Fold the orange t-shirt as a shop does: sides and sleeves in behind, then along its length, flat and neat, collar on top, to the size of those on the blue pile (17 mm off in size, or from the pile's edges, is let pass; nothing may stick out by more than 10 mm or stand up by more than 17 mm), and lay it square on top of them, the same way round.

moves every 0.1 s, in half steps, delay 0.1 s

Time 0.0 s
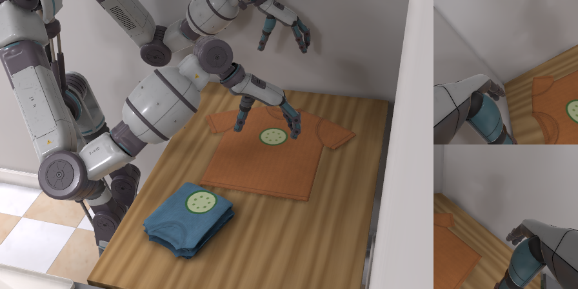C539 R512719541500600500598500481119t521486652i530630654m506630655e393718503 L535734672501600501402500518119t521513652i530370654m506370654e425748712

hold
R490502494
R472508484501500503500
R455512475502500505500
R445512467502500505500
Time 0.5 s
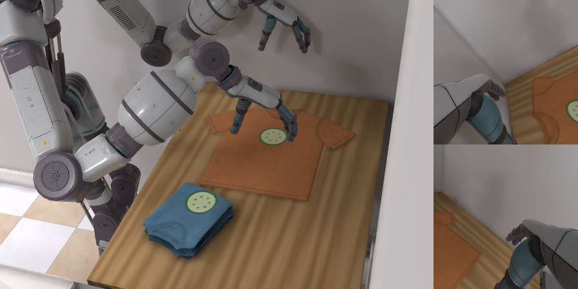C539 R508720539499600500598501481119t521486652i530630654m506630655e390717502 L535735672501600501402500518119t521513652i530370654m506370654e425748712

R438514463502500505500
R431518459501500507500
R425520458502500508500
R421520454502500508500
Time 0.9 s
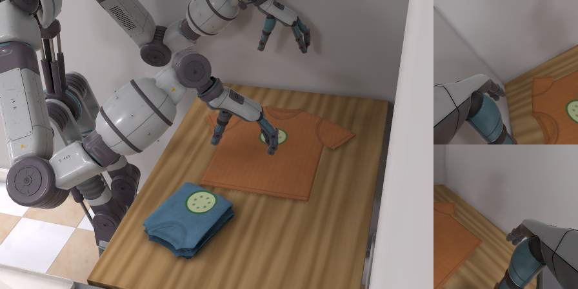C539 R495723531495600501598505481119t521486652i530630654m506630655e377715496 L535734672501600500402500518119t521513652i530370654m506370654e425748712

R417522452501500510500
R414522450501500510500
R414522450501500510500
R417520452502500508500
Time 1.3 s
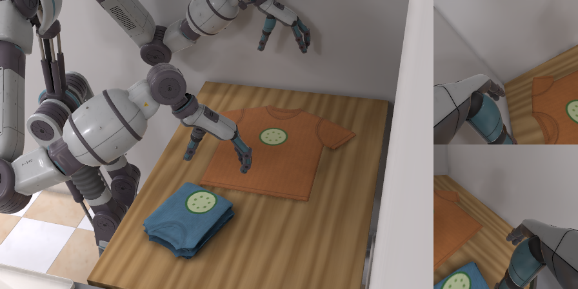C539 R477728521489599502598511482119t521486652i530630654m506630655e358710489 L535734672501600500402500518119t521513652i530370654m506370654e425748712

R421520454502500508500
R424520455501500510500e418476495
R429518458500500509500
R436516462501500507500
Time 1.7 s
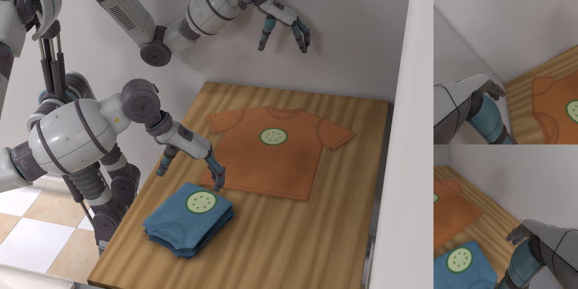C539 R461732512484599503597516482119t521486652i530630654m506630655e338703486 L535734672501600500402501518119t521513652i530370654m506370654e425748712

R442516468501500507500
R452512471
R468508480500500504500
hold
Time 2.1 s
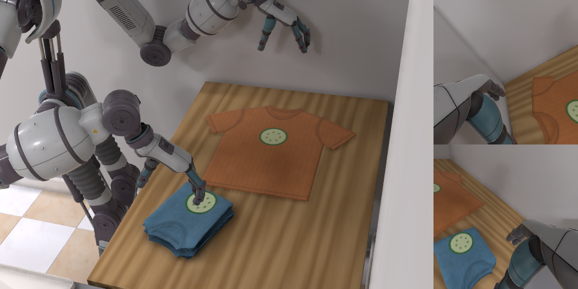C539 R449734505481598504596519482119t521486652i530630654m506630655e325701488 L535734672501600500402501518119t521513652i530370654m506370654e425748712

R497502498
hold
hold
R502500501
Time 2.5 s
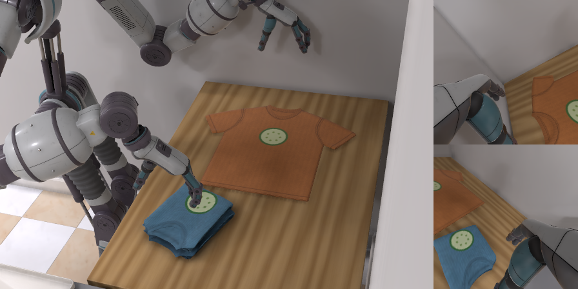C539 R448735505480598504596521482119t521486652i530630654m506630655e324701489 L535735672501600501402500518119t521513652i530370654m506370654e425748712

R501500503 L502500501 B500499500
R501500503 B499498501
R500500504 L503500502 B499496502
R499500506 L503500504 B499495502
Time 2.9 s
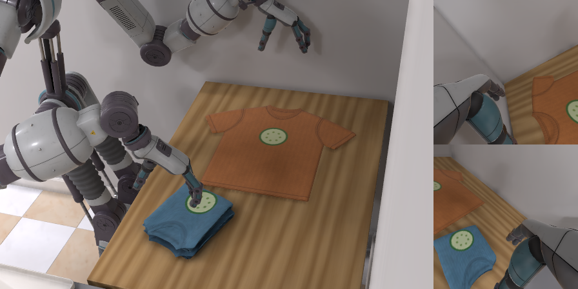C539 R449735505480598504596521482119t521486652i530630654m506630655e324701488 L535735672500600501402500518119t521513652i530370654m506370654e425748711

R498500508500502500500 L504498505500502500500 B499494502
R500502509 L507500504 B499493503
R500500512 L510500508500502500500 B499492504
R500500512500502500500 L510500508 B498491504
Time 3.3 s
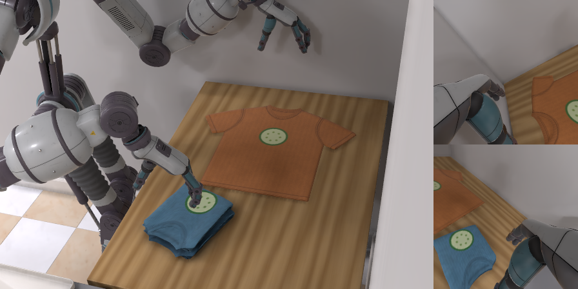C539 R448735505480598504596521482119t521486652i530630654m506630655e324702486 L535734671500600501402500518119t521513652i530370654m506370654e424747710

R499500513 L510500508500502500500 B498490504
R497500514 L510500508 B498489505
R497500514500502500500 L511498509500502500500 B498488506
R498500515 L514500508500502500500 B497487506
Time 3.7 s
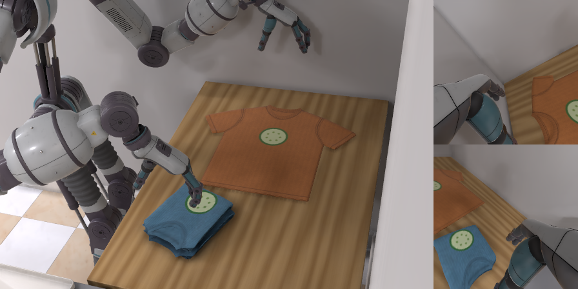C539 R448735505480598503596521482119t521486652i530630654m506630655e325702482 L535734672500600501402500518119t521513652i530370654m506370654e423746708

R499500518500502500500 L513500510500502500500 B497487506
R498500520502504501500 L512500511501504498500 B497486506
R498500520 L514500512 B497485506
R500500521500502500500 L514502512500502500500 B497484507
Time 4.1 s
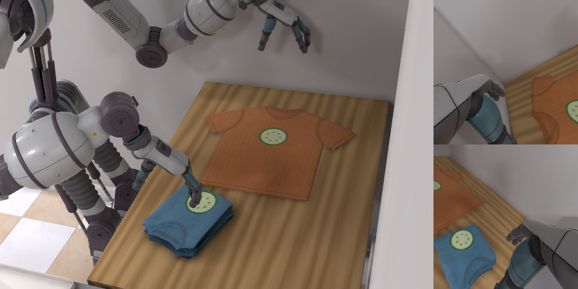C539 R448735505479598504596521482119t521486652i530630654m506630655e327703476 L535734671501600501402501518119t521513652i530370654m506370654e421745705

R500500521500502500500 L515500510500502500500 B497484507
R499500522500504500500 L517498511500504500500 B497483507
R497500521 L517500514 B497483507
R497500521500502500500 L517500514500502500500 B497483508
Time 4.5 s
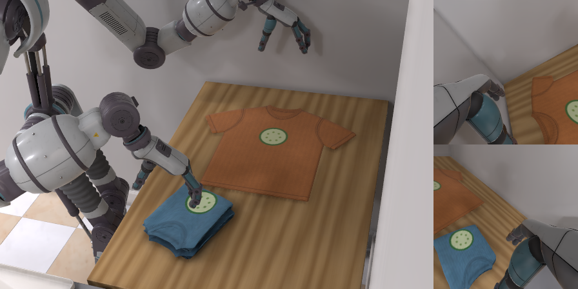C539 R448735504479598504596521482119t521486652i530630654m506630655e329704469 L535734671500600501402500519119t521513652i530370654m506370654e419744702

R499500522500502500500 L516500513500504500500 B497483508
R500500525501504498500 L517500514 B496482508
R498500524 L517502514498502499500 B496482508
R497500521500504500500 L517500511498502499500 B496482508
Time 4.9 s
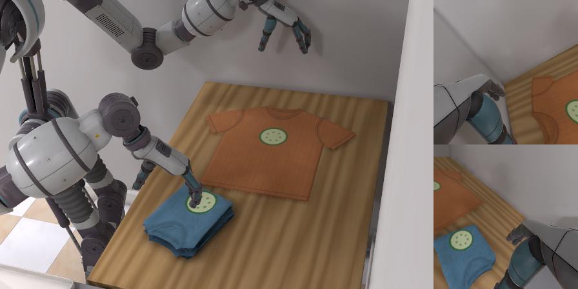C539 R448735504480598504596521482119t521486652i530630654m506630655e331705462 L535735671500600501402500518119t521513652i530370654m506370654e418742698

R497498521 L517498511500504500500 B497483508
R500500525500502500500 L517500514 B497483507
R501500523500504500500 L517500514500504500500 B497483507
R499500522 L516502513 B497483507
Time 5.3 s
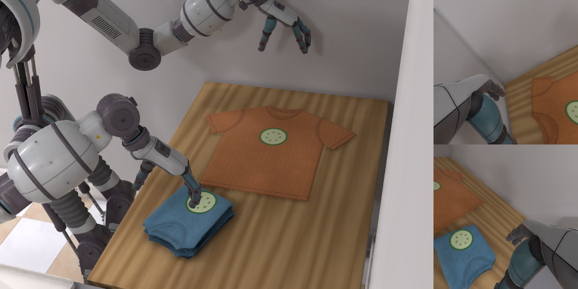C539 R448735504480598504596520482119t521486652i530630654m506630655e335706455 L535734671500600501402500518119t521513652i530370654m506370654e416741693

R497500521502502501500 L515498510501504498500 B497483508
R497500521502502501500 L515498510 B497484507
R498502520500504500500 L516500513500502500500 B497485507
R501500519 L516502513500502500500 B497486506
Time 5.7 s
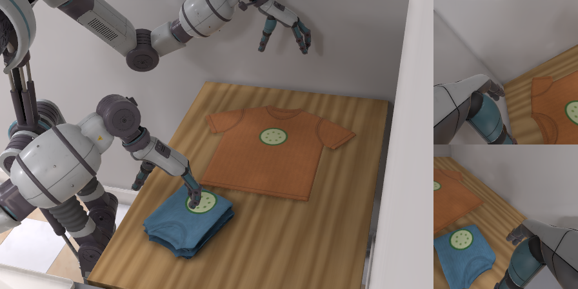C539 R448735504479598504596521482119t521486652i530630654m506630655e339708449 L535734670500600501402500518119t521513652i530370654m506370654e414739689

R500500521500502500500 L514500512 B497486506
R499498518500502500500 L512502511498502499500 B497486506
R498500515500502500500 L511500509 B497487506
R499500513500502500500 L510500508500502500500 B498488505
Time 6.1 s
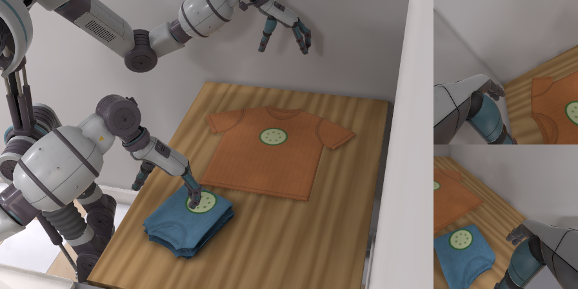C539 R448735504480598504596521482119t521486652i530630654m506630655e342710444 L535735670500600500402500518119t521513652i530370654m506370654e413737686

R498500515 L510498508 B498490504
R498500515500502500500 L511500509500502500500 B498491504
R499500513 L510500508 B498491504
R499500511 L508500507500502500500 B499492504
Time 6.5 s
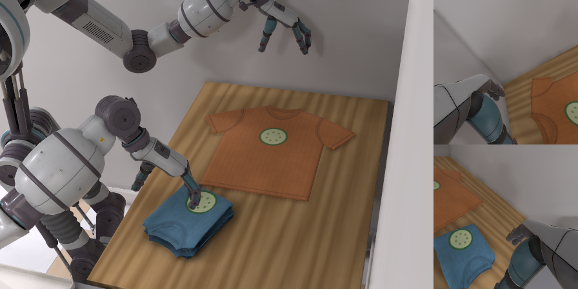C539 R448735504480598504596521482119t521486652i530630654m506630655e345712441 L536735670500600501402500518119t521513652i530370654m506370654e412736683

R501500507 L504500505 B499493503
R501500507 L505502503500502500500 B499495502
R501500507500502500500 L504502505 B499496502
B499497502
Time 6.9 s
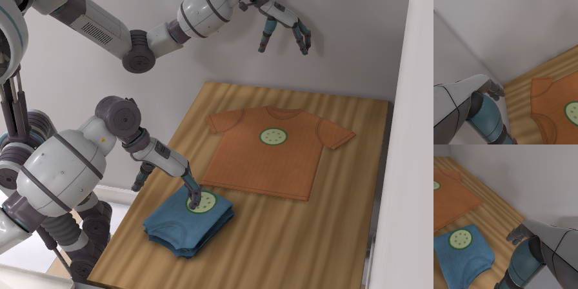C539 R448735503480598504596521482119t521486652i530630654m506630655e347713439 L535735669500600501402500519119t521513652i530370654m506370654e411735681

L501500503
R499500502
hold
L502500501
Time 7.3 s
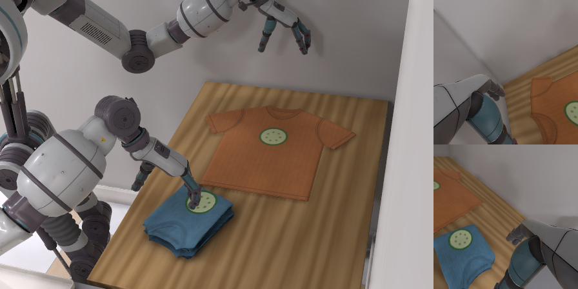C539 R448735503480598504596520482119t521486652i530630654m506630655e347713438 L535734670500600501402500518119t521513652i530370654m506370654e411735681

hold
hold
hold
R508500511499500497500t500503501i500497501m500497500 L497502498t500497501i500503501m500503500
R514504524499502497500t500506501i500493501m500493500 L493506496500502500500t500494501i500507501m500507500
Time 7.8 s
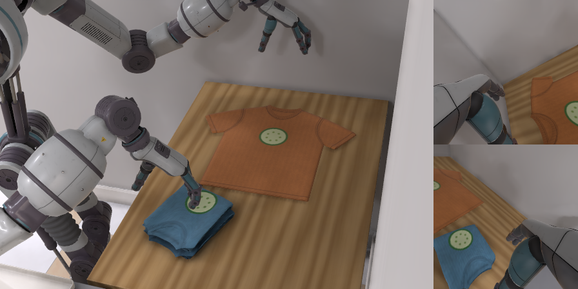C539 R448735504480598504596520482119t521486652i530630654m506630655e347713438 L535734670500600500402500518119t521513652i530370654m506370654e411735681

R517508535499502497500t500510501i500490501m500490500 L489512496t500491501i500510501m500510500
R518512538499502497500t500511501i500490500m500489500 L487516495500502500500t500490500i500510500m500511500
R521514541500502496500t500510500i500491500m500489500 L485518494500502500500t500489500i500509500m500511500
R523514545500502496500t500510500i500491500m500489500 L483520493t500489500i500509500m500511500
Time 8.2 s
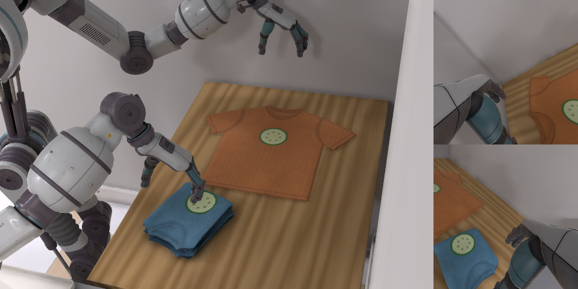C539 R451736510482598503596518480102t522497653i530618655m506620654e353718442 L533737669500600501402500519103t522504653i530382655m506380654e409736681

R525518550498502495500t500510500i500490500m500489500 L483522493498502499500t500489500i500510500m500511500
R525520553498502495500t500511500i500490500m500490500 L481526494498504499500t500489500i500510500m500511500
R526522556498504495500t500510500i500490500m500490500 L481526494500504500500t500489500i500510500m500510500
R530522558t500509500i500489500m500489500 L479528493500504500500t500489500i500511500m500510500
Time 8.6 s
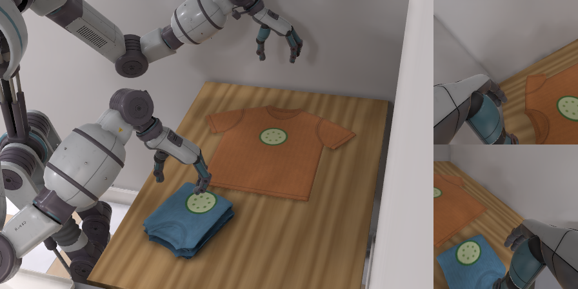C539 R456740520485599503597515479076t522509654i530606655m506606654e361725450 L530741668501600500402501521076t522490653i530394655m506394654e404739680

R530526560498502495500t500509500i500489500m500489500 L478532490t500490500i500511500m500511500
R529530562498502495500t500509500i500495500m500495500 L478534490500504500500t500491500i500505500m500505500
R529532562499504493500t500507500i500495500m500495500 L478534490499504502500t500498500i500504500m500505500
R531534563499504493500t500502500 L477534492499504502500t500498500i500503500
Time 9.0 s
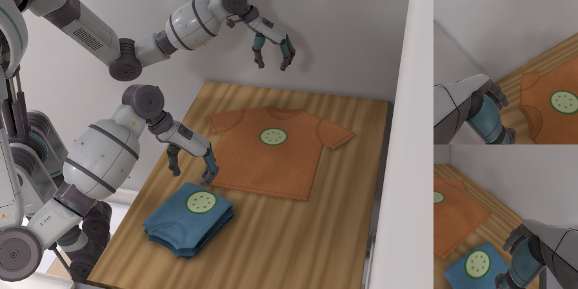C539 R463745532488599502596512476052t522521654i530594655m506594654e369733461 L525748666501600501403501524051t522478653i530406655m506407654e398742680

R531538563499504493500t500499500i500498500m500499500 L477538492500504500500i500504500m500501500
R529540562498504495500t500506499i500495499m500498499 L480538491t500489498i500509498m500504499
R530538560498504495500t500501500i500499500m500499500 L480538491500504500500t500498500i500501500m500501500
R529538559499502493500t500503500i500498500e522520547 L479536493i500498500
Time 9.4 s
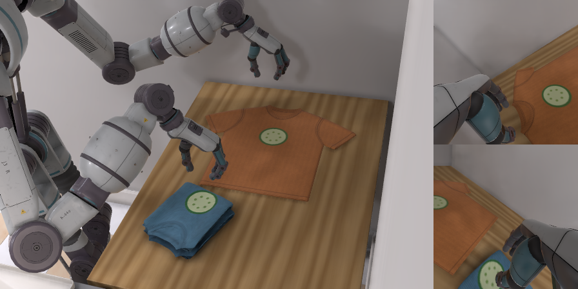C539 R469753545492600501596508473046t522524653i530590655m506591654e375740473 L521755664501600501404500526043t522474653i530412655m506409654e392745680

R528542557499502493500t500499500i500502500e518518542 L479536493
R525540553 L480534491498502499500
R525538550500502496500 L482534492500504500500t500501500
R522536547500502496500 L483532493500504500500
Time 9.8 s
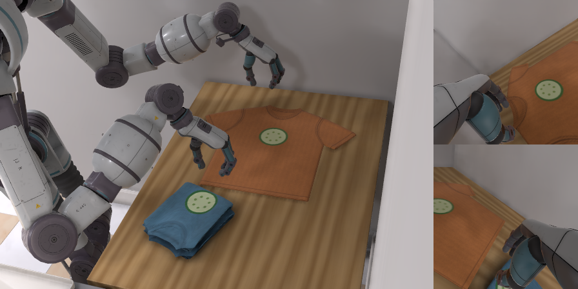C539 R476761556496600501596504471044t522526653i530590655m506590654e379745482 L517762662501600500404500528044t521474653i530410655m506410654e386748680

R521534544500504496500 L485530494
R519530540498502495500 L485528494499502502500e481508489
R517526535500502496500 L489522496
R514522528500502496500 L490518497500502500500
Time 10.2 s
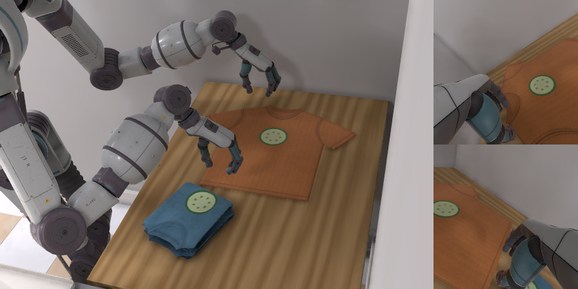C539 R480768566499600500595501470045t522525653i530591654m506590654e381748491 L513769661500600500405500530044t521474653i530410655m506410654e382750679

R508516518 L492514498
hold
hold
hold
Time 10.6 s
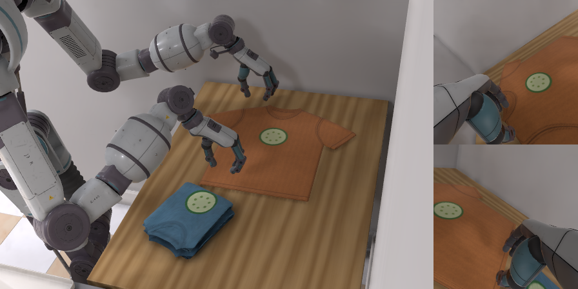C539 R482772570500600500595500469045t522525653i530591654m506590654e382749495 L512772660500600500405500531044t521474653i530410655m506410654e380750678

hold
hold
R500502500 L500502500
R498504499 L500504500
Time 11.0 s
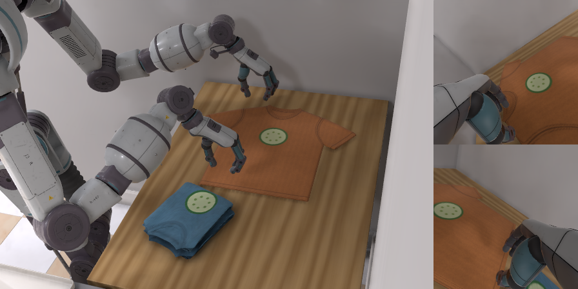C539 R482772570501600500595500469045t522525653i530591654m506590654e382749495 L512771660500600500405500531044t521474653i530410655m506410654e380750678

L498506499
hold
L500500500
hold
R500504500 L500502500
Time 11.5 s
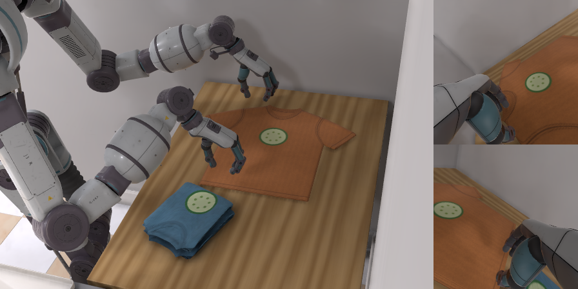C539 R482772570501600500595500469045t522525653i530591654m506590654e381749494 L512772660500600500405500531044t521474653i530410655m506410654e379750678

R500520500 L500518500498500499500
R498536499e490502492 L498536499
R498542499498500499500 L498544499
R498540499499500497500 L498540499499500497500
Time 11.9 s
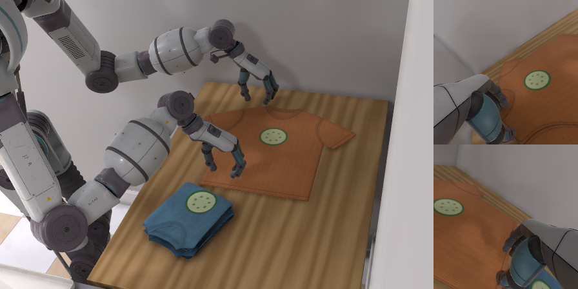C539 R482777569500600500595500469045t522525653i530591654m506590654e380749494 L512777660500600500405500531044t521474653i530410655m506410654e378751678

R500532500 L500530500
R498528499 L498528499
R500520500 L501520498
R500516500 L501516498
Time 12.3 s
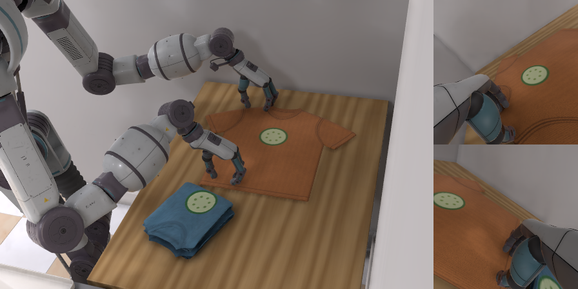C539 R482783569502600500595498469045t522525653i530591654m506590654e378750494 L512783660502600499405502531044t521474653i530410655m506410654e376752677

R501512498499500497500 L500512500501500498500
R500508500 L498510499
R498506499
L500508500
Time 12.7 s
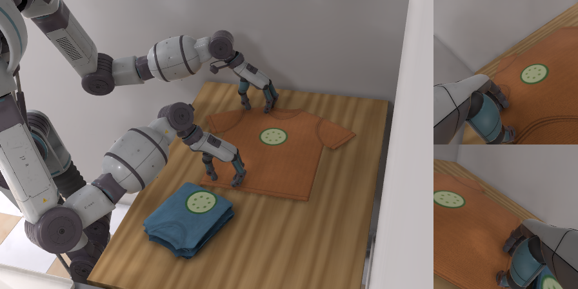C539 R482785569503600500595497469044t521526653i530591654m506590654e377750494 L512785660502600500405502531044t521474653i530410655m506410654e375752676

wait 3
Rm500501500
Rt499499501 Lt500501501m500499500
hold
hold
Rt499498500 Lt501502500
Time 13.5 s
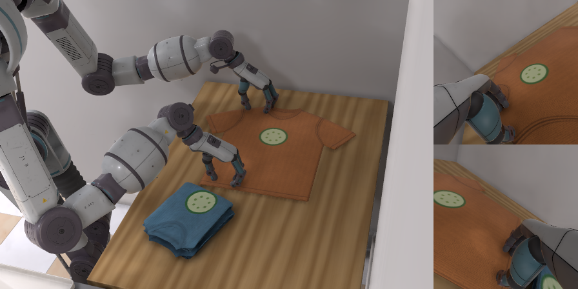C539 R482785569502600500595498469044t522526654i530591654m506591654e377750494 L512785660502600500405502531044t521474654i530410655m506409654e376752676

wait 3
Rt500502500i500498500m500498500 L500506500t500499500i500502500m500502500
R501504498t500504500i500495500m500495500 L500504500t500496500i500505500m500505500
Rt500505500
Ri500495500m500495500 Lt500496500i500505500m500505500
Rt500504500i500495500m500495500 Lt500496500i500505500m500505500
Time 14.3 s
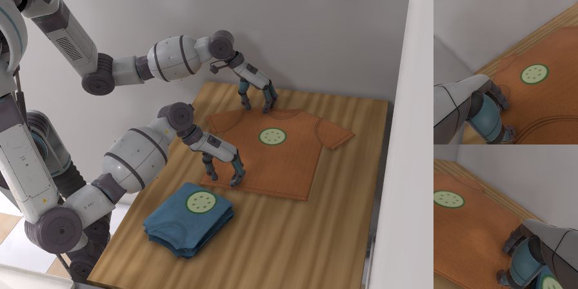C539 R482785569502600500595498469038t522528653i530587654m506587654e377750494 L511785660502600500405502531039t521472653i530413655m506413654e376752676

Rt500504500i500495500m500495500 Lt500496500i500505500m500505500
Rt500505500i500495500m500495500 Lt500496500i500505500m500505500
Rt500505500i500495500m500495500 Lt500495500i500505500m500505500
Rt500505500i500495500m500495500 Lt500495500i500505500m500505500
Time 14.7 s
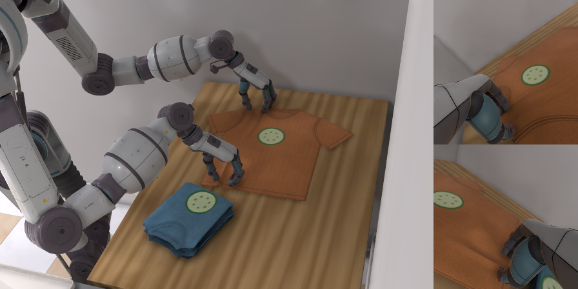C539 R482785569503600500595497469029t521532653i530581655m506581654e377750494 L512785660502600500405502531030t521469653i530419655m506419654e375752676

Rt500505500i500495500m500495500 Lt500495500i500506500m500505500
Rt500505500i500495500m500495500 Lt500495500i500506500m500505500
Rt500506500i500494500m500495500 Lt500495500i500506500m500505500
Rt500506500i500494500m500495500 Lt500494500i500506500m500505500
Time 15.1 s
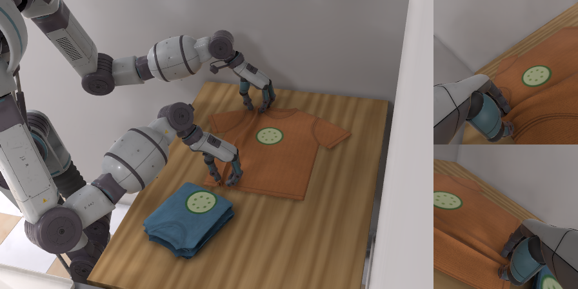C539 R482785569503600500595497469018t521537654i530576655m506575655e377750494 L512785660502600500405502531019t521465653i530426655m506425655e375752676

Rt500506500i500494500m500495500 Lt500494500i500506500m500505500
Rt500506500i500493500m500495500 Lt500494500i500507500m500505500
Rt500506500i500493500m500495500 Lt500494500i500507500m500505500
Rt500506500i500492499m500494500 Lt500493500i500507499m500506500
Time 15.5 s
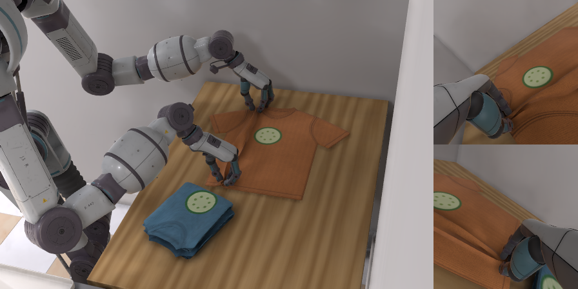C539 R482785569503600500595497469005t521543654i530569655m506569655e377750494 L512785660502600500405502531007t521459654i530432655m506431655e375752676

Rt500507499i500493498m500494499 Lt500493499m500506499
Rt500508499m500494499 Lt500496499i500505499m500501499
Rt501515495i500489496m500496498 Lt501484495i499511496m500504498
Rt502526490i499482493m500493496 Lt502473490i499518492m500508496
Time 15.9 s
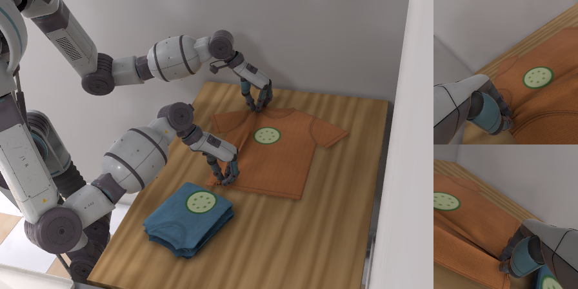C539 R482785569503600500595497469000t521546654i530564655m506563655e377750494 L512785660502600500405502531000t522456654i530436655m506436655e375752676

Rt504535484i498476489m501490494 Lt504465485i498524489m501511494
Rt504534485 Lm501509495
Li496522490
Lm500505497
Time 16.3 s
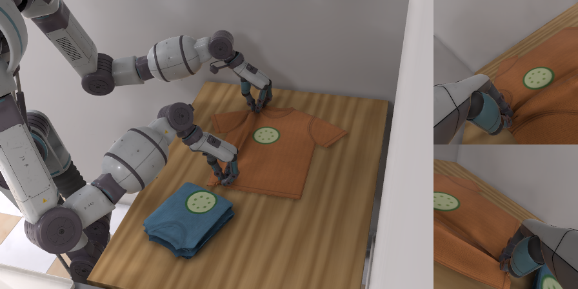C539 R482785569503600500595497469000t521549654i531562655m506562654e377750494 L512785660502600500405502531000t521453653i532438655m507441652e375752676

hold
hold
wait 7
R505492498 L505492503
R511478497498500499500 L511478504498500499500
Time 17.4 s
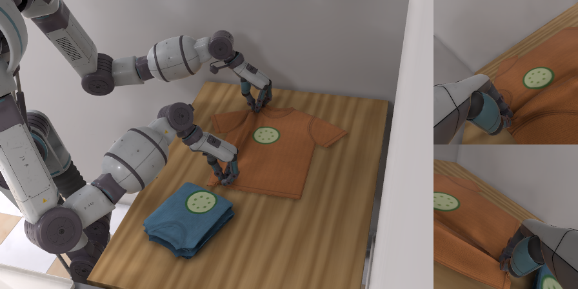C539 R482785569503600500595497469000t521549654i530562655m506562654e377750494 L512785660502600500405503531000t519452653i531440654m506442651e375752676

R516464495e521492496 L519466504497500496500
R518460496497500496500e524490495 L520460502
R522456498498500495500 L521456500500500496500
R522454498 L522452498498500495500
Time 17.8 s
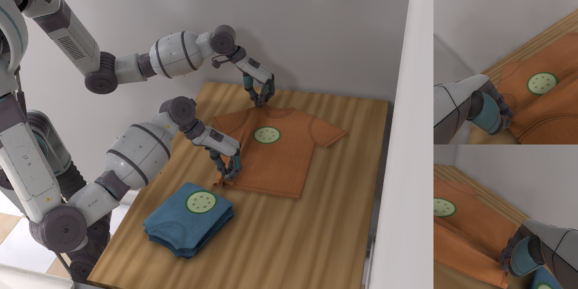C539 R485778569505600499595495469000t521549654i530561654m506562654e380749493 L515779660504600498405504531000t518452653i530440654m506442651e378751677

R523450499497500496500 L523452499498500495500
R525448500497500496500 L527448501498500495500e529492498
R525450500498500495500 L525452500497500496500
R523450499498500495500 L524452497497500496500t507469487
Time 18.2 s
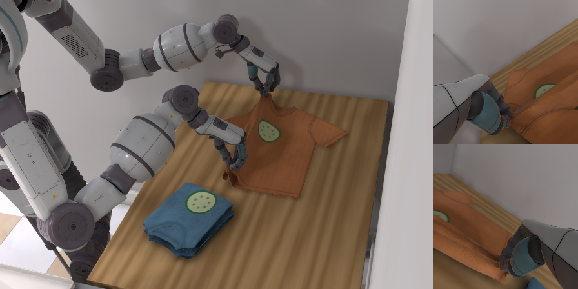C539 R490768568508600497595492469000t521549654i530560654m506562654e386747495 L520768660508600498405508531000t518452653i530440654m506442651e384749677

R522456498 L522454498498500495500
R519458499499500497500e530488500 L519458499
R516466500499500497500 L516464500499500497500
R514472499497500496500 L514472499499500497500
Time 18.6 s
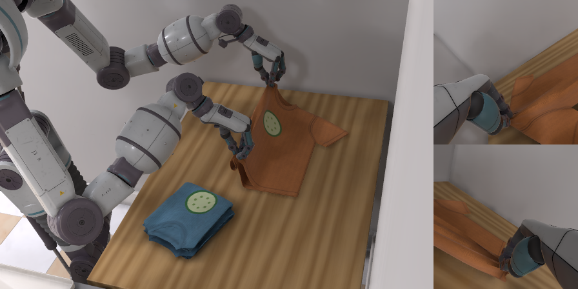C539 R495758568511599497594489469000t521549654i530560654m506562654e392746496 L525758660511599497406512531000t518451653i530440654m506441652e389747678

R507484499 L507484499
R503494499
hold
hold
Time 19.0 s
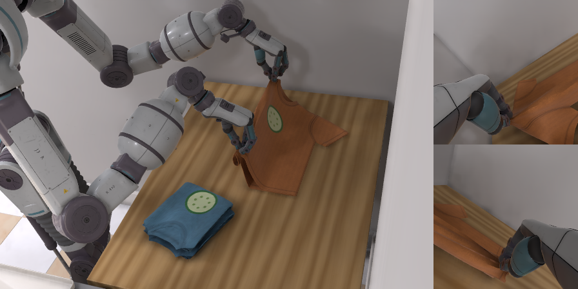C539 R496755568512599496594487469000t521549654i530560654m506562654e394745496 L527754659512599496406513531000t518450652i531440654m506441652e391746678

hold
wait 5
R503492502500500496500 L505492503497500496500
R510482503498500492500 L510482503498500492500
R513472505495500488500 L513472505498498487500
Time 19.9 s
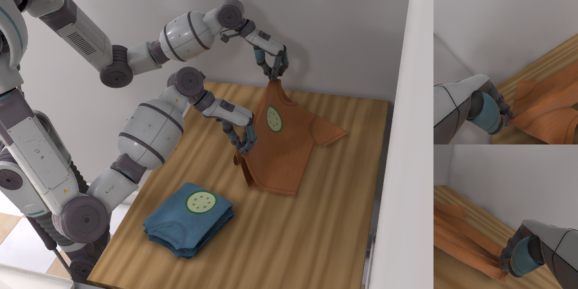C539 R497754568513599496594486469000t521549654i530560654m506562654e394745496 L527754660513599496406514531000t518450652i531440654m506440652e391747678

R518468505494498485500 L512468507496498486500
R522464505495498484500 L513466510494498483500
R525462505495498484500 L515462510494496483500
R527460506495496481500e518488492 L516460509495496481500e495506488
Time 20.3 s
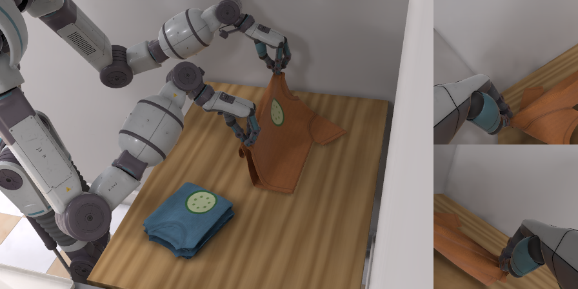C539 R501747569523597493593476471000t521549654i530560654m506562654e397743496 L530747661523597493408524530000t517450652i531440654m506440652e391747678

R528460504495494481500e518486487 L515458510495494481500e494508485
R530460503495494481500e518486487 L510460510495494481500e492508486
R529462505495494481500 L509460509495494481500
R530462503495494481500 L509462509496494482500
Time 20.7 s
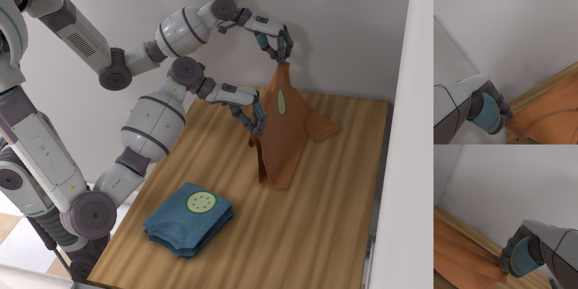C539 R507739570535593490590463475000t521549654i530560654m506562654e401741494 L533739663535593490410537525000t517450652i531440654m506440652e390748675

R527468501495492484500 L507468508495492484500
R524474502498492487500 L505474507496492486500
R521478500500494488500 L502478505497494489500
R512486500 L501486503499498493500
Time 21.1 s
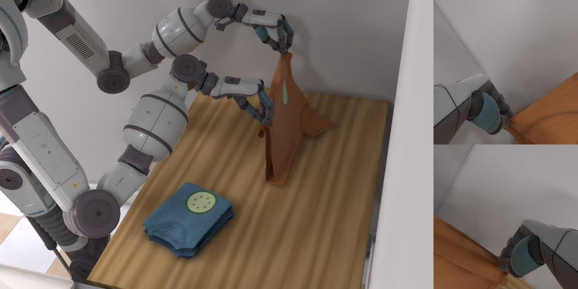C539 R513732571546588489586452481000t521549654i530560654m506562654e403739492 L535732664547588489414548519000t517450652i531440654m506440653e388749673

R504494500
hold
hold
hold
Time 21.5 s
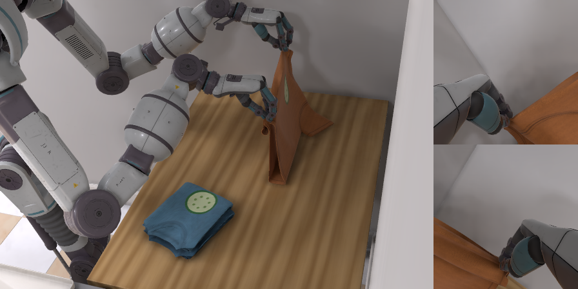C539 R515730571549586490584450482000t521549654i530560654m506562654e404738492 L535730665549586489416550518000t517450652i531440654m506439653e387750673

L500500500
R500502500
L502500501
hold
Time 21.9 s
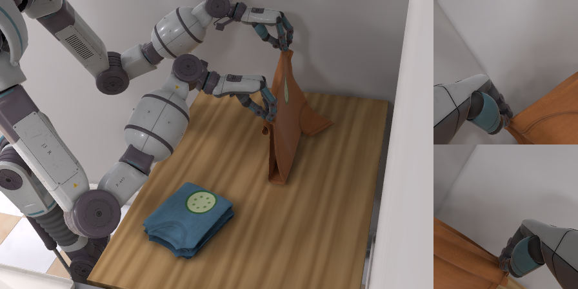C539 R515730571549586490584450482000t521549654i530560654m506562654e404738492 L535730665549586489416550519000t517449652i531440654m506439653e387750673

Lm501508496
hold
hold
hold
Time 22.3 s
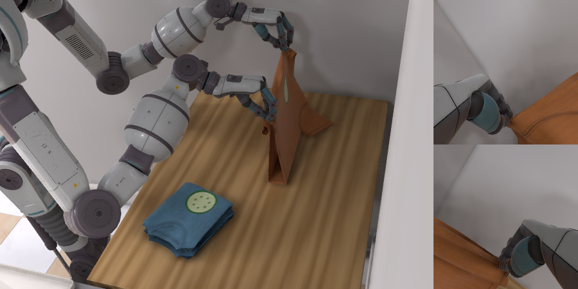C539 R515730571549586490584450482000t521549654i530560654m506562654e404738492 L536730665549586489416550519000t517449652i531441654m506439653e387750673

hold
hold
hold
hold
hold
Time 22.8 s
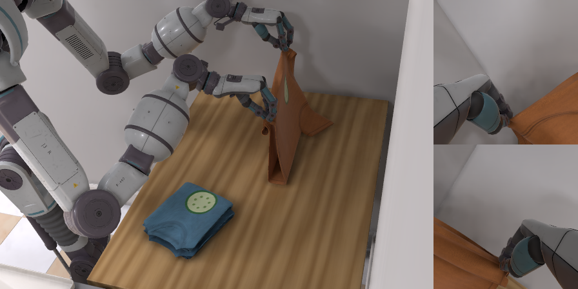C539 R515730571549586490584450482000t521549654i530560654m506562654e404738492 L536730665549586489416550519000t517449652i531441654m506439653e387750673

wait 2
R506492501498498499500 L500492504500498500500
R511484504500496500500 L499484506500496500500
R515476506500494500500 L500478509500494500500
R517476507500494500500e523484497 L499478511499492502500
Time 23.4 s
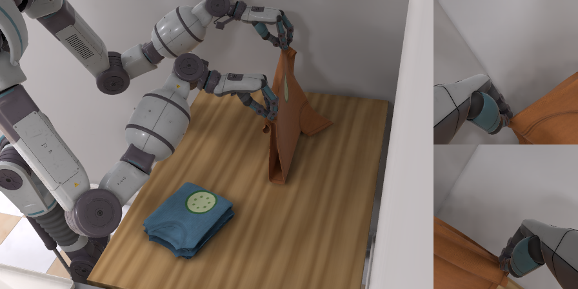C539 R517728571550586490585449483000t521549654i530560654m506562654e405737492 L536728665550586490416551517000t517449652i531441654m506438654e388750673

R521474507500492500500 L495474513500492500500
R526472507500492500500 L495472513500492500500t508472488
R527474508500490500500 L494474515500490500500
R529470509500488500500 L491472516500488500500
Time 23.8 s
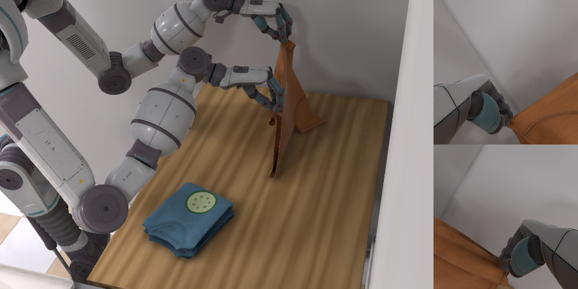C539 R521723573550586493586450487000t521549654i530560654m506562654e410734492 L535723668550586492415550513000t517449652i531441654m506438654e389749672

R534470510500488500500 L490470515502486501500
R537468511500486500500 L488468514502486501500
R541470513500484500500 L488470514500484500500e510502474
R543472513500482500500 L485472515500482500500e507504474
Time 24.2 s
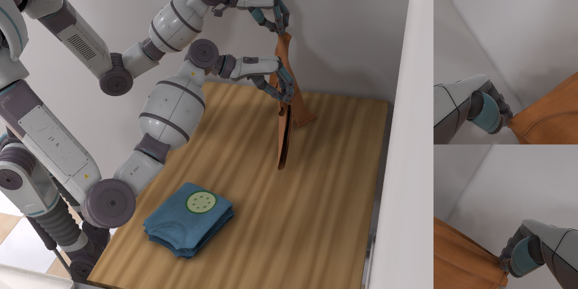C539 R528717575550587497586450495000t521549654i530560654m506562654e416730492 L533717671550586497414550505000t517448652i531441654m506438654e391749669

R545472514503480499500 L483472514500480500500e501502494
R547474515503478499500 L479474513502478501500e497498514
R549474518501476498500 L477474512502478501500e496500503
R554476518500476500500 L476476510500476500500e501504482
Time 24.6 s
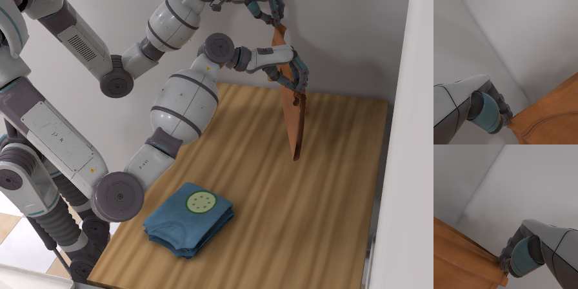C539 R537711579550587504586450507000t521549654i530560654m506562654e422724490 L529711674550586504414550493000t517448652i531441654m506438654e391750668

R557478520500476500500 L476480507500474500500e498504487
R559482521500474500500 L473484503502474501500e496502503
R557484525501472498500 L473482503502474501500e499502497
R556486527503472499500 L472484501500474500500e500500496
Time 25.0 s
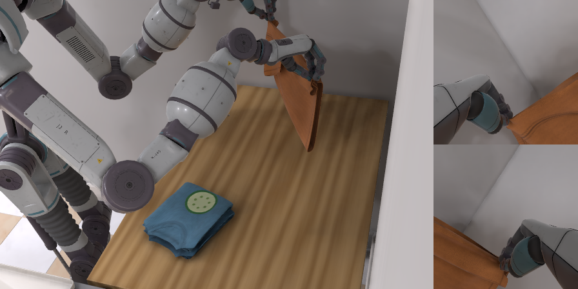C539 R548707584548587512584450522000t521549653i530561654m506562654e430715489 L524707676549586513417551478000t517448652i531441654m506438654e391750666

R557488529503472499500 L472486496500472500500e502498501
R557488529500472500500 L472488493502472501500e503500495
R553494532500472500500 L474494490499474502500e506498494
R553494532502472501500 L476494489499474502500e508496502
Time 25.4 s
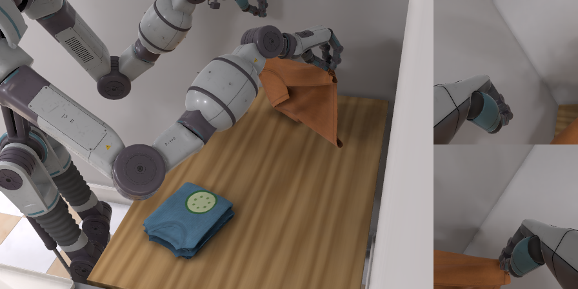C539 R560704590545587521578450538000t521550653i530560654m506562654e438705490 L518704677546586522423551462000t517446651i530443653m506437654e390751665

R550494533503474499500 L478494490499474502500e512496500
R545496534501474498500 L479498488501476503500t506488496i499504497m500505497e513496501
R541500534500476500500 L481500485501478503500e513494510
R539496529500478500500 L483498486502478501500t507487495i499506496e515494502
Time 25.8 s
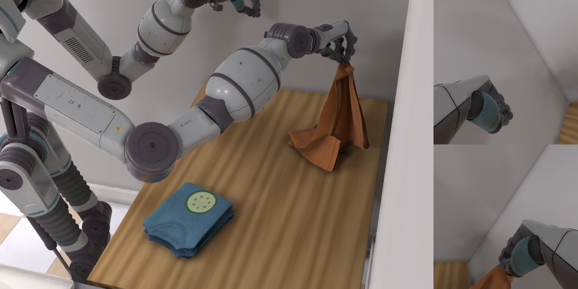C539 R570703597540587529569450552000t521550653i530560654m506562654e447695494 L513703675541587529431550448000t517446651i530443653m506437654e392750665

R535496528502480501500 L484498487500480500500t507481492i499511494m501508496e514498483
R528500524503484499500 L487502486499482502500t506489495i500506497m501505497e512500475
R516498516501490498500 Lt504497498i500501499m501503499e510500483
L497498496t503504501i500496501m501500500
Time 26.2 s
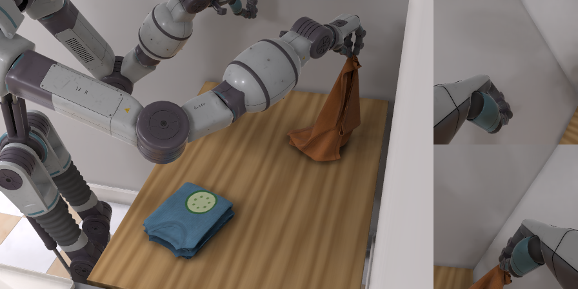C539 R577702604535587535561450561000t521550653i530560654m506562654e453687501 L509703672536587535439550439000t517445651i531441653m505436654e394750663

Lt503505501i500496501m500500501
Li501496502
hold
Lm500500499
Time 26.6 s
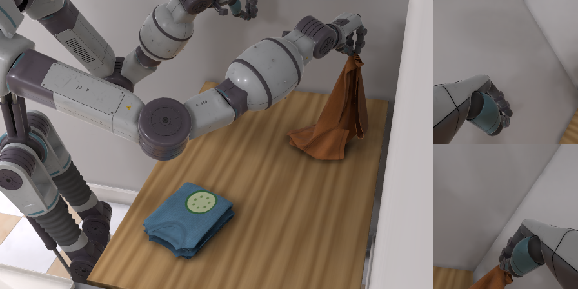C539 R577702604535586536560450562000t521550653i530560654m506562654e454687502 L509702672535587535439550438000t519450651i531436654m505435655e395750662

R502504501 Lt502489497i499508497m500504498
R502504501 Lt503478492i498515493m501508496
Lt504473488i497518491m501509495
Lt503482492i498513494m501506497
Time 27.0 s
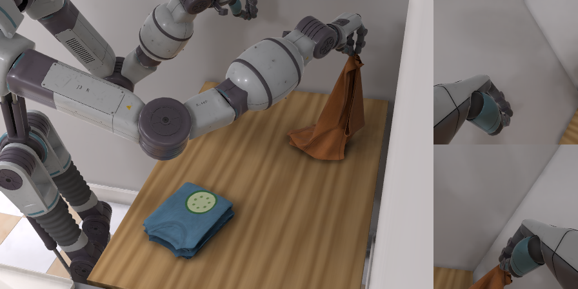C539 R578702604535586536560450562000t521550653i530560654m506562654e454687502 L509703672535587535439550438000t520447651i532438654m505437654e395749662

Lt502490496i498507497m500503499
Lt501498499i498502499m500501500
Lt500505501i498497501m500498501
Lt500505501i499498501
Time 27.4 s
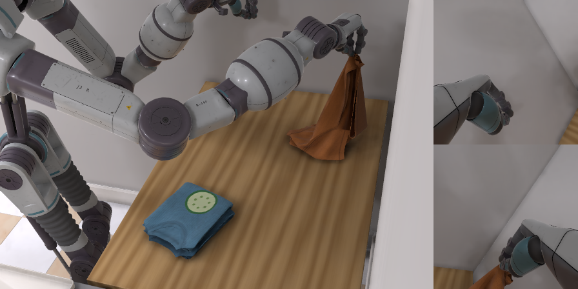C539 R578703604535586536560450562000t521550653i530560654m506562654e454687502 L509702672535587535439550438000t519446650i533438654m505437654e395749662

hold
hold
Lt501495499i500504499m500502499
Lt503483494i499512495m501506497
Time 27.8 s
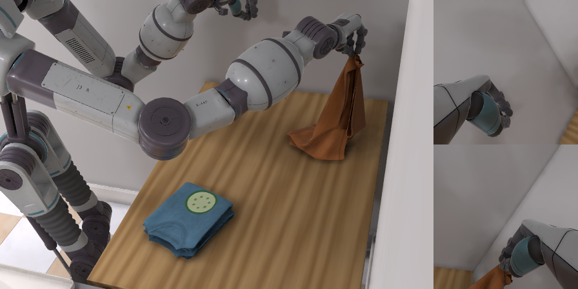C539 R578703604535586536560450562000t521550653i530560654m506562654e454687502 L509703672535587535439550438000t519450651i532435655m505436655e395749662

Lt504473488i497519491m501509495
Lt503479491i498514493m501507496
Lt503488495i499508496m500504498
Lt502495498i499503498m500502499
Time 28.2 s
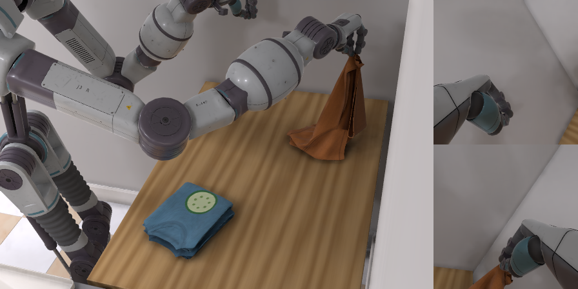C539 R578703604535586536560450562000t521550653i530560654m506562654e454687502 L509703672535587535439550438000t519445650i532439654m505438653e395749662

Lt501503501i498497501m500499500
Lt500506502i498496502m500498501
Lt500505501
hold
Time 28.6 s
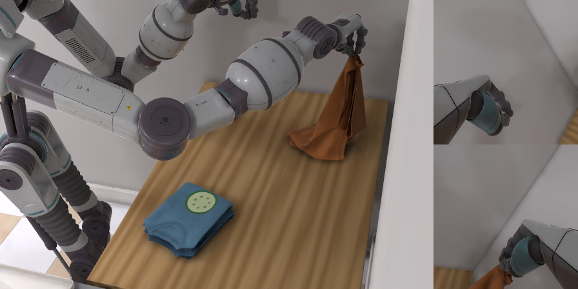C539 R578703604535586536560450562000t521550653i530560654m506562654e454687502 L509703672535587535439550438000t519447650i532436654m505436654e395749662

Lt501499500i500502499m501501500
Lt503486495i499510495m501505497
Lt504477492i498516493m501508496
L502510492500502500500t503486495i499508496m500502498
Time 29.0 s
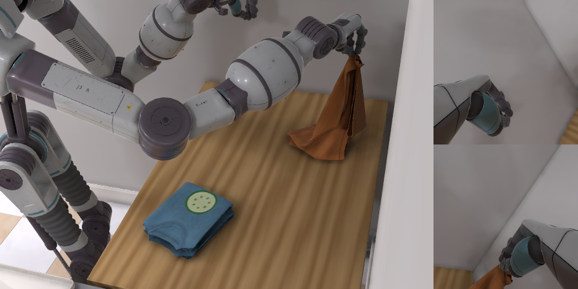C539 R578703604535586536560450562000t521550653i530560654m506562654e454687502 L509703672535587535439550438000t520447650i532438654m506437654e395749662

L505526482499508502500t501510501i500489502m500492500
L507542474499512502500t500533503i499469503m500467504
L510550469498516503500i500468502m500474502
L512558466498518503500t500525501i499481499m501484499
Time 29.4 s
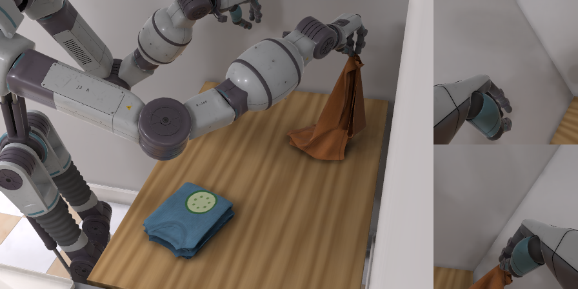C539 R578703604535586536560450562000t521550653i530560654m506562654e454687502 L510709668536587533435549442027t520465653i533418656m505417656e392751662

L512562461498520503500i498490499m500492498e465510510
L513570459497522505500i498496499
L515572456497524505500m500495500
L515576453495524504500
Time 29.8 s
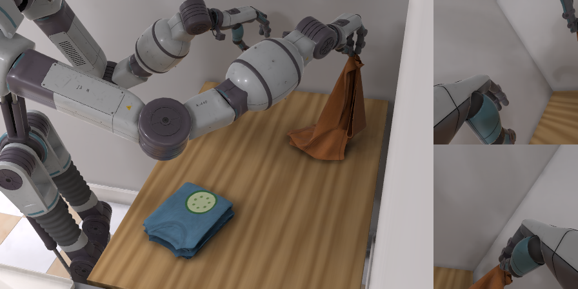C539 R578703604535586536560450562000t521550653i530560654m506562654e454687502 L513722659537589527425545451056t520481652i531404655m505405655e385753663

L516578451495524504500t501500501
L516580451497526505500t501499501i499501500e470504517
L517580450497526505500e476500523
L516580451495526504500
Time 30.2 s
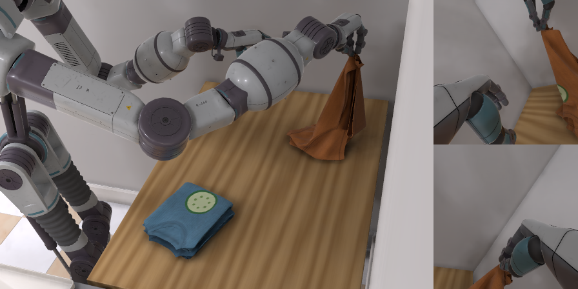C539 R578702604535586536560450562000t521550653i530560654m506562654e454687502 L516738649537591519416542465057t521481653i530404655m506404654e378755664

L517578452495526504500
L516574454495524504500
L514568458495522504500
L512564461496520503500
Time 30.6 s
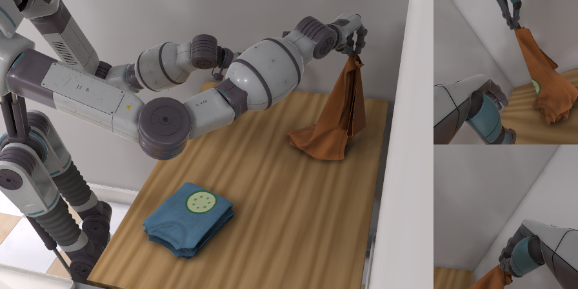C539 R578703604535586536560450562000t521550653i530560654m506562654e453687502 L520754639536593510410538478056t521480653i530404655m506404654e375755667

L513558464498518503500
L512550470498516503500
L510542474496514503500
L505530482497510501500
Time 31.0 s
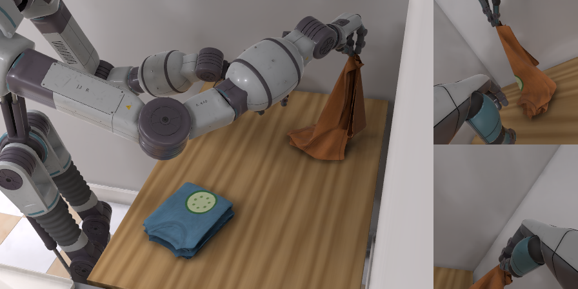C539 R578702604535586536560450562000t521550653i530560654m506562654e453687502 L522766631535594505407535489056t521480653i530404655m506404654e375754669

hold
hold
hold
hold
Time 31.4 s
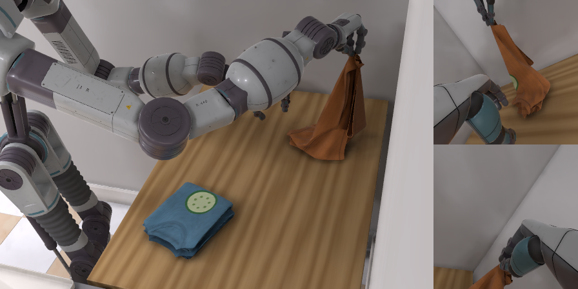C539 R578702604535586536560450562000t521550653i530560654m506562654e453687502 L523769630535594503407535492056t521480653i530404655m506404654e375754670

hold
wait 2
L505498482500506504500
L509494464501514507500e533490511
L513492448502518508500e544486511
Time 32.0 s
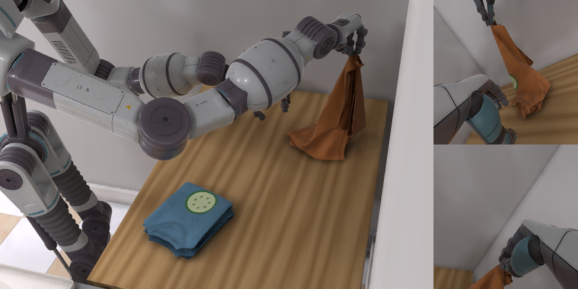C539 R578703604535586536560450562000t521550653i530560654m506562654e453687502 L523769628534594502406534493056t521480653i530404655m506404654e376754670

L514494442501520510500
L518490435500524512500
L519490433500526512500
L524494429499528513500
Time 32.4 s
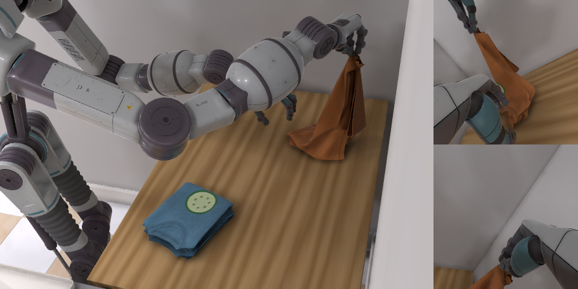C539 R578703604535586536560450562000t521550653i530560654m506562654e454687502 L526767617527596500404527507056t521480653i530404655m506404654e386751671

L527496426501530514500
L536498431501530514500
L541502434501530514500
L546506441502530513500
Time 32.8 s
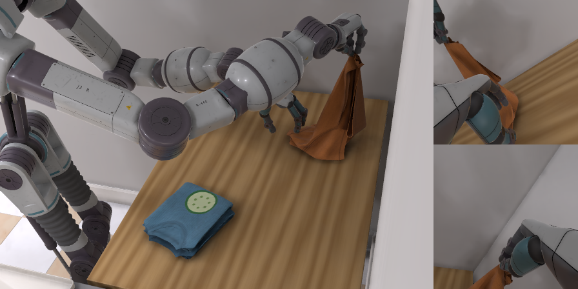C539 R578702604536586536560450562000t521550653i530560654m506562654e454687502 L531767602517598497405518527056t521480653i530404655m506404654e401745669

L550508448503530511500
L554512457503530511500
L555514462504528509500
L554514468502526508500
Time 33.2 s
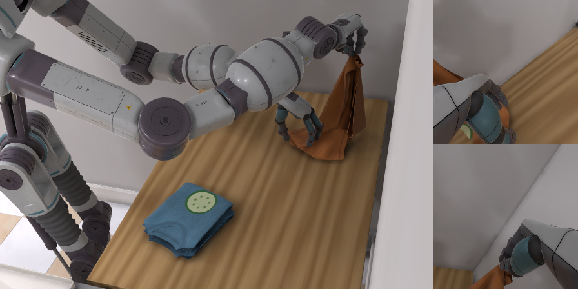C539 R578703604535586536560450562000t521550653i530560654m506562654e454687502 L541769591508600497412508547056t521480653i530404655m506404654e418736664

L548516472503522506500
L542514478503520506500
L533510482503516504500
L521504491501508503500
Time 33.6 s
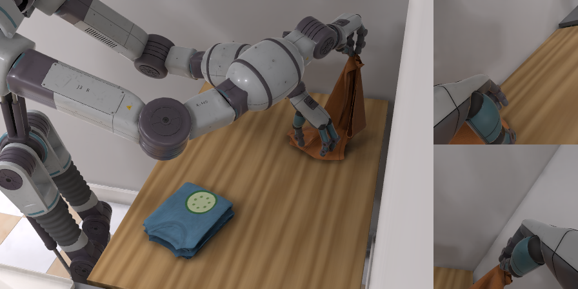C539 R578703604535586536560450562000t521550653i530560654m506562654e454687502 L550772585501600500421501562056t521480653i530404655m506404654e431727656

hold
hold
hold
hold
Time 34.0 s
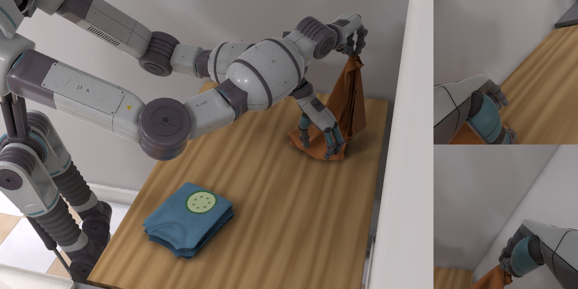C539 R578703604535586536560450562000t521550653i530560654m506562654e454687502 L553773584500600500424500564056t521480653i530404655m506404654e434724654

hold
hold
L507506499
L513510501500502500500
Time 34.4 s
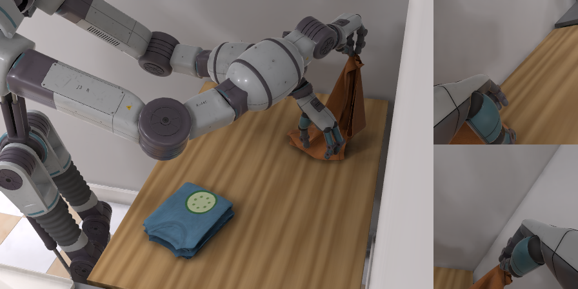C539 R578703604535586536560450562000t521550653i530560654m506562654e454687502 L553773584500600500423500564056t521480653i530404655m506404654e434724654

L518514501
L520518502
L522522501500502500500
L523520504
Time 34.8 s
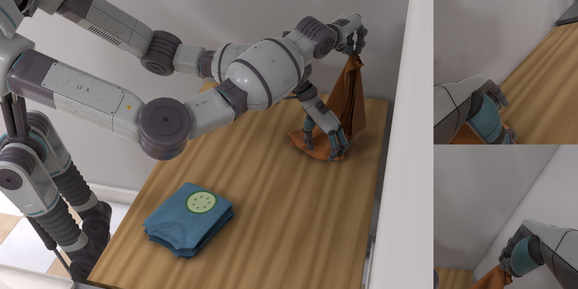C539 R578703604535586536560450562000t521550653i530560654m506562654e454687502 L557776584500600500424500565056t521480653i530404655m506404654e436722652

L522520510499502497500
L518524512
L515524515499502497500
L513518514
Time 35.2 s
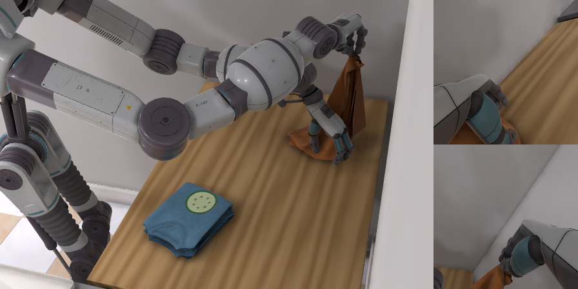C539 R578703604535586536560450562000t521550653i530560654m506562654e454687502 L561781586500600500425501566056t521480653i530404655m506404654e439720649

L510516515498502499500
L508514511498502499500
hold
hold
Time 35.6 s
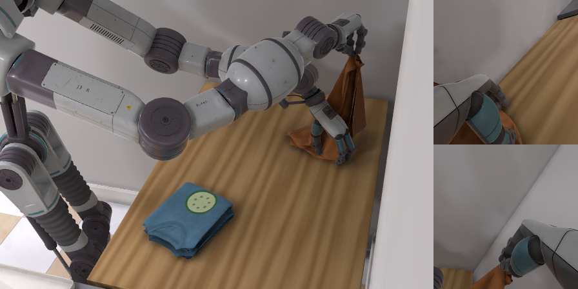C539 R578703604535586536560450562000t521550653i530560654m506562654e454687502 L563784589501600499426502567056t521480653i530404655m506404654e440719648

hold
L499502502
hold
hold
Lt500499500i500501500m500501500
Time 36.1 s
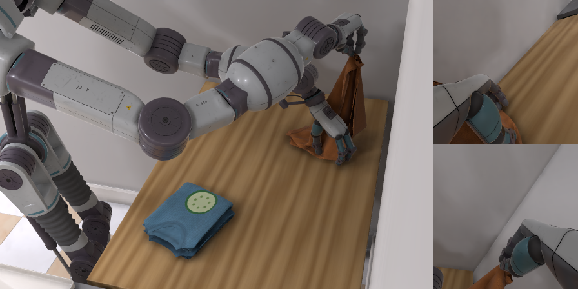C539 R578703604535586536560450562000t521550653i530560654m506562654e454687502 L563784589501600499426502567056t521480653i530404655m506404654e440719648

Lt500496500i500505500m500504500
Lt500495500m500505500
Lt500495500i500506500m500505500
Lt500496500i500506500m500505500
Lt500496500i500506500m500505500
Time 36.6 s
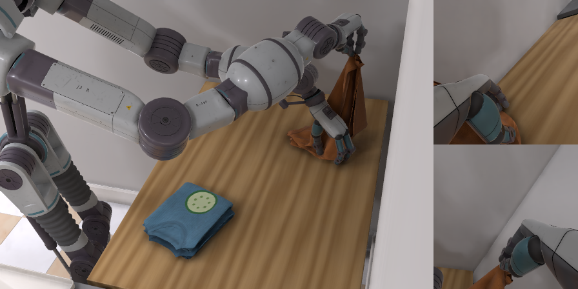C539 R578703604535586536560450562000t521550653i530560654m506562654e454687502 L563784589501600499426502567045t521475653i530411655m506409654e440719648

Lt500496500i500506500m500505500
Lt500495500i500506500m500505500
Lt500495500i500506500m500505500
Lt500495500i500506500m500505500
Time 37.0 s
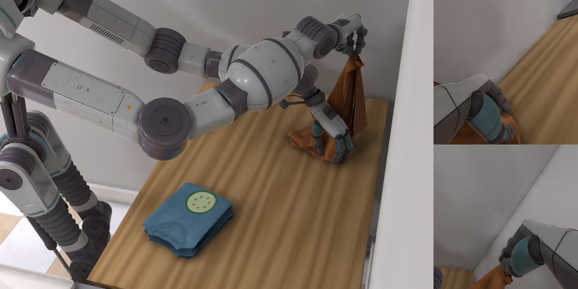C539 R578703604535586536560450562000t521550653i530560654m506562654e454687502 L563784589501600499426502567033t521471654i529418655m506416654e440719648

Lt500495500i500506500m500505500
Lt500495500i500506500m500505500
Lt500495500i500506500m500505500
Lt500494500i500506500m500505500
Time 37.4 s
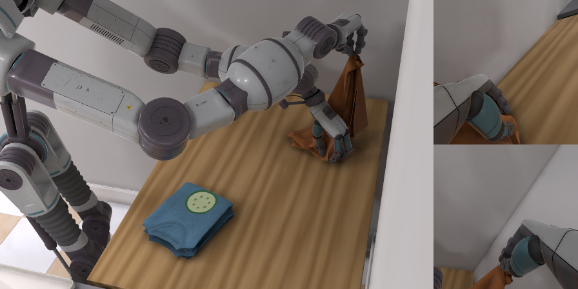C539 R578703604535586536560450562000t521550653i530560654m506562654e454687502 L563784589501600499426502567021t521465654i529426655m506422654e440719648

Lt500494500i500507500m500505500
Lt500494500i500507500m500505500
Lt500494500i500507500m500505500
Lt500494500i500507499m500505500
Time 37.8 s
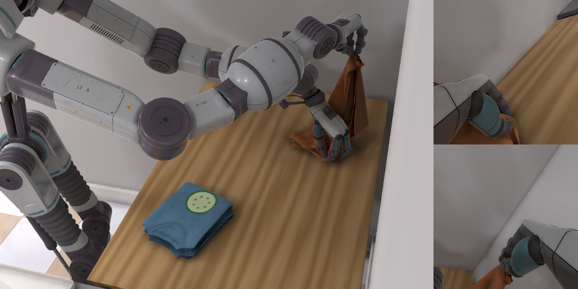C539 R578703604535586536560450562000t521550653i530561654m506562654e454687502 L563784589501600499426502567007t521458654i529434655m506428655e440719648

Lt500494500m500505500
Lt500493499m500505500
Lt500492499m500505500
Lt500496499m500506500
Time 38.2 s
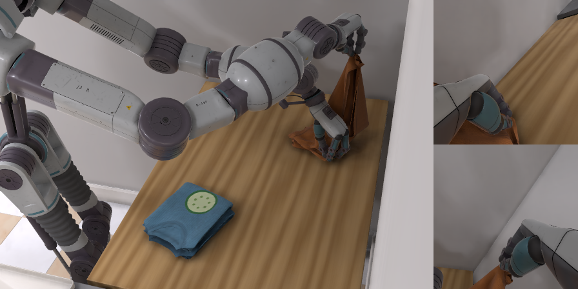C539 R578703604535586536560450562000t521550653i530561654m506562654e454687502 L563784589501600499426502567000t521454654i530436655m506434655e440719648

Lt500493498i500505498m500502499
Lt502480494i499513495m500505497
Lt503469488i499520492m501508495
Lt504462484i499523490m501510495
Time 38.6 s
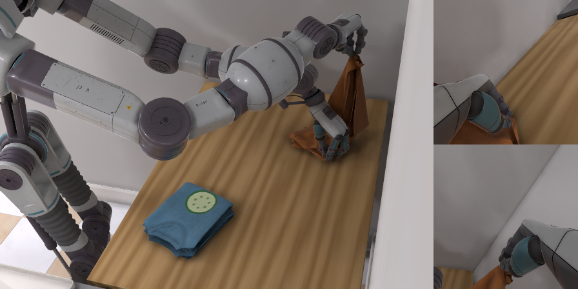C539 R578703604535586536560450562000t521550653i530561654m506562654e454687502 L563784589501600499426502567000t521454655i529437655m506437654e440719648

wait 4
L498500499
hold
hold
hold
L500502500
hold
R498500495 L496496500
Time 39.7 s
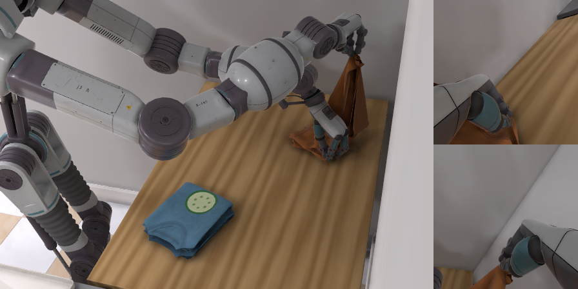C539 R578703604535586536560450562000t521550653i530561654m506562654e454687502 L563784589501600499426502567000t521453654i529437655m506438654e440719649

R495500484499504502500 L487486502498502499500
R493500471499506502500 L477476503
R490498465499506502500 L472468505499504497500
R487498461499508502500 L469466506499504497500
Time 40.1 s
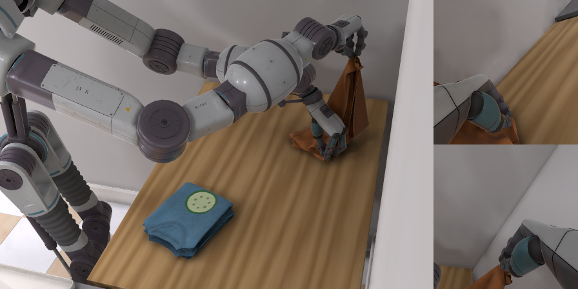C539 R577703601536587535562450561000t521550653i530561654m506562654e453687499 L561782589502600498427503568000t521453654i529437655m506438654e438721651

R486500460499508502500 L468466505497504498500
R486500456499510502500 L466462508497504498500
R485498453498510503500e482500458 L463460509497506498500
R483498449498510503500e480498454 L464456512497506498500
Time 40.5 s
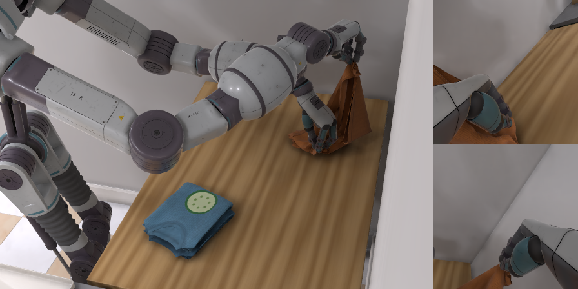C539 R574703593537587532566451557000t521550653i530561654m506562654e449689492 L554774590504600497429505570000t521453654i529437655m506438654e432725659

R479500447496510503500 L463454514497506498500
R475504447498512503500 L460452519497506498500
R471502445498512503500 L461450522496506500500
R467502445498514503500 L460448526496508500500
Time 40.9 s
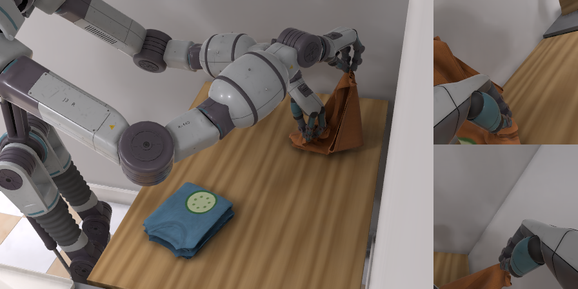C539 R570702582537589528571454553000t521550653i530561654m506562654e444689483 L546765593507600494432509573000t521453654i529437655m506438654e427728667

R464500446498516503500 L461446529497508498500
R458504447497518505500 L461448533497508498500
R453504449497520505500 L462444536497508498500
R451502452497520505500 L463442537495508497500
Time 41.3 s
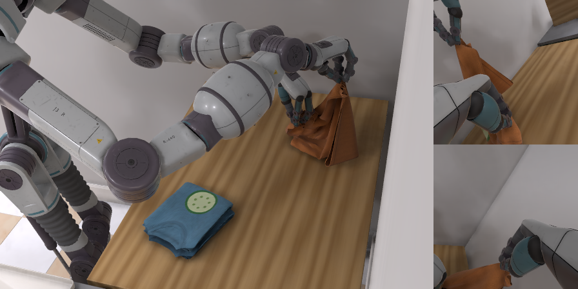C539 R563703570538590522578456545000t521550653i530561654m506562654e437693474 L538754599508599492436512576000t521453654i529437655m506438654e422729677

R447506455497520505500 L464444540494508499500
R445504458497520505500 L466446541496508500500
R444506464497518505500 L469444540497508498500
R441506470497518505500e468508471 L469444540497508498500
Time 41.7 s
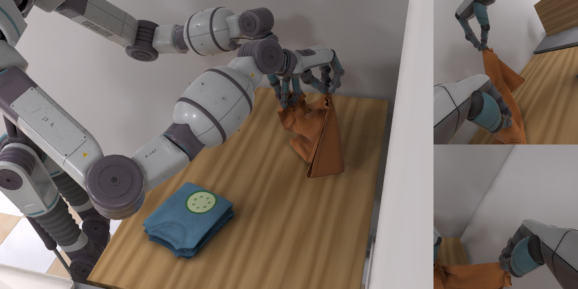C539 R552704560538591515585459533000t521550653i530561654m506562654e429696466 L530742606510599488441516579000t521453654i529437655m506438654e418728686

R440506476497518505500e471508475 L469446540497508498500
R441506483497518505500e474510481 L472446537494508499500
R442506489498518503500e476512486 L473448536494506499500
R443508491498518503500e478514490 L475450532497506498500
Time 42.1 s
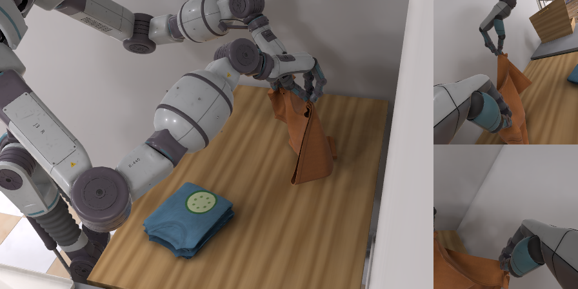C539 R540705554537592510590462522000t521550653i530561654m506562654e422699460 L524731614511598485445519582000t521453654i529437655m506438654e414725695

R446506495498516503500e483514493 L476452530497504498500
R447508500498516503500e488514498 L477454529496504500500
R451506502498514503500 L480456528496504500500
R454502504498512503500 L482458524497506498500
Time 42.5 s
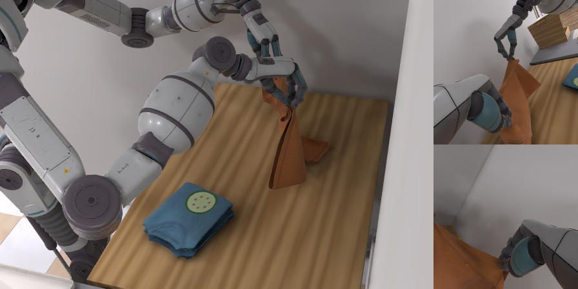C539 R528707553536593505592463511000t521550653i530561654m506562654e418702458 L518721620512597481448522583000t521453654i529437655m506438654e412723701

R457506503500512504500 L483466523
R461504504501512503500 L484468521498504499500
R465502501499510502500 L486468517497504498500
R474502502499508502500 L490476515
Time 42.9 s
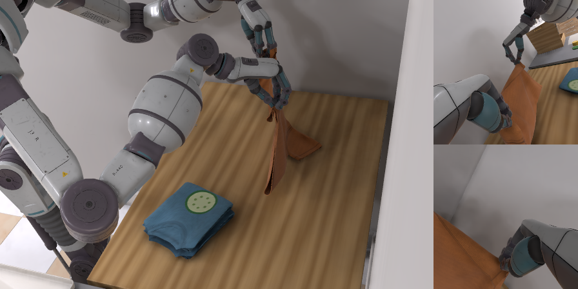C539 R519707553535594502594465503000t521550653i530561654m506562654e416704459 L515713625513597479451525584000t521453654i529437655m506438654e410720706

R486502501
hold
hold
hold
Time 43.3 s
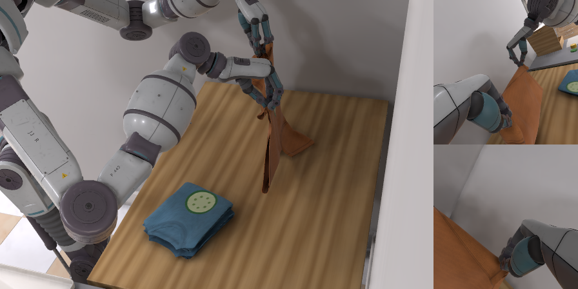C539 R515708553535594500594465500000t521550653i530561654m506562654e415706459 L513710627513597478452526584000t521453654i529437655m506438654e410719707

hold
hold
R500498500 L500498500
R500498500
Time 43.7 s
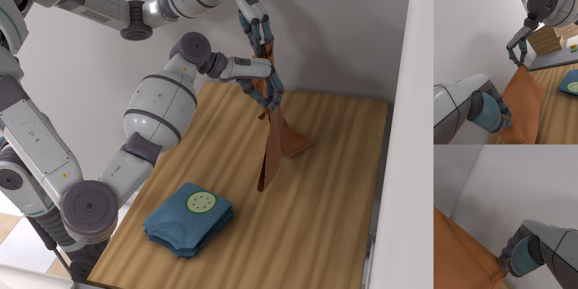C539 R515708553534594500594466500000t521550653i530561654m506562654e415706459 L513710626513597478452526584000t521453654i529437655m506438654e410719707

R500498500 L500498500
hold
hold
hold
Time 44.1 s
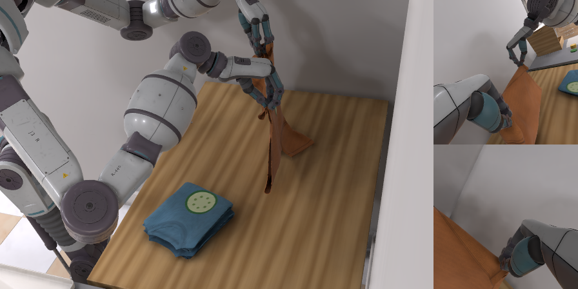C539 R515707553534594500594466500000t521550653i530561654m506562654e416705459 L513710626513597478452526584000t521453654i529437655m506438654e410719707

hold
hold
hold
hold
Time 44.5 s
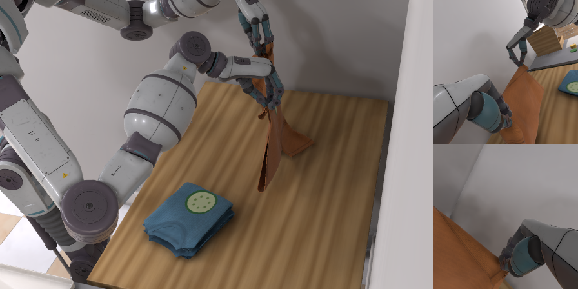C539 R515707553534594500594466500000t521550653i530561654m506562654e416705459 L513710626513597478452526584000t521453654i529437655m506438654e410719707

hold
hold
hold
hold
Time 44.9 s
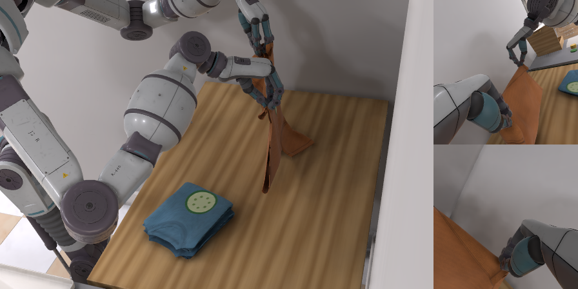C539 R515707553534594500594466500000t521550653i530561654m506562654e416705459 L513710626513597478452526584000t521453654i529437655m506438654e410719707

hold
hold
hold
hold
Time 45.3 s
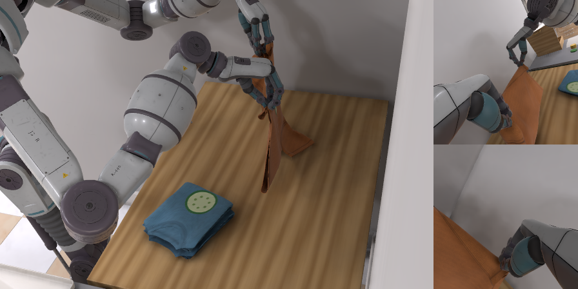C539 R515707553534594500594466500000t521550653i530561654m506562654e416705459 L513710626513597478452526584000t521453654i529437655m506438654e410719707

hold
hold
hold
hold
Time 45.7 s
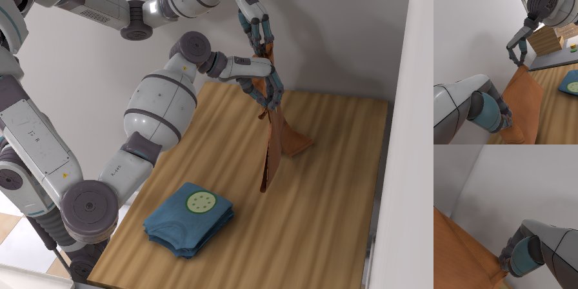C539 R515707553534594500594466500000t521550653i530561654m506562654e416705459 L513710626513597478452526584000t521453654i529437655m506438654e410719707

hold
hold
R494496499 L491494500497500498500
R489494499499498502500 L482486499495502497500
R483490497499496502500 L475482500493502496500
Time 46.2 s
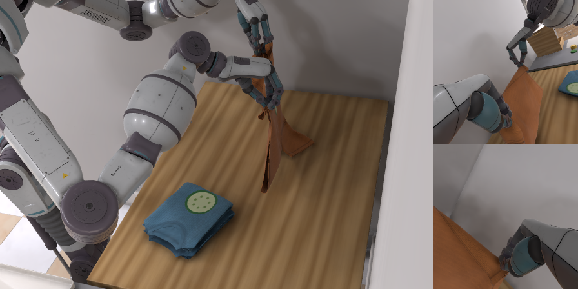C539 R515707553534594500594466500000t521550653i530561654m506562654e415705459 L512709626514596476453527584000t521453654i529437655m506438654e409720707

R480488498499494502500 L471480498493502496500
R478488499499494502500 L468480496490502497500
R479488497499494502500 L465476497490504497500
R477488496501494503500e493484480 L463476497490504497500
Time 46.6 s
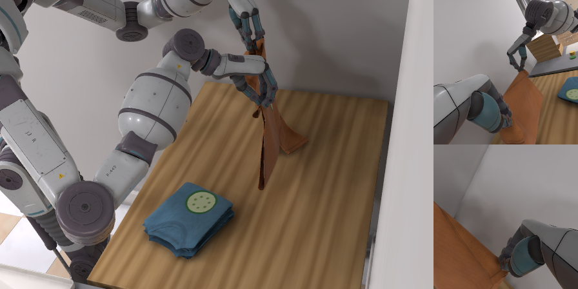C539 R511705553533594501594467504000t521550653i530561654m506562654e414704457 L506705625516594471455533583000t521453654i529437655m506438654e405721709

R474486497501494503500 L461472496490504494500
R472486496499494502500 L459472496487504495500
R470484497499492502500 L456470496487504495500
R470484497500492504500 L455470495487504495500
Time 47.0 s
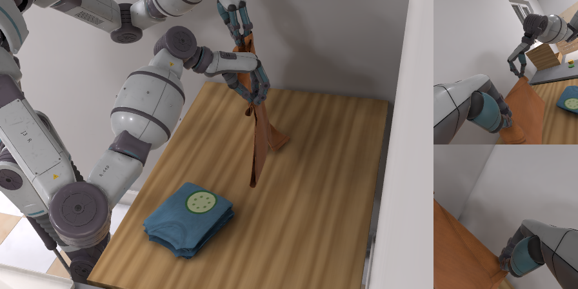C539 R505702552532595502594468508000t521550653i530561654m506562654e413701453 L498699624519591463459541581000t521453654i529437655m506438654e399723711

R470484497500492504500 L455468495488504493500
R471484495501492503500 L455468495487504495500
R471484495501492503500 L453470494489504496500
R470484497498492503500 L455470495487504495500
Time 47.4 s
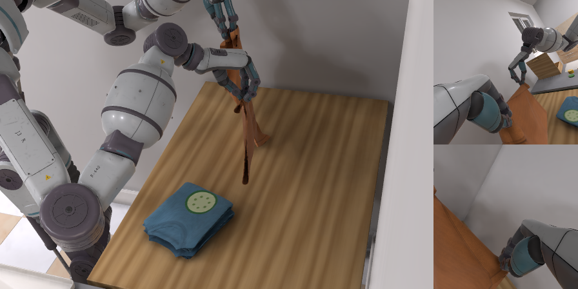C539 R499698552530595504594470514000t521550653i530561654m506562654e410699450 L489692623521586455463550578000t521453654i529437655m506438654e393726713

R471484498498494503500 L456470496488504493500
R473484499501494503500 L457472495489504496500
R474486497501494503500 L459472496489504496500e477516492
R475488495501492503500 L462476495489504496500
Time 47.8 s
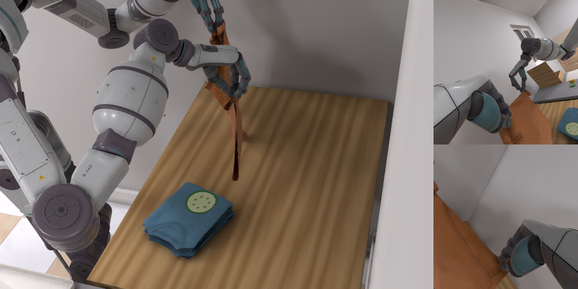C539 R493695551528596505594471518000t521550653i530561654m506562654e408696447 L479686621524582447467558574000t521453654i529437655m506438654e386728713

R477488496499494502500 L466478495490504494500
R479488497499494502500 L468478496491504495500
R480488498499494502500 L471480498492504498500
R485492498500496504500 L473482499492504498500
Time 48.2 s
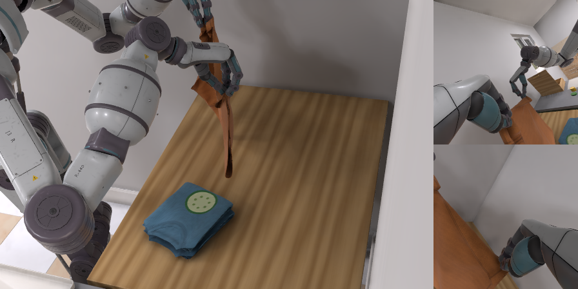C539 R488693551527596506593472523000t521550653i530561654m506562654e406694444 L472681620525577441471564571000t521453654i529437655m506438654e381732711

R488492498501498503500 L479486497495502497500
R492496498 L488490498497502498500
R497498498500498500500
hold
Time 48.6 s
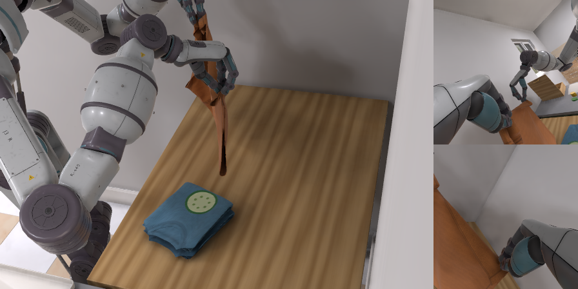C539 R485691550526596507593474524000t521550653i530561654m506562654e405692442 L469678620525574438473567569000t521453654i529437655m506438654e379733711

hold
hold
hold
hold
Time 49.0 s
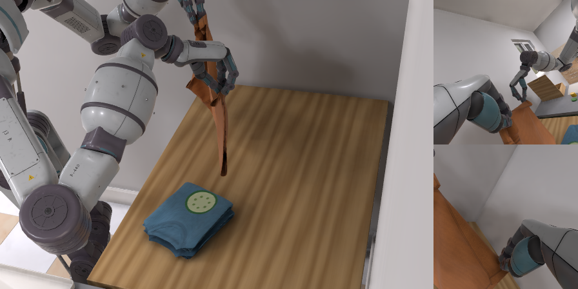C539 R486692550525596507593474525000t521550653i530561654m506562654e405692442 L469678620525574438473567569000t521453654i529437655m506438654e379733711

hold
hold
hold
hold
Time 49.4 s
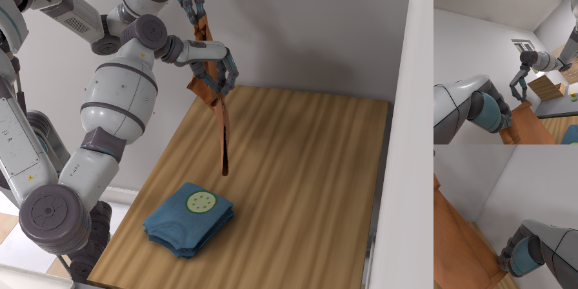C539 R485692550525596507593474525000t521550653i530561654m506562654e405692442 L469678620525574438473567569000t521453654i529437655m506438654e379733711

hold
hold
hold
hold
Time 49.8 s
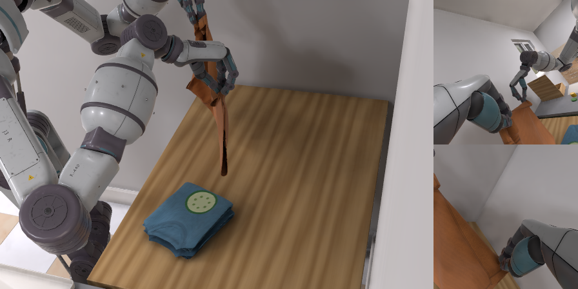C539 R485692550525596507593474525000t521550653i530561654m506562654e405692442 L469678620525574438473567569000t521453654i529437655m506438654e379733711

hold
hold
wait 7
R502506501499502502500 L512504500502500501500
R504510500 L523510499503498502500
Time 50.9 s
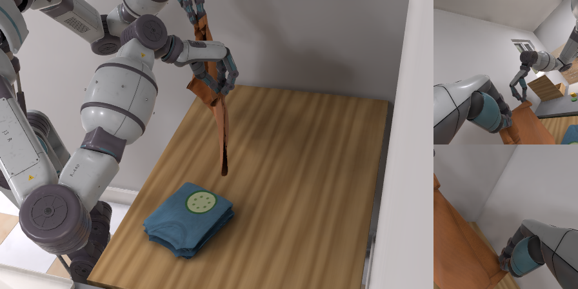C539 R485692550525596507593474525000t521550653i530561654m506562654e405692442 L469678620525574438473567569000t521453654i529437655m506438654e379733711

R507516499499502502500e502500501 L533514498505498503500
R510518499499502502500 L533516498506500501500
R510518499501504503500 L536518497506500501500
R508518498501504503500 L538518498506498501500
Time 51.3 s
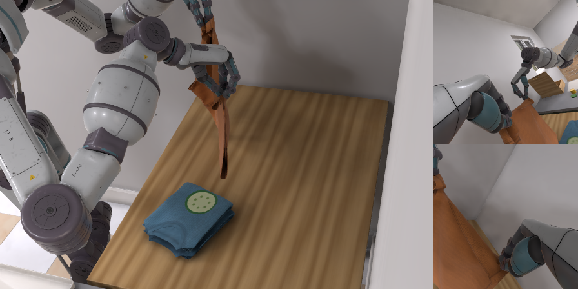C539 R487695550524597506594475524000t521550653i530561654m506562654e406692442 L474681619524577441471564571000t521453654i529437655m506438654e383731711

R507522499498504503500 L538520498507498504500
R507524499498502503500 L539522499508498502500
R510528499500502504500 L542526498508498502500
R511530497500504504500 L543530497508498502500e527496488
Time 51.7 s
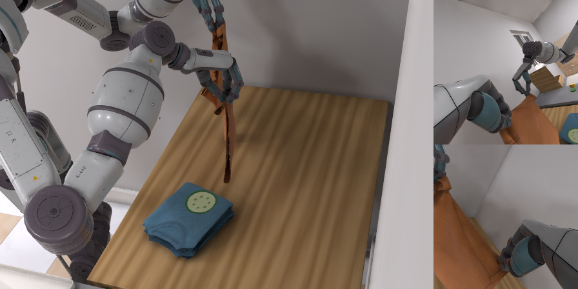C539 R488699550522597505595478521000t521550653i530561654m506562654e406694444 L482685619523580445470560574000t521453654i529437655m506438654e389729711

R513534498500506504500 L542532494510498503500e526496487
R513536498499504506500 L542536494510498503500
R513540498499504506500 L543538497510498503500
R513546498498504508500 L543544497509498505500
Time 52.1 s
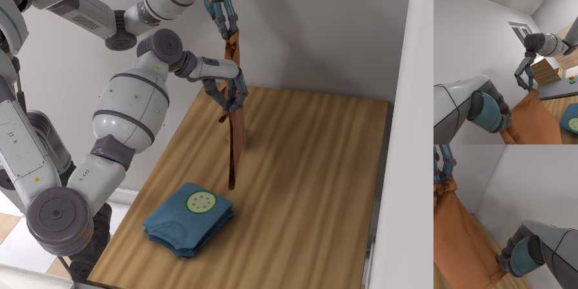C539 R491706549518598504597481518000t521550653i530561654m506562654e406697445 L491692618522584450467554577000t521453654i529437655m506438654e394728708

R514548499499506506500 L542544494510498503500
R520548497499506506500 L542546494511498504500
R520552497498506508500 L542550494511498504500
R523554497498506508500 L542552494511498504500
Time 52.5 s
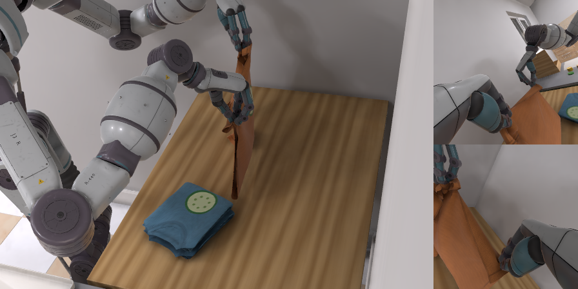C539 R494716549513599502598487515000t521550653i530561654m506562654e405700448 L500702618519588456465548581000t521453654i529437655m506438654e399727706

R525556496498506508500e505514512 L543552492511498504500
R531556494499504506500 L545552493511496504500
R535552494500504509500 L546552491511496504500
R537556495500506509500 L546552491511496504500
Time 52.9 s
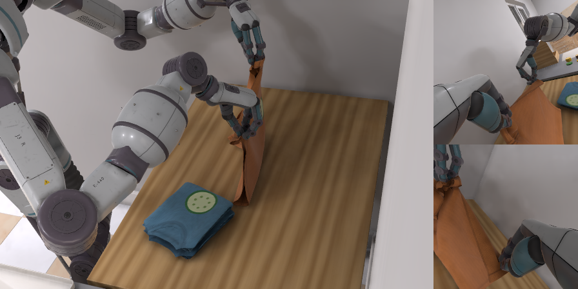C539 R499727548507600501599493511000t521550653i530561654m506562654e407704451 L509713617516592464462540584000t521453654i529437655m506438654e405726703

R544552495500506509500 L546550491511498504500
R547552494499506511500 L549550491511498504500
R550548493499504511500 L549550491511496504500
R551548491500504509500 L550548489511496504500
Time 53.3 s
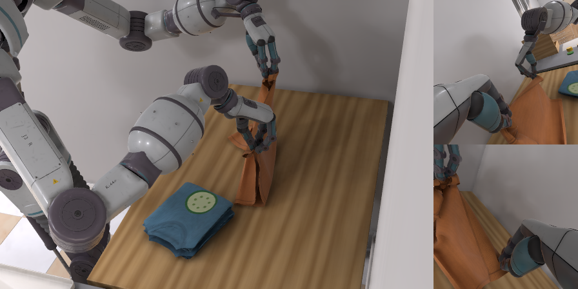C539 R507738547499600500600501507000t521550653i530561654m506562654e410707456 L519724615513595471459532586000t521453654i529437655m506438654e411725698

R551548491500506509500 L550548489511496504500
R553546491500506509500e529504530 L551544491511496504500
R555546492500504509500e531500531 L549544491511496504500
R552544492500504509500 L547544490510496503500
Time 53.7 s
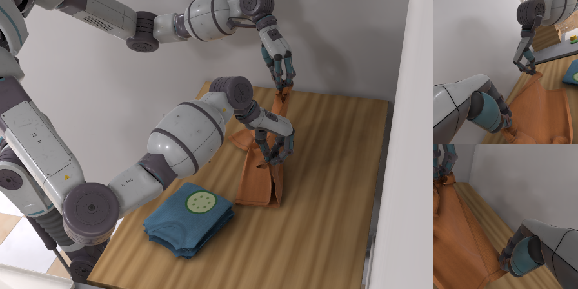C539 R518748545492600500600508504000t521550653i530561654m506562654e415709462 L529734613510597479456523587000t521453654i529437655m506438654e418723692

R551544491500504509500 L547542490510498503500
R548542492500504509500 L544542490510498503500
R546542491501504507500 L544538490510498503500
R545540493499504506500 L542540491508498502500
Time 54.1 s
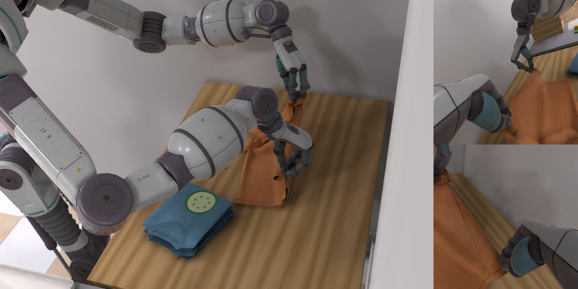C539 R528757543484599500599516501000t521550653i530561654m506562654e422709469 L539743612507599486454516587000t521453654i529437655m506438654e426721686

R543538492499502506500 L540538490508498502500
R541536493499502506500 L539536492507496504500
R538534494501502507500 L539532492507496504500
R535534494501502507500 L534534492508498502500
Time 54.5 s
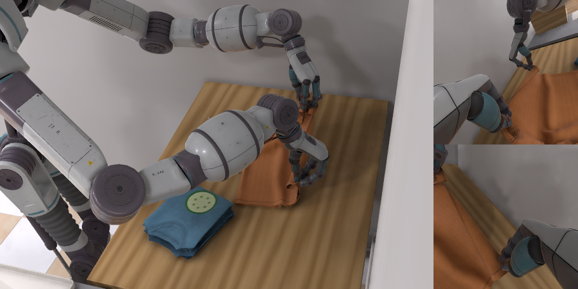C539 R537765542478598500598522499000t521550653i530561654m506562654e427710477 L547751610504600491452510587000t521453654i529437655m506438654e432718678

R533530493500502504500 L533530493508498502500
R531530494500502504500 L531528494506498501500
R528528495500502504500 L529526493506500501500
R526526494500502504500 L526526494506500501500
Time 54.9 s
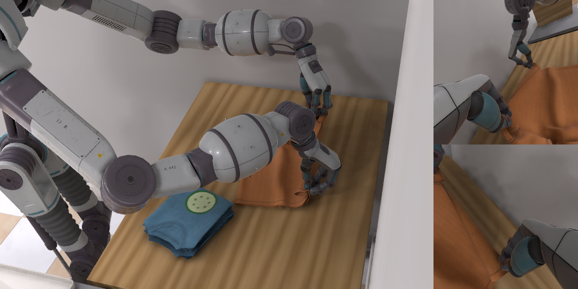C539 R544772541473596501596527498000t521550653i530561654m506562654e432709484 L554757609502600496451505587000t521453654i529437655m506438654e438714672

R525524496498502503500 L526522494506498501500
R521520496498502503500 L521520496
R513512498 L512512495
R505504498 L505504498502500501500
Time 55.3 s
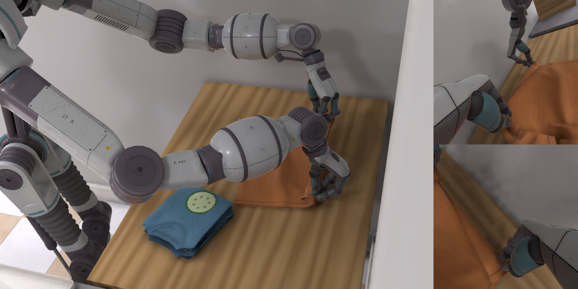C539 R549777540469595501595531496000t521550653i530561654m506562654e436708490 L559763608501600499451501587000t521453654i529437655m506438654e443711666

hold
hold
hold
hold
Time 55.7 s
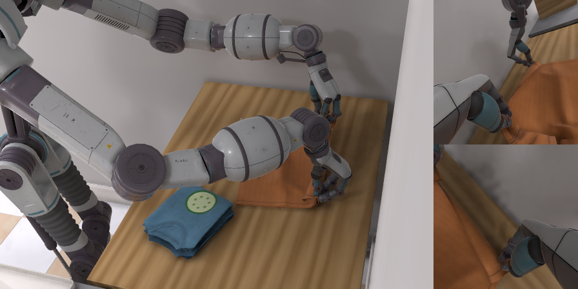C539 R549778540470595501595530496000t521550653i530561654m506562654e437708491 L560763608500600500451500587000t521453654i529437655m506438654e443710665

L499502502
hold
R498502499
L500500500
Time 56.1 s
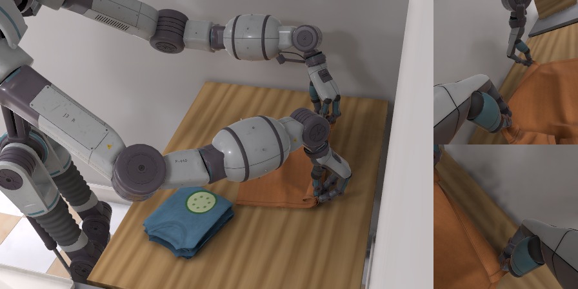C539 R549778540470595501595530496000t521550653i530561654m506562654e437708491 L560764608500600500451500587000t521453654i529437655m506438654e443711665

hold
hold
L507508499497498498500
R500502500 L515516497494496494500
R502506501 L521526496490494492500
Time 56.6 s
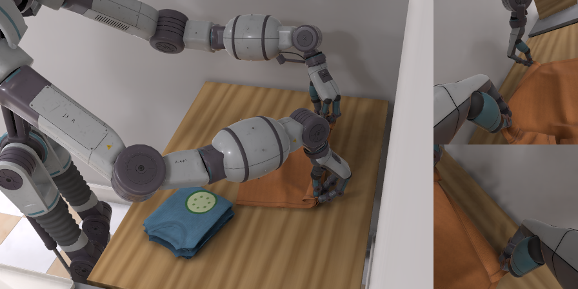C539 R549778540470595501595530496000t521550653i530561654m506562654e437708491 L560764608501600499450501587000t521453654i529437655m506438654e443711665

R503506499 L526528494489494491500
R503506499 L529532493487492490500
R503506499 L532532492485492490500
R500508500 L532536492485492490500
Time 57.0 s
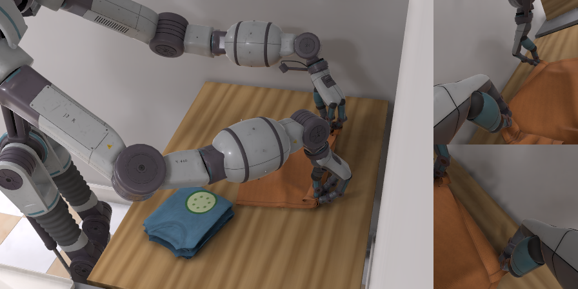C539 R549779539470595501595530496000t521550653i530561654m506562654e437709492 L566770606506599491447510584000t521453654i529437655m506438654e443712661

R500506500 L533536493485492490500
R500506500 L531534494486490488500
R503506499 L529530493488492489500
R500506500 L524528495489494491500
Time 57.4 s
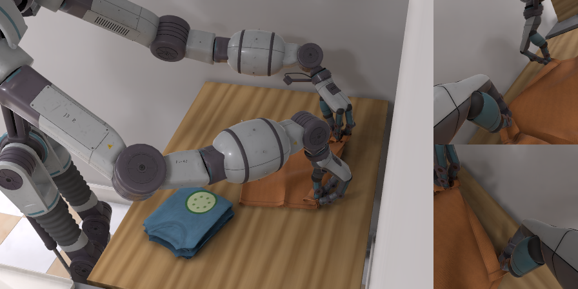C539 R550780539470595501595530496000t521550653i530561654m506562654e437709492 L573777604514597481443523579000t521453654i529437655m506438654e444712654

R502504501 L521520496490494492500
L510514499
hold
hold
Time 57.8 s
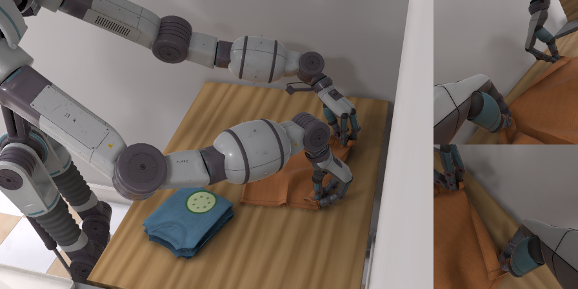C539 R550782540470595501595530496000t521550653i530561654m506562654e437709493 L577782603519595475442531575000t521453654i529437655m506438654e446710649

hold
hold
hold
hold
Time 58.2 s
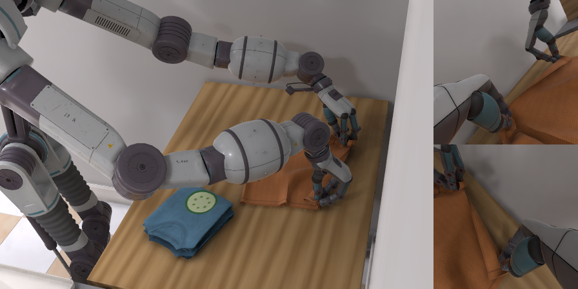C539 R550781540470595501595530496000t521550653i530561654m506562654e437709493 L577781603519595476442531575000t521453654i529437655m506438654e446710650

Lt504465485
L500498500t503477492i500512496m500499499
L500496500t500514502i501477504m499469504
L500496500t500550501i501444502m500447503
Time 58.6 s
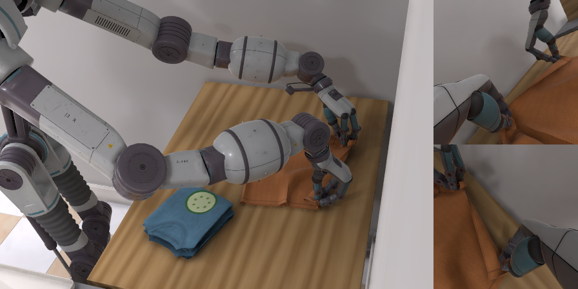C539 R550781540470595501595530496000t521550653i530561654m506562654e437709493 L577781603519595476442531575000t521452654i529436655m506436654e446710650

L500494500t501556500i500438498m501447500
L500494500t501547495i500459495m501467497
L499496502t500532492i500485496m500483496
L499492502t499521493
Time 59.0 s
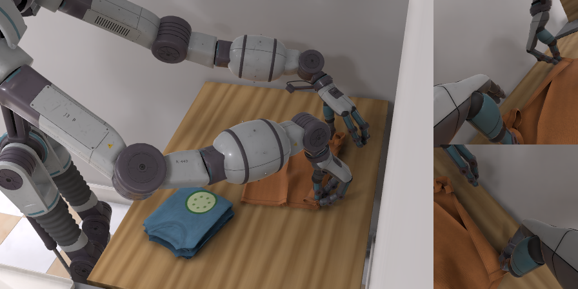C539 R550781539470595501595530496000t521550653i530561654m506562654e437709493 L577779603519595476442531575108t523505654i530374655m506378656e446710650

L496482503502496501500t499515495
L493472501504492505500m500499500
L489464499506490506500t500495502
L486460497508488507500t500489504
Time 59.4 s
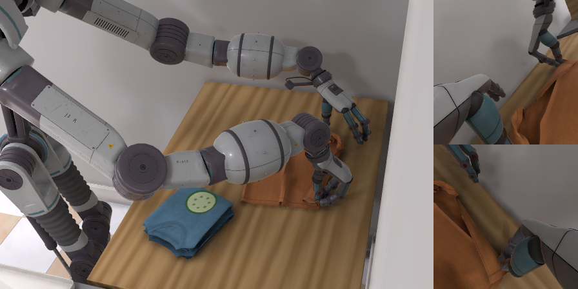C539 R550781539470595501595530496000t521550653i530561654m506562654e437709493 L576775603518596479438528573119t522523648i530373654m506373654e444713653

L480464496510486508500
L475466495509484509500t500494502
R500500500 L468468491507480508500
L459474491505478507500
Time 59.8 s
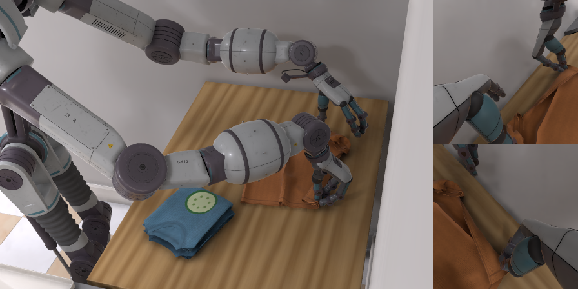C539 R550781539470595501595530496000t521550653i530561654m506562654e437709493 L572767603515598487429520568119t522512652i530373654m506373654e439717660

L449484488504478509500
L444490485504476509500
L437498481504476509500
L434506479507476508500
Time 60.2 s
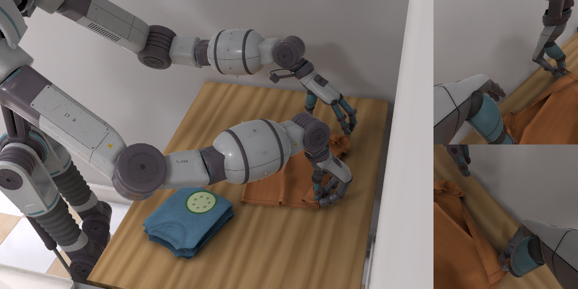C539 R550781539470595501595530496000t521550653i530561654m506562654e437709493 L561764600511599492417514555118t522511653i530373654m506373654e432724664

L435512482507476508500
L435514482505476507500
L436518483503478506500
L439520482502480505500
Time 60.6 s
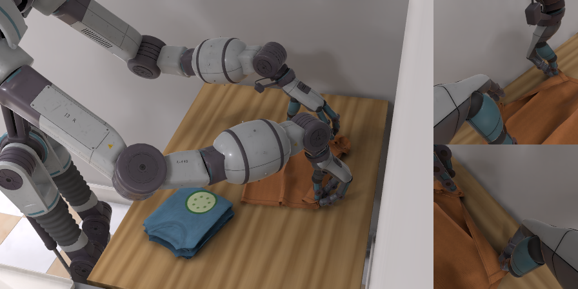C539 R550781539470595501595530496000t521550653i530561654m506562654e437709493 L547767597507600497409508540118t522511653i530373654m506373654e422732665

L444520485502480505500
L448518487502482505500
L454518488503484504500
L459518491501486503500
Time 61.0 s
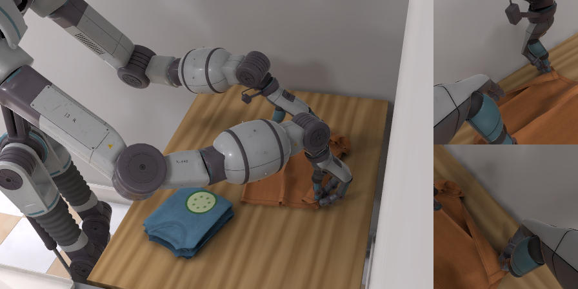C539 R550781539470595501595530496000t521550653i530561654m506562654e437709493 L535770594504600498404505527118t522511653i530373654m506373654e413739662

L464516491501486503500
L470514492501488503500
L482508495
L494504499502498501500
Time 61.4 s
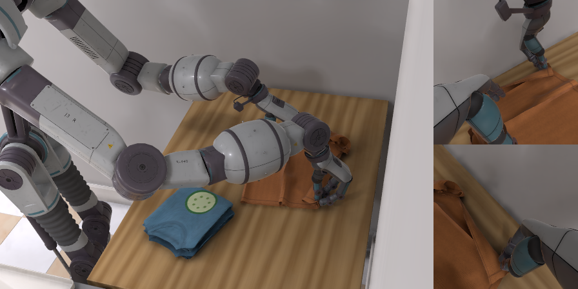C539 R550781539470595501595530496000t521550653i530561654m506562654e437709493 L528774592503600499402503518118t522511653i530373654m506373654e407744660

hold
hold
hold
hold
L506508510
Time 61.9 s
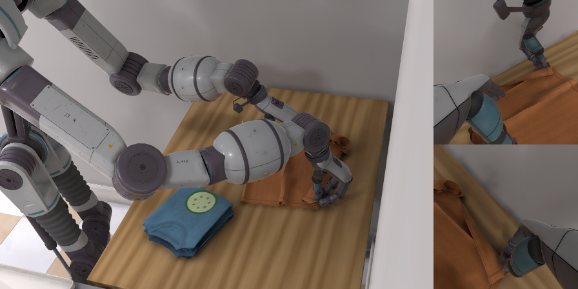C539 R550781539470595501595530496000t521551653i530561654m506562654e437709493 L528774592503600500402503518118t522511653i530373654m506373654e407744660

L513520521
L519528531
L522530535
L523530536500500500500
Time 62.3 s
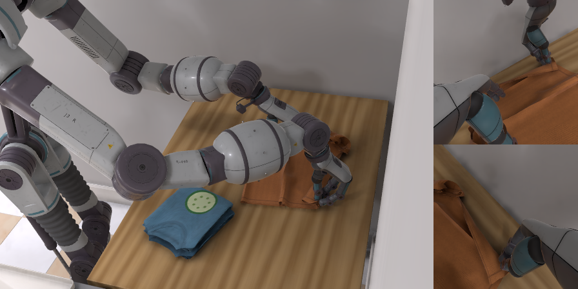C539 R550781539470595501595530496000t521551653i530561654m506562654e437709493 L531778597503600500402503518118t522511653i530373654m506373654e407744661

L523530536
L519522540
L514512544
L510506547
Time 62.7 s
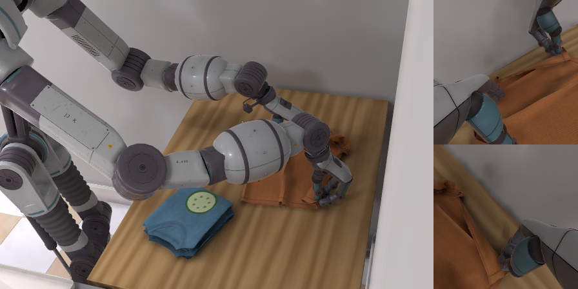C539 R550781539470595501595530496000t521551653i530561654m506562654e437709493 L535783605502600500402502518118t522511653i530373654m506373654e408743664

L510504547
L509502549e502490533
L510500547
L510500547
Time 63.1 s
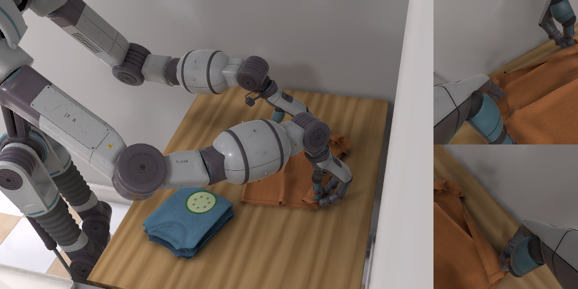C539 R550781539470595501595530496000t521551653i530561654m506562654e437709493 L537783614503600500402503518118t522511653i530373654m506373654e407741670

L510502547
L510502547
L510500547
L510498547
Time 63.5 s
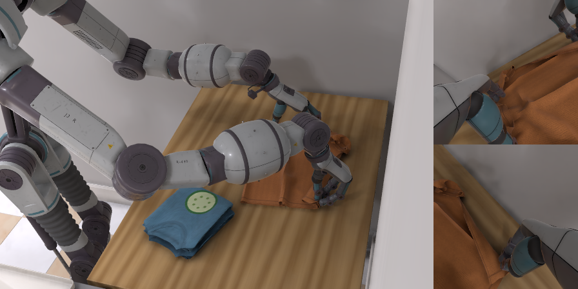C539 R550781539470595501595530496000t521551653i530561654m506562654e437709493 L539784624503600500402503518118t522511653i530373654m506373654e408739675

L510500547
L510500547
L510500547
L510498547
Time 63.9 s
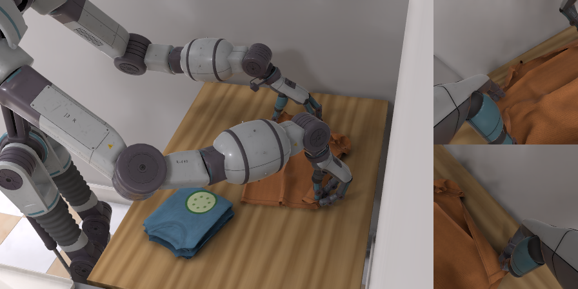C539 R550781539470595501595530496000t521551653i530561654m506562654e437709493 L541784634503600500402503518118t522511653i530373654m506373654e408737680

L512498548
L510498547
L511496545
L509494542
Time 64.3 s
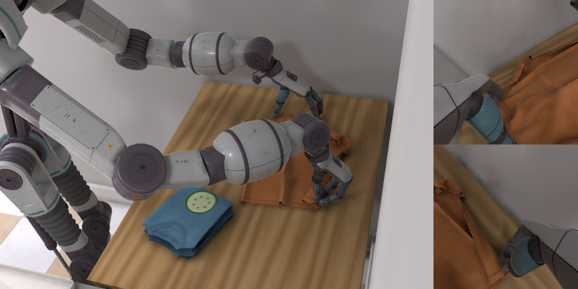C539 R550781539470595501595530496000t521551653i530561654m506562654e437709493 L544783644502600500402503518118t522511653i530373654m506373654e408735685

L509488537
L506482531
L504472525
L504462518
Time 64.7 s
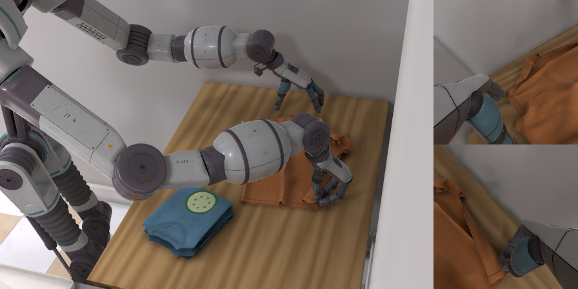C539 R550781539470595501595530496000t521551653i530561654m506562654e437709493 L545780651503600500402503518118t522511653i530373654m506373654e409733688

L503458511
L503470504
L500490500
hold
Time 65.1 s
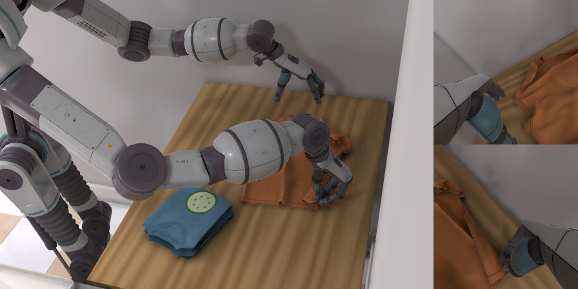C539 R550781539470595501595530496000t521551653i530561654m506562654e437709493 L546773653503600500402503518118t522511653i530373654m506373654e410731691

hold
hold
hold
hold
L498500499
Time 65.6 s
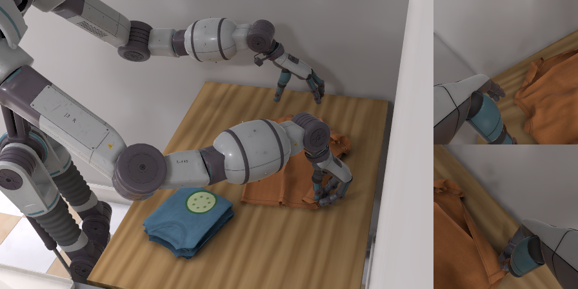C539 R550781539470595501595530496000t521551653i530561654m506562654e437709493 L546774653503600500402503518118t522511653i530373654m506373654e410731691

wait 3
Rt504527488i498483492m500493496 L493496496t500495500i500505500m500504500
Rt502508495i500503500m500506499 L484494491t500492500i500509500m500507500
Rt500485500i499519501m500521500 L478492486t500490500i500511500m500510500
R500498500t500476501i498525500m500518500 L475492484t500490500i500510500m500511500
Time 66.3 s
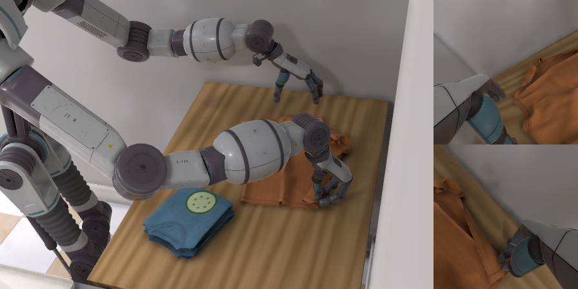C539 R550781539470595501595530496000t521551652i532562655m506564654e437709493 L544773652503600500402503518108t522506653i530379654m506376654e408731691

R500496500t501476502i499518501m500517501 L471490482t499489500i500510500m500511500
R500494500t500488501i500512500m500510501 L469490483t499489500i500510500m500511500
R500492500 L467490482t500489500i500510500m500511500
R500490500i500503499m500502500e504492493 L466490479t500489500i500511500m500511500
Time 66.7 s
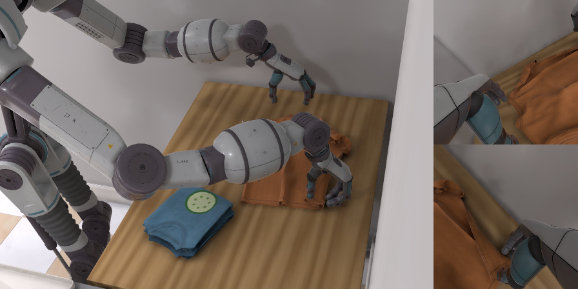C539 R550781539470595501595530496037t521528653i530585655m506586654e437709492 L538771648503600500402503518082t521493653i530392654m506390654e405733692

R500488500 L464490478t500489500i500511500m500511500
R500482500 L461490476t500490500i500511500m500510500
R493472501501502494500 L459494475t500491500i500510500m500511500
R485464503500504488500 L459492475t500492500i500505500m500505500
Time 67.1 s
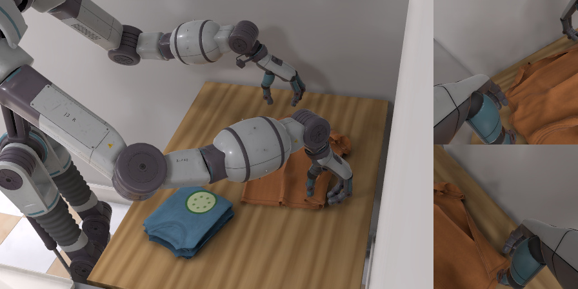C539 R550778539470595501595530496040t521528654i530588654m506588654e437708491 L531769644503600500402503518055t521480653i530406654m506404654e400736693

R477458503498504483500 L457494474t500498500i500503500m500504500
R470456509499504481500 L456496473t500498500
R458460509500504484500 L457500474i500502500
R446466511500504488500 L456502476t501490498i500507499m500504499
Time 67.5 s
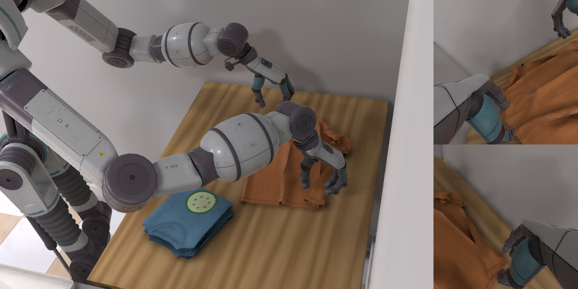C539 R546770540481598501598519493040t521528654i530588654m506588654e431710483 L522768638503600500402503518042t521474653i530412654m506411654e394738694

R432478515500504491500e456512455 L457504474t500499500i500500501m500501500
R421488518500506491500e452516455 L456508476i500498500
R411502519499506490500 L458508477
R406510521499504490500 L458510477m500499500
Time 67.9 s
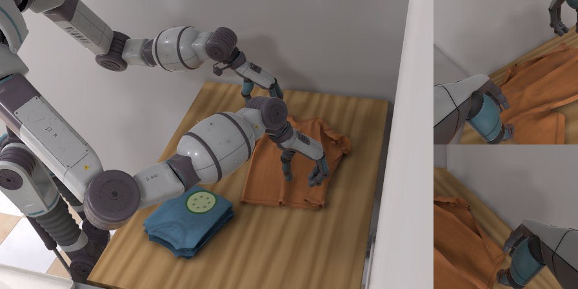C539 R533764543490599501599510490040t521528654i530588654m506588654e422712473 L513768633503600500402503518037t521471653i530413655m506413654e388741694

R407514519499504493500 L462508479
R412518518499504493500 L463510480
R421524518498504495500e455520482 L467510482e480504503
R429526517498504495500e460516485 L469512483
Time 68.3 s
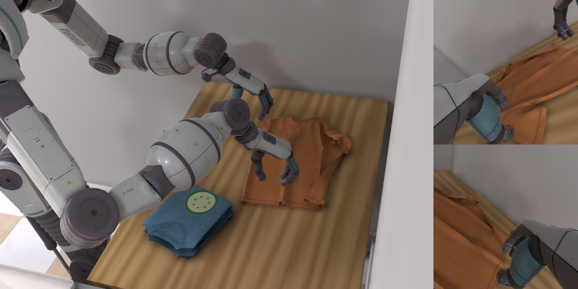C539 R515767547497600501599503487040t521528654i530588654m506588654e410718467 L505770629503600500402503518040t521472653i530412654m506412654e382743693

R438522516499504497500 L472508484
R444522515499504497500 L472512484
R454518509499504497500 L476510486
R463516509499502497500 L481506489
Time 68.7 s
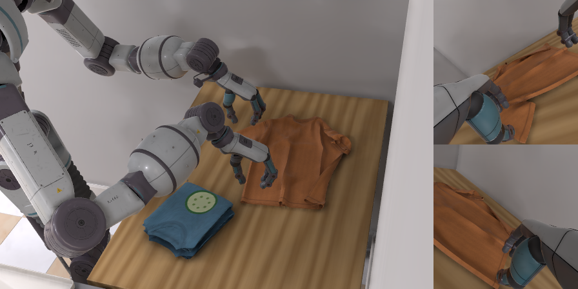C539 R502772551501600500599499483040t521528654i530588654m506588654e402722464 L499773625503600500402503518040t521472653i530412654m506412654e378744693

R479508504 L488504493
R492504502
hold
hold
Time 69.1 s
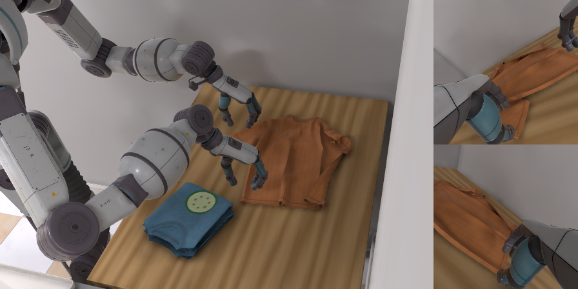C539 R496773552503600500598497483040t521528654i530588654m506588654e398724464 L496774624503600500402503518040t521472653i530412654m506412654e376745693

hold
hold
hold
R500498500
hold
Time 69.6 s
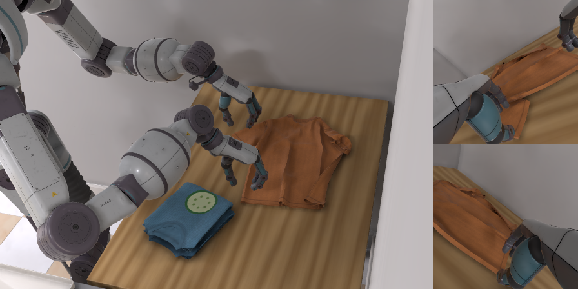C539 R497774552502600500598498483040t521528654i530588654m506588654e398724464 L496774624503600500402503518040t521472653i530412654m506412654e376745693

hold
hold
R500518500 L500516500
R502534501 L502532501
R502542501501500498500 L500540500
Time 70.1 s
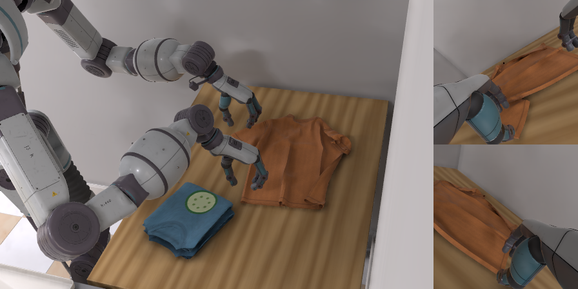C539 R497774552502600500598498483040t521528654i530588654m506588654e398724464 L496774624503600500402503518040t521472653i530412654m506412654e376745693

R503532502 L502534501
R502528501e496504503 L502528501
R500524500e499502502 L499524502
R501518498e499502502 L500516500
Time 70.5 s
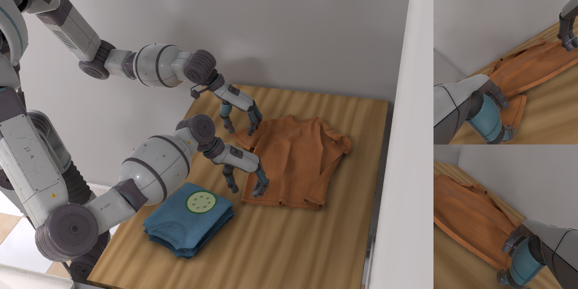C539 R497782552503600500598497483040t521528654i530588654m506588654e397726465 L496782624502600500402502518040t521472653i530412654m506412654e374746692

R500514500498500499500 L500514500
R500510500 L500512500
R499508502 L500508500
L500504500
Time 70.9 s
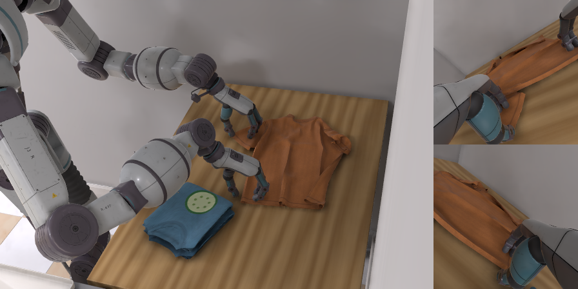C539 R497785552503600499598496483040t521528654i530588654m506588654e397727466 L496785624503600500402503518040t521472653i530412654m506412654e373747691

Rt501500499
hold
hold
Rt501501500i500499500m500498500 Lt500499500m500501500
Rt501503501i500496500m500495500 Lt500496500i500504500m500505500
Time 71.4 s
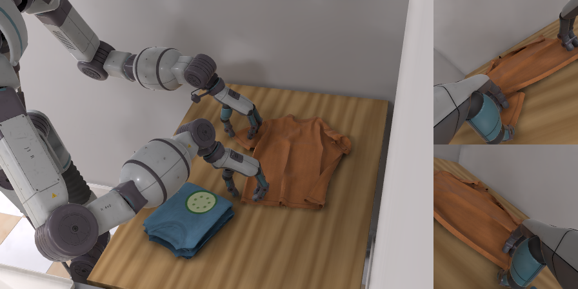C539 R497785552503600499598497483040t521528653i530588654m506588654e397727466 L496785624502600500402502518039t521472653i530412654m506412654e373747691

hold
Rt501504500i500496500m500495500 Lt500496500m500505500
R503506499t501505500i500496500m500495500 Lt500496500i500504500m500505500
Rt501505500i500496500m500495500
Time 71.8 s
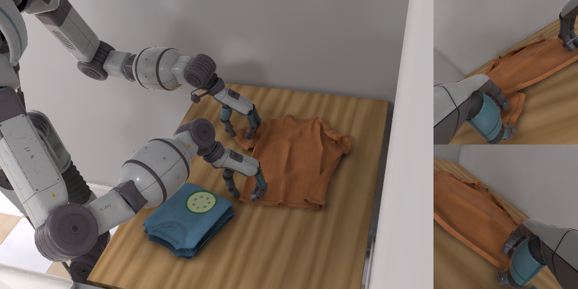C539 R497785552503600499598497483033t521529653i530584654m506582654e397727466 L496785624502600500402502518031t521468653i530416654m506417654e373747691

Rt501506500i500496500m500495500 Lt500496500i500504500m500505500
Rt501507500i500496500m500495500 Li500504500m500505500
Rt501507499i500496500m500495500 Lt500496500i500504500m500505500
Rt500508499i500496500m500495500 Lt501496500i500504500m500505500
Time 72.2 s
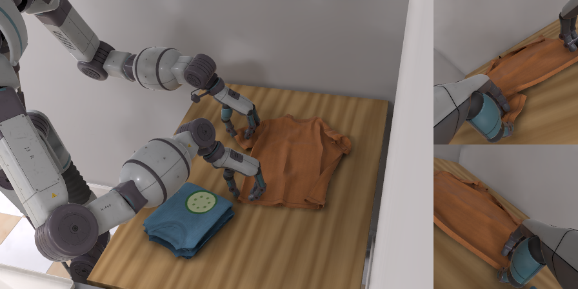C539 R497785552503600499598497483025t521532654i530578654m506576655e397727466 L496785624503600500402503518022t521465653i530421654m506423654e373747691

Rt500507499i500495500m500495500 Lt501496500i500504500m500505500
Rt500506500i500495500m500495500 Lt500496500i500504500m500505500
Rt500505500i500495500m500495500 Lt500496500i500504500m500505500
Rt500506500i500495500m500495500 Lt500496500i500504500m500505500
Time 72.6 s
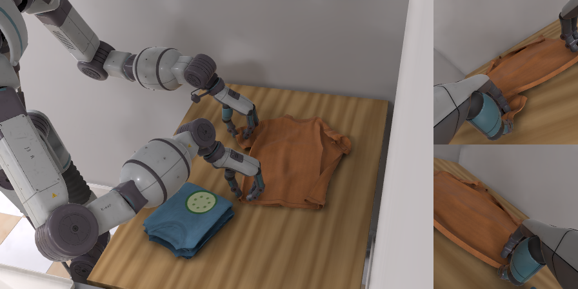C539 R497785552503600499598497483014t521537654i530573655m506570655e397727466 L496785624503600500402503518012t521460653i530426654m506429655e373747691

Rt500508500i500495500m500494500 Lt500496500i500504500m500505500
Ri500495500m500494500 Lt500496500i500504500m500505500
Rt500509499i500494500m500494500 Lt500495500i500504500m500505500
Rt500510499i500494500 Lt500495500i500505500m500505500
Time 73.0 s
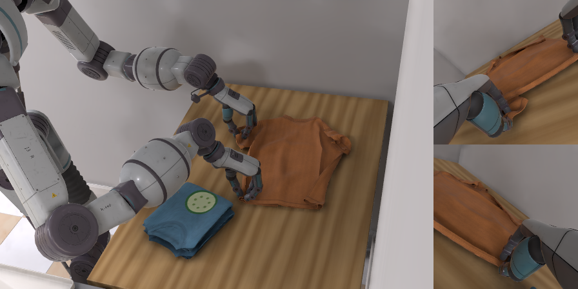C539 R497785552503600499598497483003t521542654i530567655m506564655e397727466 L496785624503600500402503518003t521456653i530431654m506435655e373747691

Rt500509499i500494499 Lt500495500i500505500
Rt500508499 Lt500494500i500505500
Rt501509499 Lt500498499i500506499
Rt501509497i500495498m500497498 Lt501490497i500506498m500504498
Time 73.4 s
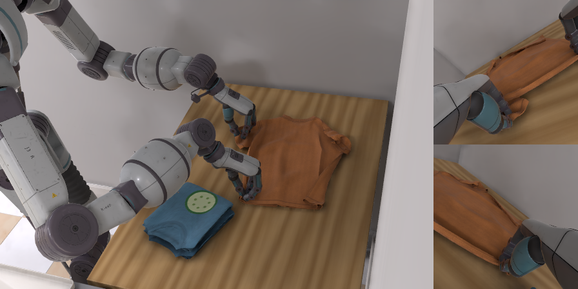C539 R497785552504600499598496483000t521548654i530562655m506561655e397727466 L496785624503600500402503518000t521454654i530434656m506437655e373747691

Rt503521492i499487495m501493496 Lt502478492i499514494m501508496
Rt504531486i498480491m501490494 Lt504466487i499520491m501511494
Rt505532486i498478490m501491495 Lt504464485i499522490m501512494
hold
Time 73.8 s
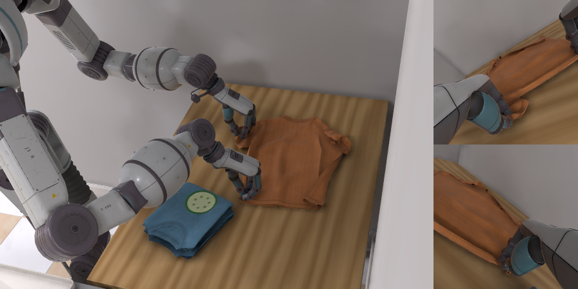C539 R497785552504600499598496483000t520553653i531561655m506558653e396727466 L496785624503600500402503518000t521453654i528434655m505439655e373747691

hold
hold
Lm503510494
hold
Lm502511494
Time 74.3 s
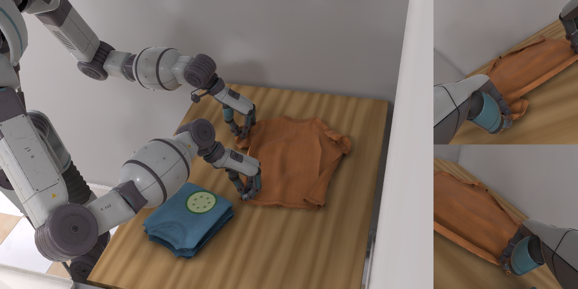C539 R497785552504600499598496483000t520553653i530562655m506558653e396727466 L496785624503600500402503518000t521453654i528434655m505439655e373747691

hold
hold
hold
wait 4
R497498501500500500500 L495498502
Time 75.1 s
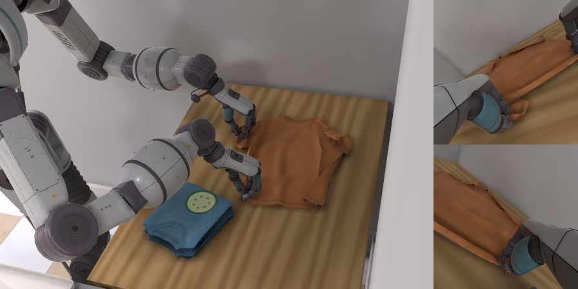C539 R497785552504600499598496483000t520553653i530562655m506558653e396727466 L496785624503600500402503518000t521453654i529434655m505439655e373747691

R495490502 L489490503500498500500
R492482502500498500500 L485482503
R489476503 L482478504499498497500
R486478504501496498500 L476478505500496496500
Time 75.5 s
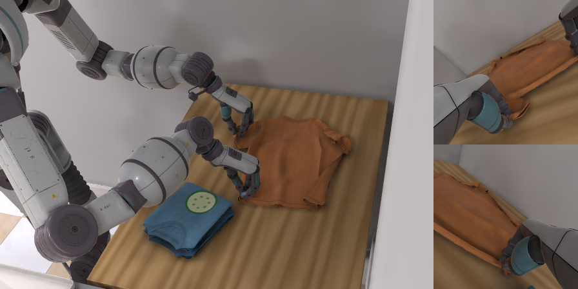C539 R496782552504600499599496483000t520553653i530562655m506558653e396727465 L494782624503600499401503517000t521453654i529434655m505439655e372747692

R484480505500496496500 L470482504500496496500
R482484504498496495500 L466484504500496496500
R480486507500496496500 L463486505500496496500
R478490506500494496500t502498500i500502500m500506501 L460492503498494495500
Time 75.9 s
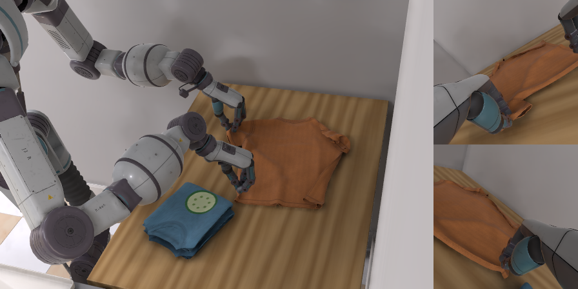C539 R493778553507600499599493486000t520553653i530562655m506558653e395726463 L488778625507600500401507514000t521453654i529434655m505439655e366747694

R477494508498494495500e489494487 L460494503498494495500
R476498507498496495500 L457498503500496496500
R477500508500496496500t503514496i499490496m500498499 L459498504500496496500
R478504506500496496500t503517494i499489495m500495497 L461504504500496496500
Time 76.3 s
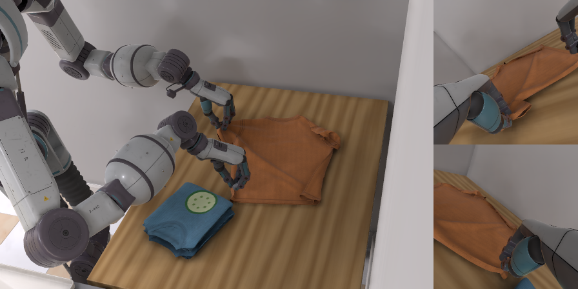C539 R489777555511599499599489490000t520551653i530565655m506564654e392725461 L480777626511599499401511511000t521453654i529434655m505439655e356747695

R481502505500496496500t502509498i500494498m500498499 L464502503499496497500
R483502506499496497500t502500500i500499500m500501501 L470502501499496497500
R486502504499498497500t502499500i501500500m500501501 L476502503
R492502502t501499500 L486502501501498498500
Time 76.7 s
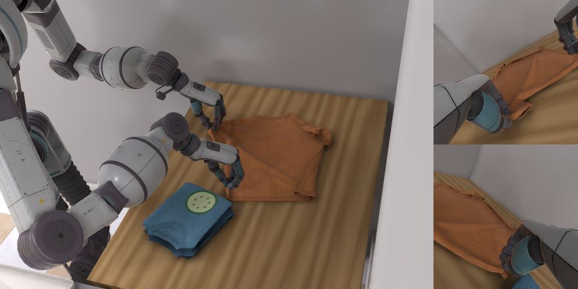C539 R485777556514599499599486493000t520552653i530565655m505564655e389725460 L473777627514599499401514508000t521453654i529434655m505439655e347747696

R497502501
Rt501501499m500499499
hold
Rt501502499i499498499
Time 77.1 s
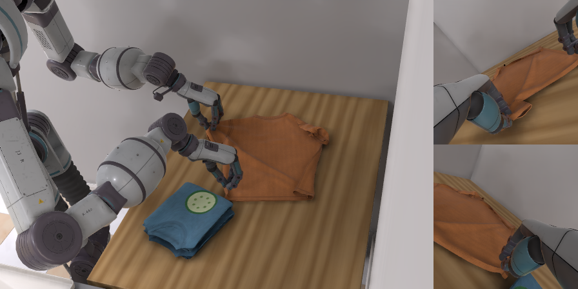C539 R484777556514599499599486492000t520551653i531565655m505564654e388726460 L472777627514599499401514507000t521453654i529434655m505439655e345747696

Rt501503499
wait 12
Rt501502500
hold
hold
Rt501502499
hold
hold
hold
hold
hold
hold
hold
hold
hold
hold
Ri500499500
hold
hold
hold
hold
hold
hold
Ri500498499
hold
hold
hold
hold
hold
hold
hold
hold
hold
hold
L502498501
R499500497499500502500 L507492499499500502500
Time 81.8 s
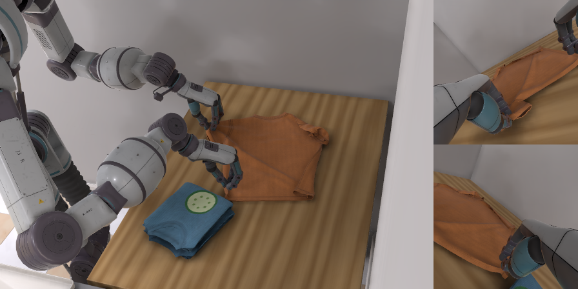C539 R484777556514599499599486492000t520552652i531565655m505563654e388726460 L472777627514599499401514507000t521453654i529434655m505439655e345747696

R499498493500498504500 L513486498500500504500
R500498491 L517482498
R500500488502500505500 L518480496500500504500
R500500488502500505500 L523478497501498507500e542502498
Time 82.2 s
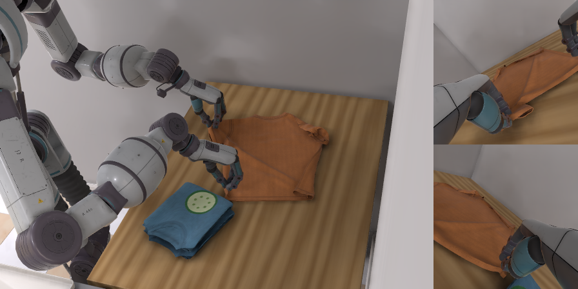C539 R484777555512599499599488493000t520552652i531565655m505563654e389725459 L474775626512599499401512507000t521453654i529434655m505439655e349747695

R501496489501498507500 L524474497501498507500
R503498490501498507500 L529476498501498507500
R508498490500500509500 L532476495501500507500
R510500490500500509500 L537478495501500510500
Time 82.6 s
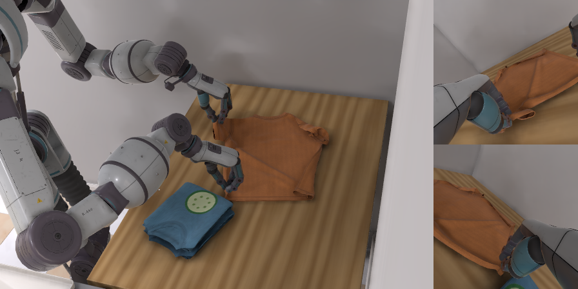C539 R484777553507600500600493494000t520552652i531565655m505563654e389723457 L479770626507600499400507506000t521453654i529434655m505439655e358748694

R514500492500500512500 L541478496500500512500
R517500494500500512500 L546482496500500512500
R521498496502500513500e526488503 L549484495500500512500
R523500497500500512500e528488504 L550490493500500512500
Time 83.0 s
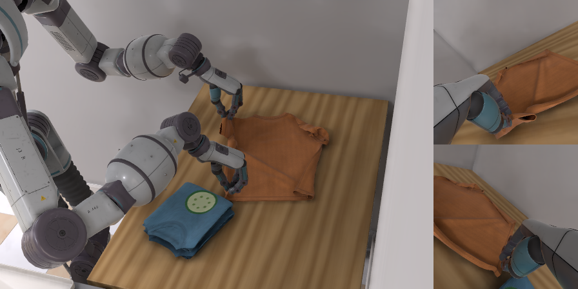C539 R487777551499600500600501494000t520552652i531565655m505563654e393722458 L488765625499600500400499506000t521453654i529434655m505439655e371747691

R524500495500500512500 L551494494502500513500
R523502497501500514500 L551500494501500514500
R523502497501500514500 L553502495501500514500
R523502499501500514500 L553508495499500513500
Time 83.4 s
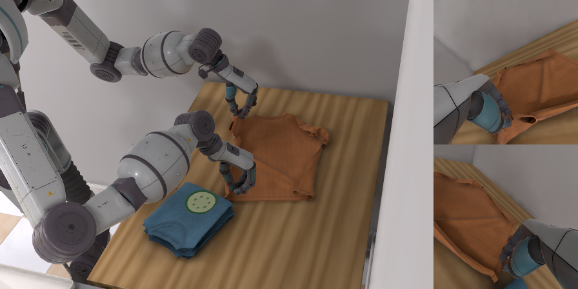C539 R491777550490599501599510494000t520552652i531565655m505563654e398720459 L498765624489599501401489506000t521453654i529434655m505439655e385746686

R522502498501500514500 L550512496499500513500
R520504497501500514500 L548516497501500514500
R518504496501500514500 L547518498501500514500
R516506500501500514500 L544522495502500513500
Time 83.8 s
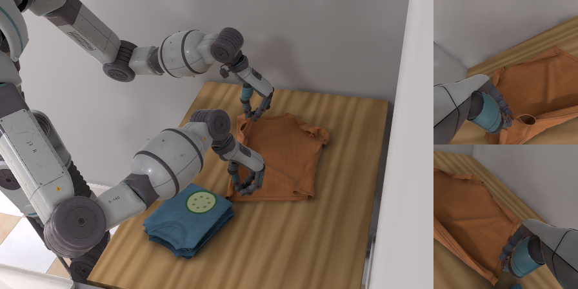C539 R495778550479598501598521494000t520552652i531565655m505563654e404719462 L508767623479598501402479506000t521453654i529434655m505439655e397743680

R516506500501500514500 L541524496500500512500
R516506500499500513500 L536524497500500512500
R514506499500500512500 L535524499500500512500
R513506501501500510500 L530524499501500510500
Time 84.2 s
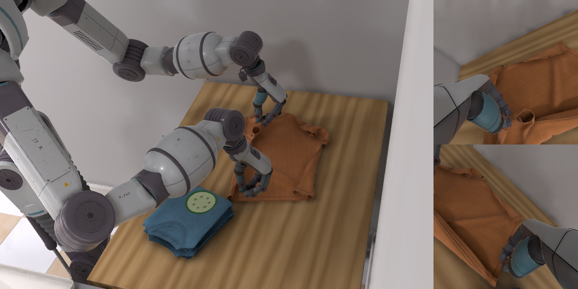C539 R498779550470595502595530494000t520552652i531565655m505563654e408718466 L516772622469595502405469506000t521453654i529434655m505439655e407740675

R513506498501500510500 L529524498501500507500
R510506499500500509500 L524520497501500507500
R510506499501500507500 L523518499501500507500
R509506500501500507500 L521518500501500507500
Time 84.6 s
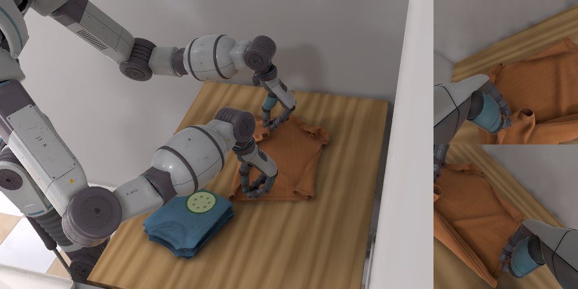C539 R500780550463593502593537494000t520552652i531565655m505563654e412718469 L521777622463593502407463505000t521453654i529434655m505439655e414737670

R509504500501500507500 L517518498502500505500
L511508497501500503500
L504502500
R498502499 L499500502
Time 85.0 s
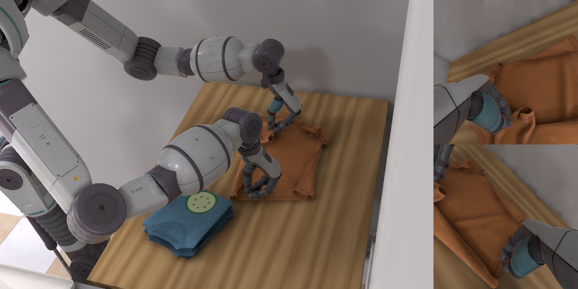C539 R501781550459591503591541494000t520552652i531565655m505563654e414718471 L524779622459591503409459505000t521453654i529434655m505439655e418735667

hold
hold
hold
hold
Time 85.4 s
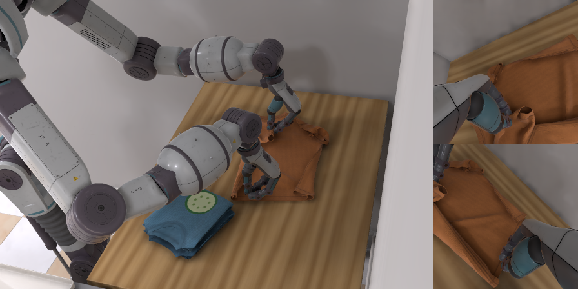C539 R501781550460591503591541494000t520552652i531565655m505563654e414718471 L524779622460592503409460505000t521453654i529434655m505439655e418735667

hold
hold
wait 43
R487494507500500496500
R473488512499500493500
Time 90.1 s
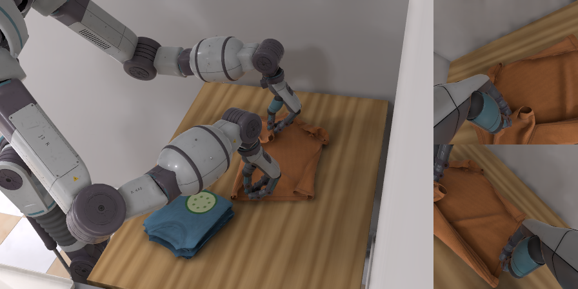C539 R501781550460591503591540494000t520552652i531565655m505564654e414718471 L524779622460591503409460505000t521453654i529435655m505439655e418735668

R456488517499500490500
R449492517499500490500e473502478
R453504515
R467512509
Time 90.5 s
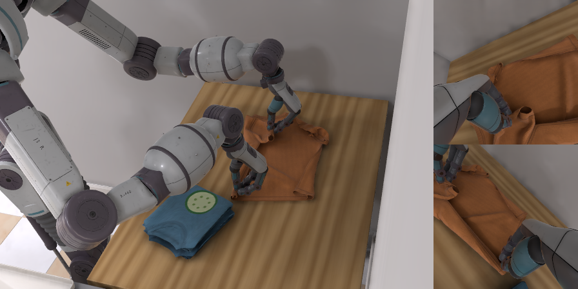C539 R492779553466594502594534494000t520552652i531565655m505563654e409719467 L524779622460591503409460505000t521453654i529434655m505439655e418735667

R481518505
R492520502t502507498i499492498m501494499
R502514501t503519493i499484494m501490497
R506510501t505529487i498477490m501488495
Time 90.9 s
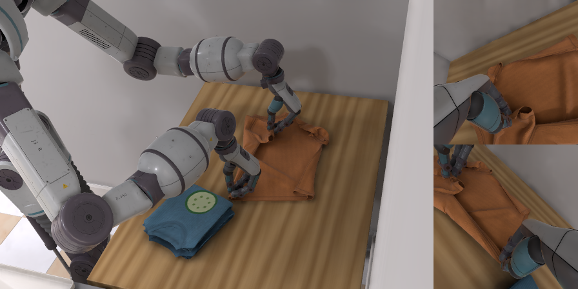C539 R489783554466594502594534494000t520552652i531563655m506562654e406720466 L524779622460591503409460505000t521453654i529435655m505439655e418735667

R512506500t505530486i498478490m501489494
R520504497t505530487m501490495
R523502497i499478490
R523500497
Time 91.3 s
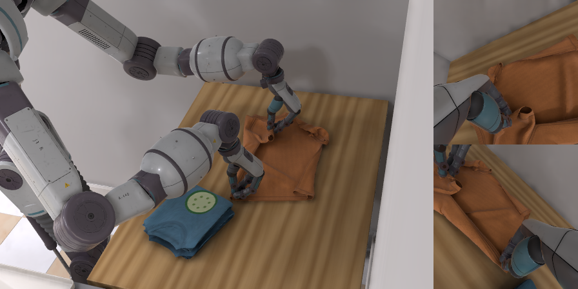C539 R492784554466594502594534494000t518553652i528562655m505560654e407721468 L524779622460592503409460505000t521453654i529435655m505439655e418735667

R521500496
R523500497
R523500497
R523500497
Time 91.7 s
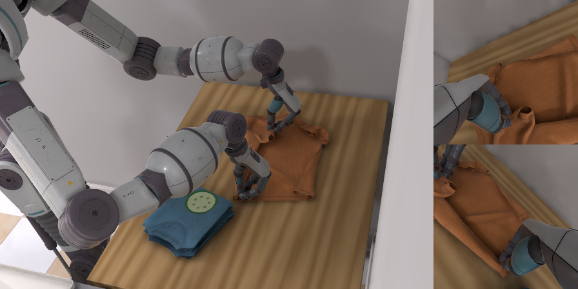C539 R496784553466594502594534494000t518553652i529562655m504559654e410720469 L524779622460592503409460505000t521453654i529435655m505439655e418735667

R523498497
R523500497
R523500497
R520500497
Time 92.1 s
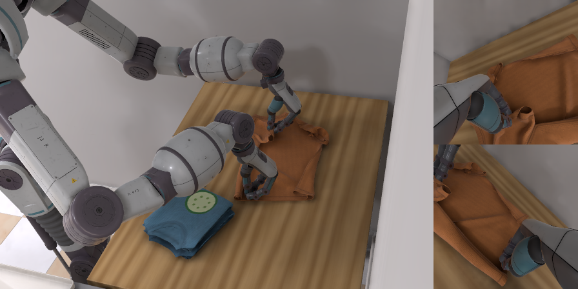C539 R501783552466594502594534494000t518553652i529562655m504559654e412720471 L524779622460592503409460505000t521453654i529435655m505439655e418735667

R521500496
R520500497
R514500499t503498501i501502500m502505500
Ri501503500
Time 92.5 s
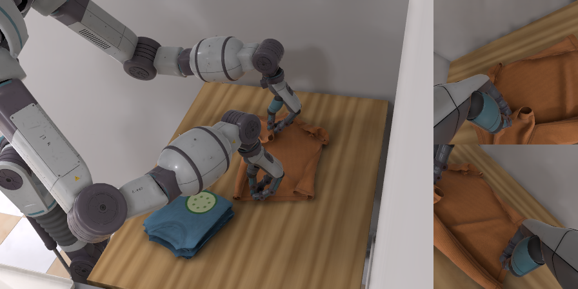C539 R505783551466594502594534494000t518553652i529562655m504559654e414719472 L524779622460592503409460505000t521453654i529434655m505439655e418735667

Ri501503500
Rt502505498i500496498m500500499
Rt502502499i500497499m500499500
Rt501502499i500498499
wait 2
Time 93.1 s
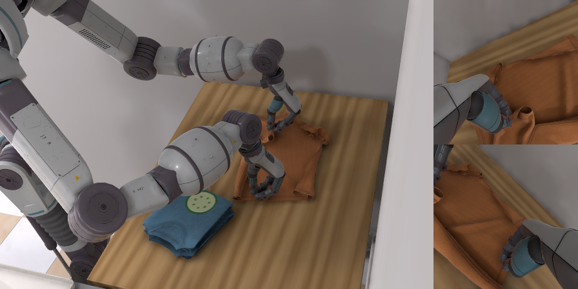C539 R505783551466594502594534494000t520552652i530565655m506564654e414719473 L524779622460591503409460505000t521453654i529434655m505439655e418735667

hold
Ri500498500
hold
hold
hold
hold
Rt501502499
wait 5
R487490502
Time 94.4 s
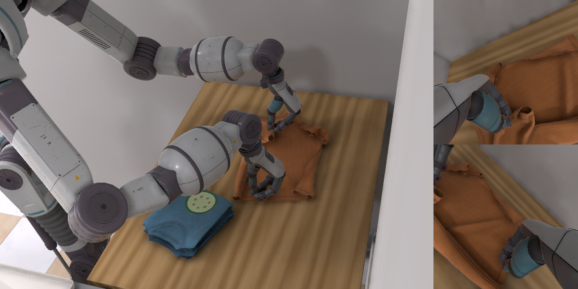C539 R505783551466594502594534494000t520552652i531565655m506564654e414719473 L524779622460591503409460505000t521453654i529434655m505439655e418735667

R474482506
R458478509e487496479
R448484512e483498477
R446496511
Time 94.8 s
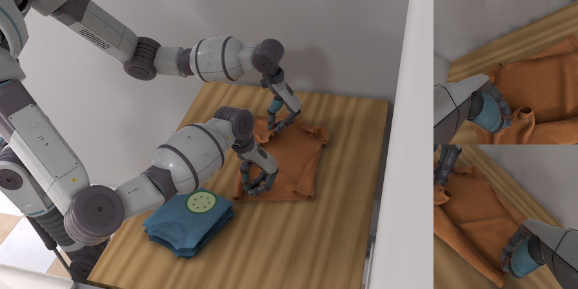C539 R499780553466594502594534494000t520552652i531565655m506564654e413719470 L524779622460591503409460505000t521453654i529434655m505439655e418735667

R455506511
R471516507
R485520503t502507498i500491498m500494499
R494520499t503519493i499484494m501490497
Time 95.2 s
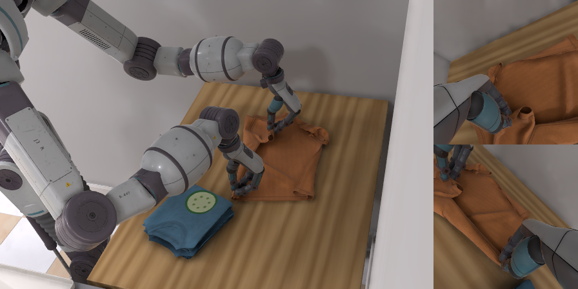C539 R491782555466594502594534494000t520552652i531565655m506563654e408720468 L524779622460592503409460505000t521453654i529434655m505439655e418735668

R500516500t505529487i498477490m501487494
R508510498t505530487i497479490
R514504499
R518502496t507530487i499478490
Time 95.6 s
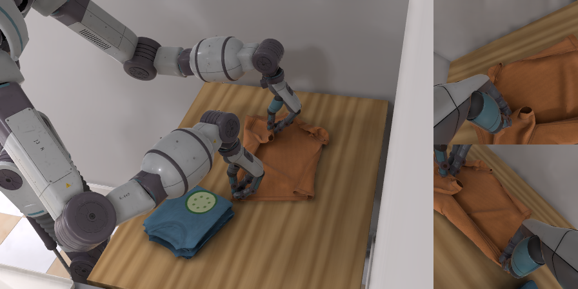C539 R492784554466594502594534494000t518553652i529561654m504559654e408721468 L524779622460592503409460505000t521453654i529434655m505439655e418735668

R518502496
R518502496
R518500496
R518500496
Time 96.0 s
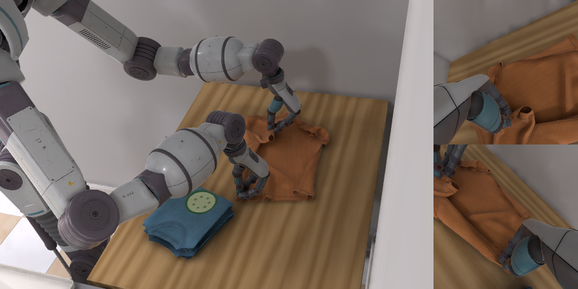C539 R495785554466594502594534494000t518553652i530560654m504559654e409721469 L524779622460591503409460505000t521453654i529434655m505439655e418735668

R516500495
R511500497
hold
hold
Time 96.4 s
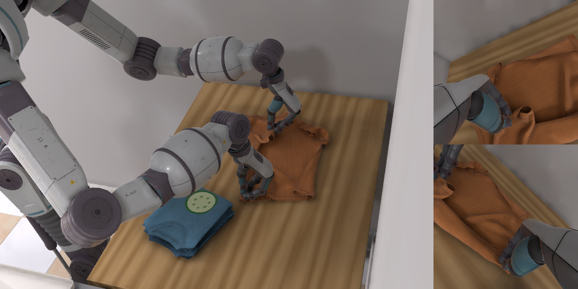C539 R498784553466594502594534494000t518553652i530560654m504559654e411720470 L524779622460591503409460505000t521453654i529434655m505439655e418735668

R500502500
hold
hold
hold
R500502500
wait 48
R502502497 L502500501498500495500
R504502493 L503500499500500488500t503474489i500516493m501505496
R504502489 L502500501499500486500t501496496i501497498m500488500
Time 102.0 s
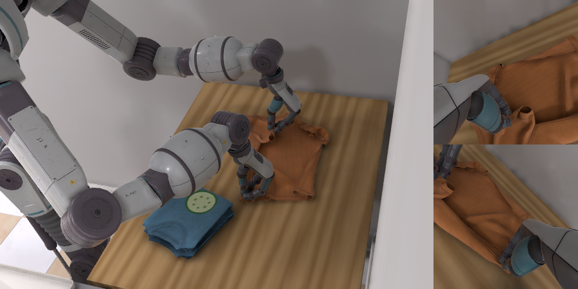C539 R498785553466594502594534494000t518553652i530560654m504559654e411720470 L524779622462592502408462505000t521453654i529434655m505439655e417735668

R504502489 L503498499499500486500t500515500i501483500m500480501
R504502489 L503498499499500486500t500520500i501485499m500477500
R503502490 L503500499499500486500t500520501i501481500
R504502489 L502502501499500486500t500509500i500491500
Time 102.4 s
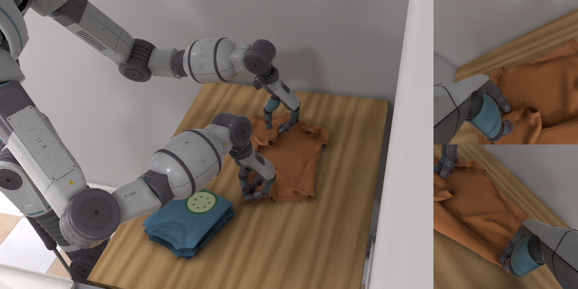C539 R499785551466594502594534494000t518553652i530560654m504559654e410720469 L525779622472596502404472506028t521467653i530420654m505418655e413738670

R503500490 L503500499499500486500t500502500
R501492494 L503502499500500488500
R501482498 L504504500499500490500i500501500
R507474504500500496500 L509504500500500488500
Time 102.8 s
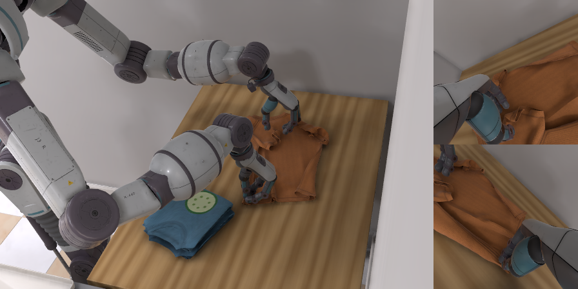C539 R499783549466594502594534494000t518553652i530560654m504559654e410719468 L526779622481598501402481506038t521472653i530413655m505413654e409740672

R513474510499500490500 L509508500500500488500
R516474513499500486500e505492498 L513508501500500488500
R521472516500498484500 L518506501499500486500
R528470516499500486500 L526502498500500484500
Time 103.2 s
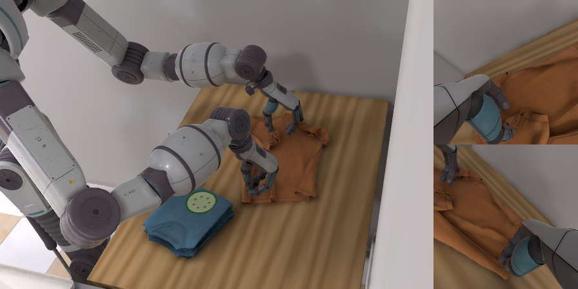C539 R502778551473596502596527494000t518553652i530560654m504559654e411718468 L529781622489599501401489506038t521471653i530413654m505413654e406741672

R533476518500500488500t503498501i499504500m502505500 L531506497500500484500
R541478521501500487500 L539502496497500485500
R546482521499500486500t503499501 L540498497499498486500
R548488520499500486500t503513495i500491496m500497498 L535494494500494491500
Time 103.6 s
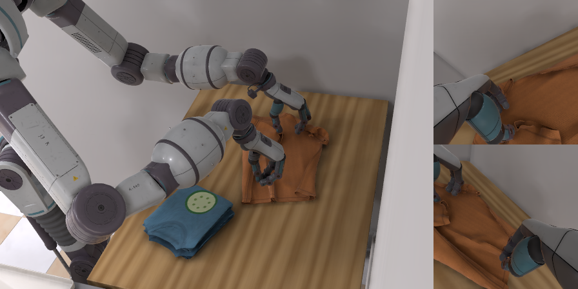C539 R510773555483598502598517494000t519552652i530565655m506564654e414718470 L536781621500600500400500506038t521471653i530413654m505413654e406742671

R550494521499500486500t503510496i500492497 L527490492500490496500
R553498520499500486500t502502499i500497499m500499500 L519488490500486500500
R551502519500500488500t502500500i500498500 L509488489499486502500
R547502519500500488500e520498522 L504488489501486503500
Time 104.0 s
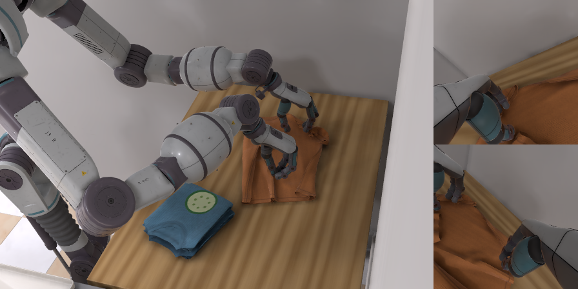C539 R521772559492600500599508494000t519553652i530565655m506564654e418718476 L542779620502600500400502498038t521471653i530413654m505413654e409741667

R542502514500500488500t501501500 L501486489501488503500
R538502514500500488500i500498499 L497488489501490503500
R531504510500500491500t501502499i500499499 L498490492502492501500
R517504507t501502499 L498496495500494500500
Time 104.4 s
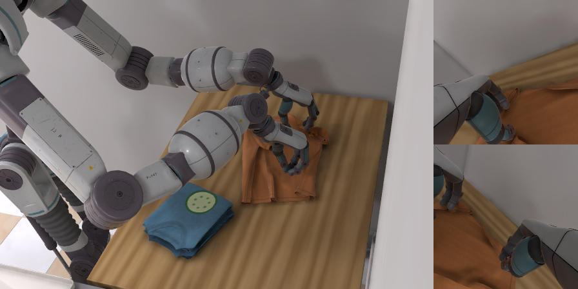C539 R530772562499600500600501494000t520552653i531565655m506564654e422718481 L542776618500600500400500490038t521471653i530413654m505413654e411741663

hold
hold
R500500500
L499502497499498502500
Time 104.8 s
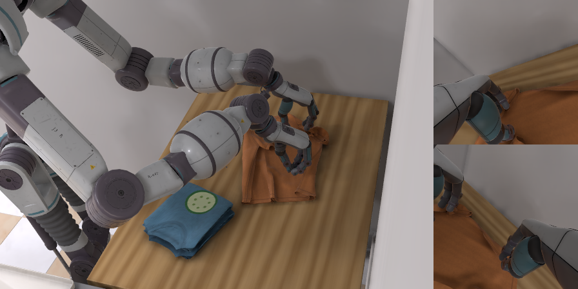C539 R532772563500600500600500494000t520552652i531565655m506564654e423719482 L542776617501600500401501488038t521471653i530413654m505413654e411741662

L499512490498490508500e514494487
L498522478498478515500e528488479
L499528472496472519500e538480477
L500528475496472519500e539476483
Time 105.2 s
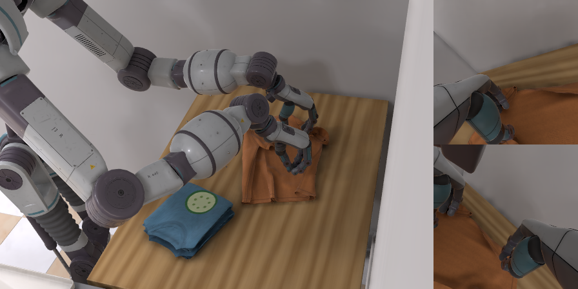C539 R532772563500600500600500494000t520552652i531565655m506564654e423718482 L541779614494600498403493478038t521471653i530413654m505413654e414740659

L509518491498480512500e535476494
R499500502 L518510505500488504500e527480501
L523508515500492500500e520484502
L528504516501494498500e519486499
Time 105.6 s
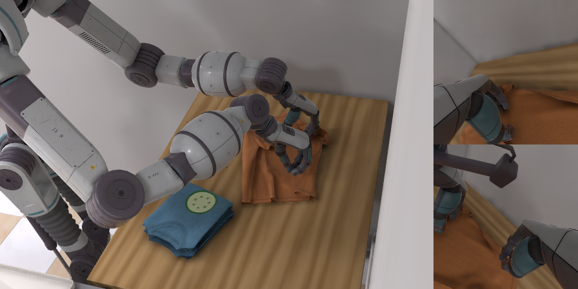C539 R532773563500600500600500494000t520552652i531565655m506564654e423719482 L543783613487599495407486466038t521471653i530413654m505413654e421736657

L531502517501496498500
L535504519501500498500
L539498524500504496500
L542498528500508496500
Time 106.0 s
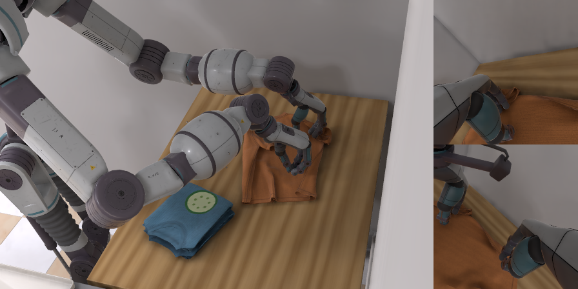C539 R532772563500600500600500494000t520552652i531565655m506564654e423719482 L550783617488599496408487464038t521471653i530413654m505413654e425732657

L541500530501512494500
L543502526501516494500
L545502523501518494500
L542502519502520492500
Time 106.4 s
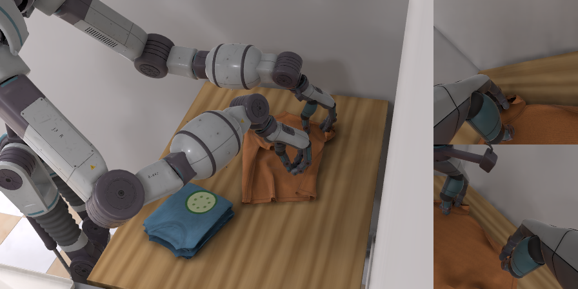C539 R532772563500600500600500494000t520552652i531565655m506564654e423719482 L559783623491600497404491473038t521471653i530414654m505413654e429728658

L541502513502520492500
L539502508500518491500
L539500504500518491500
L537502503500518491500
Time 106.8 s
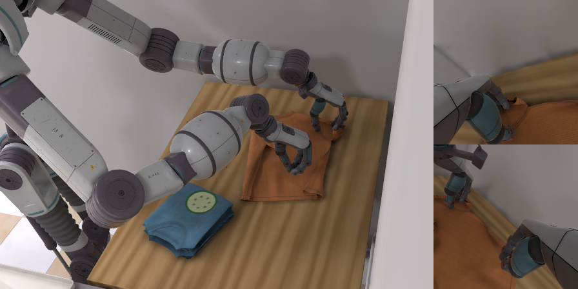C539 R532772563500600500600500494000t520552652i531565655m506564654e423719482 L568783625496600500401496486038t521471653i530414654m505413654e434724659

L537502500499516493500
L535500499499514493500
L533498498499514493500
L530500499499512493500i500499500
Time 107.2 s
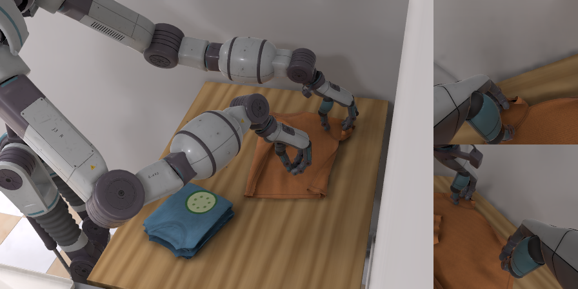C539 R532772563500600500600500494000t520552652i531565655m506564654e423719482 L575784625500600500400500498037t521471653i530414654m505413654e438719657

L528498499500510496500
L524498497499510497500
L523486497
L516476495
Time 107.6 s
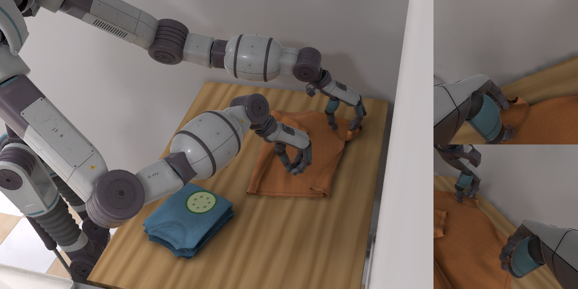C539 R532772563500600500600500494000t520552652i531565655m506564654e423719482 L581783625503600500400503506038t521471653i530413654m505413654e443714655

L501460494
L486454492
L483470497
hold
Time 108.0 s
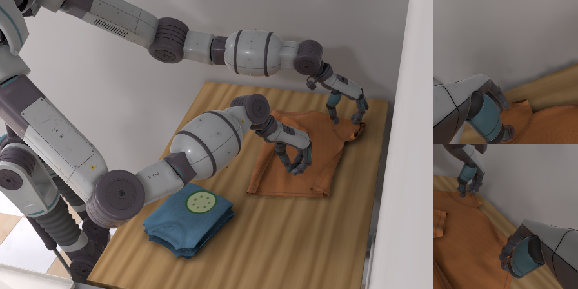C539 R532772563500600500600500494000t520552652i531565655m506564654e423719482 L581775623504600500400504506038t521471653i530413654m505413654e443714656

L500500500500500500500
hold
L501500498
hold
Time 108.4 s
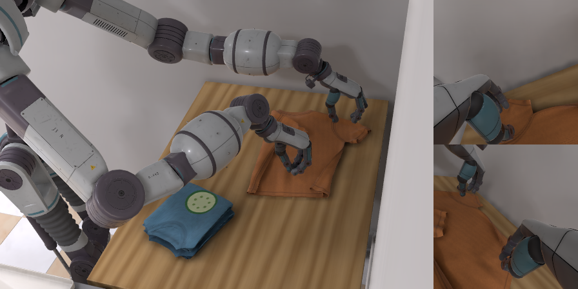C539 R532772563500600500600500494000t520552652i531565655m506564654e423719482 L580775623504600500400504506038t521471653i530413654m505413654e442715657

hold
R508502511500498500500 L504502500500502500500
R520508522500494500500 L511504501500506500500
R531512538500490500500 L517506503500508500500
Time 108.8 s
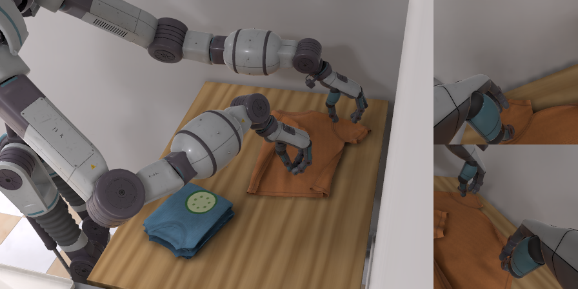C539 R533773564500600500600500495000t520552652i531565655m506564654e423719483 L581775623504600500400504507038t521471653i530413654m505413654e442714657

R539514545500488500500 L521508503500510500500
R543514554500486500500 L523510504500510500500
R548514554498486499500 L523512504500512500500
R548518558501486498500e538486560 L519516504500510500500
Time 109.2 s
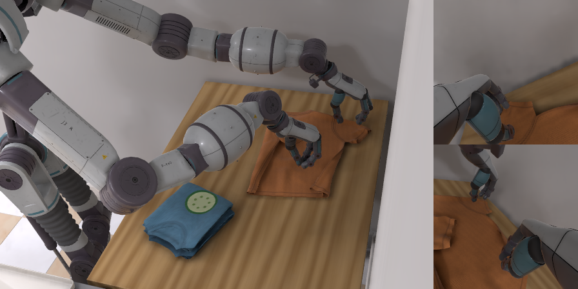C539 R541776574500600500600500504000t520552652i531565655m506564654e429718492 L585777624503600500401503514038t521471653i530413654m505413654e446710654

R551516560501486498500e539482561 L515522502500508500500
R549516557501486498500 L513524501500506500500
R543516554501486498500 L509530500500504500500
R538514546501488498500 L507524499
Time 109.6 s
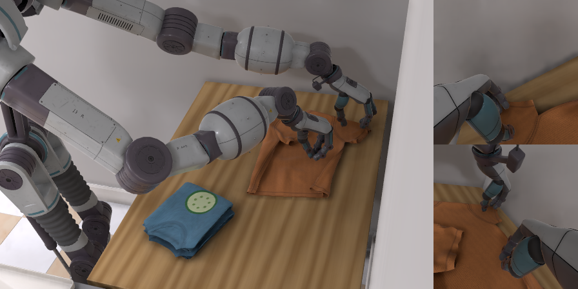C539 R551779586500600500599500514000t520552652i531565655m506564654e437715505 L588782625503600499402503520038t521471653i530413654m505413654e451703649

R533508539501490498500 L504518500501502498500
R520506522 L502512501
R507502508 L498508499500502500500
R502502501
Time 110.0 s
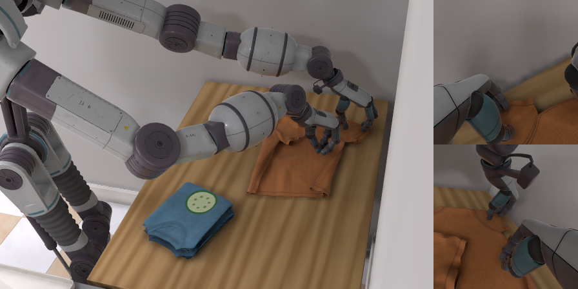C539 R557781592500600500598500520000t520552652i531565655m506564654e442712515 L589784625503600500402504521038t521471653i530413654m505413654e454698644

Lt501500500
hold
Lt501500500
R507508492 Lt501496500i500504500m500504500
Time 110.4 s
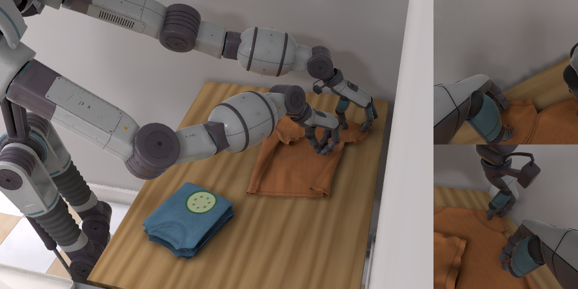C539 R557781593500600500598500520000t520552652i531565655m506564654e442713515 L589784624503600499402503521037t521471653i530413654m505413654e454698644

R511520483
R513520477 Li500504500m500505500
R511510476 L502506501t501496500i500504500m500505500
R509500475500502500500t501504499i499494499m500494499 Li500504500m500505500
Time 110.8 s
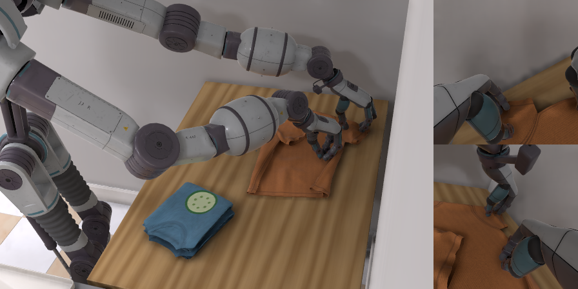C539 R559784589500600500598500520000t520552652i531565655m506564654e442713516 L589784624503600499402503521031t521469653i530417654m506418654e454698644

R507500474500504500500t503516494i499485495m501491497 Lt500496500i500504500m500505500
R507500472500504500500t504527488i498478491m501488495 Lt500496500i500504500m500505500
R507502467500504500500t505530486i497478490m501489494 Lt500496500i500505500m500505500
R507500463500506500500t505530487 Lt501495500i500505500m500505500
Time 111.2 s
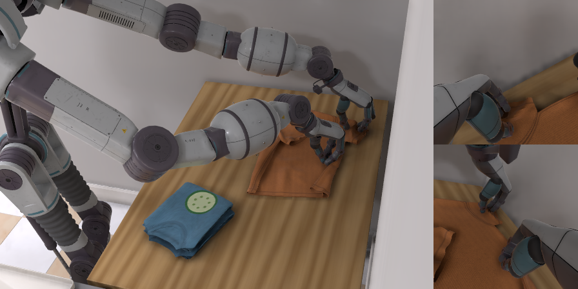C539 R560784584500600500598500518000t519553652i529562654m506561654e441713513 L589784624503600499402503521022t521466653i530422655m506425654e455698644

R505502462500508500500i500478490 Lt501495500i500505500m500505500
R504500459500508500500e496496475 Lt500495500i500505500m500505500
R501502457498508499500t506530487e495496472 Lt500495500i500505500m500505500
R501500453498510499500 Lt500495500i500505500m500505500
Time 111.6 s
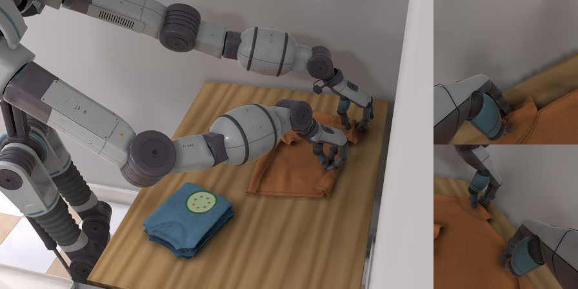C539 R560784575500600500599500512000t519553652i530562655m506561654e440713509 L589784624503600499402503521012t521462653i530428655m506431654e455698644

R500500454500510500500 Lt500494500i500505500m500505500
R501498453502510501500 Lt500494500i500506500m500505500
R502500451499510502500 Lt500494500i500506500m500505500
R507502454499510502500 Lt500493500i500506499
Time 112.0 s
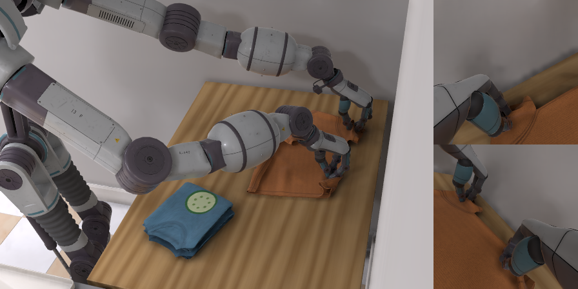C539 R560784565501600500600499505000t519554652i530562655m506561654e438713503 L589784624503600499402503521001t521457654i530434655m505437655e455697644

R513502457500510500500 Lt501494498
R520504456500508500500 Lt502481494i499513495m501506497
R525506459500506500500 Lt503470488i499520491m501510494
R531502465500504500500 Lt504464485i499524489m501511494
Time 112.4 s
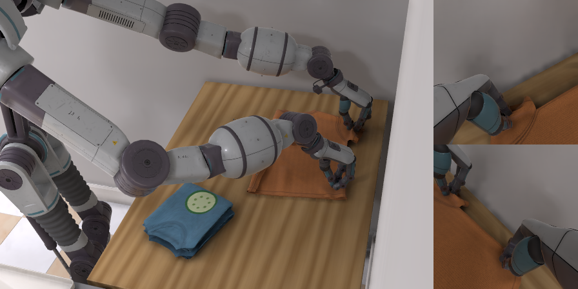C539 R563784556500600500600500499000t519554652i530562655m506561654e437713500 L589784624503600499402503521000t521456654i529436655m506439655e455697644

R530500471500504500500
R527494476
R524486481498502499500
R519478486
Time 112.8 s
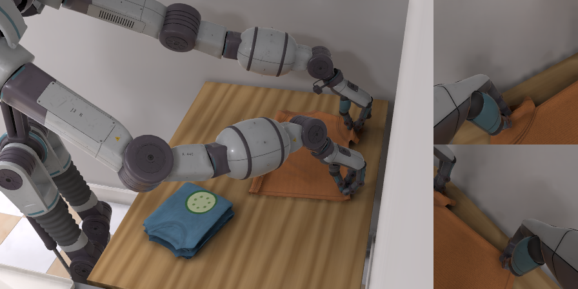C539 R569784550500600501600500497000t519554652i530562655m506561654e439710501 L589784624503600499402503521000t520455654i529436655m504441654e455698644

R514476492e510484494
R510478494e509484491
R509478496
R505484498
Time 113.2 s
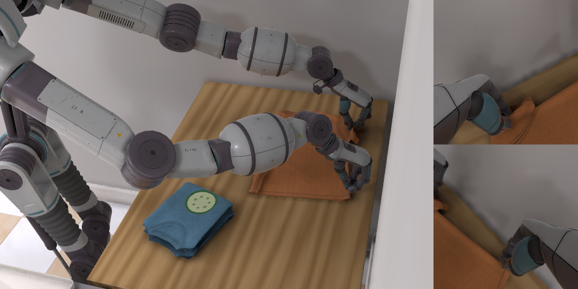C539 R571779548500600500600500496000t519554652i530562655m506561654e442707501 L589784624503600499402503521000t520455654i529436655m504441654e455698644

R503494499t503498501i500502500m500504500
Ri501503500
Rt502498500
Rt502503499i500497499m500499500
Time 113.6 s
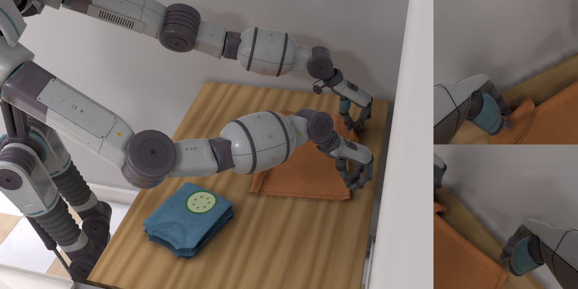C539 R572777548500600500600500496000t519552653i530565655m505564654e442706500 L589784624503600499402503521000t520455654i529436655m504441654e454698644

Rt502502499i500497499m500499500
R502502501i500498499
R502504501t501501499
hold
hold
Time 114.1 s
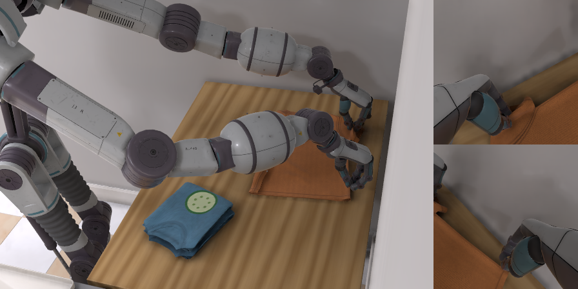C539 R572777548500600500600500496000t520552652i531565655m505564655e442706500 L589784624503600499402503521000t520455654i529436655m504441654e454698644

Rt501502500
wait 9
Rt501501499
hold
hold
hold
Ri500499500
hold
hold
R498502503500502500500t501501500 L499504502
R493502505500504500500t501493501i501506501m500507500 L499500502
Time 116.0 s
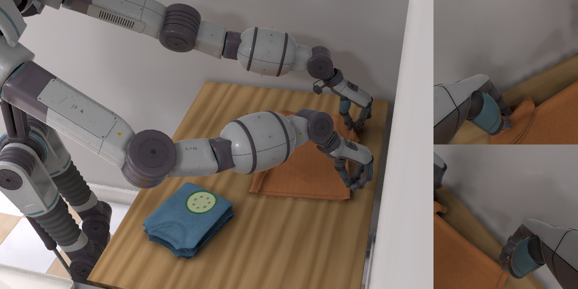C539 R572777548500600500600500496000t520552652i531565655m505564655e442706500 L589784624503600499402503521000t520455654i529436655m504440654e454698644

R490504506501506498500t501483501i501516501m500515500
R487502507501506498500t501478501i500516500m500520501
R486502508499506497500i499516499m500515500
R486502508499506497500
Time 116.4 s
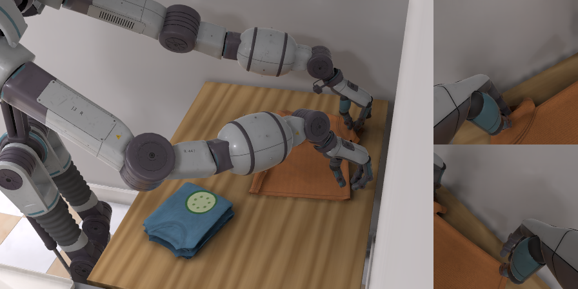C539 R570778549501600500600499493020t521537653i532578656m505578655e441708499 L589784624503600499402503521000t520455654i529436655m504440654e454699645

R484506507500508500500
R484506507500508500500m500501500
R487504507i499500500
R490504506500504500500t501501500i499499500
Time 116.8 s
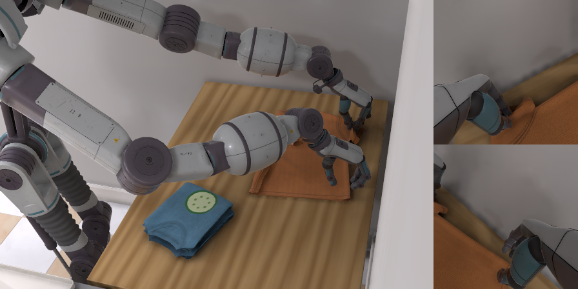C539 R567778551503600500599498487037t521529653i531587655m505586654e439710499 L589784624503600499402504521000t520455654i529436655m504440654e454699645

R493512505500504500500
R493522505500504500500
R493528505500504500500
R495526504
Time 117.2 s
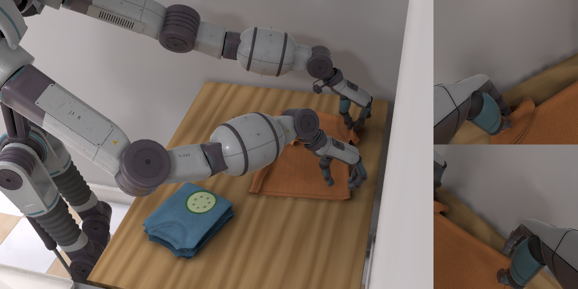C539 R565780552503600500599497485036t521530653i530586655m505586654e438712499 L589784624503600499402503521000t520455654i529436655m504440654e454699645

R496520503498502499500
R496514503
R496512503500502500500
R497508501
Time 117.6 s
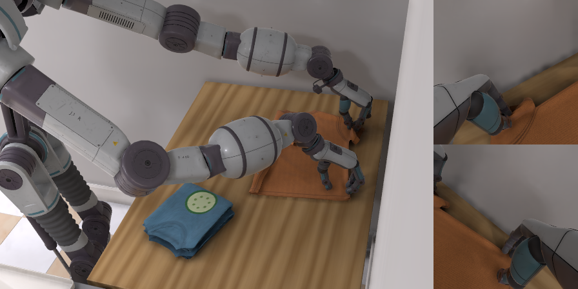C539 R564784553503600499599497483035t521530653i530586655m505586654e437714501 L589784624503600499402503521000t520455654i529436655m504440654e454699645

R498510499
hold
Rt501498501
hold
hold
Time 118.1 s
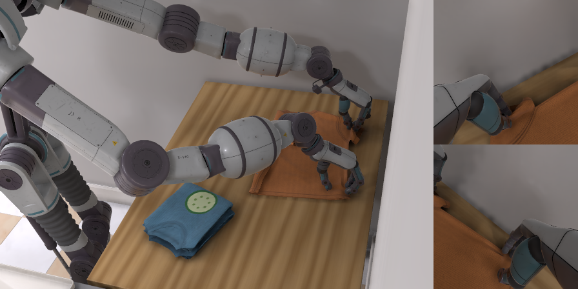C539 R564784553503600500598497483034t521531653i530586655m505586654e437714501 L589784624503600499402503521000t520455654i529436655m504440654e454699645

Rt501497501
hold
Rt501496501
R500508500t501501500i500497500m500497500
R497506501t501504500i500495500m500495500
R496506500i500495500
R494506499t501504500i500495500m500495500
R496506500t501503500i500495500m500495500
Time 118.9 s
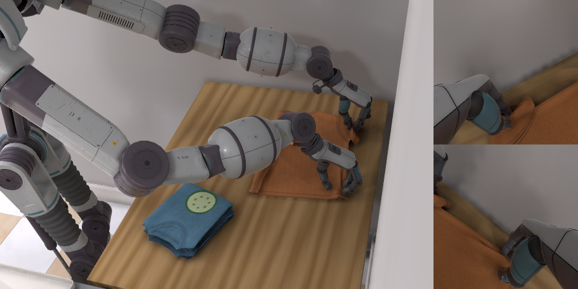C539 R563784553503600500598497483027t521534653i530582655m505582654e436714501 L589784624503600499402503521000t520454654i529436655m504440654e454699645

R496506500t500503500i500495500m500495500
R496506500t500503500i500495500m500495500
R496506500t501503500i500495500m500495500
R493506501t500503500i500494500m500495500
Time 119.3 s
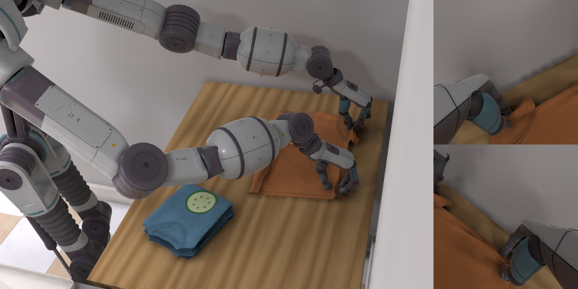C539 R562784553503600500598497483017t521538653i530576655m505576655e436715500 L589784625503600499402503521000t520454654i529436655m504440654e454699645

R493506501t500503501i500494500m500495500
R493506501t500503501i500494500m500495500
R493506501t500503501i500494500m500495500
R493506501t500505500i500493500m500494500
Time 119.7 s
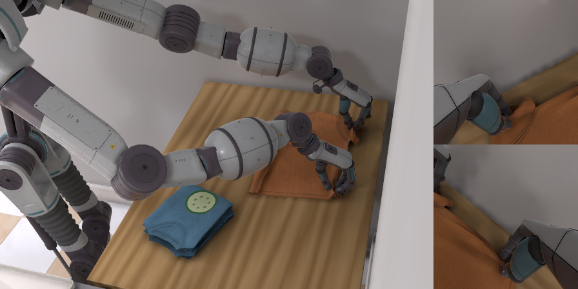C539 R561784553503600500598497483006t521542653i530569655m505570655e435715499 L589784624503600499402503521000t520454654i529436655m504440654e454699645

R493506501t500505500i500493499m500494500
Rt500505500m500494500
Rt500506499
Ri500493497m501497498
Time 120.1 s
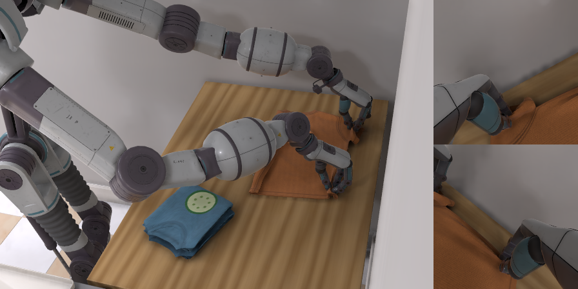C539 R560784554503600500598497483000t521546654i530565656m505564656e434716498 L589784624503600499402503521000t520454654i529436655m504440654e454699645

Rt502519494i499485495m501493496
Rt503530488i498478491m501489494
Rt504534485i498475489m501487493
R498506499
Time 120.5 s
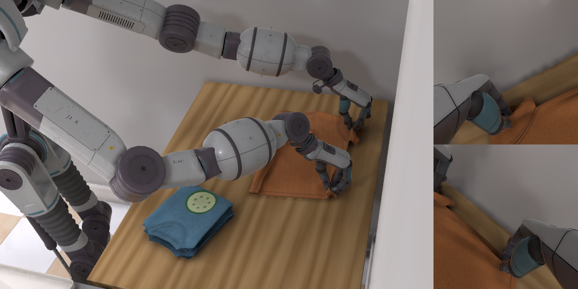C539 R560784554503600500598497483000t521547654i531564655m505562655e434716498 L589784624503600499402503521000t520454654i529436655m504440654e454699645

Rt504534485
hold
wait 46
R498502499499500497500 L499494502
R498498499e499498490 L495484502499500497500
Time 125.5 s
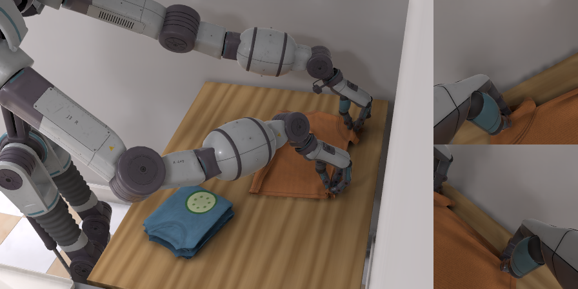C539 R560784554503600500598496483000t520548654i530562655m504561654e434716498 L589784624503600499402503521000t520454654i529436655m504440654e454699645

R498496499500500496500e499498490 L490476501498500495500
R497492501498500495500 L486474504498500495500
R496488503498500495500 L487470502498500495500e473532544
R495488502498500495500 L482472504498500495500e470530545
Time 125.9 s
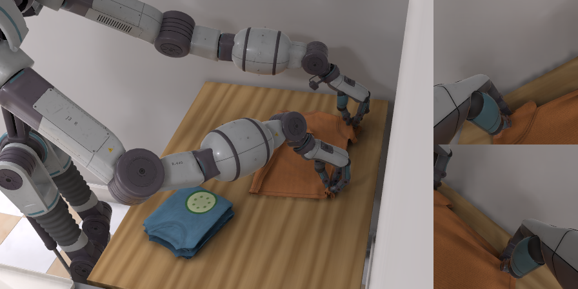C539 R560783554507600499598493483000t520548654i530562655m504561654e433716496 L587779625507600499402507521000t520454654i529436655m504440654e449707652

R492492502498500495500 L477474503497500494500
R494488503499500493500 L475470504498500492500
R492490502498500492500 L471470507498500492500
R487494502499500490500 L463476505498500492500
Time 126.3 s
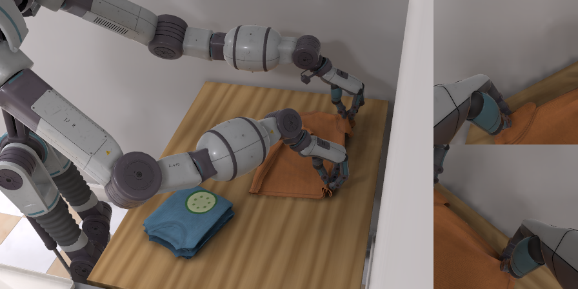C539 R559780554512599498598488483000t520548654i530562655m504561654e432716494 L583772625512599498403513521000t520454654i529436655m504440654e442714661

R486494504499500490500 L459476507498498492500
R486494504499500490500 L457480508498498492500
R485496503499500490500 L456486510498498492500
R483500502499500490500 L454492509498500492500
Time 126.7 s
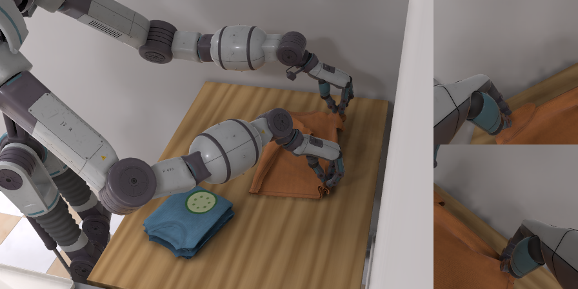C539 R557778555519598497597481483000t520548654i530562655m504561654e428719492 L575767627519598497404519520000t520454654i529436655m504440654e432722670

R485500503499500490500 L452498508499500490500
R485502503499502490500 L451504509497498489500
R483504502499500490500 L452512508497498489500
R483506502497500489500 L456518510496498491500
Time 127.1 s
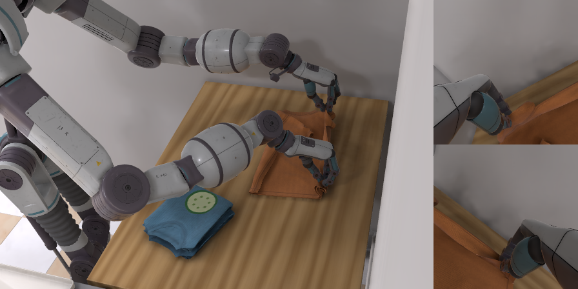C539 R553778556526597496595474483000t520548654i530562655m504561654e424721490 L565767628526596495405527518000t520454654i529436655m504440654e421729677

R486504504497500489500e486508492 L461520508499498490500
R485508506499500490500 L464524507499498490500
R487508502499500490500 L468526505499500490500
R487508502498500492500 L472524505498500492500
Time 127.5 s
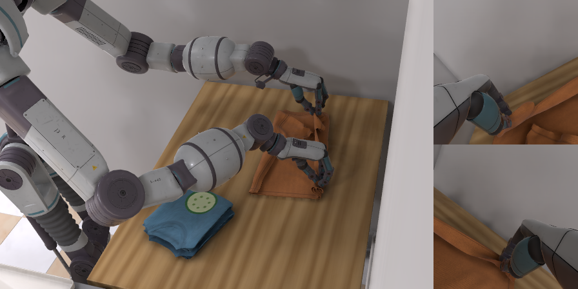C539 R551779556533594494593467483000t520548654i530562655m504561654e421724488 L557771630533594494407534517000t520454654i529436655m504440654e410736680

R489508503498500492500 L475524504498500492500
R490510501499500493500 L476524505499500493500
R491510500499500493500 L481522505499500493500
R493506501499500493500 L485516503498500495500
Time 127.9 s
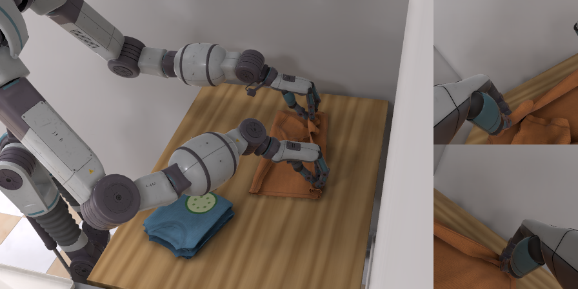C539 R549781556538592493591461484000t520548654i529562655m504561654e418726488 L552775631538592493409539517000t520454654i529436655m504440654e402740681

L490512501
hold
hold
hold
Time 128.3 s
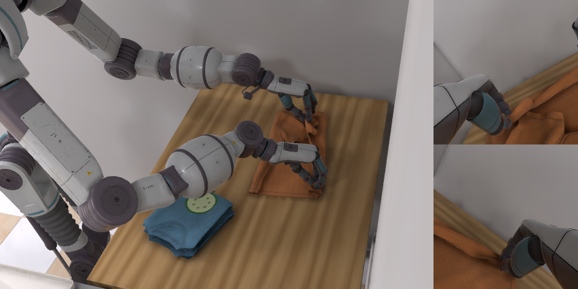C539 R548781557541591493590459484000t520548654i529562655m504561654e416727488 L551777631540591493410541516000t520454654i529436655m504440654e398742681

hold
hold
R498500499
hold
R498500499
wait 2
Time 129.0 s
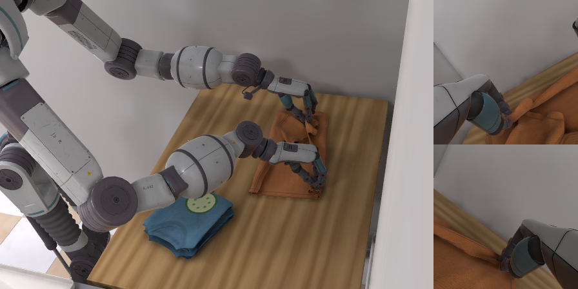C539 R548781557540591493590459484000t520548654i529562655m504561654e416728487 L551777631540591493410541516000t520454654i529436655m504440654e399742681

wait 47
R501500498501500507500t504531487i499480491m503491495 L503500499501500507500t505469487i499522490m502508495
R501498498503500515500t503515493i500494496m501502498 L503500499503500515500t503484493i500507496m501496498
R504500497503500520500t501493498i500512499m501513500 L503498499504500518500t501506498i500487499m501482500
R503500499503500520500t500482500i500521500m501517500 L500500500505500519500t500518500i499479500m500476501
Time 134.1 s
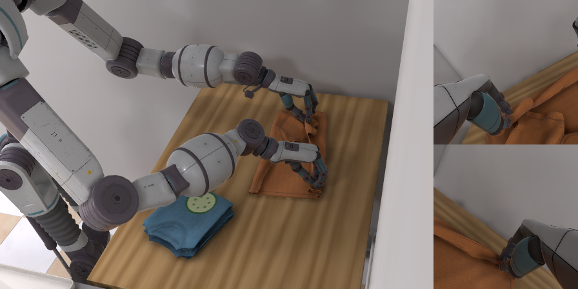C539 R548781556536593494592464484000t521549653i530564655m505563655e417726487 L551777631536593493408536517000t521453653i532435655m504440653e401740682

R502498501503500520500t501479501i500521500m501516500 L502498501505500519500t501521501i499480500m501480501
R500496500503500520500t500486501m501514500 L501496498503500520500t500514502i499486500m501488501e536476506
R500498500504500521500t500496500i500504499m500508500 L501498498503500520500t500504500i499496499
R503500499504500518500i499500500 L500500500503500520500i500499500
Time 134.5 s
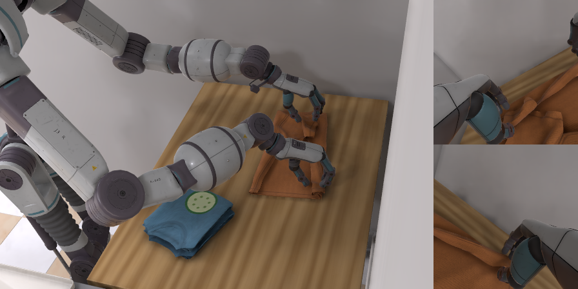C539 R547781556522597496596477483033t521530653i530586655m506582654e421723488 L550777631523597496404523517036t522471653i530414655m505415654e407737682

R501500503504500514500i500499500 L498502499502500517500t500499500
R497502501501500510500e513488501 L494502499502500513500
R496500500501500510500 L490502501503502511500i500501500
R496498500501500510500 L487504502503502511500
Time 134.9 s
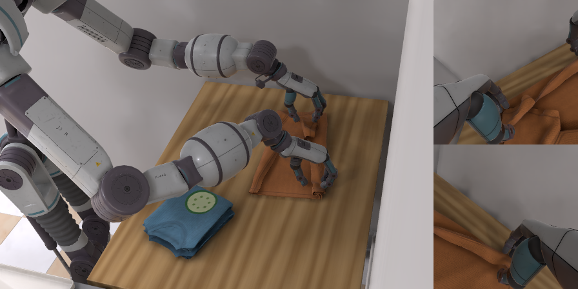C539 R547782557512599498598488482035t521530653i530586655m506586654e424721489 L550778631511599498402511517038t522471653i530413655m506413655e412733682

R493502501503500511500 L487506502502500513500
R491504500503500511500 L484506500501500514500
R489502499502500513500 L478504502503500515500
R486500501502500513500 L472502505504500514500
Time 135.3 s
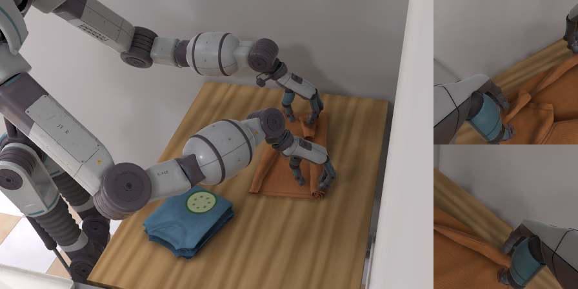C539 R545782557505600500598495482035t521530653i530586654m506586654e426719489 L546779632502600500402503518038t522471653i530413655m506413655e414732682

R478500502500500512500 L463504505500500512500
R473502503501500510500 L455504507500500509500
R467500502501500510500 L448502508501500507500
R462500502501500507500 L445500508502500505500
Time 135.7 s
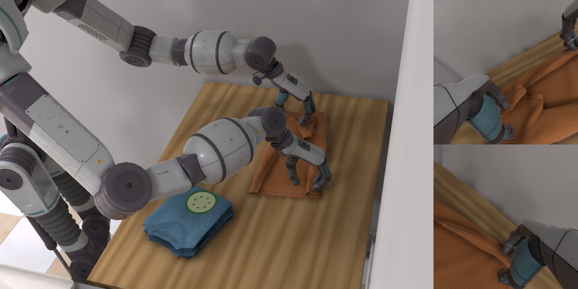C539 R541782557497600501598503482035t521530653i530586654m506586654e426719488 L539780632494600501402494518037t522471653i530413655m506413655e412733685

R457502503502500505500 L443502507
R454504504502500505500 L445502508501500503500
R456502505e484504480 L447496509
R458498506 L450488507500500500500
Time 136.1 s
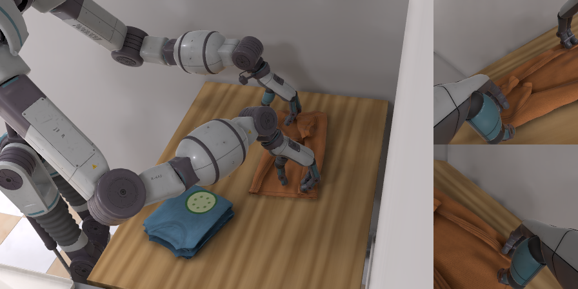C539 R532783558492600502598508482035t521530653i530586654m506586654e422721485 L527780634492600501402492518037t522471653i530413655m506413655e404735690

R460496505500500500500 L454478509499500497500
R464488507499500497500 L458470509498500495500
R469476510498500495500 L464462512499500493500
R474472513498500495500 L467462514498500495500
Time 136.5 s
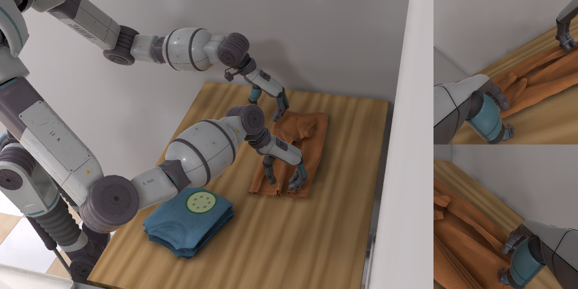C539 R524781559493600502598507482035t521530653i530586654m506586654e418722481 L517776636495600501402495518037t522471653i530413655m506413655e395736696

R482472515498500495500 L472464517499500497500
R492474518 L478466520
R498476520499500497500 L480470519498500499500
R504478521499500497500 L484470521499500497500
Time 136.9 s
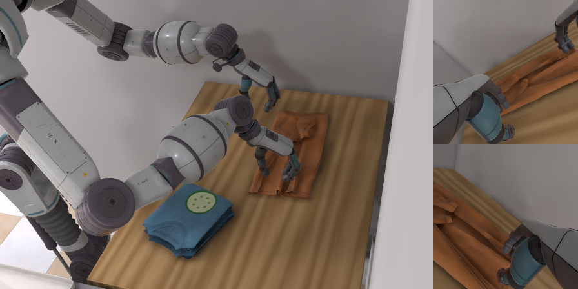C539 R520775562498600501598503482035t521530653i530586654m506586654e417722480 L511768639498600501402498518037t522471653i530413655m506413655e390735702

R506482522499500497500 L484474521
R506484522 L487476520
R507488520499500497500e514494512 L488478518500500500500
R509490517 L491482516
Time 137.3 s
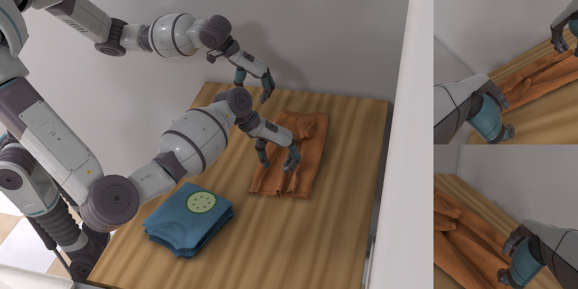C539 R521771566499600500598501482035t521530653i530586654m506586654e419722483 L508762643500600500402500518037t522471653i530413655m506413655e387733707

R506492510 L495490509498500499500
R501498503
L500500500500500500500
hold
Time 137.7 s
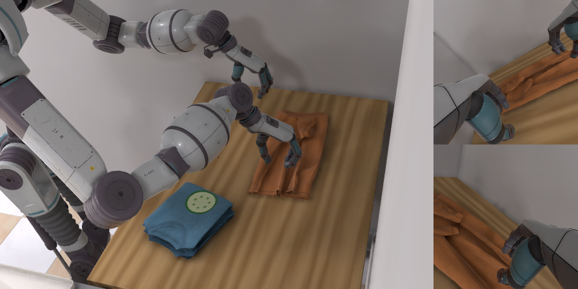C539 R522770569500600500598500482035t521530653i530586654m506586654e421721484 L507760645500600500402500518037t522471653i530413655m506413655e385732709

hold
hold
R501502498t500496500i500504500m500504500 L507502495t500503500i500497500m500497500
R500502496500502500500t500492500i500508500m500508500 L517502491501500503500t500507500i500493500m500494500
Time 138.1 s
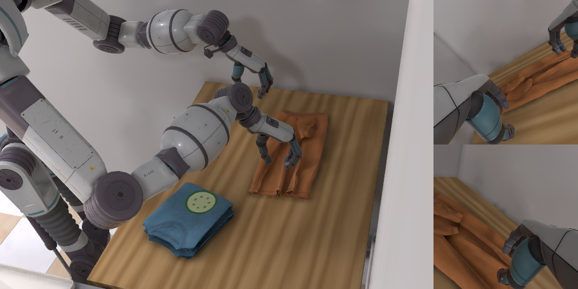C539 R522770569500600500598500482036t521530653i530586654m506586654e421721484 L507760645500600500402500518038t522471653i530413655m506413655e386732709

R501504494t500489500i500511500m500510500 L523502488502500505500t500510500i500490500m500491500
R501506494500502500500t500489500i500511500m500511500 L527502485t500511500i500489500m500489500
R499506493t500489500i500511500m500511500 L529504484500500504500t500511500i500489500m500489500
R499506493500502500500t500489500i500511500m500511500 L532504484502500505500t500509500i500491500m500491500
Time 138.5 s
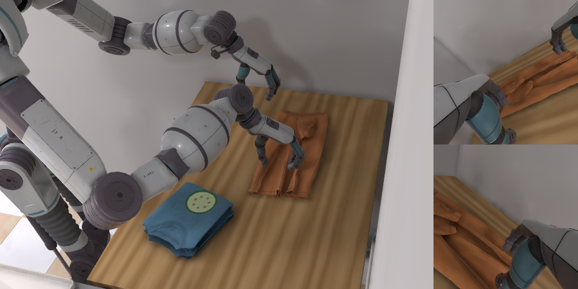C539 R522771567500600500598500481060t521518653i530599655m506599654e420722484 L512760642497600500402497518060t521482653i530402655m506401655e391732706

R500504491t500489500i500511500m500511500 L535502483502500505500
R500506491500504500500t500488500i500511500m500511500 L537504479502500505500
R500508491t500488500i500510500m500511500 L538506480502500505500
R500508491499504497500t501489500i500510500m500511500 L541506479501500507500
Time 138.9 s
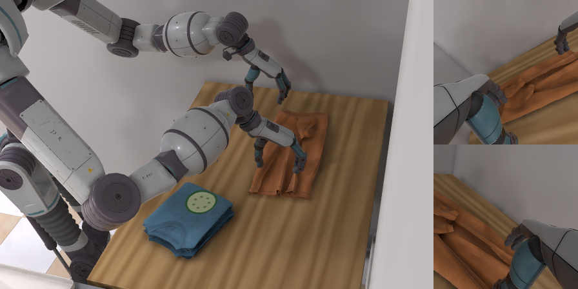C539 R522772566500600500598500479089t521504653i530613655m506613654e420722483 L519761639493600501402493518074t521489653i530395655m506395655e399732700

R500506491t501489500i500508500m500510500 L541508479501500507500
R499508490500504500500t500490499i500510499m500510500 L542508478502500505500
R499508490i500506500 L540508477502500505500
R499508490500502500500i500504500 L541510475502500508500
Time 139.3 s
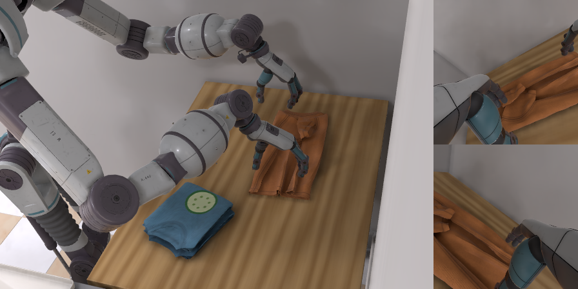C539 R522773564501600500597499476116t521490653i530626654m506626654e418723483 L527763635488599502402487518074t521489653i530395655m506395655e409730693

R499508490501502498500 L542510478502500508500
R500508491500504500500 L542510478502500505500
R501508489500504500500 L541512479502500505500
R500504491 L538514477501500507500
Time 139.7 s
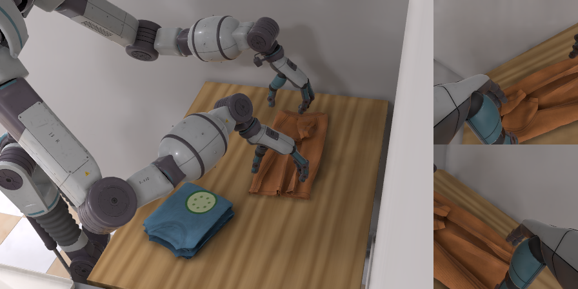C539 R522775562501600500597499475119t521488652i530627655m506628654e417723482 L535765630482598503403481517074t521489653i530395655m506395655e418728685

R499506490498504499500 L537514479501500507500
R500506491 L535514478502500505500
R499506493500502500500 L534512480502500505500
R499506493501502498500 L532510484502500505500
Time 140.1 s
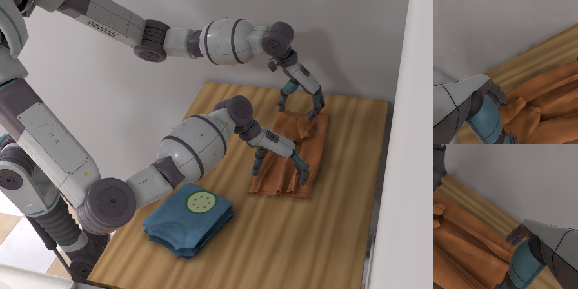C539 R522776560502600499596498473119t521488652i530626655m506628654e417724482 L543768626476597504404476517074t521489653i530395655m506395655e427724677

R499506493 L529510484503500504500
R499506493500502500500 L524512486503500504500
R501504494 L521510487501500503500
R500502496500502500500 L519508490501500503500
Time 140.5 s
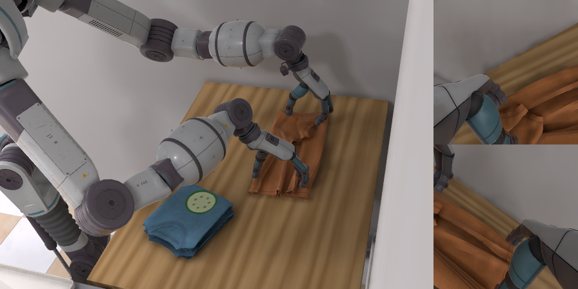C539 R522777558502600500596498471119t521488652i530626655m506628654e416724481 L548770623472596505406472517074t521489653i530395655m506395655e433720670

R499502497 L512504495
hold
hold
hold
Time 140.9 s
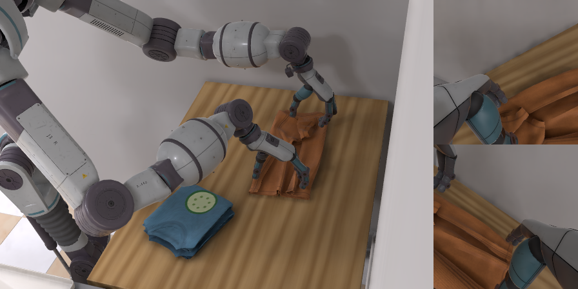C539 R522778558502600500596498471119t521488652i530626655m506628654e415724481 L551771622471596505406471517074t521489653i530395655m506395655e436719667

hold
hold
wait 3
R503512504 L498514499
R504524509e504504509 L497526498
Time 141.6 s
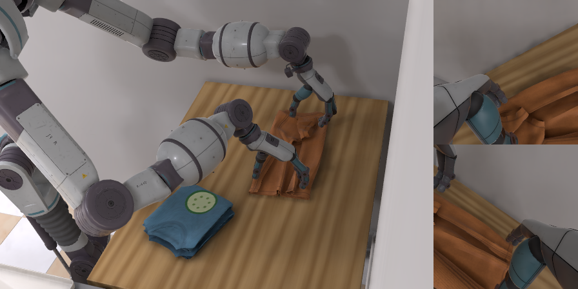C539 R522778558502600500596498471119t521488652i530626655m506628654e415724481 L550771622472596505406471517074t521489653i530395655m506395655e436719667

R501530510 L494534499
R502522508 L497526501
R503516506 L498518499
R502514505 L497516498
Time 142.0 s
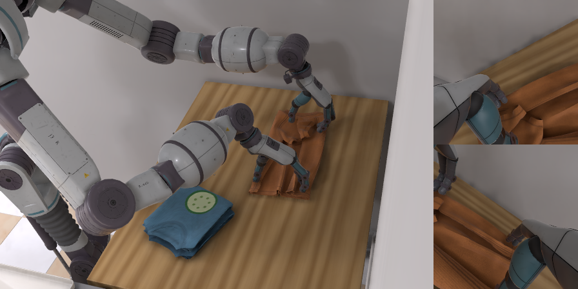C539 R523783559502600500596498471119t521488652i530626655m506628654e416725483 L550776622471596505406471517074t521489653i530395655m506395655e435721666

R499512502 L496514500
R499508502 L497508501
Rt501500500 L495504502
Ri499502499 L489504503
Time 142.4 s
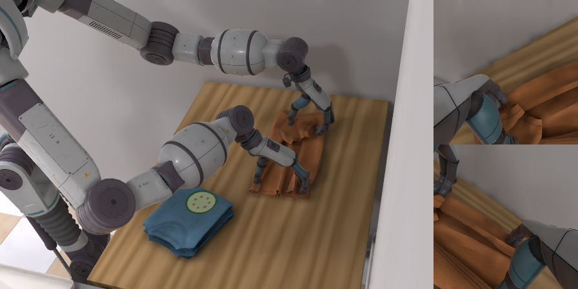C539 R523785560502600499596498471119t521488652i530626655m506628654e415726484 L549779621472596505406471517074t521489653i530395655m506395655e434721666

R500504500 L485502503
Ri500503499 L480498503
L477496503
Ri500505498 L476496505e486506522
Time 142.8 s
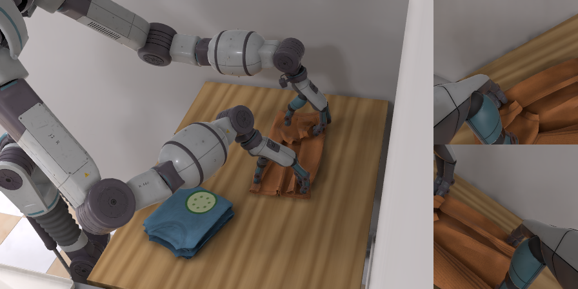C539 R523785560502600499596498471119t521488652i529625655m506628654e415726484 L546779622472596505406471517074t521489653i530394655m506395655e431723668

Rt502500500 L476496505
L476494505
L475496504
Ri501505498 L474496506
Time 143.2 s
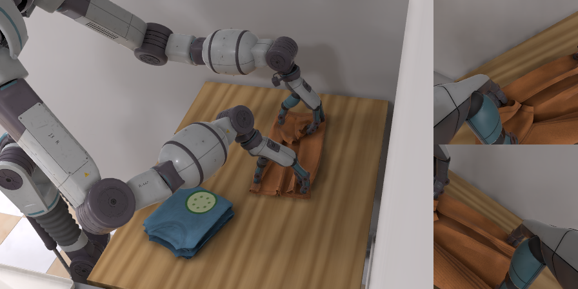C539 R523785560502600499596498471119t521488652i529626655m506628654e415726484 L541778623472596505406472517074t521489653i530394655m506395655e428725672

Rt502502500i501506498 L471496507
Rt502504501 L471496507
Rt502505501i500506498 L469498506
L469500506
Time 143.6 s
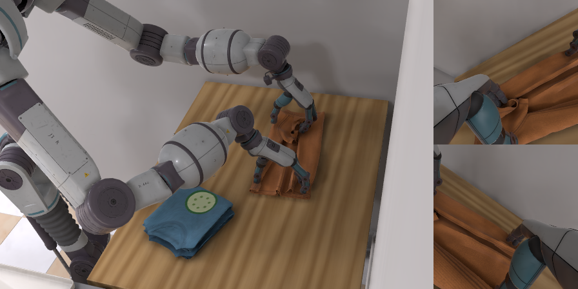C539 R523785560502600499596498471119t522488652i530628654m506628654e415726484 L535778624472596505406472517074t521489653i530394655m506395655e423728676

Rm501500501 L469500506
Ri500499500 L468500505
Rt500503500i500497501 L467498507
Ri500497501 L468498508
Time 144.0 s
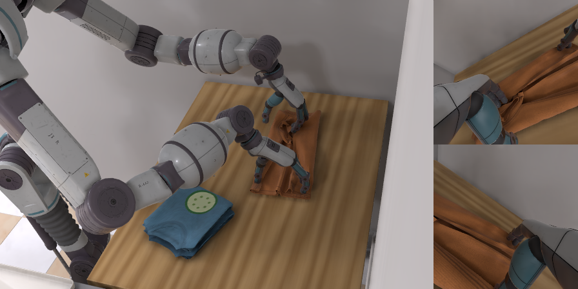C539 R523785560502600500596498471119t523491652i530631653m506629655e415726484 L528777625472596505406472517074t521489653i530394655m506395655e418730680

L468496508
L469490506
Rm500499500 L468484505
Rt499501501 L469476506
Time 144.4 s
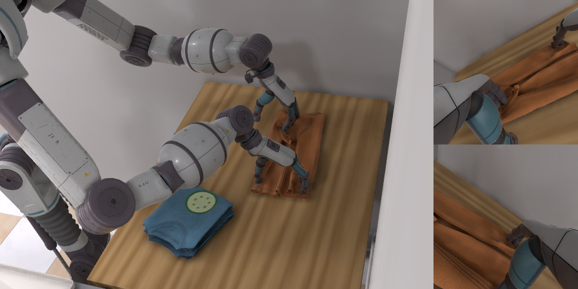C539 R523785560502600499596497470116t523493652i530629654m506629655e415726484 L521776626472596505406472517074t521489653i530394655m506395655e413732684

L467466507
Rt499501500 L468458508
L476450519
L485448531
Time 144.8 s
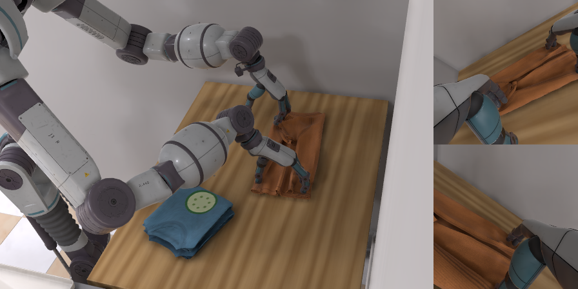C539 R523785560502600500595498470116t522493653i530629654m506628655e416726484 L514770628472596505406472517074t521489653i530394655m506395655e409732689

L496452537
L501462535
L502478522
Rm500499499
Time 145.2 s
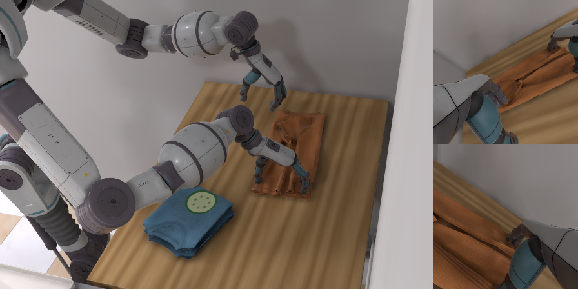C539 R523785560502600500595497470116t522493652i530629654m506629655e415726484 L512760634472596505406472517074t521489653i530394655m506395655e409729694

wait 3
Ri500499500
Rm500500501
hold
hold
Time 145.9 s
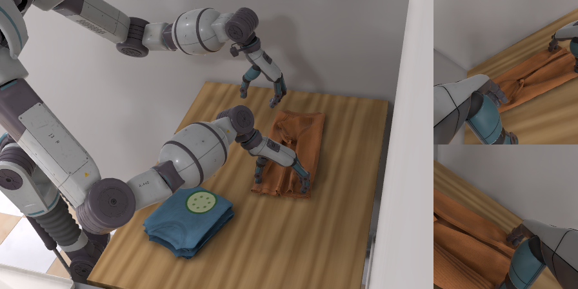C539 R523785560502600500596498470115t522493652i530628654m506629654e416726484 L512759635472596505406471517074t521489653i530394655m506395655e409729695

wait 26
Rm499499500
hold
hold
Rm500500501
hold
hold
hold
hold
R499504493 L507500495498506499500t500497500m500501500
R498504487 L512500491497512498500t500494500i500504500m500504500
R498504483m500499499 L515500485497518498500t500491500i500507500m500508500
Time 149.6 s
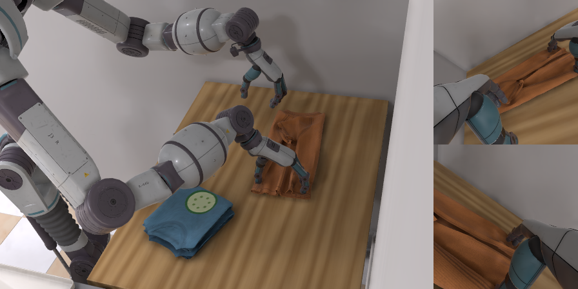C539 R523785560503600499596497471115t522493652i530628654m506629655e415726484 L513759635472596505406472520073t521488653i530394655m506395655e409729695

R496504482 L515502485497520496500t500489500i500510500m500510500
R496504479 L518502485496522495500t500497500i500510500m500506500
R494504478 L520500484494522494500t500498500i500505500m500506500
R495504476 L521500482494524494500t500498500i500504500
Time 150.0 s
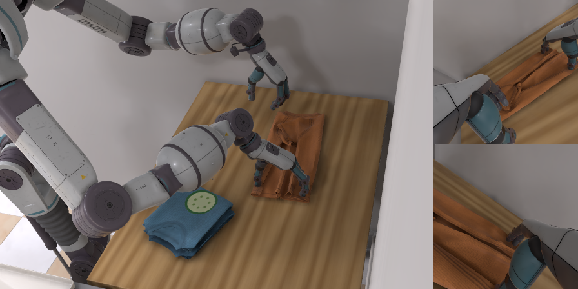C539 R522785556502600500596498471114t522493652i530628654m506628654e414726482 L516759632475597507409475534053t521479653i530406655m506405655e411728694

R494504474m500501500 L522500480494526494500
R495504472 L523502479494528494500i500504499m500502499
R493504471e491490475 L524500477493530496500t500491499i500506499m500504499
R493504471m500500501 L525500475494530494500t500499500i500499500m500500499
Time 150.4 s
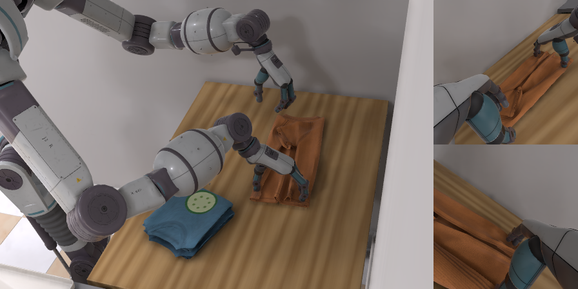C539 R521785551502600500596498471115t522493652i530628654m506628654e412725478 L521759628480598507417479552047t521477653i530410654m506409654e414726693

R495504468 L527500476494532494500m500499501
R494506469500498500500 L527502476492532493500
R492504468 L529500477492532493500i500499500m500499500
R492504468 L527502476492532493500
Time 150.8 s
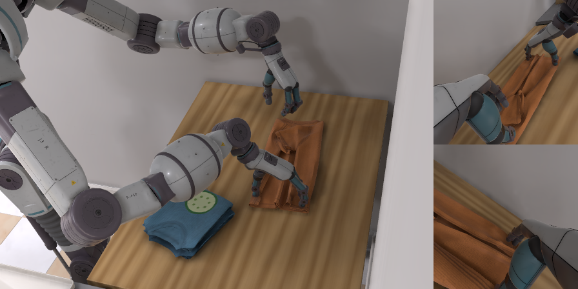C539 R520785546503600500596497471115t522493652i530628654m506629655e410723473 L527759623486599507430485570047t521475653i530408654m506408655e420724690

R492504468 L527500476492534493500
R492504468 L527502476494532494500
R492504468 L527500476494532494500
R494506469 L525500475494530494500
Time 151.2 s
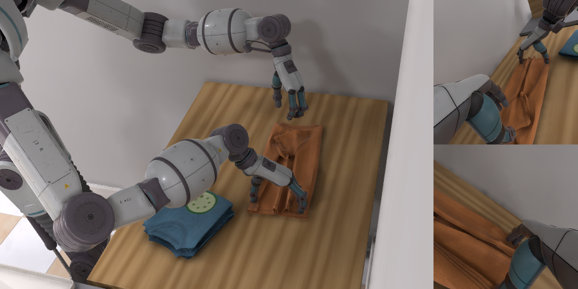C539 R518784540503600500596497471115t522493652i530628654m506629655e407722469 L533759618491599505449491585047t521476653i530408654m506408654e425721685

R494506469 L526500478494530494500
R493506471m500499500 L525502480494528494500
R494506474 L524500481494528494500
R494506474e493488480 L521502482494526494500
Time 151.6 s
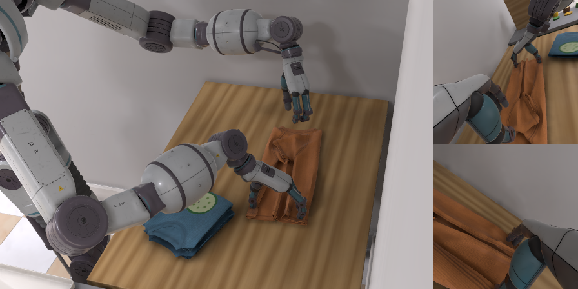C539 R517785534503600500596497471115t522493652i530628654m506629655e404721465 L538759613496600502468497595047t521476653i530408654m506408654e432718680

R495504476 L520500481496524495500
R495506476m499499500 L519502483497522498500
R495506481500498500500 L518500485497520498500
R496506479 L516500488496518495500
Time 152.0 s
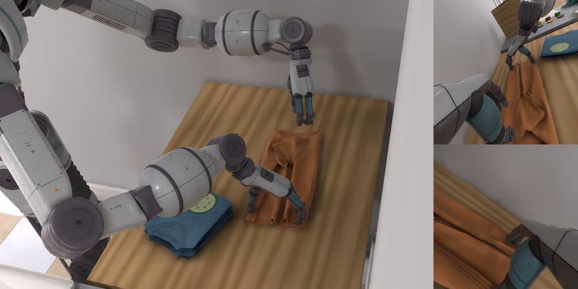C539 R516785530503600500596497472115t523493652i530628654m506628655e403719461 L542759610499600499485501599047t521476653i530408654m506408654e438714674

R495506484m499500500 L512500491497514496500
R497506489t498500500 L508500493498508499500
hold
hold
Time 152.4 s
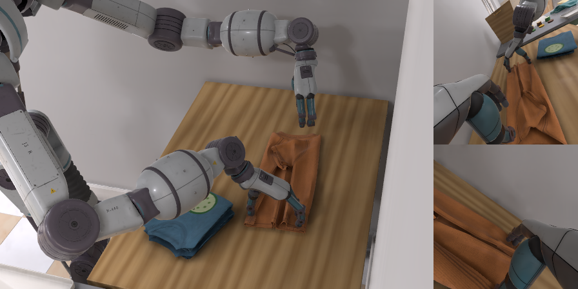C539 R516785527503600500596497472115t523493652i530628654m506628654e401718459 L544760608500600497493503600047t521476653i530408654m506408654e441711670

hold
hold
hold
L502500501
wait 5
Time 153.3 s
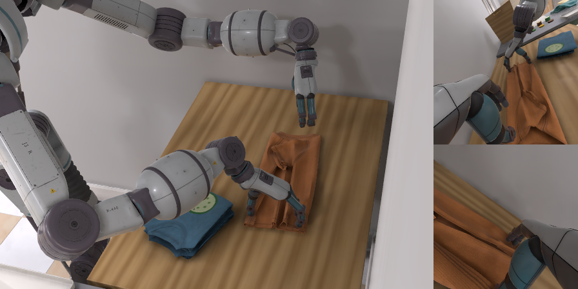C539 R516785527503600500596498472115t522493652i530628654m506629654e401718459 L544760608500600497493503600047t521476653i530408654m506408654e441711670

hold
hold
hold
Rm500501500
hold
hold
hold
Rt498501500
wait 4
Rm500500501 L503502499
hold
hold
R501506498
hold
Rm500500499
hold
Rt499500500
hold
hold
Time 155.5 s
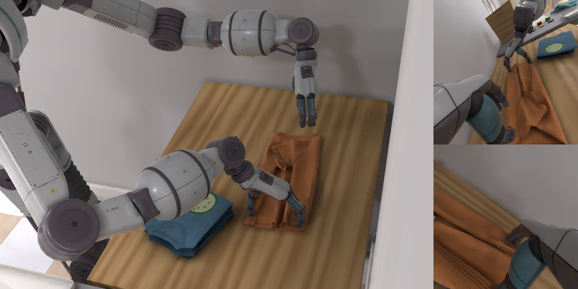C539 R516785527502600500596498472115t522493652i530628654m506628654e401718459 L545760608500600497493503600047t521476653i530408654m506408654e442711669

hold
hold
Rm499500501
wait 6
Rt500501500
hold
hold
hold
Rm500500499
hold
hold
hold
Rt499500500
Rm500500501
hold
hold
hold
hold
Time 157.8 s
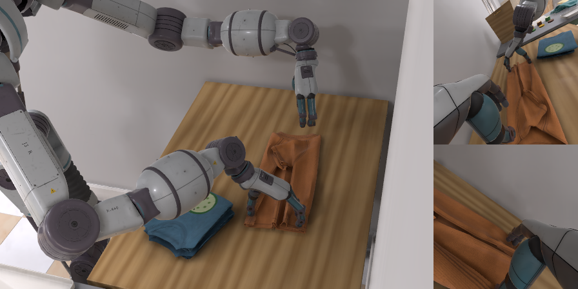C539 R516785527503600500596497472115t522493652i530628654m506628654e401718459 L545760608500600497493503600047t521476653i530408654m506408654e442711669

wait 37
Rm500500499
hold
hold
hold
Rm500500501
hold
hold
hold
Rm499500500
R500502500
R500490500500498500500
R500476500500496500500
R502464501500492500500
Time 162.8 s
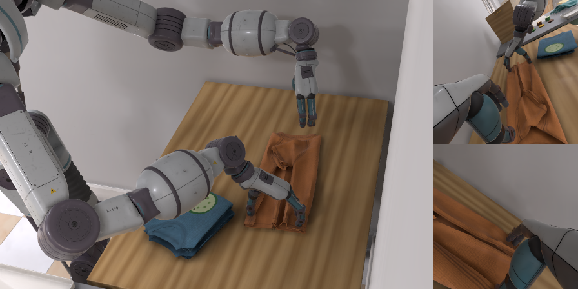C539 R516784527502600500596498473115t522493652i530628654m505628654e401718459 L545760608500600497493503600047t521476653i530408654m506408654e442711669

R502460505500488500500t500496500m501500500
R500462512500484500500t500495500
R499466518500480500500
R499470522500480500500
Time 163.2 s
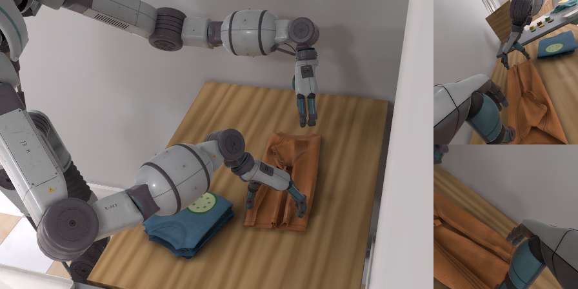C539 R516776528503600500598497480118t521489652i530628654m506628654e402714456 L545760608500600497493503600047t521476653i530408654m506408654e442711669

R499476522500480500500
R498484524502480501500
R499486522502482501500e512484495
R500490521500486500500
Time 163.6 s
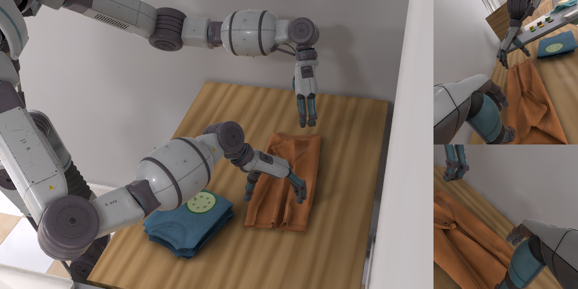C539 R516771533503600500600497495119t521488652i530628654m506628654e403711455 L545760608500600497493503600047t521476653i530408654m506408654e442711669

R499492518500490500500
R499500511
R501500503500498500500
hold
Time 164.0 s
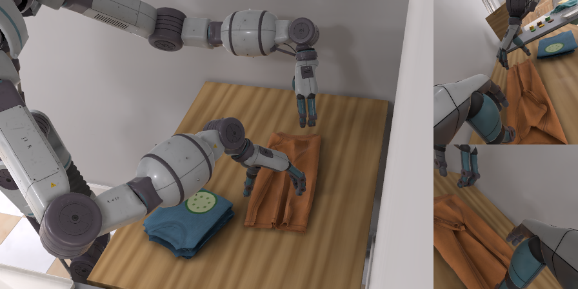C539 R516769537503600500600497503119t521488652i530628654m506628654e405710455 L545760608500600497493503600047t521476653i530408654m506408654e442711669

hold
R500498509502494501500t500506501i500495501m500497500 L500504500t500499500i500501500m500501500
R500496521500488500500t500510501i500491501m500494500 L501506498500502500500t500496499i500502500
R502494529500484500500t500512501i500489501m500491500 L503506499t500499500i500501500
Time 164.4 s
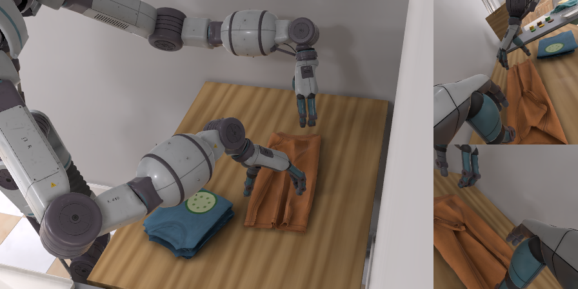C539 R516769537503600500600497504118t521489653i530627654m506628654e405710455 L545760608500600497493503600047t521476653i530408654m506408654e442711669

R502496533500482500500t500511500i500489500m500490500 L503506499500502500500
R501494535500480500500t500510500i500490500m500489500 L503508499500502500500
R499494538500478500500t500510500i500490500m500489500 L504510497
R502492542502476501500t500511500i500490500m500489500 L504510497500502500500
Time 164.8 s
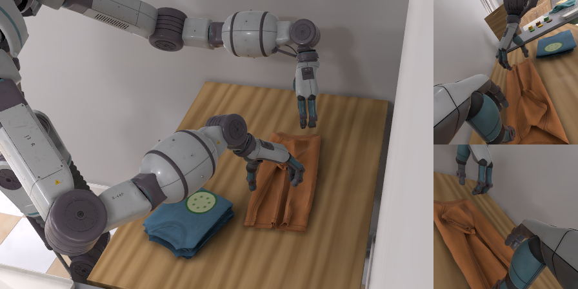C539 R516768544503600500598497517089t521504653i530612655m506616654e408709456 L545761608500600497495503600045t521474653i530410654m506409654e442711668

R503492545502476501500t500511500i500489500m500489500 L504510497500504500500
R503492548500474500500t500510500i500489500m500489500 L504510497
R502490549500472500500t500509500i500489500m500489500e528486511 L505512498500502500500
R503490552501470498500t500508500i500495500m500489500 L505512498501502498500
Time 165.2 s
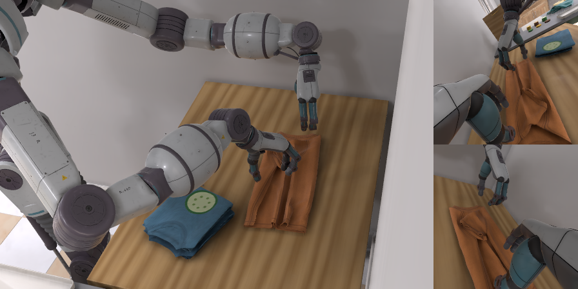C539 R516766553502600500594498534062t521517653i530598655m506601654e412708459 L546763607500600497497503600045t521475653i530409654m506409654e443710666

R502492554502470501500t500502500i500496500m500495500 L505512498501504498500
R502492558502470501500t500502500m500496500 L505510498500504500500
R504488559502470501500i500496500m500499500 L505510498
R503490561500468500500t501510498i500492498m500496499 L505512498500502500500
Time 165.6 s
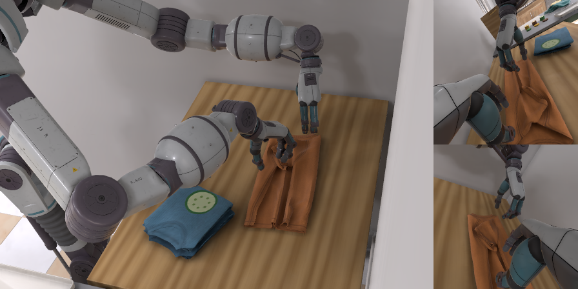C539 R517764564502600501584497554048t521523653i530592655m506592654e419705463 L547765607500600497499503600045t521475653i530409654m506409654e445709664

R503492561500468500500t500502500i500500499m500499500 L505514498500504500500
R504492562500468500500i500502500 L505512498500504500500
R504494562502468501500i500504501 L505512498500504500500
R504500562502470501500 L505512498
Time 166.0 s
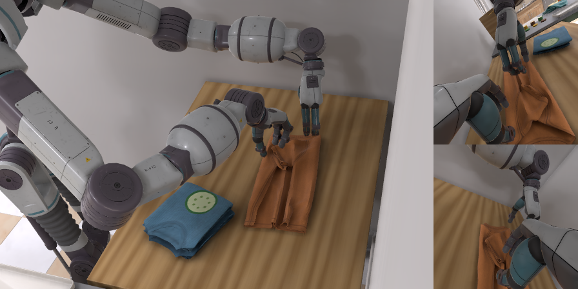C539 R518762577502600501570498571042t522527653i530589654m506590654e427704470 L549768607500600497502503600045t521475653i530409654m506409654e446708662

R507502561502470501500e538490542 L505510498500502500500
R507506561500470500500 L505510498500504500500
R509510558501472498500 L505512498
R508518555500474500500 L505510496501502498500
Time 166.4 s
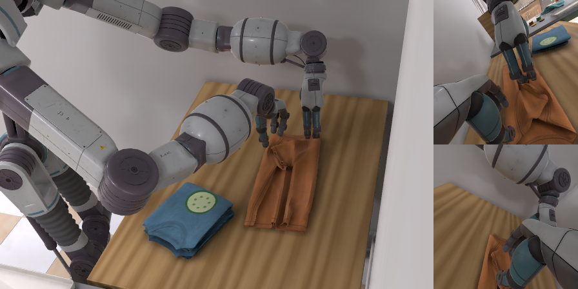C539 R519763590502600502552498585044t521526653i530590655m506590654e435702479 L550770607500600497504503600045t521475653i530409654m506409654e448706659

R508520552500476500500 L504512497501502498500
R509522551500478500500 L503508499500504500500
R509526546502480501500 L504508500
R509530542500484500500 L504508497500502500500
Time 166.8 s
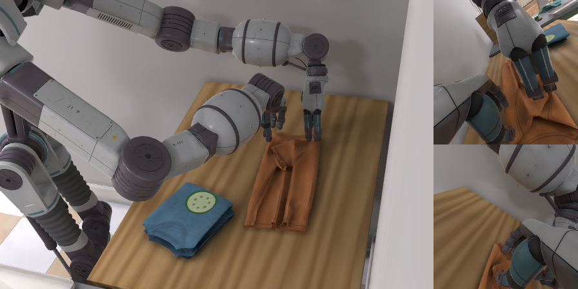C539 R521767601501600502536498593044t521526653i530590655m506590654e440703490 L551772606500600497506503600045t521475653i530409654m506409654e449705657

R508530539500488500500 L504508497
R508528534501490498500 L503506499500502500500
R507522529501492498500 L503504499
R504514518
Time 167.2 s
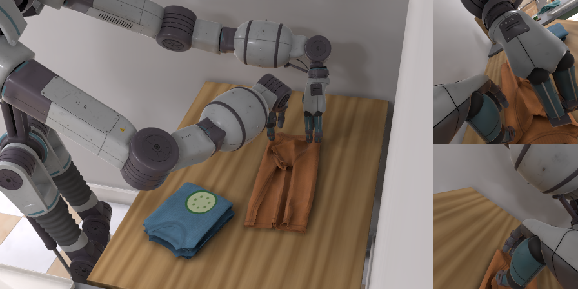C539 R523773609501600503527497596044t521526653i530590655m506590654e443705500 L551774606500600497507503600045t521475653i530409654m506409654e450703655

R501506507500498500500
hold
hold
hold
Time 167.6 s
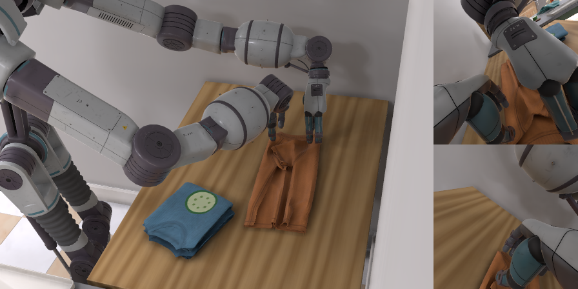C539 R523775612501600503524497597044t521526653i530590655m506590654e443706503 L552774606500600497507503600045t521475653i530409654m506409654e451703654

hold
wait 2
L497500501
hold
hold
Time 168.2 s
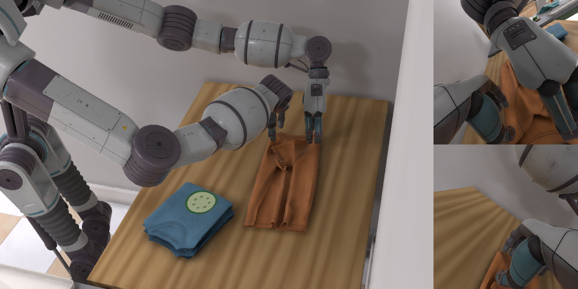C539 R523775612501600503525497597044t521526653i530590655m506590654e443706503 L551774606500600497507503600045t521475653i530409654m506409654e451703654

hold
R501514498 L501516498
R501528498 L501530498
R499536497e496508507 L499536497
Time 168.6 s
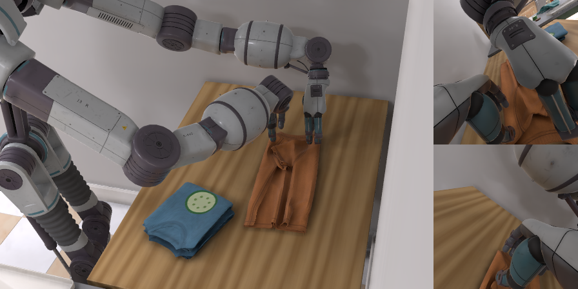C539 R523776611501600503525497597044t521526653i530590655m506590654e443706503 L551776606500600497507503600045t521475653i530409654m506409654e451703654

R501530498 L501528498503500499500
R503522499 L501522498
R498520499 L498522499
R499516497 L499518502
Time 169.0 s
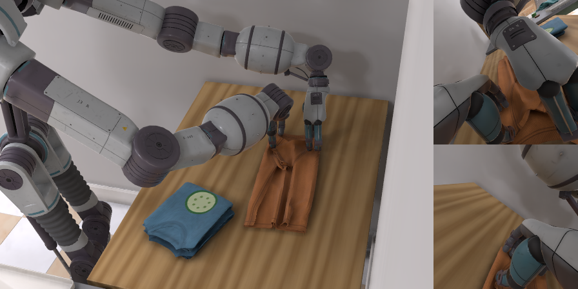C539 R523782611501600503524497597044t521526653i530590655m506590654e442708505 L551782605500600498507502600045t521475653i530409654m506409654e452702650

R501512498 L502510501
R501510498 L501508498
R498510499 L501508498
hold
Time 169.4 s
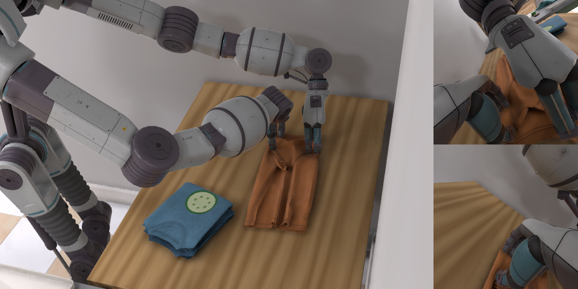C539 R523784611501600502525497597044t522526653i530590655m506590654e442709506 L551784606500600498507502600045t521475653i530409654m506409654e452701648

R501510498 L500506500
Rt500499500 Lm500500501
hold
Rt500502500i500498500m500499500 Lt501498500i500501501m500501501
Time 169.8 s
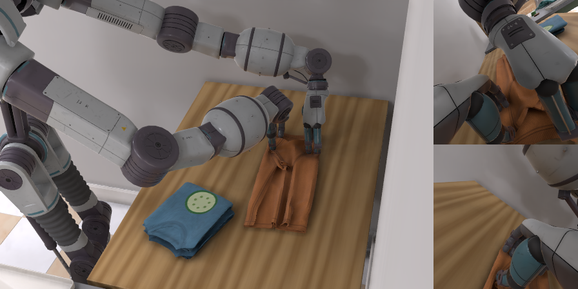C539 R523784611501600502525498597044t521526653i530590655m506590654e442709506 L551784606500600498507502600045t521475653i530409654m506409654e452701648

Rt500505500i500495500m500495500 Lt501495500i500504500m500504500
Li500505500m500505500
Ri500495500m500495500 Lt500495500i500506500m500505500
R502508501t500499500i500495500m500495500 Lt500495500i500505500m500505500
Rt500499500i500495500 Lt500495500i500506500m500505500
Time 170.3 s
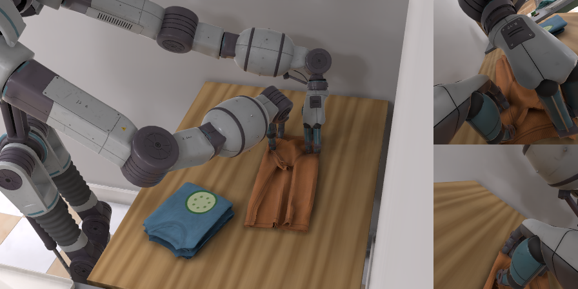C539 R523784611501600502525498597037t521528653i530585655m506585654e442709506 L551784605500600498507502600037t521472653i530414655m506414655e452701648

Ri500495500m499495500 L503504502t500495500i500506500m500505500
Ri500495500m499495500 Lt500494500i500506500m500505500
Ri500495500m500495500 Lt500494500i500507500m500505500
Ri500494500m500495500 Lt500494500i500507500m500505500
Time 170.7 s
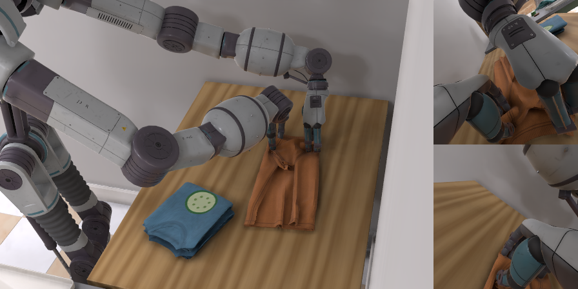C539 R523784611501600502525498597032t521526653i530579655m506579654e442709506 L551784606500600498507502600026t521467654i529420655m506420655e452701648

Ri500494500m500495500 Lt500494500i500507500m500505500
Ri500494500m500495500 Lt500494499i500508499m500505500
Ri500494500m500495500 Lt500493499i500509499m500505500
Ri500493500m500495500 Lt500493500i500508499m500506500
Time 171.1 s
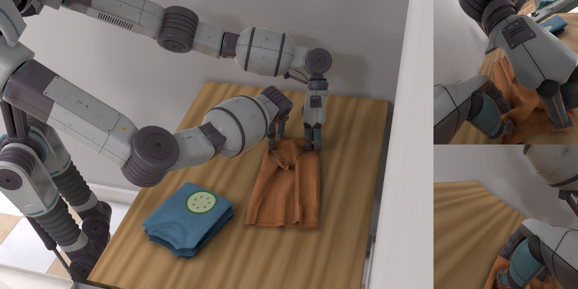C539 R523784611501600502525498597026t521527653i530573655m506573654e442709506 L551784605500600498507502600015t521461654i530427656m506426655e452701648

Ri500493499m500495500 Li500508500m500506500
Ri500492499m500495500 Lt500494500i500508499m500506500
Ri500493499m500495500 Lt500497499i500508498m500506499
Rm500495500 Li500504498m500507499
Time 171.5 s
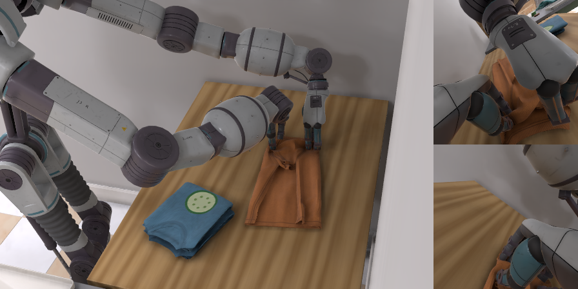C539 R523784611501600502525498597019t521527653i530565655m506567655e442709506 L551784605500600498507502600005t521458655i530433656m506431655e452701648

Rt500509499i500496498m500498499 Li500503499m500507499
Rt501522496i499489495m501495497 Lt501489497i500507497m500502498
Rt503533491i499482492m501492495 Lt502477493i499516495m501505497
Rt503531490i499482492m501491495 Lt504466487i498522490m501508494
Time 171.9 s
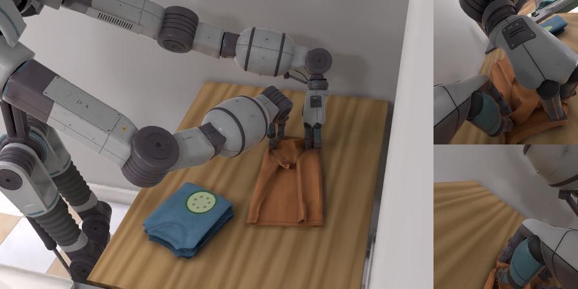C539 R523784611501600502525498597006t521533652i529558653m506562654e442709506 L551784605500600498507502600003t521458654i530435655m505436655e452701648

Rt503528491m500492497 Lt504464485i498524489m501510494
Rt504529490m500492497 Lm501509495
Rt504530490 Li496522490
Rt504531490
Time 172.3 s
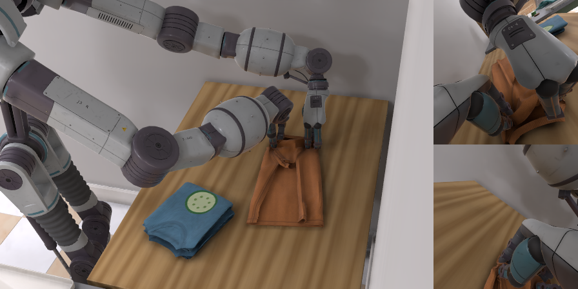C539 R523784611501600502525498597000t521537652i530556653m505557652e442709506 L551784606500600498507502600000t521456654i531437655m506436654e452701648

hold
Rt504531489m502494497
R498504499t504531489 L500502500
R498490495 L500488496m501509496
R499474490 L499472490
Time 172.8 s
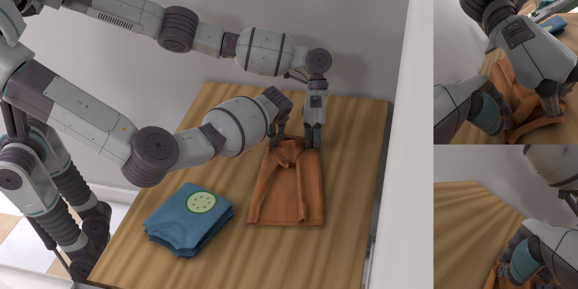C539 R523784611501600502524497597000t521538653i530557653m506557653e442709506 L551784606500600498507502600000t521456654i530436655m506436654e452701648

R499460486 L499460486i498523489
R496456482 L495458484500498500500m500509495
R495460476 L494460478
R496462475 L495462476
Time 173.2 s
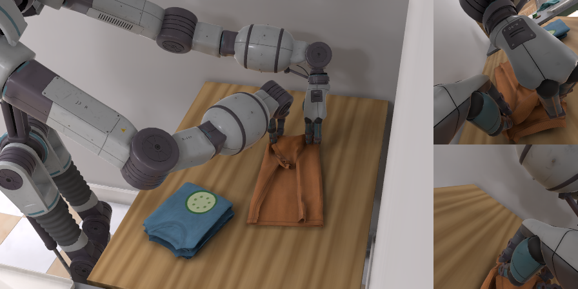C539 R523777608501600502525497597000t521539653i530557653m507557653e442707501 L551777603501600499507501600000t521456654i531437655m507436654e450704652

R496460475e502478467 L497460473500498500500e498500512
R498460471499498502500 L497462473e498500512
R495464472 L495464472499498502500
R494468469 L493466471499498502500
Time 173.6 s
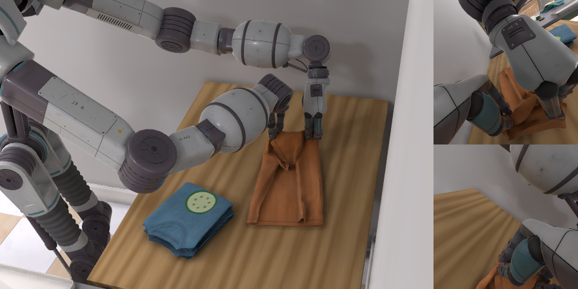C539 R522768603502600502524497597000t521539653i530557653m507557653e442702494 L550768597501600499505501600000t521456654i531436655m506436654e450705655

R494468469 L494468469
R496470466500498500500 L495470468500498500500
R495476468 L496474466
R496478466 L495478468500496500500
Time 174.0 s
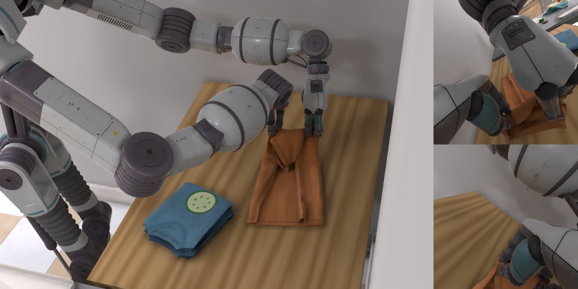C539 R521761596501600502523497597000t521539653i530557653m507557653e441700487 L549761591501600499504501600000t521455654i531436655m506436654e450705654

R495478468 L496478466
R494480465501498503500 L493482467
R494484465 L494482465497498501500
R497484464 L494484465497496501500
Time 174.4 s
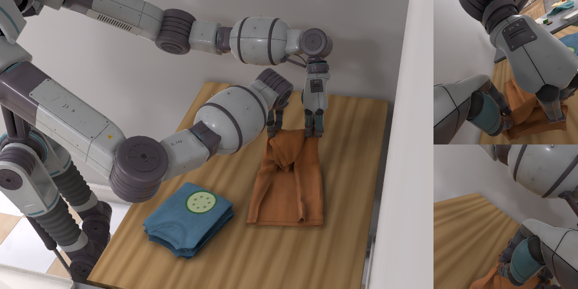C539 R520756589501600502522497597000t521539653i530557653m507557653e439698481 L548756584501600499502501600000t521455654i531437655m506436654e450705652

R496488466 L494486465
R495488468 L494488465500498500500
R495490468 L495490468500498500500
R495492468500498500500e491486475 L494492469500498500500
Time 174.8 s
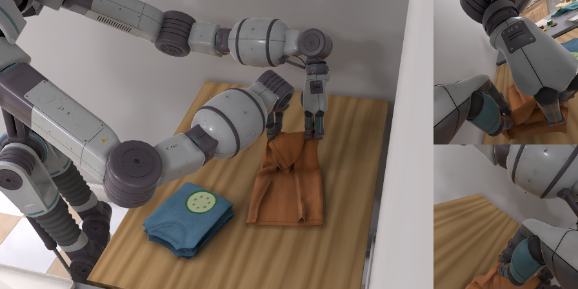C539 R520753582501600503522497598000t521539653i530557653m507557653e437696476 L547753577500600498500502600000t521455654i531437655m506436654e450705649

R496494470 L496494470500498500500
R498494474 L496494475500498500500
R498498487 L497496485
R498500495
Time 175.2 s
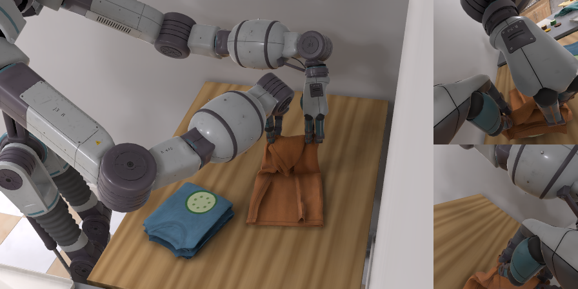C539 R519751576501600503521497598000t521539653i530557653m507557653e435694471 L546751571500600498498502600000t521455654i531437655m506436654e450705647

hold
hold
hold
L500502500
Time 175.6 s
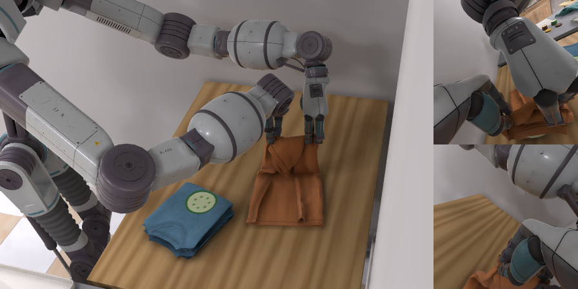C539 R519751575501600503521497598000t521539653i530557653m507557653e435694471 L546751570500600498498502600000t521455654i531437655m506436654e450705646

hold
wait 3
R500502512 L501502510
R502506522 L503506520
R504508530 L504508530500502500500
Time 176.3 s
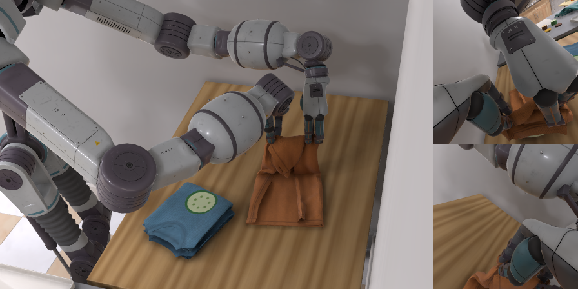C539 R519752577501600503521497598000t521539653i530557653m507557653e435694471 L546751571501600498498502600000t521455654i531437655m506436654e450705647

R505510532 L505510532
R504510534500502500500 L507510533500504500500
R504512534 L506514535
R503514536 L504514534502502501500
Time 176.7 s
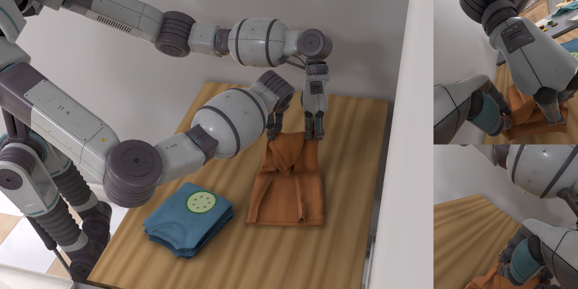C539 R520754583500600503522497598000t521539653i530557653m507557653e437696476 L547754578501600498500502600000t521455654i531437655m506436654e450706649

R504516534 L504516534502502501500
R503520536 L506518535500504500500
R504522534498502499500 L506522535
R504522534 L506524535500502500500
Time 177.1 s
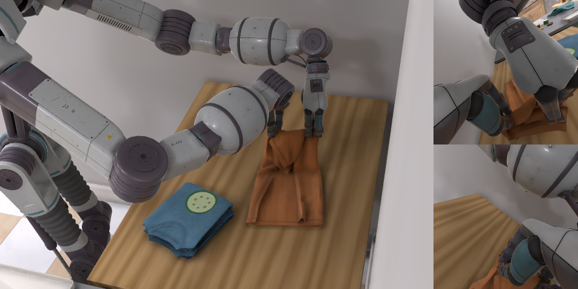C539 R521757590500600503522497597000t521539653i530557653m507557653e439698482 L548757585500600498502502600000t521455654i531437655m506436654e450705652

R504522534 L505524532
R505526532 L505526532500502500500
R502532533 L505530532500504500500
R503534531501502498500e506510526 L505534532
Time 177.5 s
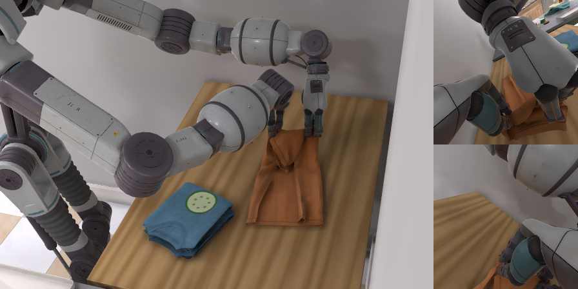C539 R522762597500600502523498597000t521539653i530557653m507557653e441700488 L549762592500600498504502600000t521455654i531437655m506436654e449705654

R503534531 L506534531501502498500
R505536528 L504538530
R502540529 L505540528500502500500
R503542527500502500500 L504542525
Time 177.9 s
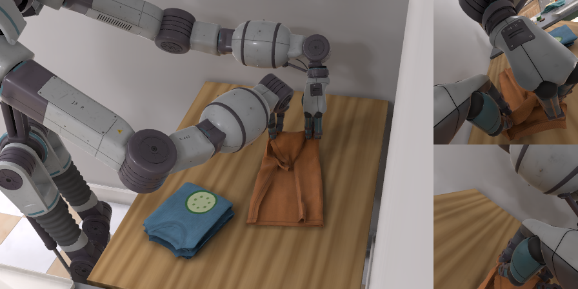C539 R522770604501600502524497597000t521539653i530557653m507557653e442703495 L550770599501600498505502600000t521455654i531437655m506436654e449705654

R504542525 L505540524502502501500
R502544522 L503542520503502499500
R501542519 L504542518501502498500
R502538517 L502540517
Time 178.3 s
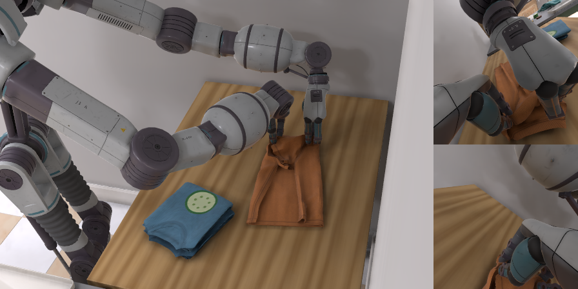C539 R523779609501600502524498597000t521539653i530557653m507557653e442707501 L551779603500600498507502600000t521455654i531437655m506436654e450704652

R503532515 L503534515500502500500
R500520512 L501522510
hold
L500504500
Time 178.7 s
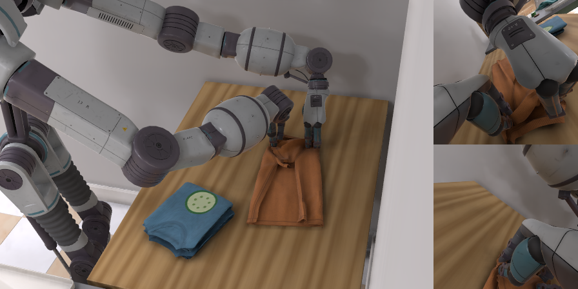C539 R524784611501600502524498597000t521539653i530557653m507557653e442709506 L551784606500600498508502600000t521455654i531436655m506436654e452701648

R498504499
hold
Ri499483492
R502502501t502519494i500498499m500504499
R501502503t501501499i500515502m499517502
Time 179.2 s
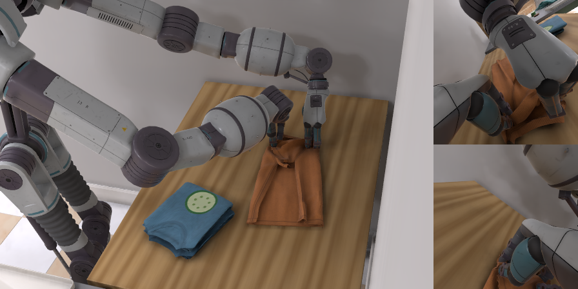C539 R523784611501600502524498597000t521539653i529558653m507557653e442709506 L551784606500600498508502600000t521455654i531436655m506436654e452701648

R503502504t500488501i501527501m499530502
R503502504t500484502i500528500m500526502
R503502504t500483501i500524498m500516500
Rt500487501i500515499
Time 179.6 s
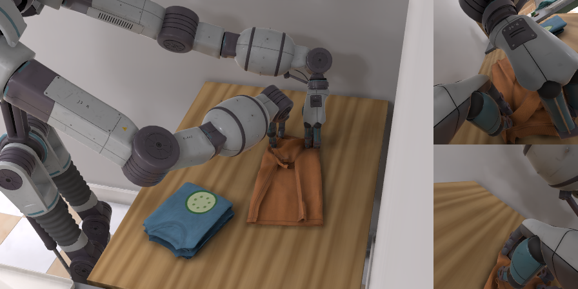C539 R523784612501600502524498597034t521531653i530586655m506587655e442709507 L551784606500600498508502600000t521455654i531436655m506436654e452701648

R502502501t501490500i500503500
R502502501i500497501
R503504502t501502500i500501501
R503502504t501512499i500499500m500498500
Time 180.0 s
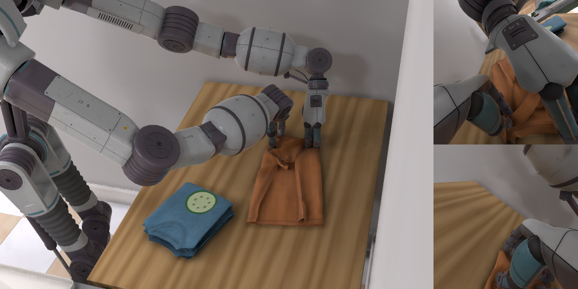C539 R524784613501600502524498597047t521523653i530592654m506590654e442709507 L551784606500600498508502600000t521455654i531436655m506436654e452701648

Rt501522497i500494499m500495499
R501502503t502528494i500486498m500492498
R503502504
Rt501507499i500495499
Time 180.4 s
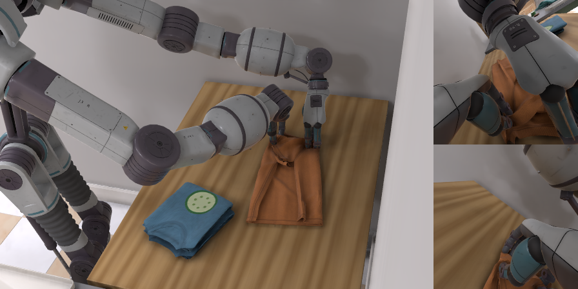C539 R524784613501600502524498597016t523547649i530583653m506583653e442709508 L551784606500600498508502600000t521455654i531436655m506436654e452701648

R503500504t499496502i500501500m500498500
R501500503t499493503i500503501m500499501
R501500503t499493502i500504501
Rt499494502i500503501m500500501
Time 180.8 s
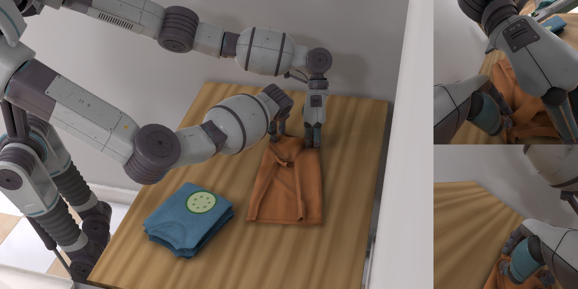C539 R524784614501600502524498597016t522546650i530583653m506581653e442709509 L551784606500600498508502600000t521455654i531436655m506436654e452701648

hold
Rt500496502i500502501
Rt500496501
Rm500500501
R501496498
R497484496500502500500
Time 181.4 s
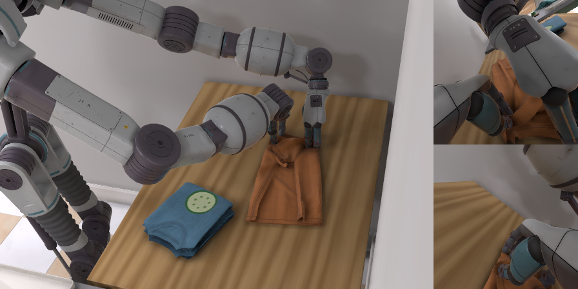C539 R524784614501600502524497597025t522539652i530587655m506581654e443709509 L551784606500600498508502600000t521455654i531436655m506436654e452701648

R497468494500504500500e505484475
R496460491500504500500e505480471
R495458488500506500500t500495501i500498500m500502500
R495458484502510501500t500492501i500499500m500505500
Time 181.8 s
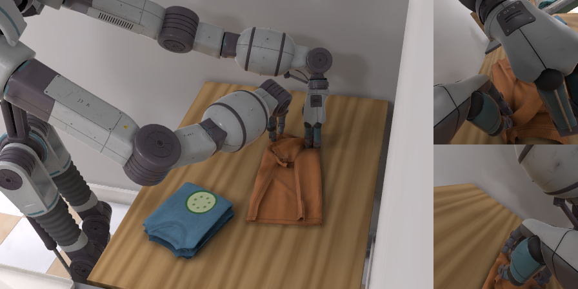C539 R523778613501600502526497596025t521538652i530587655m506581655e443707505 L551784606500600498508502600000t521455654i531436655m506436654e452701648

R493460480502516501500t500490501i500503500m500508500
R492464473499520502500
R489470471499524502500
R488476464500526500500
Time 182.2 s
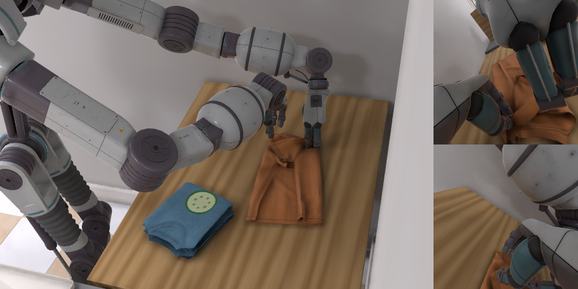C539 R522770609501600502536497593039t521529654i530588655m506588655e442705497 L551784606500600498508502600000t521455654i531437655m506436654e452701648

R486482456500526500500
R485486448500526500500
R484492446500528500500e471500445
R485498441500530500500
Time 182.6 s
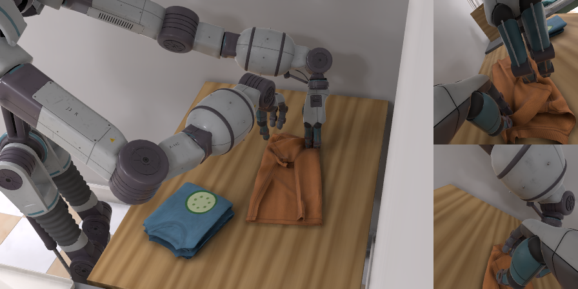C539 R519766600502600502553497585041t521527654i530589655m506589655e437704486 L551784606500600498508502600000t521455654i531437655m506436654e452701648

R483502436500530500500
R482504433500530500500
R482504430500530500500
R482504430499532502500
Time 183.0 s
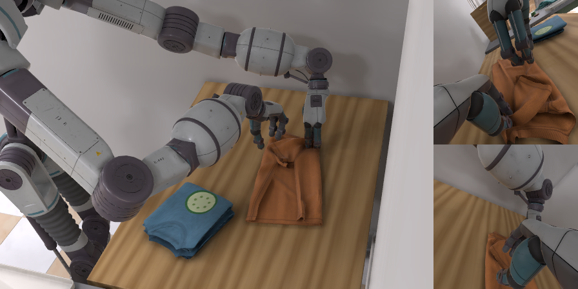C539 R516765587503600502570497571042t521527654i530589655m506589655e429706475 L551784606500600498508502600000t521455654i531437655m506436654e452701648

R483502431499532502500
R482500433500532500500
R483496436500532500500e458502461
R482494437500532500500e463500463
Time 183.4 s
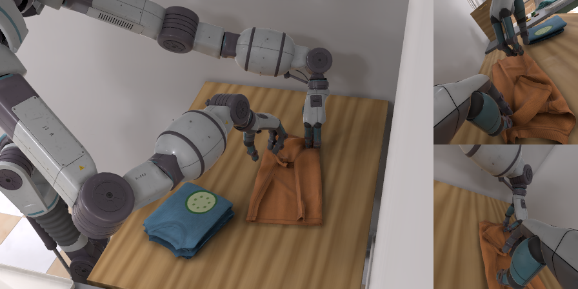C539 R512765572503600502585497553042t521527654i530589655m506589655e419708465 L551784606500600498508502600000t521455654i531437655m506436654e452701648

R485492441498532499500e466500470
R484496443499530502500
R487492445500530500500
R486498447500530500500
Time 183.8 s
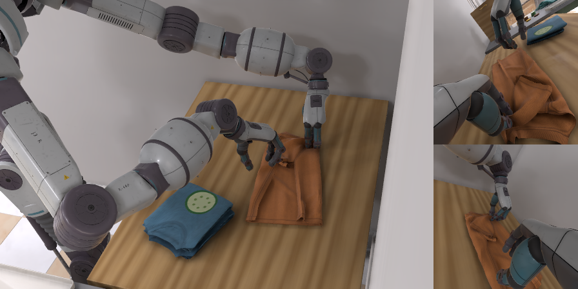C539 R508764560503600502595496532042t521527654i530589655m506589655e411709458 L551784606500600498508502600000t521455654i531437655m506436654e452701648

R487502449498528499500
R491506451497526501500
R491512454497526501500
R490518456500526500500
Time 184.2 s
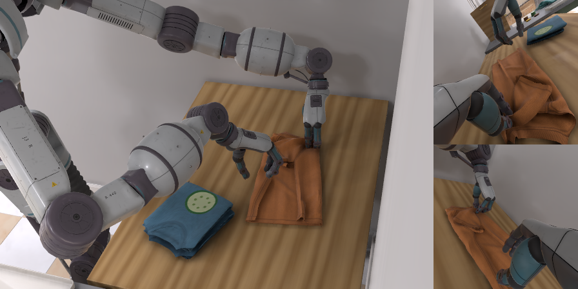C539 R505764549504600501599496512042t521527654i530589655m506589655e405710454 L551784606500600498508502600000t521455654i531437655m506436654e452701648

R491520458500524500500e479504488
R493524459500522500500
R494528462497518501500
R493534464497516501500
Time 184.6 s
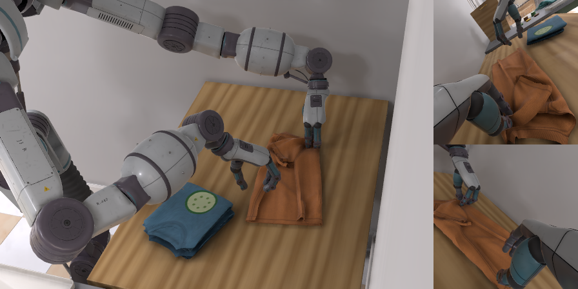C539 R504768540504600501600496495042t521527654i530589655m506589655e400711452 L551784606500600498508502600000t521455654i531437655m506436654e452701648

R495532468500512500500
R493532471500512500500
R496524475500510500500
R498514487
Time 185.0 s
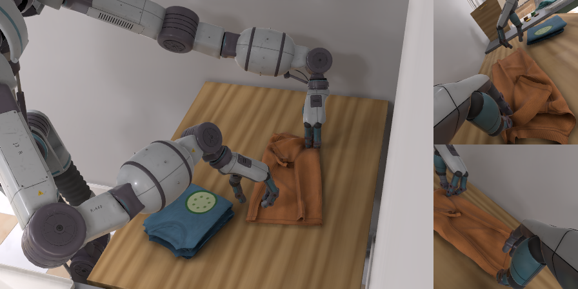C539 R502774533504600500599496485042t521527654i530589655m506589655e396713451 L551784606500600498508502600000t521455654i531437655m506436654e452701648

hold
hold
hold
R499514502
R498526503
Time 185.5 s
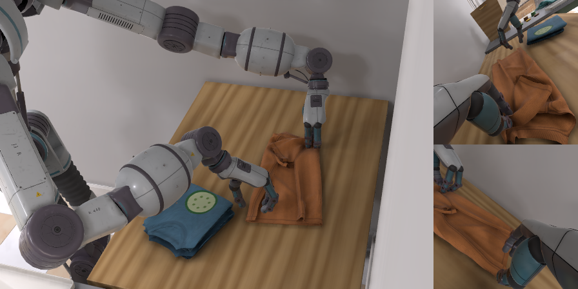C539 R502776531504600500598496482042t521527654i530589655m506589655e395713451 L551784606500600498508502600000t521455654i531437655m506436654e452701648

R498532503
R499528502
R499524502e500504504
R499518502
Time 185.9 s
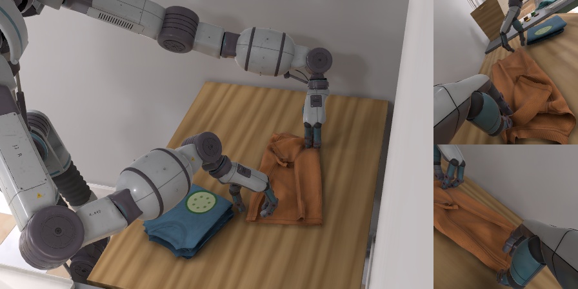C539 R502781532503600500598497482042t521527654i530589655m506589655e394715452 L551784606500600498508502600000t521455654i531437655m506436654e452701648

R500510500
R497510501
hold
hold
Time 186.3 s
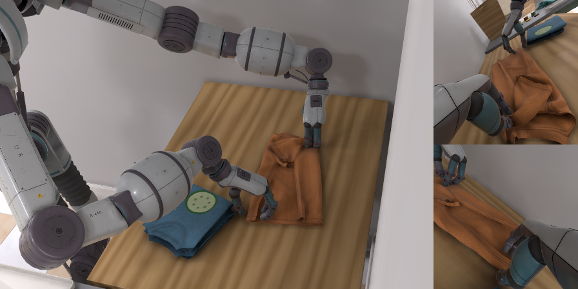C539 R501784532504600500598496482042t521527654i530589655m506589655e394716453 L551784606500600498508502600000t521455654i531437655m506437654e452701648

hold
Rt500507500i500496500m500496500
R497500501t500508500i500495500m500495500
R495500502t500508500i500495500m500495500
R493502501t500506500i500495500m500494500
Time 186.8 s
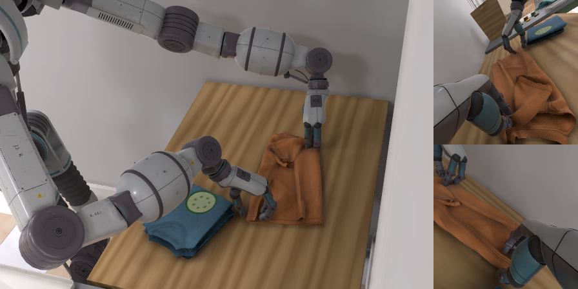C539 R501784532504600500598496482033t521532654i530586655m506586655e394716453 L551784606500600498508502600000t521455654i531437655m506436654e452701648

R495502502t500505500i500495500m500495500
R495500502t500505500i500495500m500494500
Rt500505500i500494500m500494500
R496500500t500506500i500494500m500494500
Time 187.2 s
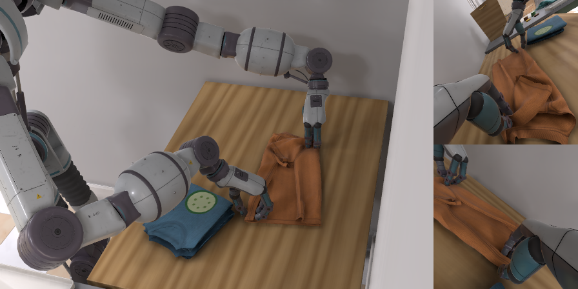C539 R500784532504600500598496482020t522539654i530580655m506580655e393716452 L551784606500600498508502600000t521455654i531437655m506436654e452701648

R495502502t500506500i500494500m500494500
R495502502t500506500i500494500m500494500
R495500502t500506500i500494500m500494500
Rt500506499i500494499m500494499
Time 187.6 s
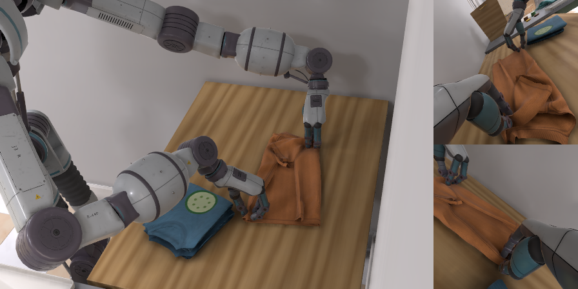C539 R499785533504600500598496482006t522546654i530573655m506572655e393716452 L551784606500600498508502600000t521455654i531437655m506436654e452701648

R495500502t500506499i500493499m500494499
Rt500507499i500493499m500494499
R497502501t500504500m500495500
Rt500503499i500498499m500494500
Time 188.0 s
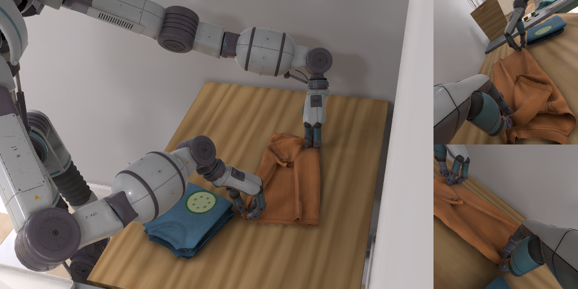C539 R498784533504600500598496482000t522549654i530569655m506566655e392716452 L551784606500600498508502600000t521455654i531437655m506436654e452701648

Rt501515495i499489497m500496498
Rt502528489i499482493m501492495
Rt503537484i499475489m501490493
hold
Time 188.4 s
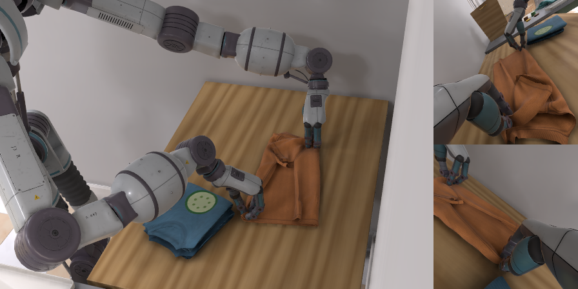C539 R498784533504600500598496482000t522549654i530568656m506563654e392716452 L551784606500600498508502600000t521455654i531437655m506436654e452701648

Rm501491495
hold
R500500500
R500496500
R502492501
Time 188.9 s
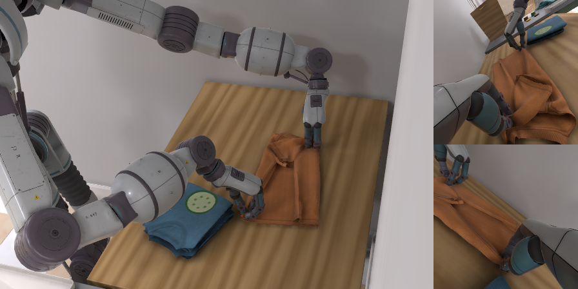C539 R497784533504600500598496482000t520550654i526568656m505562654e392716452 L551784606500600498508502600000t521455654i531437655m506436654e452701648

R503488499
R503488499
R504486500
R504484500
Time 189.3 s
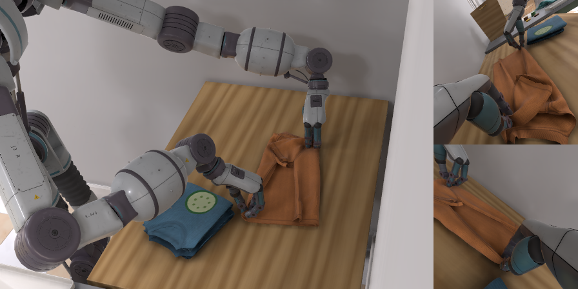C539 R498782533504600500598496482000t520550654i526568656m505562654e392716451 L551784606500600498508502600000t521455654i531437655m506436654e452701648

R506482501
R507482499
R512482500
R513482498
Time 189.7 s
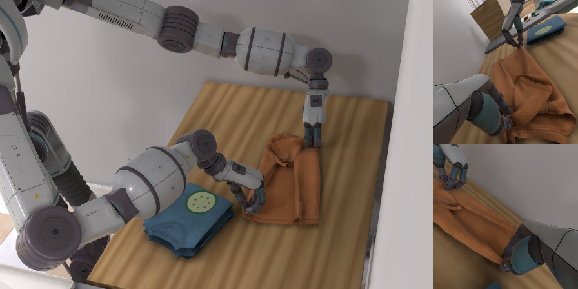C539 R499779533504600500598496482000t520550654i526568656m505562654e393715451 L551784606500600498508502600000t521455654i531437655m506436654e452701648

R515486497e514490499
R518488496
R522492494
R524496495
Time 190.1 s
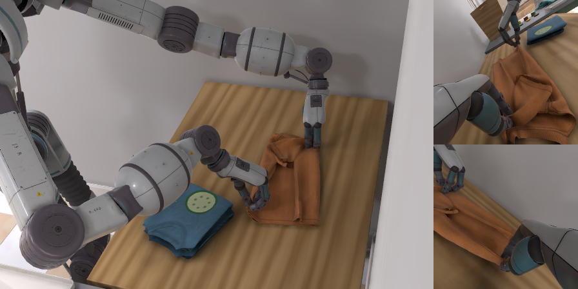C539 R502776532504600500598496482000t520550654i526568656m505562654e396713451 L551784606500600498508502600000t521455654i531437655m506436654e452701648

R524500495
R524502493
R523504492
R523508492
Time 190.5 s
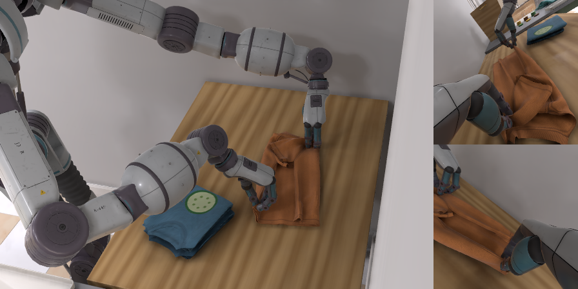C539 R506775531503600500598497482000t520550654i526568656m505562654e398713452 L551784606500600498508502600000t521455654i531437655m506436654e452701648

R520510493
R519512495
R516512495
R514512496
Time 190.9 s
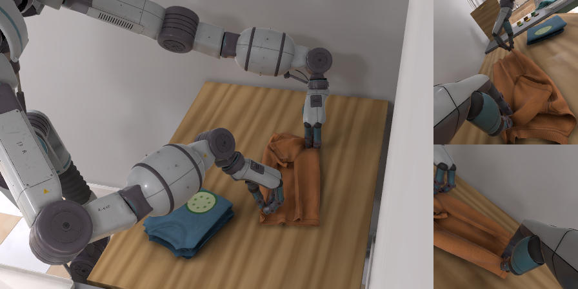C539 R511777530503600500598497482000t520550654i526568656m505562654e399713454 L551784606500600498508502600000t521455654i531437655m506436654e452701648

R514512496
R514512496
R511512497
R509512496
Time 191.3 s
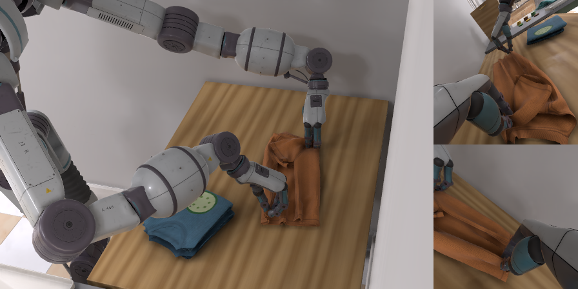C539 R514779529503600500598497482000t520550654i526568656m505562654e401714455 L551784606500600498508502600000t521455654i531437655m506436654e452701648

R509510496
R508508498
hold
R501502498
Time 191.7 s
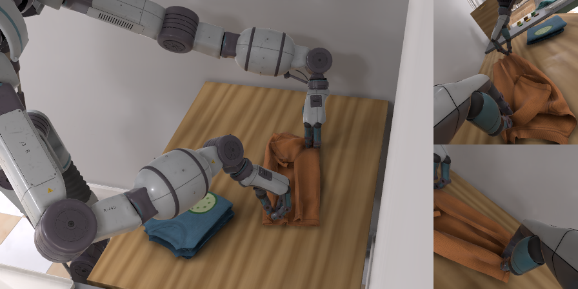C539 R515781528503600500598497482000t520550654i526568656m505562654e401715456 L551784606500600498508502600000t521455654i531437655m506436654e452701648

hold
hold
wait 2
R502506501
R500510500
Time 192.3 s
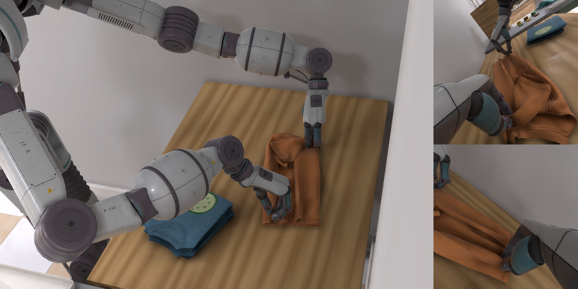C539 R516781528504600500598496482000t520550654i526568656m505562654e401715456 L551784606500600498508502600000t521455654i531437655m506436654e452701648

R500514500e502498501
R499512502
R497508501
R495508502
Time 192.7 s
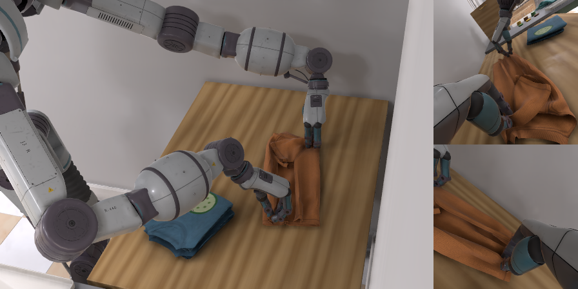C539 R516783528504600500598496482000t520550654i526568656m505562654e401715456 L551784606500600498508502600000t521455654i531437655m506436654e452701648

R493506501
R490506501
R487506502
R487506502
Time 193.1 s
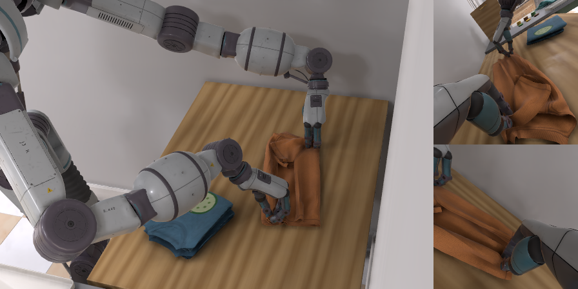C539 R514784528504600500598496482000t520550654i526568656m505562654e400715456 L551784606500600498508502600000t521455654i531437655m506436654e452701648

R487504502
R487504502
R489506503
R490504501
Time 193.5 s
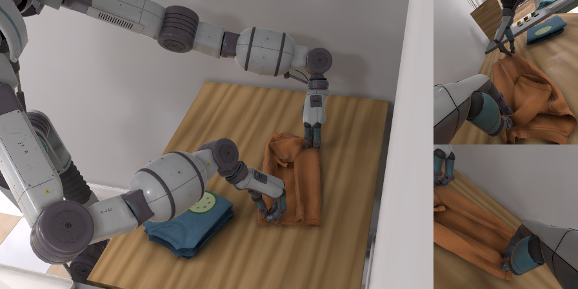C539 R512784529504600500598496482000t520550654i526568656m505562654e399715455 L551784606500600498508502600000t521455654i531437655m506437654e452701648

R492504502
R495506502
hold
R498504499
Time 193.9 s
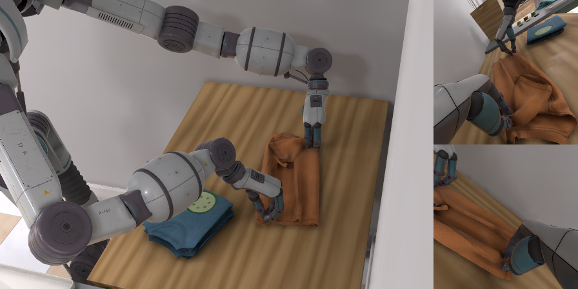C539 R510784529504600500598496482000t520550654i526568656m505562654e398715455 L551784606500600498508502600000t521455654i531437655m506437654e452701648

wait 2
R501504498498500499500t505534485
R503504499t504522490i503485493m501499497
R505504498499500497500t502499497i503503498m501513500
R507504499t501481500i503513499m500521501
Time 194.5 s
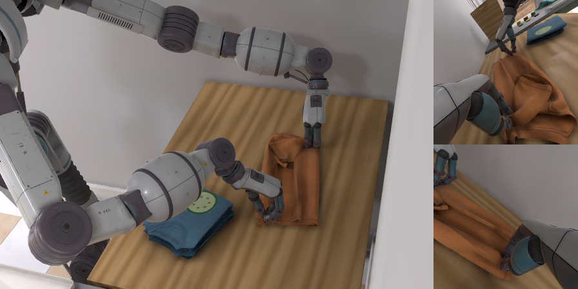C539 R510784529504600499598496482000t521550654i528569655m506564653e398716455 L551784606500600498508502600000t521455654i531437655m506436654e452701648

R507502499t500478500i501517500m500520502
R507500499501500498500t500478501i501515501m500512501
R505502498499500497500t500484500i500506500
R504502497t500489500m500501500
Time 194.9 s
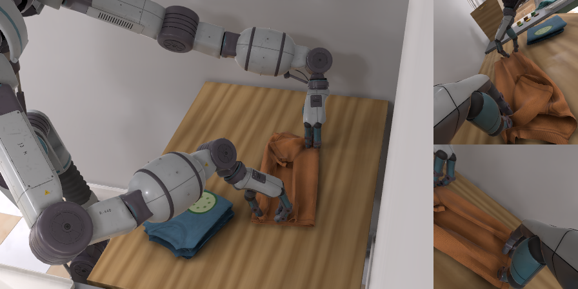C539 R512784529506600499598494482035t522530653i530586655m506585655e398716455 L551784606500600498508502600000t521455654i531437655m506436654e452701648

R505502498499500497500t499493500
R505502498t499496500
R505502498t499499500
R505502498499500497500t499501500
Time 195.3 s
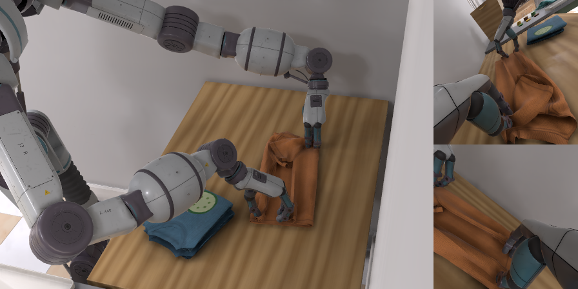C539 R513784529507600499598493482042t522523653i530586654m506586655e398716456 L551784606500600498508502600000t521455654i531437655m506436654e452701648

R505500498t499503500
R505496498t500505500
Rt500505501
Rt500505501
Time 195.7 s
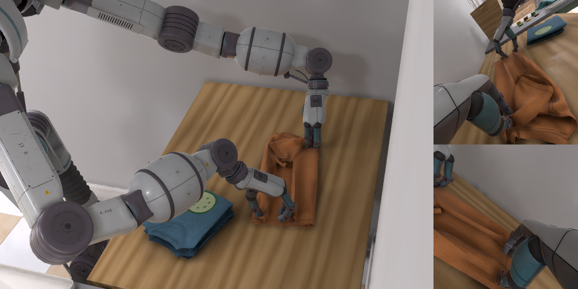C539 R514783529508600499598492482039t521526653i530586654m506586655e399716456 L551784606500600498508502600000t521455654i531437655m506436654e452701648

hold
Rt500502500
hold
R500500500
R501492498
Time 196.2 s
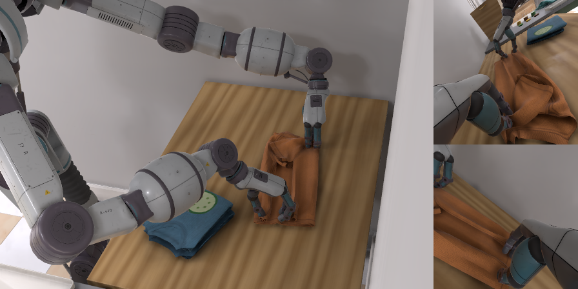C539 R514783528508600499598492482035t521530654i530586654m506586655e399716456 L551784606500600498508502600000t521455654i531437655m506436654e452701648

R503484499501500503500
R503478499
R502474501500500504500
R502472505500496504500e514482492
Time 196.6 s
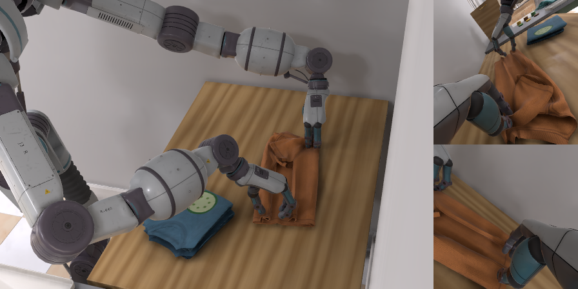C539 R514780528507600499598493482035t521530653i530586654m506586655e399715455 L551784606500600498508502600000t521455654i531437655m506436654e452701648

R502470508501492503500
R499474513501490503500
R497472517501488503500
R496476519501488503500
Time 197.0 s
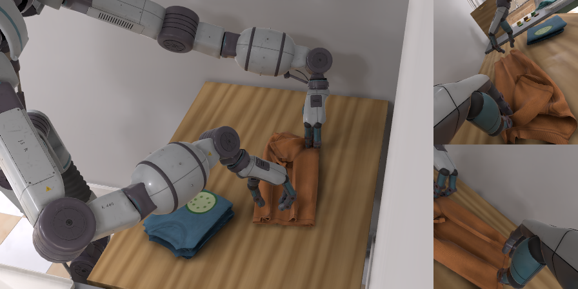C539 R514773531505600499599495488035t521530653i530586654m506586655e401712454 L551784606500600498508502600000t521455654i531437655m506436654e452701648

R497478517499490502500
R497482517500492500500
R499486513502492501500
R501494507
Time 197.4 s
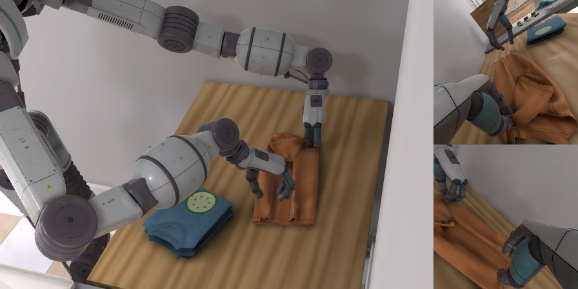C539 R514769534504600500600496495035t521530653i530586654m506586655e403710453 L551784606500600498508502600000t521455654i531437655m506436654e452701648

hold
R500502500
hold
R500502500500498500500t500498500i500502500m500502500
R501502503500494500500t500495500i500505500m500505500
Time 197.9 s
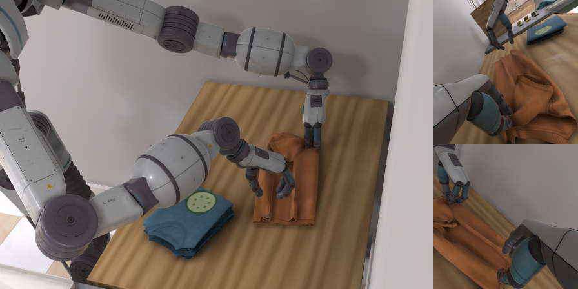C539 R514768535504600500600496496035t521530653i530586654m506586655e403709453 L551784606500600498508502600000t521455654i531437655m506437654e452701648

R499502506500488500500t500492500i500509500m500508500
R500502509500482500500t500490500i500510500m500510500
R500502509500480500500t500489500i500511500m500511500
R501502510500478500500t500488500i500511500m500511500
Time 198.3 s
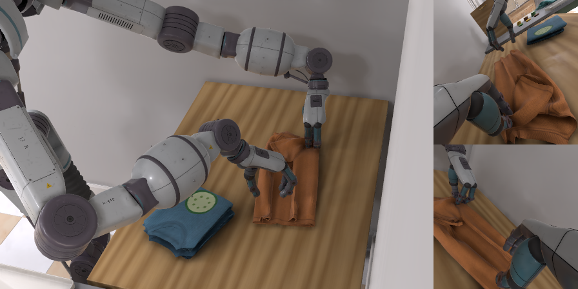C539 R513769536504600500600496506055t521521654i530596655m506596655e403708452 L551784606500600498508502600000t521455654i531437655m506436654e452701648

R500502512500476500500t500488500i500511500m500511500
R501502514500474500500t500488500i500511500m500511500
R498502515500472500500t500489500i500511500m500511500
R498502515502470501500t500490500i500509500m500510500e512476491
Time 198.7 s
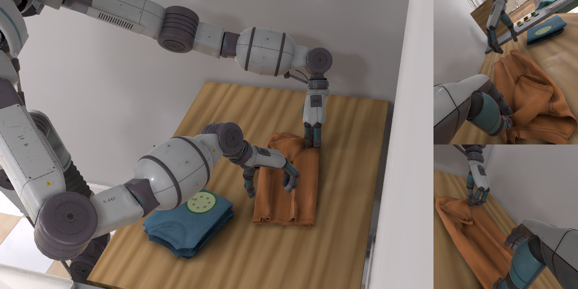C539 R513769539504600500597496524084t521506654i530610655m506610655e404706451 L551784606500600498508502600000t521455654i531437655m506437654e452701648

R501500514502470501500
R501498514502470501500
R498498515500468500500i500501500
R499496513500466500500
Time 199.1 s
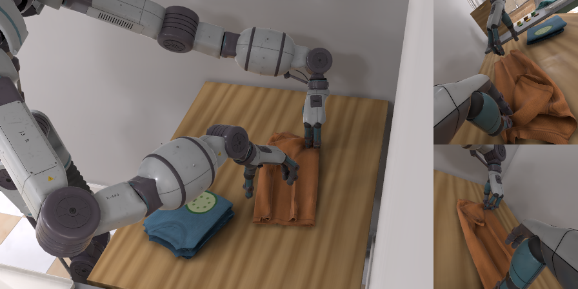C539 R513769542503600501590496544099t521498654i530617655m506618655e407701449 L551784606500600498508502600000t521455654i531437655m506437654e452701648

R501492514502466501500
R500490516501466503500
R500488516501466503500
R497490517500464500500
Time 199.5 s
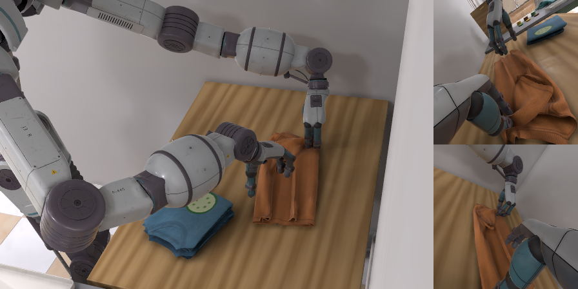C539 R513767545503600501576497565100t521498654i530618655m506618655e411697449 L551784606500600498508502600000t521455654i531437655m506437654e452701648

R498490515500464500500
R498490515500466500500
R499492513501468503500
R499500513501468503500
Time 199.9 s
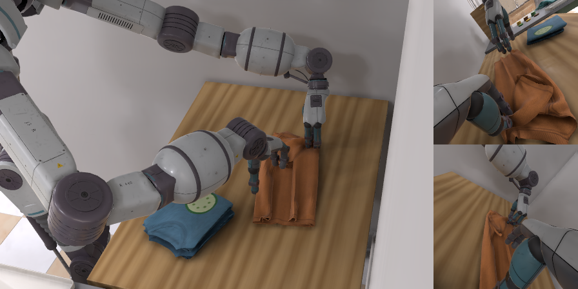C539 R512765548503600502557497582100t521498654i530618655m506618655e415693450 L551784606500600498508502600000t521455654i531437655m506437654e452701648

R499504513500468500500
R499512513500470500500
R499516513499472502500
R499524511499474502500e520506522
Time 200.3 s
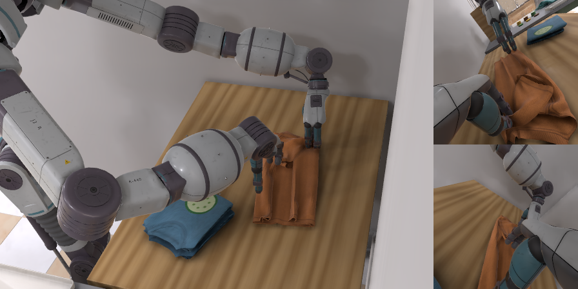C539 R512766551502600502538497593100t521498654i530618655m506618655e419694453 L551784606500600498508502600000t521455654i531437655m506437654e452701648

R500526512500476500500
R501532510500478500500
R500534512500480500500
R500534509500482500500
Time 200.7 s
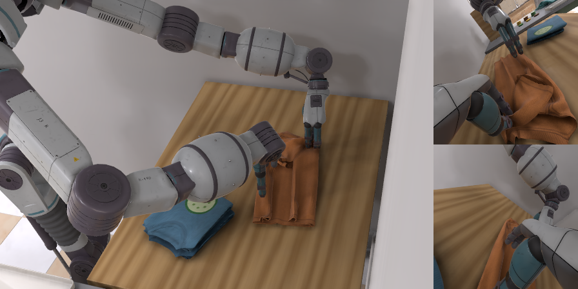C539 R512772554501600502521497598100t521498654i530618655m506618655e422696458 L551784606500600498508502600000t521455654i531437655m506437654e452701648

R501532507500486500500
R502530505499492502500
R502528501
R505524498
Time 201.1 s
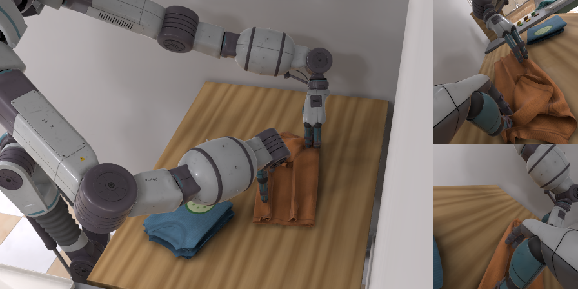C539 R512779555500600502513498599100t521498654i530618655m506618655e424700463 L551784606500600498508502600000t521455654i531437655m506437654e452701648

R505520498
R508516498i500499500
R508514498t500505501i500496501m500498500
R507514499t501510501i500493501m500496500
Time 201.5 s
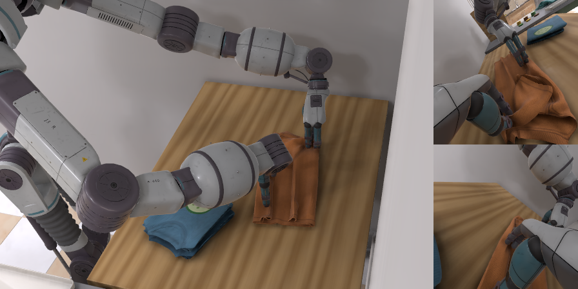C539 R513782554500600502513498599099t521498654i530617655m506618655e425702465 L551784606500600498508502600000t521455654i531437655m506437654e452701648

R504512500t501511501i500493501
Ri500495500m500497500
Rt500503500m500498500
Rt500500499i500499500
Rt500499500i500501500
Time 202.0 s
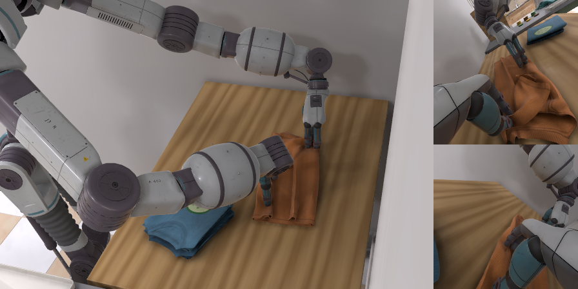C539 R514784554500600502513498599085t522506654i530610655m506613655e425702466 L551784606500600498508502600000t521455654i531437655m506437654e452701648

Rt500498500
Rt500499500m500499500
R500504500t500498499i500501499
R500502500
R500494500t500497500
R500482500t500499500i500499500m500499500
R500472500e502482488
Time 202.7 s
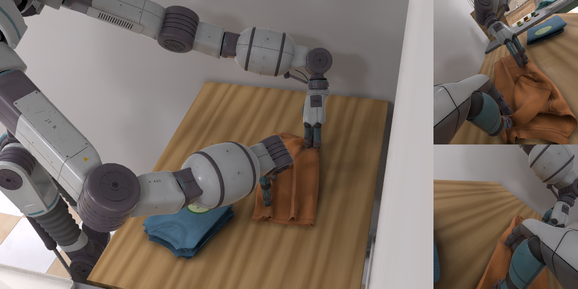C539 R514783554500600502513498599088t521503654i530611655m506612655e425702466 L551784606500600498508502600000t521455654i531437655m506437654e452701648

R501466503i500499500
R502464508t500497500i500505500m500504500
R502466517t500494500i500508500m500506500
R505470524500502500500
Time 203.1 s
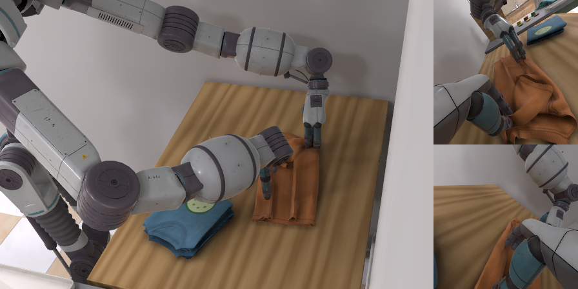C539 R514776556500600502513498599091t521502654i530613655m506614655e426699464 L551784606500600498508502600000t521455654i531437655m506437654e452701648

R504478525i500503500
R501490514500502500500
R500498504
hold
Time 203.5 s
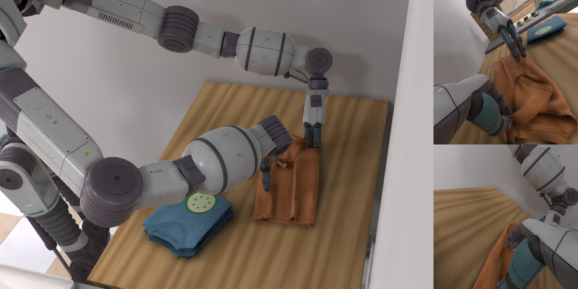C539 R514772559501600502514498599100t521498654i530618655m506618655e427698465 L551784606500600498508502600000t521455654i531437655m506437654e452701648

hold
R503500511t500501500i500498500m500498500
R504498521t500505500i500494500m500494500
R506494531500502500500t500508500i500491500m500491500
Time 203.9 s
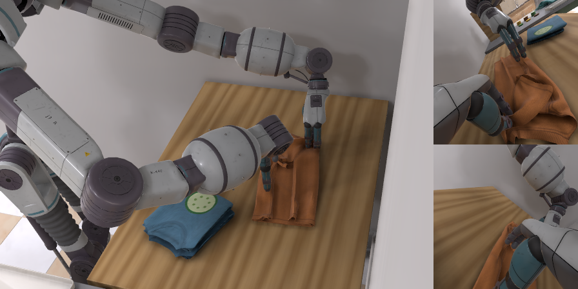C539 R515772561501600502514498599098t521498654i530617655m506617655e427698465 L551784606500600498508502600000t521455654i531437655m506437654e452701648

R506494535t500510500i500490500m500489500
R507494541t500510500i500489500m500489500
R509494542500502500500t500510500i500489500m500489500e520496522
R510492544t500509500i500489500m500489500
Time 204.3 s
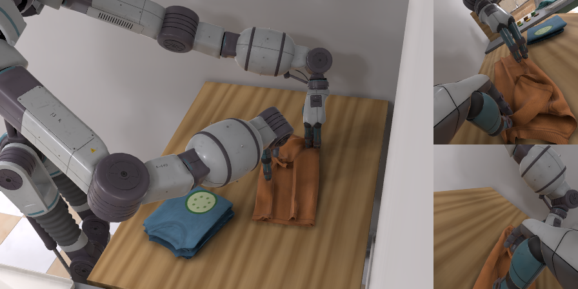C539 R516771568500600502515498599073t522510654i530604655m506603655e430698469 L551784606500600498508502600000t521455654i531437655m506437654e452701648

R509490549500502500500t500509500i500489500m500489500
R508492552500502500500t500509500i500489500m500493500
R509490558t500509500i500495500m500495500
R511490559501502498500t500499500i500499500m500499500
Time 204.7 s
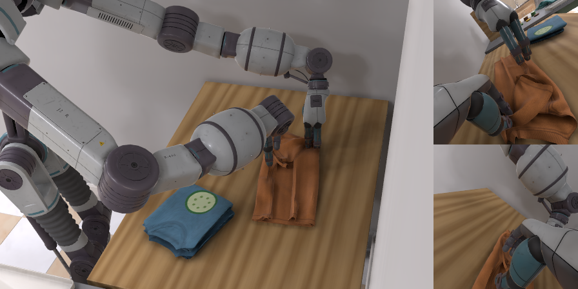C539 R518769578501600502517498599049t522521654i530590655m506591655e435698475 L551784606500600498508502600000t521455654i531437655m506437654e452701648

R512490561t500506499i500494499m500495499
R512492561500504500500t500501500i500498500m500498500e526496540
R513492562t500505500m500498500
R512496561t500507499i500497500m500498500
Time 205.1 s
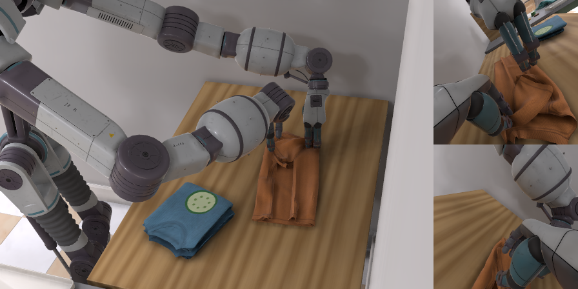C539 R520767591501600502519498598041t522525653i530586654m506588654e440698483 L551784606500600498508502600000t521455654i531437655m506437654e452701648

R513500560501502498500t501518496i500490497m500494498
R511506554t500501500i500501500m500501500
R509510551500502500500
R511516543500502500500m500503501
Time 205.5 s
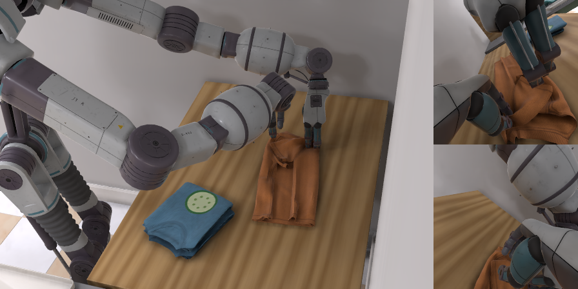C539 R523767603501600502520498598030t522534652i530583654m506586654e444699493 L551784606500600498508502600000t521455654i531437655m506437654e452701648

R511518538
R508524532501502498500
R505524528e506506526
R503526523
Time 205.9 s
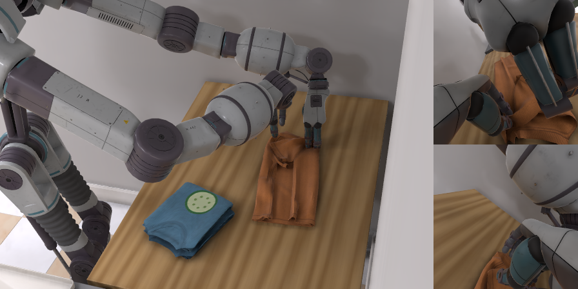C539 R524771610501600502521498598038t521529653i530587655m506587654e446701501 L551784606500600498508502600000t521455654i531437655m506437654e452701648

R506522517
R503528511
R500532504
R501532498
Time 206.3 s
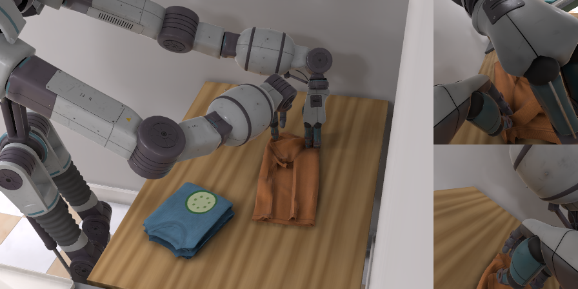C539 R525776614501600502521497598038t521529653i530587655m506587654e446702506 L551784606500600498508502600000t521455654i531437655m506437654e452701648

R500530500
R500524500
R500520500
R502514501500500500500
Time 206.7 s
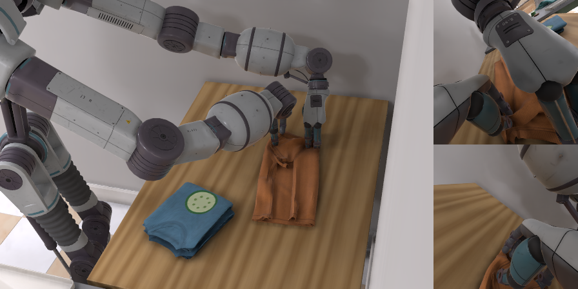C539 R525782614501600503521497598038t521529653i530587655m506587654e445705508 L551784606500600498508502600000t521455654i531437655m506437654e452701648

R500512500
R500510500
R501510498
hold
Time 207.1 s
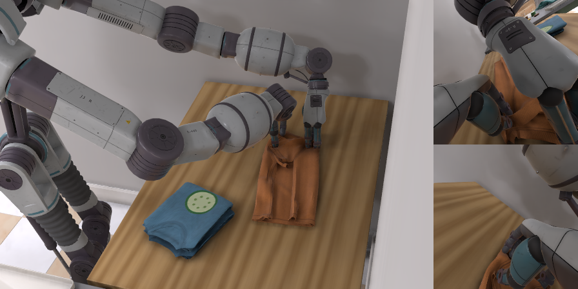C539 R525784614501600503521497598038t522529653i530587655m506587654e445706509 L551784606500600498508502600000t521455654i531437655m506437654e452701648

hold
R500508500
hold
Rt499502500i500498500m500498500
R499508497t500505500i500495500m500495500
R500508496
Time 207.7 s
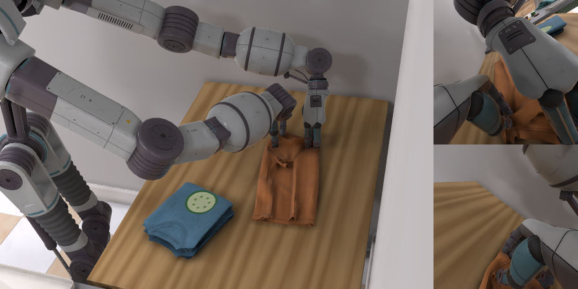C539 R525784614501600502521498598037t521529653i530586655m506586654e445706509 L551784606500600498508502600000t521455654i531437655m506437654e452701648

R500508496t500505500i500495500m500495500
R500508496t500505500i500495500m500495500
R500508496t500505500i500495500m500495500
R500508496t500505500i500495500m500495500
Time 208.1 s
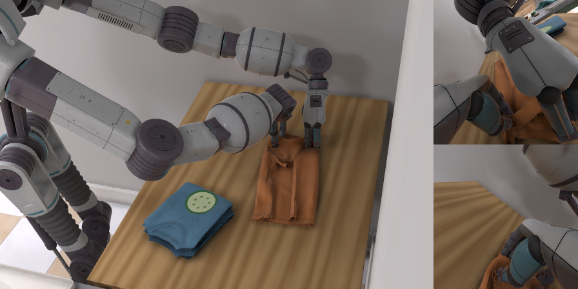C539 R525784613501600502521498598026t522533653i530580655m506580655e445706509 L551784606500600498508502600000t521455654i531437655m506437654e452701648

R500508496t500505500i500495500m500495500
R500508496t500506500i500494500m500495500
R500508496t500506500i500494500m500495500
R499508497t499506500i500494500m500495500
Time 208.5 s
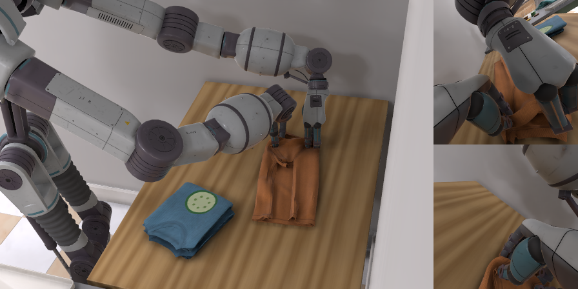C539 R525784612501600502521498598016t522537654i530573655m506573655e445706508 L551784606500600498508502600000t521455654i531437655m506437654e452701648

R499508497t499507500i500494500m500495500
R499508497t500507500i500493500m500495500
R500508496t500508499i500493499m500494499
R500508496t500503499i500493499m500494500
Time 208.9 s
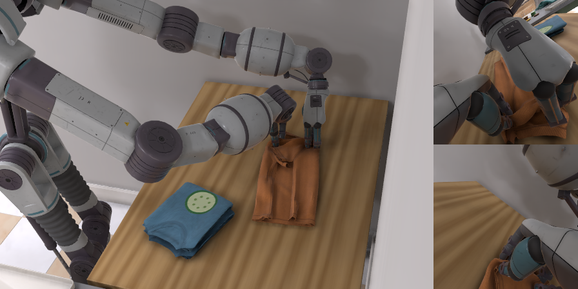C539 R525784611501600502521498598004t521543654i530567656m506567655e444706507 L551784606500600498508502600000t521455654i531437655m506437654e452701648

R499508497m500494500
Rt500505499i500497499m500499500
Rt501517495i499490496m500497497
Rt503528490i499483493m501493495
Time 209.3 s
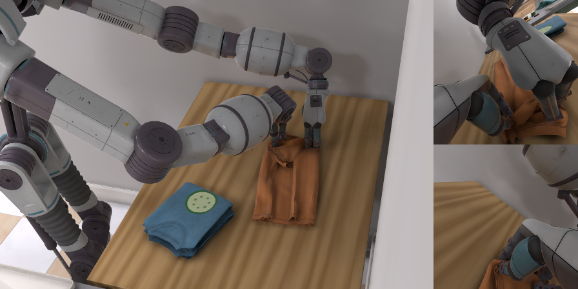C539 R525784611501600502521497598000t522543654i530564655m506564655e444706506 L551784606500600498508502600000t521455654i531437655m506437654e452701648

Rt504535486i498477490m501489494
hold
hold
Rt504534485
R498506499i497477489 L500500500
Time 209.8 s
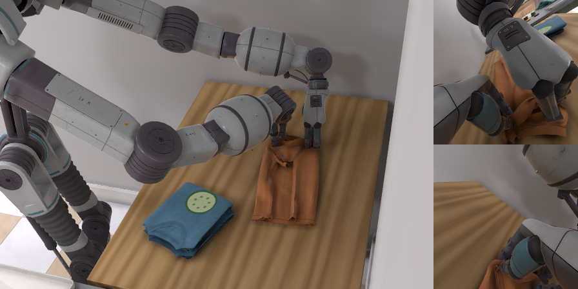C539 R525784611501600502521498598000t522546654i531563655m506564654e444706506 L551784606500600498508502600000t521455654i531437655m506437654e452701648

R498492495e503492490 L500488496
R498478492e504484481 L498476492
R499464486 L498464487
R495460484 L495460484
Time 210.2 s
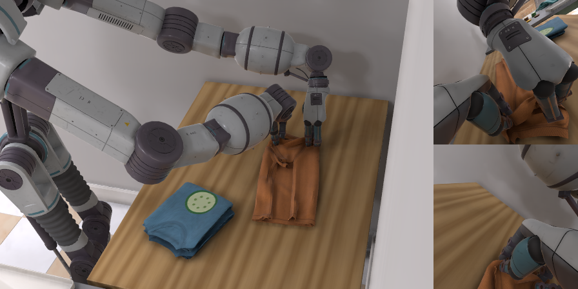C539 R525781610501600502521497598000t521546653i530564655m506564655e445705504 L551781605500600498508501600000t521455654i531437655m506437654e451703650

R495462481 L492460477500498500500e493508521
R495464476 L493462476e494508519
R495464476 L494462474
R494464474 L494464474
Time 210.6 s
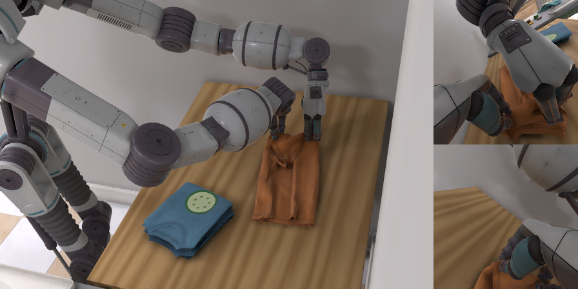C539 R524772605502600503521497598000t521546653i530564655m506564655e444701498 L550772600501600499507501600000t521455654i531437655m506437654e450704654

R494464474 L493464471
R496466470t504534486 L493466471500498500500
R493470471499498502500 L492470468
R493474471 L492474468
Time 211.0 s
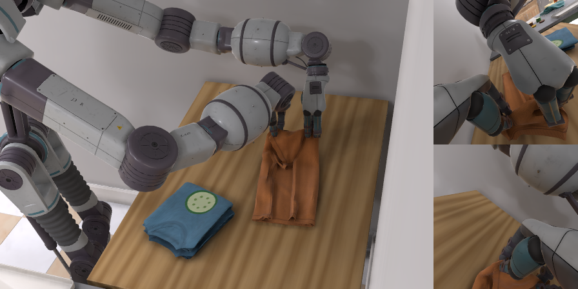C539 R522765600501600503521497598000t521546654i530564655m506564655e444698491 L549764594501600499506501600000t521455654i531437655m506437654e449705655

R493476471 L493474467499498502500
R494478469 L494476465
R493480467 L493478464
R492482468e491486470 L492482466
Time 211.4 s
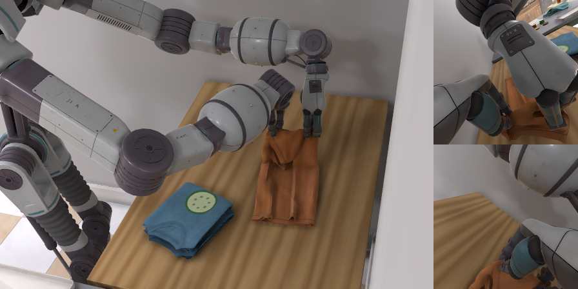C539 R521760593501600502520498598000t521546654i530564655m506564655e442696485 L548759587500600499505501600000t521455654i531437655m506437654e449705654

R493484467e491486470 L492482466
R495484468e490488472 L493484467500498500500
R495486468e490492474 L493486464
R494488469502498501500e490492474 L493488464499498502500
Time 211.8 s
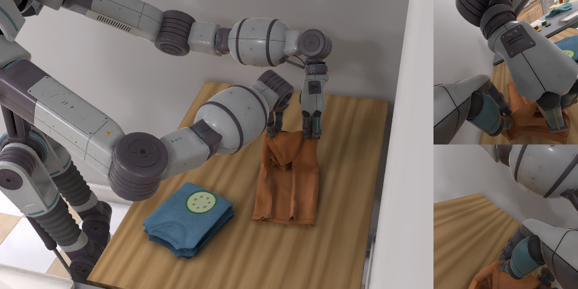C539 R520756587501600502520498598000t521546654i530564655m506564655e440693479 L546755580501600499504501600000t521455654i531437655m506437654e449705651

R494490469e489494475 L493490467
R494492469 L494492469
R494492474 L493492471498498499500
R495496476 L494494474
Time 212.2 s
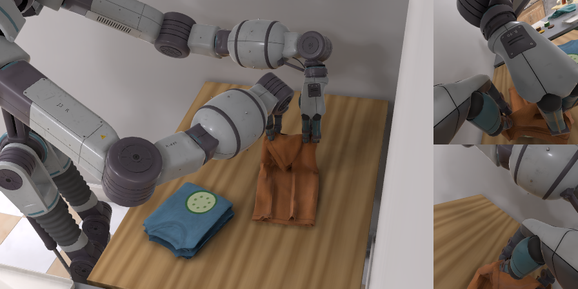C539 R519754580501600503520497598000t521546654i530564655m506564655e438692474 L545753573500600498503502600000t521455654i531437655m506437654e450706648

R496498486 L497498485
hold
hold
hold
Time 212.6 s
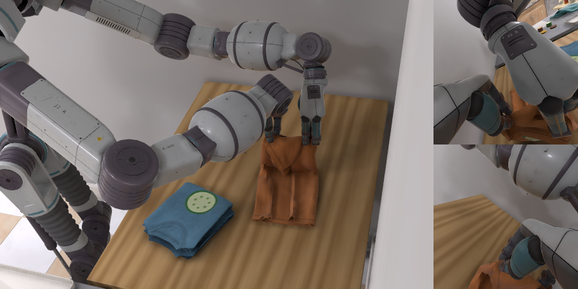C539 R518753578501600503520497598000t521546654i530564655m506564655e436692471 L544752570500600498502502600000t521455654i531437655m506437654e450706647

hold
hold
L498500499
R499500497 L499500497
R497502489 L497500489
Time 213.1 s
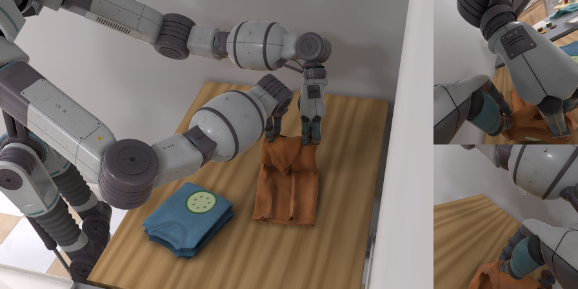C539 R518753578501600503520497598000t521546654i530564655m506564655e436691472 L544752570500600498502502600000t521455654i531437655m506437654e449706647

R496502479 L496502479
R495502472 L493504471502498501500
R494502469 L493504467
R494506469 L493504464
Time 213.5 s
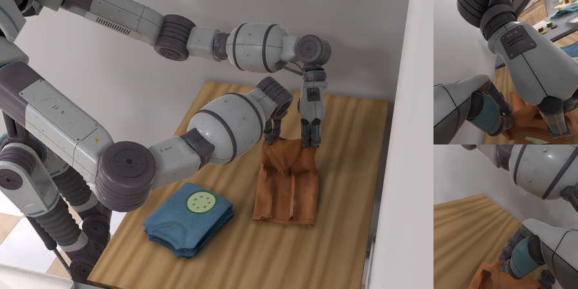C539 R517753574501600503519497598000t521546654i530564655m506564655e435691469 L543753567500600498502502600000t521455654i531437655m506437654e449706645

R494508469 L493506464
R495508468500498500500 L493508467498498499500
R493508467 L493508467
R493512467 L493512464500498500500
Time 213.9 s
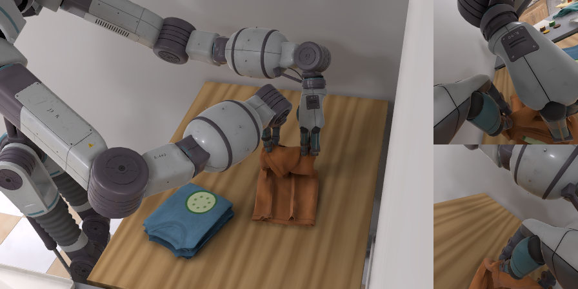C539 R516755568501600503519497598000t521546654i530564655m506564655e431692465 L542754560500600498501502600000t521455654i531437655m506436654e449707640

R492514468 L493514464
R494516469e488496484 L493516464
R494518469 L493518467500498500500
R494520469 L493520467
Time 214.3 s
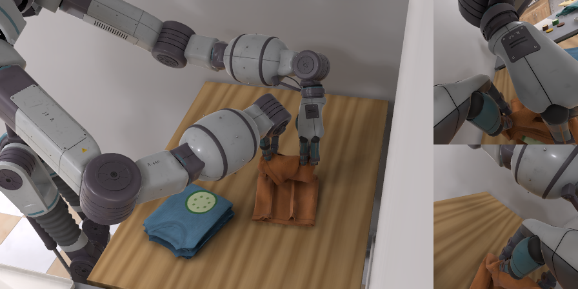C539 R515757561501600503519497598000t521546654i530564655m506564655e428692461 L541756552500600498500502600000t521455654i531437655m506437654e449707636

R491524470 L492524468
R493526471 L492526468499498497500
R496526470 L492528468e497502485
R495532472 L493530471e504494489
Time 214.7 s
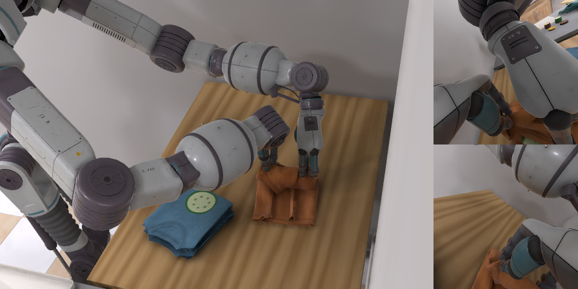C539 R513762555501600503519497598000t521546654i530564655m506564655e425693458 L539761545500600498499502600000t520455654i531437655m506436654e448708631

R496532475 L495530472e509488489
R495536476499498502500 L494536474500498500500e509488489
R494536478 L494540474e509490489
R497534480 L497536477e509488489
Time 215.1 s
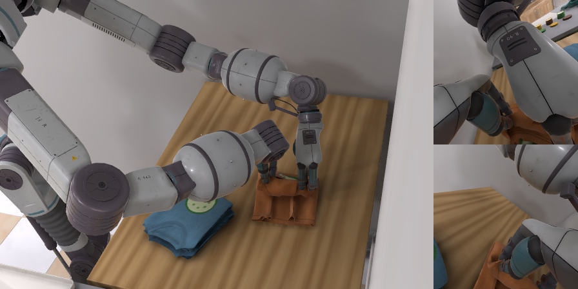C539 R512769549500600503518497598000t521546654i530564655m506564655e422695457 L538768540501600499498501600000t520455654i531437655m506436654e449706628

R496536482 L496536482e507490488
R498532487 L497532485e507490488
R497528489 L498528487e506490490
R498518495 L498520495e504494493
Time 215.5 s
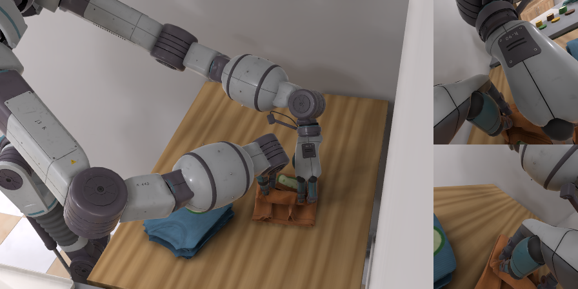C539 R512776546500600503518497598000t521546654i530564655m506564655e420697457 L537775535501600499498501600000t520456654i531437655m506436654e450704626

R499506497499500497500 Le503498499
hold
L499500502499498502500
hold
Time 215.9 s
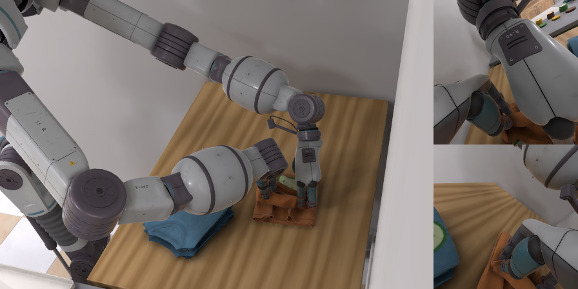C539 R511778545501600502518497598000t521546654i530564655m506564655e420698457 L537778535501600498497502600000t520456654i531437655m506436654e451703625

L500500500500500500500
hold
R501498503 L502496501
R501490507 L502488508
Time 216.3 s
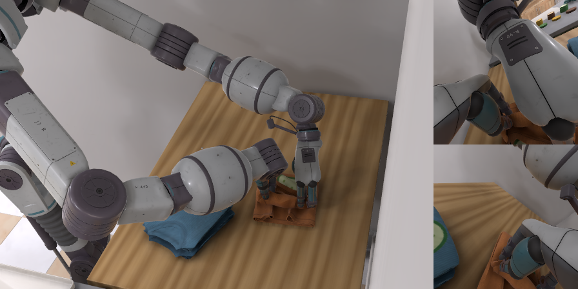C539 R511778545501600502518497598000t521546654i530564655m506564655e420698457 L537778535501600498497502600000t520456654i531437655m506436654e450703625

R502478513 L504478514
R505470516 L504470521
R504468521 L503466523
R504464525 L505462528500502500500
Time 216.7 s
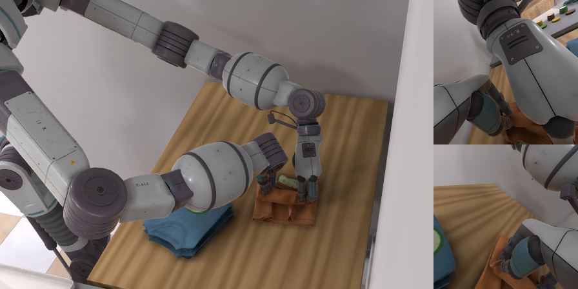C539 R512774547501600502518497598000t521546654i530564655m506564655e421697457 L538774537501600498497502600000t520455654i531437655m506436654e451703629

R505462528 L506462531
R506458531 L508458534
R507460533e522484510 L508460539499502502500
R506464538e523484513 L507462541
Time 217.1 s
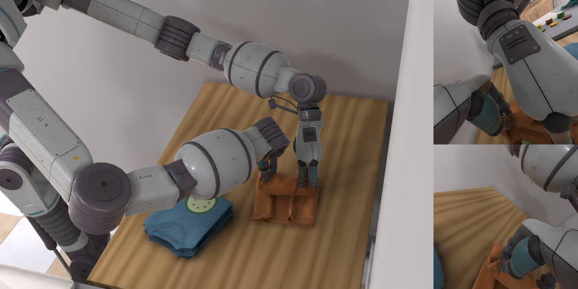C539 R513766553501600502518497598000t521546654i530564655m506564655e423694458 L539766543501600498498502600000t520455654i531437655m506436654e452702636

R510466540 L508464543
R509470542 L510468544502502501500
R507474541501502503500 L510474544
R506480538 L509478542500502500500
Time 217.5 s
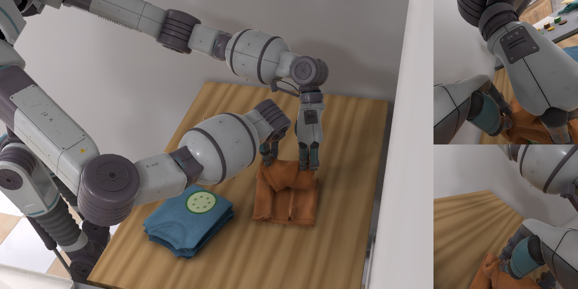C539 R515759561501600502518497598000t521546654i530564655m506564655e428692462 L540758552501600498499502600000t520455654i531437655m506436654e453700644

R507484533 L508484539
R506488531501500498500 L505488532500502500500
R506492522 L505492524
R502500505 L502500505
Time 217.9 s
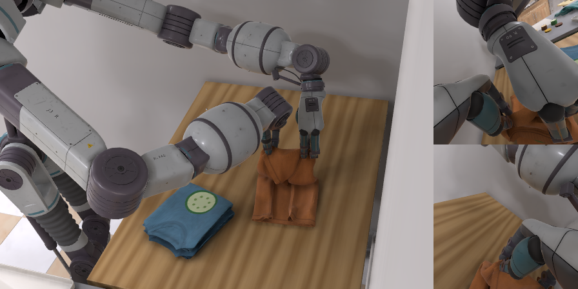C539 R516755568500600503519497598000t521546654i530564655m506564655e432692465 L542755560501600498500502600000t520455654i531437655m506436654e453699650

R498510492 L498512487
R496518479 L495518476e503500486
R495520476 L495520472500498500500
R496522475 L495520472
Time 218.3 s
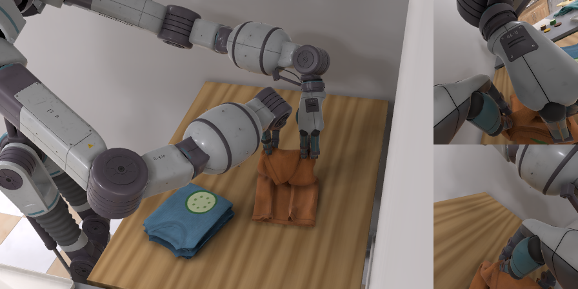C539 R516757568501600503519497598000t521546654i530564655m506564655e431693465 L542756559501600498500502600000t520455654i531437655m506437654e453699648

R494524474 L493526471
R494526469 L494526469500498500500
R494526469e487500486 L493528467
R492530468500498500500 L493530467
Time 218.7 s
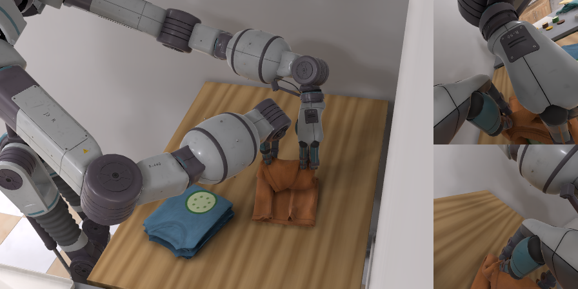C539 R515762562501600503519497598000t521546654i530564655m506564655e428694463 L541761553500600498499502600000t520455654i531437655m506437654e453700644

R493532471 L493532467
R495534472 L494534469500498500500
R497534477 L494536474
R496532479 L494534478
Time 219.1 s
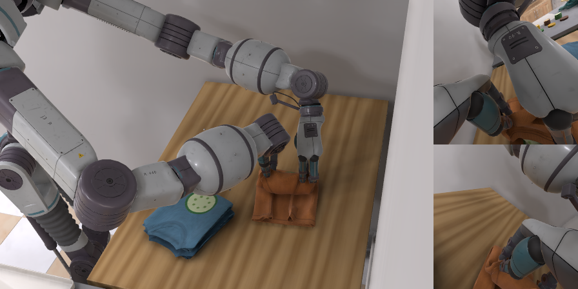C539 R513768556501600503518497598000t521546654i530564655m506564655e425695460 L539768546500600498498502600000t520455654i531437655m506437654e452702637

R495534484 L495534481
R497530485 L496532482
R498528487 L497528485501498498500
R497524489 L500524488
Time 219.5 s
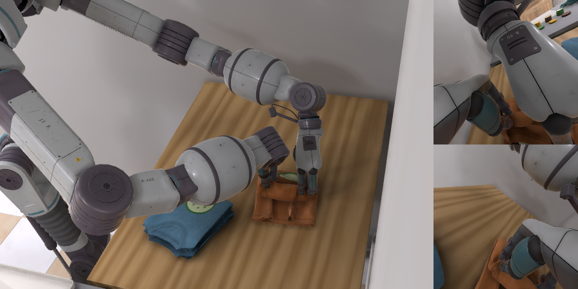C539 R513775552501600503518497598000t521546654i530564655m506564655e423698460 L538775542500600498498502600000t520455654i531437655m506436654e451703631

R498520492 L498520492
R500510496 L499512497
R501504498 L500504500
hold
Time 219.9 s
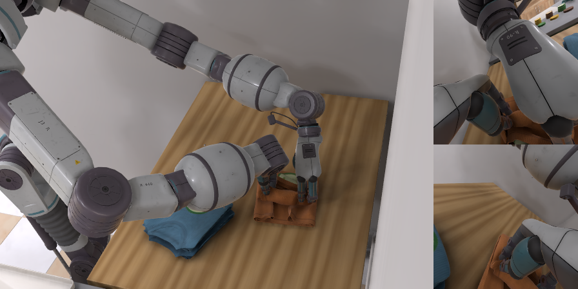C539 R512779550501600503518497598000t521546654i530564655m506564655e422699460 L538779540501600499497501600000t520455654i531437655m506436654e450704629

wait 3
Rt504531487i498479491m501491495 Lt504468487i498520491m500507496
Rt502510495i499498498m500507499 Lt502488495i499501498m499491500
Rt500482500i499525501m500528501 Lt501518500i500474501m499471502
Rt500469501i500538500m500534501 Lt501531500i500462500m500466501
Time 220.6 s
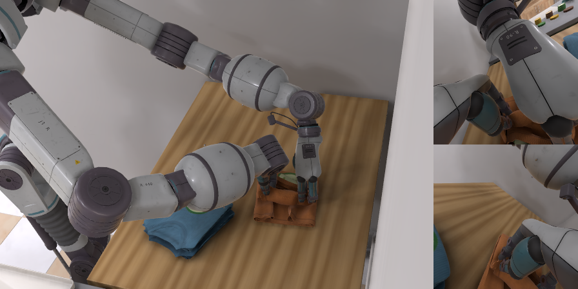C539 R512779550501600503518497598000t521547653i532564655m506566654e422699460 L538779540501600499497501600000t520455653i530436655m506434654e450704629

Rt500462501i499536499m501528500 Lt501536500i499468499m501474500
Rt500479500i499518498m501521498 Lt500519499i500482498m501486499
Rt500493499i499505499m500508499 Li500495499
Rm500502500 Lt500499500
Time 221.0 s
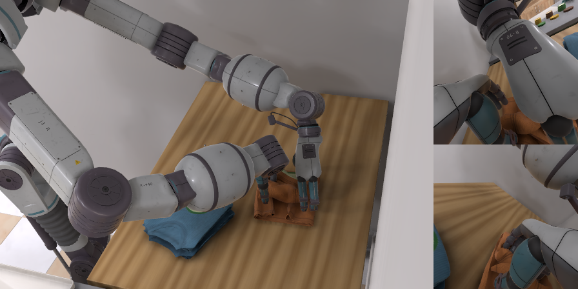C539 R512779550501600503518497598069t521513654i530602655m506602654e422700460 L538779540501600499497501600067t521487653i530399654m506400655e450704629

Rt500501500m500497501
hold
L499500497
R499500497 L498500495
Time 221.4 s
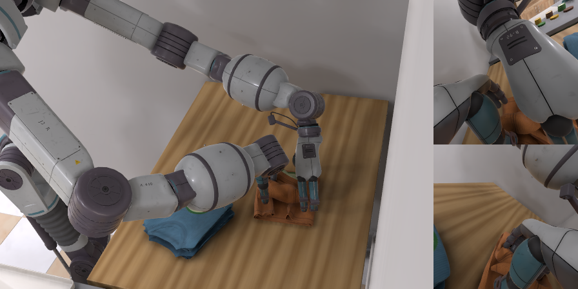C539 R512779550501600503518497598069t521513653i530603655m506603655e422699460 L538779540501600499497501600068t521486653i530398654m506397654e450704629

R498500495 L498500495
R498498492 L499498493
R499496493 L499496493
R499492493 L499492493
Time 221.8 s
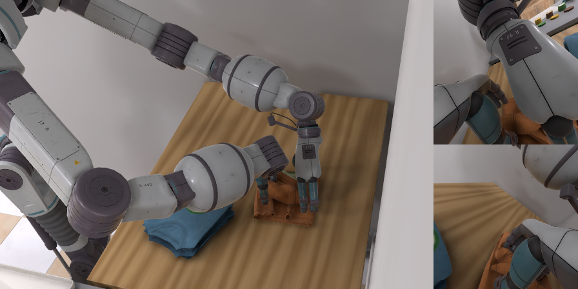C539 R512779549501600503518497598069t521513653i530603655m506602655e421699460 L538779539501600499497501600068t521486653i530398654m506397654e450704628

R500490496 L497490496
R499488497 L499488497
R500486500 L500486500
R501484503e507486495 L502482505499500502500
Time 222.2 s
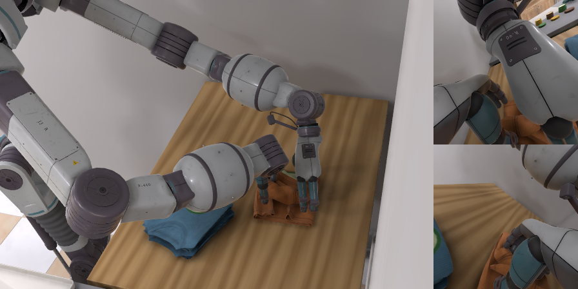C539 R512777548501600503518497598069t521513653i530603655m506602655e421698459 L538777538501600499497501600068t521486653i530398654m506397654e450704628

R501480507e508486498 L502480508
R501480510 L503482511
R502482513 L501482510
R502486513 L501484514
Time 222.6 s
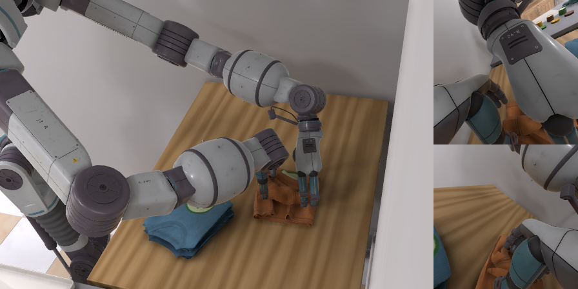C539 R512773549501600503518497598069t521513653i530603655m506602655e422696458 L538773540500600498497502600068t521486653i530398654m506397654e451703630

R501486514 L501486514
R503488515 L504488514e506494522
R504490514 L504492514e506494517
R501494510 L502494513e502498513
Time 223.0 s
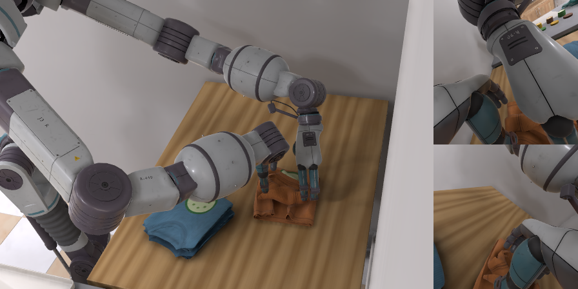C539 R513770552501600503518497598069t521513653i530603655m506602655e423696459 L538770542500600498497502600068t521486653i530398654m506397654e452703634

R502494508 L501494507
hold
L499502502
hold
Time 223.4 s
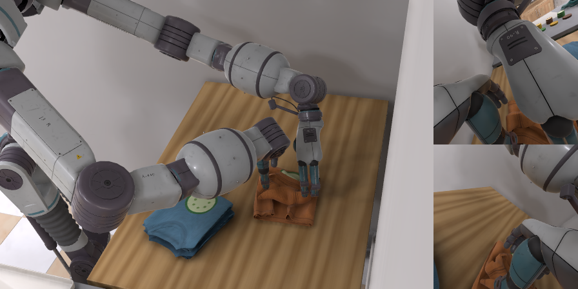C539 R513769554501600503518497598069t521513653i530603655m506602655e424695460 L539769544500600498497502600068t521486653i530398654m506397654e452702636

hold
hold
R499498502497500501500t500499500i500501500m500502500 L502500501498502499500t500501500
R498496503495500502500t500495500i500505500m500505500 L503498502496502500500t500504500i500496500m500496500
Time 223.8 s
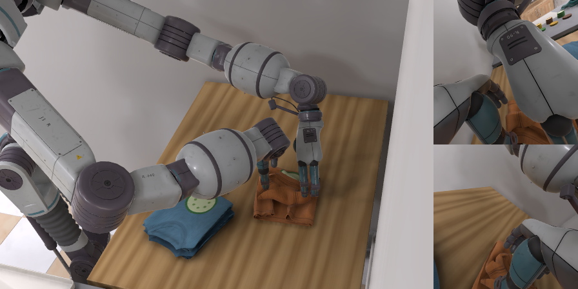C539 R513769554501600503518497598069t521513653i530603655m506602655e424695460 L539769544500600498497502600068t521486653i530398654m506397654e452702636

R500494504493502501500t500492500i500508500m500508500 L505496503494502499500t500508500i500493500m500493500
R502496505492502502500t500489500i500510500m500510500 L507496504493504501500t500510500i500490500m500490500
R501494507492502502500t500489500i500510500m500511500 L507498504493506501500t500511500i500489500m500489500
R501494507490502501500t500489500i500511500m500511500 L510496503493506501500t500511500i500489500m500489500
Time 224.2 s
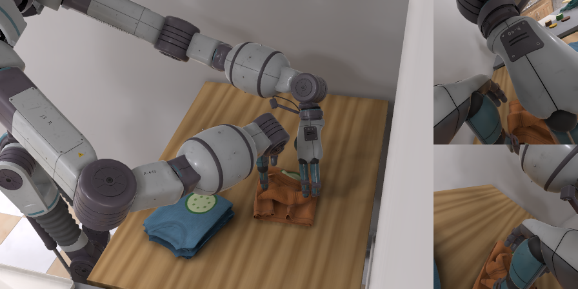C539 R513768555500600498519502598084t521506654i530611655m506610655e426694460 L540768545500600494499506600082t521493653i530391654m506391654e452703636

R499496506487502502500t501490500i500510500m500510500 L510498503491504500500t500511500i500489500m500489500
R499496506487502502500 L508498502491504500500t500508500
R501496507489504503500 L507500504491506500500
R500500509489504503500 L508502502490506501500
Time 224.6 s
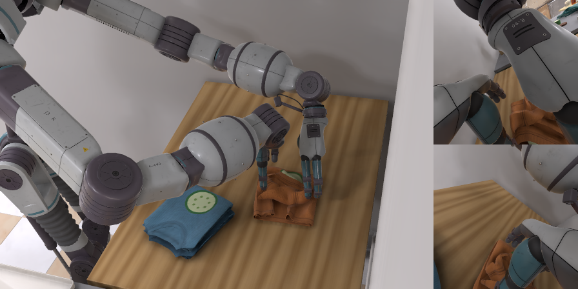C539 R513767556498600490520510597111t521492654i530624655m506623655e429692462 L542768545500599488503512599110t521507653i530376654m506377655e452702634

R501504510489502503500 L506506501490506501500
R502504508488502500500 L506508501491504500500
R502508508488502500500 L503508502491502500500
R501510507489500503500 L502510501491500500500
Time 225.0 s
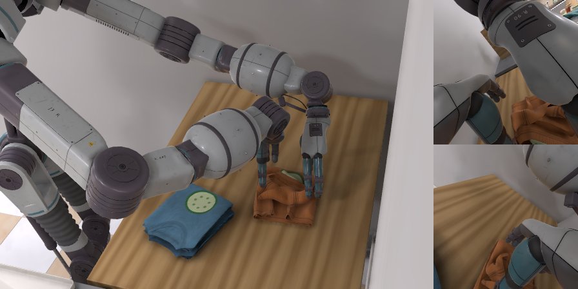C539 R513768557496598483522518596112t522492654i530624655m506624655e432691465 L543768545499598482507519598112t521508653i530376654m506376655e452701631

R501512507491500504500 L502510501491500500500
R503510506492500502500 L503512499493500501500
R504510505493500501500 L503510499493500501500
R502510505493500501500 L501510498495500502500
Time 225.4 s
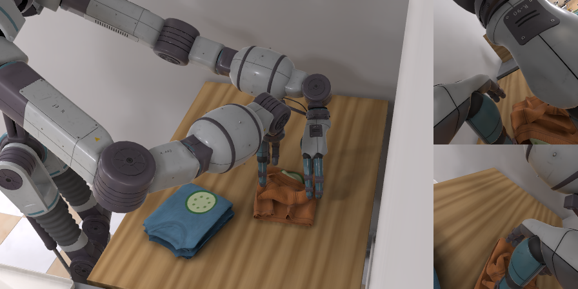C539 R513770558494597476522525594112t522492654i530624655m506624655e435691469 L543770545499597475507525597112t521508653i530376654m506376655e452702630

R499516502 L498514499497500501500
R499518502e503502504 L499518497e503494490
R499520497e501502503 L499520497e505490491
R501518498 L501516498e505490491
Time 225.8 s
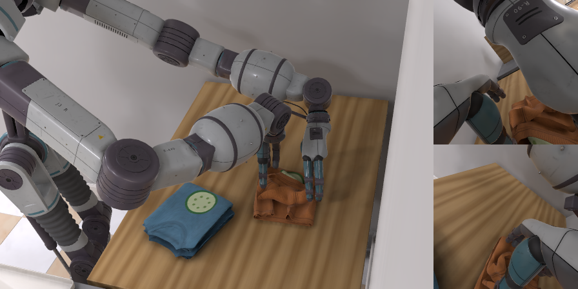C539 R513773559494596473522528593112t522492654i530624655m506624655e436691471 L543773545498596473507527596112t521508653i530376654m506376655e452701627

R501516498 L500512500e503492490
R500512500 L500512500e502494492
R500504500 Le502496497
hold
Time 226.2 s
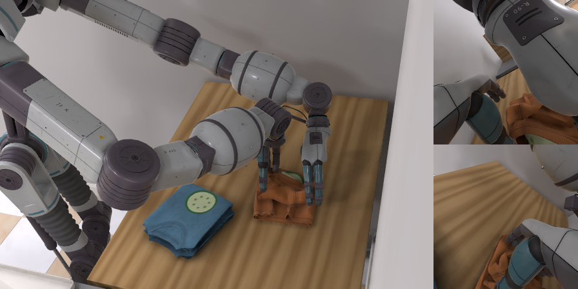C539 R514776558494596473522528593112t522492654i530624655m506624655e436692472 L543776544498596473507527596112t521508653i530376654m506376655e453699625

hold
hold
R498500492 L498500495
R495500484 L496502486
R495500476 L495500476e501494489
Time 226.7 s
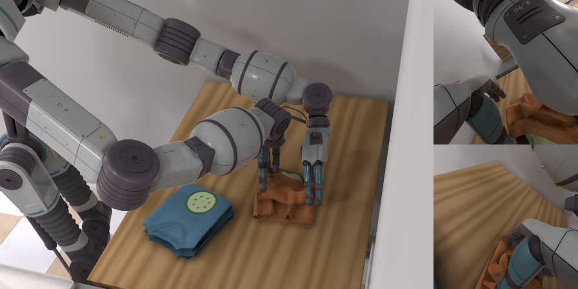C539 R513776558494596473522528594112t522492654i530624655m506624655e436692471 L543776544498596473507527596112t521508653i530376654m506376655e453699625

R495500472 L493500471e504490489
R494500469 L492498468e504490489
R492500466 L490500469e502492485
R490500465 L491500467e503490483
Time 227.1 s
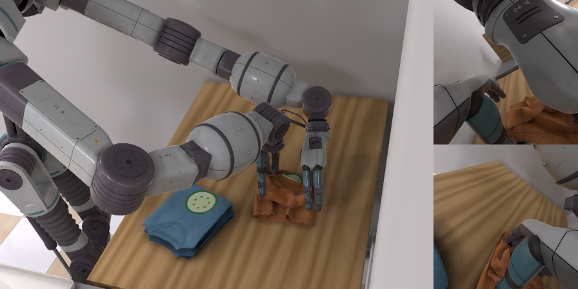C539 R512776552494596473522528594112t522492654i530624655m506624655e433691467 L542776539498596473507527596112t521508653i530376654m506376655e453698623

R492500466 L492498466e504488481
R491502463 L492500466e504490481
R491502463 L492500466e502490480
R493498464 L492498466e502490480
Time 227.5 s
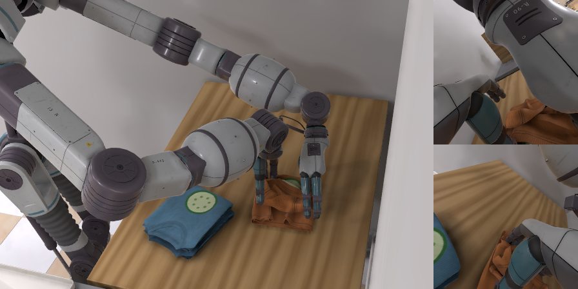C539 R510776545494596473522528594112t522492654i530624655m506624655e430690462 L540776532498596473507527596112t521508653i530376654m506376655e454696619

R493498464 L492496466e501488478
R491500463 L491498467e499492477
R492500466 L492498468
R496500479 L496498479
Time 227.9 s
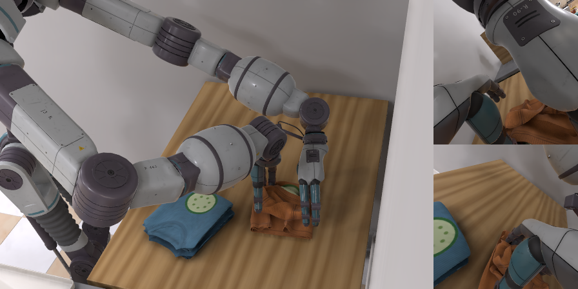C539 R508776538494596473522528594112t522492654i530624655m506624655e426689457 L539776525498596473507527596112t521508653i530376654m506376655e454693614

R499500493i500499500
hold
hold
R500500500
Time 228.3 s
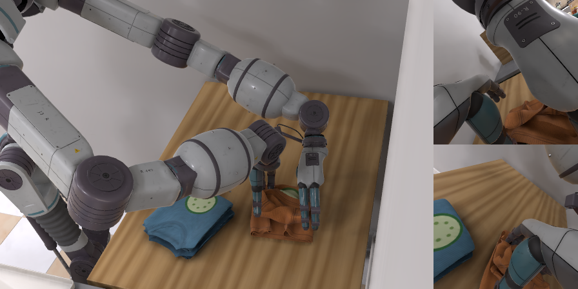C539 R508776535494596473522527594111t522492654i530624655m506624655e425689456 L538776522498596473507527596112t521508653i530376654m506376655e453693612

hold
R499500497 L499500497
R499500497 L499500497
hold
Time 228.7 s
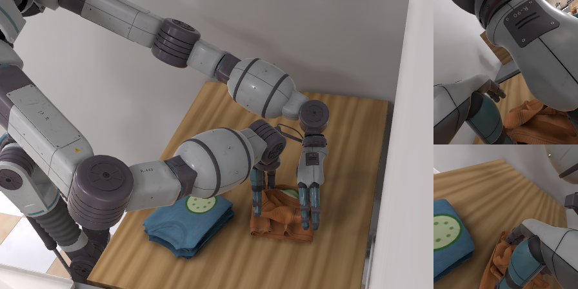C539 R508776535494596473522528594111t522492654i530624655m506624655e425688456 L538776522498596473507527596112t521508653i530376654m506376655e453693612

Ri499500500
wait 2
R502500508 L500496504
R503500515 L501494507
R504500521i501500500 L502492513
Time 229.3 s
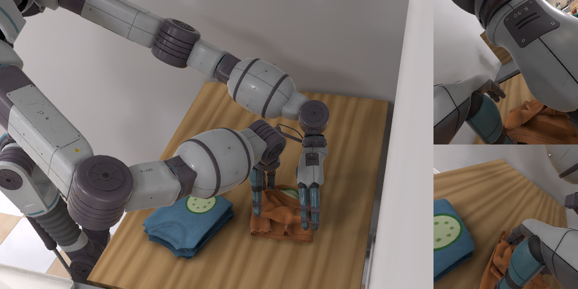C539 R508776535494596473522528594111t522492654i529624655m506624655e425689456 L538775522498596473507527596112t521508653i530376654m506376655e454693613

R505498524 L503490515
R505496524 L505488516e510492526
R506494522 L505488516502500501500e511486525
R506492517 L505488516504500500500
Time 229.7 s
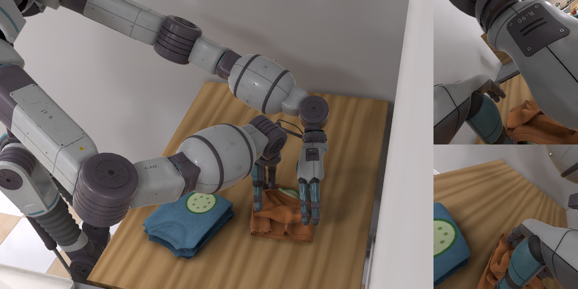C539 R509775540494596473522528594111t522492654i530624655m506624655e427689459 L538773525499596473507527596112t521508653i530376654m506376655e455693618

R508488514 L504488514505500498500
R509480509 L506488515507500499500
R510474506 L506488515
R513474501 L505490512504500500500
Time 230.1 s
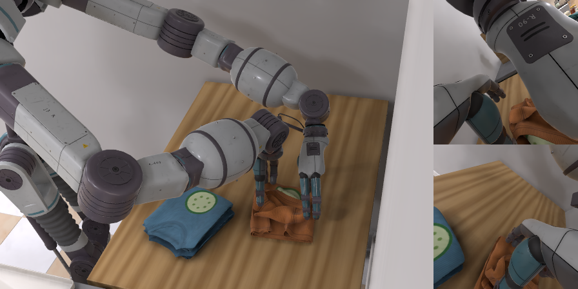C539 R511773542494596473522528593111t522492654i530624655m506624655e429689460 L540771528499597477507523597112t521508653i530376654m506376655e457691623

R515480497 L504494509
R510488499 L503494504503500499500
R504496500
hold
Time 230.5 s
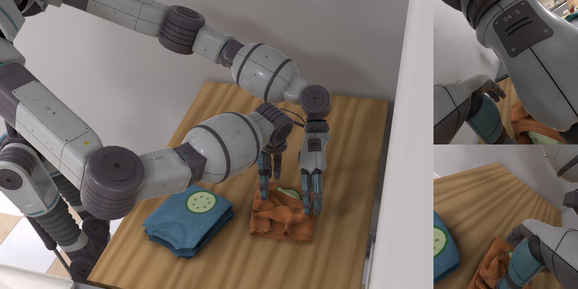C539 R513768542494596473522528594111t522492654i530624655m506624655e430687461 L540769530499598479507521598112t521508653i530376654m506376655e458689625

hold
hold
hold
hold
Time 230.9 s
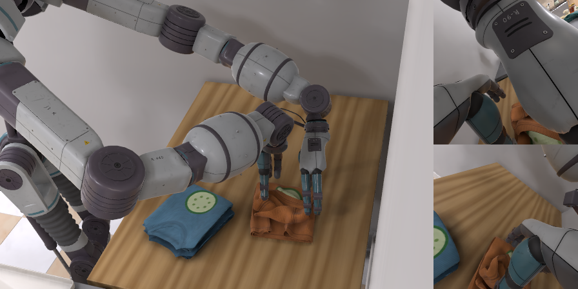C539 R513768543494596473522528594111t522492654i530624655m506624655e431687461 L540769530499598479507521598112t521508653i530376654m506376655e458689625

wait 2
L501500503t500495500i500504500m500503500
L500500504502500501500t500492500i500508500m500507500
L502500505t500490500i500510500m500510500
L502500505503500499500t500490500i500510500m500511500
L502502505t500489500i500510500m500511500
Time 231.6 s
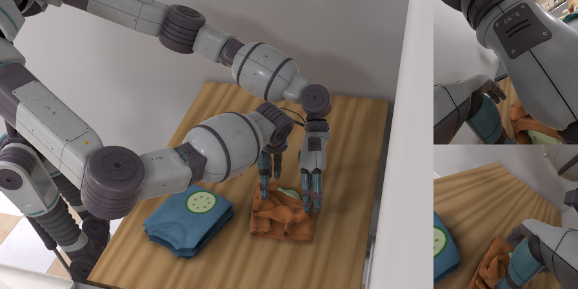C539 R513768543494596473522528593111t522492654i530624655m506624655e431687461 L540769531499598480507520598097t521500653i530384655m506383654e458689625

L501502507503500499500t500489500i500510500m500511500
L501500507t500489500i500510500m500511500
L501500507504500500500t500489500i500511500m500511500
L501500507t500490500i500511500m500511500
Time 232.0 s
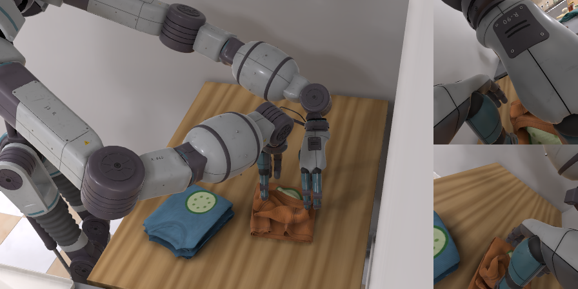C539 R513768543494596473522528594111t522492654i530624655m506624655e431687461 L541769532499598482507518598070t521487653i530397655m506397655e458689626

L501500507504500500500t500491500i500511500m500511500
L501502510t500491500i500511500m500511500
L501500510503500499500t500491500i500511500m500510500
L503500511504500500500t500491500i500510500
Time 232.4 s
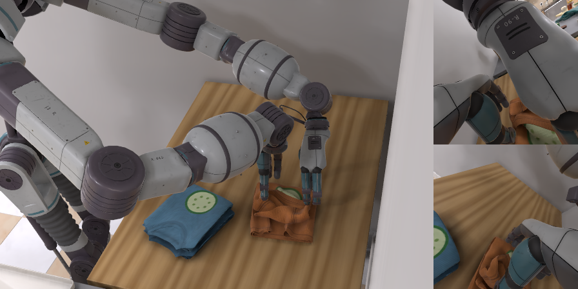C539 R513768542494596473522528594111t522492654i530624655m506624655e431687461 L541769534499599485507515599044t521475653i530411655m506411655e459688627

L503500511t500490500i500505500m500505500
L501500510504500500500t500501500i500501500m500501500
L501502510504500500500t501494498i500506498m500505499
L502500508504502500500t500499500i500502500m500502500
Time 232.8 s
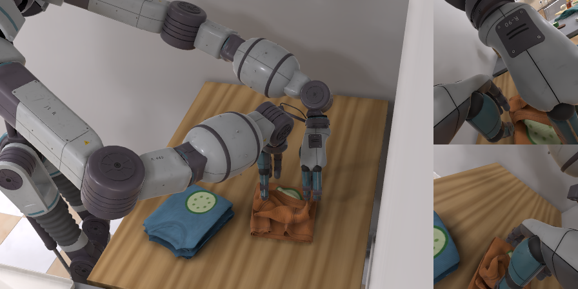C539 R513768542494596473522528594111t522492654i530624655m506624655e431687461 L541770537499599487507513599027t521466653i530420655m506418655e459688628

L501500510504500500500t500496500m500502500
L501500510504500500500t500499500i500500501m500501500
L501500510503500499500t501487496i500509497m500505498
L501500507503500499500t500501500i500500499m499500500
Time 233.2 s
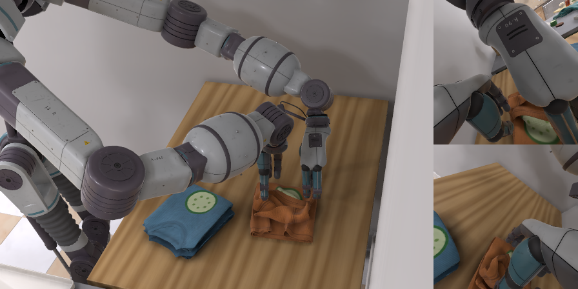C539 R513768542494596473522528594111t522492654i530624655m506624655e431687461 L542770539499600490507510599022t522463653i530422655m506421654e459687629

L501502510504500500500t499502502i500497501
L501500510504500500500t499506502i500494502m500498501
L501500510504500500500
L501502507503500499500
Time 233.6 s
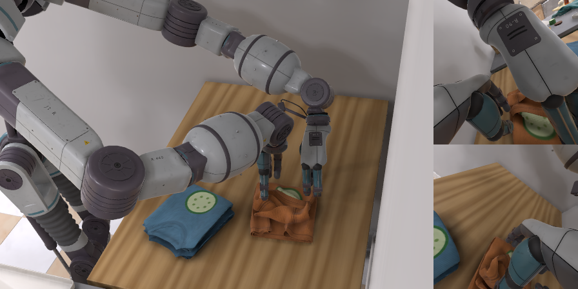C539 R513768543494596473522528594111t522492654i530624655m506624655e431687461 L542770541500600493507507599021t521463653i530422655m505421654e460686630

L501500507503500499500
L501500507503500499500
L502500508503500499500
L501502507503500499500
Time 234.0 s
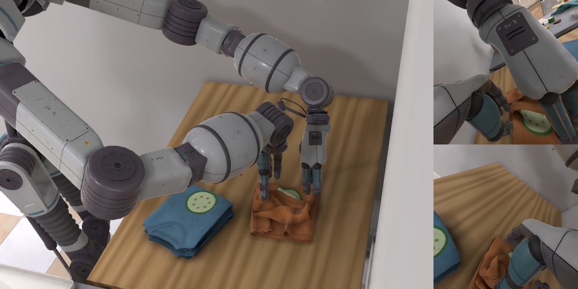C539 R513768543494596473522528594111t522492654i530624655m506624655e431687461 L542770542500600495507505600022t521463653i530421655m506421654e460685631

L502500505
L502500505503500499500
L502500505
L501500503502500501500
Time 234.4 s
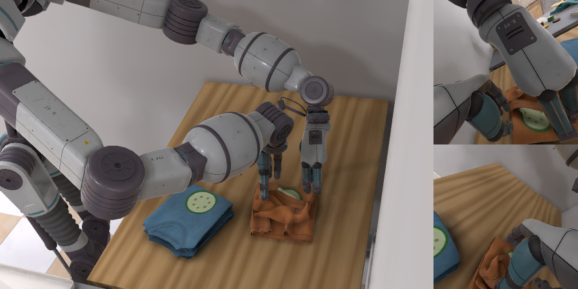C539 R513768543494596473522528594111t522492654i530624655m506624655e431687461 L542770544501600497507503600022t521463653i530421655m506421654e460685632

hold
hold
hold
R500500500503506499500i500498500m500499500 L500504500
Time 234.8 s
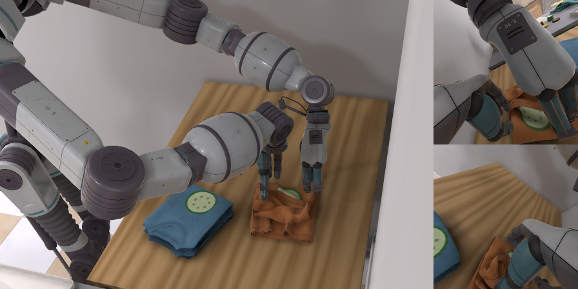C539 R513768542494596473522528594111t522492654i530624655m506624655e431687461 L542770544500600497507503600022t521463653i530421655m506421654e460685631

R497500501503510499500t500504500i500495500m500496500 L499506502e503496499
R497500498504514497500t500507500i500492500m500492500 L497508501
R497500498505516496500t499509500i500490500m500490500 L497508501
R497500498505518496500t499509500i500490500m500489500e485496482 L497510501
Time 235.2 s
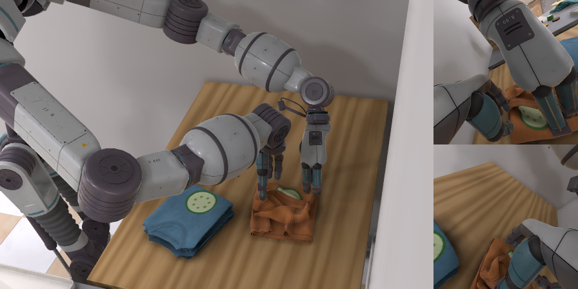C539 R513768543493597475530525592099t522498654i530617655m506618655e429688460 L542771544500600497507503600022t521463653i530421655m506421654e460684631

R497502498505520498500t500509500i500490500m500489500 L497512501
R497498498506522497500t500509500i500489500m500489500 L499512502
R495502497506524497500t500508500i500489500m500489500 L499514502
R494500499507524495500t500508500i500489500m500489500 L497514501
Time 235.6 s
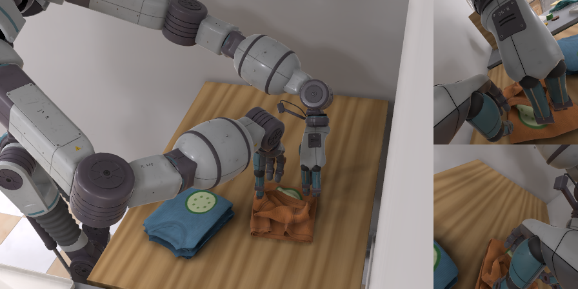C539 R512768542492598481544521587074t521509654i530603655m506604655e426687456 L542774545500600497507503600022t521463653i530421655m506421654e460685631

R495496497507524495500t500508500i500489500m500489500 L498510499
R495494497507526495500t500508500i500495500m500494500 L497512501
R493496496506528497500t500509500i500495500m500494500 L497514501
R495492497507528495500t500510500i500497500 L497512501
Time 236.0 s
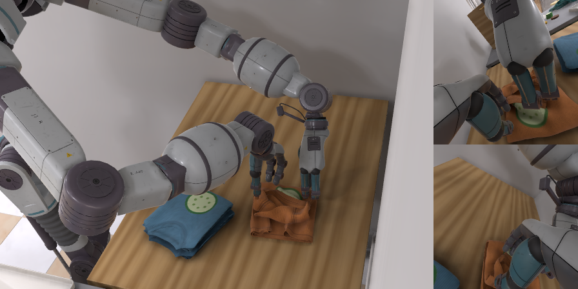C539 R511768542492599487560515579053t521518654i530592655m506593655e421689452 L541776545500600497507503600022t521463653i530421655m506421654e459687629

R497488498507528495500t500502499i500496499m500497499 L500508500
R495488497507530495500t501512497i500490498m500494498 L499508502
R495486497506530494500t500502500i500499500m500499500 L497508501
R495482497506530494500t500507499i500498500m500499500e481500485 L498512499
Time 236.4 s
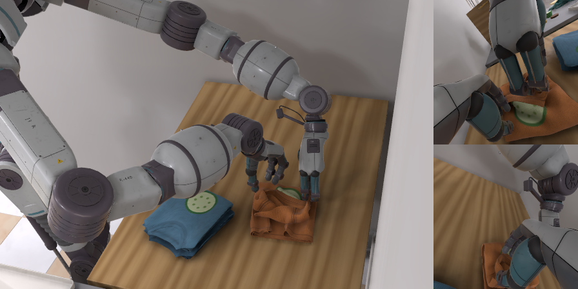C539 R510766542493600494576509565036t522529652i530584653m506587654e416690449 L541778545500600497507503600022t521463653i530421655m506421654e459688629

R497478498503530495500t499497501i500505501m500502501 L500514500
R497480496501530494500 L500516500
R497484498501530494500 L499516502
R498486499503530495500t500499500 L500512500
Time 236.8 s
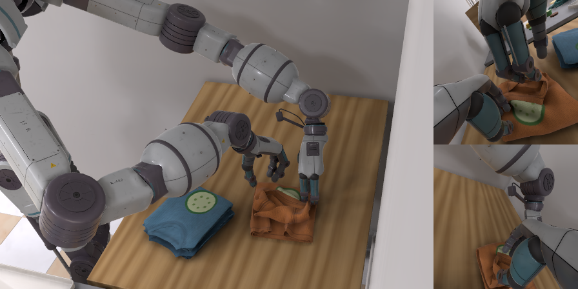C539 R509761541497600497588504547040t521528653i530588654m506588655e412690446 L541781545500600497507503600022t521463653i530421655m506421654e458689627

R500488500502528497500 L500510500
R500496500500528496500 L501506498
R500504500500526496500 L500508500
R500510500500524496500
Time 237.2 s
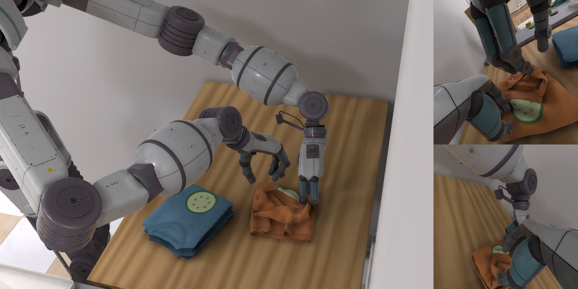C539 R509760541499600499596501528040t521527653i530589654m506588655e410693446 L541783545500600497507503600021t521463653i530421655m506421654e457690625

R503512499500524496500 L502504501
R503520502500524496500e498520512 Lt500500501
R504526500502522497500e498522512
R504530500502518497500e497524514
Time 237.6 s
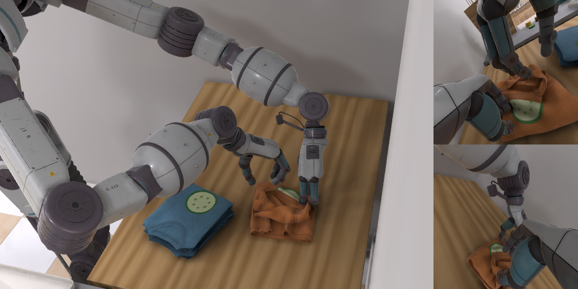C539 R510763541502600500599498511040t521527653i530589654m506588655e409698449 L541783545500600497507503600021t521463653i530421655m506421654e457690624

R503534502499518497500e497528517
R503532502499516497500 L502502501
R504532500498514499500
R504520500500508500500
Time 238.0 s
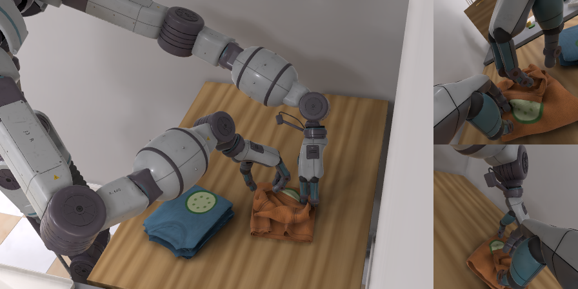C539 R511770541504600500600496499040t521527653i530589654m506588655e409703452 L541783545500600498507502600021t521462654i530421655m506421654e457690624

R502508501
Lt500500499
hold
R500502500
R499510502 Lt500501500
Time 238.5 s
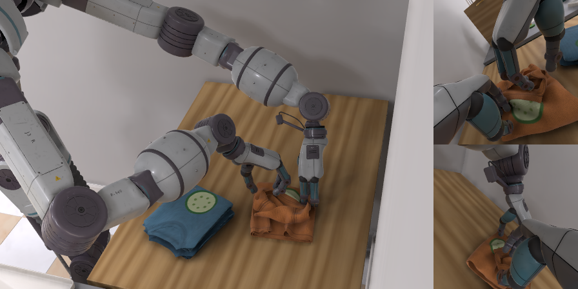C539 R511771541504600500600496496040t521527653i530589654m506588655e409705453 L541783545500600498507502600021t522463653i530421655m506421654e457690624

R495522504
R493526505 Lm500499500
R495524504
R495520504
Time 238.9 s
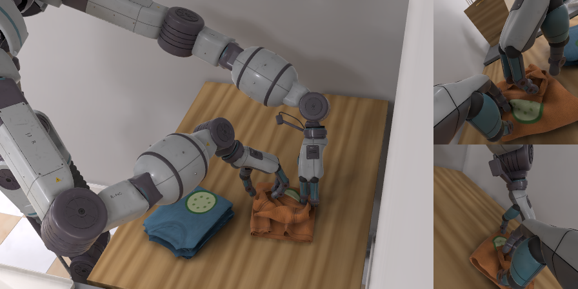C539 R510775542504600500600496496040t521527653i530589654m506588655e408707454 L541783545500600498507502600021t522463653i530421655m506421654e457691624

R496516503
R499510502
R499506502
R499504502 Lt499500501
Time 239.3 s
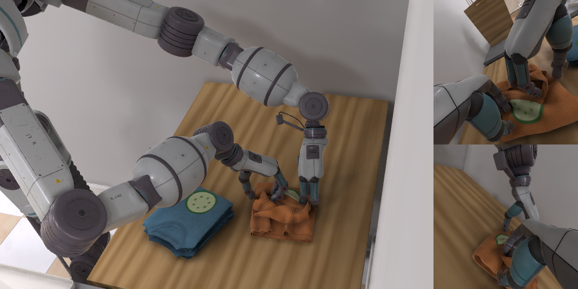C539 R509778543504600500600496496040t521527653i530589654m506588655e407708455 L541783545500600498507502600022t522463653i530421655m506421654e457690624

hold
hold
hold
R498500499t500502500i500499500m500498500
R496500500t500505500i500495500m500495500
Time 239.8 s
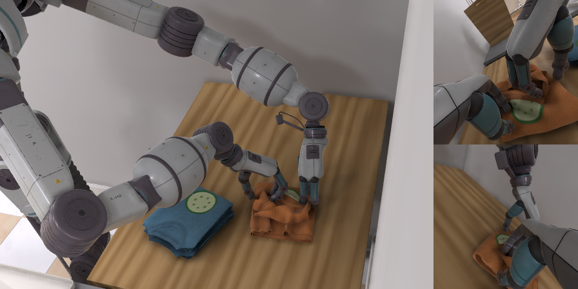C539 R509779543504600500600496496040t521527653i530589654m506588655e407709455 L541783545500600498507502600021t521463654i530421655m506421654e457690624

Rm500495500
Rt500504500i500495500m500495500
Rt500504500i500495500m500495500 Li501499499
Ri500495500m500495500
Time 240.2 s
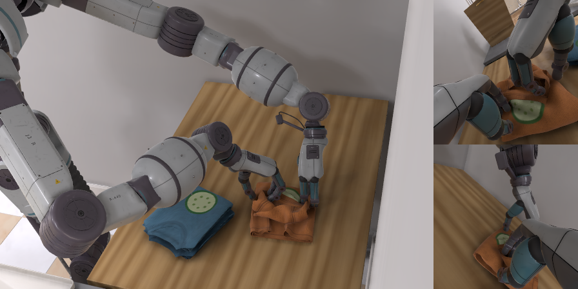C539 R508779543504600500600496496030t521533653i530583655m506582655e407709455 L541783545500600498507502600021t521463654i530421655m506421654e457690624

Rt500504500i500495500m500494500 Lt500501499
Rt500504500i500495500m500494500
Rt500504500i500495500m500494500 Li500500501
Rt500504500i500495500m500494499 Lt500498500i499498501
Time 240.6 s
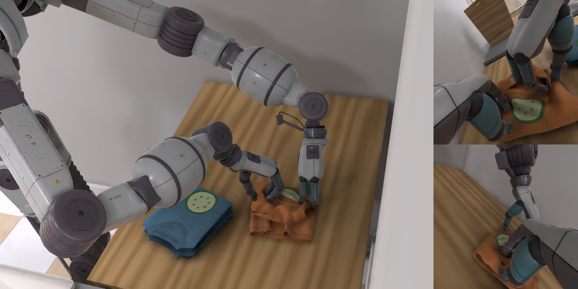C539 R508779543504600500600496496018t521537653i530577655m506576655e407709455 L541783545500600498507502600022t521463653i531421654m506421654e457690624

Rt500504500i500495500m500494499 Lt501491498i499502499m500502499
Rt500504500i500495500m500494500 Lt501485497i499506498m500504499
Rt500504500i500495500m500495500 Lt501485496i500507498m500505498
Rt500504500i500494500m500495500 Lt501491498
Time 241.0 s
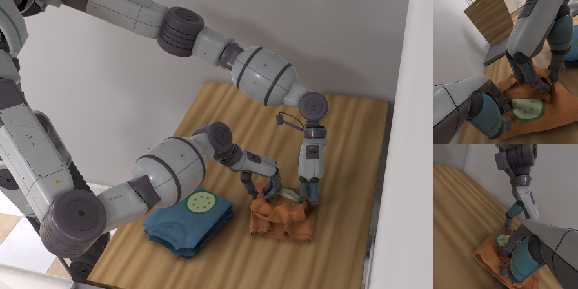C539 R508779543504600500600496496008t522542653i530570655m506569655e407709455 L541783545500600498507502600009t522453651i530424653m506423653e457691624

Rt500505500i500494500m500494500 Lt500498500i500502500m500502500
Rt500505500i500494500m500494500 Lt500501501i500500501
Rt500505500i500494499m500495499 Lt500503501i500499501m500500501
Rt500506500 Lt500503502
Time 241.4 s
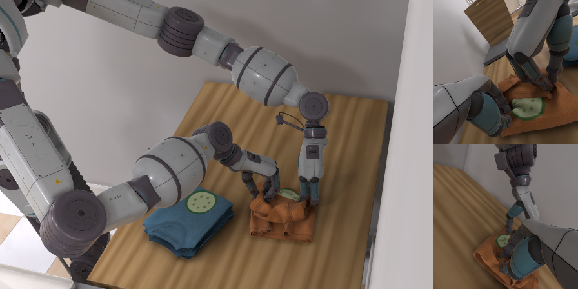C539 R508778543504600500600496496000t522545654i530565656m506563656e407709455 L541783545500600497507503600004t522450651i530426653m506425653e457691624

Rt500503499i500496499 Lt499504501i500499500
Rt501515495i499489496m500494497 Li500498500
Rt502527490i499480492m501490495 Lt500503501i500498501
Rt504536485i498476489m501488494
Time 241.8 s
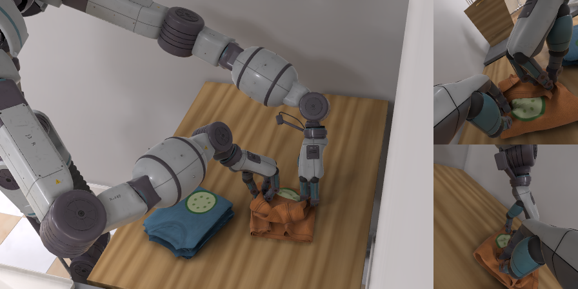C539 R508779543504600500600496496000t521545654i530563655m506561655e407709455 L541783545500600497507503600008t522453652i530425653m506425654e457691624

Lt500503501
Ri493482491 Lm500500501
Ri496480490
Ri497479490 Li500499500
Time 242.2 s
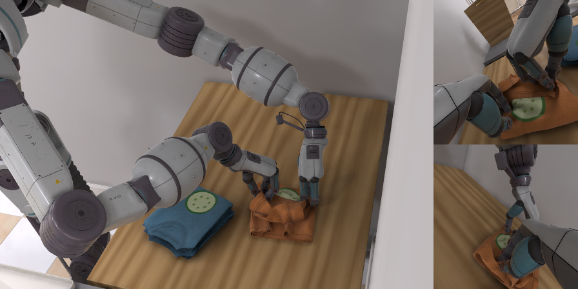C539 R508779543504600500600496496000t520547654i531561655m506561655e407709455 L541783545500600497507503600010t522455652i530424654m506425654e457691624

Ri498478490
hold
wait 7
R499494497503502499500
R500488496505502498500
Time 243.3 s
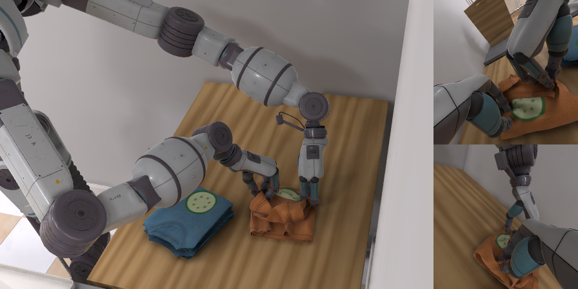C539 R508779543504600500600496496000t520547654i530561654m506561655e407709455 L541783545500600497507502600010t522455652i530424654m506425655e457691624

R499482493507502499500
R499480493509504500500e494486483
R499478490512504500500
R499478490513502501500
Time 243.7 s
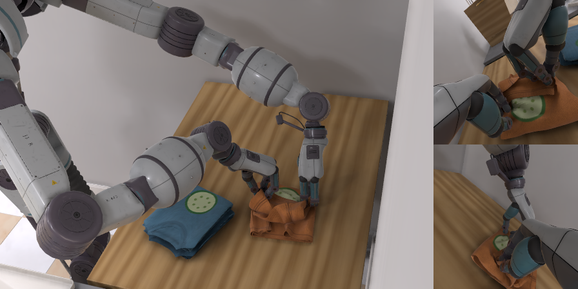C539 R508775542504600505600496494000t520547654i530561654m506561655e405707452 L541783545500600497507503600010t522455652i530424654m506425655e457691624

R498478487514500499500
R500480484514500499500
R499484481514500499500
R499486481516500500500
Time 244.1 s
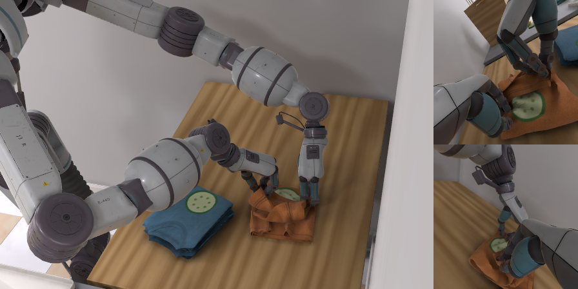C539 R508771540505599514600496493000t520547654i530561654m506561655e402704448 L541783545500600497507503600010t522455652i530424654m506425655e457691624

R496490479516500500500
R496492479516500500500
R497494477514500499500
R498498478514498499500
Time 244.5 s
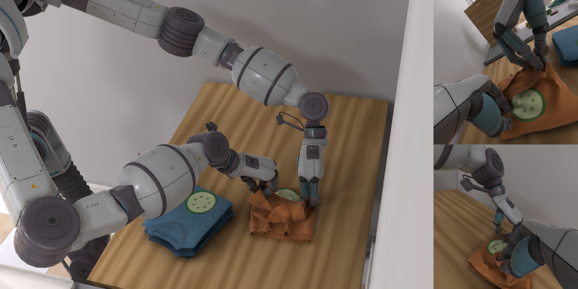C539 R507768536505597525600497492000t520547654i530561654m506561655e397701443 L541783545500600497507503600010t522455652i530424654m506425655e457691624

R497500477513498498500
R497498480512500500500
R498498483510500499500
R499500486509500500500
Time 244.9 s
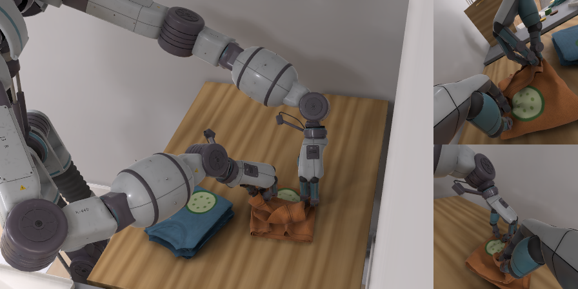C539 R507767532506594534600496493000t520547654i530561654m506561655e392698439 L541783545500600497507503600010t522455652i530424654m506425655e457691624

R499502490
hold
R500500500
hold
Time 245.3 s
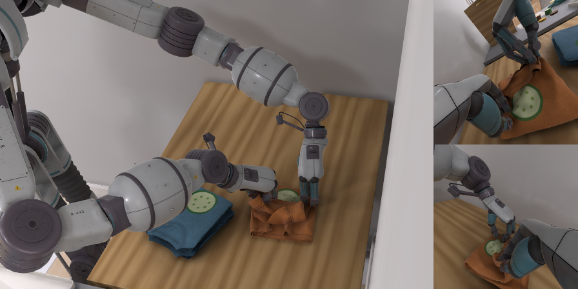C539 R506767530506593537600497493000t520547654i530561654m506561655e391697437 L541783545500600497507503600010t522455652i530424654m506425655e457691624

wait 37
R498500495503500499500
R498502487505500498500
R496502482507500499500
R496502482507500499500
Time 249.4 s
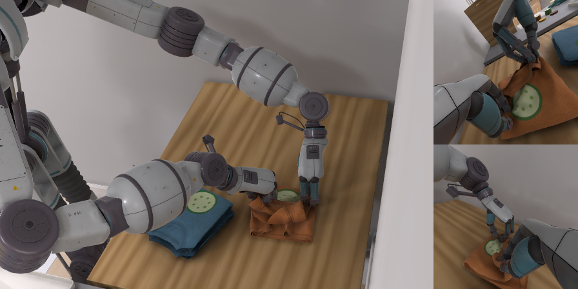C539 R506767529506592539600496493000t520547654i530560654m506561655e390697437 L541783545500600497507503600010t522455652i530424654m506425655e457691624

R496502479510500499500
R495504476510500499500
R493506476510500499500
R493508476512500500500
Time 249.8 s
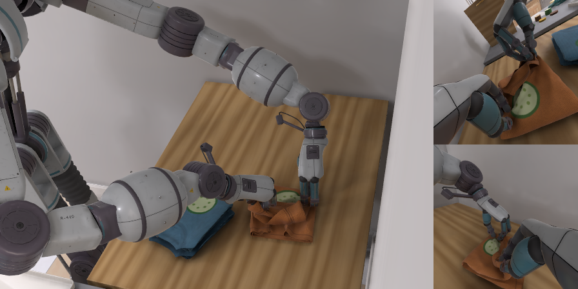C539 R505768525507589545600496493000t520547654i530560654m506561655e386694434 L541783545500600497507503600010t522455652i530424654m506425655e457691624

R492512473512500500500
R492512473512500500500
R493514476512498500500
R493516476512500500500
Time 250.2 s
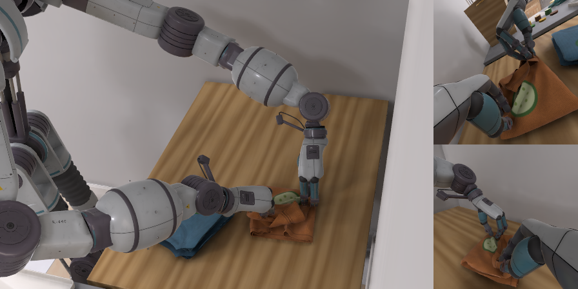C539 R503770520507585552600496493000t520547654i530560654m506561655e383692431 L541783545500600497507503600011t522455652i530424654m506425655e457691624

R494520478512500500500
R494522483510500499500e501486494
R495518484507500499500e503486495
R496518486506500501500
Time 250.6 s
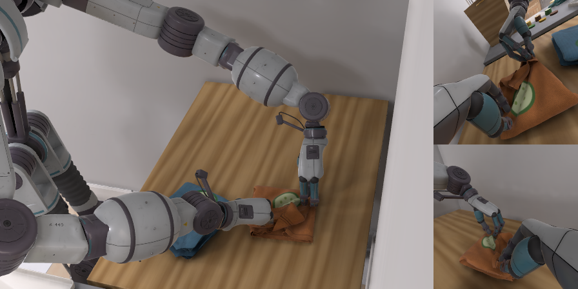C539 R502774516508581558600496493000t519547654i530560654m506561655e382689430 L541783545500600497507503600011t522455652i530424654m506425655e457691624

R497518489504500500500
R498516492503500499500
R496510495503500499500
hold
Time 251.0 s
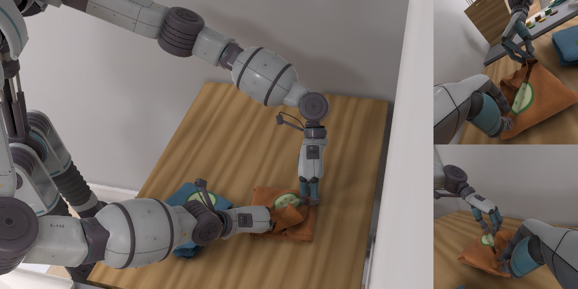C539 R502777514508579561600496493000t519547654i530560654m505561655e383688429 L541783545500600497507503600011t522455652i530423654m506425655e457691624

R501500498
hold
hold
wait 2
L502494501t499502501
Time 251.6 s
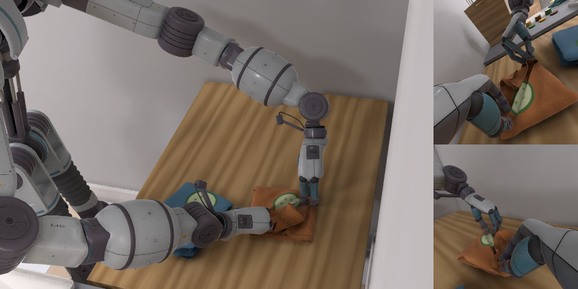C539 R502777514508578561600496493000t519547654i530560654m505561655e383687429 L541783545500600497507503600011t522455652i530423654m506425655e457691624

R499500502 L501484503t499506501i500497501m500497500
R501498503 L503476504t499512501i500493501m500492500
L500472500t500514500i500491500m500489500
R501498503497500501500 L497470496
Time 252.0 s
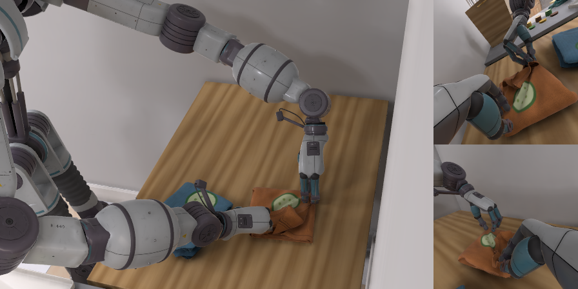C539 R502777515508578561600496493000t519547654i530560654m505561655e383687429 L541780545500600498507502600024t521463654i530419655m506420655e458690627

R501500503 L496470495e511482525
R500500504 L491468491
R501500503 L489468487
R503498504498500499500 L485470482
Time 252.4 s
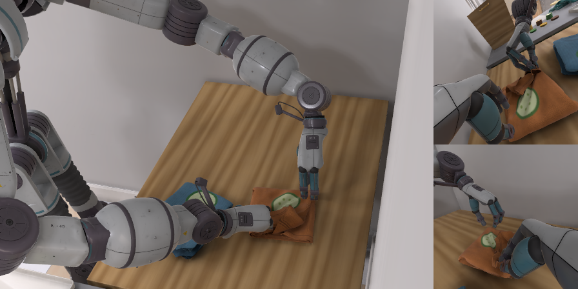C539 R502777515507579561600496493000t519547654i530560654m505561655e383688430 L540773544501600498507502600037t521471653i530414654m506413655e460686632

R503498504 L481472476
R500498504 L479474472
R500498504 L478478469
R502498505497500501500 L476486469
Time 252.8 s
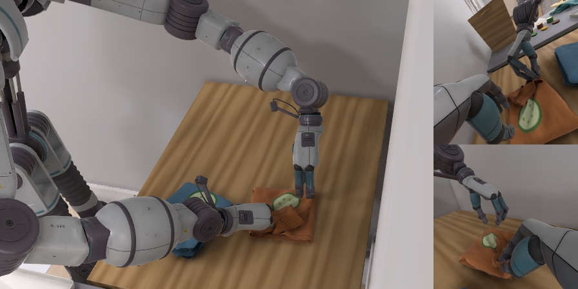C539 R502776516508580560600496493000t519547654i530560654m505561655e383689430 L536768539500600498507502600037t521471653i530414654m506413655e461684636

L475492470
R503498504 L477496471
R500498504 L479498472e503492495
R500498504 L480500475
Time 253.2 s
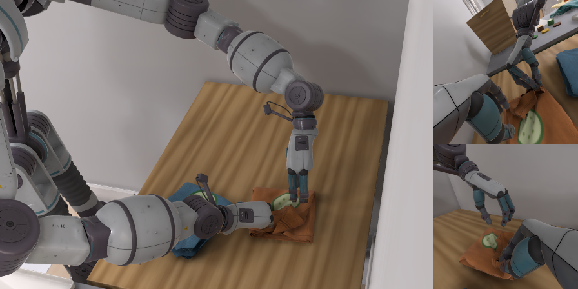C539 R502776517507580559600496493000t519547654i530560654m505561655e383690430 L532766533500600498507502600037t521471653i530414654m506413655e461683636

R501500503 L482500479
R501500503 L485502482
L486502483
hold
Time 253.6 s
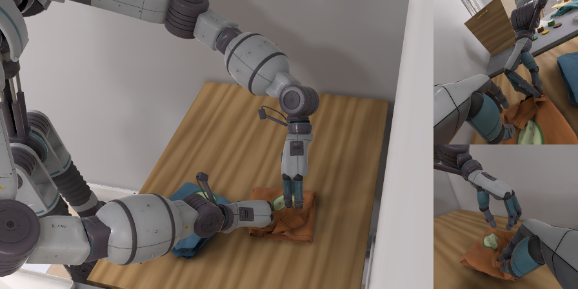C539 R503775517507580559600496493000t519547654i530560654m505561655e383690430 L528766528500600498507502600037t521471653i530414654m506413655e462682635

L497500496
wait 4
L502500501
hold
hold
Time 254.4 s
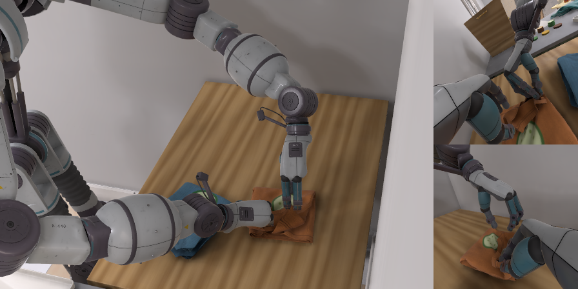C539 R503775517507580559600496493000t519547654i530560654m505561655e383690431 L527766527500600497507503600037t521471653i530414654m506413655e462682635

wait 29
L501518498
L503534495
L502544492
R502500501 L503536490
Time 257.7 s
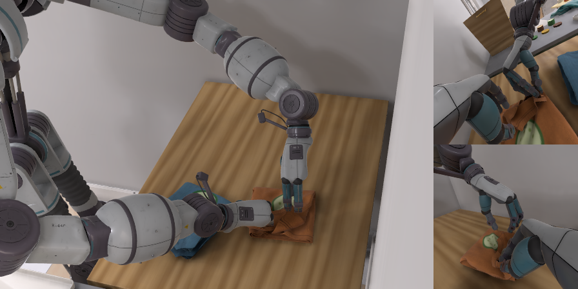C539 R502776517507580559600496493000t519547654i530560654m505561655e383690431 L528770527500600497507503600037t521471653i530414654m506413655e461684632

R502498501498500499500 L504528493
L500524496
L501518498
L503514499
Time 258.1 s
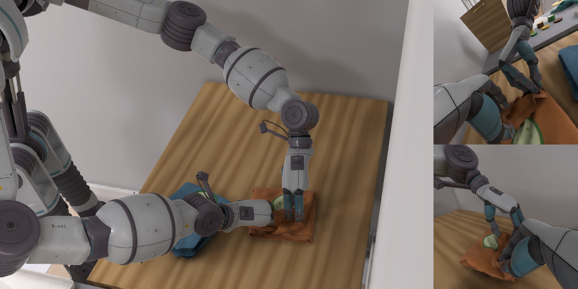C539 R503775518508581558600496493000t519547654i530560654m505561655e383691431 L528776526500600497507503600037t521471653i530414654m506413655e459688627

L502510497
L501510498
hold
hold
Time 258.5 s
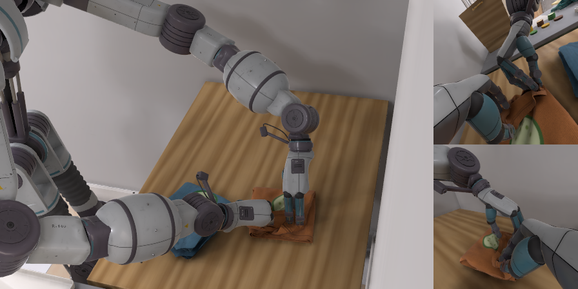C539 R503776518508581558600496493000t519547654i530560654m505561655e383691431 L529778525500600497507503600037t521471653i530414654m506413655e458690625

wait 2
Lt500499500m500501500
Lt500495500i500503500m500504500
Li500504500m500505500
Lt500495500i500504500m500505500
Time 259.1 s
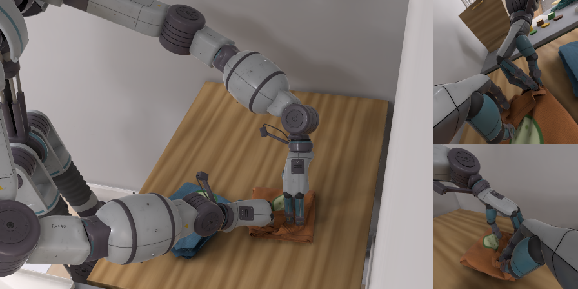C539 R503775518508581558600496493000t519547654i530560654m505561655e383691431 L529779525500600497507503600035t522469653i530414654m506415655e458690625

Lt500496500i500504500m500505500
Li500504500m500505500
Lt500497500i500504500m500505500
Lt500496500i500505500m500506500
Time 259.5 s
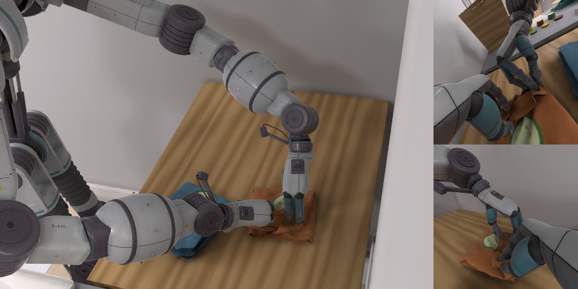C539 R503775518508581558600496493000t519547654i530560654m505561655e383691431 L529779525500600497507503600023t522464653i530420654m506421655e458690625

Li500505500m500506500
Lt500496500i500505500m500506500
Lt499496500i500505500m500506500
Lt499496500i500505500m500506500
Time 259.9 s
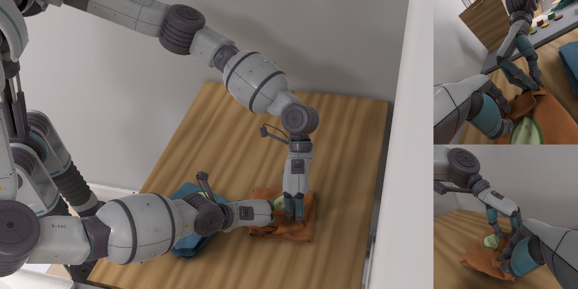C539 R503775518508581558600496493000t519547654i530560654m505561655e383691431 L529779525500600497507503600013t522460653i530425655m506428655e458690625

Lt500496500i500505500m500506500
Lt500495500i500505500m500506499
Lt500495500i500506500m500506499
Lt500495500i500506500
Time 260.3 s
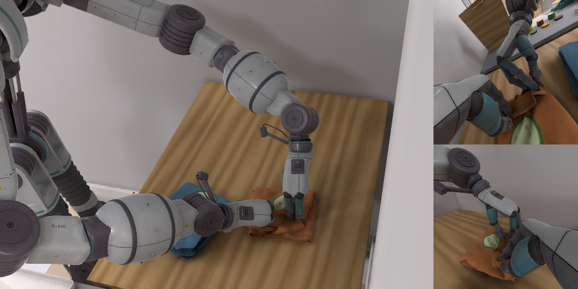C539 R503775518508581558600496493000t519547654i530560654m505561655e383691431 L529779525500600497507503600001t521455653i530431655m506436655e458690625

Lt500495500i500506499m500502500
Lt500494500i500506499
Lt500493499
Lt500495498i500503499
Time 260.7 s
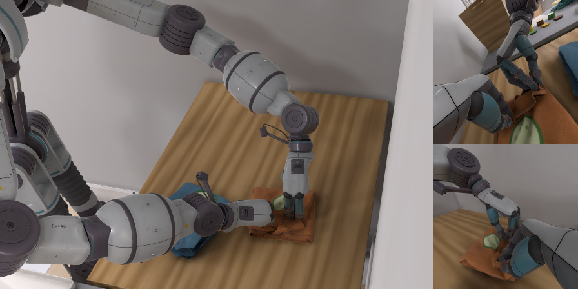C539 R503775518508581558600496493000t519547654i530560654m505561655e383691431 L529779525500600497507503600000t521452654i530436655m506439655e458690625

Lt502483494i499511496m500506497
Lt503472489i499518492m501509495
Lt504467485i498521490m501511494
Lt504470486
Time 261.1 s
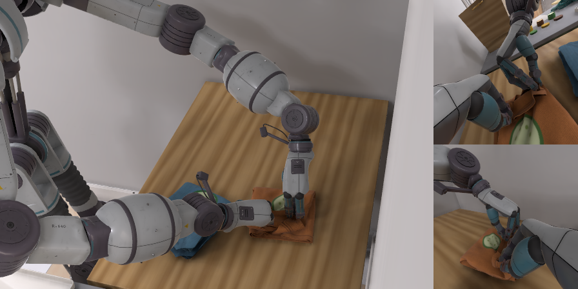C539 R503775518508581558600496493000t519547654i530560654m505561655e383691431 L529779525500600497507503600000t521447653i533439655m506442653e458690625

Li493516492
Lt505477489i495520491
Li497522490
hold
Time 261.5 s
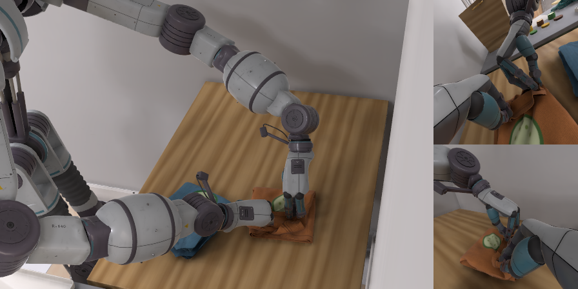C539 R503775518508581558600496493000t519547654i530560654m505561655e383691431 L529779525500600497507503600000t519440650i531436655m505443653e458690625

hold
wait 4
L501494498502498501500
L501486498504496500500
L504480497505494498500e510474506
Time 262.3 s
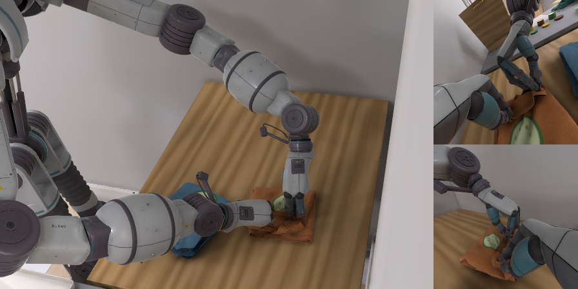C539 R503776518508581558600496493000t519547654i530560654m505561655e383691431 L529778525500600498506502600000t519440651i530436655m505443653e458689625

L504480497505492498500e511472504
L506478494507492499500e510474499
L505480491508490502500
L507482488509490500500
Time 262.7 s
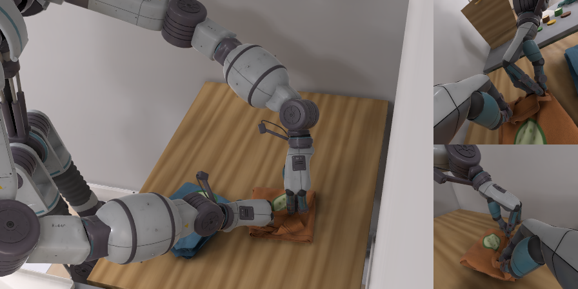C539 R503776518508581558600496493000t519547654i530560654m505561655e383691431 L530774525501600503501497600000t519440651i530436655m505443653e460684626

L508482486507490499500
L505486482509490500500e500492479
L504492484509488500500e497498476
L504496481509488500500
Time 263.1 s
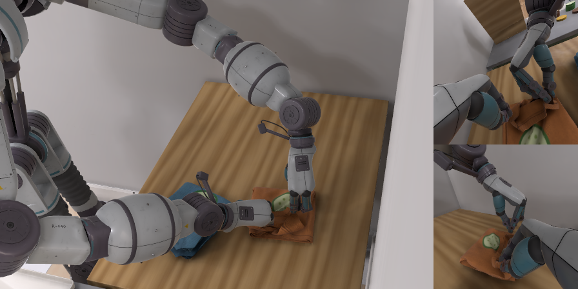C539 R503776518508581558600496493000t519547654i530560654m505561655e383691431 L531770522499600509493491599000t519440651i530436655m505443653e461681623

L505494482507490499500t502508503i500499500m501493502
L502498485508492502500
L501502487506492501500t502509502m501493502e496502475
L502498488505494498500t501509502i499501499m500494502e496504479
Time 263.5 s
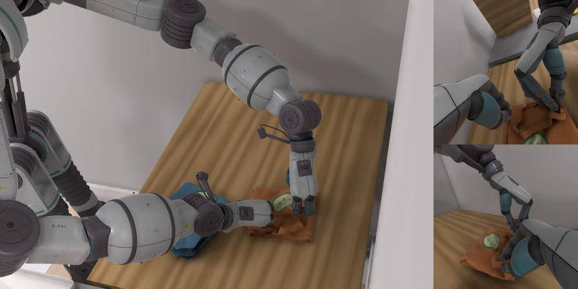C539 R503776518508581558600496493000t519548654i530560654m505561655e383691431 L531770519497599514486485598000t520440651i531433656m506441653e460680616

L502500492505494498500t500509502i499502499m499494502e494506483
L501500494t500508501i500502499m499494502e498502487
Lm498494503
L500502500500500500500t499508501
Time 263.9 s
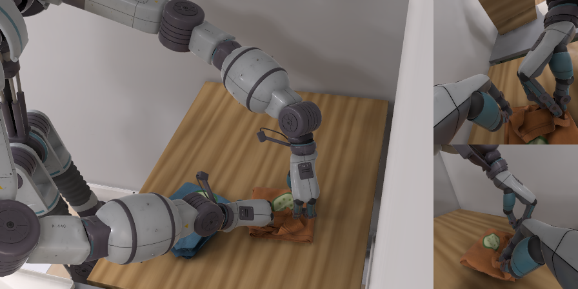C539 R503775518508581558600496493000t519548654i530560654m505561655e383691431 L532770517498599517483483597000t520440649i532434655m505441652e459680613

Li500501500
Li500500501
L499498502t498509502i501499501m497492504
R498502499 L501496503497500501500t498521503i502487502m497483504
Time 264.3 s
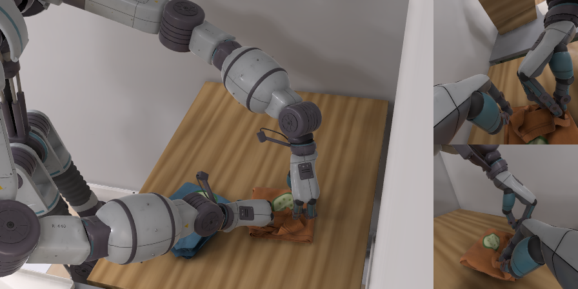C539 R503775518508581558600496493000t519548654i530560654m505562655e383691431 L532770517498599517483483597000t520445649i532433656m504437654e459680613

L502494505494500499500t499536503i501469502m498471503
R500504500 L501494507492500498500t501540501i501462499m499463500
R500504500 L501494507489502499500i499470498m501476499
R500504500 L502492508489502499500t501514499i497484497m503485497
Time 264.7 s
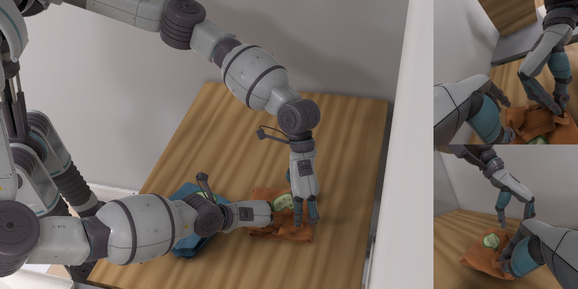C539 R503776517508581558600496493000t519548654i530560654m505562655e383691431 L532769518499599513483487598061t519483653i534402659m501403657e460681617

L502492508489502499500t501504500i497495497m503494498
R500504500 L501492510488500498500
R501504498 L501494510487500499500t501499501i499501499m501499500
R500506500 L500494512487502499500
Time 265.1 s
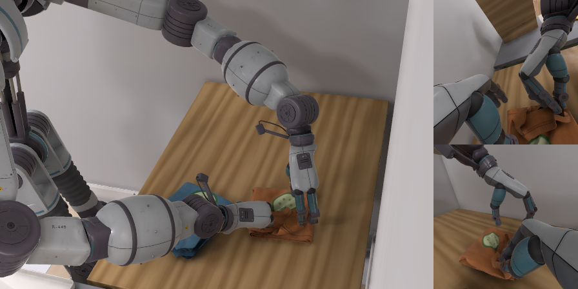C539 R503777517508581558600496493000t519548654i530560654m505562655e383691431 L532767519500600505484496599077t520491652i531393655m504393655e460682624

R500504500 L502494513485502498500m501501500
R498506499 L502496513485502498500t501499500i499501499
R499506497 L502500513485502498500
R499506497 L500500512486502497500
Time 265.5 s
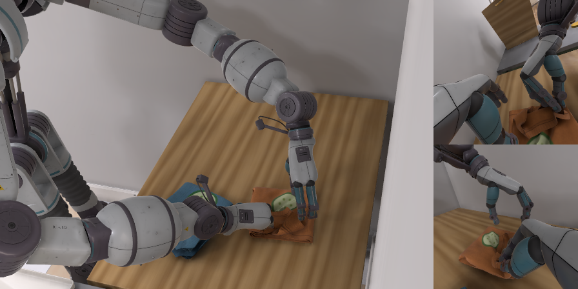C539 R502778517508581558600496493000t519548654i530560654m505562655e383691431 L533766521501600494485506599075t521490653i530395655m505394655e460686632

L502504513486500497500
R501506498 L501506510487500499500
R501506498 L500512509487502499500
R501506498 L501514507488502498500
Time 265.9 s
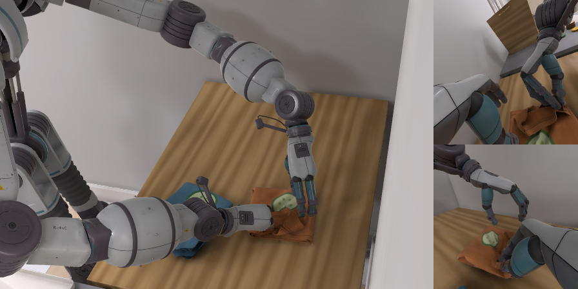C539 R502779517508581558600496493000t519548654i530560654m505562655e383692431 L533767523502599485486516598075t521489653i529395654m505394655e458691637

R499504497 L499518506488500498500
R498506499 L499520506489500499500
L499520506491500500500
R500504500 L501518503491500500500e491518504
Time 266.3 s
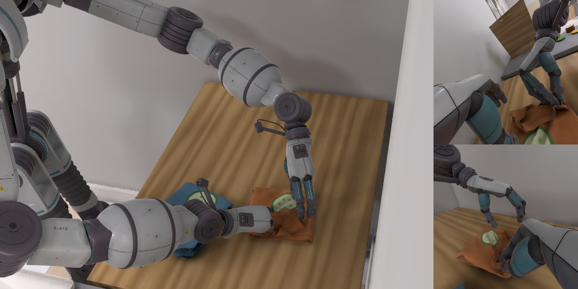C539 R502780516508581558600496493000t519548654i530560654m505562655e383692431 L533770524504597477487524596075t521489653i529395654m505394655e455698640

R501504498 L500518500494500499500e492514502
R501506498 L498518499e493512496
R501504498 L499516497e493508492
R500504500 L499514497
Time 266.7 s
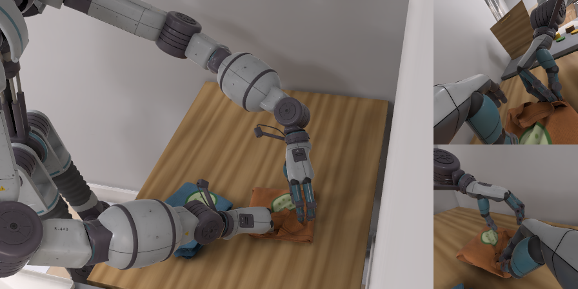C539 R503781516508581558600496493000t519548653i530560654m505562656e383692432 L533774524504596473487527595075t521489653i529395654m505394655e453701640

R498506499 L498514499
L500508500
R500504500 L503504499
R500506500
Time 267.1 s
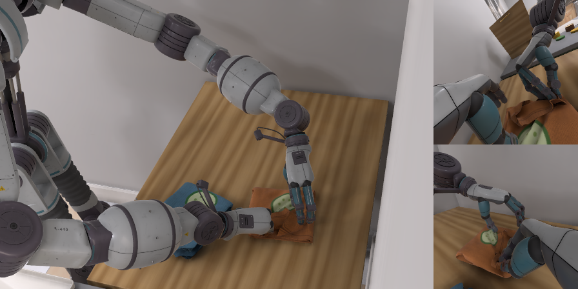C539 R502781516508581558600496493000t519548653i530560654m505562656e383692432 L533776524504596473487527595075t521489653i529395654m505394655e452702638

hold
hold
hold
L499500493
L497500485
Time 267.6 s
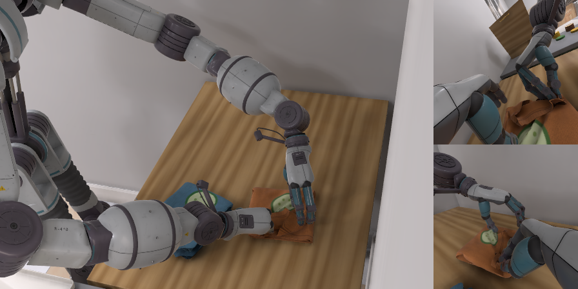C539 R502781516508581558600496493000t519548653i530560654m505562656e383692432 L533776524504596473487527595075t521489653i529395654m505394655e452702638

L496500475
L495498472
L497498469
L499498470
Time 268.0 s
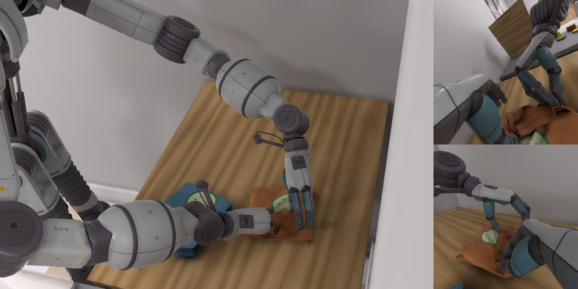C539 R502781516508581558600496493000t519548653i530560654m505562656e383692432 L531776519504596473487527595075t521489653i529395654m505394655e452702634

L500498468
L500496468
L500496468e502490471
L501494469e507482472
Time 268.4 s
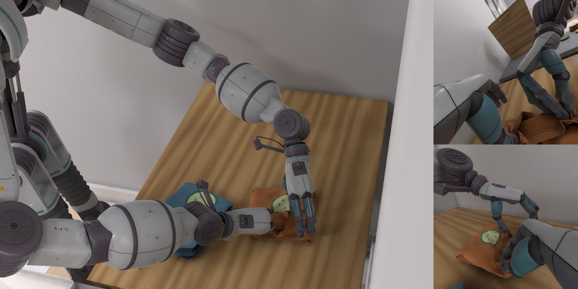C539 R502781516508581558600496493000t519548653i530560654m505562656e383692432 L531776512504596473487527595075t521489653i529395654m505394655e452702628

L504494468e508478470
L503494470e504482468
L502498480e502492480
Le499498493
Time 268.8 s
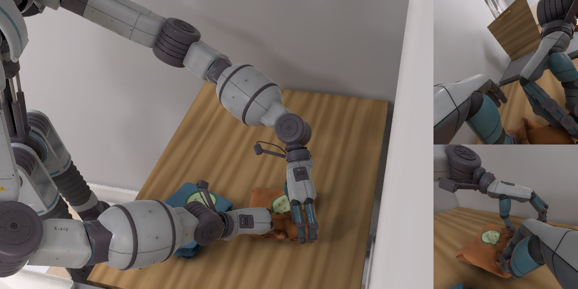C539 R502781516508581558600496493000t519548653i530560654m505562656e383692432 L532774506504596473487527595075t521489653i529395654m505394655e453698622

L500502500
hold
hold
hold
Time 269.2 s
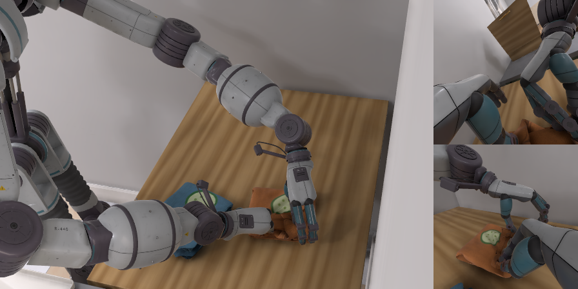C539 R502781516508581558600496493000t519548653i530560654m505562656e383692432 L532774506504596473487527595075t521489653i529395654m505394655e453698621

hold
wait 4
L503500504
L506498510497498501500
L508496514
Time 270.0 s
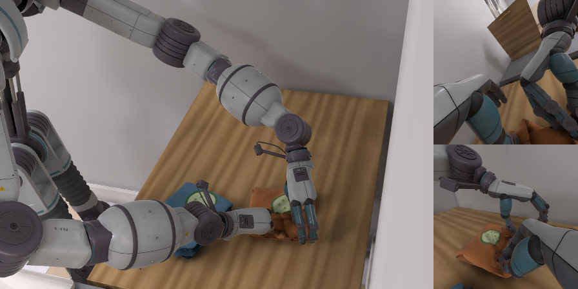C539 R502781516508581558600496493000t519548653i530560654m505562656e383692432 L532774506504596473487527595075t521489653i529395654m505394655e453698621

L506496515497498501500
L505494516498498499500
L503496520498498499500
L501496523496498500500
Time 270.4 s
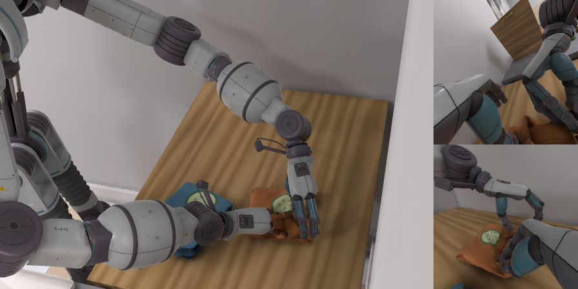C539 R502781516508581558600496493000t519548653i530560654m505562656e383692432 L533773510505596472486529595075t521489653i529395654m505394655e453698625

L496496523496498500500
L491498525496498500500e502506547
L486498522496498500500e500504546
L482502520
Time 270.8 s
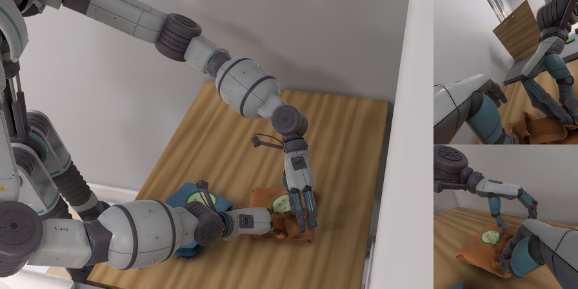C539 R502781516508581558600496493000t519548653i530560654m505562656e383692432 L532772514506595469484532594075t521489653i529395654m505394655e453700633

L479504513497500501500
L478508506497500501500
L479510504498500499500
L482510499
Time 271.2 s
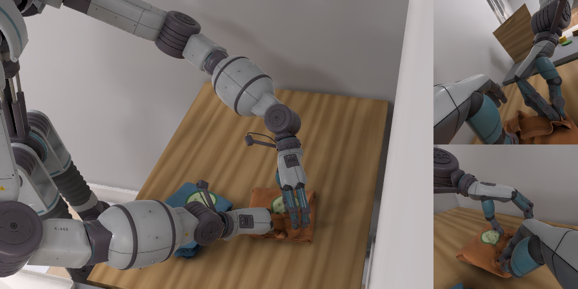C539 R502781516508581558600496493000t519548653i530560654m505562656e383692432 L527773517506594467484533593075t521489653i529395654m505394655e452701641

L488512498
L491514495
L494512494
L497506489
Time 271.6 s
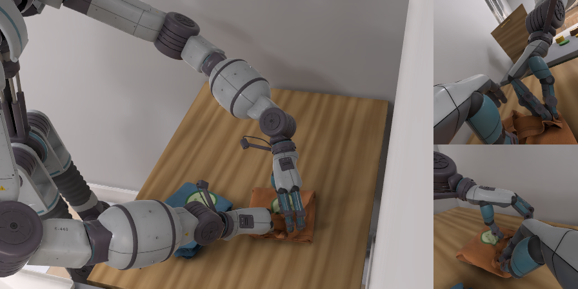C539 R502781516508581558600496493000t519548653i530560654m505562655e383692432 L524776516506594467484534593075t521489653i529395654m505394655e451703642

L500502484
L501502478
L503500474
L504498472
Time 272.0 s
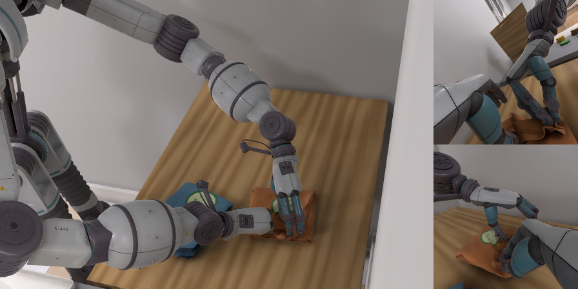C539 R502781516508581558600496493000t519548653i530560654m505562656e383692432 L524776513506594467484534593075t521489653i529395654m505394655e451704639

L507496472
L509494468e503492465
L510494469e504490463
L509494468e503490463
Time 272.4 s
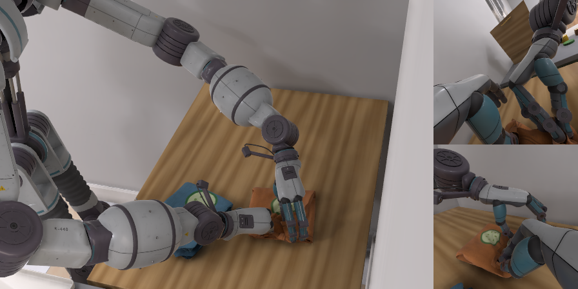C539 R502781516508581558600496493000t519549653i530560654m505562655e383692432 L526775507506594467484534593075t521489653i529395654m505394655e451703633

L509496471e499494465
L506498481e499498477
Le499500493
hold
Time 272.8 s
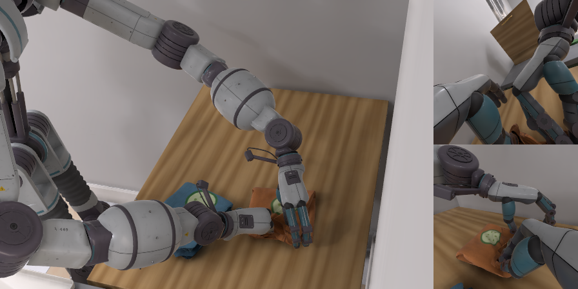C539 R502781516508581558600496493000t519548653i530560654m505562656e383692432 L527774502506594467484534593075t522489653i529395654m505394655e451702626

hold
R501502498t505528488i499483492m501491494
R499498497t503509496i500500499m500505498
R498494495t502487500i500516501m501515500
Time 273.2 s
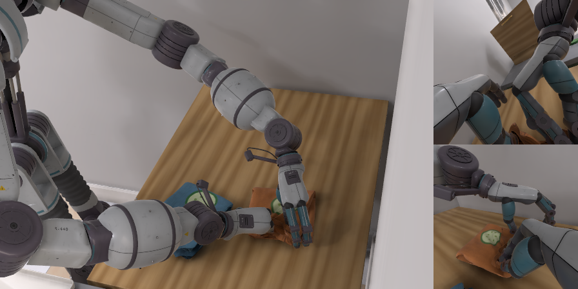C539 R502781516508581558600496493000t519549653i528562655m505563655e383692432 L527774502506594467484534593075t522489653i529395654m505394655e451702626

R498492495t503480501i501518500m501519500
R501490494t503478501i500524499m501516499
R499488493t501488500i500515499m500514499
R499488490499500502500t500497500i500507500m500507500
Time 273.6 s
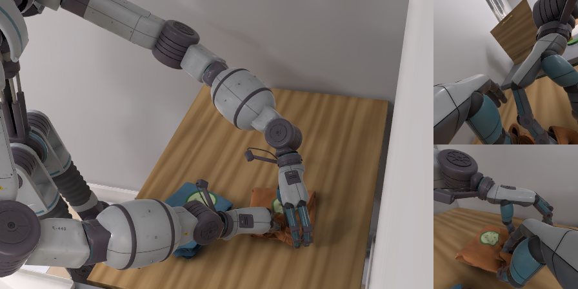C539 R502779515508581558600496493033t522529653i529584654m506582654e383691431 L527774502506594467484534593075t522489653i529395654m505394655e452702626

R496486486497500501500m500503501 L499500497
R495484484496500500500 L500500491
R493482480495500502500 L504502484
R491480479493500501500 L505502475
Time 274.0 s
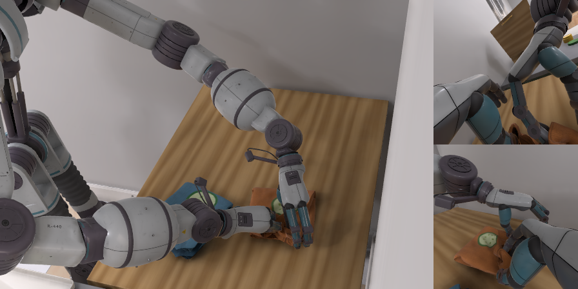C539 R502776512508582556600496493038t522529654i529587654m506587655e381688429 L527774501506594467484534593075t522489653i529395654m505394655e451701625

R492476477491500500500 L507502472
R490476474490500501500 L505502466
R489474475490500501500 L507504467500500500500
R486474476490500501500 L505506466
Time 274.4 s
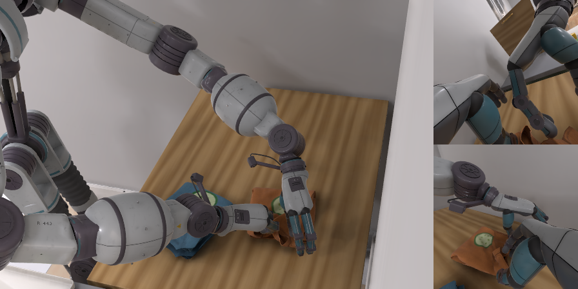C539 R500771507507586551600496493038t522529654i529587654m506587655e379684426 L529774495506594467484534593075t522489653i529395654m505394655e450701617

R485474478490500501500 L504504468e496484450
R487476479490500501500 L502502467e497478452
R487476482492500502500 L504500468e494478449
R488480484493500501500 L503496470
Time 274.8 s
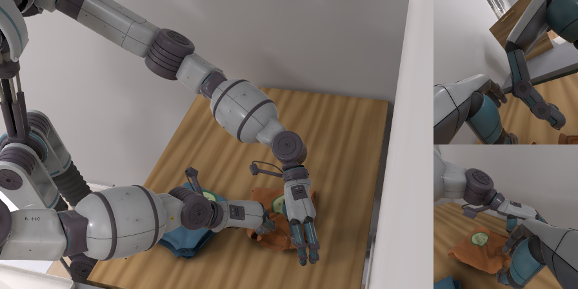C539 R497766502507589545600496493038t522529654i529587654m506587655e375679424 L530775488506594467484534593075t522489653i529395654m505394655e449698605

R489482487496500500500 L502490471
R491488491496500500500 L499482477
R494490494495500502500 L498474483
R496492495 L500464491
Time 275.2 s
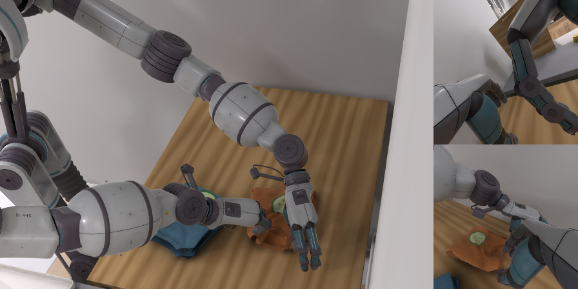C539 R495763499507591541600496493038t522529654i529587654m506587655e373675422 L530772483506594467484534593075t522489653i529395654m505394655e447695597

R496494495 L500460496
R497498496 L500472500
hold
hold
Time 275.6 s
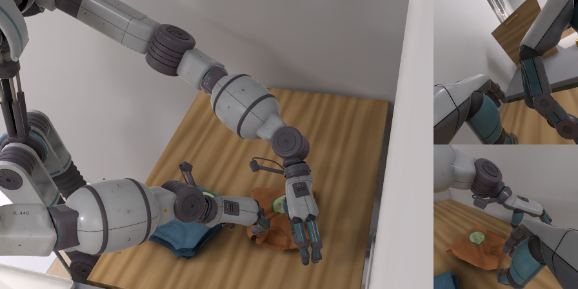C539 R494761498506591540600496493038t522529654i529587654m506587655e372673421 L530766482506594467484534593075t522489653i529395654m505394655e450692601

hold
hold
hold
hold
R500498500
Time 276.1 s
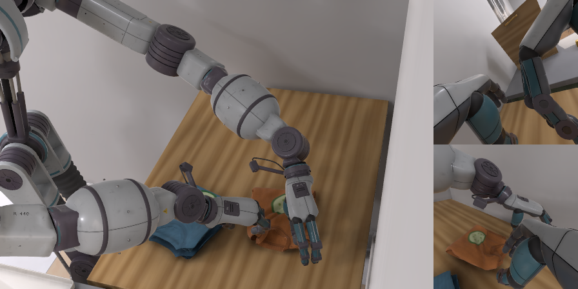C539 R494761498506591540600496493038t522529654i529587654m506587655e372674421 L530766482506594467484534593075t522489653i529395654m505394655e450693602

hold
hold
hold
L503496511502502501500
L505492524504502500500
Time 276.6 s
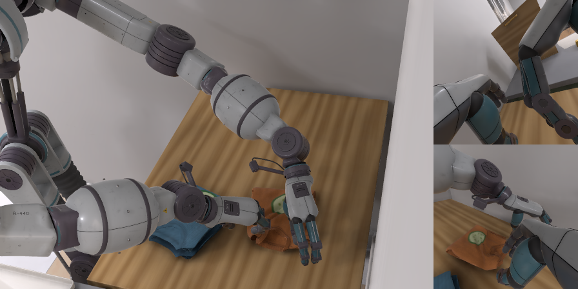C539 R494761498506591540600496493038t522529654i529587654m506587655e372673421 L530766482506594467484534593075t522489653i529395654m505394655e450693601

R501500503 L508488534506504501500
L508488539506504501500
L509486542506506501500e520480534
L510488544508506502500
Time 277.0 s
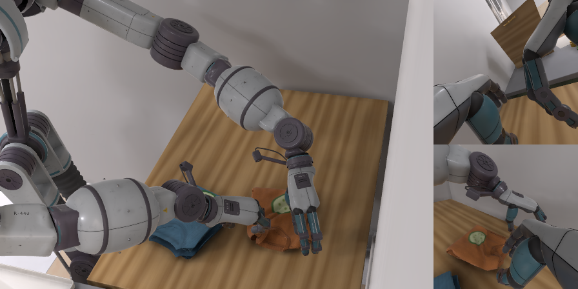C539 R494761498506591540600496493038t522529654i529587654m506587655e373674421 L531763489505595471486530595075t522489653i529395654m505394655e453691607

L509484546510506503500
L509486549511506501500
L511486554511506501500
L514486558511506501500
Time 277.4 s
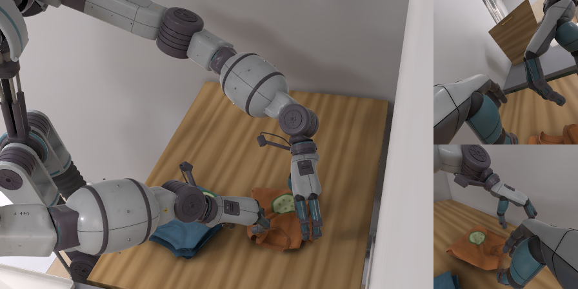C539 R494761498506591540600496493038t522529654i529587654m506587655e372674421 L533761499503597477490523597075t522489653i529395654m505394655e457687615

L514486561511506501500
L512488561508506502500e515478538
L513490562508504502500e513480542
L514490565506504501500e511484545
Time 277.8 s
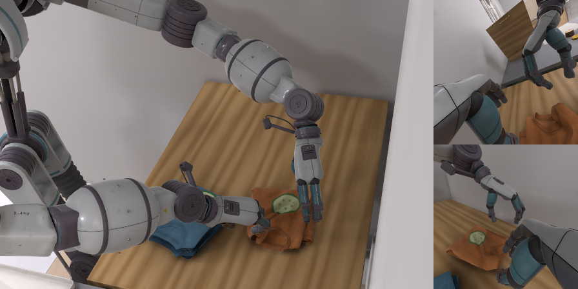C539 R494761498506591540600496493038t522529654i529587654m506587655e372674421 L536758512502599483494517598075t522489653i529395654m505394655e460683623

L514496565506504501500
L516494566506504501500
L515494563506502501500
L514498565506502501500
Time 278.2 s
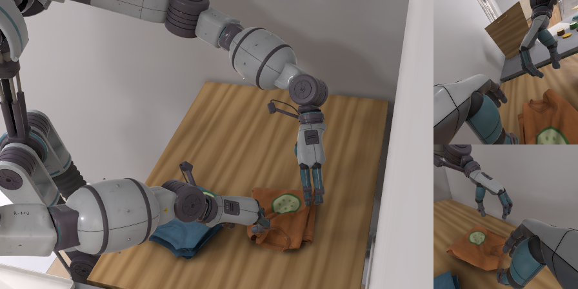C539 R494761498506591540600496493038t522529654i529587654m506587655e372674421 L539756526501599488496512599075t522489653i529395654m505394655e462680632

L513500562
L514500561504502500500e504490534
L514502558506502501500e504488530
L513500555506504501500e503490524
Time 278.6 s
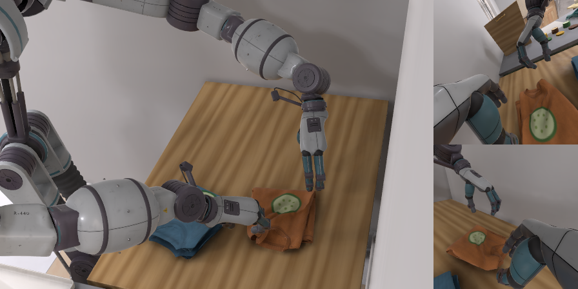C539 R494761498506591540600496493038t522529654i529587654m506587655e372674421 L541756539501600491498509600075t522489653i529395654m505394655e463679641

L510504551e501496523
L512502548504502500500
L512500544
L509502542504502500500
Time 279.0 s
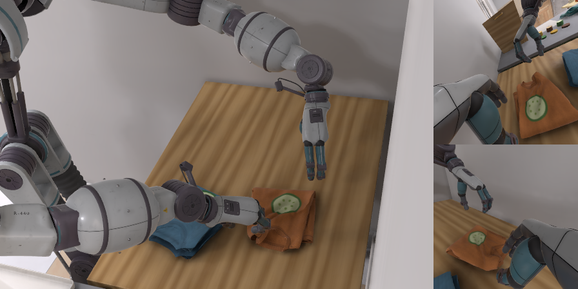C539 R494761498506591540600496493038t522529654i529587654m506587655e372674421 L544757549501600494499506600075t522489653i529395654m505394655e463678646

L509504537
L509502530503502499500
L504502518
L501500507502500501500
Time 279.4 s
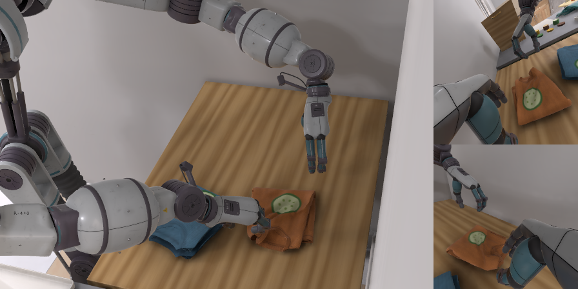C539 R494761498506591540600496493038t522529654i529587654m506587655e373674421 L545757557501600496501504600075t522489653i529395654m505394655e463678649

hold
hold
R504500500497502501500t500499500i500501500m500501500
R511498504495502502500t500495500i500504500m500505500
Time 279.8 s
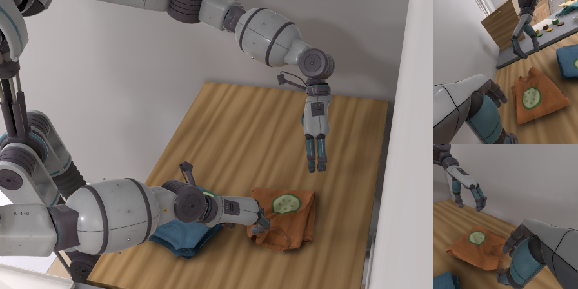C539 R494761498506591540600496493038t522529654i529587654m506587655e373674421 L545757557500600497500503600075t522489653i529395654m505394655e463677650

R516496509493504501500t500492500i500508500m500508500
R516496509490504501500t500490500i500510500m500510500
R517498510488506500500t500489500i500511500m500511500
R522496510486506501500t500489500i500511500m500511500
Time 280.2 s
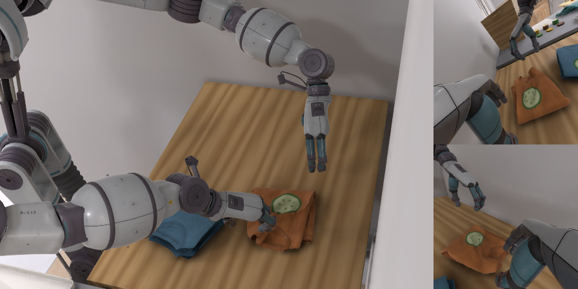C539 R497761500506594535599497490056t521520654i530596655m506597655e375676423 L545757557500600497500503600075t522489653i529395654m505394655e463677650

R524498511486506501500t500489500i500511500m500511500
R525498512486506501500m500507500e531518515
R524504511485506503500
R525506512485506503500
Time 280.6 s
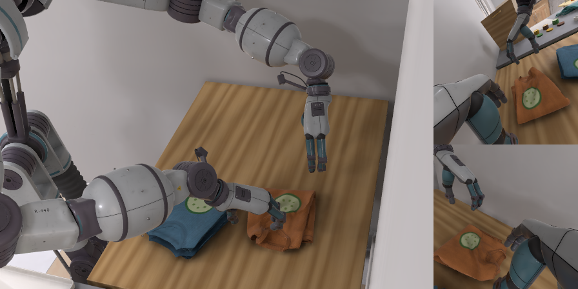C539 R502761501507597525599497486080t521508654i530609655m506609655e380680425 L545757557500600497500503600075t522489653i529395654m505394655e463677650

R526512510486508501500
R527514508484508500500
R526520507485508503500
R524524506485506503500
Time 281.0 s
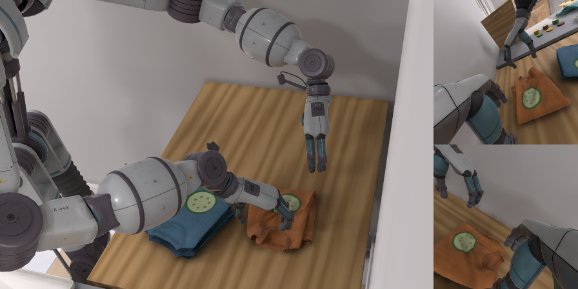C539 R507763503507599514598496481081t521507654i530609655m506609655e387686430 L545757557500600497500503600075t522489653i529395654m505394655e463677650

R524528506487506502500
R522528505487508502500
R520526504489508503500
R519526504490506501500
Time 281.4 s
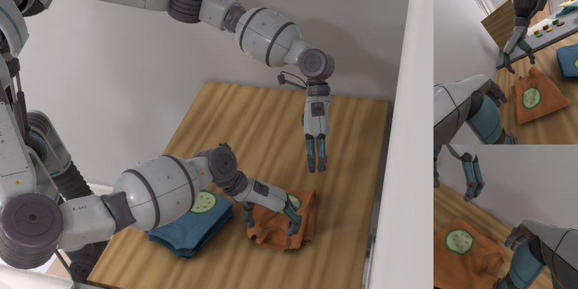C539 R512769503504600505597497476081t521507654i530609655m506609655e393692436 L545757557500600497500503600075t522489653i529395654m505394655e463678650

R517522503490504501500
R513522501493504501500
R508524502
R503528499
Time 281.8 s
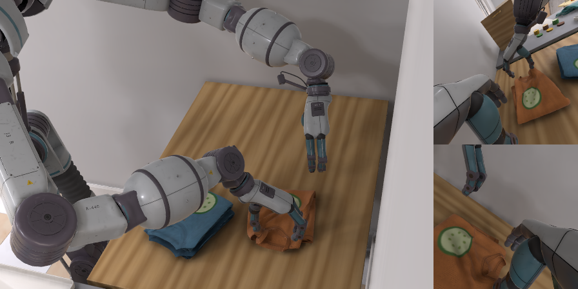C539 R515773503503600500596497473081t521507654i530609655m506609655e398696440 L545757557500600497500503600075t522489653i529395654m505394655e463677650

R500518500e505502503
hold
hold
hold
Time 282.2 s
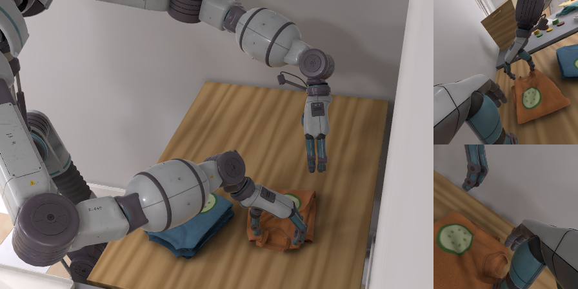C539 R516777503504600500596496473081t521507654i530609655m506609655e398697441 L545757557500600497500503600075t522489653i529395654m505394655e463678650

hold
hold
hold
R498502499
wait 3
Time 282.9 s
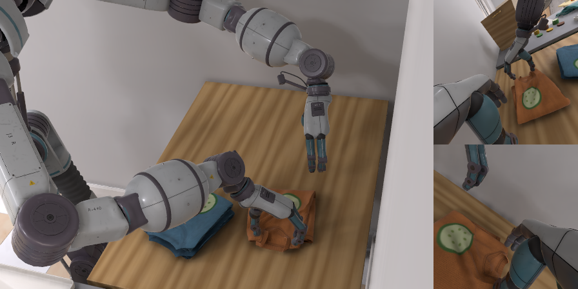C539 R515777503504600500596496473081t521507654i530609655m506609655e398697441 L545757557500600497500503600075t522489653i529395654m505394655e463678650

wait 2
R500510500
R498522499
R497528501
R499524502
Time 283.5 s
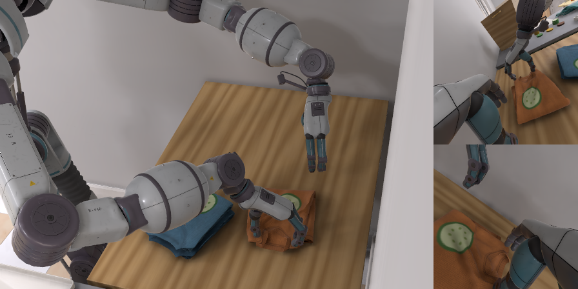C539 R515779503503600500596497473081t521507654i530609655m506609655e398698441 L545757557500600497500503600075t522489653i529395654m505394655e463678650

R499518502
R497516501
R498514499
R498512499
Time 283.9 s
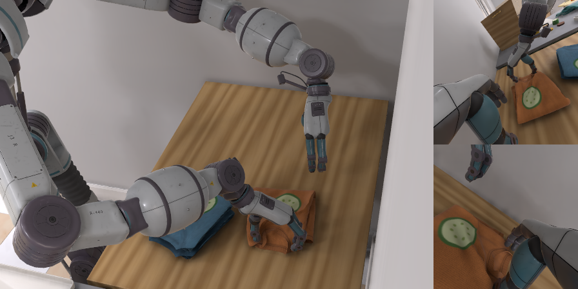C539 R515783504504600500596496473081t521507654i530609655m506609655e398700443 L545757557500600497500503600075t522489653i529395654m505394655e463678650

R498508499
R498508499t500499499
hold
hold
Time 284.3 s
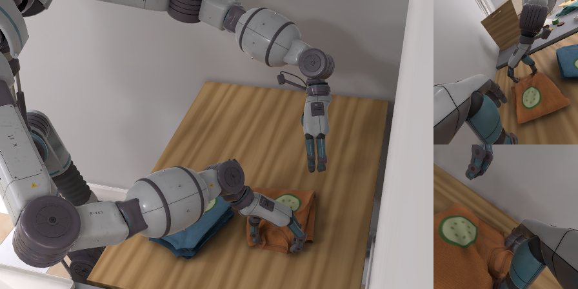C539 R515784504503600500596497473081t521508653i530609655m506609655e398701443 L545757557500600497500503600075t522489653i529395654m505394655e463678650

R500506500498500499500
hold
Ri501500500
Rt500499501
Rt500498501i501501500m500501500
Rt500494501i500505500m500504500
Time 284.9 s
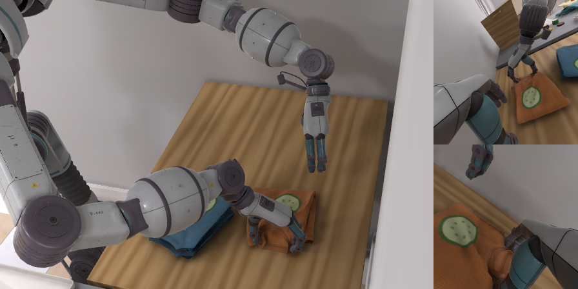C539 R515784504503600500596497473082t521507653i530609655m506609655e398701443 L545757557500600497500503600075t522489653i529395654m505394655e463678650

R501508498t500489500i500509500m500508500
Rt500485499i500513500m500510500
R500508500t500482498i500515499m500511500
R500508500t500481496i499516497m500511500
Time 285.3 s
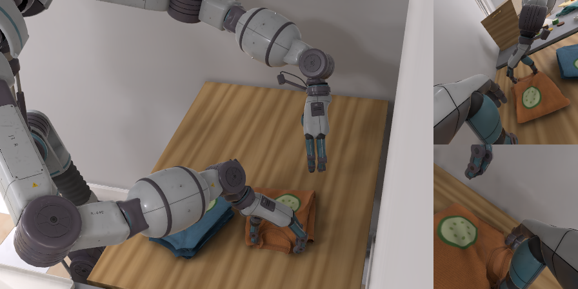C539 R515784503503600500596497473098t521499654i530618655m506617655e398701443 L545757557500600497500503600075t522489653i529395654m505394655e463678650

Rt501482494i499509498m500510500
R500506500i500501500
R502504501t501494497i500497501
Rt500500499
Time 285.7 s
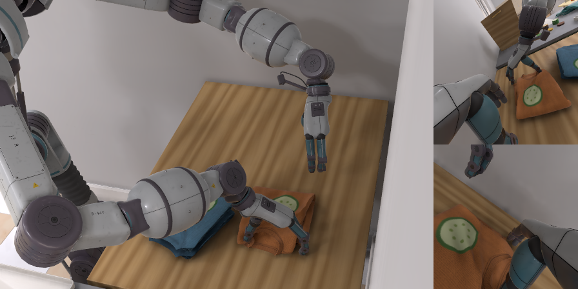C539 R515785503503600499596497473119t522478648i530633652m506629655e398701443 L545757557500600497500503600075t522489653i529395654m505394655e463678650

R503500499500500500500t500505502
Rt503507503
R503500499t504509504
Rt501510503
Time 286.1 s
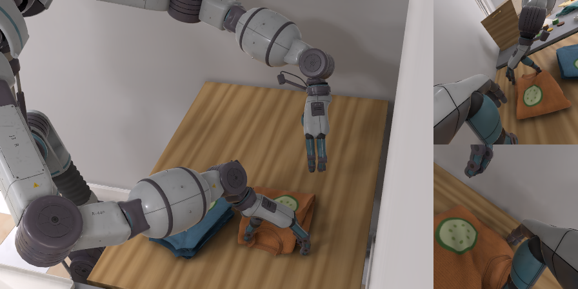C539 R516785503503600500596497473119t522480649i530627654m506630655e399701443 L545757557500600497500503600075t522489653i529395654m505394655e463677650

R503502499t499510502
Rt499509502
R503504499t499505501
Rt499503500
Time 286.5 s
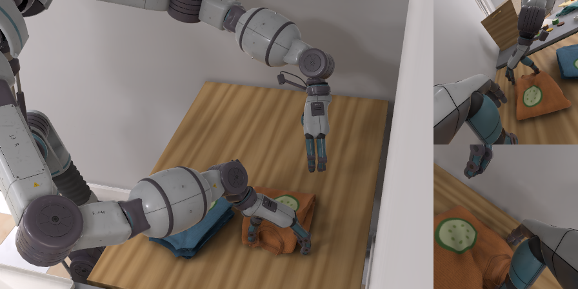C539 R516785503502600500596498473119t523489652i530627654m506630655e399701444 L545757557500600497500503600075t522489653i529395654m505394655e463678650

hold
R501504498t499502500
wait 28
Rt500502500
hold
hold
hold
hold
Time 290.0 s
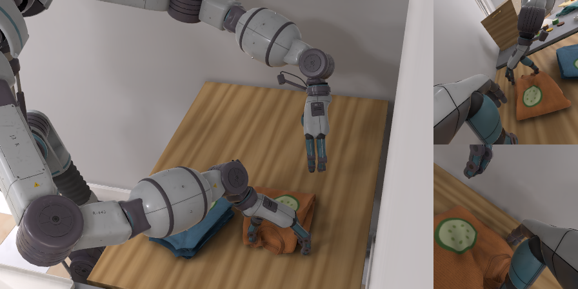C539 R516785503502600500596498473118t522490651i530628654m506630655e399701444 L545757557500600497500503600075t522489653i529395654m505394655e463678650

hold
hold
hold
hold
hold
Rt501501501
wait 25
Rt501501500
hold
hold
hold
hold
hold
hold
hold
hold
hold
R498502499498502495500
R497498498497504489500
R495494497494506485500
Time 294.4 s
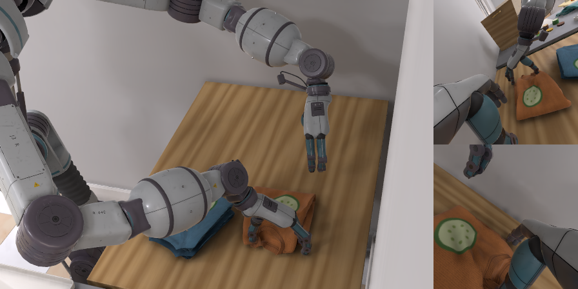C539 R516785503503600499596497473119t523490651i530628654m506630655e399701444 L545757557500600497500503600075t522489653i529395654m505394655e463678650

R495494497494508483500
R495494497495508481500
R492494498495508481500
R495494497494508483500e487508499
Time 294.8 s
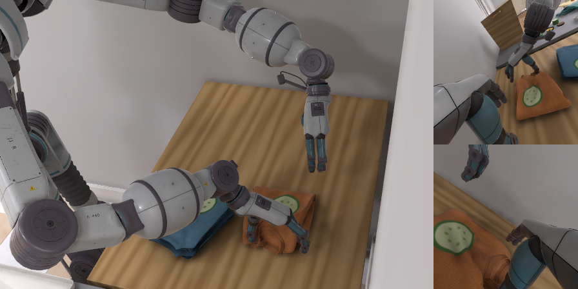C539 R516783502514599496594486468119t523490651i530628654m506630655e395703443 L545757557500600497500503600075t522489653i529395654m505394655e463678650

R495496497494506485500
R498500499496504491500
hold
hold
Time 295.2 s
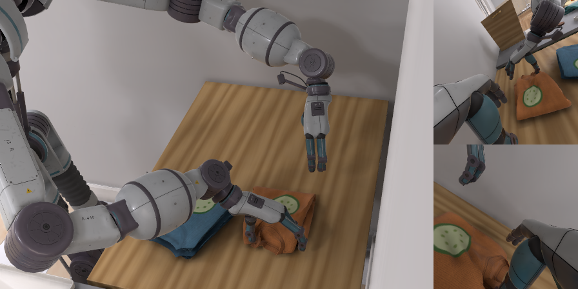C539 R515781502522597492591477465118t523490651i530628654m506630655e393704443 L545757557500600497500503600075t522489653i529395654m505394655e463678650

R501504498
hold
Ri501506498m500490500
Ri501498501m500483501
Ri501485504m499483501
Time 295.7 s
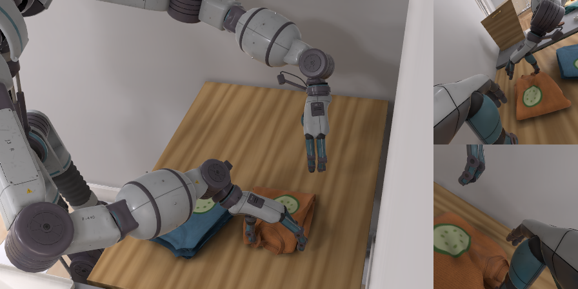C539 R515781502522597492591477465117t522490651i530631653m506624655e393704443 L545757557500600497500503600075t522489653i529395654m505394655e463678650

Rm500484499
Ri500487503m500485499
Ri500494501m500486499
Rm500488500
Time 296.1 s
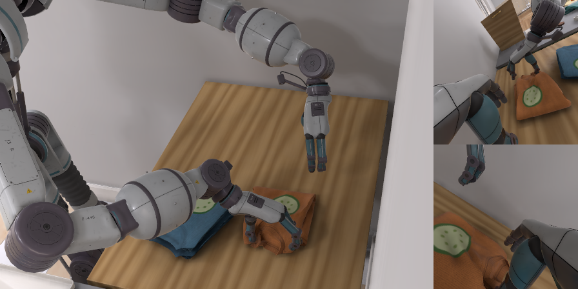C539 R515781502522597492591477465097t523491651i531613658m505603655e393704443 L545757557500600497500503600075t522489653i529395654m505394655e463678650

Ri500498500m500490500
Ri500497500
Ri500497500
Ri500496500
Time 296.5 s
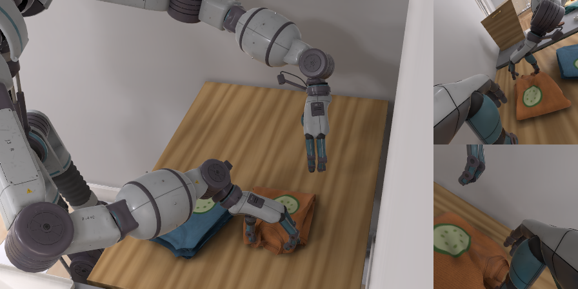C539 R515781502522597492591477465088t523491651i531608658m505591655e393704443 L545757557500600497500503600075t522489653i529395654m505394655e463678650

Ri500496500
Ri499496500
Ri499496500
Ri500496499
hold
Ri500496499
Ri500494499
Ri500494499
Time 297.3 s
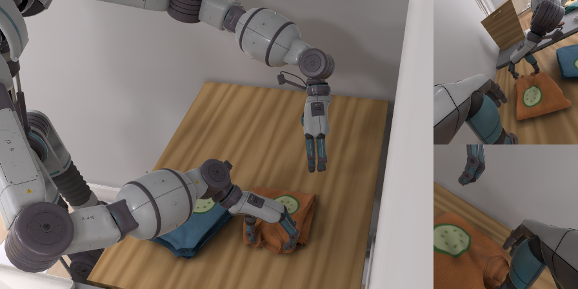C539 R515781502522597492591477465084t523491651i530599657m505591654e393704443 L545757557500600497500503600075t522489653i529395654m505394655e463678650

Ri500495499
Ri500495498
hold
hold
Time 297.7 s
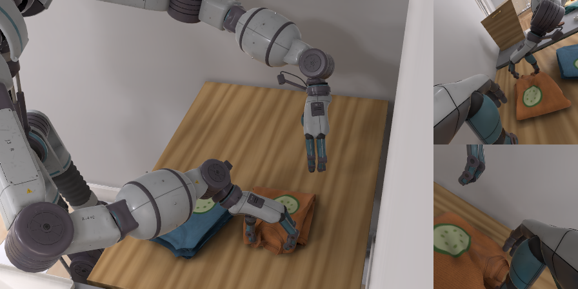C539 R515781502522597492591477465080t523491651i530591655m505591654e393704443 L545757557500600497500503600075t522489653i529395654m505394655e463678650

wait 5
Ri500495500
hold
hold
hold
hold
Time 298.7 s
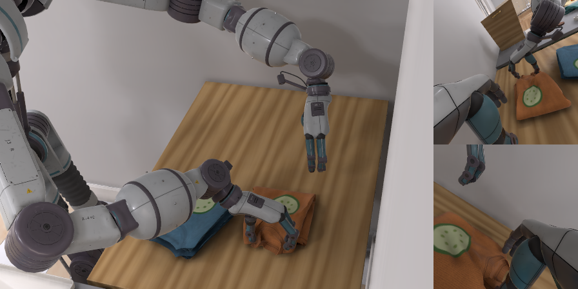C539 R515781502522597492591477465077t523491651i530585654m505591654e393704443 L545757557500600497500503600075t522489653i529395654m505394655e463678650

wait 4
R504508497502500505500
R506512497505498512500
R508516498507498516500
R507516499505498516500
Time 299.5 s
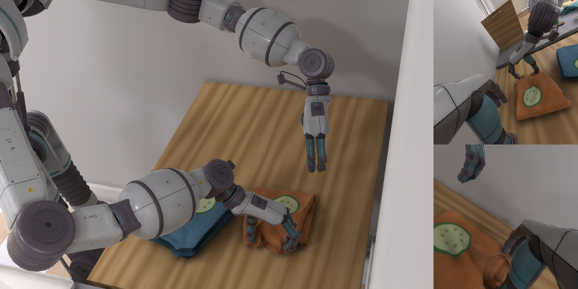C539 R515782502516599494592483465077t523491651i530585654m505591654e394704443 L545757557500600497500503600075t522489653i529395654m505394655e463677650

R505514498506498515500
R504512500505498512500
R503512499502500508500
R502510501502500505500
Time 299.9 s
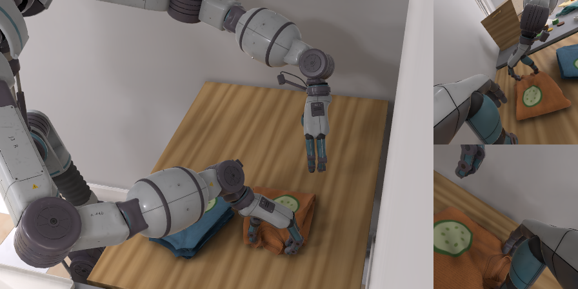C539 R516784502505600498594494466077t523491651i530585654m505591654e397702444 L545757557500600497500503600075t522489653i529395654m505394655e463678650

R500510500502500505500
R500510500502500505500
R500510500
hold
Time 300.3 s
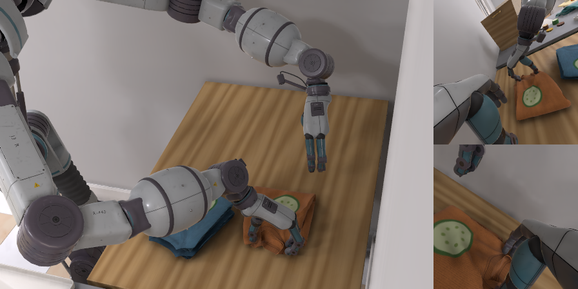C539 R516784502502600500594498466076t523491651i530585654m505591654e399702444 L545757557500600497500503600075t522489653i529395654m505394655e463678650

hold
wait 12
Ri500508500m500509500
Ri500514501m500512501
Ri500515501m500512500
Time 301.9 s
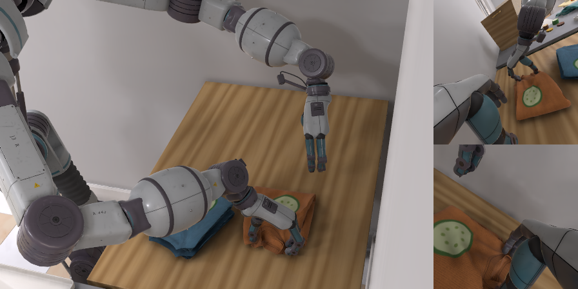C539 R516784502502600500594498466078t523491651i530586654m505592655e399702444 L545757557500600497500503600075t522489653i529395654m505394655e463678650

Ri500516501m500512500
Ri500513500
Ri500510500
hold
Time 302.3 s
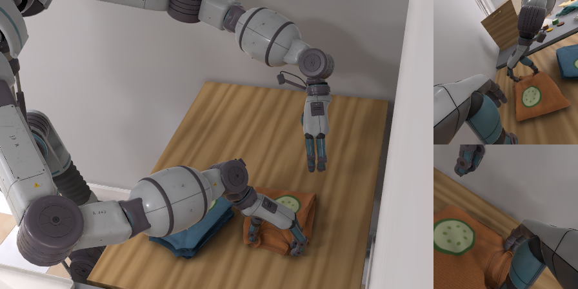C539 R516784502502600500594498466093t523491652i530601655m505608655e399702444 L545757557500600497500503600075t522489653i529395654m505394655e463678650

hold
hold
L490504501
L476508503500502500500
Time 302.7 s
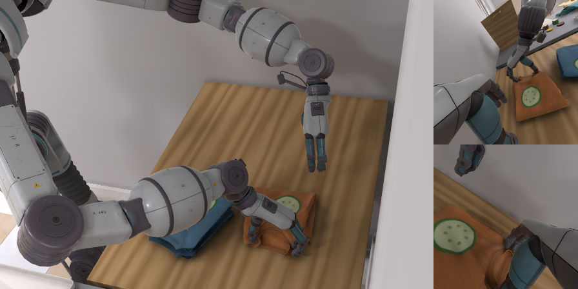C539 R516785502502600500594498466095t523491652i530604655m505610655e399702445 L545757557500600497500503600075t521489653i529395654m505394655e463677650

L465512506500504500500
L459512504502504501500e495498538
L455514507502504501500e494496540
L451516505502504501500
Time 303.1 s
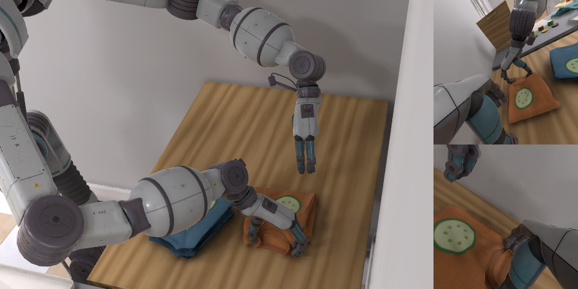C539 R516785502502600500594498466095t523491652i530604655m505610655e399702444 L538759558501600497502502600075t522489653i529395654m505394655e462678657

L450522507502504501500
L449526506502504501500
L450530507502504501500
L451532505500504500500e490510526
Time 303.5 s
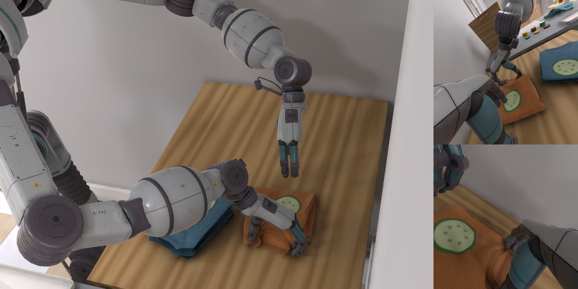C539 R516785502502600500594498466095t523491652i530604655m505610655e399702445 L527763560501600499505501600075t522489653i529395654m505394655e460679665

L457536503500504500500e490510522
L460536503e491512516
L464538503501502503500e493516512
L470532504502502501500e494514510
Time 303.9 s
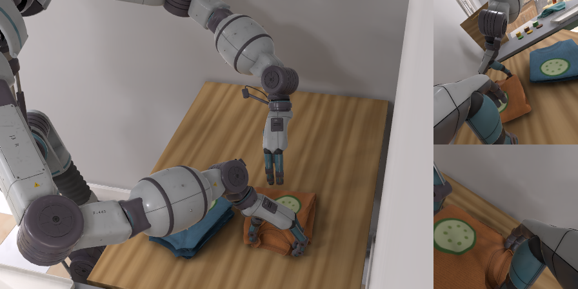C539 R516785502502600500594498466095t523491652i530604655m505610655e399702445 L518771561501600499507501600075t522489653i529395654m505394655e458681669

L474530502502504501500
L479524500
L488514498
L496506500
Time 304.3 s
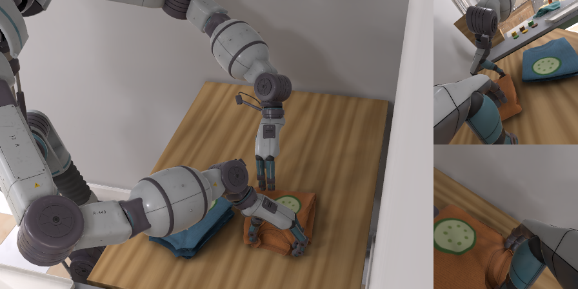C539 R516785502502600500594498466095t523491652i530604655m505610655e399702445 L513776561501600500509500600075t522489653i529395654m505394655e456684671

hold
hold
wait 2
L502512501
L503522504
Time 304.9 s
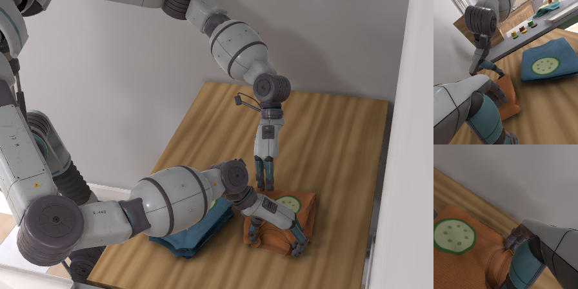C539 R516785502502600500594498466095t523491652i530605655m505610655e399702445 L512776561501600500509500600075t522489653i529395654m505394655e456684671

L501528503
L501524503
L502520501
L503516502
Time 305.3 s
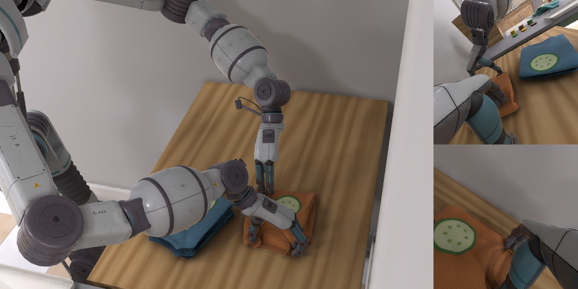C539 R516785502502600500594498466095t523491652i530604655m505610655e399702445 L512781562500600500509500600075t522489653i529395654m505394655e455687671

L502512501
L501510503
L500508500
L502508501
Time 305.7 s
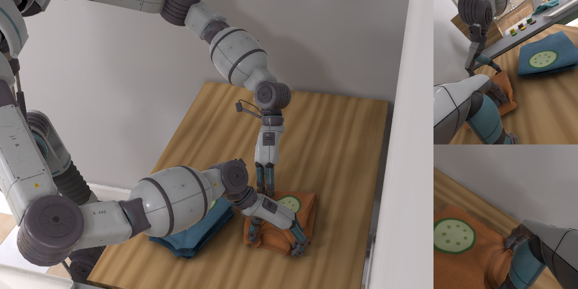C539 R516785502502600500594498466095t523491652i530605655m505610655e399702445 L513783562501600500509500600075t522489653i529395654m505394655e455689670

Li501500501
hold
Lm501500499
Li500501500
hold
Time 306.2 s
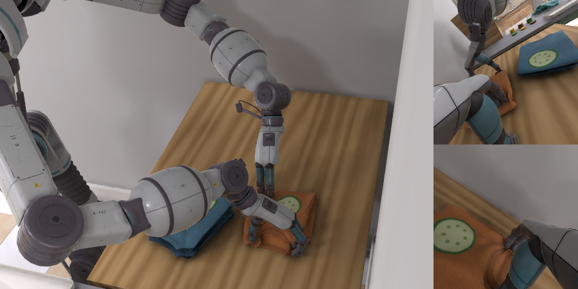C539 R516785502502600500594498466095t523491652i530605655m505610655e399702445 L513784562501600499509500600075t522489653i530394655m506394654e454689670

Lm500501500
R502508497500498500500
R505508496
R505508496499498502500
R506508494499498502500
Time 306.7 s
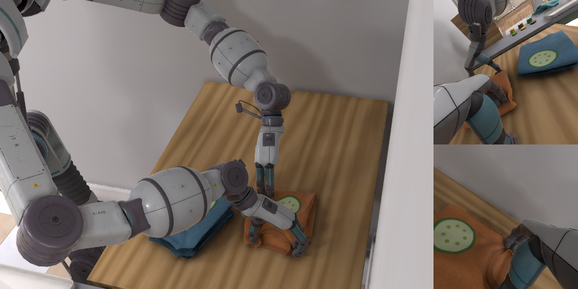C539 R516785502502600500594498467096t524491652i530604655m505610655e399702444 L513784562501600499509501600074t522489653i530394655m506395654e454689670

R506508494499496502500
R506506494 Lm499500501
R507508495500496500500
R507508495 Li500501499
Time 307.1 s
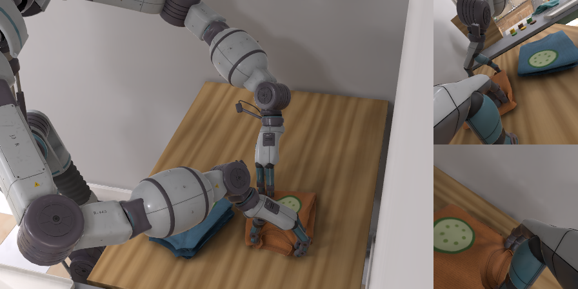C539 R517784501502600499595498469096t524491652i530605655m505610655e399701444 L513784562501600499509501600075t522489653i530394655m506394655e454689670

R506506494
R506508494499498502500
R506508494499496502500 Li500501500
R505508496 Lm501500500
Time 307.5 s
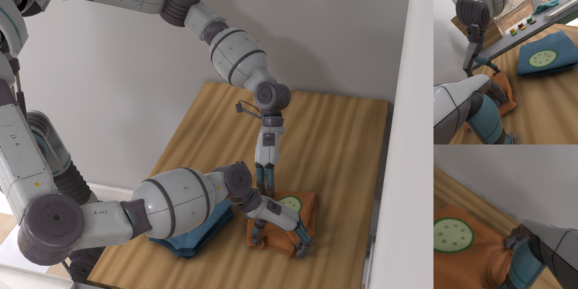C539 R519785500502600500596498471096t524491652i530605655m505610655e400701444 L513784562501600499509500600075t522489653i530394654m505395655e454689670

hold
Li500502501
Lm500500499
hold
R502506497 L500502500
R502500497 L500498500
R502494497 L500492500e506486501
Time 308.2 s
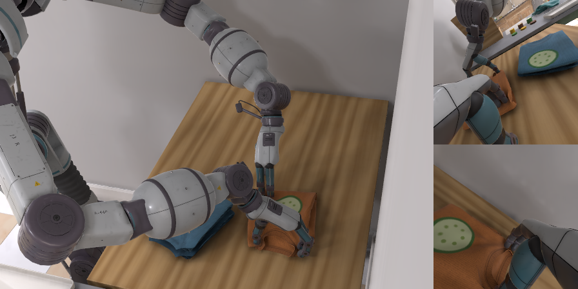C539 R519784500502600500596498472096t524491652i530605655m505610655e400701444 L513784562501600499509500600074t522489653i530395655m506394654e454689670

R501488498 L498488499
R501482498 L498484499
R500482500 L497484501
R500480500 L500480500i500499500
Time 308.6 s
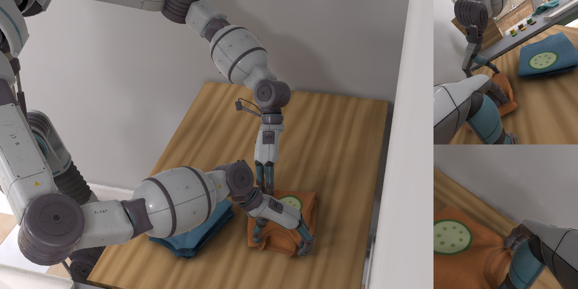C539 R519782500502600500596498472097t524491652i530607655m505610655e400700443 L512781562501600500509500600074t522489653i530396655m506394654e455687671

R500478500e502484492 L500480500
R500478500 L500482500
R498478499500496500500 L502482501
R495478502502492501500 L504482500
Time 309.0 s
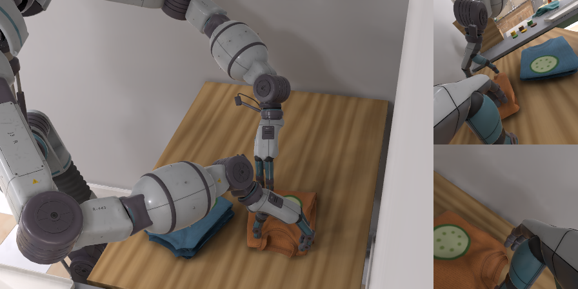C539 R519777500502600499596498472097t524491652i530607655m505610655e400697442 L512777562501600500509500600074t522489653i530395655m506394654e456684672

R495474502502484501500 L509480500
R494474503499478502500 L512480500497502501500
R492476502499474502500 L515480502
R490476506501472503500 L518482501497502501500
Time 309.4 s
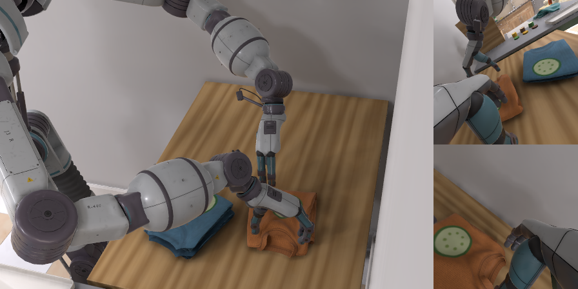C539 R518772500501600499598498482097t524491652i530607655m505610655e399693439 L514772562501600499510501600074t522489653i530395655m506394654e456683673

R487476507502472501500 L523478499497504501500
R487476507502472501500 L523480499e508490486
R483478509501470503500 L526484498497502501500e508490486
R484478512501470503500 L529482498498502499500
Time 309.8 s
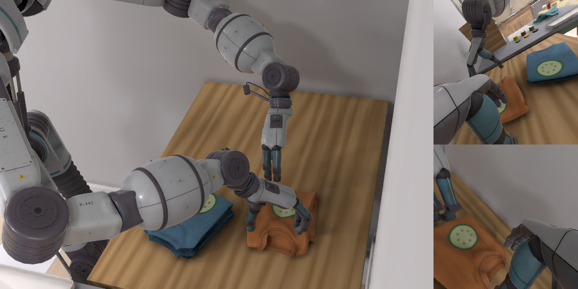C539 R516767501501600500600499502097t524491652i530607655m505610655e397688435 L518768562500600497512503599074t522489653i530395655m506394654e457682671

R483480514501468503500 L530486499497502501500
R484482516501468503500 L530484499497502501500
R484482516501468503500 L530488499497502501500
R484484521501468503500 L530488496498504499500
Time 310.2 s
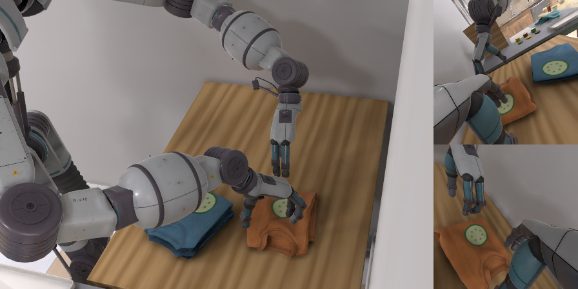C539 R512762504499600499597501525097t524491652i530607655m505610655e396683433 L524765562499600495513505599074t522489653i530395655m506394654e458681667

R486488522501466503500 L530490496498504499500
R486492524501464503500e513482498 L528492495497502501500
R487494527499462502500 L524494493497502501500
R488494530499462502500 L523496492
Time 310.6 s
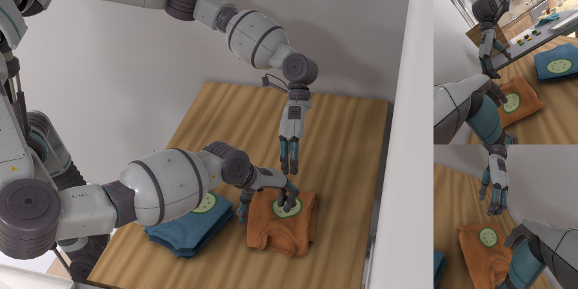C539 R509760509498600498588502548097t524491652i530607655m505610655e397679432 L531762561499600494516506599074t522489653i530395655m506394654e460682662

R490496534499464502500 L523492492498502499500
R492498535501464503500 L521494491497502501500
R493504537501464503500 L517500491497502501500
R496502537499464502500 L516502488498502499500
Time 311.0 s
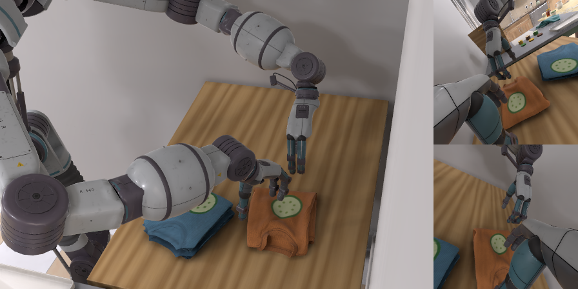C539 R507759516498600497572503569097t524491652i530607655m505610655e401679433 L535761559499600492517508598074t522489653i530395655m506394654e461682656

R498502540499466502500 L512500486498504499500
R499502543499468502500 L510500485
R500506541499472502500 L509502484497502501500
R502506542499476502500 L506504485e502496476
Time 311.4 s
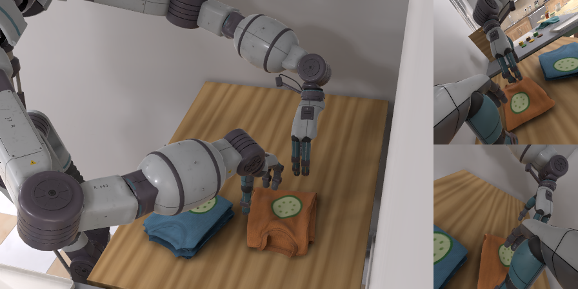C539 R506759524498600496553504585097t524491652i530607655m505610655e407681438 L538761557498600491519510598074t522489653i530395655m506394654e461683650

R503506543499482502500 L504504484
R504506541499486502500e531506526 L503502483
R506508542500486500500e529506525 L501504482
R507506541500486500500 L500506484498502499500
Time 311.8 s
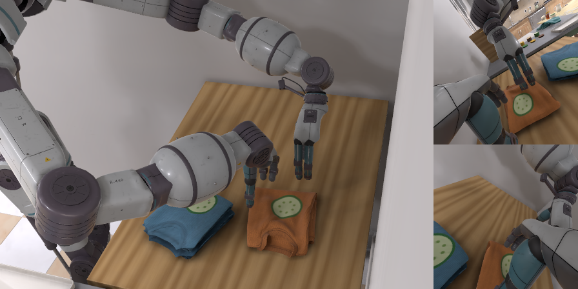C539 R507761532498600495540506591097t524491652i530607655m505610655e413683443 L539761553498599490520511597074t522489653i530395655m506394654e461682645

R504506541499488502500 L499504481
R505506540499490502500 L500506484
R508506539498490499500 L500502484
R508506534498490499500 L497502485
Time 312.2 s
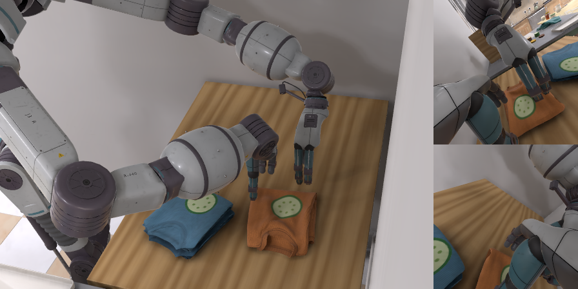C539 R508762541498600494532506595097t524491652i530607655m505610655e419686449 L539762550498599489521511597074t522489653i530395655m506394654e461683641

R505506532500490500500 L496504486
R506504531500490500500 L498504487
R505504528500492500500 L500504488
R505504524500492500500 L499504490499502502500
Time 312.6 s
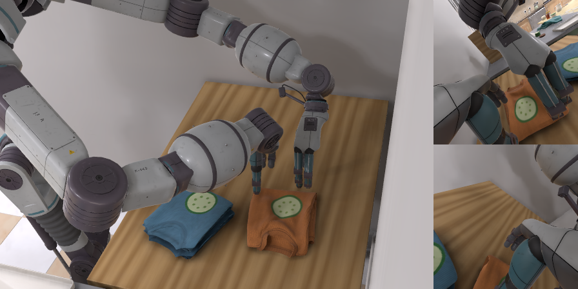C539 R510763548499600493524507597097t524491652i530607655m505610655e423688454 L538763547498599489521511597074t522489653i530395655m506394654e461683638

R503502515
hold
hold
hold
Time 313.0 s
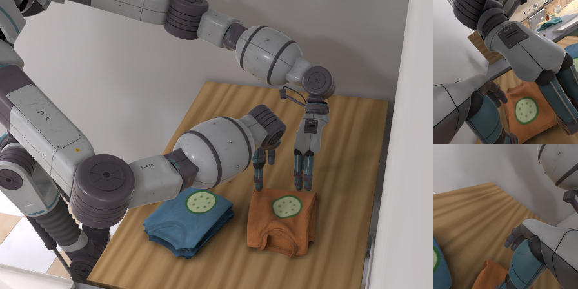C539 R510764551499600493521507598097t524491652i530607655m505610655e426689457 L538764545497599488522512597074t522489653i530395655m506394654e461684636

R499508497t498505503i500498500m500498500 L501508498t500497501i500501500m500502501
R499518497t498512502i500495500m500495500 L501518498t500495501i500504500m500505501
R499524497t498515501 L499524497t500496500
R502526497t499510500i500496500m500495500 L500526500t500493500i500503500m500501500
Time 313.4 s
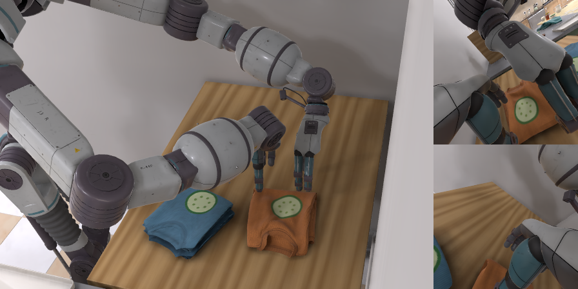C539 R510765551499600493521507598090t522496654i530605655m505608655e425689457 L538765545497599488522512597070t522487654i530396655m506396655e460684635

R502526497t500507499m500495500 L500526500t500501500m500501500
R499528497t500507500e501504503 L498528499t500501500
R497528496498500499500t500509500 L501528498
R500528496t500506500i500495500m500497499 L501528498498498499500
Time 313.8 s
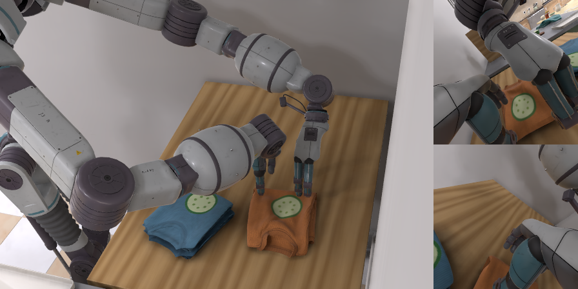C539 R510771550498600493521507598072t522509653i530601655m505602655e425691458 L538771545497599488522512597065t522485654i530399655m506399655e459687631

R499530497t500499500i500499500m500500499 L501528498
R499528497t500500499i500501500 L498530499
R499524497t500501500 L501526498
R499524497m500500501 L500524500
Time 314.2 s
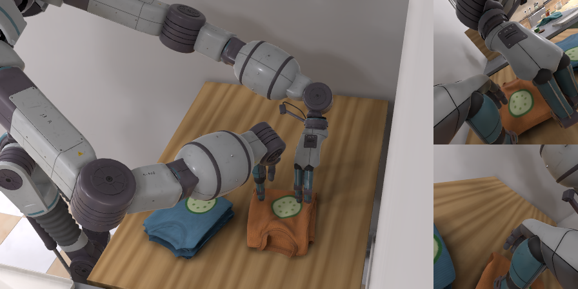C539 R510777550499600493521507597067t522513653i530599655m506601654e425693459 L538776545497599487521513597065t522485653i530399655m506399655e458690627

R499522497 L499522497
R499518497 L500518500
R501516498 L500516500
R498516499499500502500 L500516500
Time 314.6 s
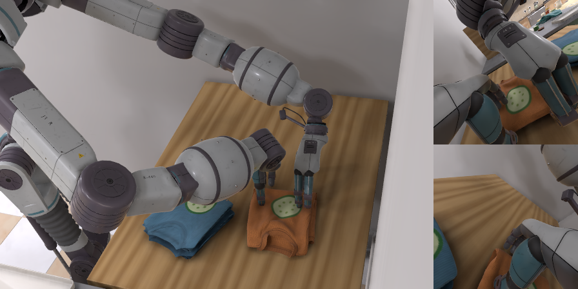C539 R510781549499600493521507597065t522515654i530601655m505601655e424695460 L538781545498599487521513597065t522485653i530399655m506399655e456691621

R498514499 L500516500
R501512498 L501512498
R501510498 L500510500
R500508500 L500508500
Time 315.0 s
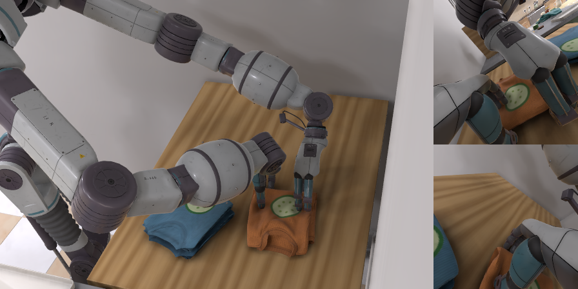C539 R510784549498600492521508597065t522515654i530601655m505601655e424696461 L538784545498599487521513597066t522485653i530399655m506399655e455691616

R498508499 L500510500t499500500
L500512500e494496465
R499508497500500500500 Lm500500499
Rt500501499
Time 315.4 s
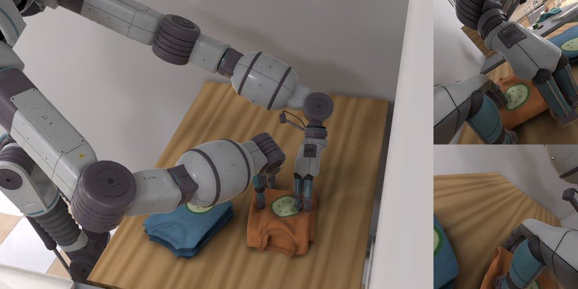C539 R510784549498600492521508597065t521515653i530601655m505600655e424697461 L538784545498599488521512597065t522484653i530399655m506399655e454690610

R501508498m501501499
Lm499499500
Rt500502500i500498500m500498500 Lt500498500i500502500m500501500
R501506498495500502500t500506500i500495500m500496500 L500508500490500501500t500495500i500505500m500504501
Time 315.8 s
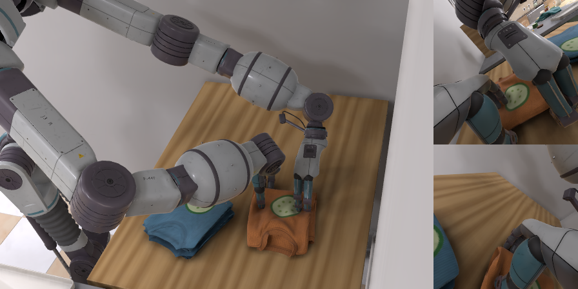C539 R510784549499600492521508597065t521515653i529600654m506601654e424697461 L538784545498599489521511597065t521485653i530399655m506399654e454690609

R503506499490500501500m500496500 L499508502486500501500e498510503
Rm500495500 L498508503487500502500i500505499m500505500e497508501
Rt501504500i501495500m500496500 Lt500495500i500506500m500505500e498508499
Ri501495500m500496500 Li500505500m500505500
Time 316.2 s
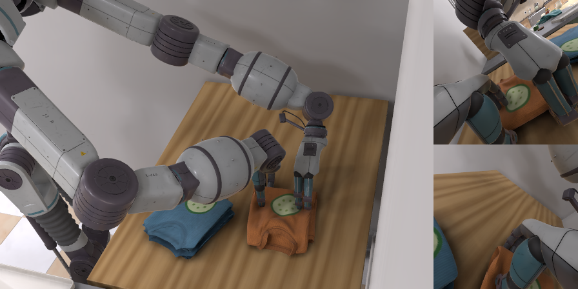C539 R510784549498599489521511597058t521519653i529598654m506596654e426696462 L538783545497599485521515597060t521483653i530404655m506403655e454690609

Rt500504500m500496500 Lt501495500i500505500m500505500
Ri500495500m500496500 L497510496i500506500m500505500
Rt500504500i500495500m500496500 Lm500505500
R500506496m500496500 L499508497t500494500i500505500m500505500
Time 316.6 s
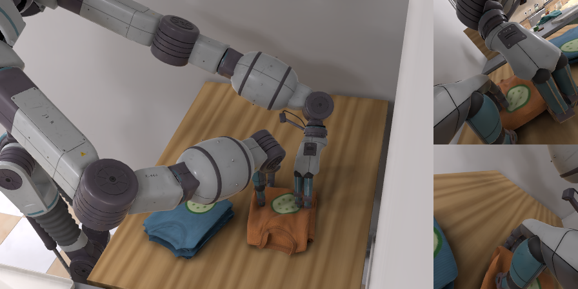C539 R510784549498599489521511597052t521522653i530597654m506591654e425696462 L538783545497599485521515597053t521483653i530410655m506409655e454690609

Rt500504500i500495500m500496500 Li500506500m500505500
Ri500495500m500496500 Lt500494500i500506500m500505500e498504492
R503504495497500501500t500504500i500495500m500496500 Lt500494500i500506500m500506500
Ri500495500m500496500 L497506496t500494500i500506500m500506500e500508512
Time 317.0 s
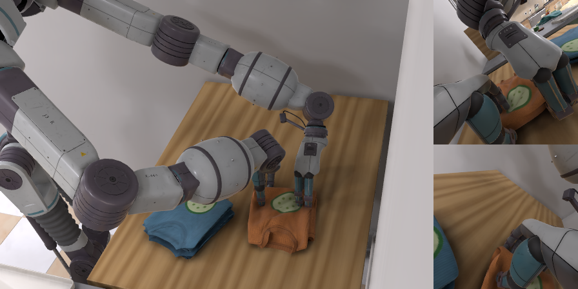C539 R510784549498599489521511597045t521524653i530593655m506586654e425696461 L539783545497599484521516596044t522481653i530417655m506415655e454690608

Rt500504500i500495500m500496500 Lt500493500i500506500m500506500e502512529
R503502499t500504500i500495500m500496500 Lt500494500i500507500m500506500
Rt500504500i500495500m500495500 L499504502t500494500i500507500m500506500
Rt500504500i500495500m500495500 Lt499494500i500507499m500506499
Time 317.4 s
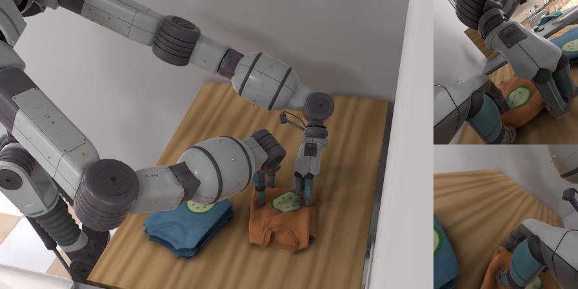C539 R510784548498599488521512597037t521527653i530587655m506582654e426696462 L539784545497599484521517596032t522475653i530424655m506422655e454691611

R498502499t500505500i500495500m500495500 Lt499494500i500508499m500506499
Rt500505500i500495500m500495500 L497502501t500493500i500507500m500506500
Rt500505500i500495500m500495500 Lt500493500i500506500m500505500
Rt500505500i500495500m500495500 Lt500492500i500508499m500505500
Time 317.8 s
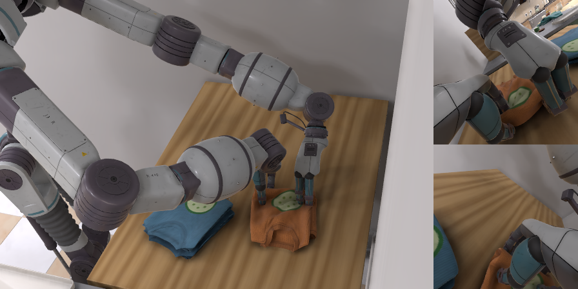C539 R510783548498599488521513597027t521531653i530581655m506576655e426695461 L539783544497598483521517596019t521469654i530431656m506429655e454691612

Rt500506500i500495500m500495500 Lt500492499i500508498m500506499
R500502500t500506500i500494500m500494500 Lt500491499i500505498m500506499
Rt500507500i500494500m500494500 Lt500497499m500507499
Rt500503499i500493499m500493499 Lt499496499m500504499
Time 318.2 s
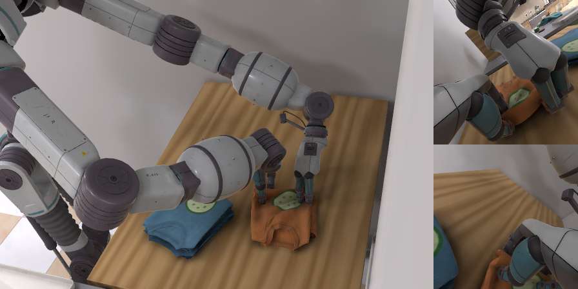C539 R510783548498599488521513597019t521534654i530576655m506571655e426695462 L538783544497598483521518596010t522465654i530435655m506433655e454691612

Ri500493499m500492499 Lt500485496i499511496m500505497
Ri500493499m500492498 Lt502473492i499518493m501508495
Ri500494500m500493499 Lt503465488i498524490m501510494
Ri500493500m500498499
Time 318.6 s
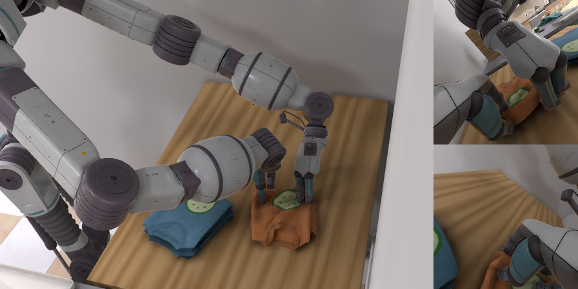C539 R510783549498599488521513597015t521533654i530570655m506566656e426695462 L538783545497598483521518596007t522463653i531436655m505435655e454691613

Ri500492499 Lt503466487m501511494
Rt500506499i500495498m500496498 L500504500t503465487i497524489
Rt502519496i499488495m501491496 Lm501512495
Rt503530491i499482492m501487494
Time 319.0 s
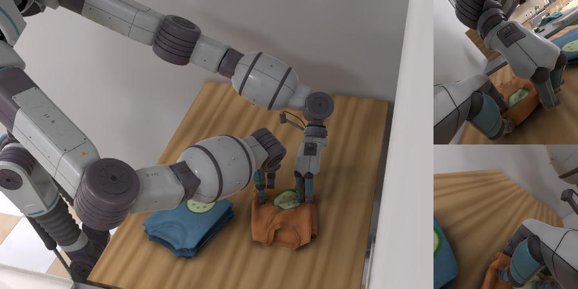C539 R510783549498599488521513597013t521532654i530566656m506566656e426695462 L538783545497598482521518596005t522462654i531437655m506436654e454691612

Rt504536488i498478490m501486493 Lt503464486
R500504500i498479490 Lm501512494
Rt503535488 Lt503463486
Ri497479491
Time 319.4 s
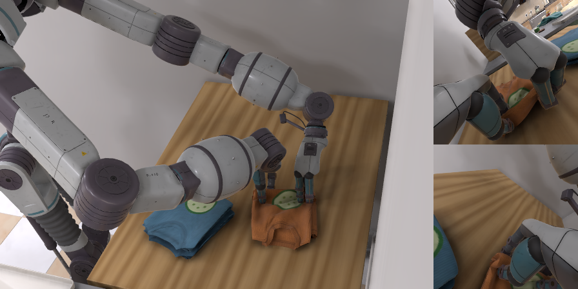C539 R510783548498599488521513597007t522535654i532563655m505562655e426695462 L538783544497598483521518596005t522462654i530437655m505437655e454691611

Rt503536488
Rt504536487i499477490
hold
Rt504537487
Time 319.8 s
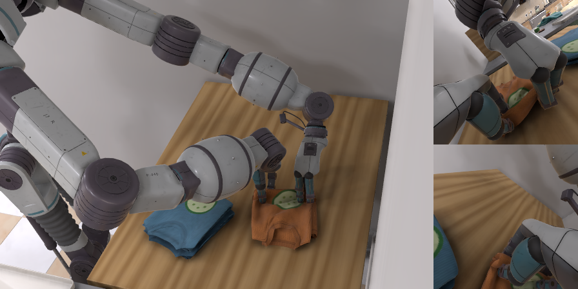C539 R510783548498599487521513597007t521536654i529563655m505562655e426695462 L538783545497598483521518596005t522462654i530437655m504438654e454691611

hold
hold
R500502500 L500500500e502500505
R500498500 L501496498e505502524
R499492502503500499500 L502492497503500499500e508504534
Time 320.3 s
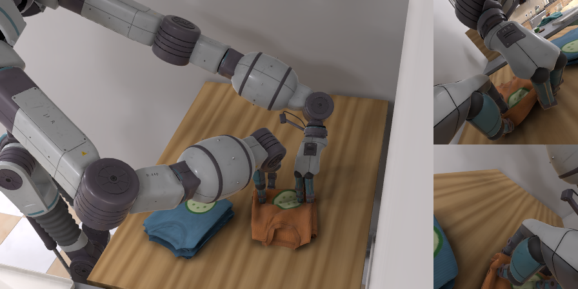C539 R510783548498599487521513597006t522536654i532563655m504562655e426695462 L538783544497598483521518596004t522462654i530437655m504438654e454691612

R499490502i497477490 L499490497
R499486502503500499500 L500484496503500499500
R501482503503500499500 L500482496
R499482502504500500500 L498482492
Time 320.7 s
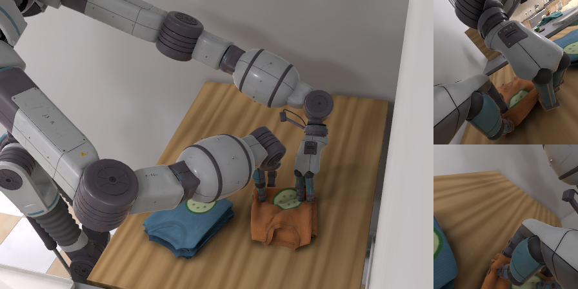C539 R510781549498599489521511597006t521535654i529562655m505562655e425695460 L539781544497599485521516597004t522462654i530437655m504438654e456691620

R497484501 L497484494503500499500
R499484502503500499500 L498484495
R501484503503500499500 L498484495503500499500
R500486500e501490494 L497486496
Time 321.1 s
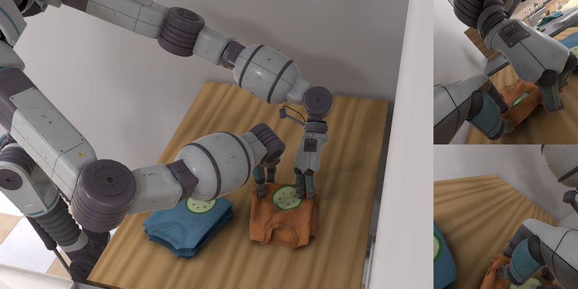C539 R510777549499600491521509597006t521535654i529562655m505562655e425694459 L538777542498599486521514597004t522462654i530437655m504438654e457690624

R497488501502500501500 L498486495502500501500
R499488502 L498490495
R499490502503500499500 L498492495
L498496499501500498500
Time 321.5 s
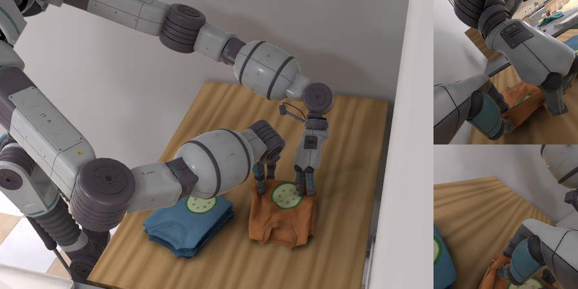C539 R510774550499600492521508597006t521535654i529562655m505561655e425692458 L538774541498599488521513597004t522462654i530438655m504438654e458689626

L500498500
hold
hold
hold
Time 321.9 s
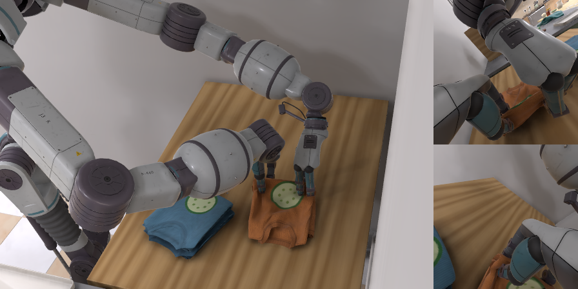C539 R510773550499600493522507597006t521535654i529562655m505561655e424692458 L538773541498599488521512597004t522463654i530438655m504438654e458688627

hold
R500500500
R499500497 L498502499
R498500495 L498500495
R498500492 L498500492
R497500489 L499500490
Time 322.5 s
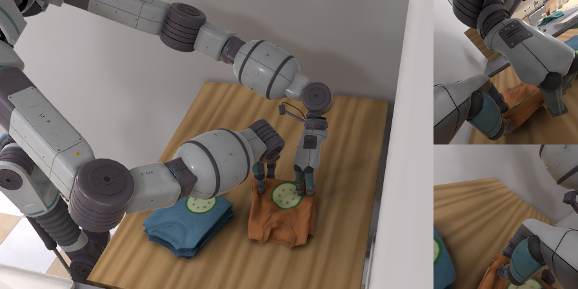C539 R510773549499600493522507597006t521535654i529562655m505561655e424692457 L538773541498599488521512597004t522463654i530438655m504438654e458689627

R498500487 L497500489
R496500486 L496500486
R497500485 L498500487
R497502485 L498500487
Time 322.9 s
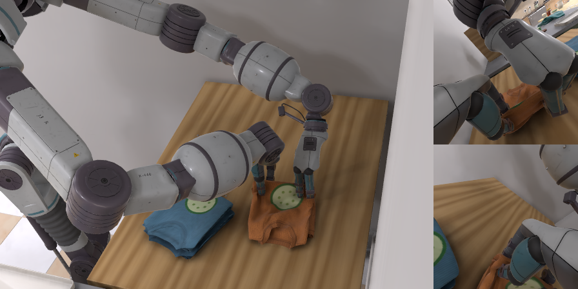C539 R510773547499600493521507597006t521535654i529562655m505561655e423692456 L537773539498599488521512597004t522463654i530438655m504438654e458689625

R497502485 L496502486
R497504485 L496504486
R496506486 L498508487502500501500
R496508486502500501500 L498508487
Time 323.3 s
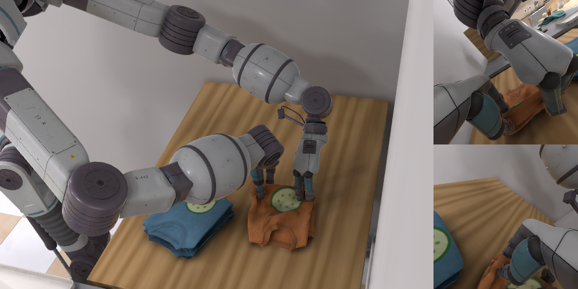C539 R509774544499600493522507597006t521535654i529562655m505561655e422691454 L537773536498599488521512597004t522463654i530438655m504438654e458689623

R498508487504500500500 L498510487503500499500
R498510487 L499512490504500497500
R499512490503500499500 L497512489
R498512492503500499500 L498512492504500500500
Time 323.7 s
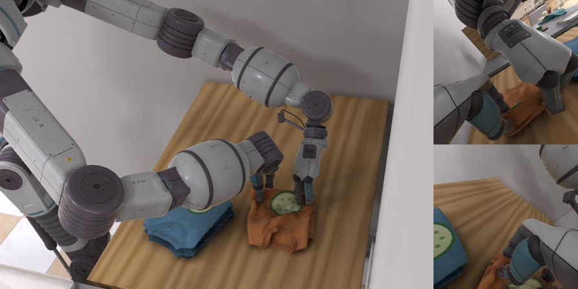C539 R508775541499600495521505598006t521535654i529562655m505562655e420692453 L536775534498599490521510597004t522463654i530438655m504438654e457689618

R498514492503500499500 L498512495504500500500
R498512492503500499500 L499510493
R499510493503500499500 L499510493503500499500
R498508495503500499500 L498510495
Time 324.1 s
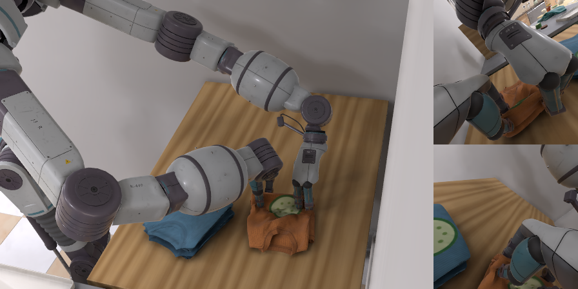C539 R508778539499600497521503598006t521535654i529562655m505562655e418694453 L536778532498600492521508597004t522463654i530438655m504438654e456689613

R499508497 L500508496
hold
L501500498
hold
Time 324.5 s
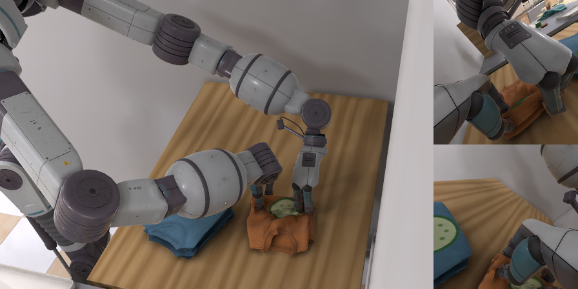C539 R508779539500600498521502598006t521535654i529562655m505562655e417694453 L536779531498600493521507597004t522463654i530438655m504438654e455688608

hold
hold
hold
hold
hold
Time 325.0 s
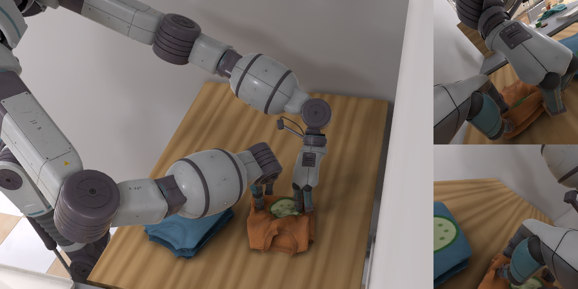C539 R508779539500600498521502598006t521535654i529562655m505562655e417694453 L536779531499600493521507597004t522463654i530438655m504438654e455688609

R500494500 L500496500501500498500
R500488500503500499500 L500490500503500499500
R500482500 L501484503
R499482502e503488495 L498480499
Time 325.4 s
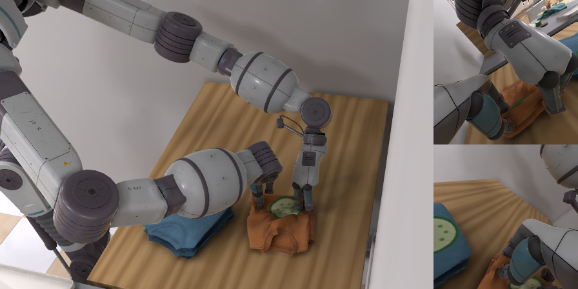C539 R508778539500600499521501598006t521535654i529562655m505562655e417694452 L536778532499600494521506598004t522463654i530438655m504438654e456688612

R501480503 L499478502503500499500
R501476503503500499500 L500476500e512482523
R501474503 L502474501503500499500
R499474502504500500500 L501474503503500499500
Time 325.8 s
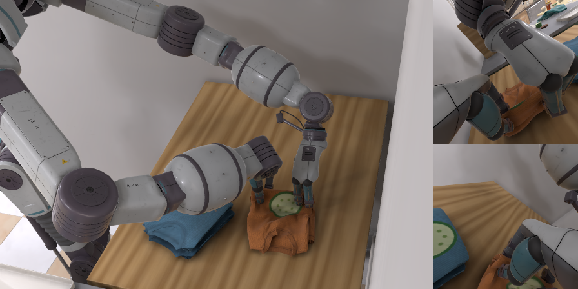C539 R508773539501600500521500598006t521535654i529562655m505562655e417692451 L536773532499600496521504598004t522463654i530438655m504438654e458686617

R501474503 L497474501503500499500
R499474502 L499474502503502499500
R501474503 L502472501503500499500
R501476503503500499500 L502474501
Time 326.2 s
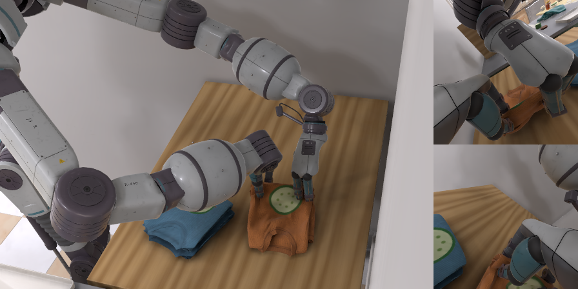C539 R508767540501600501521499598006t521535654i529562655m505562655e417690450 L536767532500600498522502598004t522463654i530438655m504438654e460683621

R501478503 L498478499502500501500
R501478503503500499500 L499480502
R501480503 L500482500503500499500t503462486
R499486502502500501500 L502486501503500499500
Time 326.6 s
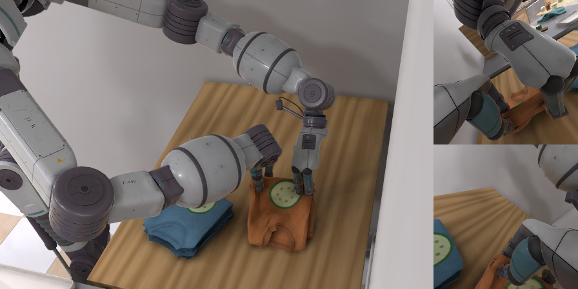C539 R508763540501600503521497598006t521535654i529562655m505561655e417689448 L536763532500600499521501598004t522463654i530438655m504438654e461680624

R500492500
Lm503511494
L500500500
hold
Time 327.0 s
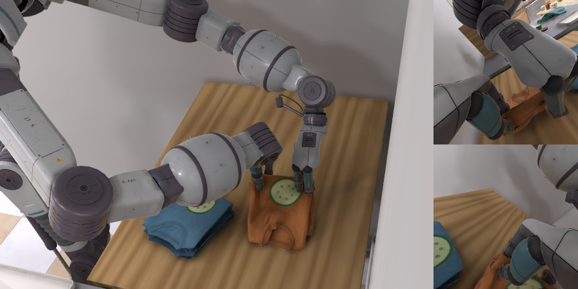C539 R508762541501600503521497598006t521535654i529562655m505561655e417688448 L536762532500600500521500598004t522463654i530438655m506438654e462679624

Lm500512494
hold
hold
R499496497 L499496497
R498488495 L498490492
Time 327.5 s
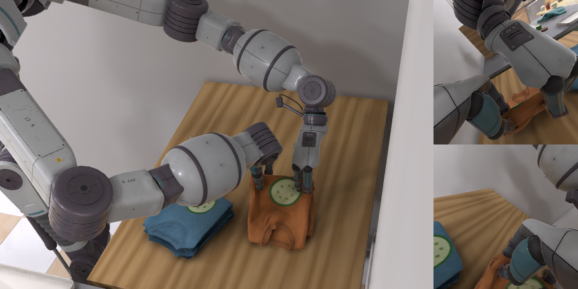C539 R508761541501600503521497598006t521535654i529562655m505561655e417688448 L536761532500600500521500598004t522463654i530438655m507438655e462679624

R499482490 L497482489
R495482488 L497480489
R496482486 L497480489
R496480486e495484488 L498480487
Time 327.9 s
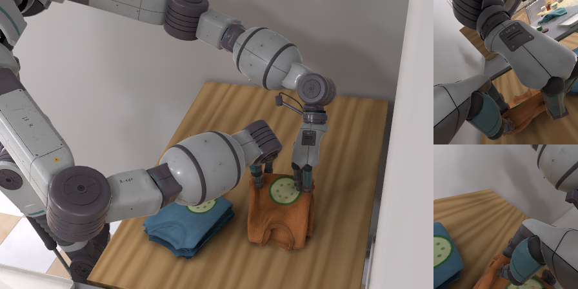C539 R508758539501600503521497598006t521535654i529562655m505561655e416687447 L535758530500600500521500598004t522463654i530438655m507438655e462678624

R498478487 L497478485
R497476485 L497476485
R495476484 L495476484
R496474482 L495474484e506480494
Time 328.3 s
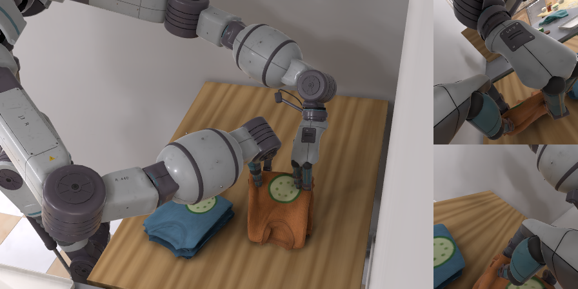C539 R507754536501600503521497598006t521535654i529562655m505561655e414684444 L535754528500600500521500598004t522463654i530438655m507438655e463676624

R496474482 L496474482e506478494
R496472482 L496472482
R496472479 L496474479
R497470477 L496470479500502500500
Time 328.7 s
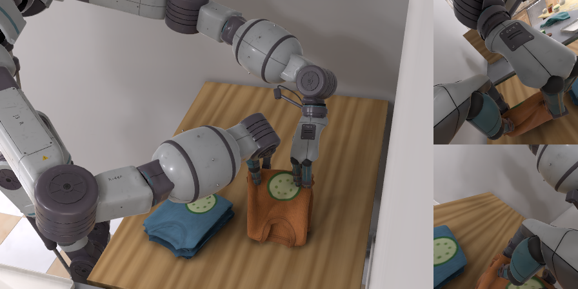C539 R506749532501600503521497598006t521535654i529562655m505561655e412681442 L534749524500600500521500598004t522463654i530438655m507438655e464672623

R495470476 L495468476
R493470476502502501500 L494468474
R493468476 L492468473
R494468474 L491468475
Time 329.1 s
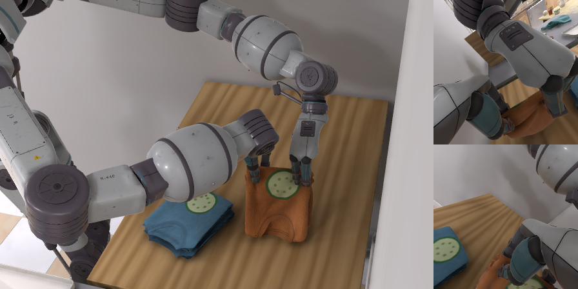C539 R505742527501600504522496598006t521535654i529562655m505562655e410678438 L533742519500600500522500598004t522463654i530438655m507438655e464669620

R492470473 L490472474500502500500
R490472474 L488472473
R487472474503502499500e478478478 L486472472
R482474474 L482472474
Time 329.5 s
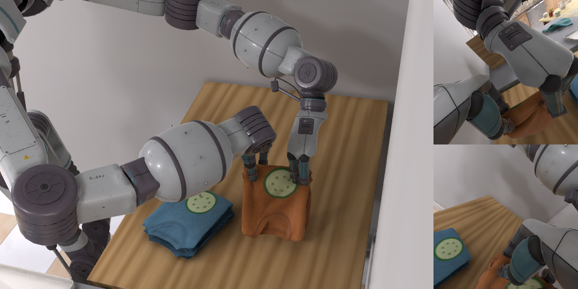C539 R503736522501600504522496597006t521535654i529562655m505561655e406675435 L531736514500600500522500597004t522463654i530438655m507438655e464666617

R479476477 L480476475500502500500e500482491
R476478477502502501500 L475478475500506500500e499482490
R473480478503502499500 L471480477500508500500
R468488480503502499500 L466488479500506500500
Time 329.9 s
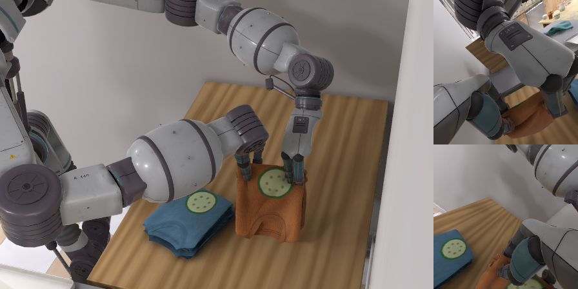C539 R499731517502600505523494597006t521535654i529562655m505562655e400671431 L527731508501600500524500597004t522463654i530438655m507438655e464662616

R466488483503502499500 L464488478500506500500
R465486485503504499500 L463484480500508500500
R459492487 L458490481500508500500
R456494489503504502500 L453494481500506500500
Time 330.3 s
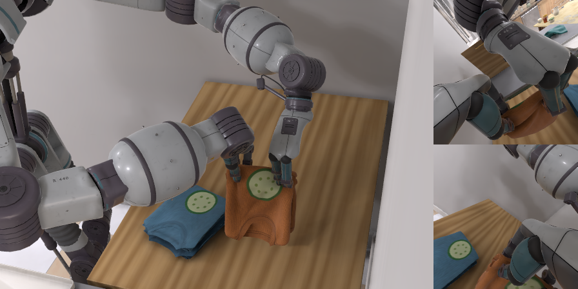C539 R493728513503600507525493596006t521535654i529562655m505562655e393668426 L520728503501600500529500596004t523463654i530438655m507438655e465662616

R454494488504504500500 L452496483499506502500e504494509
R453496490 L451496484499508502500
R452500492503502499500 L450498486500508500500
R453500494 L448500487500506500500
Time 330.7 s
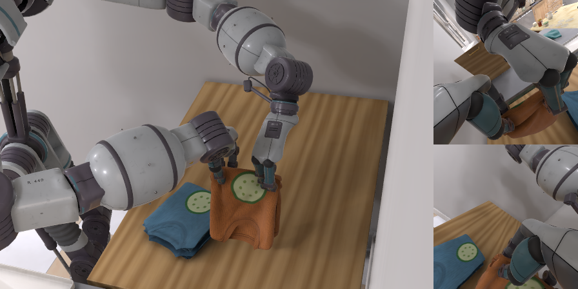C539 R483727511503600509528491596006t521536654i529562655m505562655e383664422 L510727500501600500534500594004t523463654i530438655m507438655e465661618

R451500493503504499500 L449500490502506501500
R452500496504504500500 L449502490501508503500
R452500496 L449502490499508502500e502498505
R452502496503502502500 L449502490500506500500
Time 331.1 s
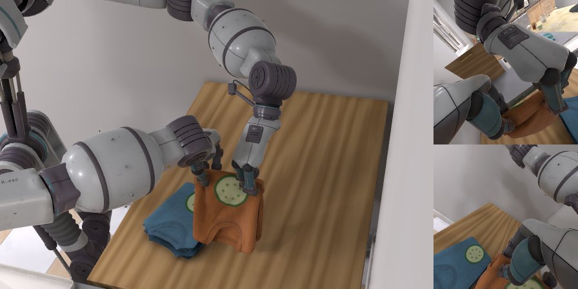C539 R473727510504599510530489595006t520536654i529562655m505562655e374659418 L499727497501600500538499592004t523463654i530438655m507438655e466661620

R454502497503504499500 L452500492500506500500
R453502499503504499500 L451502493499506502500
R454500500503504499500 L451502493499506502500
R455500498 L453500494500506500500
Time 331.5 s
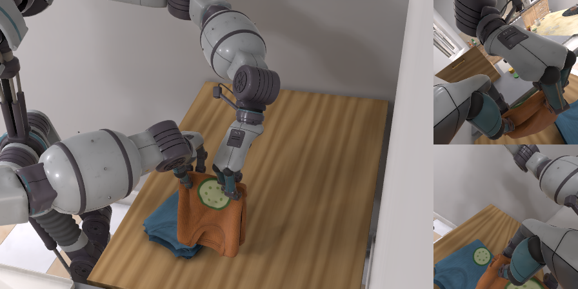C539 R463728510504599512532487594006t520536654i529562655m505562655e365654416 L489728495501600500542500591004t523463654i530438655m507438655e466661622

R457502499502504501500 L453500494500508500500e501494503
R458502502503504499500 L455502495
R458502502503504499500 L456500496500506500500e498508503
R459502500t505538487 L457502499502506501500e495528504
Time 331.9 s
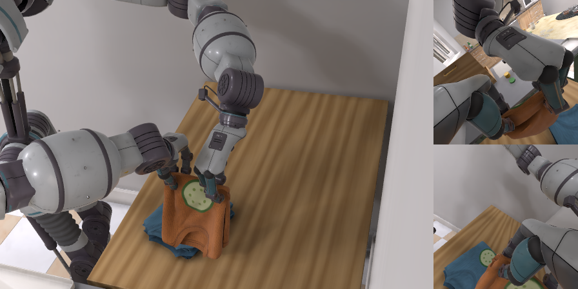C539 R454728510505599513534486593006t520536654i529562655m505562655e358648415 L479728494501600500546500589004t523463654i530438655m507438655e466661623

R461500501502502501500 L457500499502506501500e496526503
R462500502503504499500 L460502498500506500500e499514502
R464500503t505538486 L463500497500506500500e499502502
R464502503503502499500 L462502499499506502500e499502502
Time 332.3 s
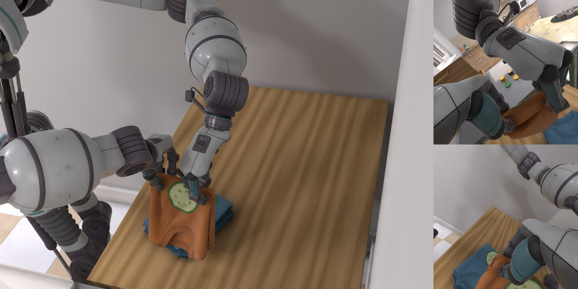C539 R446728510506599514537485592006t520536654i529562655m505562655e351642414 L470728494501600500550499587004t523463654i530438655m507439655e465665624

R465502501503502499500 L462502499
R467500502502504501500 L464502498500504500500
R469500503502504501500 L466500499500506500500
R469500503 L468500500500506500500
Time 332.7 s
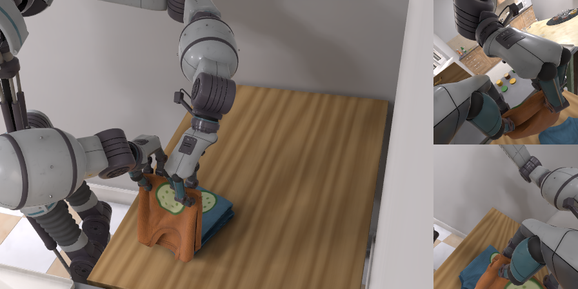C539 R439728510507599515538484591006t520536654i529562655m505562655e346636414 L462729493501600500553500585004t523463654i530438655m507439655e465665624

R470502501503502499500 L468500500
R471500502 L469500499500504500500
R473500503503502499500 L470500500
R474500502e480486503 L472500501502504501500
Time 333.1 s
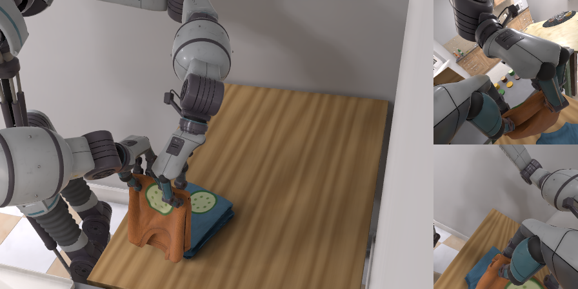C539 R433729511507598516540482590006t520536654i529562655m504562655e342632415 L456729493501600500555500583004t524463654i530438655m507439655e465665624

R476502503502504501500e480490503 L474500502502504501500
R477500503 L475500500500506500500e497512498
R477500503 L475502500e494522499
R478498502501502498500 L478500499500504500500e494524499
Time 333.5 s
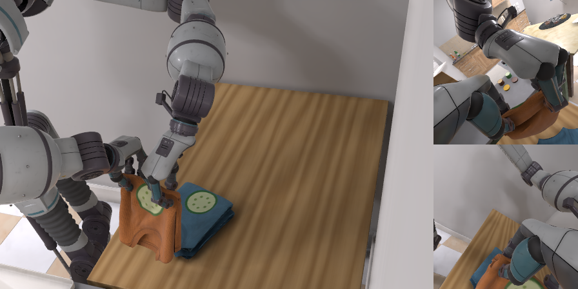C539 R427729512508598517542482589006t520536654i529562655m504562655e338629415 L450729493501600500558499582004t524463654i530438655m507439655e465667624

R478500502 L479500500e497518498
R481500501 L479500500e498508499
R487500502 L487498499500502500500
hold
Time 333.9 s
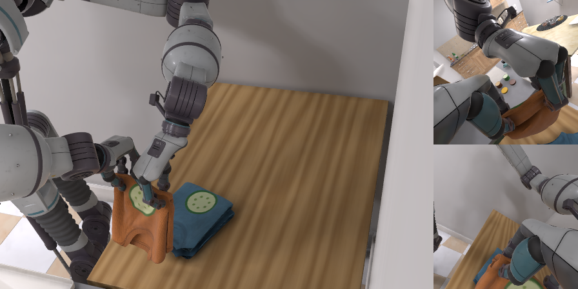C539 R423729512509598517542481589006t520536654i529562655m504562655e335626416 L446729493501600500559499581004t524463654i530438655m507439655e464670624

hold
hold
hold
hold
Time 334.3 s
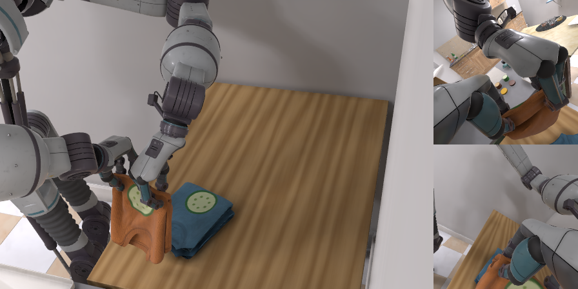C539 R423729512508598517542481589006t520536654i529562655m504562655e334626416 L445729493501600500560500580004t524463654i530438655m507439655e464670623

hold
R502498501 L500496500
hold
hold
hold
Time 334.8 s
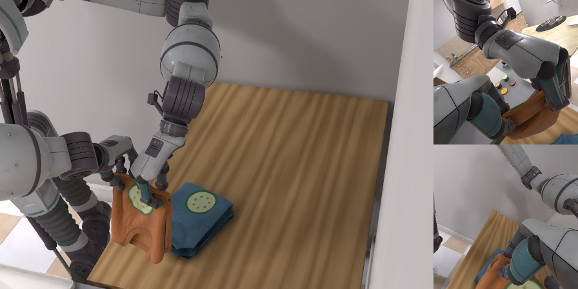C539 R423729512508598517542481589006t520536654i529562655m504562655e334626416 L445729493501600500560500580004t524463654i530438655m507439655e464670623

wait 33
R503504504500502500500 L503506504
R505510507 L505510507
R508514511500502500500 L508516511
R509516512500504500500 L509516512
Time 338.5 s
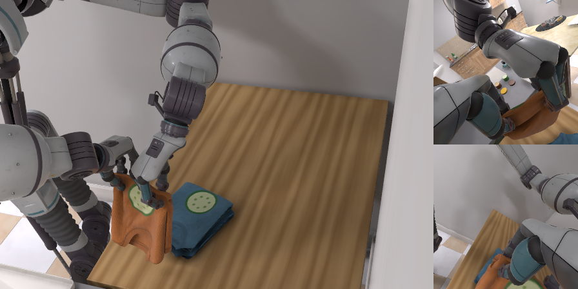C539 R423730513508598517543481588006t520536654i529562655m504562655e336626415 L445730494501600500560500580004t524463654i530438655m507439655e464671624

R509518512499504502500 L509518512
R510518515497502501500 L509518512
R512518516497502501500 L511520513
R511520517497504501500 L512522516
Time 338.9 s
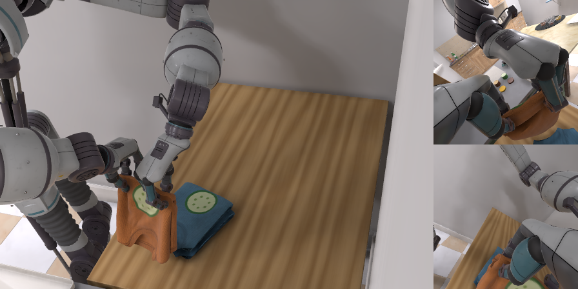C539 R425733515508598516545482588006t520536654i529562655m504562655e340630415 L447733496501600500560500580004t524463654i530438655m507439655e464673626

R513522518 L514522519
R516520520498504499500 L516520520
R518518521497506501500 L516520520e501504519
R517518523496506503500 L516520520
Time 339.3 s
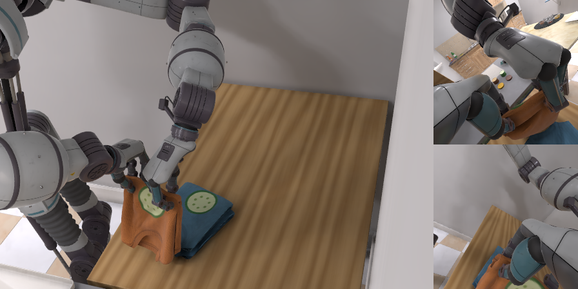C539 R428738519508599514547484587006t519536654i529562655m504562655e346637414 L450738500501600500560500580004t524463654i530438655m507439655e463675630

R518520526496504503500 L519518524
R519518527497504501500 L519518524
R520518525497504501500 L518518526
R519516524496504503500 L518518526
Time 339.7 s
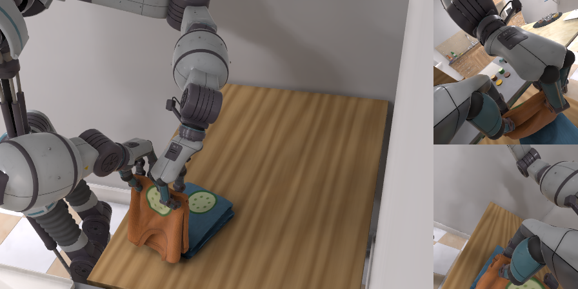C539 R432742524506599511550487586006t519536654i529562655m504562655e352645414 L454742505501600500560500580004t524463654i530438655m507439655e463677634

R518516526496504503500 L520516525
R518516526497504501500 L519516524
R519516524497504501500 L517516523
R517516523497504501500 L517516523
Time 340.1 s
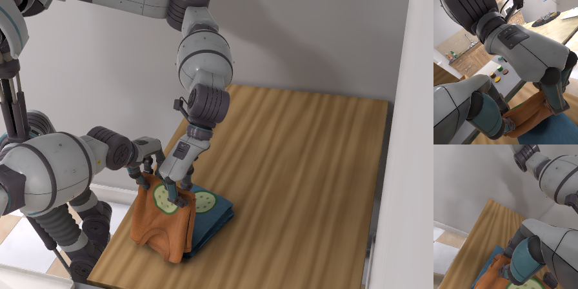C539 R436745529505599509553490584006t519536654i529562655m504562655e359654415 L458745510501600500560500580004t524463654i530438655m507439655e463679639

R517516523497504501500 L518516521e497502517
R515516522 L516516520e498500515
R514514519497502501500 L514514519
R513514518497502501500 L513514518
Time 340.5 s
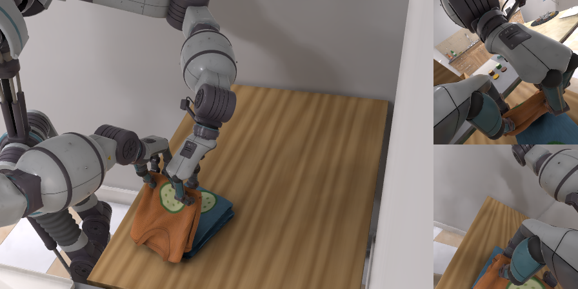C539 R439748534504600507555492583006t519536654i529562655m504562655e365661417 L461748515501600500560500580004t524463654i530438655m507439654e462680642

R512512516497504501500 L512512516
R512510516 L513510514
R508510514 L509510512
R508508511499502502500 L509508509
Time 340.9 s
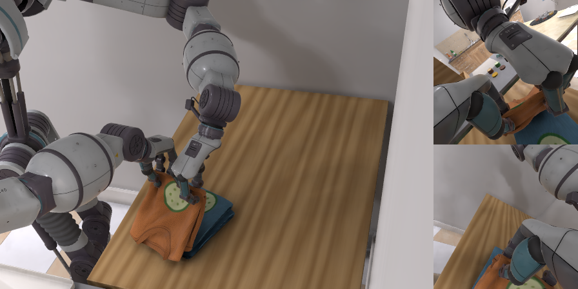C539 R442751537504600505556494582006t519536654i529562654m504562655e369667419 L464751518500600500560500580004t524463654i530438655m507439654e462682645

R505506507 L506506506
hold
hold
hold
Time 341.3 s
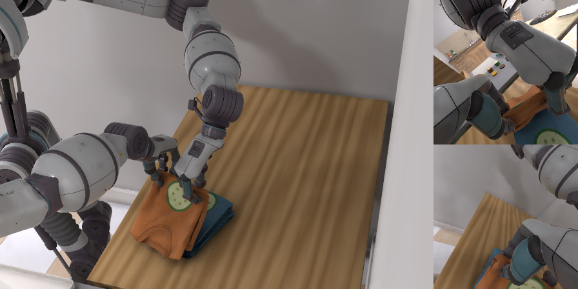C539 R443752539503600505557495582006t519536654i529562654m504562655e371670420 L465752520500600500560500580004t524463654i530438655m507439654e461682646

hold
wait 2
R503502502 L503502504
R506506506 L505504507
R509508509 L508508511
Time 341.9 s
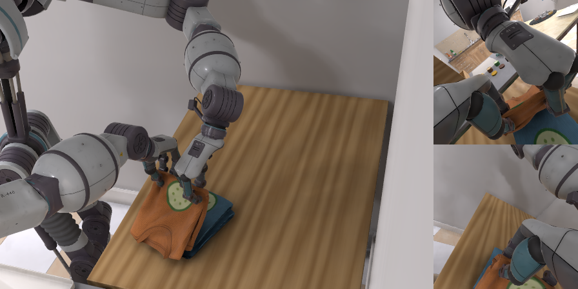C539 R443753539503600505557494582006t519536654i529562654m504562655e371670420 L465753520501600500560499580004t524463654i530438655m507439654e461682646

R508508511 L509510512
R509510512497502501500 L509510512
R510512515 L509512512
R512512516 L511514513
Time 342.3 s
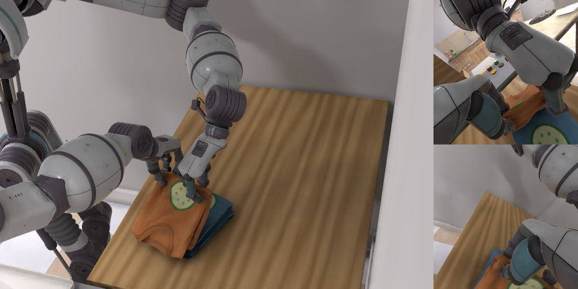C539 R445755542503600504558496582006t519536654i529562654m504562655e374674422 L467755522500600500560500580004t524463654i530438655m507439654e461683648

R512514516 L513514514
R513514514500502500500 L513514514
R511516513 L511516513
R510516515497502501500 L511518513
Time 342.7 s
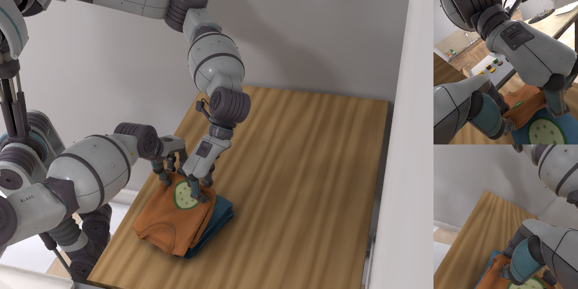C539 R448758544502600503558496581006t519536654i529562654m504562655e377678424 L469758525500600500560500580004t524463654i530438655m507439654e460685650

R509518512 L511516513e498502508
R509516512 L509516512e499502506
R508516511500502500500 L508516511e499504506
R507516508 L507518508e497506505
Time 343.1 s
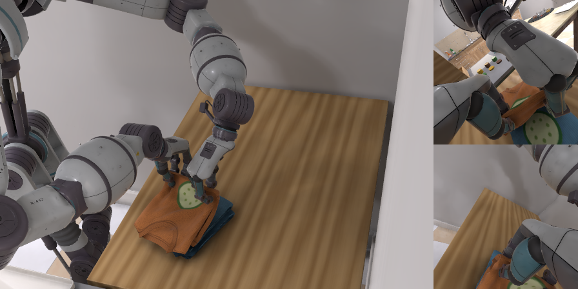C539 R450761547502600502559497581006t519536654i529562654m504562655e380683426 L471761528500600500560500580004t524463654i530438655m507439654e460686651

R507514508 L507514508
R507512508 L506510506
R506512506499502502500 L504510505
L503508504
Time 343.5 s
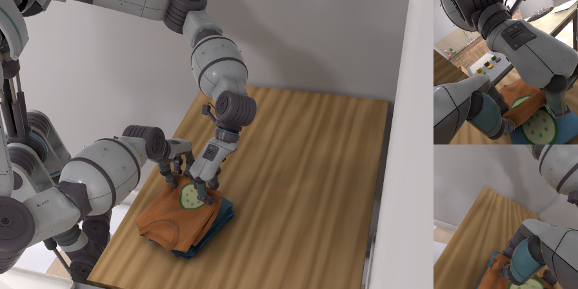C539 R451764549502600502559497580006t519536654i529562654m504562655e382686428 L473764529500600500560500580004t524463654i530438655m507439654e459687652

L502502501
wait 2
R499500502
hold
R499500502
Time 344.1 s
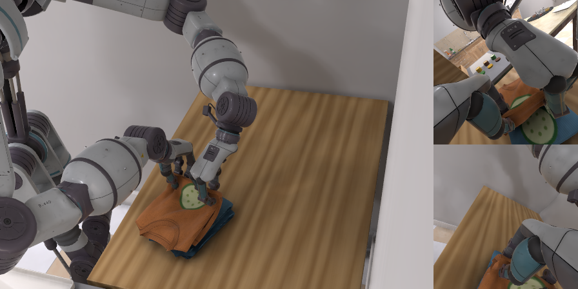C539 R451765549501600502560498580006t519536654i529562654m504562655e382687429 L473765530500600500560499580004t524463654i530438655m507439654e459688652

hold
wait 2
R500500500504500497500 L500500500504500497500
R500500500508500493500 L500502500508500493500
R500502500512500491500 L500502500512500491500
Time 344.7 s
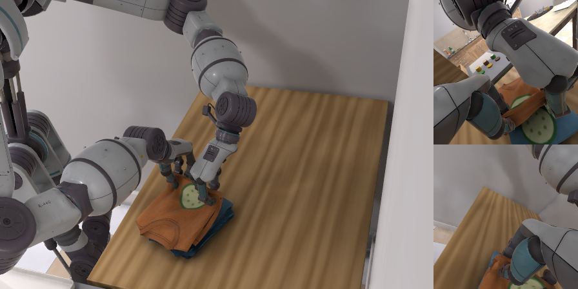C539 R451765549502600503560496580006t519536654i529562654m504562655e382687429 L473765530502600502560497580004t524463654i530438655m507439654e459687652

R498502499513500489500 L500504500515500490500
R501500498515500490500 L502502501516500488500
R500500500516500488500 L502504501517500486500
R500500500517500486500 L500504500517500486500
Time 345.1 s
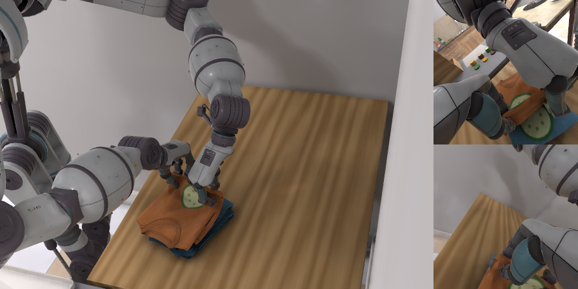C539 R452765550510599513559484579006t519536654i529562655m504562655e377686427 L473765530509599512559485579004t524463654i530438655m507439654e461683648

R500502500518500487500 L500504500518500487500
R501502498518502487500 L500504500518500487500
R503502499516502488500 L500504500516502488500
R500502500512500491500 L500504500513502489500e508474473
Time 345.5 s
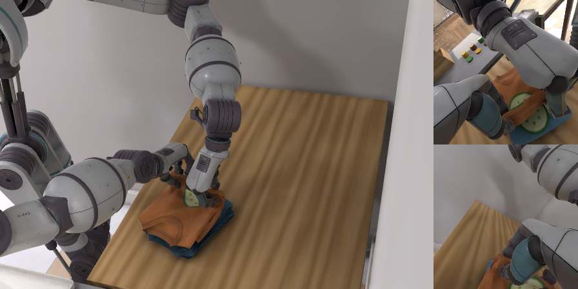C539 R452765550518595524557469576005t519536654i529562655m504562655e371685425 L474766531518595524557470577004t524463654i530438655m507439654e463677642

R502500501509500491500 L500502500511500492500
R502500501507500495500
L500500500503500499500
hold
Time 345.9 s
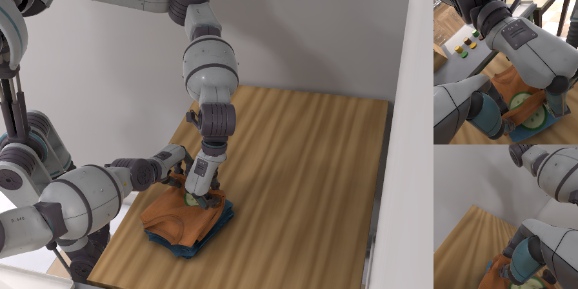C539 R452765550523593530555462574005t519536654i529562655m504562655e368686425 L474766531522593530555463574004t524463654i530438655m507440654e464673637

hold
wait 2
L500502500
R499500497
hold
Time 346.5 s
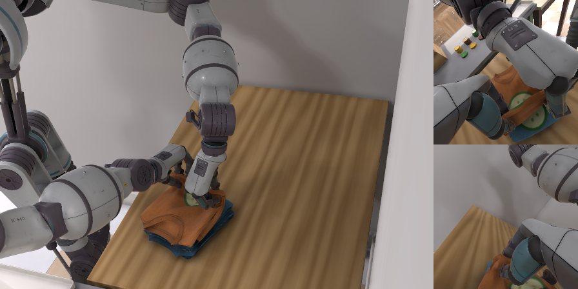C539 R453765550523593530555462574005t519536654i529562655m504562655e368686425 L474766531523593530555462574004t524463654i530438655m507440654e464673637

L498500499
hold
hold
hold
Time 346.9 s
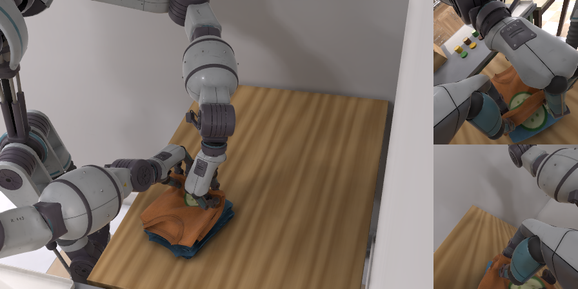C539 R452765550523593530555462574005t519536654i529562655m504562655e368686425 L474767531523593530555462574004t524463654i530438655m507440654e464673637

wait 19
Rt506534488i500481491m502491494 Lt501466488i498519492m500507496
Rt504515495i501501499m501508499 Lt499486495i500499499m499490500
Rt502491500i501526502m501523501 Lt498509499i499473502m499470503
Rt502479500i501534500m501532500 Lt497521499i499467501m499466502
Rt501474501i500531498m501528499 Lt498527500i498467498m500476499
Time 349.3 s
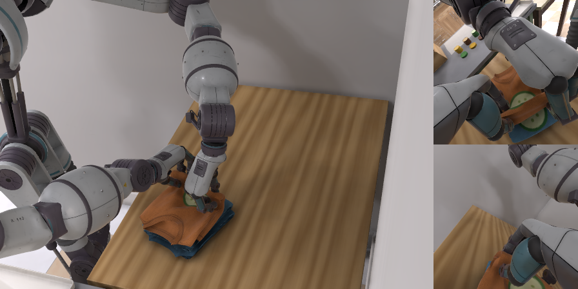C539 R452765550523593530555462574022t521535653i530577656m505578656e368686425 L474767531523593530555462574022t523464653i531424656m506420656e464673637

Rt500485500i500516498 Lt499515500i499483498m500486498
Rt500496500i500505499m500505499 Lt500504500i499494499m500494499
Lm500497500
Ri500499500 Li500501500
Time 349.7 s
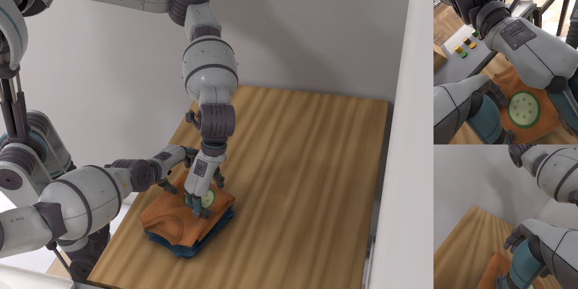C539 R452765550523593530555462574063t521516654i530600654m506600654e368686425 L474767531523593530555462574063t521484653i530400655m506401655e464673637

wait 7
L500498500
R500498500
R500496500 L500496500
hold
R500496500 L502496501
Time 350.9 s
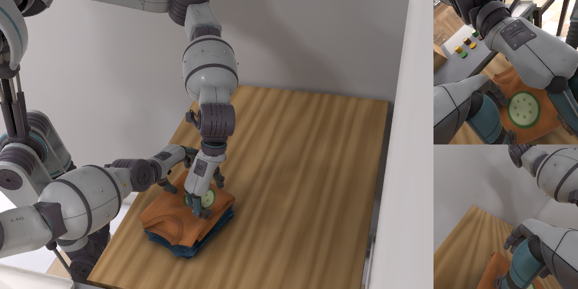C539 R452765550523593530555462574063t521516654i530599654m506600654e368686425 L474766531523593530555462574063t521484653i530401655m506401655e465673637

R500496500 L500496500
R502494501 L500494500
L500496500
R500496500 L500496500
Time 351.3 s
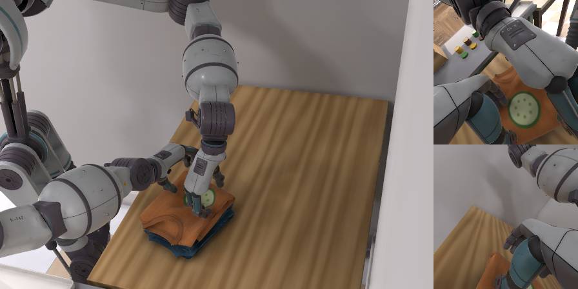C539 R453764550523593530555462574063t521516654i530599654m506600654e368685424 L474765531523593530555462574063t521484653i530401655m506401655e465673637

R498496499 L500496500
R500494500 L500494500
R500494500 L500494500
L500496500
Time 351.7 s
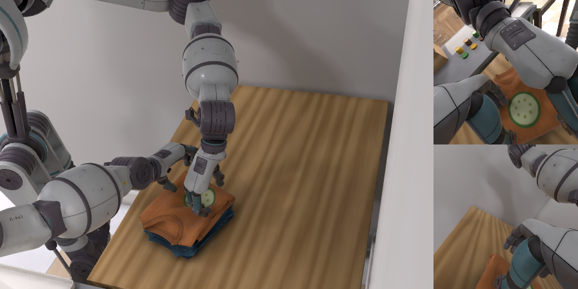C539 R452763550523593530555462574063t521516654i530599654m506600654e368685424 L474764531523593530555462574063t521484653i530401655m506401655e465672637

R500498500
hold
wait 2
R499492502497500501500 L500492500497500501500
R499486502496500503500 L500484500
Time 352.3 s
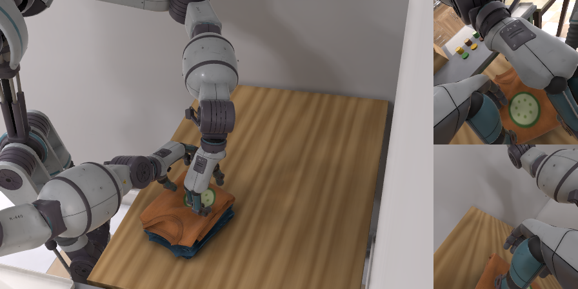C539 R453762550523593530555462574063t521516654i530599654m506600654e368684424 L474764531523593530555462574063t521484653i530401655m506401655e465672637

R502480501495502504500 L502480501496500503500
R500480500495502504500 L501480503495500504500
R500478500495502504500 L501478503494498506500
R500476500494502503500 L502474501494498503500
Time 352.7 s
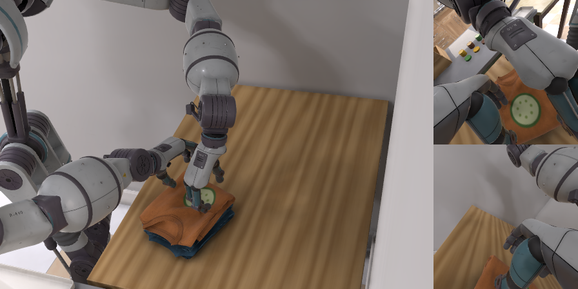C539 R452759550521594527557466575063t521516654i530599654m506600654e369683424 L474760531521594528556465575063t521484653i530401655m506401655e465671640

R502474497494502503500 L503474502494500503500
R500472496493502505500 L506474506493500505500e502490517
R500474491493506508500 L511476509494498506500
R500474488493512508500 L515478510494496506500
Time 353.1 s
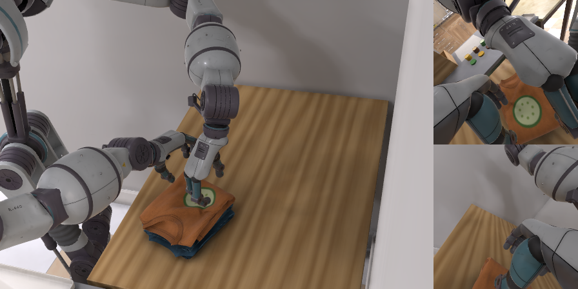C539 R452754549518596523559471575063t521516654i530599654m506600654e370680423 L475755531518596523557471577063t521484653i530401655m506401655e465670644

R497476485493516508500 L516482513494494503500
R497476480493518508500 L521480516494494503500
R497474476493520508500 L525480521494494503500
R498478471493522508500 L529484523493494505500
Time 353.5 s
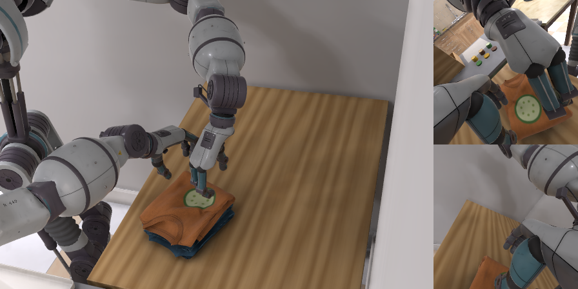C539 R452748546515597517568478570063t521516654i530599654m506600654e369678422 L478750534514597519555476580063t521484653i530401655m506401655e465669649

R495480468492522510500e493476492 L532490525493494505500
R496482466492522510500e496474491 L536490527493494505500
R497482464492522510500 L537494528495492504500
R499486461491522509500 L537496528494492503500
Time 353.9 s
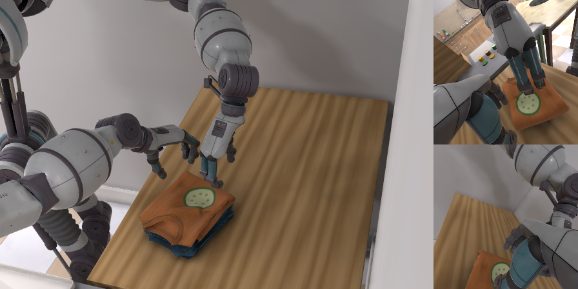C539 R451744539511599510579485559063t521516654i530599654m506600654e367673420 L484748539510598515552482584063t521484653i530401655m506401655e464671656

R499486461491522509500 L538496526494494503500
R497492460492522510500 L539498529493494505500e492504523
R499494461494524510500 L537502525493494505500
R501494462495526509500 L535502524494494503500
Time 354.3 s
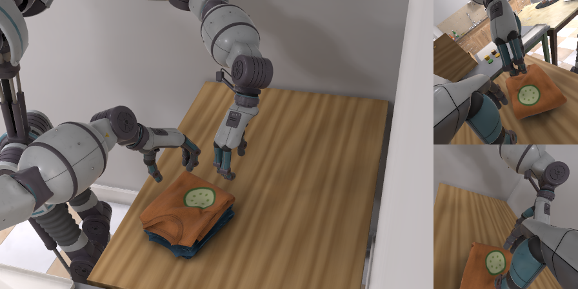C539 R450741531505600504589494546063t521516654i530599654m506600654e366669419 L492747544506599511548488587063t521484653i530401655m506401655e463672661

R500498463497528510500 L530508521496494503500
R502500464498528508500 L529506518497492501500
R503498465498526508500 L528504516496492500500
R502500467498526508500 L525508516495494502500
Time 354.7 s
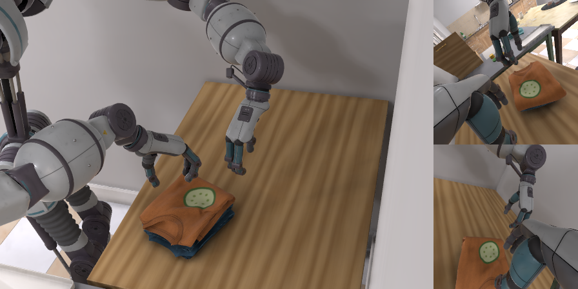C539 R450741523499600501596500528063t521516654i530599654m506600654e364666418 L498748549504600507544492589063t521484653i530401655m506401655e462674664

R503502470498526508500 L523508515496494503500
R504504472499524506500 L523508513497494501500
R505504475497522505500 L520506509497496501500
R505504475497522505500 L518508508497496501500e500502504
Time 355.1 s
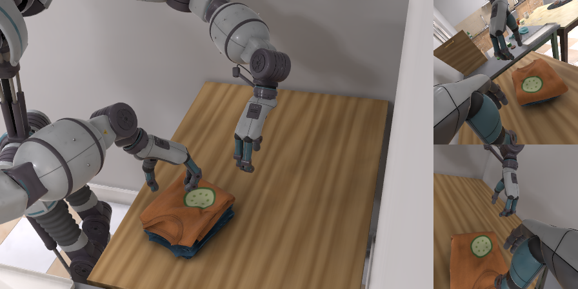C539 R450741516494600502599506510063t521516654i530599654m506600654e364665418 L503749552502600504540495591063t521484653i530401655m506401655e460676666

R504502477499522506500 L517508507497496501500e500502504
R505502478499520506500 L514508508497494501500e497504505
R504502481499518506500 L514504508497496501500e495506504
R503504483497516505500 L514504508497496501500e496506503
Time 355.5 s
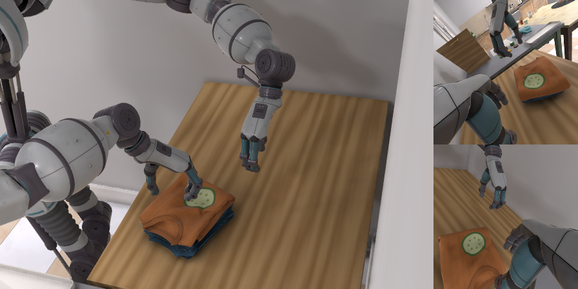C539 R451741511490599502599510494063t521516654i530599654m506600654e364665418 L507751553501600502537497593063t521484653i530401655m506401655e460677667

R502506485497514505500 L510508506496496503500e497508501
R503504486498512503500 L510506503
hold
R500500496 L502502501
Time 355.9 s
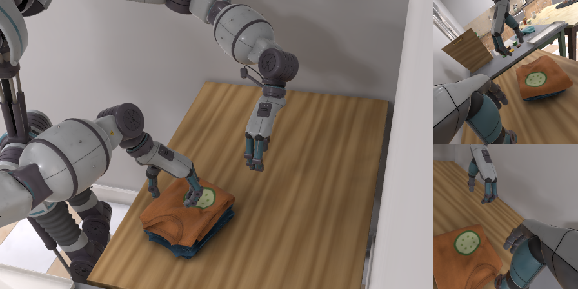C539 R452742508487599502598513484063t521516654i530599654m506600654e365666418 L509752554500600500535500594063t521484653i530401655m506401655e459678667

R498500499500500500500
hold
L498500499
L491500495500502500500
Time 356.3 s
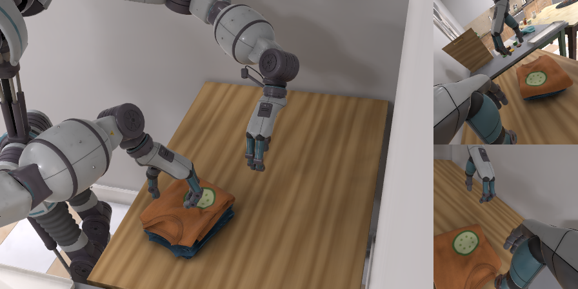C539 R451742508487599503598513483063t521516654i530599654m506600654e365666418 L509752555500600500535500594063t521484653i530401655m506401655e459679667

L482502488500504500500
L473502483498506499500
L470502481497508501500
L465502481497508501500
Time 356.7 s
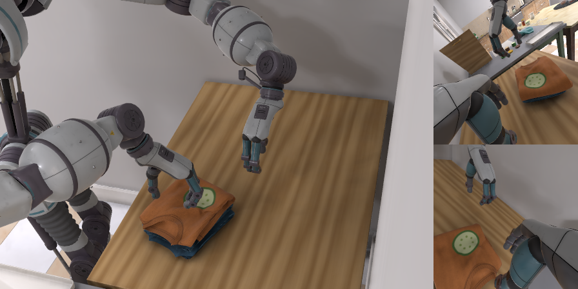C539 R451742508487599502598513483063t521516654i530599654m506600654e365666418 L506752552500600500537500593063t521484653i530401655m506401655e459679667

L462504479499510502500
L458506477499510502500
L457508474499512502500e501504489
L456510476497512501500e501506489
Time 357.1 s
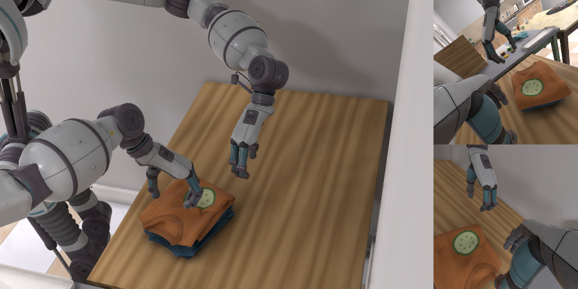C539 R451742508487599502598513483063t521516654i530599654m506600654e365666418 L498753548500600499544501590063t521484653i530401655m506401655e459681665

L456510476497512501500e500510488
L456514476497510501500e499514486
L457516474499510502500
L457518474499510502500
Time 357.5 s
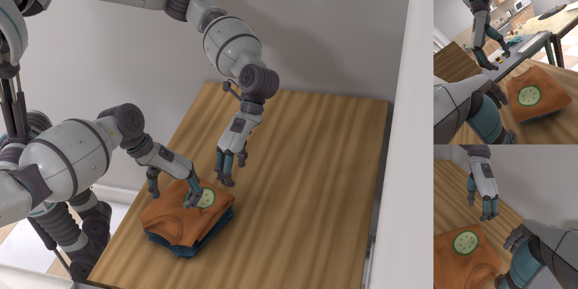C539 R451742508487599502598513483063t521516654i530599654m506600654e365666418 L489756543499600497551503586063t521484653i530401655m506401655e459683663

L459520475499508502500
L462522479500506500500
L465522481500506500500
L469518483500506500500
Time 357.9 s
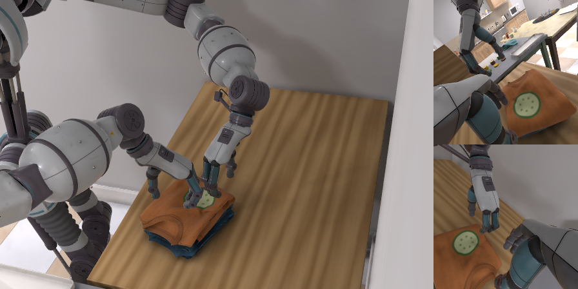C539 R451742508487599502598513483063t521516654i530599654m506600654e365666418 L481760538498600497556503583063t521484653i530401655m506401655e458686660

L470518483499506502500
L477516485e500506488
L481518489500504500500
L490520494
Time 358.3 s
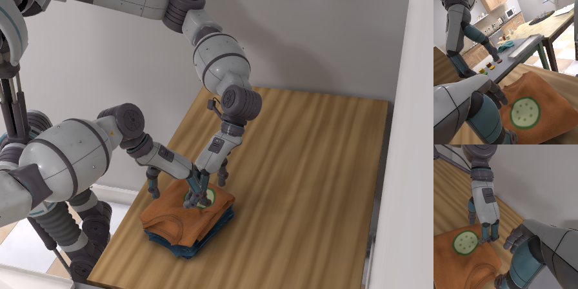C539 R451742508487599502598513483063t521516654i530599654m506600654e365666418 L475764534498600497559504581063t521484653i530401655m506401655e458689657

L495526497
L498526499
L500524500
L502520501
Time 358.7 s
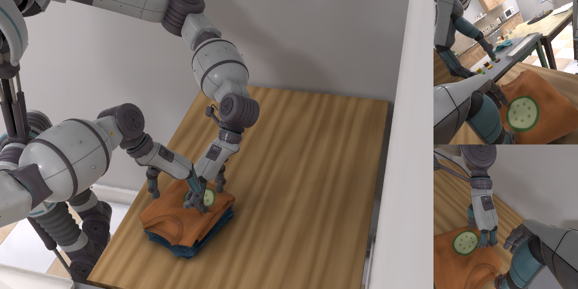C539 R451742508487599502598513483063t521516654i530599654m506600654e365666418 L473768533498600497560504580063t521484653i530401655m506401655e457691655

L500518500
L500516500
L500514500
L500512500
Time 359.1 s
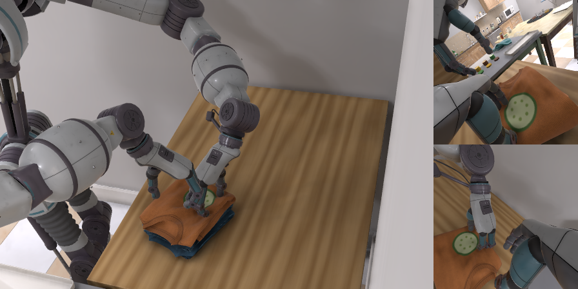C539 R451742508487599502598513483063t521516654i530599654m506600654e365666418 L473772533498600497560504580063t521484653i530401655m506401655e456693655

L500510500t500499500
L500510500
L500510500
L500510500
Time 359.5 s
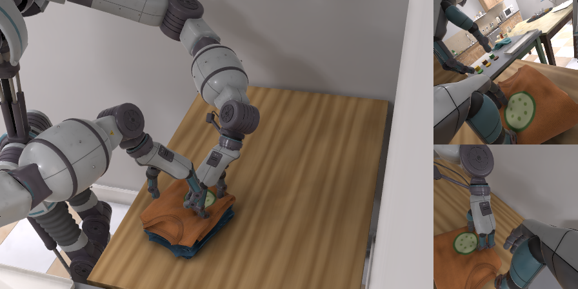C539 R451742508487599502598513483063t521516654i530599654m506600654e365666418 L473773533498600497560503580063t521484653i530401655m506401655e456694654

R503500499
Lt500498500
hold
Lt501500500i500498500m500498500
L502508501i500497500m500497500
L502506501i500497500
L501504503
Li500498500m500498500
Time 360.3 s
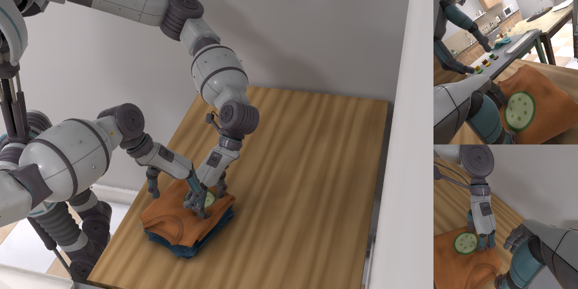C539 R451742508487599502598513483063t521516654i530599654m506600654e365666418 L473773533499600498560503580065t522485653i530399655m506399654e456694654

L503504504t500501500
hold
hold
Li500501500
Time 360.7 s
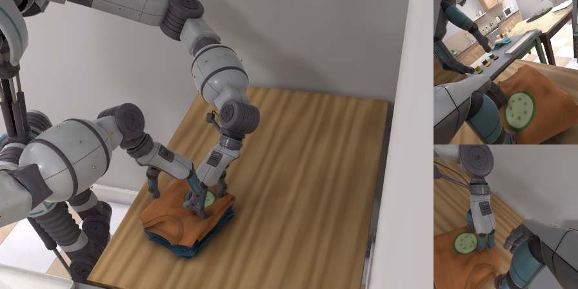C539 R452742508487599502598513483063t521516654i530599654m506600654e365666418 L474773533498600497560503580066t521484653i530397655m506398654e456694654

Lt500502500
Lm501500500
Lt500503500
L500496500
L499486502m500501500e504488505
L499476502e507484508
L500468500m499501500e505484507
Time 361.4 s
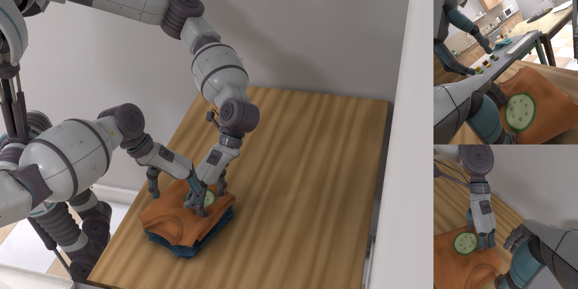C539 R452742508487599502598513483063t521516654i530599654m506600654e365666418 L473771534498600497560503580068t521486653i530398655m507398654e456693655

L500468500t500499500e505486507
L506464501500498500500e507480508
L510468506500496500500e506480510
L517470510500494500500e507480513
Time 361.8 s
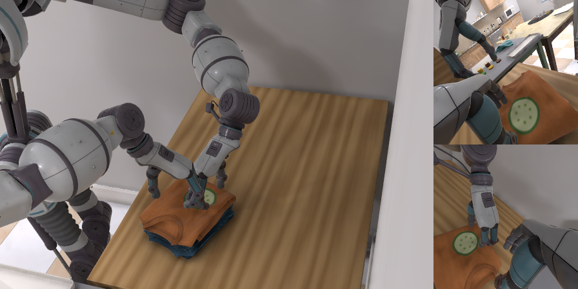C539 R452742508487599502598513483063t521516654i530599654m506600654e365666418 L474764534498600497559503581067t521486653i530398655m506399654e457689657

L526470515500494500500
L530474519502492501500
L538476521503492499500
L542478523503492499500
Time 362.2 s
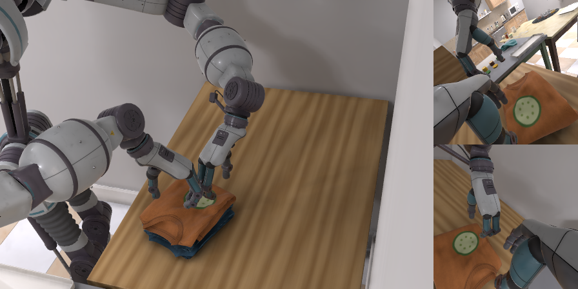C539 R452742508487599502598513483063t521516654i530599654m506600654e365666418 L479758537499600498555503584067t521486653i530398655m506399654e459685660

L545480525501492498500
L546484528501492498500
L546488528501490498500
L545490525502490501500e503484511
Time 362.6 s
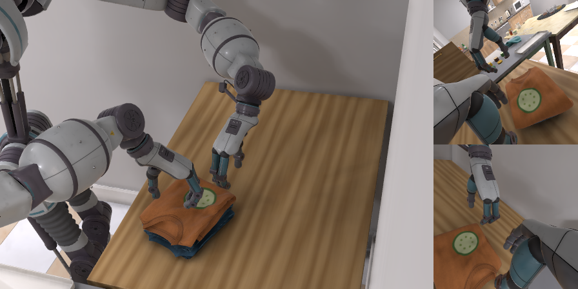C539 R452742508487599502598513483063t521516654i530599654m506600654e365666418 L489754543500600498550501587067t521486653i530398655m506399654e459683663

L544492524502490501500
L542494523501490498500
L538498521501490498500
L536498522501492498500
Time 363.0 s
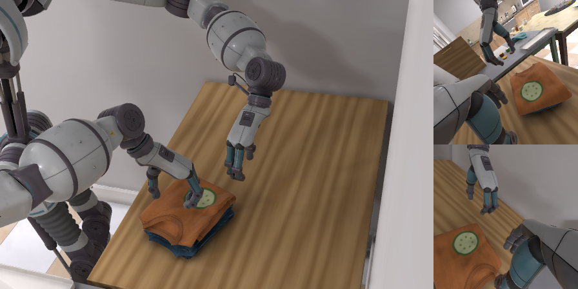C539 R452742508487599502598513483063t521516654i530599654m506600654e365666418 L498753548500600499543501590067t521486653i530398655m506399654e459680665

L534498521500492500500
L532498520500492500500
L528498516501494498500
L526498515501494498500e503490502
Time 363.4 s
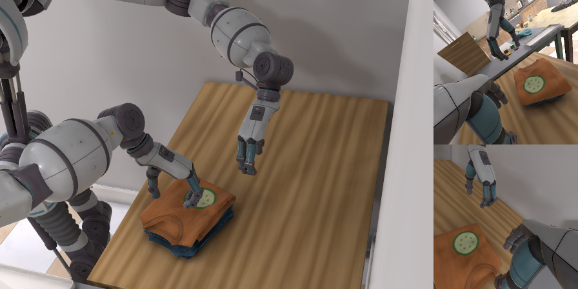C539 R452742508487599502598513483063t521516654i530599654m506600654e365666418 L505752552500600499538501592067t521486653i530398655m506399654e459680667

L523500513502494501500
L519500511502494501500
L510502506
hold
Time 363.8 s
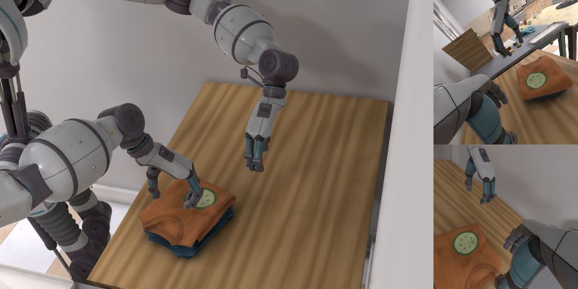C539 R452742508487599502598513483063t521516654i530599654m506600654e365666418 L509752554500600500535500594067t521486653i530398655m506399654e459679667

hold
hold
R500502509499500497500
R501506519500498496500
R500510525499498493500 L500500500
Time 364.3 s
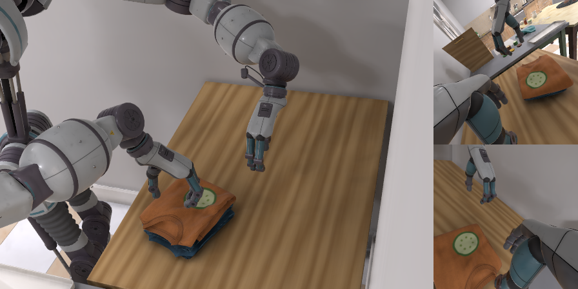C539 R452742509488599502598512483063t521516654i530599654m506600654e365667418 L509752555500600500535500594067t521486653i530398655m506399654e459679667

R501510528499498490500
R500510532499496490500
R501512535499496490500
R500514537498496487500
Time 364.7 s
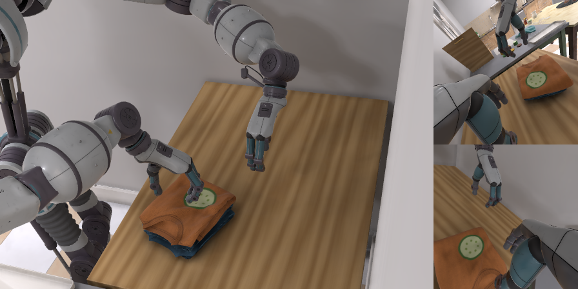C539 R452745515494600501599506485063t521516654i530599654m506600654e367673420 L509752555500600500535500594067t521486653i530398655m506399654e459679667

R501514539499496486500
R500516541499496486500e514540517
R499516543499496486500
R499518543499494486500
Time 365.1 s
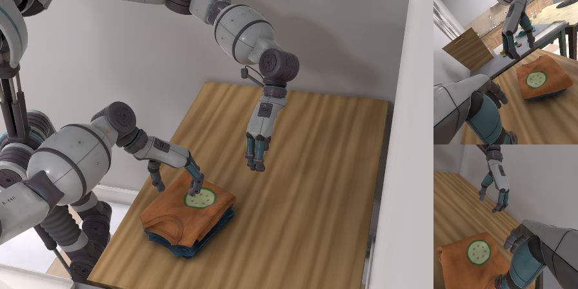C539 R453748523504600500599496488063t521516654i530599654m506600654e369682423 L509752555500600500535500594067t521486653i530398655m506399654e459679667

R498520545499494486500
R496520544499496486500
R496520544499496486500
R495522543499496486500
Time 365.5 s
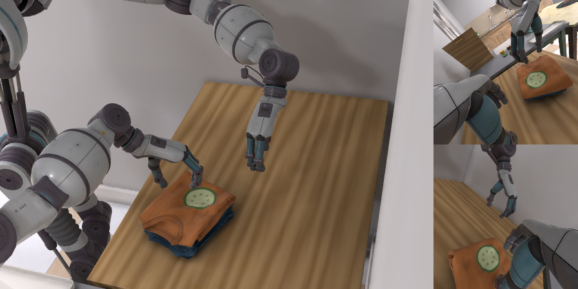C539 R453752532514599499599486491063t521516654i530599654m506600654e371692428 L509752555500600500535500594067t521486653i530398655m506399654e459679667

R496522541499498486500
R495522538498498487500
R496522537500498488500
R497520535500496488500e501536523
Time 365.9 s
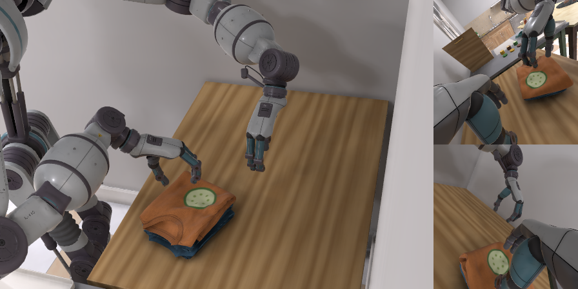C539 R452756540523597498597476493063t521516654i530599654m506600654e371703434 L509752555500600500535500594067t521486653i530398655m506399654e459679667

R495520534500496488500e502532522
R497518530499498490500
R496516528500498491500
R496514523499498493500
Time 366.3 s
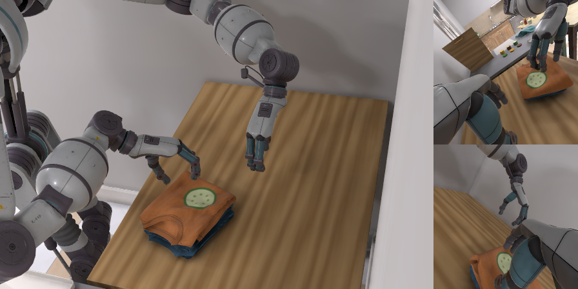C539 R452760547531595498595469495063t521516654i530599654m506600654e371710439 L509752555500600500535500594067t521486653i530398655m506399654e460679667

R496512520499498493500
hold
R500502504
hold
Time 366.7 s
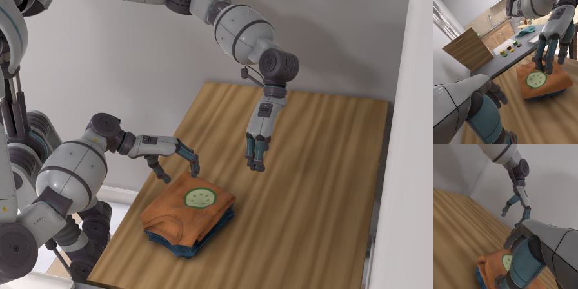C539 R452762550535594498594465497063t521516654i530599654m506600654e370714442 L509752555500600500535500594067t521486653i530398655m506399654e460679667

hold
R500498500500494504500
R500496500499488506500
R501494498500484509500
R501496498499482511500
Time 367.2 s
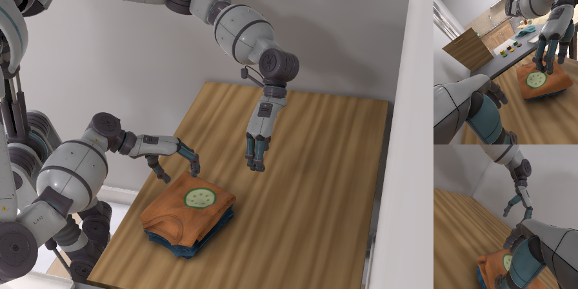C539 R451761551532595499595468500063t521516654i530599654m506600654e371713441 L509752555500600500535500594067t521486653i530398655m506399654e460679667

R503494499498480512500
R502494501497478514500
R502494501498476515500
R502494501497474517500
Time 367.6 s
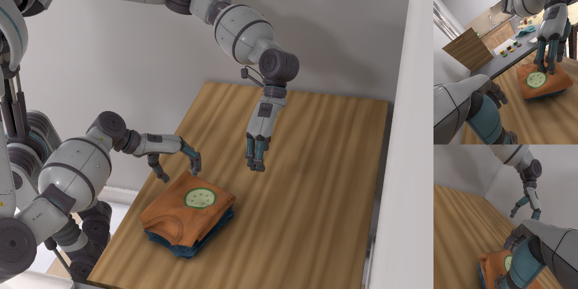C539 R451761551524597502596476514063t521516654i530599654m506600654e374706436 L509752555500600500535500594067t521486653i530398655m506399654e460679667

R503494499497474517500
R502496501497472517500
R502496501496472519500e531456485
R503496502495472518500
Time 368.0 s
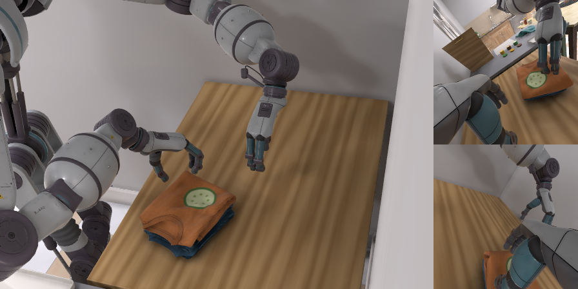C539 R451760551512599503594488533063t521516654i530599654m506600654e378697433 L509752555500600500535500594067t521486653i530398655m506399654e460679667

R503496502493472517500
R501500503492470514500
R499500502490472513500
R501500503490474513500
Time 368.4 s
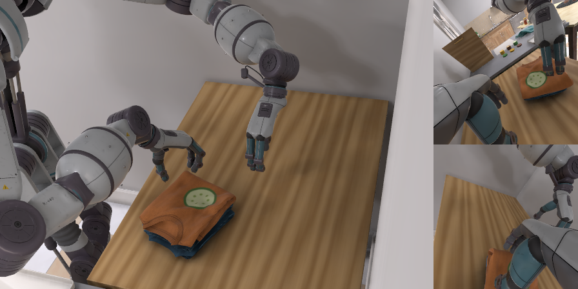C539 R451759551501600499586500552063t521516654i530599654m506600654e385691432 L509752555500600500535500594067t521486653i530398655m506399654e460679667

R502500501490474513500
R501502503493476512500
R501502503494478510500
R501502503494480510500
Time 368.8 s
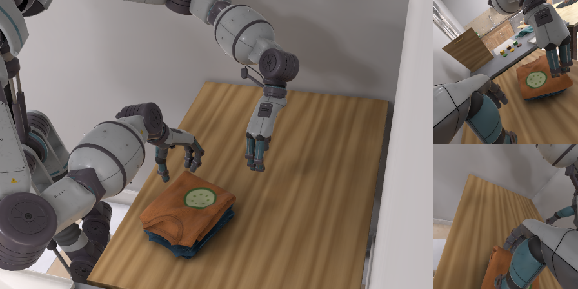C539 R451759551493599491574511566063t521516654i530599654m506600654e391688433 L509752555500600500535500594067t521486653i530398655m506399654e460679667

R499500502493484508500
R502500501494488506500
R500500500497492505500
R500500500
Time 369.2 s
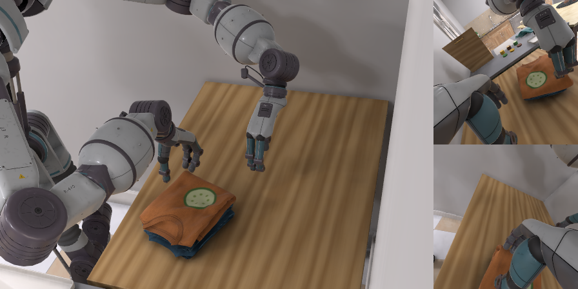C539 R451760551489598486565518574063t521516654i530599654m506600654e396688435 L509752555500600500535500594067t521486653i530398655m506399654e460679667

hold
hold
R500510500
R500522500
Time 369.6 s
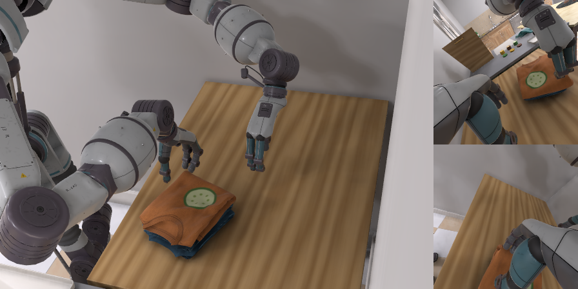C539 R450760551488598486563519575063t521516654i530599654m506600654e396687435 L509752555500600500535500594067t521486653i530398655m506399654e460679667

R498528499
R498524499
R500520500
R500520500
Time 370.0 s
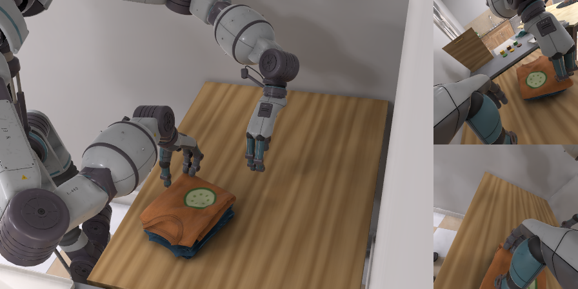C539 R450764551488598485563519575063t521516654i530599654m506600654e396689435 L509752555500600500535500594067t521486653i530398655m506399654e460679667

R500518500e500500500
R498516499
R501512498
R498516499
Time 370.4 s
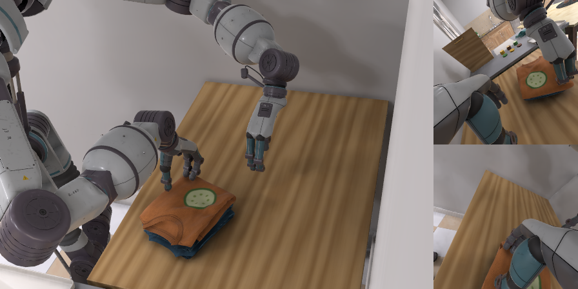C539 R450768551488598486563519575063t521516654i530599654m506600654e396690436 L509752555500600500535500594067t521486653i530398655m506399654e459679667

R500512500
R500510500
R500508500
R498510499
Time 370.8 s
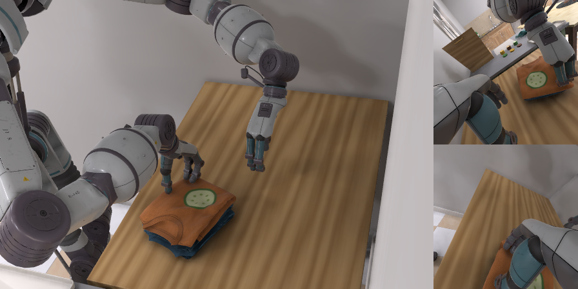C539 R450770551488598486563519575062t521516654i530599654m506599654e395691436 L509752555500600500535500594067t521486653i530398655m506399654e459679667

R498508499
hold
R499506497
hold
hold
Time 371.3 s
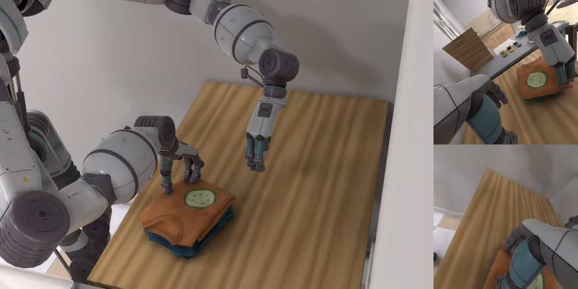C539 R450771551488598486564518575062t521516654i530599654m506599654e395691436 L509752555500600500535500594067t521486653i530398655m506399654e459679667

R498506499i500501501
R498504499
R498492499m500501501
R499478497500502500500
R501466498
R500458500501502498500
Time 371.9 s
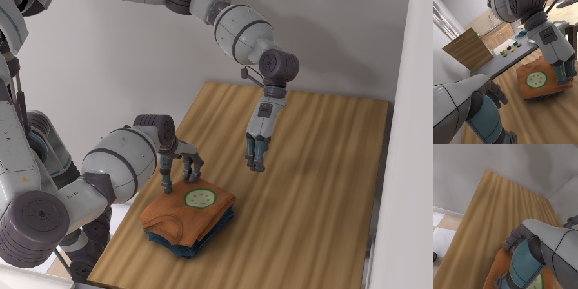C539 R450769551488598486564518575063t521516654i530600655m506600655e395691436 L509752555500600500535500594067t521486653i530398655m506399654e459679667

R500458500501506498500
R500460500502510497500i500500499m500499499
R501466498506514494500
R499472497507516492500
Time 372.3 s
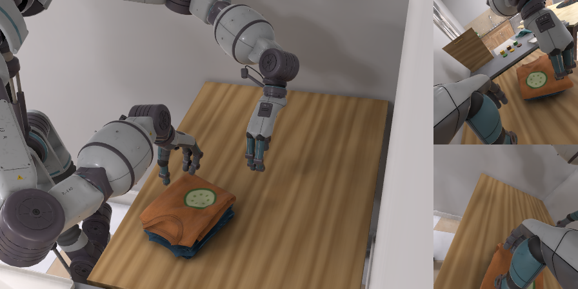C539 R450761551490599488567516572063t521516654i530600655m506600655e394688434 L509752555500600500535500594067t521486653i530398655m506399654e459679667

R499480497507518492500
R500488500508520490500
R500496500508522490500
R500500500506522490500
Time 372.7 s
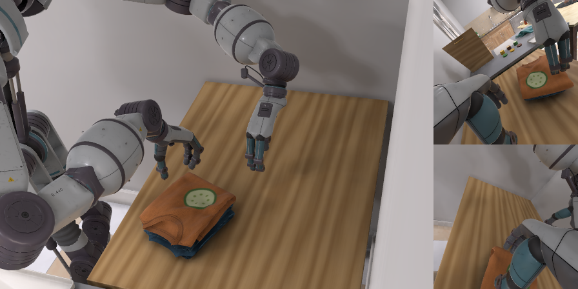C539 R450756551494600494577508563062t521516654i530600654m506599654e389687432 L509752555500600500535500594067t521486653i530398655m506399654e459679667

R501506498507524488500e479512497
R501512498509524489500
R499514497509524489500
R498516499507524488500
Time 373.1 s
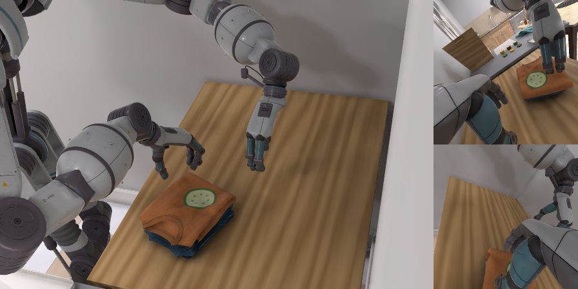C539 R451757551501600500587499550062t521516654i530600654m506599654e385690431 L509752555500600500535500594067t521486653i530398655m506399654e459679667

R498514499505524487500
R500514500503522486500
R500512500503522486500
R498510499503522486500
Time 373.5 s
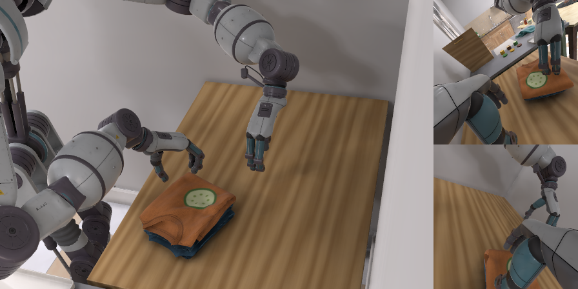C539 R451760551511599503593489534062t521516654i530600654m506599654e379696432 L509752555500600500535500594067t521486653i530398655m506399654e459679667

R498506499501522487500
R498506499501520487500
R497504501501520487500
R497504501501520489500
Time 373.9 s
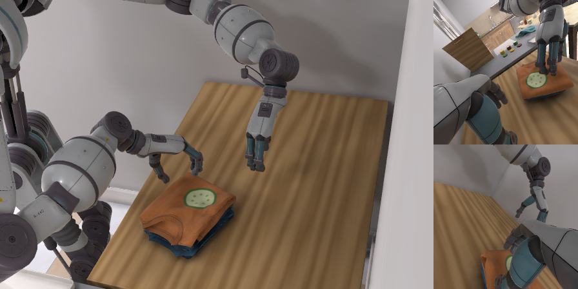C539 R452761551521598503596479519062t521516654i530600654m506599654e375703435 L509752555500600500535500594067t521486653i530398655m506399654e459679667

R498502499501518489500e493528517
R500502500501516489500
R500502500501514489500
R498500499500514491500
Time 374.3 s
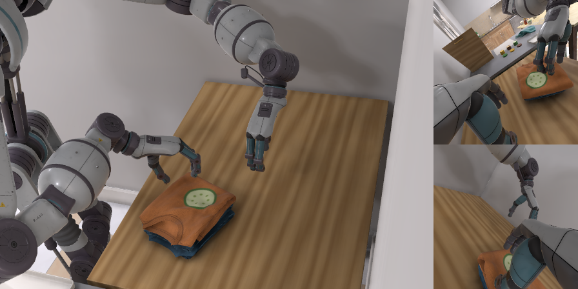C539 R452762550528596501596471506062t521516654i530600654m506599654e373709438 L509752555500600500535500594067t521486653i530398655m506399654e460679667

R498500499499514493500
R499500502501512494500
hold
hold
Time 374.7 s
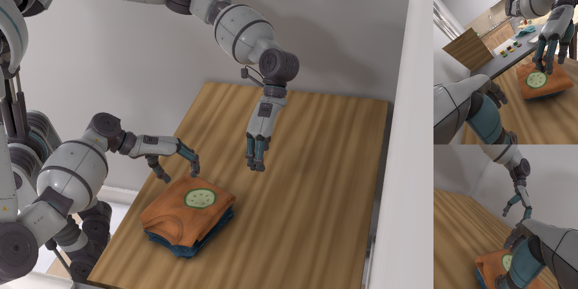C539 R451762550534594499594466497062t521516654i530600654m506599654e371714441 L509752555500600500535500594067t521486653i530398655m506399654e460679667

R500500500
hold
R498500499t500498499i500502500m500503500
R501494494499500502500t500495499i500505500m500506500
R502488485500502504500t500491499i500508500m500509500
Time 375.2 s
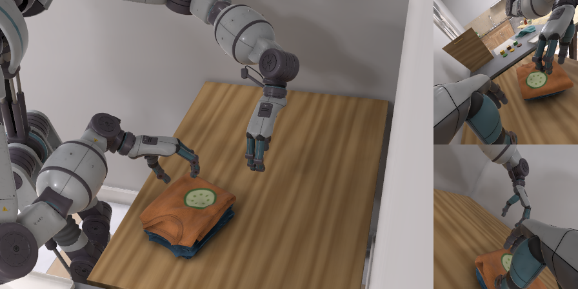C539 R451762550534594499594466496065t521516653i530601654m506600654e370714442 L509752555500600500535500594067t521486653i530398655m506399654e460679667

R503482479501502507500t500490500i500510500m500510500
R502480476500502509500t500489500i500511500m500511500
R503478474501502510500t500489500i500511500m500511500
R502478471500502512500t500489500i500511500m500511500
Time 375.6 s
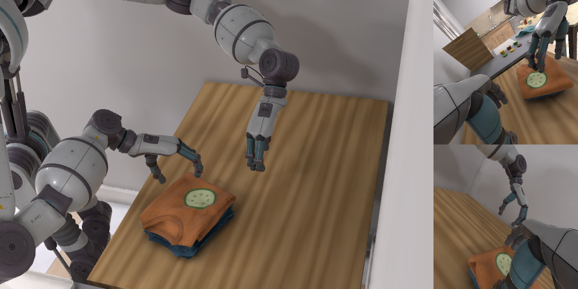C539 R452758546529596499595471495090t521503653i530613654m506613654e371710439 L509752555500600500535500594067t521486653i530398655m506399654e460679667

R502476467500502512500t501490500i500510500m500511500e509456475
R502474467500502512500t501489499i500509499m500511500
R504472463500504512500t500492499i500507499m500508500
R503474463501504514500
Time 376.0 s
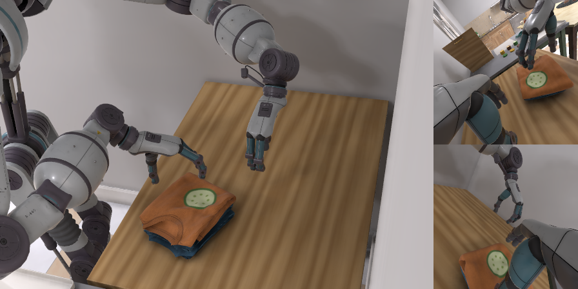C539 R452753539521598499597479493118t522489652i530627654m506628654e372702434 L509752555500600500535500594067t521486653i530398655m506399654e460679667

R504476461501504514500
R504478456501502514500
R504480456501504514500
R502482455501504514500
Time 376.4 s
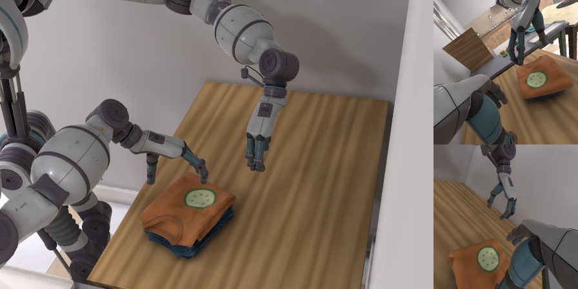C539 R452748531511599499599489491119t521486652i530630653m505630654e372692428 L509752555500600500535500594067t521486653i530398655m506399654e460679667

R502484455501504514500
R502486455501504514500
R501488457501506514500
R501490457502506513500
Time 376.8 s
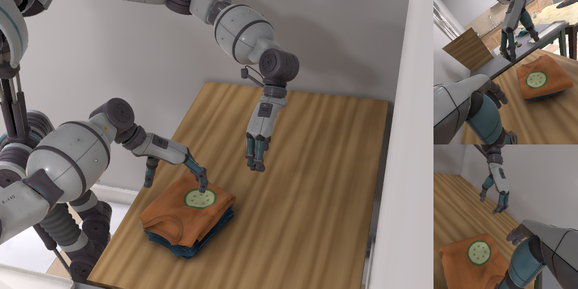C539 R452745522501600500599499487119t521486652i530630653m506630654e370681423 L509752555500600500535500594067t521486653i530398655m506399654e460679667

R503490458502504513500
R501492462502504513500
R502494467501504510500
R502496467500504509500
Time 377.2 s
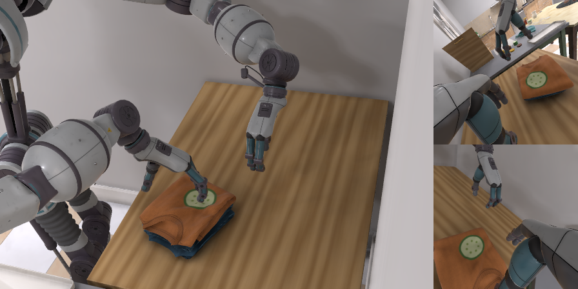C539 R452743513492600502598508484119t521486652i530630653m505630654e367673420 L509752555500600500535500594067t521486653i530398655m506399654e460679667

R502496471500502509500
R499496477501502507500
R501496487
hold
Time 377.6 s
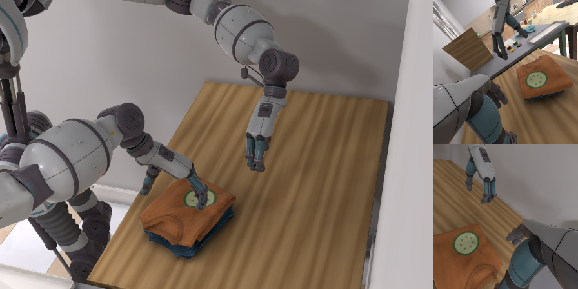C539 R452742508487599502598513482119t521486652i530630653m505630654e365667418 L509752555500600500535500594067t521486653i530398655m506399654e460679667

hold
hold
R495508502501504498500t500503501i500497501m500496500
R486514504503508495500i500498501m500499500
R481520505504512493500t500513503i500492502m500495501
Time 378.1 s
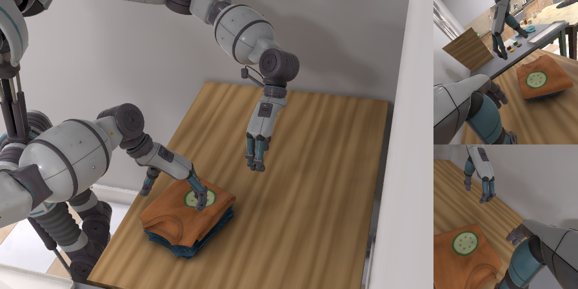C539 R451743508488599503597513481119t521488652i530629654m506628654e365667418 L509752555500600500535500594067t521486653i530398655m506399654e460679667

R478522506505514491500t500501500i500497500m500497500
R477526508506516490500t500505501i500499500m500498500
R476530507504518489500t500496499i500505498
R476534507504520489500
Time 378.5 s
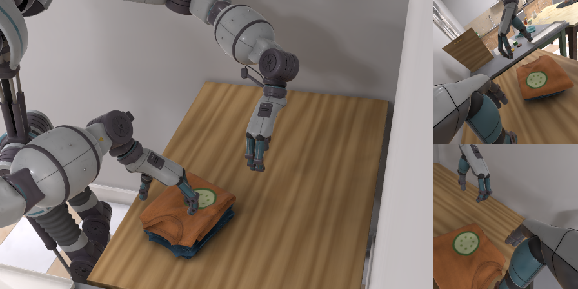C539 R447748510495600508595507471108t521494654i530619657m506625655e362667418 L509752555500600500535500594067t521486653i530398655m506399654e460679667

R478538506507520488500i500506498
R481542505507520488500e493522505
R481546505504520489500
R485546506504518489500
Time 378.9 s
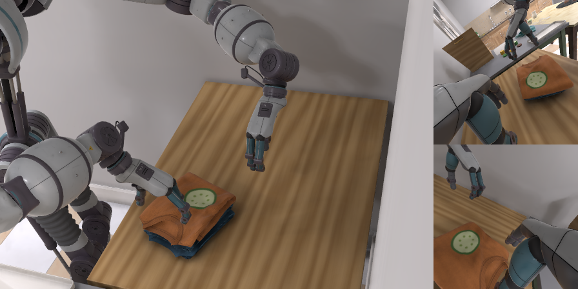C539 R443756511505599512590500457111t521491653i530620656m506625655e360672419 L509752555500600500535500594067t521486653i530398655m506399654e460679667

R491550504504516489500
R496548503
R499548502501504498500
R500542500
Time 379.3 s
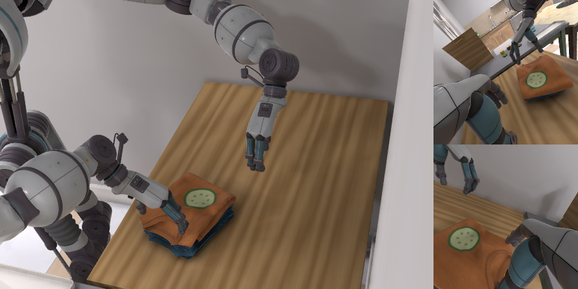C539 R442766512513598513586496449111t521491653i530620656m506625655e358680421 L509752555500600500535500594067t521486653i530398655m506399654e460679667

R500536500
R502526501
R500522500
R499516502
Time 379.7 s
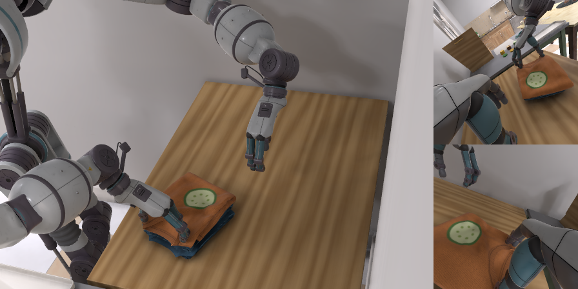C539 R442773512513598513586496449111t521491653i530620656m506625655e358684423 L509752555500600500535500594067t521486653i530398655m506399654e460679667

R500512500
R500508500i500506498
R500508500i500507497
Ri500508497
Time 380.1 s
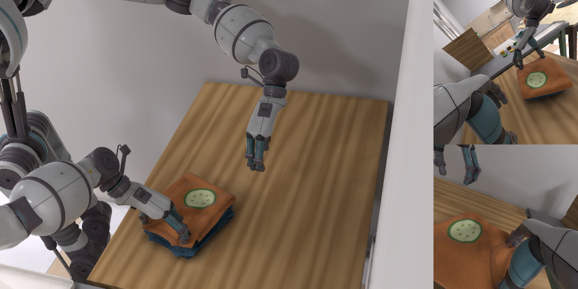C539 R442774512513598513586495449112t521491653i530621656m506626654e358686423 L509752555500600500535500594067t521486653i530398655m506399654e459679667

Ri501508496
R501508498i501508496
Rt500499500i501507496m501499500
hold
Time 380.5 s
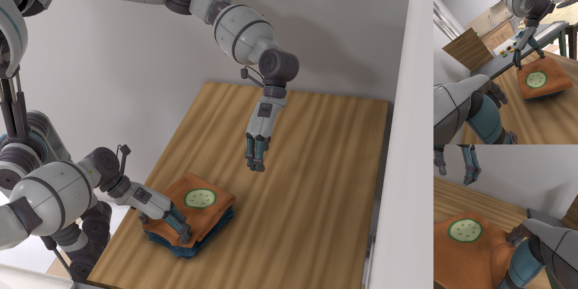C539 R442774512513598513586496449115t521491653i530628653m506626654e358686423 L509752555500600500535500594067t521486653i530398655m506399654e459679667

Ri500502499
Ri500497502
Ri499495503m500499501
R500506500
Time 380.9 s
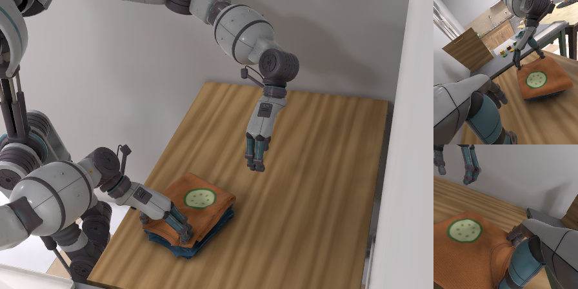C539 R442775512513598513586496449116t522491653i530630653m506625654e358686423 L509752555500600500535500594067t521486653i530398655m506399654e459679667

Ri500496502
R500504500i500496502
R501504503
R503504504
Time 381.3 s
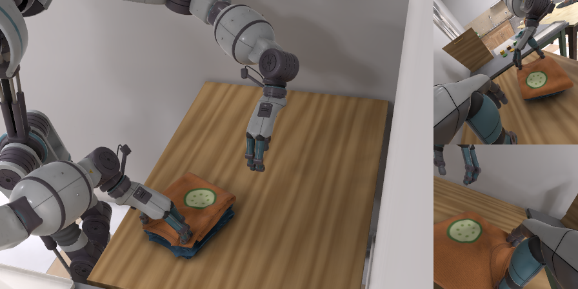C539 R442774512513598513586496449114t522491653i530626655m506625655e358686423 L509752555500600500535500594067t521486653i530398655m506399654e459679667

R503504504t500502500i500501500
R503504504t500506501i500499500m500498500
R503504506t501510502i500497501m500497500
hold
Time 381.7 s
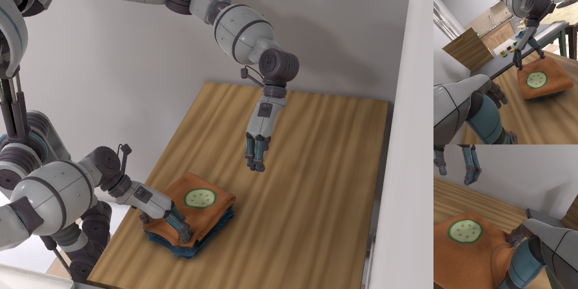C539 R443774512513598513586495449111t521493653i530625655m506624655e358686423 L509752555500600500535500594067t521486653i530398655m506399654e460679667

R503504504t501505501i500498500
R503504502t501501500i500499500
Rt501500500i500501500m500499500
hold
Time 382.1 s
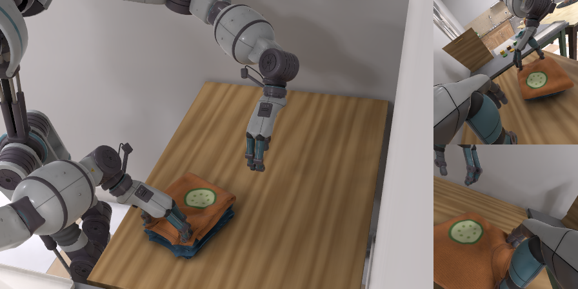C539 R443774513513598513586496449107t521496654i529624655m506623655e358687424 L509752555500600500535500594067t521486653i530398655m506399654e460679667

Rt501500500
Rt501499500
hold
Rt501498500i500501499m500501500
R501500503t501496499i500503499m500504500
R501496503t501493498i501505498m500507500
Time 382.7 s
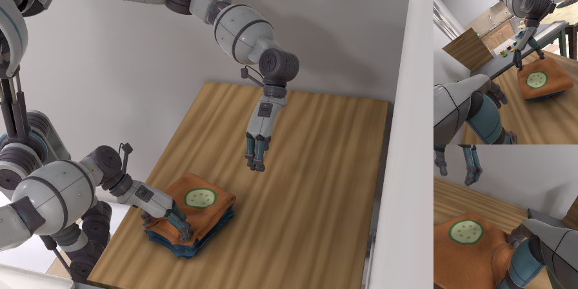C539 R443774513513598513586496449108t521494654i529624655m506622654e358687424 L509752555500600500535500594067t521486653i530398655m506399654e460679667

R499492502t500492498i501505499m500507500
R500484500i501504499e506486497
R500478500i500502500
R500472500
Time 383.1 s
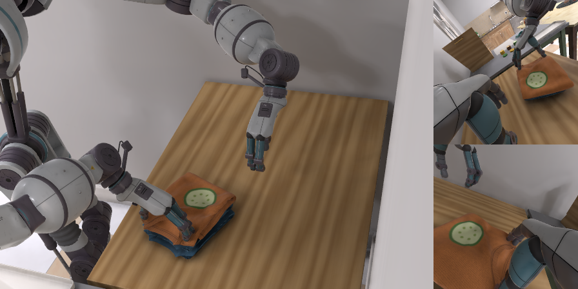C539 R443772513513598513586496449119t521486652i530630653m506630655e359686424 L509752555500600500535500594067t521486653i530398655m506399654e459679667

R498470499
R501464498
R500458500
R500454500499496502500
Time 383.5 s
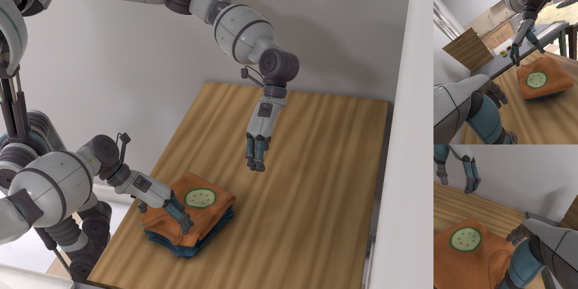C539 R443765513513598513586496449119t521486652i530628654m506630655e359682422 L509752555500600500535500594067t521486653i530398655m506399654e459679667

R504452497497490505500
R510452494495486509500
R513454493495482513500
R516458493495480513500
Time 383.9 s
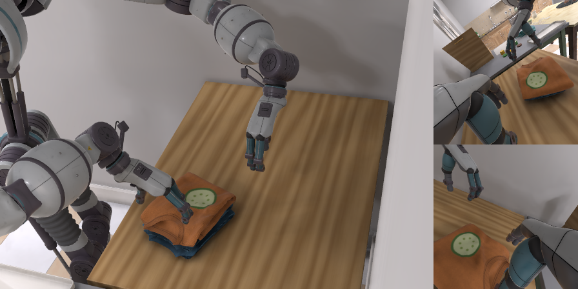C539 R444755513507599511590498455119t521486652i530628654m506630655e360676420 L509752555500600500535500594067t521486653i530398655m506399654e459679667

R518462492495478513500
R520468488495480513500
R522470489495480513500
R522474489496482511500
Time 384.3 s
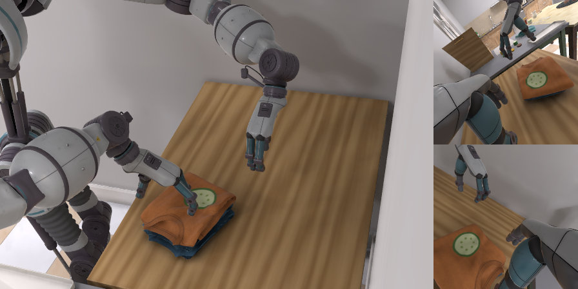C539 R447748510496600508595506469119t521486652i530628654m506630655e362669418 L509752555500600500535500594067t521486653i530398655m506399654e459679667

R519480490495484509500
R517484489495486509500
R514486492496488507500
R512488495499492506500
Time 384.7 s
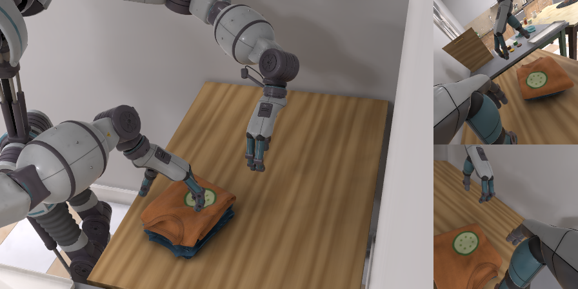C539 R451743508488599503597512480119t521486652i530628654m506630655e364667418 L509752555500600500535500594067t521486653i530398655m506399654e459679667

hold
hold
hold
L486498504500502500500
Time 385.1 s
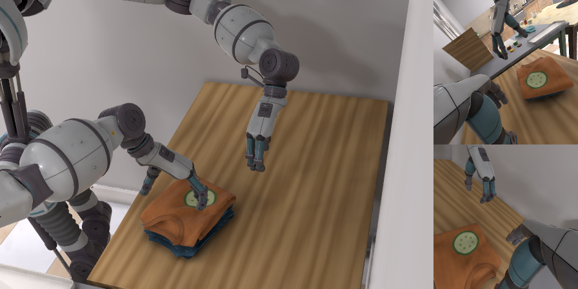C539 R452742508486599503597514482119t521486652i530628654m506630655e365667418 L509752555500600500535500594067t521486653i530398655m506399654e459679667

L471496507500504500500
L460496510498506499500
L456496512500508500500
L451496514500508500500e495494529
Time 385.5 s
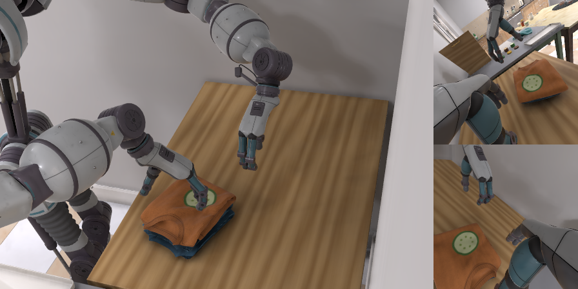C539 R452742508486599503597514482119t521486652i530628654m506630655e365666418 L503751556501600500537500593067t521486653i530398655m506399654e458679671

L447496514500510500500
L444498515500510500500
L441500515499510502500
L438500516501510503500
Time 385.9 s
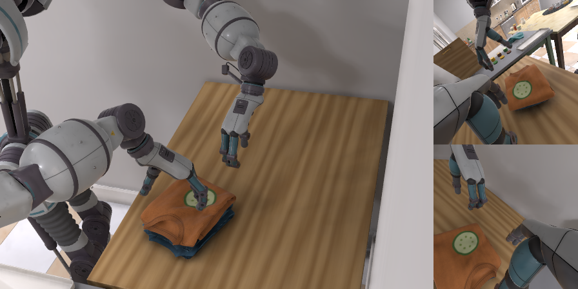C539 R452742508486599503597514482119t521486652i530628654m506630655e365666418 L492751559501600500544499590067t521486653i530398655m506399654e457678677

L438504516501512503500e491500525
L442508514500512500500e492498523
L443514512500512500500
L446518511499512502500
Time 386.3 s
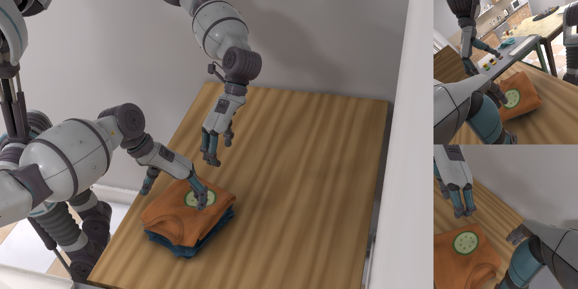C539 R452742508486599503597514482119t521486652i530628654m506630655e365666418 L480752562501600500551499586067t521486653i530398655m506399654e454679683

L450522511501512503500
L456528510502510501500
L461532508500510500500
L467536507e493514505
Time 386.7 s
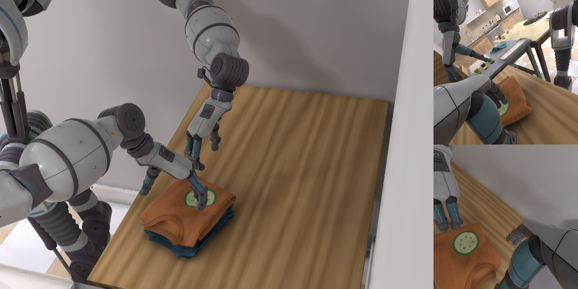C539 R452742508486599503597514482119t521486652i530628654m506630655e365666418 L470757564501600500557499582067t521486653i530398655m506399654e452682686

L470538504
L476538503
L480536503
L485534503
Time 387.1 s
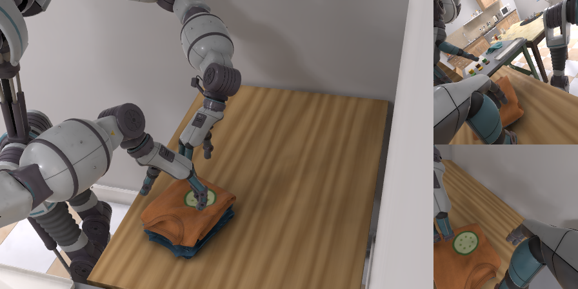C539 R452742508486599503597514482119t521486652i530628654m506630655e365667418 L464765565501600500559500581067t521486653i530398655m506399654e450685687

L487530502
L492526502
L497520501
L500516500
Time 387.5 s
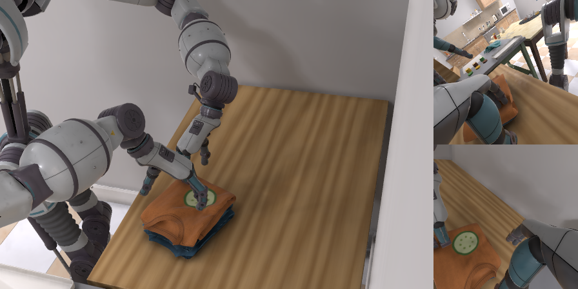C539 R452742508486599503597514482119t521486652i530628654m506630655e365667418 L462771565501600500559500581067t521486653i530398655m506399654e448689687

L498512499
L500510500
L500508500
Li500501500
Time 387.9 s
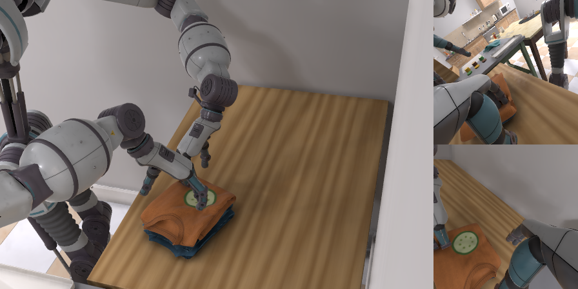C539 R452742508486599503597514482119t521486652i530628654m506630655e365667418 L462773565501600500559500581067t521486653i530398654m506399654e448690687

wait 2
L502504501
L500506500
hold
L498504499
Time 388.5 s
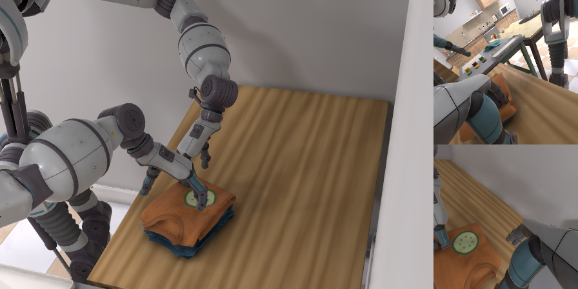C539 R452742508486599503597514482119t521486652i530628654m506630655e365667418 L462773565500600499559500581067t521486653i530399654m506399654e448691686

L499504497m501499500
L497504496
L497504496
L497504496i500499501m500499501e506494494
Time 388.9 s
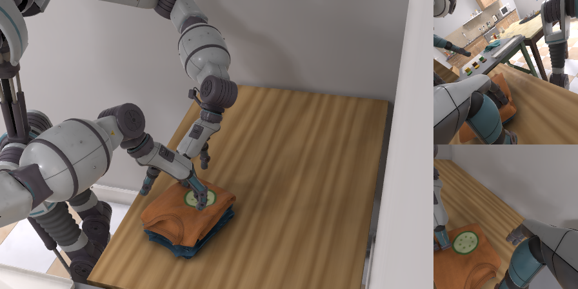C539 R452742508486599503597514482119t521486652i530628654m506630655e365667418 L461774565500600499559500581066t521486653i530400654m506399654e448691686

L497504496i500498501
hold
L497506496i500497500m499499500
L499504497i500496500
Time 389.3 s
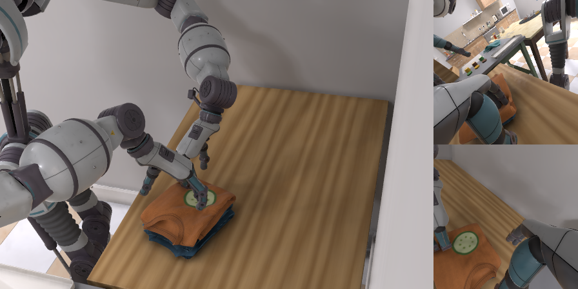C539 R452742508486599503597514482119t521486652i530628654m506630655e365667418 L461774564500600499559500581065t521486653i530401655m506399655e448690686

hold
Li500496500m500498500
hold
Lt500501500i501494500m500497500
L499500497t500505500i501490499m500493500
L499496497t500508500i500486499m500488500
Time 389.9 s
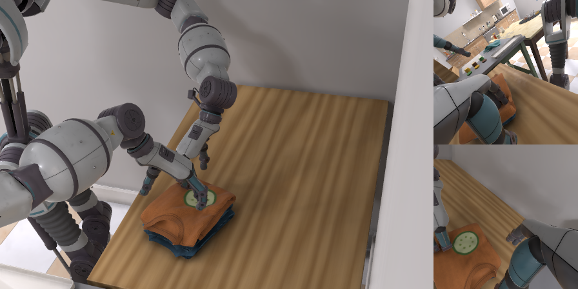C539 R452742508486599503597514482119t521486652i530628654m506630655e365667418 L461774564500600499559500581068t521486653i530398655m506397654e448690686

L498490499t500511500i500483499m500485500
L498484499t500511500i500483499m500483499
L500476500t500511500i500487499m500483499
L502472501t500511500i500495500m500490499
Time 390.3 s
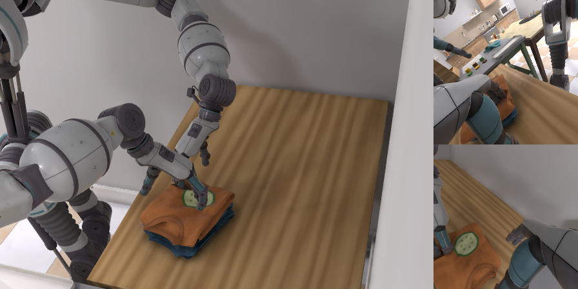C539 R452742508486599503597514482119t521486652i530628654m506630655e365667418 L461771564501600500559500581100t521499653i530377654m506379654e449689686

L509470500t500511499i500498501m500495500
L513472501t500510499m500497501
L518470501i500497500
L521468500e511478497
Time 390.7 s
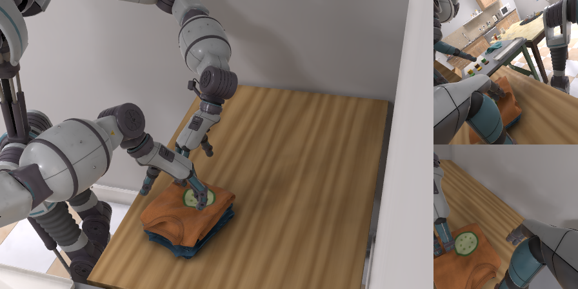C539 R452742508486599503597514482119t521486652i530628654m506630655e365666418 L462765564501600500559500581119t521513652i530372654m506370654e450687687

L526466498
L530464499
L533468498502496501500
L540468495500492500500
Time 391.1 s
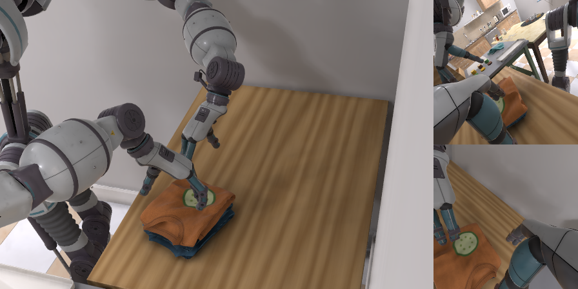C539 R452742508486599503597514482119t521486652i530628654m506630655e365667418 L468758564501600500559500581119t521514652i530371654m506369655e451683686

L545472493500490500500
L550478493500488500500
L552482488500488500500e511486483
L555488487500488500500e513486480
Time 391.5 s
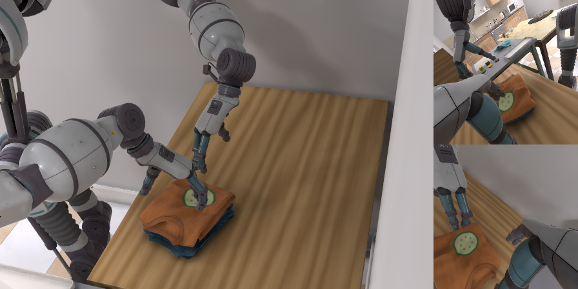C539 R452742508486599503597514482119t521486652i530628654m506630655e365667418 L477752562500600500552500585119t521514652i530371654m506369655e453680684

L558492486500488500500e513490477
L560498487500488500500
L562498484500490500500
L561500486501490498500
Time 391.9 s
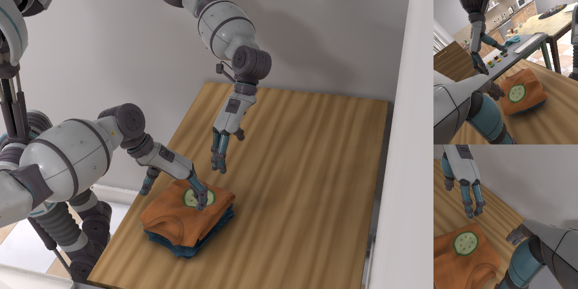C539 R452742508486599503597514482119t521486652i530628654m506630655e365667418 L490751559500600500545500589119t521514652i530371654m506369655e456678680

L559504485499490497500
L555504487499490497500e511498472
L548506488500492500500e511496472
L545504489501492498500
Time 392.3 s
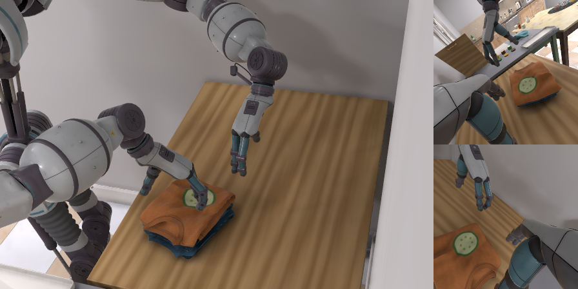C539 R452742508486599503597514482119t521486652i530628654m506630655e365667418 L502751557500600500539500592119t521514652i530371654m506369655e458679673

L540506490501494498500
L533504491499494497500
L517502494
hold
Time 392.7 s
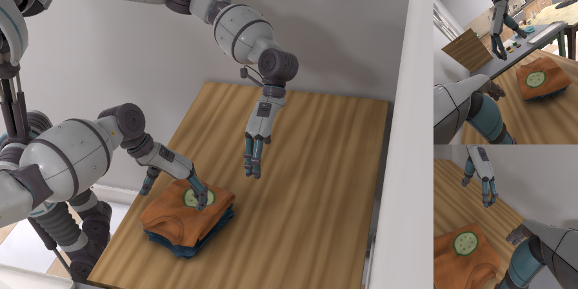C539 R452742508486599503597514482119t521486652i530628654m506630655e365667418 L509752555500600500535500594119t521514652i530371654m506369655e459679668

L500500500500500500500
hold
hold
hold
hold
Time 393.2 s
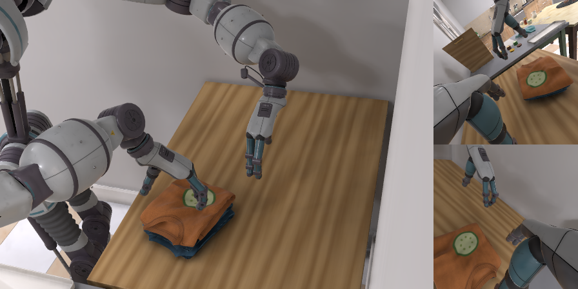C539 R452742508486599503597514482119t521486652i530628654m506630655e365667418 L509752555500600500535500594119t521514652i530371654m506369655e459679667

hold
L502500501
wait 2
Rt500501500i500499500
R500500509498500499500t500504501i500496500m500496500
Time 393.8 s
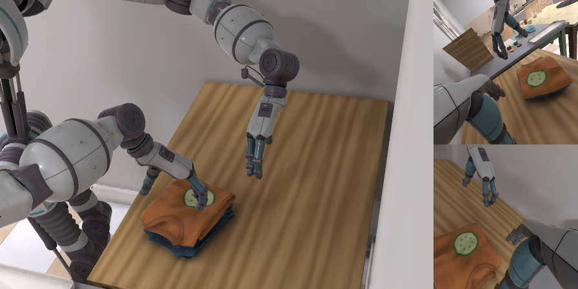C539 R452742508486599503597514482119t521486652i530628654m506630655e365667418 L510752555500600500535500594119t521514652i530371654m506369655e459679667

R499502518499500497500t500507501i500494500m500493500
R499504527499502497500t500509501i500494499m500490500
R500504530499502497500t500510501i500495499m500489500
R500504532499502497500t500510500i500494499m500489500
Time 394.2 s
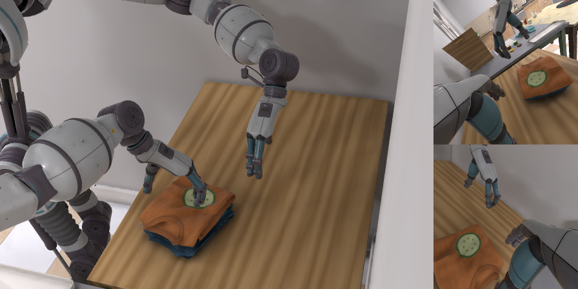C539 R451743512488599502597512481104t521495653i530618655m506621654e367670419 L510752555500600500535500594119t521514652i530371654m506369655e459679667

R498504536499502497500t500511500i500492500m500489500
R499506538498504495500t500511500i500490500m500490500e526540519
R498508540498504495500t500511500i500489500m500489500
R500508541498504495500t500511500i500489500m500489500
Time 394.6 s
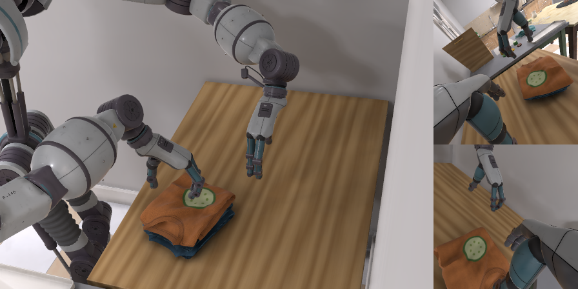C539 R452744519491600502597509479079t521508653i530608655m506608654e371678423 L510752555500600500535500594119t521514652i530371654m506369655e459679667

R497512542t500510500i500489500m500489500
R499512543499504497500t500510500i500490500m500489500
R500512541498504495500t500509500i500490500m500489500
R500514541498504495500t500509500i500489500m500489500
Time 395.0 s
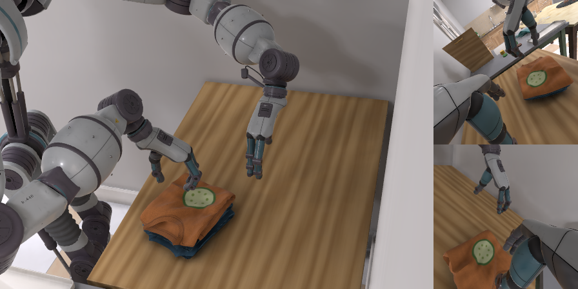C539 R452746528494600502597506476052t521521653i530594655m506593655e377688428 L510752555500600500535500594119t521514652i530371654m506369655e459679667

R500518541498504495500t500509500i500489500m500489500
R499520538498504495500t500510500i500494500m500495500
R500524537498502495500t500499500m500499500
R500524532498502495500t501507498i500493498m500496499
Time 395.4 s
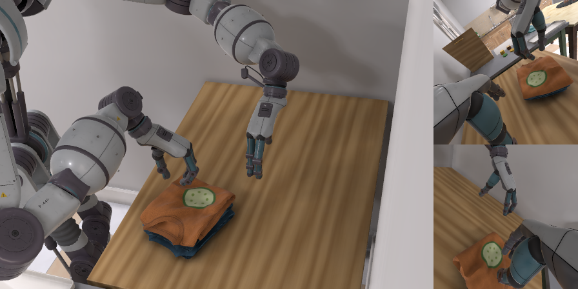C539 R452750536498600501596502474030t521532653i529583655m506582655e381699435 L510752555500600500535500594119t521514652i530371654m506369655e459679667

R501526528500504496500t500501500i500498500m500498500
R503528524499504497500t500504500e512530523
R503530524t500503500i500498500m500499500
R503530520500502500500t501514496i500491497m500495498
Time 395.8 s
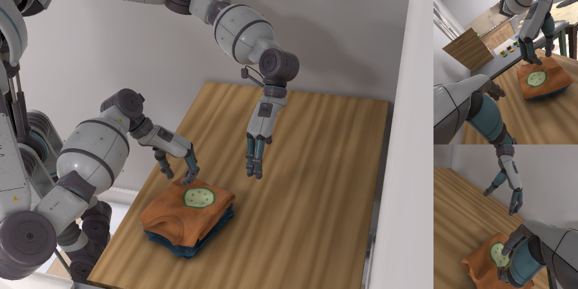C539 R452755542500600500596500472026t522534653i529580655m506581654e383707441 L509752555500600500535500594119t521514652i530371654m506369655e459679667

R502528517500504500500t500501500i500501500m500501500
R501526514m500502501
R499526513500502500500m500503501
R503522511
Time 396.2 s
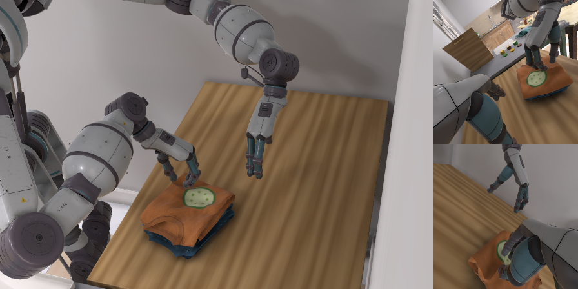C539 R453761545500600500595500470022t522537653i530580654m506580654e385712445 L510752555500600500535500594119t521514652i530371654m506369655e459679667

R502520508500502500500
R503520506
R501522503
R501520503
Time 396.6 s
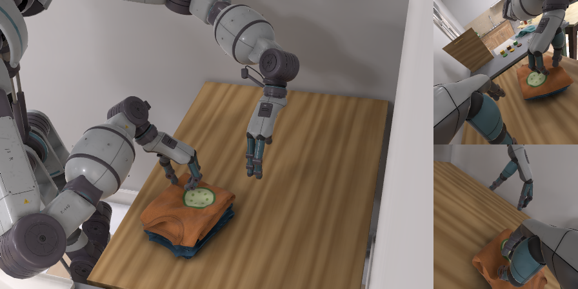C539 R453766547500600500595500469024t522536653i530580655m506581654e384715447 L510752555500600500535500594119t521514652i530371654m506369655e459679667

R499518502
R502516501e500500500
R502514501e501498498
R503512502
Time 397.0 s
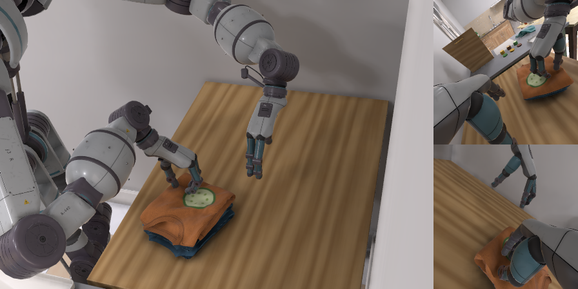C539 R453769547500600500595500469024t522536653i530580655m506581654e384716448 L510752555500600500535500594119t521514652i530371654m506369655e459679667

R501512503
R501510503
R502508501
R500506500
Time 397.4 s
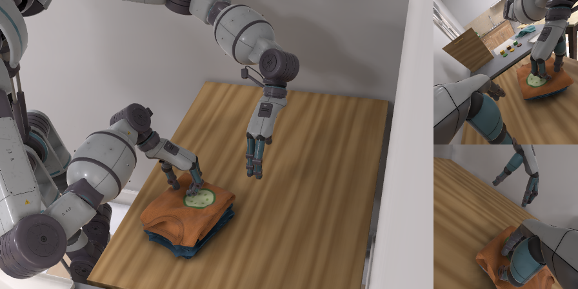C539 R454772548500600500595500469024t522536653i530580655m506581654e384717449 L510752555500600500535500594119t521514652i530371654m506369655e459679667

R500504500
hold
R502502501
hold
Rt500499500
hold
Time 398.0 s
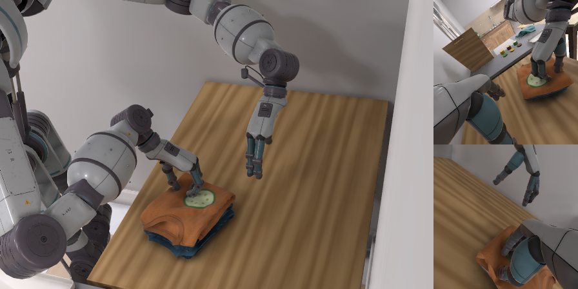C539 R454772548500600500595500469025t522535653i530580655m506581654e384717449 L510752555500600500535500594119t521514652i530371654m506369655e459679667

Rt500499501
R500504500
R501506503
R501506503
Rm500501501
R502498501t500499500
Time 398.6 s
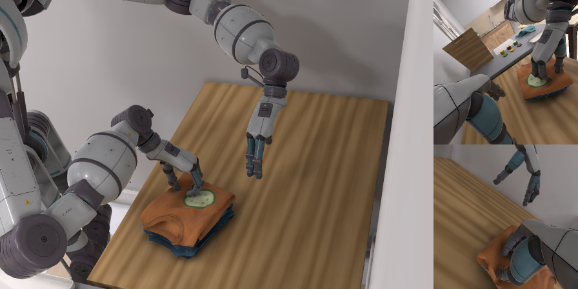C539 R454773548500600500595500469024t521535654i529580655m506580654e384717449 L510752555500600500535500594119t521514652i530371654m506369655e459679667

R502492501
R501482503
R503472504501502498500
R507466508501510498500
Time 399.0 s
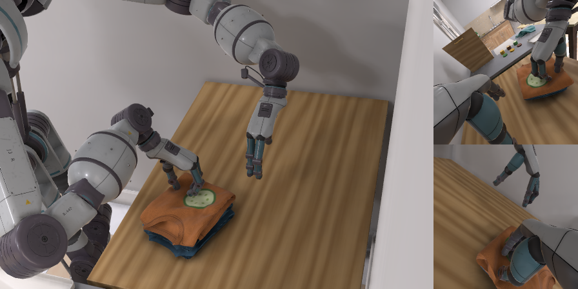C539 R454771548500600500595500469026t521535654i529580655m506581655e384717449 L510752555500600500535500594119t521514652i530371654m506369655e459679667

R510468515500518500500t500501500e527518529
R517476523499524502500
R522486526499526502500
R520500525500526500500
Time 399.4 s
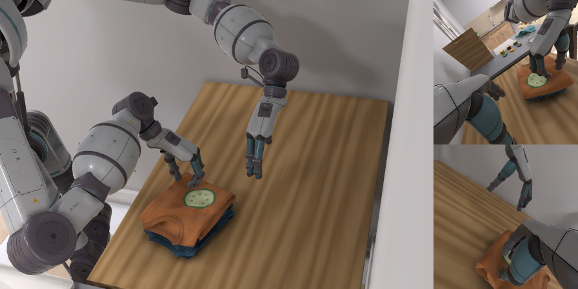C539 R456765551500600501591500458025t521535654i529580655m506581655e389721455 L509752555500600500535500594119t521514652i530371654m506369655e459679667

R516510520498524499500
R508516514498518499500
R505518507498510499500
R503520504500504500500
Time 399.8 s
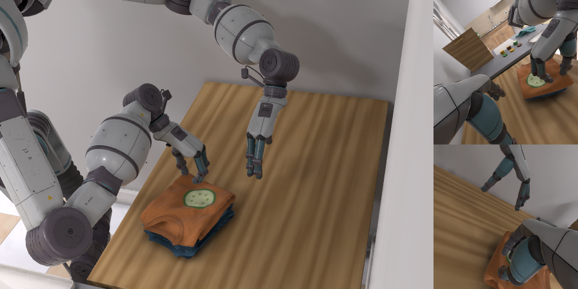C539 R460766555500600500583500444025t521536654i529580655m506581655e392728465 L510752555500600500535500594119t521514652i530371654m506369655e459679667

R503520502
R503520502
R501518503
R501514503e502500501
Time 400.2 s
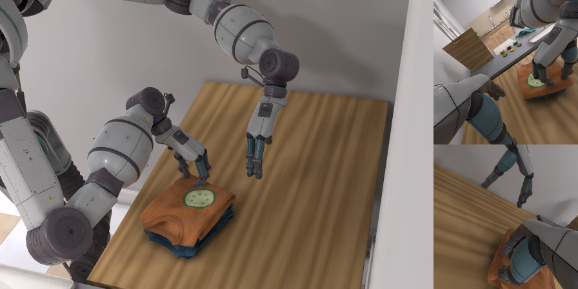C539 R460770556500600500582500442025t521536654i529580655m506581655e392729466 L510752555500600500535500594119t521514652i530371654m506369655e459679667

R501512503m500500499e504500500
R502508501
R500506500
Rt500499499
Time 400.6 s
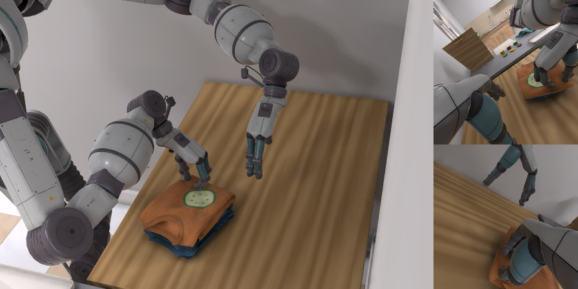C539 R460773556500600500582500442024t521536654i529580655m506581654e392730466 L509752555500600500535500594119t521514652i530371654m506369655e459679667

hold
hold
Rt501499500
R500502500t501500500i500498500
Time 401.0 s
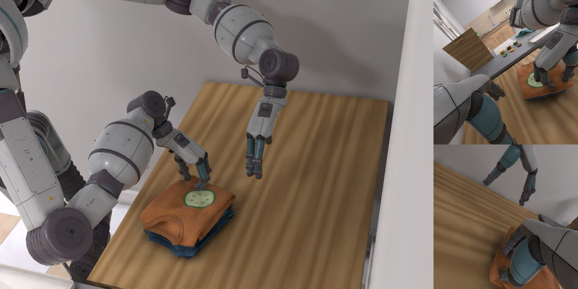C539 R460773556500600500582500442025t521536653i529580655m506581654e392730466 L510752555500600500535500594119t521514652i530371654m506369655e459679667

R500504500t501504500i500496499m500499500
Rt501508498i500494498m500498499
R498504499t501508498m500497499
R499504497t500505499
R498504495t500502500m500499500
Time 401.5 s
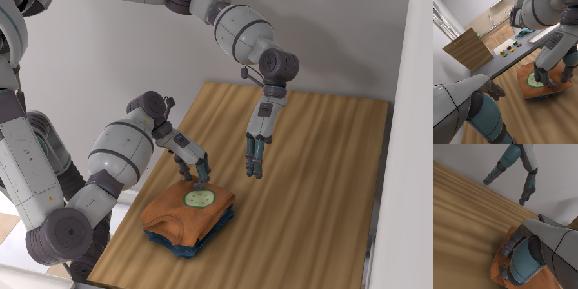C539 R460773556500600501582500442015t522541651i529575653m506579653e391730466 L509752555500600500535500594119t521514652i530371654m506369655e459679667

R498502495t500500501i500501501
R498502495t500499501m500501501
R498502495
R497500496t499499500
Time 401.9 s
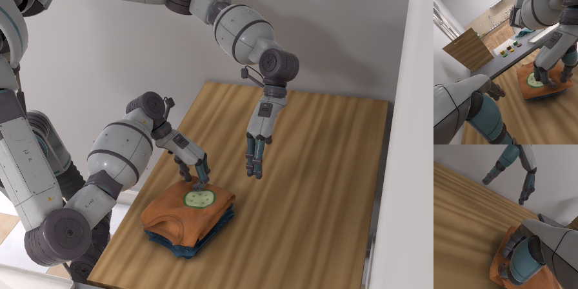C539 R460773555500600501582500442017t523540652i529576654m506579654e391730466 L510752555500600500535500594119t521514652i530371654m506369655e459679667

R499494497m500499500
R499488497t499499500
R501482498t499498500i500501500
R500478500
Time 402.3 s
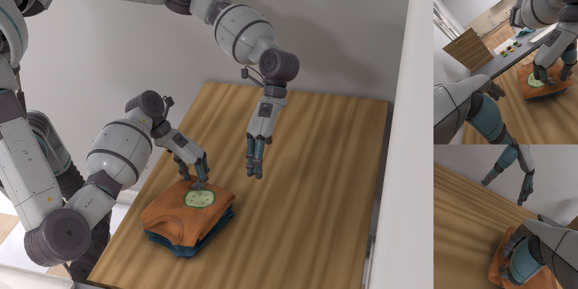C539 R459771555500600501582500442018t522539652i529576654m506578654e391729465 L510752555500600500535500594119t521514652i530371654m506369655e459679667

R500472500
R498468499t499497501i500504501m500502501
R499470497e513492498
Rm500502500e510492499
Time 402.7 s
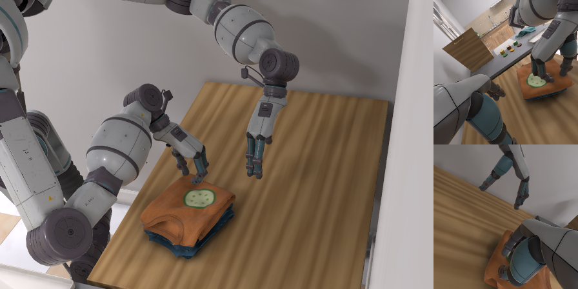C539 R459765555501600501582500442022t522536653i529579654m506579654e392729465 L510752555500600500535500594119t521514652i530371654m506369655e459679667

R500494500
hold
hold
R497494494500498500500t500499500i500502500m500502500
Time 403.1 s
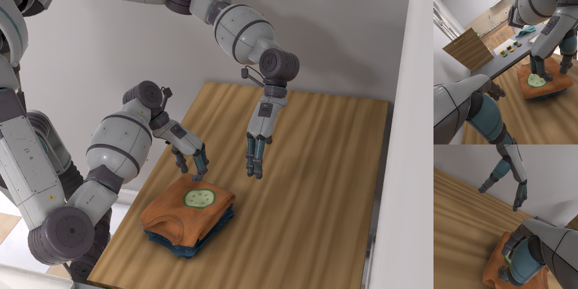C539 R459764555501600500582500442025t521535653i530580655m506580654e393728465 L510752555500600500535500594119t521514652i530371654m506369655e459679667

R495484488500496500500t500495500i500505500m500505500
R495476481500494500500t500492500i500508500m500509500
R493474480500494500500t500490500i500510500m500510500
R490472476500492500500t500489500i500511500m500511500
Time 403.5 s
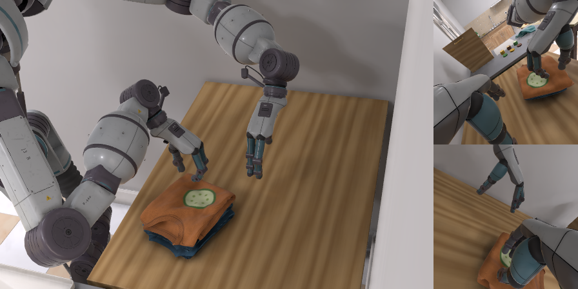C539 R458760552501600500584500445038t521529654i530587655m506587654e393726462 L510752555500600500535500594119t521514652i530371654m506369655e459679667

R490470474499492502500t500489500i500511500m500511500
R491468470499490502500t500488500i500511500m500511500
R491468467500490500500t500488500i500511500m500511500
R491470463501488503500t500488500i500511500m500511500e484454450
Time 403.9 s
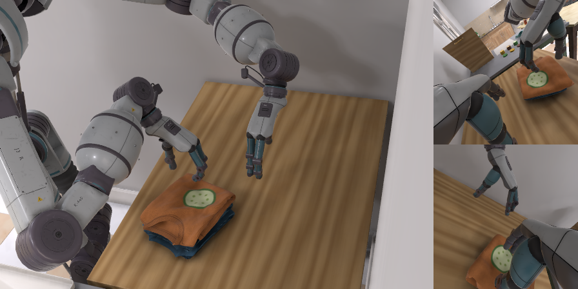C539 R456754546500600500587500451065t521515654i530601655m506601654e391721455 L510752555500600500535500594119t521514652i530371654m506369655e459679667

R490472460502488505500t500489500i500511500m500511500e482448446
R493474455502488505500t500489500i500511500m500511500e477444443
R492478452503488506500t501489500i500511500m500511500e470442442
R494482449503486506500t501489500i500511500m500511500e467438440
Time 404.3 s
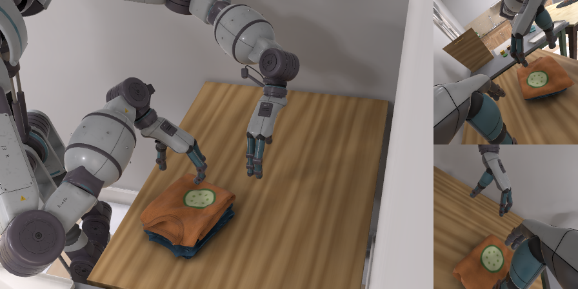C539 R454748538497600501591503458094t521501654i530615655m506616654e387710445 L510752555500600500535500594119t521514652i530371654m506369655e459679667

R497482448502486505500t500490499i500510499m500511500e464434441
R495484447502488505500t500491498i500508498m500509500e462430445
R495486447503488504500i500505499m500506500
R495492447504488505500
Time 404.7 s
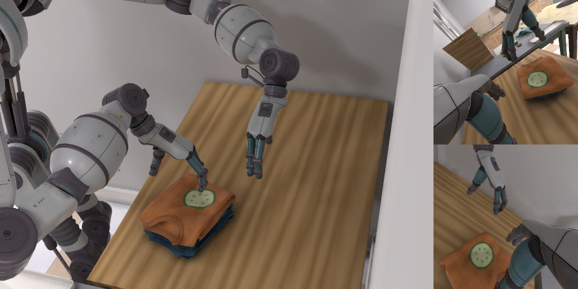C539 R453745527493600502594507467119t521488652i530628654m506629655e380697433 L510752555501600500535500594119t521514652i530371654m506369655e459679667

R496494450502488505500
R499492452502490505500
R500494454503490504500
R498496458503490504500
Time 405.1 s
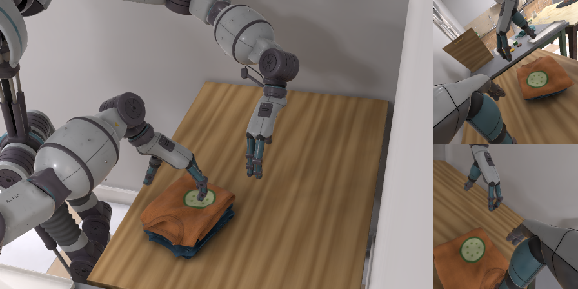C539 R452743517489599502596511475119t521486652i530630653m506630655e372683424 L510752555500600500535500594119t521514652i530371654m506369655e459679667

R496496461503492504500
R498496467501494503500
R499496472501494503500
R500498484
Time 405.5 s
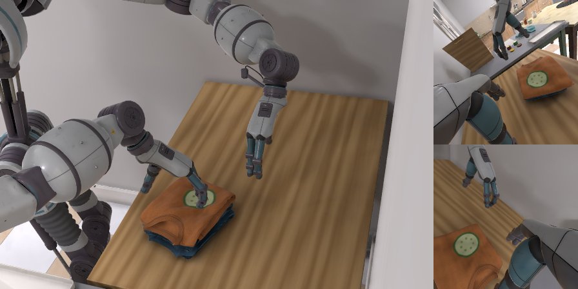C539 R452742509487599502597513481119t521486652i530630653m506630655e366672420 L510752555500600500535500594119t521514652i530371654m506369655e459679667

hold
R500500500
hold
hold
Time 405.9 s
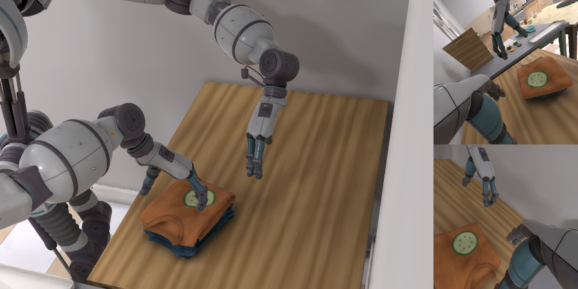C539 R451742508486599502597514482119t521486652i530630653m506630655e364669419 L510752555500600500535500594119t521514652i530371654m506369655e459679667

hold
hold
hold
hold
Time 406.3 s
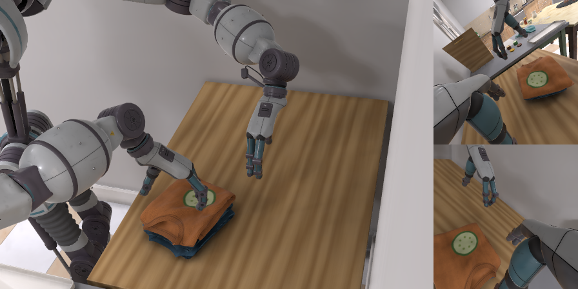C539 R452742508486599502597514482119t521486652i530630653m506630655e364669419 L510752555500600500535500594119t521514652i530371654m506369655e459679667

hold
hold
hold
hold
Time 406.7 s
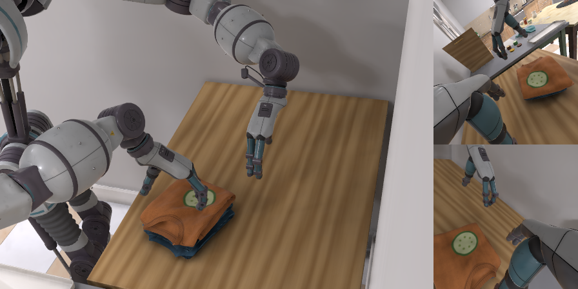C539 R452742508486599502597514482119t521486652i530630653m506630655e364669419 L510752555500600500535500594119t521514652i530371654m506369655e459679667

done
